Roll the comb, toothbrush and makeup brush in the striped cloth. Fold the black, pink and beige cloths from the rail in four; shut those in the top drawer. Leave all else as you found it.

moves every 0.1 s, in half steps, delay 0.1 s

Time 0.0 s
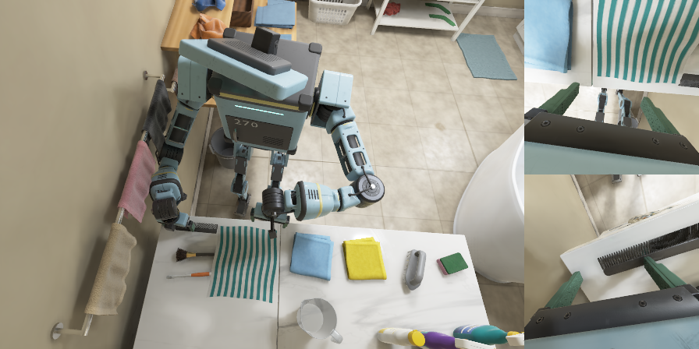C563 R429788337500600499598500479110e416760409 L519760333500600500402500521110e596708344

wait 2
R498500502 B500501500
R495500503 B501502500
R493500505 B501504500
R491500505 B502505500
R491500505 B502506500
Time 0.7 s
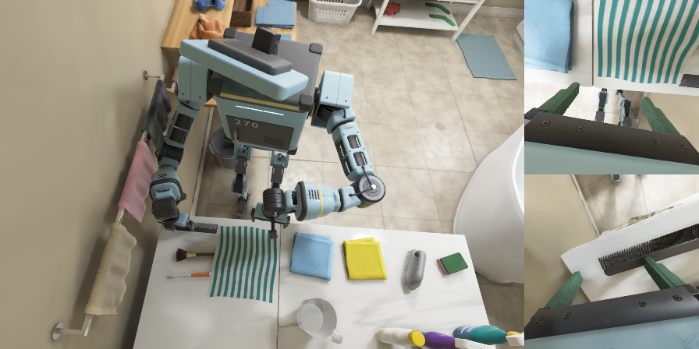C563 R428788337500600500598500479110e416760409 L520760332500600499402500521110e597708343

R489500506 B502506500
R487500508 B502507500
R484500510 B503509500
R482500509 B503510500
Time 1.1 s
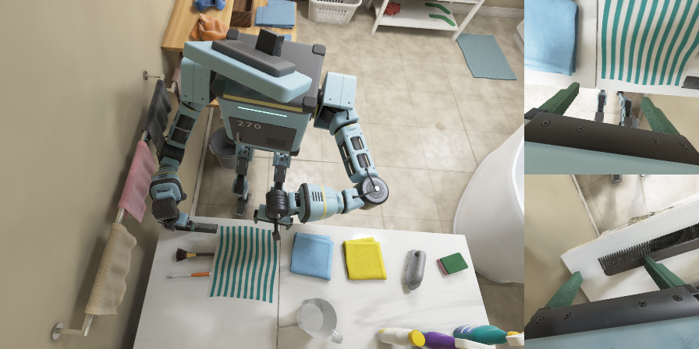C563 R429788337500600499598500479110e417760409 L522760331500600499402500521110e600708341

R482500509 B503511500
R480500511 B504511500
R477500515 B504512500
R476500512 B504513500
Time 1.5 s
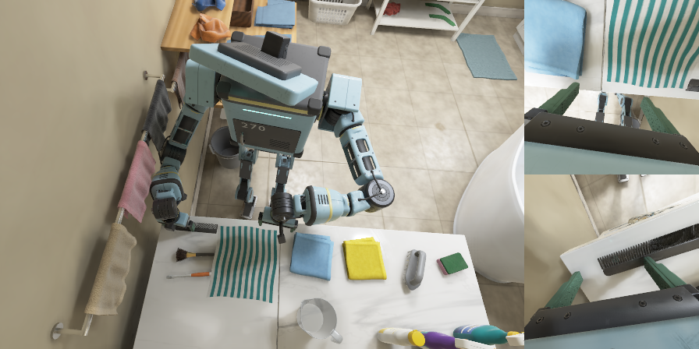C563 R429788337500600499598500479110e419760410 L527760328500600499402500521110e605708339

R476500512 B505513500
R475500514 B505514500
R473500516 B505515500
R473500516 B505515499
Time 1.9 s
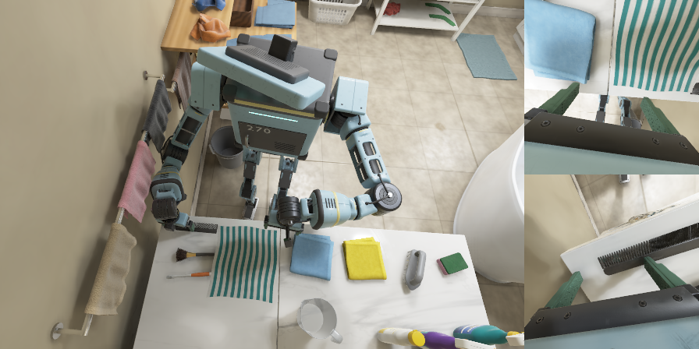C563 R429788337500600500598500479110e422760410 L533760325500600500402500521110e610708335

R473498516 B505515499
R473500516 B505515500
R471500518 B505516500
R471500518 B505516500
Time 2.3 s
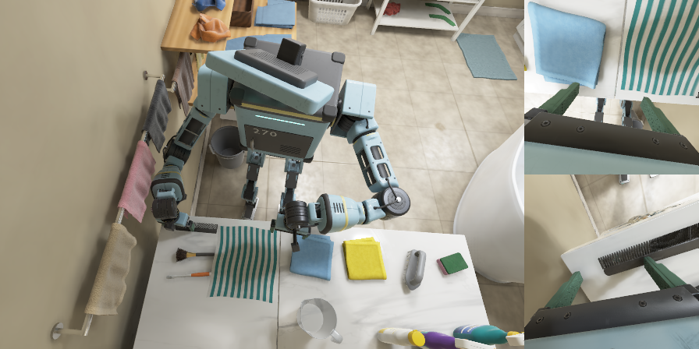C563 R428788337500600499598500479110e424759410 L539760321500600500402500521110e616708332

R473500516 B505516500
R471500516 B505516500
R471500516 B505516500
R471500516 B505516500
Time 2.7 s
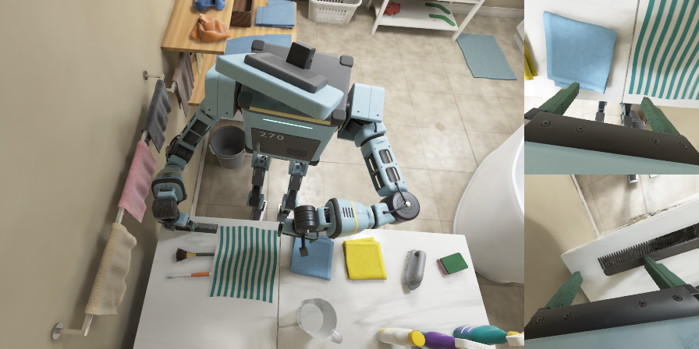C563 R429788337500600500598500479110e428758411 L545760318500600500402500521110e623708328

R471500516 B505516500
R473500516 B505515500
R473500516 B505514500
R473500516 B505514500
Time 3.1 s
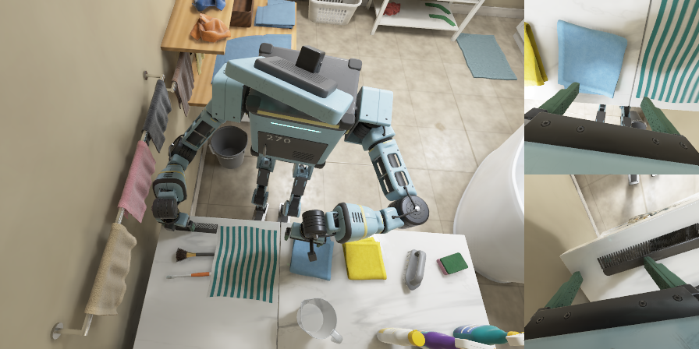C563 R429788337500600499598500479110e431757411 L552760314499600500402500521110e629708325

R475500514 B505514500
R478498513 B504513500
R480500513 B504512500
R478502513 B504512500
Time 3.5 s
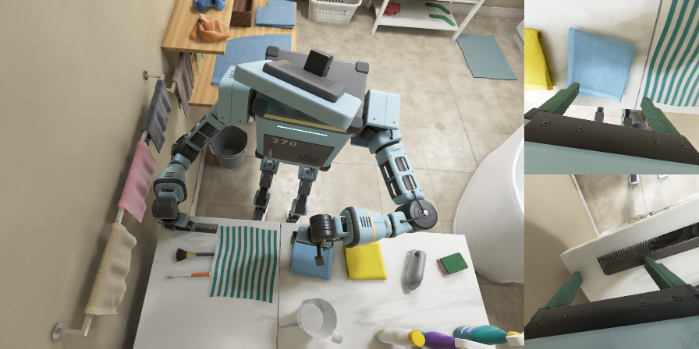C563 R429788337500600500598500479110e434756411 L557760311499600500402500521110e634708321

R480500511 B503511500
R482500509 B503510500
R484500510 B503509499
R484500510 B503508499
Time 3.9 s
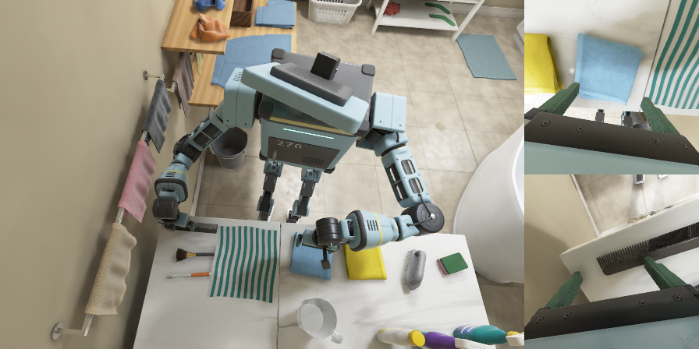C563 R429788337500600500598500479110e436755411 L561760308499600500402500521110e638708319

R487500508 B502507500
R489500506 B502506500
R491500505 B502505500
R493500503 B501504500
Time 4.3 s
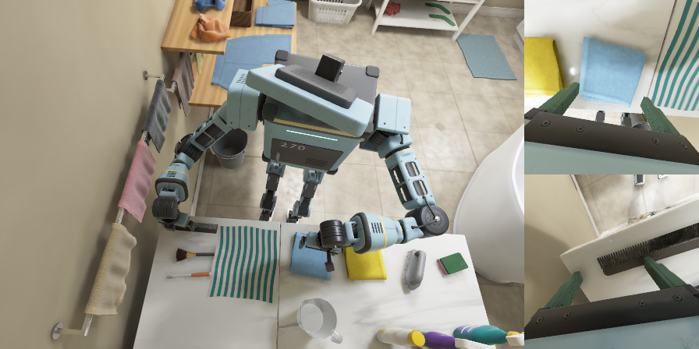C563 R429788337500600500598500479110e438754411 L564760307499600499402500521110e641708317

R496500501
R498500502 B500501500
R498500502
hold
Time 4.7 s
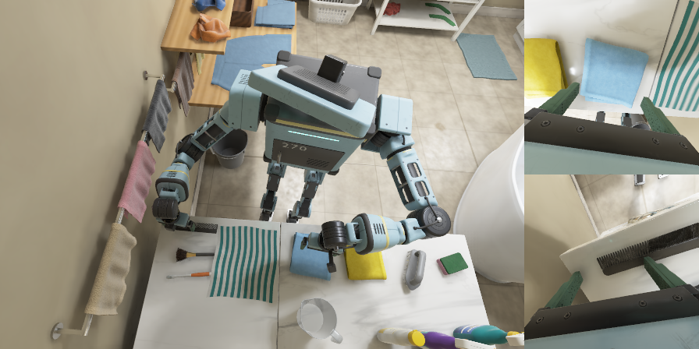C563 R429788337500600500598500479110e438754411 L564760307500600499402500521110e641708317

hold
hold
R502494500500490500496e487488504
R506490499500480500493e474474508
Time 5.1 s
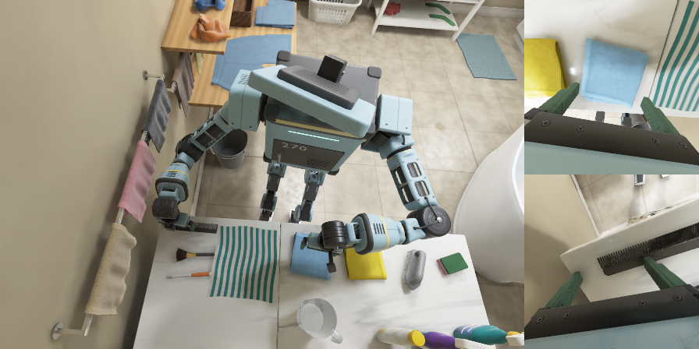C563 R429787337500600500598500482106e437753411 L564760307500600500402500521110e641708317

R508486499500474500500e470466507
R508484499500470500496e470464507
R508482501500468500500e471464505
R510484500500466498496e473464504
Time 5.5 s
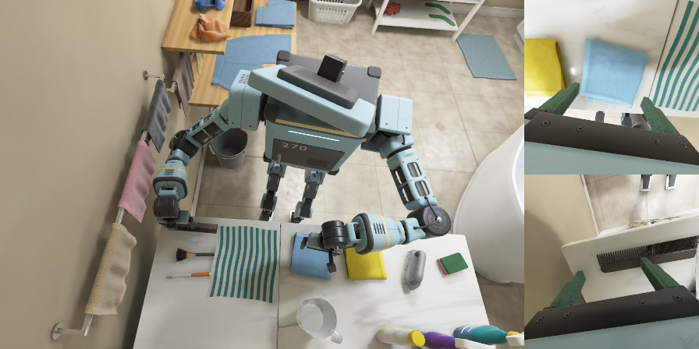C563 R431784337500600500600500504099e431745413 L564760307500600500402500521110e641708317

R510488500500466498500e475464504
R510492500500466500497e479468503
R510496502500466500500e486480502
R510498500500468500497e494490501
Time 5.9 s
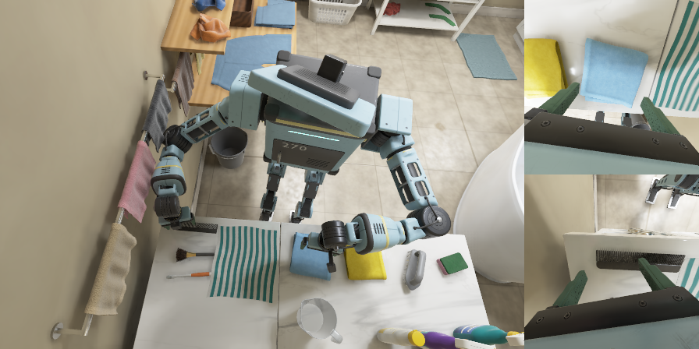C563 R433782337500600500596500529092e426739413 L564760307500600500402500521110e641709317

R512500500500468500500
R512500498500466500497
R512504500500466498500
R512502500500466500497
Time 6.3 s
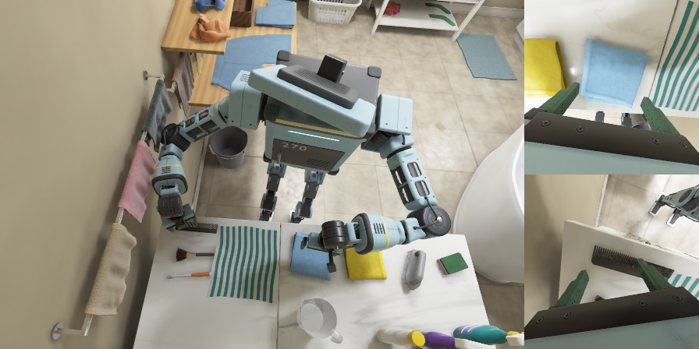C563 R436783337501600500585499553086e426738413 L564760307500600500402500521110e641708317

R512500500500464500500
R514500498500464500497
R514502498500464500500
R514504500500464500497
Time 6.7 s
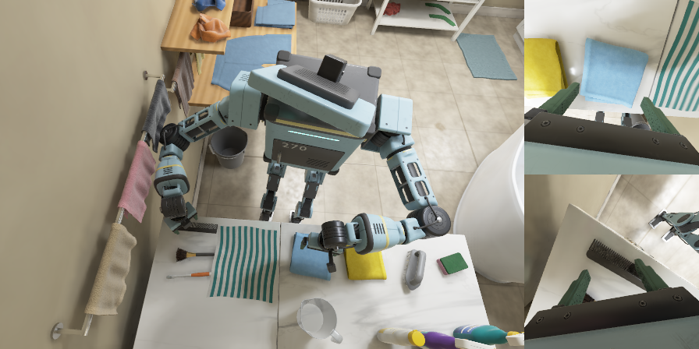C563 R438783337500600500570500571080e425737413 L564760307500600500402500521110e641708317

R514502500500466500500
R512500498500466500497
R512502498500466500500
R512502500500468500497
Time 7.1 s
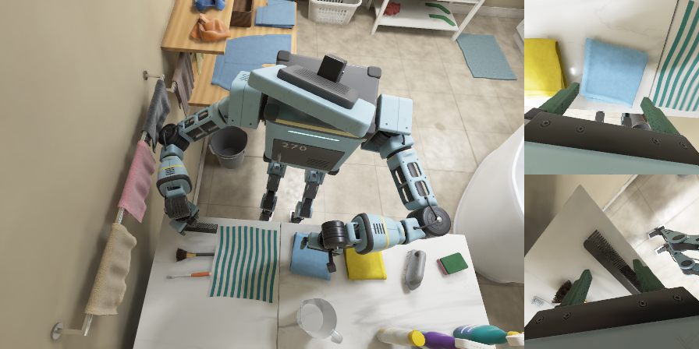C563 R441783337500600500549500587074e425736412 L564760307500600499402500521110e641708317

R512502500500470500500
R512502500500472500497
R510502500500474500500
R510502500500476500497
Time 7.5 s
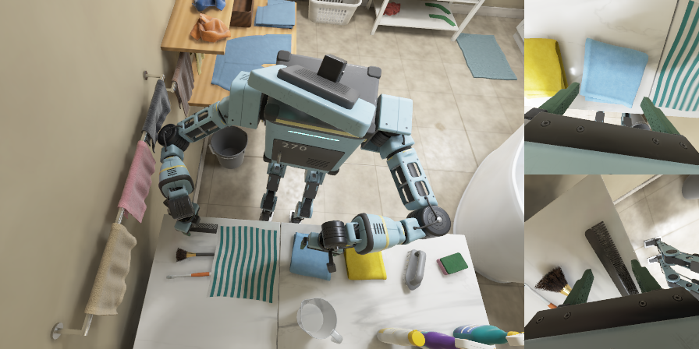C563 R444784337500600500525500597068e425736411 L564760307500600499402500521110e641708317

R508502499500478500500
R508500499500480500497
R506500499500484500500
R504502501500488500500
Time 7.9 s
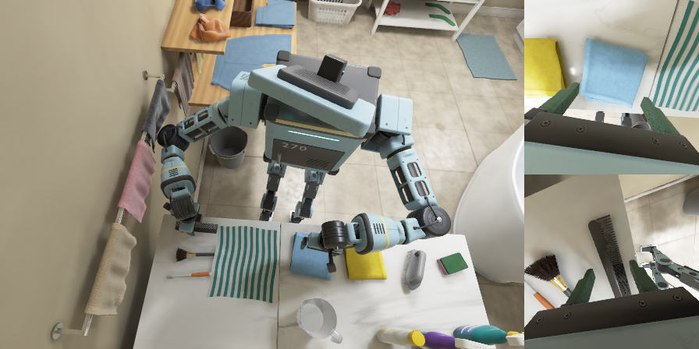C563 R446784337500600500510500599062e425736411 L564760307500600500402500521110e641708317

R502502500
hold
hold
Re506512499
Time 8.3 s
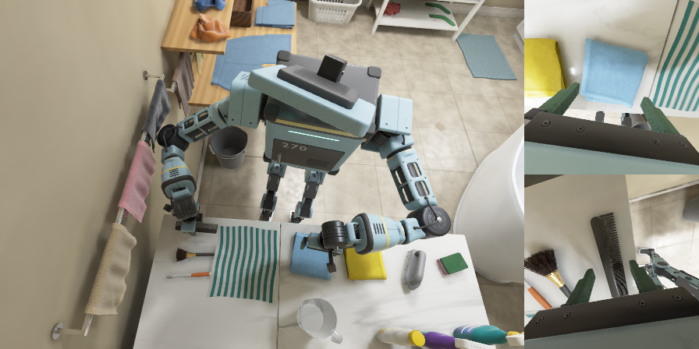C563 R446784337500600500508500600062e425736411 L564760307500600500402500521110e641708317

Re518530501
R502500500e526544500
Re531548499
Re535550497
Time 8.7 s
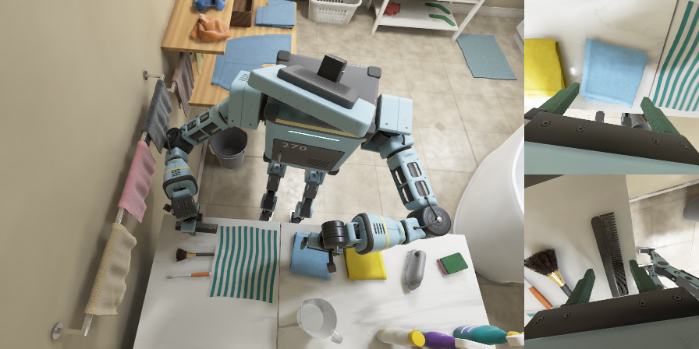C563 R446784337500600500508500600062e430744411 L564761307500600500402500521110e641709317

Re537546494
Re540544492
Re531534495
hold
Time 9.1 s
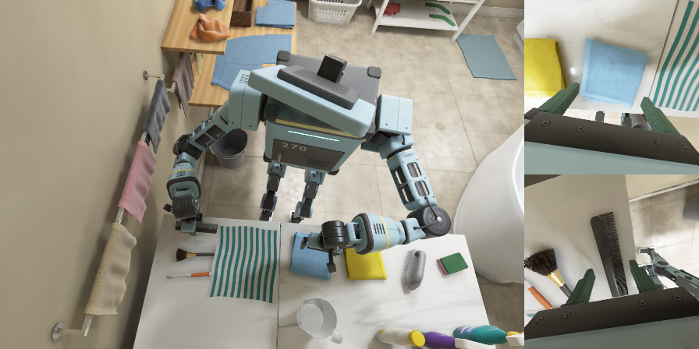C563 R446784337500600500508500600062e438753410 L564760307500600500402500521110e641708317

R500500500
hold
hold
hold
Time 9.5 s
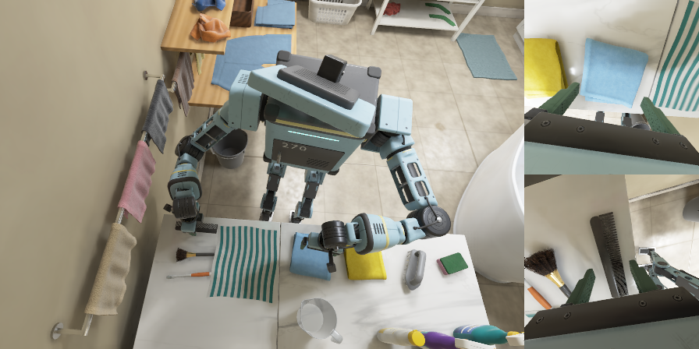C563 R446784337500600500508500600062e438754410 L564760307500600500402500521110e641708317

hold
R500504500
R500508500500500500497e493492503
R500512500e489488504
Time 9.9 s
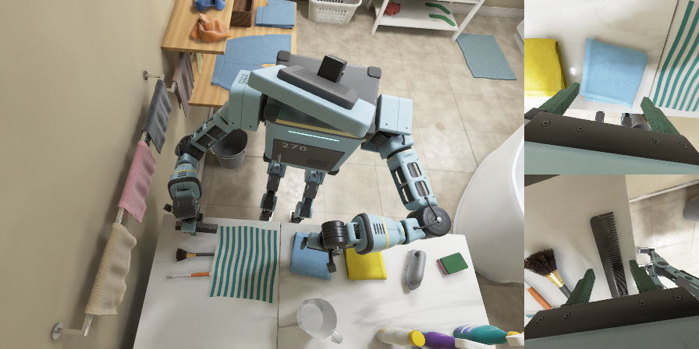C563 R446785337499600500508500600059e437753410 L564760307500600499402500521110e641708317

R500514500e489490504
R500516500e491492505
R500514500e491492505
R500512498e491490503
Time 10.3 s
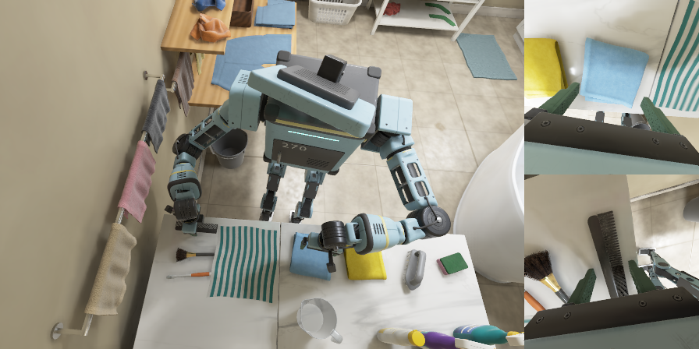C563 R446788337500600500508500600059e435751411 L564760307499600499402500521110e641708317

R500514500500500498496e491490503
R498510500e491490503
R500510500e491490503
hold
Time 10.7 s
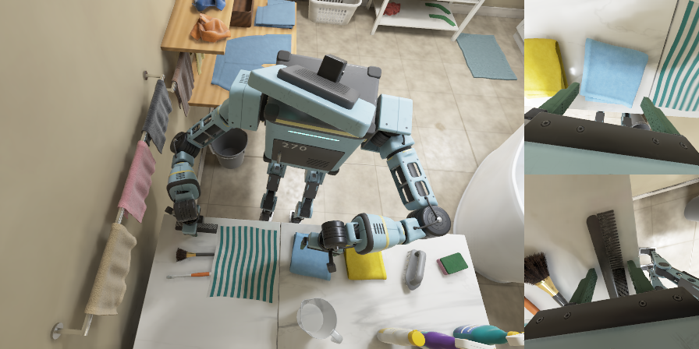C563 R446790337500600500508500600055e433749412 L564760307500600500402500521110e641708317

hold
hold
hold
hold
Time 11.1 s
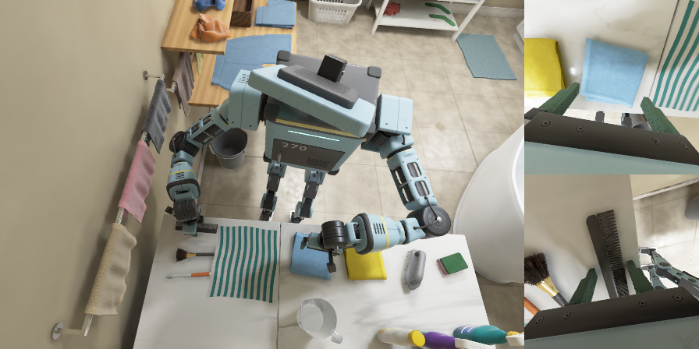C563 R446790337500600500508500600055e433748412 L564760307500600500402500521110e641708317

hold
R500500500502498500496
R500498500e492490499
R500498500500500500496e492490501
Re496496501
hold
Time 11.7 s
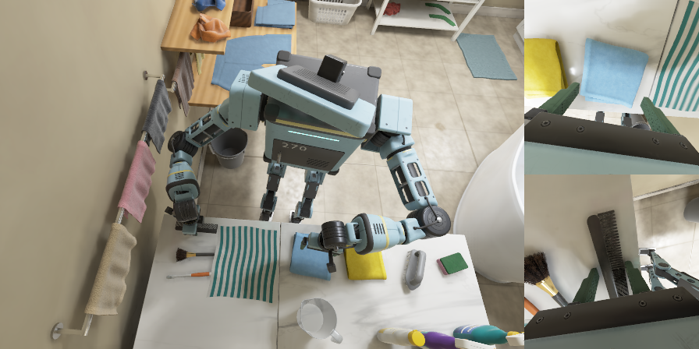C563 R446790337500600500507500600048e432747412 L564760307500600500402500521110e641708317

hold
hold
hold
R500500500500500500496
hold
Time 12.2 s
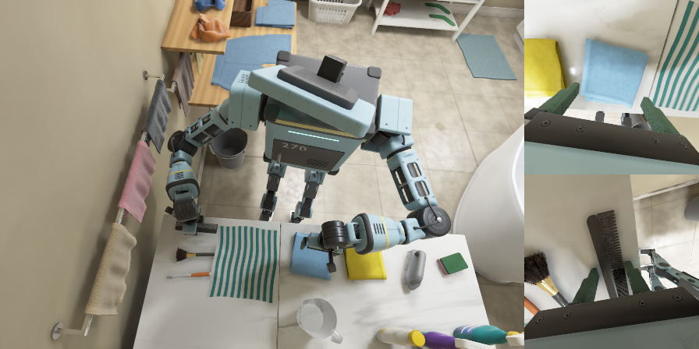C563 R446790337500600500507500600046e432747412 L564760307500600499402500521110e641708317

R500500500500500500496
hold
R500500500500500500496
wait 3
R498496500
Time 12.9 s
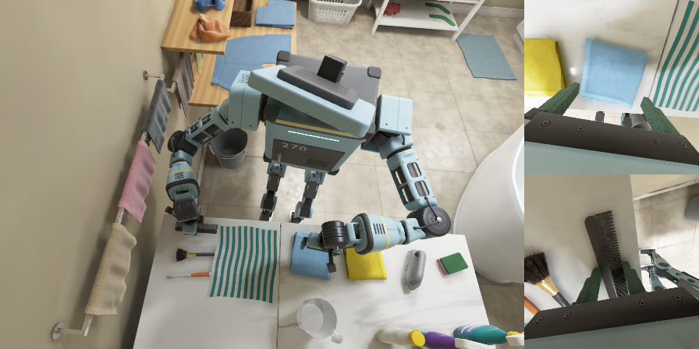C563 R446790337500600500507500600040e432747412 L564760307500600500402500521110e641708317

R496492499
R494490499
R494488499e488484498
R494486499e484478497
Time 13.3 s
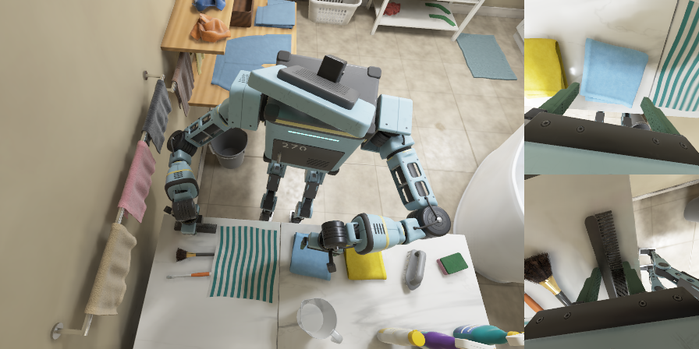C563 R445788336500600500507500600040e431745411 L564760307500600500402500521110e641709317

R496482497e488480496
R505476493e494486489
R516470486e493484479
R528466476e493478467
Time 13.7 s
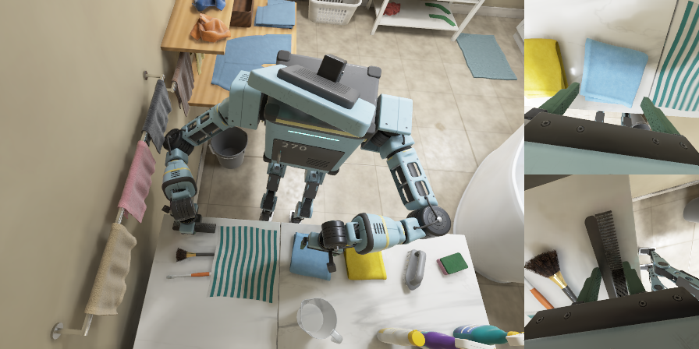C563 R446783335500600500507500600040e428741409 L564761307500600500402500521110e641709317

R538460467e495472455
R544466464e500472449
R548478463e504476448
R554488456e513486443
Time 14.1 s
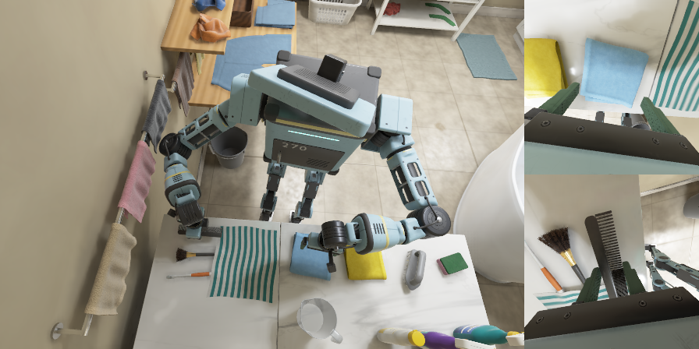C563 R456776327500600500507500600040e428736398 L564760307500600499402500521110e641708317

R560498451e522492437
R570504442e534498428
R577502435e548506425
R583504434e561512423
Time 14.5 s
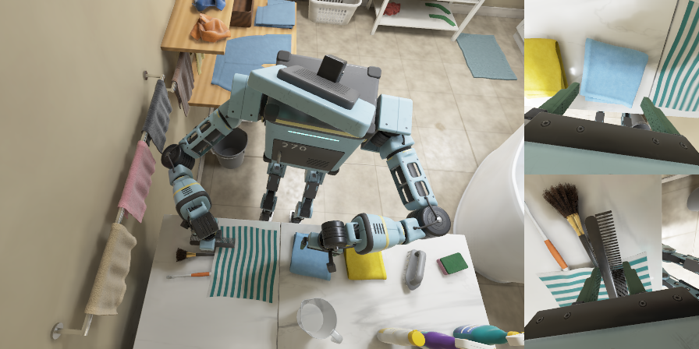C563 R470776315500600500507500600040e436735383 L564760307500600499402500521110e641708317

R583506434
R576508439
R570508444
R556508456
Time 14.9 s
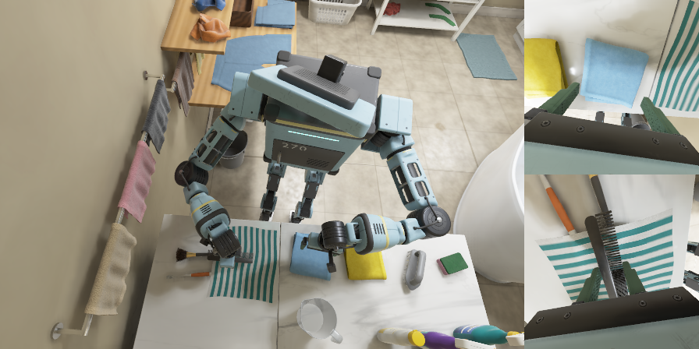C563 R487777302500600501507499600040e450737368 L564760307500600499402500521110e641708317

R541508470
R527512482
R518516489
R513522492
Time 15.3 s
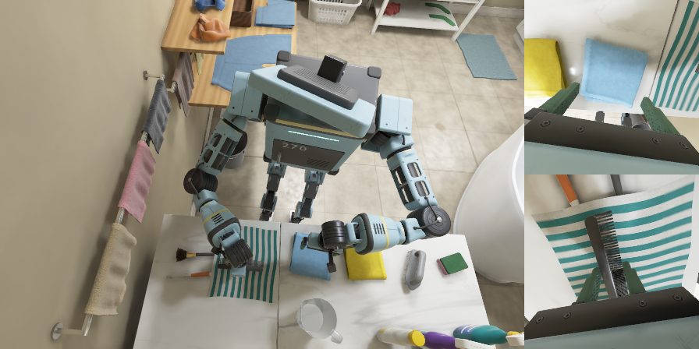C563 R494780297500600500507500600040e457737363 L564760307500600499402500521110e641708317

R511528494
R509528495
R507526497
R507524497
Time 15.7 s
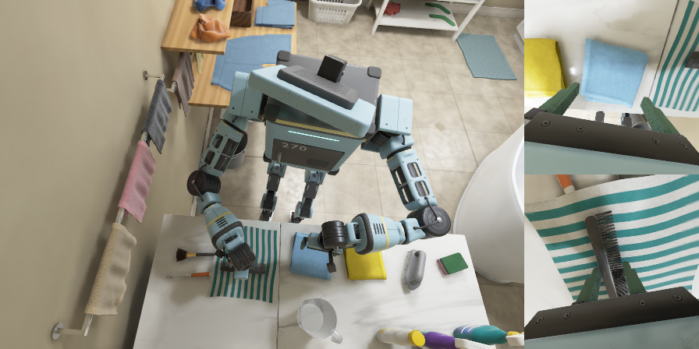C563 R496786296500600500507500600040e459739363 L564760307500600500402500521110e641708317

R507518497
R502508498
R500502500
hold
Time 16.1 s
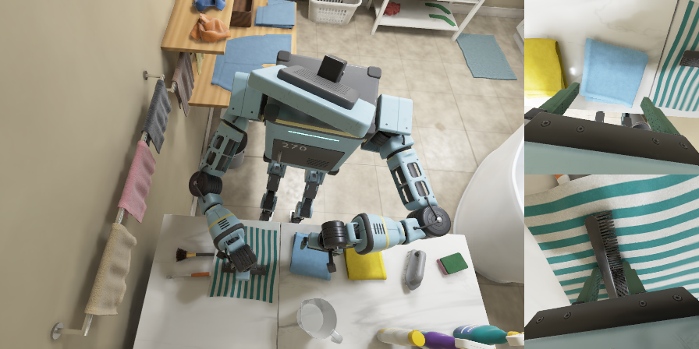C563 R497788295500600500507500600040e460740363 L564760307500600499402500521110e641708317

hold
R500502500
R500504500
hold
R500502500500500500510
R500502500500500500507
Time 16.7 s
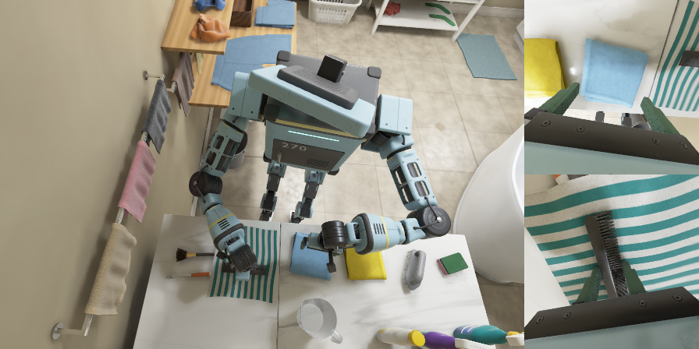C563 R497789295500600500507500600040e460740363 L564760307500600500402500521110e641708317

hold
hold
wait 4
R500492500
R498482500
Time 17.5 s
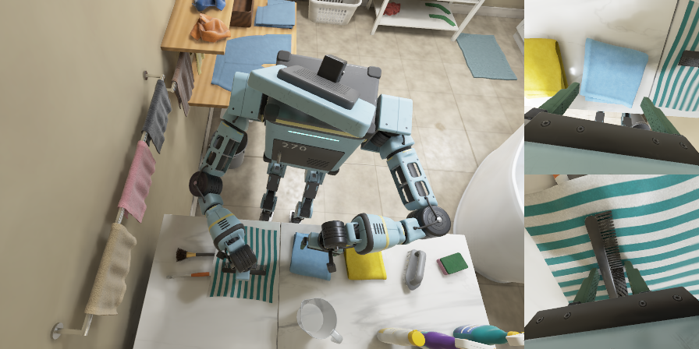C563 R497788295500600500507500600047e460740363 L564760307500600500402500521110e641708317

R496476499
R496476499
R496476499
R494478499
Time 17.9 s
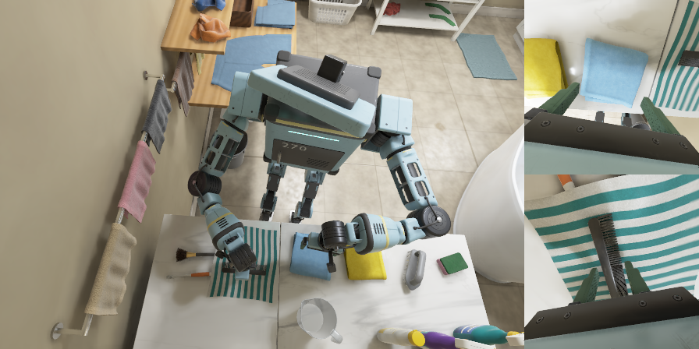C563 R496783295500600500507500600047e459738362 L564760307500600500402500521110e641708317

R484480497
R470482495500498500497
R453484492500496500500
R436486492500494500500
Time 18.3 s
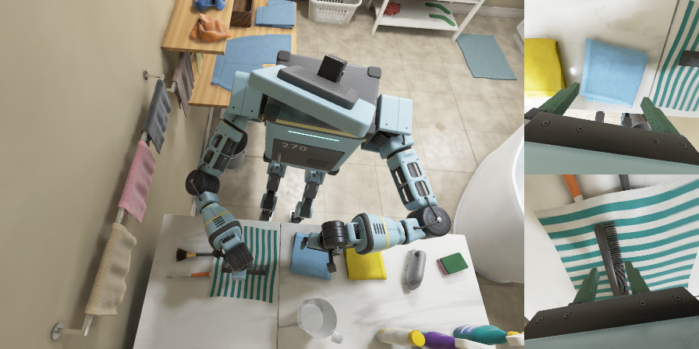C563 R490779294500600500506500600044e456735363 L564760307500600500402500521110e641708317

R427488490500494500500
R421490489500494500497
R425492490500494500500
R433496491500494500500
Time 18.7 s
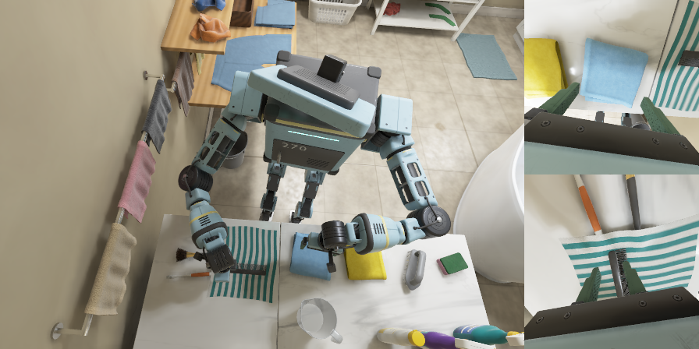C563 R475777292500600500502500600041e450732365 L564760307500600500402500521110e641708317

R440502493500494500500
R446506493
R448512494500498500500
R450516496500496500497
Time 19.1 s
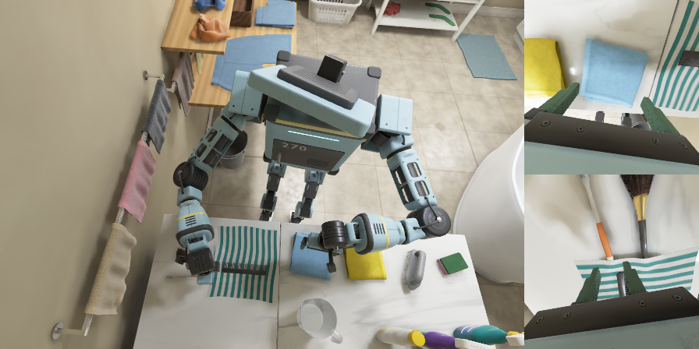C563 R463778291500600500498500600041e447730366 L564760307500600500402500521110e641708317

R454520495
R458520495
R466518497500498502500
R474514498
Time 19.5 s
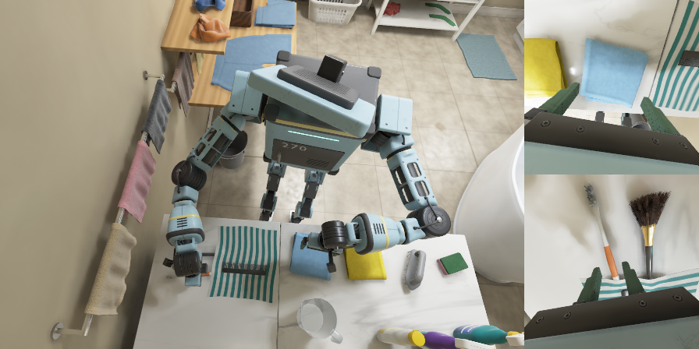C563 R453782290500600500496500600038e446729366 L564760307500600500402500521110e641708317

R486506498
R496502499
R500500500
hold
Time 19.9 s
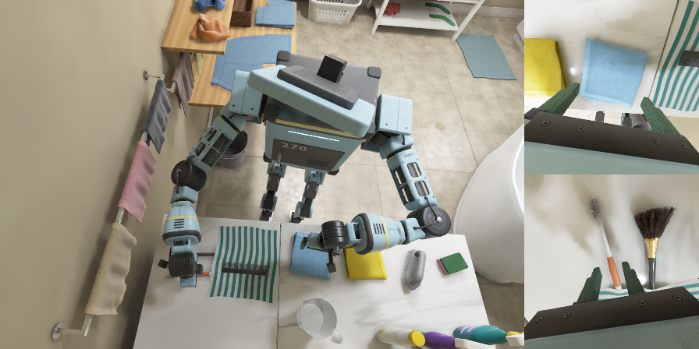C563 R450783289500600500496500600038e446729366 L564760307500600499402500521110e641708317

R500500500500500500497
R500506500
R500512500
R500516500
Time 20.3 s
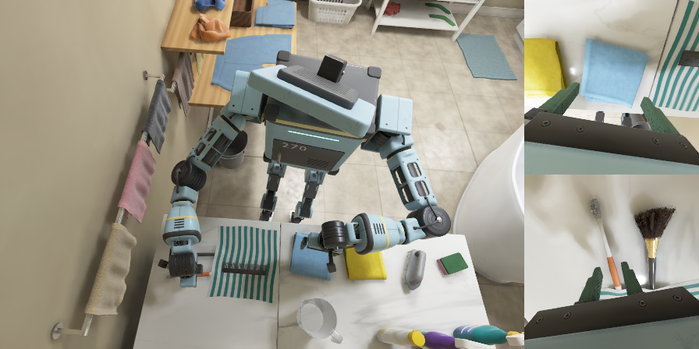C563 R450784289500600500496500600035e446730366 L564760307500600499402500521110e641708317

R500516498500500500496
R500518498
R500518498
R500514500
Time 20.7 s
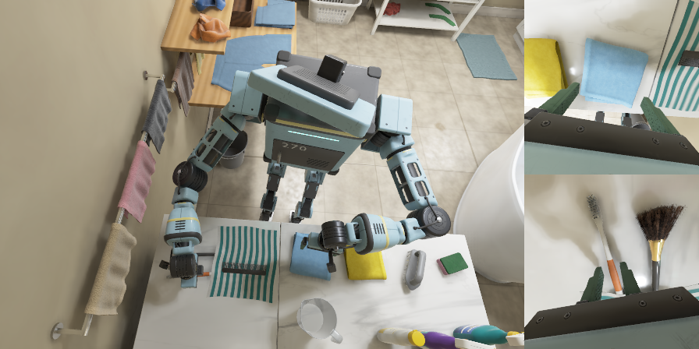C563 R450788289500600500496500600031e448731366 L564760307500600500402500521110e641708317

R500510500
R500506500
R500502500500500500497
R500500500
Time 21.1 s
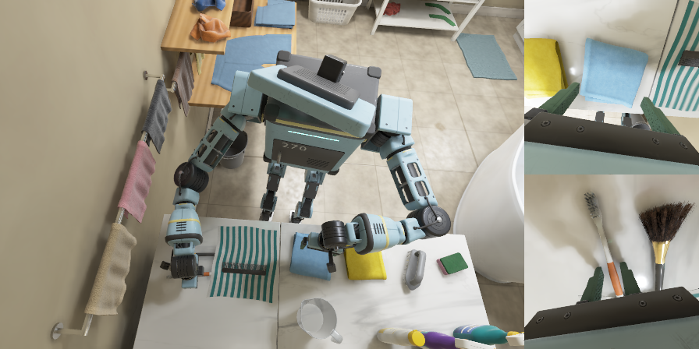C563 R450790289500600500496500600028e448731366 L564760307500600500402500521110e641708317

hold
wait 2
R500500500500500500497
hold
R500500500500500500497
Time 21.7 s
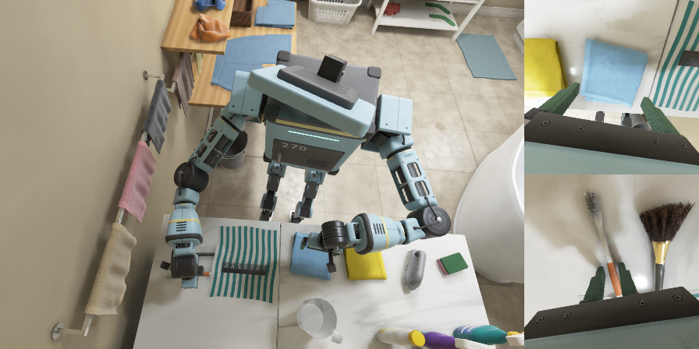C563 R450790289500600500496500600025e448731366 L564760307500600500402500521110e641708317

hold
R500500500500500500497
hold
R500500500500500500497
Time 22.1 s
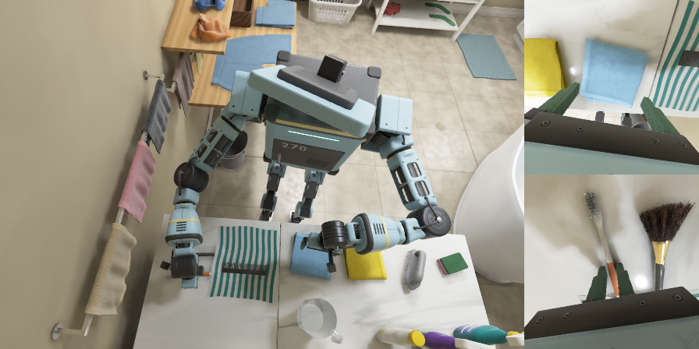C563 R450790289500600500496500600019e448731366 L564760307500600500402500521110e641708317

hold
R500500500500500500497
hold
R500500500500500500497
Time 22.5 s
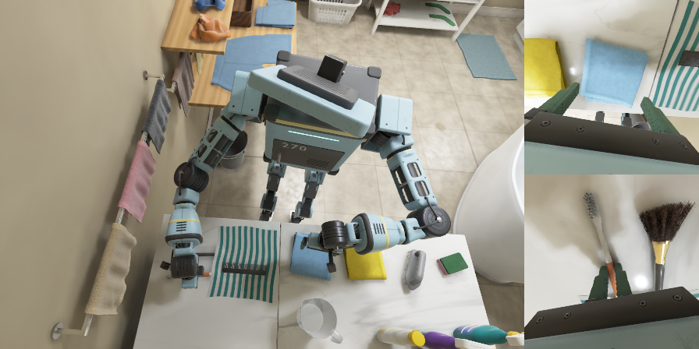C563 R450790289500600500496500600014e448731366 L564760307500600500402500521110e641708317

hold
hold
R500500500500500500497
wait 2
R492500499
R486498500
R480498499
R478496499
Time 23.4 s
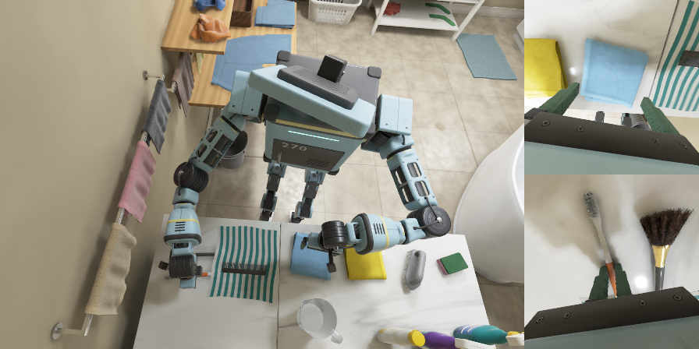C563 R448790289500600500496500600014e448731366 L564760307500600500402500521110e641708317

R482496499
R486494500
R494486501
R500478500
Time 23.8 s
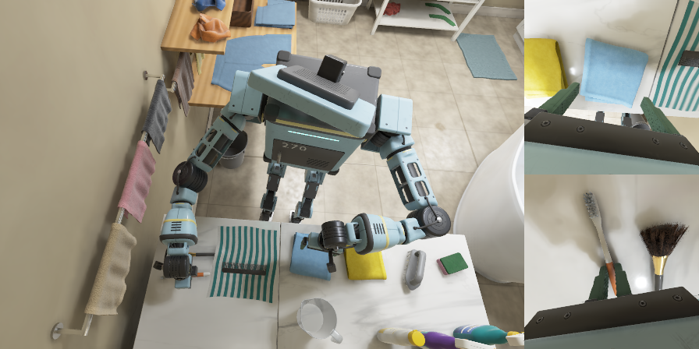C563 R445788289500600500496500600014e447729366 L564760307500600500402500521110e641708317

R504470499
R506464501
R508466499
R510474502
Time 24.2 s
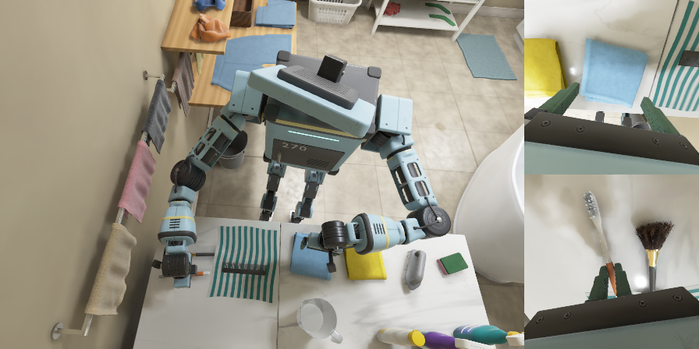C563 R446781289500600500496500600014e446727366 L564760307500600499402500521110e641708317

R522484501
R534492501500502500500e500500500
R552498502500504500500e504504499
R569498501500506498500
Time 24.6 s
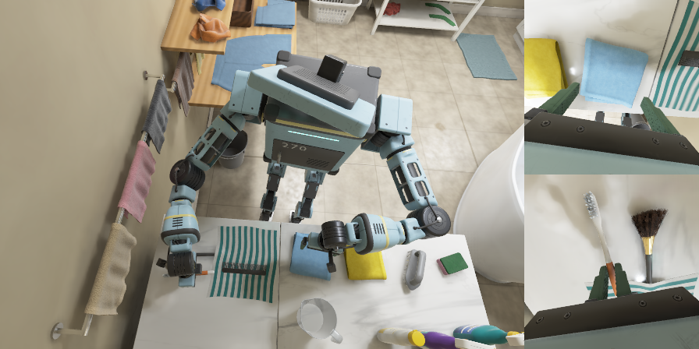C563 R455778289500600500498500600014e446727366 L564760307500600499402500521110e641708317

R587498504500506498500
R595498503500506500500
R599498504500508500500
R596500505500508500500
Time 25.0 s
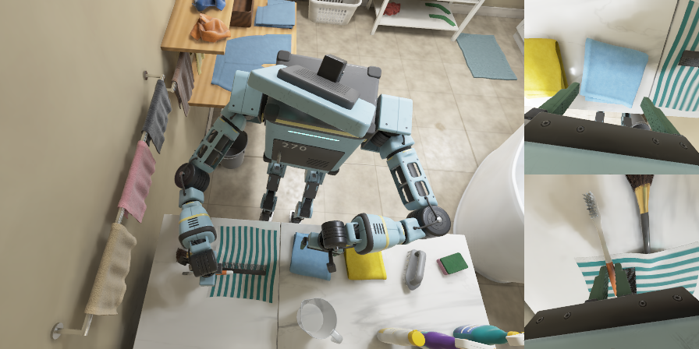C563 R473778290500600500502500600014e451731364 L564760307500600500402500521110e641708317

R592498505500506500500
R585498503500506500500
R570500503
R555502501500502498500
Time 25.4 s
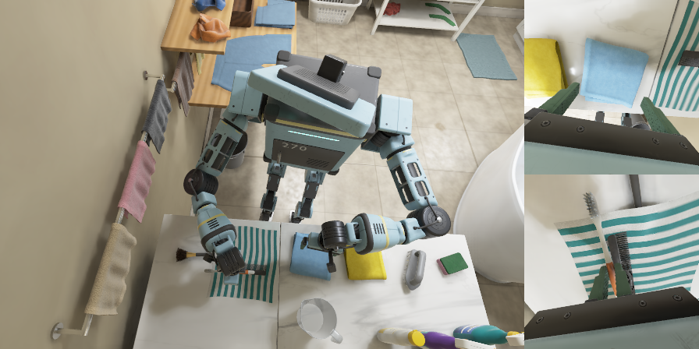C563 R491778291500600500507500600014e458734360 L564760307500600500402500521110e641708317

R540506500
R530510503
R524518502
R520522501
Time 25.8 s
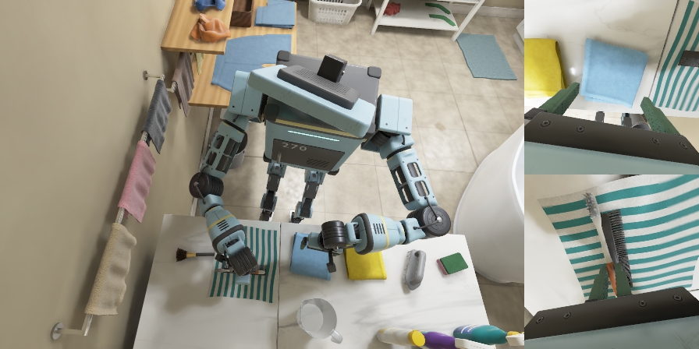C563 R499780291501600500507500600014e462736359 L564760307500600499402500521110e641708317

R518526501
R516526501
R512522500
R508516501
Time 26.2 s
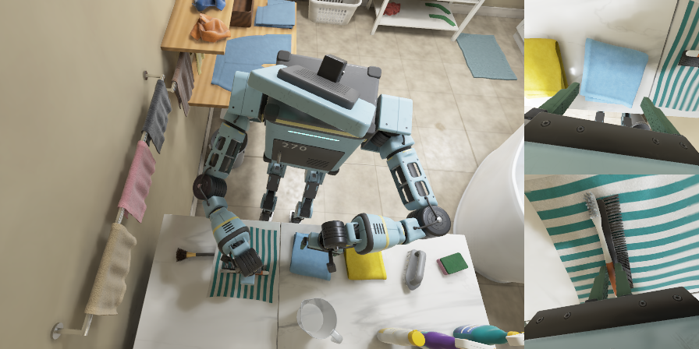C563 R502785291501600500507500600014e465738359 L564760307500600500402500521110e641708317

R504510501
R502504500
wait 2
R500502500
R500504500
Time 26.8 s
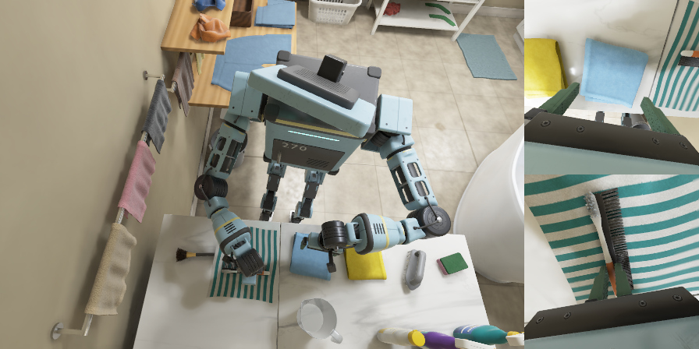C563 R503787291501600500507500600014e465739359 L564760307500600499402500521110e641708317

R500506502
R500504502500500502508
hold
hold
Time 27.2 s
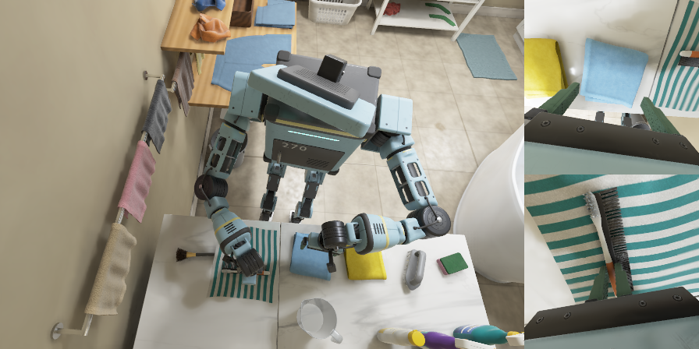C563 R503788292500600500507500600022e466739359 L564760307500600500402500521110e641708317

hold
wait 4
R500492500
R500484500
R498476500
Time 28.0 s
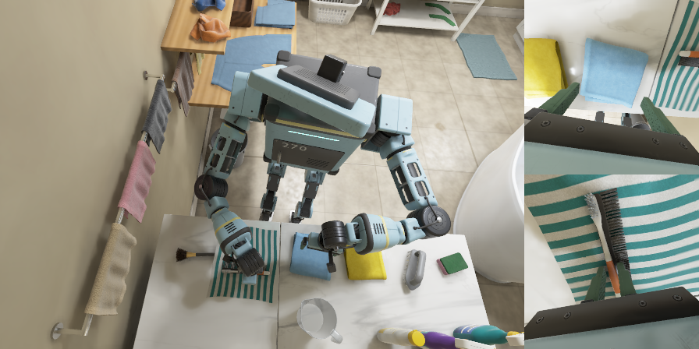C563 R503786292500600500507500600022e465738359 L564760307500600500402500521110e641708317

R498474500
R498474500
R496476501502500500504
R483478505
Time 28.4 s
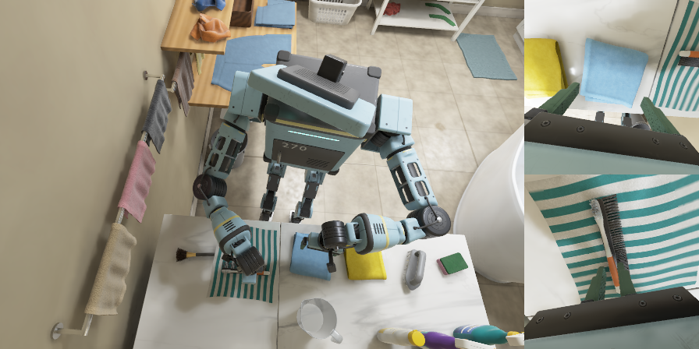C563 R502780292500600500507500600026e464736358 L564760307500600500402500521110e641708317

R466480509500498500504
R443482517500496500500
R425484525500496498504
R414486529500494498500
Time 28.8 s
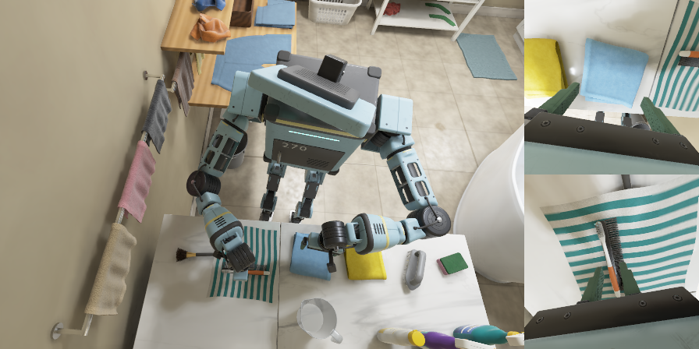C563 R488776296500600500505500600034e456735363 L564760307499600500402500521110e641708317

R408488530500494500505e435486542
R414492529500494500500
R423494524500496500500
R436502522500496500500
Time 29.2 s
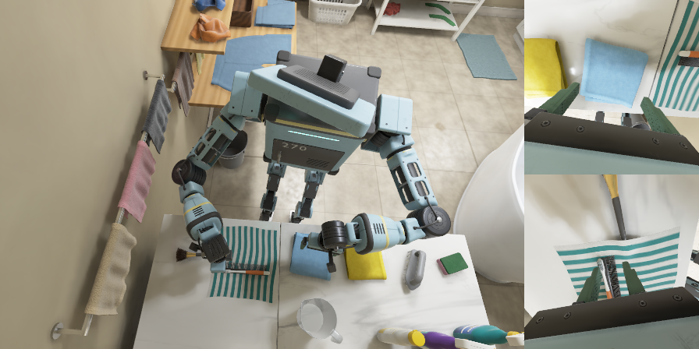C563 R472774301500600500501500600039e443733372 L564760307499600500402500521110e641708317

R444508519
R449518518502498500500
R449524516
R453526513500498500500
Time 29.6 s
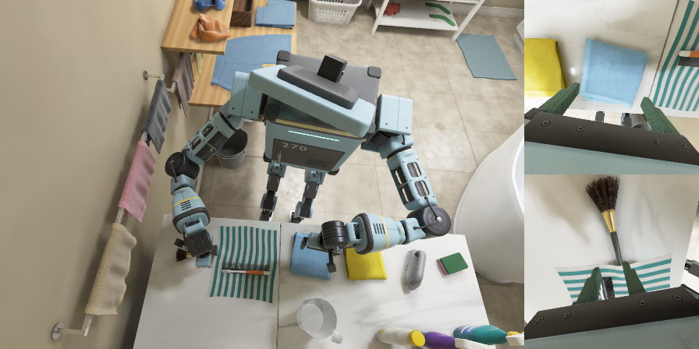C563 R460778305500600500499500600039e437732378 L564760307500600500402500521110e641708317

R459526514
R468522511500498502500
R474516508
hold
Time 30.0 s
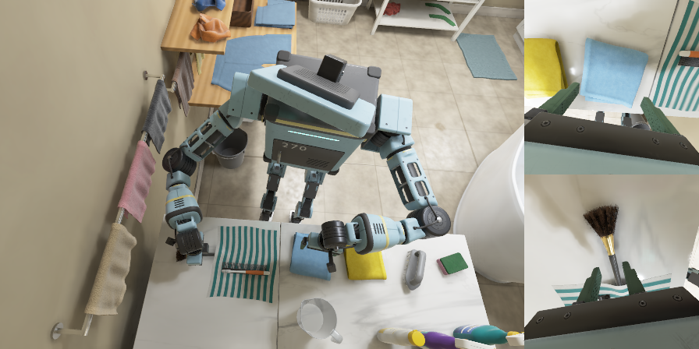C563 R453782308500600500498500600039e435733383 L564760307500600500402500521110e641708317

R496504501
R500500500
hold
R500500500500500500497
R500506500
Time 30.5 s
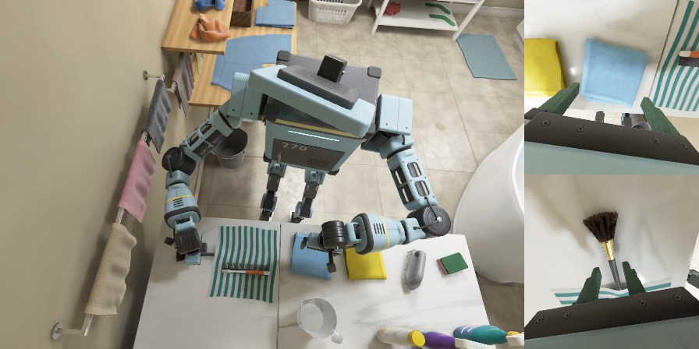C563 R452783308500600500498500600036e434733383 L564760307500600499402500521110e641708317

R500512500
R502516500
R500516500500500500497
R500518500
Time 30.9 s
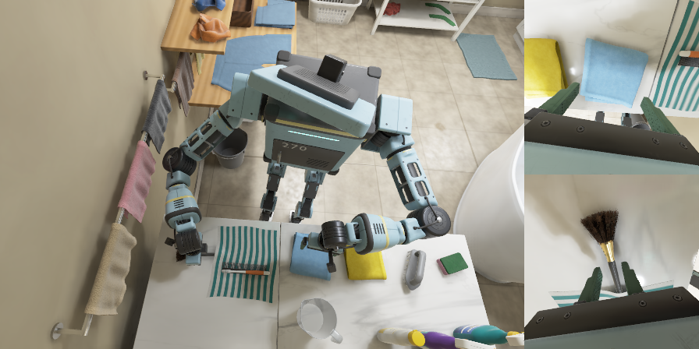C563 R452786308500600500498500600033e435734383 L564760307500600500402500521110e641708317

R500518500500500500497
R502516500
R500512500
hold
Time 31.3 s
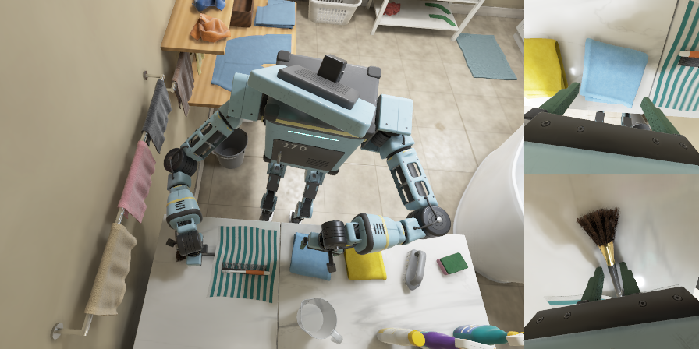C563 R453789308500600500498500600030e436735383 L564760307500600500402500521110e641708317

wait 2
R500500500500500500497
hold
R500500500500500500497
R500500500500500500497
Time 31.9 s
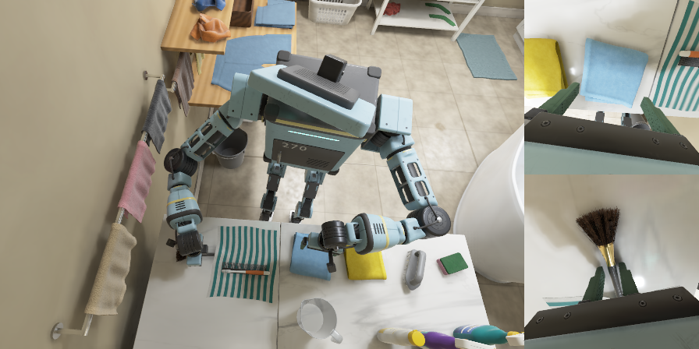C563 R453789308500600500498500600026e436735383 L564760307500600500402500521110e641708317

hold
R500500500500500500497
hold
R500500500500500500497
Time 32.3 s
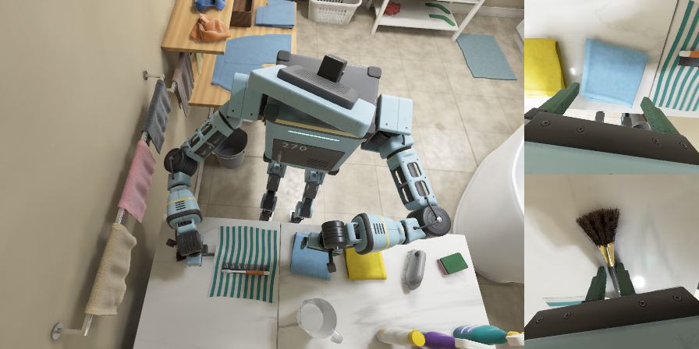C563 R453789308500600500498500600021e436735383 L564760307500600500402500521110e641708317

hold
R500500500500500500497
hold
R500500500500500500497
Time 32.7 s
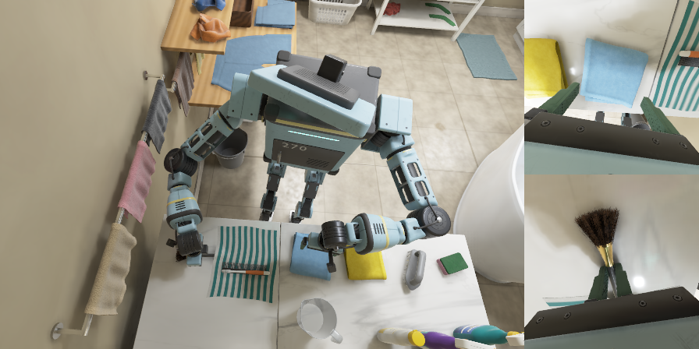C563 R453789308500600500497500600015e436735383 L564760307500600500402500521110e641708317

hold
R500500500500500500497
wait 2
R492500501
R486498500
R480498501
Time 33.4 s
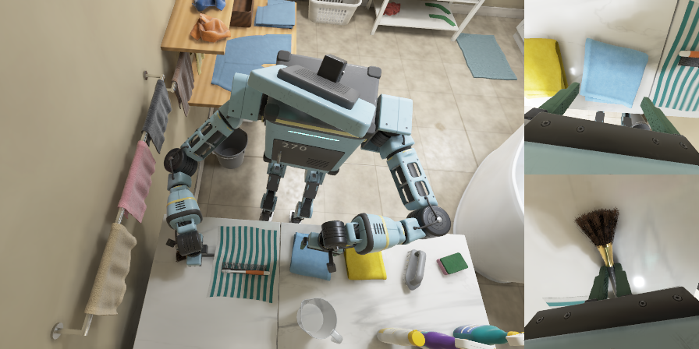C563 R451789308500600500498500600014e435735384 L564760307500600500402500521110e641708317

R476498500
R474498500
R474498500
R474498500
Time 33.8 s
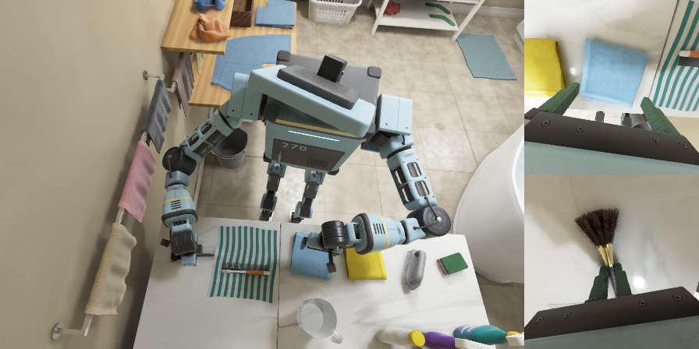C563 R446789308500600500497500600014e434734384 L564760307500600499402500521110e641708317

R478496499
R484496499
R490496498
R496488499
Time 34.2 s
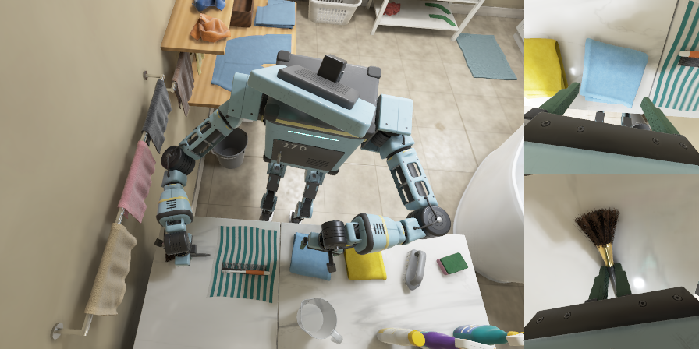C563 R442788308500600500498500600014e433733384 L564760307500600500402500521110e641708317

R500476498
R504466499
R507460497
R508464499
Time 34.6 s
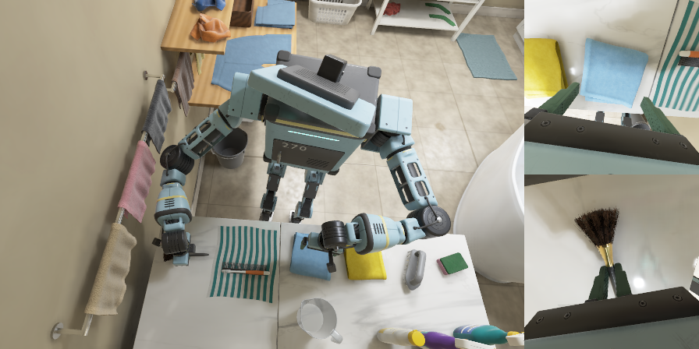C563 R442781307500600500497500600014e433731384 L564760307500600499402500521110e641708317

R511472498
R519484495500502500500
R533492493
R552496492500504500500
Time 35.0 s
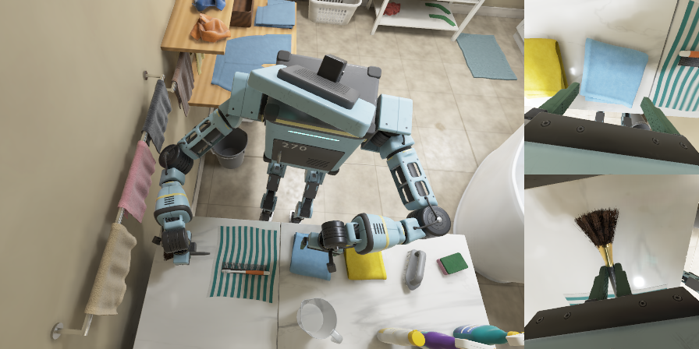C563 R445777307500600500498500600014e433730382 L564760307500600500402500521110e641708317

R565498488500508500500
R579498486500510500500
R587498486500510500500
R592498484500510500500
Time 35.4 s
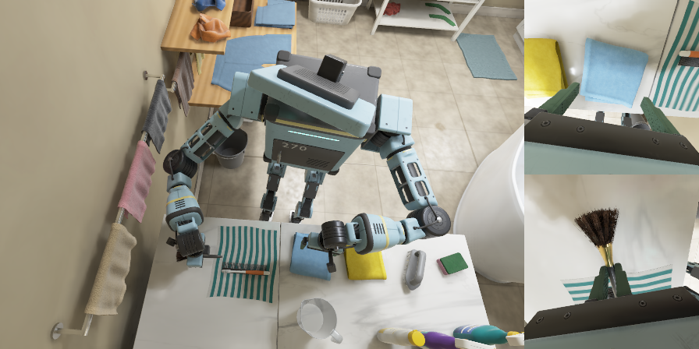C563 R461777304500600500504500600014e439733376 L564760307500600500402500521110e641708317

R590500484500510498500
R585500485500508498500
R577498488500508500500
R562498490e531500472
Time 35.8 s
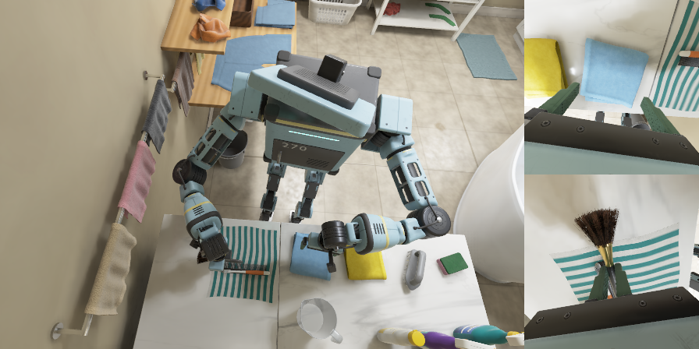C563 R480777301500600500511500599014e448736369 L564760307500600500402500521110e641708317

R548500491500502500500
R533504493
R523508496500502500500
R519512497
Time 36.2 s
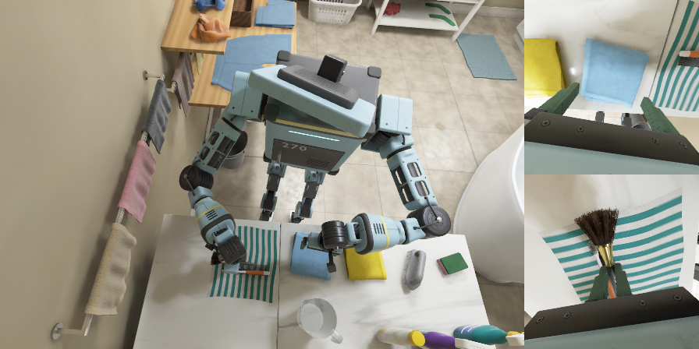C563 R490777299500600500514500599014e453736366 L564760307500600499402500521110e641708317

R517516497
R515520496
R513522496
R511522498
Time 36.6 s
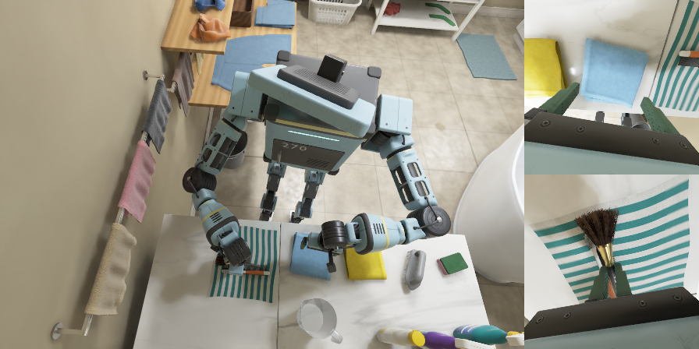C563 R494781298500600500514500599014e456738365 L564760307500600500402500521110e641708317

R510520500
R508516499
R507512497
hold
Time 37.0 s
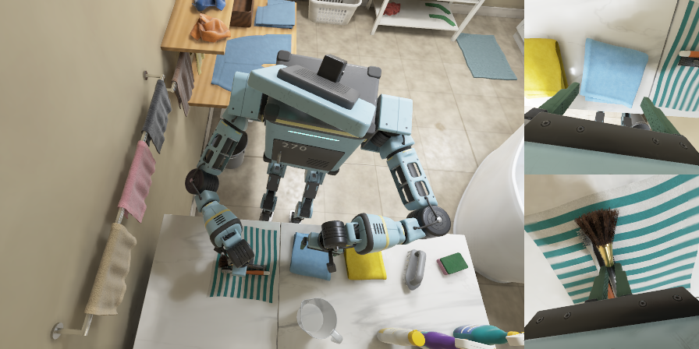C563 R495785298500600500514500599014e457739365 L564760307500600500402500521110e641708317

R500502500
hold
hold
R500502500
R500506498
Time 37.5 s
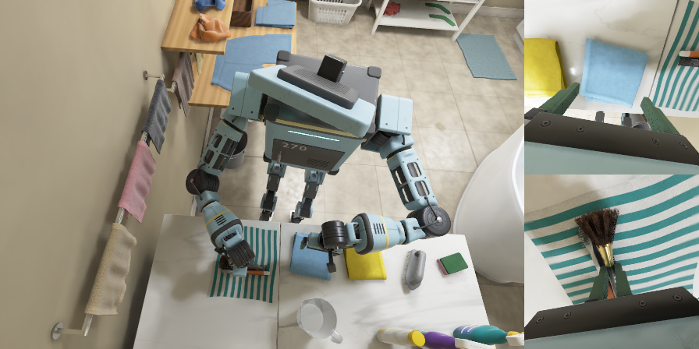C563 R495786298500600500514500599014e457740365 L564760307500600499402500521110e641708317

R500508498
R500508500
R500506500
R500504500500500500508
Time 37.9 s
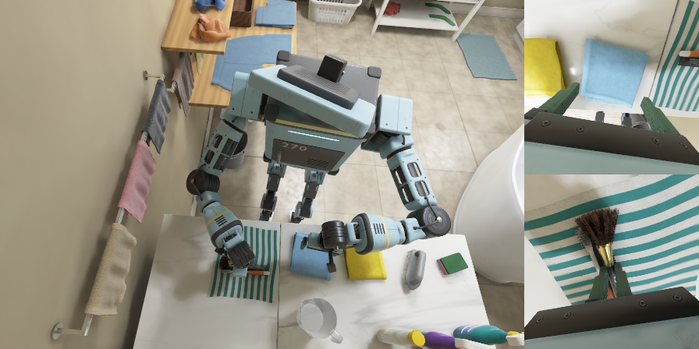C563 R495787298500600500514500599014e458740365 L564760307500600500402500521110e641708317

R500502498
hold
R500500500
hold
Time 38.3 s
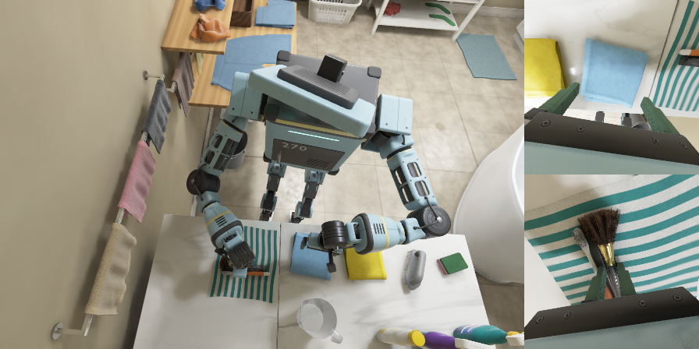C563 R495787298500600500514500599022e458740365 L564760307500600500402500521110e641708317

hold
hold
hold
hold
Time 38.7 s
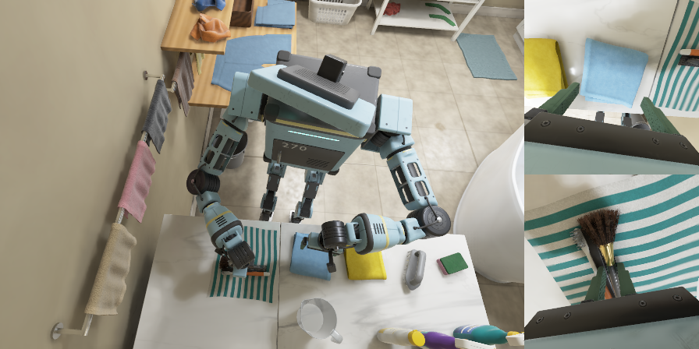C563 R495787298500600500514500599022e458740365 L564760307500600500402500521110e641708317

hold
hold
R500492500
R500484500
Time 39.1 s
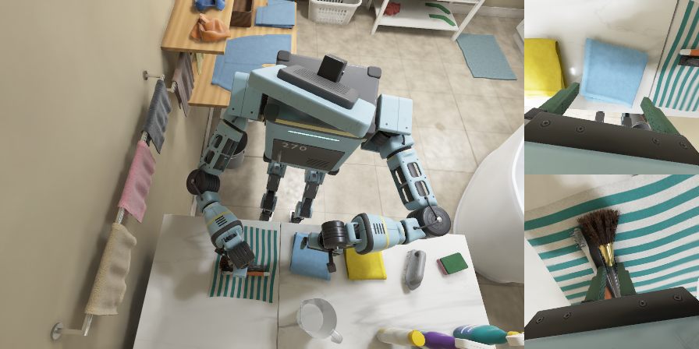C563 R495787298500600500514500599022e458740365 L564760307500600500402500521110e641708317

R500476500
R500472500
R500470500
R498472498500500500506
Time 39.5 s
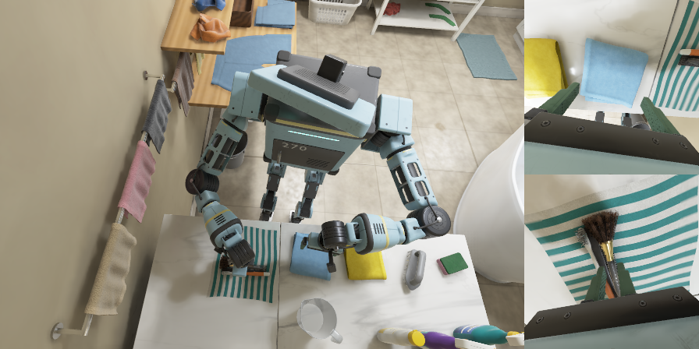C563 R495781298500600500514500599022e457738364 L564760307500600499402500521110e641708317

R492472497500498500500
R483470495500496500509
R469468491500494500500
R461470488500494500506
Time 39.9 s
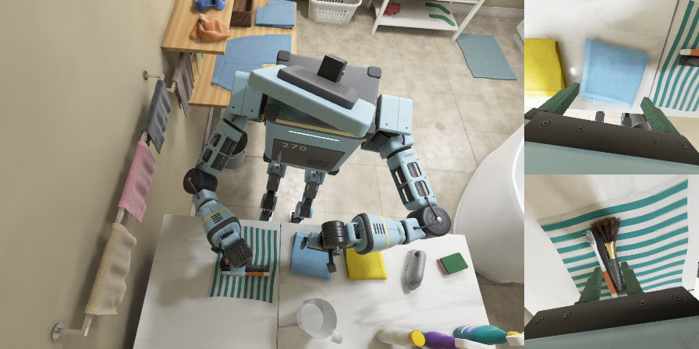C563 R491774296500600500511500599034e455735363 L564760307500600500402500521110e641708317

R463476488500494500500
R471480491500494500500
R485490496
hold
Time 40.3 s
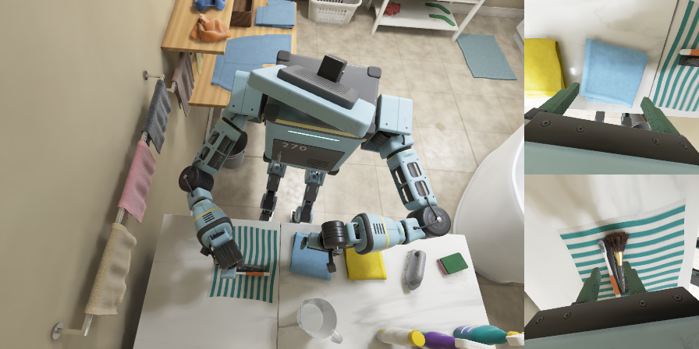C563 R485770294500600500507500600040e452731363 L564760307500600500402500521110e641708317

R500500500
hold
B501500499
B508505490
B521512474
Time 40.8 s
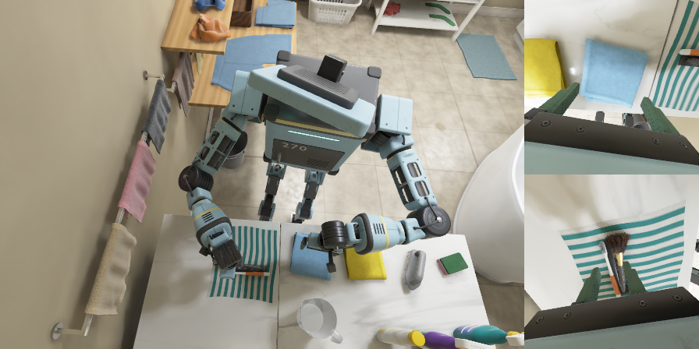C563 R483770295500600499509501600040e452732363 L562760305500600499403500523110e641708315

B535518458
B542522450
B541522451
B533518460
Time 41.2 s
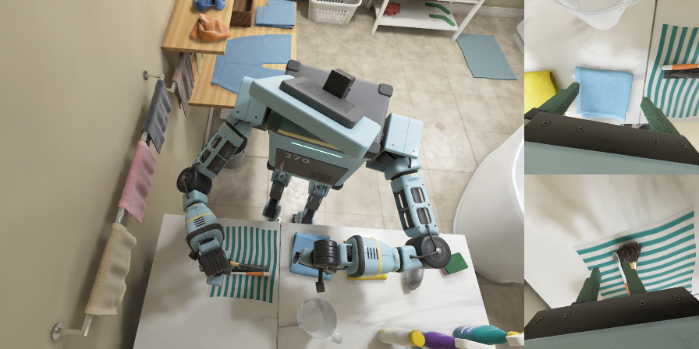C563 R473771287500600500522500598040e451732360 L553761287499600500406500535110e631708287

B520510476
hold
hold
hold
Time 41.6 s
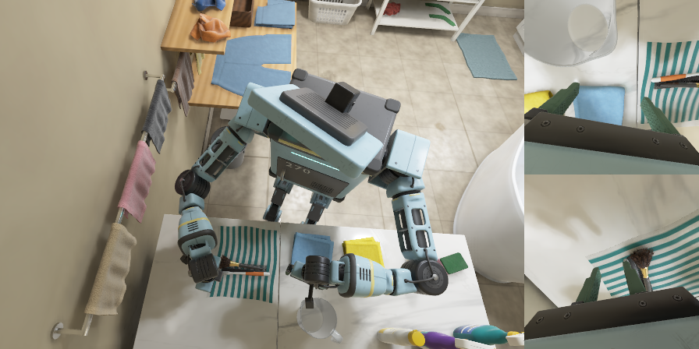C563 R469770286500600500526500597040e450732359 L549760283500600500408500539110e627708278

hold
hold
hold
hold
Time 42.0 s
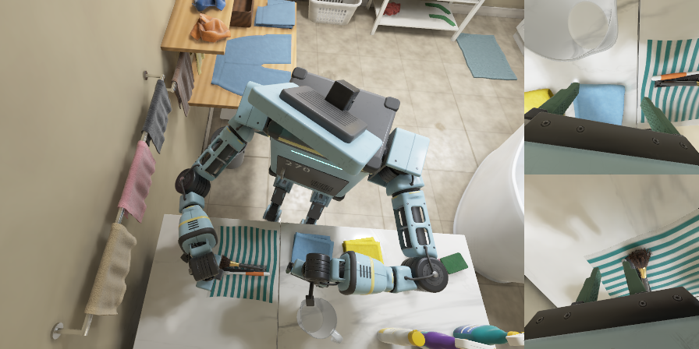C563 R469770286500600500526500597040e450732359 L549761283499600500408500539110e627708279

hold
R500502498500498500500 L488502500500506500492
R499504494500498500497 L476504500500514500483
R497504491500496500500 L465506501500518500500
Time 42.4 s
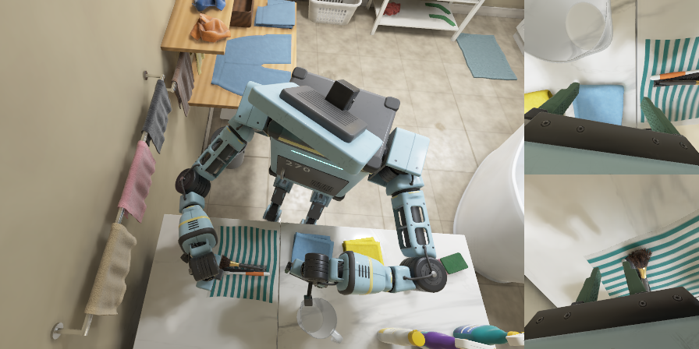C563 R469771285500600500525500597037e450731359 L546761283499600500410500544096e624709279

R496504489500496500500 L462506500500520500489
R498504489500494500500 L457506501500524500500
R498506489500494500500 L453506501500526500492
R496506487500494500500 L451506500500526500500
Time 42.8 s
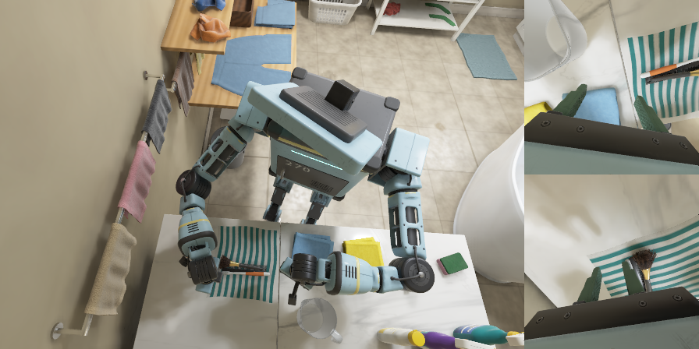C563 R469772283500600500521500598037e451731357 L537762283500600500419500559077e615709279

R496506487500494500497 L453508501500526502491
R496506489 L456508499500528502500
R498506489500496500500 L460508500500528500492
R498506489498494500500 L466508499500526500500
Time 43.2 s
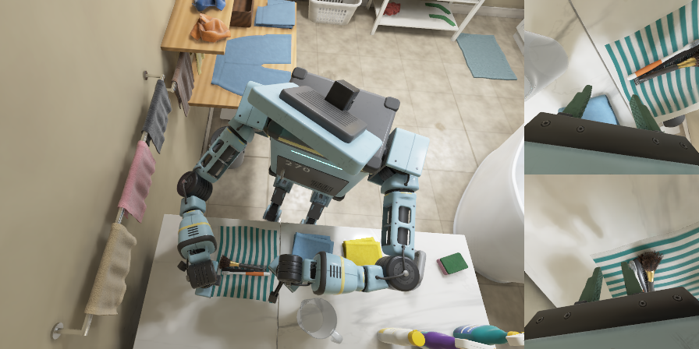C563 R468773281500600500518500598034e453730355 L527764283500600500433500574060e605710280

R498508489498494500500 L472510498500526500496
R497508491500496500500 L476512496500526500500
R500508490500496500500 L481514493500528500495
R497510491500496500500 L484516487500530502500
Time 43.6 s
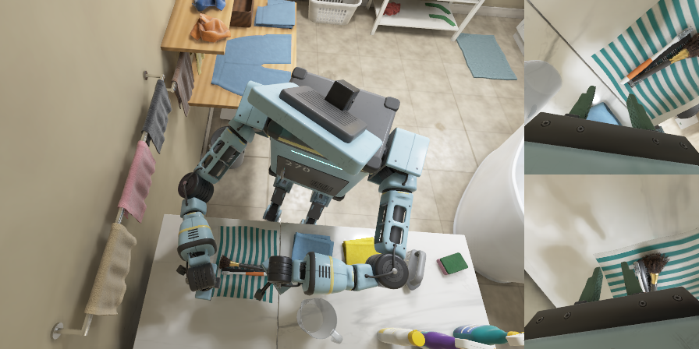C563 R467775278500600500514500599034e454730354 L522766282500600500450500586051e600711282

R497510491500496500500 L482516485500532502496e483498503
R497510491500496500500 L482518483500532500500
R499512492500496500497 L483518481500534500496
R499512492500496500500 L485522481500534500500
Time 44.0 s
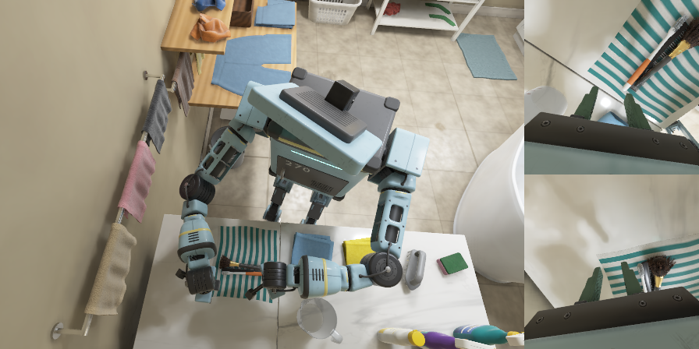C563 R467777276500600500510500599034e455730353 L518771278500600501476499597043e596711283

R499512492 L487522480498532500495
R497512491500498500500 L489522482500530500500
R499512494500496500500 L489522482500528500496
R499512494 L491522482500522500500
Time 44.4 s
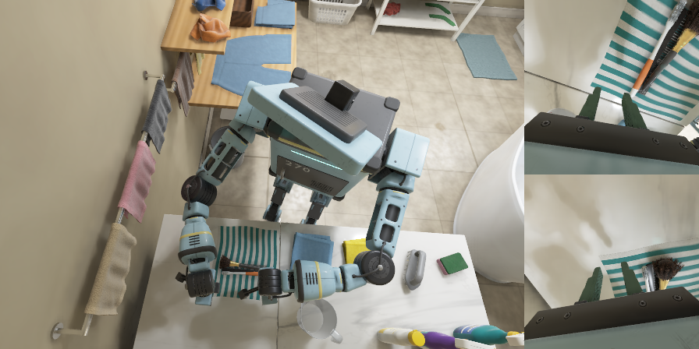C563 R466780275500600500508500600031e457730351 L515775274500600500496500600034e592713285

R499514496 L492522485500518500496
R498512498 L496520487498514500500
R500512498500498500500 L495520491498510500500
R500514498 L497520495
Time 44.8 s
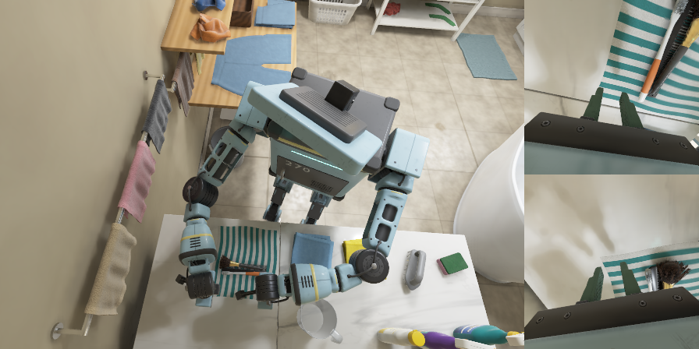C563 R466782274500600500507500600031e458730351 L514780272500600500507500600030e589715286

R500514500 L500522498
R500514500 L500522498
R500514500 L500520498
R500514500 L500520498
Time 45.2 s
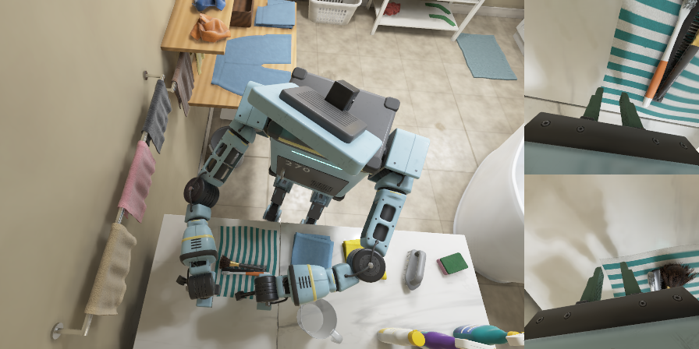C563 R466786274500600500507500600031e459731351 L514784271500600500507500600030e589717287

R500512500 L500520498
R500512500 L500516500
R500508500 L500510500
R500504500 L498506500
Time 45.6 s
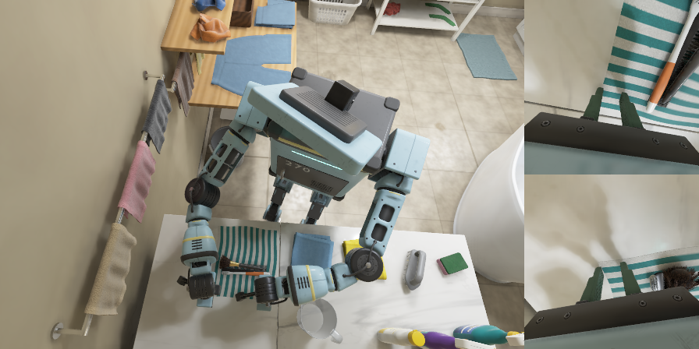C563 R466788274500600500507500600031e459732351 L514788271501600500507500600030e588719288

hold
L500500500
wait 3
R500504500 L500502500
R500506500 L500506500
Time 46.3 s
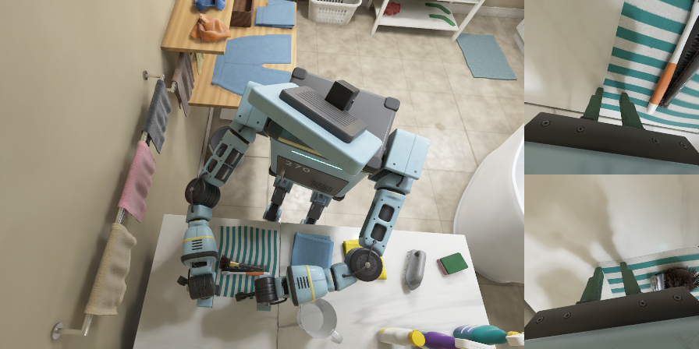C563 R466788274500600500507500600031e459732351 L514788271500600500507500600030e588719288

R502508500 L500508500
R500506500 L500508500
R500504500
hold
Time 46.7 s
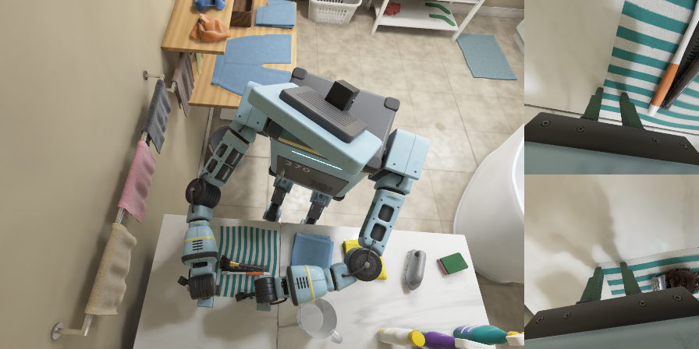C563 R466790274500600500507500600031e460733351 L514789271500600500507500600030e588720288

R500502500500500500497
hold
hold
hold
R500502502500500500496 L500504502502500500494
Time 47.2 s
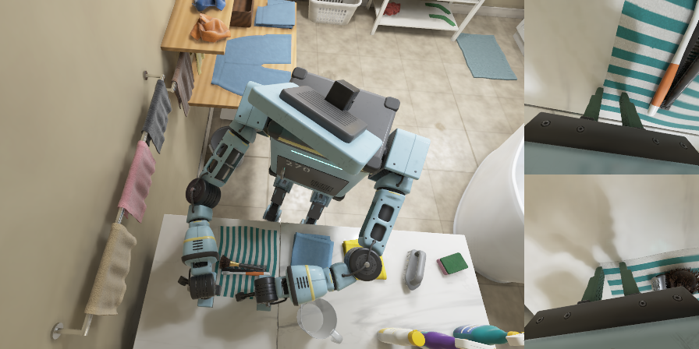C563 R466790274500600500507500600029e460733351 L514789271500600499507500600030e588720288

R499502504500500500494 L501504504e502494498
R499502506500500500495 L501504506500500500500
R499502506500500500494 L501504506
R499502504500500500495 L501504506
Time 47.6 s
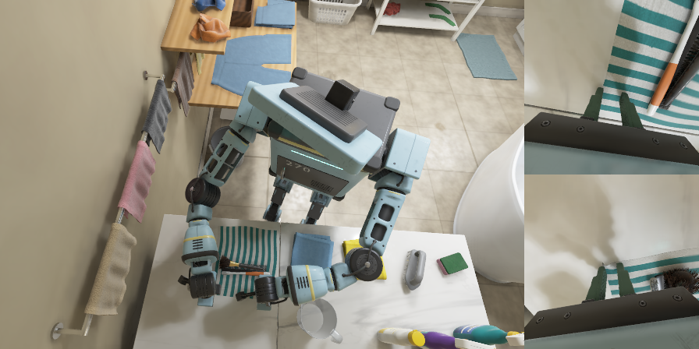C563 R466790275500600500507500600017e459733352 L514789272500600499507501600030e588719288

R499502504500500500494 L501504506
R499502506 L501504504500500500494
R499502506500502500497 L501502504
R499502506 L501502506502500498494
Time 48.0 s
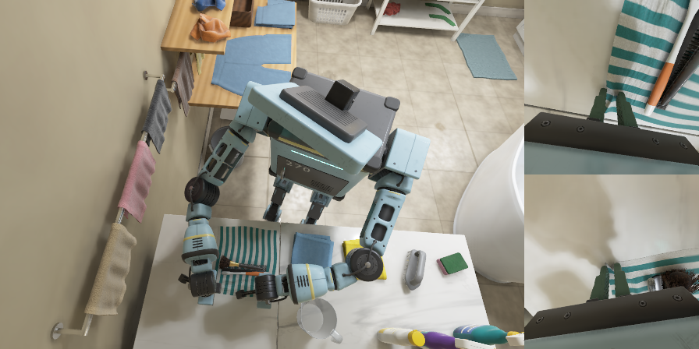C563 R467790276500600500507500600006e458734353 L514789273499600499507501600018e589719288

R499502506500500500497 L501502506
L501502504500500500496
R499502504 L501502504
R499502504 L502502502500500500497
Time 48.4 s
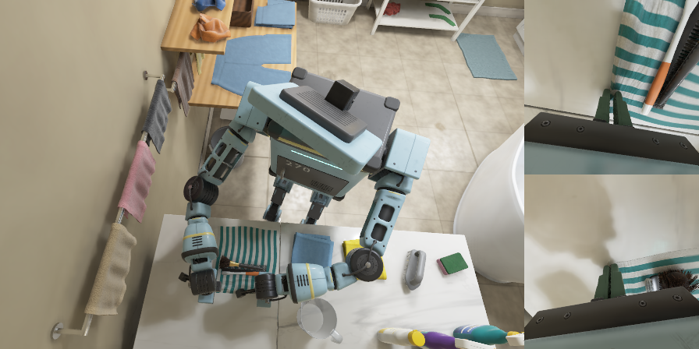C563 R467790277501600499507501600002e457735354 L514789274500600500507500600008e589719288

R498502502502500500497
R498502502502500500504 L502502500500500500497
hold
hold
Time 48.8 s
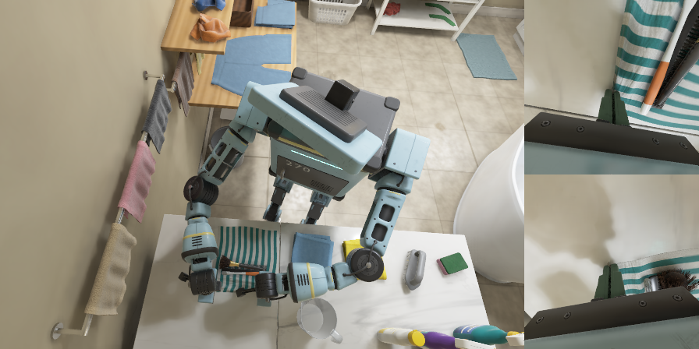C563 R467790277501600500507500600002e457734354 L514789274499600500507500600002e589719288

L500502498500500498504
hold
hold
R500496502498500502500 L502496502498500500500
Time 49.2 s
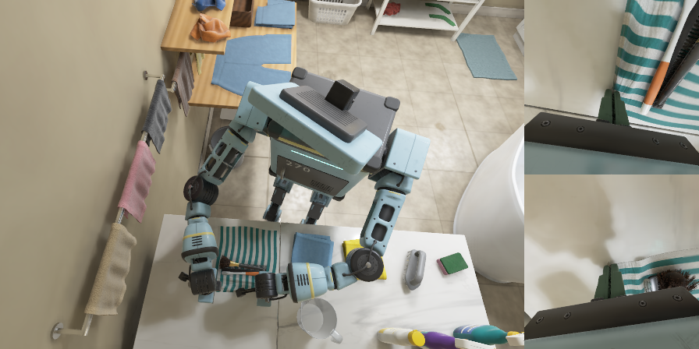C563 R467790277501600500507500600002e457734354 L514789274500600500507500600002e589719288

R499488504496500501500 L501488504496500499500
R499480506494500501500 L501480506494500501500
R499476508494500501500 L501476508494500501500
R501476508492500501500 L502478511492500501500
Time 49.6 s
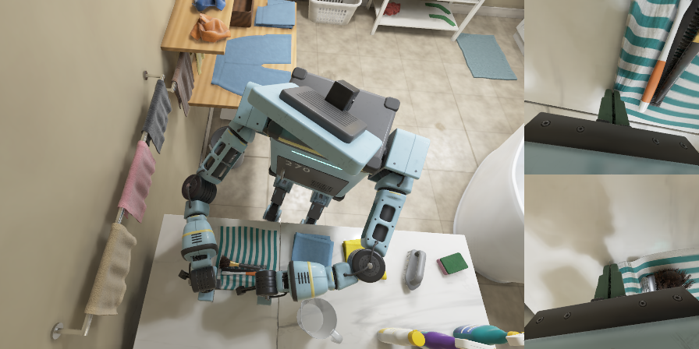C563 R467787278500600497507503600002e454735357 L514786275499600496507504600002e591717286

R500476510490500500500 L502480511490500500500
R502478514488500500500 L500480512488500500500
R501480516486500502500 L499482516486500500500
R501482518482500501500 L501484520482500501500
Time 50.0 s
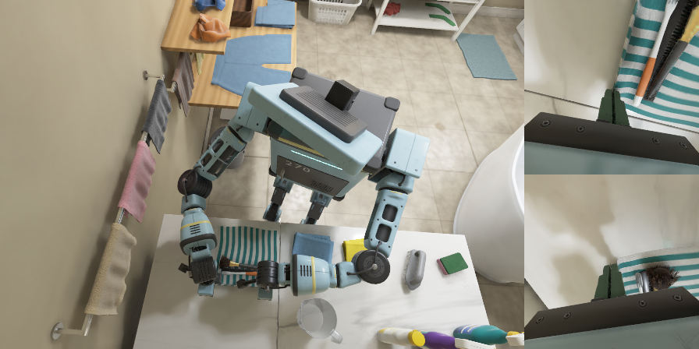C563 R467781281499599488507512599002e449736364 L514782278499599488507512599002e592714285

R500482522480500501500 L502484523480500501500
R502486525478500500500 L502486525478500500500
R502490525475500502500 L502490527478500500500
R502496525475500502500 L502496527478500500500
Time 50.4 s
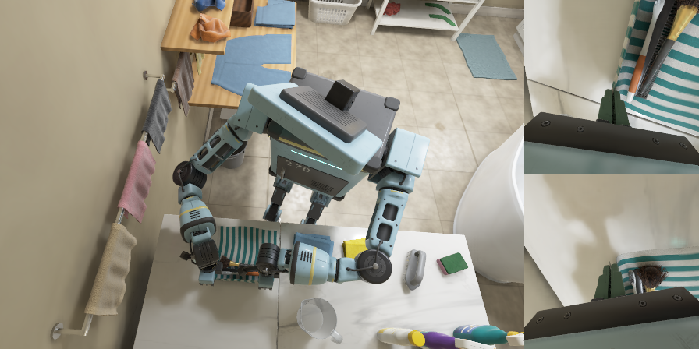C563 R467778287498595470507530595002e443739375 L515778284498595470507530595002e591712285

R502498527477500502500 L502500527475500502500
R504500527477500502500 L502504527475500502500e479494507
R504502527477500502500 L500506528478500500500
R504502527478500500500 L502506527478500500500
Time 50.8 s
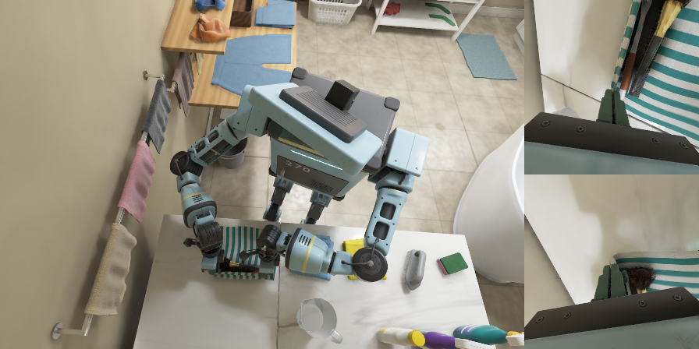C563 R468777292496589455506545589002e439741388 L515778289497589455506545589002e587711287

R504502527478500500500 L502506527480500501500
R504506527480500501500 L502510527480500501500
R502510525482500501500 L502512527482500501500
R502512523484500501500 L500514526484500501500
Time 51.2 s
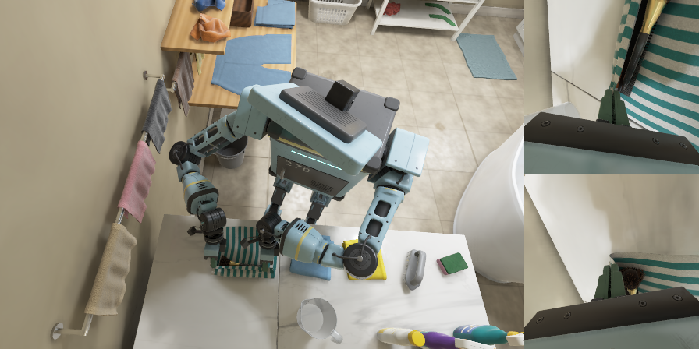C563 R469778298496580440506560580002e436742400 L516781295496580441506560580002e581713290

R503514521484500501500 L500514522484500501500
R501514516486500502500 L501514520486500502500
R500512512489500502500 L501510516490500500500
R501506506
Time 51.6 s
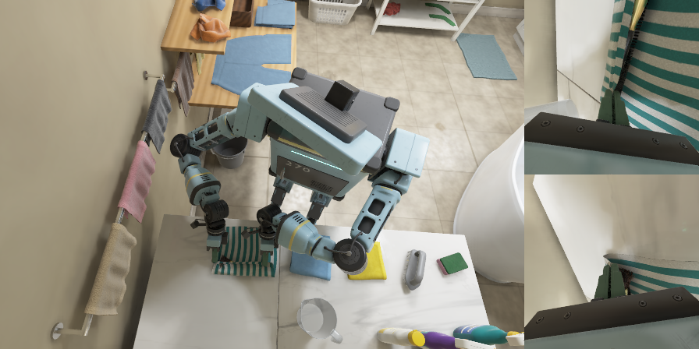C563 R469781302495574433506567574002e436743408 L516783300495574433505567574002e577716293

L500502502498500500500
R500500500
hold
hold
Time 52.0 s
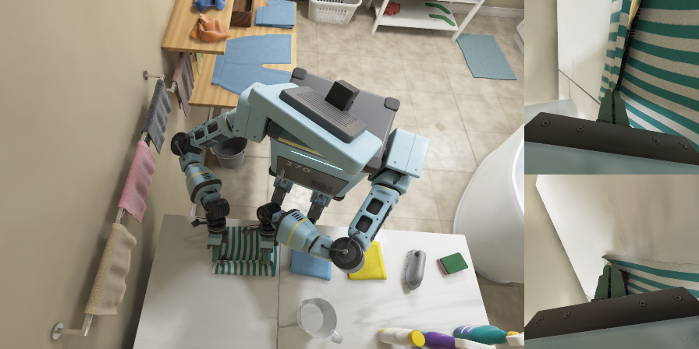C563 R469781302495573432505568573002e436743408 L516784300495573432505568573002e576717294

hold
R500502502502500500510 L502502500502500500510
R499504504504500499512 L502502502504500501512
R501504504506500499500 L499504504506500499500
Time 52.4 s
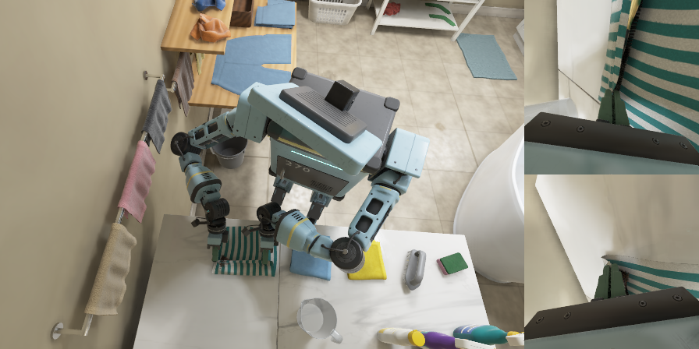C563 R469782303495574433505567574010e436743408 L516784300495574432505568573010e577717293

R501506506508500499500 L499504506508500499500
R501508508512500500500 L501504508512500500500
R500508510516500499500 L502504512518500499500
R502508514523500498500 L501506516523500498500
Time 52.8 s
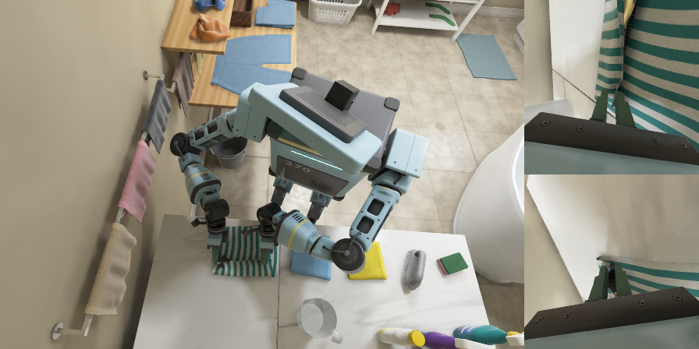C563 R470783305495580440506560580014e436743406 L516785302496580440506560580014e579717292

R501510518527500498503 L501506518527500498503e515500492
R502510523527500498500 L501504520529500498500
R502506525527500498500 L502502523527500498500
R504502527529500496500 L504502529527500498500
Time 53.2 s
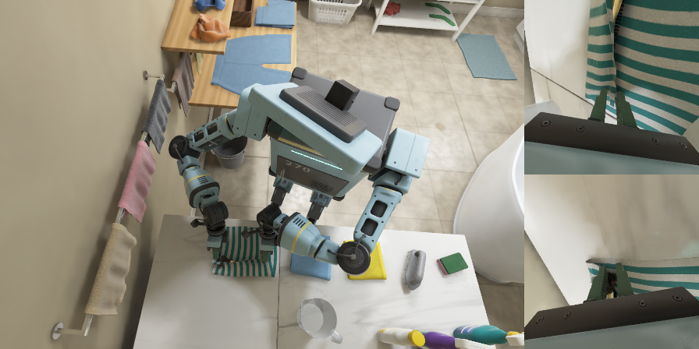C563 R470785309496589455506545589017e436741401 L516786306497589455506545589017e582718291

R503496531527500496503 L503496531527500498503
R505492535525500498500 L505492533527500498500
R506492537525500498500 L507488535525500498500
R508490536525500498500 L507488533522500500500
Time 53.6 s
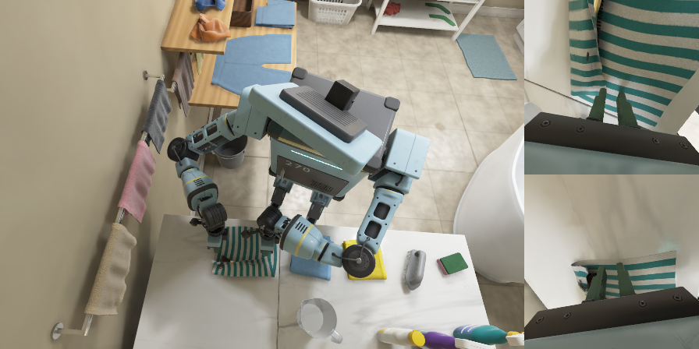C563 R471784317499597475507525597020e435739398 L517784314498597476507524597020e585720290

R507492535520500499503 L507490533520500499503
R507494533516500499500 L507492533516500499500
R507496532514500498500 L507494532514500498500
R507496530514500500500 L507496530512500498500
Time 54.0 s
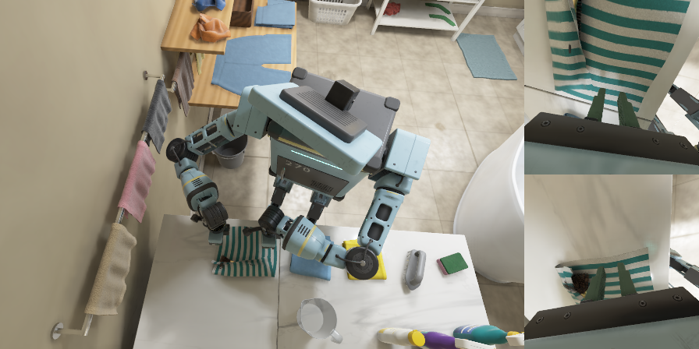C563 R472782324500599489507511599023e435738397 L519782321499599489507511599023e587722289

R509498530512500500500 L507496530512500500500
R510498528510500500500 L508498528510500500500
R508498526510500500503 L508498526508500499503e500502500
R507498521508500499500 L505498521508500499500
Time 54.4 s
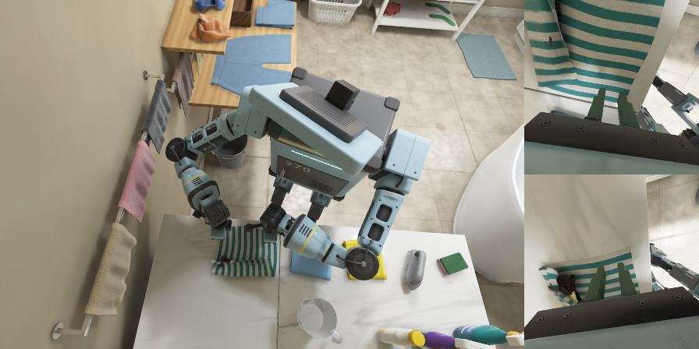C563 R474782330499600496507504600023e434738397 L521782327500600496507504600025e588723290

R506498515506500499500 L504498515506500499500
L503500509
R502500502
R500500500
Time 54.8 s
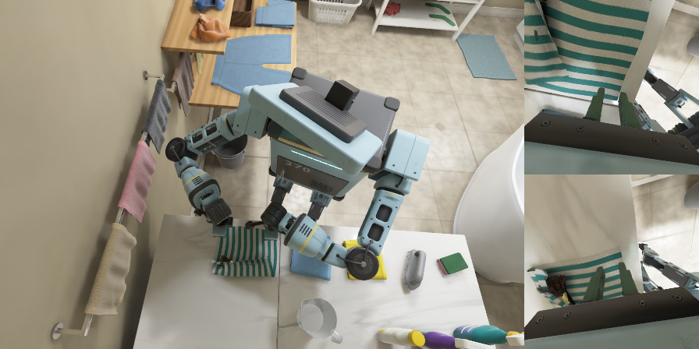C563 R475781332500600500507500600026e434738397 L521781330500600500507500600026e588723290

hold
hold
hold
R498508502 L500506500
R495514503 L498514502
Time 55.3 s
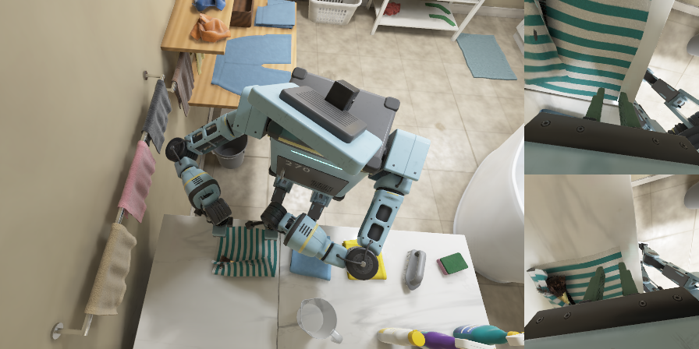C563 R475783333500600500507500600026e434738398 L521782329500600500507500600026e588724290

R493520503 L498520502
R493524503500500500497 L498522502500500500497
R493524505 L498524502
R493522505 L498522502
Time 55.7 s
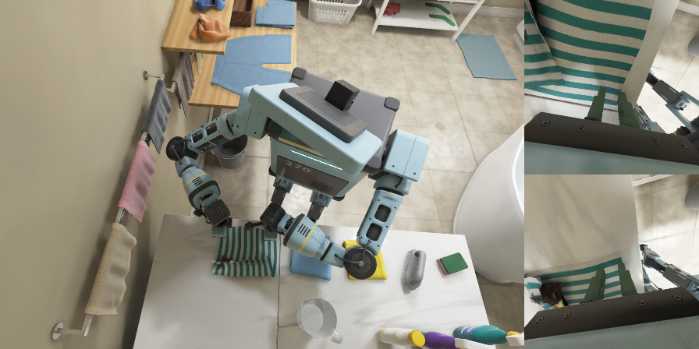C563 R474787333500600500507500600023e434739400 L521787330500600500507500600023e587726291

R493520503 L498518502
R496516501 L498514502
hold
L500502500
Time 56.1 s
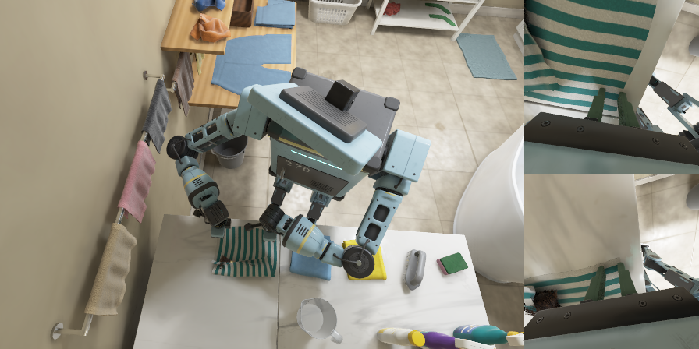C563 R473790334500600500507500600023e435739401 L520790330500600500507500600023e587728292

L500502500
hold
R500502500500500500495 L500502500500500500495
L500502498
R500502498500500500494 L499502496500500500494
R499502496 L499502494
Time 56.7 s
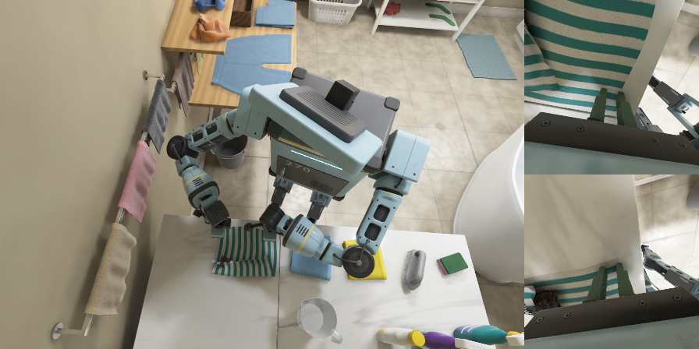C563 R473790334500600500507500600015e435739401 L520790330500600500507500600015e587728292

R499502494500500500495 L499502494500500500494
R499502494 L499502494
R499502494500500500497 L501502494500498500497
R499502494 L501502494
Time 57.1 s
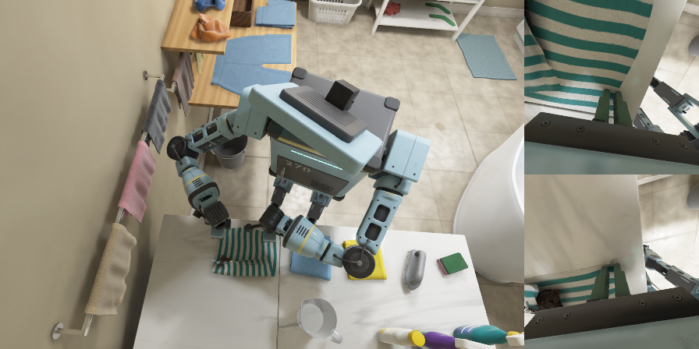C563 R473790333500600500507500600006e435740400 L520790329500600500508500600003e588728291

R499502494500500500497 L501502494500500500497
L499502492
R499502496
L501502496
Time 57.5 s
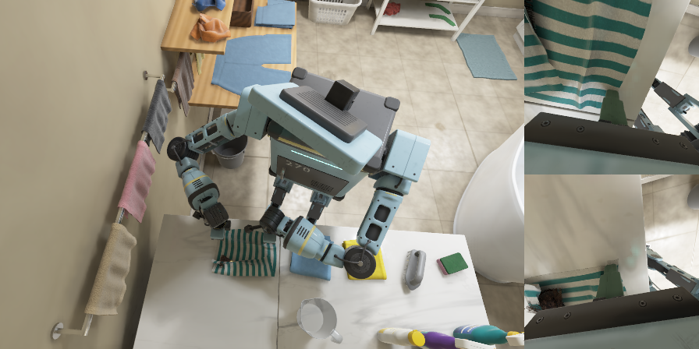C563 R473790332500600500507500600000e435740399 L520789328500600500507500600000e588728291

hold
hold
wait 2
R500492498 L500492498
R500484498500500500517 L500486498500500500517
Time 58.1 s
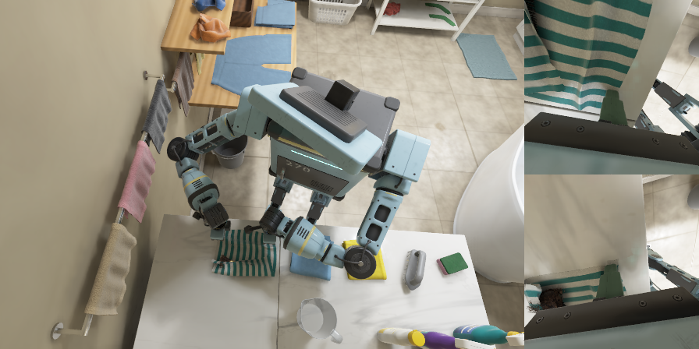C563 R472789331500600500507500600000e435740399 L520788328500600500507500600000e588727291

R501486496 L501486496
R501494496500500500531 L501492496500500498534
R499498494 L499496496
R499498494 L499500496
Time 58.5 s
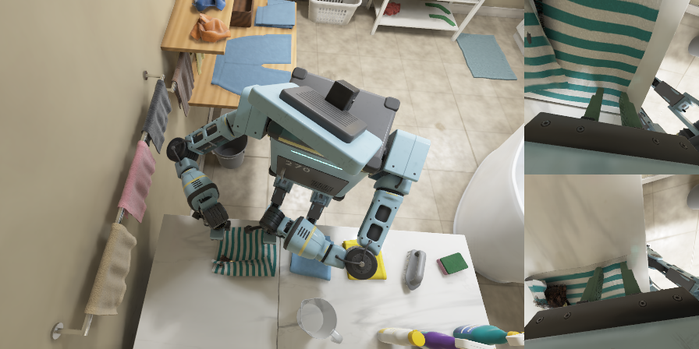C563 R472787330500600500507500600034e435739398 L520787327500600500507500600034e588726291

L501500496
L500500498
hold
hold
R500504502 L500504502
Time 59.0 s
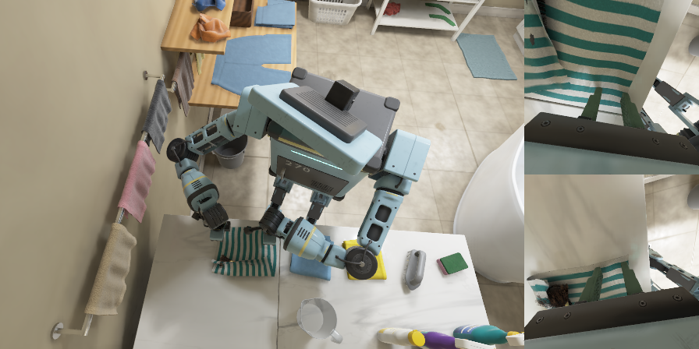C563 R472787330500600500507500600034e435739398 L520787327500600500507500600034e588726290

R499508504 L501508504
R501512506 L501512506
R501512508 L501512508
R501512508 L501510506
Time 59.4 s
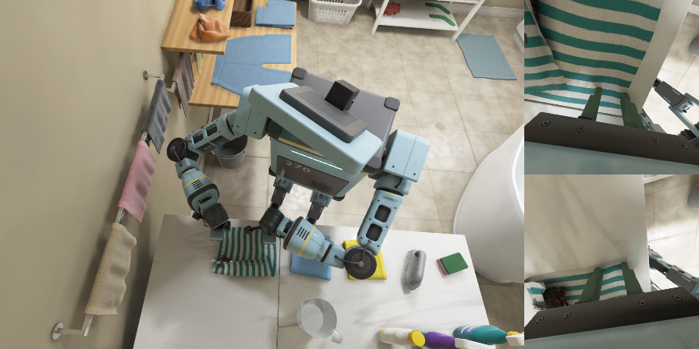C563 R472789331500600500507500600034e435740399 L520789328500600500507500600034e588727291

R501508506 L501508504
hold
R500504502 L500504502500500500500
hold
hold
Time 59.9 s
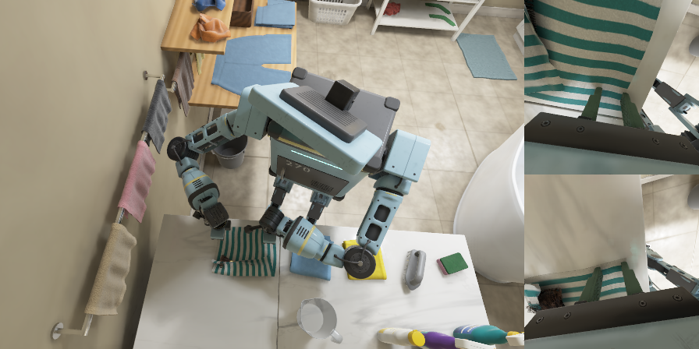C563 R473790332500600499507501600034e435740400 L520790328500600500507500600034e588728291

R498504498500500500494 L500504500500500500495
L500504498
R499504496500500500496 L501504496500500500494
R499504494 L501504494500500500494
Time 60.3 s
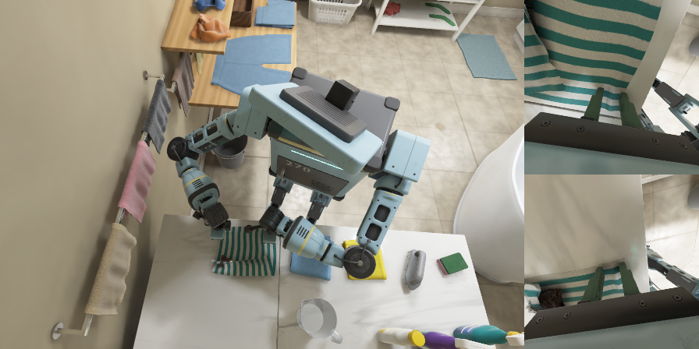C563 R473790332500600499507501600025e435740399 L520790328500600500507500600026e588728291

R499504494500500500495 L499504492500500500494
R499504494 L499504492500500500494
R499504494500500500495 L499504492500500500494
L501504494500500500494
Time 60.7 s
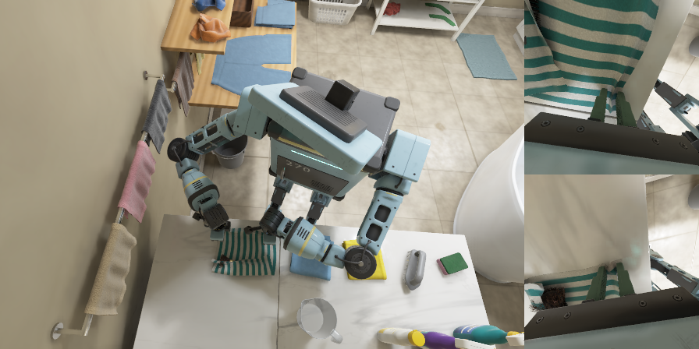C563 R472790330500600499507501600015e435740398 L520790327500600500508500600011e589728291

R499504496500500500495 L501504494500498500496
R499504494 L499504494500498500496
R499504494502500500497 L499504492
R499504494 L499504492500500498497
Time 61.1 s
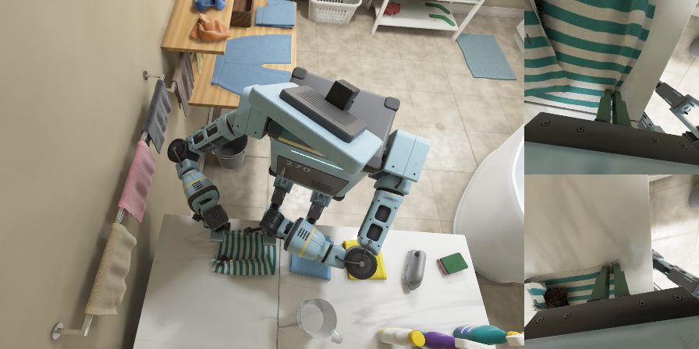C563 R472790329500600500507500600006e436740397 L520790326499600500507500600005e589728291

R499506494500500500497
L499504494
R498508498
hold
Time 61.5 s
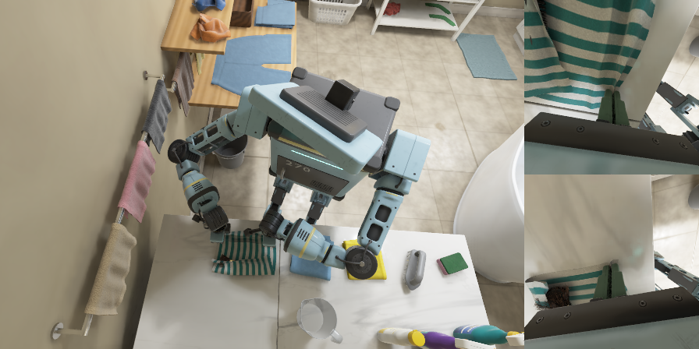C563 R473789329500600500507500600004e436740397 L520790325500600500507499600002e589727291

L501504496498500500504
R498508498500500500504
L500504498500500500500
R498506500500500500504
hold
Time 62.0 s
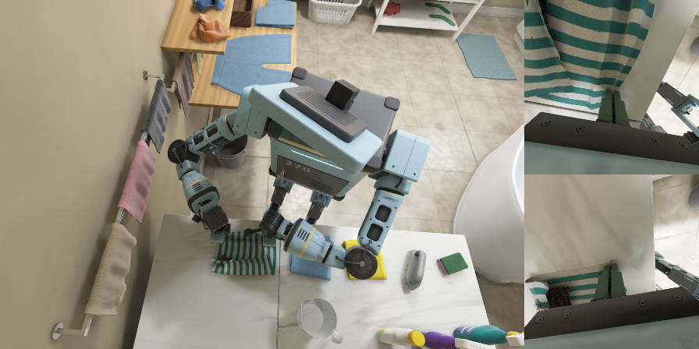C563 R472790329500600500507500600003e436740397 L520790325500600500507500600002e589727291

hold
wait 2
R499492494502500500500 L499492492
R498478488 L498478486e502480490
R497464481502500500500 L499464484502500500500
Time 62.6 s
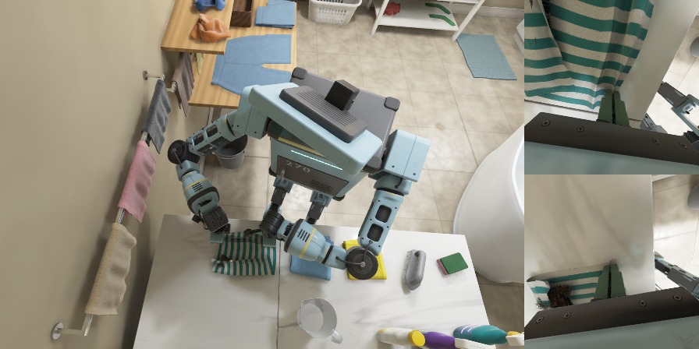C563 R472787327500600500507500600003e436740395 L520787324500600500507500600002e589725290

R499458482 L499458482504500501500
R499458480504500501500e499480469 L499458480504500499500
R498462477e495472467 L500462478504500499500
R498464471504500499500e494468463 L496466471
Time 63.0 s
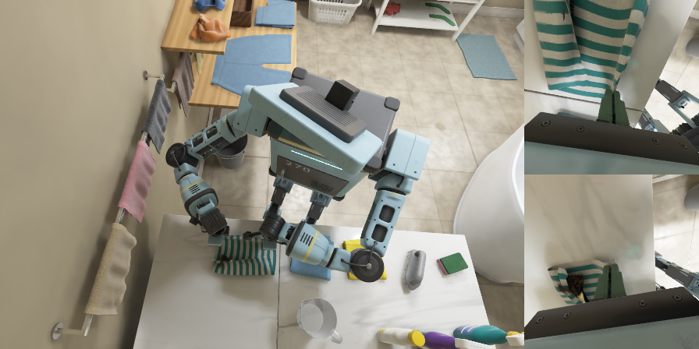C563 R472778323500600502507498600003e435736389 L519778319500600503507497600002e591720287

R499470465506502499500e497468457 L498470463504500499500
R498470459506502499500e501464454 L497470457506500499500
R497472455506500499500e504464452 L498472451506500501500
R497478453506498499500e508466451 L498482451506500499500
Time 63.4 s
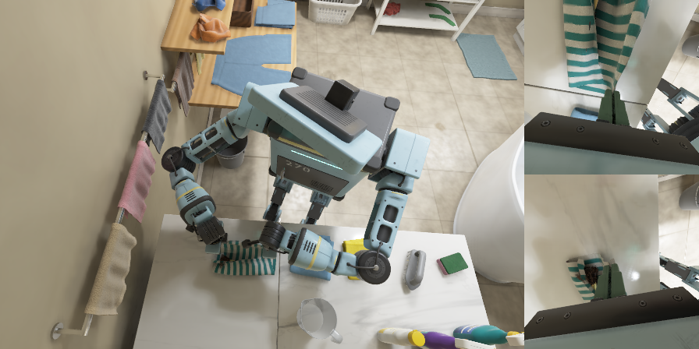C563 R471771314501600507507493599003e435728378 L519771310500600507507493600002e593716285

R497488455506500499500e510468453 L496490451508500499500
R495494455506500499500e513470454 L496494451508500499500
R497504455508500499500e519482454 L496504451508500499500
R499508455508500499500 L496510451508500501500
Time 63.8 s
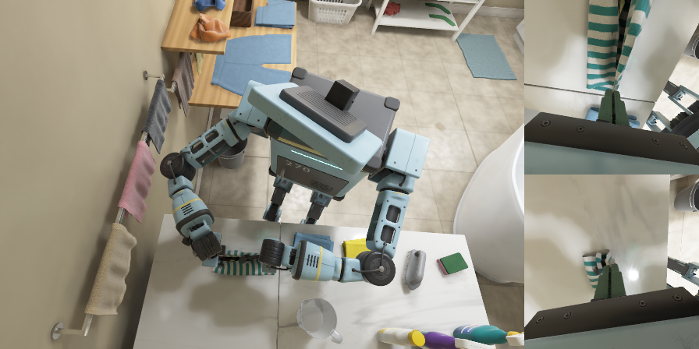C563 R471770303501599514507486599003e439722368 L518770298501599514507486599002e595715284

R499512455508500499500 L496514451508500501500
R498514459508500501500 L497516457508500499500
R499516465508500501500 L496518463508500499500
R498518471506500499500 L497522467508500499500
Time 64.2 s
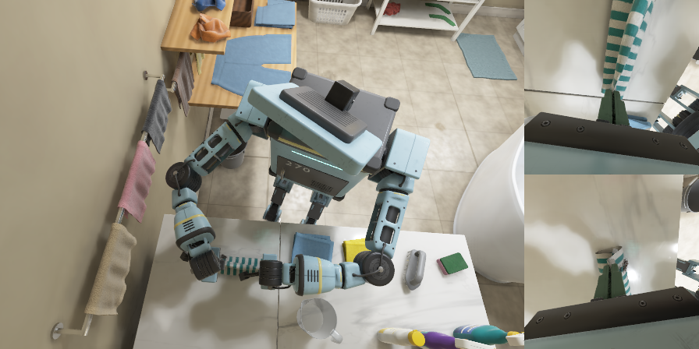C563 R470773295501598520507480598003e446722358 L517774289501598520507480598002e594717285

R500520476506500499500 L496526471506500499500
R500526478508500499500 L498530475506500499500
R499530480508500499500 L498532477508500499500
R501530482506500501500 L497534479
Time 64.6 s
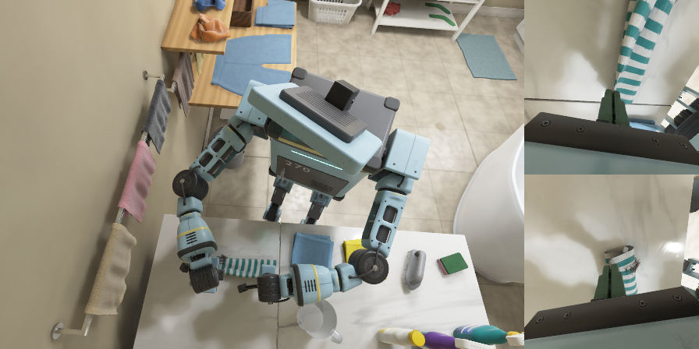C563 R470778290502597525507475596003e452723352 L517780284502597525507474596002e591720287

R501528484506500501500 L499532484506500501500
R500524486 L498526488506500501500
R500518490504500501500 L500520490
R501510496 L499512496
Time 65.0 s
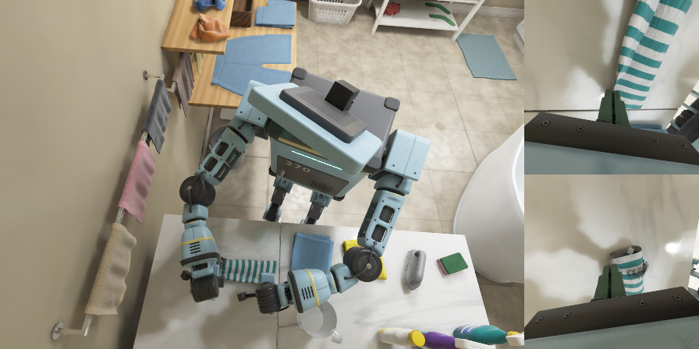C563 R470784287502596529507471595003e458724348 L516785281502596529507471595002e588723289

L500504498
R500500500
hold
R500502500500500498510 L500500500502500498510
R500504498498500500506 L500502498500500498507
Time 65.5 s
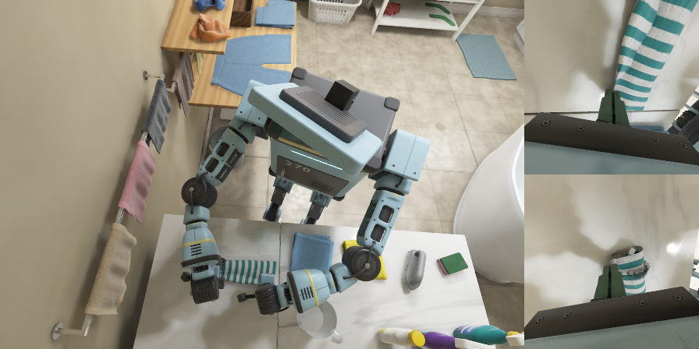C563 R470784287502596529507471595003e458724347 L516786280502596529507471595002e588723290

R501506496498500500512 L498502498498500500508
R499506494498500500500 L499502496496500501500
R499506492496500501500 L501504492496500501500
R500506490492500501500 L500504488494500501500
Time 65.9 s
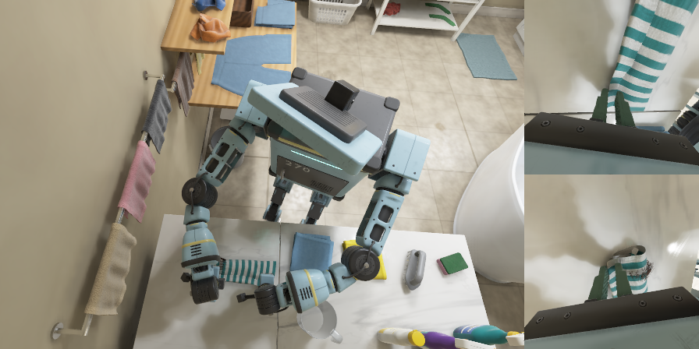C563 R470785286502596528507472596015e459724347 L516786280502596527507473596014e588723289

R498508486492500501500 L498504486492500501500
R497508479490500500500 L497502481490500500500
R500506476488500502500 L498504475488500500500
R500506476486500502500 L498502473486500502500
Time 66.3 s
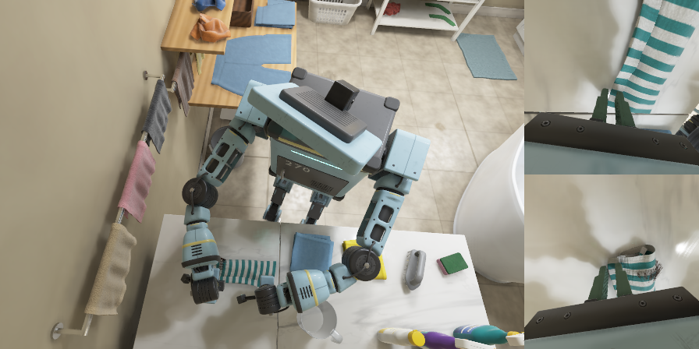C563 R470787282502598521507479598015e459725347 L516787276502598521507479598014e587722289

R500506476486500502500 L498502475486500502500
R497504479486500500500 L499502480486500500500e503488496
R500500486486500500509 L498500486486500500509
R501490492486500502500 L497490491486500502500
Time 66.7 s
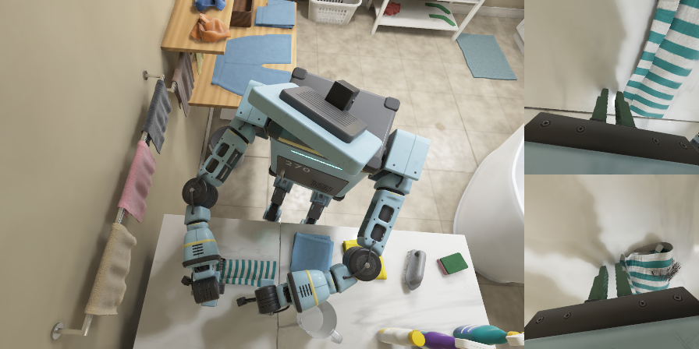C563 R470787277501599510507490599016e458725349 L515788271501599510507490599014e588720288

R503480496488500502508 L498482498488500502513
R504470499490500500500 L498472500490500500500
R508466503492500501510 L498470502492500501510
R511468510 L498472512
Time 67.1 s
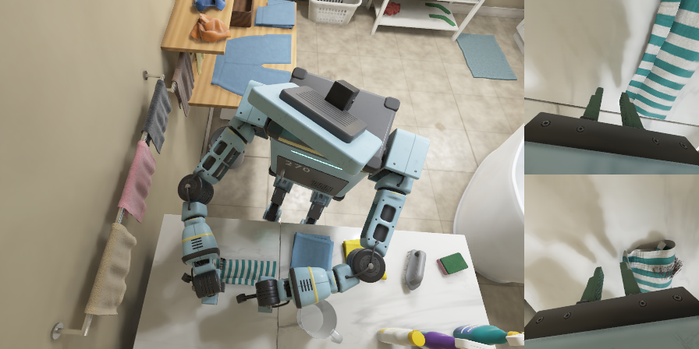C563 R471782277500600501507499600037e453724352 L515783270500600501507499600037e590717287

R513472520498500500510 L498476524498500500510
R519472531e476490521 L498478538
R522474540500500500509e474492522 L498480548500500500509
R523476544 L500480553
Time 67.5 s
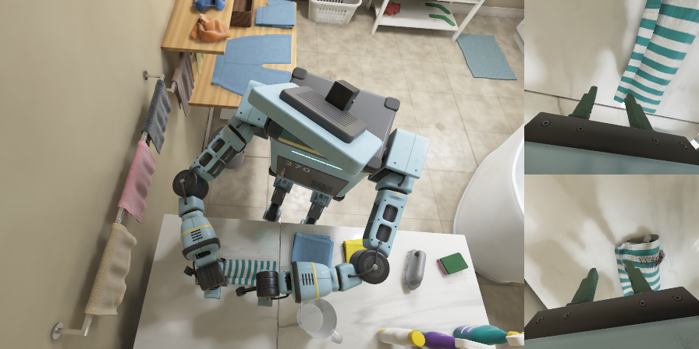C563 R475775283499600499507501600060e448723356 L514777278500600499507501600060e592715286

R523484546502500498510 L500486553502500498510
R518482537 L497486544
R514488529 L499490534
R508494515 L501494518e500492498
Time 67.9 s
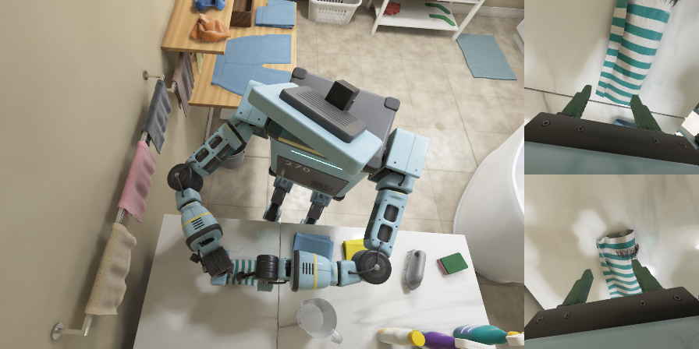C563 R479772292500600499507501600070e444723361 L514774288500600500507500600070e592715285

hold
hold
hold
R501506504 L499508508
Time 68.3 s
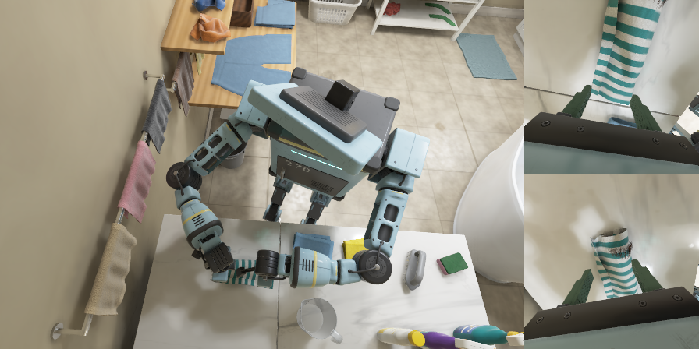C563 R479771292500600500507500600070e444723361 L514774288500600500507500600070e592714285

R502514511 L499514516
R503520517 L500518522
R503522519 L500520522
R504522515 L499522518
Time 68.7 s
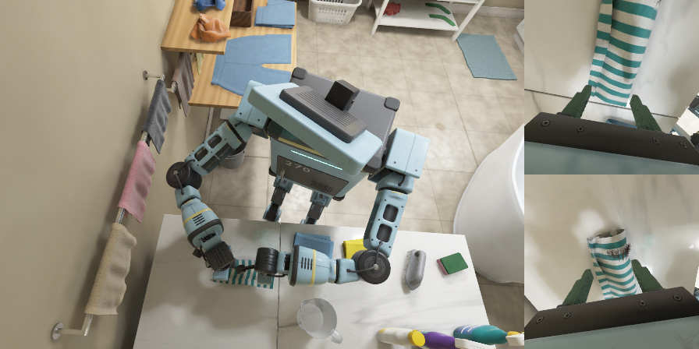C563 R480775295500600500507500600070e443725364 L514777292500600500507500600070e591716286

R502522511 L498520514
R503524507 L498520510
R501528504 L499522506
R500528502 L500522502
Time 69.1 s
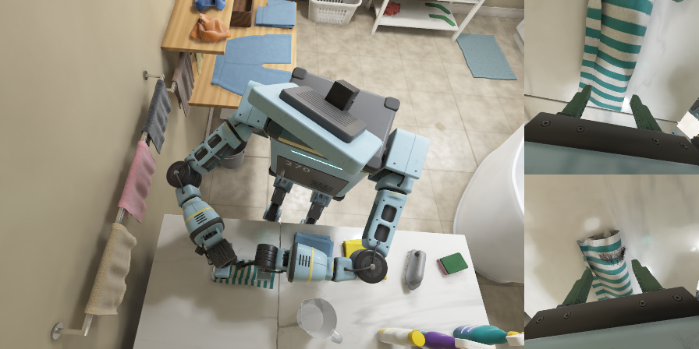C563 R480781297500600500507500600070e443728365 L514782295500600500507500600070e591719287

R500528502 L500522502
R500528502 L500522502
R500526500 L500520502
R500520500 L500516502
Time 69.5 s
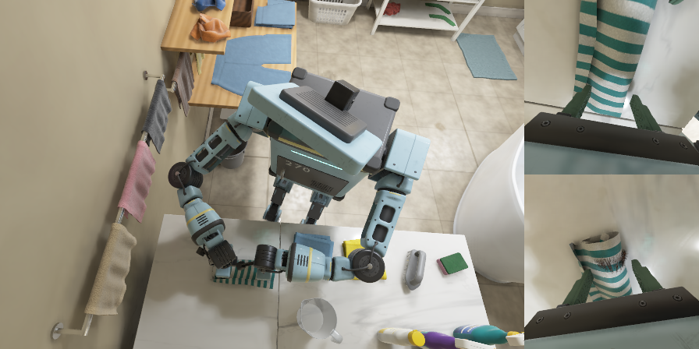C563 R480786297500600500507500600070e444730366 L514786295500600500507500600070e590722288

R500516500 L500512500
L500506500
L500502500
R500500500
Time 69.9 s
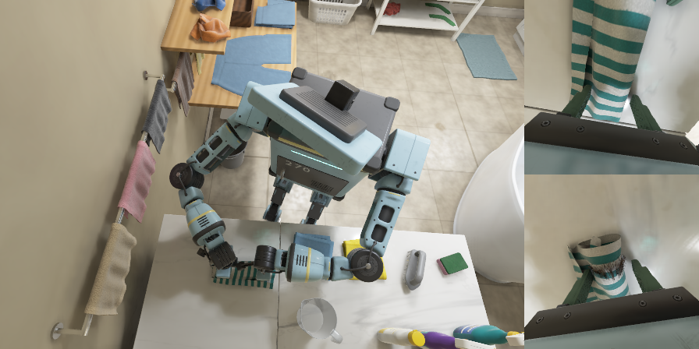C563 R480789297500600500507500600070e444731366 L514789295500600500507500600070e590722288

hold
hold
hold
hold
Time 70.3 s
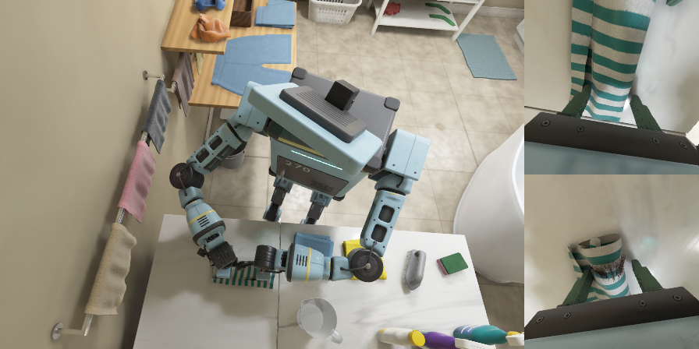C563 R480789297500600500507500600070e444731366 L514789295500600500507500600070e590723288

hold
hold
hold
R500500498500500500497 L500500498500500500497
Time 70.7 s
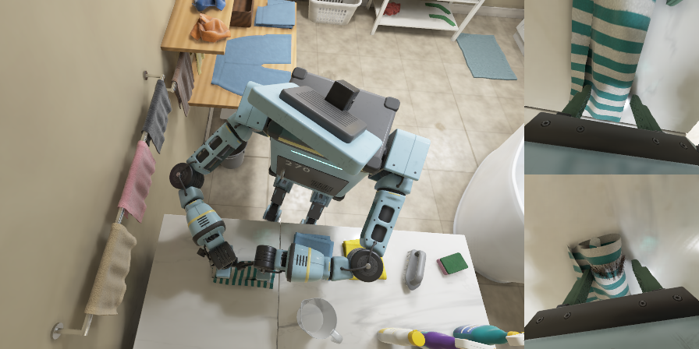C563 R480789297500600500507500600070e444731366 L514789295500600500507500600070e590723288

R500500498500500500496 L501500496500500500496
R500500498
R500500498500500500497 L498500498500500500497
hold
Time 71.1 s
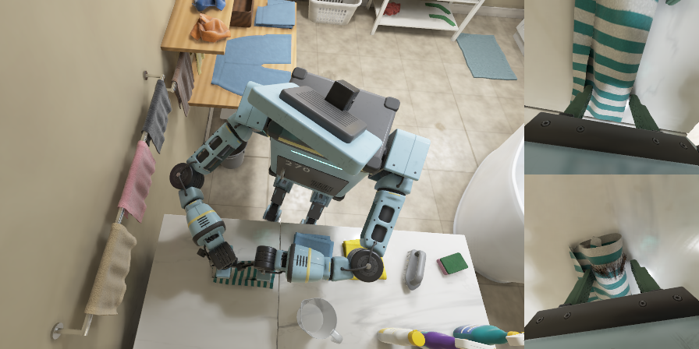C563 R480789297500600500507500600063e444731366 L514789295500600500507500600062e590722288

R500500500500500500497 L500500500500500500497
hold
L500500498500500500497
hold
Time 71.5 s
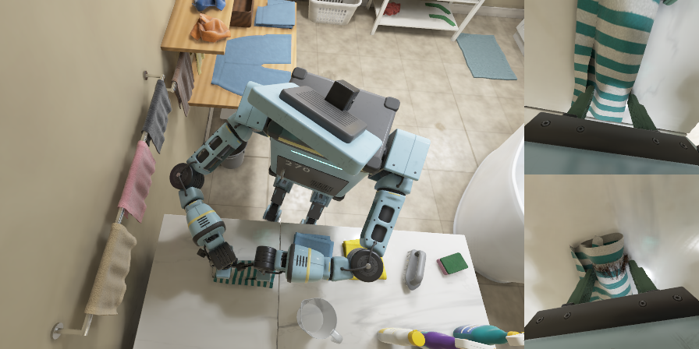C563 R480789297500600500507500600060e444731366 L514789294500600500507500600057e590722288

L500500500500500500497
R500500500500500500497
L500500500500500500497
R500500500500500500497
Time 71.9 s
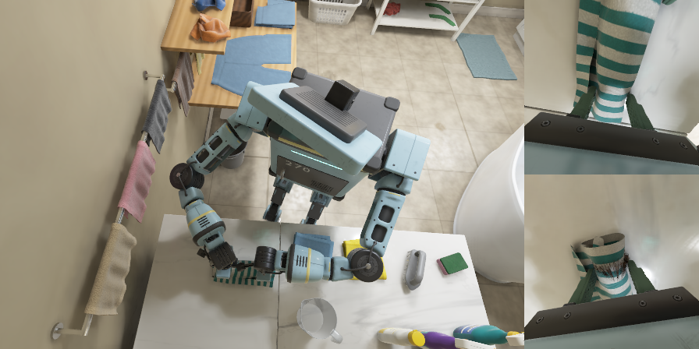C563 R480789297500600500507500600057e444731366 L514789294500600500507500600051e590722288

L500500500500500500497
R500502500500500500497
L500500500500500500497
R500500500500500500497
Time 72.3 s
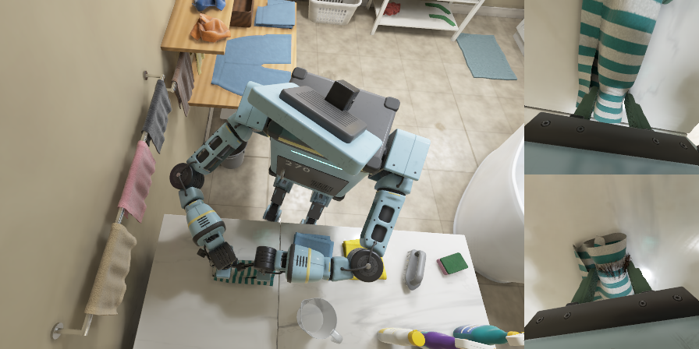C563 R480789297500600500507500600051e444731366 L514789294500600500507500600045e590722288

L500500500500500500497
R500500500500500500497
L500502500500500500497
R500500500500500500497
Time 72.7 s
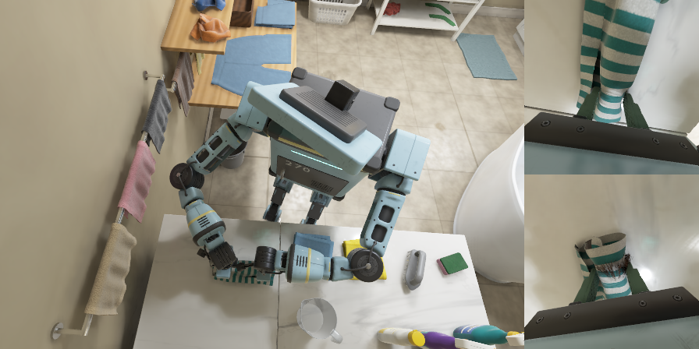C563 R480789297500600499507501600045e444731366 L514788294500600500507500600042e590722288

hold
L500502500500500500496
L500502500500500500509
L500502500500500500509
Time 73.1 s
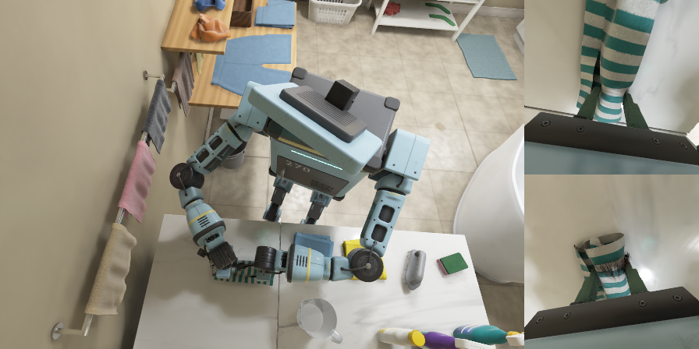C563 R480788297500600499507501600043e444731366 L514788295500600500507500600041e590722288

R498502500500500500497
R498502500500500500509
R500502500502500500497
hold
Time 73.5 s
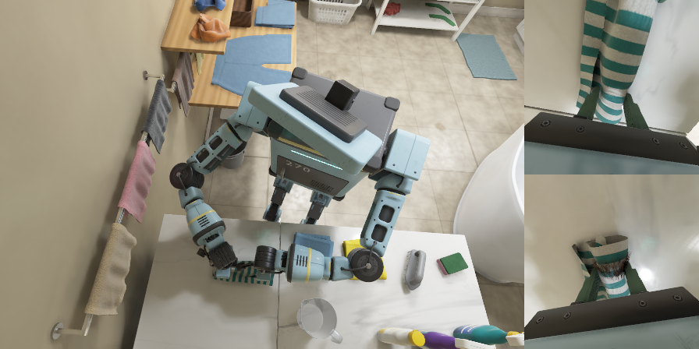C563 R480788297500600499507501600043e444731366 L514788295500600500507500600042e590722288

R500502500500500500500
R500504500
hold
hold
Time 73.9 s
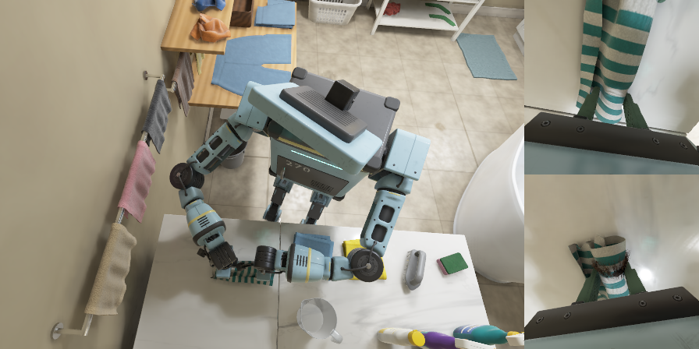C563 R480788297500600500507500600040e444731366 L514788295500600500507500600041e590722288

hold
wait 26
R500500500 L500500498
R500496498 L500496498
R500492498 L500490498
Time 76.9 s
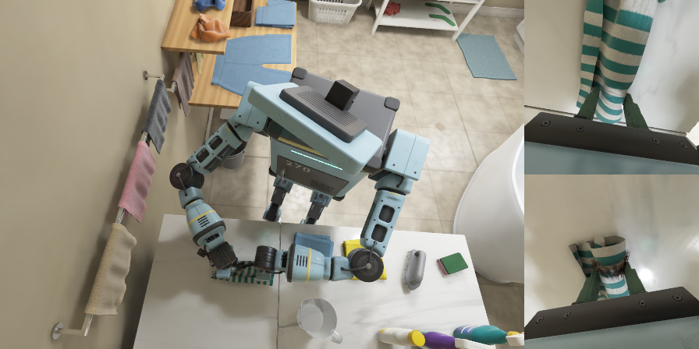C563 R480788297500600500507500600040e444731366 L514788295500600500507500600041e590722288

R500488498 L500488498500500500509
R500486498500500500497 L500486498
R500486498500500500496 L500486498500500500497
R498484498 L498484498500500500496
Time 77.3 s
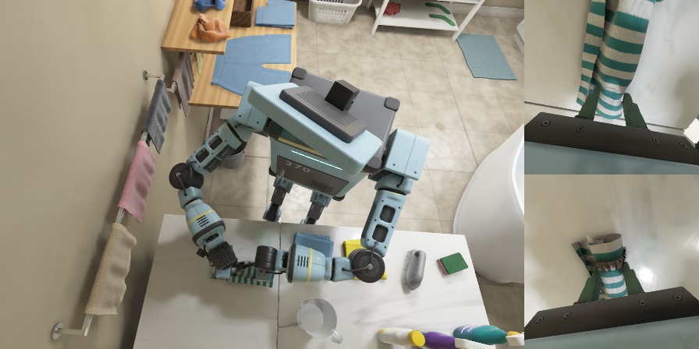C563 R480785296500600500507500600035e444730365 L514785294500600500507500600037e591721287

R499484496500500500497 L499484496
R499482494 L499482494500500500497
R501480492500500500497 L499480492
R501480492 L499480492500500500497e501482496
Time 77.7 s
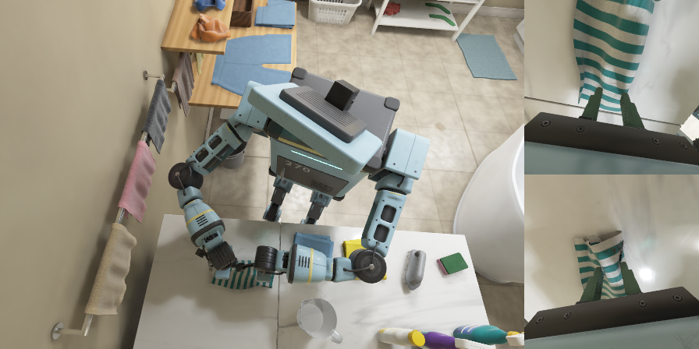C563 R480781295500600499507501600029e444728364 L514781293500600500507500600033e591719287

hold
L500498500
hold
R500498500 L500498500
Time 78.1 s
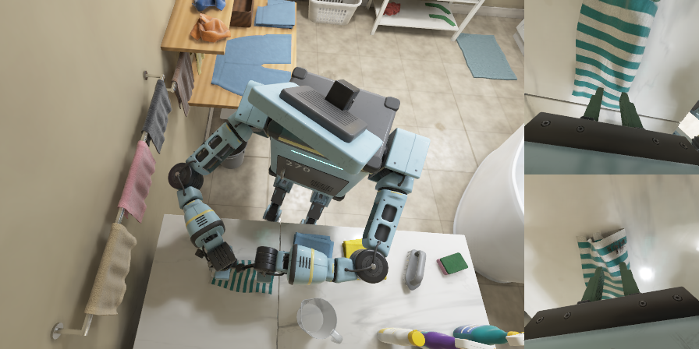C563 R480780295500600500507500600029e444727363 L514779292500600500507500600030e591717286

hold
R500498500500500500516 L500500500500500500515
R502500500 L498502502
R504502501500500500524 L495504505500500500524
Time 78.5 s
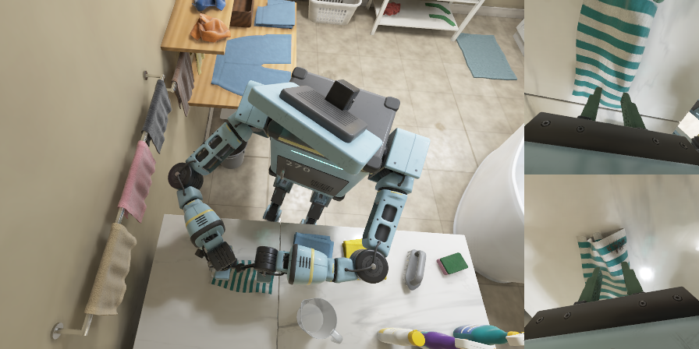C563 R480779295500600499507501600045e444727363 L514779292500600500507500600045e591717287

R506502503 L495506507
R506502503500500500516 L495506507500500500516
R504502503 L497506506
R504504503 L497508504
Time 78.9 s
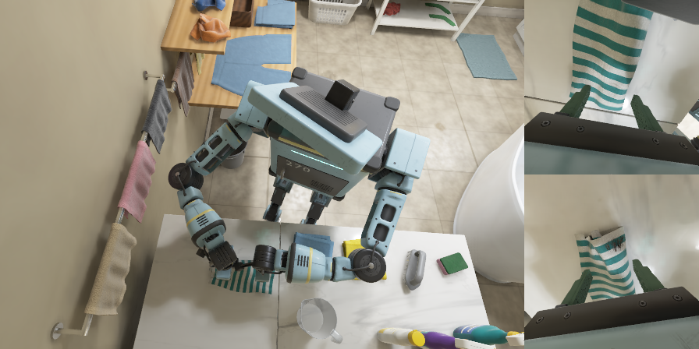C563 R482779295500600499507501600074e444728363 L512780294500600500507500600074e589718287

R502506502 L499510504
R502512500 L500514502
R502518500 L500516502
R502522500 L500518500
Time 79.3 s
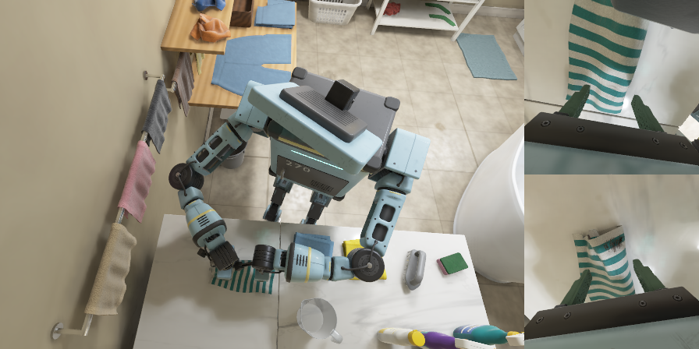C563 R482782295500600499507501600074e445729364 L512783294500600500507500600074e589719288

R500524502 L500520500
R500524502 L500520502
R500524500 L500518502
R502520500 L498516500
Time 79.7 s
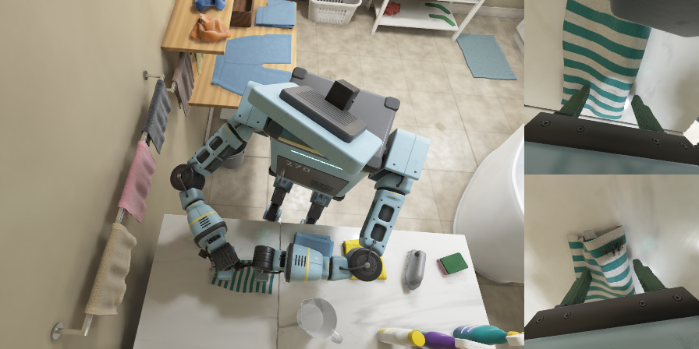C563 R482788295500600499507501600074e446731364 L512788294500600500507500600074e589722289

R502516500 L498514500
R500512500 L500508500
hold
hold
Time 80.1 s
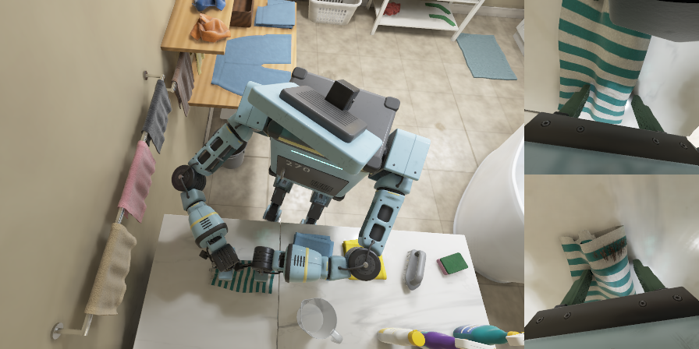C563 R482790295500600499507501600074e446732364 L512789294500600500507500600074e589722289

hold
hold
hold
R500500498500500500497 L500500500500500500497
L500500498
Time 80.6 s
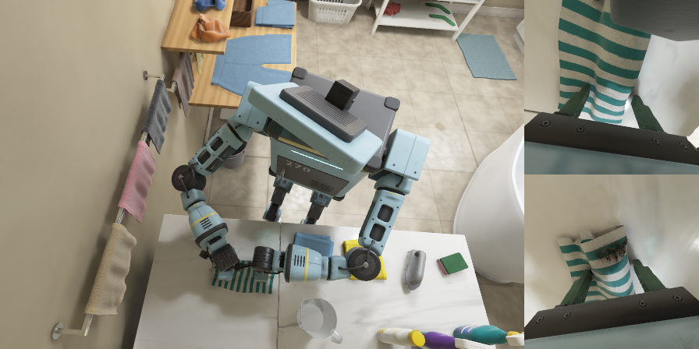C563 R482790295500600499507501600071e446732364 L512789294500600500507500600071e589723289

R501500496500500500497 L499500496500500500497
R501500496 L499500494
R501500496500500500497 L499500496500500500497
hold
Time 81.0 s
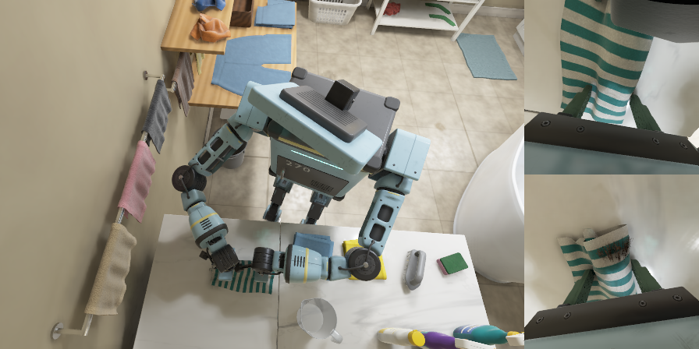C563 R482790295500600499507501600065e447732364 L512789293500600500507500600065e589722289

R498500498500500500497 L500500500500500500497
hold
R500500500500500500497 L500500500500500500497
hold
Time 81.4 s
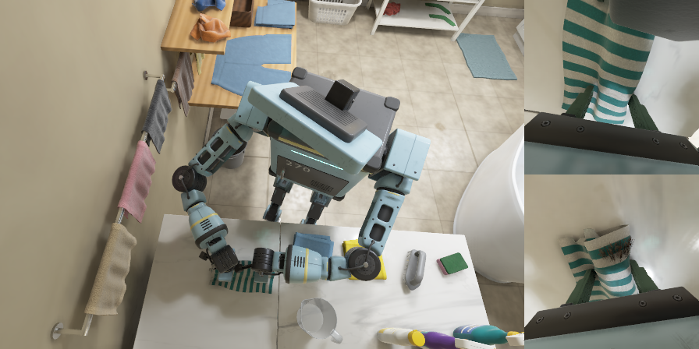C563 R482789294500600499507501600059e447732364 L512789293500600500507500600059e589722289

L500500500500500500497
R500500500500500500497
L500500500500500500497
R500500500500500500497
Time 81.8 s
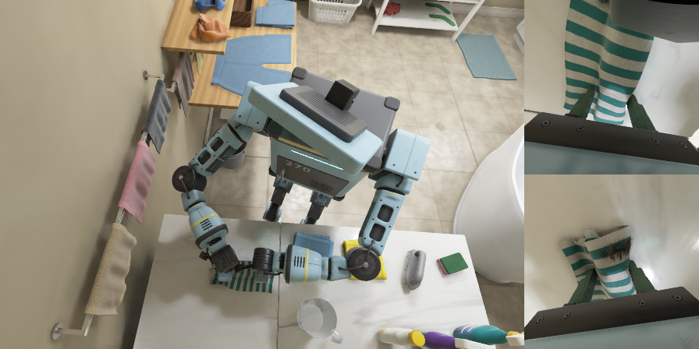C563 R482789294500600499507501600057e447732364 L512789293500600500507500600053e589722289

L500500500500500500497
R500500500500500500497
L500500500500500500497
R500502500500500500497
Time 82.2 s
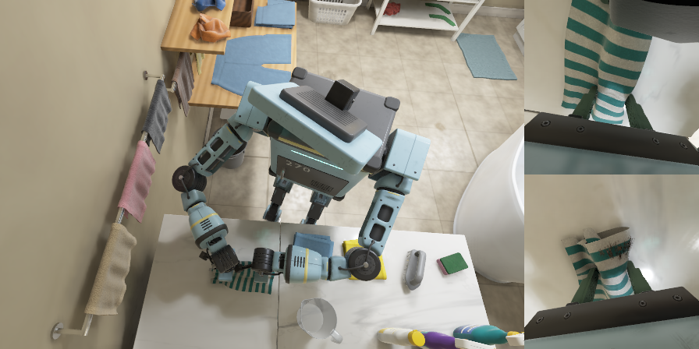C563 R482789294500600499507501600051e447732364 L512789293500600500507500600047e589722289

L500500500500500500497
R500502500500500500497
L500500500500500500497
R500502500500500500497
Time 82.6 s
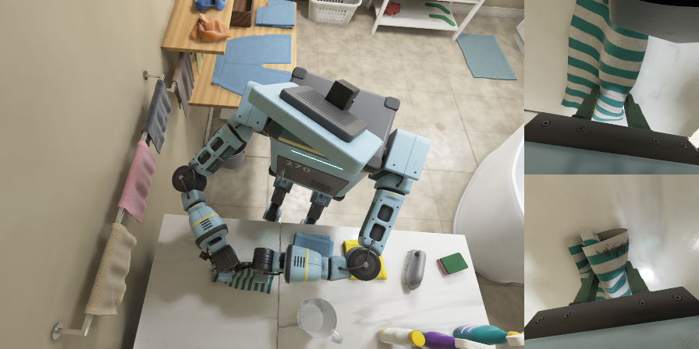C563 R482789294500600499507501600046e447732364 L512789293500600500507500600043e589722289

L500500500500500500497
R500500500500500500497
hold
hold
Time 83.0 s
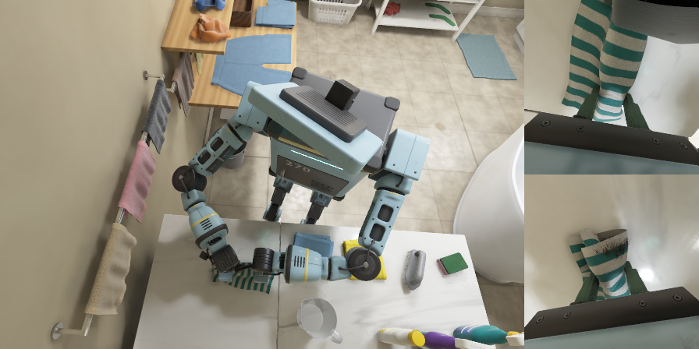C563 R482789294500600499507501600043e446732364 L512789293500600500507500600042e589722289

hold
R498498500 L500498500
R498494500 L500494500
R500490498 L500490500
R500486498 L500488500
R500486498 L500486500
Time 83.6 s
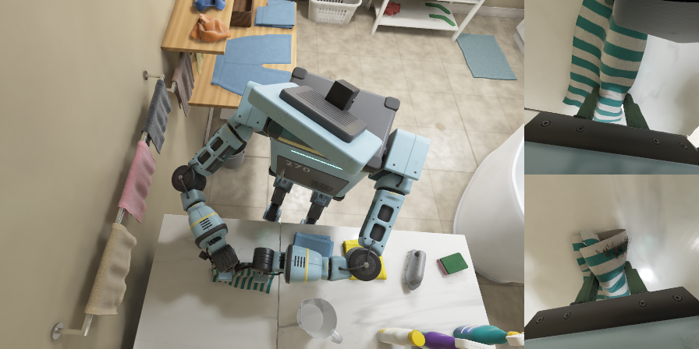C563 R482788294500600499507501600043e446731364 L512788293500600500507500600042e589722289

R500486498 L500486498
R500484498 L500484498
R501482496 L500482498
R499480494 L499480496
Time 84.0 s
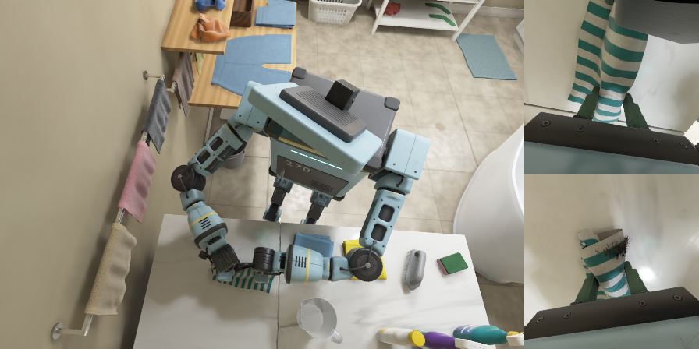C563 R482785294500600499507501600043e446730363 L512784293500600500507500600042e589720288

R499478492 L499480494
R499476492 L499478492
R499476492 L499476492
R500478490 L499478492
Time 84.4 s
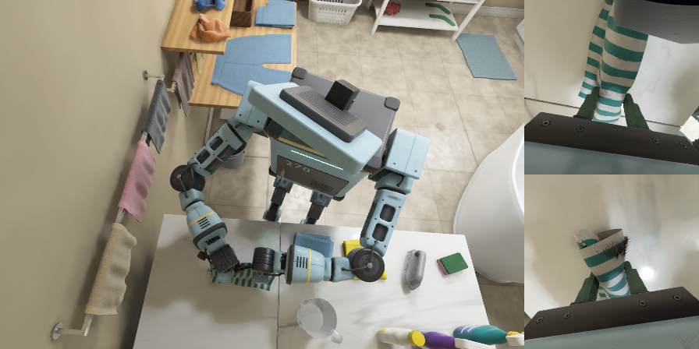C563 R482780293500600499507501600040e446728361 L512780291500600500507500600042e589717287

R499482492500500500497 L499480492e501482496
R499486494 L501484492
R501488496502500500497 L501486494
hold
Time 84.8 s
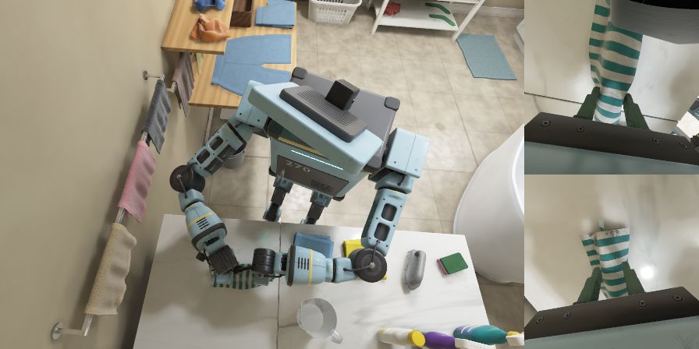C563 R482776291500600499507501600035e447726360 L512775290500600500507500600042e589715287

R500498500500500500497
hold
R500500500500500500497
hold
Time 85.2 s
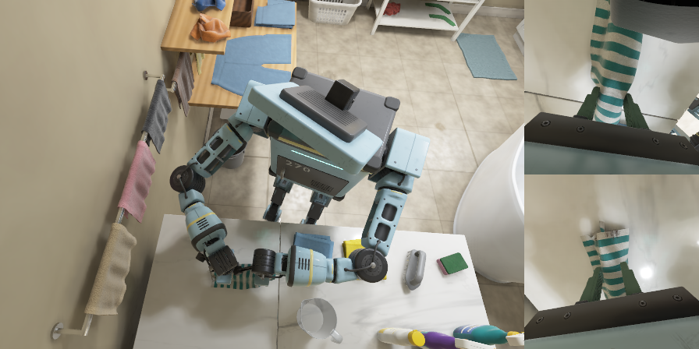C563 R482775291500600500507500600029e447726360 L512775290500600500507500600042e589715287

R500500500500500500497
hold
R500500500500500500497
hold
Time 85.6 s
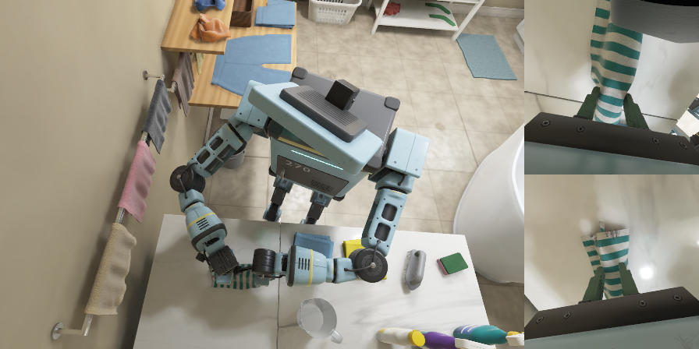C563 R482775291500600500507500600023e447726360 L512775290500600500507500600042e589715287

R500500500500500500497
hold
R500500500500500500497
hold
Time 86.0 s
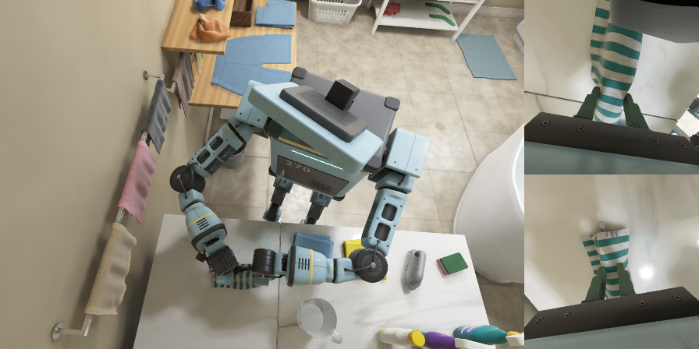C563 R482775291500600500507500600017e447726360 L512775290500600500507500600042e589715287

R500500500500500500497
hold
R500500500500500500497
hold
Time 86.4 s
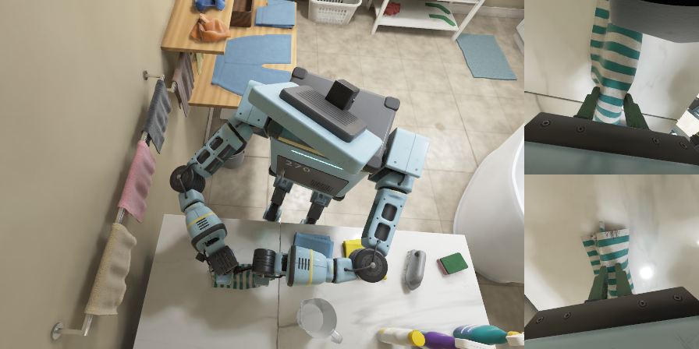C563 R482775291500600500507500600011e447726360 L512775290500600500507500600042e589715287

R500500500500500500497
hold
R500500500500500500497
hold
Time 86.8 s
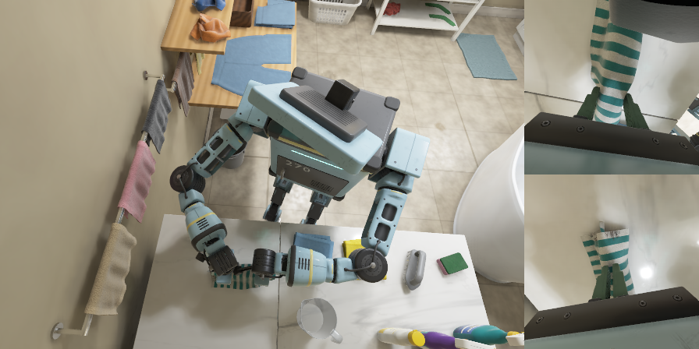C563 R482775291500600500507500600000e447726360 L512775290500600500507500600042e589715287

R500500500500500500519
hold
R502502502500500500537
R504502503
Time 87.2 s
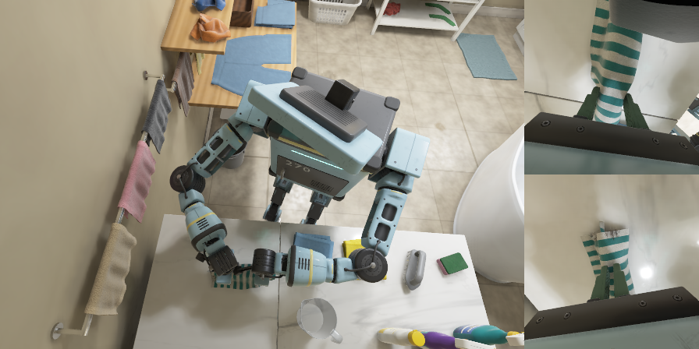C563 R482775291500600500507500600024e447726360 L512775290500600500507500600042e589715287

R504502503500500500528
hold
R502502502500500500525
R504502503
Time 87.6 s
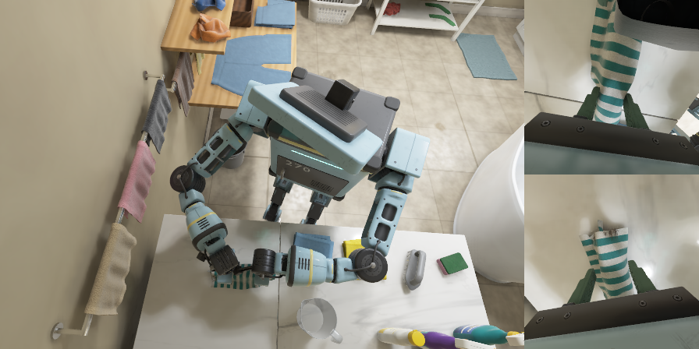C563 R483776291500600500507500600066e447726360 L512775290500600500507500600042e589715287

hold
hold
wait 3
R500504500
R500508500
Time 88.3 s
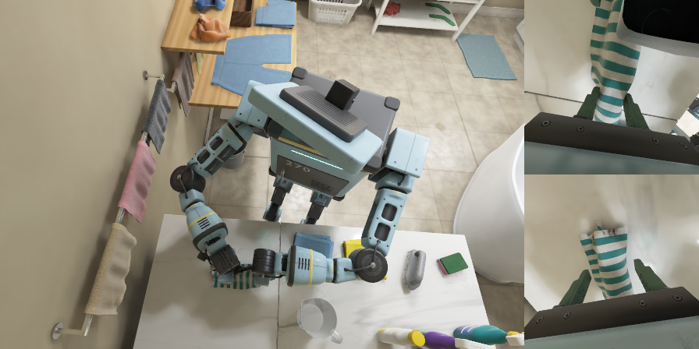C563 R483776291500600500507501600078e447726360 L512775290500600500507500600042e589715287

R502516500
R504522501
R504526501
R502528500
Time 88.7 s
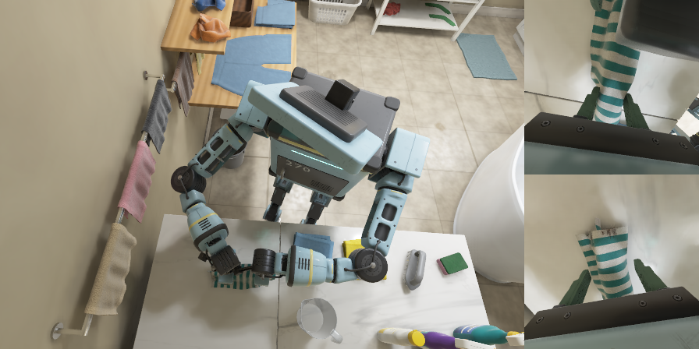C563 R484780292500600500507500600078e447728360 L512775290500600500507500600042e589715287

R502528500
R504528503
R502524502
R502518500
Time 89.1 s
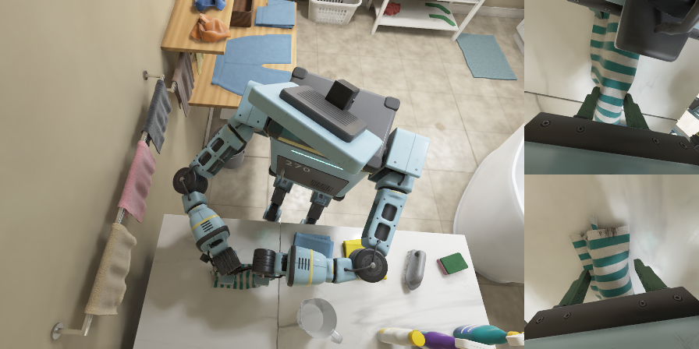C563 R484786292500600500507500600078e448731361 L512775290500600500507500600042e589715287

R502510500
R500504500
hold
hold
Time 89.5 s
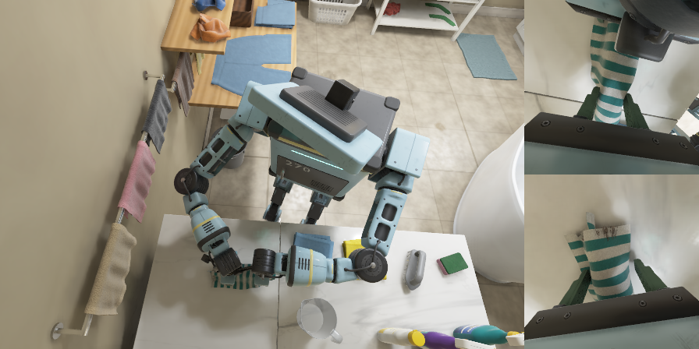C563 R484788292500600499507501600078e449732361 L512775290500600500507500600042e589715287

hold
R500500500500500500497
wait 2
R500500502500500500497
hold
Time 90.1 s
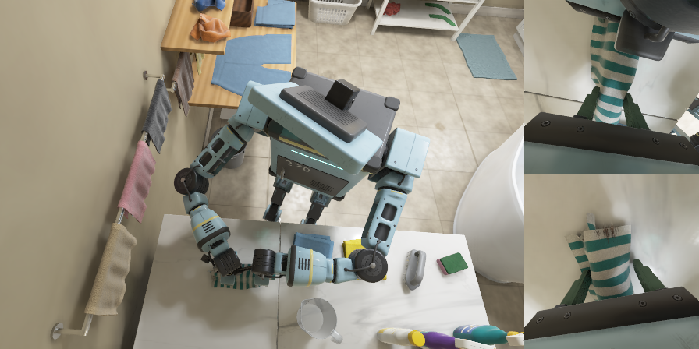C563 R484788292500600499507501600072e449732361 L512775290500600500507500600042e589715287

R500500500500500500497
hold
R500500500500500500497
hold
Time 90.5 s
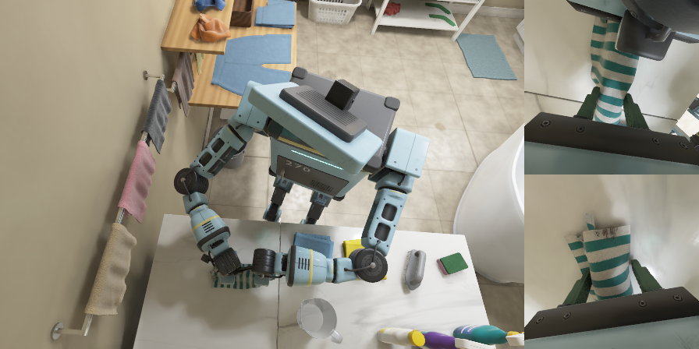C563 R484788292500600499507501600066e449732361 L512775290500600500507500600042e589715287

R500500502500500500497
hold
R500500500500500500497
hold
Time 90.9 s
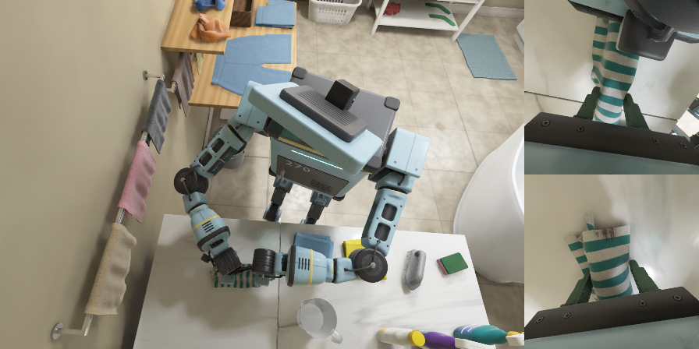C563 R484788292500600499507501600060e448732361 L512775290500600500507500600042e589715287

R500500500500500500497
hold
hold
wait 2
R500500500500500500497
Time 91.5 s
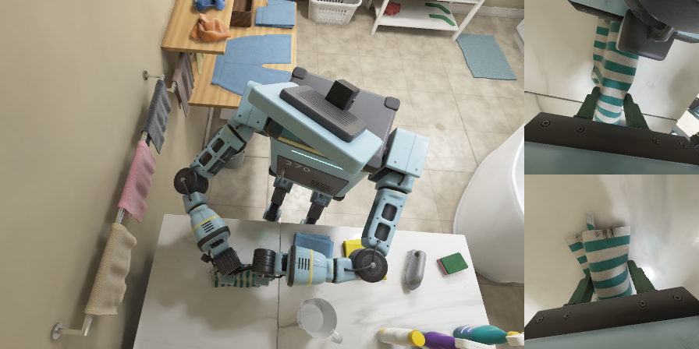C563 R484788292500600499507501600057e448732361 L512775290500600500507500600042e589715287

hold
R500500500500500500497
hold
R500500500500500500497
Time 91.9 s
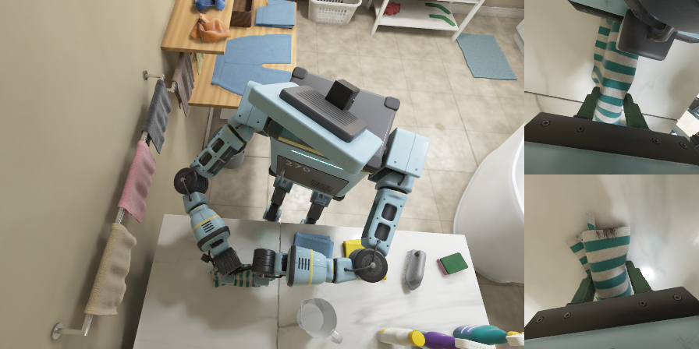C563 R484788292500600499507501600051e448732361 L512775290500600500507500600042e589715287

hold
R500500500500500500497
hold
R502500500500500500497
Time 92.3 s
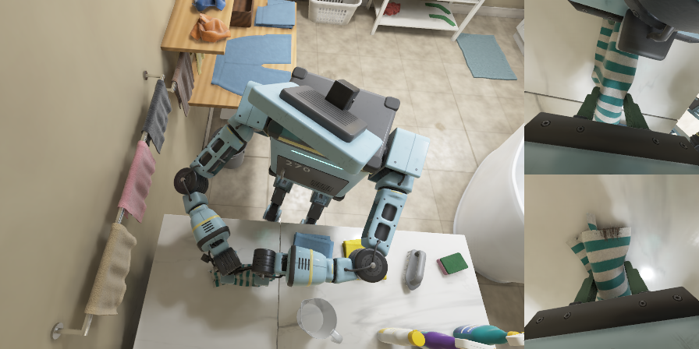C563 R484788292500600499507501600045e448732361 L512775290500600500507500600042e589715287

hold
R500500500500500500497
R500500500
hold
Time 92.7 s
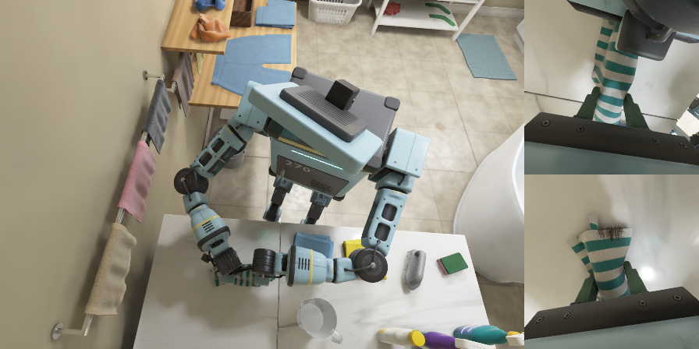C563 R484788292500600499507501600043e449732361 L512775290500600500507500600042e589715287

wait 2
R500496500
R500492500
R498488500
R498488498
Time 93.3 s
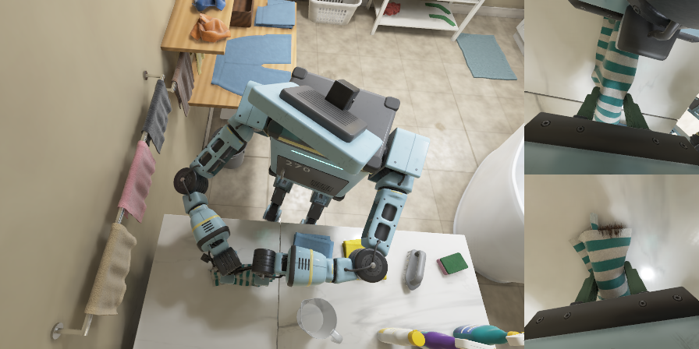C563 R484786292500600499508501600043e448731361 L512775290500600500507500600042e589715287

R498486498
R500484498
R498482498
R498482498
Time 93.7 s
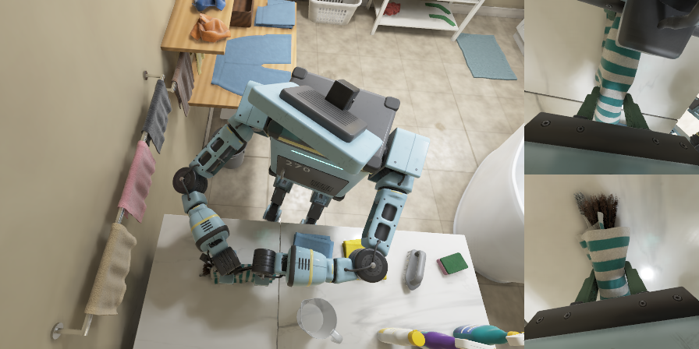C563 R483783292500600499507501600043e448730361 L512775290500600500507500600042e589715287

R498482498
R498484498
R498486498
R500488500
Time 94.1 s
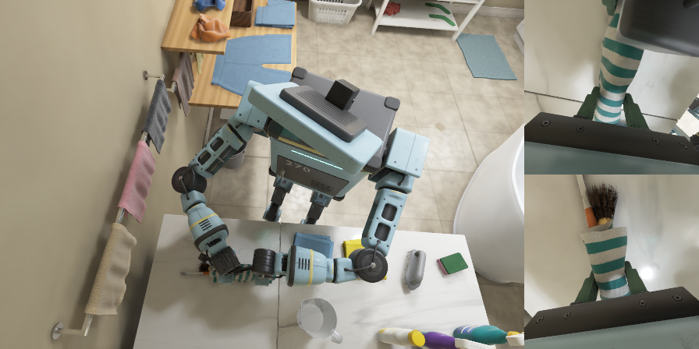C563 R483780291500600499507501600043e447728360 L512775289500600500507500600042e589715287

R500490500
R498492498
hold
R500498500
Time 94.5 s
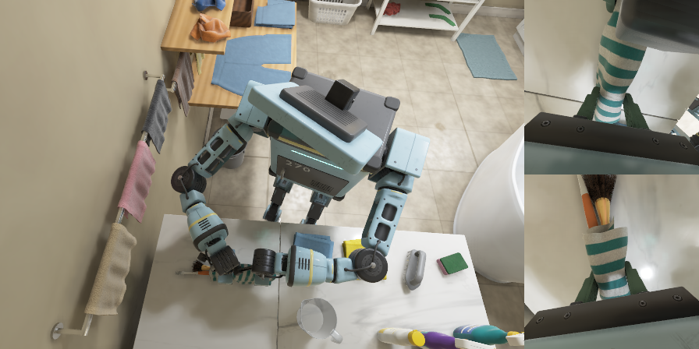C563 R483778291500600499507501600043e447728360 L512775289500600500507500600042e589715287

hold
hold
hold
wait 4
R499500496500502500500 L499502496500502500500
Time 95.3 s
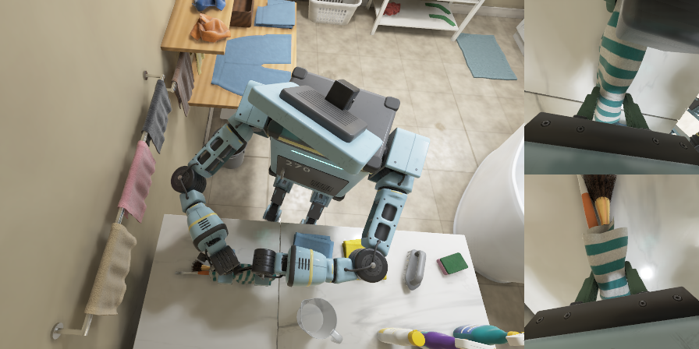C563 R483778291500600499507501600043e447728360 L512775289500600500507500600042e589715287

R499502492500504500500 L497502491500504500500
R498504489500504500500 L496504487500504500500
R498504489500506500500 L496506485500506500500
R498504489500506500500 L496506485500506500500
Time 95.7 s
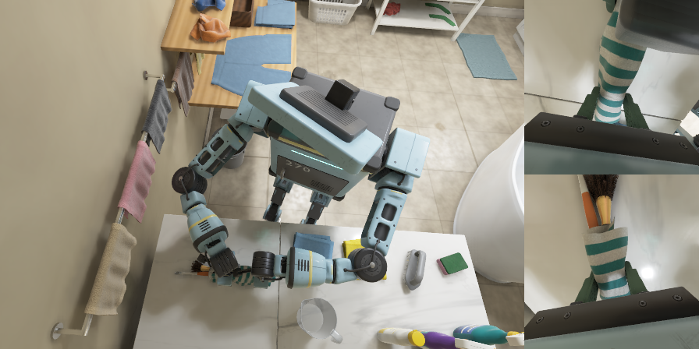C563 R482779289499600500510500600043e448728359 L511776287500600499510500599042e589715287

R496506487500506500500 L497508483500506500500
R496508487500506500500 L495508483500506500500
R496508489500506500500 L495510483500506500500
R496510489498508500500 L495512483500506500500
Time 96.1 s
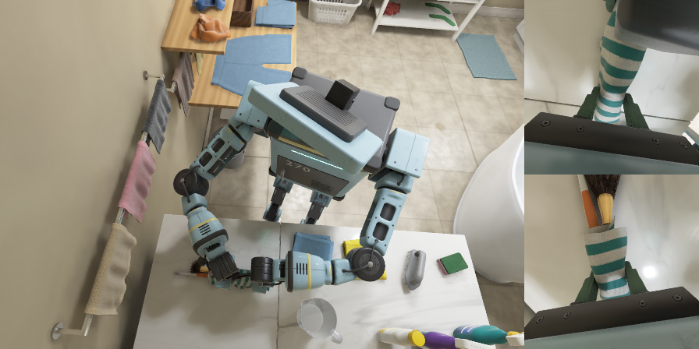C563 R481781287499600500514500599043e450728358 L510778283500600499514500599042e587715288

R496512487498508500500 L495512483500506500500
R496512487500506500500 L495512483500508500500
R496512487500506500500 L495514481500508500500
R496512487500508500500 L495514481500506500500
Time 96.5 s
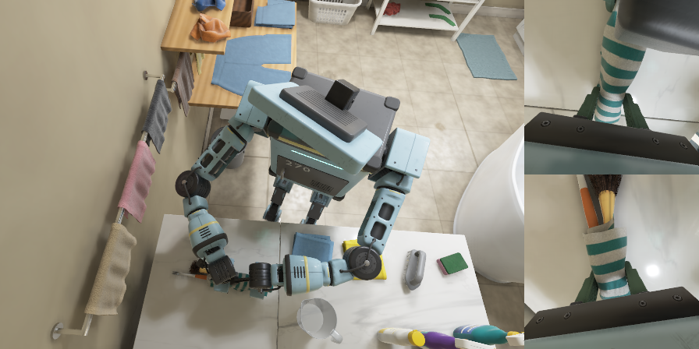C563 R480783284499600500518500598043e452729356 L509780279500600499519500598042e585716289

R494512489500508500500 L493514483500506500500
R494510489500506500500 L493514483502506500500
R496512487498506500500 L495514483502506500500
R496510487498506500500 L495512483500506502497
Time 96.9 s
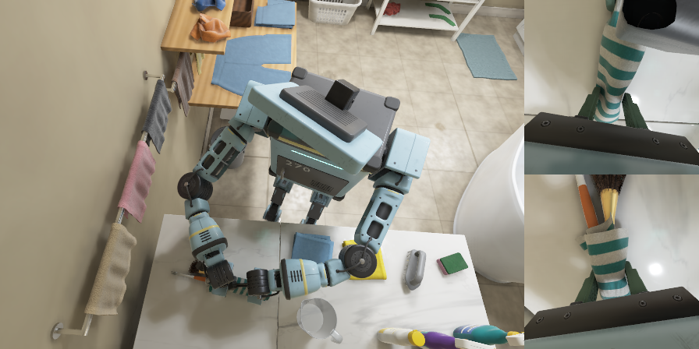C563 R479786282500600500523501597043e453730355 L508784275500600500523500597040e583717291

R494510489500506500500 L493512483498506502500
R493508491500506500500 L493510483500506500497
R495508491500506500500 L494510485500506500500
R495508491500506500500 L492510485500506500497
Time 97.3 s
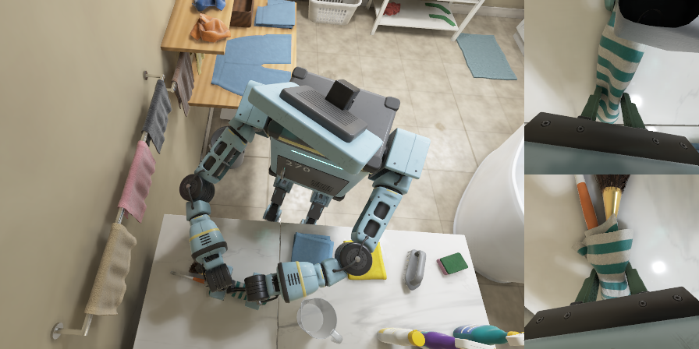C563 R478788279500600500529500596043e455730353 L506786271500600500529500596032e580718292

R495506491500506500500 L495512483498506500500
R495506491 L494508485498504500497
R497504493500502500500 L496508489500502500500
L497508493500502500497
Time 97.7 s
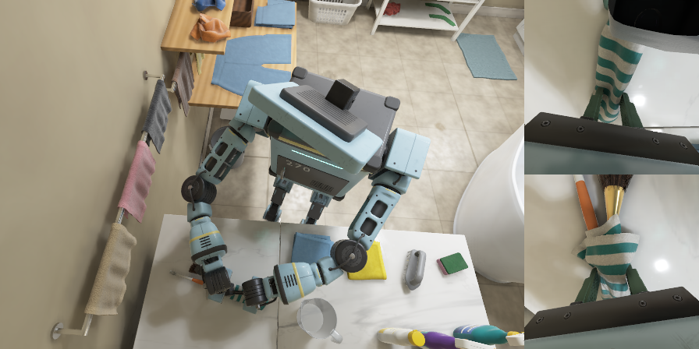C563 R477789277499600499532501595043e457730352 L505787269500600500531500595030e577719295

hold
L500504498500500500497
hold
R500502500
hold
R500502500500498498515 L500502498500500500523
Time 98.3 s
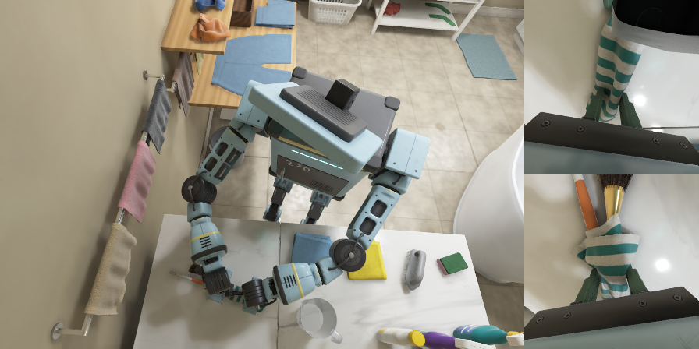C563 R477789277499600499532501595043e457730352 L505787269500600500532500595027e577719295

R500500500 L500500498
hold
hold
R500496500 L500498500
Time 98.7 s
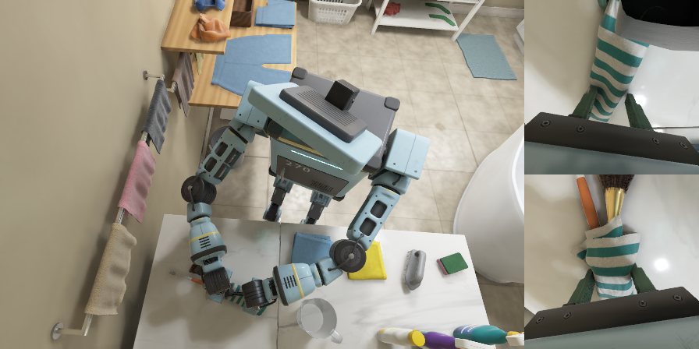C563 R477789277500600499531501595058e456730352 L505787268500600500532500595050e577719294

R500494500 L500494500
R498488500 L500486502
R498478500 L500478502
R498470500 L500470500
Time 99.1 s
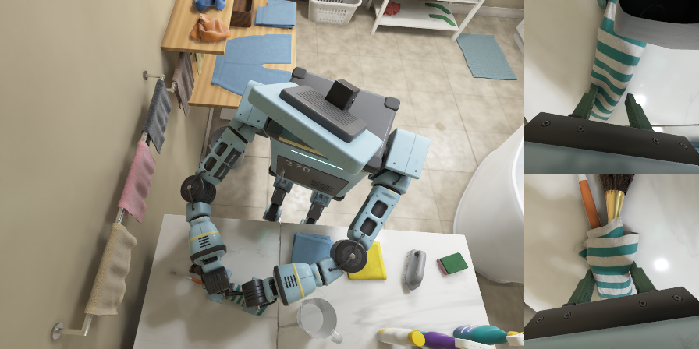C563 R477785277500600499531501595058e456729352 L505784269500600500532500595050e577717294

R498466502 L502466500
R497466504 L504466501
R498468502 L502470502e506478491
R496472501502500500497 L502474502
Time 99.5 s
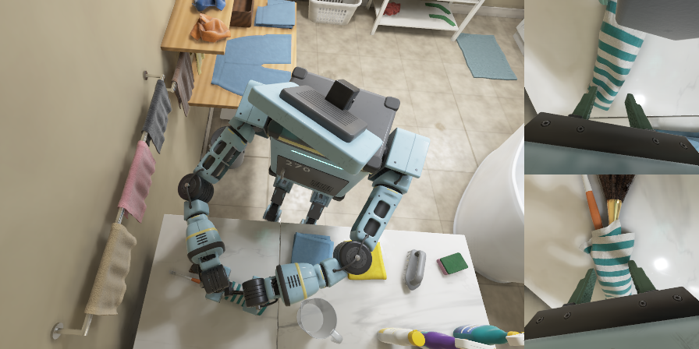C563 R476779278500600499531501595058e454726352 L505777269500600500532500595050e579713292

R483478507 L505482505
R466484513500500500497e475486516 L511486508
R446486520 L516488513
R431486524500500500497 L520488515
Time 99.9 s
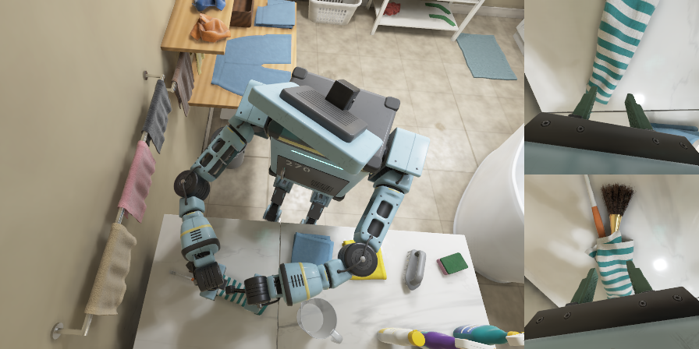C563 R467774281500600500531501595049e449723355 L508773271500600500532500595050e583711289

R423488528 L522492516
R423488528500500500497 L522492516
R435492524 L520494515
R451496516500500500497 L515496510
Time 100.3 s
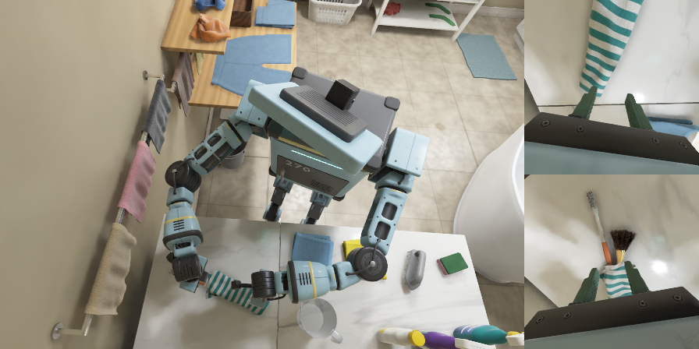C563 R453772286500600500531500595046e442721363 L512772274500600500532500595050e589711286

R472498508 L507498505
R491498503500500500497
hold
R500500500
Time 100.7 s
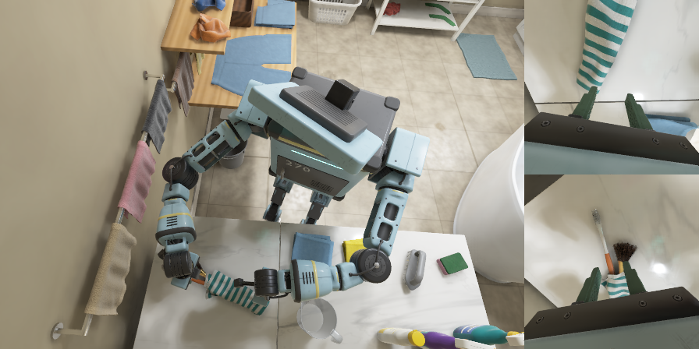C563 R450771287500600499531500595040e441721364 L513771274500600500532500595050e590711286

R498502500 L500502500500500500497
R490504500 L501504494
R481510503500500500497 L500508486500500500497
R473514504 L499512480500500500497
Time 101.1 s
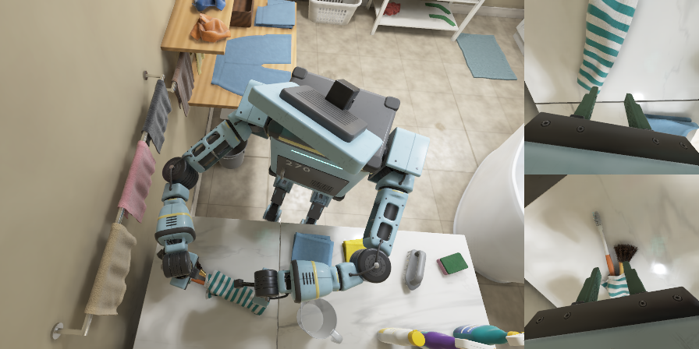C563 R448772288500600500531500595037e441721365 L513772273500600500532500595046e590712286

R469516505 L498514475500500500497
R467516507 L498514473500500500497
R465516507500502500497 L500514474500500500497
R467518505 L500514474500500500497
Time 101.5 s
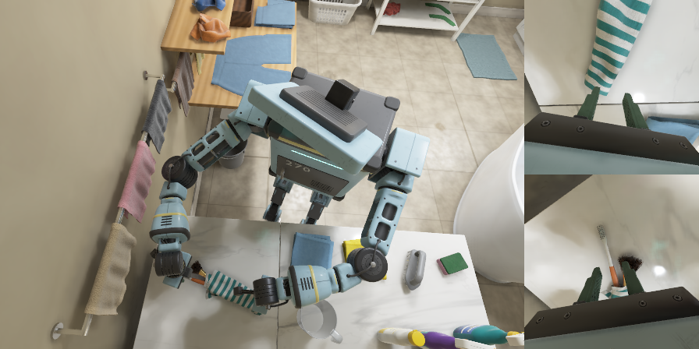C563 R441776289500600500532500595034e440722366 L513775267500600500532500595040e588713287

R471518504 L500516476500500500497
R477518504 L499516482500500500497
R483518503 L500516486498500500497
R489520502 L500516490498500500497
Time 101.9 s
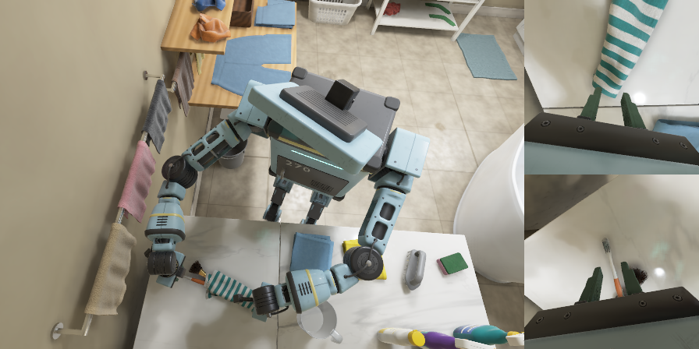C563 R435780290500600500532500595034e440723367 L513779263500600500532500595032e586714288

R496518501 L499516494500500500497
R496518501 L499518496500500500497
R496520499 L499518496500500500497
R498522500 L499520496500500500497
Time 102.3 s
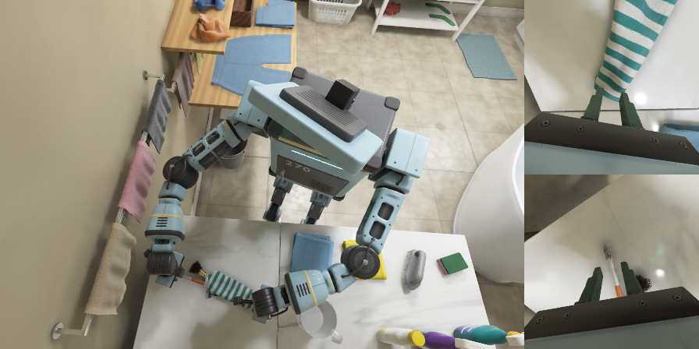C563 R434785290500600500532500595034e440724367 L513783262500600500532500595026e584716290

R498520502 L499518496500500500497
R498518502 L500518498500500500497
R498516500 L500516498500500500497
R498514500 L498512500500500500497
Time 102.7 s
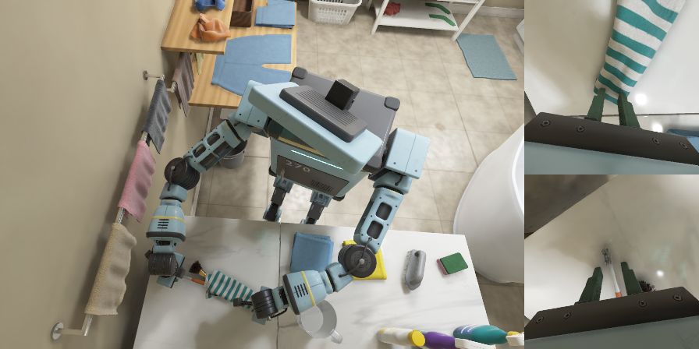C563 R434789290500600500532500595034e441726367 L513787261500600500532500595020e583718291

R498510500 L498508500500500500497
L500506498500500500497
R500502500 L500502498500500500497
L500500500500500500497
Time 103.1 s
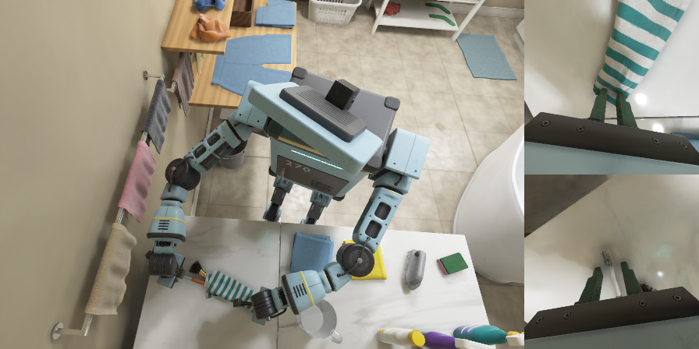C563 R433790290500600499532500595034e442726367 L512788261500600500532500595016e582719291

L500500500500500500497
R500500502500500500497
R496502501
R492502501500500500497 L500502500
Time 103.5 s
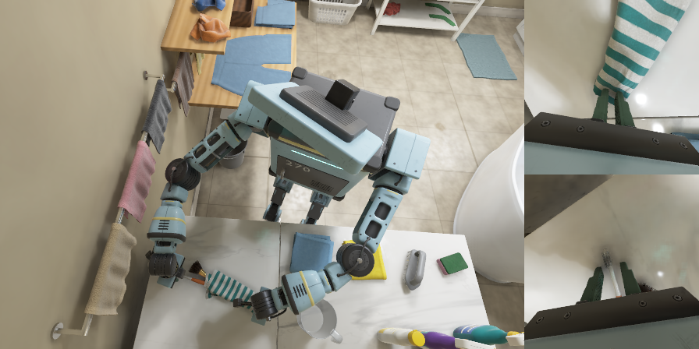C563 R433790290500600500532500595028e441726367 L512788261500600500532500595013e582719291

R492500501
R492500501500498500497
L500502500500500500503
hold
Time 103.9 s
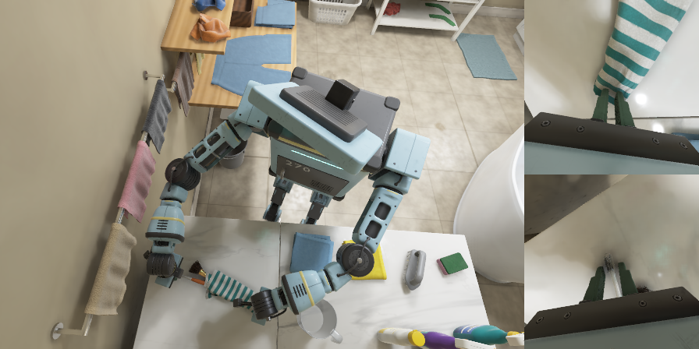C563 R432790290500600500531500595025e441726367 L512788261500600500532500595016e582719291

hold
L500500502500500500497
hold
L500500500500500500493
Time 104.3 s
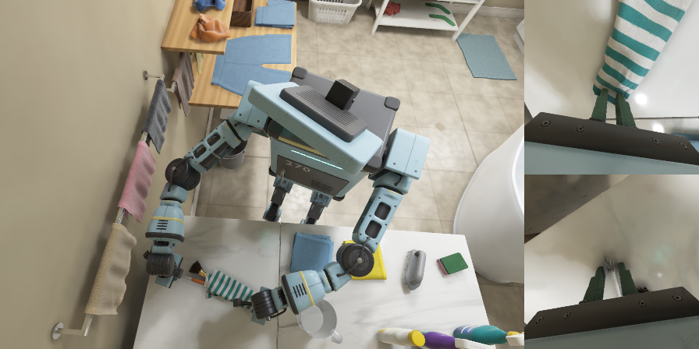C563 R432790290500600500531500595025e441726367 L512788261500600500532500595007e582719291

hold
L500500500500498500509
hold
hold
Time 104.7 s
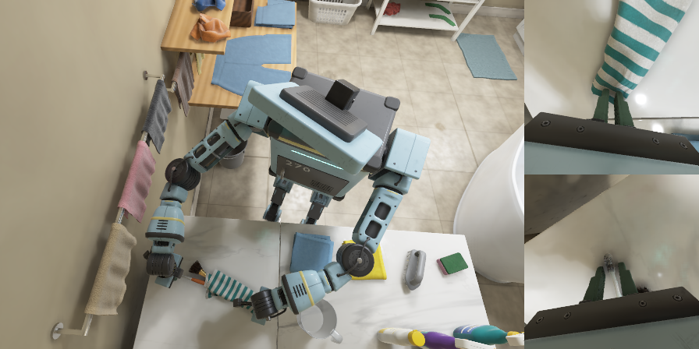C563 R432790290500600500531500595025e441726367 L512788261500600500531500595015e582719291

hold
R500500500500500500497
hold
R500500500500500500497
hold
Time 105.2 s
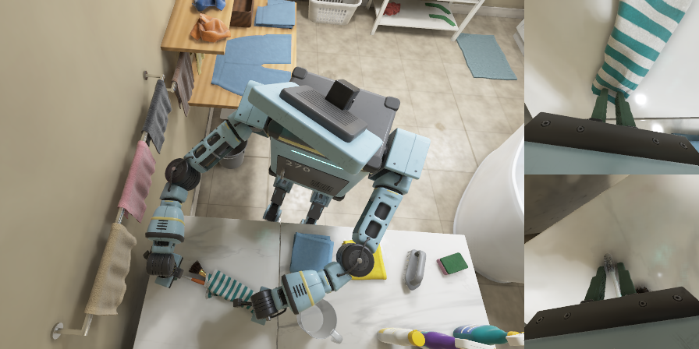C563 R432790290500600500531500595019e441726367 L512788261500600500531500595015e582719291

R500500500500502500497
hold
R500500500500500500497
hold
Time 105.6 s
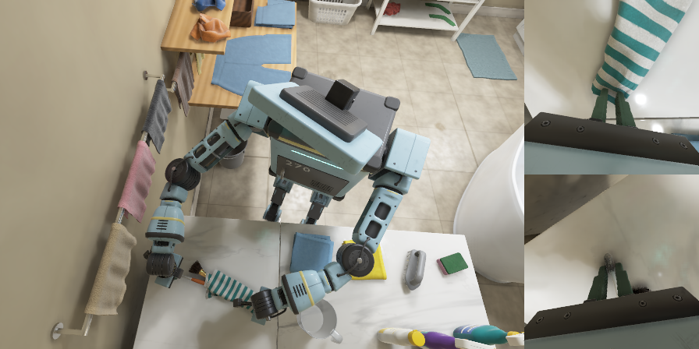C563 R432790290500600500532500595013e441726367 L512788261500600500531500595015e582719291

R500500500500500500497
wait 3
R502498498
R506496499500500500497
R509494497
R511494496
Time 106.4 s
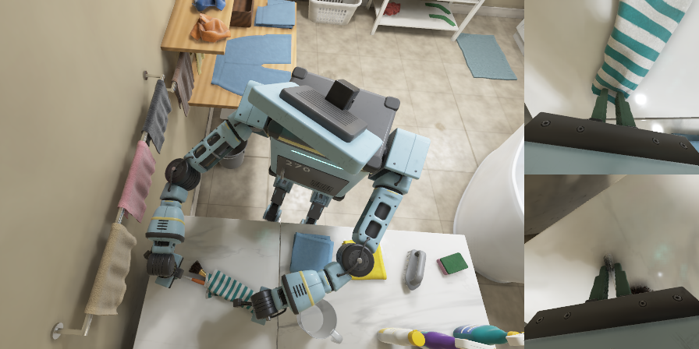C563 R432789290500600500532500595013e441726367 L512788261500600500531500595015e582719291

R515496494e501492494
R517498495e501494494
R519498493e503500494 L500502500
R524500492
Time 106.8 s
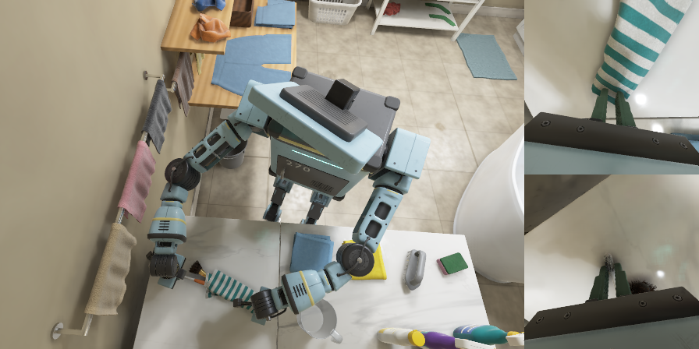C563 R435789289500600500532500595013e442725366 L512788261500600500531500595015e582719292

R528498490
R528498490
R526498492
R522498491
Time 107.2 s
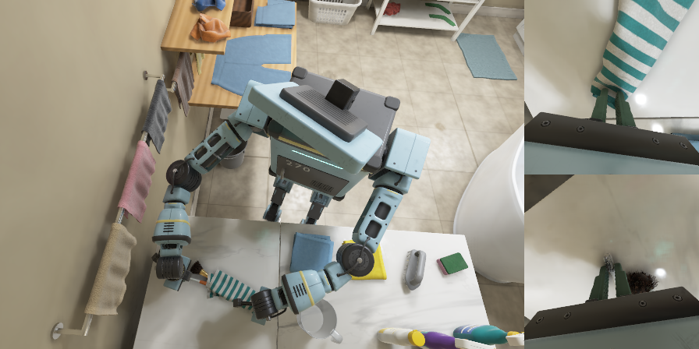C563 R442788287500600500532500595013e443726364 L512788261500600500531500595015e582719291

R517500493
R513500494
R509500495
hold
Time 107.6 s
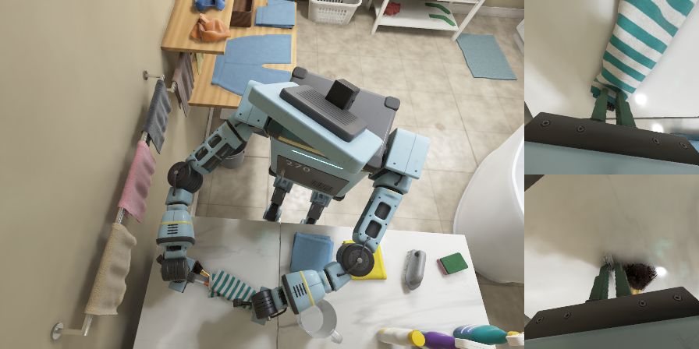C563 R444788286500600500532500595013e444726363 L512788261500600500531500595015e582719291

hold
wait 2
R496498501500500500495
R493498503
R491498503
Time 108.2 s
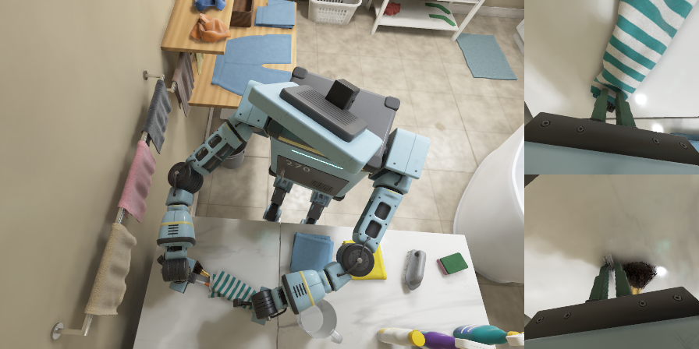C563 R444788286500600500532500595013e444726363 L512788261500600500531500595015e582719291

R491500503
R494500501500500498500
R498498500499500496500
R500498500497500493500
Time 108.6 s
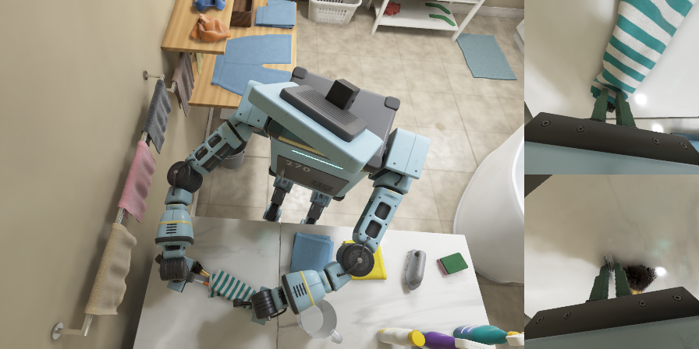C563 R443788286501600500532500595012e444726364 L512788261500600500531500595015e582719291

R498500502497500493500
R498500500499500494500
R500498500499500494500
R506498499
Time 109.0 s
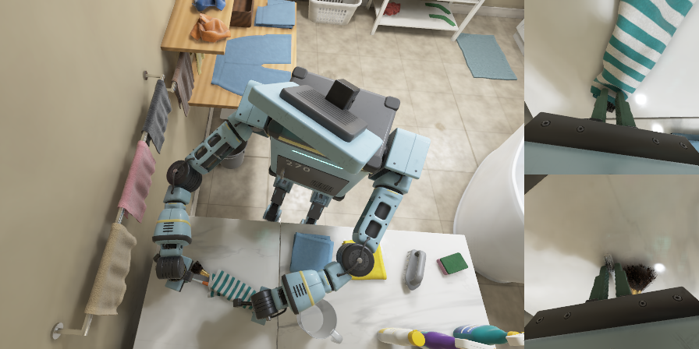C563 R443788286506600498532500595012e443726365 L512788261500600500531500595015e582719291

R511500498
R517500495
R522500491
R526500490
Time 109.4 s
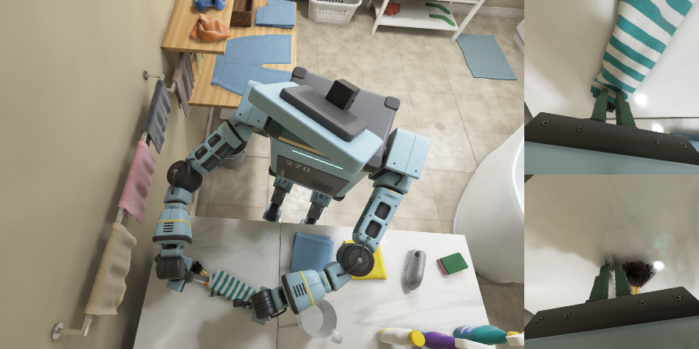C563 R446787285507600498532500595012e444727364 L512788261500600500531500595015e582719291

R526500490
R521500493
R515500494
R509500497
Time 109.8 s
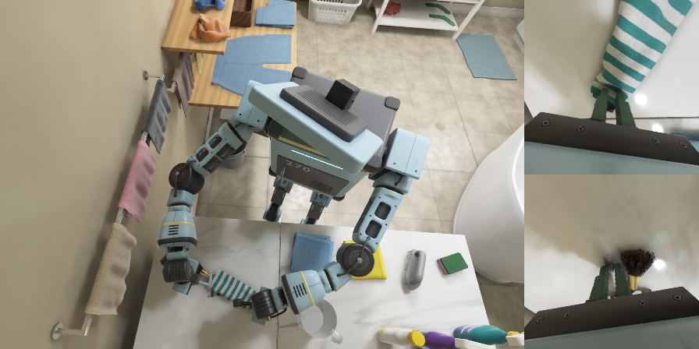C563 R451787284507600498532500595012e445727362 L512788261500600500531500595015e582719291

hold
R500500500
hold
R500500498
R507500497
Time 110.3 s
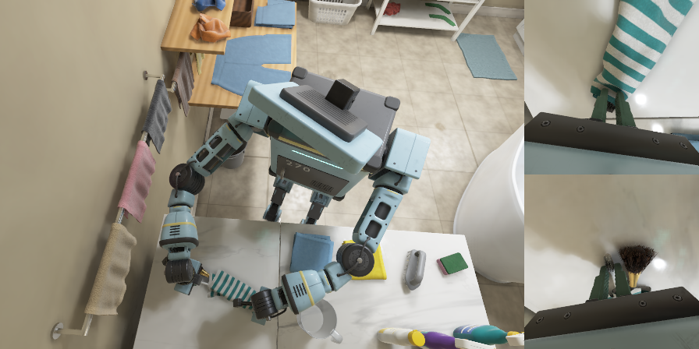C563 R451787284507600498532500595012e446727362 L512788261500600500531500595015e582719291

R511500496
R515500494502500502500
R519502495
R519500493500500502500
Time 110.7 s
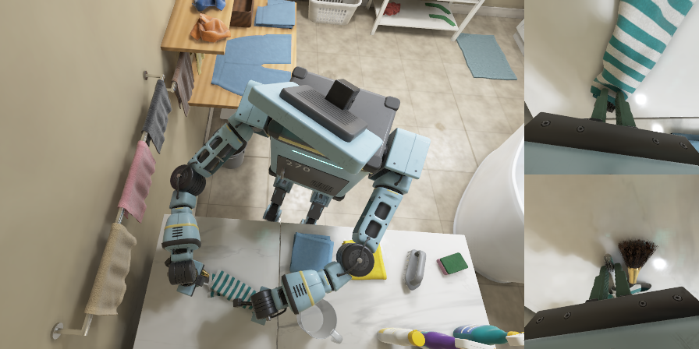C563 R455787282506600498532500595012e447728361 L512788261500600500531500595015e582719291

R519500493500500502500
R519500493502500502500
R519502493502500502500
R515502494
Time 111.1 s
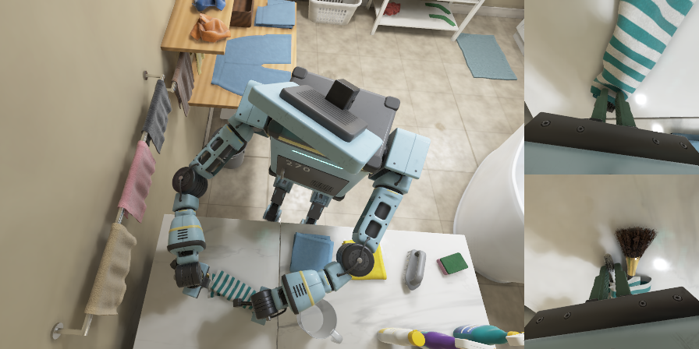C563 R459787281504600499532500595012e449728359 L512788261500600500531500595015e582719291

R511500496
R506500499
hold
hold
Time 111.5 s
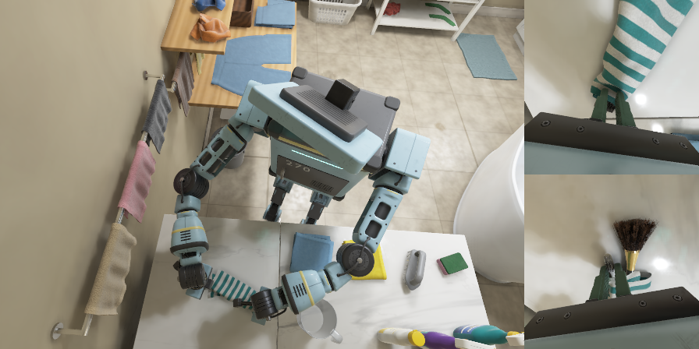C563 R460787281504600499532500595012e449728358 L512788261500600500531500595015e582719291

hold
R500500500500500500508
hold
R500500500500500500510
R500500500500500500509
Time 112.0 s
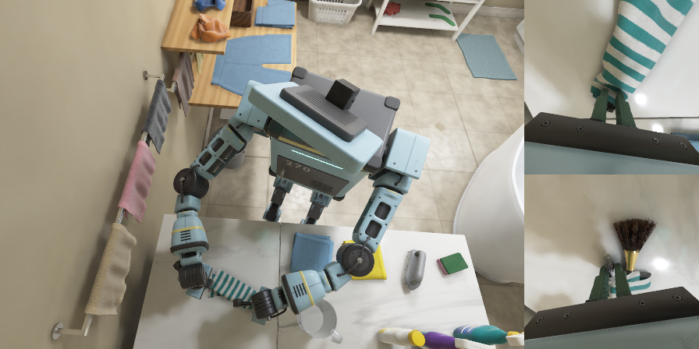C563 R460787281504600499532500595023e449728358 L512788261500600500531500595015e582719291

hold
hold
R496502499
R489502502500500502500
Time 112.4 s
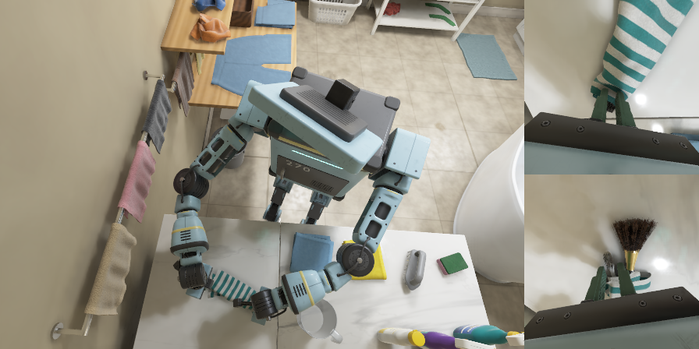C563 R460788281504600499532500595022e449728358 L512788261500600500531500595015e582719291

R481504505
R472506510502500502500
R466506511502500502500
R464506512501500504500
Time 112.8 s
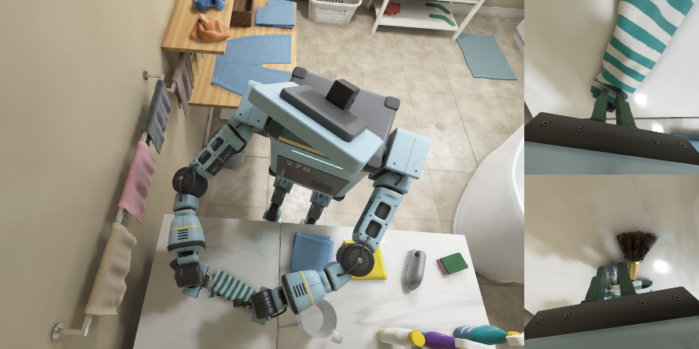C563 R455788282502600499532500595022e448728360 L512788261500600500531500595015e582719291

R470506511e487492508
R479504507
R485502504
hold
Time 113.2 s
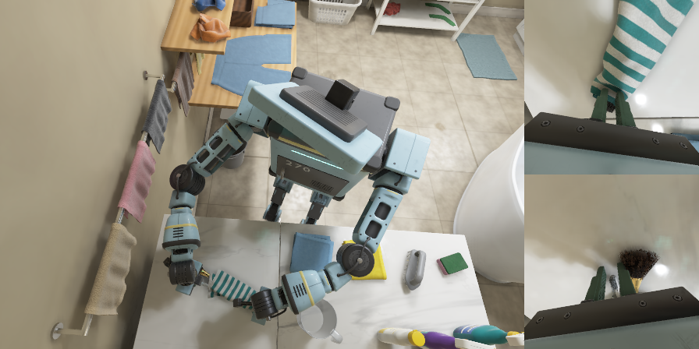C563 R449789284501600500532500595022e446727361 L512788261500600500531500595015e582719291

hold
R500500498500500502492
hold
R500500500500500500497
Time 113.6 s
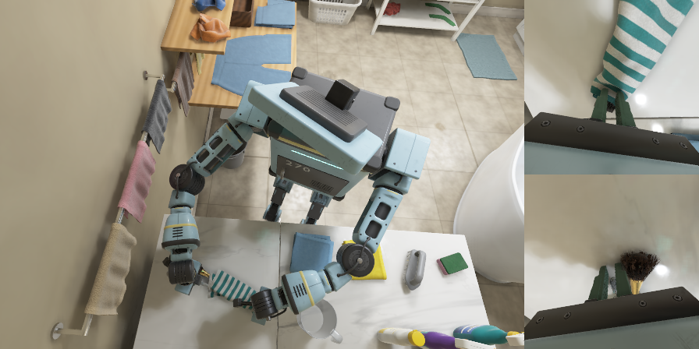C563 R449790284500600499532501595014e446727361 L512788261500600500531500595015e582719291

R500500500
R500500500
R500500500500500500496
hold
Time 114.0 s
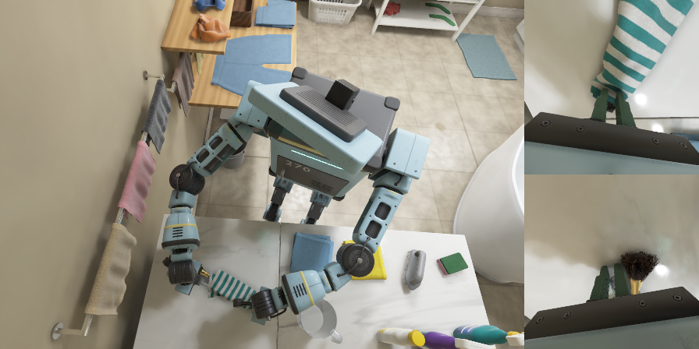C563 R449789284500600499532501595004e446727362 L512788261500600500531500595015e582719291

R500500500502500500497
hold
hold
hold
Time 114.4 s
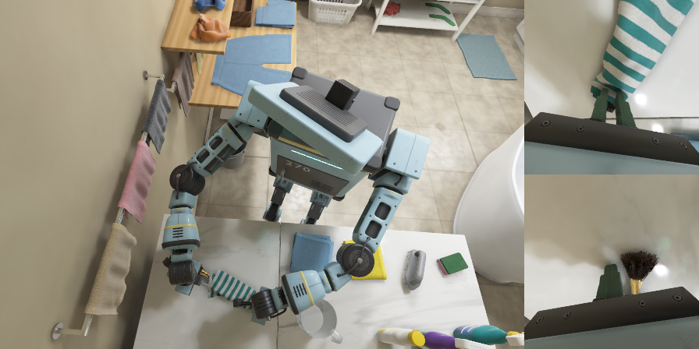C563 R449789284500600500532500595000e446727361 L512788261500600500531500595015e582719291

R507500497
R513500496
R517500493
R519500493
R521500493
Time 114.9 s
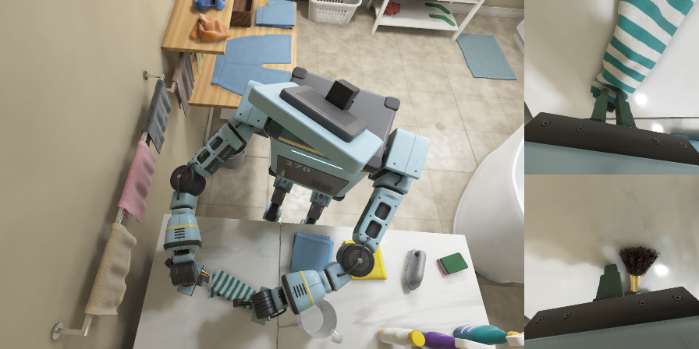C563 R452789283500600500532500595000e447727360 L512788261500600500531500595015e582719291

R524500492
R524502492
R519500493
R515500494
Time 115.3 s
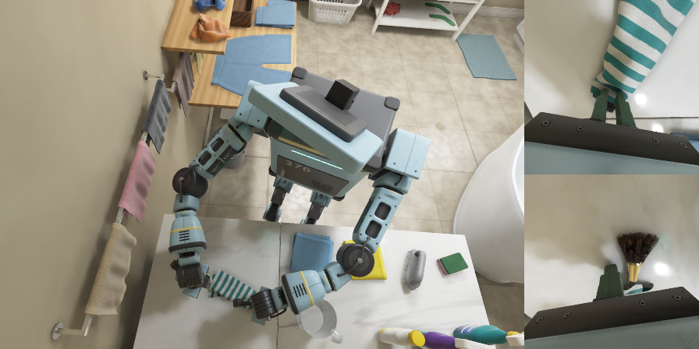C563 R458789281500600500532500595000e449728358 L512788261500600500531500595015e582719291

R513500496
hold
hold
hold
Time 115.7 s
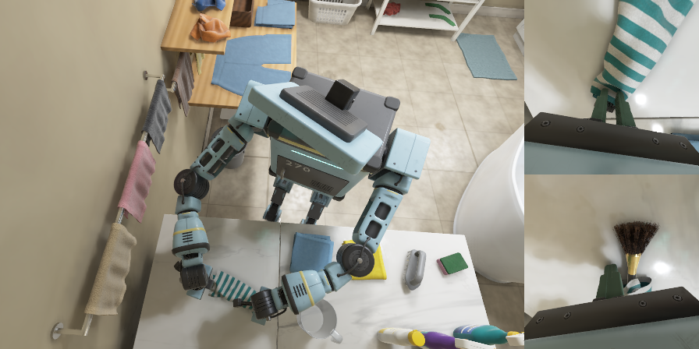C563 R459789281500600500532500595000e450728357 L512788261500600500531500595015e582719291

hold
hold
hold
R498490500
R496480501
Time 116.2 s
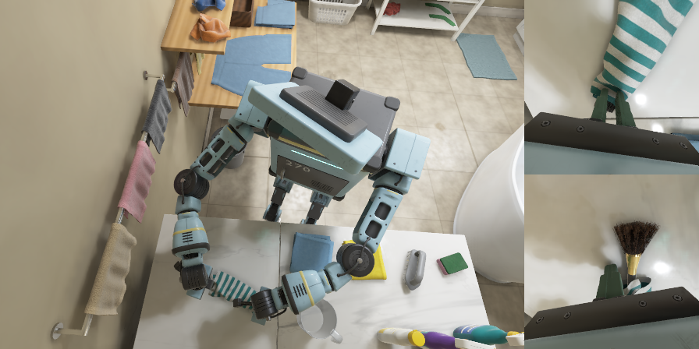C563 R459789281500600500532500595000e450728357 L512788261500600500531500595015e582719291

R494472501
R494470501
R494472501
R496478501500500500510
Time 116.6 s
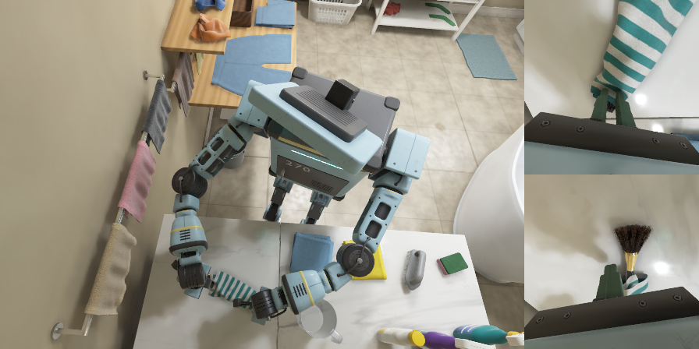C563 R458783281500600500532500595000e448725358 L512788261500600500531500595015e582719291

R497486506500504500509
R496492512500508500516
R497496520500514500500
R499496522500518500515
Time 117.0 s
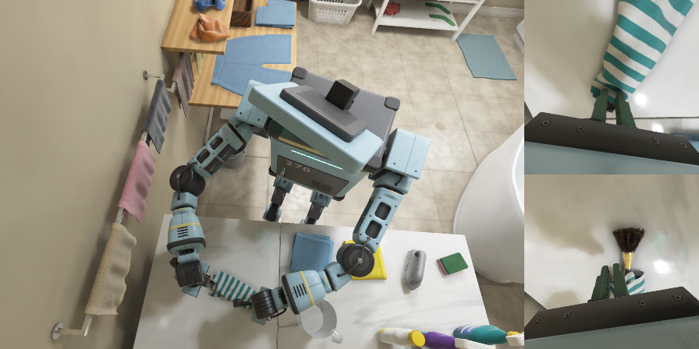C563 R457780283500600500536500593017e446725361 L512788261500600500531500595015e582719291

R498496524500522500500
R500496524500522498509
R499498522500518498500
R499498516500514500500
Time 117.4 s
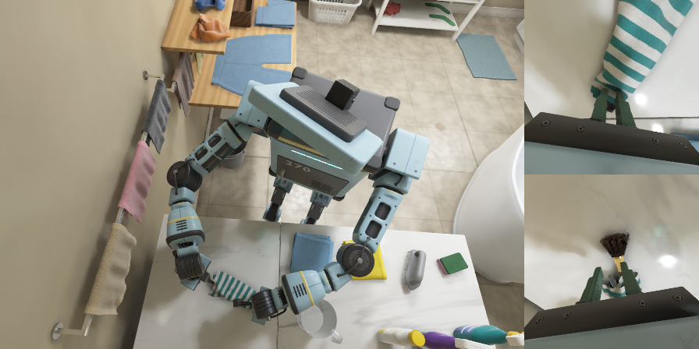C563 R457779289500600500550500587034e442726365 L512788261500600500531500595015e582719291

hold
R502500502
hold
hold
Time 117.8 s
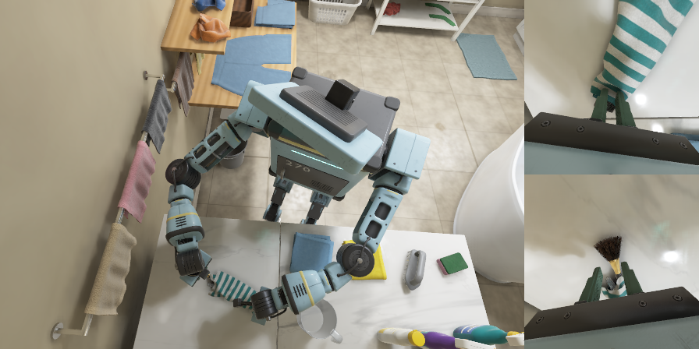C563 R457779290500600500554500584034e442726366 L512788261500600500531500595015e582719291

R493502505500498500506
R489502508500498500512
R486502512500496500500
R486502514500496500506
R488502512500496500500
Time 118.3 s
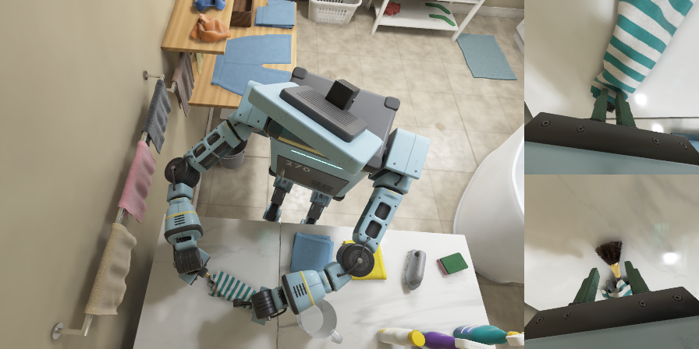C563 R454779293500600500552500585052e440726369 L512788261500600500531500595015e582719291

R491504509
R493508503
R496514501
R498520502
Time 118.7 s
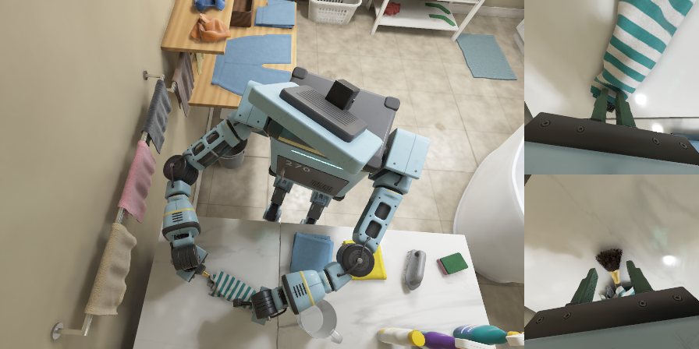C563 R453781294500600500551500586052e439727370 L512788261500600500531500595015e582719291

R498524502
R500528500
R500528500
R498522500
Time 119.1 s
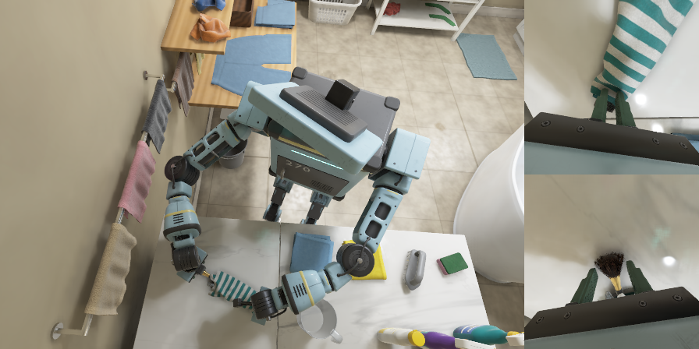C563 R453786294500600500551500586052e440729371 L512788261500600500531500595015e582719291

R498516500
R500510500
hold
hold
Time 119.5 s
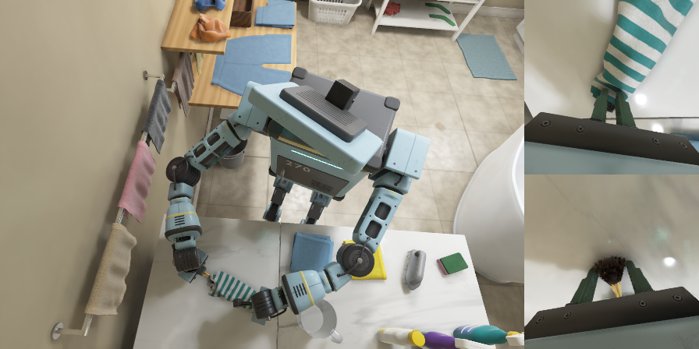C563 R452789294500600500551500586052e441730371 L512788261500600500531500595015e582719291

R500500500500500500497
hold
R500500500500500500497
hold
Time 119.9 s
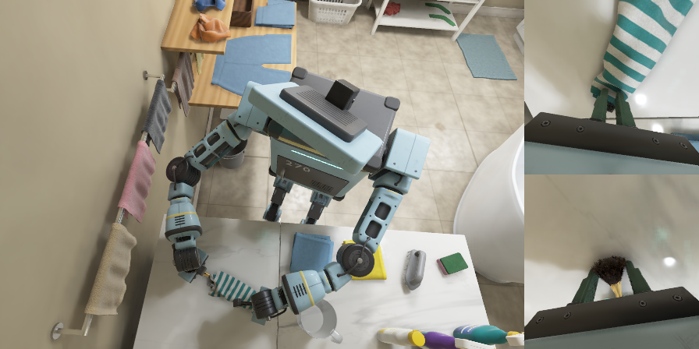C563 R453789294500600500551500586046e441730371 L512788261500600500531500595015e582719291

R498500500500500500497
hold
R500500500500500500497
hold
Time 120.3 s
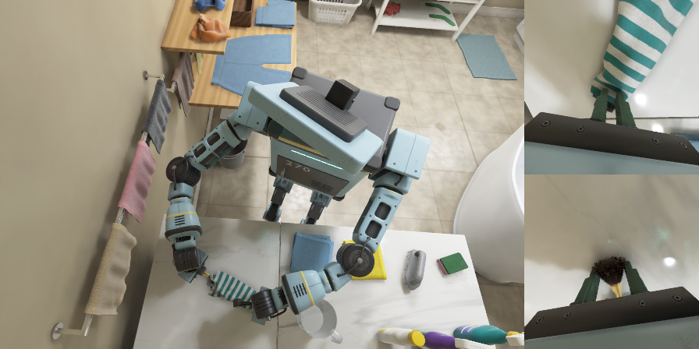C563 R452789294500600500551500586040e441730371 L512788261500600500531500595015e582719291

R500500500500500500497
hold
R500500500500500500497
hold
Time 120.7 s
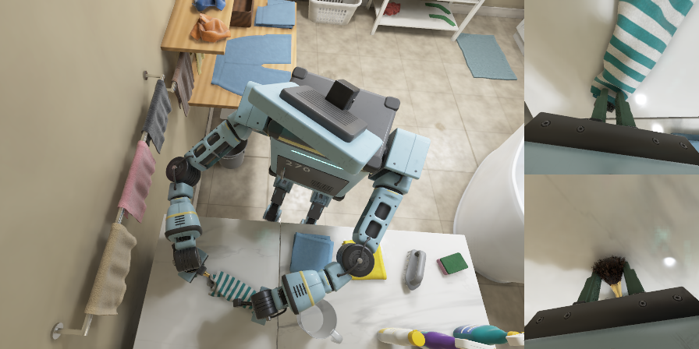C563 R452789294500600500551500586034e441730371 L512788261500600500531500595015e582719291

R500500500500500500497
hold
R500500500500500500497
hold
R498502500500500500497
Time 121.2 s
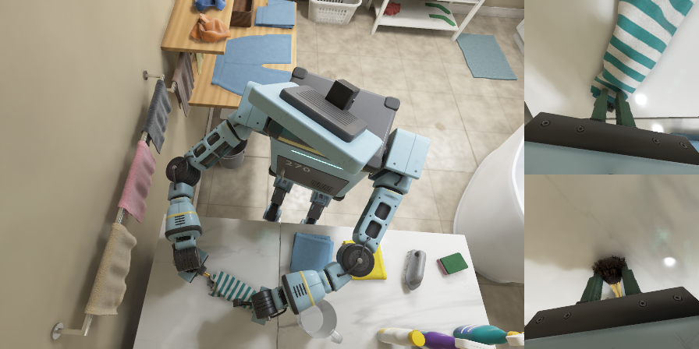C563 R453789294500600500551500586031e441730371 L512788261500600500531500595015e582719291

Re498492498
hold
R500500500
hold
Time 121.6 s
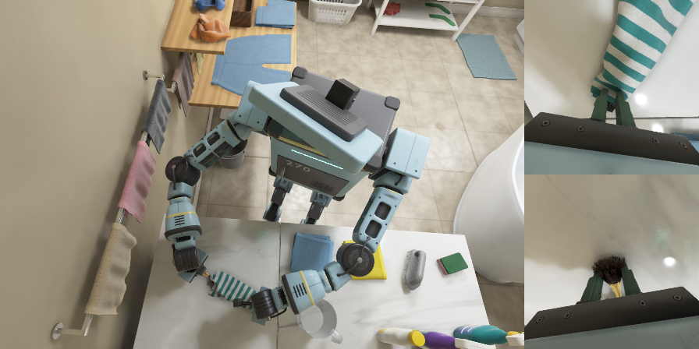C563 R452789294500600500551500586031e440729371 L512788261500600500531500595015e582719292

hold
R500500498499498496494
R498496498497496493500
R498494500497496493500
R498494500495496491504
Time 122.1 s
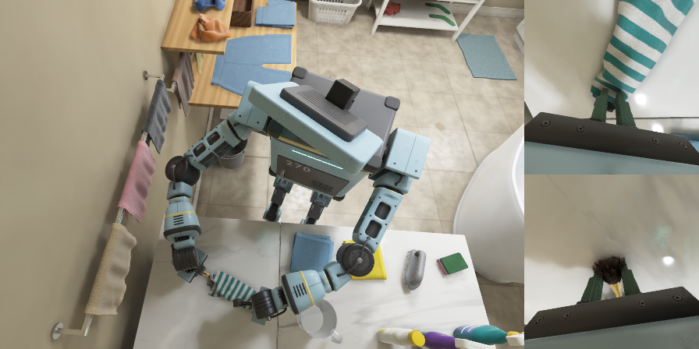C563 R452788294503600498549500587030e440729372 L512788261500600500531500595015e582719291

R500494498495494491500
R498494498495494491500
R498496500497496493500
R500496500497498495500
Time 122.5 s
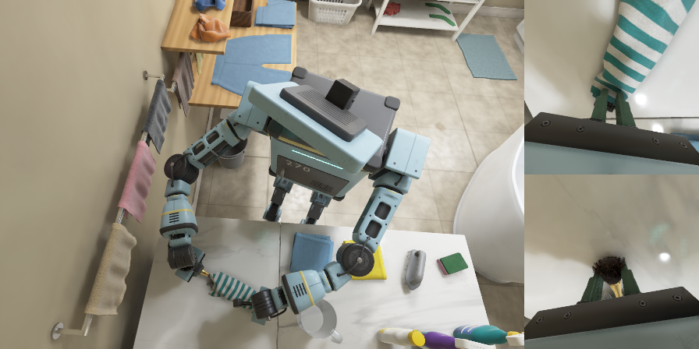C563 R452787294509599495546500589030e439729373 L512788261500600500531500595015e582719291

R504496499
R507498495
R513500492
R518500491
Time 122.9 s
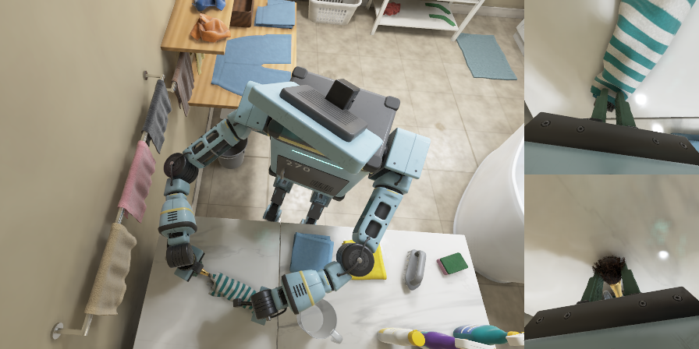C563 R453787293511599494545500589030e439729373 L512788261500600500531500595015e582719291

R520500489
R520500489
R518500491
R513500494
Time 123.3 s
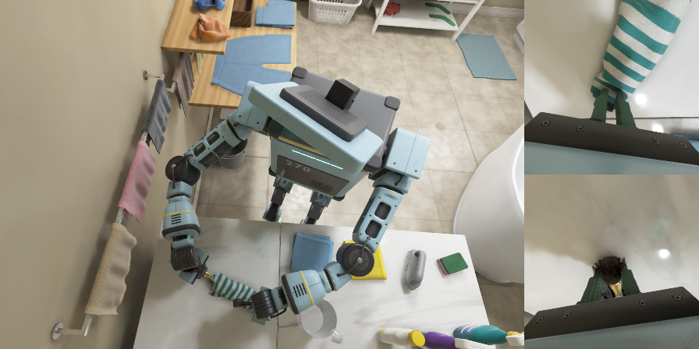C563 R457787291511599494545500589030e441730371 L512788261500600500531500595015e582719291

hold
hold
hold
R505500497
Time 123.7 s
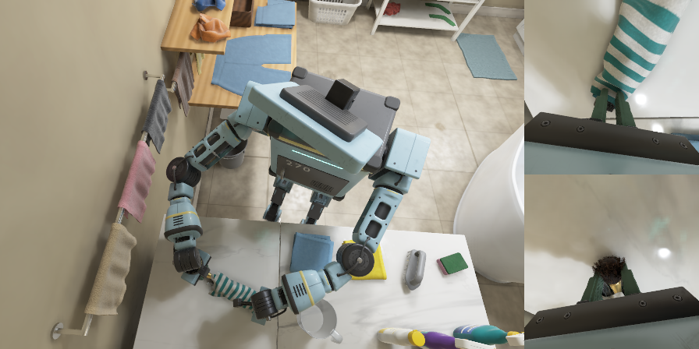C563 R459786291511599494545500589030e441730370 L512788261500600500531500595015e582719291

R509500495502500500500
R511500494502500502500
R513500494
R513502494502498502500
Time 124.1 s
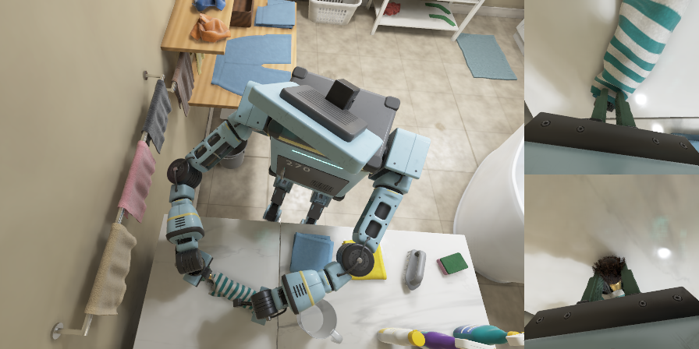C563 R461786289510599495546500589030e442730368 L512788261500600500531500595015e582719291

R513502492501498504500
R516500490501500504500
R515500492502500502500
R513500494502500502500
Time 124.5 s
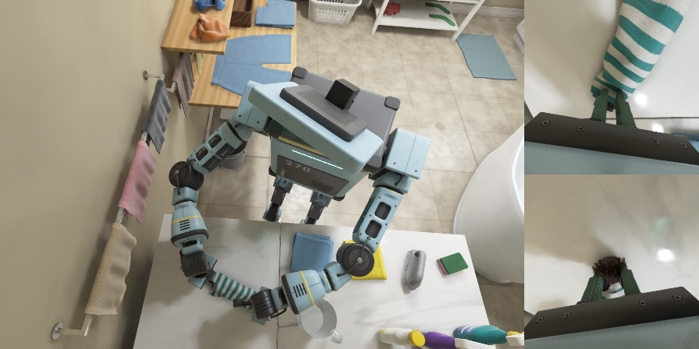C563 R464787288507600496545500589030e444730366 L512788261500600500531500595015e582719291

R513502494
R511502494
R507500495502500502500
hold
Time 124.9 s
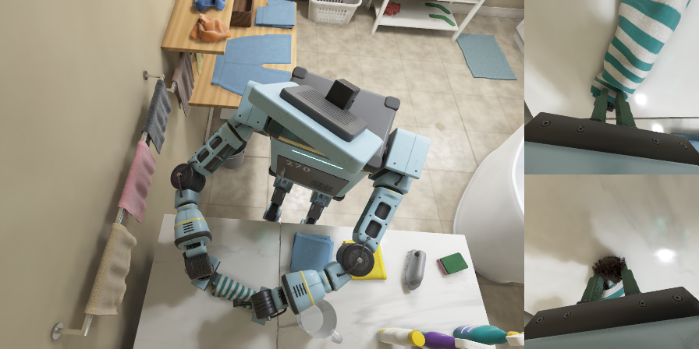C563 R467787286505600497545500589030e446730364 L512788261500600500531500595015e582719291

hold
hold
hold
R504502499
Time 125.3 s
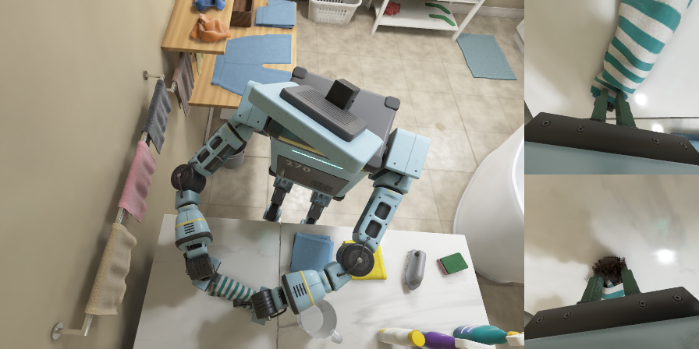C563 R467787287505600497545500589030e446730363 L512788261500600500531500595015e582719291

R507502497502500502500
R509500495503500507500
R509498493503500507500
R509500495503498505500
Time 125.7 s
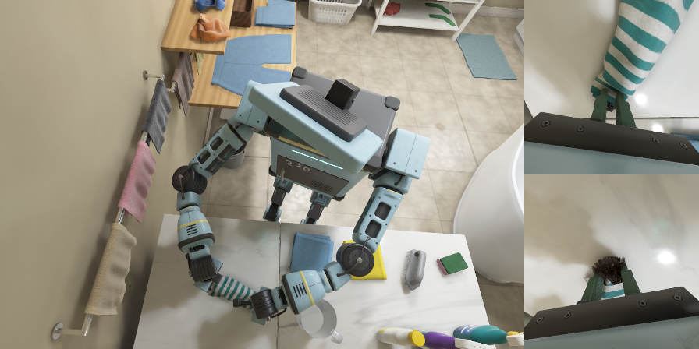C563 R468787286502600499545500589030e448730361 L512788261500600500531500595015e582719291

R507500497502498502500
R505500497500500502500
R504500499500500500511
hold
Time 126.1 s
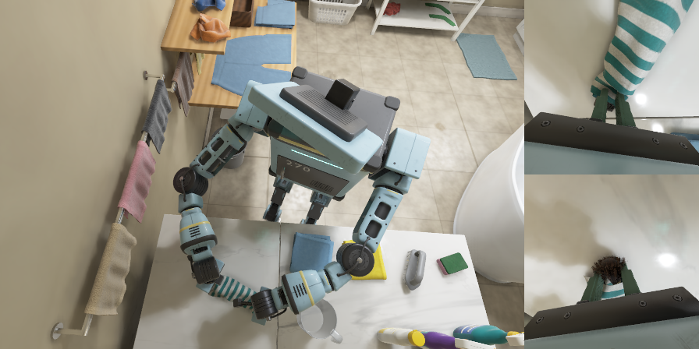C563 R469787285500600500545500589032e449730360 L513788261501600500531500595015e582719291

hold
R502498498500500500497
hold
hold
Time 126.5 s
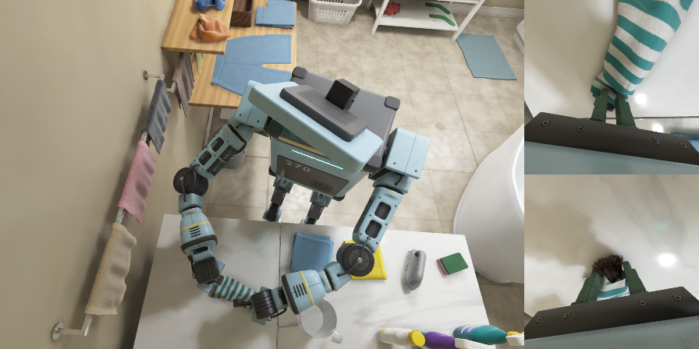C563 R469787285500600500545500589038e449730360 L513788261501600500531500595015e582719291

hold
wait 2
R500494500
R498486502500498498503
R493476503
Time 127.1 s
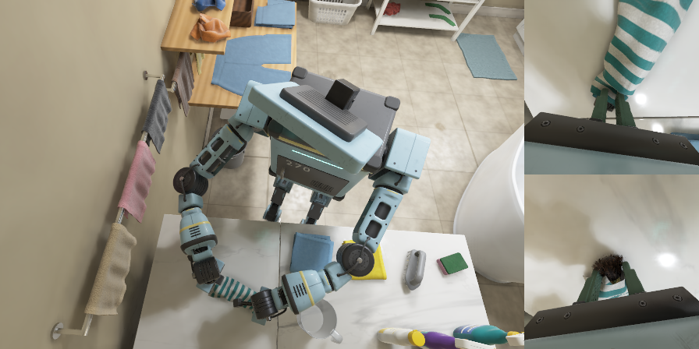C563 R469785286500600500545500589041e448729360 L513788261500600500531500595015e582719291

R489472504
R489470504
R491470505500500500503
R496472501
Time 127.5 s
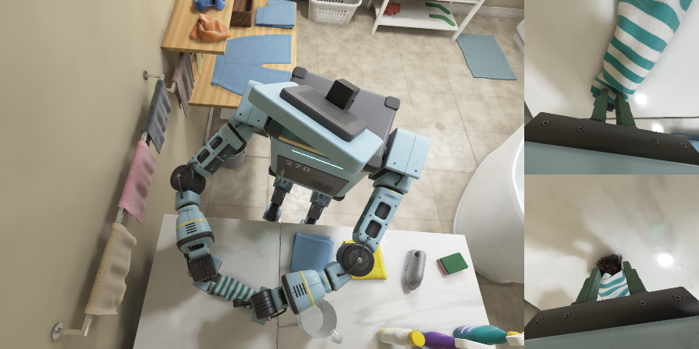C563 R467779287500600500544500590044e446727361 L512788261500600500531500595015e582719291

R498476500500500500503
R500480498
R500480498500500500503
R500482498
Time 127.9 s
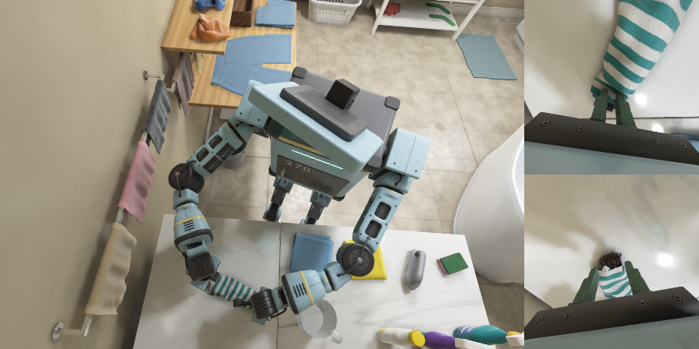C563 R467774286500600500544500590050e445725361 L512788261500600500531500595015e582719291

R498486498
hold
hold
hold
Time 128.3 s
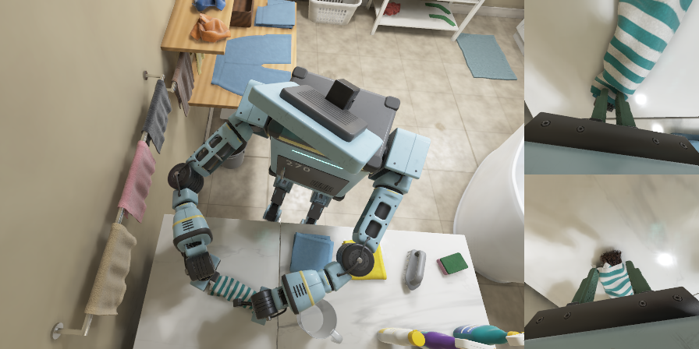C563 R466772286500600500544500590050e445724360 L512788261500600500531500595015e582719291

R500500500
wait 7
R494502501497500495494 L500496500500500500497
R487504504494500489500 L500488500
R483506507492500485494 L500480500
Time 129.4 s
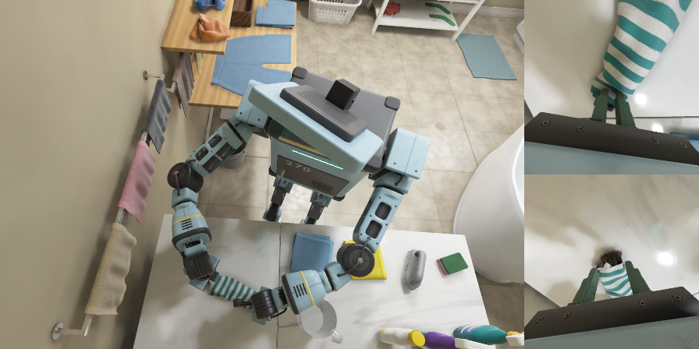C563 R465772287504600498544500590044e444725363 L512787261500600500531500595012e582718291

R481506507492500485494 L500478500
R483508507493500483494 L500482500
R485508506491500482494 L500488500
R487510506491500482494e483506528 L505492497496500497500e501488494
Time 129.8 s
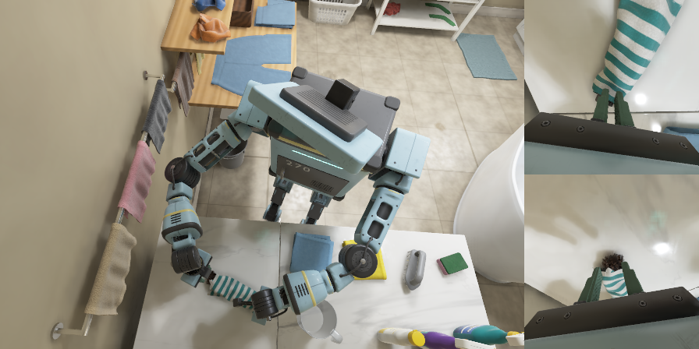C563 R461774288517598492544500590032e440727369 L512783261500600500531500595012e583716290

R487508506493500483494 L511496494491500493497
R487510506493502483494 L520498489486500488500
R489512504491500482494 L527500484482498483500
R489512504491500482494 L531500481479496478500
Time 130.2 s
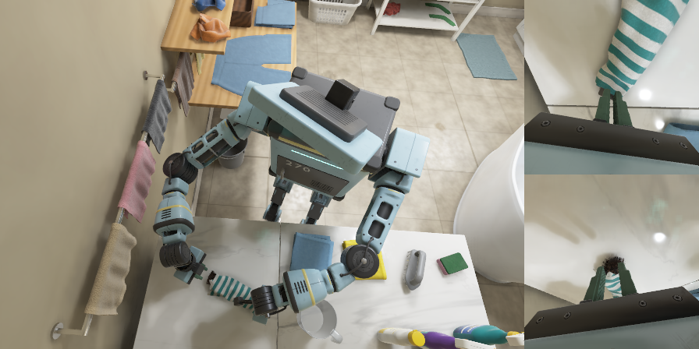C563 R459776289530594485544500590020e438729374 L517782259509599490531507595008e584714289

R491512505491500482494 L533498483475498476500
R491512505492500485494 L531496483477498478500
R493512505494500487495 L529496484479498480497
R495514503495500491500 L522498487484498485500
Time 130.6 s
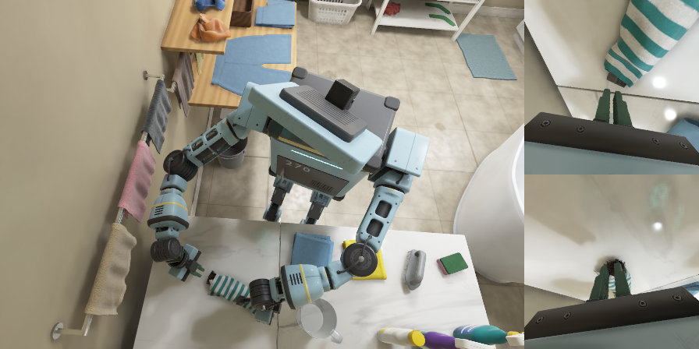C563 R457778290541589480544500590008e437731378 L523781255525593474531518593002e582713290

R498514502497500495497 L515500492489498490497
R500516500498500498500 L509504495
R502518500 L502508498498500498500
R502518498 L500514500
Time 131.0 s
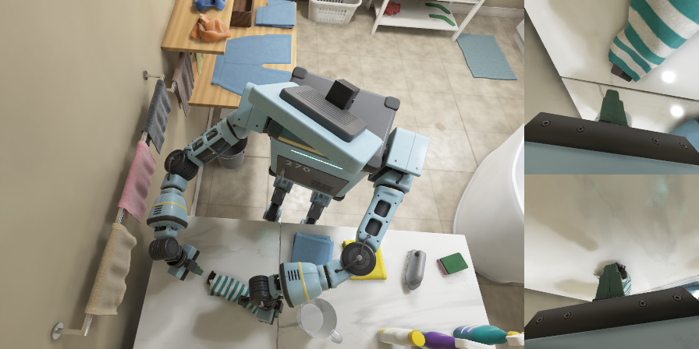C563 R457782290543588479545500590000e438733379 L525782254529591469531521593000e582713290

R502520498 L500518502
R502520498 L500522502
R502518498 L498522500
R502514500 L498518500
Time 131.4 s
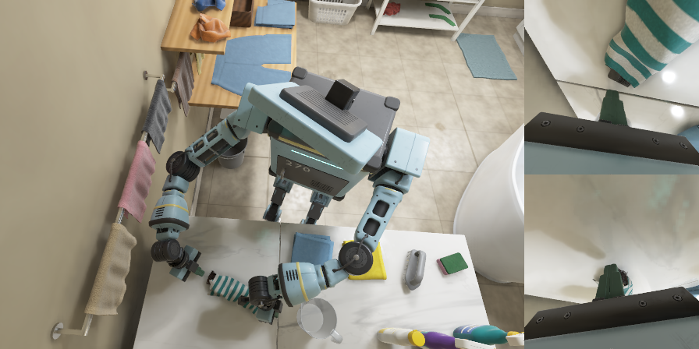C563 R457786290543588479544500590000e439735379 L525787254530590469531521593000e580716291

R502510500 L500512502
R500506500 L500506500
hold
hold
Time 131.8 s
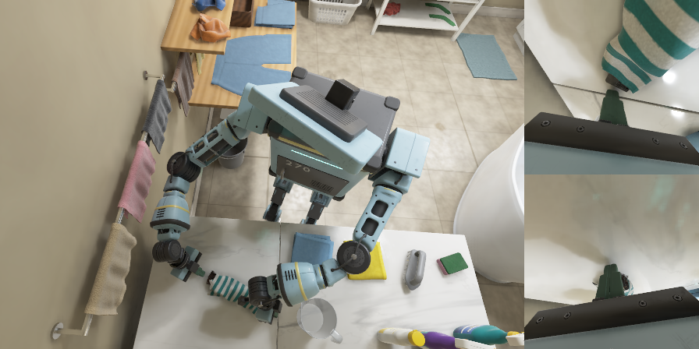C563 R457787290543588479545500590000e439735379 L525788254530590469531521593000e580717292

hold
R505500497 L498500502502502502500
R509500495 L493500505505502505500
R511500494 L491500505507502507500
R511498494 L489502506507504509500
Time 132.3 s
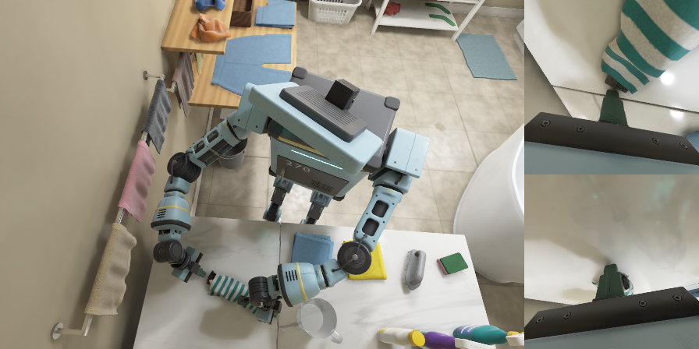C563 R459787289543588479544500590000e440735378 L524788255525593472532519593000e581717291

R513500492 L489502508507504509500
R513500492 L487500508509504509500e507494493
R513500492 L487500508508504511500e509494493
R515500492 L487500508508504511500e511498494
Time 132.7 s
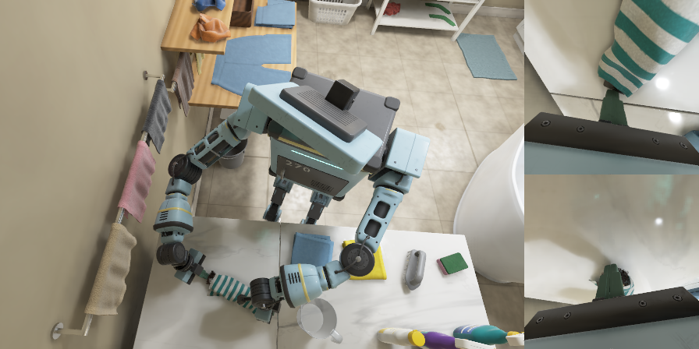C563 R462787287543588479544500590000e441736377 L521788256518595476533517593000e583716290

R515498492 L487500508509504509500
R515502494 L487502508509504509500
R511500492 L489500506509504509500
R511500494 L491500507507504507500
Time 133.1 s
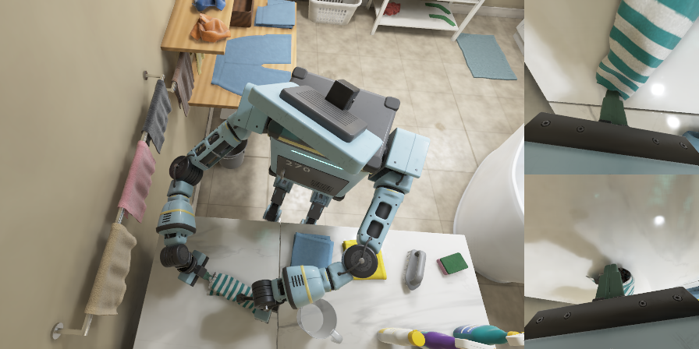C563 R465787286543588479544500590000e442736375 L518788258511598482535513593000e585716289

R509500495 L493502505505502507500
R507500497 L493500505505502505500
R504500499 L496500501
hold
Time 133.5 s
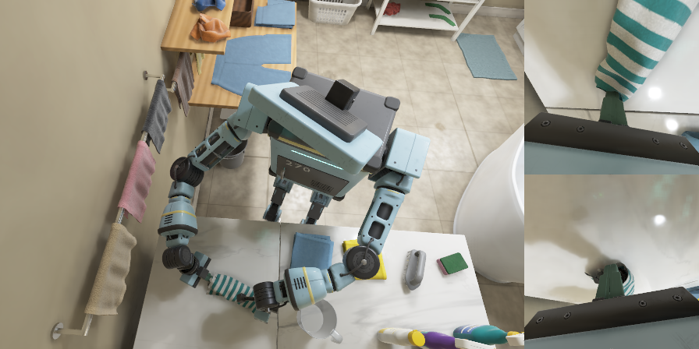C563 R466787285543588479545500590000e442736374 L517788259507599486536511592000e585717289

hold
hold
R496500501
R489500504
R483500505
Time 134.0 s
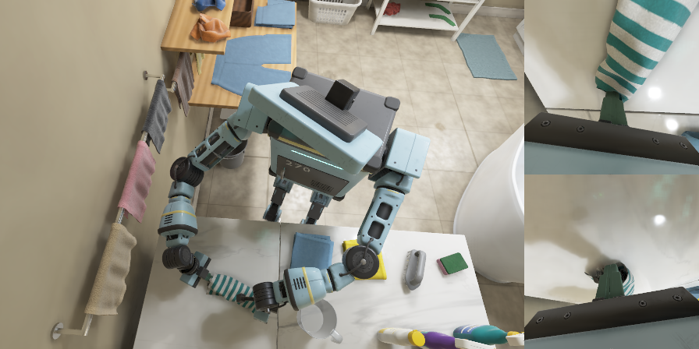C563 R465787285543588479544500590000e442736375 L517789259507599486536511592000e585717289

R481502505
R481500507
R481500507 L500500500500500502500
R483500505
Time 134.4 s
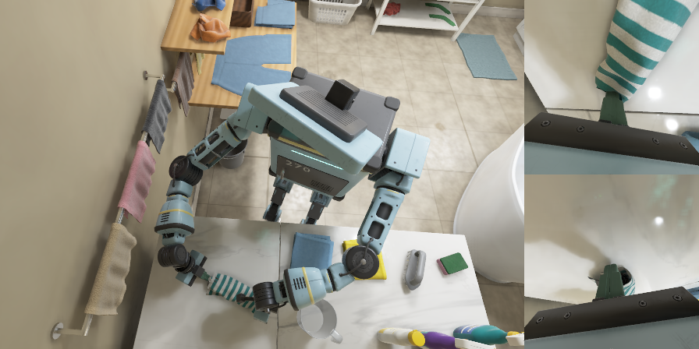C563 R461787287543588479545500590000e441736376 L517788259507599485536511592000e586717289

R489500502
R496500501
R498500500
hold
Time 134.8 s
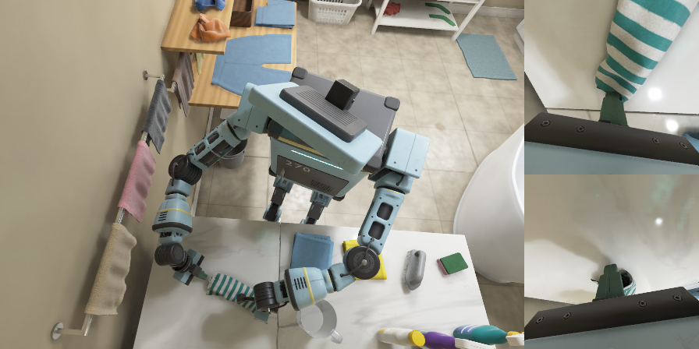C563 R460787287543588479545500590000e441736376 L517788259506599485536511592000e586717289

hold
R500488502 L500490500
R497476504 L502478500
R495466505 L502470500
R497462506e485480506 L502466500
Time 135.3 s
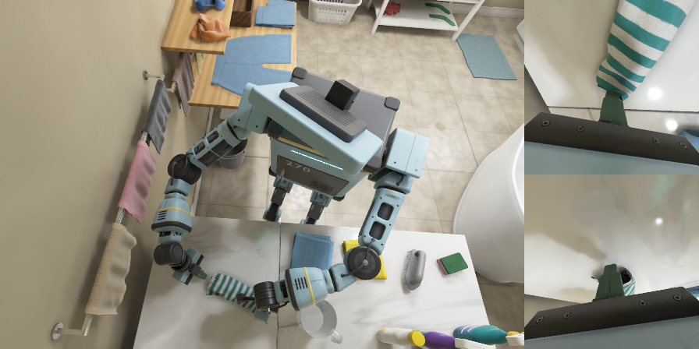C563 R459784288543588478545500590000e439734377 L517785259506599485536512592000e587715288

R497456506 L502462498
R499454504 L504456499
R506448501498502502500 L504448501498500502500
R512442500495502503500 L508440501496502501500
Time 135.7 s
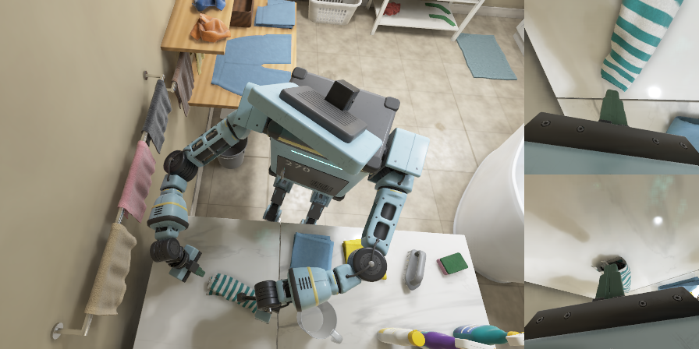C563 R459774289542588478545500589000e436730378 L518776259506599485536512592000e589710285

R523436498493504507500 L510428502491504505500e529456482
R531432497490506511500 L510418502489506508500
R537430494486508512500 L512414500486508510500
R541432494486508514500 L514418500486508510500
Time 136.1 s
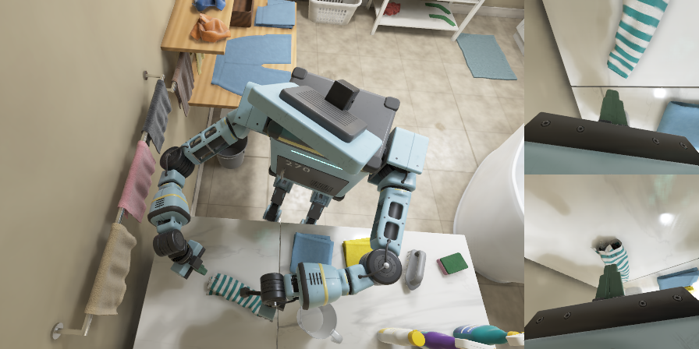C563 R464760288536589471548509587000e434726380 L520760259501597478539520590000e597701282

R542436492484508514500 L514428500484508510500
R542444492484508514507 L514436498484508510510
R540452492486508514500 L517448495484508510507
R540456492483508516505 L519456493482508511509e546474493
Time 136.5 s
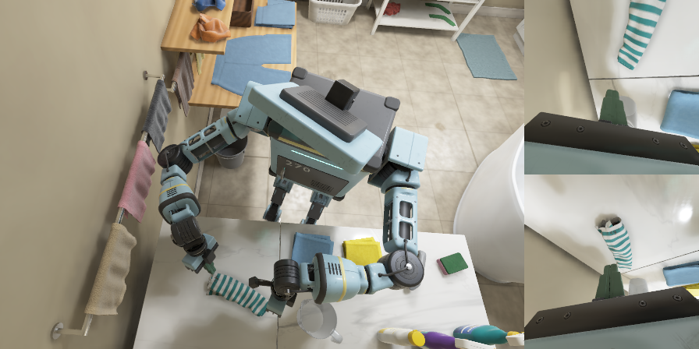C563 R473746287524588458551525582004e434723378 L523744259492594466542534584004e606694279

R542460492481510517500 L522462491482510513500
R544460493481512519504 L524462490480510513505
R546462491481512519500 L529464486478510513500
R548462489478512521504 L529464484477512515504
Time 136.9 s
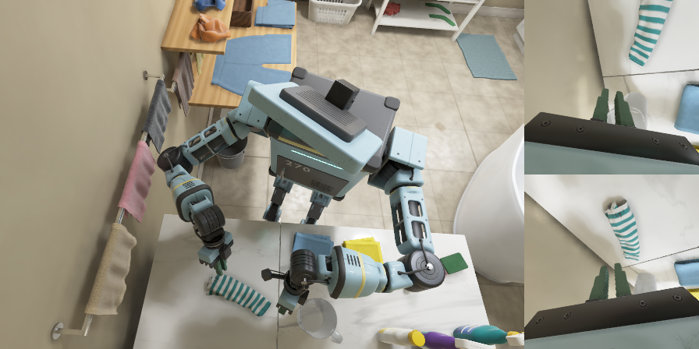C563 R483737285508583445553543573013e436721372 L528736257480586453544550574012e618691278

R550462490476512521500 L531464485477512517500
R550462492476512523504 L532464487475512516504
R550464492478514523500 L535466485475512516500
R550464492476514523504 L535468485475512516504
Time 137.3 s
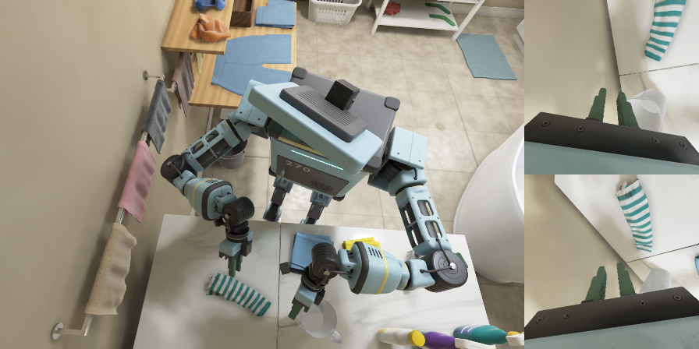C563 R493729283489572431551564558021e442719361 L535728254465573441543568559020e633691279

R550466492476514523500 L535470485475512516500
R548468493478512523504 L532470487477514517504
R545468495478512523500 L532472487477512517500
R543470495478512521504e551476449 L532474487477510515504
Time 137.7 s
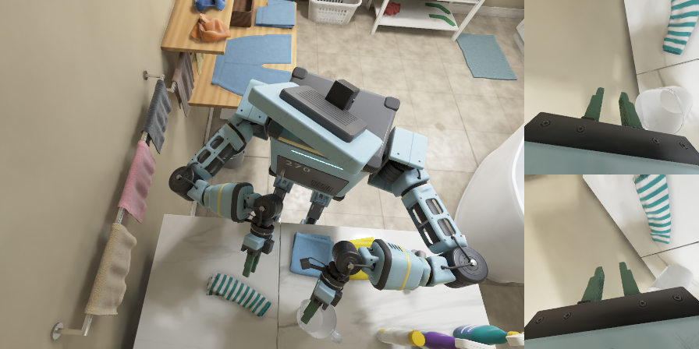C563 R505721282469553421542582538029e453716349 L543720250450554433537584539028e649693282

R541474494481512519500e550474455 L530476489480510513500
R539474496481510517504e547474461 L526476490480510513504
R535476497483508516500e538446464 L524478492482510511500
R531482497488508514504e532402467 L521484493486508510504
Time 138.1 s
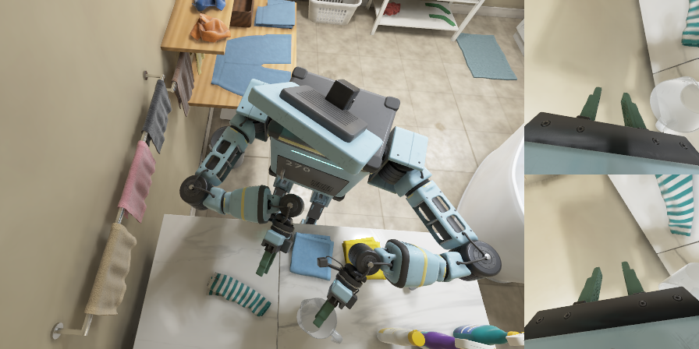C563 R514715281457536417533592523037e462708340 L550715248440539430532592524036e660696287

R525480498488506510500e532386475 L517484493487506508500
R518484499491506507500e530408487 L515488496489504506500
R508496499497504504500e519452493 L508496499495502503500
hold
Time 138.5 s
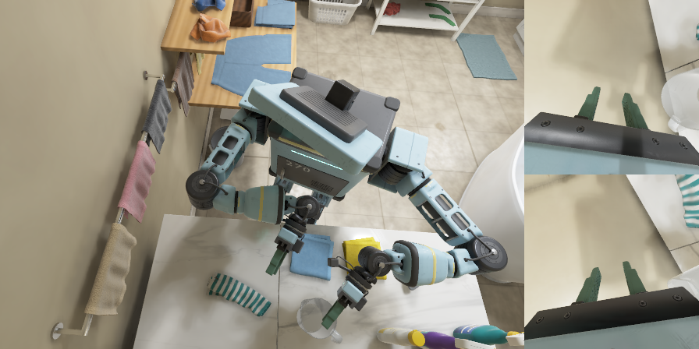C563 R518712280451527417528595515041e468689336 L553712247436530429528595516040e665697290

hold
R500498500
hold
hold
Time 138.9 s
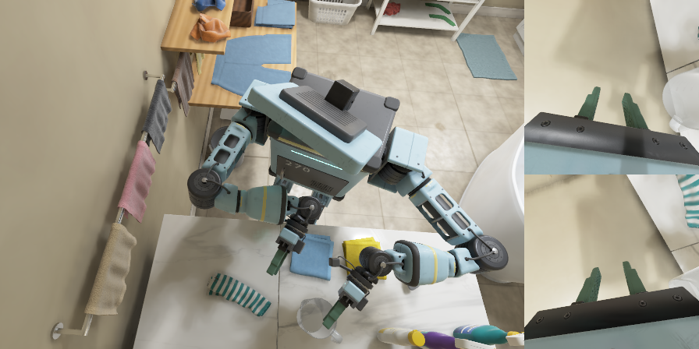C563 R518712280451528417528595516041e468689336 L553712247436530429528595516040e665697290

hold
hold
R502500500
hold
R500500500
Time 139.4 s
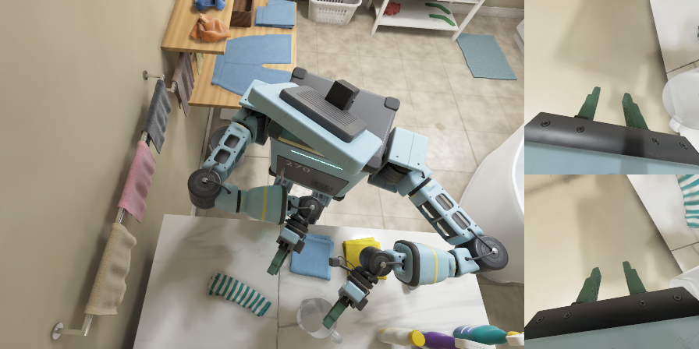C563 R518712280451528417528595516041e469689336 L553712247436530429528595516040e665697290

hold
B500499497
B500498488
B500496476
L498500500 B500493464
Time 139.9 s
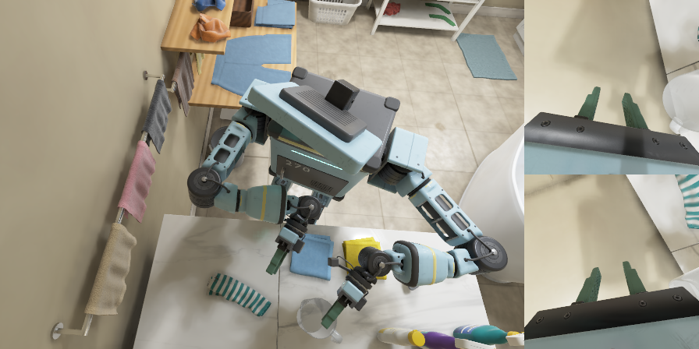C563 R515712282449528419528595515041e466689340 L549712248434530431528595515040e661697287

B501491452
B501489442
B500487435
B500486430
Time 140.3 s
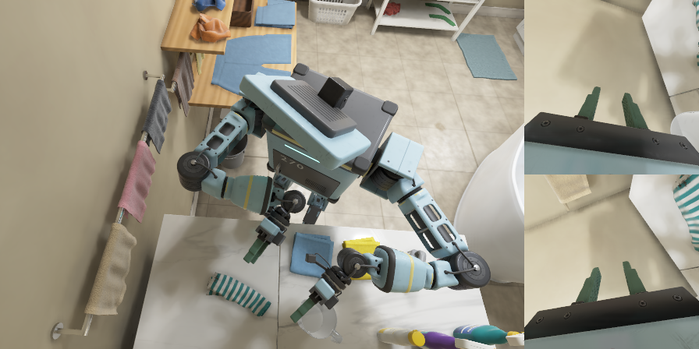C563 R495712292437528427530595511041e455689359 L523713253424530442530595511040e638697274

B500486426
B500486424
B500486425
B500487428
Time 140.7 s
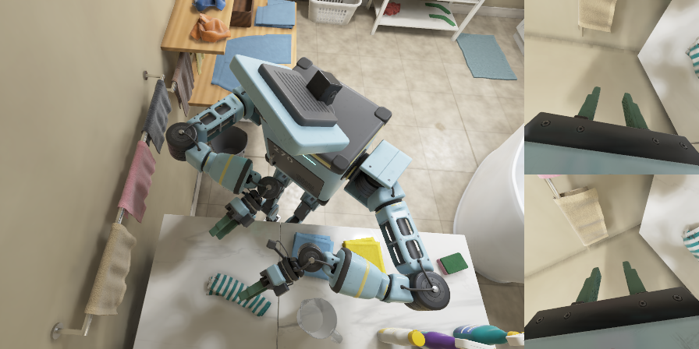C563 R466712316421528446532595503041e445689388 L483713271412530463532595503040e604697263

B500488433
B500489440
B501490450
B501492461
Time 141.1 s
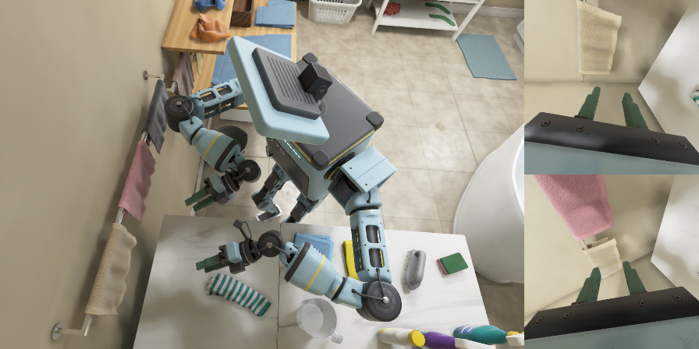C563 R450712338412528461532595497041e442689412 L458712291407530480532595497040e575697260

B500495472
B500497484
R504498499500500502500
hold
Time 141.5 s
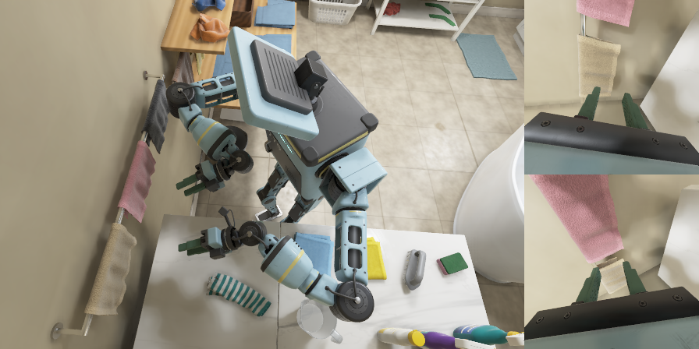C563 R446712346410528466531595495041e442689420 L451712298406530485531595495040e566697261

hold
hold
hold
R493492491499500496500 L491496493
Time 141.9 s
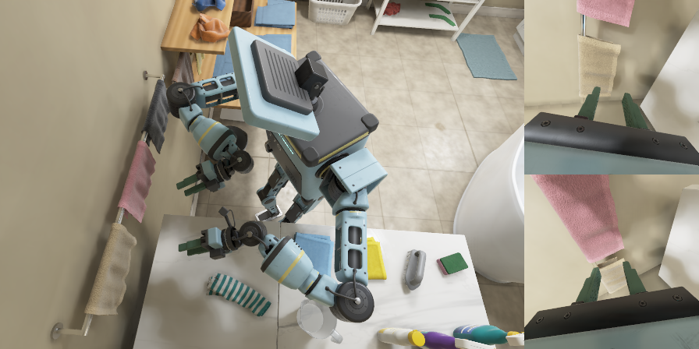C563 R446712345410527466531595495041e442689419 L452712297406530485531595495040e567697261

R487484480499498492500 L481494481500498502500
R480478473500498490500 L474492474
R478476470498498488503 L470492471502498502500
R477472468498498486500 L467488468
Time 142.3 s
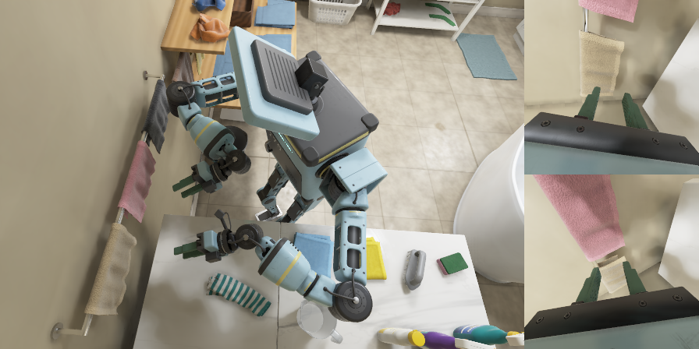C563 R443709340412533465537593494041e442688420 L447711293406530484531595495040e565697261

R475470464498496486500 L465488466500498502500
R474468461498496486500 L461488463499498504500
R472470461499496484500 L460488461499498504500
R472472461497496483500 L458488459499496504500
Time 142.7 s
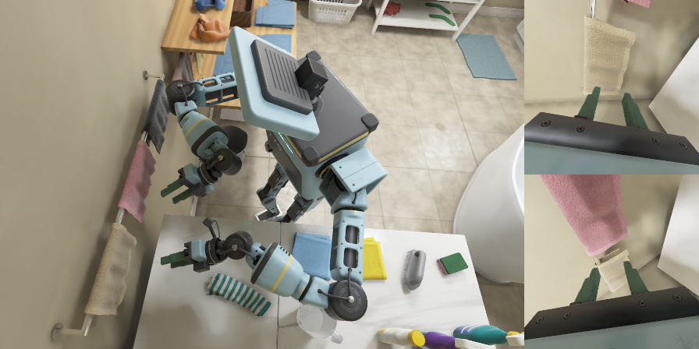C563 R436701331418544462549587495044e443686419 L438708284405527482528596496040e561697262

R472476461496498485500 L458486457501496504503
R471482463498498486500 L458486457e475488506
R471486465498496486500 L456486457500498502500e472486508
R471490467498496488500 L456486459499496504500e470492507
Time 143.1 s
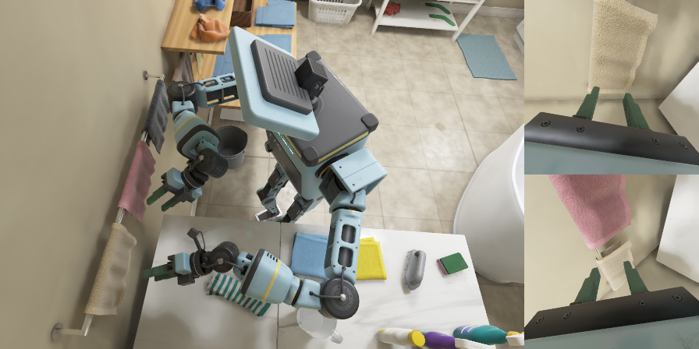C563 R430697323425552460559581494044e444684416 L429705275405525481526596497043e555695263

R469494467498498488500e508494485 L458488461
R465496466498498488500 L460490461500498502500
R463490466498498488500 L464484460499498504500
R463498468498498488500 L465490464501498504500
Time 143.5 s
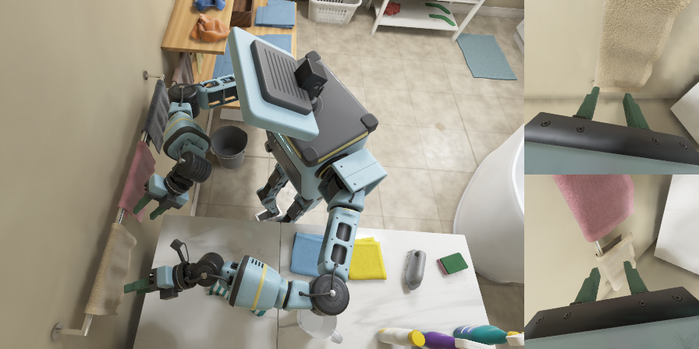C563 R422695316431559459567574494044e447684412 L420703266405523479524597497043e548694265

R463498468498498488500 L467490468
R464498470498496489500 L470490471500496502500
R470496475498498489500 L475492476
R475498480499498492500 L481494481500498502500
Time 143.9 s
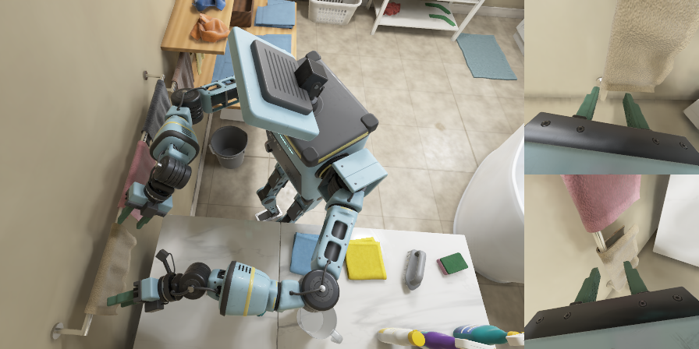C563 R415695309437565457573568494044e450683407 L413701260405522477523597498043e543692268

R482498483499498496500 L484494483
R489498490
L496498497
R500500500500500500500
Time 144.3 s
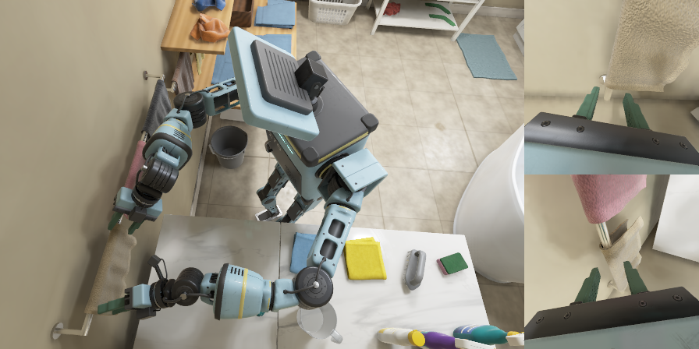C563 R412695307439566456575566495044e452683404 L411700258405521477522598498043e541692269

hold
hold
R496504501 L496502501
R491510503 L489502502
R488514502 L482504501
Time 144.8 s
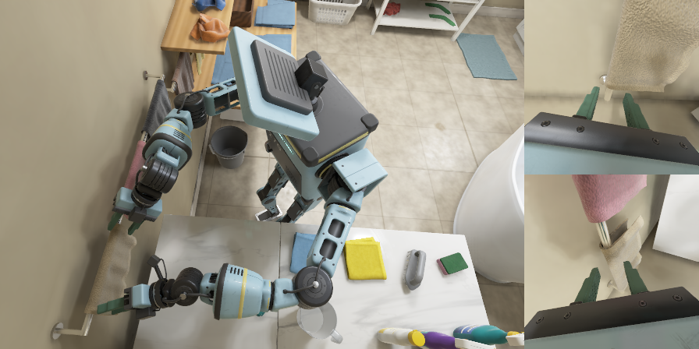C563 R411696307439566456575566495044e452683404 L410700258405521477522598498043e539692269

R486514500 L480504501
R486516500 L477504502
R486518502 L477504502
R484518501 L477504502
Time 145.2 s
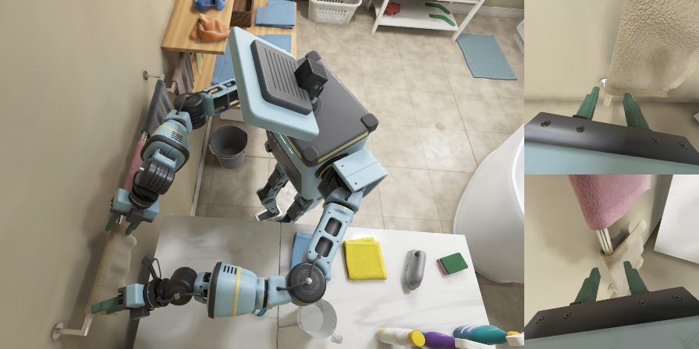C563 R408699307439566456575566495044e451685405 L405701258405521477522598498043e535692272

R484516501 L480504501
R488516500 L482502501
R490514500 L484502501
R494510501 L488502502
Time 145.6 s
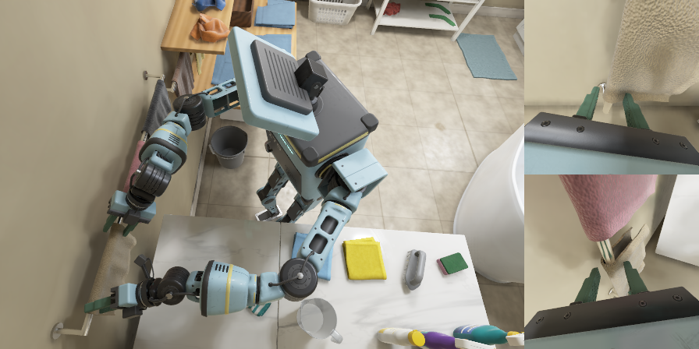C563 R405703307439566456575566495044e451687405 L401701259405521477522598498043e530692274

R496506501 L492502501
R498502500
hold
hold
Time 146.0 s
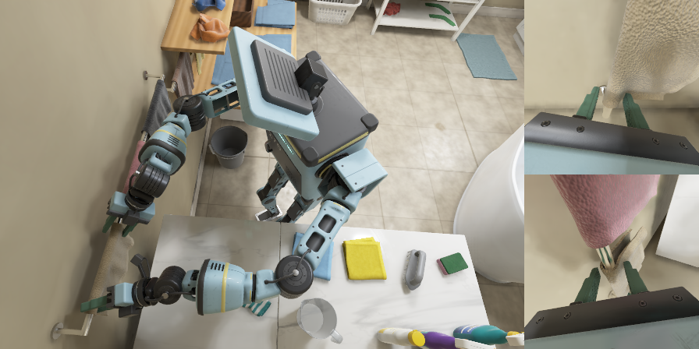C563 R405703307439566456575566495044e451688405 L399702259405521477522598498043e529692275

R500500500500500500497 L500500498500500500497
R500500500
R500500500500500500497
L500500500500500500497
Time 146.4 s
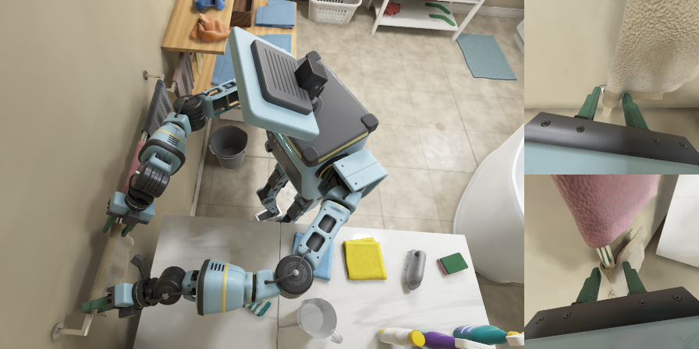C563 R405703307439566456575566495037e451688405 L400702259405521477522598498040e529692275

R500500500500500500497
L500500500500500500497
R500500500500500500497
L500500500500500500497
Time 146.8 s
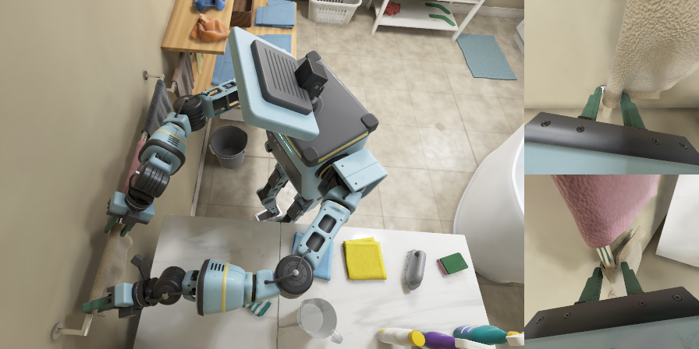C563 R405703307439566456575566495031e451688405 L400702259405521477522598498034e529692275

R500500500500500500497
L500500500500500500497
R500500500500500500497
L500500500500500500497
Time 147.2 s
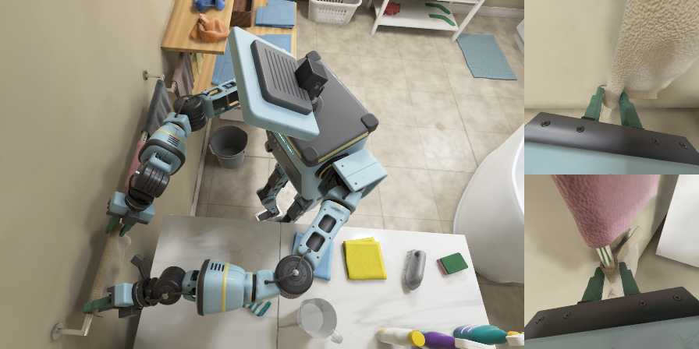C563 R405703307439566456575566495026e451688405 L400702259405521477522598498028e529692275

R500500500500500500497
L500498500500500500497
R500498500500500500497
L500498500500500500497
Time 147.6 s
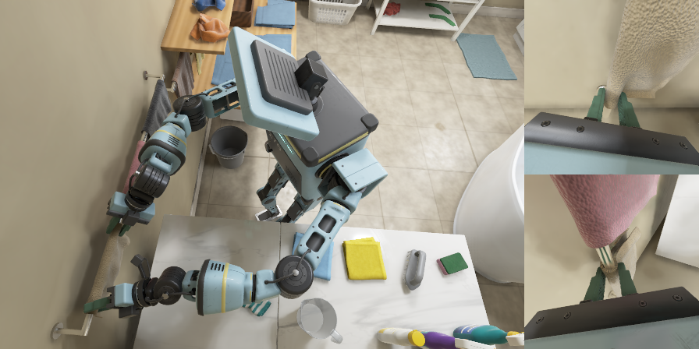C563 R405704307439566456575566495023e451688405 L400702259405521477522598498023e529692275

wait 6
L500496500
hold
hold
R500498500 L502496500
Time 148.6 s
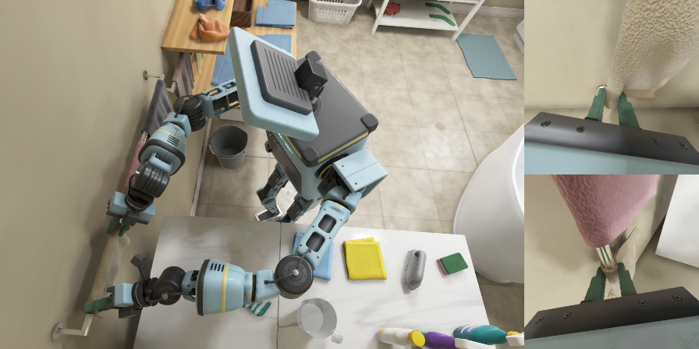C563 R405703307439566456575566495023e451688405 L400702259405522477523597498022e529691275

R502496500 L506496501
R504494501 L508494499
R504494501 L508494501
R504494501 L506496501
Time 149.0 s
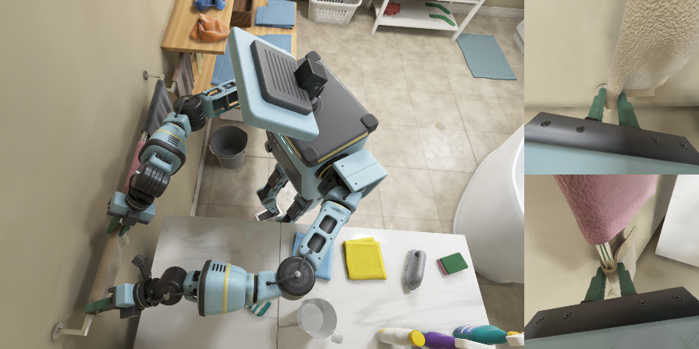C563 R406702307439566456575566495022e451687405 L401701258405522477523597498022e531691274

R504494503500500500497 L504496503500500502497
R504494503 L506496501
R504496503 L506496501
R504494503 L506496501500500502497
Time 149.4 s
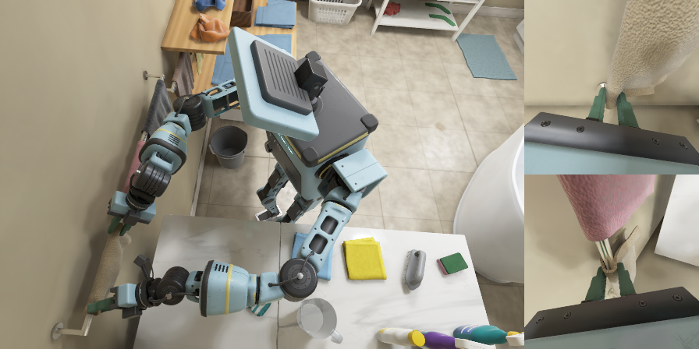C563 R406701307439566456575566495021e451687405 L402701258405521477522597498020e532692273

R504494503 L506496503
R502496500500502500497 L504498503500500500497
R502498500 L502504500
R502498500500500500497 L502506498502500500497
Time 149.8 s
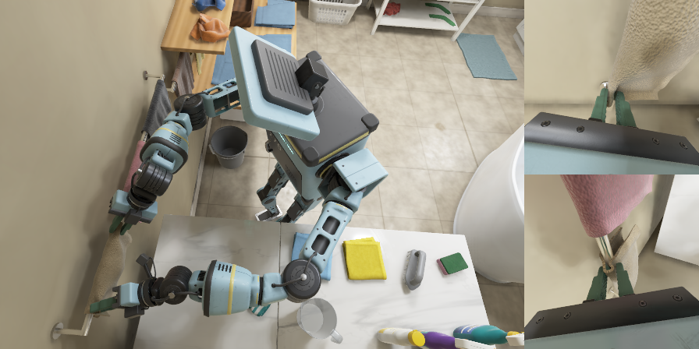C563 R408700307439566456575566495016e451686405 L404700258405521477522598498013e533691273

R502496500 L504504499
R502494500500500500497 L506500499500500500497
R504494499 L506500499
R504494499500500500497 L506498501500500500497
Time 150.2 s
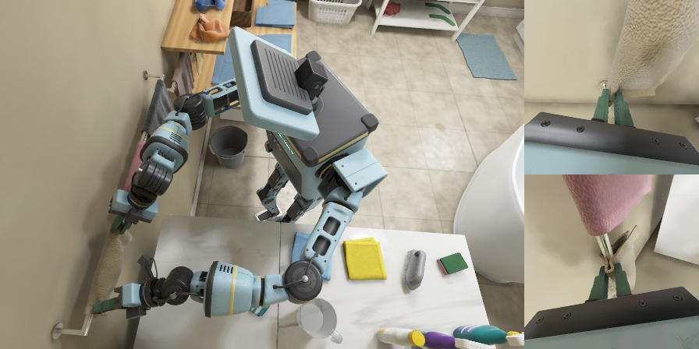C563 R408699307439566456575566495013e451686405 L405700258405521477522598499011e535692272

R504494499 L506498501
R504494501 L506500499500500500497
R506494501 L506498499
hold
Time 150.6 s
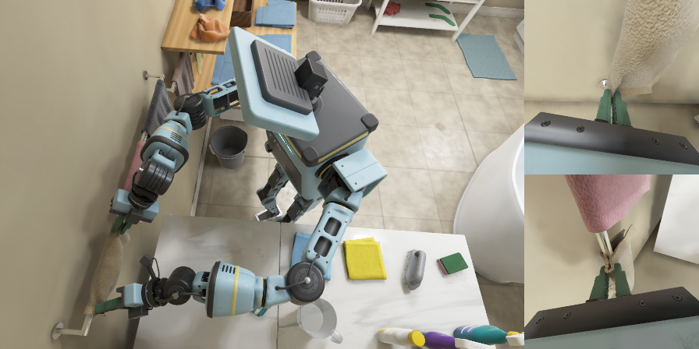C563 R409698307439566456575566495012e451685405 L406700258405521477522598499005e536692271

L502498500
hold
L500500500500500500507
hold
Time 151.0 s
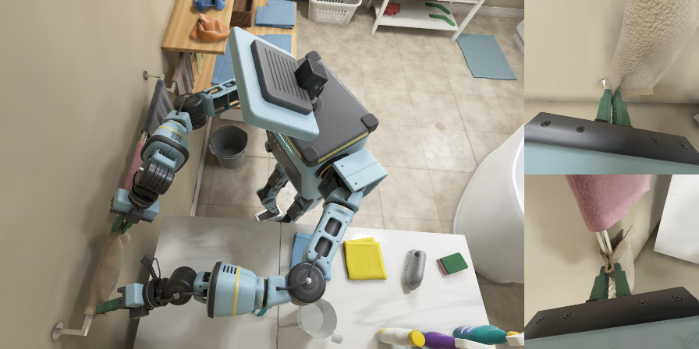C563 R409698307439566456575566495012e451685405 L406700258405521477522598499006e536692271

L500498500500500500507
hold
hold
hold
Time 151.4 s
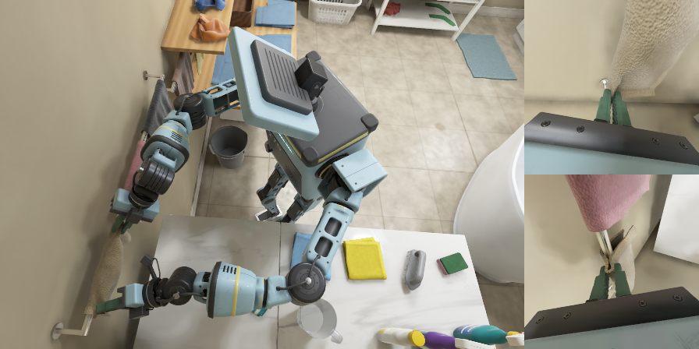C563 R409698307439566456575566495012e451685405 L406700258405521477522598499006e536692271

L500500500
hold
hold
hold
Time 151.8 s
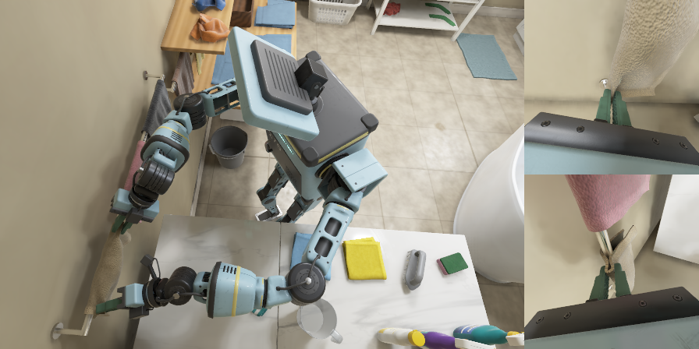C563 R409698307439566456575566495012e451685405 L406700258405521477522598499006e536692271

hold
hold
hold
hold
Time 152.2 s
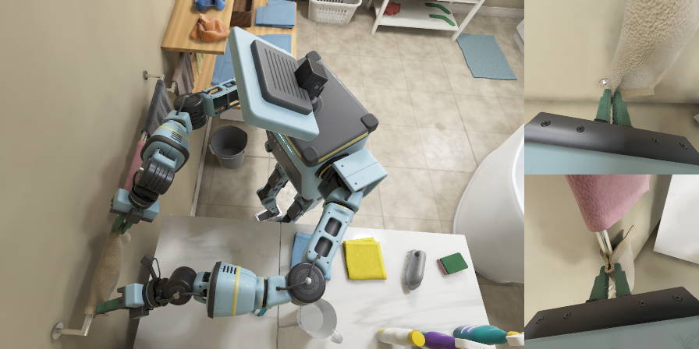C563 R409698307439566456575566495012e451685405 L406700258405521477522598499006e536692271

hold
hold
hold
R500500500500500502495 L500500500500500500492
L502500500
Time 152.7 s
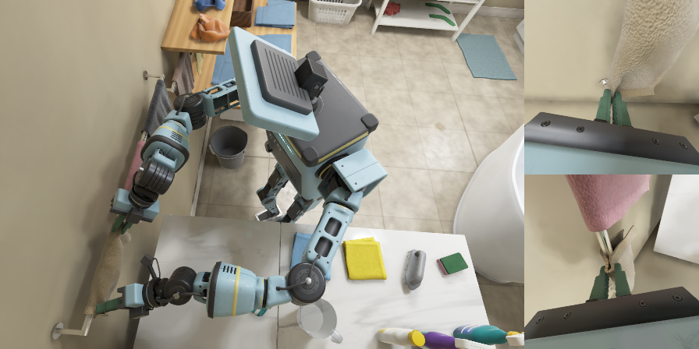C563 R409698307439566456575566495010e451685405 L406700258405521477522598499005e536692271

R506500501e500492502 L506498501498500498500
R512498500 L512498500499500494500
R522496500500500502497 L520494501499500492500
R532502501501500504497 L530496501500500488500
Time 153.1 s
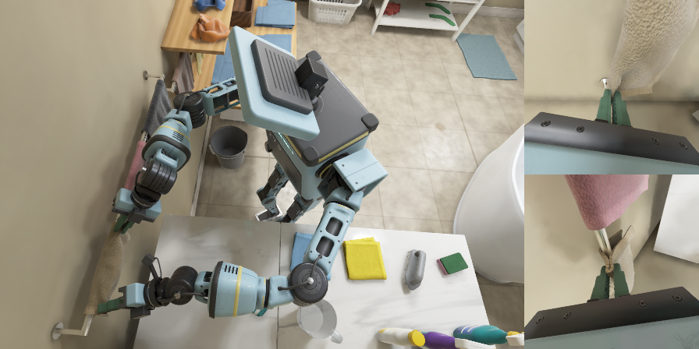C563 R413698307438565456574567495009e451684405 L410699258406525477526597498005e538690270

R540498502501500506497 L538494502500500486500
R546496503501500506497 L542490503499500482500
R550496502501500506497 L546492503499500480500e532460491
R550496502501500506497 L548490504499500480500e533462493
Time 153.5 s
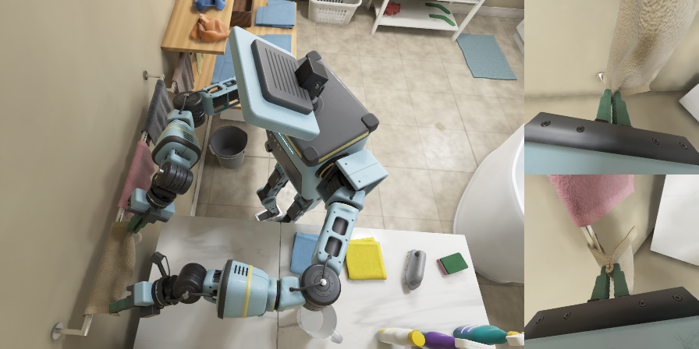C563 R423697308435562456570571495009e451684406 L419698259410537476538592498005e545683268

R550498504501500506497 L548494504499500480500e529468495
R550494506501500508500 L546488505499500480500
R543500507501500506497 L539498508499500480500
R536496506499500504500 L533492507499502482500
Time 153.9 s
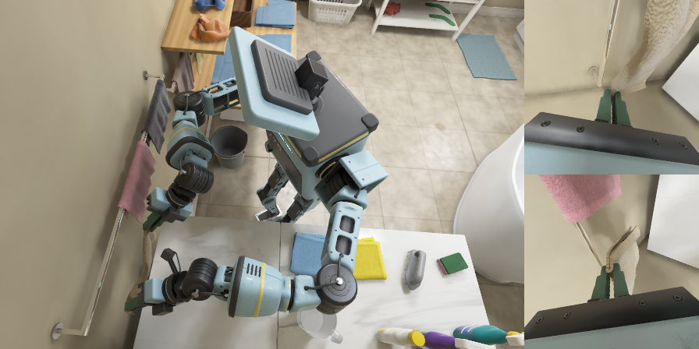C563 R432697309432559457567574496007e451684405 L428696260415547476549587497005e551677267

R525498506500500502500 L525496508499502484500
R517500509 L517500509498500486500
R508504513500500500497 L508506511498500488500
R501512516 L501512516500500490500
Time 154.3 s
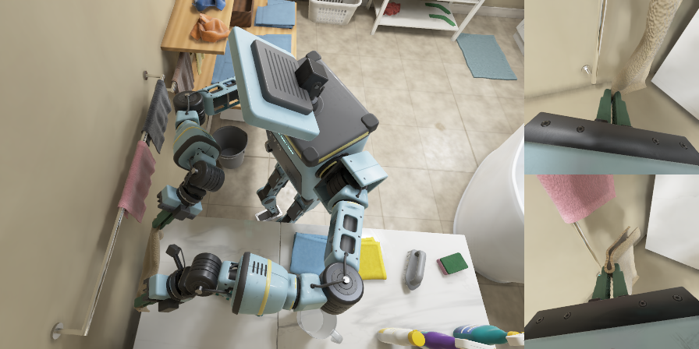C563 R437697311431558456566575495006e450684406 L432696262421556476559581496005e552674267

R497524522 L499524520500500490500
R496534526500500498500e482514523 L496536524500500490500
R495544530501500496500e479518529 L495544530500500490500
R497550534501500496500 L497550534499500492500
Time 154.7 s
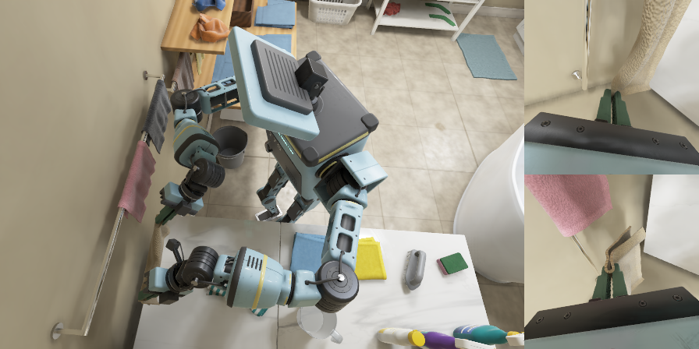C563 R436704316432559456567574495006e447687411 L431703267425561476564577495005e549674268

R494560538501500496500 L496560538499500492500
R494564540501500496500 L494564538499498492500
R494570540499500494500 L493568541499500492500e474510508
R493572541499500494500 L493572541499500492500
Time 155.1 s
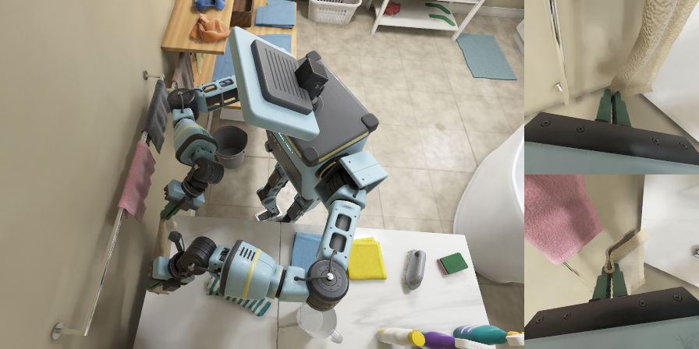C563 R434720326435562456570571495006e442696420 L430719277429566475569572495005e544677269

R493572541501500494500 L493572543499500492500
R493574541501500494500 L493574543499500492500
R491574541499502494500e487536544 L493572541499500494500
R492572539499500494500 L494570540501500494500
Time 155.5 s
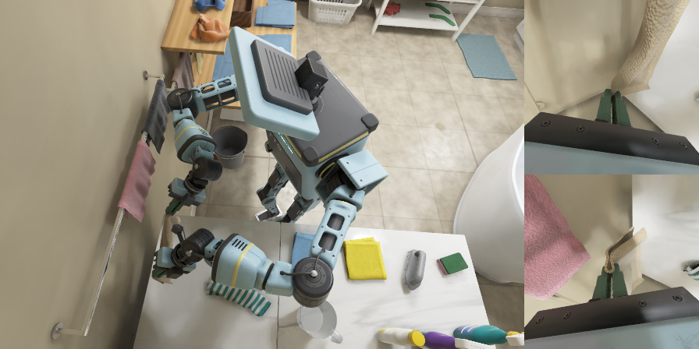C563 R433734334437564456573568495006e438706429 L428733285432569475572569495005e537683271

R494566538501500496500 L494566538501500494500e469520515
R496562536501500496500 L495560534499500494500
R495554530501500496500 L495552530
R496550528501500496500 L498552528499500496500
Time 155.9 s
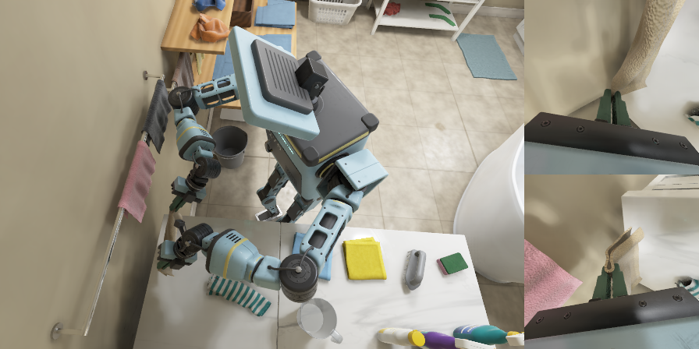C563 R432748342439566456575566495006e437713438 L427746292435572475575566495005e531688275

R497538522499500496500 L497538522501500496500
R497528516 L497528516501500496500
R499516508 L499514508
R500506502
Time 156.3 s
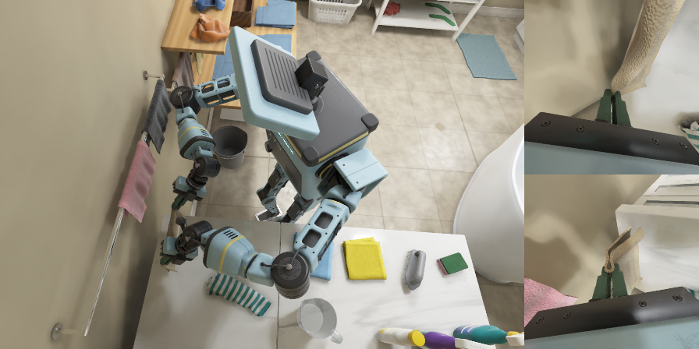C563 R431754345440567456576564495006e437716442 L427753296436573475576565495005e528691276

L500500500
hold
hold
hold
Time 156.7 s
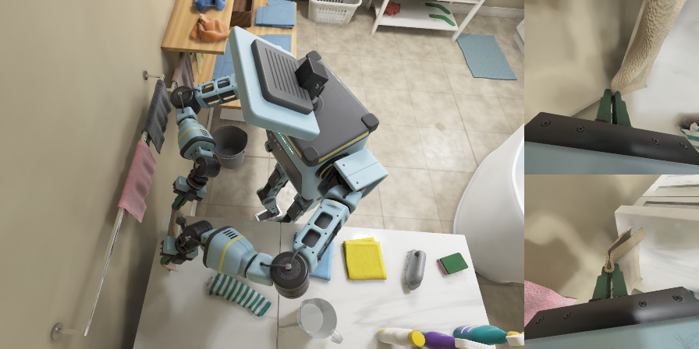C563 R431754345440567456576565495006e437716442 L427753296436573475576565495005e528691276

hold
hold
R498500500
hold
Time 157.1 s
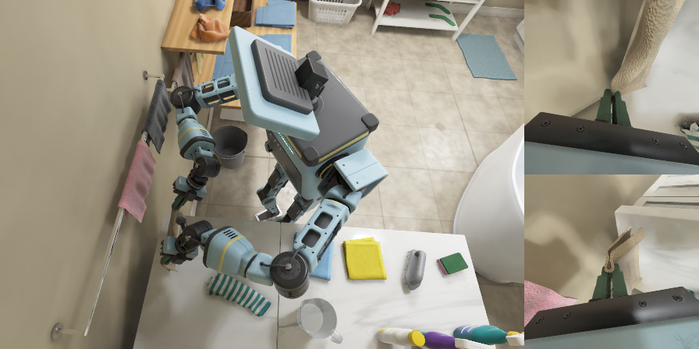C563 R431754345440567456576565495006e437716442 L427753296436573475576565495005e528691276

R500500502
hold
hold
hold
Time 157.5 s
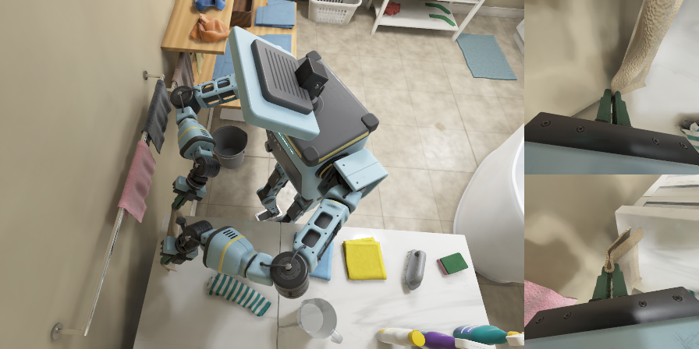C563 R431754345440567456576565495006e437716442 L427753296436573475576565495005e528691276

hold
hold
hold
hold
hold
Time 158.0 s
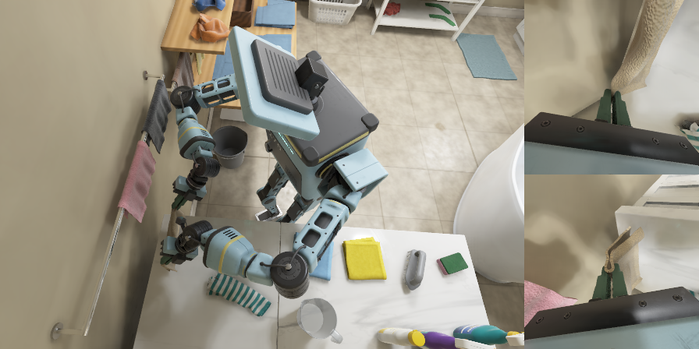C563 R431754345440567456576565495006e437716442 L427753296436573475576565495005e528691276

hold
hold
hold
R495502503 L495502503
R489506506 L489506506
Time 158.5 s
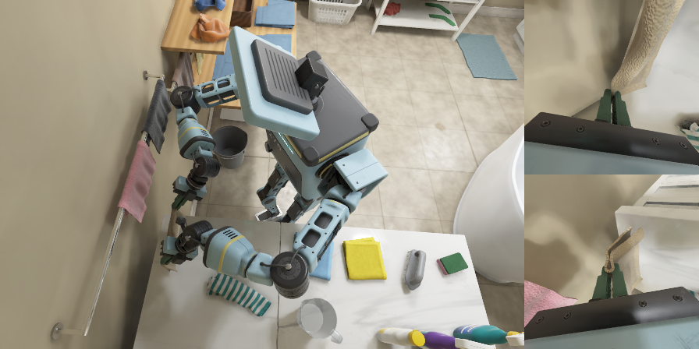C563 R431754345440567456576565495006e437716443 L426753296436573475576565495005e528691277

R484510510 L486510510
R484510512 L484512510
R489510508 L486512510
R491512507 L493512507
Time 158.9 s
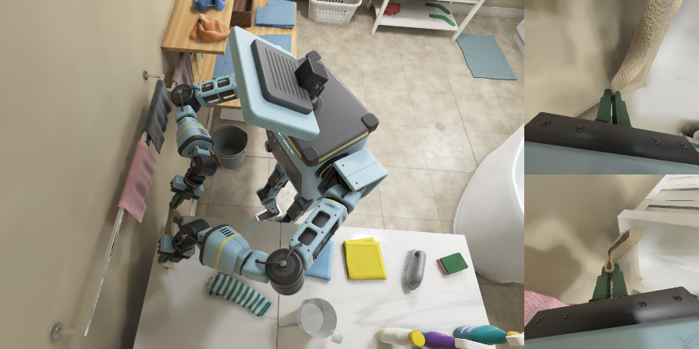C563 R428756348440567456576564495006e437717446 L423755298436573475576565495005e524693279

R497512504 L499512504
R506512501 L506512503
R516514501 L514514502
R520516501 L520514499
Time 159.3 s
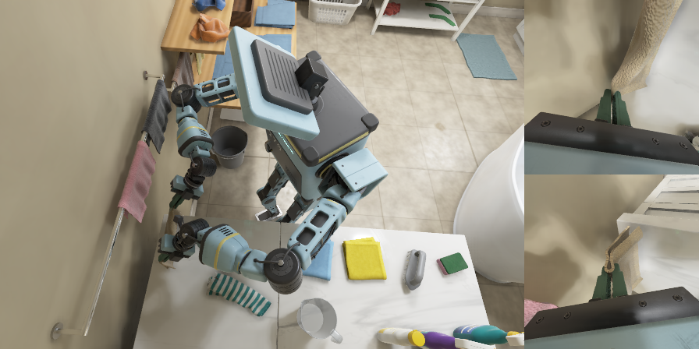C563 R428759348440567456576564495006e438719446 L424758299436573475576565495005e524694279

R522516500 L522516500
R525516498e502506490 L525516498
R524516500 L525518498e512500490
R524516500 L525516498
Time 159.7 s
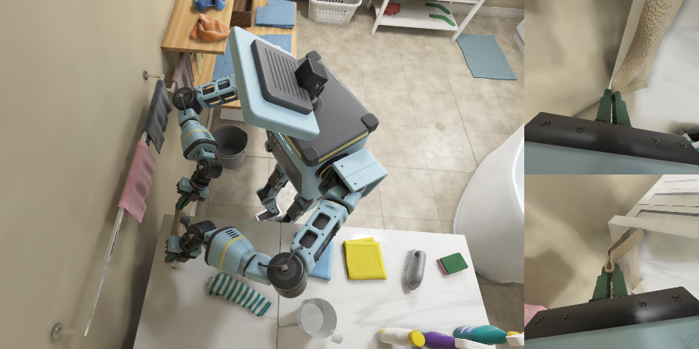C563 R434763348440567456576565495006e438721444 L429762299436573475576565495005e527696276

R525516498 L524514500
R525518498 L524518500
R525520498 L525520498500500500500
R527522498500500502500 L527520498500500502500
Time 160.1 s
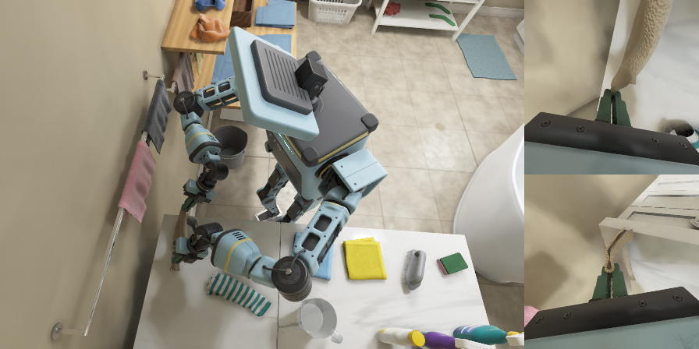C563 R439767348440567456576565495006e440724442 L435765298436573475576565495005e531697274

R529522498 L529522498
R529520498502500502500 L529522498500500502500
R529522496501500504500 L531522499
R531524497 L531524497502500502500
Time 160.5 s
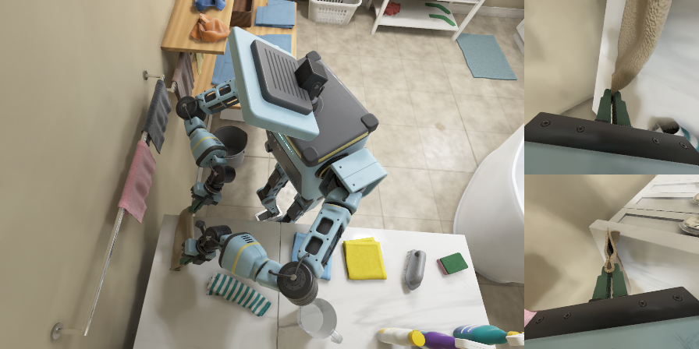C563 R445771347439566456575566495006e442728439 L441770298435571475575566495005e535701271

R531522499500500502500 L531524497501500504500
R531522499499500504500 L531522499
R529522498501500504500 L531522499500500502500
R527522498501500504500e511512482 L529522498499500504500
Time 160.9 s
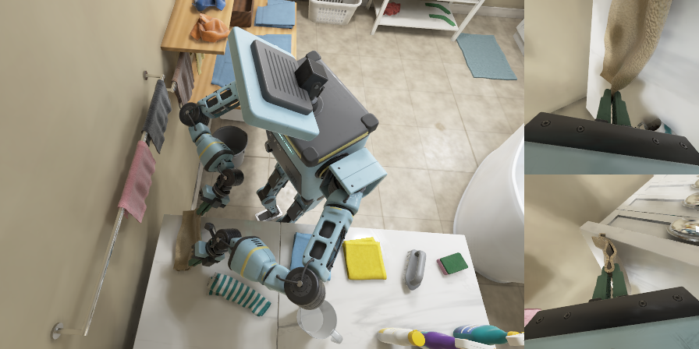C563 R452776347437564456573568495006e445733436 L448775298433570475573568495005e541704269

R527522496e511512482 L527522498
R527520498499500504500e513514484 L525520498500500502500
R524518500 L524518500501500504500
R522516500502500502500 L523516498
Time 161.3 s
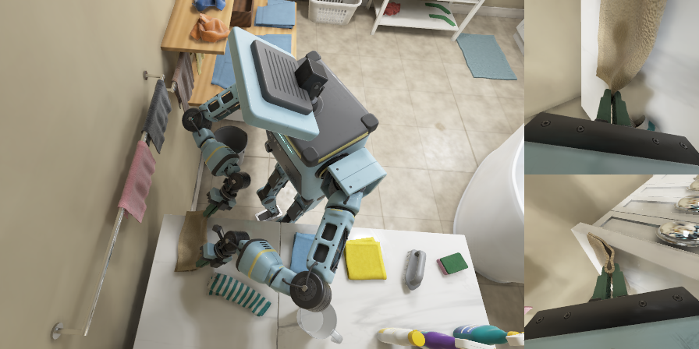C563 R457781346435562456571570495006e447736432 L453780297431568475571570495005e545708267

R521516497502500502500 L520514499500500502500
R518512499499500504500 L518512499500500502500
R514510500 L514512498
R512510500 L510508500
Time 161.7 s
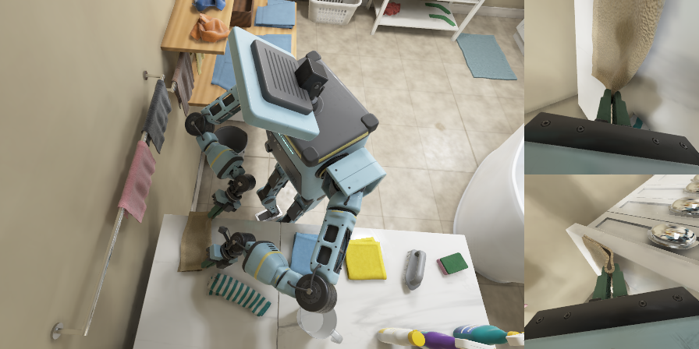C563 R461784346434561456570572495006e450738430 L457783297430567475570571495005e549710266

R506506499 L506504501500500502500
hold
L500500500500500500500
hold
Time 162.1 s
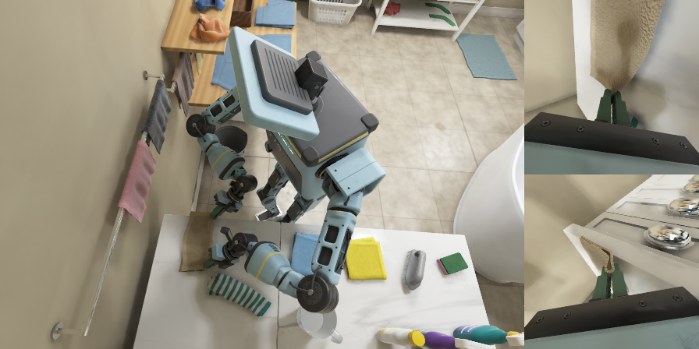C563 R462784346434561456570571495006e450739429 L458783297429566475569572495005e549711266

hold
hold
hold
L500502500
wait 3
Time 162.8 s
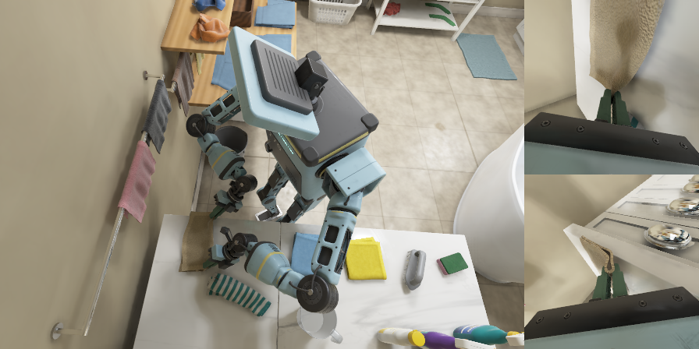C563 R462784346434561456570571495006e450739430 L458783297430566475569572495005e549711266

R500500500500500500510 L500500500500500500510
R500498500500500500506 L500500500500500500507
hold
hold
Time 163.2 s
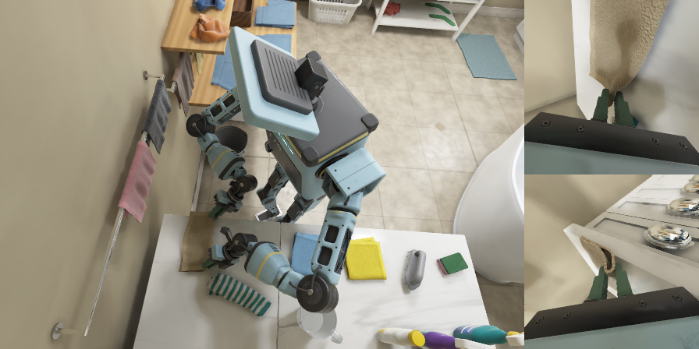C563 R462784346434561456570571495012e450739430 L458783297430566475569572495012e549711266

hold
hold
R502500500500500500512 L502498500500500500512
hold
hold
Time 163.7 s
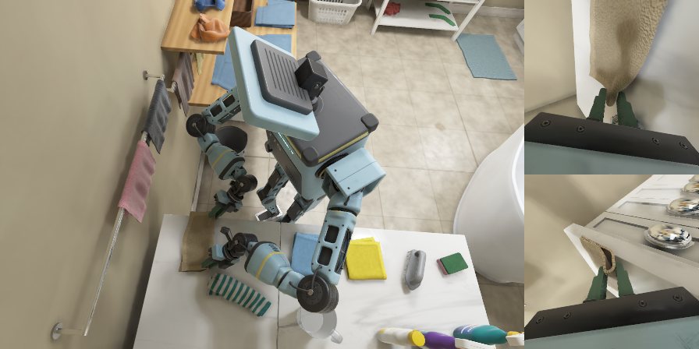C563 R463784346434561456570571495024e450739429 L458783297430566475569572495024e550711266

hold
R502500500 L502500498
R504500499 L504500499
R508500499 L508500499
R512498500 L512500500
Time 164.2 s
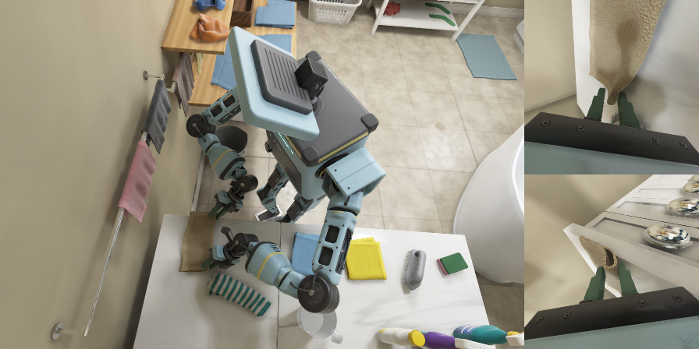C563 R464784346434561456570571495024e450739429 L459783297430566475569572495024e550711266

R516496501 L516498501
R520494499 L520494501e511490496
R520494501 L520492501
R520492501 L518490501
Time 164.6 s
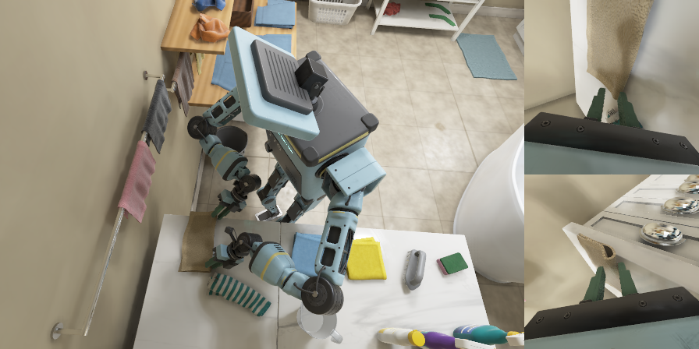C563 R468783346434561456570571495024e452740427 L464782297430566475569572495024e553710265

R518492503 L516492503
R514490502 L512490502
R506486501502500502505 L508484501500500500505
R500478502 L502478502
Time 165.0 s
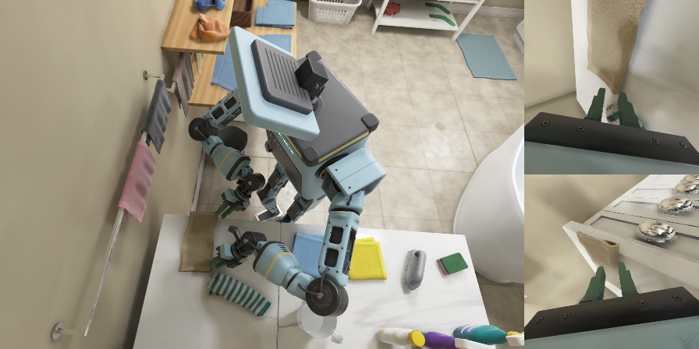C563 R470780347434561456569572495027e453740426 L466779297430566475569572495024e556709264

R496466501502502502505e491482491 L495466503501500504508
R493454505501502504500e490476488 L491454505501502506500
R491442503503502509503e490474486 L489444504501502506500
R487436504503504509500e490470484 L487436504503502509500
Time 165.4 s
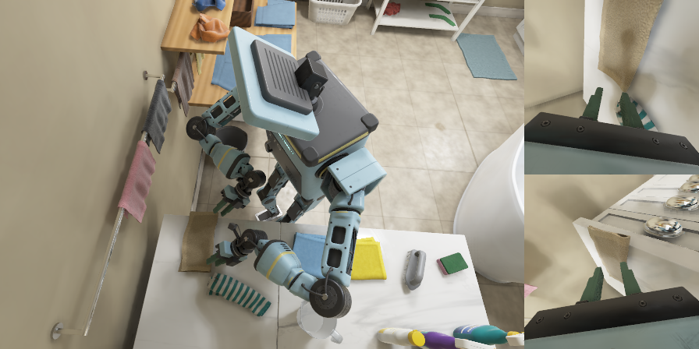C563 R469771347431559458566575496035e451736424 L464770298427564476567574495032e557705263

R485430504503504509503 L487430504502502511505
R485426504504504511500 L485426504502502511500
R487426504504504511500e484432471 L485428504503502509503
R488430502505504509500e478388462 L485432504503502509500
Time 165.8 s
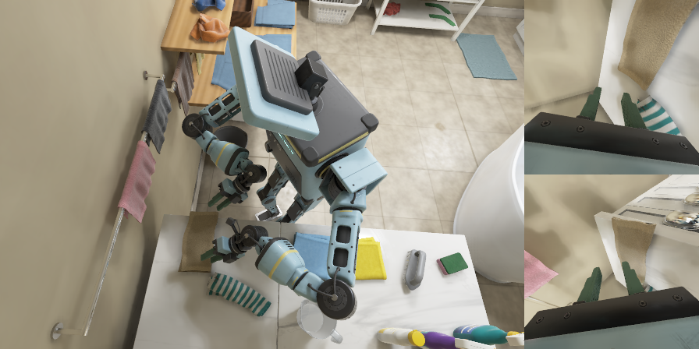C563 R466753348425554462560580496038e447726419 L461752299422558479560580496040e560699262

R487434504503506509505e481374465 L487436504502502511500
R489440504503506509500e492390474 L488440502502502511500
R491446503503504507503e497414483 L489448502501500508505
R491456503503502505500e499438492 L491456505501500506500
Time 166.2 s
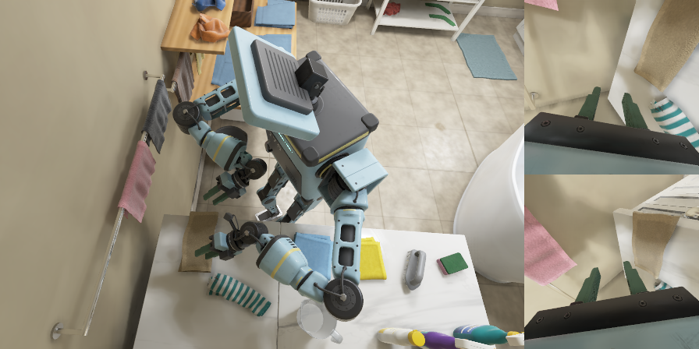C563 R463741349421551466555583496046e445702413 L459740300418553480555584496045e562694262

R493472503501502504500e501462496 L493472503
R496484499 L496484499
L500496500
hold
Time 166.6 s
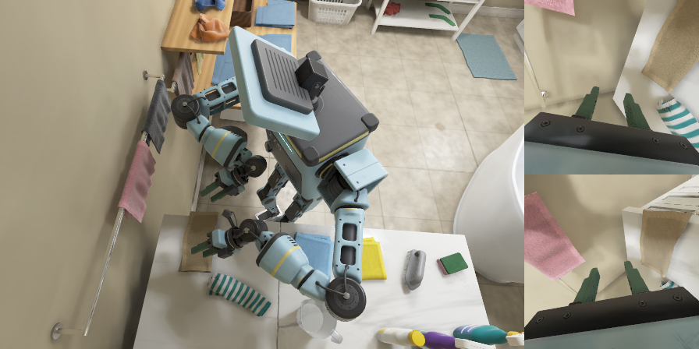C563 R463738349420549466554584496046e445697413 L458737300417553480554584497045e562692262

hold
B498501498
B488504488
B473508474
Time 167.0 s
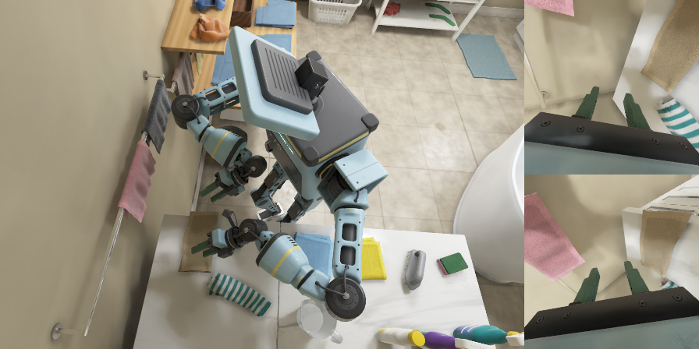C563 R463738351420550468554584495046e447697415 L458737301417553482554584496045e562692262

B460512461
L512494504 B451515452
B447517449
B450516451
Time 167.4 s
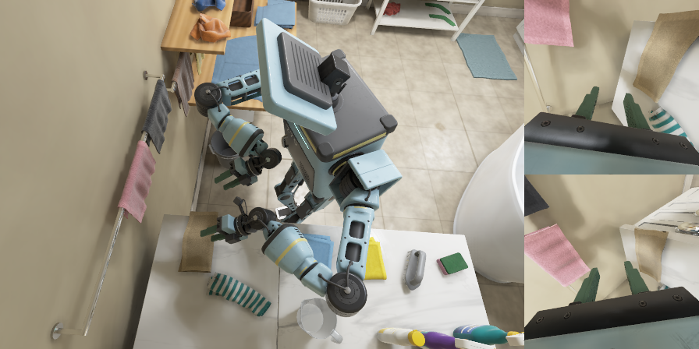C563 R479738367416549479552584488046e471697432 L467737319415553493553584488045e563692265

B458513458
B471509470
B486505485
hold
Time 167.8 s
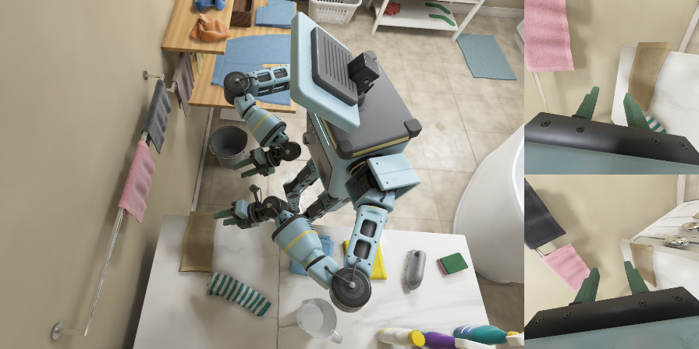C563 R491737376414549487551584483046e488697442 L475736330415552501551584483045e565692267

hold
hold
hold
hold
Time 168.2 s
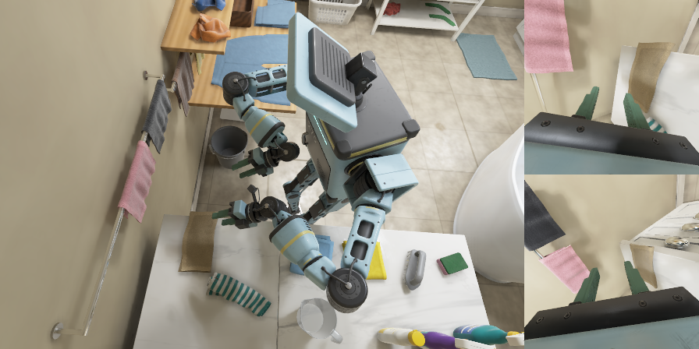C563 R489738376414549487551584483046e488697442 L473737329415553501552584484045e564692267

hold
hold
hold
hold
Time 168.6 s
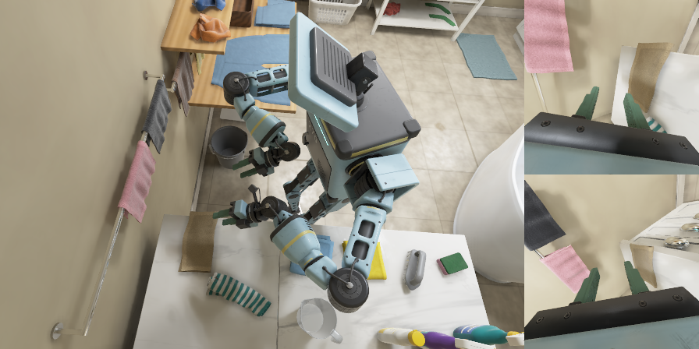C563 R489738376414549487551584483046e488697442 L473737329415553501552584484045e564692267

R484488501500498500500e496474512 L490492500502500502500
R465474501500496498500e496446526 L476486500501498506500
R453464503498496498500e498426536 L465480501501498508500
R445460503499496496500e499432542 L462478500502498511500
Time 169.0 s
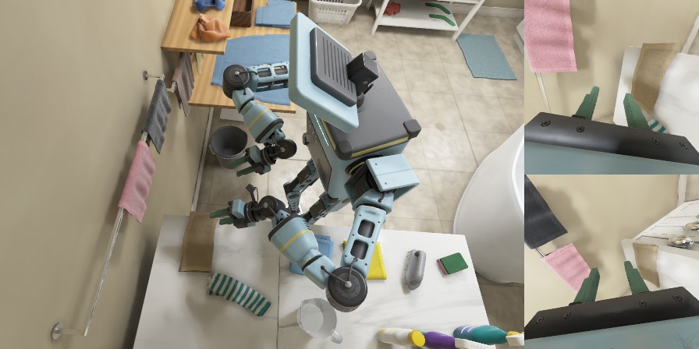C563 R483733376415550485552584484046e487687446 L469734329413549500549586485045e562692268

R441458505499496496500e496454550 L460478500502498511500
R437454504499494496500 L456474499502496511500
R433448503501494496500 L449466500504496513500
R430448505501494496500 L447468502504496513500
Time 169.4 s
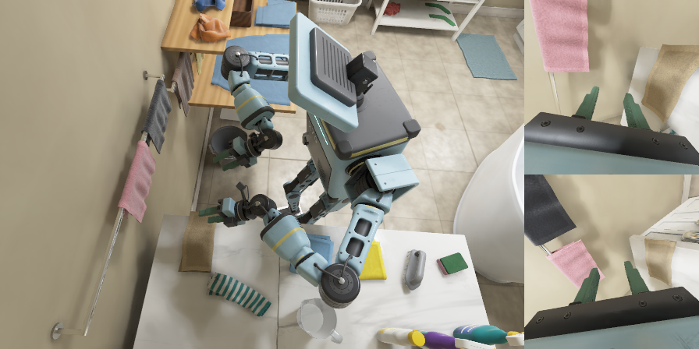C563 R469723377417553482555582486046e487678458 L459728329409542500542590488045e557692270

R428448505498494498500e500492549 L447468500504496515500
R428452505498494498500 L446466497504496515500
R431454503499492496500 L443466499504496515500
R433458503499492496500 L443466499504496515500
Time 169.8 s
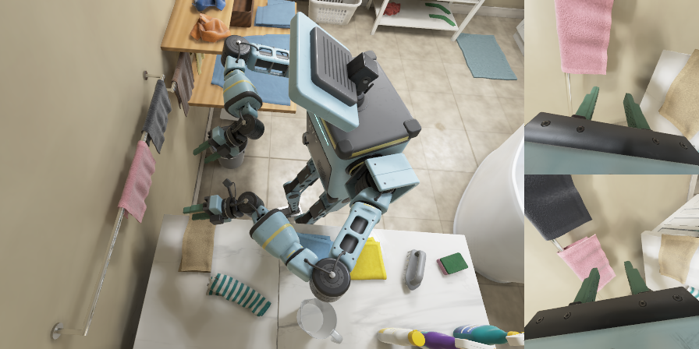C563 R454712378420555477558580488046e487676467 L447721329405532498532594492045e552693274

R437462504498494498500 L445466499504496515500
R443466503498494498500 L445466499502498514500e470498522
R447470502498494498500 L445466499502498514500e470496524
R447474502501494496500 L447466500504496515500
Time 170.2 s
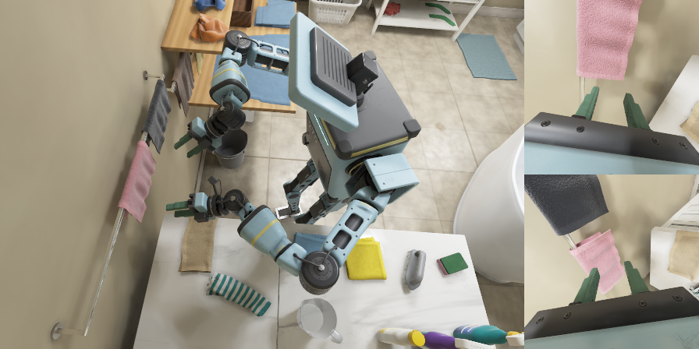C563 R440705378422557473561579490046e487676470 L435713329402522496522597494045e545693279

R445476499501494496500 L451468500504496513500
R445480499499494496500 L454472499502496511500
R448482498498494498500e501496496 L456472499502496512500
R452480498498494498500 L460474500504498513500
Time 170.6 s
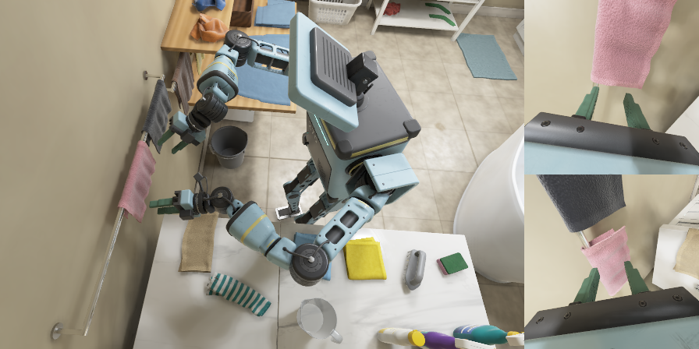C563 R427699378426559469564577493046e487675470 L423706329401511494512599498045e539694284

R456482497498496498500 L464478498502498511500
R460486498500496498500 L470480499501498508500
R468490497500496498500 L476482500501498506500
R476490498498496498500 L480486501501498504500
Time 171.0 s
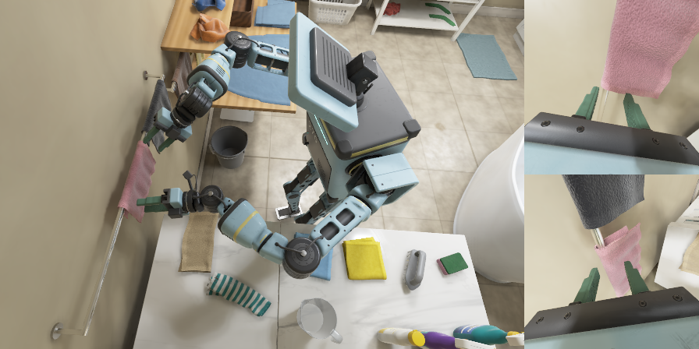C563 R420697377428560467565575495046e487675467 L417702329400506493506600499045e535696289

R488494500
L498498500
R500500500
hold
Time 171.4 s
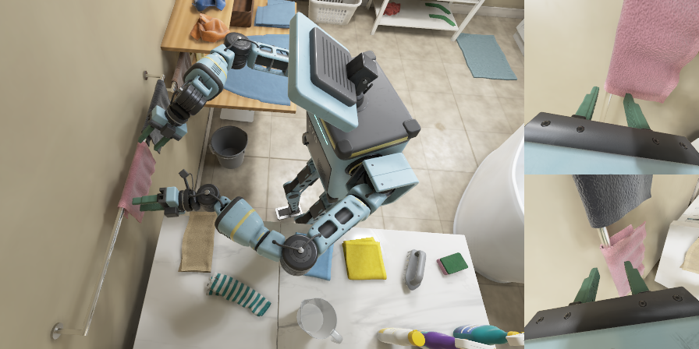C563 R418696377428561466566575495046e487675467 L416701329400506492506600499045e535696290

L498500500
R496504501 L494500501
R492508501 L488500502
R488512500 L482502501
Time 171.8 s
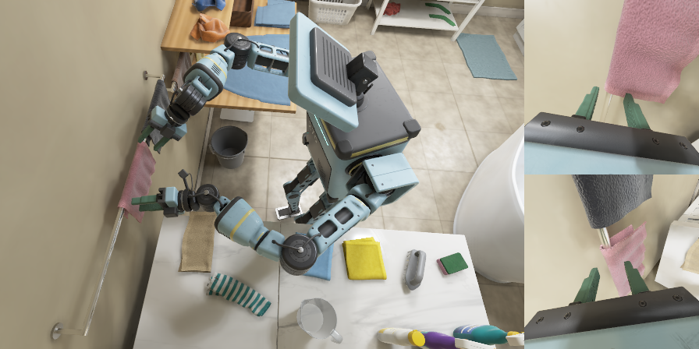C563 R417697378428561466566575495046e487676467 L414701329400506492506600499045e534696291

R486514502 L479502503
R484516501 L477500502
R482516501 L478500500
R482516501 L477500502e487496518
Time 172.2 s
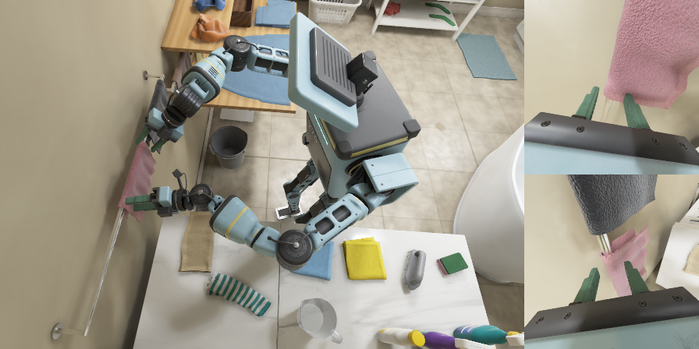C563 R414700378428561466566575495046e487678466 L410701329400506492506600499045e531696294

R484516501500500500497 L477502502500500502497e487496518
R486514502500500500496 L480500501e489500517
R488512500 L484500501
R492508501 L488498500
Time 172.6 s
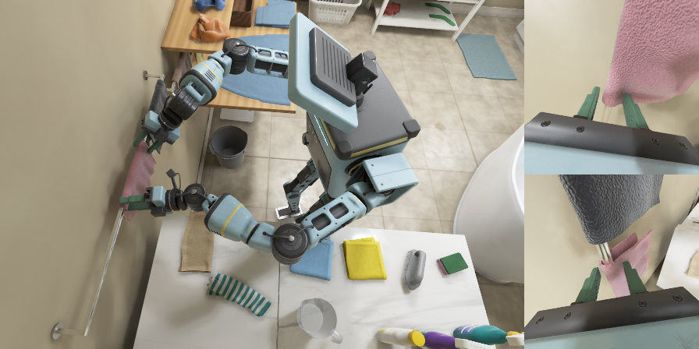C563 R410703378428561466566575495042e486680464 L405701330400505492505600499042e529696298

R496506501 L492502501
hold
hold
R500500500500500500497 L500500500500500500497
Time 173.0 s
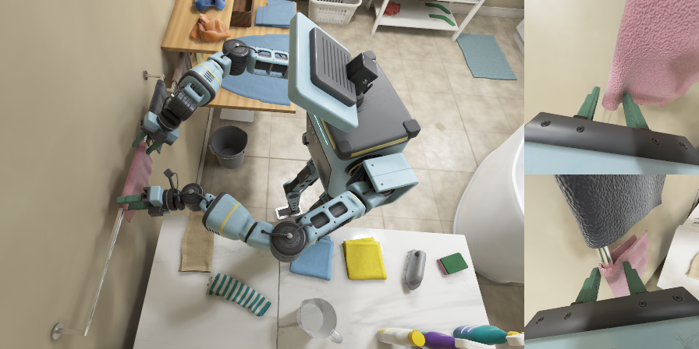C563 R410704378428561466566575495042e486680464 L404702330400505492505600499042e528696299

hold
L500500500500500500497
R500500500500500500497
L500500500500500500497
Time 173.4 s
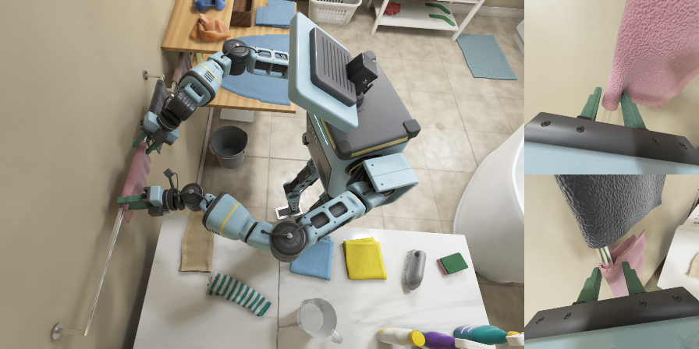C563 R410704378428561466566575495036e486680464 L404702330400505492505600499036e528696299

R500500500500500500497
L500500500500500500497
R500500500500500500497
L500500500500500500497
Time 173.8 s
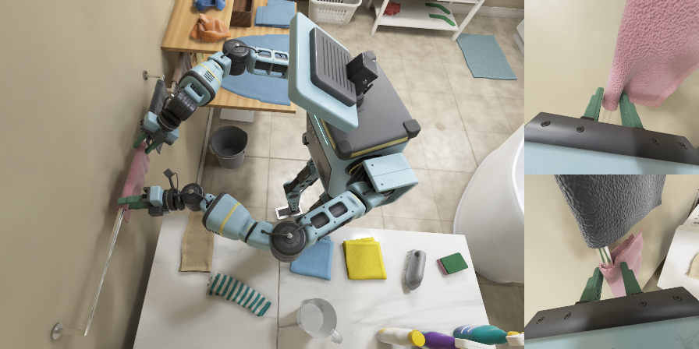C563 R410704378428561466566575495030e486680464 L404702330400505492505600499027e528696299

R500500500500500500497
L500500500500500500497
R500500500500500500497
L500498500500500500497
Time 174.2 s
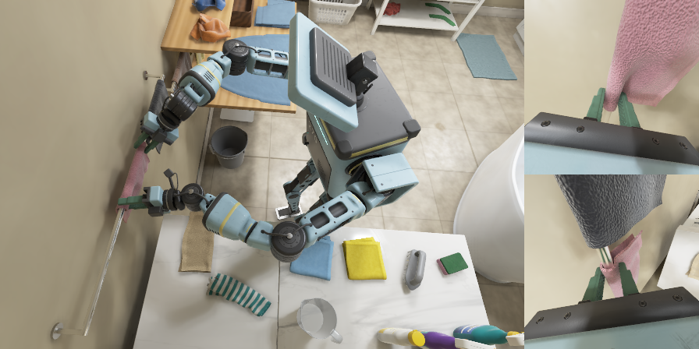C563 R409704378428561466566575495024e486680464 L404702330400505492505600499022e528696299

R502502498500500500497
hold
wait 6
L500496500
hold
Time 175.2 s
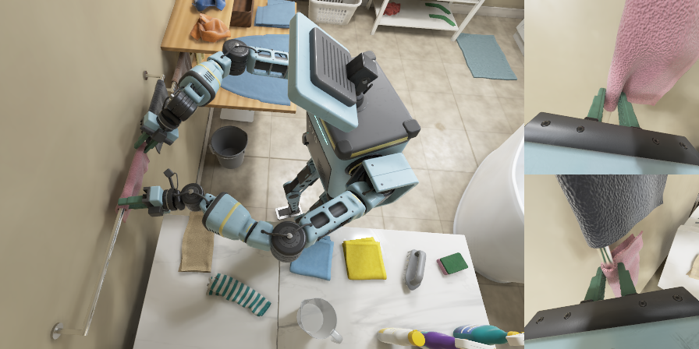C563 R409704378428560466565575495023e486680464 L404702330400505492505600499023e528696299

hold
R504500499500500498497 L502496500500500500497
R506498499 L506496499
R508496499 L508496499
R510496500 L510496500
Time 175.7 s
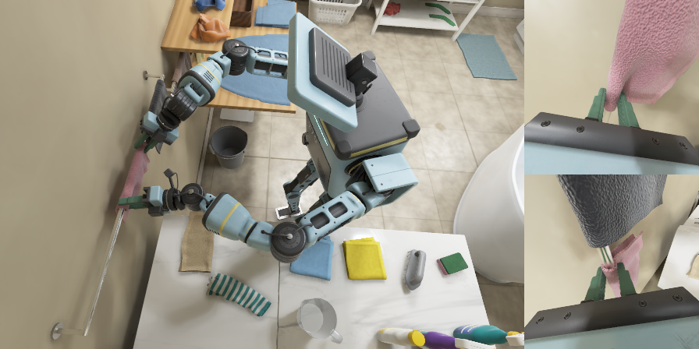C563 R409703378428561466566575495022e486680464 L404702330400506492506600499022e528695298

R512494498 L510496500
R512494498 L510496500
R511494498 L510496500
R508496499 L510496500
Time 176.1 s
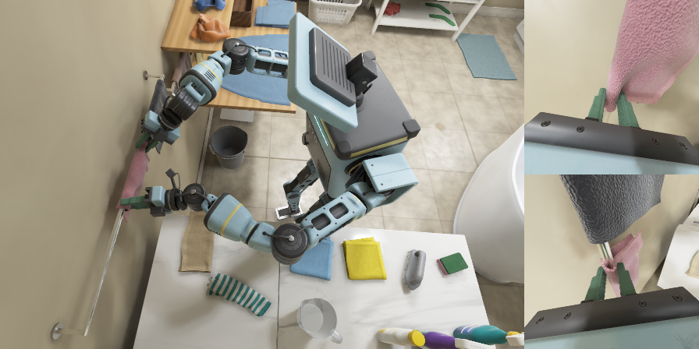C563 R411702378428561466566575495021e486679465 L406702330400506492506600499021e529695297

R508496499 L508496501
R508498501500500500497 L508498501502500502497
R506498501 L506498499
R504498501500500500497 L504498499500500502497
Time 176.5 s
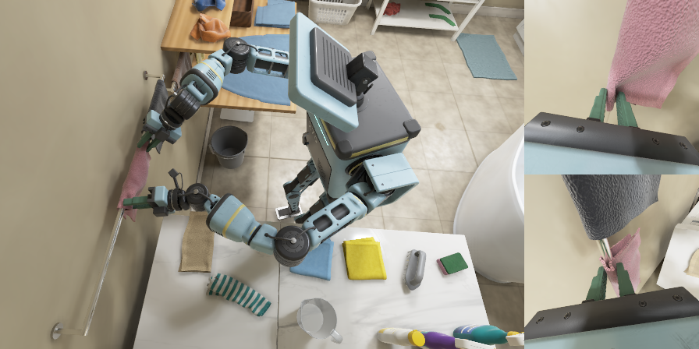C563 R413701378428561466566575495018e486679465 L408701330400505492505600500018e530696295

R504498499 L504502501
R504496501500500500497 L504502501500500500497
R504496501 L506502501
R504496501500500500497e502490500 L508500499500500500497
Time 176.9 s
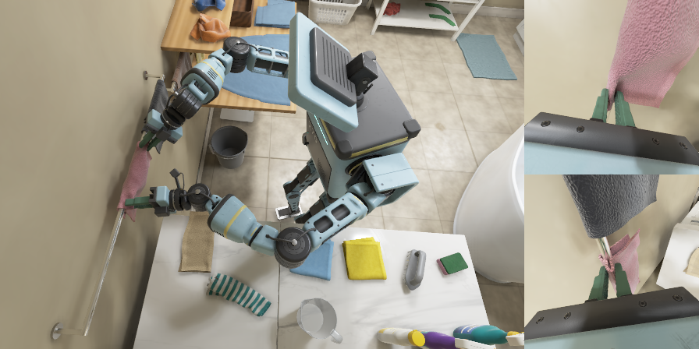C563 R414701378428561466566575495014e486678466 L409701330400505492505600500013e531696295

R504494499 L506502499
R504494499500500500497 L506500499500500500497
R506496499 L506502499
L506500499500500500497
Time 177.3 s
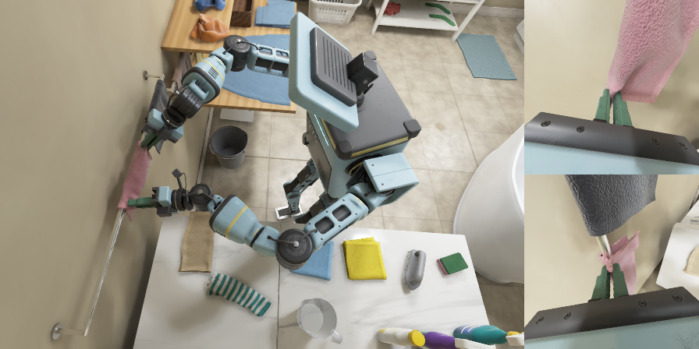C563 R415700378428561466566575495007e487677466 L411701329400505492505600500007e532696293

R502496500500500500497
hold
hold
hold
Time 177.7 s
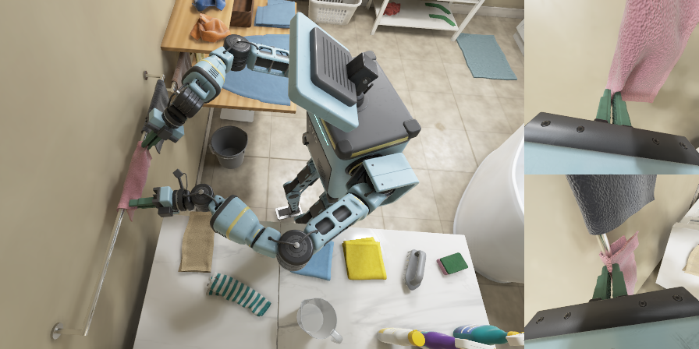C563 R415699378428561466566575495006e487677466 L411701329400505492505600500005e532696293

L500498500500500500507
R500500500500500500507
L500500502500500500507
R500500500500500500507
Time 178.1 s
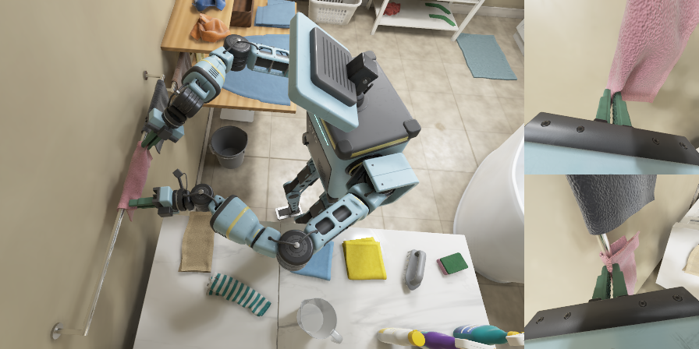C563 R415699378428561466566575495006e487677466 L411701329400505492505600500006e532696293

L500500500
hold
hold
hold
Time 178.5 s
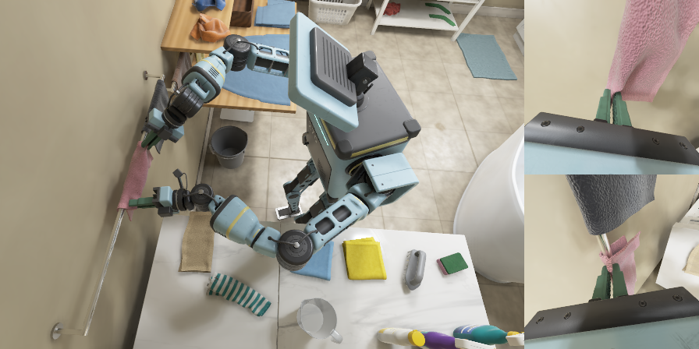C563 R415699378428561466566575495006e487677466 L411701329400505492505600500006e532696293

hold
hold
hold
hold
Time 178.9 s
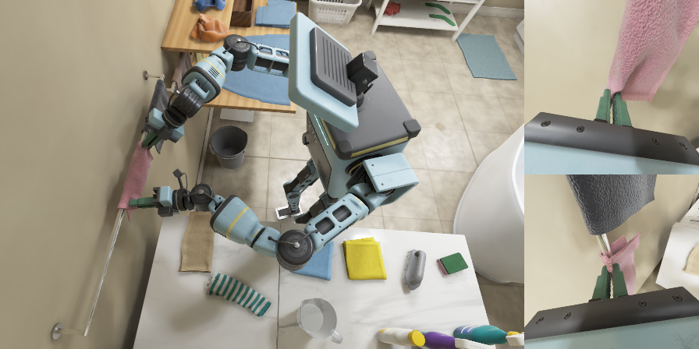C563 R415699378428561466566575495006e487677466 L411701329400505492505600500006e532696293

hold
hold
hold
hold
hold
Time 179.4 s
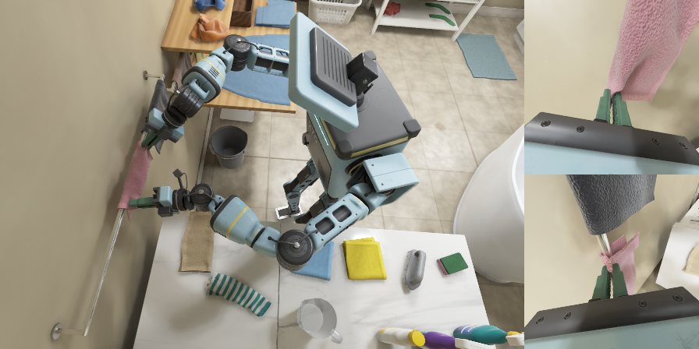C563 R415699378428561466566575495006e487677466 L411701329400505492505600500006e532696293

R500500500500500500492 L500500500500500500492
hold
R504500499 L504498499500500498497
R511500498 L511498498499500494500
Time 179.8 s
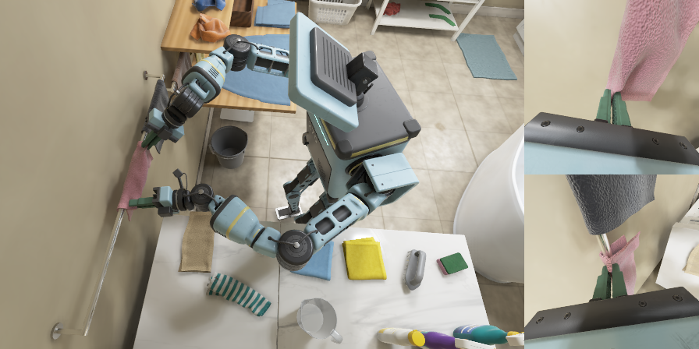C563 R415699378428561466566575495005e487677466 L411701329400505492505600500005e532695293

R519498497 L517496497499500492500
R525498496 L523494496500500488500
R531498495 L529494495499500484500
R537498494 L535492493497500479500
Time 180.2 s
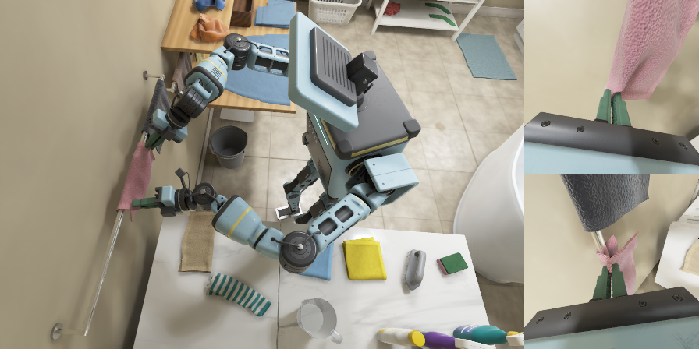C563 R419699377428561466566575495005e487676467 L415700329401512492512599499005e535690290

R542498492 L540492490498500477500
R546498491 L542490490500500478500e525450482
R546498491 L542492490500500476500
R546498491 L542494489498500475500
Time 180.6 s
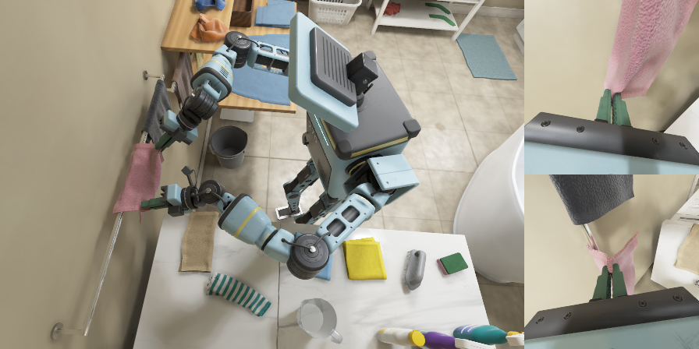C563 R429699375428561466566575495005e487675469 L424698327404528492528596498005e540680285

R544498491e504484499 L542494489498500475500
R542500489 L542496489500500478500
R538498488 L538496490499500480500
R532500487 L532500489499500482500
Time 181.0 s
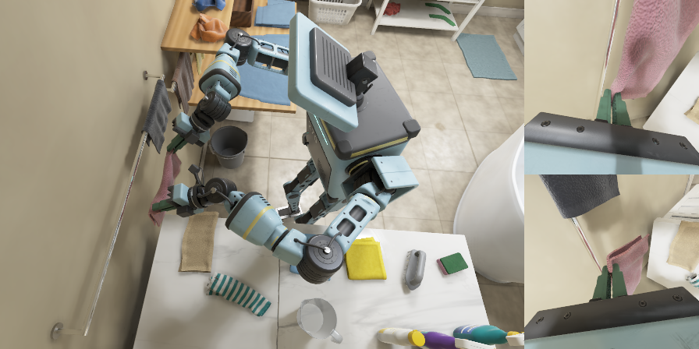C563 R438698373428561466566575495005e488672468 L434697324410543492544590497005e546674283

R528506488 L527508486499500482500
R525514486500500498500 L525518484499500484500
R524528479501500496500 L524528479499500484500
R522540473501500496500 L522540473499500484500
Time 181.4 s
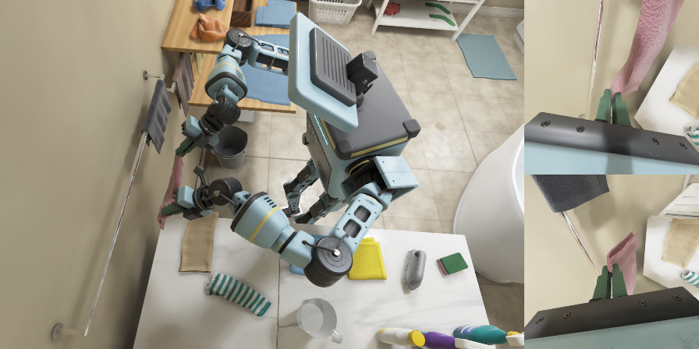C563 R445701370429562466567574495005e488673465 L440700320417555491556583496005e549673280

R519550471501500496500 L521552471499500484500e514508486
R517558468499500494500 L519560469499500484500e514512486
R519566467499500492500 L519566467501500484500e512518486
R520572465499498492500 L520572465501500484500e513522484
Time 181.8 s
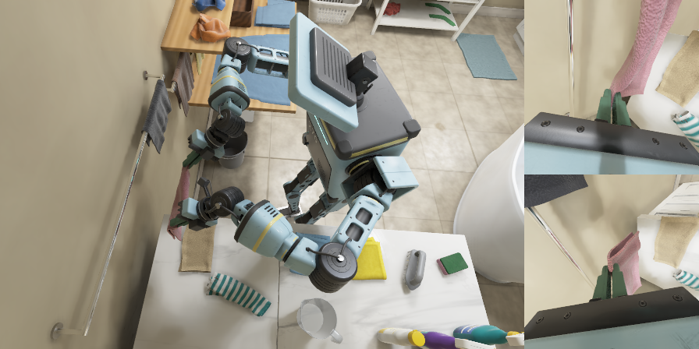C563 R450714363432565466570571495005e487678459 L444713313424565491565576495005e552676277

R518576464499500494500 L520576465498500486500e510524485
R518576464499500494500 L518574466498500488500e510526487
R518574466499500494500 L517572468500500488500e510524487
R517576470499500492500 L519574469500500488500e508524489
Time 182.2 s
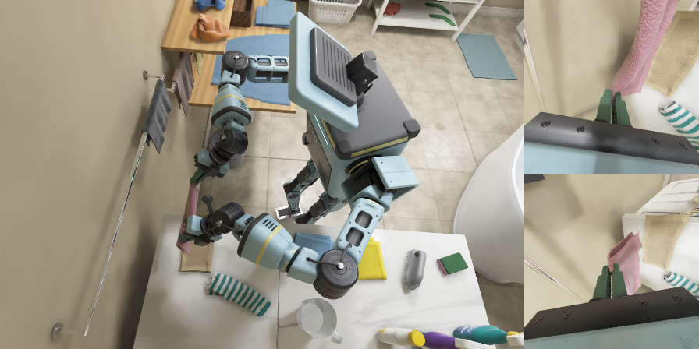C563 R453730355435568466573568494005e486687451 L448729306431571490572569495005e554681274

R519574473 L521572473500500490500
R520558475499500496500 L518558477499500494500
R523558481 L521558481499500494500
R522550487e505522483 L522548487
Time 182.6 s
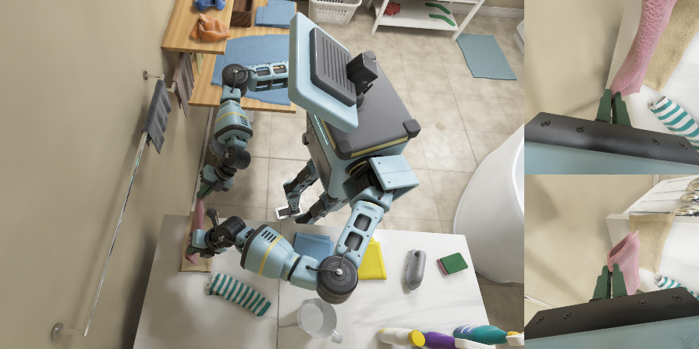C563 R458745350437570466576565494005e487696445 L453744300435575490576565495005e556687272

R522540491500498498500 L523538494
R523534494 L523534494
R523532496 L523532496
R523528496 L523528496
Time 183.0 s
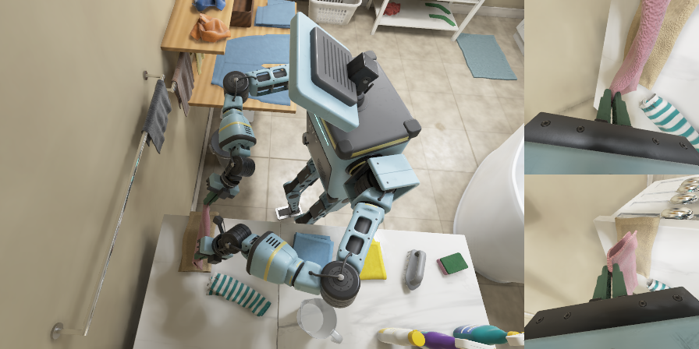C563 R463753348438570465576564495005e488699443 L458751299435575490576565494005e560690270

R523526496 L525526496
R525526496 L525526496
R527524498 L527526498
R527524498 L527524498
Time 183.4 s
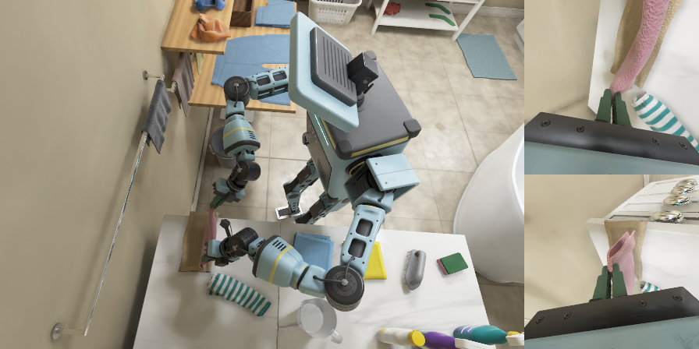C563 R468758347438570465576564495005e488703441 L463757298435575490576565494005e563693267

R527526498 L527524498
R527526496 L527526498
R529526496 L529526498
R531526499500500502500e506512485 L531526497500500500500e522506491
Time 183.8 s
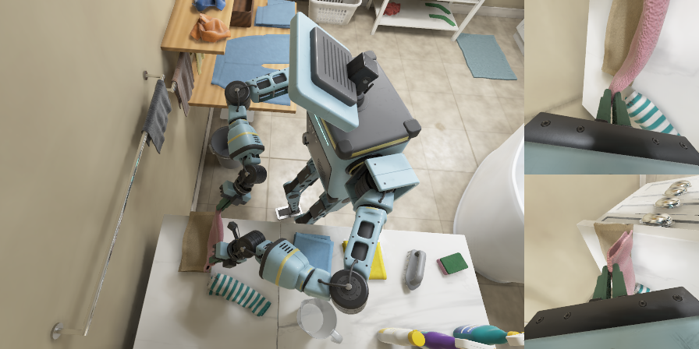C563 R473763347438570465576564495005e490707439 L468762298435575490576565494005e568696266

R533528499e507512483 L533528497500500502500e524508492
R533528497502500502500 L535526497
R535528497502500502500 L535528499500500502500
R535526497 L533526497502500502500
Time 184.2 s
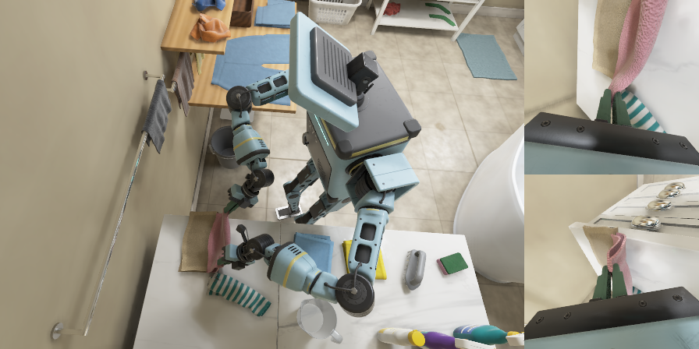C563 R480769346437569465575566495005e491710435 L475768297434574490575566494005e573699264

R535526497499500504500 L533526497502500502500
R533526497 L535526497499500504500
R533528499501500504500 L535526499499500504500
R533524497 L531524499
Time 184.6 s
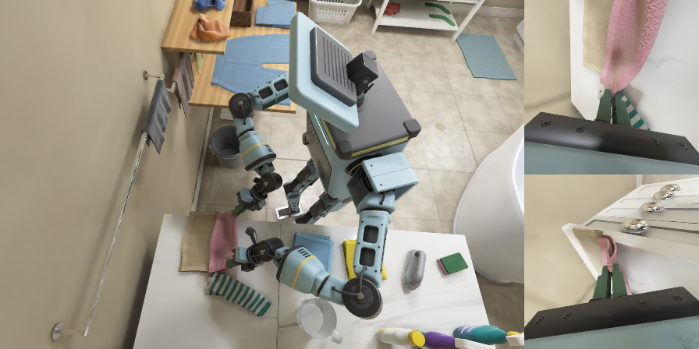C563 R488775346435568465573568495005e494715432 L483774297432572490573568494005e579702262

R531522497501500504500 L529522498502500502500
R529522498 L529522498501500504500
R527522498499500504500e511512482 L529522498499500504500
R525520498 L527518498500500502500
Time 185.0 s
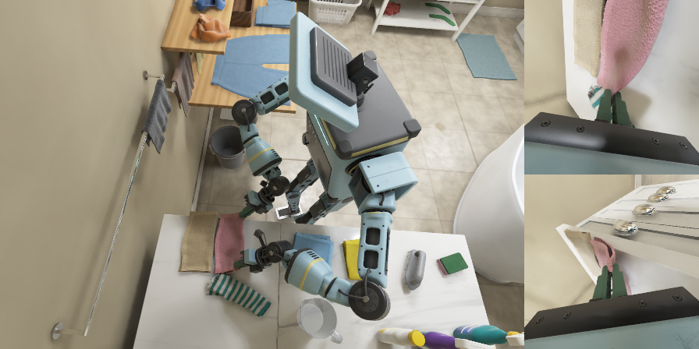C563 R495781345433566465571570495005e497719428 L490779296430570490571570495005e584705261

R520516499502500502500 L523516498500500502500
R518512499502500502500 L518512499
R516512499500500502500 L516514499500500502500
R512510500500500502500 L512510498
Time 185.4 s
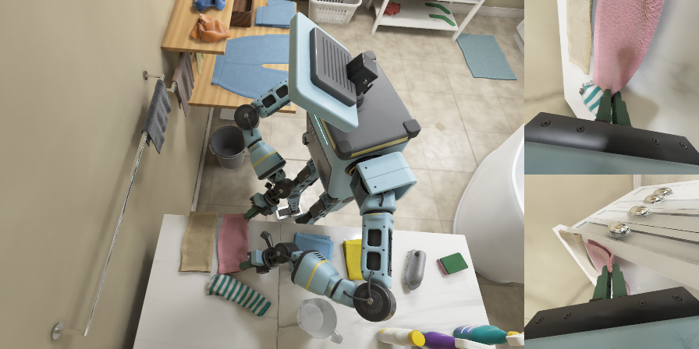C563 R499784345432565466570571495005e499721425 L494783296429569490570571495005e588707261

R506506499 L506506499
L502502500
hold
hold
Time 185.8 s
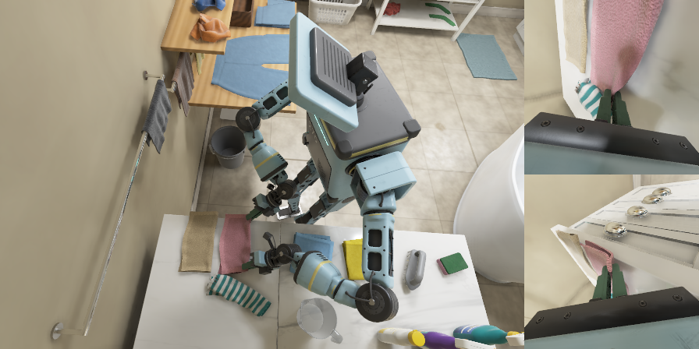C563 R500785345432564466570572495005e499722425 L495783296428569490570571495005e589707261

hold
hold
L500502500
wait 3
R500500500500500500510 L500500500500500500510
R502500500500500500507 L500498500500500500507
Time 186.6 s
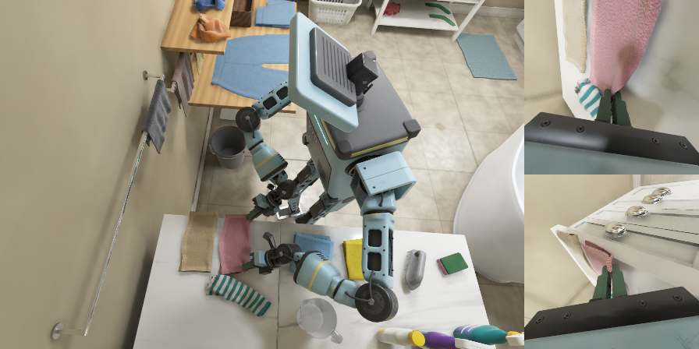C563 R500785345432564466570572495008e499722425 L495784296428569490570571495010e588707261

hold
hold
hold
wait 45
R500498500500500500512 L500500500500500500512
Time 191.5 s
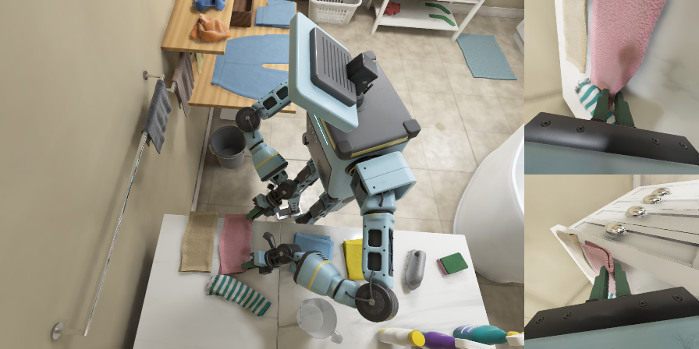C563 R500785345432564466570572495012e499722425 L495783296428569490570571495012e589707261

hold
L502500500
hold
R502500500 L502500500
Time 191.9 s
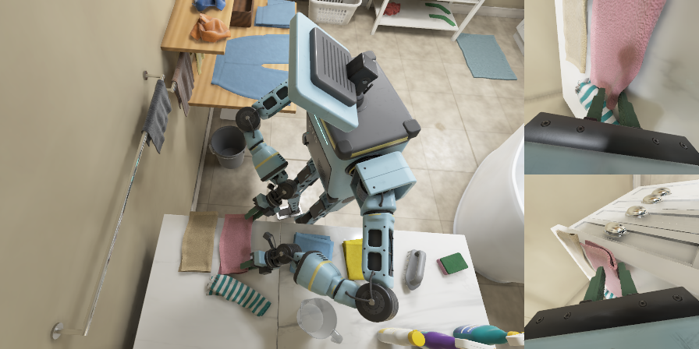C563 R501784345432564466570572495024e499722425 L496783296428569490570571495024e589707261

R504500501 L504500501
R508500499 L508498499
R512498498 L512498500
R518496499 L516496501
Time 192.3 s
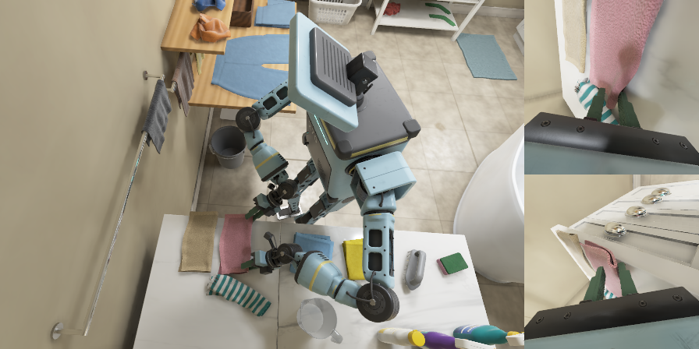C563 R502784345432564466570572495024e500722424 L497783296428569490570571495024e590707260

R520494501 L518494499
R520492501 L520492499
R520490501 L520490501
R516490501 L518490503
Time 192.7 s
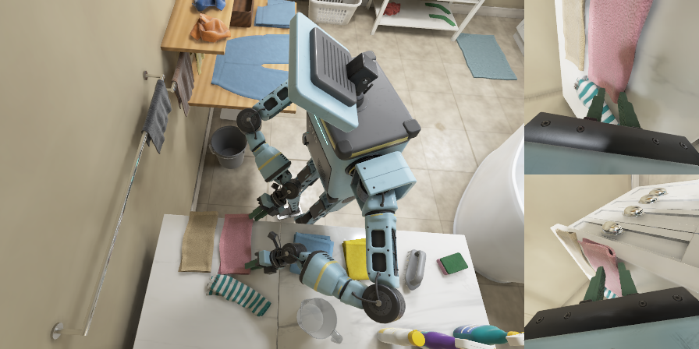C563 R507783345432564466570572495024e501722423 L502781296428569490570571495024e595706260

R512488502 L512488504
R508490503 L506490501
hold
R500500500
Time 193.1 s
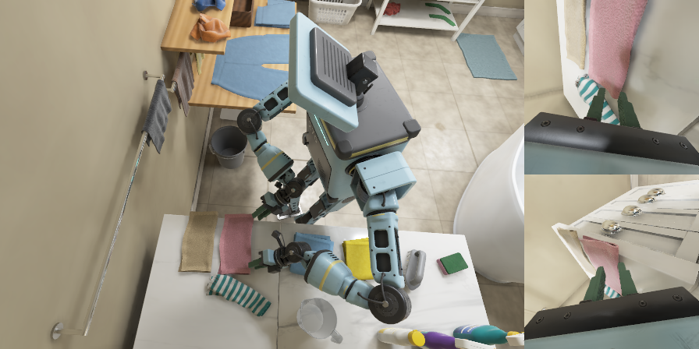C563 R508781345432564466570572495024e501722422 L503780296428569490570571495024e597705260

L500500500
hold
R497492504500500500506 L497492504502500502506
R493480509e491482505 L493480507501500504500
R488468514500502502509 L488468510501500506509
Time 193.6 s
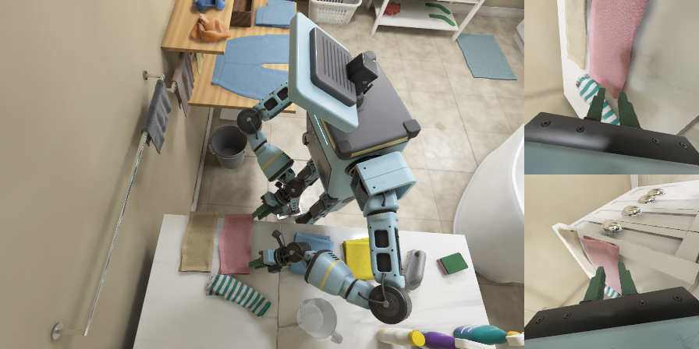C563 R508779346432564466570572495030e500720423 L503777297427568491569573495030e597705260

R487460518502502502500 L486460514501502508500
R485456520502500502504 L485454516501502508504
R482452522 L483450516501502508500
R480450525500502500504 L481450517500502510504e494486499
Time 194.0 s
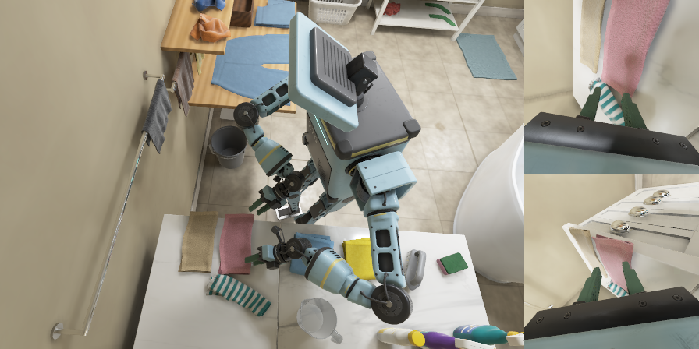C563 R504769350430563466569573495038e496715427 L499768300423564492564577495037e597703260

R479448527502502502500 L479448519500502510500
R479448527502502502503 L476448523502502511504
R477450529e481462529 L476454523502500511500
R475452532502502502500 L476456526502502512500
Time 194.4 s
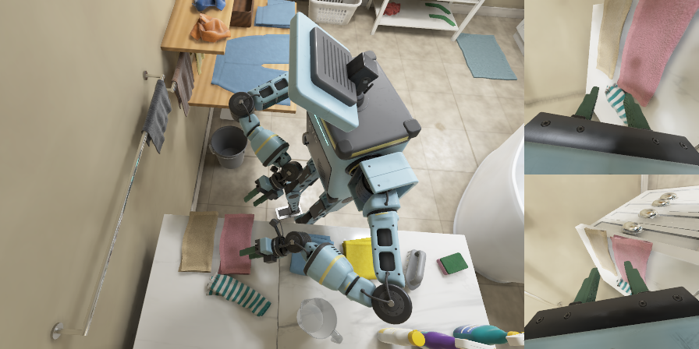C563 R501759356430563468568573495045e491707434 L495758304419558493558581495045e595701260

R474454536 L473458532502502512500
R473456542502500502500 L472460536502502512500
R468454550 L467460543500502512500
R465454555502502502500 L464460551500502512500
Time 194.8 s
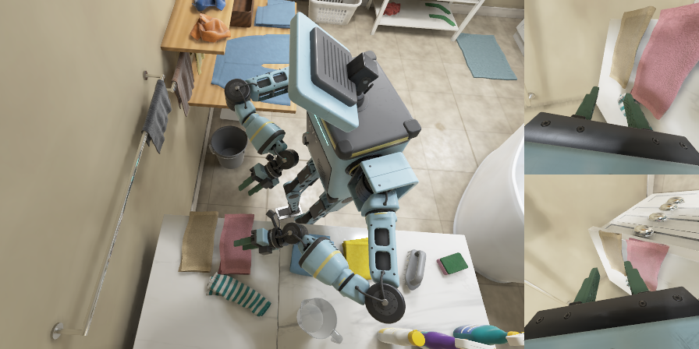C563 R495749364428562468567574496045e487700444 L489749311414550495551586495045e587701260

R462454561 L460460558502502514500
R461454567501502504500e488460577 L460460562502502514500e428500517
R458452570e492458586 L457460566502502514500e421498524
R456452572502502502500e499462593 L454460570501502516500e418500530
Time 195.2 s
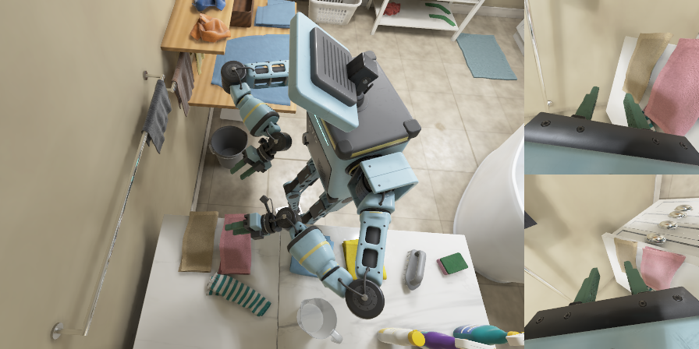C563 R486739378427561470565576495045e485692461 L481740324409541497542591495045e571701264

R454454576502502502500e506468600 L454462574501504516500
R453454578e514470603 L451462577502504514500
R453454580502502502500e522474607 L451464577502502514500
R453456580e530478604 L451462577501502516500
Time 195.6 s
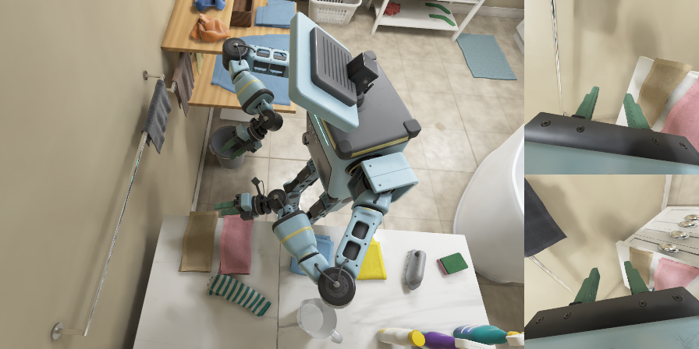C563 R476729395426560471564577495045e487685484 L470731341405531500531595496045e553702273

R451456577501502504500 L451464577501502516500
R450458575 L451468577502502514500
R450458573502502502500 L450466575502502514500
R450460571502502502500 L450466573502504514500e444500562
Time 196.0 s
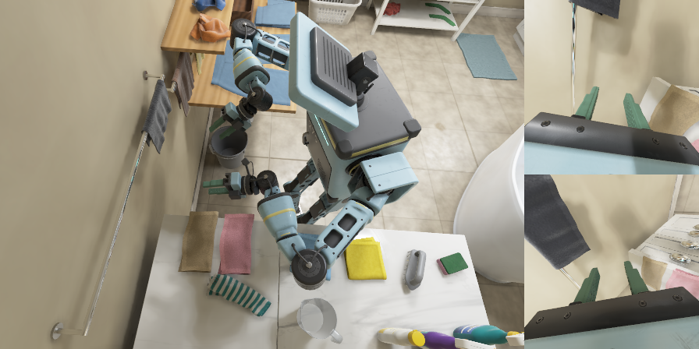C563 R465719412424559472562578495045e496683505 L459723358402519502519598497045e538703287

R453464567 L453470569502504514500e450496561
R453464563500502502500 L455470566502502514500e456498560
R452466559501502504500 L456470560502502512500e462500559
R453470551 L457474554502502511500e467500554
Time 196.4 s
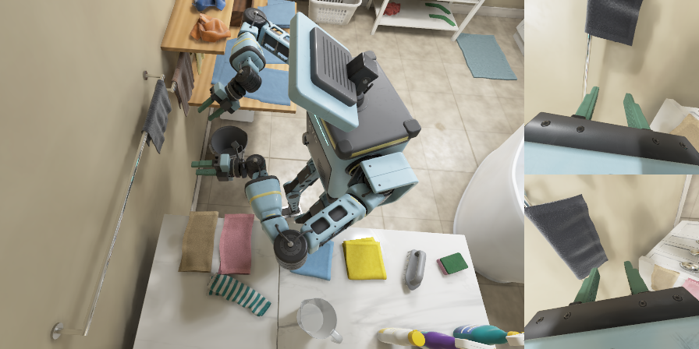C563 R455711426423558474561579495045e506683519 L449717373400509504509600498045e528703300

R457474544 L458476548502502511500e472500548
R456474537 L459476544500502510500e477500545
R456474534502502502500 L459476540500502510500e481498544
R455478531 L460478538501502508500e483498542
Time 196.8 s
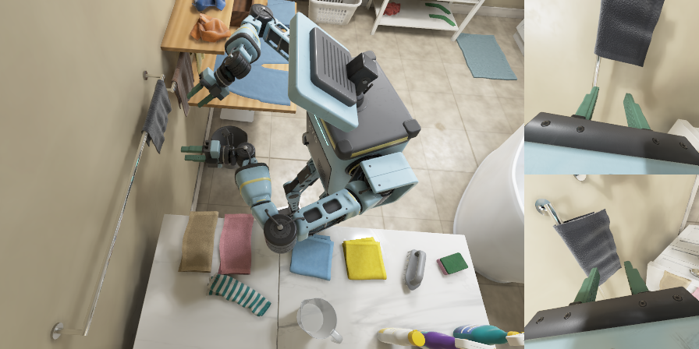C563 R444704436422557475560580496045e510683523 L439710385400500505500600499045e522703310

R453478531 L458480534501502508500e483498542
R453478529500500502500 L458482534501502508500e485498542
R455480527 L458480532501502508500e485498542
R458482524 L461482530503502509500e487498541
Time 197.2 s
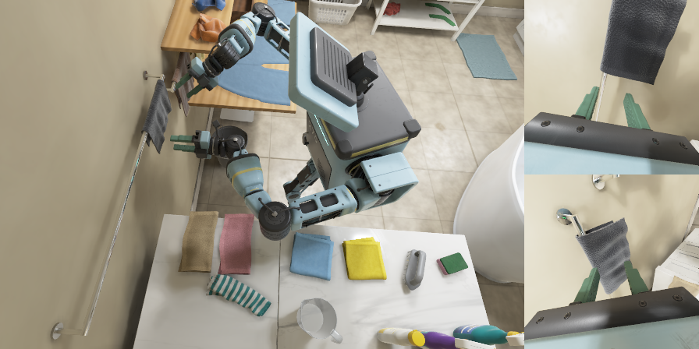C563 R435700442421557475559580496045e511683524 L431707392400495506495600500045e519702320

R460486520502502502500 L465486527501502506500
R465484517 L472486522501500506500
R473488514 L477488517501500504500
R484494510 L486494512
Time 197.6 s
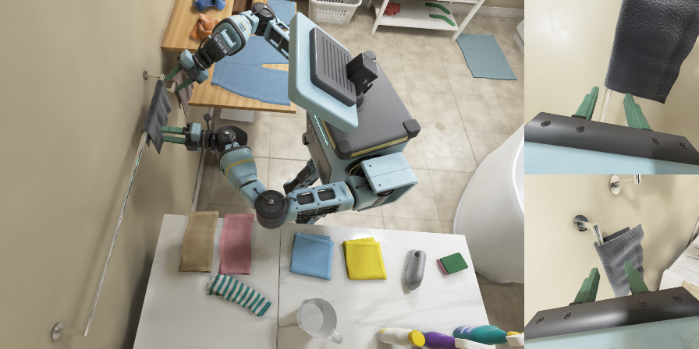C563 R426697446421556476558581496045e510682524 L423703397401490507490599501045e517702327

L495496505
R498500500
hold
R500500500
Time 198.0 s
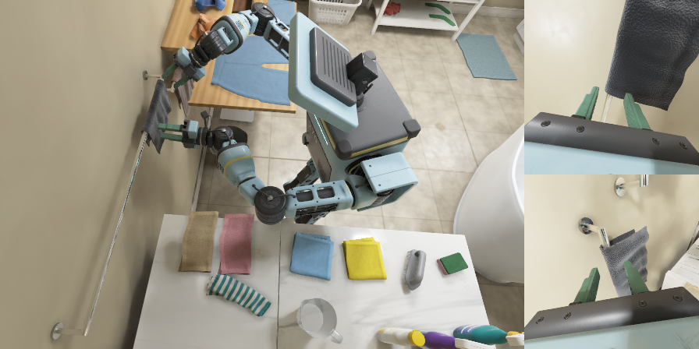C563 R425696447420556476558581496045e510682523 L422703398401489507490599501045e517702328

R498502502 L496500499
R494506501 L490500500
R488512500500500498500 L484498501
R484514499 L479498503
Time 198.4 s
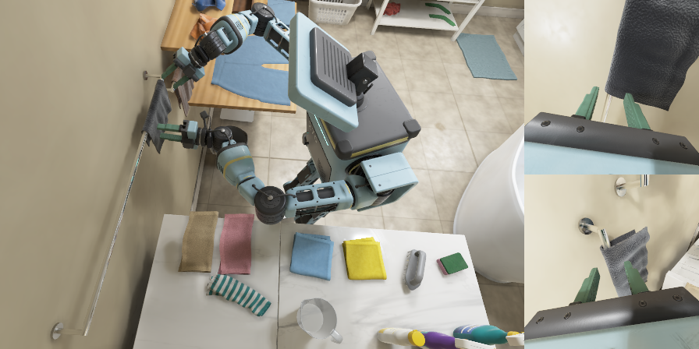C563 R424697447421556476559581496045e510683523 L420702398401489507490599501045e517702329

R482514501498500498500 L475496502
R480516501498500498500 L473496502
R480518501501500496500e493494491 L473496502
R480516501e493496491 L475498502
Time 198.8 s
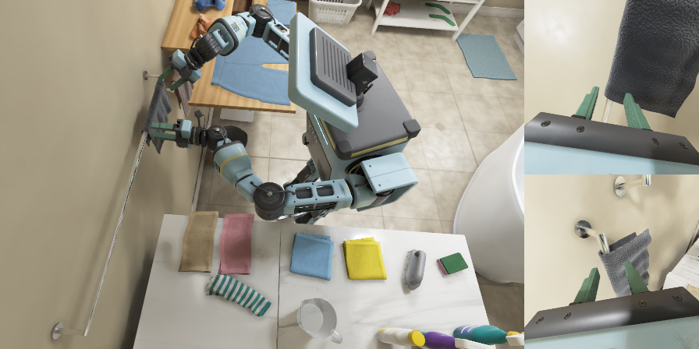C563 R420701447422558476560580495045e508683521 L415702399401489507490599501045e516702334

R482512501500500498497 L478498500500500500497
R484516501500500498496 L480502501
R488510500498500498500 L484498501
R492506501 L488496500
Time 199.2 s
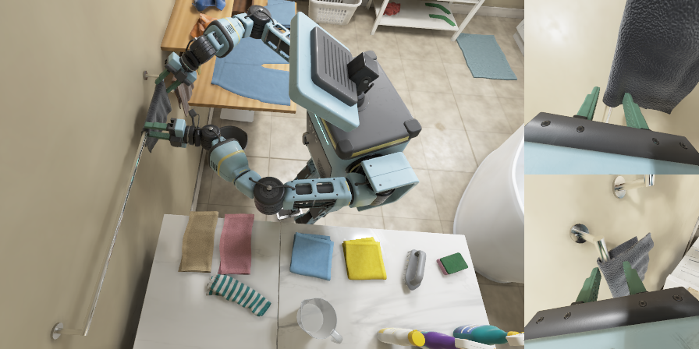C563 R416703447423559476561579496041e507683520 L410701399401490507490599501042e516702337

R496504501 L494498501
hold
hold
R500500500500500500497 L500500500500500502497
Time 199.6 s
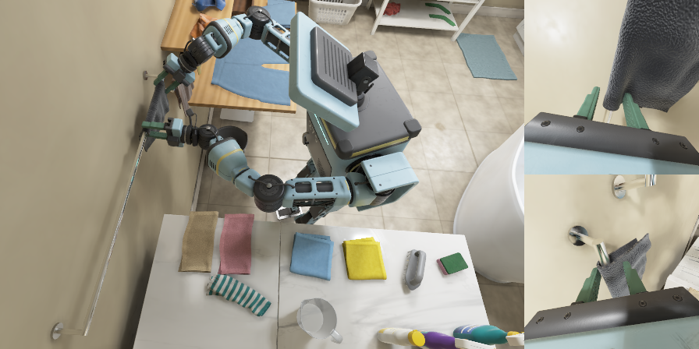C563 R415704448423559476562578495041e506684520 L409701399401490507490599501042e516702338

R500500500500500500496
L500500500500500500500
R500500500500500500497 L500500500500500500497
hold
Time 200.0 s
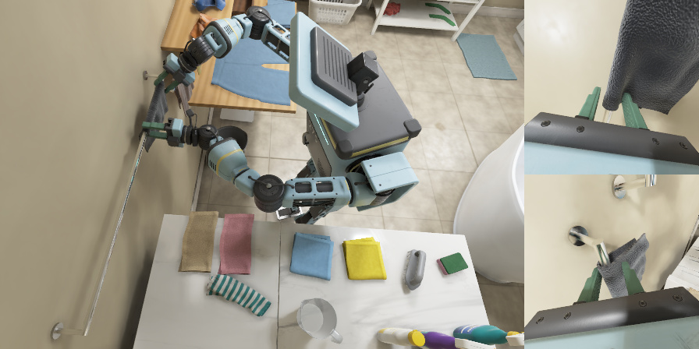C563 R415704448423559476562578495034e506684520 L409701399401489507489599501036e516702338

R500500500500500500497 L500500500500500500497
hold
R502502500500500500497 L500498500500500500497
hold
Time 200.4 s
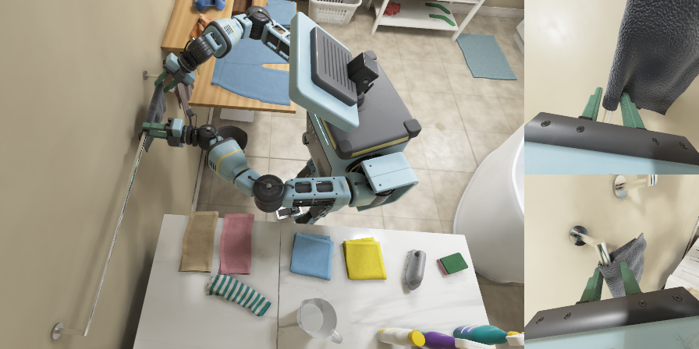C563 R415704448423559476562579495029e506684520 L409701399401489507489599501030e516702338

R502502500500500498497 L500500500500500500497
hold
L500498500500500500497
R504504499500500498497
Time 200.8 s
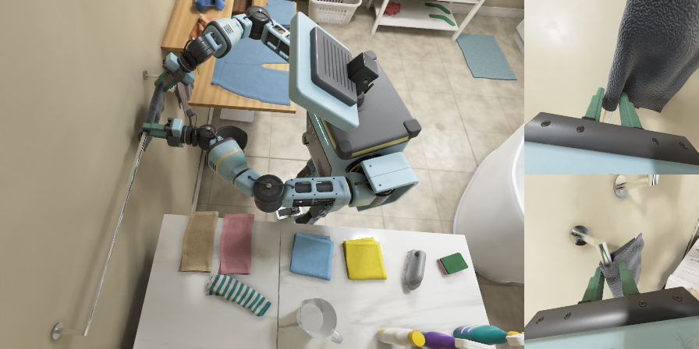C563 R415704448423559476562579495027e506684520 L409701399401489507489599501025e516702338

L502496500500500500497
hold
L502496500500500502497
hold
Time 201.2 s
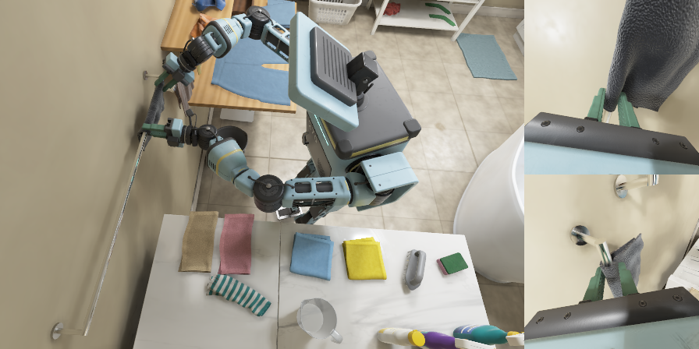C563 R414704448423559476562579495026e506684520 L409702399401490507490599501022e516702338

hold
hold
hold
L502494500
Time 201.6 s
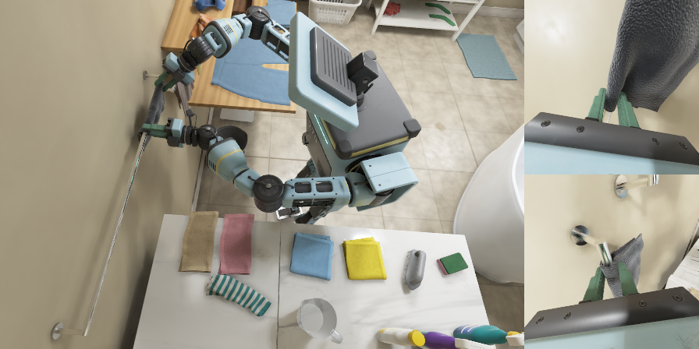C563 R414704448423559476562579495026e506684520 L409702399401489507489599501022e516702338

L504492501
hold
hold
hold
R506504499500500498497 L506492499
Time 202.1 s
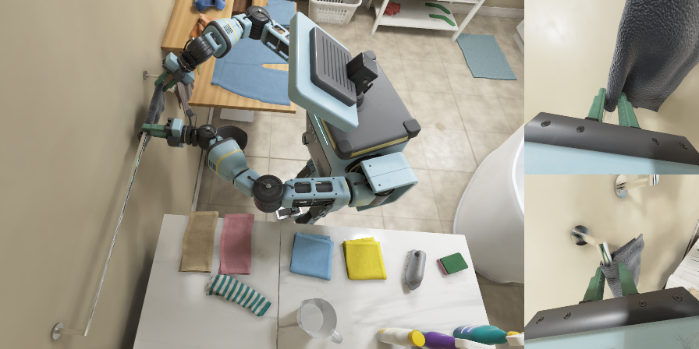C563 R414704448423559476562579495025e506684520 L409701399401490507490599501022e516702338

R508502499 L510492500
R512502500500500498497 L512494500
R514500498 L512494500
R514500498 L514494500
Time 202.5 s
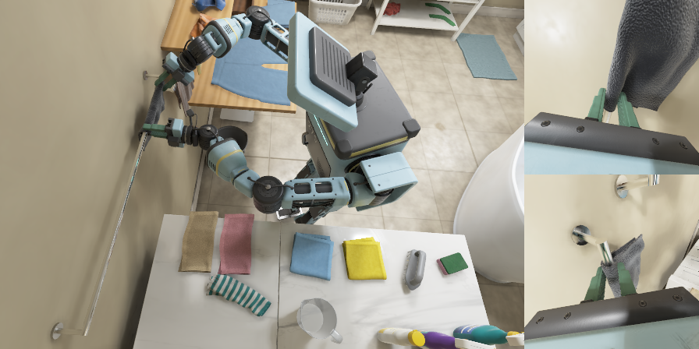C563 R415703448423559476561579495023e507683520 L410702399401490507490599501022e516702337

R514500498 L514494500
R516500499 L514494500
R514500498 L514494500
R510502500500500498497 L512494500
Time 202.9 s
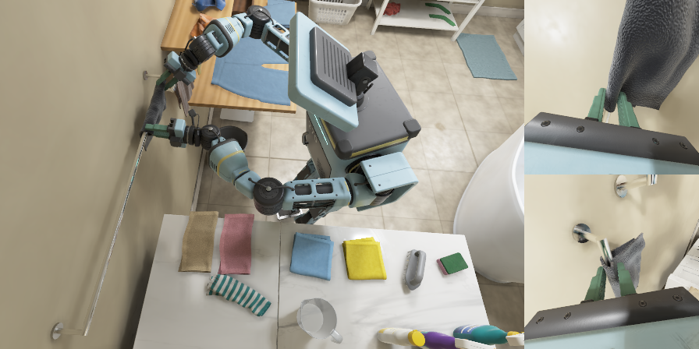C563 R417702447423559476561579495021e507683520 L413701399401490507490599501021e516702336

R508502499 L508494499
R506502501500500498497 L502498498500500502497
R504500501 L500504498500500500500
R502498500500500498497 L502508498
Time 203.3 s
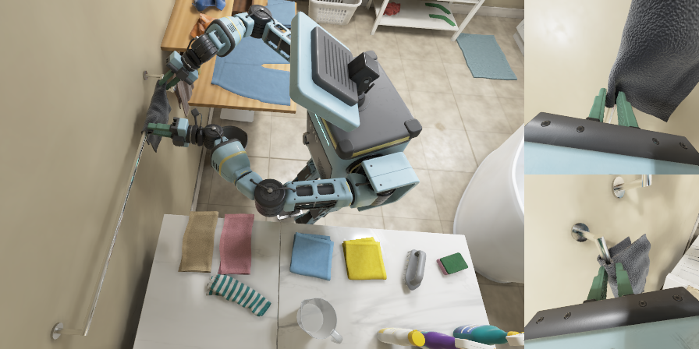C563 R418702447423559476562579495017e508683521 L414700399401489507489599501018e517702334

R504496499 L504506499500500500497
R504494499500500500497 L506506499
R506492499 L506504499500500500497e499494496
R506494499500500500497 L506502499
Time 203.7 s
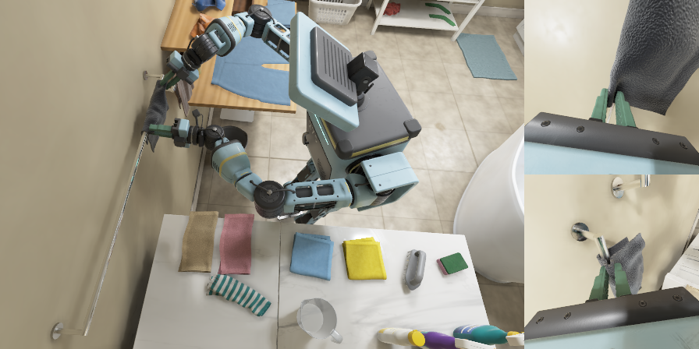C563 R419701447423560476562578495013e508683521 L415701399401489507489599501013e516702333

R504494501 L506500499500500500497
R504494501 L506502499
R504496499 L506502501
R504498499
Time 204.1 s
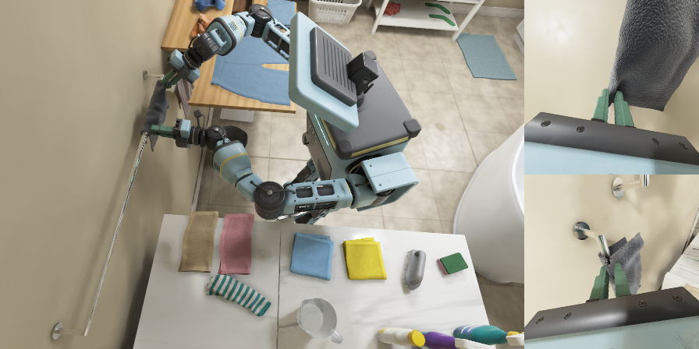C563 R420700447423560476562578495012e508683521 L416701399401489508489599501011e517701332

R502498500 L502500500
hold
hold
hold
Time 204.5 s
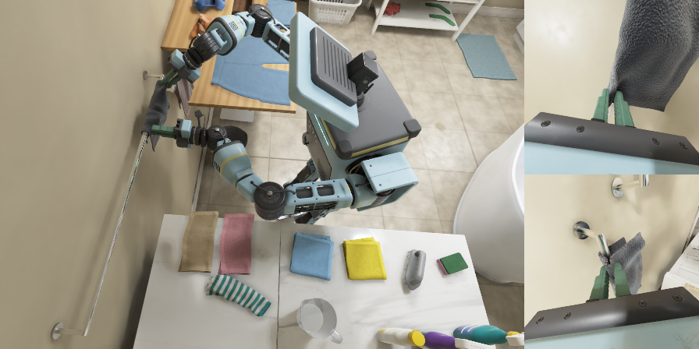C563 R421700447423560476562578495012e508683521 L417701398401489507489599501011e517701332

hold
hold
L498502502
hold
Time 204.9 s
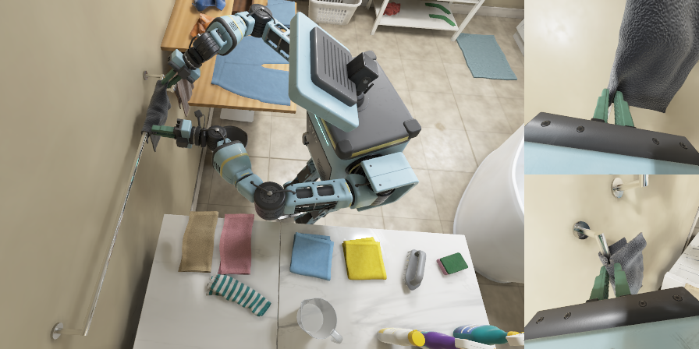C563 R421700447423560476562578495012e508683521 L416702399401489507489599501011e517701332

L500502500
hold
hold
hold
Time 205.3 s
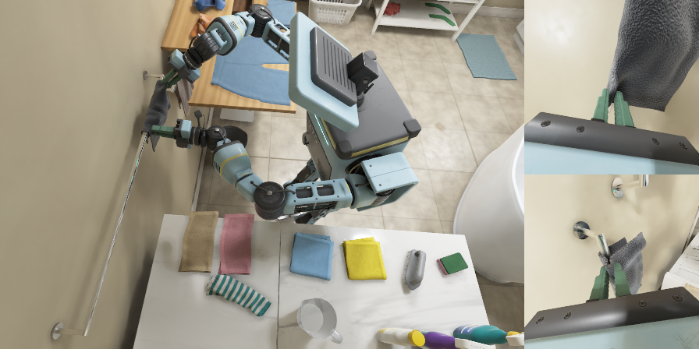C563 R421700447423560476562578495012e508683521 L416702399401489508489599501011e517702332

hold
hold
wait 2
R500500500500500500495 L500500500500500500495
R498500500
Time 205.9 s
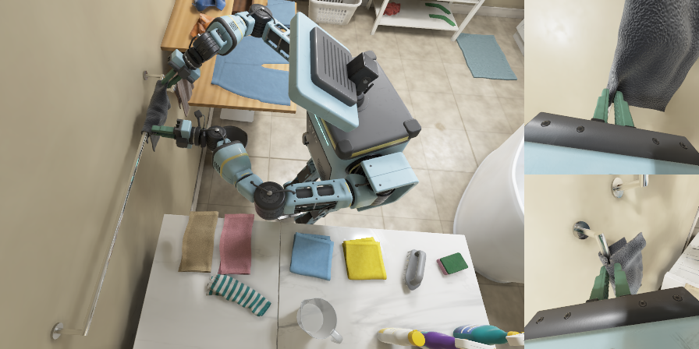C563 R421700447423560476562578495012e508683521 L416702399401489507489599501011e517702332

R498502500
hold
R498502500500500502496 L500500500500500500497
hold
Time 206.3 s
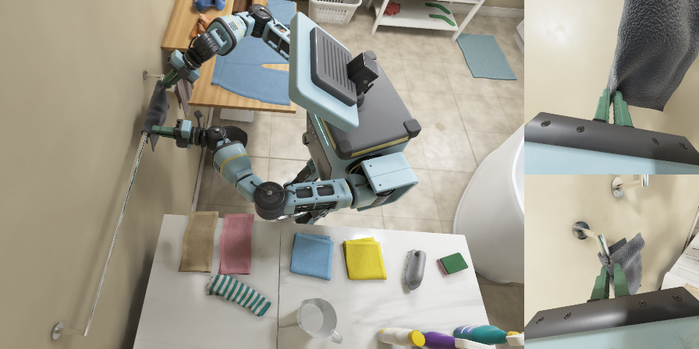C563 R420700447423560476562578495009e508683521 L416702399401489507489599501008e517702332

L500500500500500500497
hold
hold
hold
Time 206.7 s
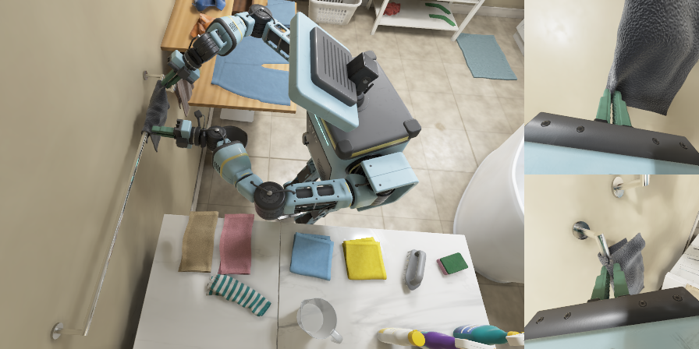C563 R420700447423559476562579495009e508683521 L416702399401489507489599501006e517702332

L500500500500500498497
hold
hold
hold
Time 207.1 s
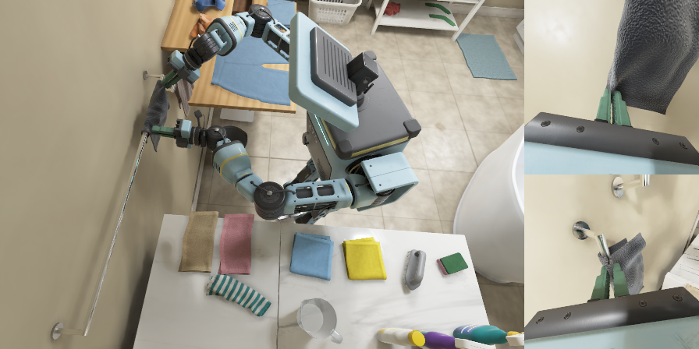C563 R420700447423559476562579495009e508683521 L416702399401489508490599501005e517702332

hold
hold
hold
hold
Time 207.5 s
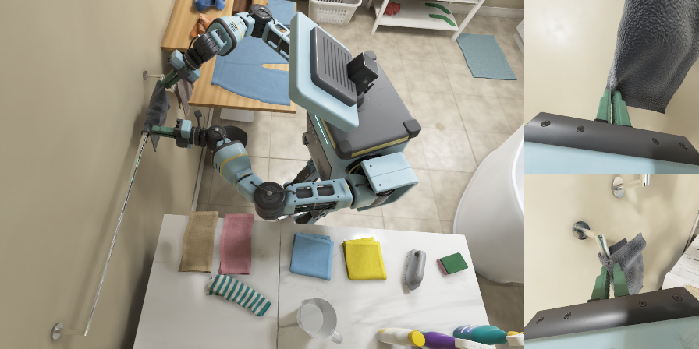C563 R420700447423559476562579495009e508683521 L416702399401489508490599501005e517702332

hold
hold
R500500500500500500510
R500500500500500500505
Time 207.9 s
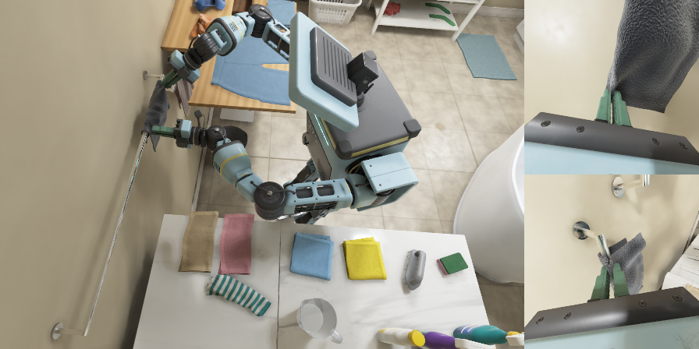C563 R420700447423559476562579495012e508683521 L416702399401489507490599501005e517702332

hold
hold
R500500498500500500497
hold
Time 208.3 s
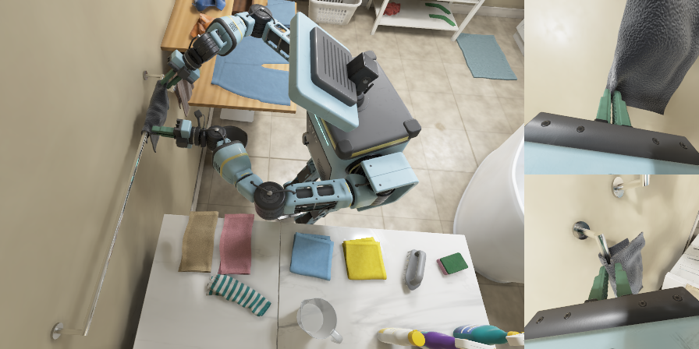C563 R420700447423559476562579495013e508683521 L416702399401489507490599501005e517702332

R500500500500500500514
hold
hold
hold
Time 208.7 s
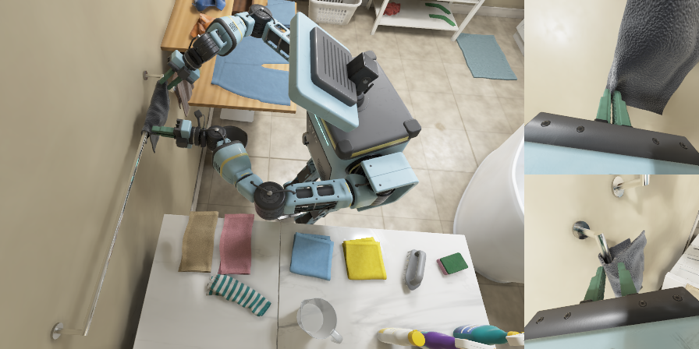C563 R420700447423559476562579495027e508683521 L416702399401489507490599501005e517702332

R500500500500500500514
hold
hold
R498500500
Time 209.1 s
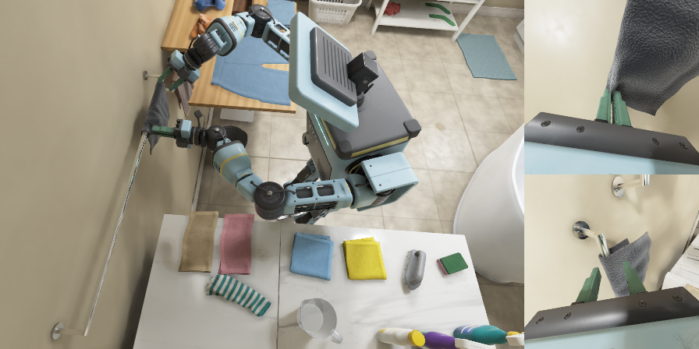C563 R420700447423559476562579495041e508683521 L416702399401489507490599501005e517702332

R496502499
R492506501
R488508500
R484508499
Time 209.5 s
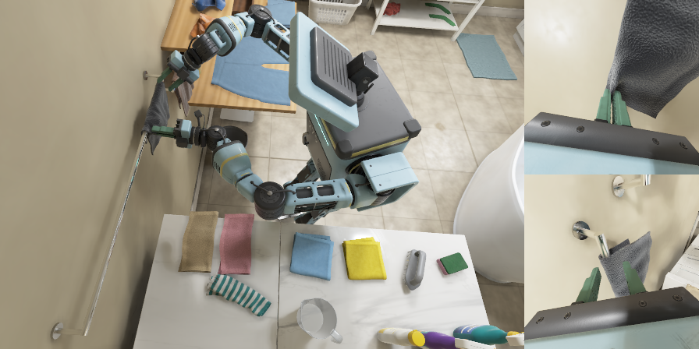C563 R418701447423559476562579495041e507683521 L416702399401489507490599501005e517702332

R484508501
R484510501
R484510501
R488508500
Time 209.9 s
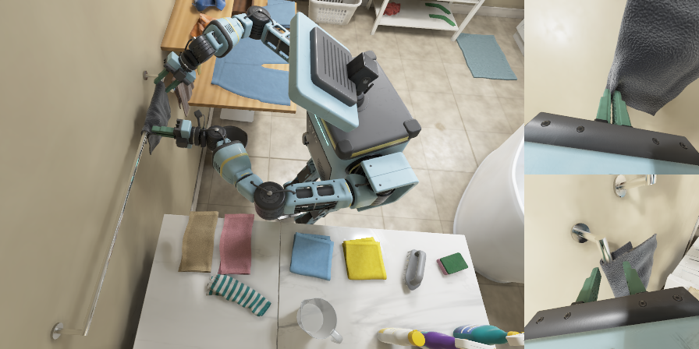C563 R415703447423559476562578495041e506684519 L416702399401489507490599501005e517702332

R490504500
R494502499
hold
hold
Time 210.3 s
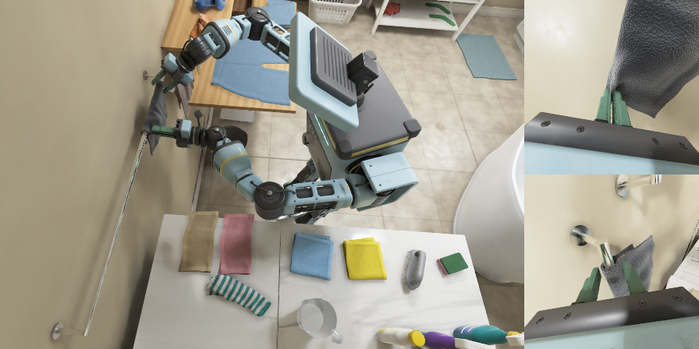C563 R413704447423559476562579495041e505684519 L416702399401489507490599501005e517702332

hold
hold
hold
hold
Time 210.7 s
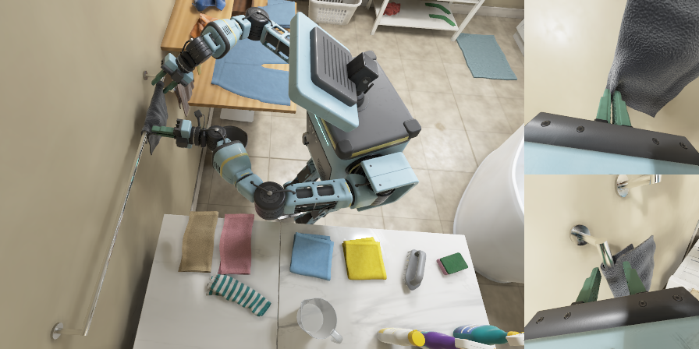C563 R413704447423559476562579495041e505684519 L416702399401489507489599501005e517702332

hold
hold
R502500500501500508500
R502498500503500521500e512504514
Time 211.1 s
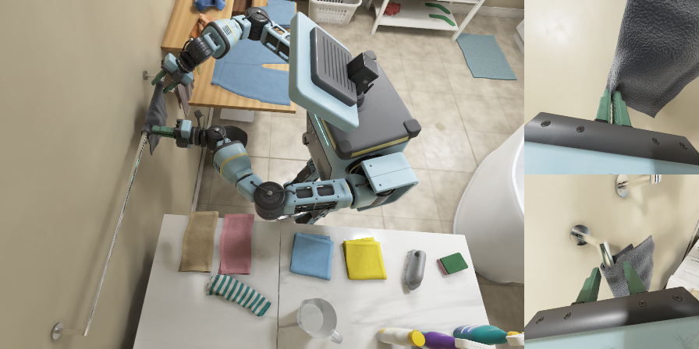C563 R413704447422558476561579495041e506685519 L416702399401489507490599501005e517701332

R504498501504500529500
R508494499503500533500
R508498499503500533500
R506496499501500533500
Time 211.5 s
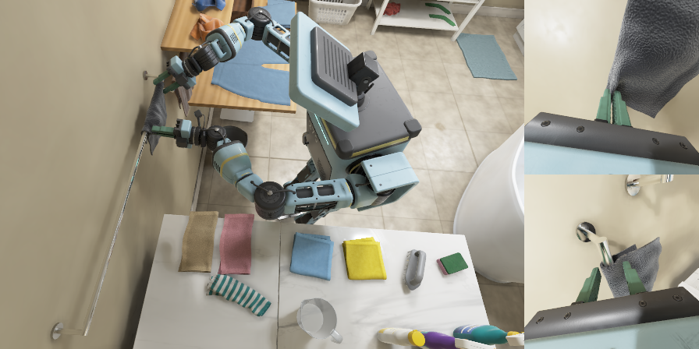C563 R415703447412541477542590497041e509688523 L416702399401489508490599501005e517701332

R506498499500498524500
R504500499501500516500
R502502498
R500504498
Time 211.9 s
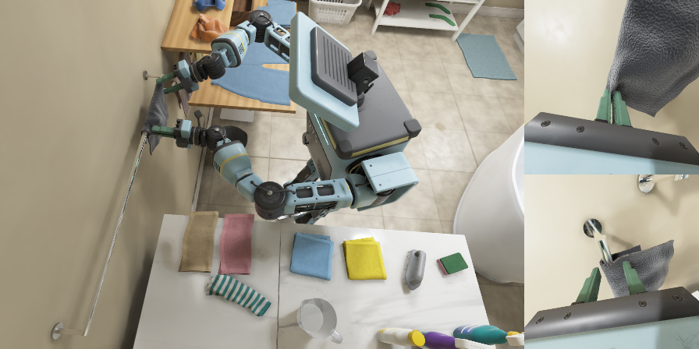C563 R416703447406526477527596498041e510691524 L416702399401489508489599501005e517701332

R498506500
R498506502
R500506502
hold
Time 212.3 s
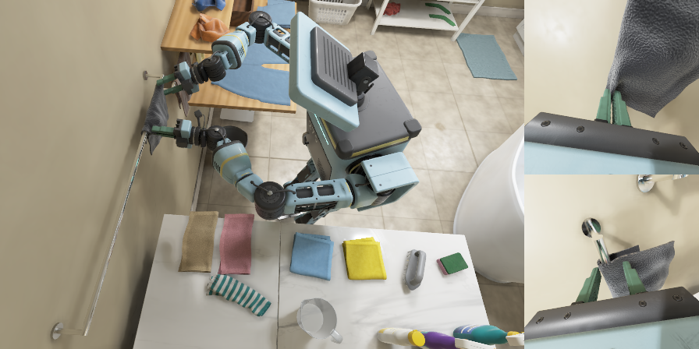C563 R416704447406526477527596498041e510692524 L416702399401489507490599501005e517701332

hold
hold
hold
hold
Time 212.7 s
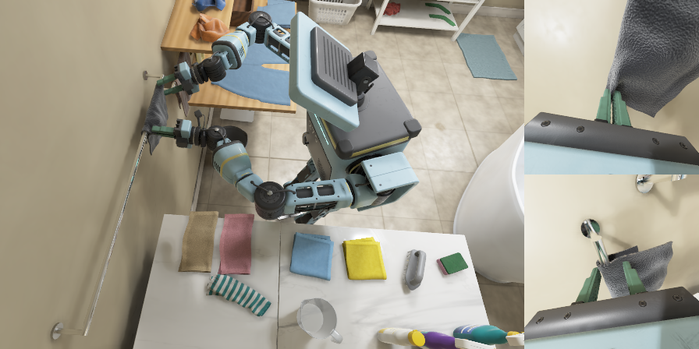C563 R416704447406526477527596498041e510692524 L416702399401489507490599501005e517701332

hold
hold
hold
hold
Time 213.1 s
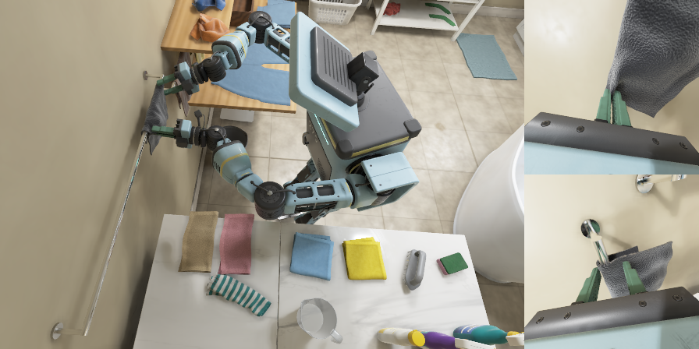C563 R416704447406526478527596498041e510692524 L416702399401489507490599501005e517701332

R500502500
R498502500
R498502500
R498502500
R496504499
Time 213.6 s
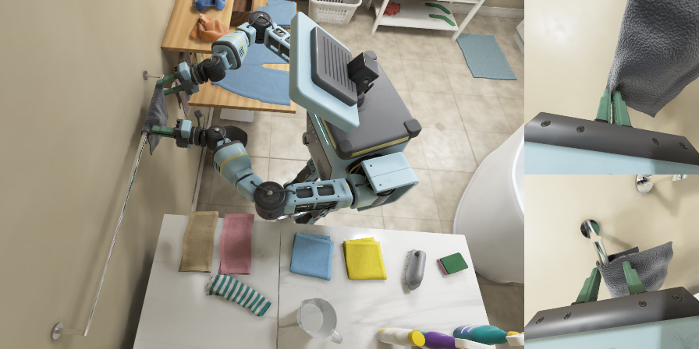C563 R415705447406526478527596498041e509692524 L416702399401489507489599501005e517701332

R494504499
R494504499
R494504501500500500497
R492504501500500500509
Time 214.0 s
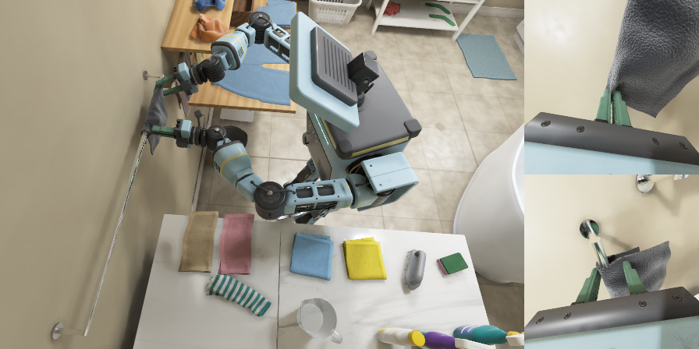C563 R414705447406526477527596498041e509692524 L416702399401489507489599501005e517701332

R491506503
R491506503
R492504501
R492504501
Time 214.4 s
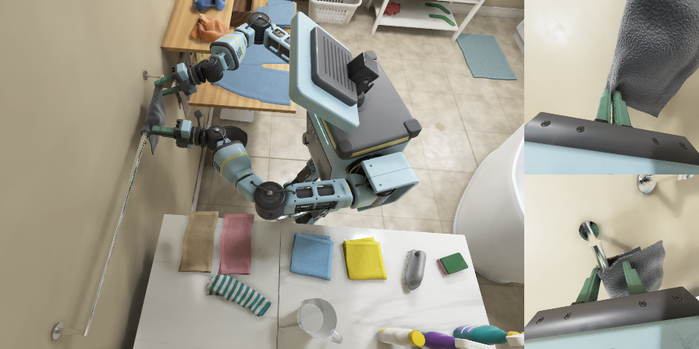C563 R413706447406526477527596498040e508692523 L416702399401489507490599501005e517701332

R492504501
hold
R494502499
R496502499
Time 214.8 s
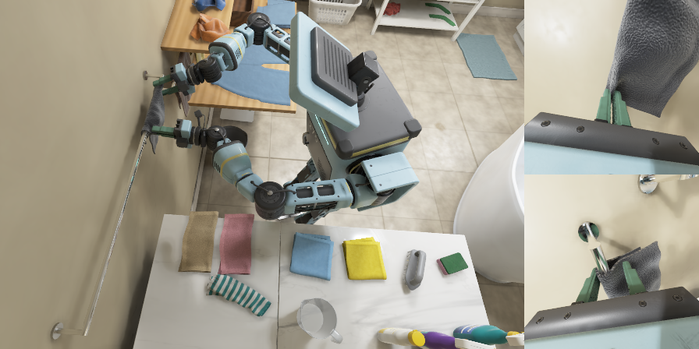C563 R411706447406526477527596498040e508692523 L416702399401489507490599501005e517701332

hold
hold
hold
hold
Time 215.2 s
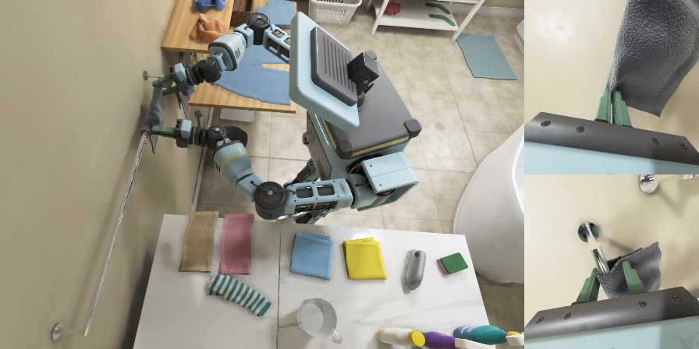C563 R411706447406526477527596498040e508692523 L416702399401489507489599501005e517701332

hold
hold
hold
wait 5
R500500500500500500497
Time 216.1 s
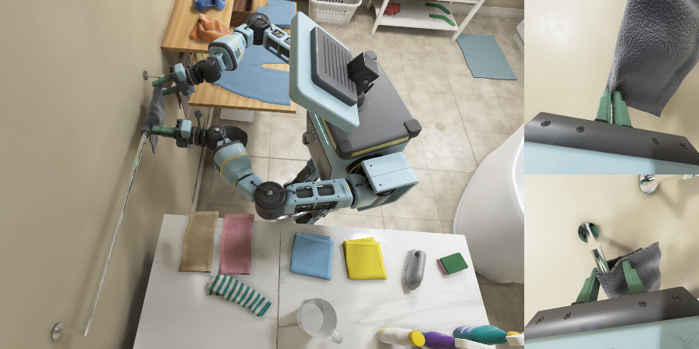C563 R411706447406526477527596498040e508692523 L416702399401489507489599501005e517701332

R500498500
R500498500500500500497
R500496500
R500496500500500500497
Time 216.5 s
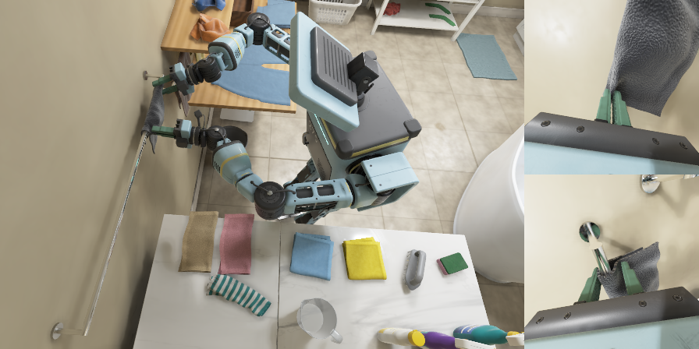C563 R411705447406526478527596498036e508692523 L416702398401489507490599501005e517701332

R500496500
R500496500500498500497
R498496500
R498496500500500500497
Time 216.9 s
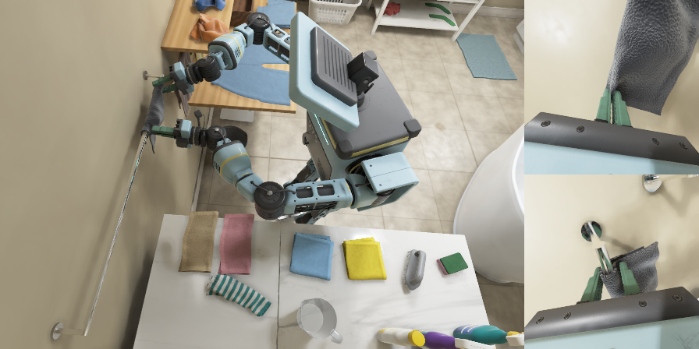C563 R411704447406525477527596498028e508692523 L416702399401489507489599501005e517701332

hold
R500498500500500500497
hold
R500500500500500500497
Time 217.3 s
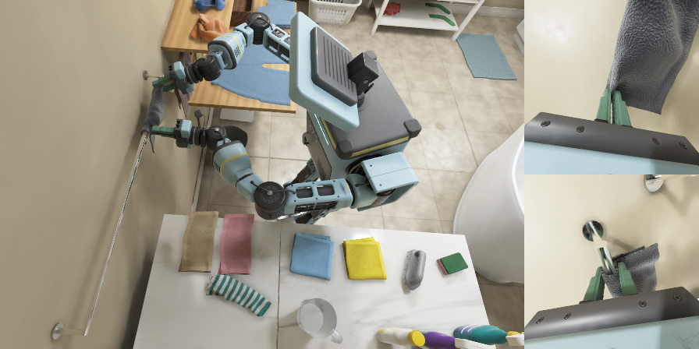C563 R411704447406525477527596498025e508692523 L416702399401489507489599501005e517701332

hold
R500500500500500500497
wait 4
R504500501
R506498499
R508498499
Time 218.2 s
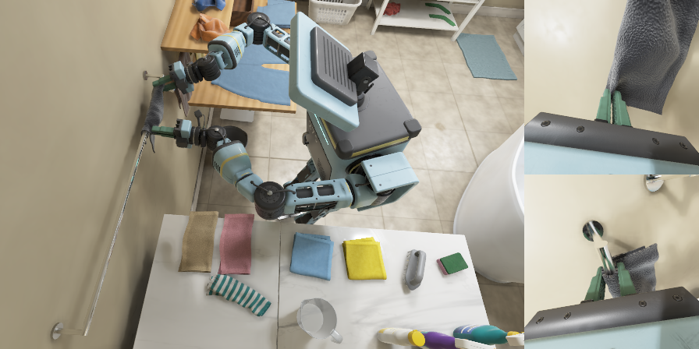C563 R411704447406525477527596498022e508692523 L416702399401489507490599501005e517701332

R508498499
R508498499
R508498499
R508498499
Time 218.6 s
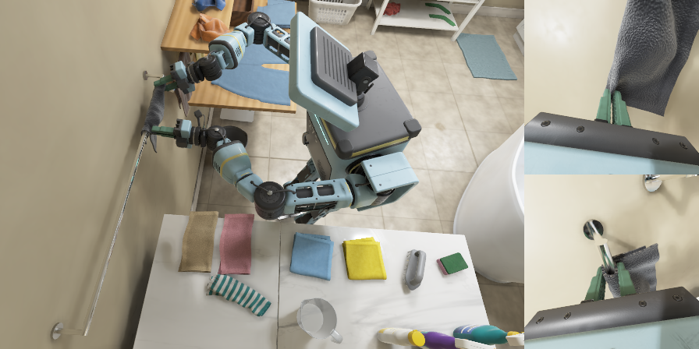C563 R412703447406525477527596498022e508692523 L416702399401489507490599501005e517701332

R508498499
R508498499
R510498500
R510498500
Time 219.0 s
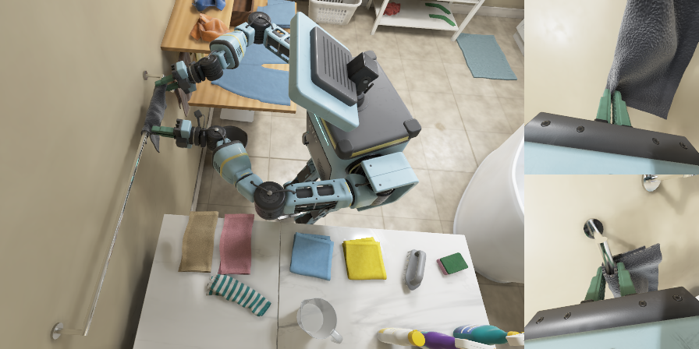C563 R414703447406525477527596498022e509692524 L416702399401489507490599501005e517701332

R508498499
R508498499
R508498499
R508498499500500500497
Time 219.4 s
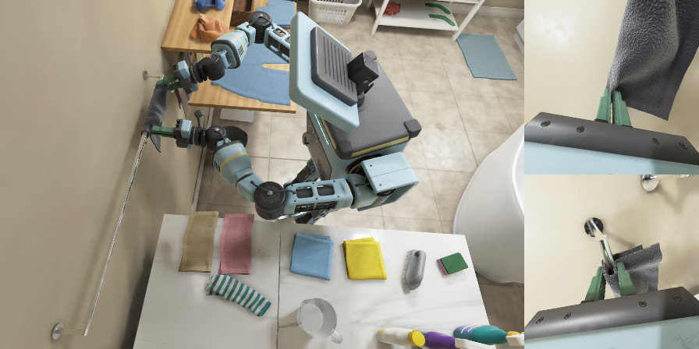C563 R415703447406525477527596498021e510692524 L416702399401489507490599501005e517701332

R506498499
R506498499
R506498501500500500497
R504498501
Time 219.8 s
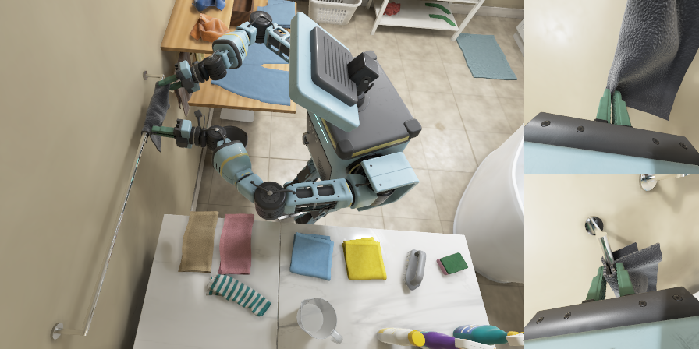C563 R417702447406525477527596498017e510692525 L416702399401489507489599501005e517701332

R504498499500500500497
R506498499
R506500499500500500497
R506500501e502494502
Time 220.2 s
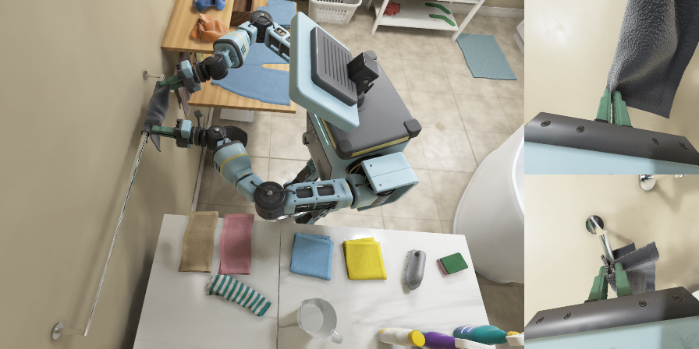C563 R418702446406525477526596498013e510692525 L416702399401489507489599501005e517701332

R506500501500500500497e502494502
R506498499e502496500
R506496499
R506498499
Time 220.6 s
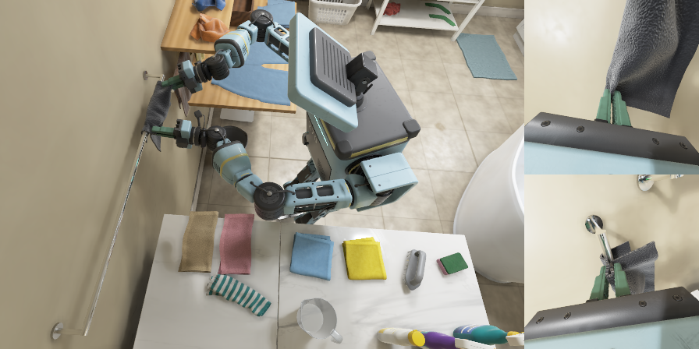C563 R420701446406525477526597498012e511690526 L416701398401489507489599501005e517701332

R506504499
hold
hold
hold
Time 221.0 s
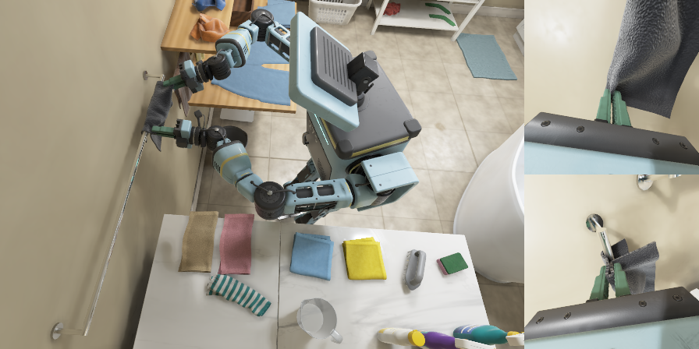C563 R421701446406525477526596498012e511690526 L416702399401489508489599501005e517701332

hold
hold
hold
hold
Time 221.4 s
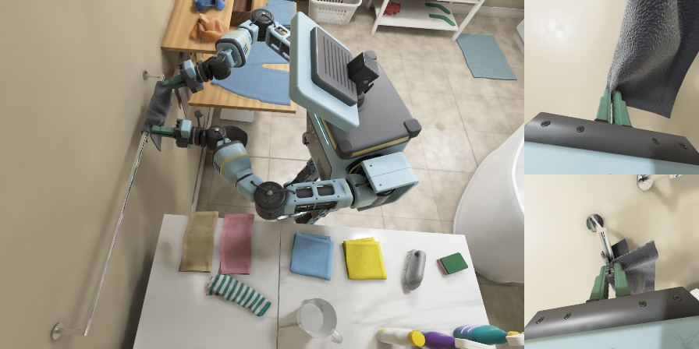C563 R421701446406525477526596498012e511690526 L416702399401489508490599501005e517701332

hold
hold
hold
hold
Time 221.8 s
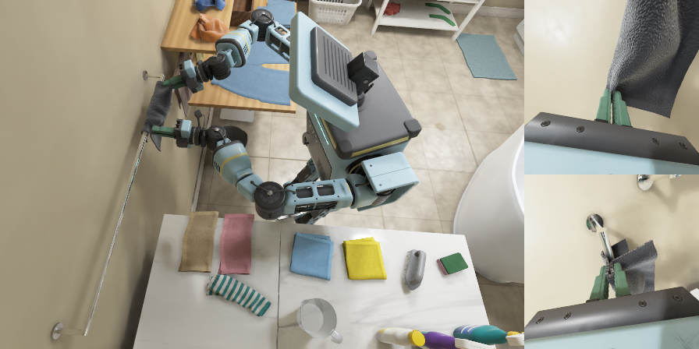C563 R421701446406525477526596498012e511690526 L416702399401489507489599501005e517701332

hold
hold
hold
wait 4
R500500500500500500495
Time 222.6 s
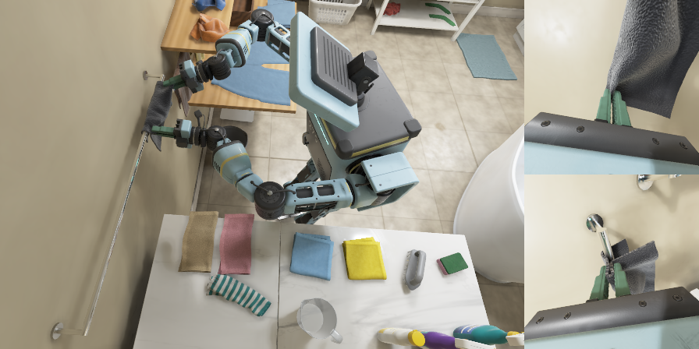C563 R421701446406525477526596498012e511690526 L416702399401489507490599501005e517701332

hold
R502500500500500498500 L502498500
R506500499 L506498499498500498500
R512500498500500498497 L513496496499500494500
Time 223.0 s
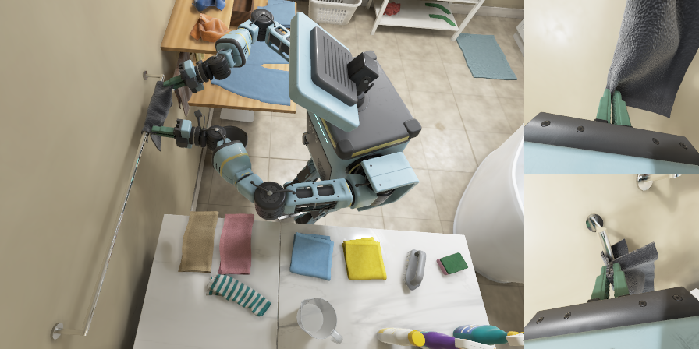C563 R421701446406526477527596498009e511690526 L417702398401490508490600501005e517701332

R519500497499500496497 L519494495500500490500
R523498496499500494497 L525494494500498488500
R525500494499500492500 L529494495498500486500
R530500493499500492497 L533494493499500482500
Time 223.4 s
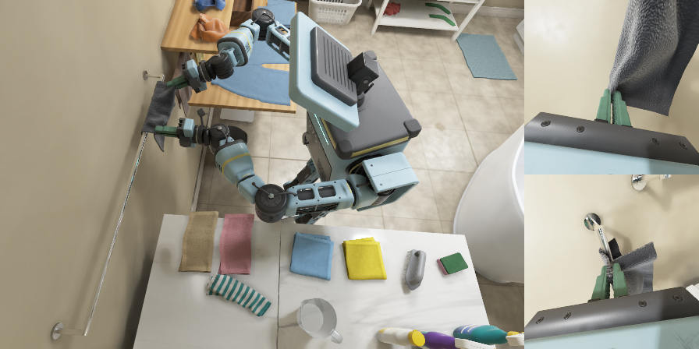C563 R426701445408530477532595498008e512690527 L422701397400499507499600500005e517698327

R532500493499500492500 L536492492499500482500
R534500491500500490500 L538492492499500480500
R536500492500500488500 L538494490497500479500
R536500490500500490500 L538492488497500479500
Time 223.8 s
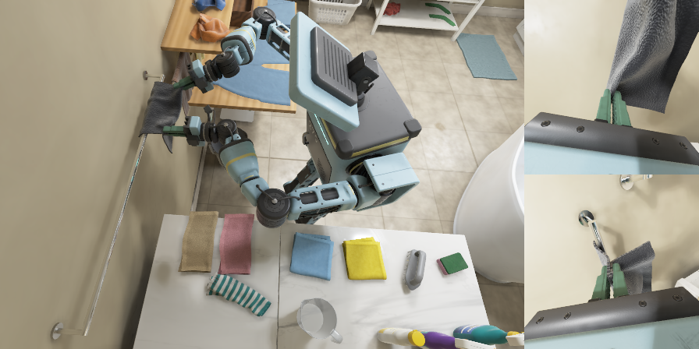C563 R433701444410537477539592497007e513688527 L430699395401513507513599499005e519692321

R536500490500500490500 L538496488500500478500
R534500489500500488500 L536496490499500480500e507470481
R530500489500500490500 L534496489497500479500
R528502488498500489500 L530498487497498479500
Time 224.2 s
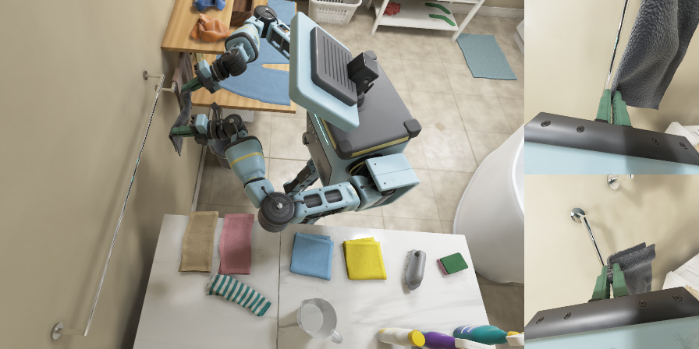C563 R440701442413543477545589497007e513687527 L438698393404526507526596498005e520687317

R526502488498500489500 L527500486499500482500
R523506481500500490500e490484486 L524506479501500484500
R521508471500500490500 L523510471499500484500
R519512458500500490500 L521514459499500482500
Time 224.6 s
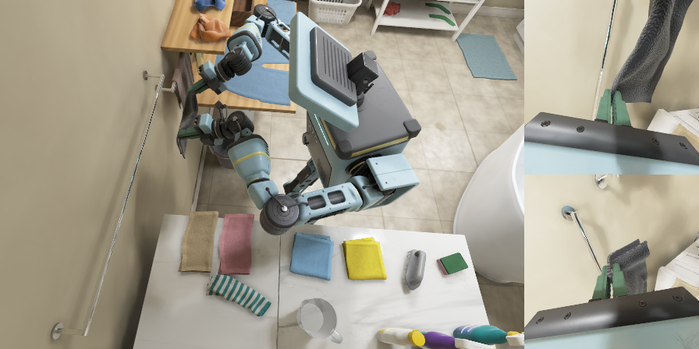C563 R446702437417550476552585496006e511684525 L444699388409541507541591497005e522684313

R518520448500500490500 L520518449499500482500
R518524436500500488500 L520524438499500482500
R517526430498500488500 L517528430499500482500
R518528426498500488500e456488434 L516528426499500482500
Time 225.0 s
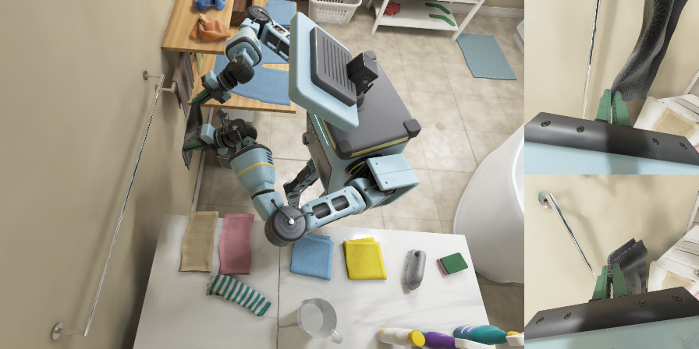C563 R450706426421556476558581496006e502683514 L448703377414551506551586496005e527685302

R516530424500500490500e457488428 L516528424499500482500
R514528423500500490500e459494427 L518528426499500482500
R514530427500500490500e465500430 L516528428499500484500
R513528433499500492500e472500435 L513526433498500486500
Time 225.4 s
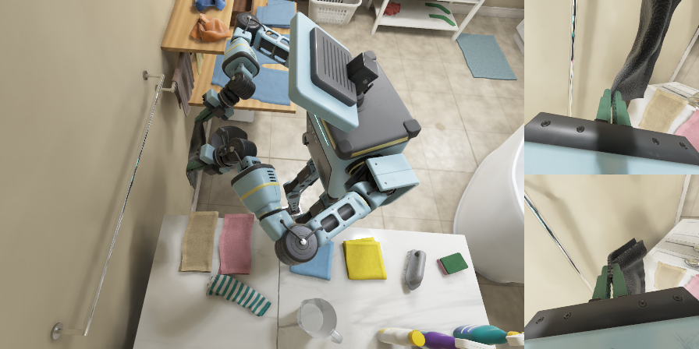C563 R453713409426562476565576495006e493681498 L451709361422562506562578496005e535687290

R511524441499500492500 L511522441498500488500
R508518453499500494500 L510518453500500490500
R506514464499500494500 L507514467499500492500
R505508483 L503508482499498494500
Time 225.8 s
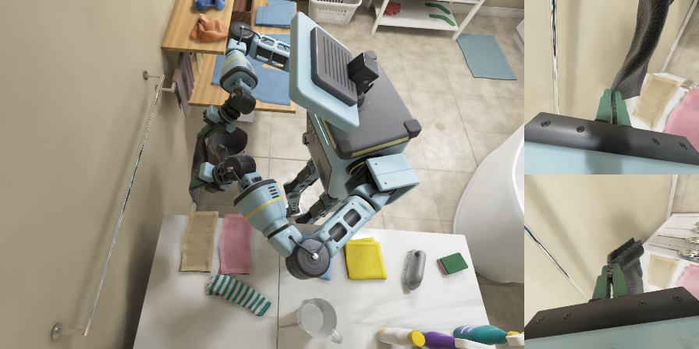C563 R455718397429566476569572495006e489682487 L454714348428569506569572495005e540688284

R501502496 L501502494
hold
hold
hold
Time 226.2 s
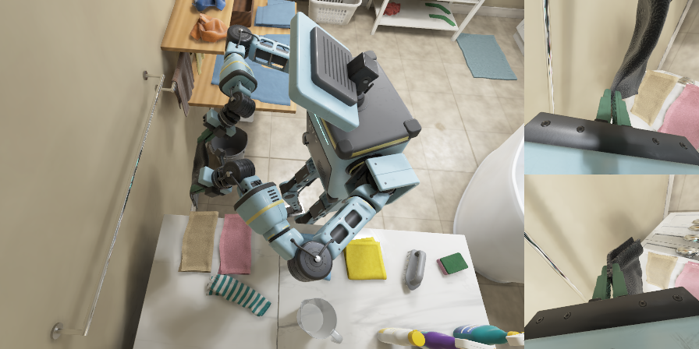C563 R456718396430567476570572495006e489682487 L454714347429570505570572495005e540688284

hold
hold
B497501501
B487505506
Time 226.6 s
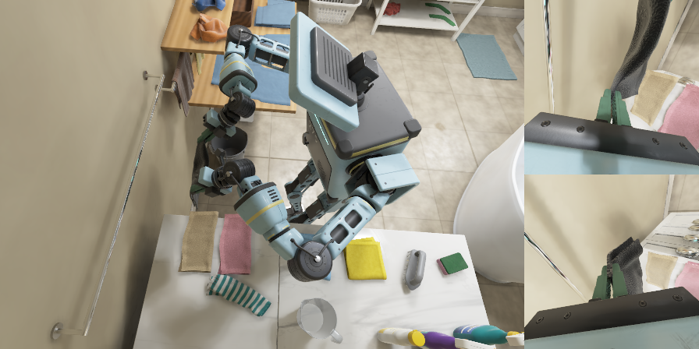C563 R456719396430567476570572495006e489682487 L454714347429570505570571495005e541688284

B473511512
B460516517
B451520520
B446522522
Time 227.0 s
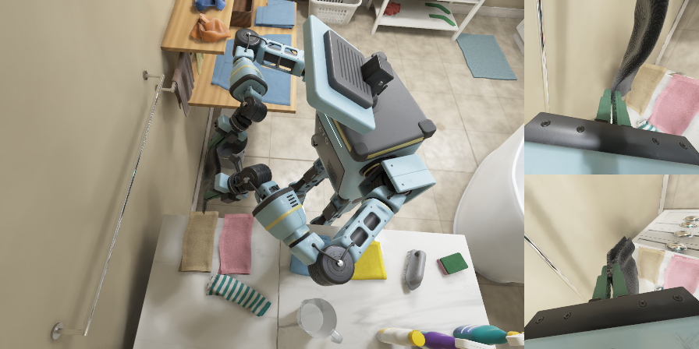C563 R473718388431567472570572498006e502682480 L474714339428570501570572498005e563688280

B447521522
B452519520
B461515516
B473511511
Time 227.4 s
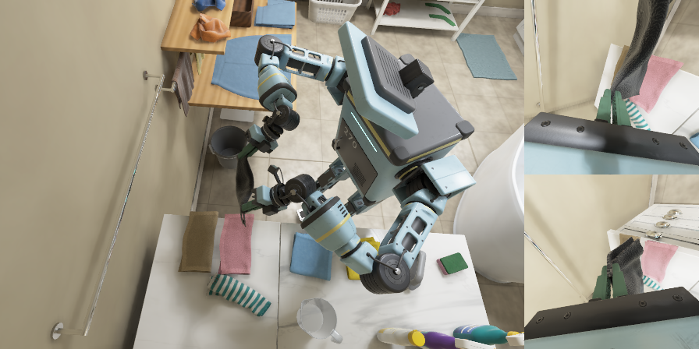C563 R498718378432567468570572502006e521682472 L502714329428570497570572503005e594688276

B487505506
hold
hold
hold
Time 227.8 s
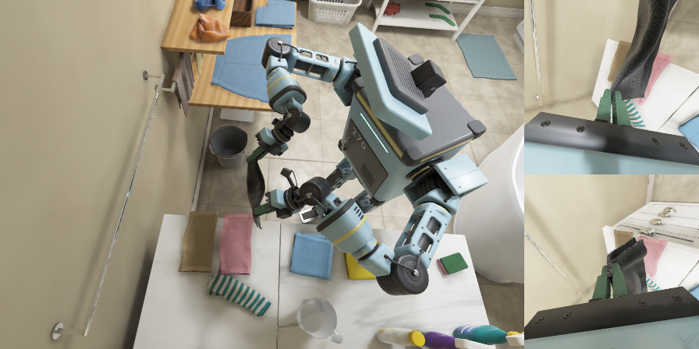C563 R501719377433567468570572503006e523682471 L505714328429570496570571503005e599688276

hold
hold
hold
hold
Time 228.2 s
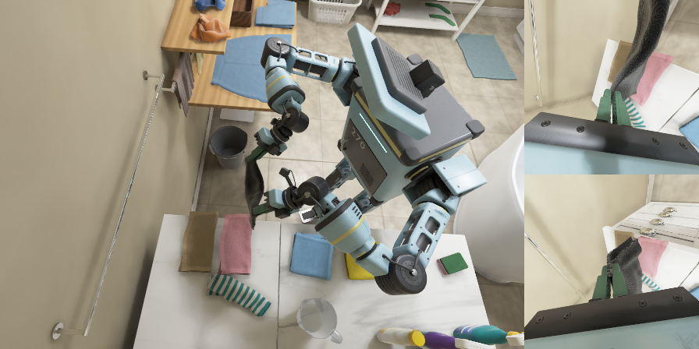C563 R501718377433567468570572503006e523682471 L505714328428570496570572503005e598688276

hold
hold
hold
hold
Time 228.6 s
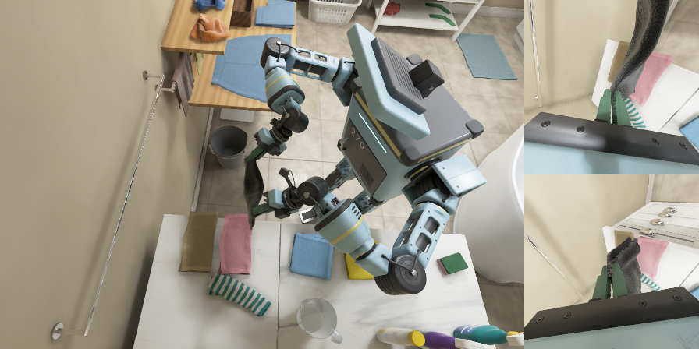C563 R501718377433567468570572503006e523682471 L505714328429570496570572503005e598688276

hold
hold
hold
hold
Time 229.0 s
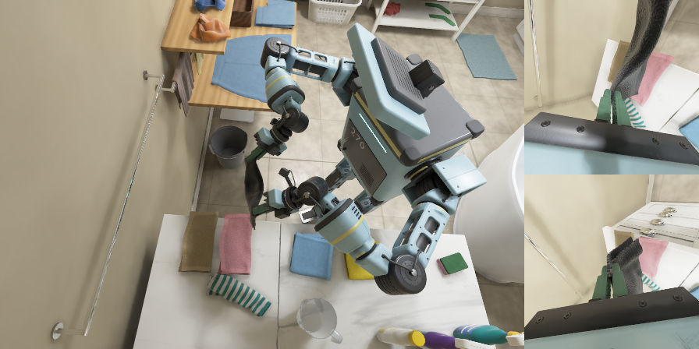C563 R501718377433567468570572503006e523682471 L505714328429570496570572503005e598688276

hold
hold
hold
hold
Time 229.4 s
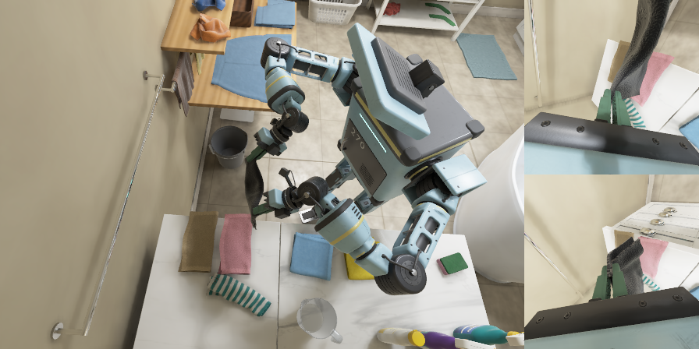C563 R501718377433567468570572503006e523682471 L505714328429570496570572503005e598688276

hold
R500512490 L498512489498500498500
R500524478500502498500 L494522477497500495500
R497534467499504496500 L489532466495500493500
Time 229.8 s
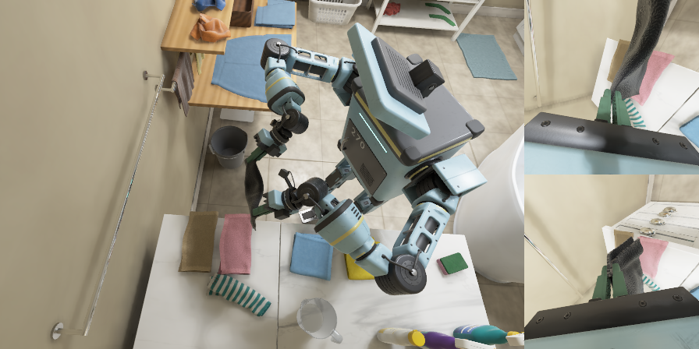C563 R501722374433567468571571502006e523683468 L504717325430571495571570502005e599689275

R496538463499504496500 L488534460495500491500
R498542461499504496500 L487538457493500491500
R499544457499504496500 L487540455493500491500
R497546455499504496500 L487542453493500491500
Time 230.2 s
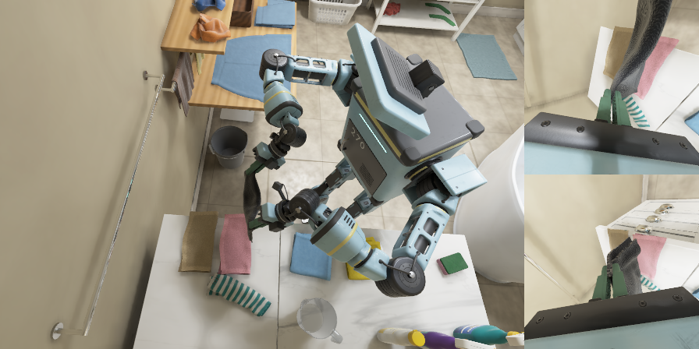C563 R500730366434569470573569500006e522688458 L502725317435575492575566499005e599692275

R497550455499504494500 L487544451493500491500
R499550455499504494500e502524452 L487544453494500489500
R499548457499504496500e503522454 L487546455493500491500
R498548463498504498500e505526458 L488544460493500493500
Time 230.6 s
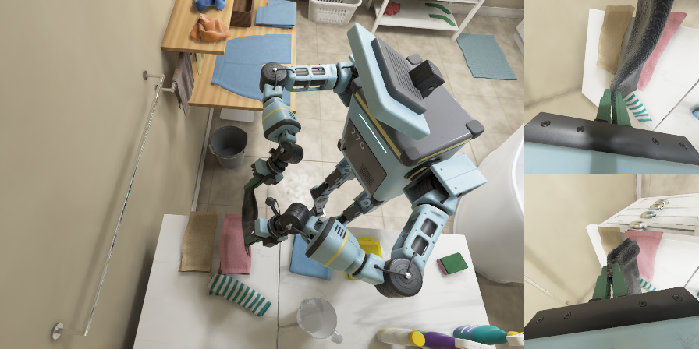C563 R500741356436571472575566497006e522694448 L499735306440579488580560496005e599695275

R497546467498504498500e506528464 L492542464495500493500
R498542471498502498500e507526471 L494540473497500495500
R500540478498502498500e506522477 L497538479498500498500
R502538486 L501536484
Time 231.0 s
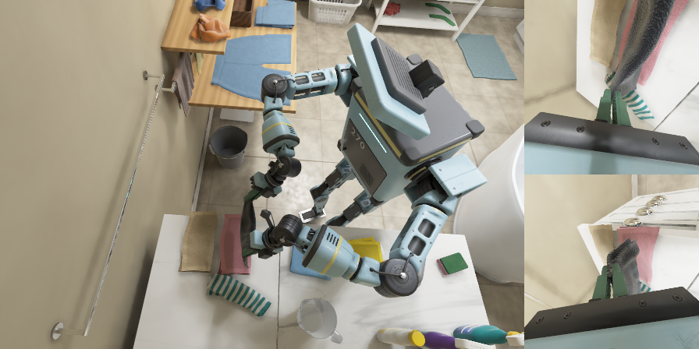C563 R499751349437572472576565494006e523699441 L497745300443581486582557494005e599698275

R506536489 L504534486
R507534491 L508530489
R509532491 L511532492
R515532492 L513532492
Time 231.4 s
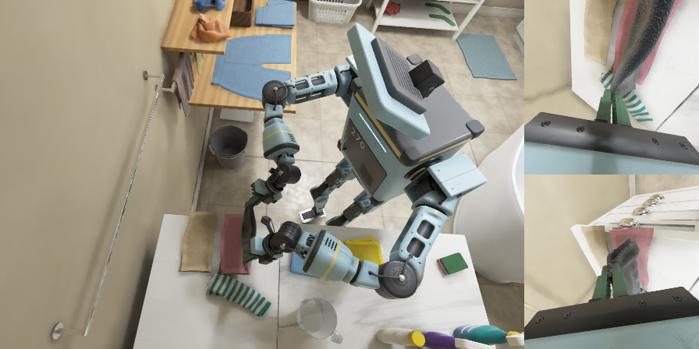C563 R501759347437572472576564494006e524704438 L499752297443581486582557495005e601702274

R517530493 L515530492
R517530495 L517530495
R517528495 L517530497e511504494
R519524497 L518528499e511504494
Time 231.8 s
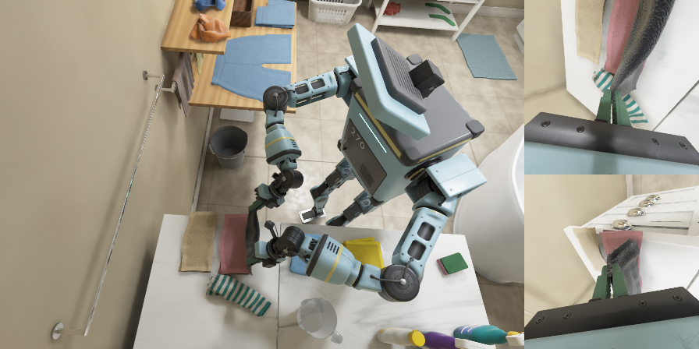C563 R505764346437572472576564494006e525708436 L502758296443581486582557495005e604704272

R520524499 L520526499498502498500
R522526500500500502500 L525530498
R525524498 L527528498
R529524496502500502500 L529530498
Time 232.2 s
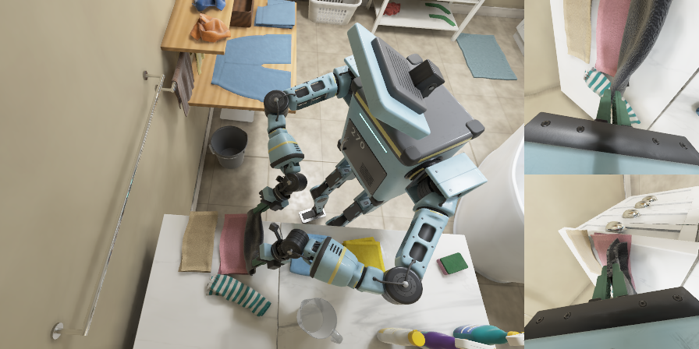C563 R510770346436571472575565494006e526712434 L508764296443581486582556494005e607707270

R531522497501500504500 L533530497500500498500
R531522499501500504500e507510483 L535530497
R533522497499500504500 L535528497500500498500
R533522497499500506500 L535528497498498498500
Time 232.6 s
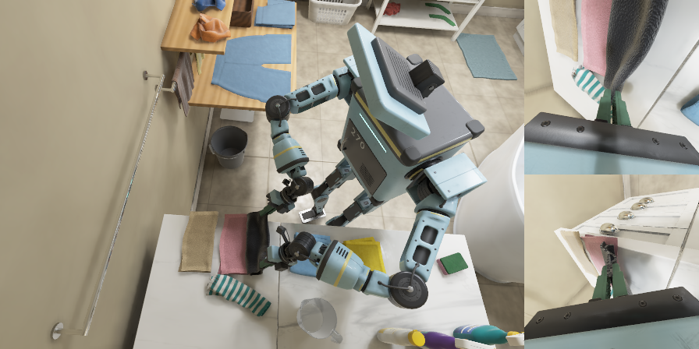C563 R516775345434570472573568495006e528715431 L514770295444582486583555494005e612710268

R533520497501500506500 L535526497498498498500
R533520497501500506500 L536528500
R533520497 L537526498500500498500
R531518499501500504500 L535524497499500496500
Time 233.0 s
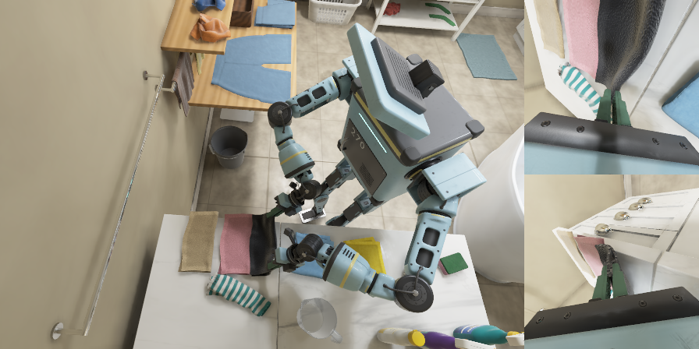C563 R523779345431567472571571495006e531719427 L522776295445582485584555494005e618712266

R531516499501500506500 L533524497
R529516498499500506500 L531522499
R527514496499500506500 L529520498
R523512498e511506482 L527516498500500498500
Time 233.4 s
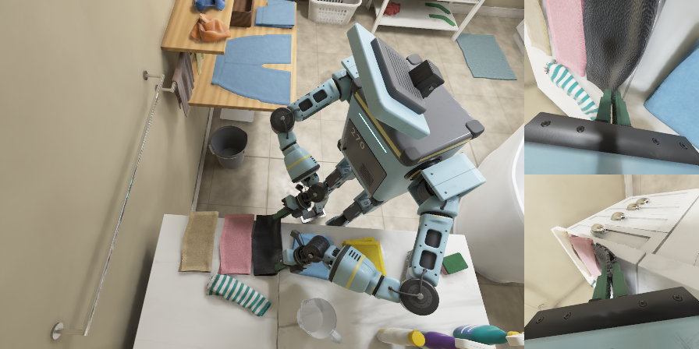C563 R531783344428564472567574495006e534723423 L530782294447583484584553494005e622713264

R520510499501500504500 L523514498
R516508501 L518512499
R512510500 L514512500498500498500
R506504499500500502500
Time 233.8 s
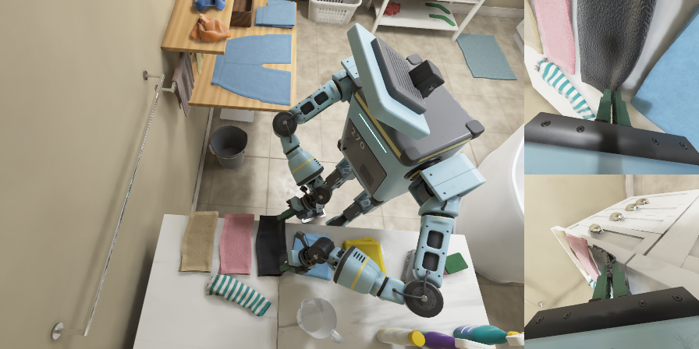C563 R534785344427563473566575495006e535724421 L533784294447583484585552494005e625714263

L502502500
hold
hold
R500500500500500500510 L500500500500500500510
R500500500500500500506 L500500500500500500506
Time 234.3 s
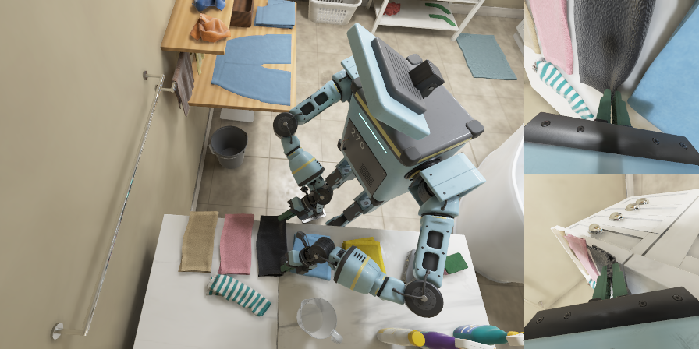C563 R534785344427562473566575495006e536724421 L533784294448584484585552494014e625714263

hold
hold
hold
hold
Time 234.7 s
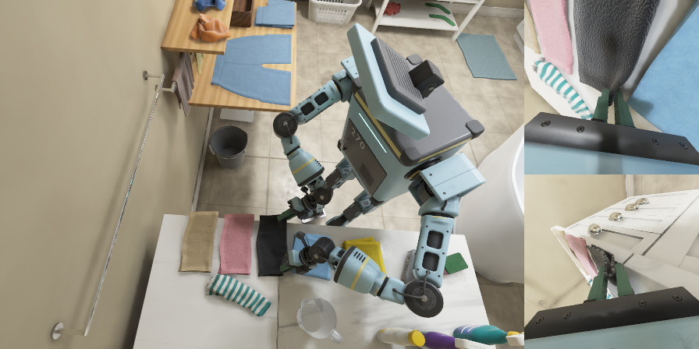C563 R534785344427562473566575495016e536724421 L534784294448584484585552494011e625714263

hold
hold
R500500500500500500512 L500498500500500500511
R502498500
hold
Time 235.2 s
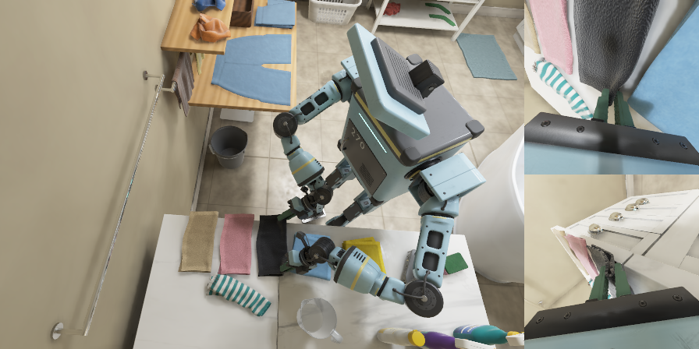C563 R534785344427562473566575495025e536724421 L533784294448584484585552494011e625714263

hold
hold
hold
hold
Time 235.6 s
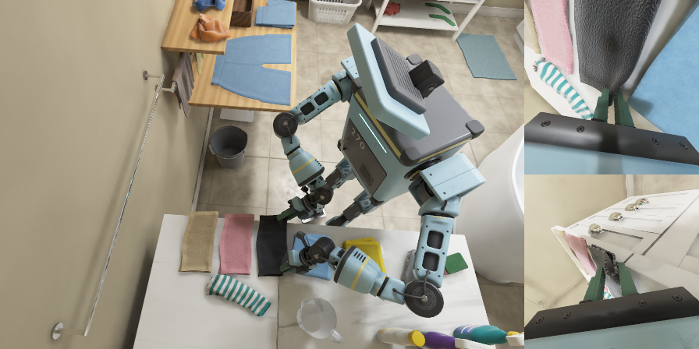C563 R534785344427562473566575495025e536724421 L533784294448584484585552494022e625714263

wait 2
R502500498 L500498500
R506500499 L502496500
R512498500 L506494499
R520494499 L510494500
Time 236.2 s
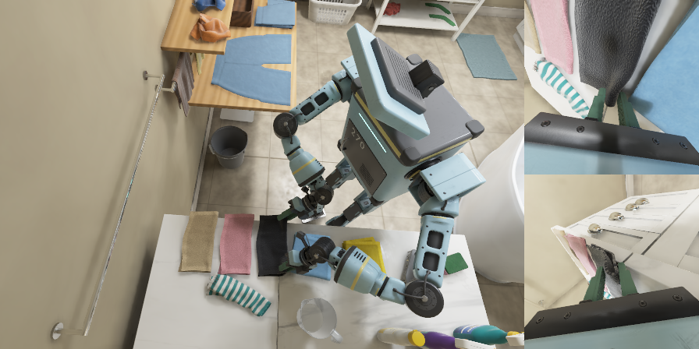C563 R535784344427562473566575495025e536724420 L534783294448584484585552494022e626714263

R526492500 L512490500
R530490501 L512488500
R530488501 L512486502e509486495
R524486502 L510484502
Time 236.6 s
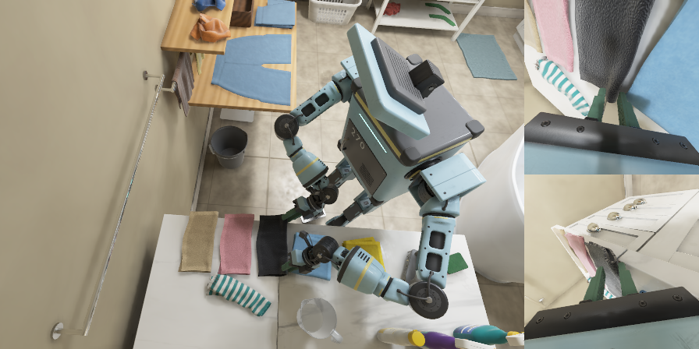C563 R542782344427562473566575495025e537725418 L537781294448584484585552494022e628712262

R517486505 L508480501
R511486508500498500505 L506478503
R502480511500496500500 L501468506502500502500
R497478516500492500508 L498458510501498504500
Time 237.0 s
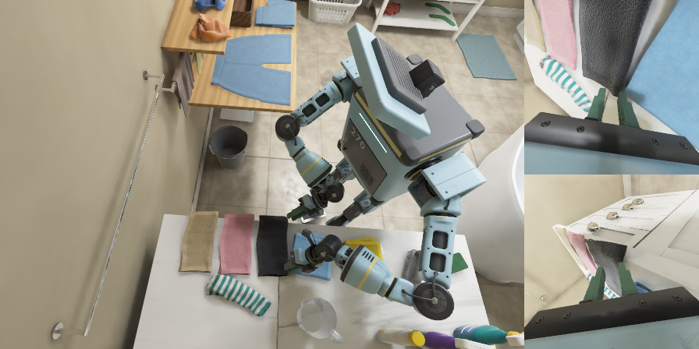C563 R544779345427562472566575496030e537723419 L538776294447583484585552494022e629710261

R497476520502486502500 L498448512499498506500
R496474526502480502503e470466534 L498440514499498506500
R495474530500476502500e467462543 L498436512501498506500
R493478531500476502504 L496432510501498508500
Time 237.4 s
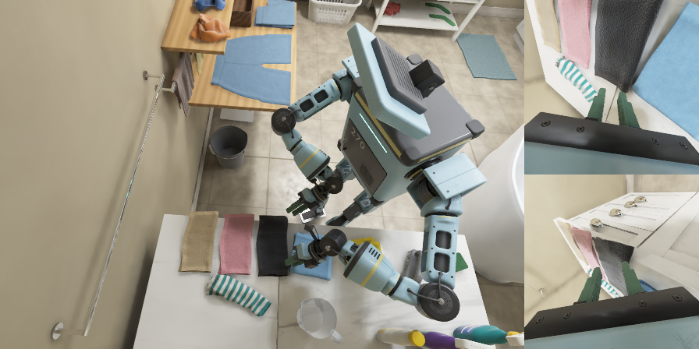C563 R543773351431561462565576506036e531717426 L538763297443581483582557495022e630706260

R493482531502476502500 L495432507498498510500
R493486533502476500503 L495432505500496512500
R494492536500476500500 L494432501500496514500
R492496539500474502503 L492430497499496516500e511476496
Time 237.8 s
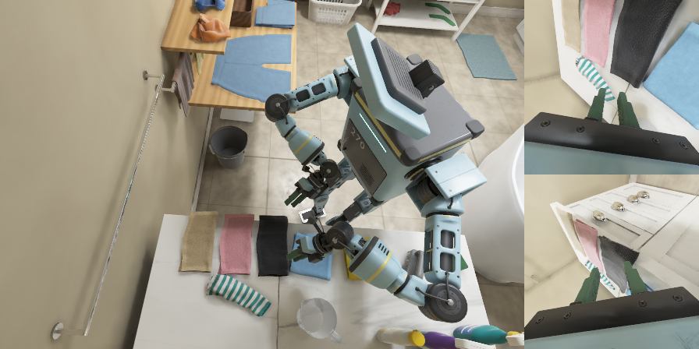C563 R542770357438561452562576517043e525711438 L537749298438576482578563497022e632702260

R489496545502472502500 L491426494501494520500e513476496
R488494551502472502500e483460580 L489420494500492524500
R488494553500470502500e490460590 L489418492500492526500
R488496553500470502505e497464597 L489418490502492527500
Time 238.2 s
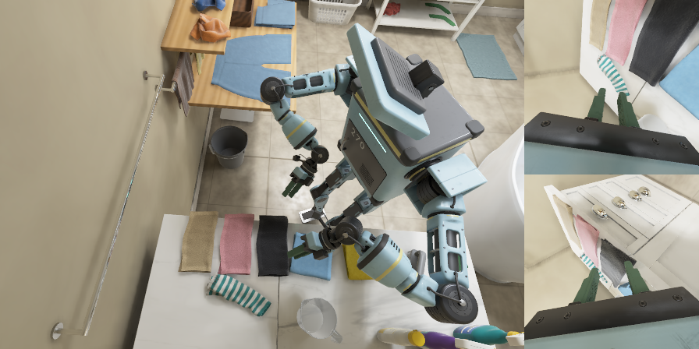C563 R539769369450560438555578531046e521703456 L535730297426563478565576501022e635698259

R487498555502470502500e504470602 L487418490502492529500
R488498553502470502503e513484611 L487422490500492528500
R488500553502472502500e521496613 L489426490500492528500
R488498549502474502503e526496603 L489430492500492526500
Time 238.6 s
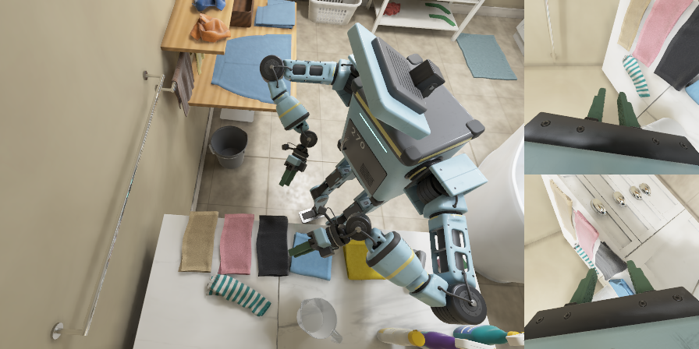C563 R537768379462560430547578542054e524699480 L533715295417549475549587505022e637695258

R491498543500476500500e530498590 L491438493500494524500
R492498535500480500503e529498571 L493448493499494520500
R493500529500484502500e524496552 L495458493499494516500
R495498517500490500500e515496533 L494472497500498510500
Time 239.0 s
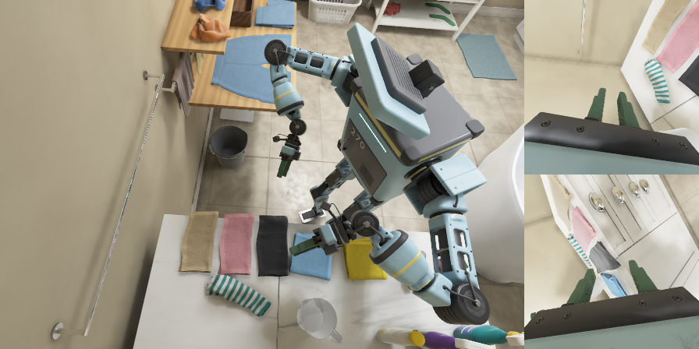C563 R535768388473560425538578549060e530698496 L531702294411534470534594507022e637694258

R497500508500496500500 L498488498
hold
hold
hold
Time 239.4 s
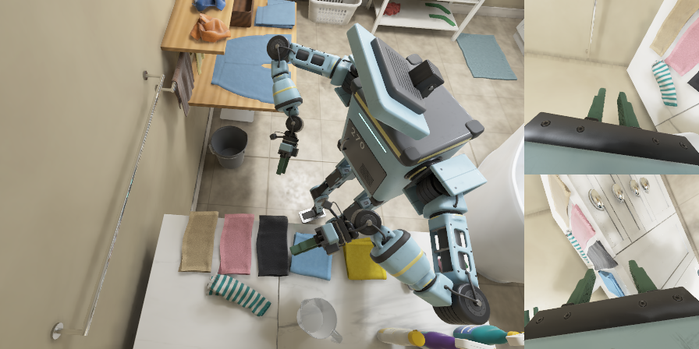C563 R535768390476560424536579550060e531698498 L531699293410532470531595507022e637694258

hold
hold
L498502500
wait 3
B500498503
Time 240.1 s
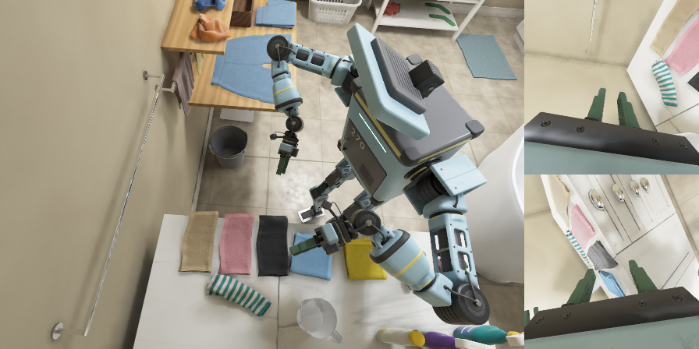C563 R535768390476560424536579550060e531698498 L530699293410532470531595507022e637694258

B501494513
L500500502 B503489527
B505483540
B506477551
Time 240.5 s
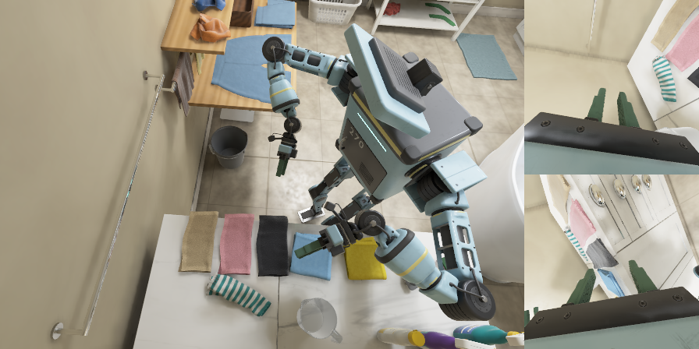C563 R533768386481560422532579553060e521698494 L536699290412531463530595509022e645694263

B507472561
B508470568
B508469572
B509468573
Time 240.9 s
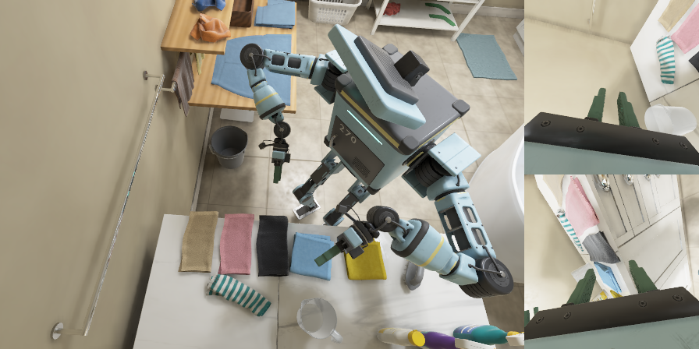C563 R530768378497560420521579558060e497698480 L552699284422531447528595515022e664694279

B509469572
B508471567
B507474560
B505478550
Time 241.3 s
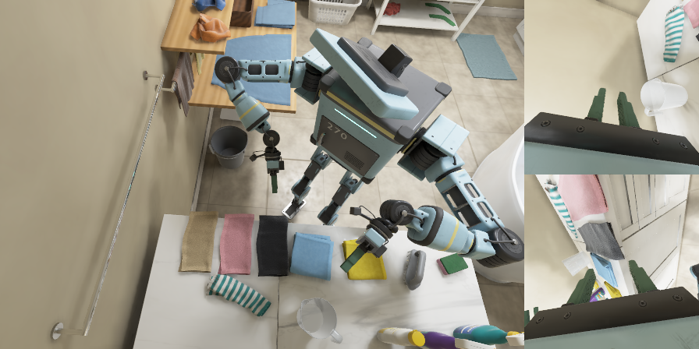C563 R528768367515560421508579561060e475698462 L571699280435532430524595521022e680694299

B504483538
B503489525
B501495512
hold
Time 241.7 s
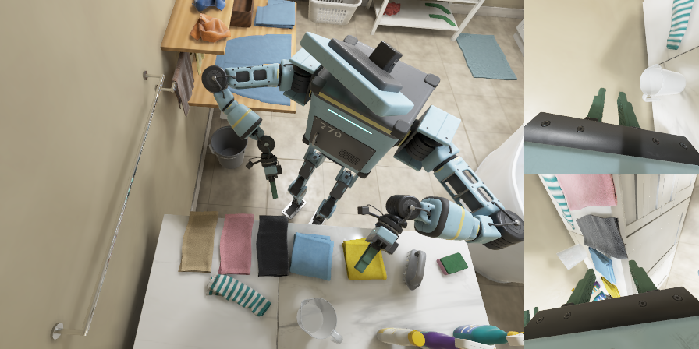C563 R528768364521560423504579562060e467698453 L576700280440532426523595522022e685694308

hold
hold
hold
hold
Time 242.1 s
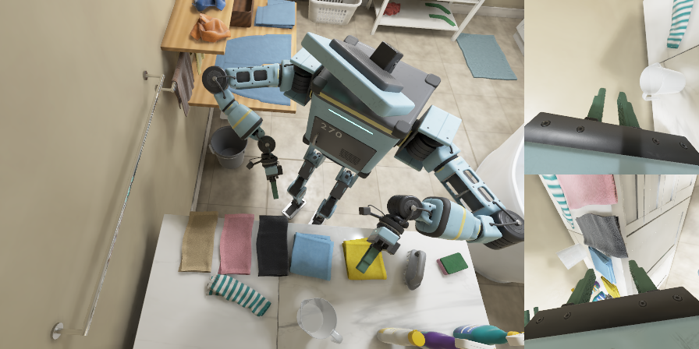C563 R529768364520560423504579562060e468698453 L577700280440532426522595522022e685694307

hold
hold
R501514494500500500497
R500530488498502502496
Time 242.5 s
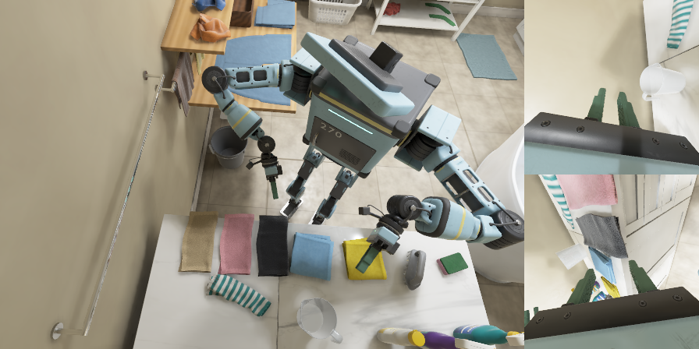C563 R529770363520560422504579562056e468699452 L577699280440532426522595522022e685694308

R501542484
R501548482498504502500
R499550480497504504500
R500552478497504504496
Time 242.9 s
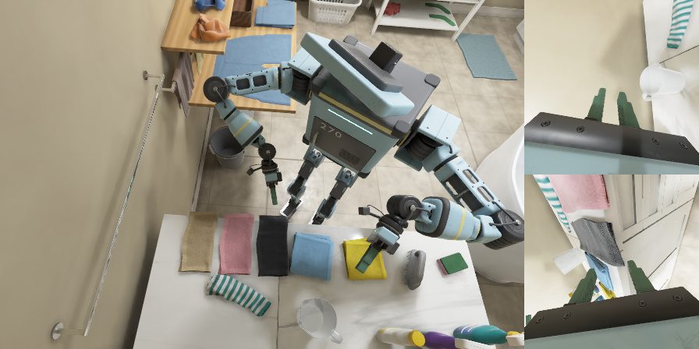C563 R528780359517559421504580560052e469709448 L577700280440532426522595522022e685694308

R500548478496502501500
R500544478498502502500
R500532478498502502500e510524475
R500522478
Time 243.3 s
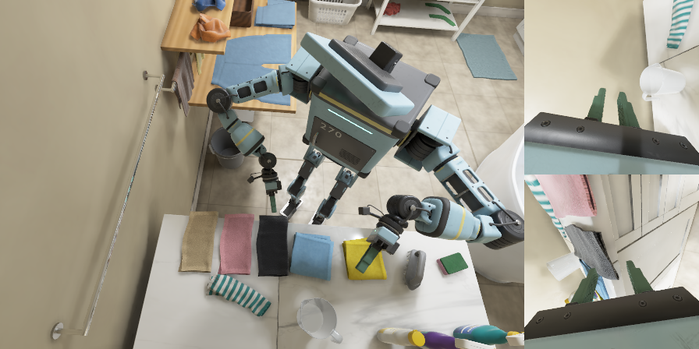C563 R529788354515557419504581558052e471717443 L577700280440532426522595522022e685694308

R499512480
R499502480500502500497
R497500479
R498500477
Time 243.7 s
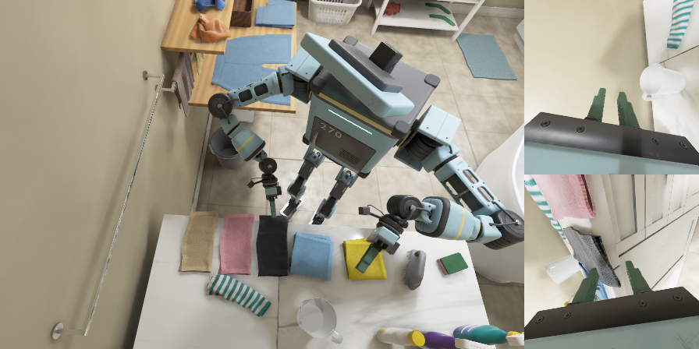C563 R528790350514557419504581558049e473718439 L577699280440532426522595522022e685694308

R498502477
R500500478
R499500480
R499500482
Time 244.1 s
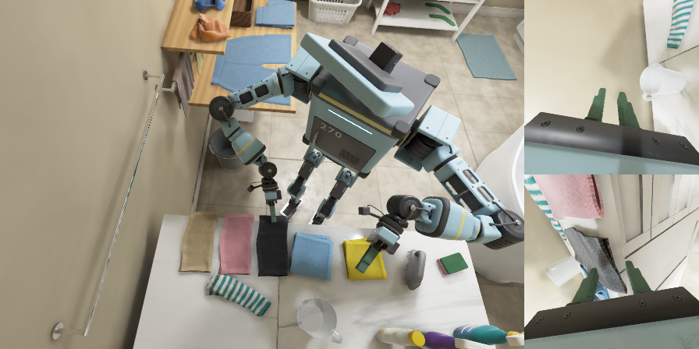C563 R528790344514557419504581558049e474718436 L577700280440532426522595522022e685694308

R498502486
R498500489
R499500494
hold
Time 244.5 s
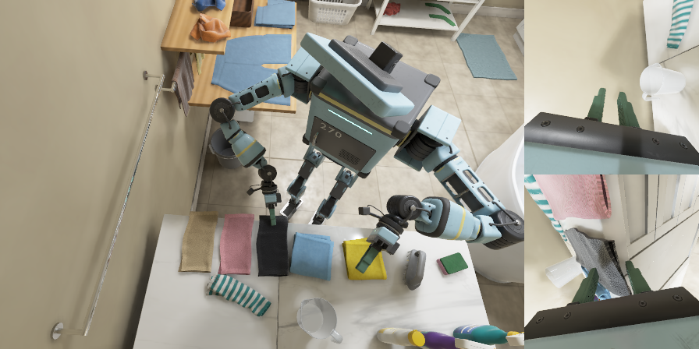C563 R528790342514557419504581558049e474718434 L577700280440532426522595522022e685694308

hold
hold
R500498502500500500493
R499496504
R499494504500500500492
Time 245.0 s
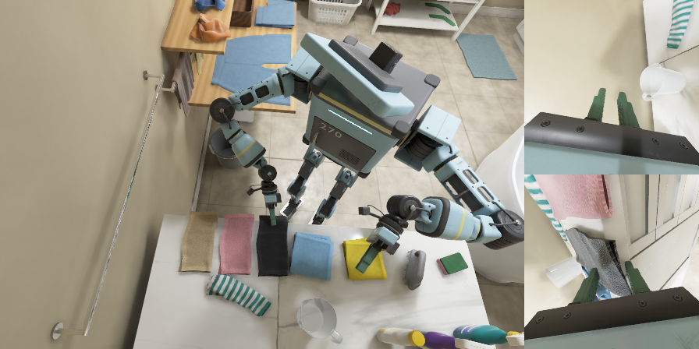C563 R528790342514557419504581558042e474717434 L577700280440532426522595522022e685694308

R502494502500500500492
R502494502500500500492
R502494502500500500492
R500494502500500500492
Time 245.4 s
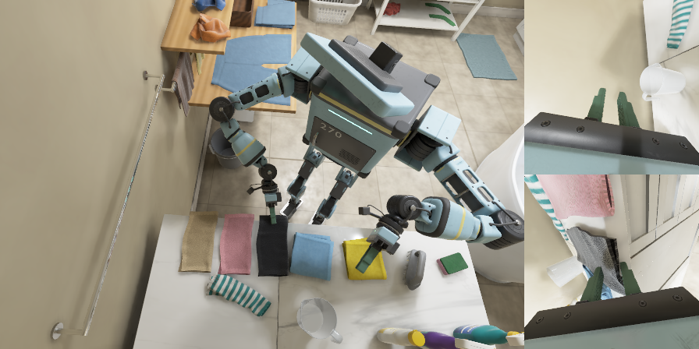C563 R528788343514557419504581558026e474717434 L577700280440532426522595522022e685694308

R499494504500500500492
R499494504500500500492
R500494502500500500492
R502494502500498500494
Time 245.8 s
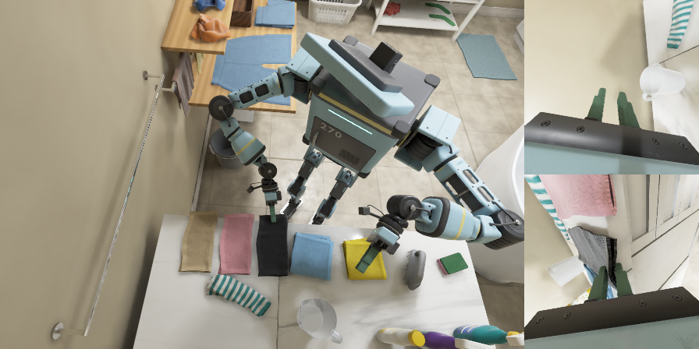C563 R528787344514557419504581558011e473716435 L577700280440532426522595522022e685694308

R502496502500498500496
R500498502500500500500
R500500502500500500497
R500500500
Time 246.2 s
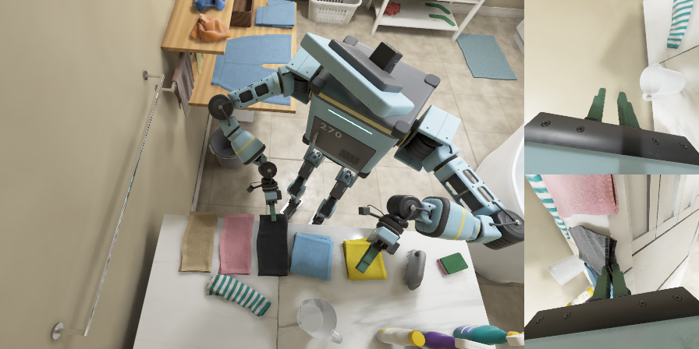C563 R528786344515557419504581558005e473715435 L577700280440532426522595522022e685694307

hold
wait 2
R501494508
R499490516502500500500
R499486520
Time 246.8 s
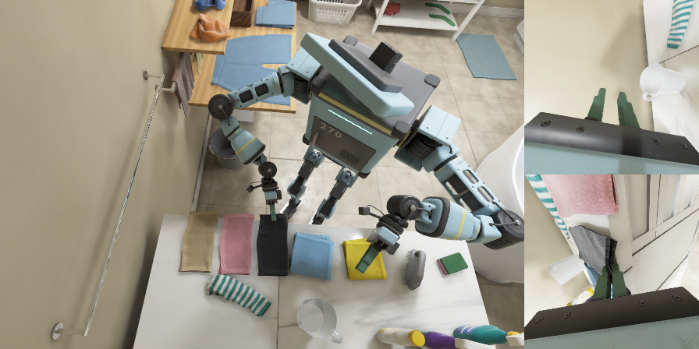C563 R528785346515558420504581559005e472714437 L577700280440532426522595522022e685694308

R500482522502500500500
R500482526504500499500e492474511
R500482526
R500480524504500501500
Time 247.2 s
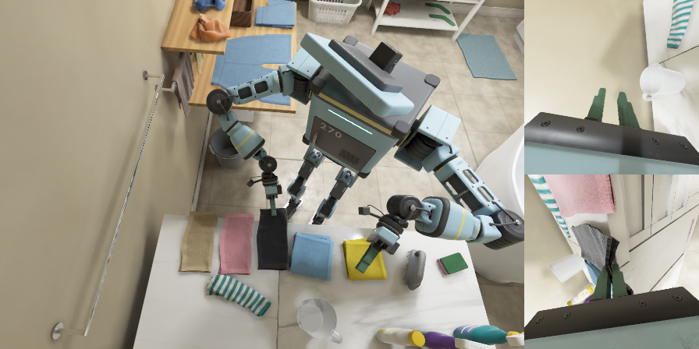C563 R528782351515559421504580560005e471709440 L577700280440532426522595522022e685694307

R500480524504500501500
R500478522506500499500
R501478520508500499500
R499474520510500500500
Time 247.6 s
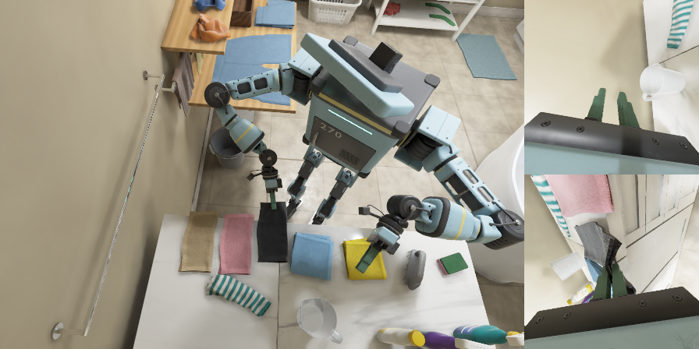C563 R528777356515562423504577563005e469703442 L577699280440532426522595522022e685694308

R499474520510500500500
R501474518510500500500e498470512
R501474518512500498500e498470510
R501474516512500498500e499464506
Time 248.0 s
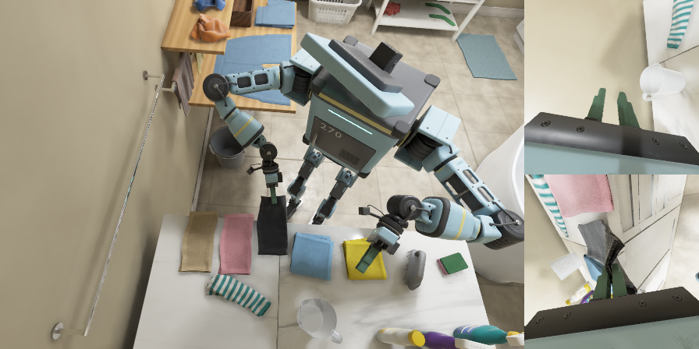C563 R528772360515568428504572569005e469696444 L577699280440531426522595522022e685694308

R501478516512500500500e499468504
R500478510508500499500e501474506
R500488510506500499500e501484506
R499492506504500501500e499492504
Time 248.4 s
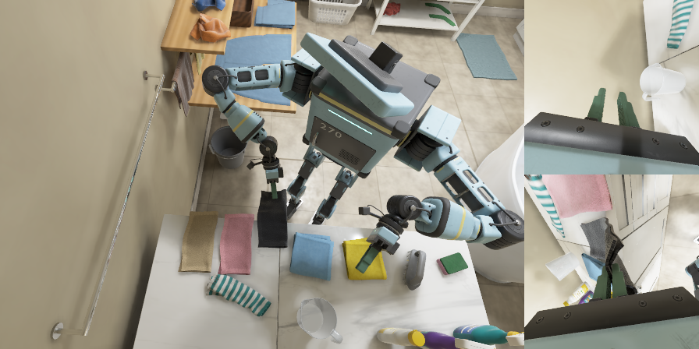C563 R528767363516573433505567574005e469690446 L577699280440532426522595522022e685694308

Re500498500
hold
hold
hold
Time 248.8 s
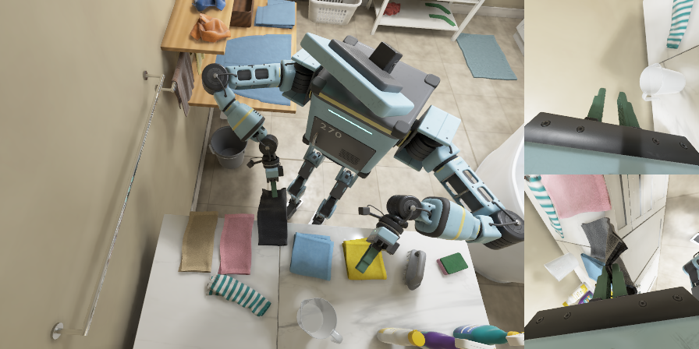C563 R528766364515574434505566575005e469690446 L577699280440532426522595522022e685694308

hold
hold
R501494492506500499500
R501486484512500498500e508470475
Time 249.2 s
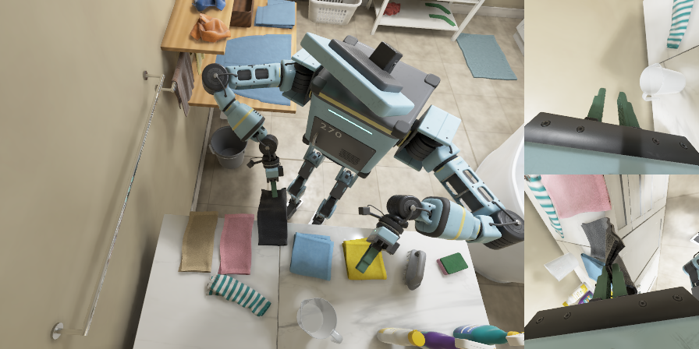C563 R528766364516574435505566575005e469689445 L577700280440532426522595522022e685694308

R499480480516500499500e510464473
R500476478518500499500e513462470
R500474476518500499500e516460466
R500476474520500499500e516464464
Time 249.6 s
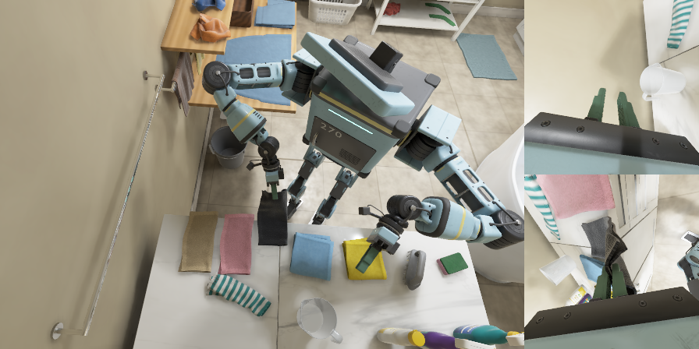C563 R528762359516581444505556583005e471681438 L577699280440532426522595522022e685694308

R500480472520500499500e516470464
R500484472521500497500e520472461
R499490469523500498500
R499492467522500500500
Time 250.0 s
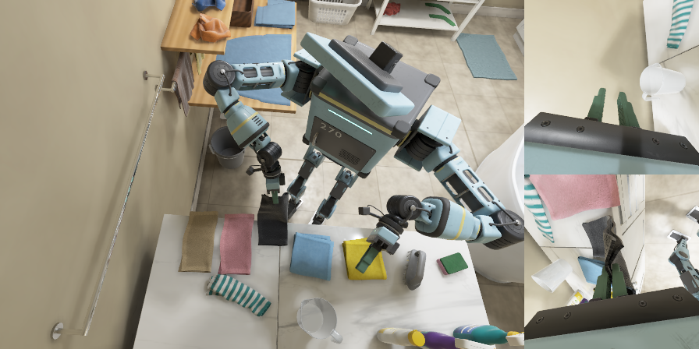C563 R527758352517589459506541591005e476675430 L577699280440531426522595522022e685694308

R499496465522500500500
R499496465523500498500
R499498467523502498500
R501498468521502497500
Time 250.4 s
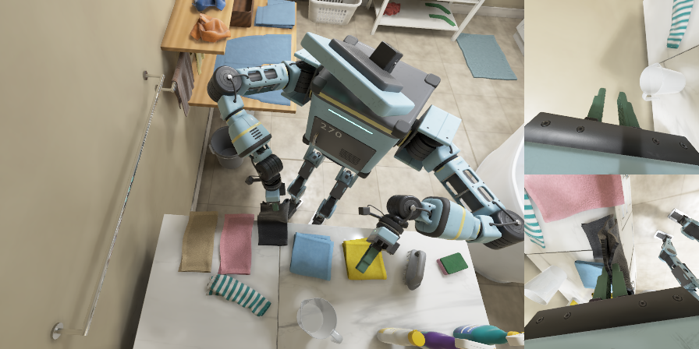C563 R527757345518594472506527596005e481674420 L577700280440532426522595522022e685694308

R501504470518500499500
R498508471516500499500
R500514472514500498500
R500520472514500500500
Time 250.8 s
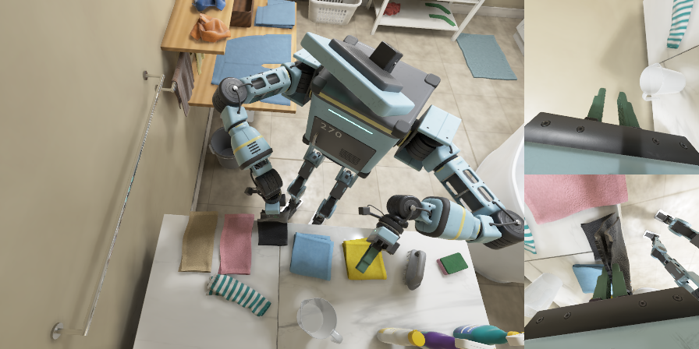C563 R527758338519597485507514599005e485678411 L577700280440532426522595522022e685694308

R500526474512500500500e527520460
R500528476512500500500
R499526480512500500500
R499526482512500500500
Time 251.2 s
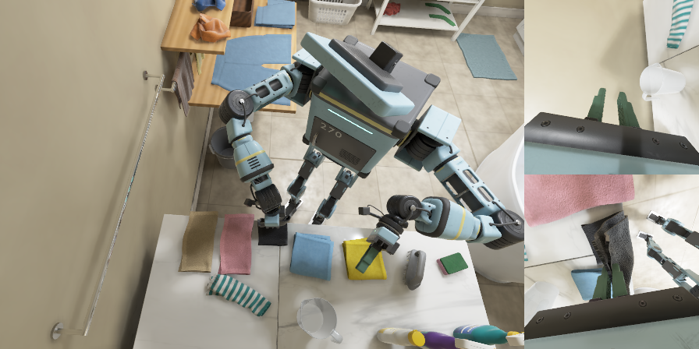C563 R527763333519598495507504600005e491684402 L577700280440532426522595522022e685694308

R498526486512500500500
R500526488512500500500
R500528490512500498500
R499530492512500498500
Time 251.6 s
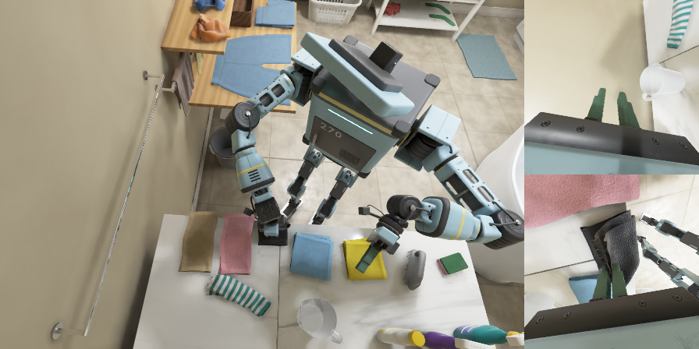C563 R527770329520598505506494600005e496690397 L577699280440532426522595522022e685694308

R499530494512500500500
R499528494512500500500
R499528494512500500500
R499526494510500500500
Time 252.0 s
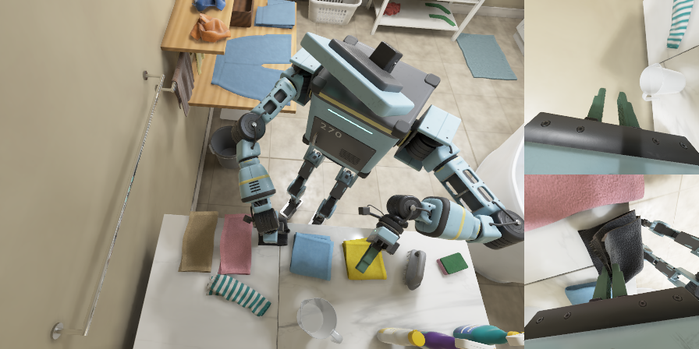C563 R527776328521597514506484599005e502697392 L577700280440532426522595522022e685694308

R501520496508500501500
R500514498506500501500
hold
R500502500
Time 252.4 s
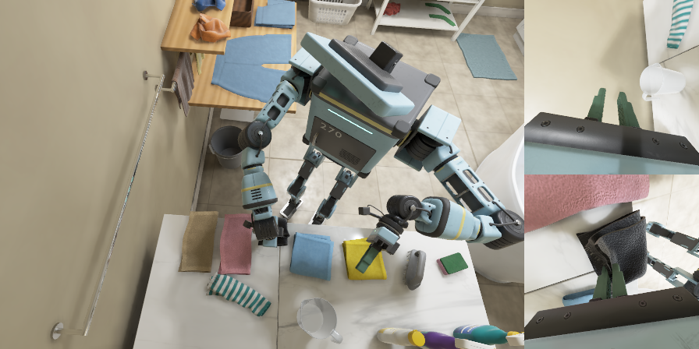C563 R527779327521596518506480598005e505701389 L577700280440532426522595522022e685694308

hold
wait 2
R500500500500500500510
R500502502500500500518e502494498
Re502496498
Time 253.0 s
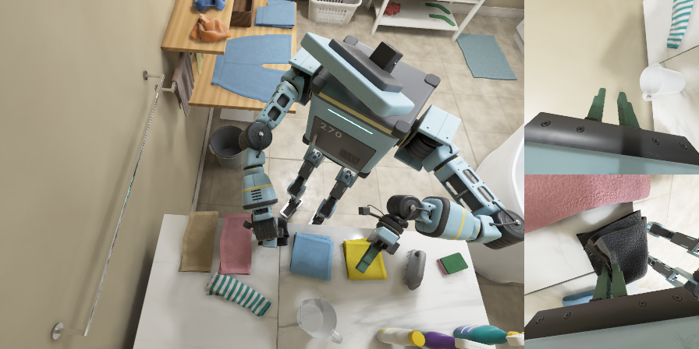C563 R527779327521596518506481598016e505700389 L577700280440532426522595522022e685694308

R502502502500500498511
hold
R500502502
R498500498
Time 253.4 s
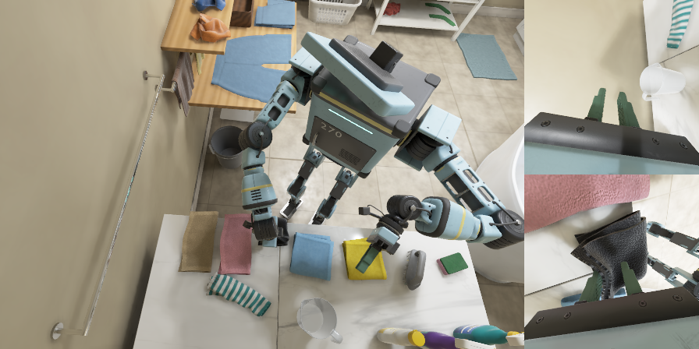C563 R527780328522596518506480598034e505701390 L577700280440532426522595522022e685694308

R499500492500500500503
R500498486
R501496484
R499496482
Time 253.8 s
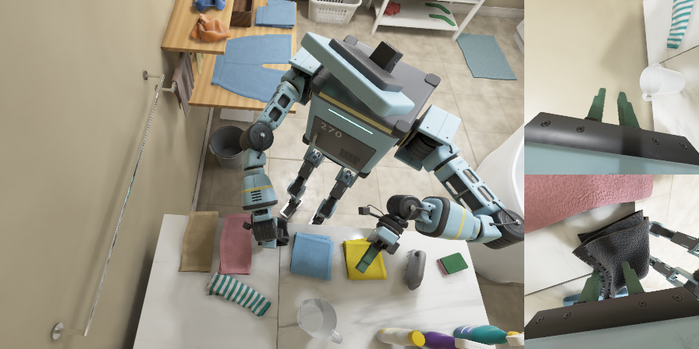C563 R527780325522596518506480598037e508702388 L577700280440532426522595522022e685694308

R499496482500500502503
R498496486
R500492490500500500500
R499482496498500500500
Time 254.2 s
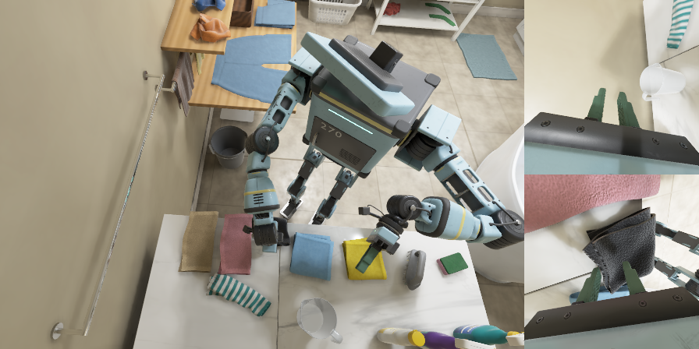C563 R527778322521596518506480598040e512703386 L577700280440532426522595522022e685694308

R498470500494500501504
R495456503490500500500e463454518
R497452506486500500500e457446526
R495456507484500501500e455452531
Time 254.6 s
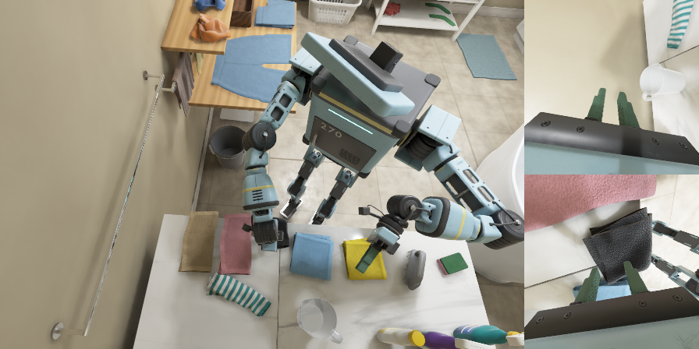C563 R526771322521597513506486599044e505694390 L577700280440532426522595522022e685694308

R494468509484500501500e456462534
R490486513482500501500
R485498518479502503503
R477504529475502506500
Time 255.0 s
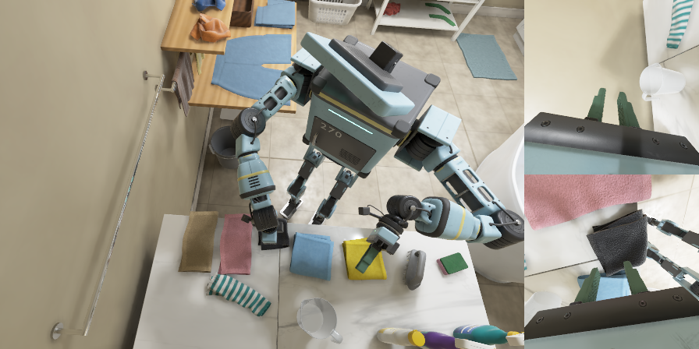C563 R524766324519598499507500600044e495687398 L577700280440532426522595522022e685694308

R470508538470502507500
R464510545468502507500e444468572
R459510552466504509500e447470577
R456512558464504510500e445490589
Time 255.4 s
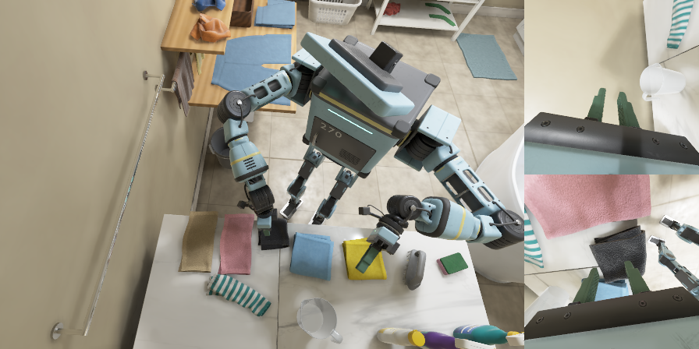C563 R517768333513596476508523597047e483681413 L577700280440532426522595522022e685694308

R456512560464502510500e446506595
R456512560466502511500e450524597
R456514560466504509503e450552610
R455510556466504511500e459564617
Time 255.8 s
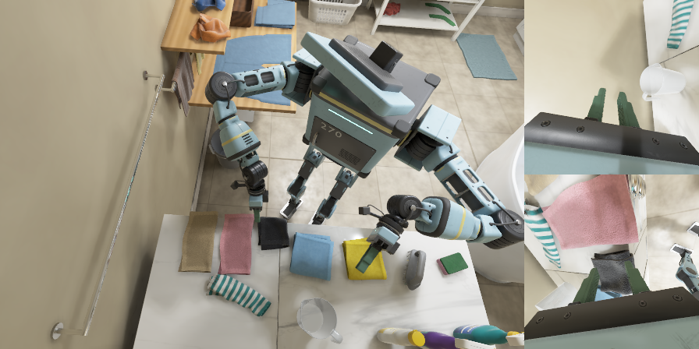C563 R507771348505586448508551586049e471687436 L577700280440532426523595523022e685694308

R455508554468504511500
R457508552470504511500
R462508547474502510500
R470504536479502507500
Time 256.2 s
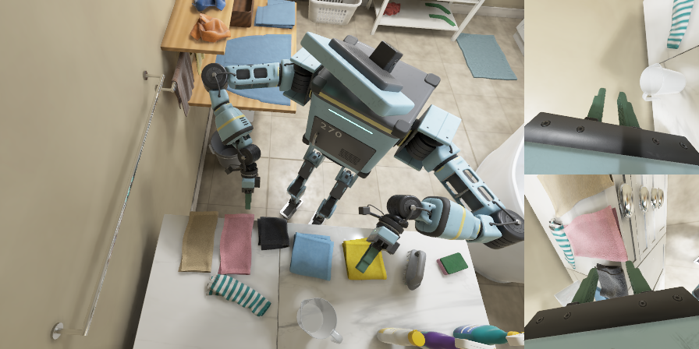C563 R498772359497572430505570572050e467699459 L577700280440532426523595522022e685694308

R478504527485502506500
R487504516491500505500
R495502505496500501500
hold
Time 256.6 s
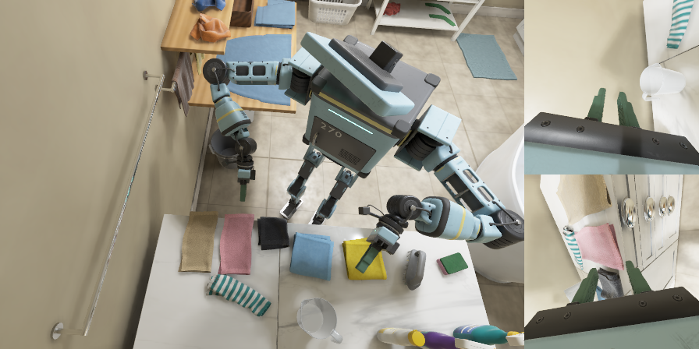C563 R495773363495566425504575566050e468703467 L577699280440532426522595522022e685694308

hold
R497510495498500500500
R495522491
R496532487496500501500
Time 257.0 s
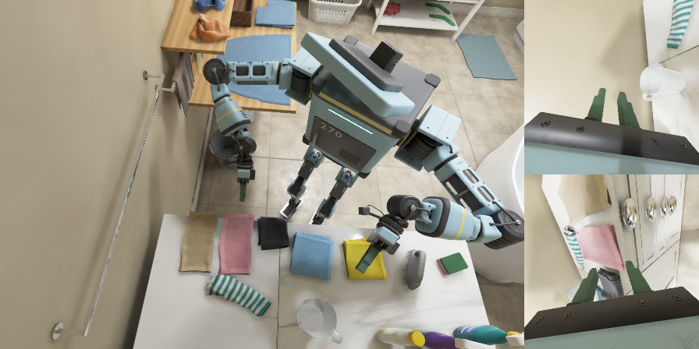C563 R494774362495565424504576565050e468704467 L577699280440532426522595522022e685694308

R494538485494500501500
R494540487492500501500
R492540487492500501500
R492538485494500501500
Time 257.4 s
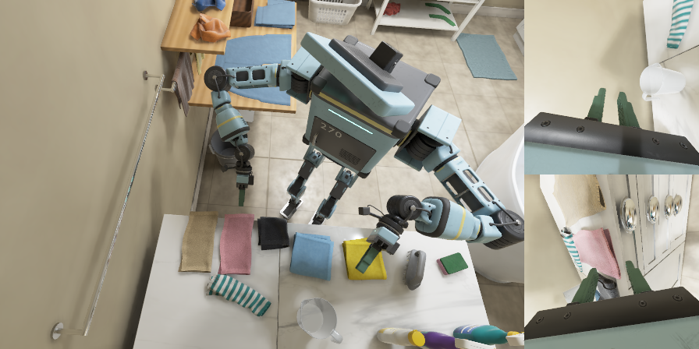C563 R493782359495561421504579561050e469712465 L577700280440532426522595522022e685694308

R493534483494500501500
R497526483
R497518483498500500500
R497508481
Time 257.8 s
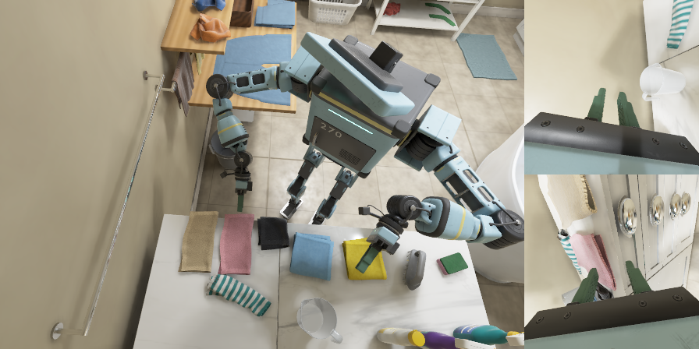C563 R492789355495559419504581559050e470718462 L577700280440532426522595522022e685694308

R499502482
R497500479
R500500478
R500500476
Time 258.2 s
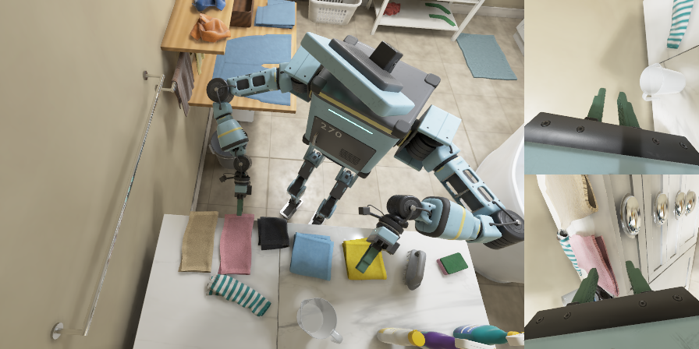C563 R491790351495558419504581558050e470719457 L577699280440532426522595522022e685694308

R498500477
R497502479
R497502481
R500500486e501496482
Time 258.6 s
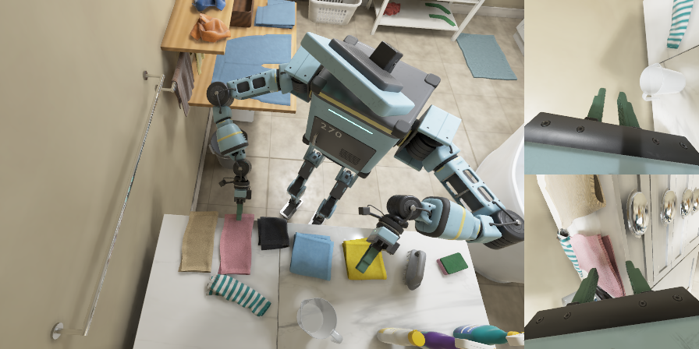C563 R491790346495558419504581558050e471719453 L577700280440532426522595522022e685694308

R500500490e500496486
R499500494e499500494
Re500502498
hold
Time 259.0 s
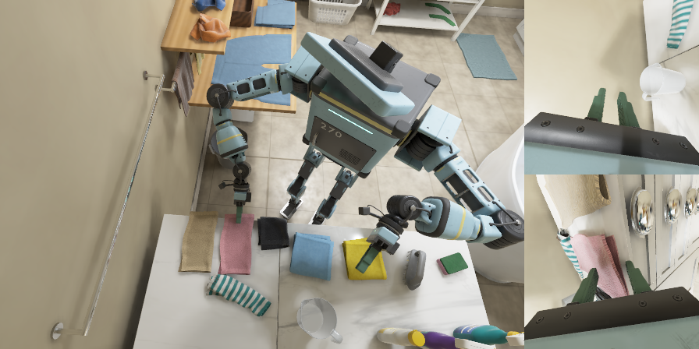C563 R491790344495559419504581558050e471719451 L577700280440532426523595523022e685694308

hold
hold
hold
R500498500500500500492
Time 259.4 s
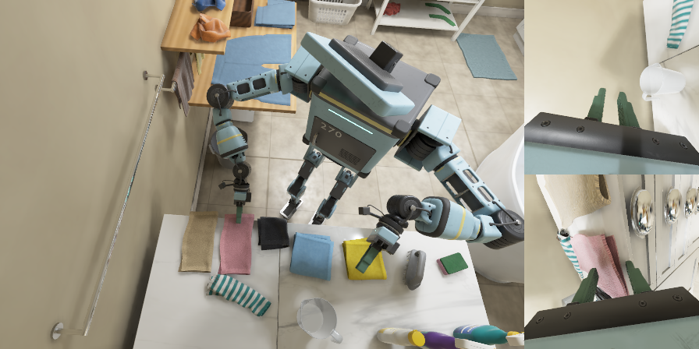C563 R491790344495558419504581558050e471719451 L577700280440532426522595522022e685694308

R500494502
R499494504
R501494504500500500492
R502496502
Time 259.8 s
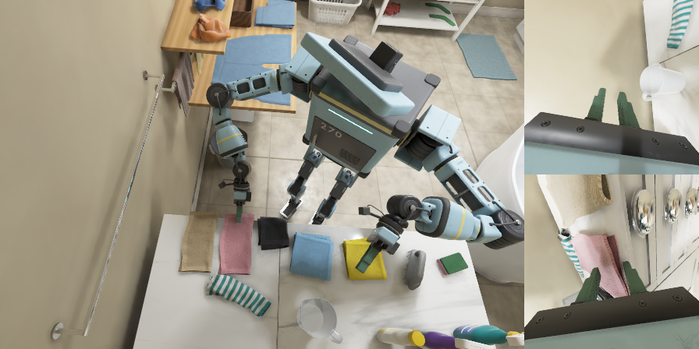C563 R491789345495558419504581558034e471718452 L577700280440532426522595522022e685694308

R500494502500500500492
R500494502
R499494504500500500492
R499494504
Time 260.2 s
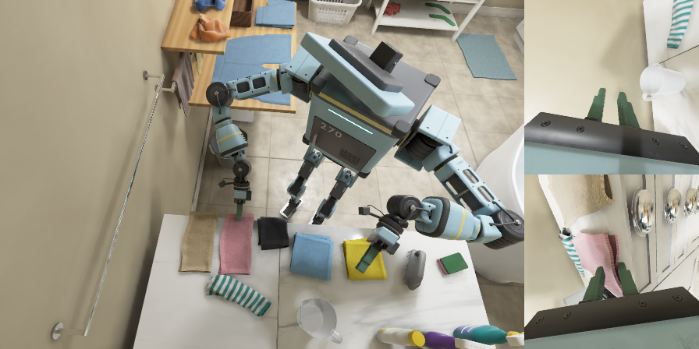C563 R491788346495559419504581558018e470717453 L577700280440532426522595522022e685694308

R500494502500500500492
R500494502
R500496502500500500496
hold
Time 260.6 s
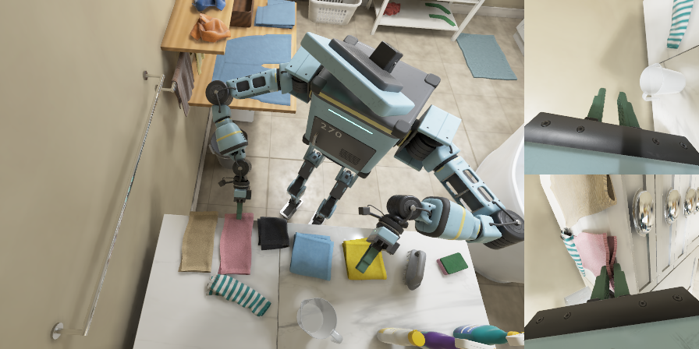C563 R491787346495558419504581558006e470716453 L577700280440532426522595522022e685694308

R500498500500500500497
hold
R500500500
hold
hold
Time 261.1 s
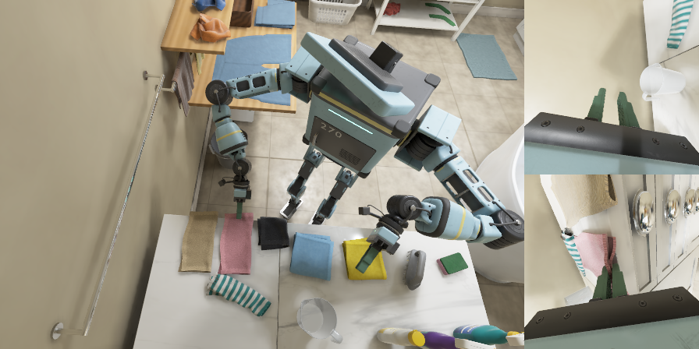C563 R491786346495559419504581558005e470716453 L577700280440532426522595522022e685694308

hold
R503496509
R503490517
R500484522502500500500
R500484526
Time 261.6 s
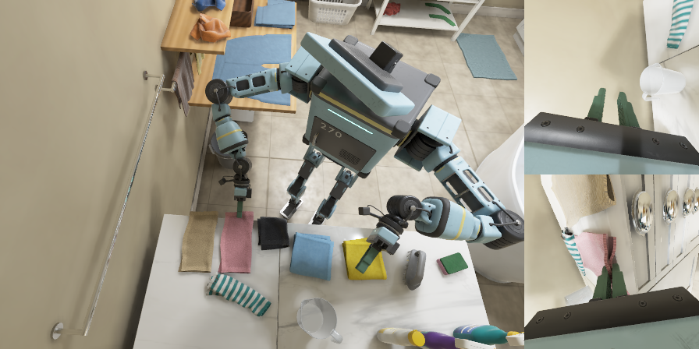C563 R491785348495559419504581559005e469714456 L577700280440532426522595522022e685694308

R502482529504500501500
R503482531504500499500
R502478527504500499500
R502480525504500501500
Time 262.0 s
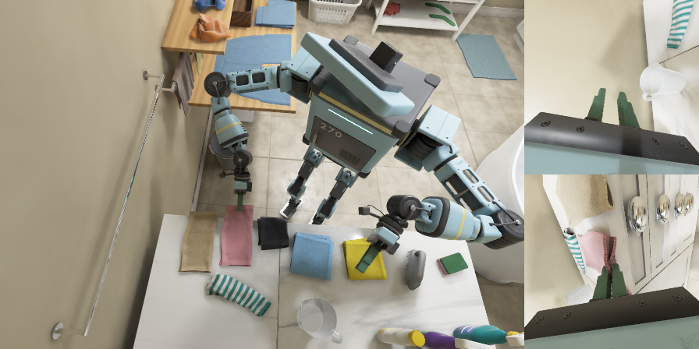C563 R492780355495561421504579561005e468710462 L577700280440532426522595522022e685694308

R502478523506500501500
R502478523508500499500
R500474522509500497500e496460510
R500474522511500498500
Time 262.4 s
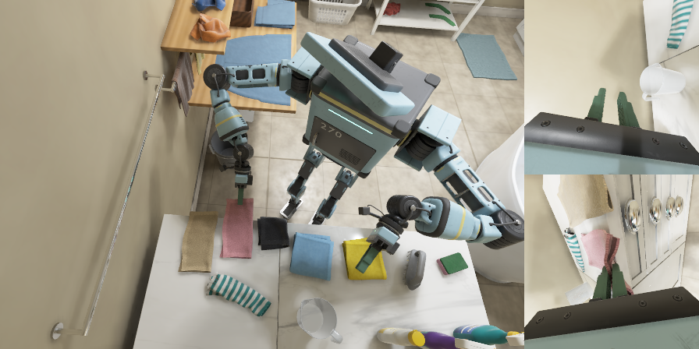C563 R492776360495565424504576565005e468703465 L577700280440532426522595522022e685694308

R503472521512500500500
R503472519512500500500
R501476518512500500500e500474510
R501478516510500500500e502484512
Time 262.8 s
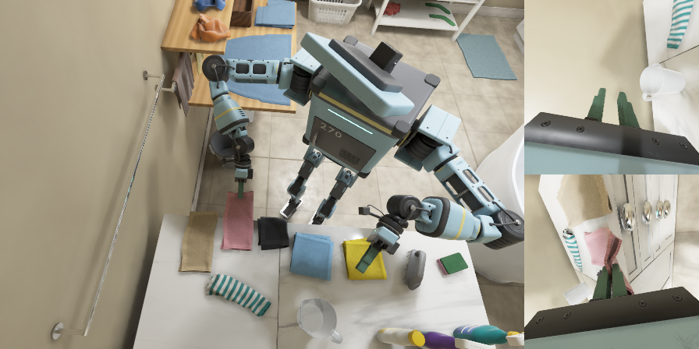C563 R492770364495571429505571571005e468696467 L577699280440532426522595522022e685694308

R500482512510500500500e500486510
R500484510508500499500
hold
hold
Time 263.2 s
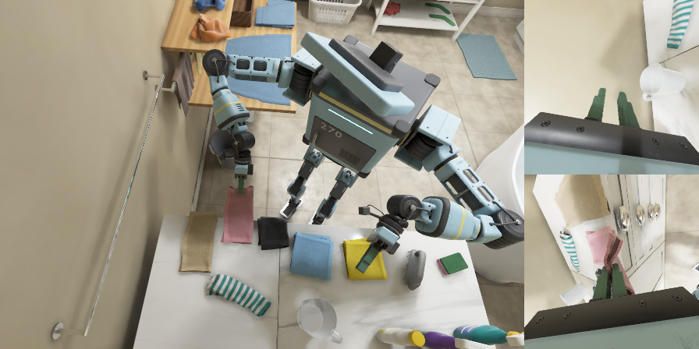C563 R492766367495575434505566575005e468694469 L577700280440532426523595522022e685694308

hold
hold
R499494494506500499500
R498486486512500500500e498484475
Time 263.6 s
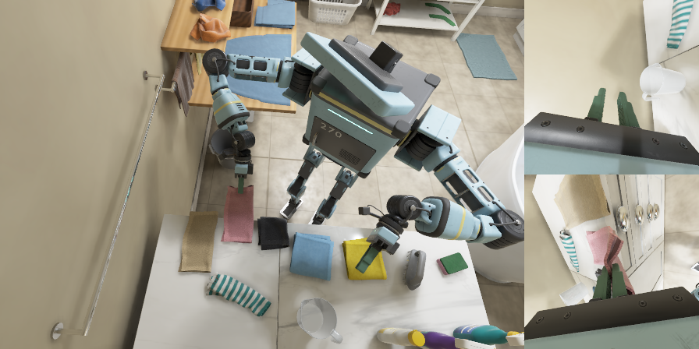C563 R492766367496576435505565576005e468693468 L577700280440532426522595522022e685694308

R497478479516500501500e499482465
R500478478518500499500
R500476476518502499500
R498478475520502501500
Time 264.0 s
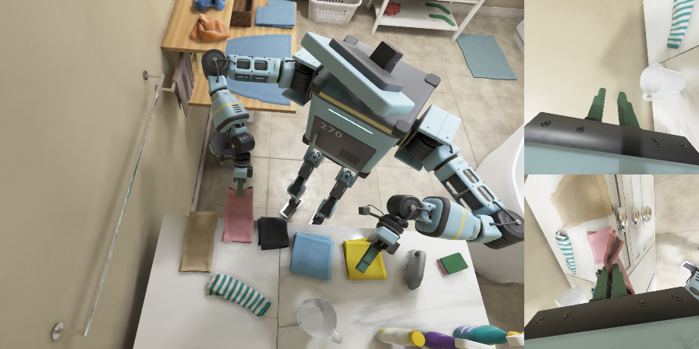C563 R492761362495584445506555583005e468687459 L577700280440532426522595522022e685694308

R498480473520500501500
R498484471520500499500
R498490471522502500500
R496492471524502502500
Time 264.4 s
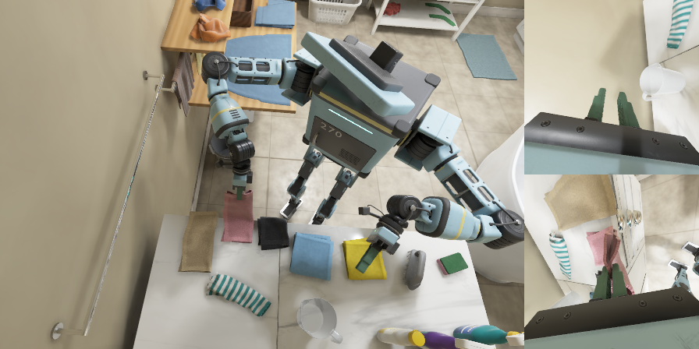C563 R491758356495591459506541591005e470681447 L577700280440532426522595522022e685694308

R497494467524500502500
R497496465522500500500
R497498467522500500500
R497498469520500501500
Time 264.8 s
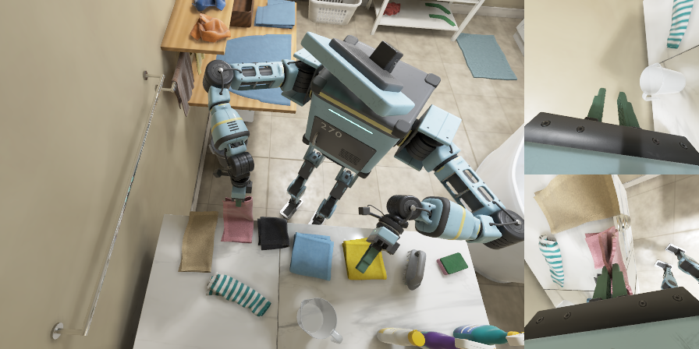C563 R491757349495597476506524597005e474679433 L577700280440532426522595522022e685694308

R498502471518500503500
R498508473516502503500
R498516475514502502500
R498520475512500502500e521508455
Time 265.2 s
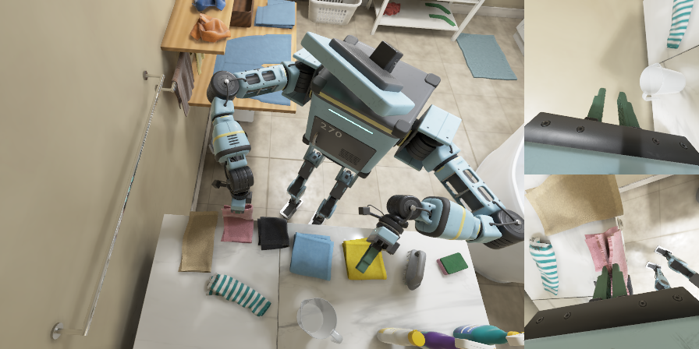C563 R490758343493599488507513599005e478680421 L577700280440532426522595522022e685694308

R498524477510500502500e521510457
R497526479510500502500
R497526481512500502500
R499526484512500502500
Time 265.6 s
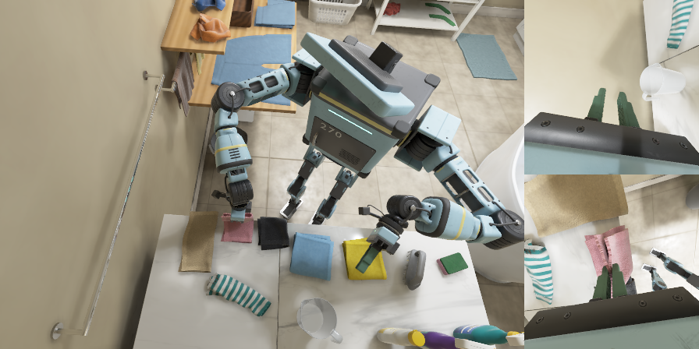C563 R490764338492600496507505600005e483683412 L577699280440532426522595522022e685694308

R498526486510500500500
R498526488510500500500
R500528490510500500500
R502530490510500500500
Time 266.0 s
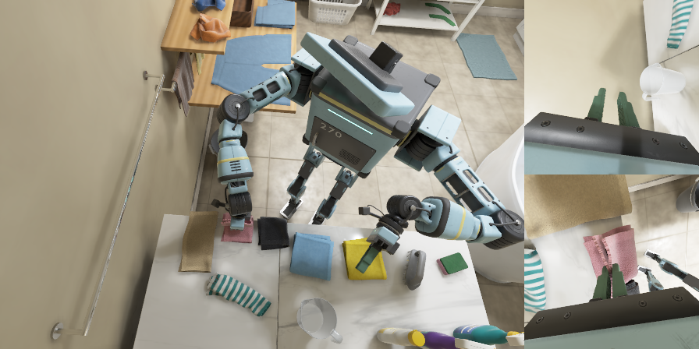C563 R490770335492600504507497600005e487689406 L577700280440532426522595522022e685694308

R500530490510500500500
R499528492510500500500
R499526494510500500500
R499524494508500499500
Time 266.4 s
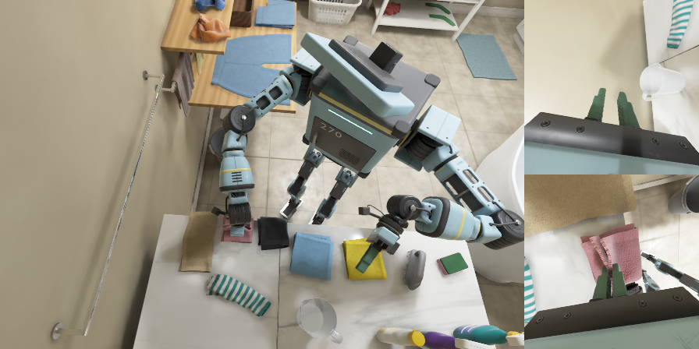C563 R489777333493599512507488599005e492695400 L577700280440532426522595522022e685694308

R499520496508500499500
R501514496
R502508498
R500502500502500500500
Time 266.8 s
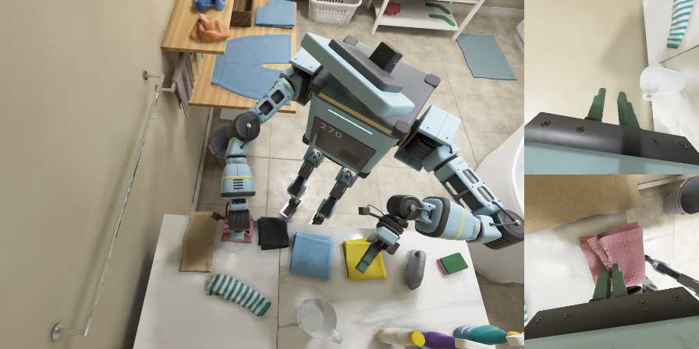C563 R490779332493599515507486599005e495699397 L577700280440532426522595522022e685694308

hold
hold
hold
R500502500500500500510
R498502500500500500518
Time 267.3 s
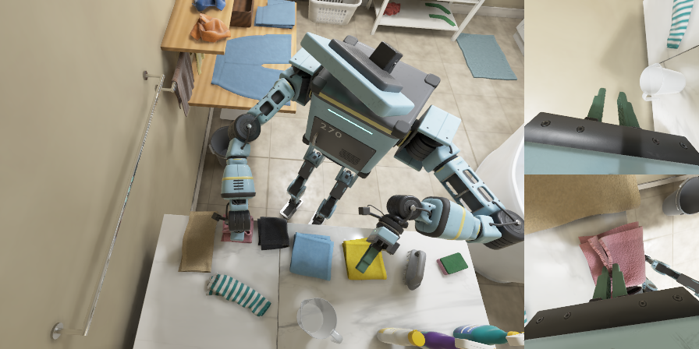C563 R490779332493599515507485599014e496699397 L577700280440532426522595522022e685694308

R500502502
R500502502500500500513
R500502500
R500502500
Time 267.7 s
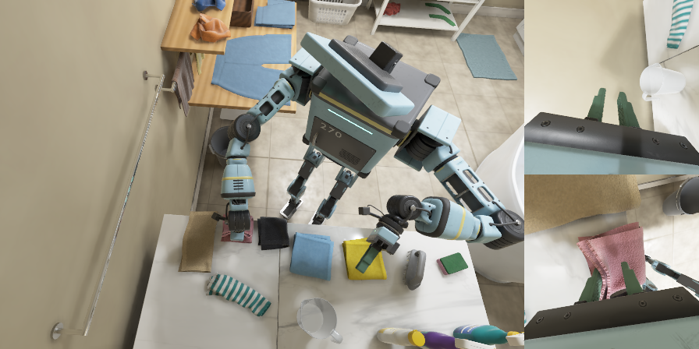C563 R489780332493599515507485599035e495699397 L577700280440532426522595522022e685694308

R501502496
R499500494500500500503
R500498488
R501496484
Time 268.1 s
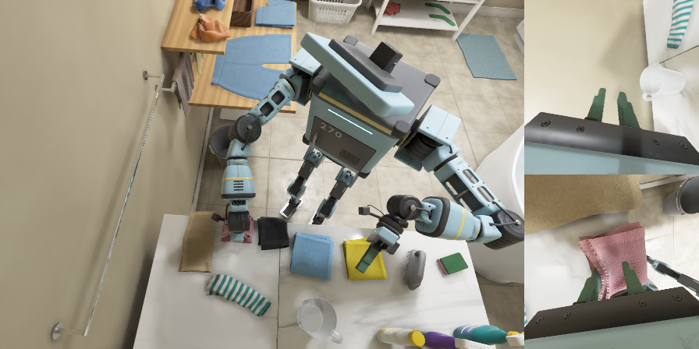C563 R489780331493599515507485599038e497700396 L577700280440532426522595522022e685694308

R501496482
R497496483500500500503
R498496486
R500492490
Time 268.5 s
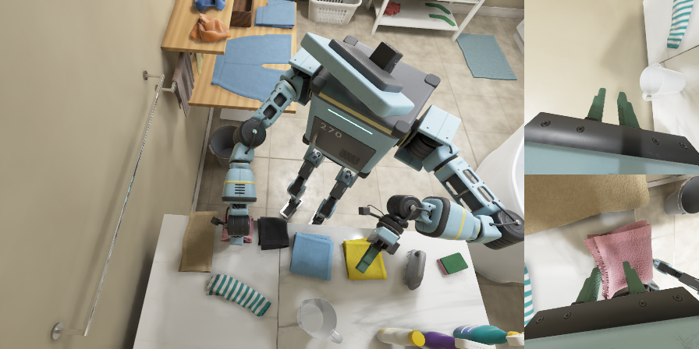C563 R489779327493599515507485599041e501702392 L577700280440532426522595522022e685694308

R501482496498500502500e496480501
R498470502494500501503e480464513
R495456503490500500500
R495450505486500500500
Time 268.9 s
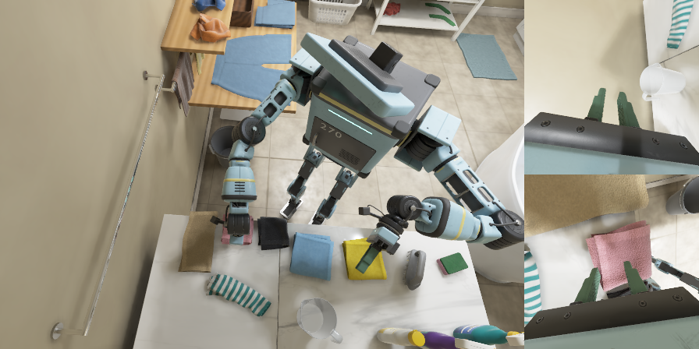C563 R489772327493599511507489599044e498696395 L577699280440531426522595522022e685694308

R495458507484500501500
R494470509484500501500
R492484513482500501500
R485498518479500503503
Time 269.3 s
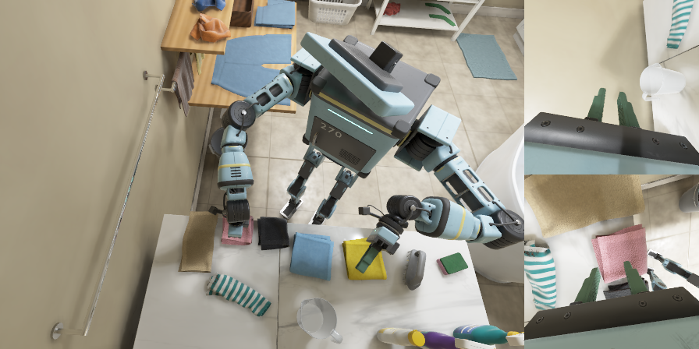C563 R487766329492600498507503600044e489688404 L577700280440532426522595522022e685694308

R478506527475500504500
R470508534473502504500e452482571
R465508541469502505500e453484580
R460510546467502507500e453492590
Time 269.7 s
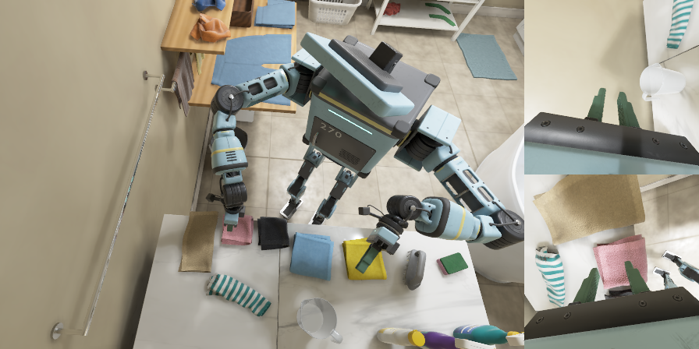C563 R481767336488597478507523597047e478685419 L577700280440532426522595522022e685694308

R458510550467502507500e457500594
R457514554467502507500e460518601
R455512554467502507503e467530606
R453510553467502507500
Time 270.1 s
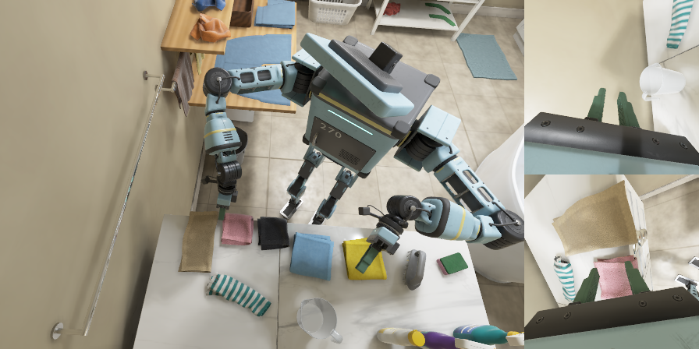C563 R472770348483587454507548588050e470688441 L577699280440532426522595522022e685694308

R455510552468502507500
R459514552470502507500
R463508545472502508500
R465508541475502506500
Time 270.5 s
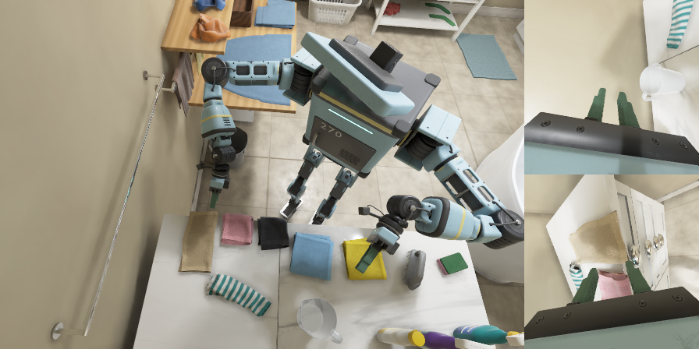C563 R463772359478573436506567574050e467696462 L577700280440532426522595522022e685694308

R471506532479502505500
R480504525485502504500
R490502513
hold
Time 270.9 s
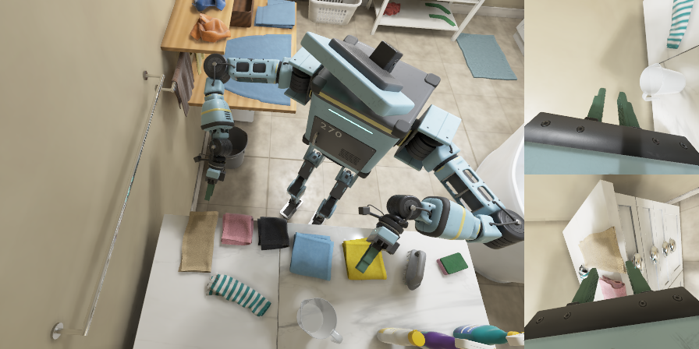C563 R459773364475565428505575566050e469701472 L577699280440532426522595522022e685694308

R498498498
hold
R500502500 L500504500
R502520502e497526504 L498520498502500498500e493534491
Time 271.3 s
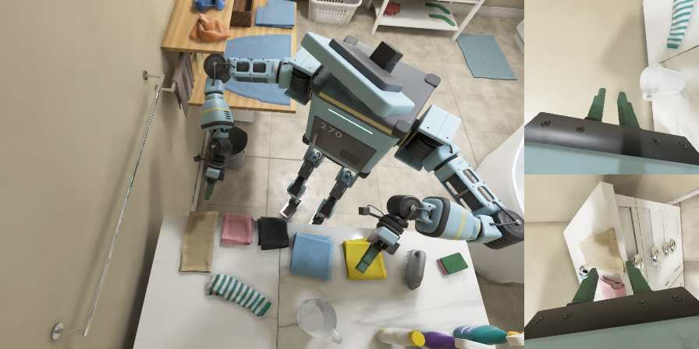C563 R458773364475565428505575566050e469701472 L577700280440532426522595522022e685694308

R502544502502500498500e494558509 L497542495e485574481
R503562505505500497500e494584515 L497560495503500496500e481600477
R500550500e497584518 L498550500e483600481
R498544500498500502500e499576516 L502542502e486590486
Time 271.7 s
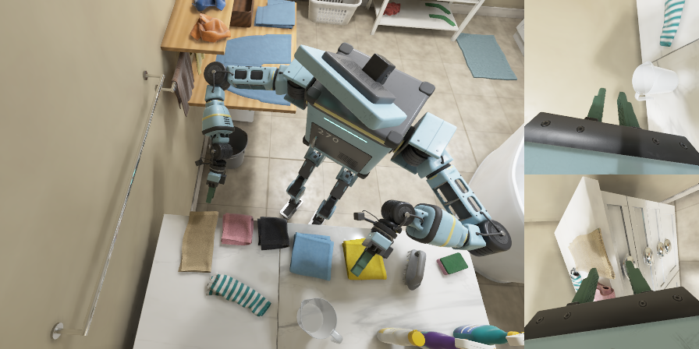C563 R459785364476567430506573568050e467717474 L576712279441535427525594525022e682713304

R498534498e500566514 L502534502498500502500e488578488
R498526500498500502500e500562514 L502528502498500502500e486574488
R498514498e500556514 L502516502497500504500e480570487
R496500497498500502500e502540512 L501500504e480550489
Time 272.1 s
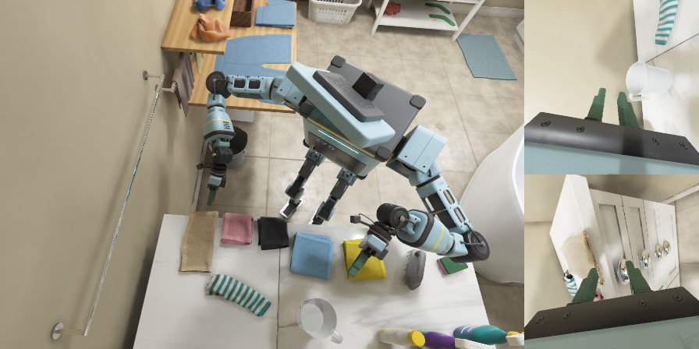C563 R459791364476566429505574567050e467731477 L576718280440533427523594523022e679730301

Re503518507 L502492502498500502500e486522496
R498496498 L500494500
hold
hold
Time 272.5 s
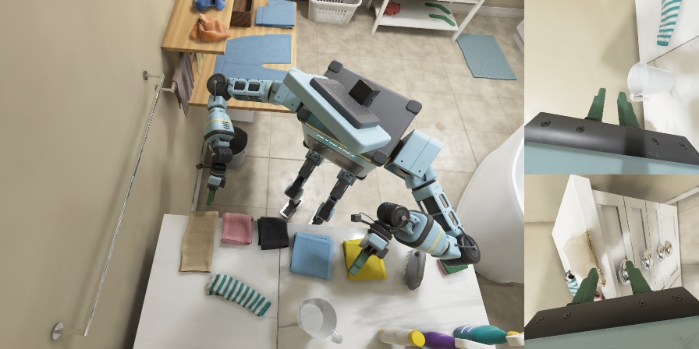C563 R458790364475565428505575566050e468733478 L577717280440532427522595522022e677732300

R497504491496500501500
R491502482491502503500
R488502476489504504500
R486502473489504504500
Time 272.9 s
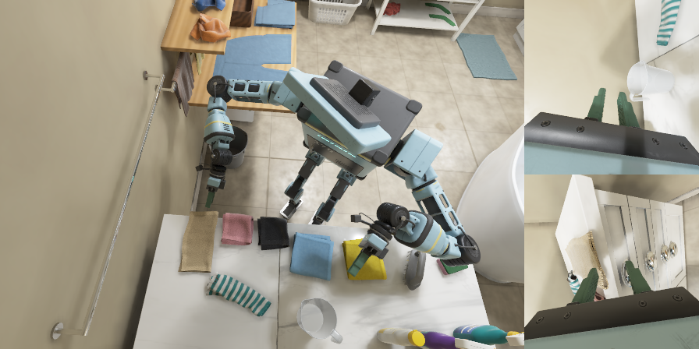C563 R457790361473561425504578562050e468735476 L577717280440532427522595523022e677732300

R486502471491504505500
R488500474493504503500
R494502475
R496502475
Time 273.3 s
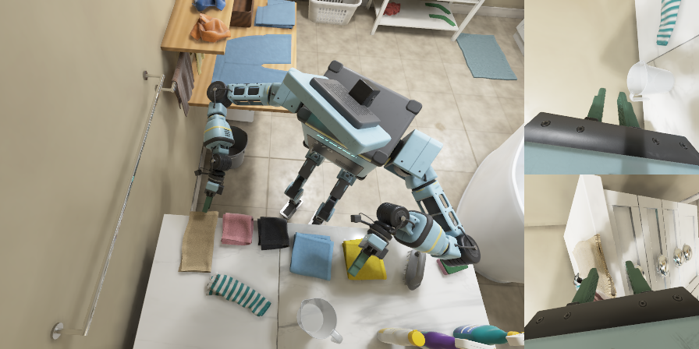C563 R454790355470556423504581558050e467739472 L577717280440532427522595523022e677732300

R498502475
R496500477
R497500479
R497500481
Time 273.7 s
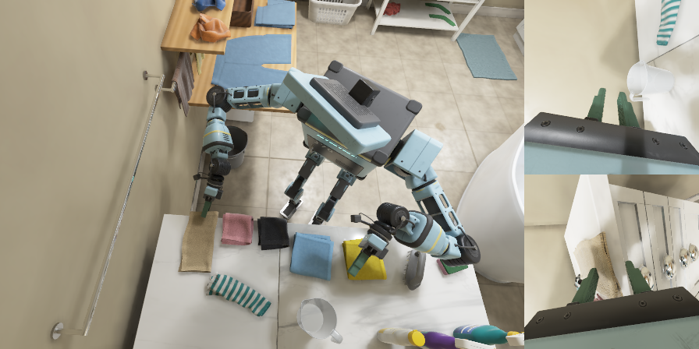C563 R453790349470556423504581558050e467741467 L577717280440532427522595523022e677732300

R499502484
R500502488
R499500494
hold
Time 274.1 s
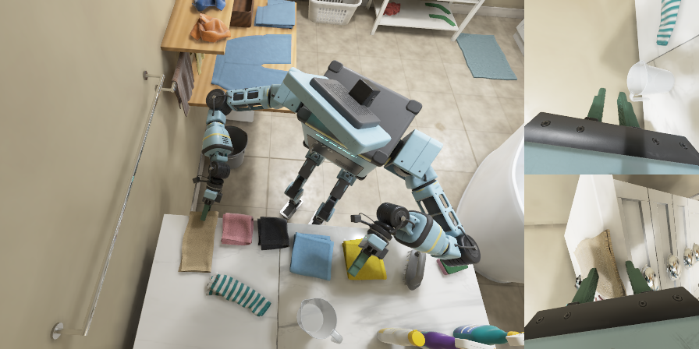C563 R453790347470556423504581558050e467742465 L577717280440532427522595523022e677732300

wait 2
R500498500500500500492
R500496502
R500496502500500500492
R500496502500500500492
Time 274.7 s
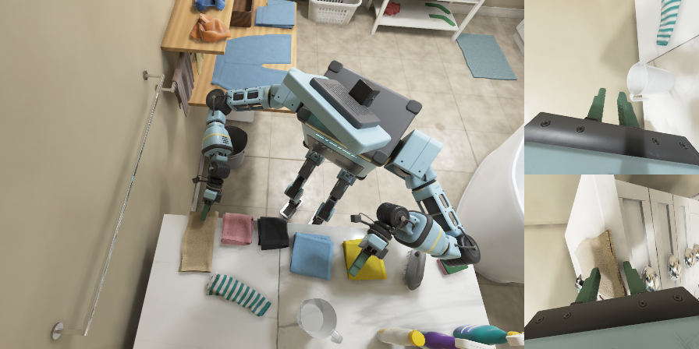C563 R453790347470556423504581558041e467742465 L577717280440532427522595523022e677732300

R502494502
R502494502500500500492
R500494502
R500494502500500500492
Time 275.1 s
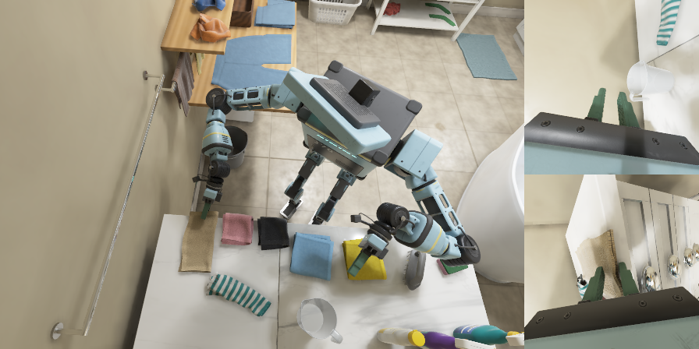C563 R453789347470556423504581558026e467741465 L577717280440532427522595523022e677732300

R500494502
R500492500500500500492
R500494502
R500496502500500500496
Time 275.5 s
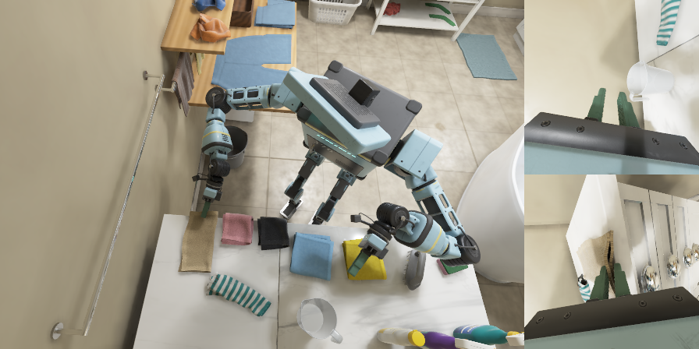C563 R453787348470556423504581558010e466740466 L577717280440532427522595523022e677732300

hold
R500500500500500500497
hold
hold
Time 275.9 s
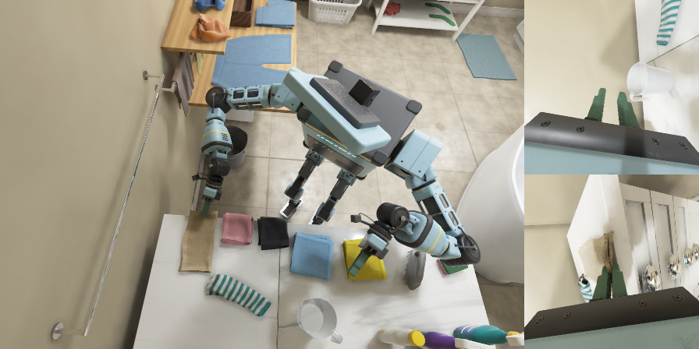C563 R453787348470556423504581558005e466740466 L577717280440532427522595523022e677732300

hold
R503496509
R503490519
R502486525502500500500
R502484529
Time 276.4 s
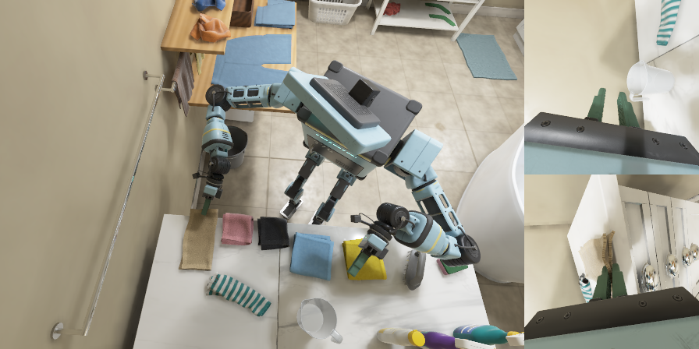C563 R454785352470557424504581559005e466738469 L577717280440532427522595523022e677732300

R501482531504500499500
R501480531
R502480529504500501500
R502480527504500501500
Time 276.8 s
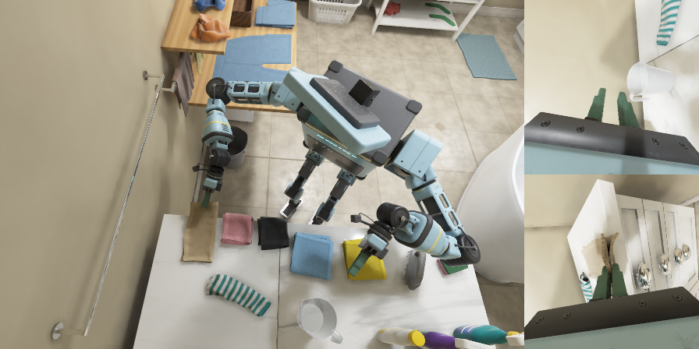C563 R454781358470559425504579561005e467733475 L577717280440532427522595523022e677732300

R502478525506500499500
R502476523508500499500
R502474523510500500500
R500472522510500500500
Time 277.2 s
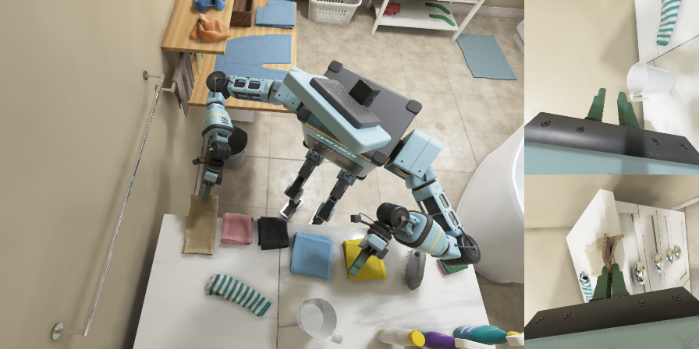C563 R454776363470563429504576565005e467729479 L577717280440532427522595523022e677732300

R500472522511500498500
R502472523512500498500
R501474518512500500500
R501478516512500500500
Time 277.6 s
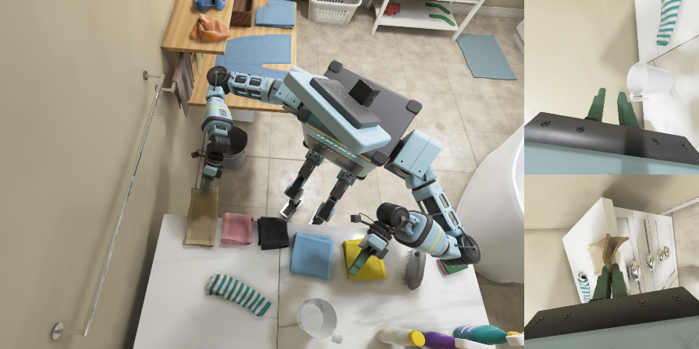C563 R455770368470569434505570571005e468725481 L577717280440532427522595523022e677732300

R502482514510500500500
R500484510506500499500
R499492506504500499500
hold
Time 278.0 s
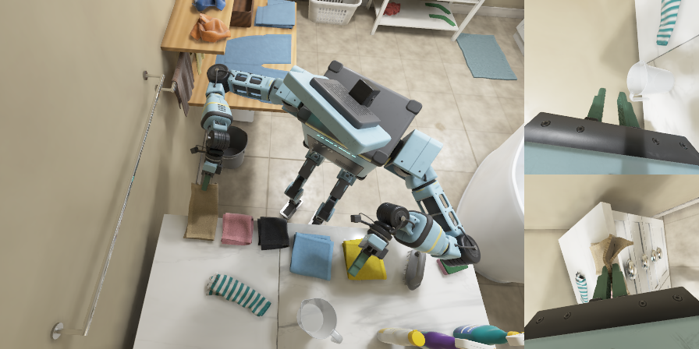C563 R455766370471573438505566575005e468724482 L577717280440532427522595523022e677732300

R500500500
hold
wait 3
R499494494506500501500
R498486488510500500500
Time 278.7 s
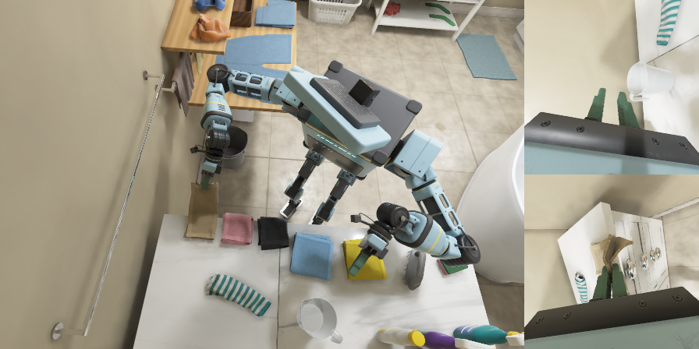C563 R455766370471574439505565576005e467724481 L577717280440532427522595523022e677732300

R499480482514500498500
R499478480518500499500e485498453
R498476477520500499500e484494445
R498476475520502499500
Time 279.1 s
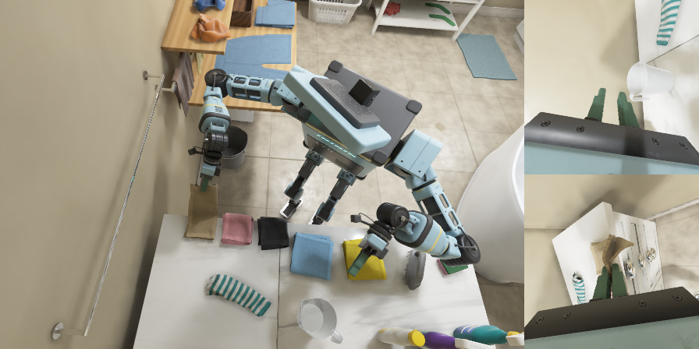C563 R454762366471580447505557582005e464724471 L577717280440532427522595522022e677732301

R498482475520502499500 L500502500
R496482473520500499500
R496488471522500500500
R497494469522500500500
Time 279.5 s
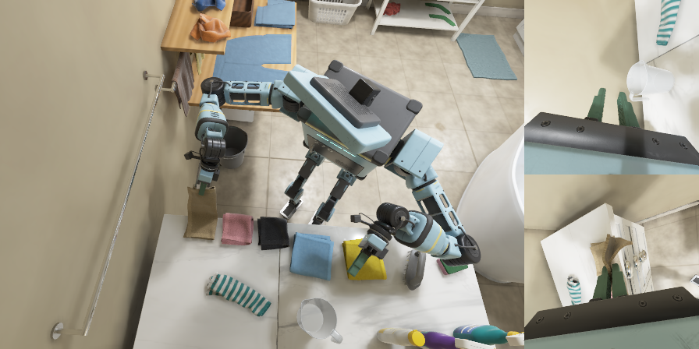C563 R454758360472587460506543590005e462723457 L577717280440532427522595523022e677732301

R497496467524500500500
R497496465524500500500
R497496467522502500500
R496498471520502499500
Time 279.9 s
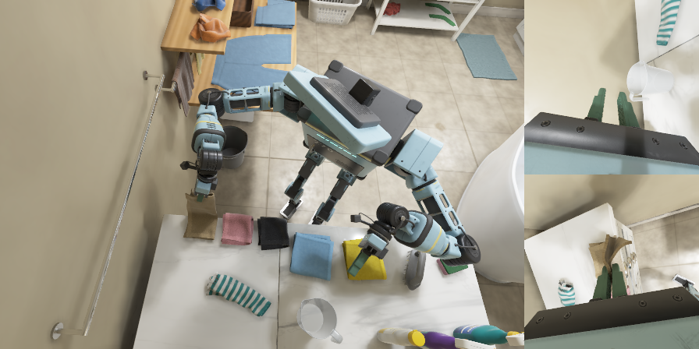C563 R453757353472593476506527596005e462721440 L577717280440532427522595523022e677732301

R498502473518500501500
R498508475514500500500
R496514477512500500500
R495520479512500500500
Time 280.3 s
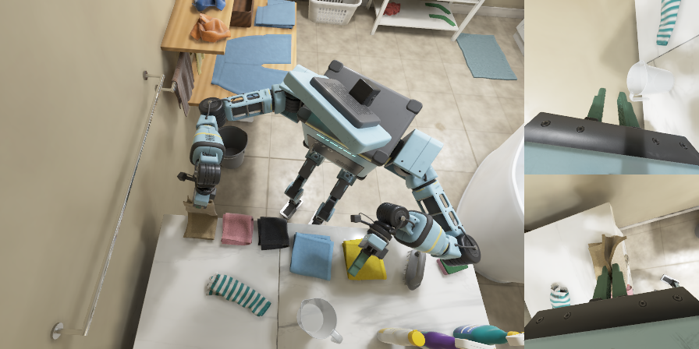C563 R452758347472595488507515599005e465720429 L577717280440532427522595523022e677732301

R497526481512500502500
R499526482512500502500
R499526484512500500500
R498526486510500500500
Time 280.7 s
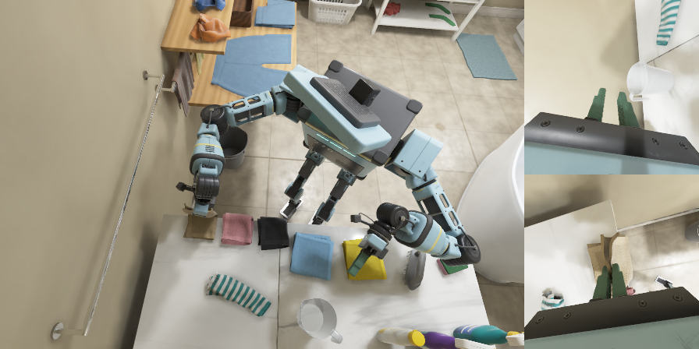C563 R452763343472596496507506600005e468722421 L577717280440532427522595523022e677732301

R498526488510500500500
R500526488510500500500
R500528490510500500500
R500530490512500500500
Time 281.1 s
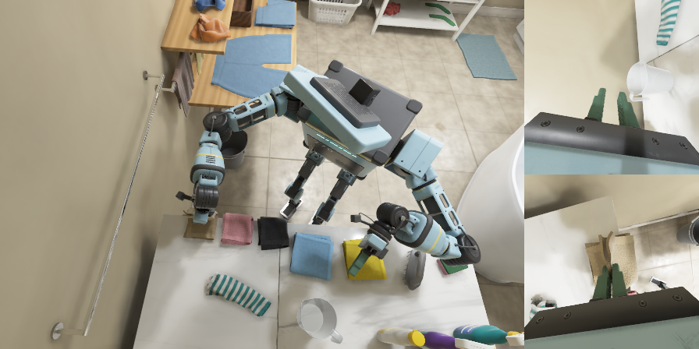C563 R451770340472596505507497600005e470723415 L577717280440532427522595523022e677732301

R499530492512500500500
R499528492510500500500
R499526492508500499500
R501524494508500499500
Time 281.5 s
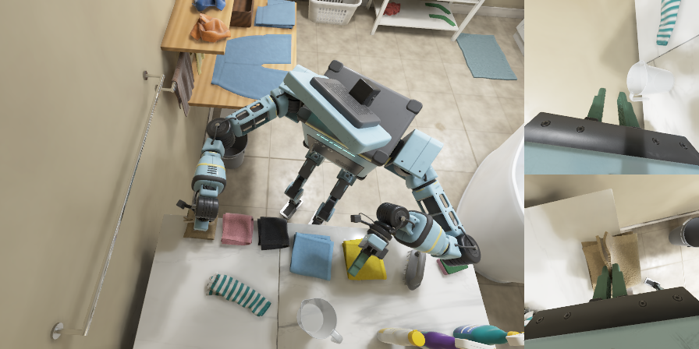C563 R451776338473595512507489599005e474725408 L577717280440532427522595523022e677732301

R499520496508500499500
R499514496
R500508498502500500500
hold
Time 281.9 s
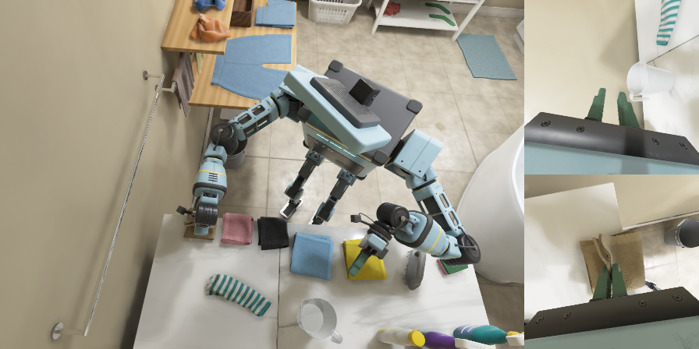C563 R451779337473595515507486599005e476726405 L577717280440532427522595523022e677732301

R500500500
hold
R500500500500500500510
R500500500500500500506
R500502502500500500518
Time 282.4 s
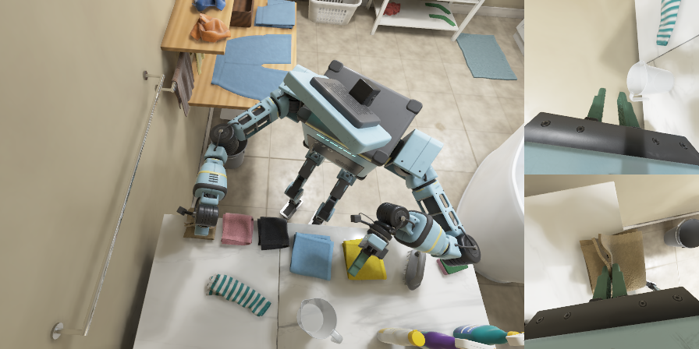C563 R451779337473595515507486599013e476726405 L577717280440532427522595523022e677732301

hold
R500502500502500500519
R500502500
R500502500
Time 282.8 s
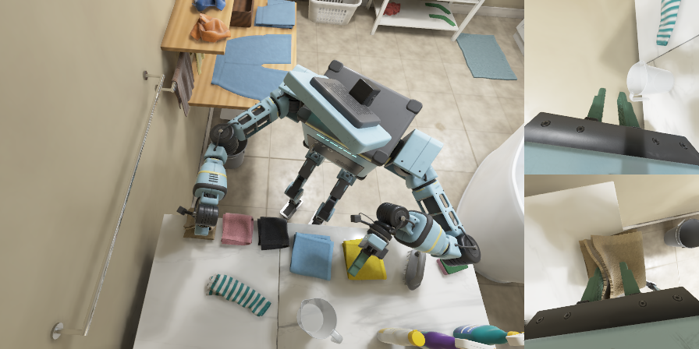C563 R451780337473595516507485599034e476727405 L577717280440532427522595523022e677732301

R500502498
R499500494500500500503
R500498488
R499496484
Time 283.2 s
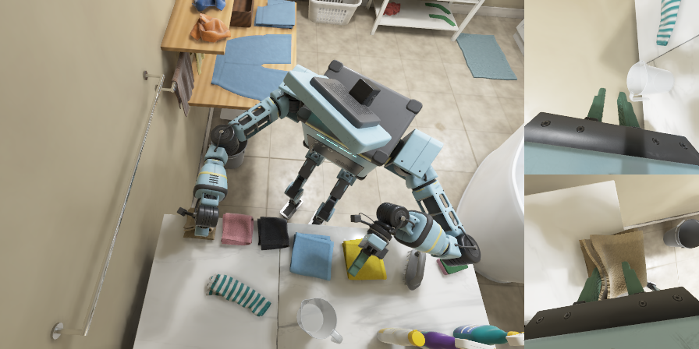C563 R451780336473595516507485599037e477726404 L577717280440532427522595523022e677732301

R499496482
R499494484498500500503
R500494486
R500492490
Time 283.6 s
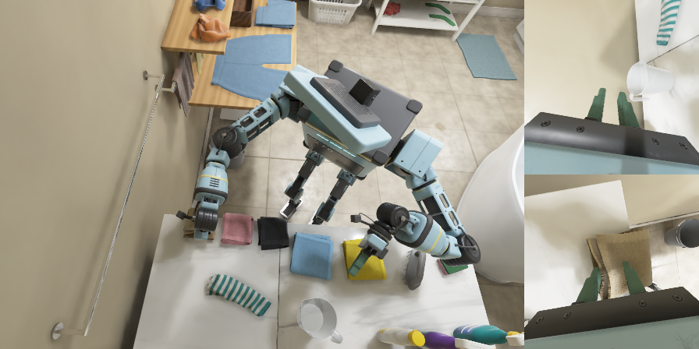C563 R451779333473595516507486599040e480726400 L577717280440532427522595523022e677732301

R501482496496500501500
R502468502492500501500
R503454509488500500500e472478534
R504448511486500500500e469474542
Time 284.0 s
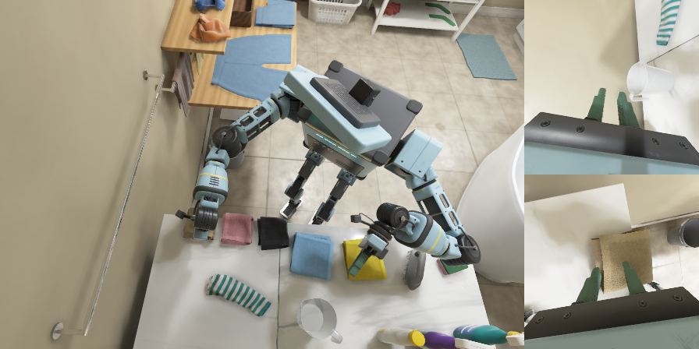C563 R451774332473596512507490599040e477723404 L577717280440532427522595523022e677732301

R505450509486500502500
R503462507488500500500
R502476502492500499500
R500494502
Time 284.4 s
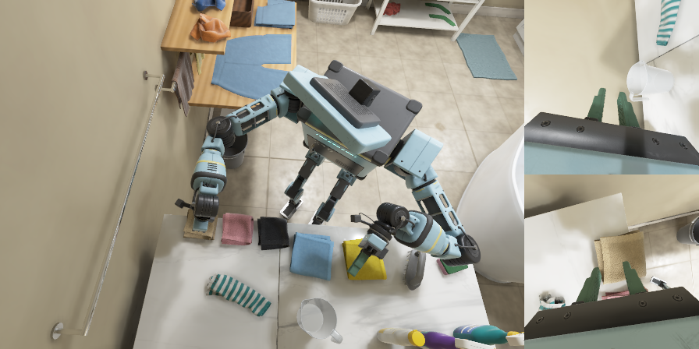C563 R452764334472596502507500600040e473720410 L577717280440532427522595523022e677732301

R500500500500500500500
hold
R502500502
R504504511494500499500
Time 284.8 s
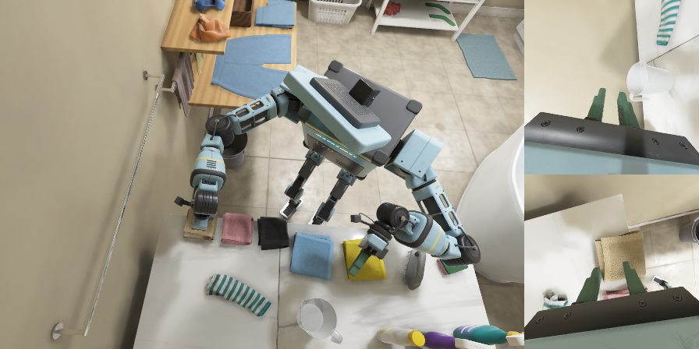C563 R452764334472596501506501600040e472720410 L577717280440532427522595523022e677732301

R505508519486500500500
R505510529480498499500
R509510534478498499500
R510512538476498496500
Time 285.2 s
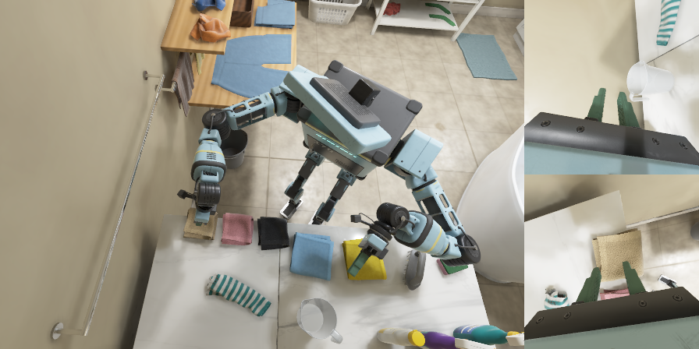C563 R454765340473595488506514599040e467723423 L577717280440532427522595523022e677732301

R512512540472498496500
R511512544470498497500
R511512544470498497500
R513512545470498497500
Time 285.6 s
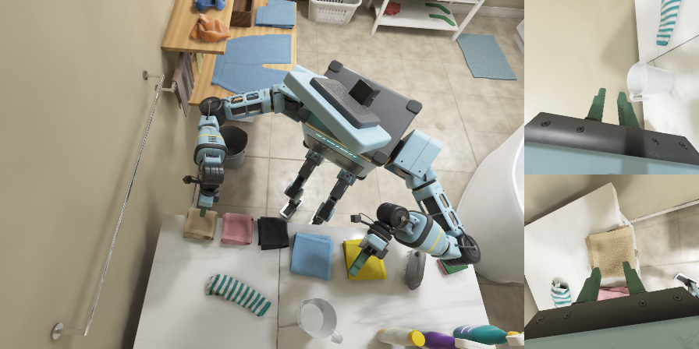C563 R456768349475591467505535594040e463728444 L577717280440532427522595523022e677732301

R513514543470498497500
R514514541468498497500
R514516539468498497500
R513516534468498497500
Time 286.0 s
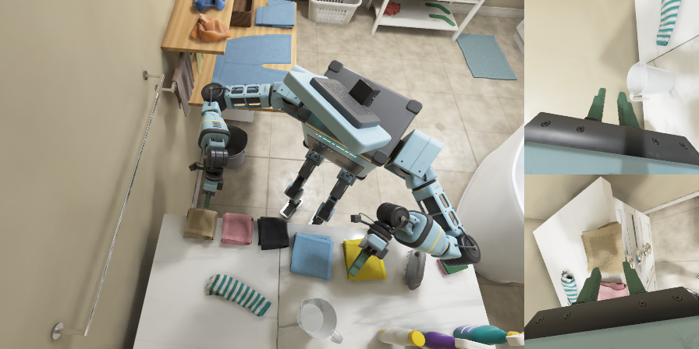C563 R459771359478581446505556583040e464730465 L577717280440532427522595523022e677732301

R512516528468498499500
R511518520470498499500
R512520514470498499500
R513524508470496499500
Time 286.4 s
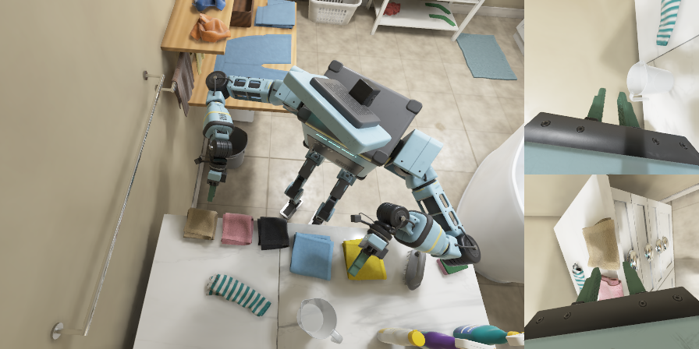C563 R462775363479566428504574567040e467729479 L577717280440532427522595523022e677732301

R513528506470496499500
R512534504472496500500
R512536502474496500500
R510538502476496500500
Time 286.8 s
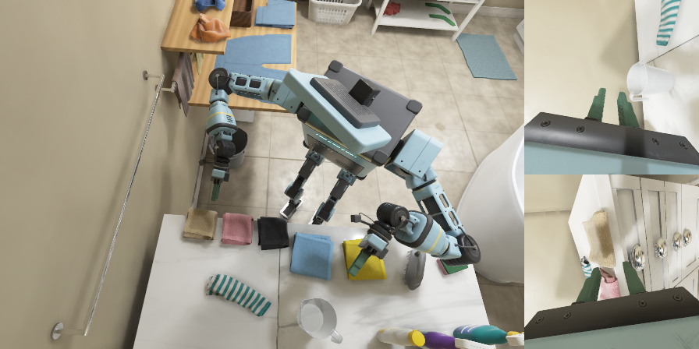C563 R465782364482550415503587550040e470732485 L577717280440532427522595523022e677732301

R510538502478496500500
R510538500478498500500
R512538500478498500500
R512540500478496500500e540578516
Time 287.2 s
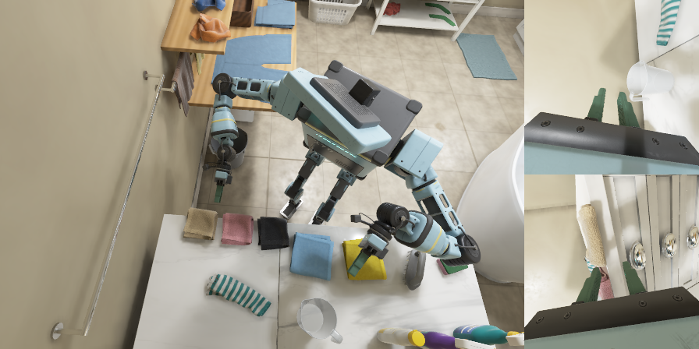C563 R467790364484534407502594534040e475744488 L577717280440532427522595523022e677732301

R512540500480496501500e560596518
R512540500480496501500e588620518
R508542503480498501500
R507544507482498501500
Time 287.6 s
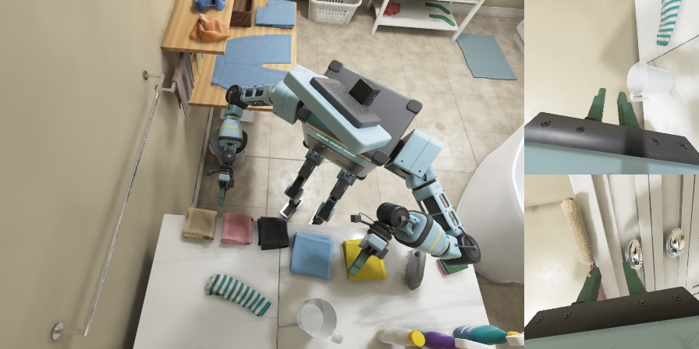C563 R470799364487519403501598519040e493768491 L577717280440532427522595523022e677732301

R507544505479498503500e634614475
R510546504475498502500e629598454
R510544502471498502500e613578439
R510540500473498502500e585556435
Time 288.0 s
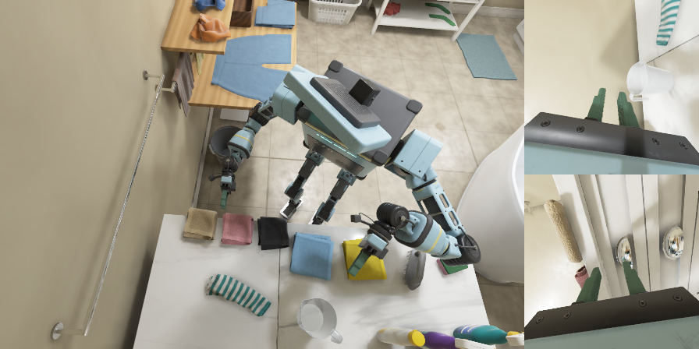C563 R471809366488502401500600502040e520790482 L577717280440532427522595523022e677732301

R511530496475496502500
R509524493475496502500
R506520487477498502500
R505520481478498500500
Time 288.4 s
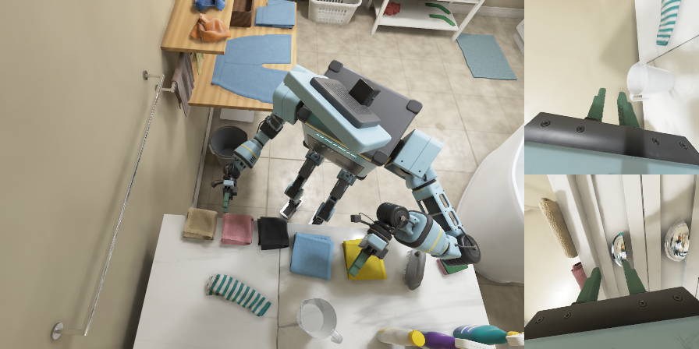C563 R473815364491483402498599484040e530796469 L577717280440532427522595523022e677732301

R504518474478498500500
R503516470479498503500
R503514468481498503500
R501514470484498501500
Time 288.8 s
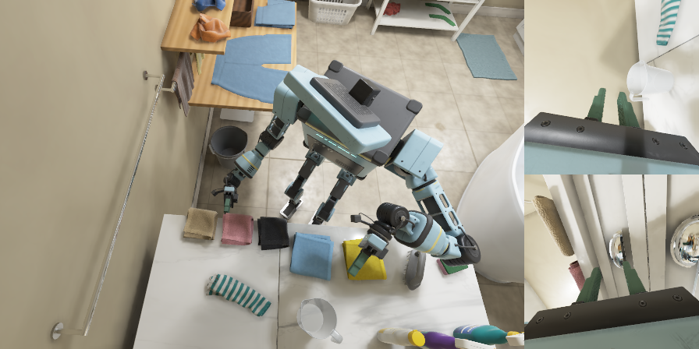C563 R474819358493467406497595468040e528798454 L577717280440532427522595523022e677732301

R500512474486498500500
R501508478490498500500
R502506486494498501500
R501504494496500501500
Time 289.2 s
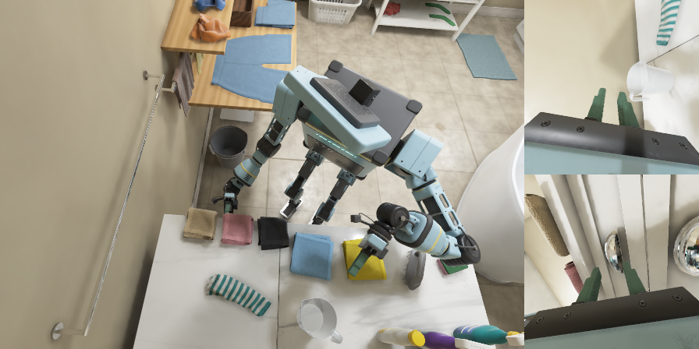C563 R474821353494459409497591460040e524796444 L577717280440532427522595523022e677732301

hold
hold
R499496494
R498494489
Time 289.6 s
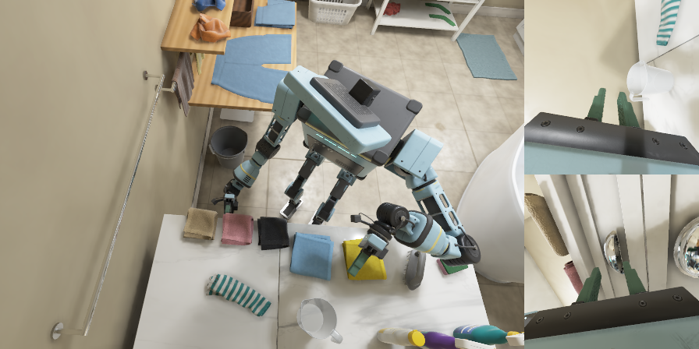C563 R474821353494459409497591459040e524796442 L577717280440532427522595523022e677732301

R496492485
R497492483
R497492479
R497490479
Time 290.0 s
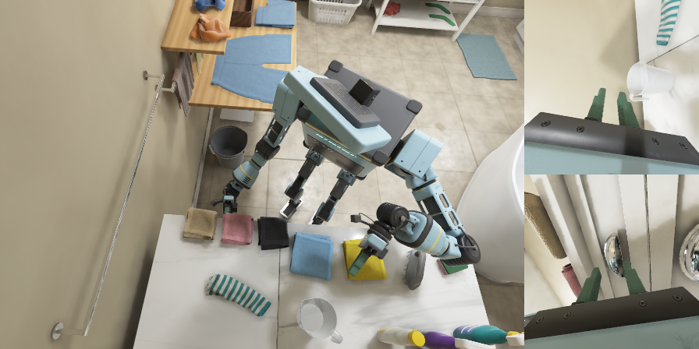C563 R473819349494459409497591459040e523796440 L577717280440532427522595523022e677732301

R497490479
R497490481
R497492483
R498492486
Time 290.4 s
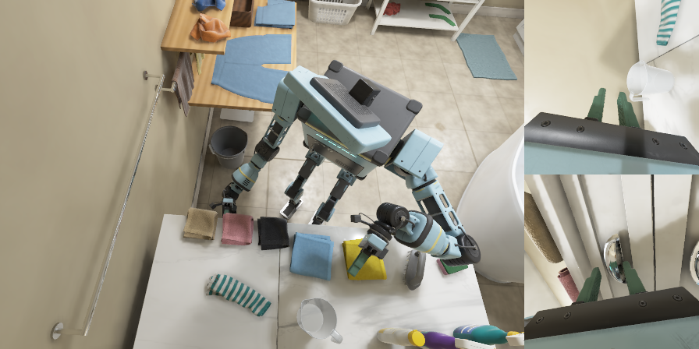C563 R473817345494459409497591459040e522795438 L577717280440532427522595523022e677732301

R500494488
R499496492
hold
hold
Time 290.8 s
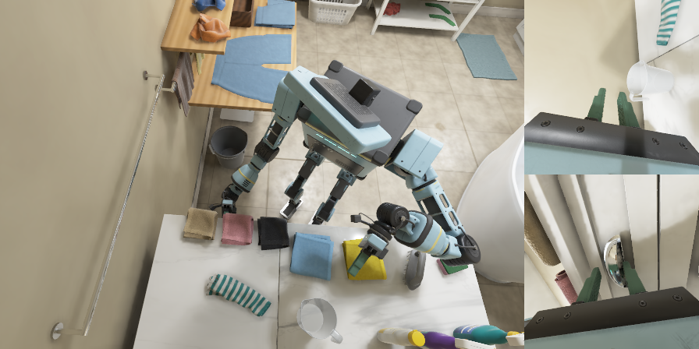C563 R473816343494459409497591459040e522795437 L577717280440532427522595523022e677732301

R500500502500500500460
hold
hold
hold
hold
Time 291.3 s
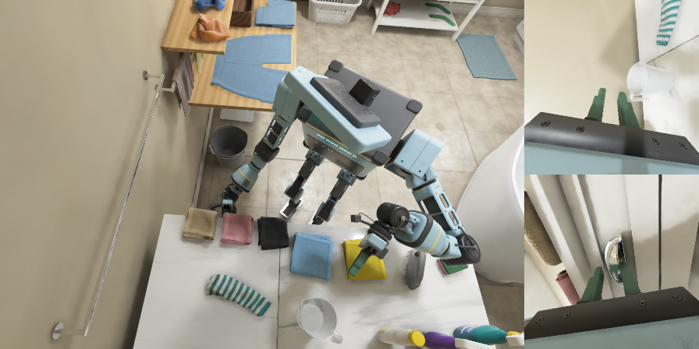C563 R473815343494458409497591458030e522795437 L577717280440532427522595523022e677732301

hold
R500504502
R499504506
R500504512
R501504516
R501504520
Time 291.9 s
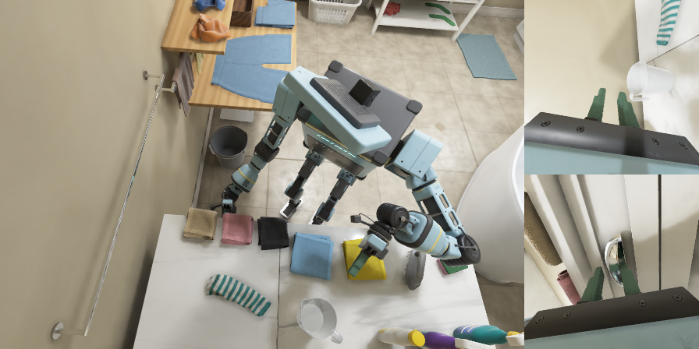C563 R473815344494458409498591458030e522795438 L577717280440532427522595523022e677732301

R502502525
R502502529
R503502533
R503502533
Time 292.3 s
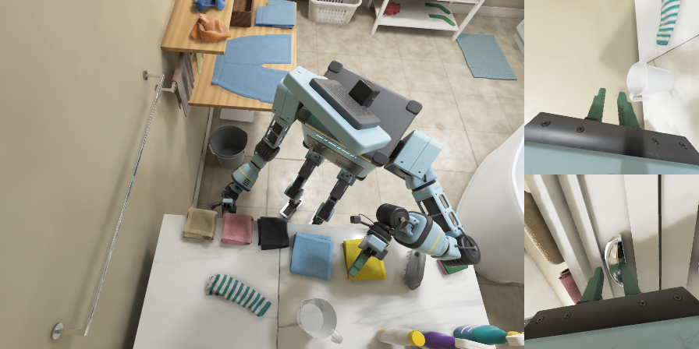C563 R473815346494458409498591458030e523796440 L576717279440532427522595523022e677732301

R502502527
R501502518
R500502510
hold
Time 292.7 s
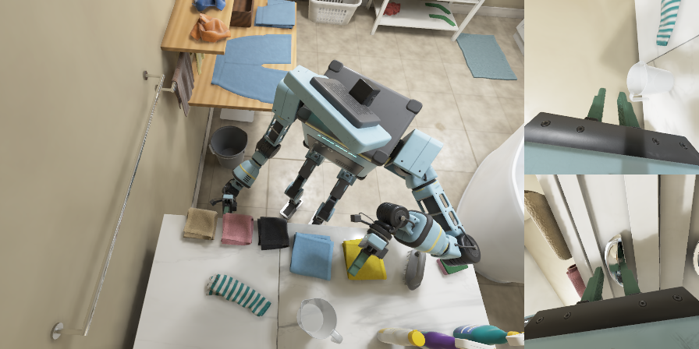C563 R473815350494458409498591458030e525796444 L577717280440532427522595523022e677732301

hold
hold
R500502510
R501502520
R502502529
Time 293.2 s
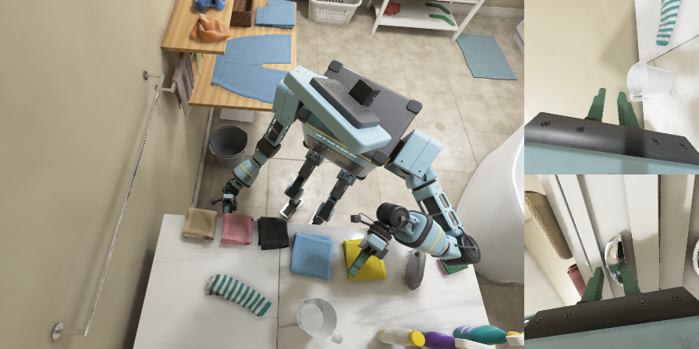C563 R473815353494458409498591458030e525797445 L577717280440532427522595523022e677732301

R503500531
R503502533
R503502535
R502502539
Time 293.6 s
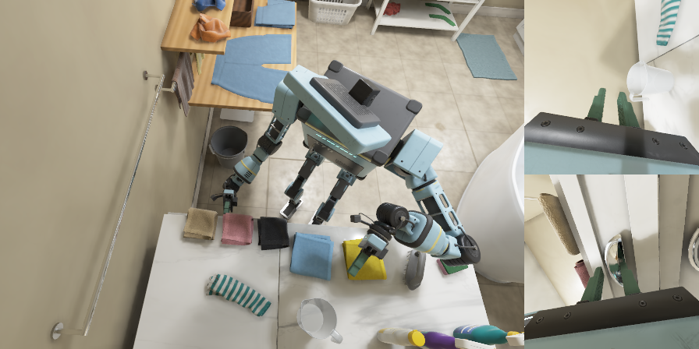C563 R474815359494458409498591458030e527797451 L577717280440532427522595523022e677732301

R504502541
R503502543
R503502545
R503502545
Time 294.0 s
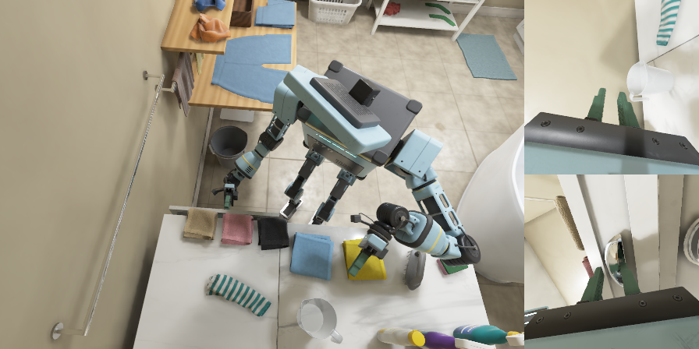C563 R474815367494458409498591458030e529798457 L577717280440532427522595523022e677732301

R503500545
R503500545
R503500545
R503500543
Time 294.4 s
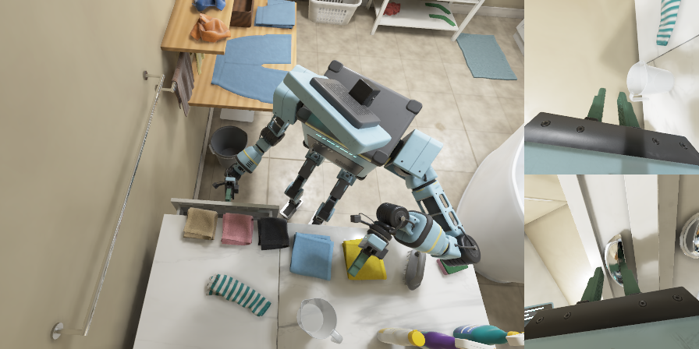C563 R475815377494458409498591458030e531797464 L577717280440532427522595523022e677732301

R502500541
R502500541
R502500539
R502500537
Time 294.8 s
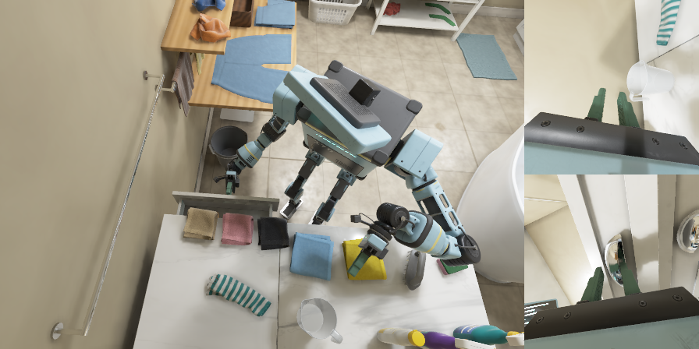C563 R475816385494458409498591458030e533796470 L577717280440532427522595523022e677732301

R501500533
R502500529
R502500525
R500500522
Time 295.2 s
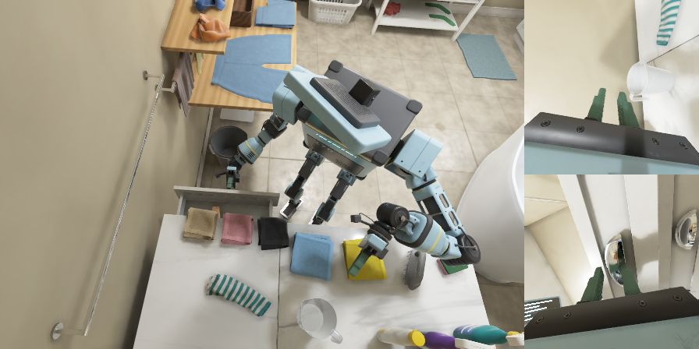C563 R476816391494458409498591458030e534795474 L577717280440532427522595523022e677732301

R501500518
hold
hold
hold
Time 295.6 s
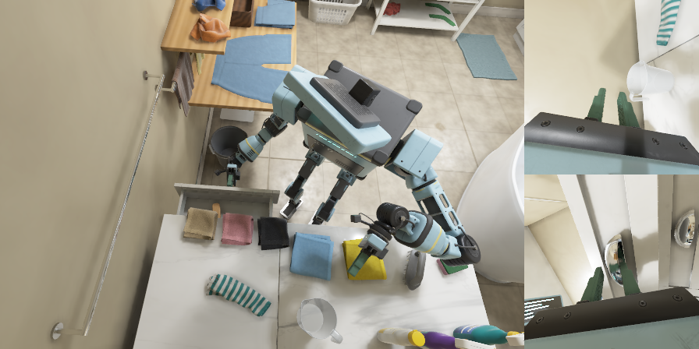C563 R476816393494458409498591458030e534795475 L577717280440532427522595523022e677732301

R500500510
R501500518
R502500529
R501500531
R502500527
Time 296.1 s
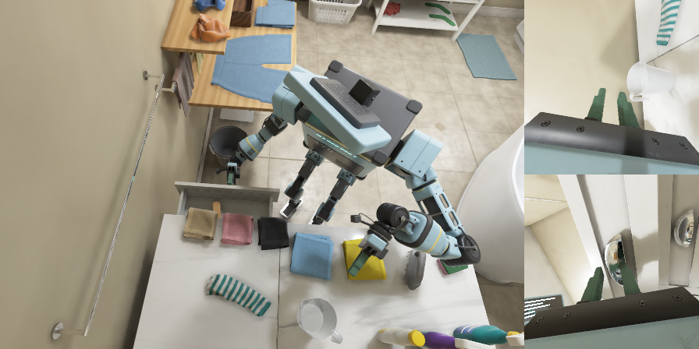C563 R476816397494458410498591458030e535794478 L577717280440532427522595523022e677732301

R501500520
R500500512
hold
hold
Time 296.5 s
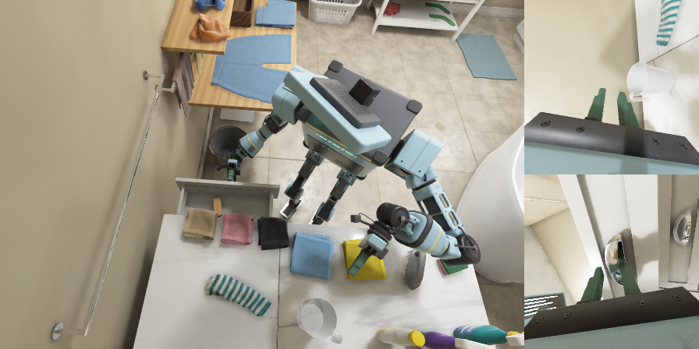C563 R477816400494458410498591458030e535794480 L577717280440532427522595523022e677732301

R500500510
R501500520
R502500529e508496513
R501500531e508496513
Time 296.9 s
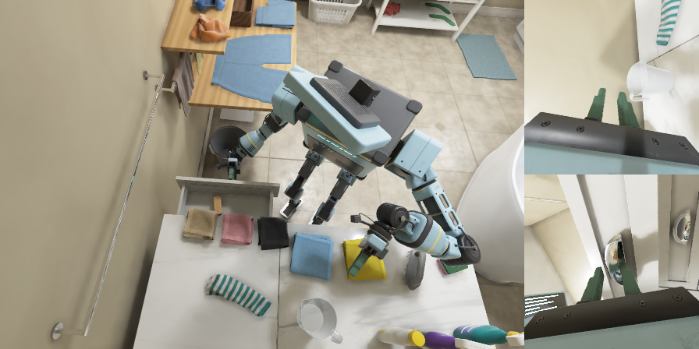C563 R477816405494458409498591458030e536793481 L577717280440532427522595523022e677732301

R500500526
R501500520
R500500512
hold
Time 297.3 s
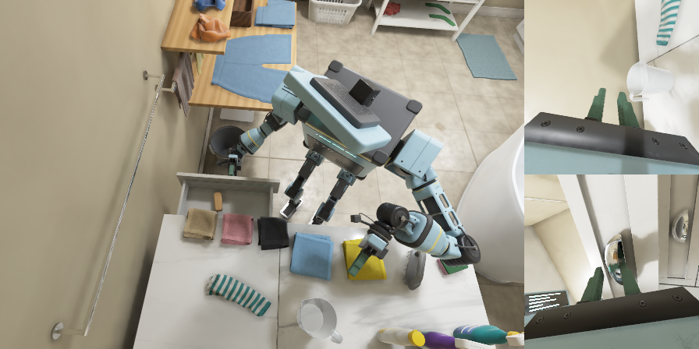C563 R477816408494458410498591458030e537793483 L577717280440532427522595523022e677732301

hold
R500500510
R501500520
R502500529
R501500531
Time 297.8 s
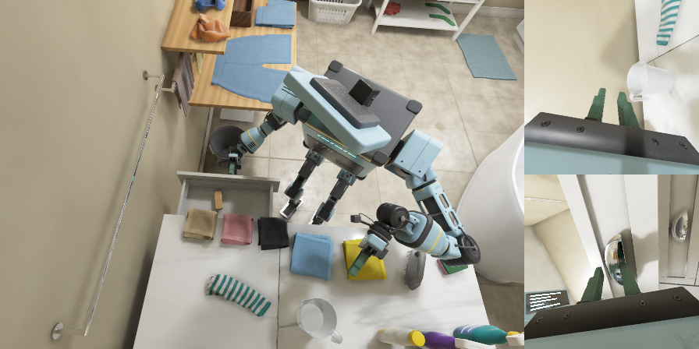C563 R477816410494458410498591458030e537792485 L577717280440532427522595523022e677732301

R500500526
R501500520
R500500512
R499500506
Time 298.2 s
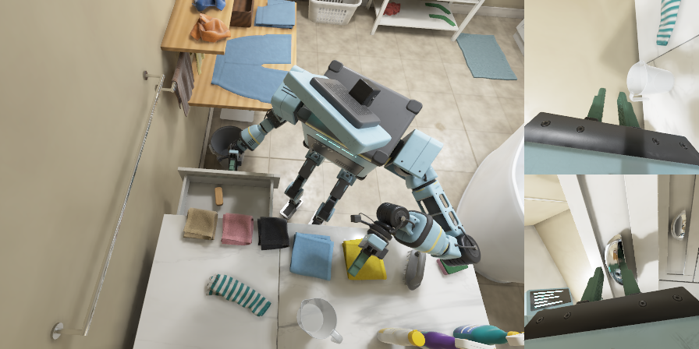C563 R478816415494458410498591458030e537791487 L577717280440532427522595523022e677732301

hold
hold
R499500508
R499500516
R500500524
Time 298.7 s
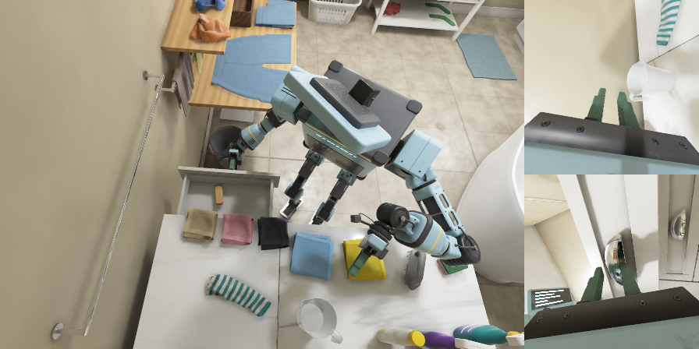C563 R478816417494458410498591458030e537791488 L577717280440532427522595523022e677732301

R500500526
R500500524
R499500518
R498500510
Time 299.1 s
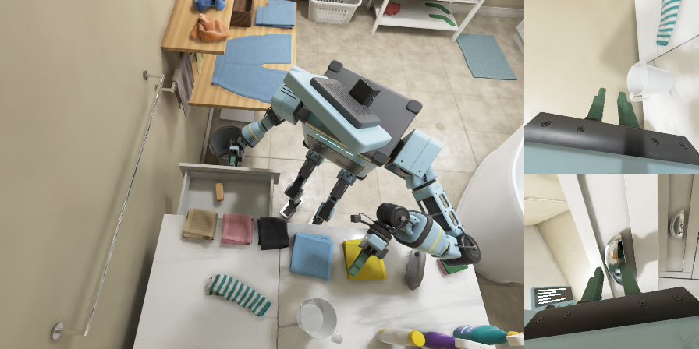C563 R478816421494458410498591458030e538790490 L577717280440532427522595523022e677732301

hold
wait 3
R498500502504500501516
hold
hold
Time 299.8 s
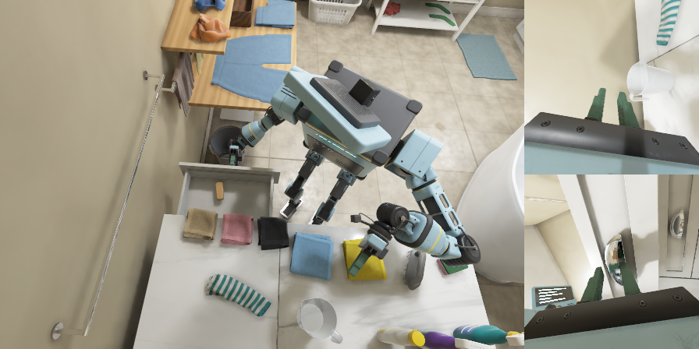C563 R478816422494458409498591458043e538789490 L577717280440532427522595523022e677732301

hold
hold
R501502504
R502506511
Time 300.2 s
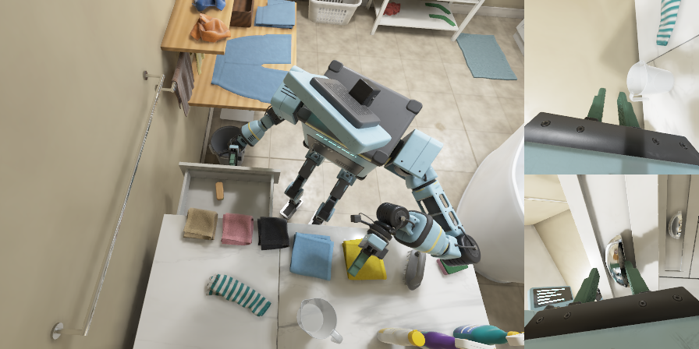C563 R478816422494459409497591459046e538789491 L577717280440532427522595523022e677732301

R501508518
R500510524
R502512527
R502512527
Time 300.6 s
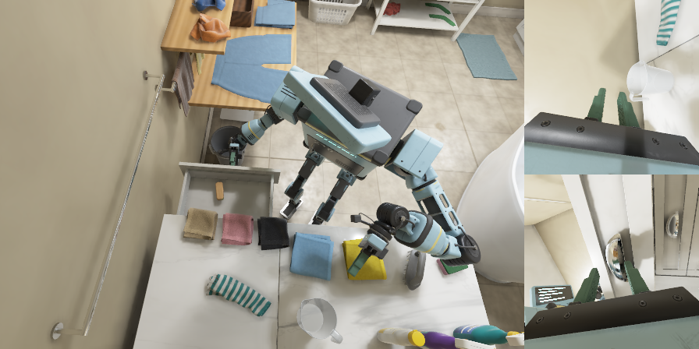C563 R478818427494459409498591459046e537789491 L577717280440532427522595523022e677732301

R502510523
R501508518
hold
hold
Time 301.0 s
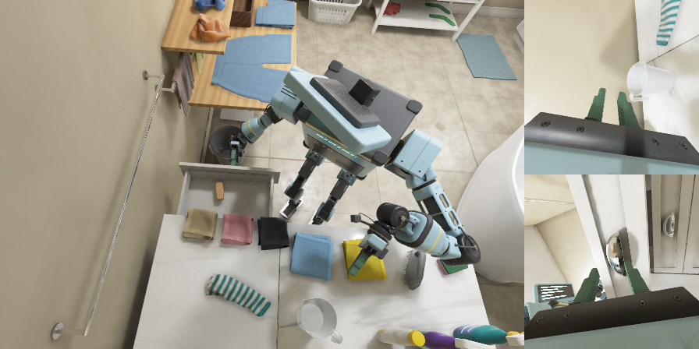C563 R478820431494459409497591459046e536788492 L577717280440532427522595523022e677732301

hold
R502486498506500501504
R502470498514500500506
R504460499520500499500
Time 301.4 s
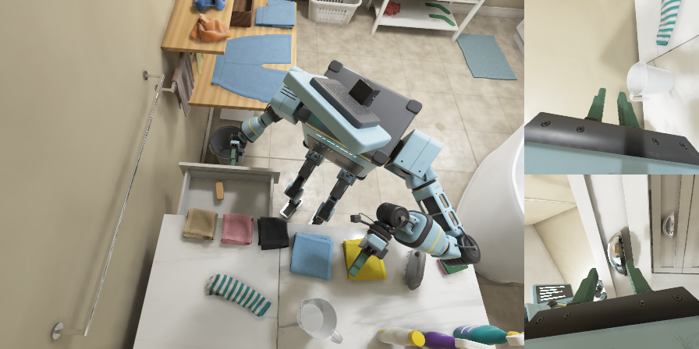C563 R479816431494466406497594466052e539786496 L577717280440532427522595523022e677732301

R505452497523500498500
R503446496525500498500
R503442496527500498503
R504440499527500498500
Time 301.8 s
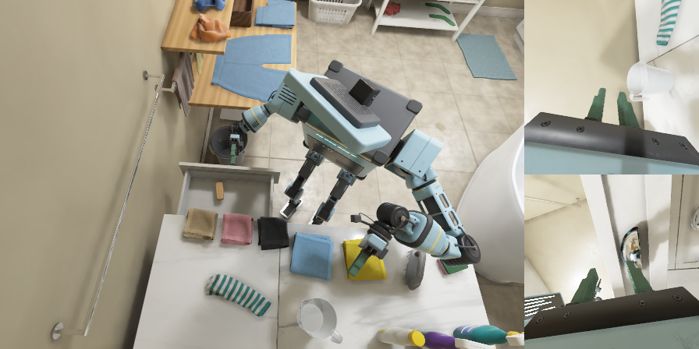C563 R479805430494482402499598482055e544776510 L577717280440532427522595523022e677732301

R504440499529500498500
R507442497529500498500
R507444497527500498503
R505452497525500498500
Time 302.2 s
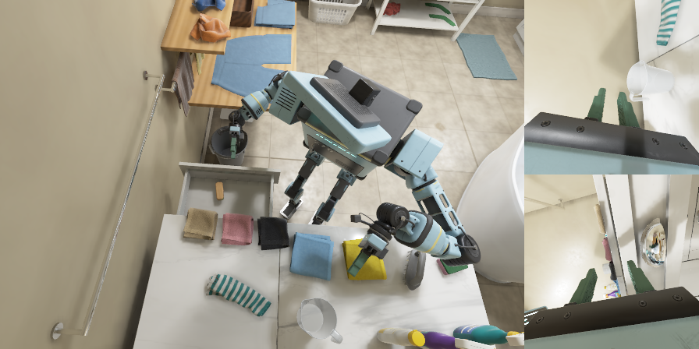C563 R481791429494507400500600507058e544760522 L577717280440532427522595523022e677732301

R505460497524500500500
R507468497520500499500
R507478497516500499504
R508488489514500498500
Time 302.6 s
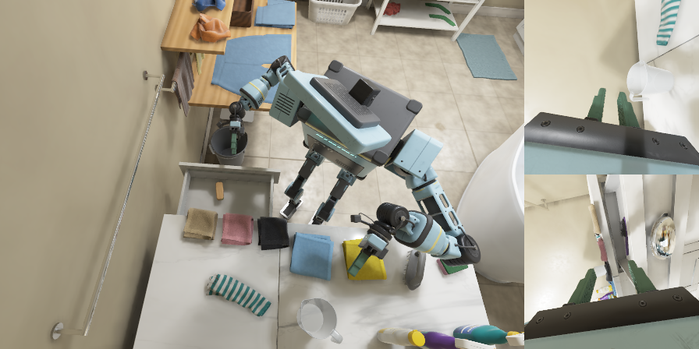C563 R482785429494520402501598520062e540746529 L577717280440532427522595523022e677732301

R507494479514500500500
R508496463512500500500
R510498449512500500503
R510498435510500500500
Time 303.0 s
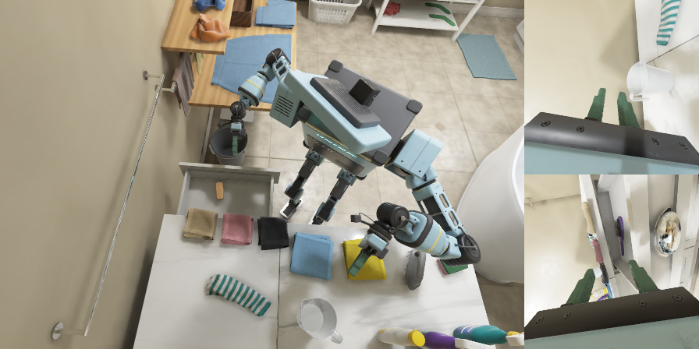C563 R484784421494530405502595530065e530739530 L577717280440532427522595523022e677732301

R510496425510500500500
R511496417510500500500
R512498409510500500503
R511498403510500500500
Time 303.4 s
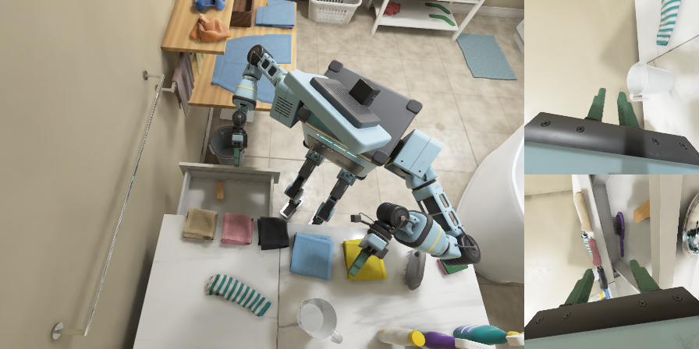C563 R486784403494537407502593537068e503730522 L577717280440532427522595523022e677732301

R511498403510500500500e355454394
R513498407508500499500e384472386
R509498416508502499504e400464379
R494498499500502500500
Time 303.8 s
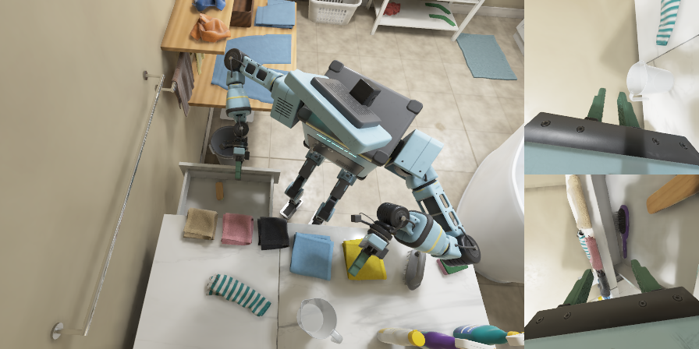C563 R488783392494541409503591541072e486725510 L577717280440532427522595522022e677732301

R496502499
hold
hold
hold
R498502500500500500500 L494488497
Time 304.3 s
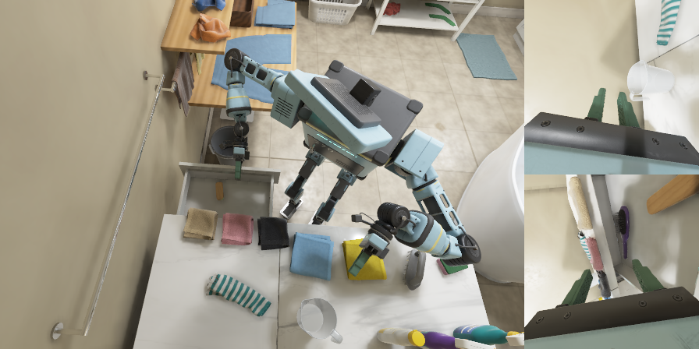C563 R488783392493541409503591541072e486725510 L577717280440531427522595522022e677732301

L493470495
L493458495
L493452495
L491444493
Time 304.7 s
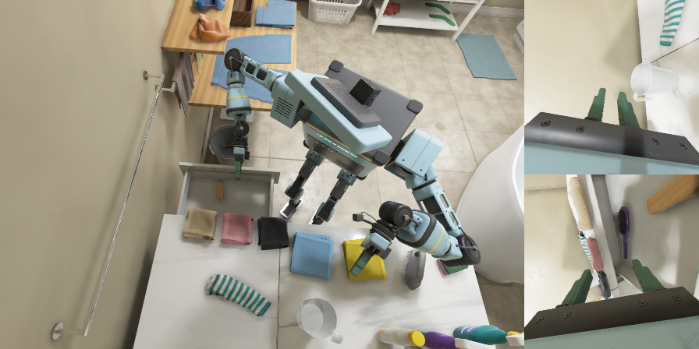C563 R488783392493541409503591541072e486725510 L576710279440532427522595523022e673729299

L489440492
L491440493
L491442493
L491446494
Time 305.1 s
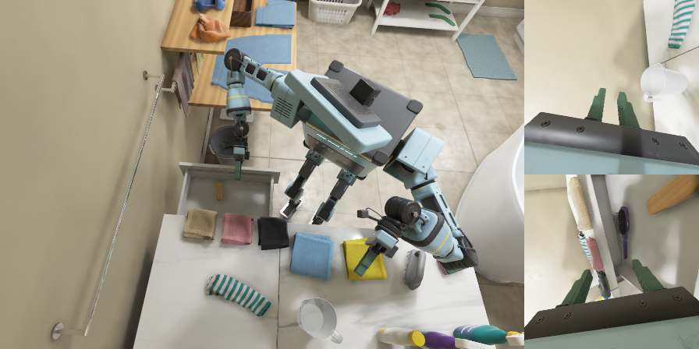C563 R488783392493541409503591541072e486725510 L575695277440532427522595523022e667723296

L491450494
L495460495
L494470497
L496484499
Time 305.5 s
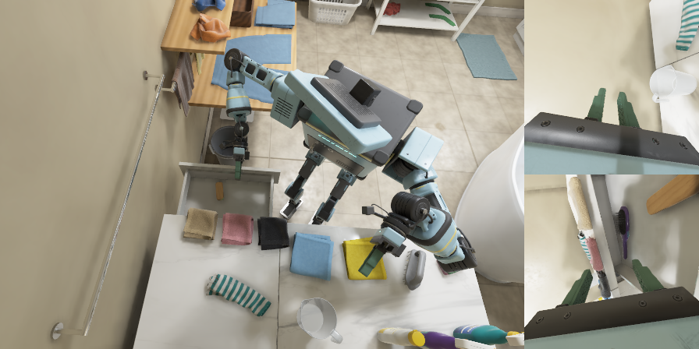C563 R488783392493541409503591541072e486725510 L574687276440532427523595523022e662719294

L496494499
hold
L496500501
hold
hold
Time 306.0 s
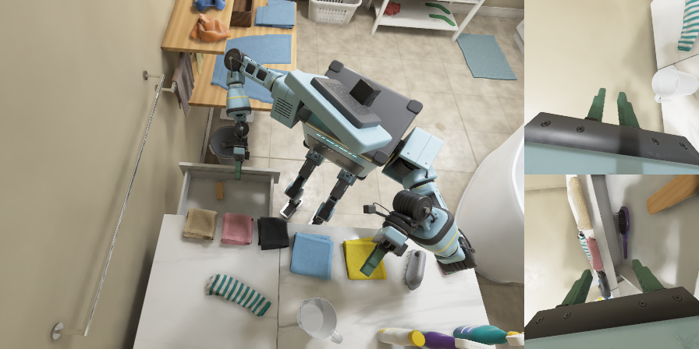C563 R488783392493541409503591541072e486725510 L574686276440532427522595523022e662718294

hold
L494500501
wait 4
R496500499
R496500497
R496500497
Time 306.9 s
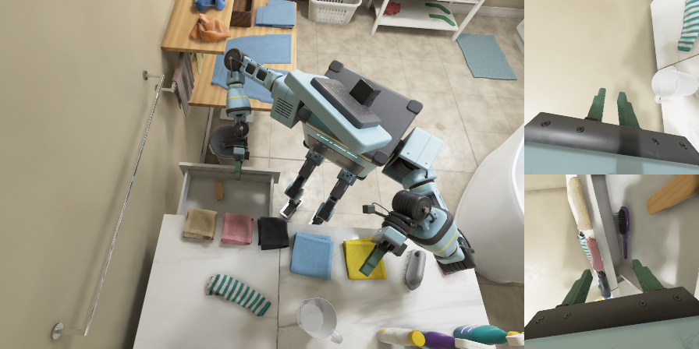C563 R487783392493541409504591541072e486725510 L574686276440532427522595523022e661718294

R497500495498502500500
R493500493
R493502493498502498500e500510500
R495500493498502498500e502512500
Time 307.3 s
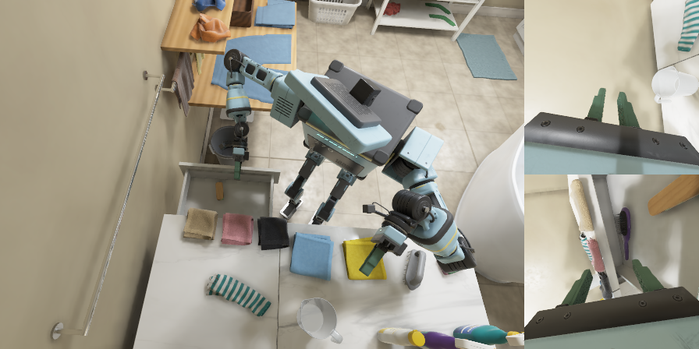C563 R487783391492540409505592540072e485726509 L574686277440532427522595523022e661718294

R495500493498504498500e502512500
R497498491498504500500e500512498
R495498491498504500500e499512496
R494498489498504498500e498512498
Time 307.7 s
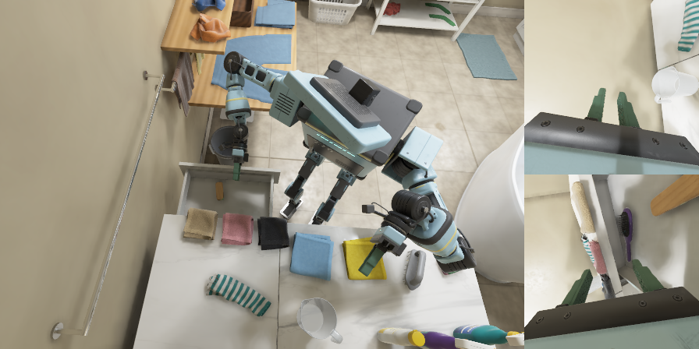C563 R486783389490539408506592538072e485729509 L574686276440532427522595523022e662718294

R496500487498504498500e499518494
R496498487498504498500e497514493
R496500487498504498500e495514491
R499498484498504498500e495516491
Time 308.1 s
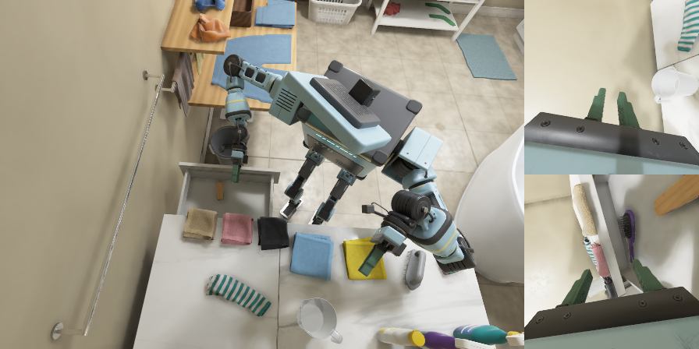C563 R485783386488538408510592537072e485732507 L573686276440532427523595523022e661719294

R499498482498502498500e496518489
R499498482498502498500
R501498482498502498500
R501498480498502498500e494516489
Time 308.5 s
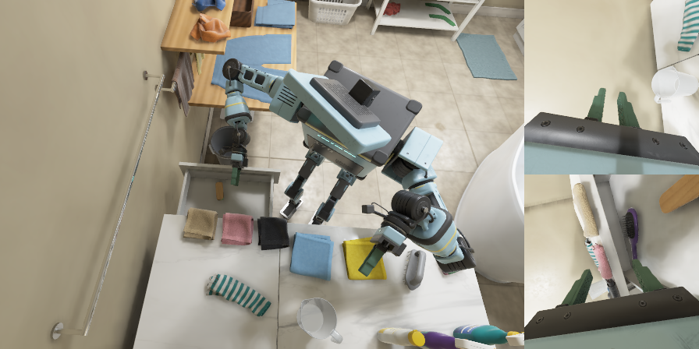C563 R485782381487537408512593535072e483735504 L573686276440532427523595523022e661718294

R501500480e494520485
R503500478500500498500e491516482
R505500479
R503498478500500498500
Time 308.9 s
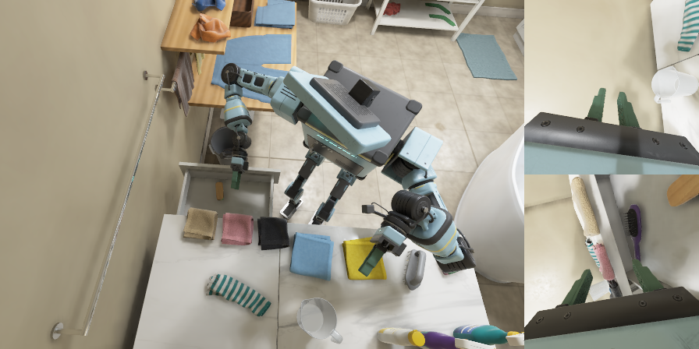C563 R486782376487537408513593535072e482739501 L573686276440532427523595523022e661718294

R505498479
R505498479502498498500e485504477
R507500479e484500475
R507500479504496501500
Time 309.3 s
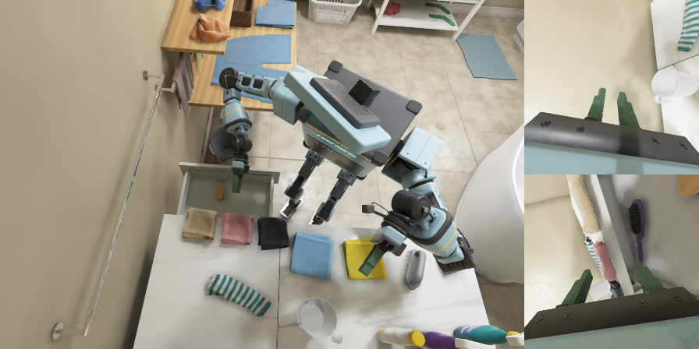C563 R487782372488538408514592536072e479741496 L573686276440532427523595523022e661718294

R507498479504496501500
R507498481504496501500e487502480
R507500483504496501500e485496477
R506500485504498501500e485494477
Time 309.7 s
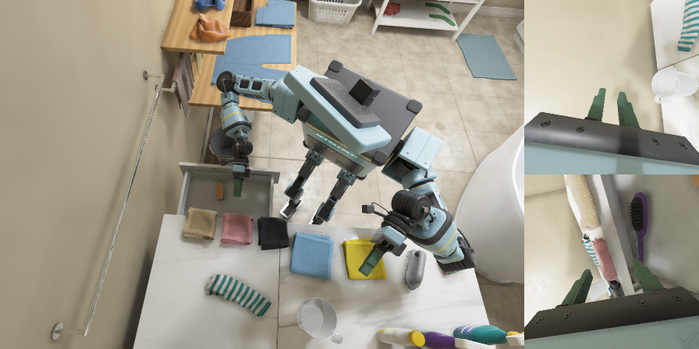C563 R488782368491541409512591540072e476741491 L573686276440532427523595523022e661718294

R506500485504496503500e487496480
R506500487506496503500e487496480
R504498488506496503500e489494482
R504498488506496503500e491494482
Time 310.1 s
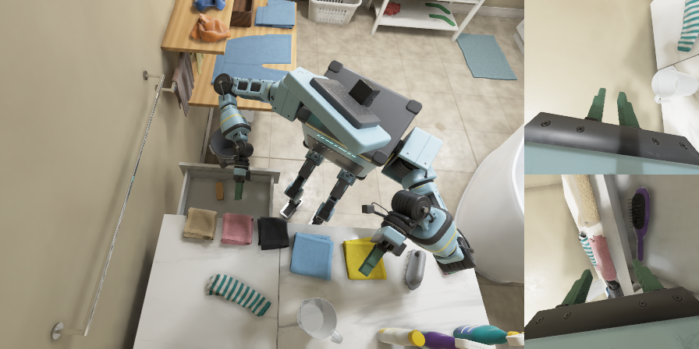C563 R490781364493544411509590544072e473741487 L573686276440532427523595523022e661718294

R504500488e491494482
R504500490504498503500e490492484
R503500492506496503500e492494487
R503500494e492492489
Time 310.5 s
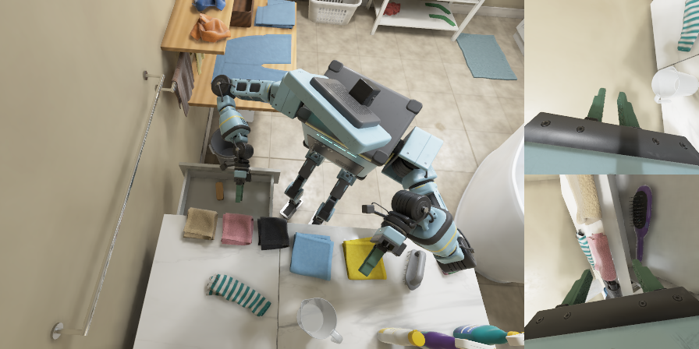C563 R491781363494547412506588547072e471739483 L573686276440532427522595523022e662718294

R501502496504498503500
R501498496504498503500
R501498496504498503500
Re497494493
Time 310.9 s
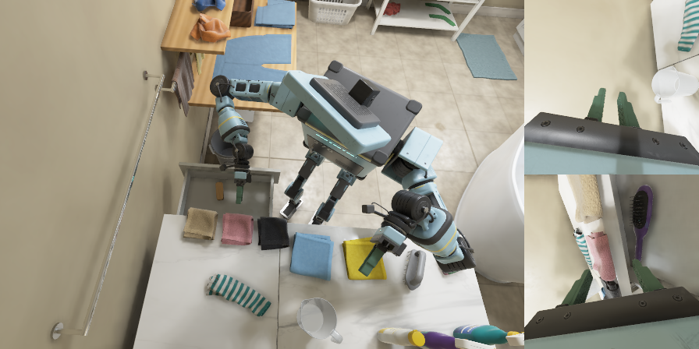C563 R491781362494549413504587549072e470738481 L573686276440532427522595523022e661718294

R500502498
R500500498
R502502500502498500500
R500500500
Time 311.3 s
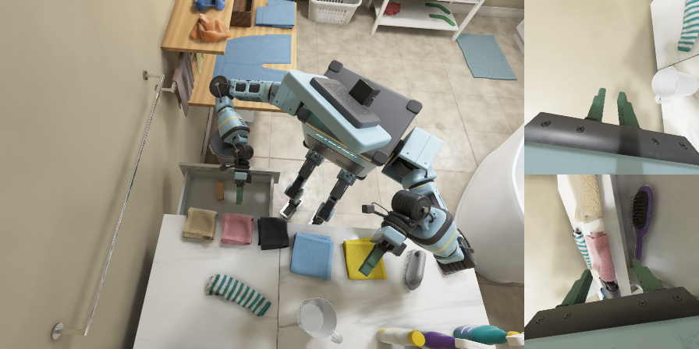C563 R491782361494550413503587550072e470738481 L573686276440532427523595523022e661718294

R498498500500500500500
hold
hold
R501502482500500500503
R500506462
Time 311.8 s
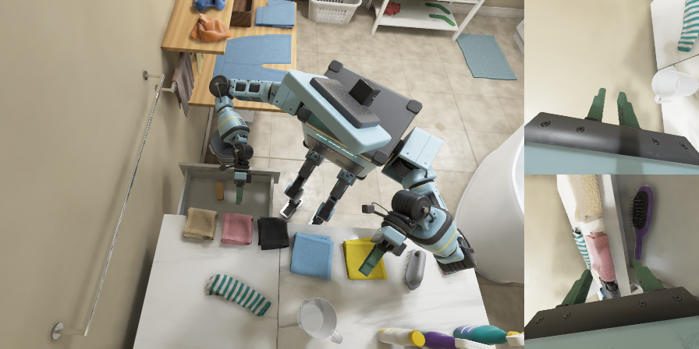C563 R491782360494550413503587550075e470738479 L573686277440532427522595523022e661718294

R498508449
R495508444
R496508449
R499504457
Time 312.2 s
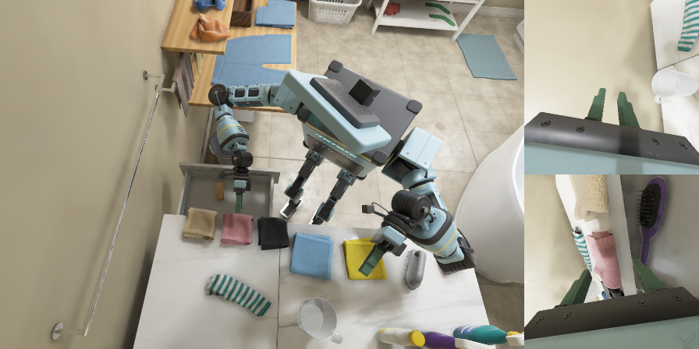C563 R490783350495550413503587550075e469745469 L573686276440532427523595523022e661718294

R499502469
R497500479
R498500488
R500500490
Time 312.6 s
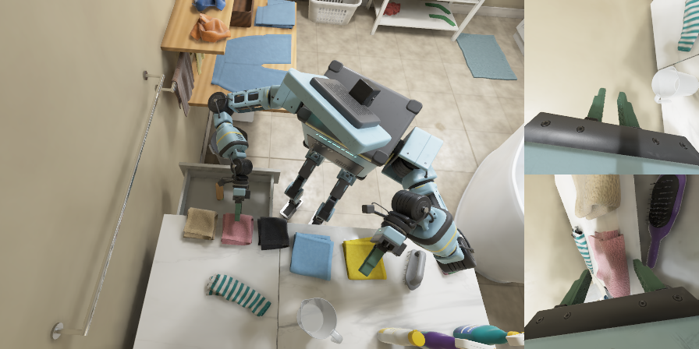C563 R490784344494550414503587550075e468747464 L573686276440532427522595523022e661718294

Re497496493
hold
hold
hold
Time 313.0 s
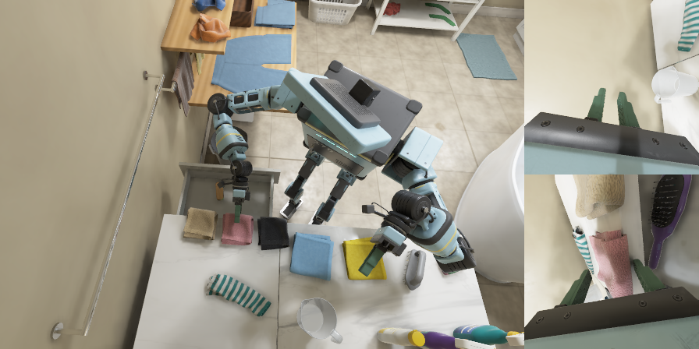C563 R490784343494550413503587550075e468746463 L573686276440532427523595523022e661718294

hold
hold
R500500502500500500488
R499500504500500500475
hold
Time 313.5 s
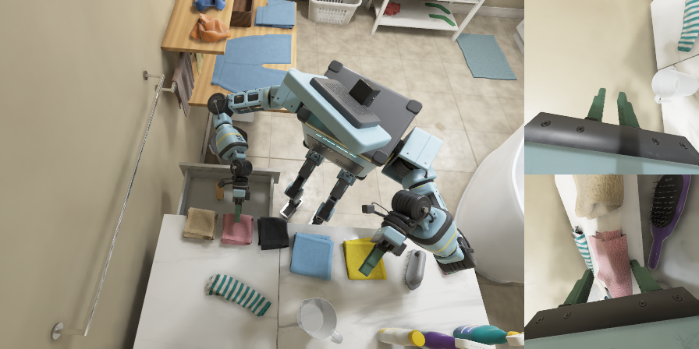C563 R490784343494550413503587550053e468746463 L573686276440532427522595523022e661718294

R502500502500500500485
R501502504
R499502504500500500488
R499500504
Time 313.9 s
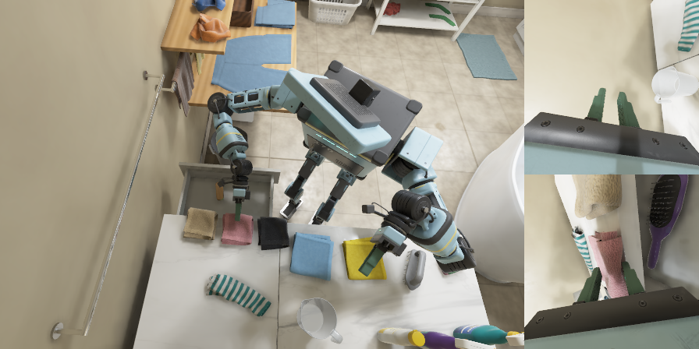C563 R490784344494550413503587550026e468746464 L573686276440532427522595523022e661718294

R501500504500500500490
R501500504500500500490
R499500504500500500492
R500500502500500500492
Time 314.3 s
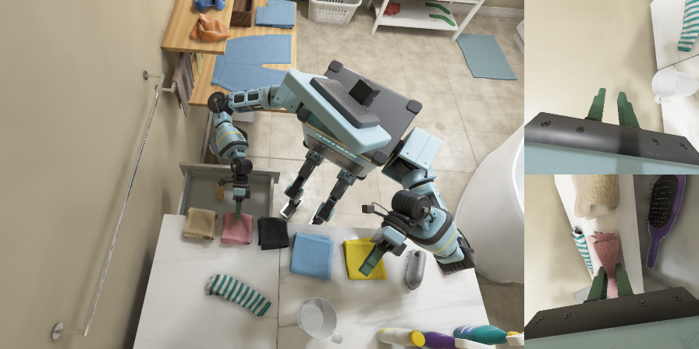C563 R490784345494550413503587550012e468746465 L573686276440532427522595523022e661718294

R500502502500500500492
R500502502500500500494
R500500502500502500495
R500498500500500500495
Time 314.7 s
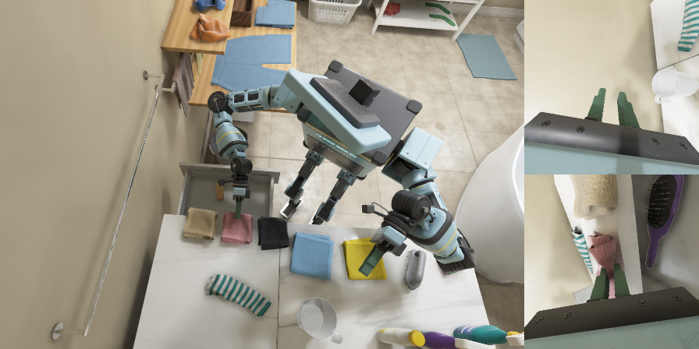C563 R490784345494550414504587550011e468746465 L573686276440532427523595523022e661718294

hold
hold
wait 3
R500494510502502500500
R501486520506502499500
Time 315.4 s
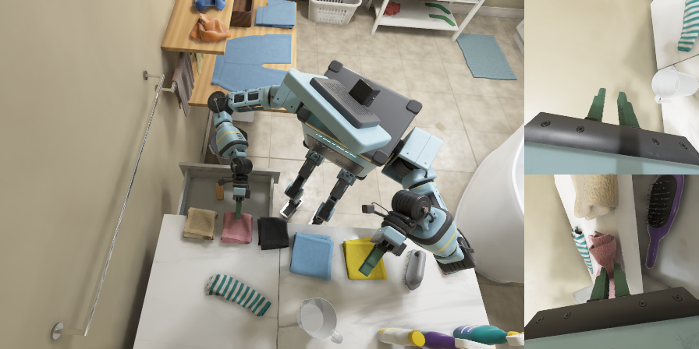C563 R490784345494550414503587550010e468745466 L573686276440532427523595523022e661718294

R500478526510500500500
R502480529512498500500
R501482531514498498500
R501488531514500498500
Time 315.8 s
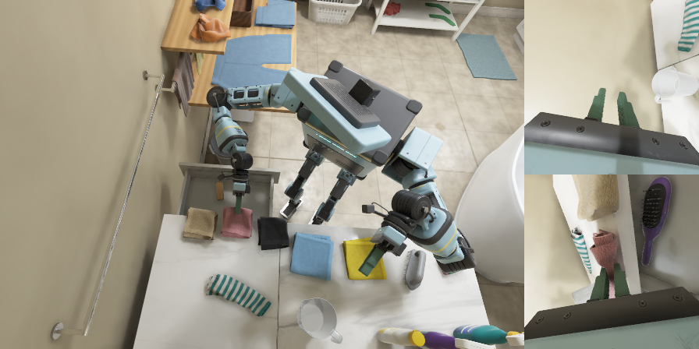C563 R490779352495558418504582557010e467739469 L573686276440532427522595523022e661718294

R501496533514500498500
R501502535516500499500
R498504536518500499500
R498506538520500499500
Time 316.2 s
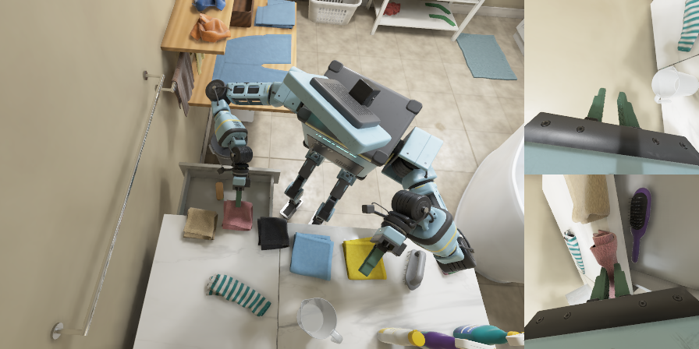C563 R490779360495567426505574567010e466734473 L573686276440532427522595523022e661718294

R498506538520500499500
R500506536521500497500
R499506534521500497500
R499506530518500499500
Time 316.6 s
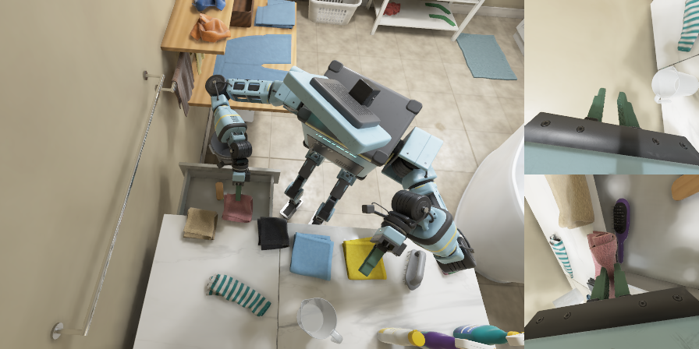C563 R490780368496578437505563577010e466731475 L573686276440532427522595523022e661718294

R500504526514500500500
R499502520510500500500
R500502510506500499500
R500500502
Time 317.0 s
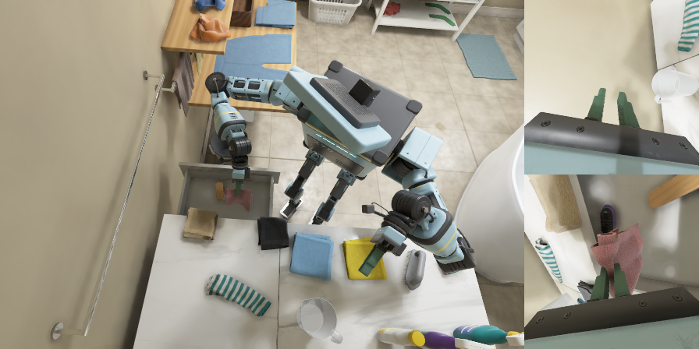C563 R489781372496582443506557582010e466729476 L573686276440532427522595523022e661718294

hold
hold
hold
hold
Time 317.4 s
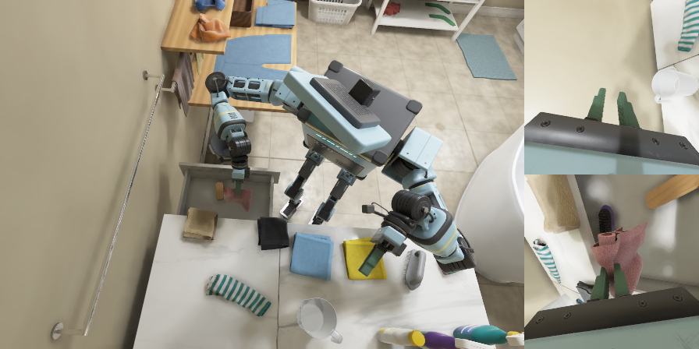C563 R489781372496582443506557582010e466729476 L573686276440532427522595523022e661718294

hold
hold
hold
hold
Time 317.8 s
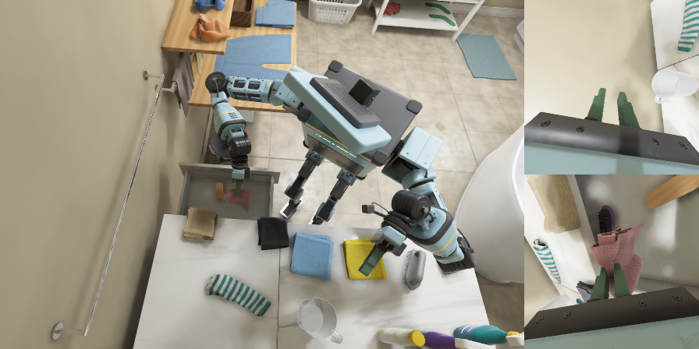C563 R489781372496582443506557582010e466729476 L573686276440532427522595523022e661718294

hold
hold
hold
hold
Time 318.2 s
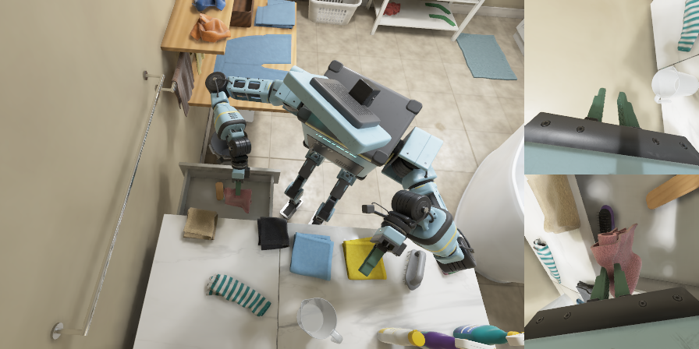C563 R489781372496582443506557582010e466729476 L573686276440532427522595523022e661718294

hold
hold
hold
hold
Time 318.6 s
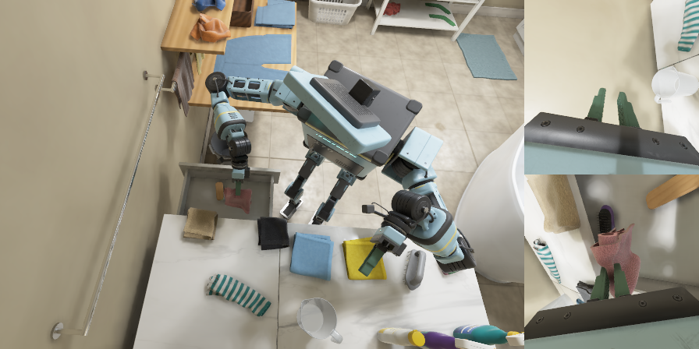C563 R489781372496582443506557582010e466729476 L573686276440532427523595523022e661718294

hold
hold
hold
hold
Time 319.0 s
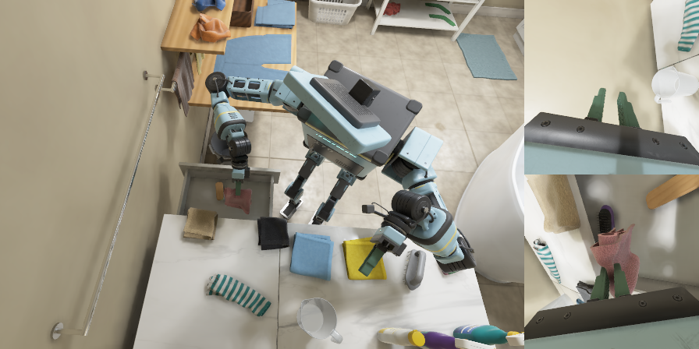C563 R489781372496582443506557582010e466729476 L573686276440532427522595523022e661718294

hold
hold
hold
hold
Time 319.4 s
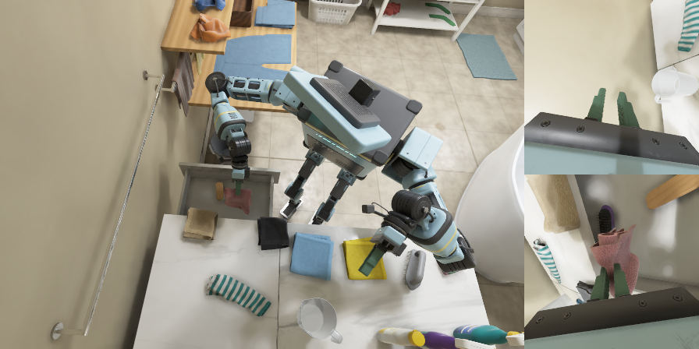C563 R489781372496582443506557582010e466729476 L573686276440532427522595523022e661718294

hold
hold
hold
hold
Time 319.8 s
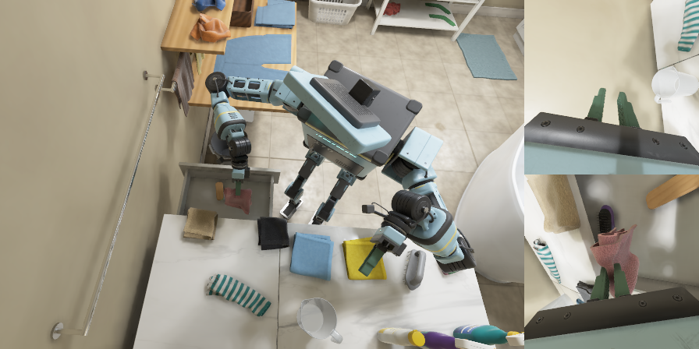C563 R489781372496582443506557582010e466729476 L573686276440532427522595523022e661718294

hold
hold
hold
hold
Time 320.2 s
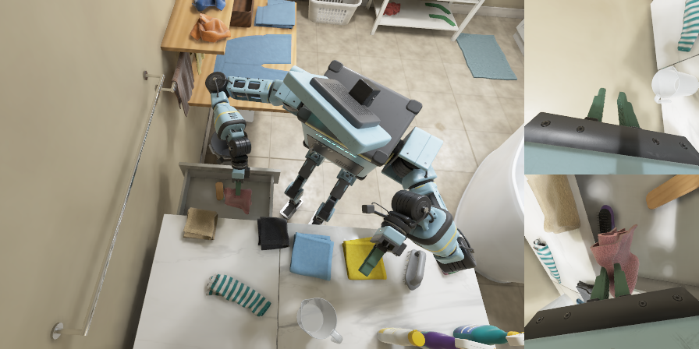C563 R489781372496582443506557582010e466729476 L573686276440532427523595523022e661718294

hold
hold
hold
hold
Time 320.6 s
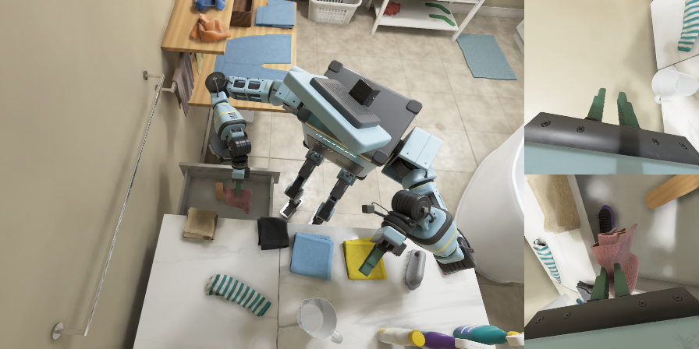C563 R489781372496582443506557582010e466729476 L573686276440532427523595523022e661718294

hold
hold
hold
hold
hold
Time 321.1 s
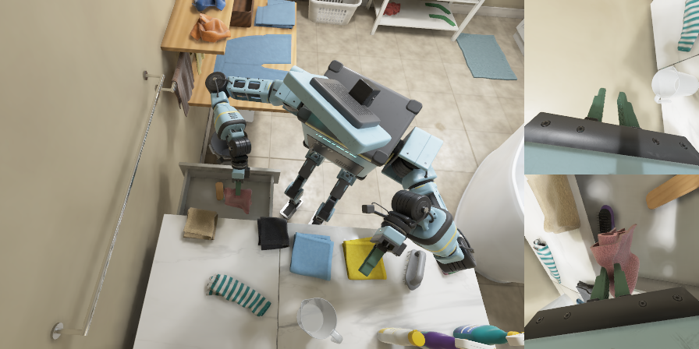C563 R489781372496582443506557582010e466729476 L573686276440532427523595523022e661718294

hold
R498512489
R497526479
R496536471
R495538469
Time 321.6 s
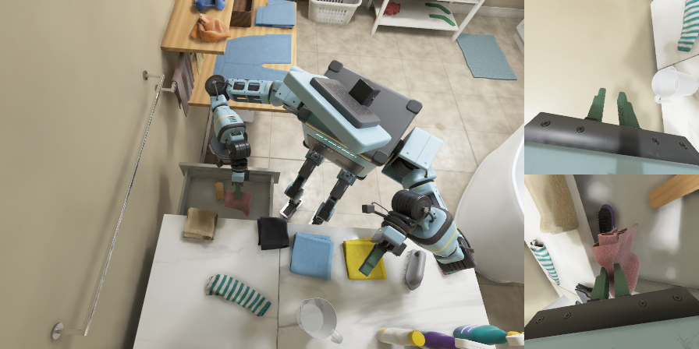C563 R489786368496582443506557582010e466733472 L573686276440532427523595523022e661718294

R494538475
R497538483
R498536498502500500500
R500536512504500501500e500502500
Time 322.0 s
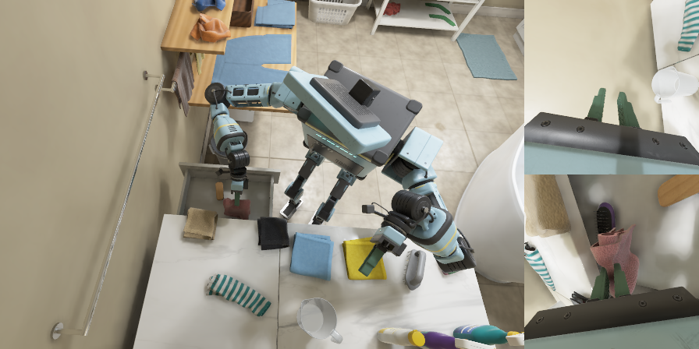C563 R488795365496583444505556583010e466737468 L573686276440532427523595523022e661718294

R502534523508500499500
R502532527508500499500
R502528529510500500500
R501526531510500500500
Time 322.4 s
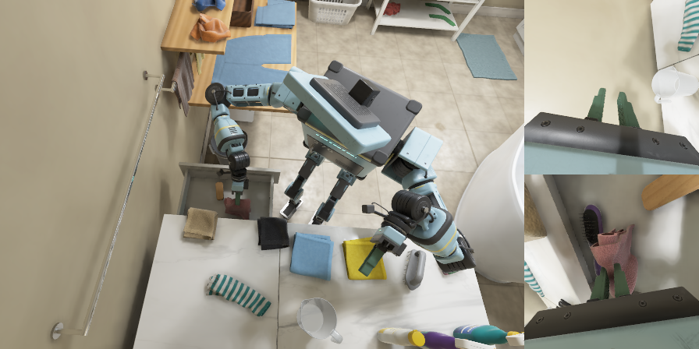C563 R489802370497586449506551586010e466737469 L573686276440532427522595523022e661718294

R503522531512500500500
R503520531512500498500
R503520531512500498500
R501520531512500498500
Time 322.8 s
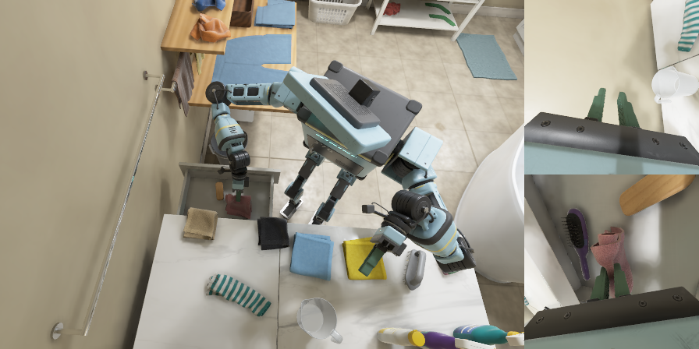C563 R489806376497590456506544590010e467737472 L573686276440532427522595523022e661718294

R501520531514500500500
R501520531516500501500
R504518529516500499500
R502518527516500499500
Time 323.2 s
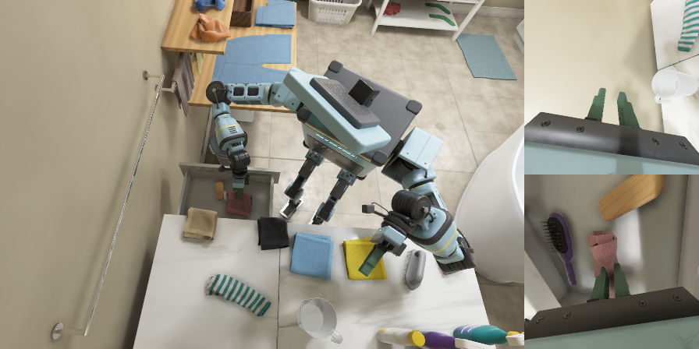C563 R489810383498594466506534594010e467737472 L573686276440532427523595523022e661718294

R502516527516500499500
R502514525514500498500
R502514525514500498500
R502514525514500498500
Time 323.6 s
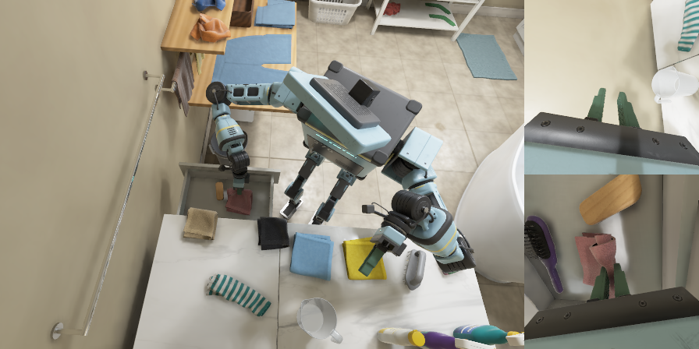C563 R490814389499597477506523597010e467737471 L573686276440532427523595523022e661718294

R502512523514500500500
R501510520514500500500
R501508516512500500500
R502506512510500500500
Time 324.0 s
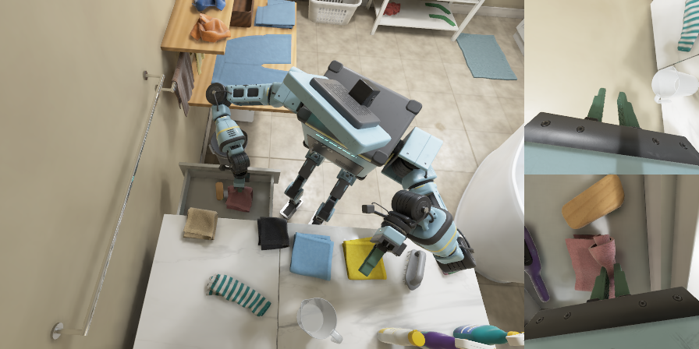C563 R490816393499599486506514599010e467738470 L573686276440532427522595523022e661718294

R501504508
hold
hold
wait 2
R500500502500500500510
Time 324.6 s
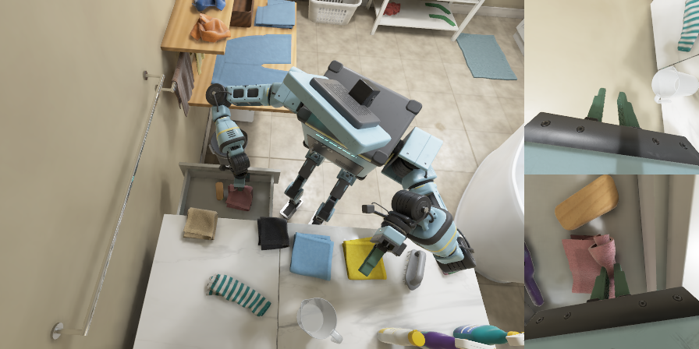C563 R490816394499599489506511599010e467738470 L573686276440532427522595523022e661718294

R501500506500500500517
R500498510
R500498510500500500514
R501498508
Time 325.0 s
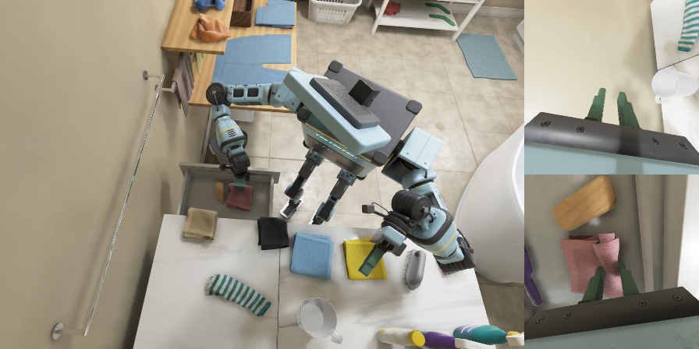C563 R490816395499599489506511599034e467738472 L573686276440532427522595523022e661718294

R501498508500500500514
R501496508
R501496506
R500496502
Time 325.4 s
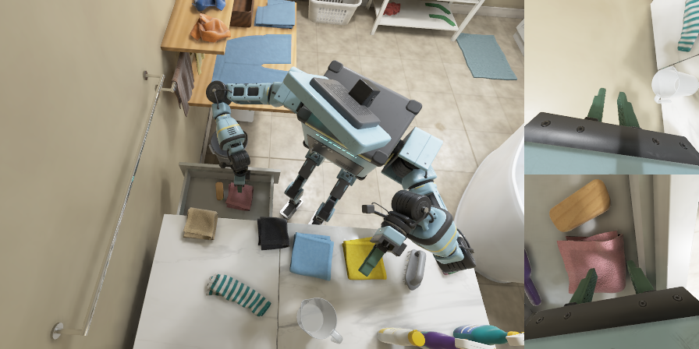C563 R490815397499599489506511599055e467737473 L573686276440532427522595523022e661718294

R500496500
hold
hold
hold
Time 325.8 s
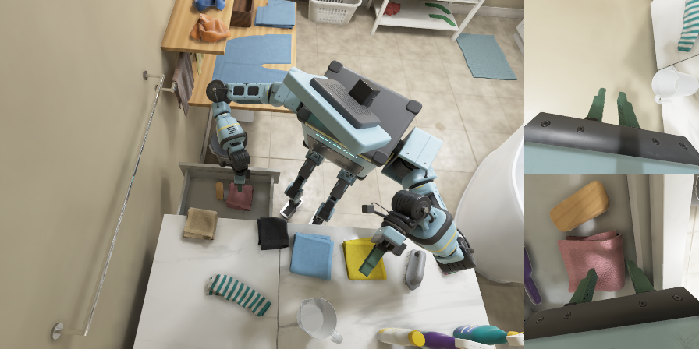C563 R490815397499599489506511599055e467736473 L573686276440532427523595523022e661718294

R498494498e502496500 L502492500e502492502
R496478497e507492505 L504474503498500502500e499480504
R497458495498500502500e512484512 L503454505e497468508
R498446498e516476515 L503444505498500502500e494458511
R498444498e516470513 L503440505e500452514
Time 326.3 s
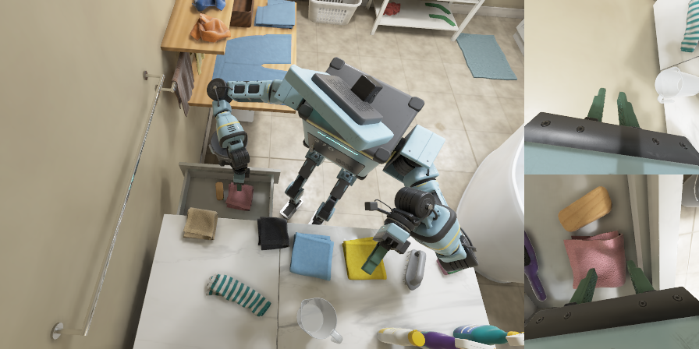C563 R490806396498599487506513599055e469733475 L574676277439530426521596521022e661712296

R500456500500500500500e517470509 L502454502e505456517
R502462500e517472507 L498464500e507460519
R502470502e521476507 L497474495e509466522
R503486507502500498500e523486506 L495492493502500498500e512478524
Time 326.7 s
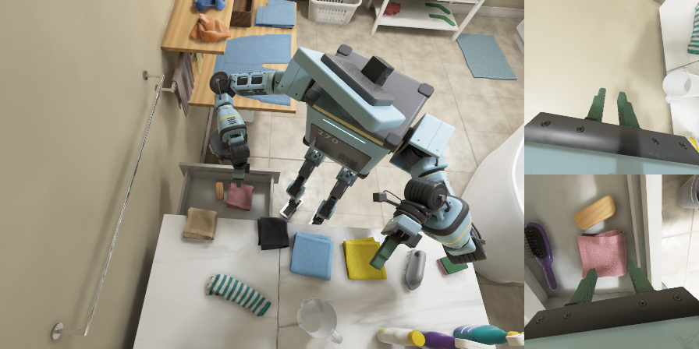C563 R490797396498599487506513599055e473727477 L574667278439529426521596521022e662703300

R505504507505500497500e518502503 L493510491505500497500e506496513
L495516493
R504506503
hold
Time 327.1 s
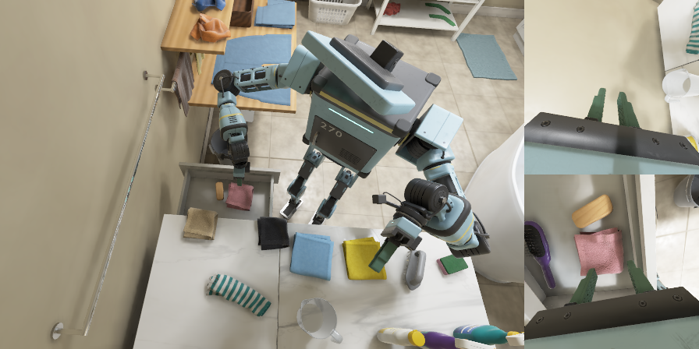C563 R491798398500599490506510599055e475727478 L573670276440533427523594523022e663703302

hold
R510492487492500501503
R522484473484500501506
R530478462477500502500
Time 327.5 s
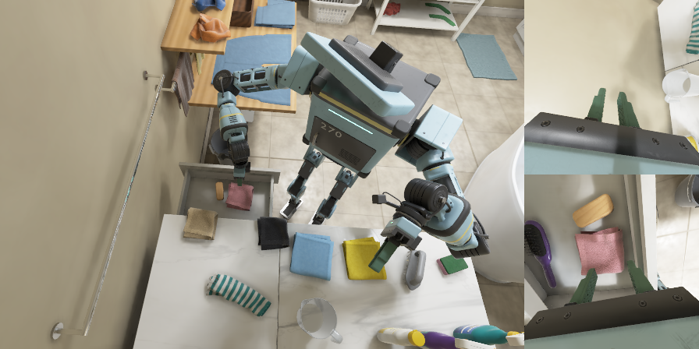C563 R493796395499599483506517598061e476727478 L573669276440532427523595523022e663702302

R535476459475500502503
R540474454473500502500
R544472450469500501503
R545474448469500503500
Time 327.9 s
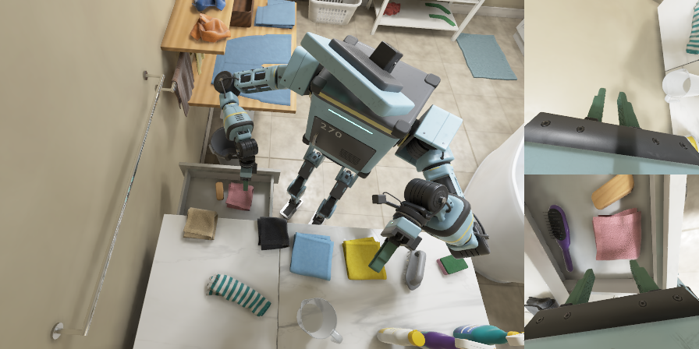C563 R502790385498593464506536593067e477730477 L573668276440532427523595523022e663702302

R544476450469500503504
R543478448469500503500
R540484450469500501500
R542488452467500501500
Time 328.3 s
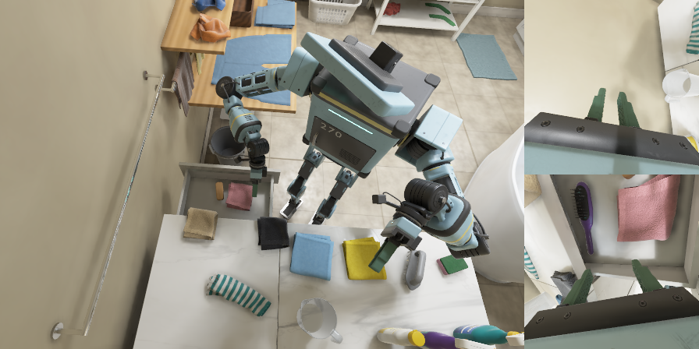C563 R511786374496582443505557582071e479737474 L573668276440532427523595523022e663702302

R542490452467500503500
R544492450465500503500
R544492450463500502503
R542492452465500503500
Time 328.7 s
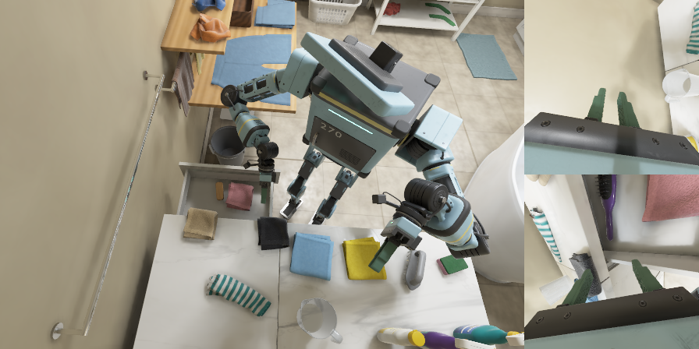C563 R519784364495567426505574567071e486747472 L573668276440532427523595523022e663702302

R538492453469500503503
R527494456477500502500
R516496460486500502500
R506498464492500501500
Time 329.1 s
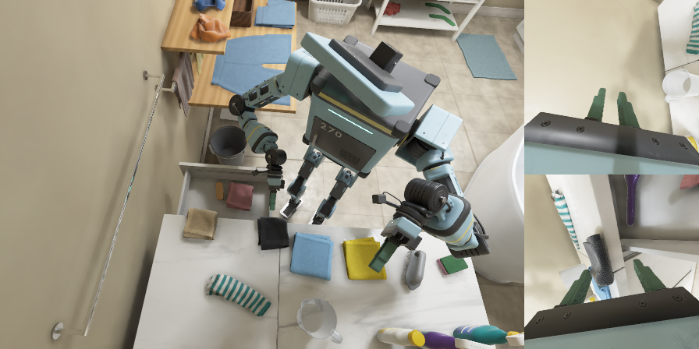C563 R527783353494550414503586550076e493756469 L573668276440532427523595523022e663702302

R499500467
R497502469
R499502469
R498502473
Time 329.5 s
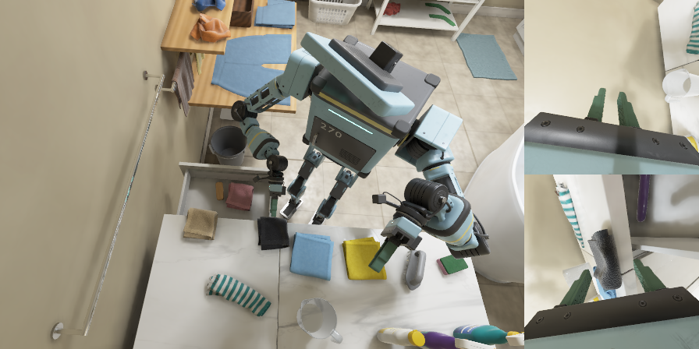C563 R527783347494549413503587549076e494758463 L573668276440532427523595523022e663702302

R498500475
R497500479
R499500484
R500500488
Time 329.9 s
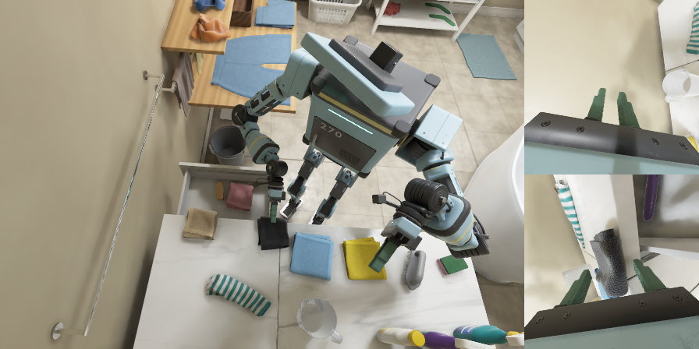C563 R526783342494549413503587549076e495758459 L573668276440532427523595523022e663702302

R500500490
R499500494
hold
hold
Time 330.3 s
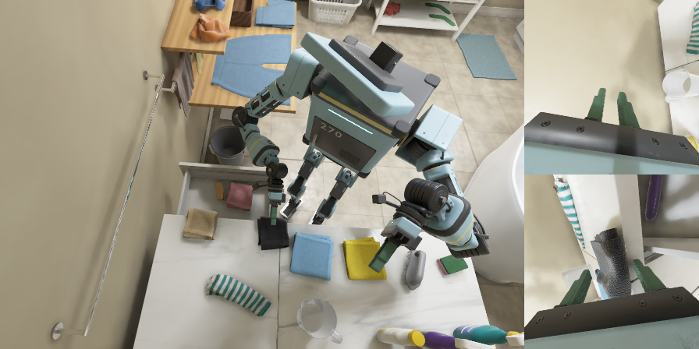C563 R526783340494549413503587549076e495758457 L573668276440532427523595523022e663702302

R500500500500500500487
R500500502
hold
hold
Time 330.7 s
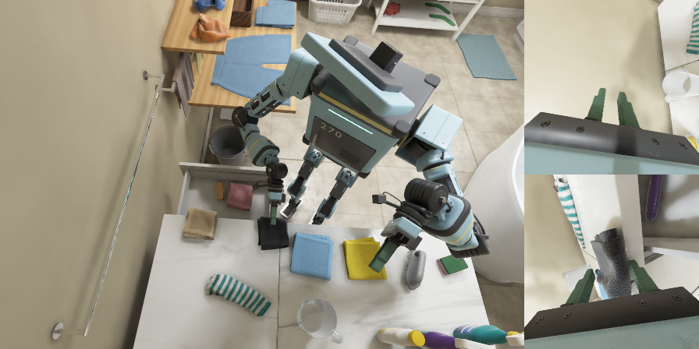C563 R526783340494549413503587549063e495758457 L573668276440532427523595523022e663702302

R500500500500500500488
hold
R500500502
hold
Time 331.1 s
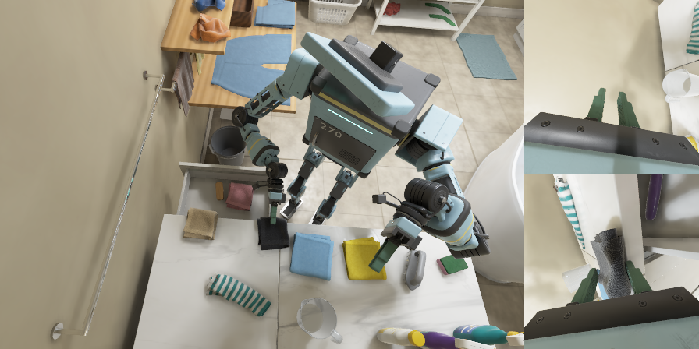C563 R526783341494549413503587549051e495758458 L573668276440532427523595523022e663702302

hold
R500500500500500500487
hold
R500502502
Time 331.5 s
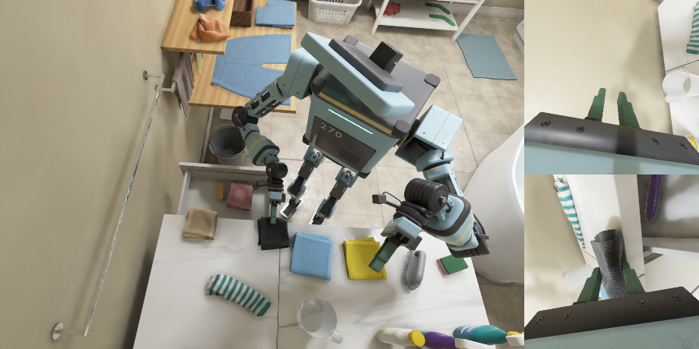C563 R526783341494549413503587549038e495758458 L573668276440532427523595523022e663702302

hold
hold
R500500500500500500488
hold
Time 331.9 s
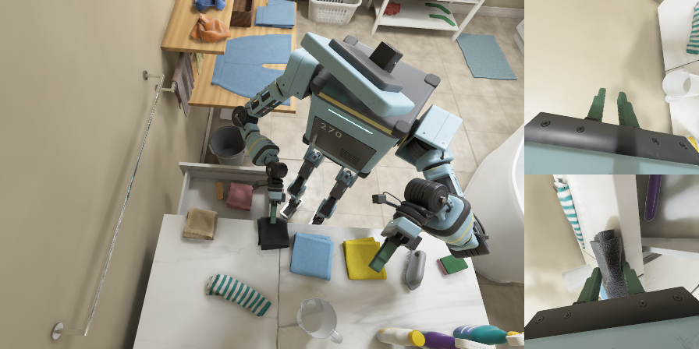C563 R526783341494549413503587549026e495758458 L573668276440532427523595523022e663702302

R500500502
hold
hold
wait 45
R502500500500500500490
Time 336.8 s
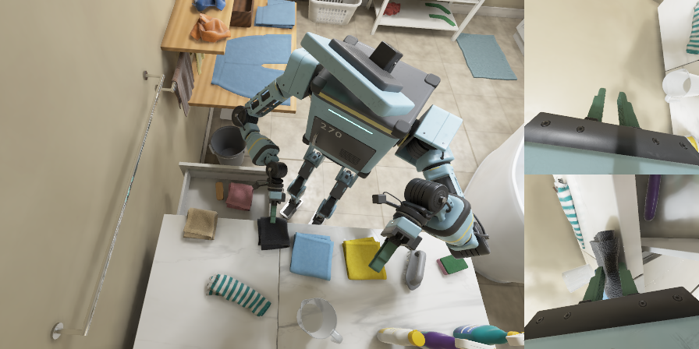C563 R526783341494549413503587549026e495758458 L573668276440532427523595523022e663702302

R502500500500500500490
R500500502500500500490
hold
R500500500500500500497
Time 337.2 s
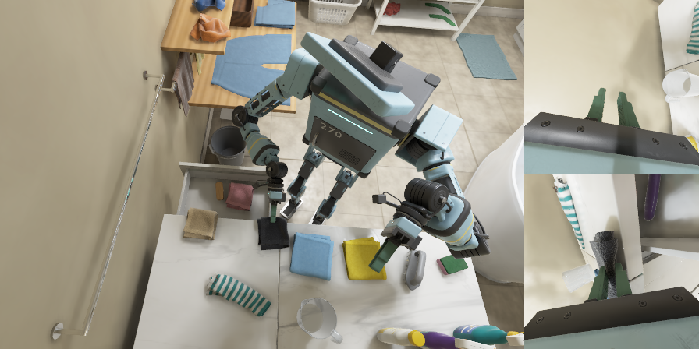C563 R526783341494549413503587549013e495758458 L573668276440532427523595523022e663702302

hold
R500500500500500500494
R500500502500500500494
R500500502500500500495
R500500502500500500495
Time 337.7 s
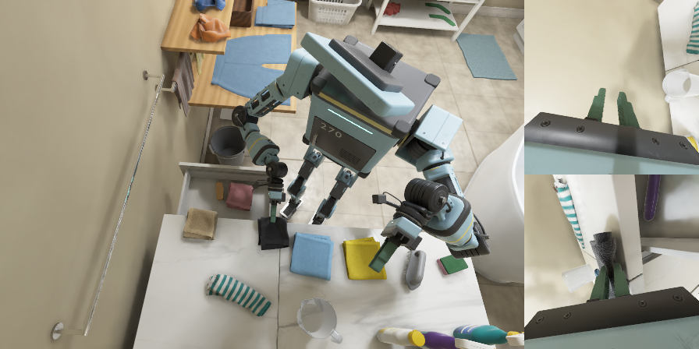C563 R526783342494549413503587549010e495758459 L573668276440532427523595523022e663702302

R500500500500500500495
hold
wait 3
R495494507502500500500
R491486517506500499500
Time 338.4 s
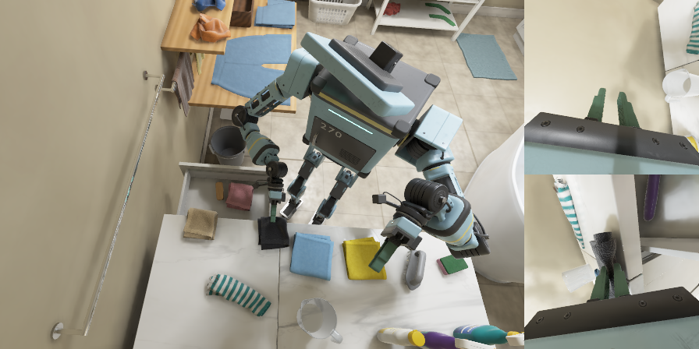C563 R526783342494550413503587549010e494758459 L573668276440532427523595523022e663702302

R488480522508500499500
R486480526510500500500
R483484528510500500500
R481486527510500500500
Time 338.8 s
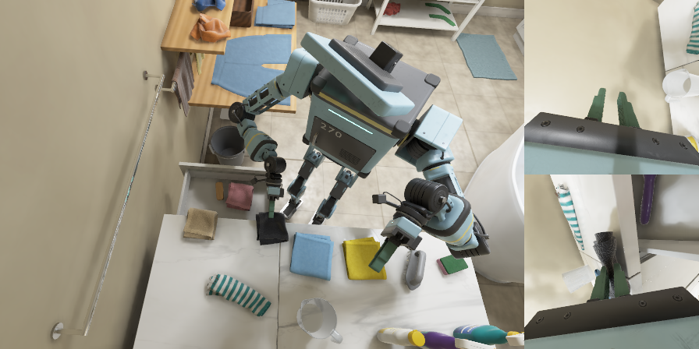C563 R523779347494555417503584555010e489753461 L573668276440532427523595523022e663702302

R479490531510500500500
R475494532508500499500
R470498536508500499500
R467498539510500500500
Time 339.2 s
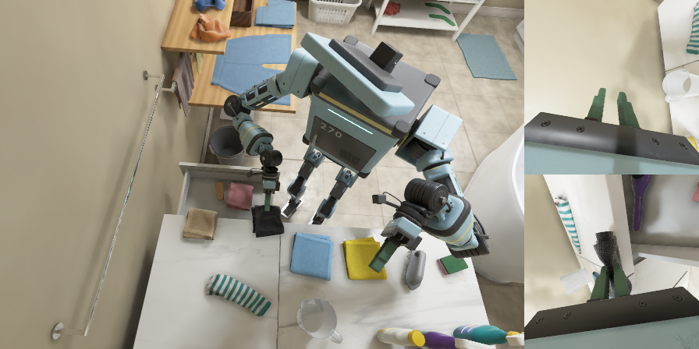C563 R518778354494560421504580560010e485747467 L573668276440532427523595523022e663702302

R465498541510500500500
R465500541510500500500
R468500537510500500500
R470498534508500499500
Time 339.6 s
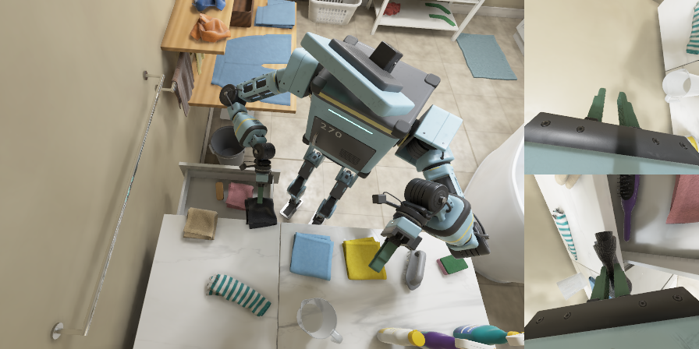C563 R510777364494567426504574567010e480738475 L573668276440532427523595523022e663702302

R475500528506500499500
R482500522504500499500
R490498511
R497498504502500500500
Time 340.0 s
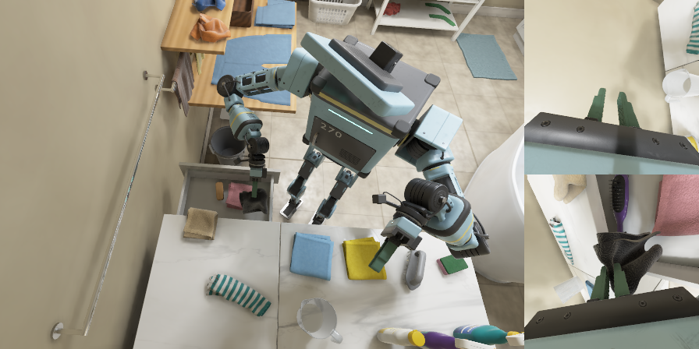C563 R506777368495569428505572569010e479733479 L573668276440532427523595523022e663702302

R500500500
hold
hold
hold
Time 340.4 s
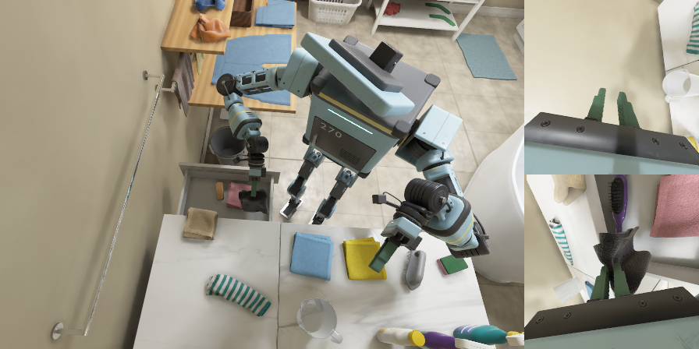C563 R506777368495569428504572569010e479733479 L573668276440532427523595523022e663702302

hold
hold
hold
hold
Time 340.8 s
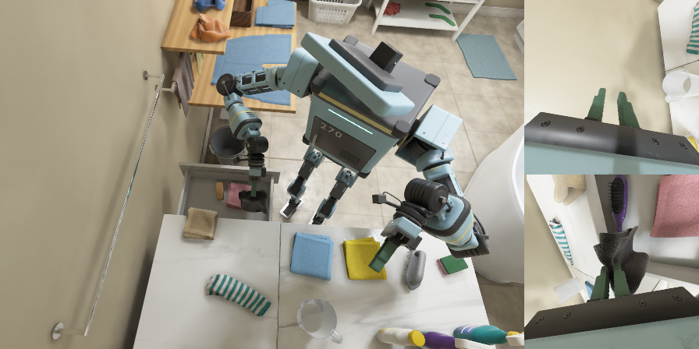C563 R506777368495569428504572569010e479733479 L573668276440532427523595523022e663702302

hold
hold
hold
hold
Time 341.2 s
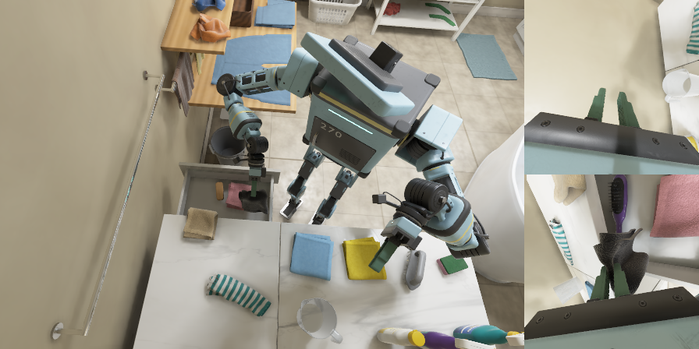C563 R506777368495569428504572569010e479733479 L573668276440532427523595523022e663702302

hold
hold
hold
hold
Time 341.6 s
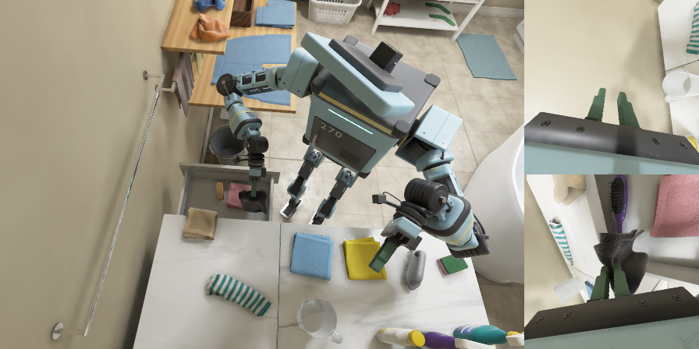C563 R506777368495569428504572569010e479733479 L573668276440532427523595523022e663702302

hold
hold
hold
hold
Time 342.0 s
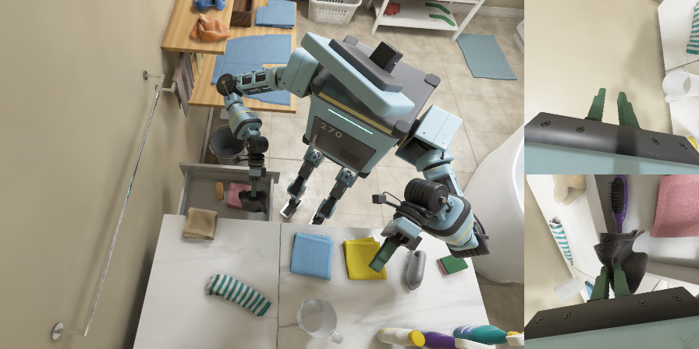C563 R506777368495569428504572569010e479733479 L573668276440532427523595523022e663702302

hold
R496510489
R493522481
R490530474
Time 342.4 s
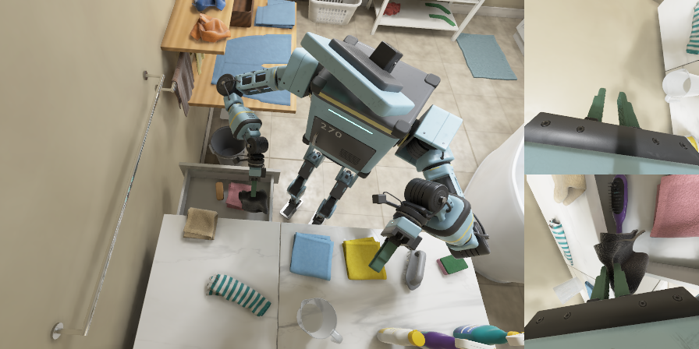C563 R505780366495569428504572569010e479735477 L573668276440532427523595523022e663702302

R488534472
R491536470
R495534471
R495532469
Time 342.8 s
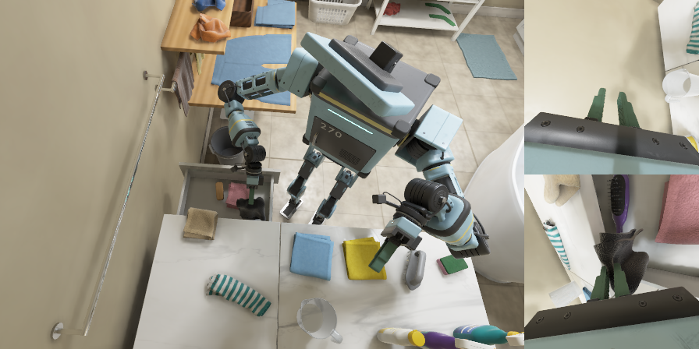C563 R503786361495569428504572569010e481740472 L573668276440532427523595523022e663702302

R497532469
R499530469
R498530471
R498528477
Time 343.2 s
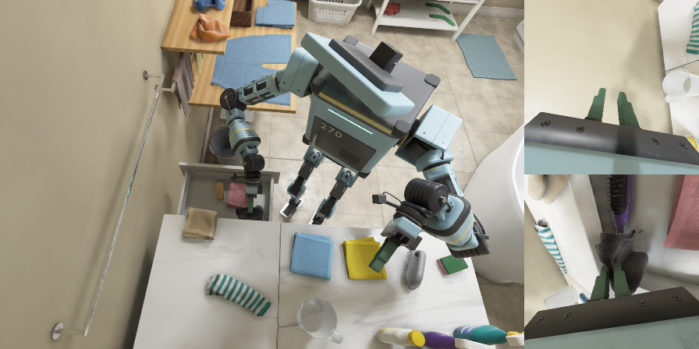C563 R503794353495569428504572569010e483745466 L573668276440532427523595523022e663702302

R498526486
R500522498502500500500
R500520510504500499500
R501520518506500499500
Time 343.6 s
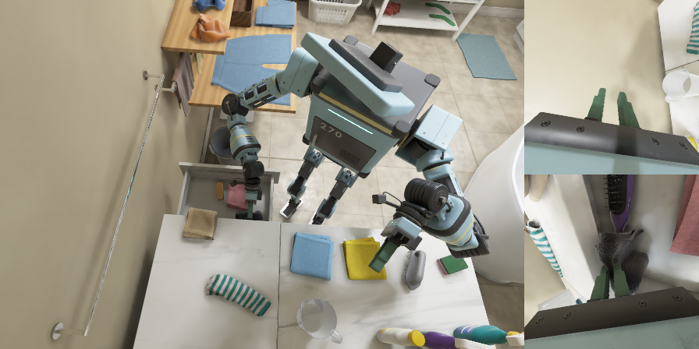C563 R502799352495570429504571570010e484746464 L573668276440532427523595523022e663702302

R500522524508500499500
R502524527510500500500
R502526527512500500500
R502528527514500498500
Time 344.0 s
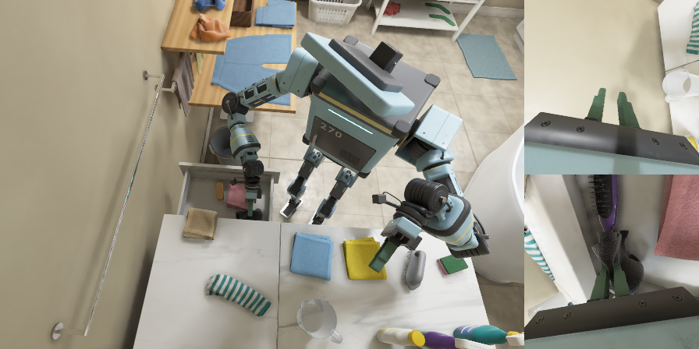C563 R503803357495574433505567574010e484746466 L573668276440532427523595523022e663702302

R502530525514500498500
R502528523516500499500
R503528521516502499500
R503528517516500501500
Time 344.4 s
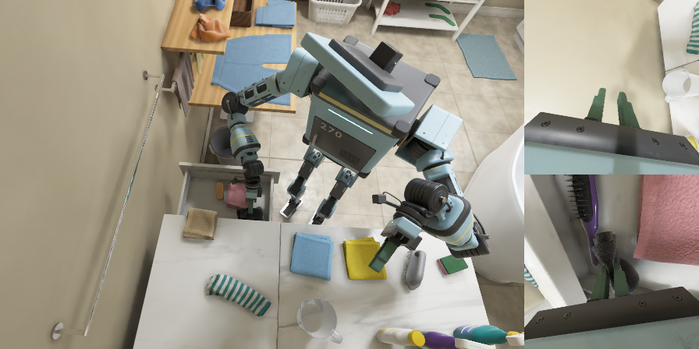C563 R503810362496581442505558581010e484746466 L573668276440532427523595523022e663702302

R505528517514500498500
R504522515512500498500
R504516511510500500500
R503508507506500501500
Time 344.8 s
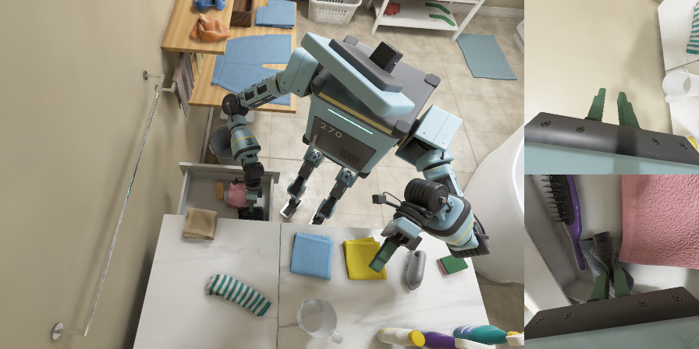C563 R504815365497587450506550586010e484747464 L573668276440532427523595523022e663702302

hold
R500500500
hold
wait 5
R503504492
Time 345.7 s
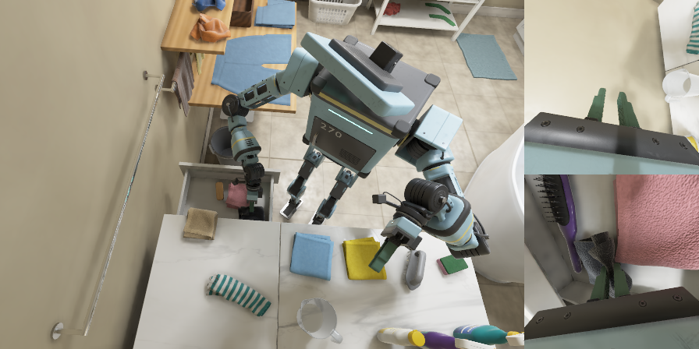C563 R504816366496587452506549587010e484747464 L573668276440532427523595523022e663702302

R508508487
R510508485
R508508487
R506504491
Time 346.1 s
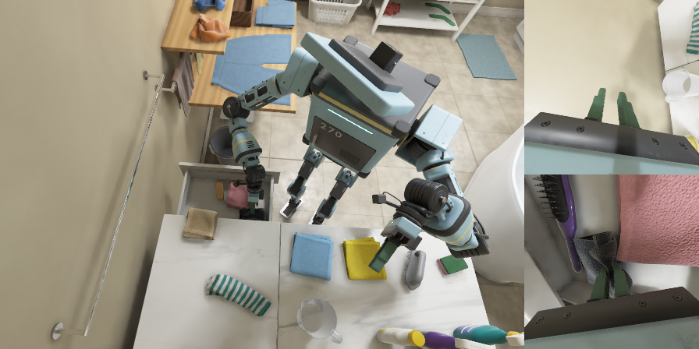C563 R506817363496587452506549587010e486749461 L573668276440532427523595523022e663702302

hold
hold
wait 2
R500500502500500500510
R499498506500500500517
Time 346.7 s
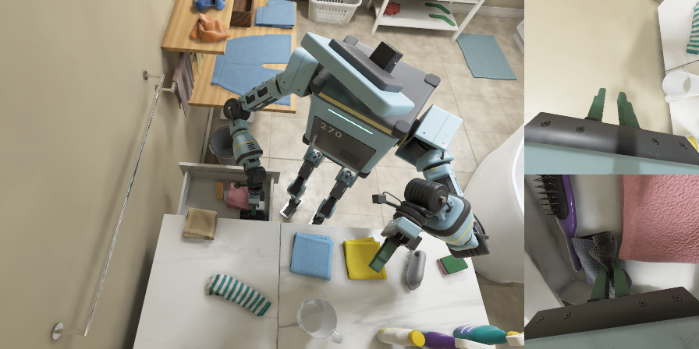C563 R506817362496587452506549587010e486749460 L573668276440532427523595523022e663702302

R499496508
R501496508500500500514
R503496509
R501496508500500500514
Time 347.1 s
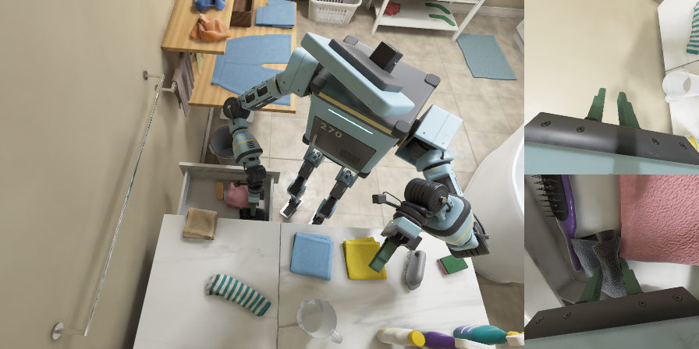C563 R506817364496587451506549587041e485748462 L573668276440532427523595523022e663702302

R500494510
R500494510
R500490512
R502484514
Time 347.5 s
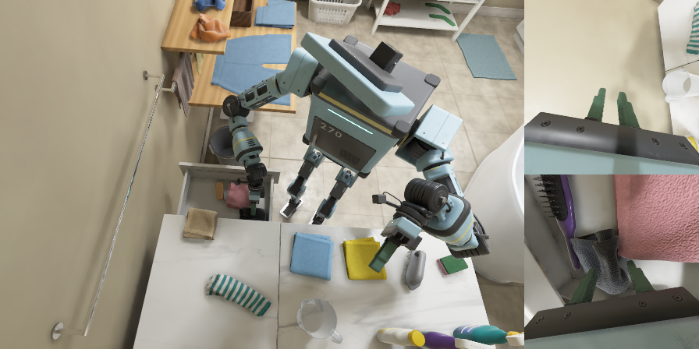C563 R506815366496587451506549587055e485747464 L573668276440532427523595523022e663702302

R502478514e488484510
R500472514500500500504
R498458512498500500500
R494446509496500499500
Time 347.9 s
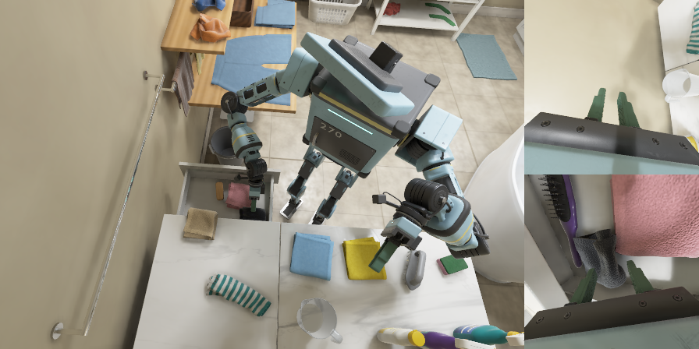C563 R506808370496587451506549587059e482743467 L573668276440532427523595523022e663702302

R493444507494500499500
R493450505494500501500
R496470501496500501500
hold
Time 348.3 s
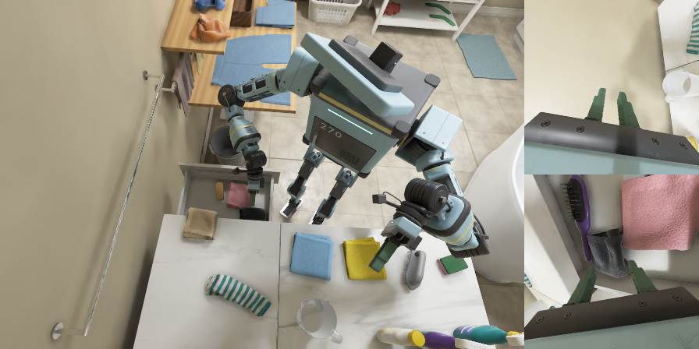C563 R505799371496585448506553585059e480739471 L573668276440532427523595523022e663702302

hold
hold
R472486498490500500505
R444472493482500501508
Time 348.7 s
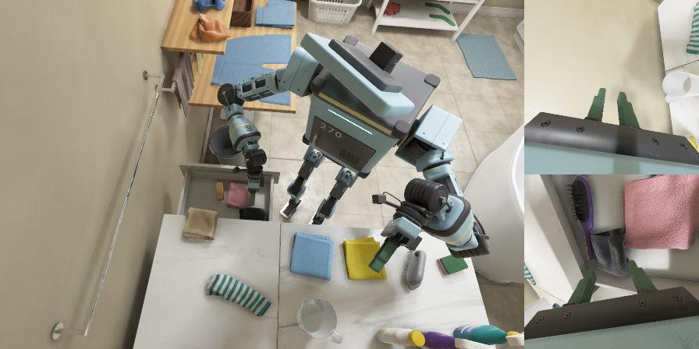C563 R501796370495582443506557582067e479737472 L573668276440532427523595523022e663702302

R424462492475500502500
R416460491471500502504
R410464490471500502500
R409470490473500502500
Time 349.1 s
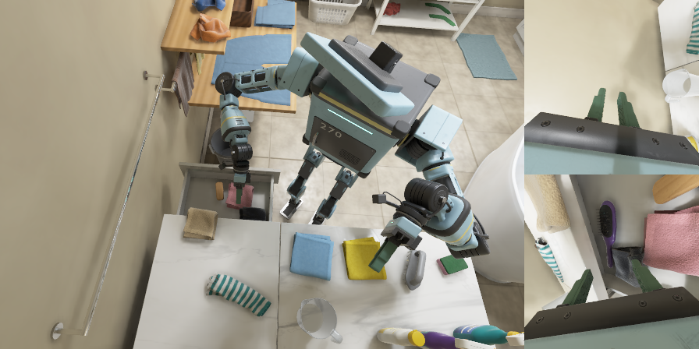C563 R485789368495571430505570571071e477729481 L573668276440532427523595523022e663702302

R405474489473500502500
R407482487475500502503
R423488488482500501500
R439492490488500502500
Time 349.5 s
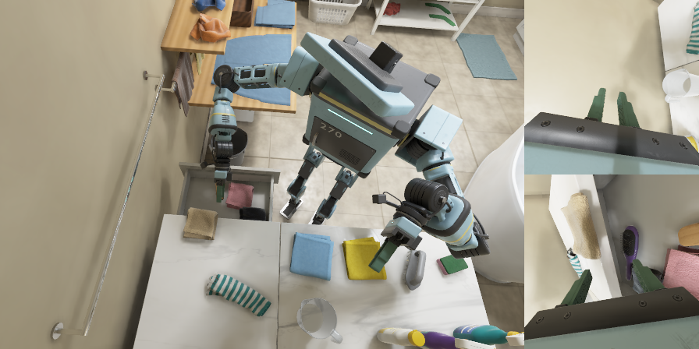C563 R466785366494558419504582558074e475724482 L573668276440532427523595523022e663702302

R449494490490500500500
R455496489490500500500
R468496487492498501500e478452462
R478498488496500499500e476444458
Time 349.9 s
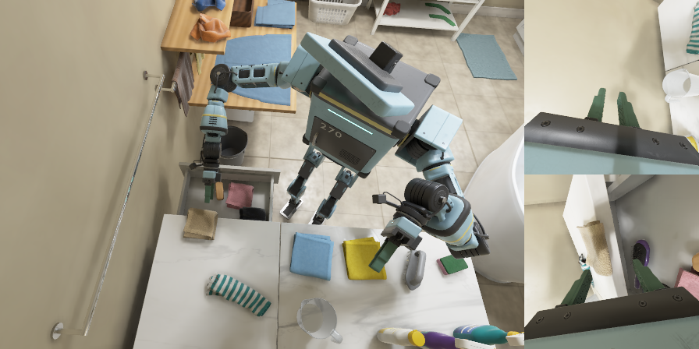C563 R457784363495551414503586551074e472717476 L573668276440532427523595523022e663702301

R473496492496502501500e482452461
R475498492e489466468
R484502485498500500500
R491500468
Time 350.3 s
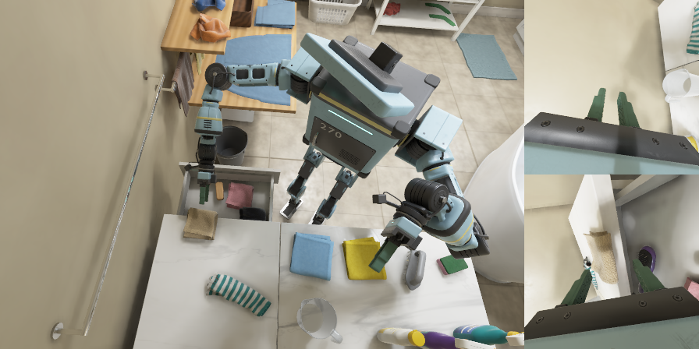C563 R452783361494549413503587549074e469709469 L573668276440532427523595523022e662702301

R495500455
R498500451
R497500455
R497500465
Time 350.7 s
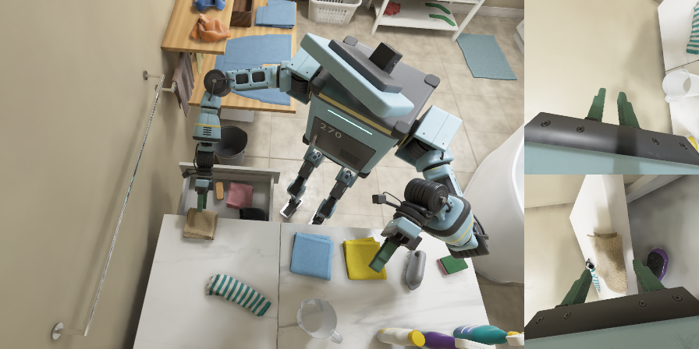C563 R451783351494549413503587549074e468711460 L573668276440532427523595523022e662702301

R498500473
R497500481
R498500486
hold
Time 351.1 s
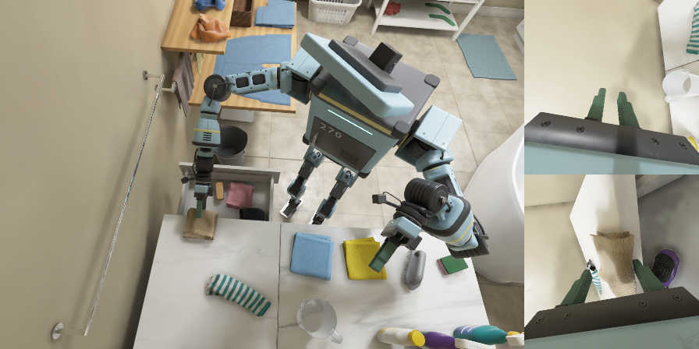C563 R451783346494549413503587549074e468711455 L573668276440532427523595523022e662702301

hold
hold
R502500502500500500489
R502500502500500500477
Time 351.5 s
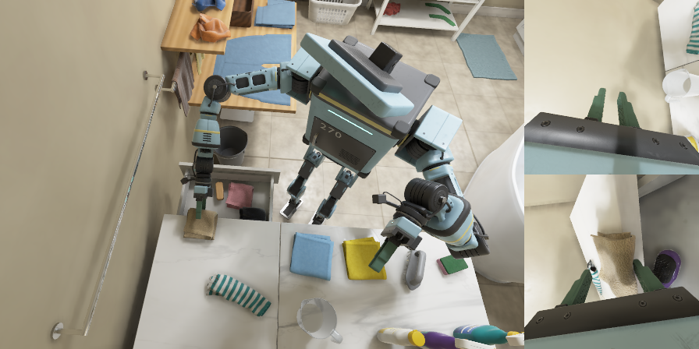C563 R451783346494549413503587549067e469711455 L573668276440532427523595523022e662702301

R499500504
R499500504500500500485
R499500504
R499502504500500500488
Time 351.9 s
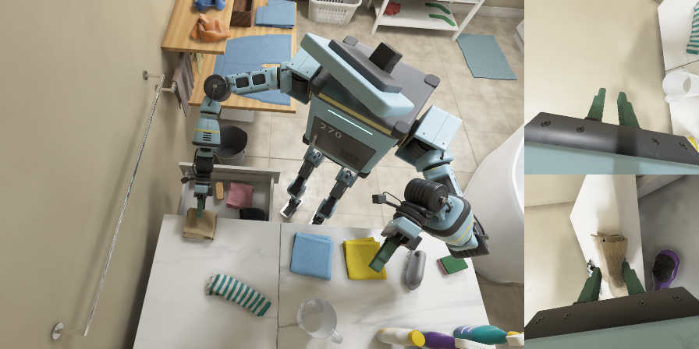C563 R451783347494549413503587549038e468711456 L573668276440532427523595523022e663702301

R499502504
R501500504500500500487
R501500504
R499500504500500500493
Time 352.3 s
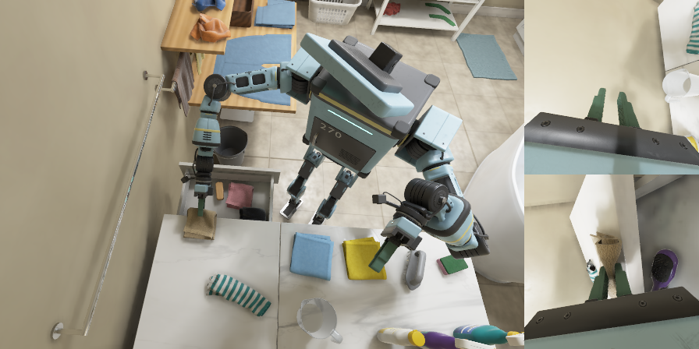C563 R451784348494549413503587549010e468711457 L573668276440532427523595523022e663702301

R501500504500500500493
R501500504500500500495
R502500502500500500495
R500500500500500500495
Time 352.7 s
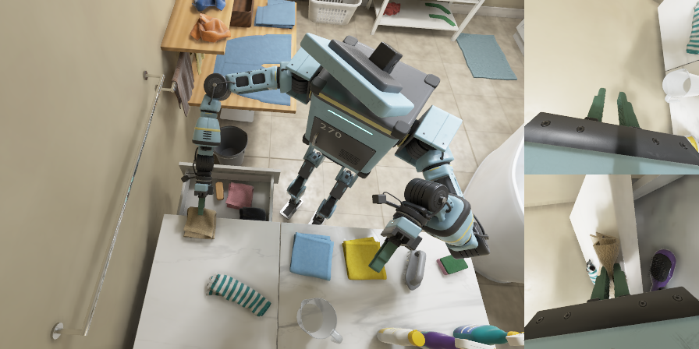C563 R451783348493549413503587549010e469711458 L573668276440532427523595523022e663702301

hold
hold
hold
R499492506504500499500
R498486514508500499500
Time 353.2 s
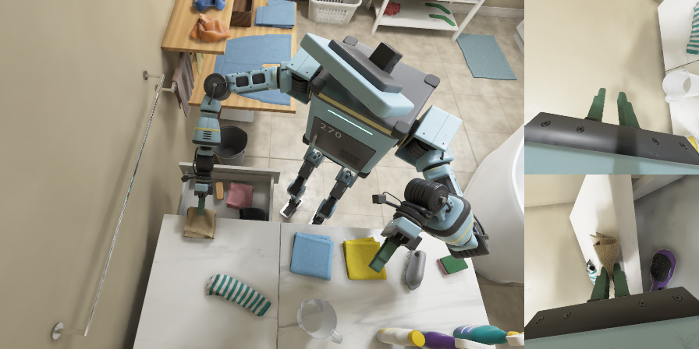C563 R451784349494550413503587550010e468710458 L573668276440532427523595523022e663702301

R495482521512500500500
R496484524514500498500
R494484525514500498500
R494490525514500498500
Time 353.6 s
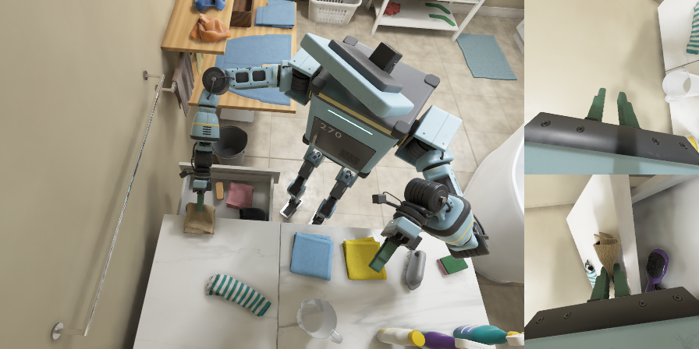C563 R450780353494557418503582557010e467699457 L573668276440532427523595523022e663702301

R492494523514500498500
R493498519512500498500e503458480
R493500517510500500500e503478496
R493500517508500499500e501490504
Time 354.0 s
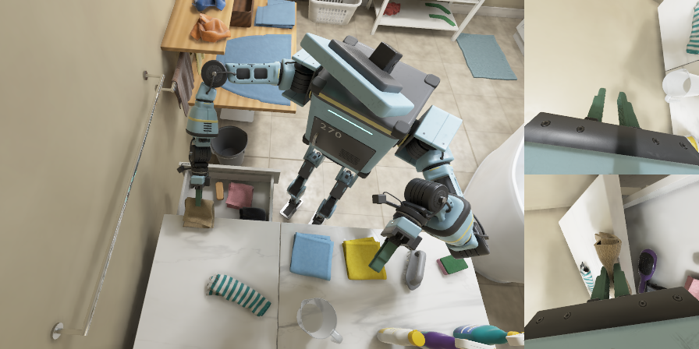C563 R448778358494565424504576565009e468690455 L573668276440532427522595523022e663702302

R493500517508500499500e499496506
R492500515508500499500e499494506
R492502513506500499500e499496504
R492500513506500499500e501496506
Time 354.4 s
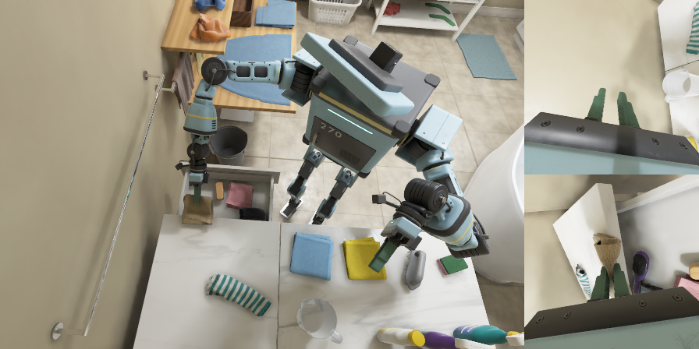C563 R446778362495568427504573568009e468689456 L573669276440532427523595523022e663702301

R492500513506500499500e501496508
R489502518508500499500e501496508
R483502528512500498500e500494512
R479496529514502498500e502488514
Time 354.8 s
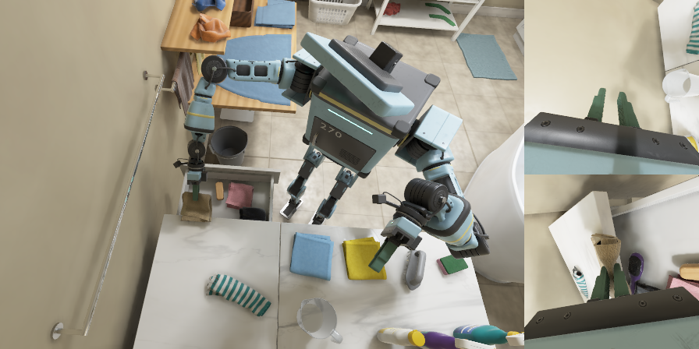C563 R444779365495572431504570572009e468689459 L573668276440532427523595523022e663702302

R483504528514502498500e501494508
R487502520510500500500
R494500511
hold
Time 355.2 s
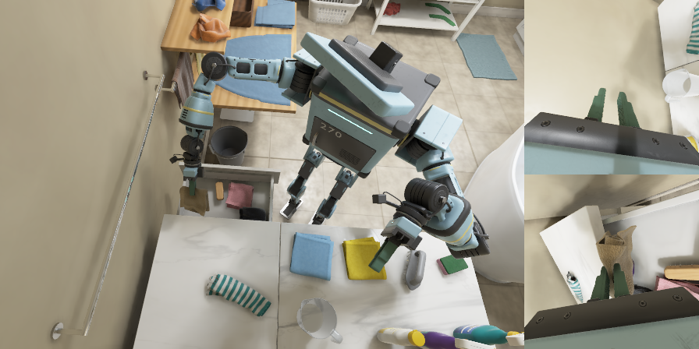C563 R441779370495577437505563577009e468688461 L573668276440532427523595523022e663702302

hold
hold
hold
hold
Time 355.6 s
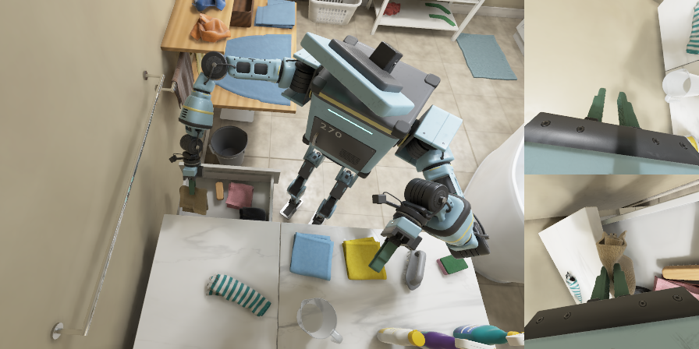C563 R441778371495577437505563577009e468688461 L573668276440532427523595523022e663702302

hold
hold
hold
hold
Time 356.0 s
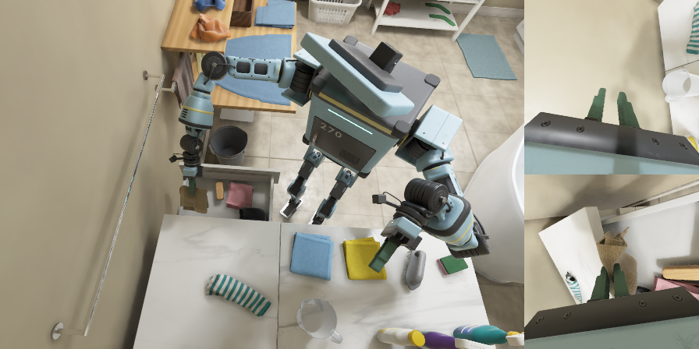C563 R441778370495577437505563577009e468688461 L573668276440532427523595523022e663702302

hold
hold
hold
hold
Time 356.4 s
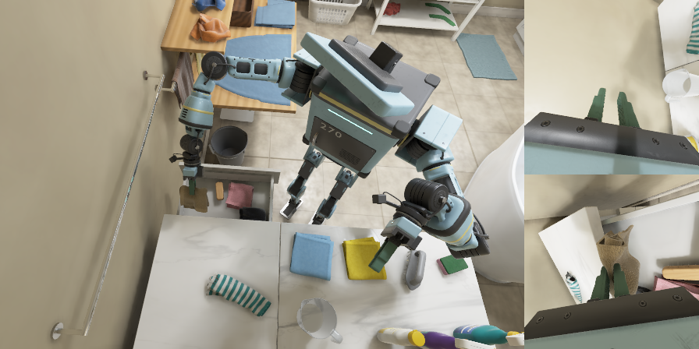C563 R441778370495577437505563577009e468688461 L573668276440532427523595523022e663702302

hold
hold
hold
hold
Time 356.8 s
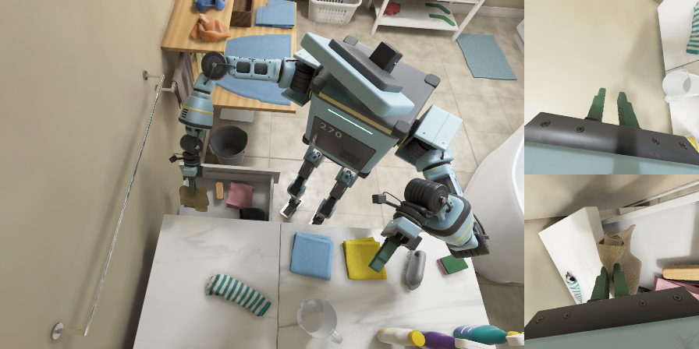C563 R441779370495577437505563577009e468688461 L573668276440532427523595523022e663702302

hold
hold
hold
hold
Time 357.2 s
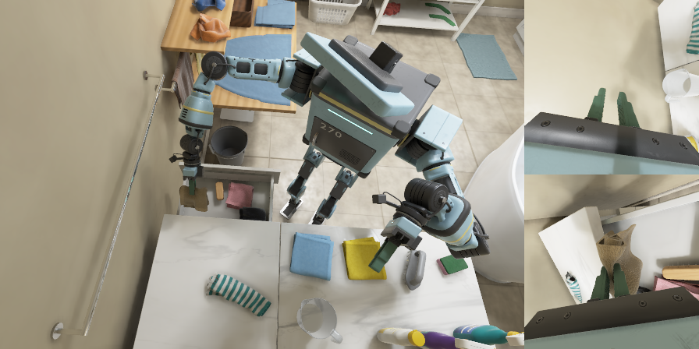C563 R441778370495577437505563577009e468688461 L573668276440532427523595523022e663702302

hold
hold
hold
hold
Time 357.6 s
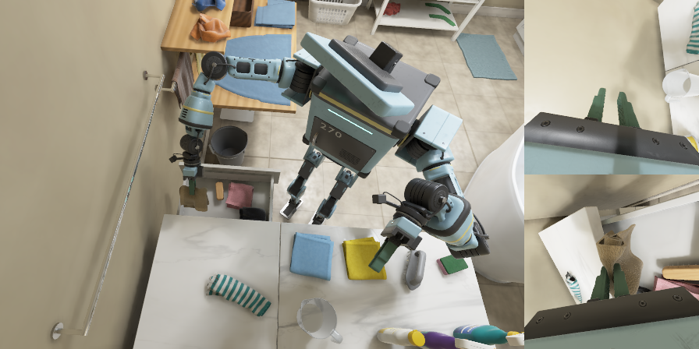C563 R441778370495577437505563577009e468688461 L573668276440532427523595523022e663702302

hold
hold
hold
hold
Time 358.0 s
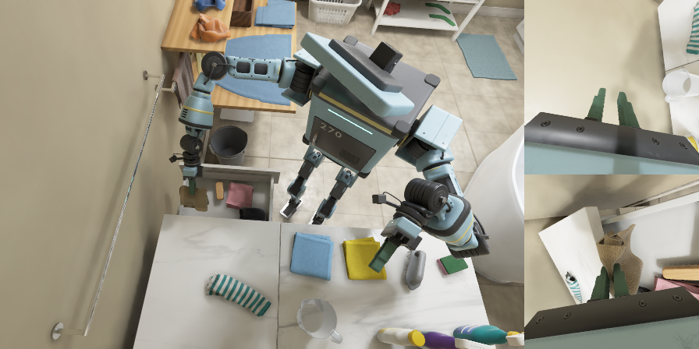C563 R441778370495577437505563577009e468688461 L573668276440532427523595523022e663702302

hold
hold
hold
hold
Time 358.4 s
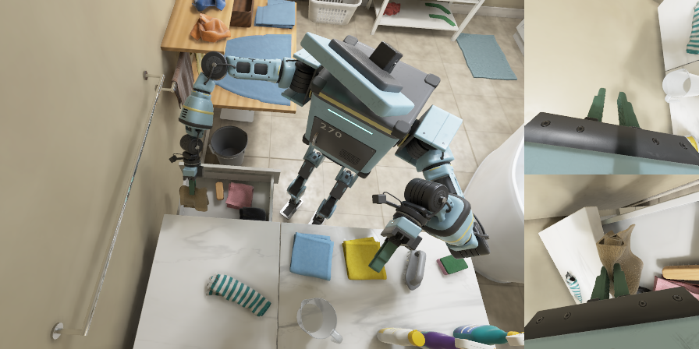C563 R441778370495577437505563577009e468688461 L573668276440532427523595523022e663702302

hold
hold
hold
hold
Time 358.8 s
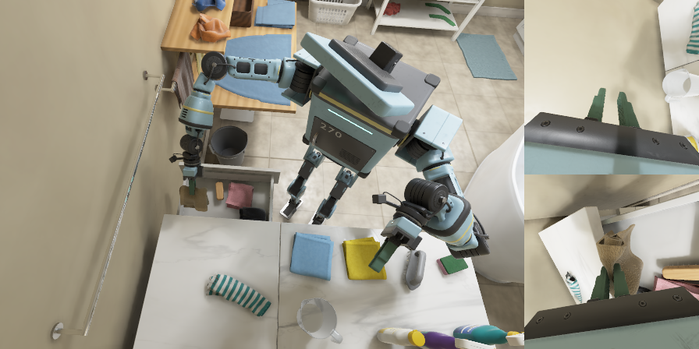C563 R441778370495577437505563577009e468688461 L573668276440532427523595523022e663702302

R498516486498500500500
R496534471496500501500e497546483
R496546463
R494546461496502499500
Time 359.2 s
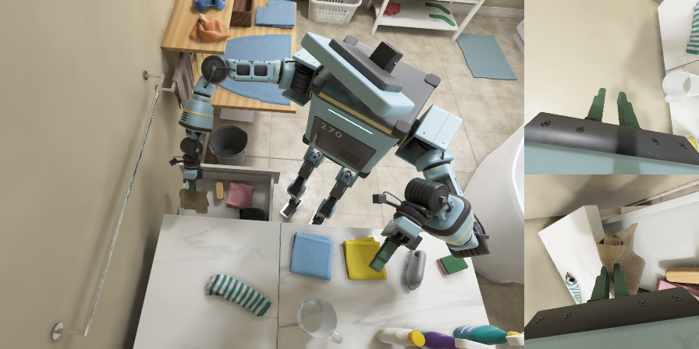C563 R441784366495576435505565576009e467696457 L573668276440532427523595523022e663702302

R496542463
R497542469
R498538473500500502500
R499536484
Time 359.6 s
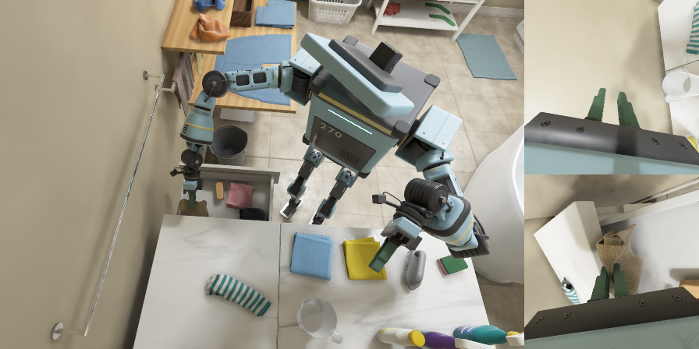C563 R440793358495575434505566575009e468706450 L573668276440532427523595523022e663702302

R500532500502500500500
R502528514
R502526527506500499500
R501524533508500499500
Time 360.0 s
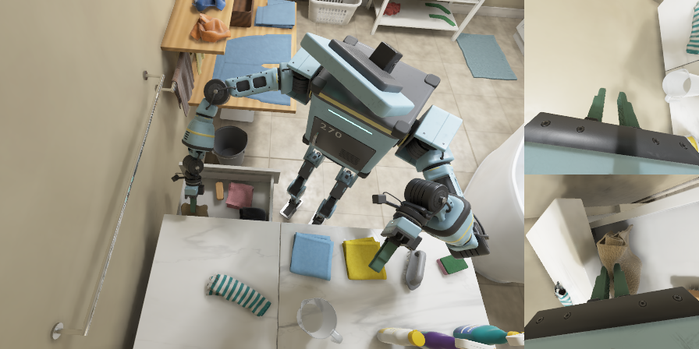C563 R440800360495576436505565576009e469710450 L573668276440532427523595523022e663702302

R501522531508500499500
R502522529508500499500
R502522525508500499500
R502522525510500500500
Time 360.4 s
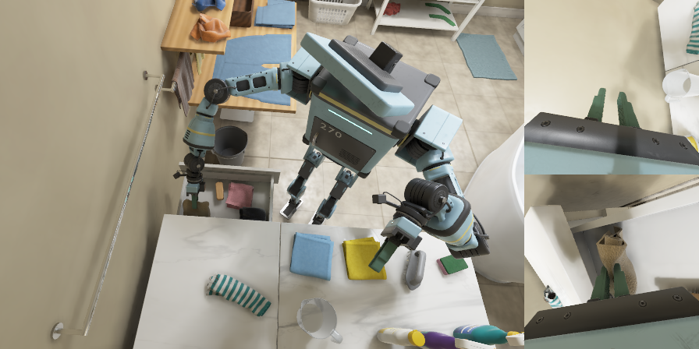C563 R440805366495580440505560579009e469710451 L573668276440532427523595523022e663702302

R502522525510500500500
R502520525510500500500
R502524527512500498500
R502528529514500498500
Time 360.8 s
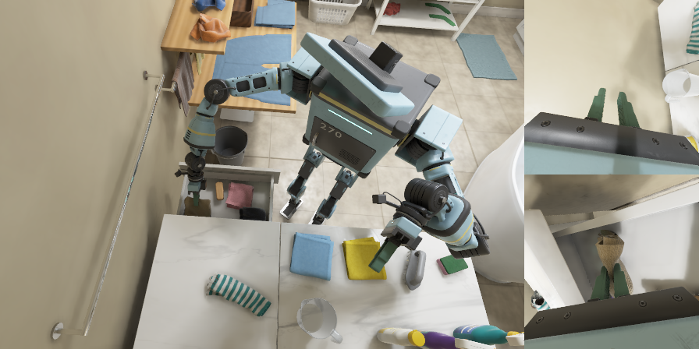C563 R441810372496584446506554584009e469709450 L573668276440532427523595523022e663702302

R501530531514500500500
R502528529514500500500e501506496
R500524526512500500500e502508500
R500518522510500500500
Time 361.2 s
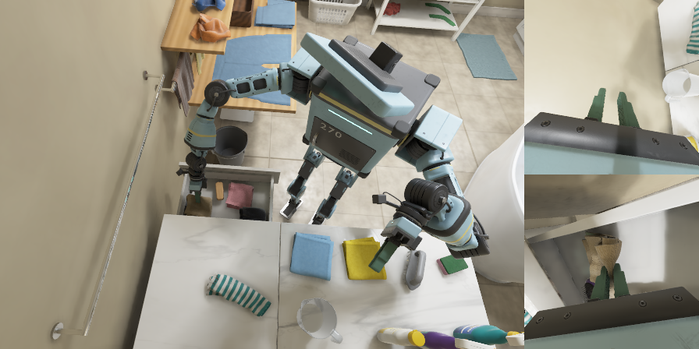C563 R441816378496589454506546589009e469711449 L573668276440532427523595523022e663702301

R500508510
hold
hold
R500500500
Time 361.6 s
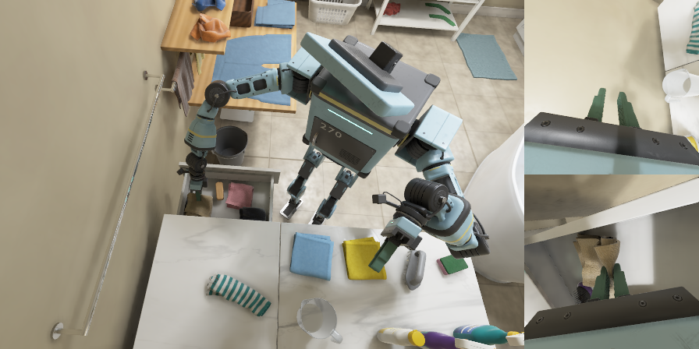C563 R441817379496590456506544590009e469711449 L573668276440532427523595523022e663702302

hold
hold
hold
R502502502
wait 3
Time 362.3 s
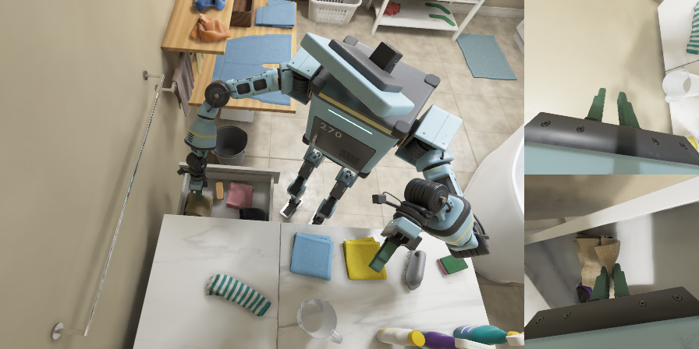C563 R441818380496590456506544590009e469711449 L573668276440532427523595523022e663702302

R500500502500500498510
R499498504502500498519
R499498508e499498508
R501496506502500500514e498498510
R502498511e498498510
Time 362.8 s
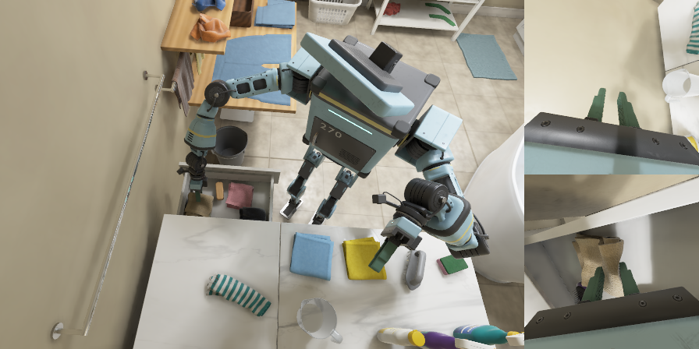C563 R442817381497590457506543590042e469711450 L573668276440532427523595523022e663702301

R501494508502500500514e498494510
R500496510e498494510
R500494510504500501500e499492508
R500486510506500499500
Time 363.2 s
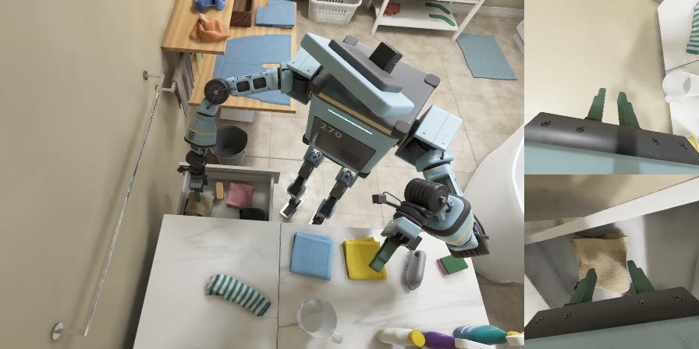C563 R442816383497591459506541591056e469709452 L573668276440532427523595523022e663702302

R500478512506500499500
R501474516508500499500e496474514
R501464516510500500497e495474521
R507454519508500499500e496472536
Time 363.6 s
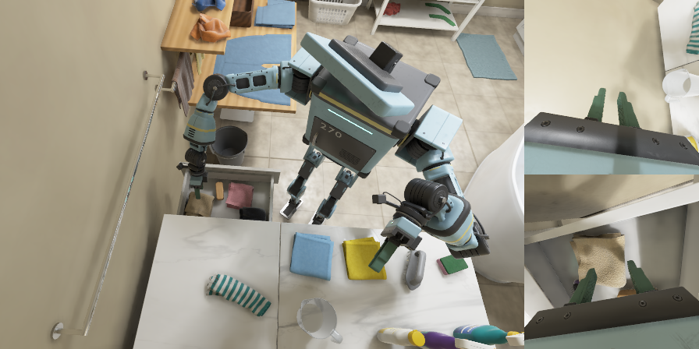C563 R442811386497593464506536593054e468704455 L573668276440532427523595523022e663702301

R510442524506500499497e498470550
R514432529506500499500e500472563
R517432531506500499495e503480567
R516440527e506488564
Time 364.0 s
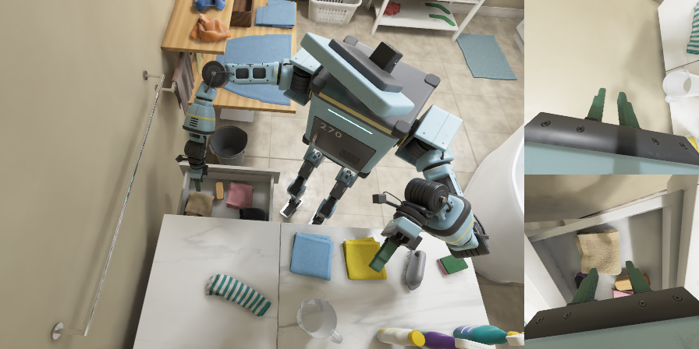C563 R444798392497595469506532595045e468698468 L573668276440532427523595523022e663702302

R511450520502500498500e507494548
R508474511e504500525
hold
hold
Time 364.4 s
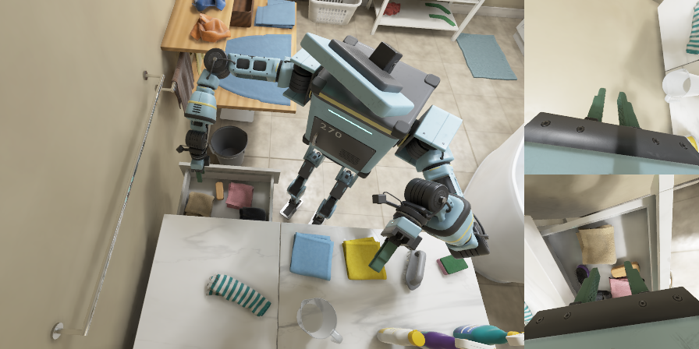C563 R446789395498595470507530595045e469697475 L573668276440532427523595523022e663702302

hold
R510502524504500501490e505506521
R522502552510500500480e510508542
R529502571514500498500
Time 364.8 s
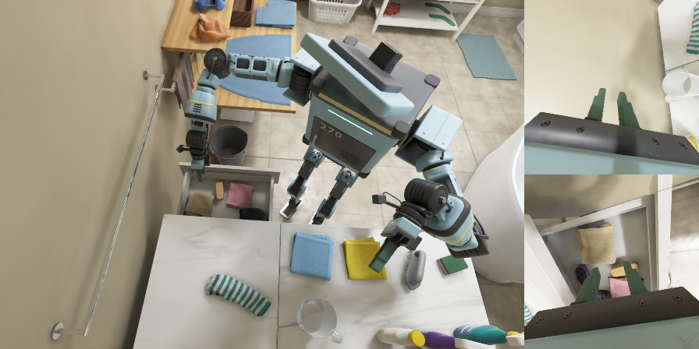C563 R449790401498596474507527596025e470698480 L573668276440532427523595523022e663702302

R532502576514500498491
R529502573514500498500
R526504569512500500493
R519510560510500500500
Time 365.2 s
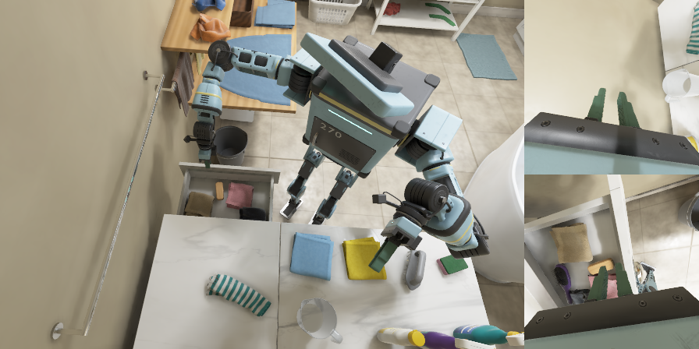C563 R454790415498598483507517598009e474699491 L573668276440532427523595523022e663702301

R512518551506500499493
R508528538504500499500
R506536525
R502548512500500500500
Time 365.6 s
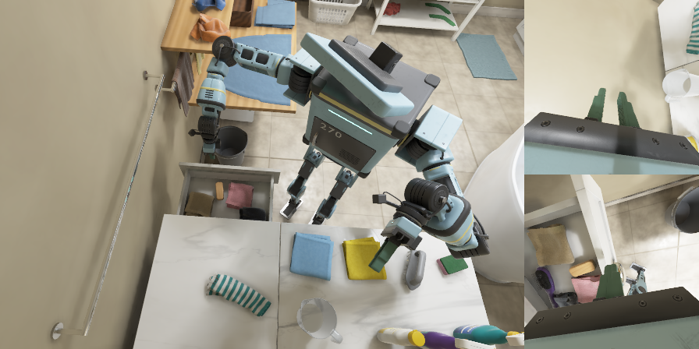C563 R457795425499599487507513599000e476700496 L573668276440532427523595523022e663702301

R500558500496500501500
R499558496494500501500e493520481
R499550496494500501500
R500530498
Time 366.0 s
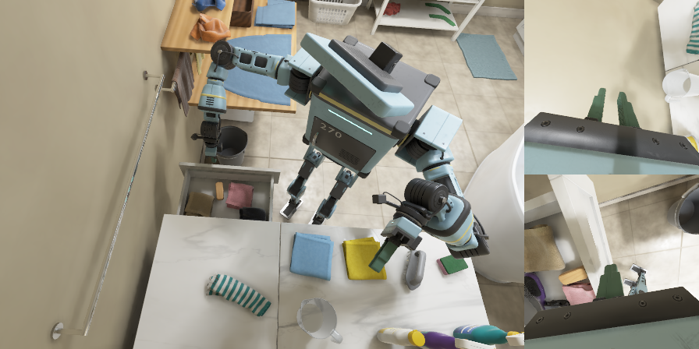C563 R457807425498599484507516598000e474704491 L573668276440532427523595523022e663702302

hold
R500500500
hold
R500500498
R499502494496500499500
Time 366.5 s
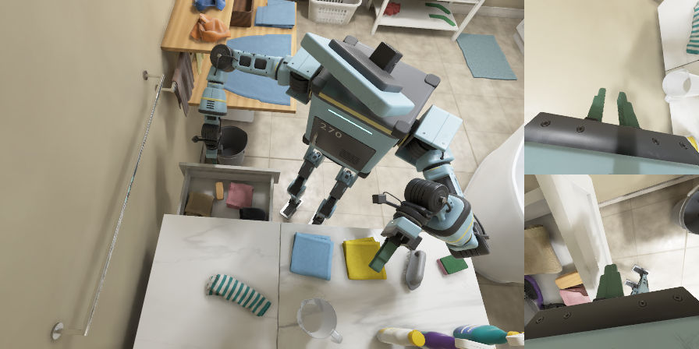C563 R457809425498599483507517598000e474704491 L573668276440532427523595523022e663702302

R498502488494500499500
R499504482494500501500
R500504478492500501500
R498504475490500500500
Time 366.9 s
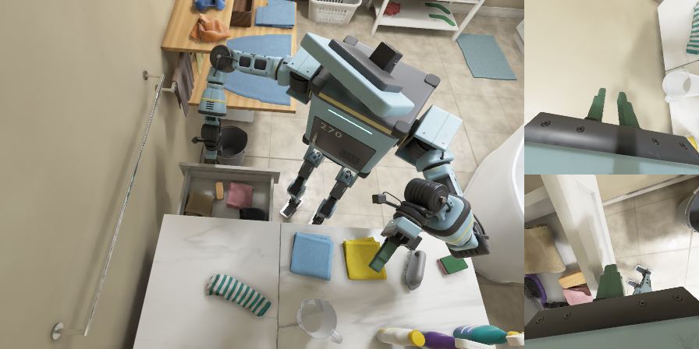C563 R457810421498598478507522597000e473705489 L573668276440532427523595523022e663702302

R496504471488500502500
R497504467488500502500
R496502463486500502500
R496500459484500501500
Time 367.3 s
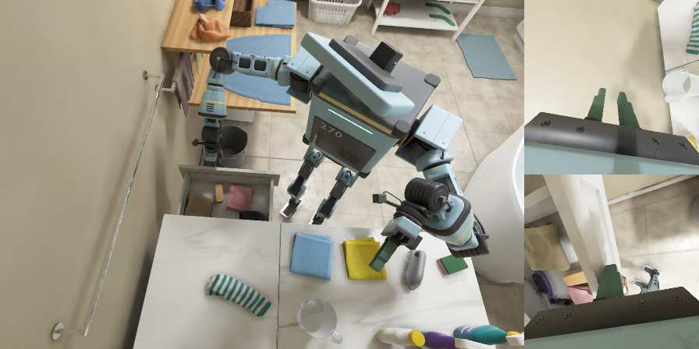C563 R457810416497595470507530595000e473706487 L573668276440532427523595523022e663702302

R495500457482500501500
R495500455482500501500
R495500455484500501500
R496500451484500501500
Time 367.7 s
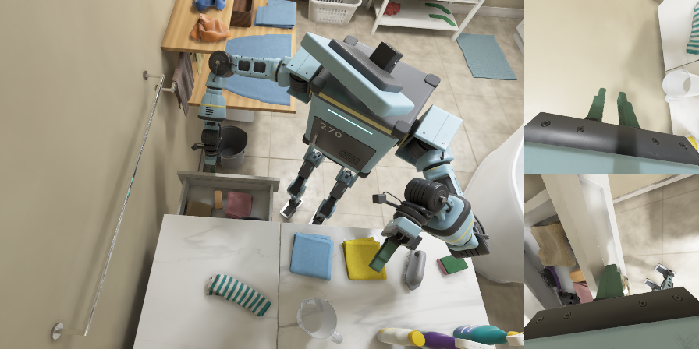C563 R456811407497591458506542591000e472708484 L574668277440532427523595523022e663702302

R496500451482500501500
R494500448480500501500e494508473
R494500448481500503500
R494500448481500503500
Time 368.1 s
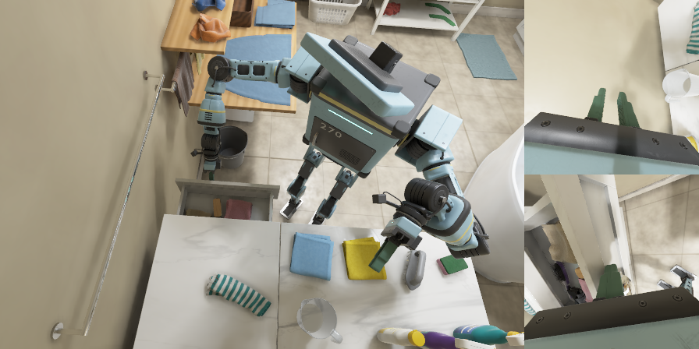C563 R455811396496584446506554584000e471710478 L574668277440532427522595522022e663702302

R494500448482500501500
R496500451482500501500
R496500451482500501500
R495500453482500501500
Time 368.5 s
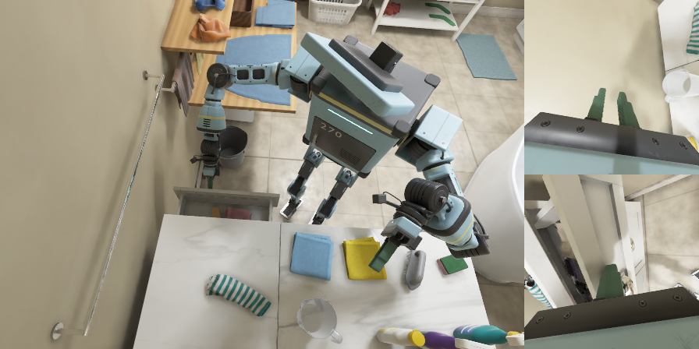C563 R454811384495575434505566575000e471715474 L573668276440532427523595523022e663702302

R495500455482500501500
R495500457484498501500
R497500455484500501500
R495500453482500501500
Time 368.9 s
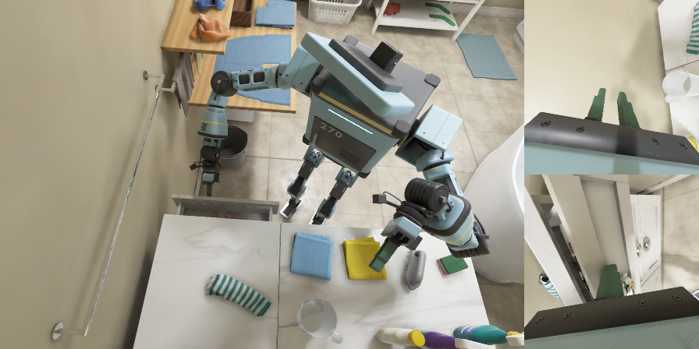C563 R454811376495567426504574567000e475728475 L574668277440532427523595523022e663702302

R496500451482500501500
R497500455484500501500
R496500459486500502500
R497500467488500502500
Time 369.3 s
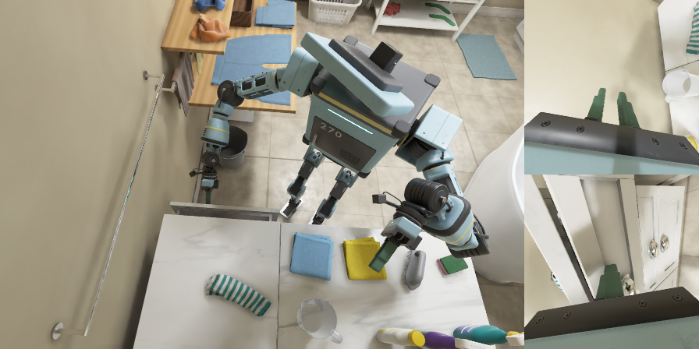C563 R453811365494556417504583556000e482741472 L573668276440532427523595523022e663702302

R498502475490500500500
R498502486
hold
hold
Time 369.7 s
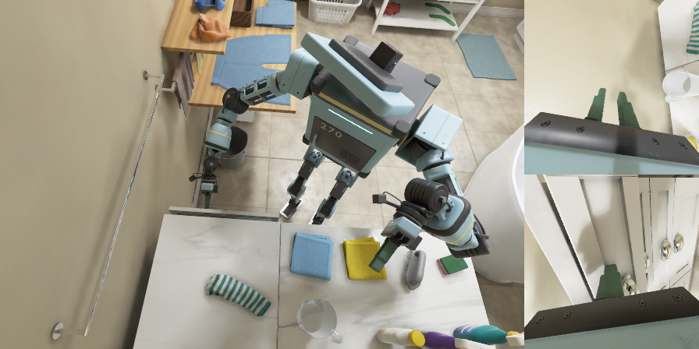C563 R453812362494552415504586552000e485746471 L574668276440532427523595523022e663702302

R498500486498500502500
R498502473494500501500
R498502461492500501500
R497502457492500501500
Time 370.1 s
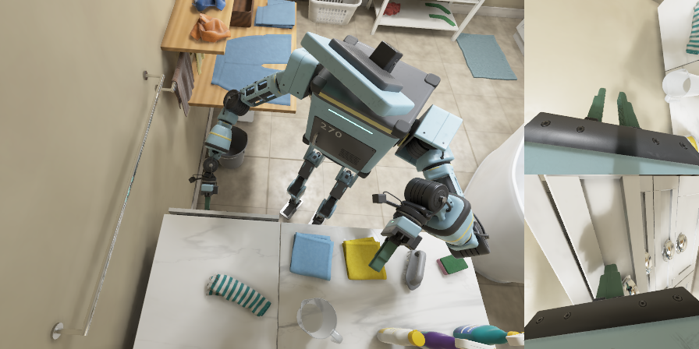C563 R453812359494549413503587549000e487750467 L573668277440532427523595523022e663702302

R497504455492500501500
R497504457492500501500
R498502461492500501500
R499500467494500501500
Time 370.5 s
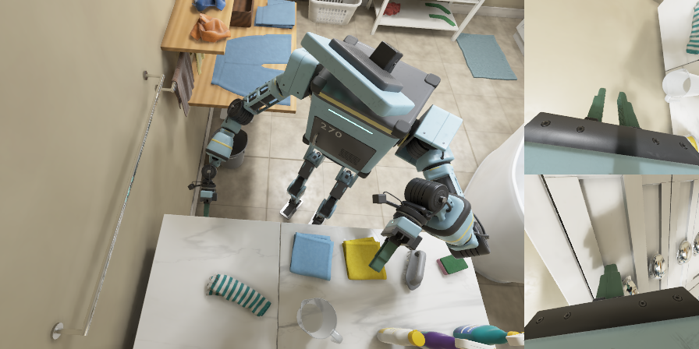C563 R452812350494543410503590543000e491755459 L573668276440532427523595523022e663702302

R498500473
R500500478
R499500482
R499500484498500500500
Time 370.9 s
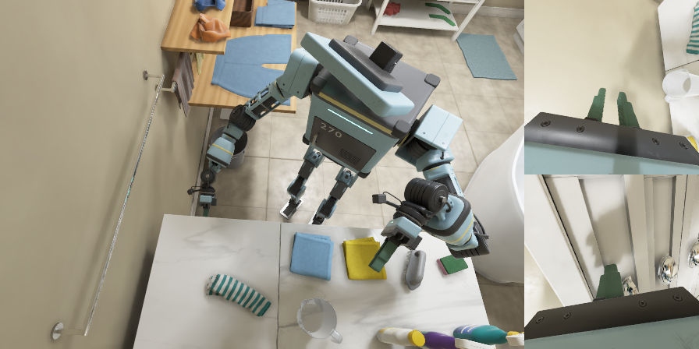C563 R452812345494541409503591541000e493756453 L573668276440532427523595523022e663702302

R498500488
R500500490
R499500492
R499500492
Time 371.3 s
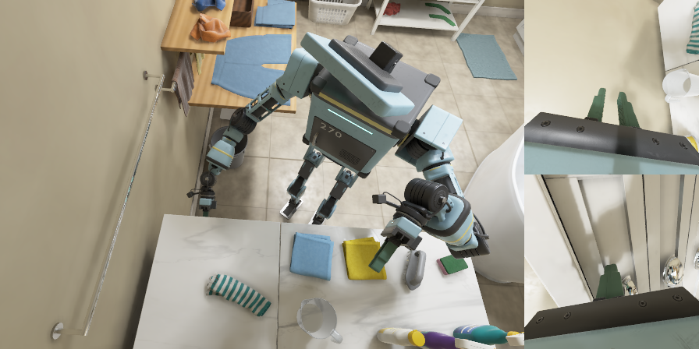C563 R451812342494540409503592540000e493756450 L573668276440532427523595523022e663702302

R499500494
R499500494
hold
hold
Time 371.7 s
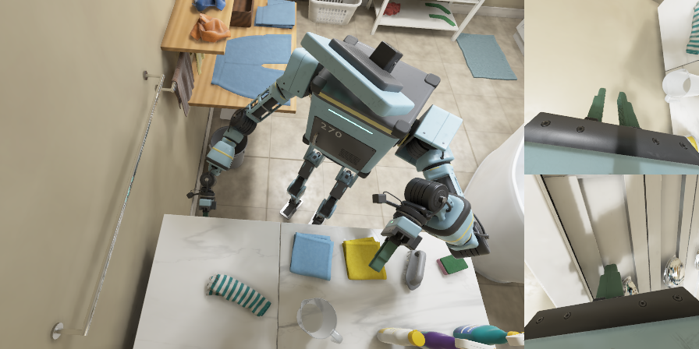C563 R451812342494540409503591540000e493756450 L573668277440532427523595523022e663702302

R500498510502502500500 L500490502500500500511
R502496529504502501500 L501476504500500500520
R503496547504500501500 L502466511
R503494555506498501500 L504460513500500500508
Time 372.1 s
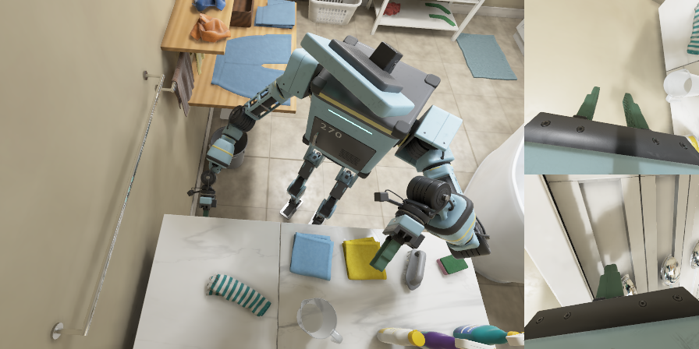C563 R452811349493543410503590543000e491755457 L574663278440532427523595523049e661699301

R503492555508500499500 L504456513
R504488551508500499520 L504454513500500500509
R507480544510498500500 L504456513
R510472538512500498540 L504458511500500500510
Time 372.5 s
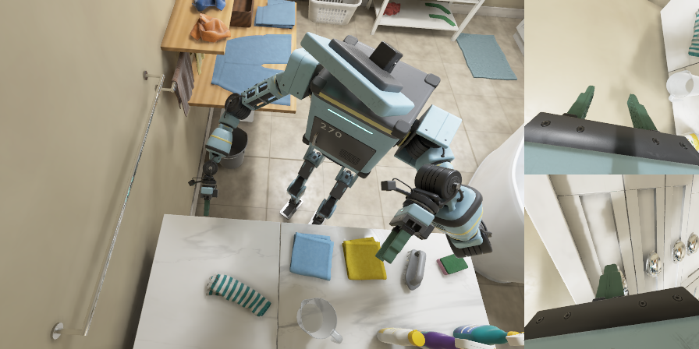C563 R453808359494549413503587549021e485747469 L575653281440532427523595523066e657693301

R510472528512500498500 L505466507
R509480520510500500500 L503478505
R510480512508500499500 L501484504
R510480512506498499500 L501484504
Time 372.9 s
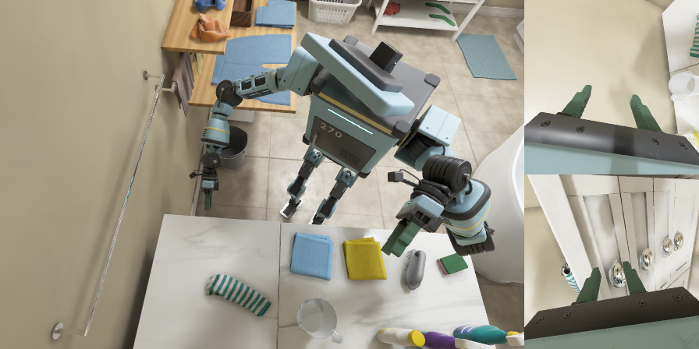C563 R455804363494555417503583555040e476732472 L575648282440532427523595523070e655689301

R508480511506498499500 L501482504
R510482514508500499520 L501484504500500500510
R511480510508500499500 L501484504
R508482511508500499500 L502486502
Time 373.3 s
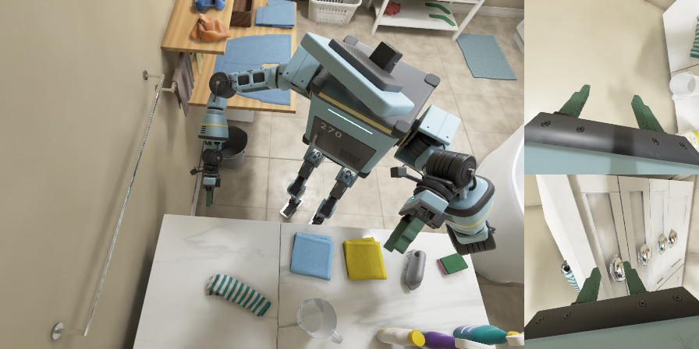C563 R457799366494559420503580559056e471718470 L576645283440532427523595523080e654686301

R508484511508500499500 L502486502
R508484511508500499500 L501486504
R506484511508500499500 L501484504
R506484511508500499500 L499484504
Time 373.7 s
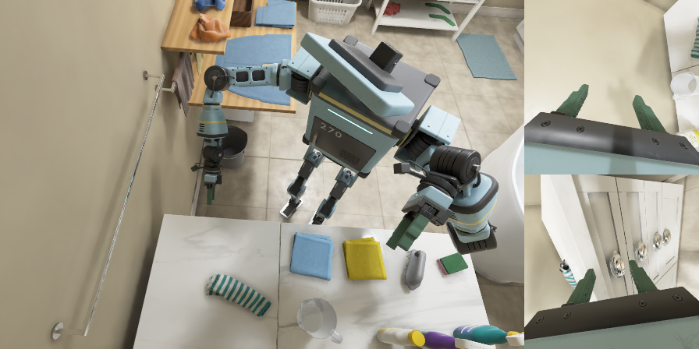C563 R459795369494564424504576564060e468706465 L576641284440532427523595523080e653684302

R509482509506498499500 L499486504
R509482507506500499520 L501488504500500500510
R509486507506500499500 L502488502
R507486505506500499500 L502486502
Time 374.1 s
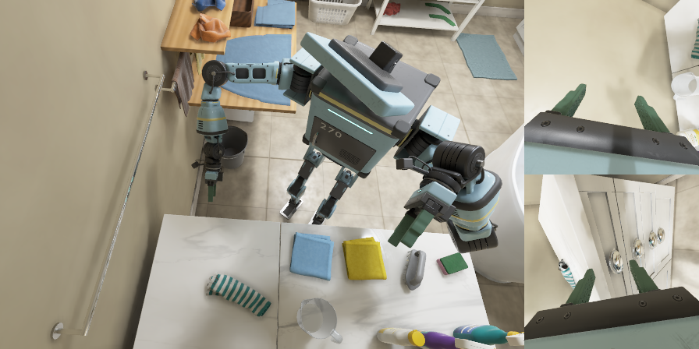C563 R460791370494567426504574567077e467697463 L576638285440532427523595523090e652682302

R505488509506500499500e500478500 L502488502
R503486507506500501500e500486510 L502488502
R507486509506500499500e500490512 L499488504
R507484505504500499500e502490514 L499488504
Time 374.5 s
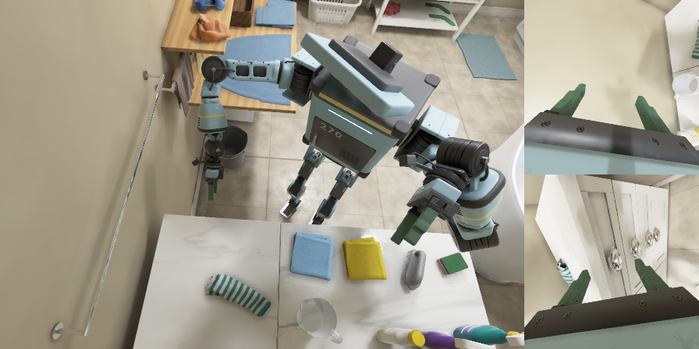C563 R461788372495571430505571571080e467693464 L576636285440532427523595523090e651680302

R505484505504500501500e502490512 L502488502
R507484507506500501520e502490512 L502488502500500500510
R509488509508500499500e501494516 L500490502500500500500
R507482507506500499500e501492518 L501484504
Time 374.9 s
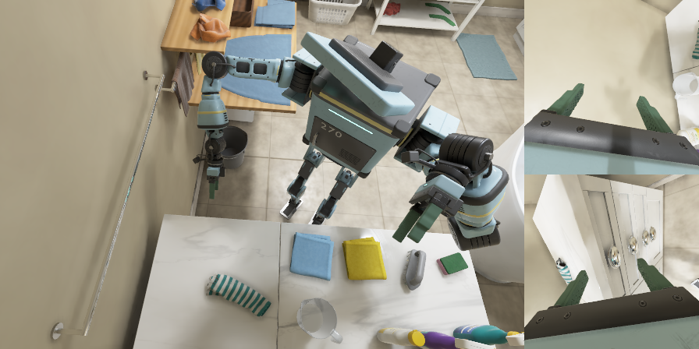C563 R463784374494574433505567574100e468692467 L577633286440532427523595523100e650678303

R509482509506500499500e501490516 L501484504
R509486509506498499500e502492512 L502490502
Re501494504 L502492502
hold
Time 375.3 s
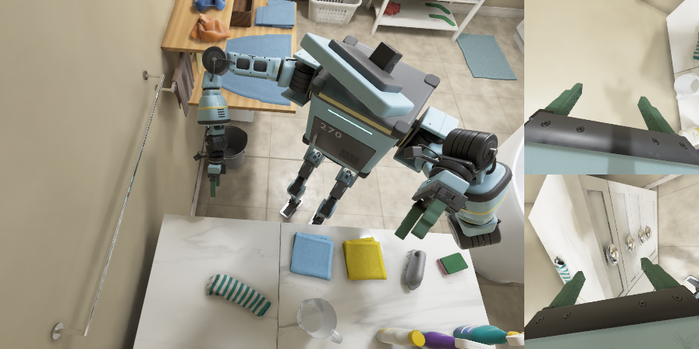C563 R464782375495576435505565576100e468690470 L577630287440532427523595522100e649676303

hold
hold
hold
hold
L504500501
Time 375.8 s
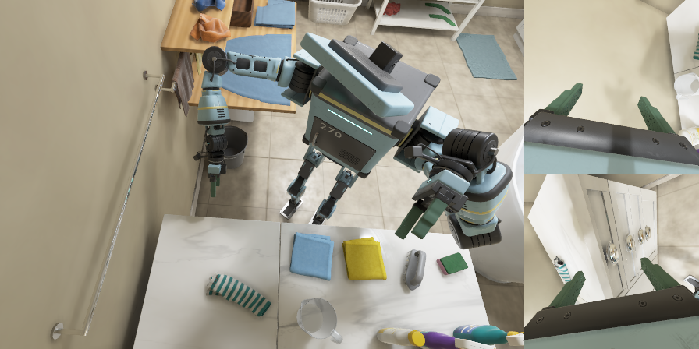C563 R464782375495576435505565576100e468690470 L577631286440532427523595522100e649676303

L504500499
hold
hold
hold
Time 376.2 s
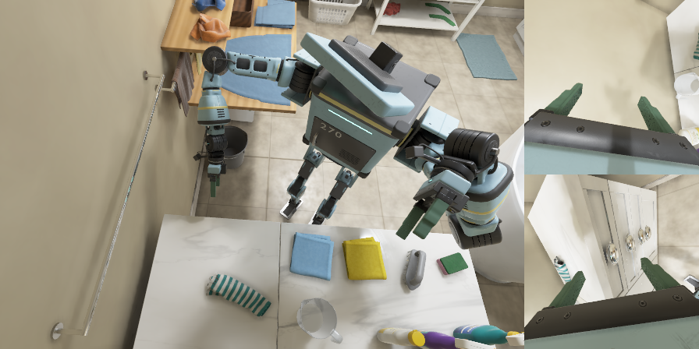C563 R464782375495576435505565576100e468690470 L577631286440532427523595523100e650676303

hold
hold
hold
hold
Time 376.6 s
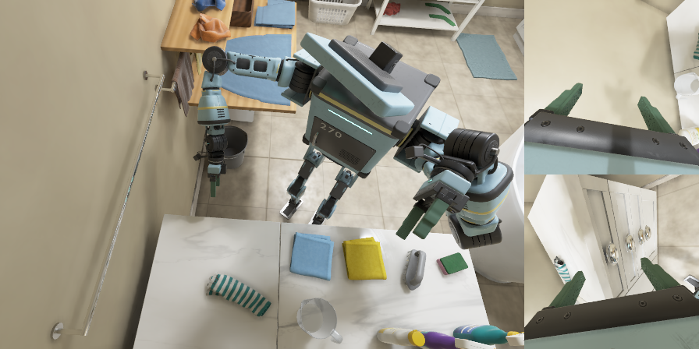C563 R464782375495576435505565576100e468690469 L577631286440532427523595523100e650676303

hold
hold
hold
hold
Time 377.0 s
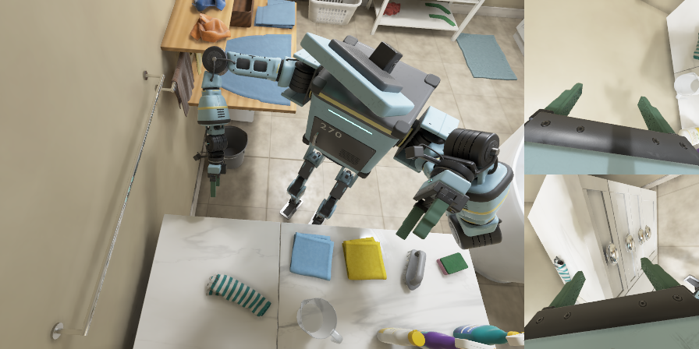C563 R464782375495576435505565576100e468690469 L577631286440532427523595523100e650676303

done
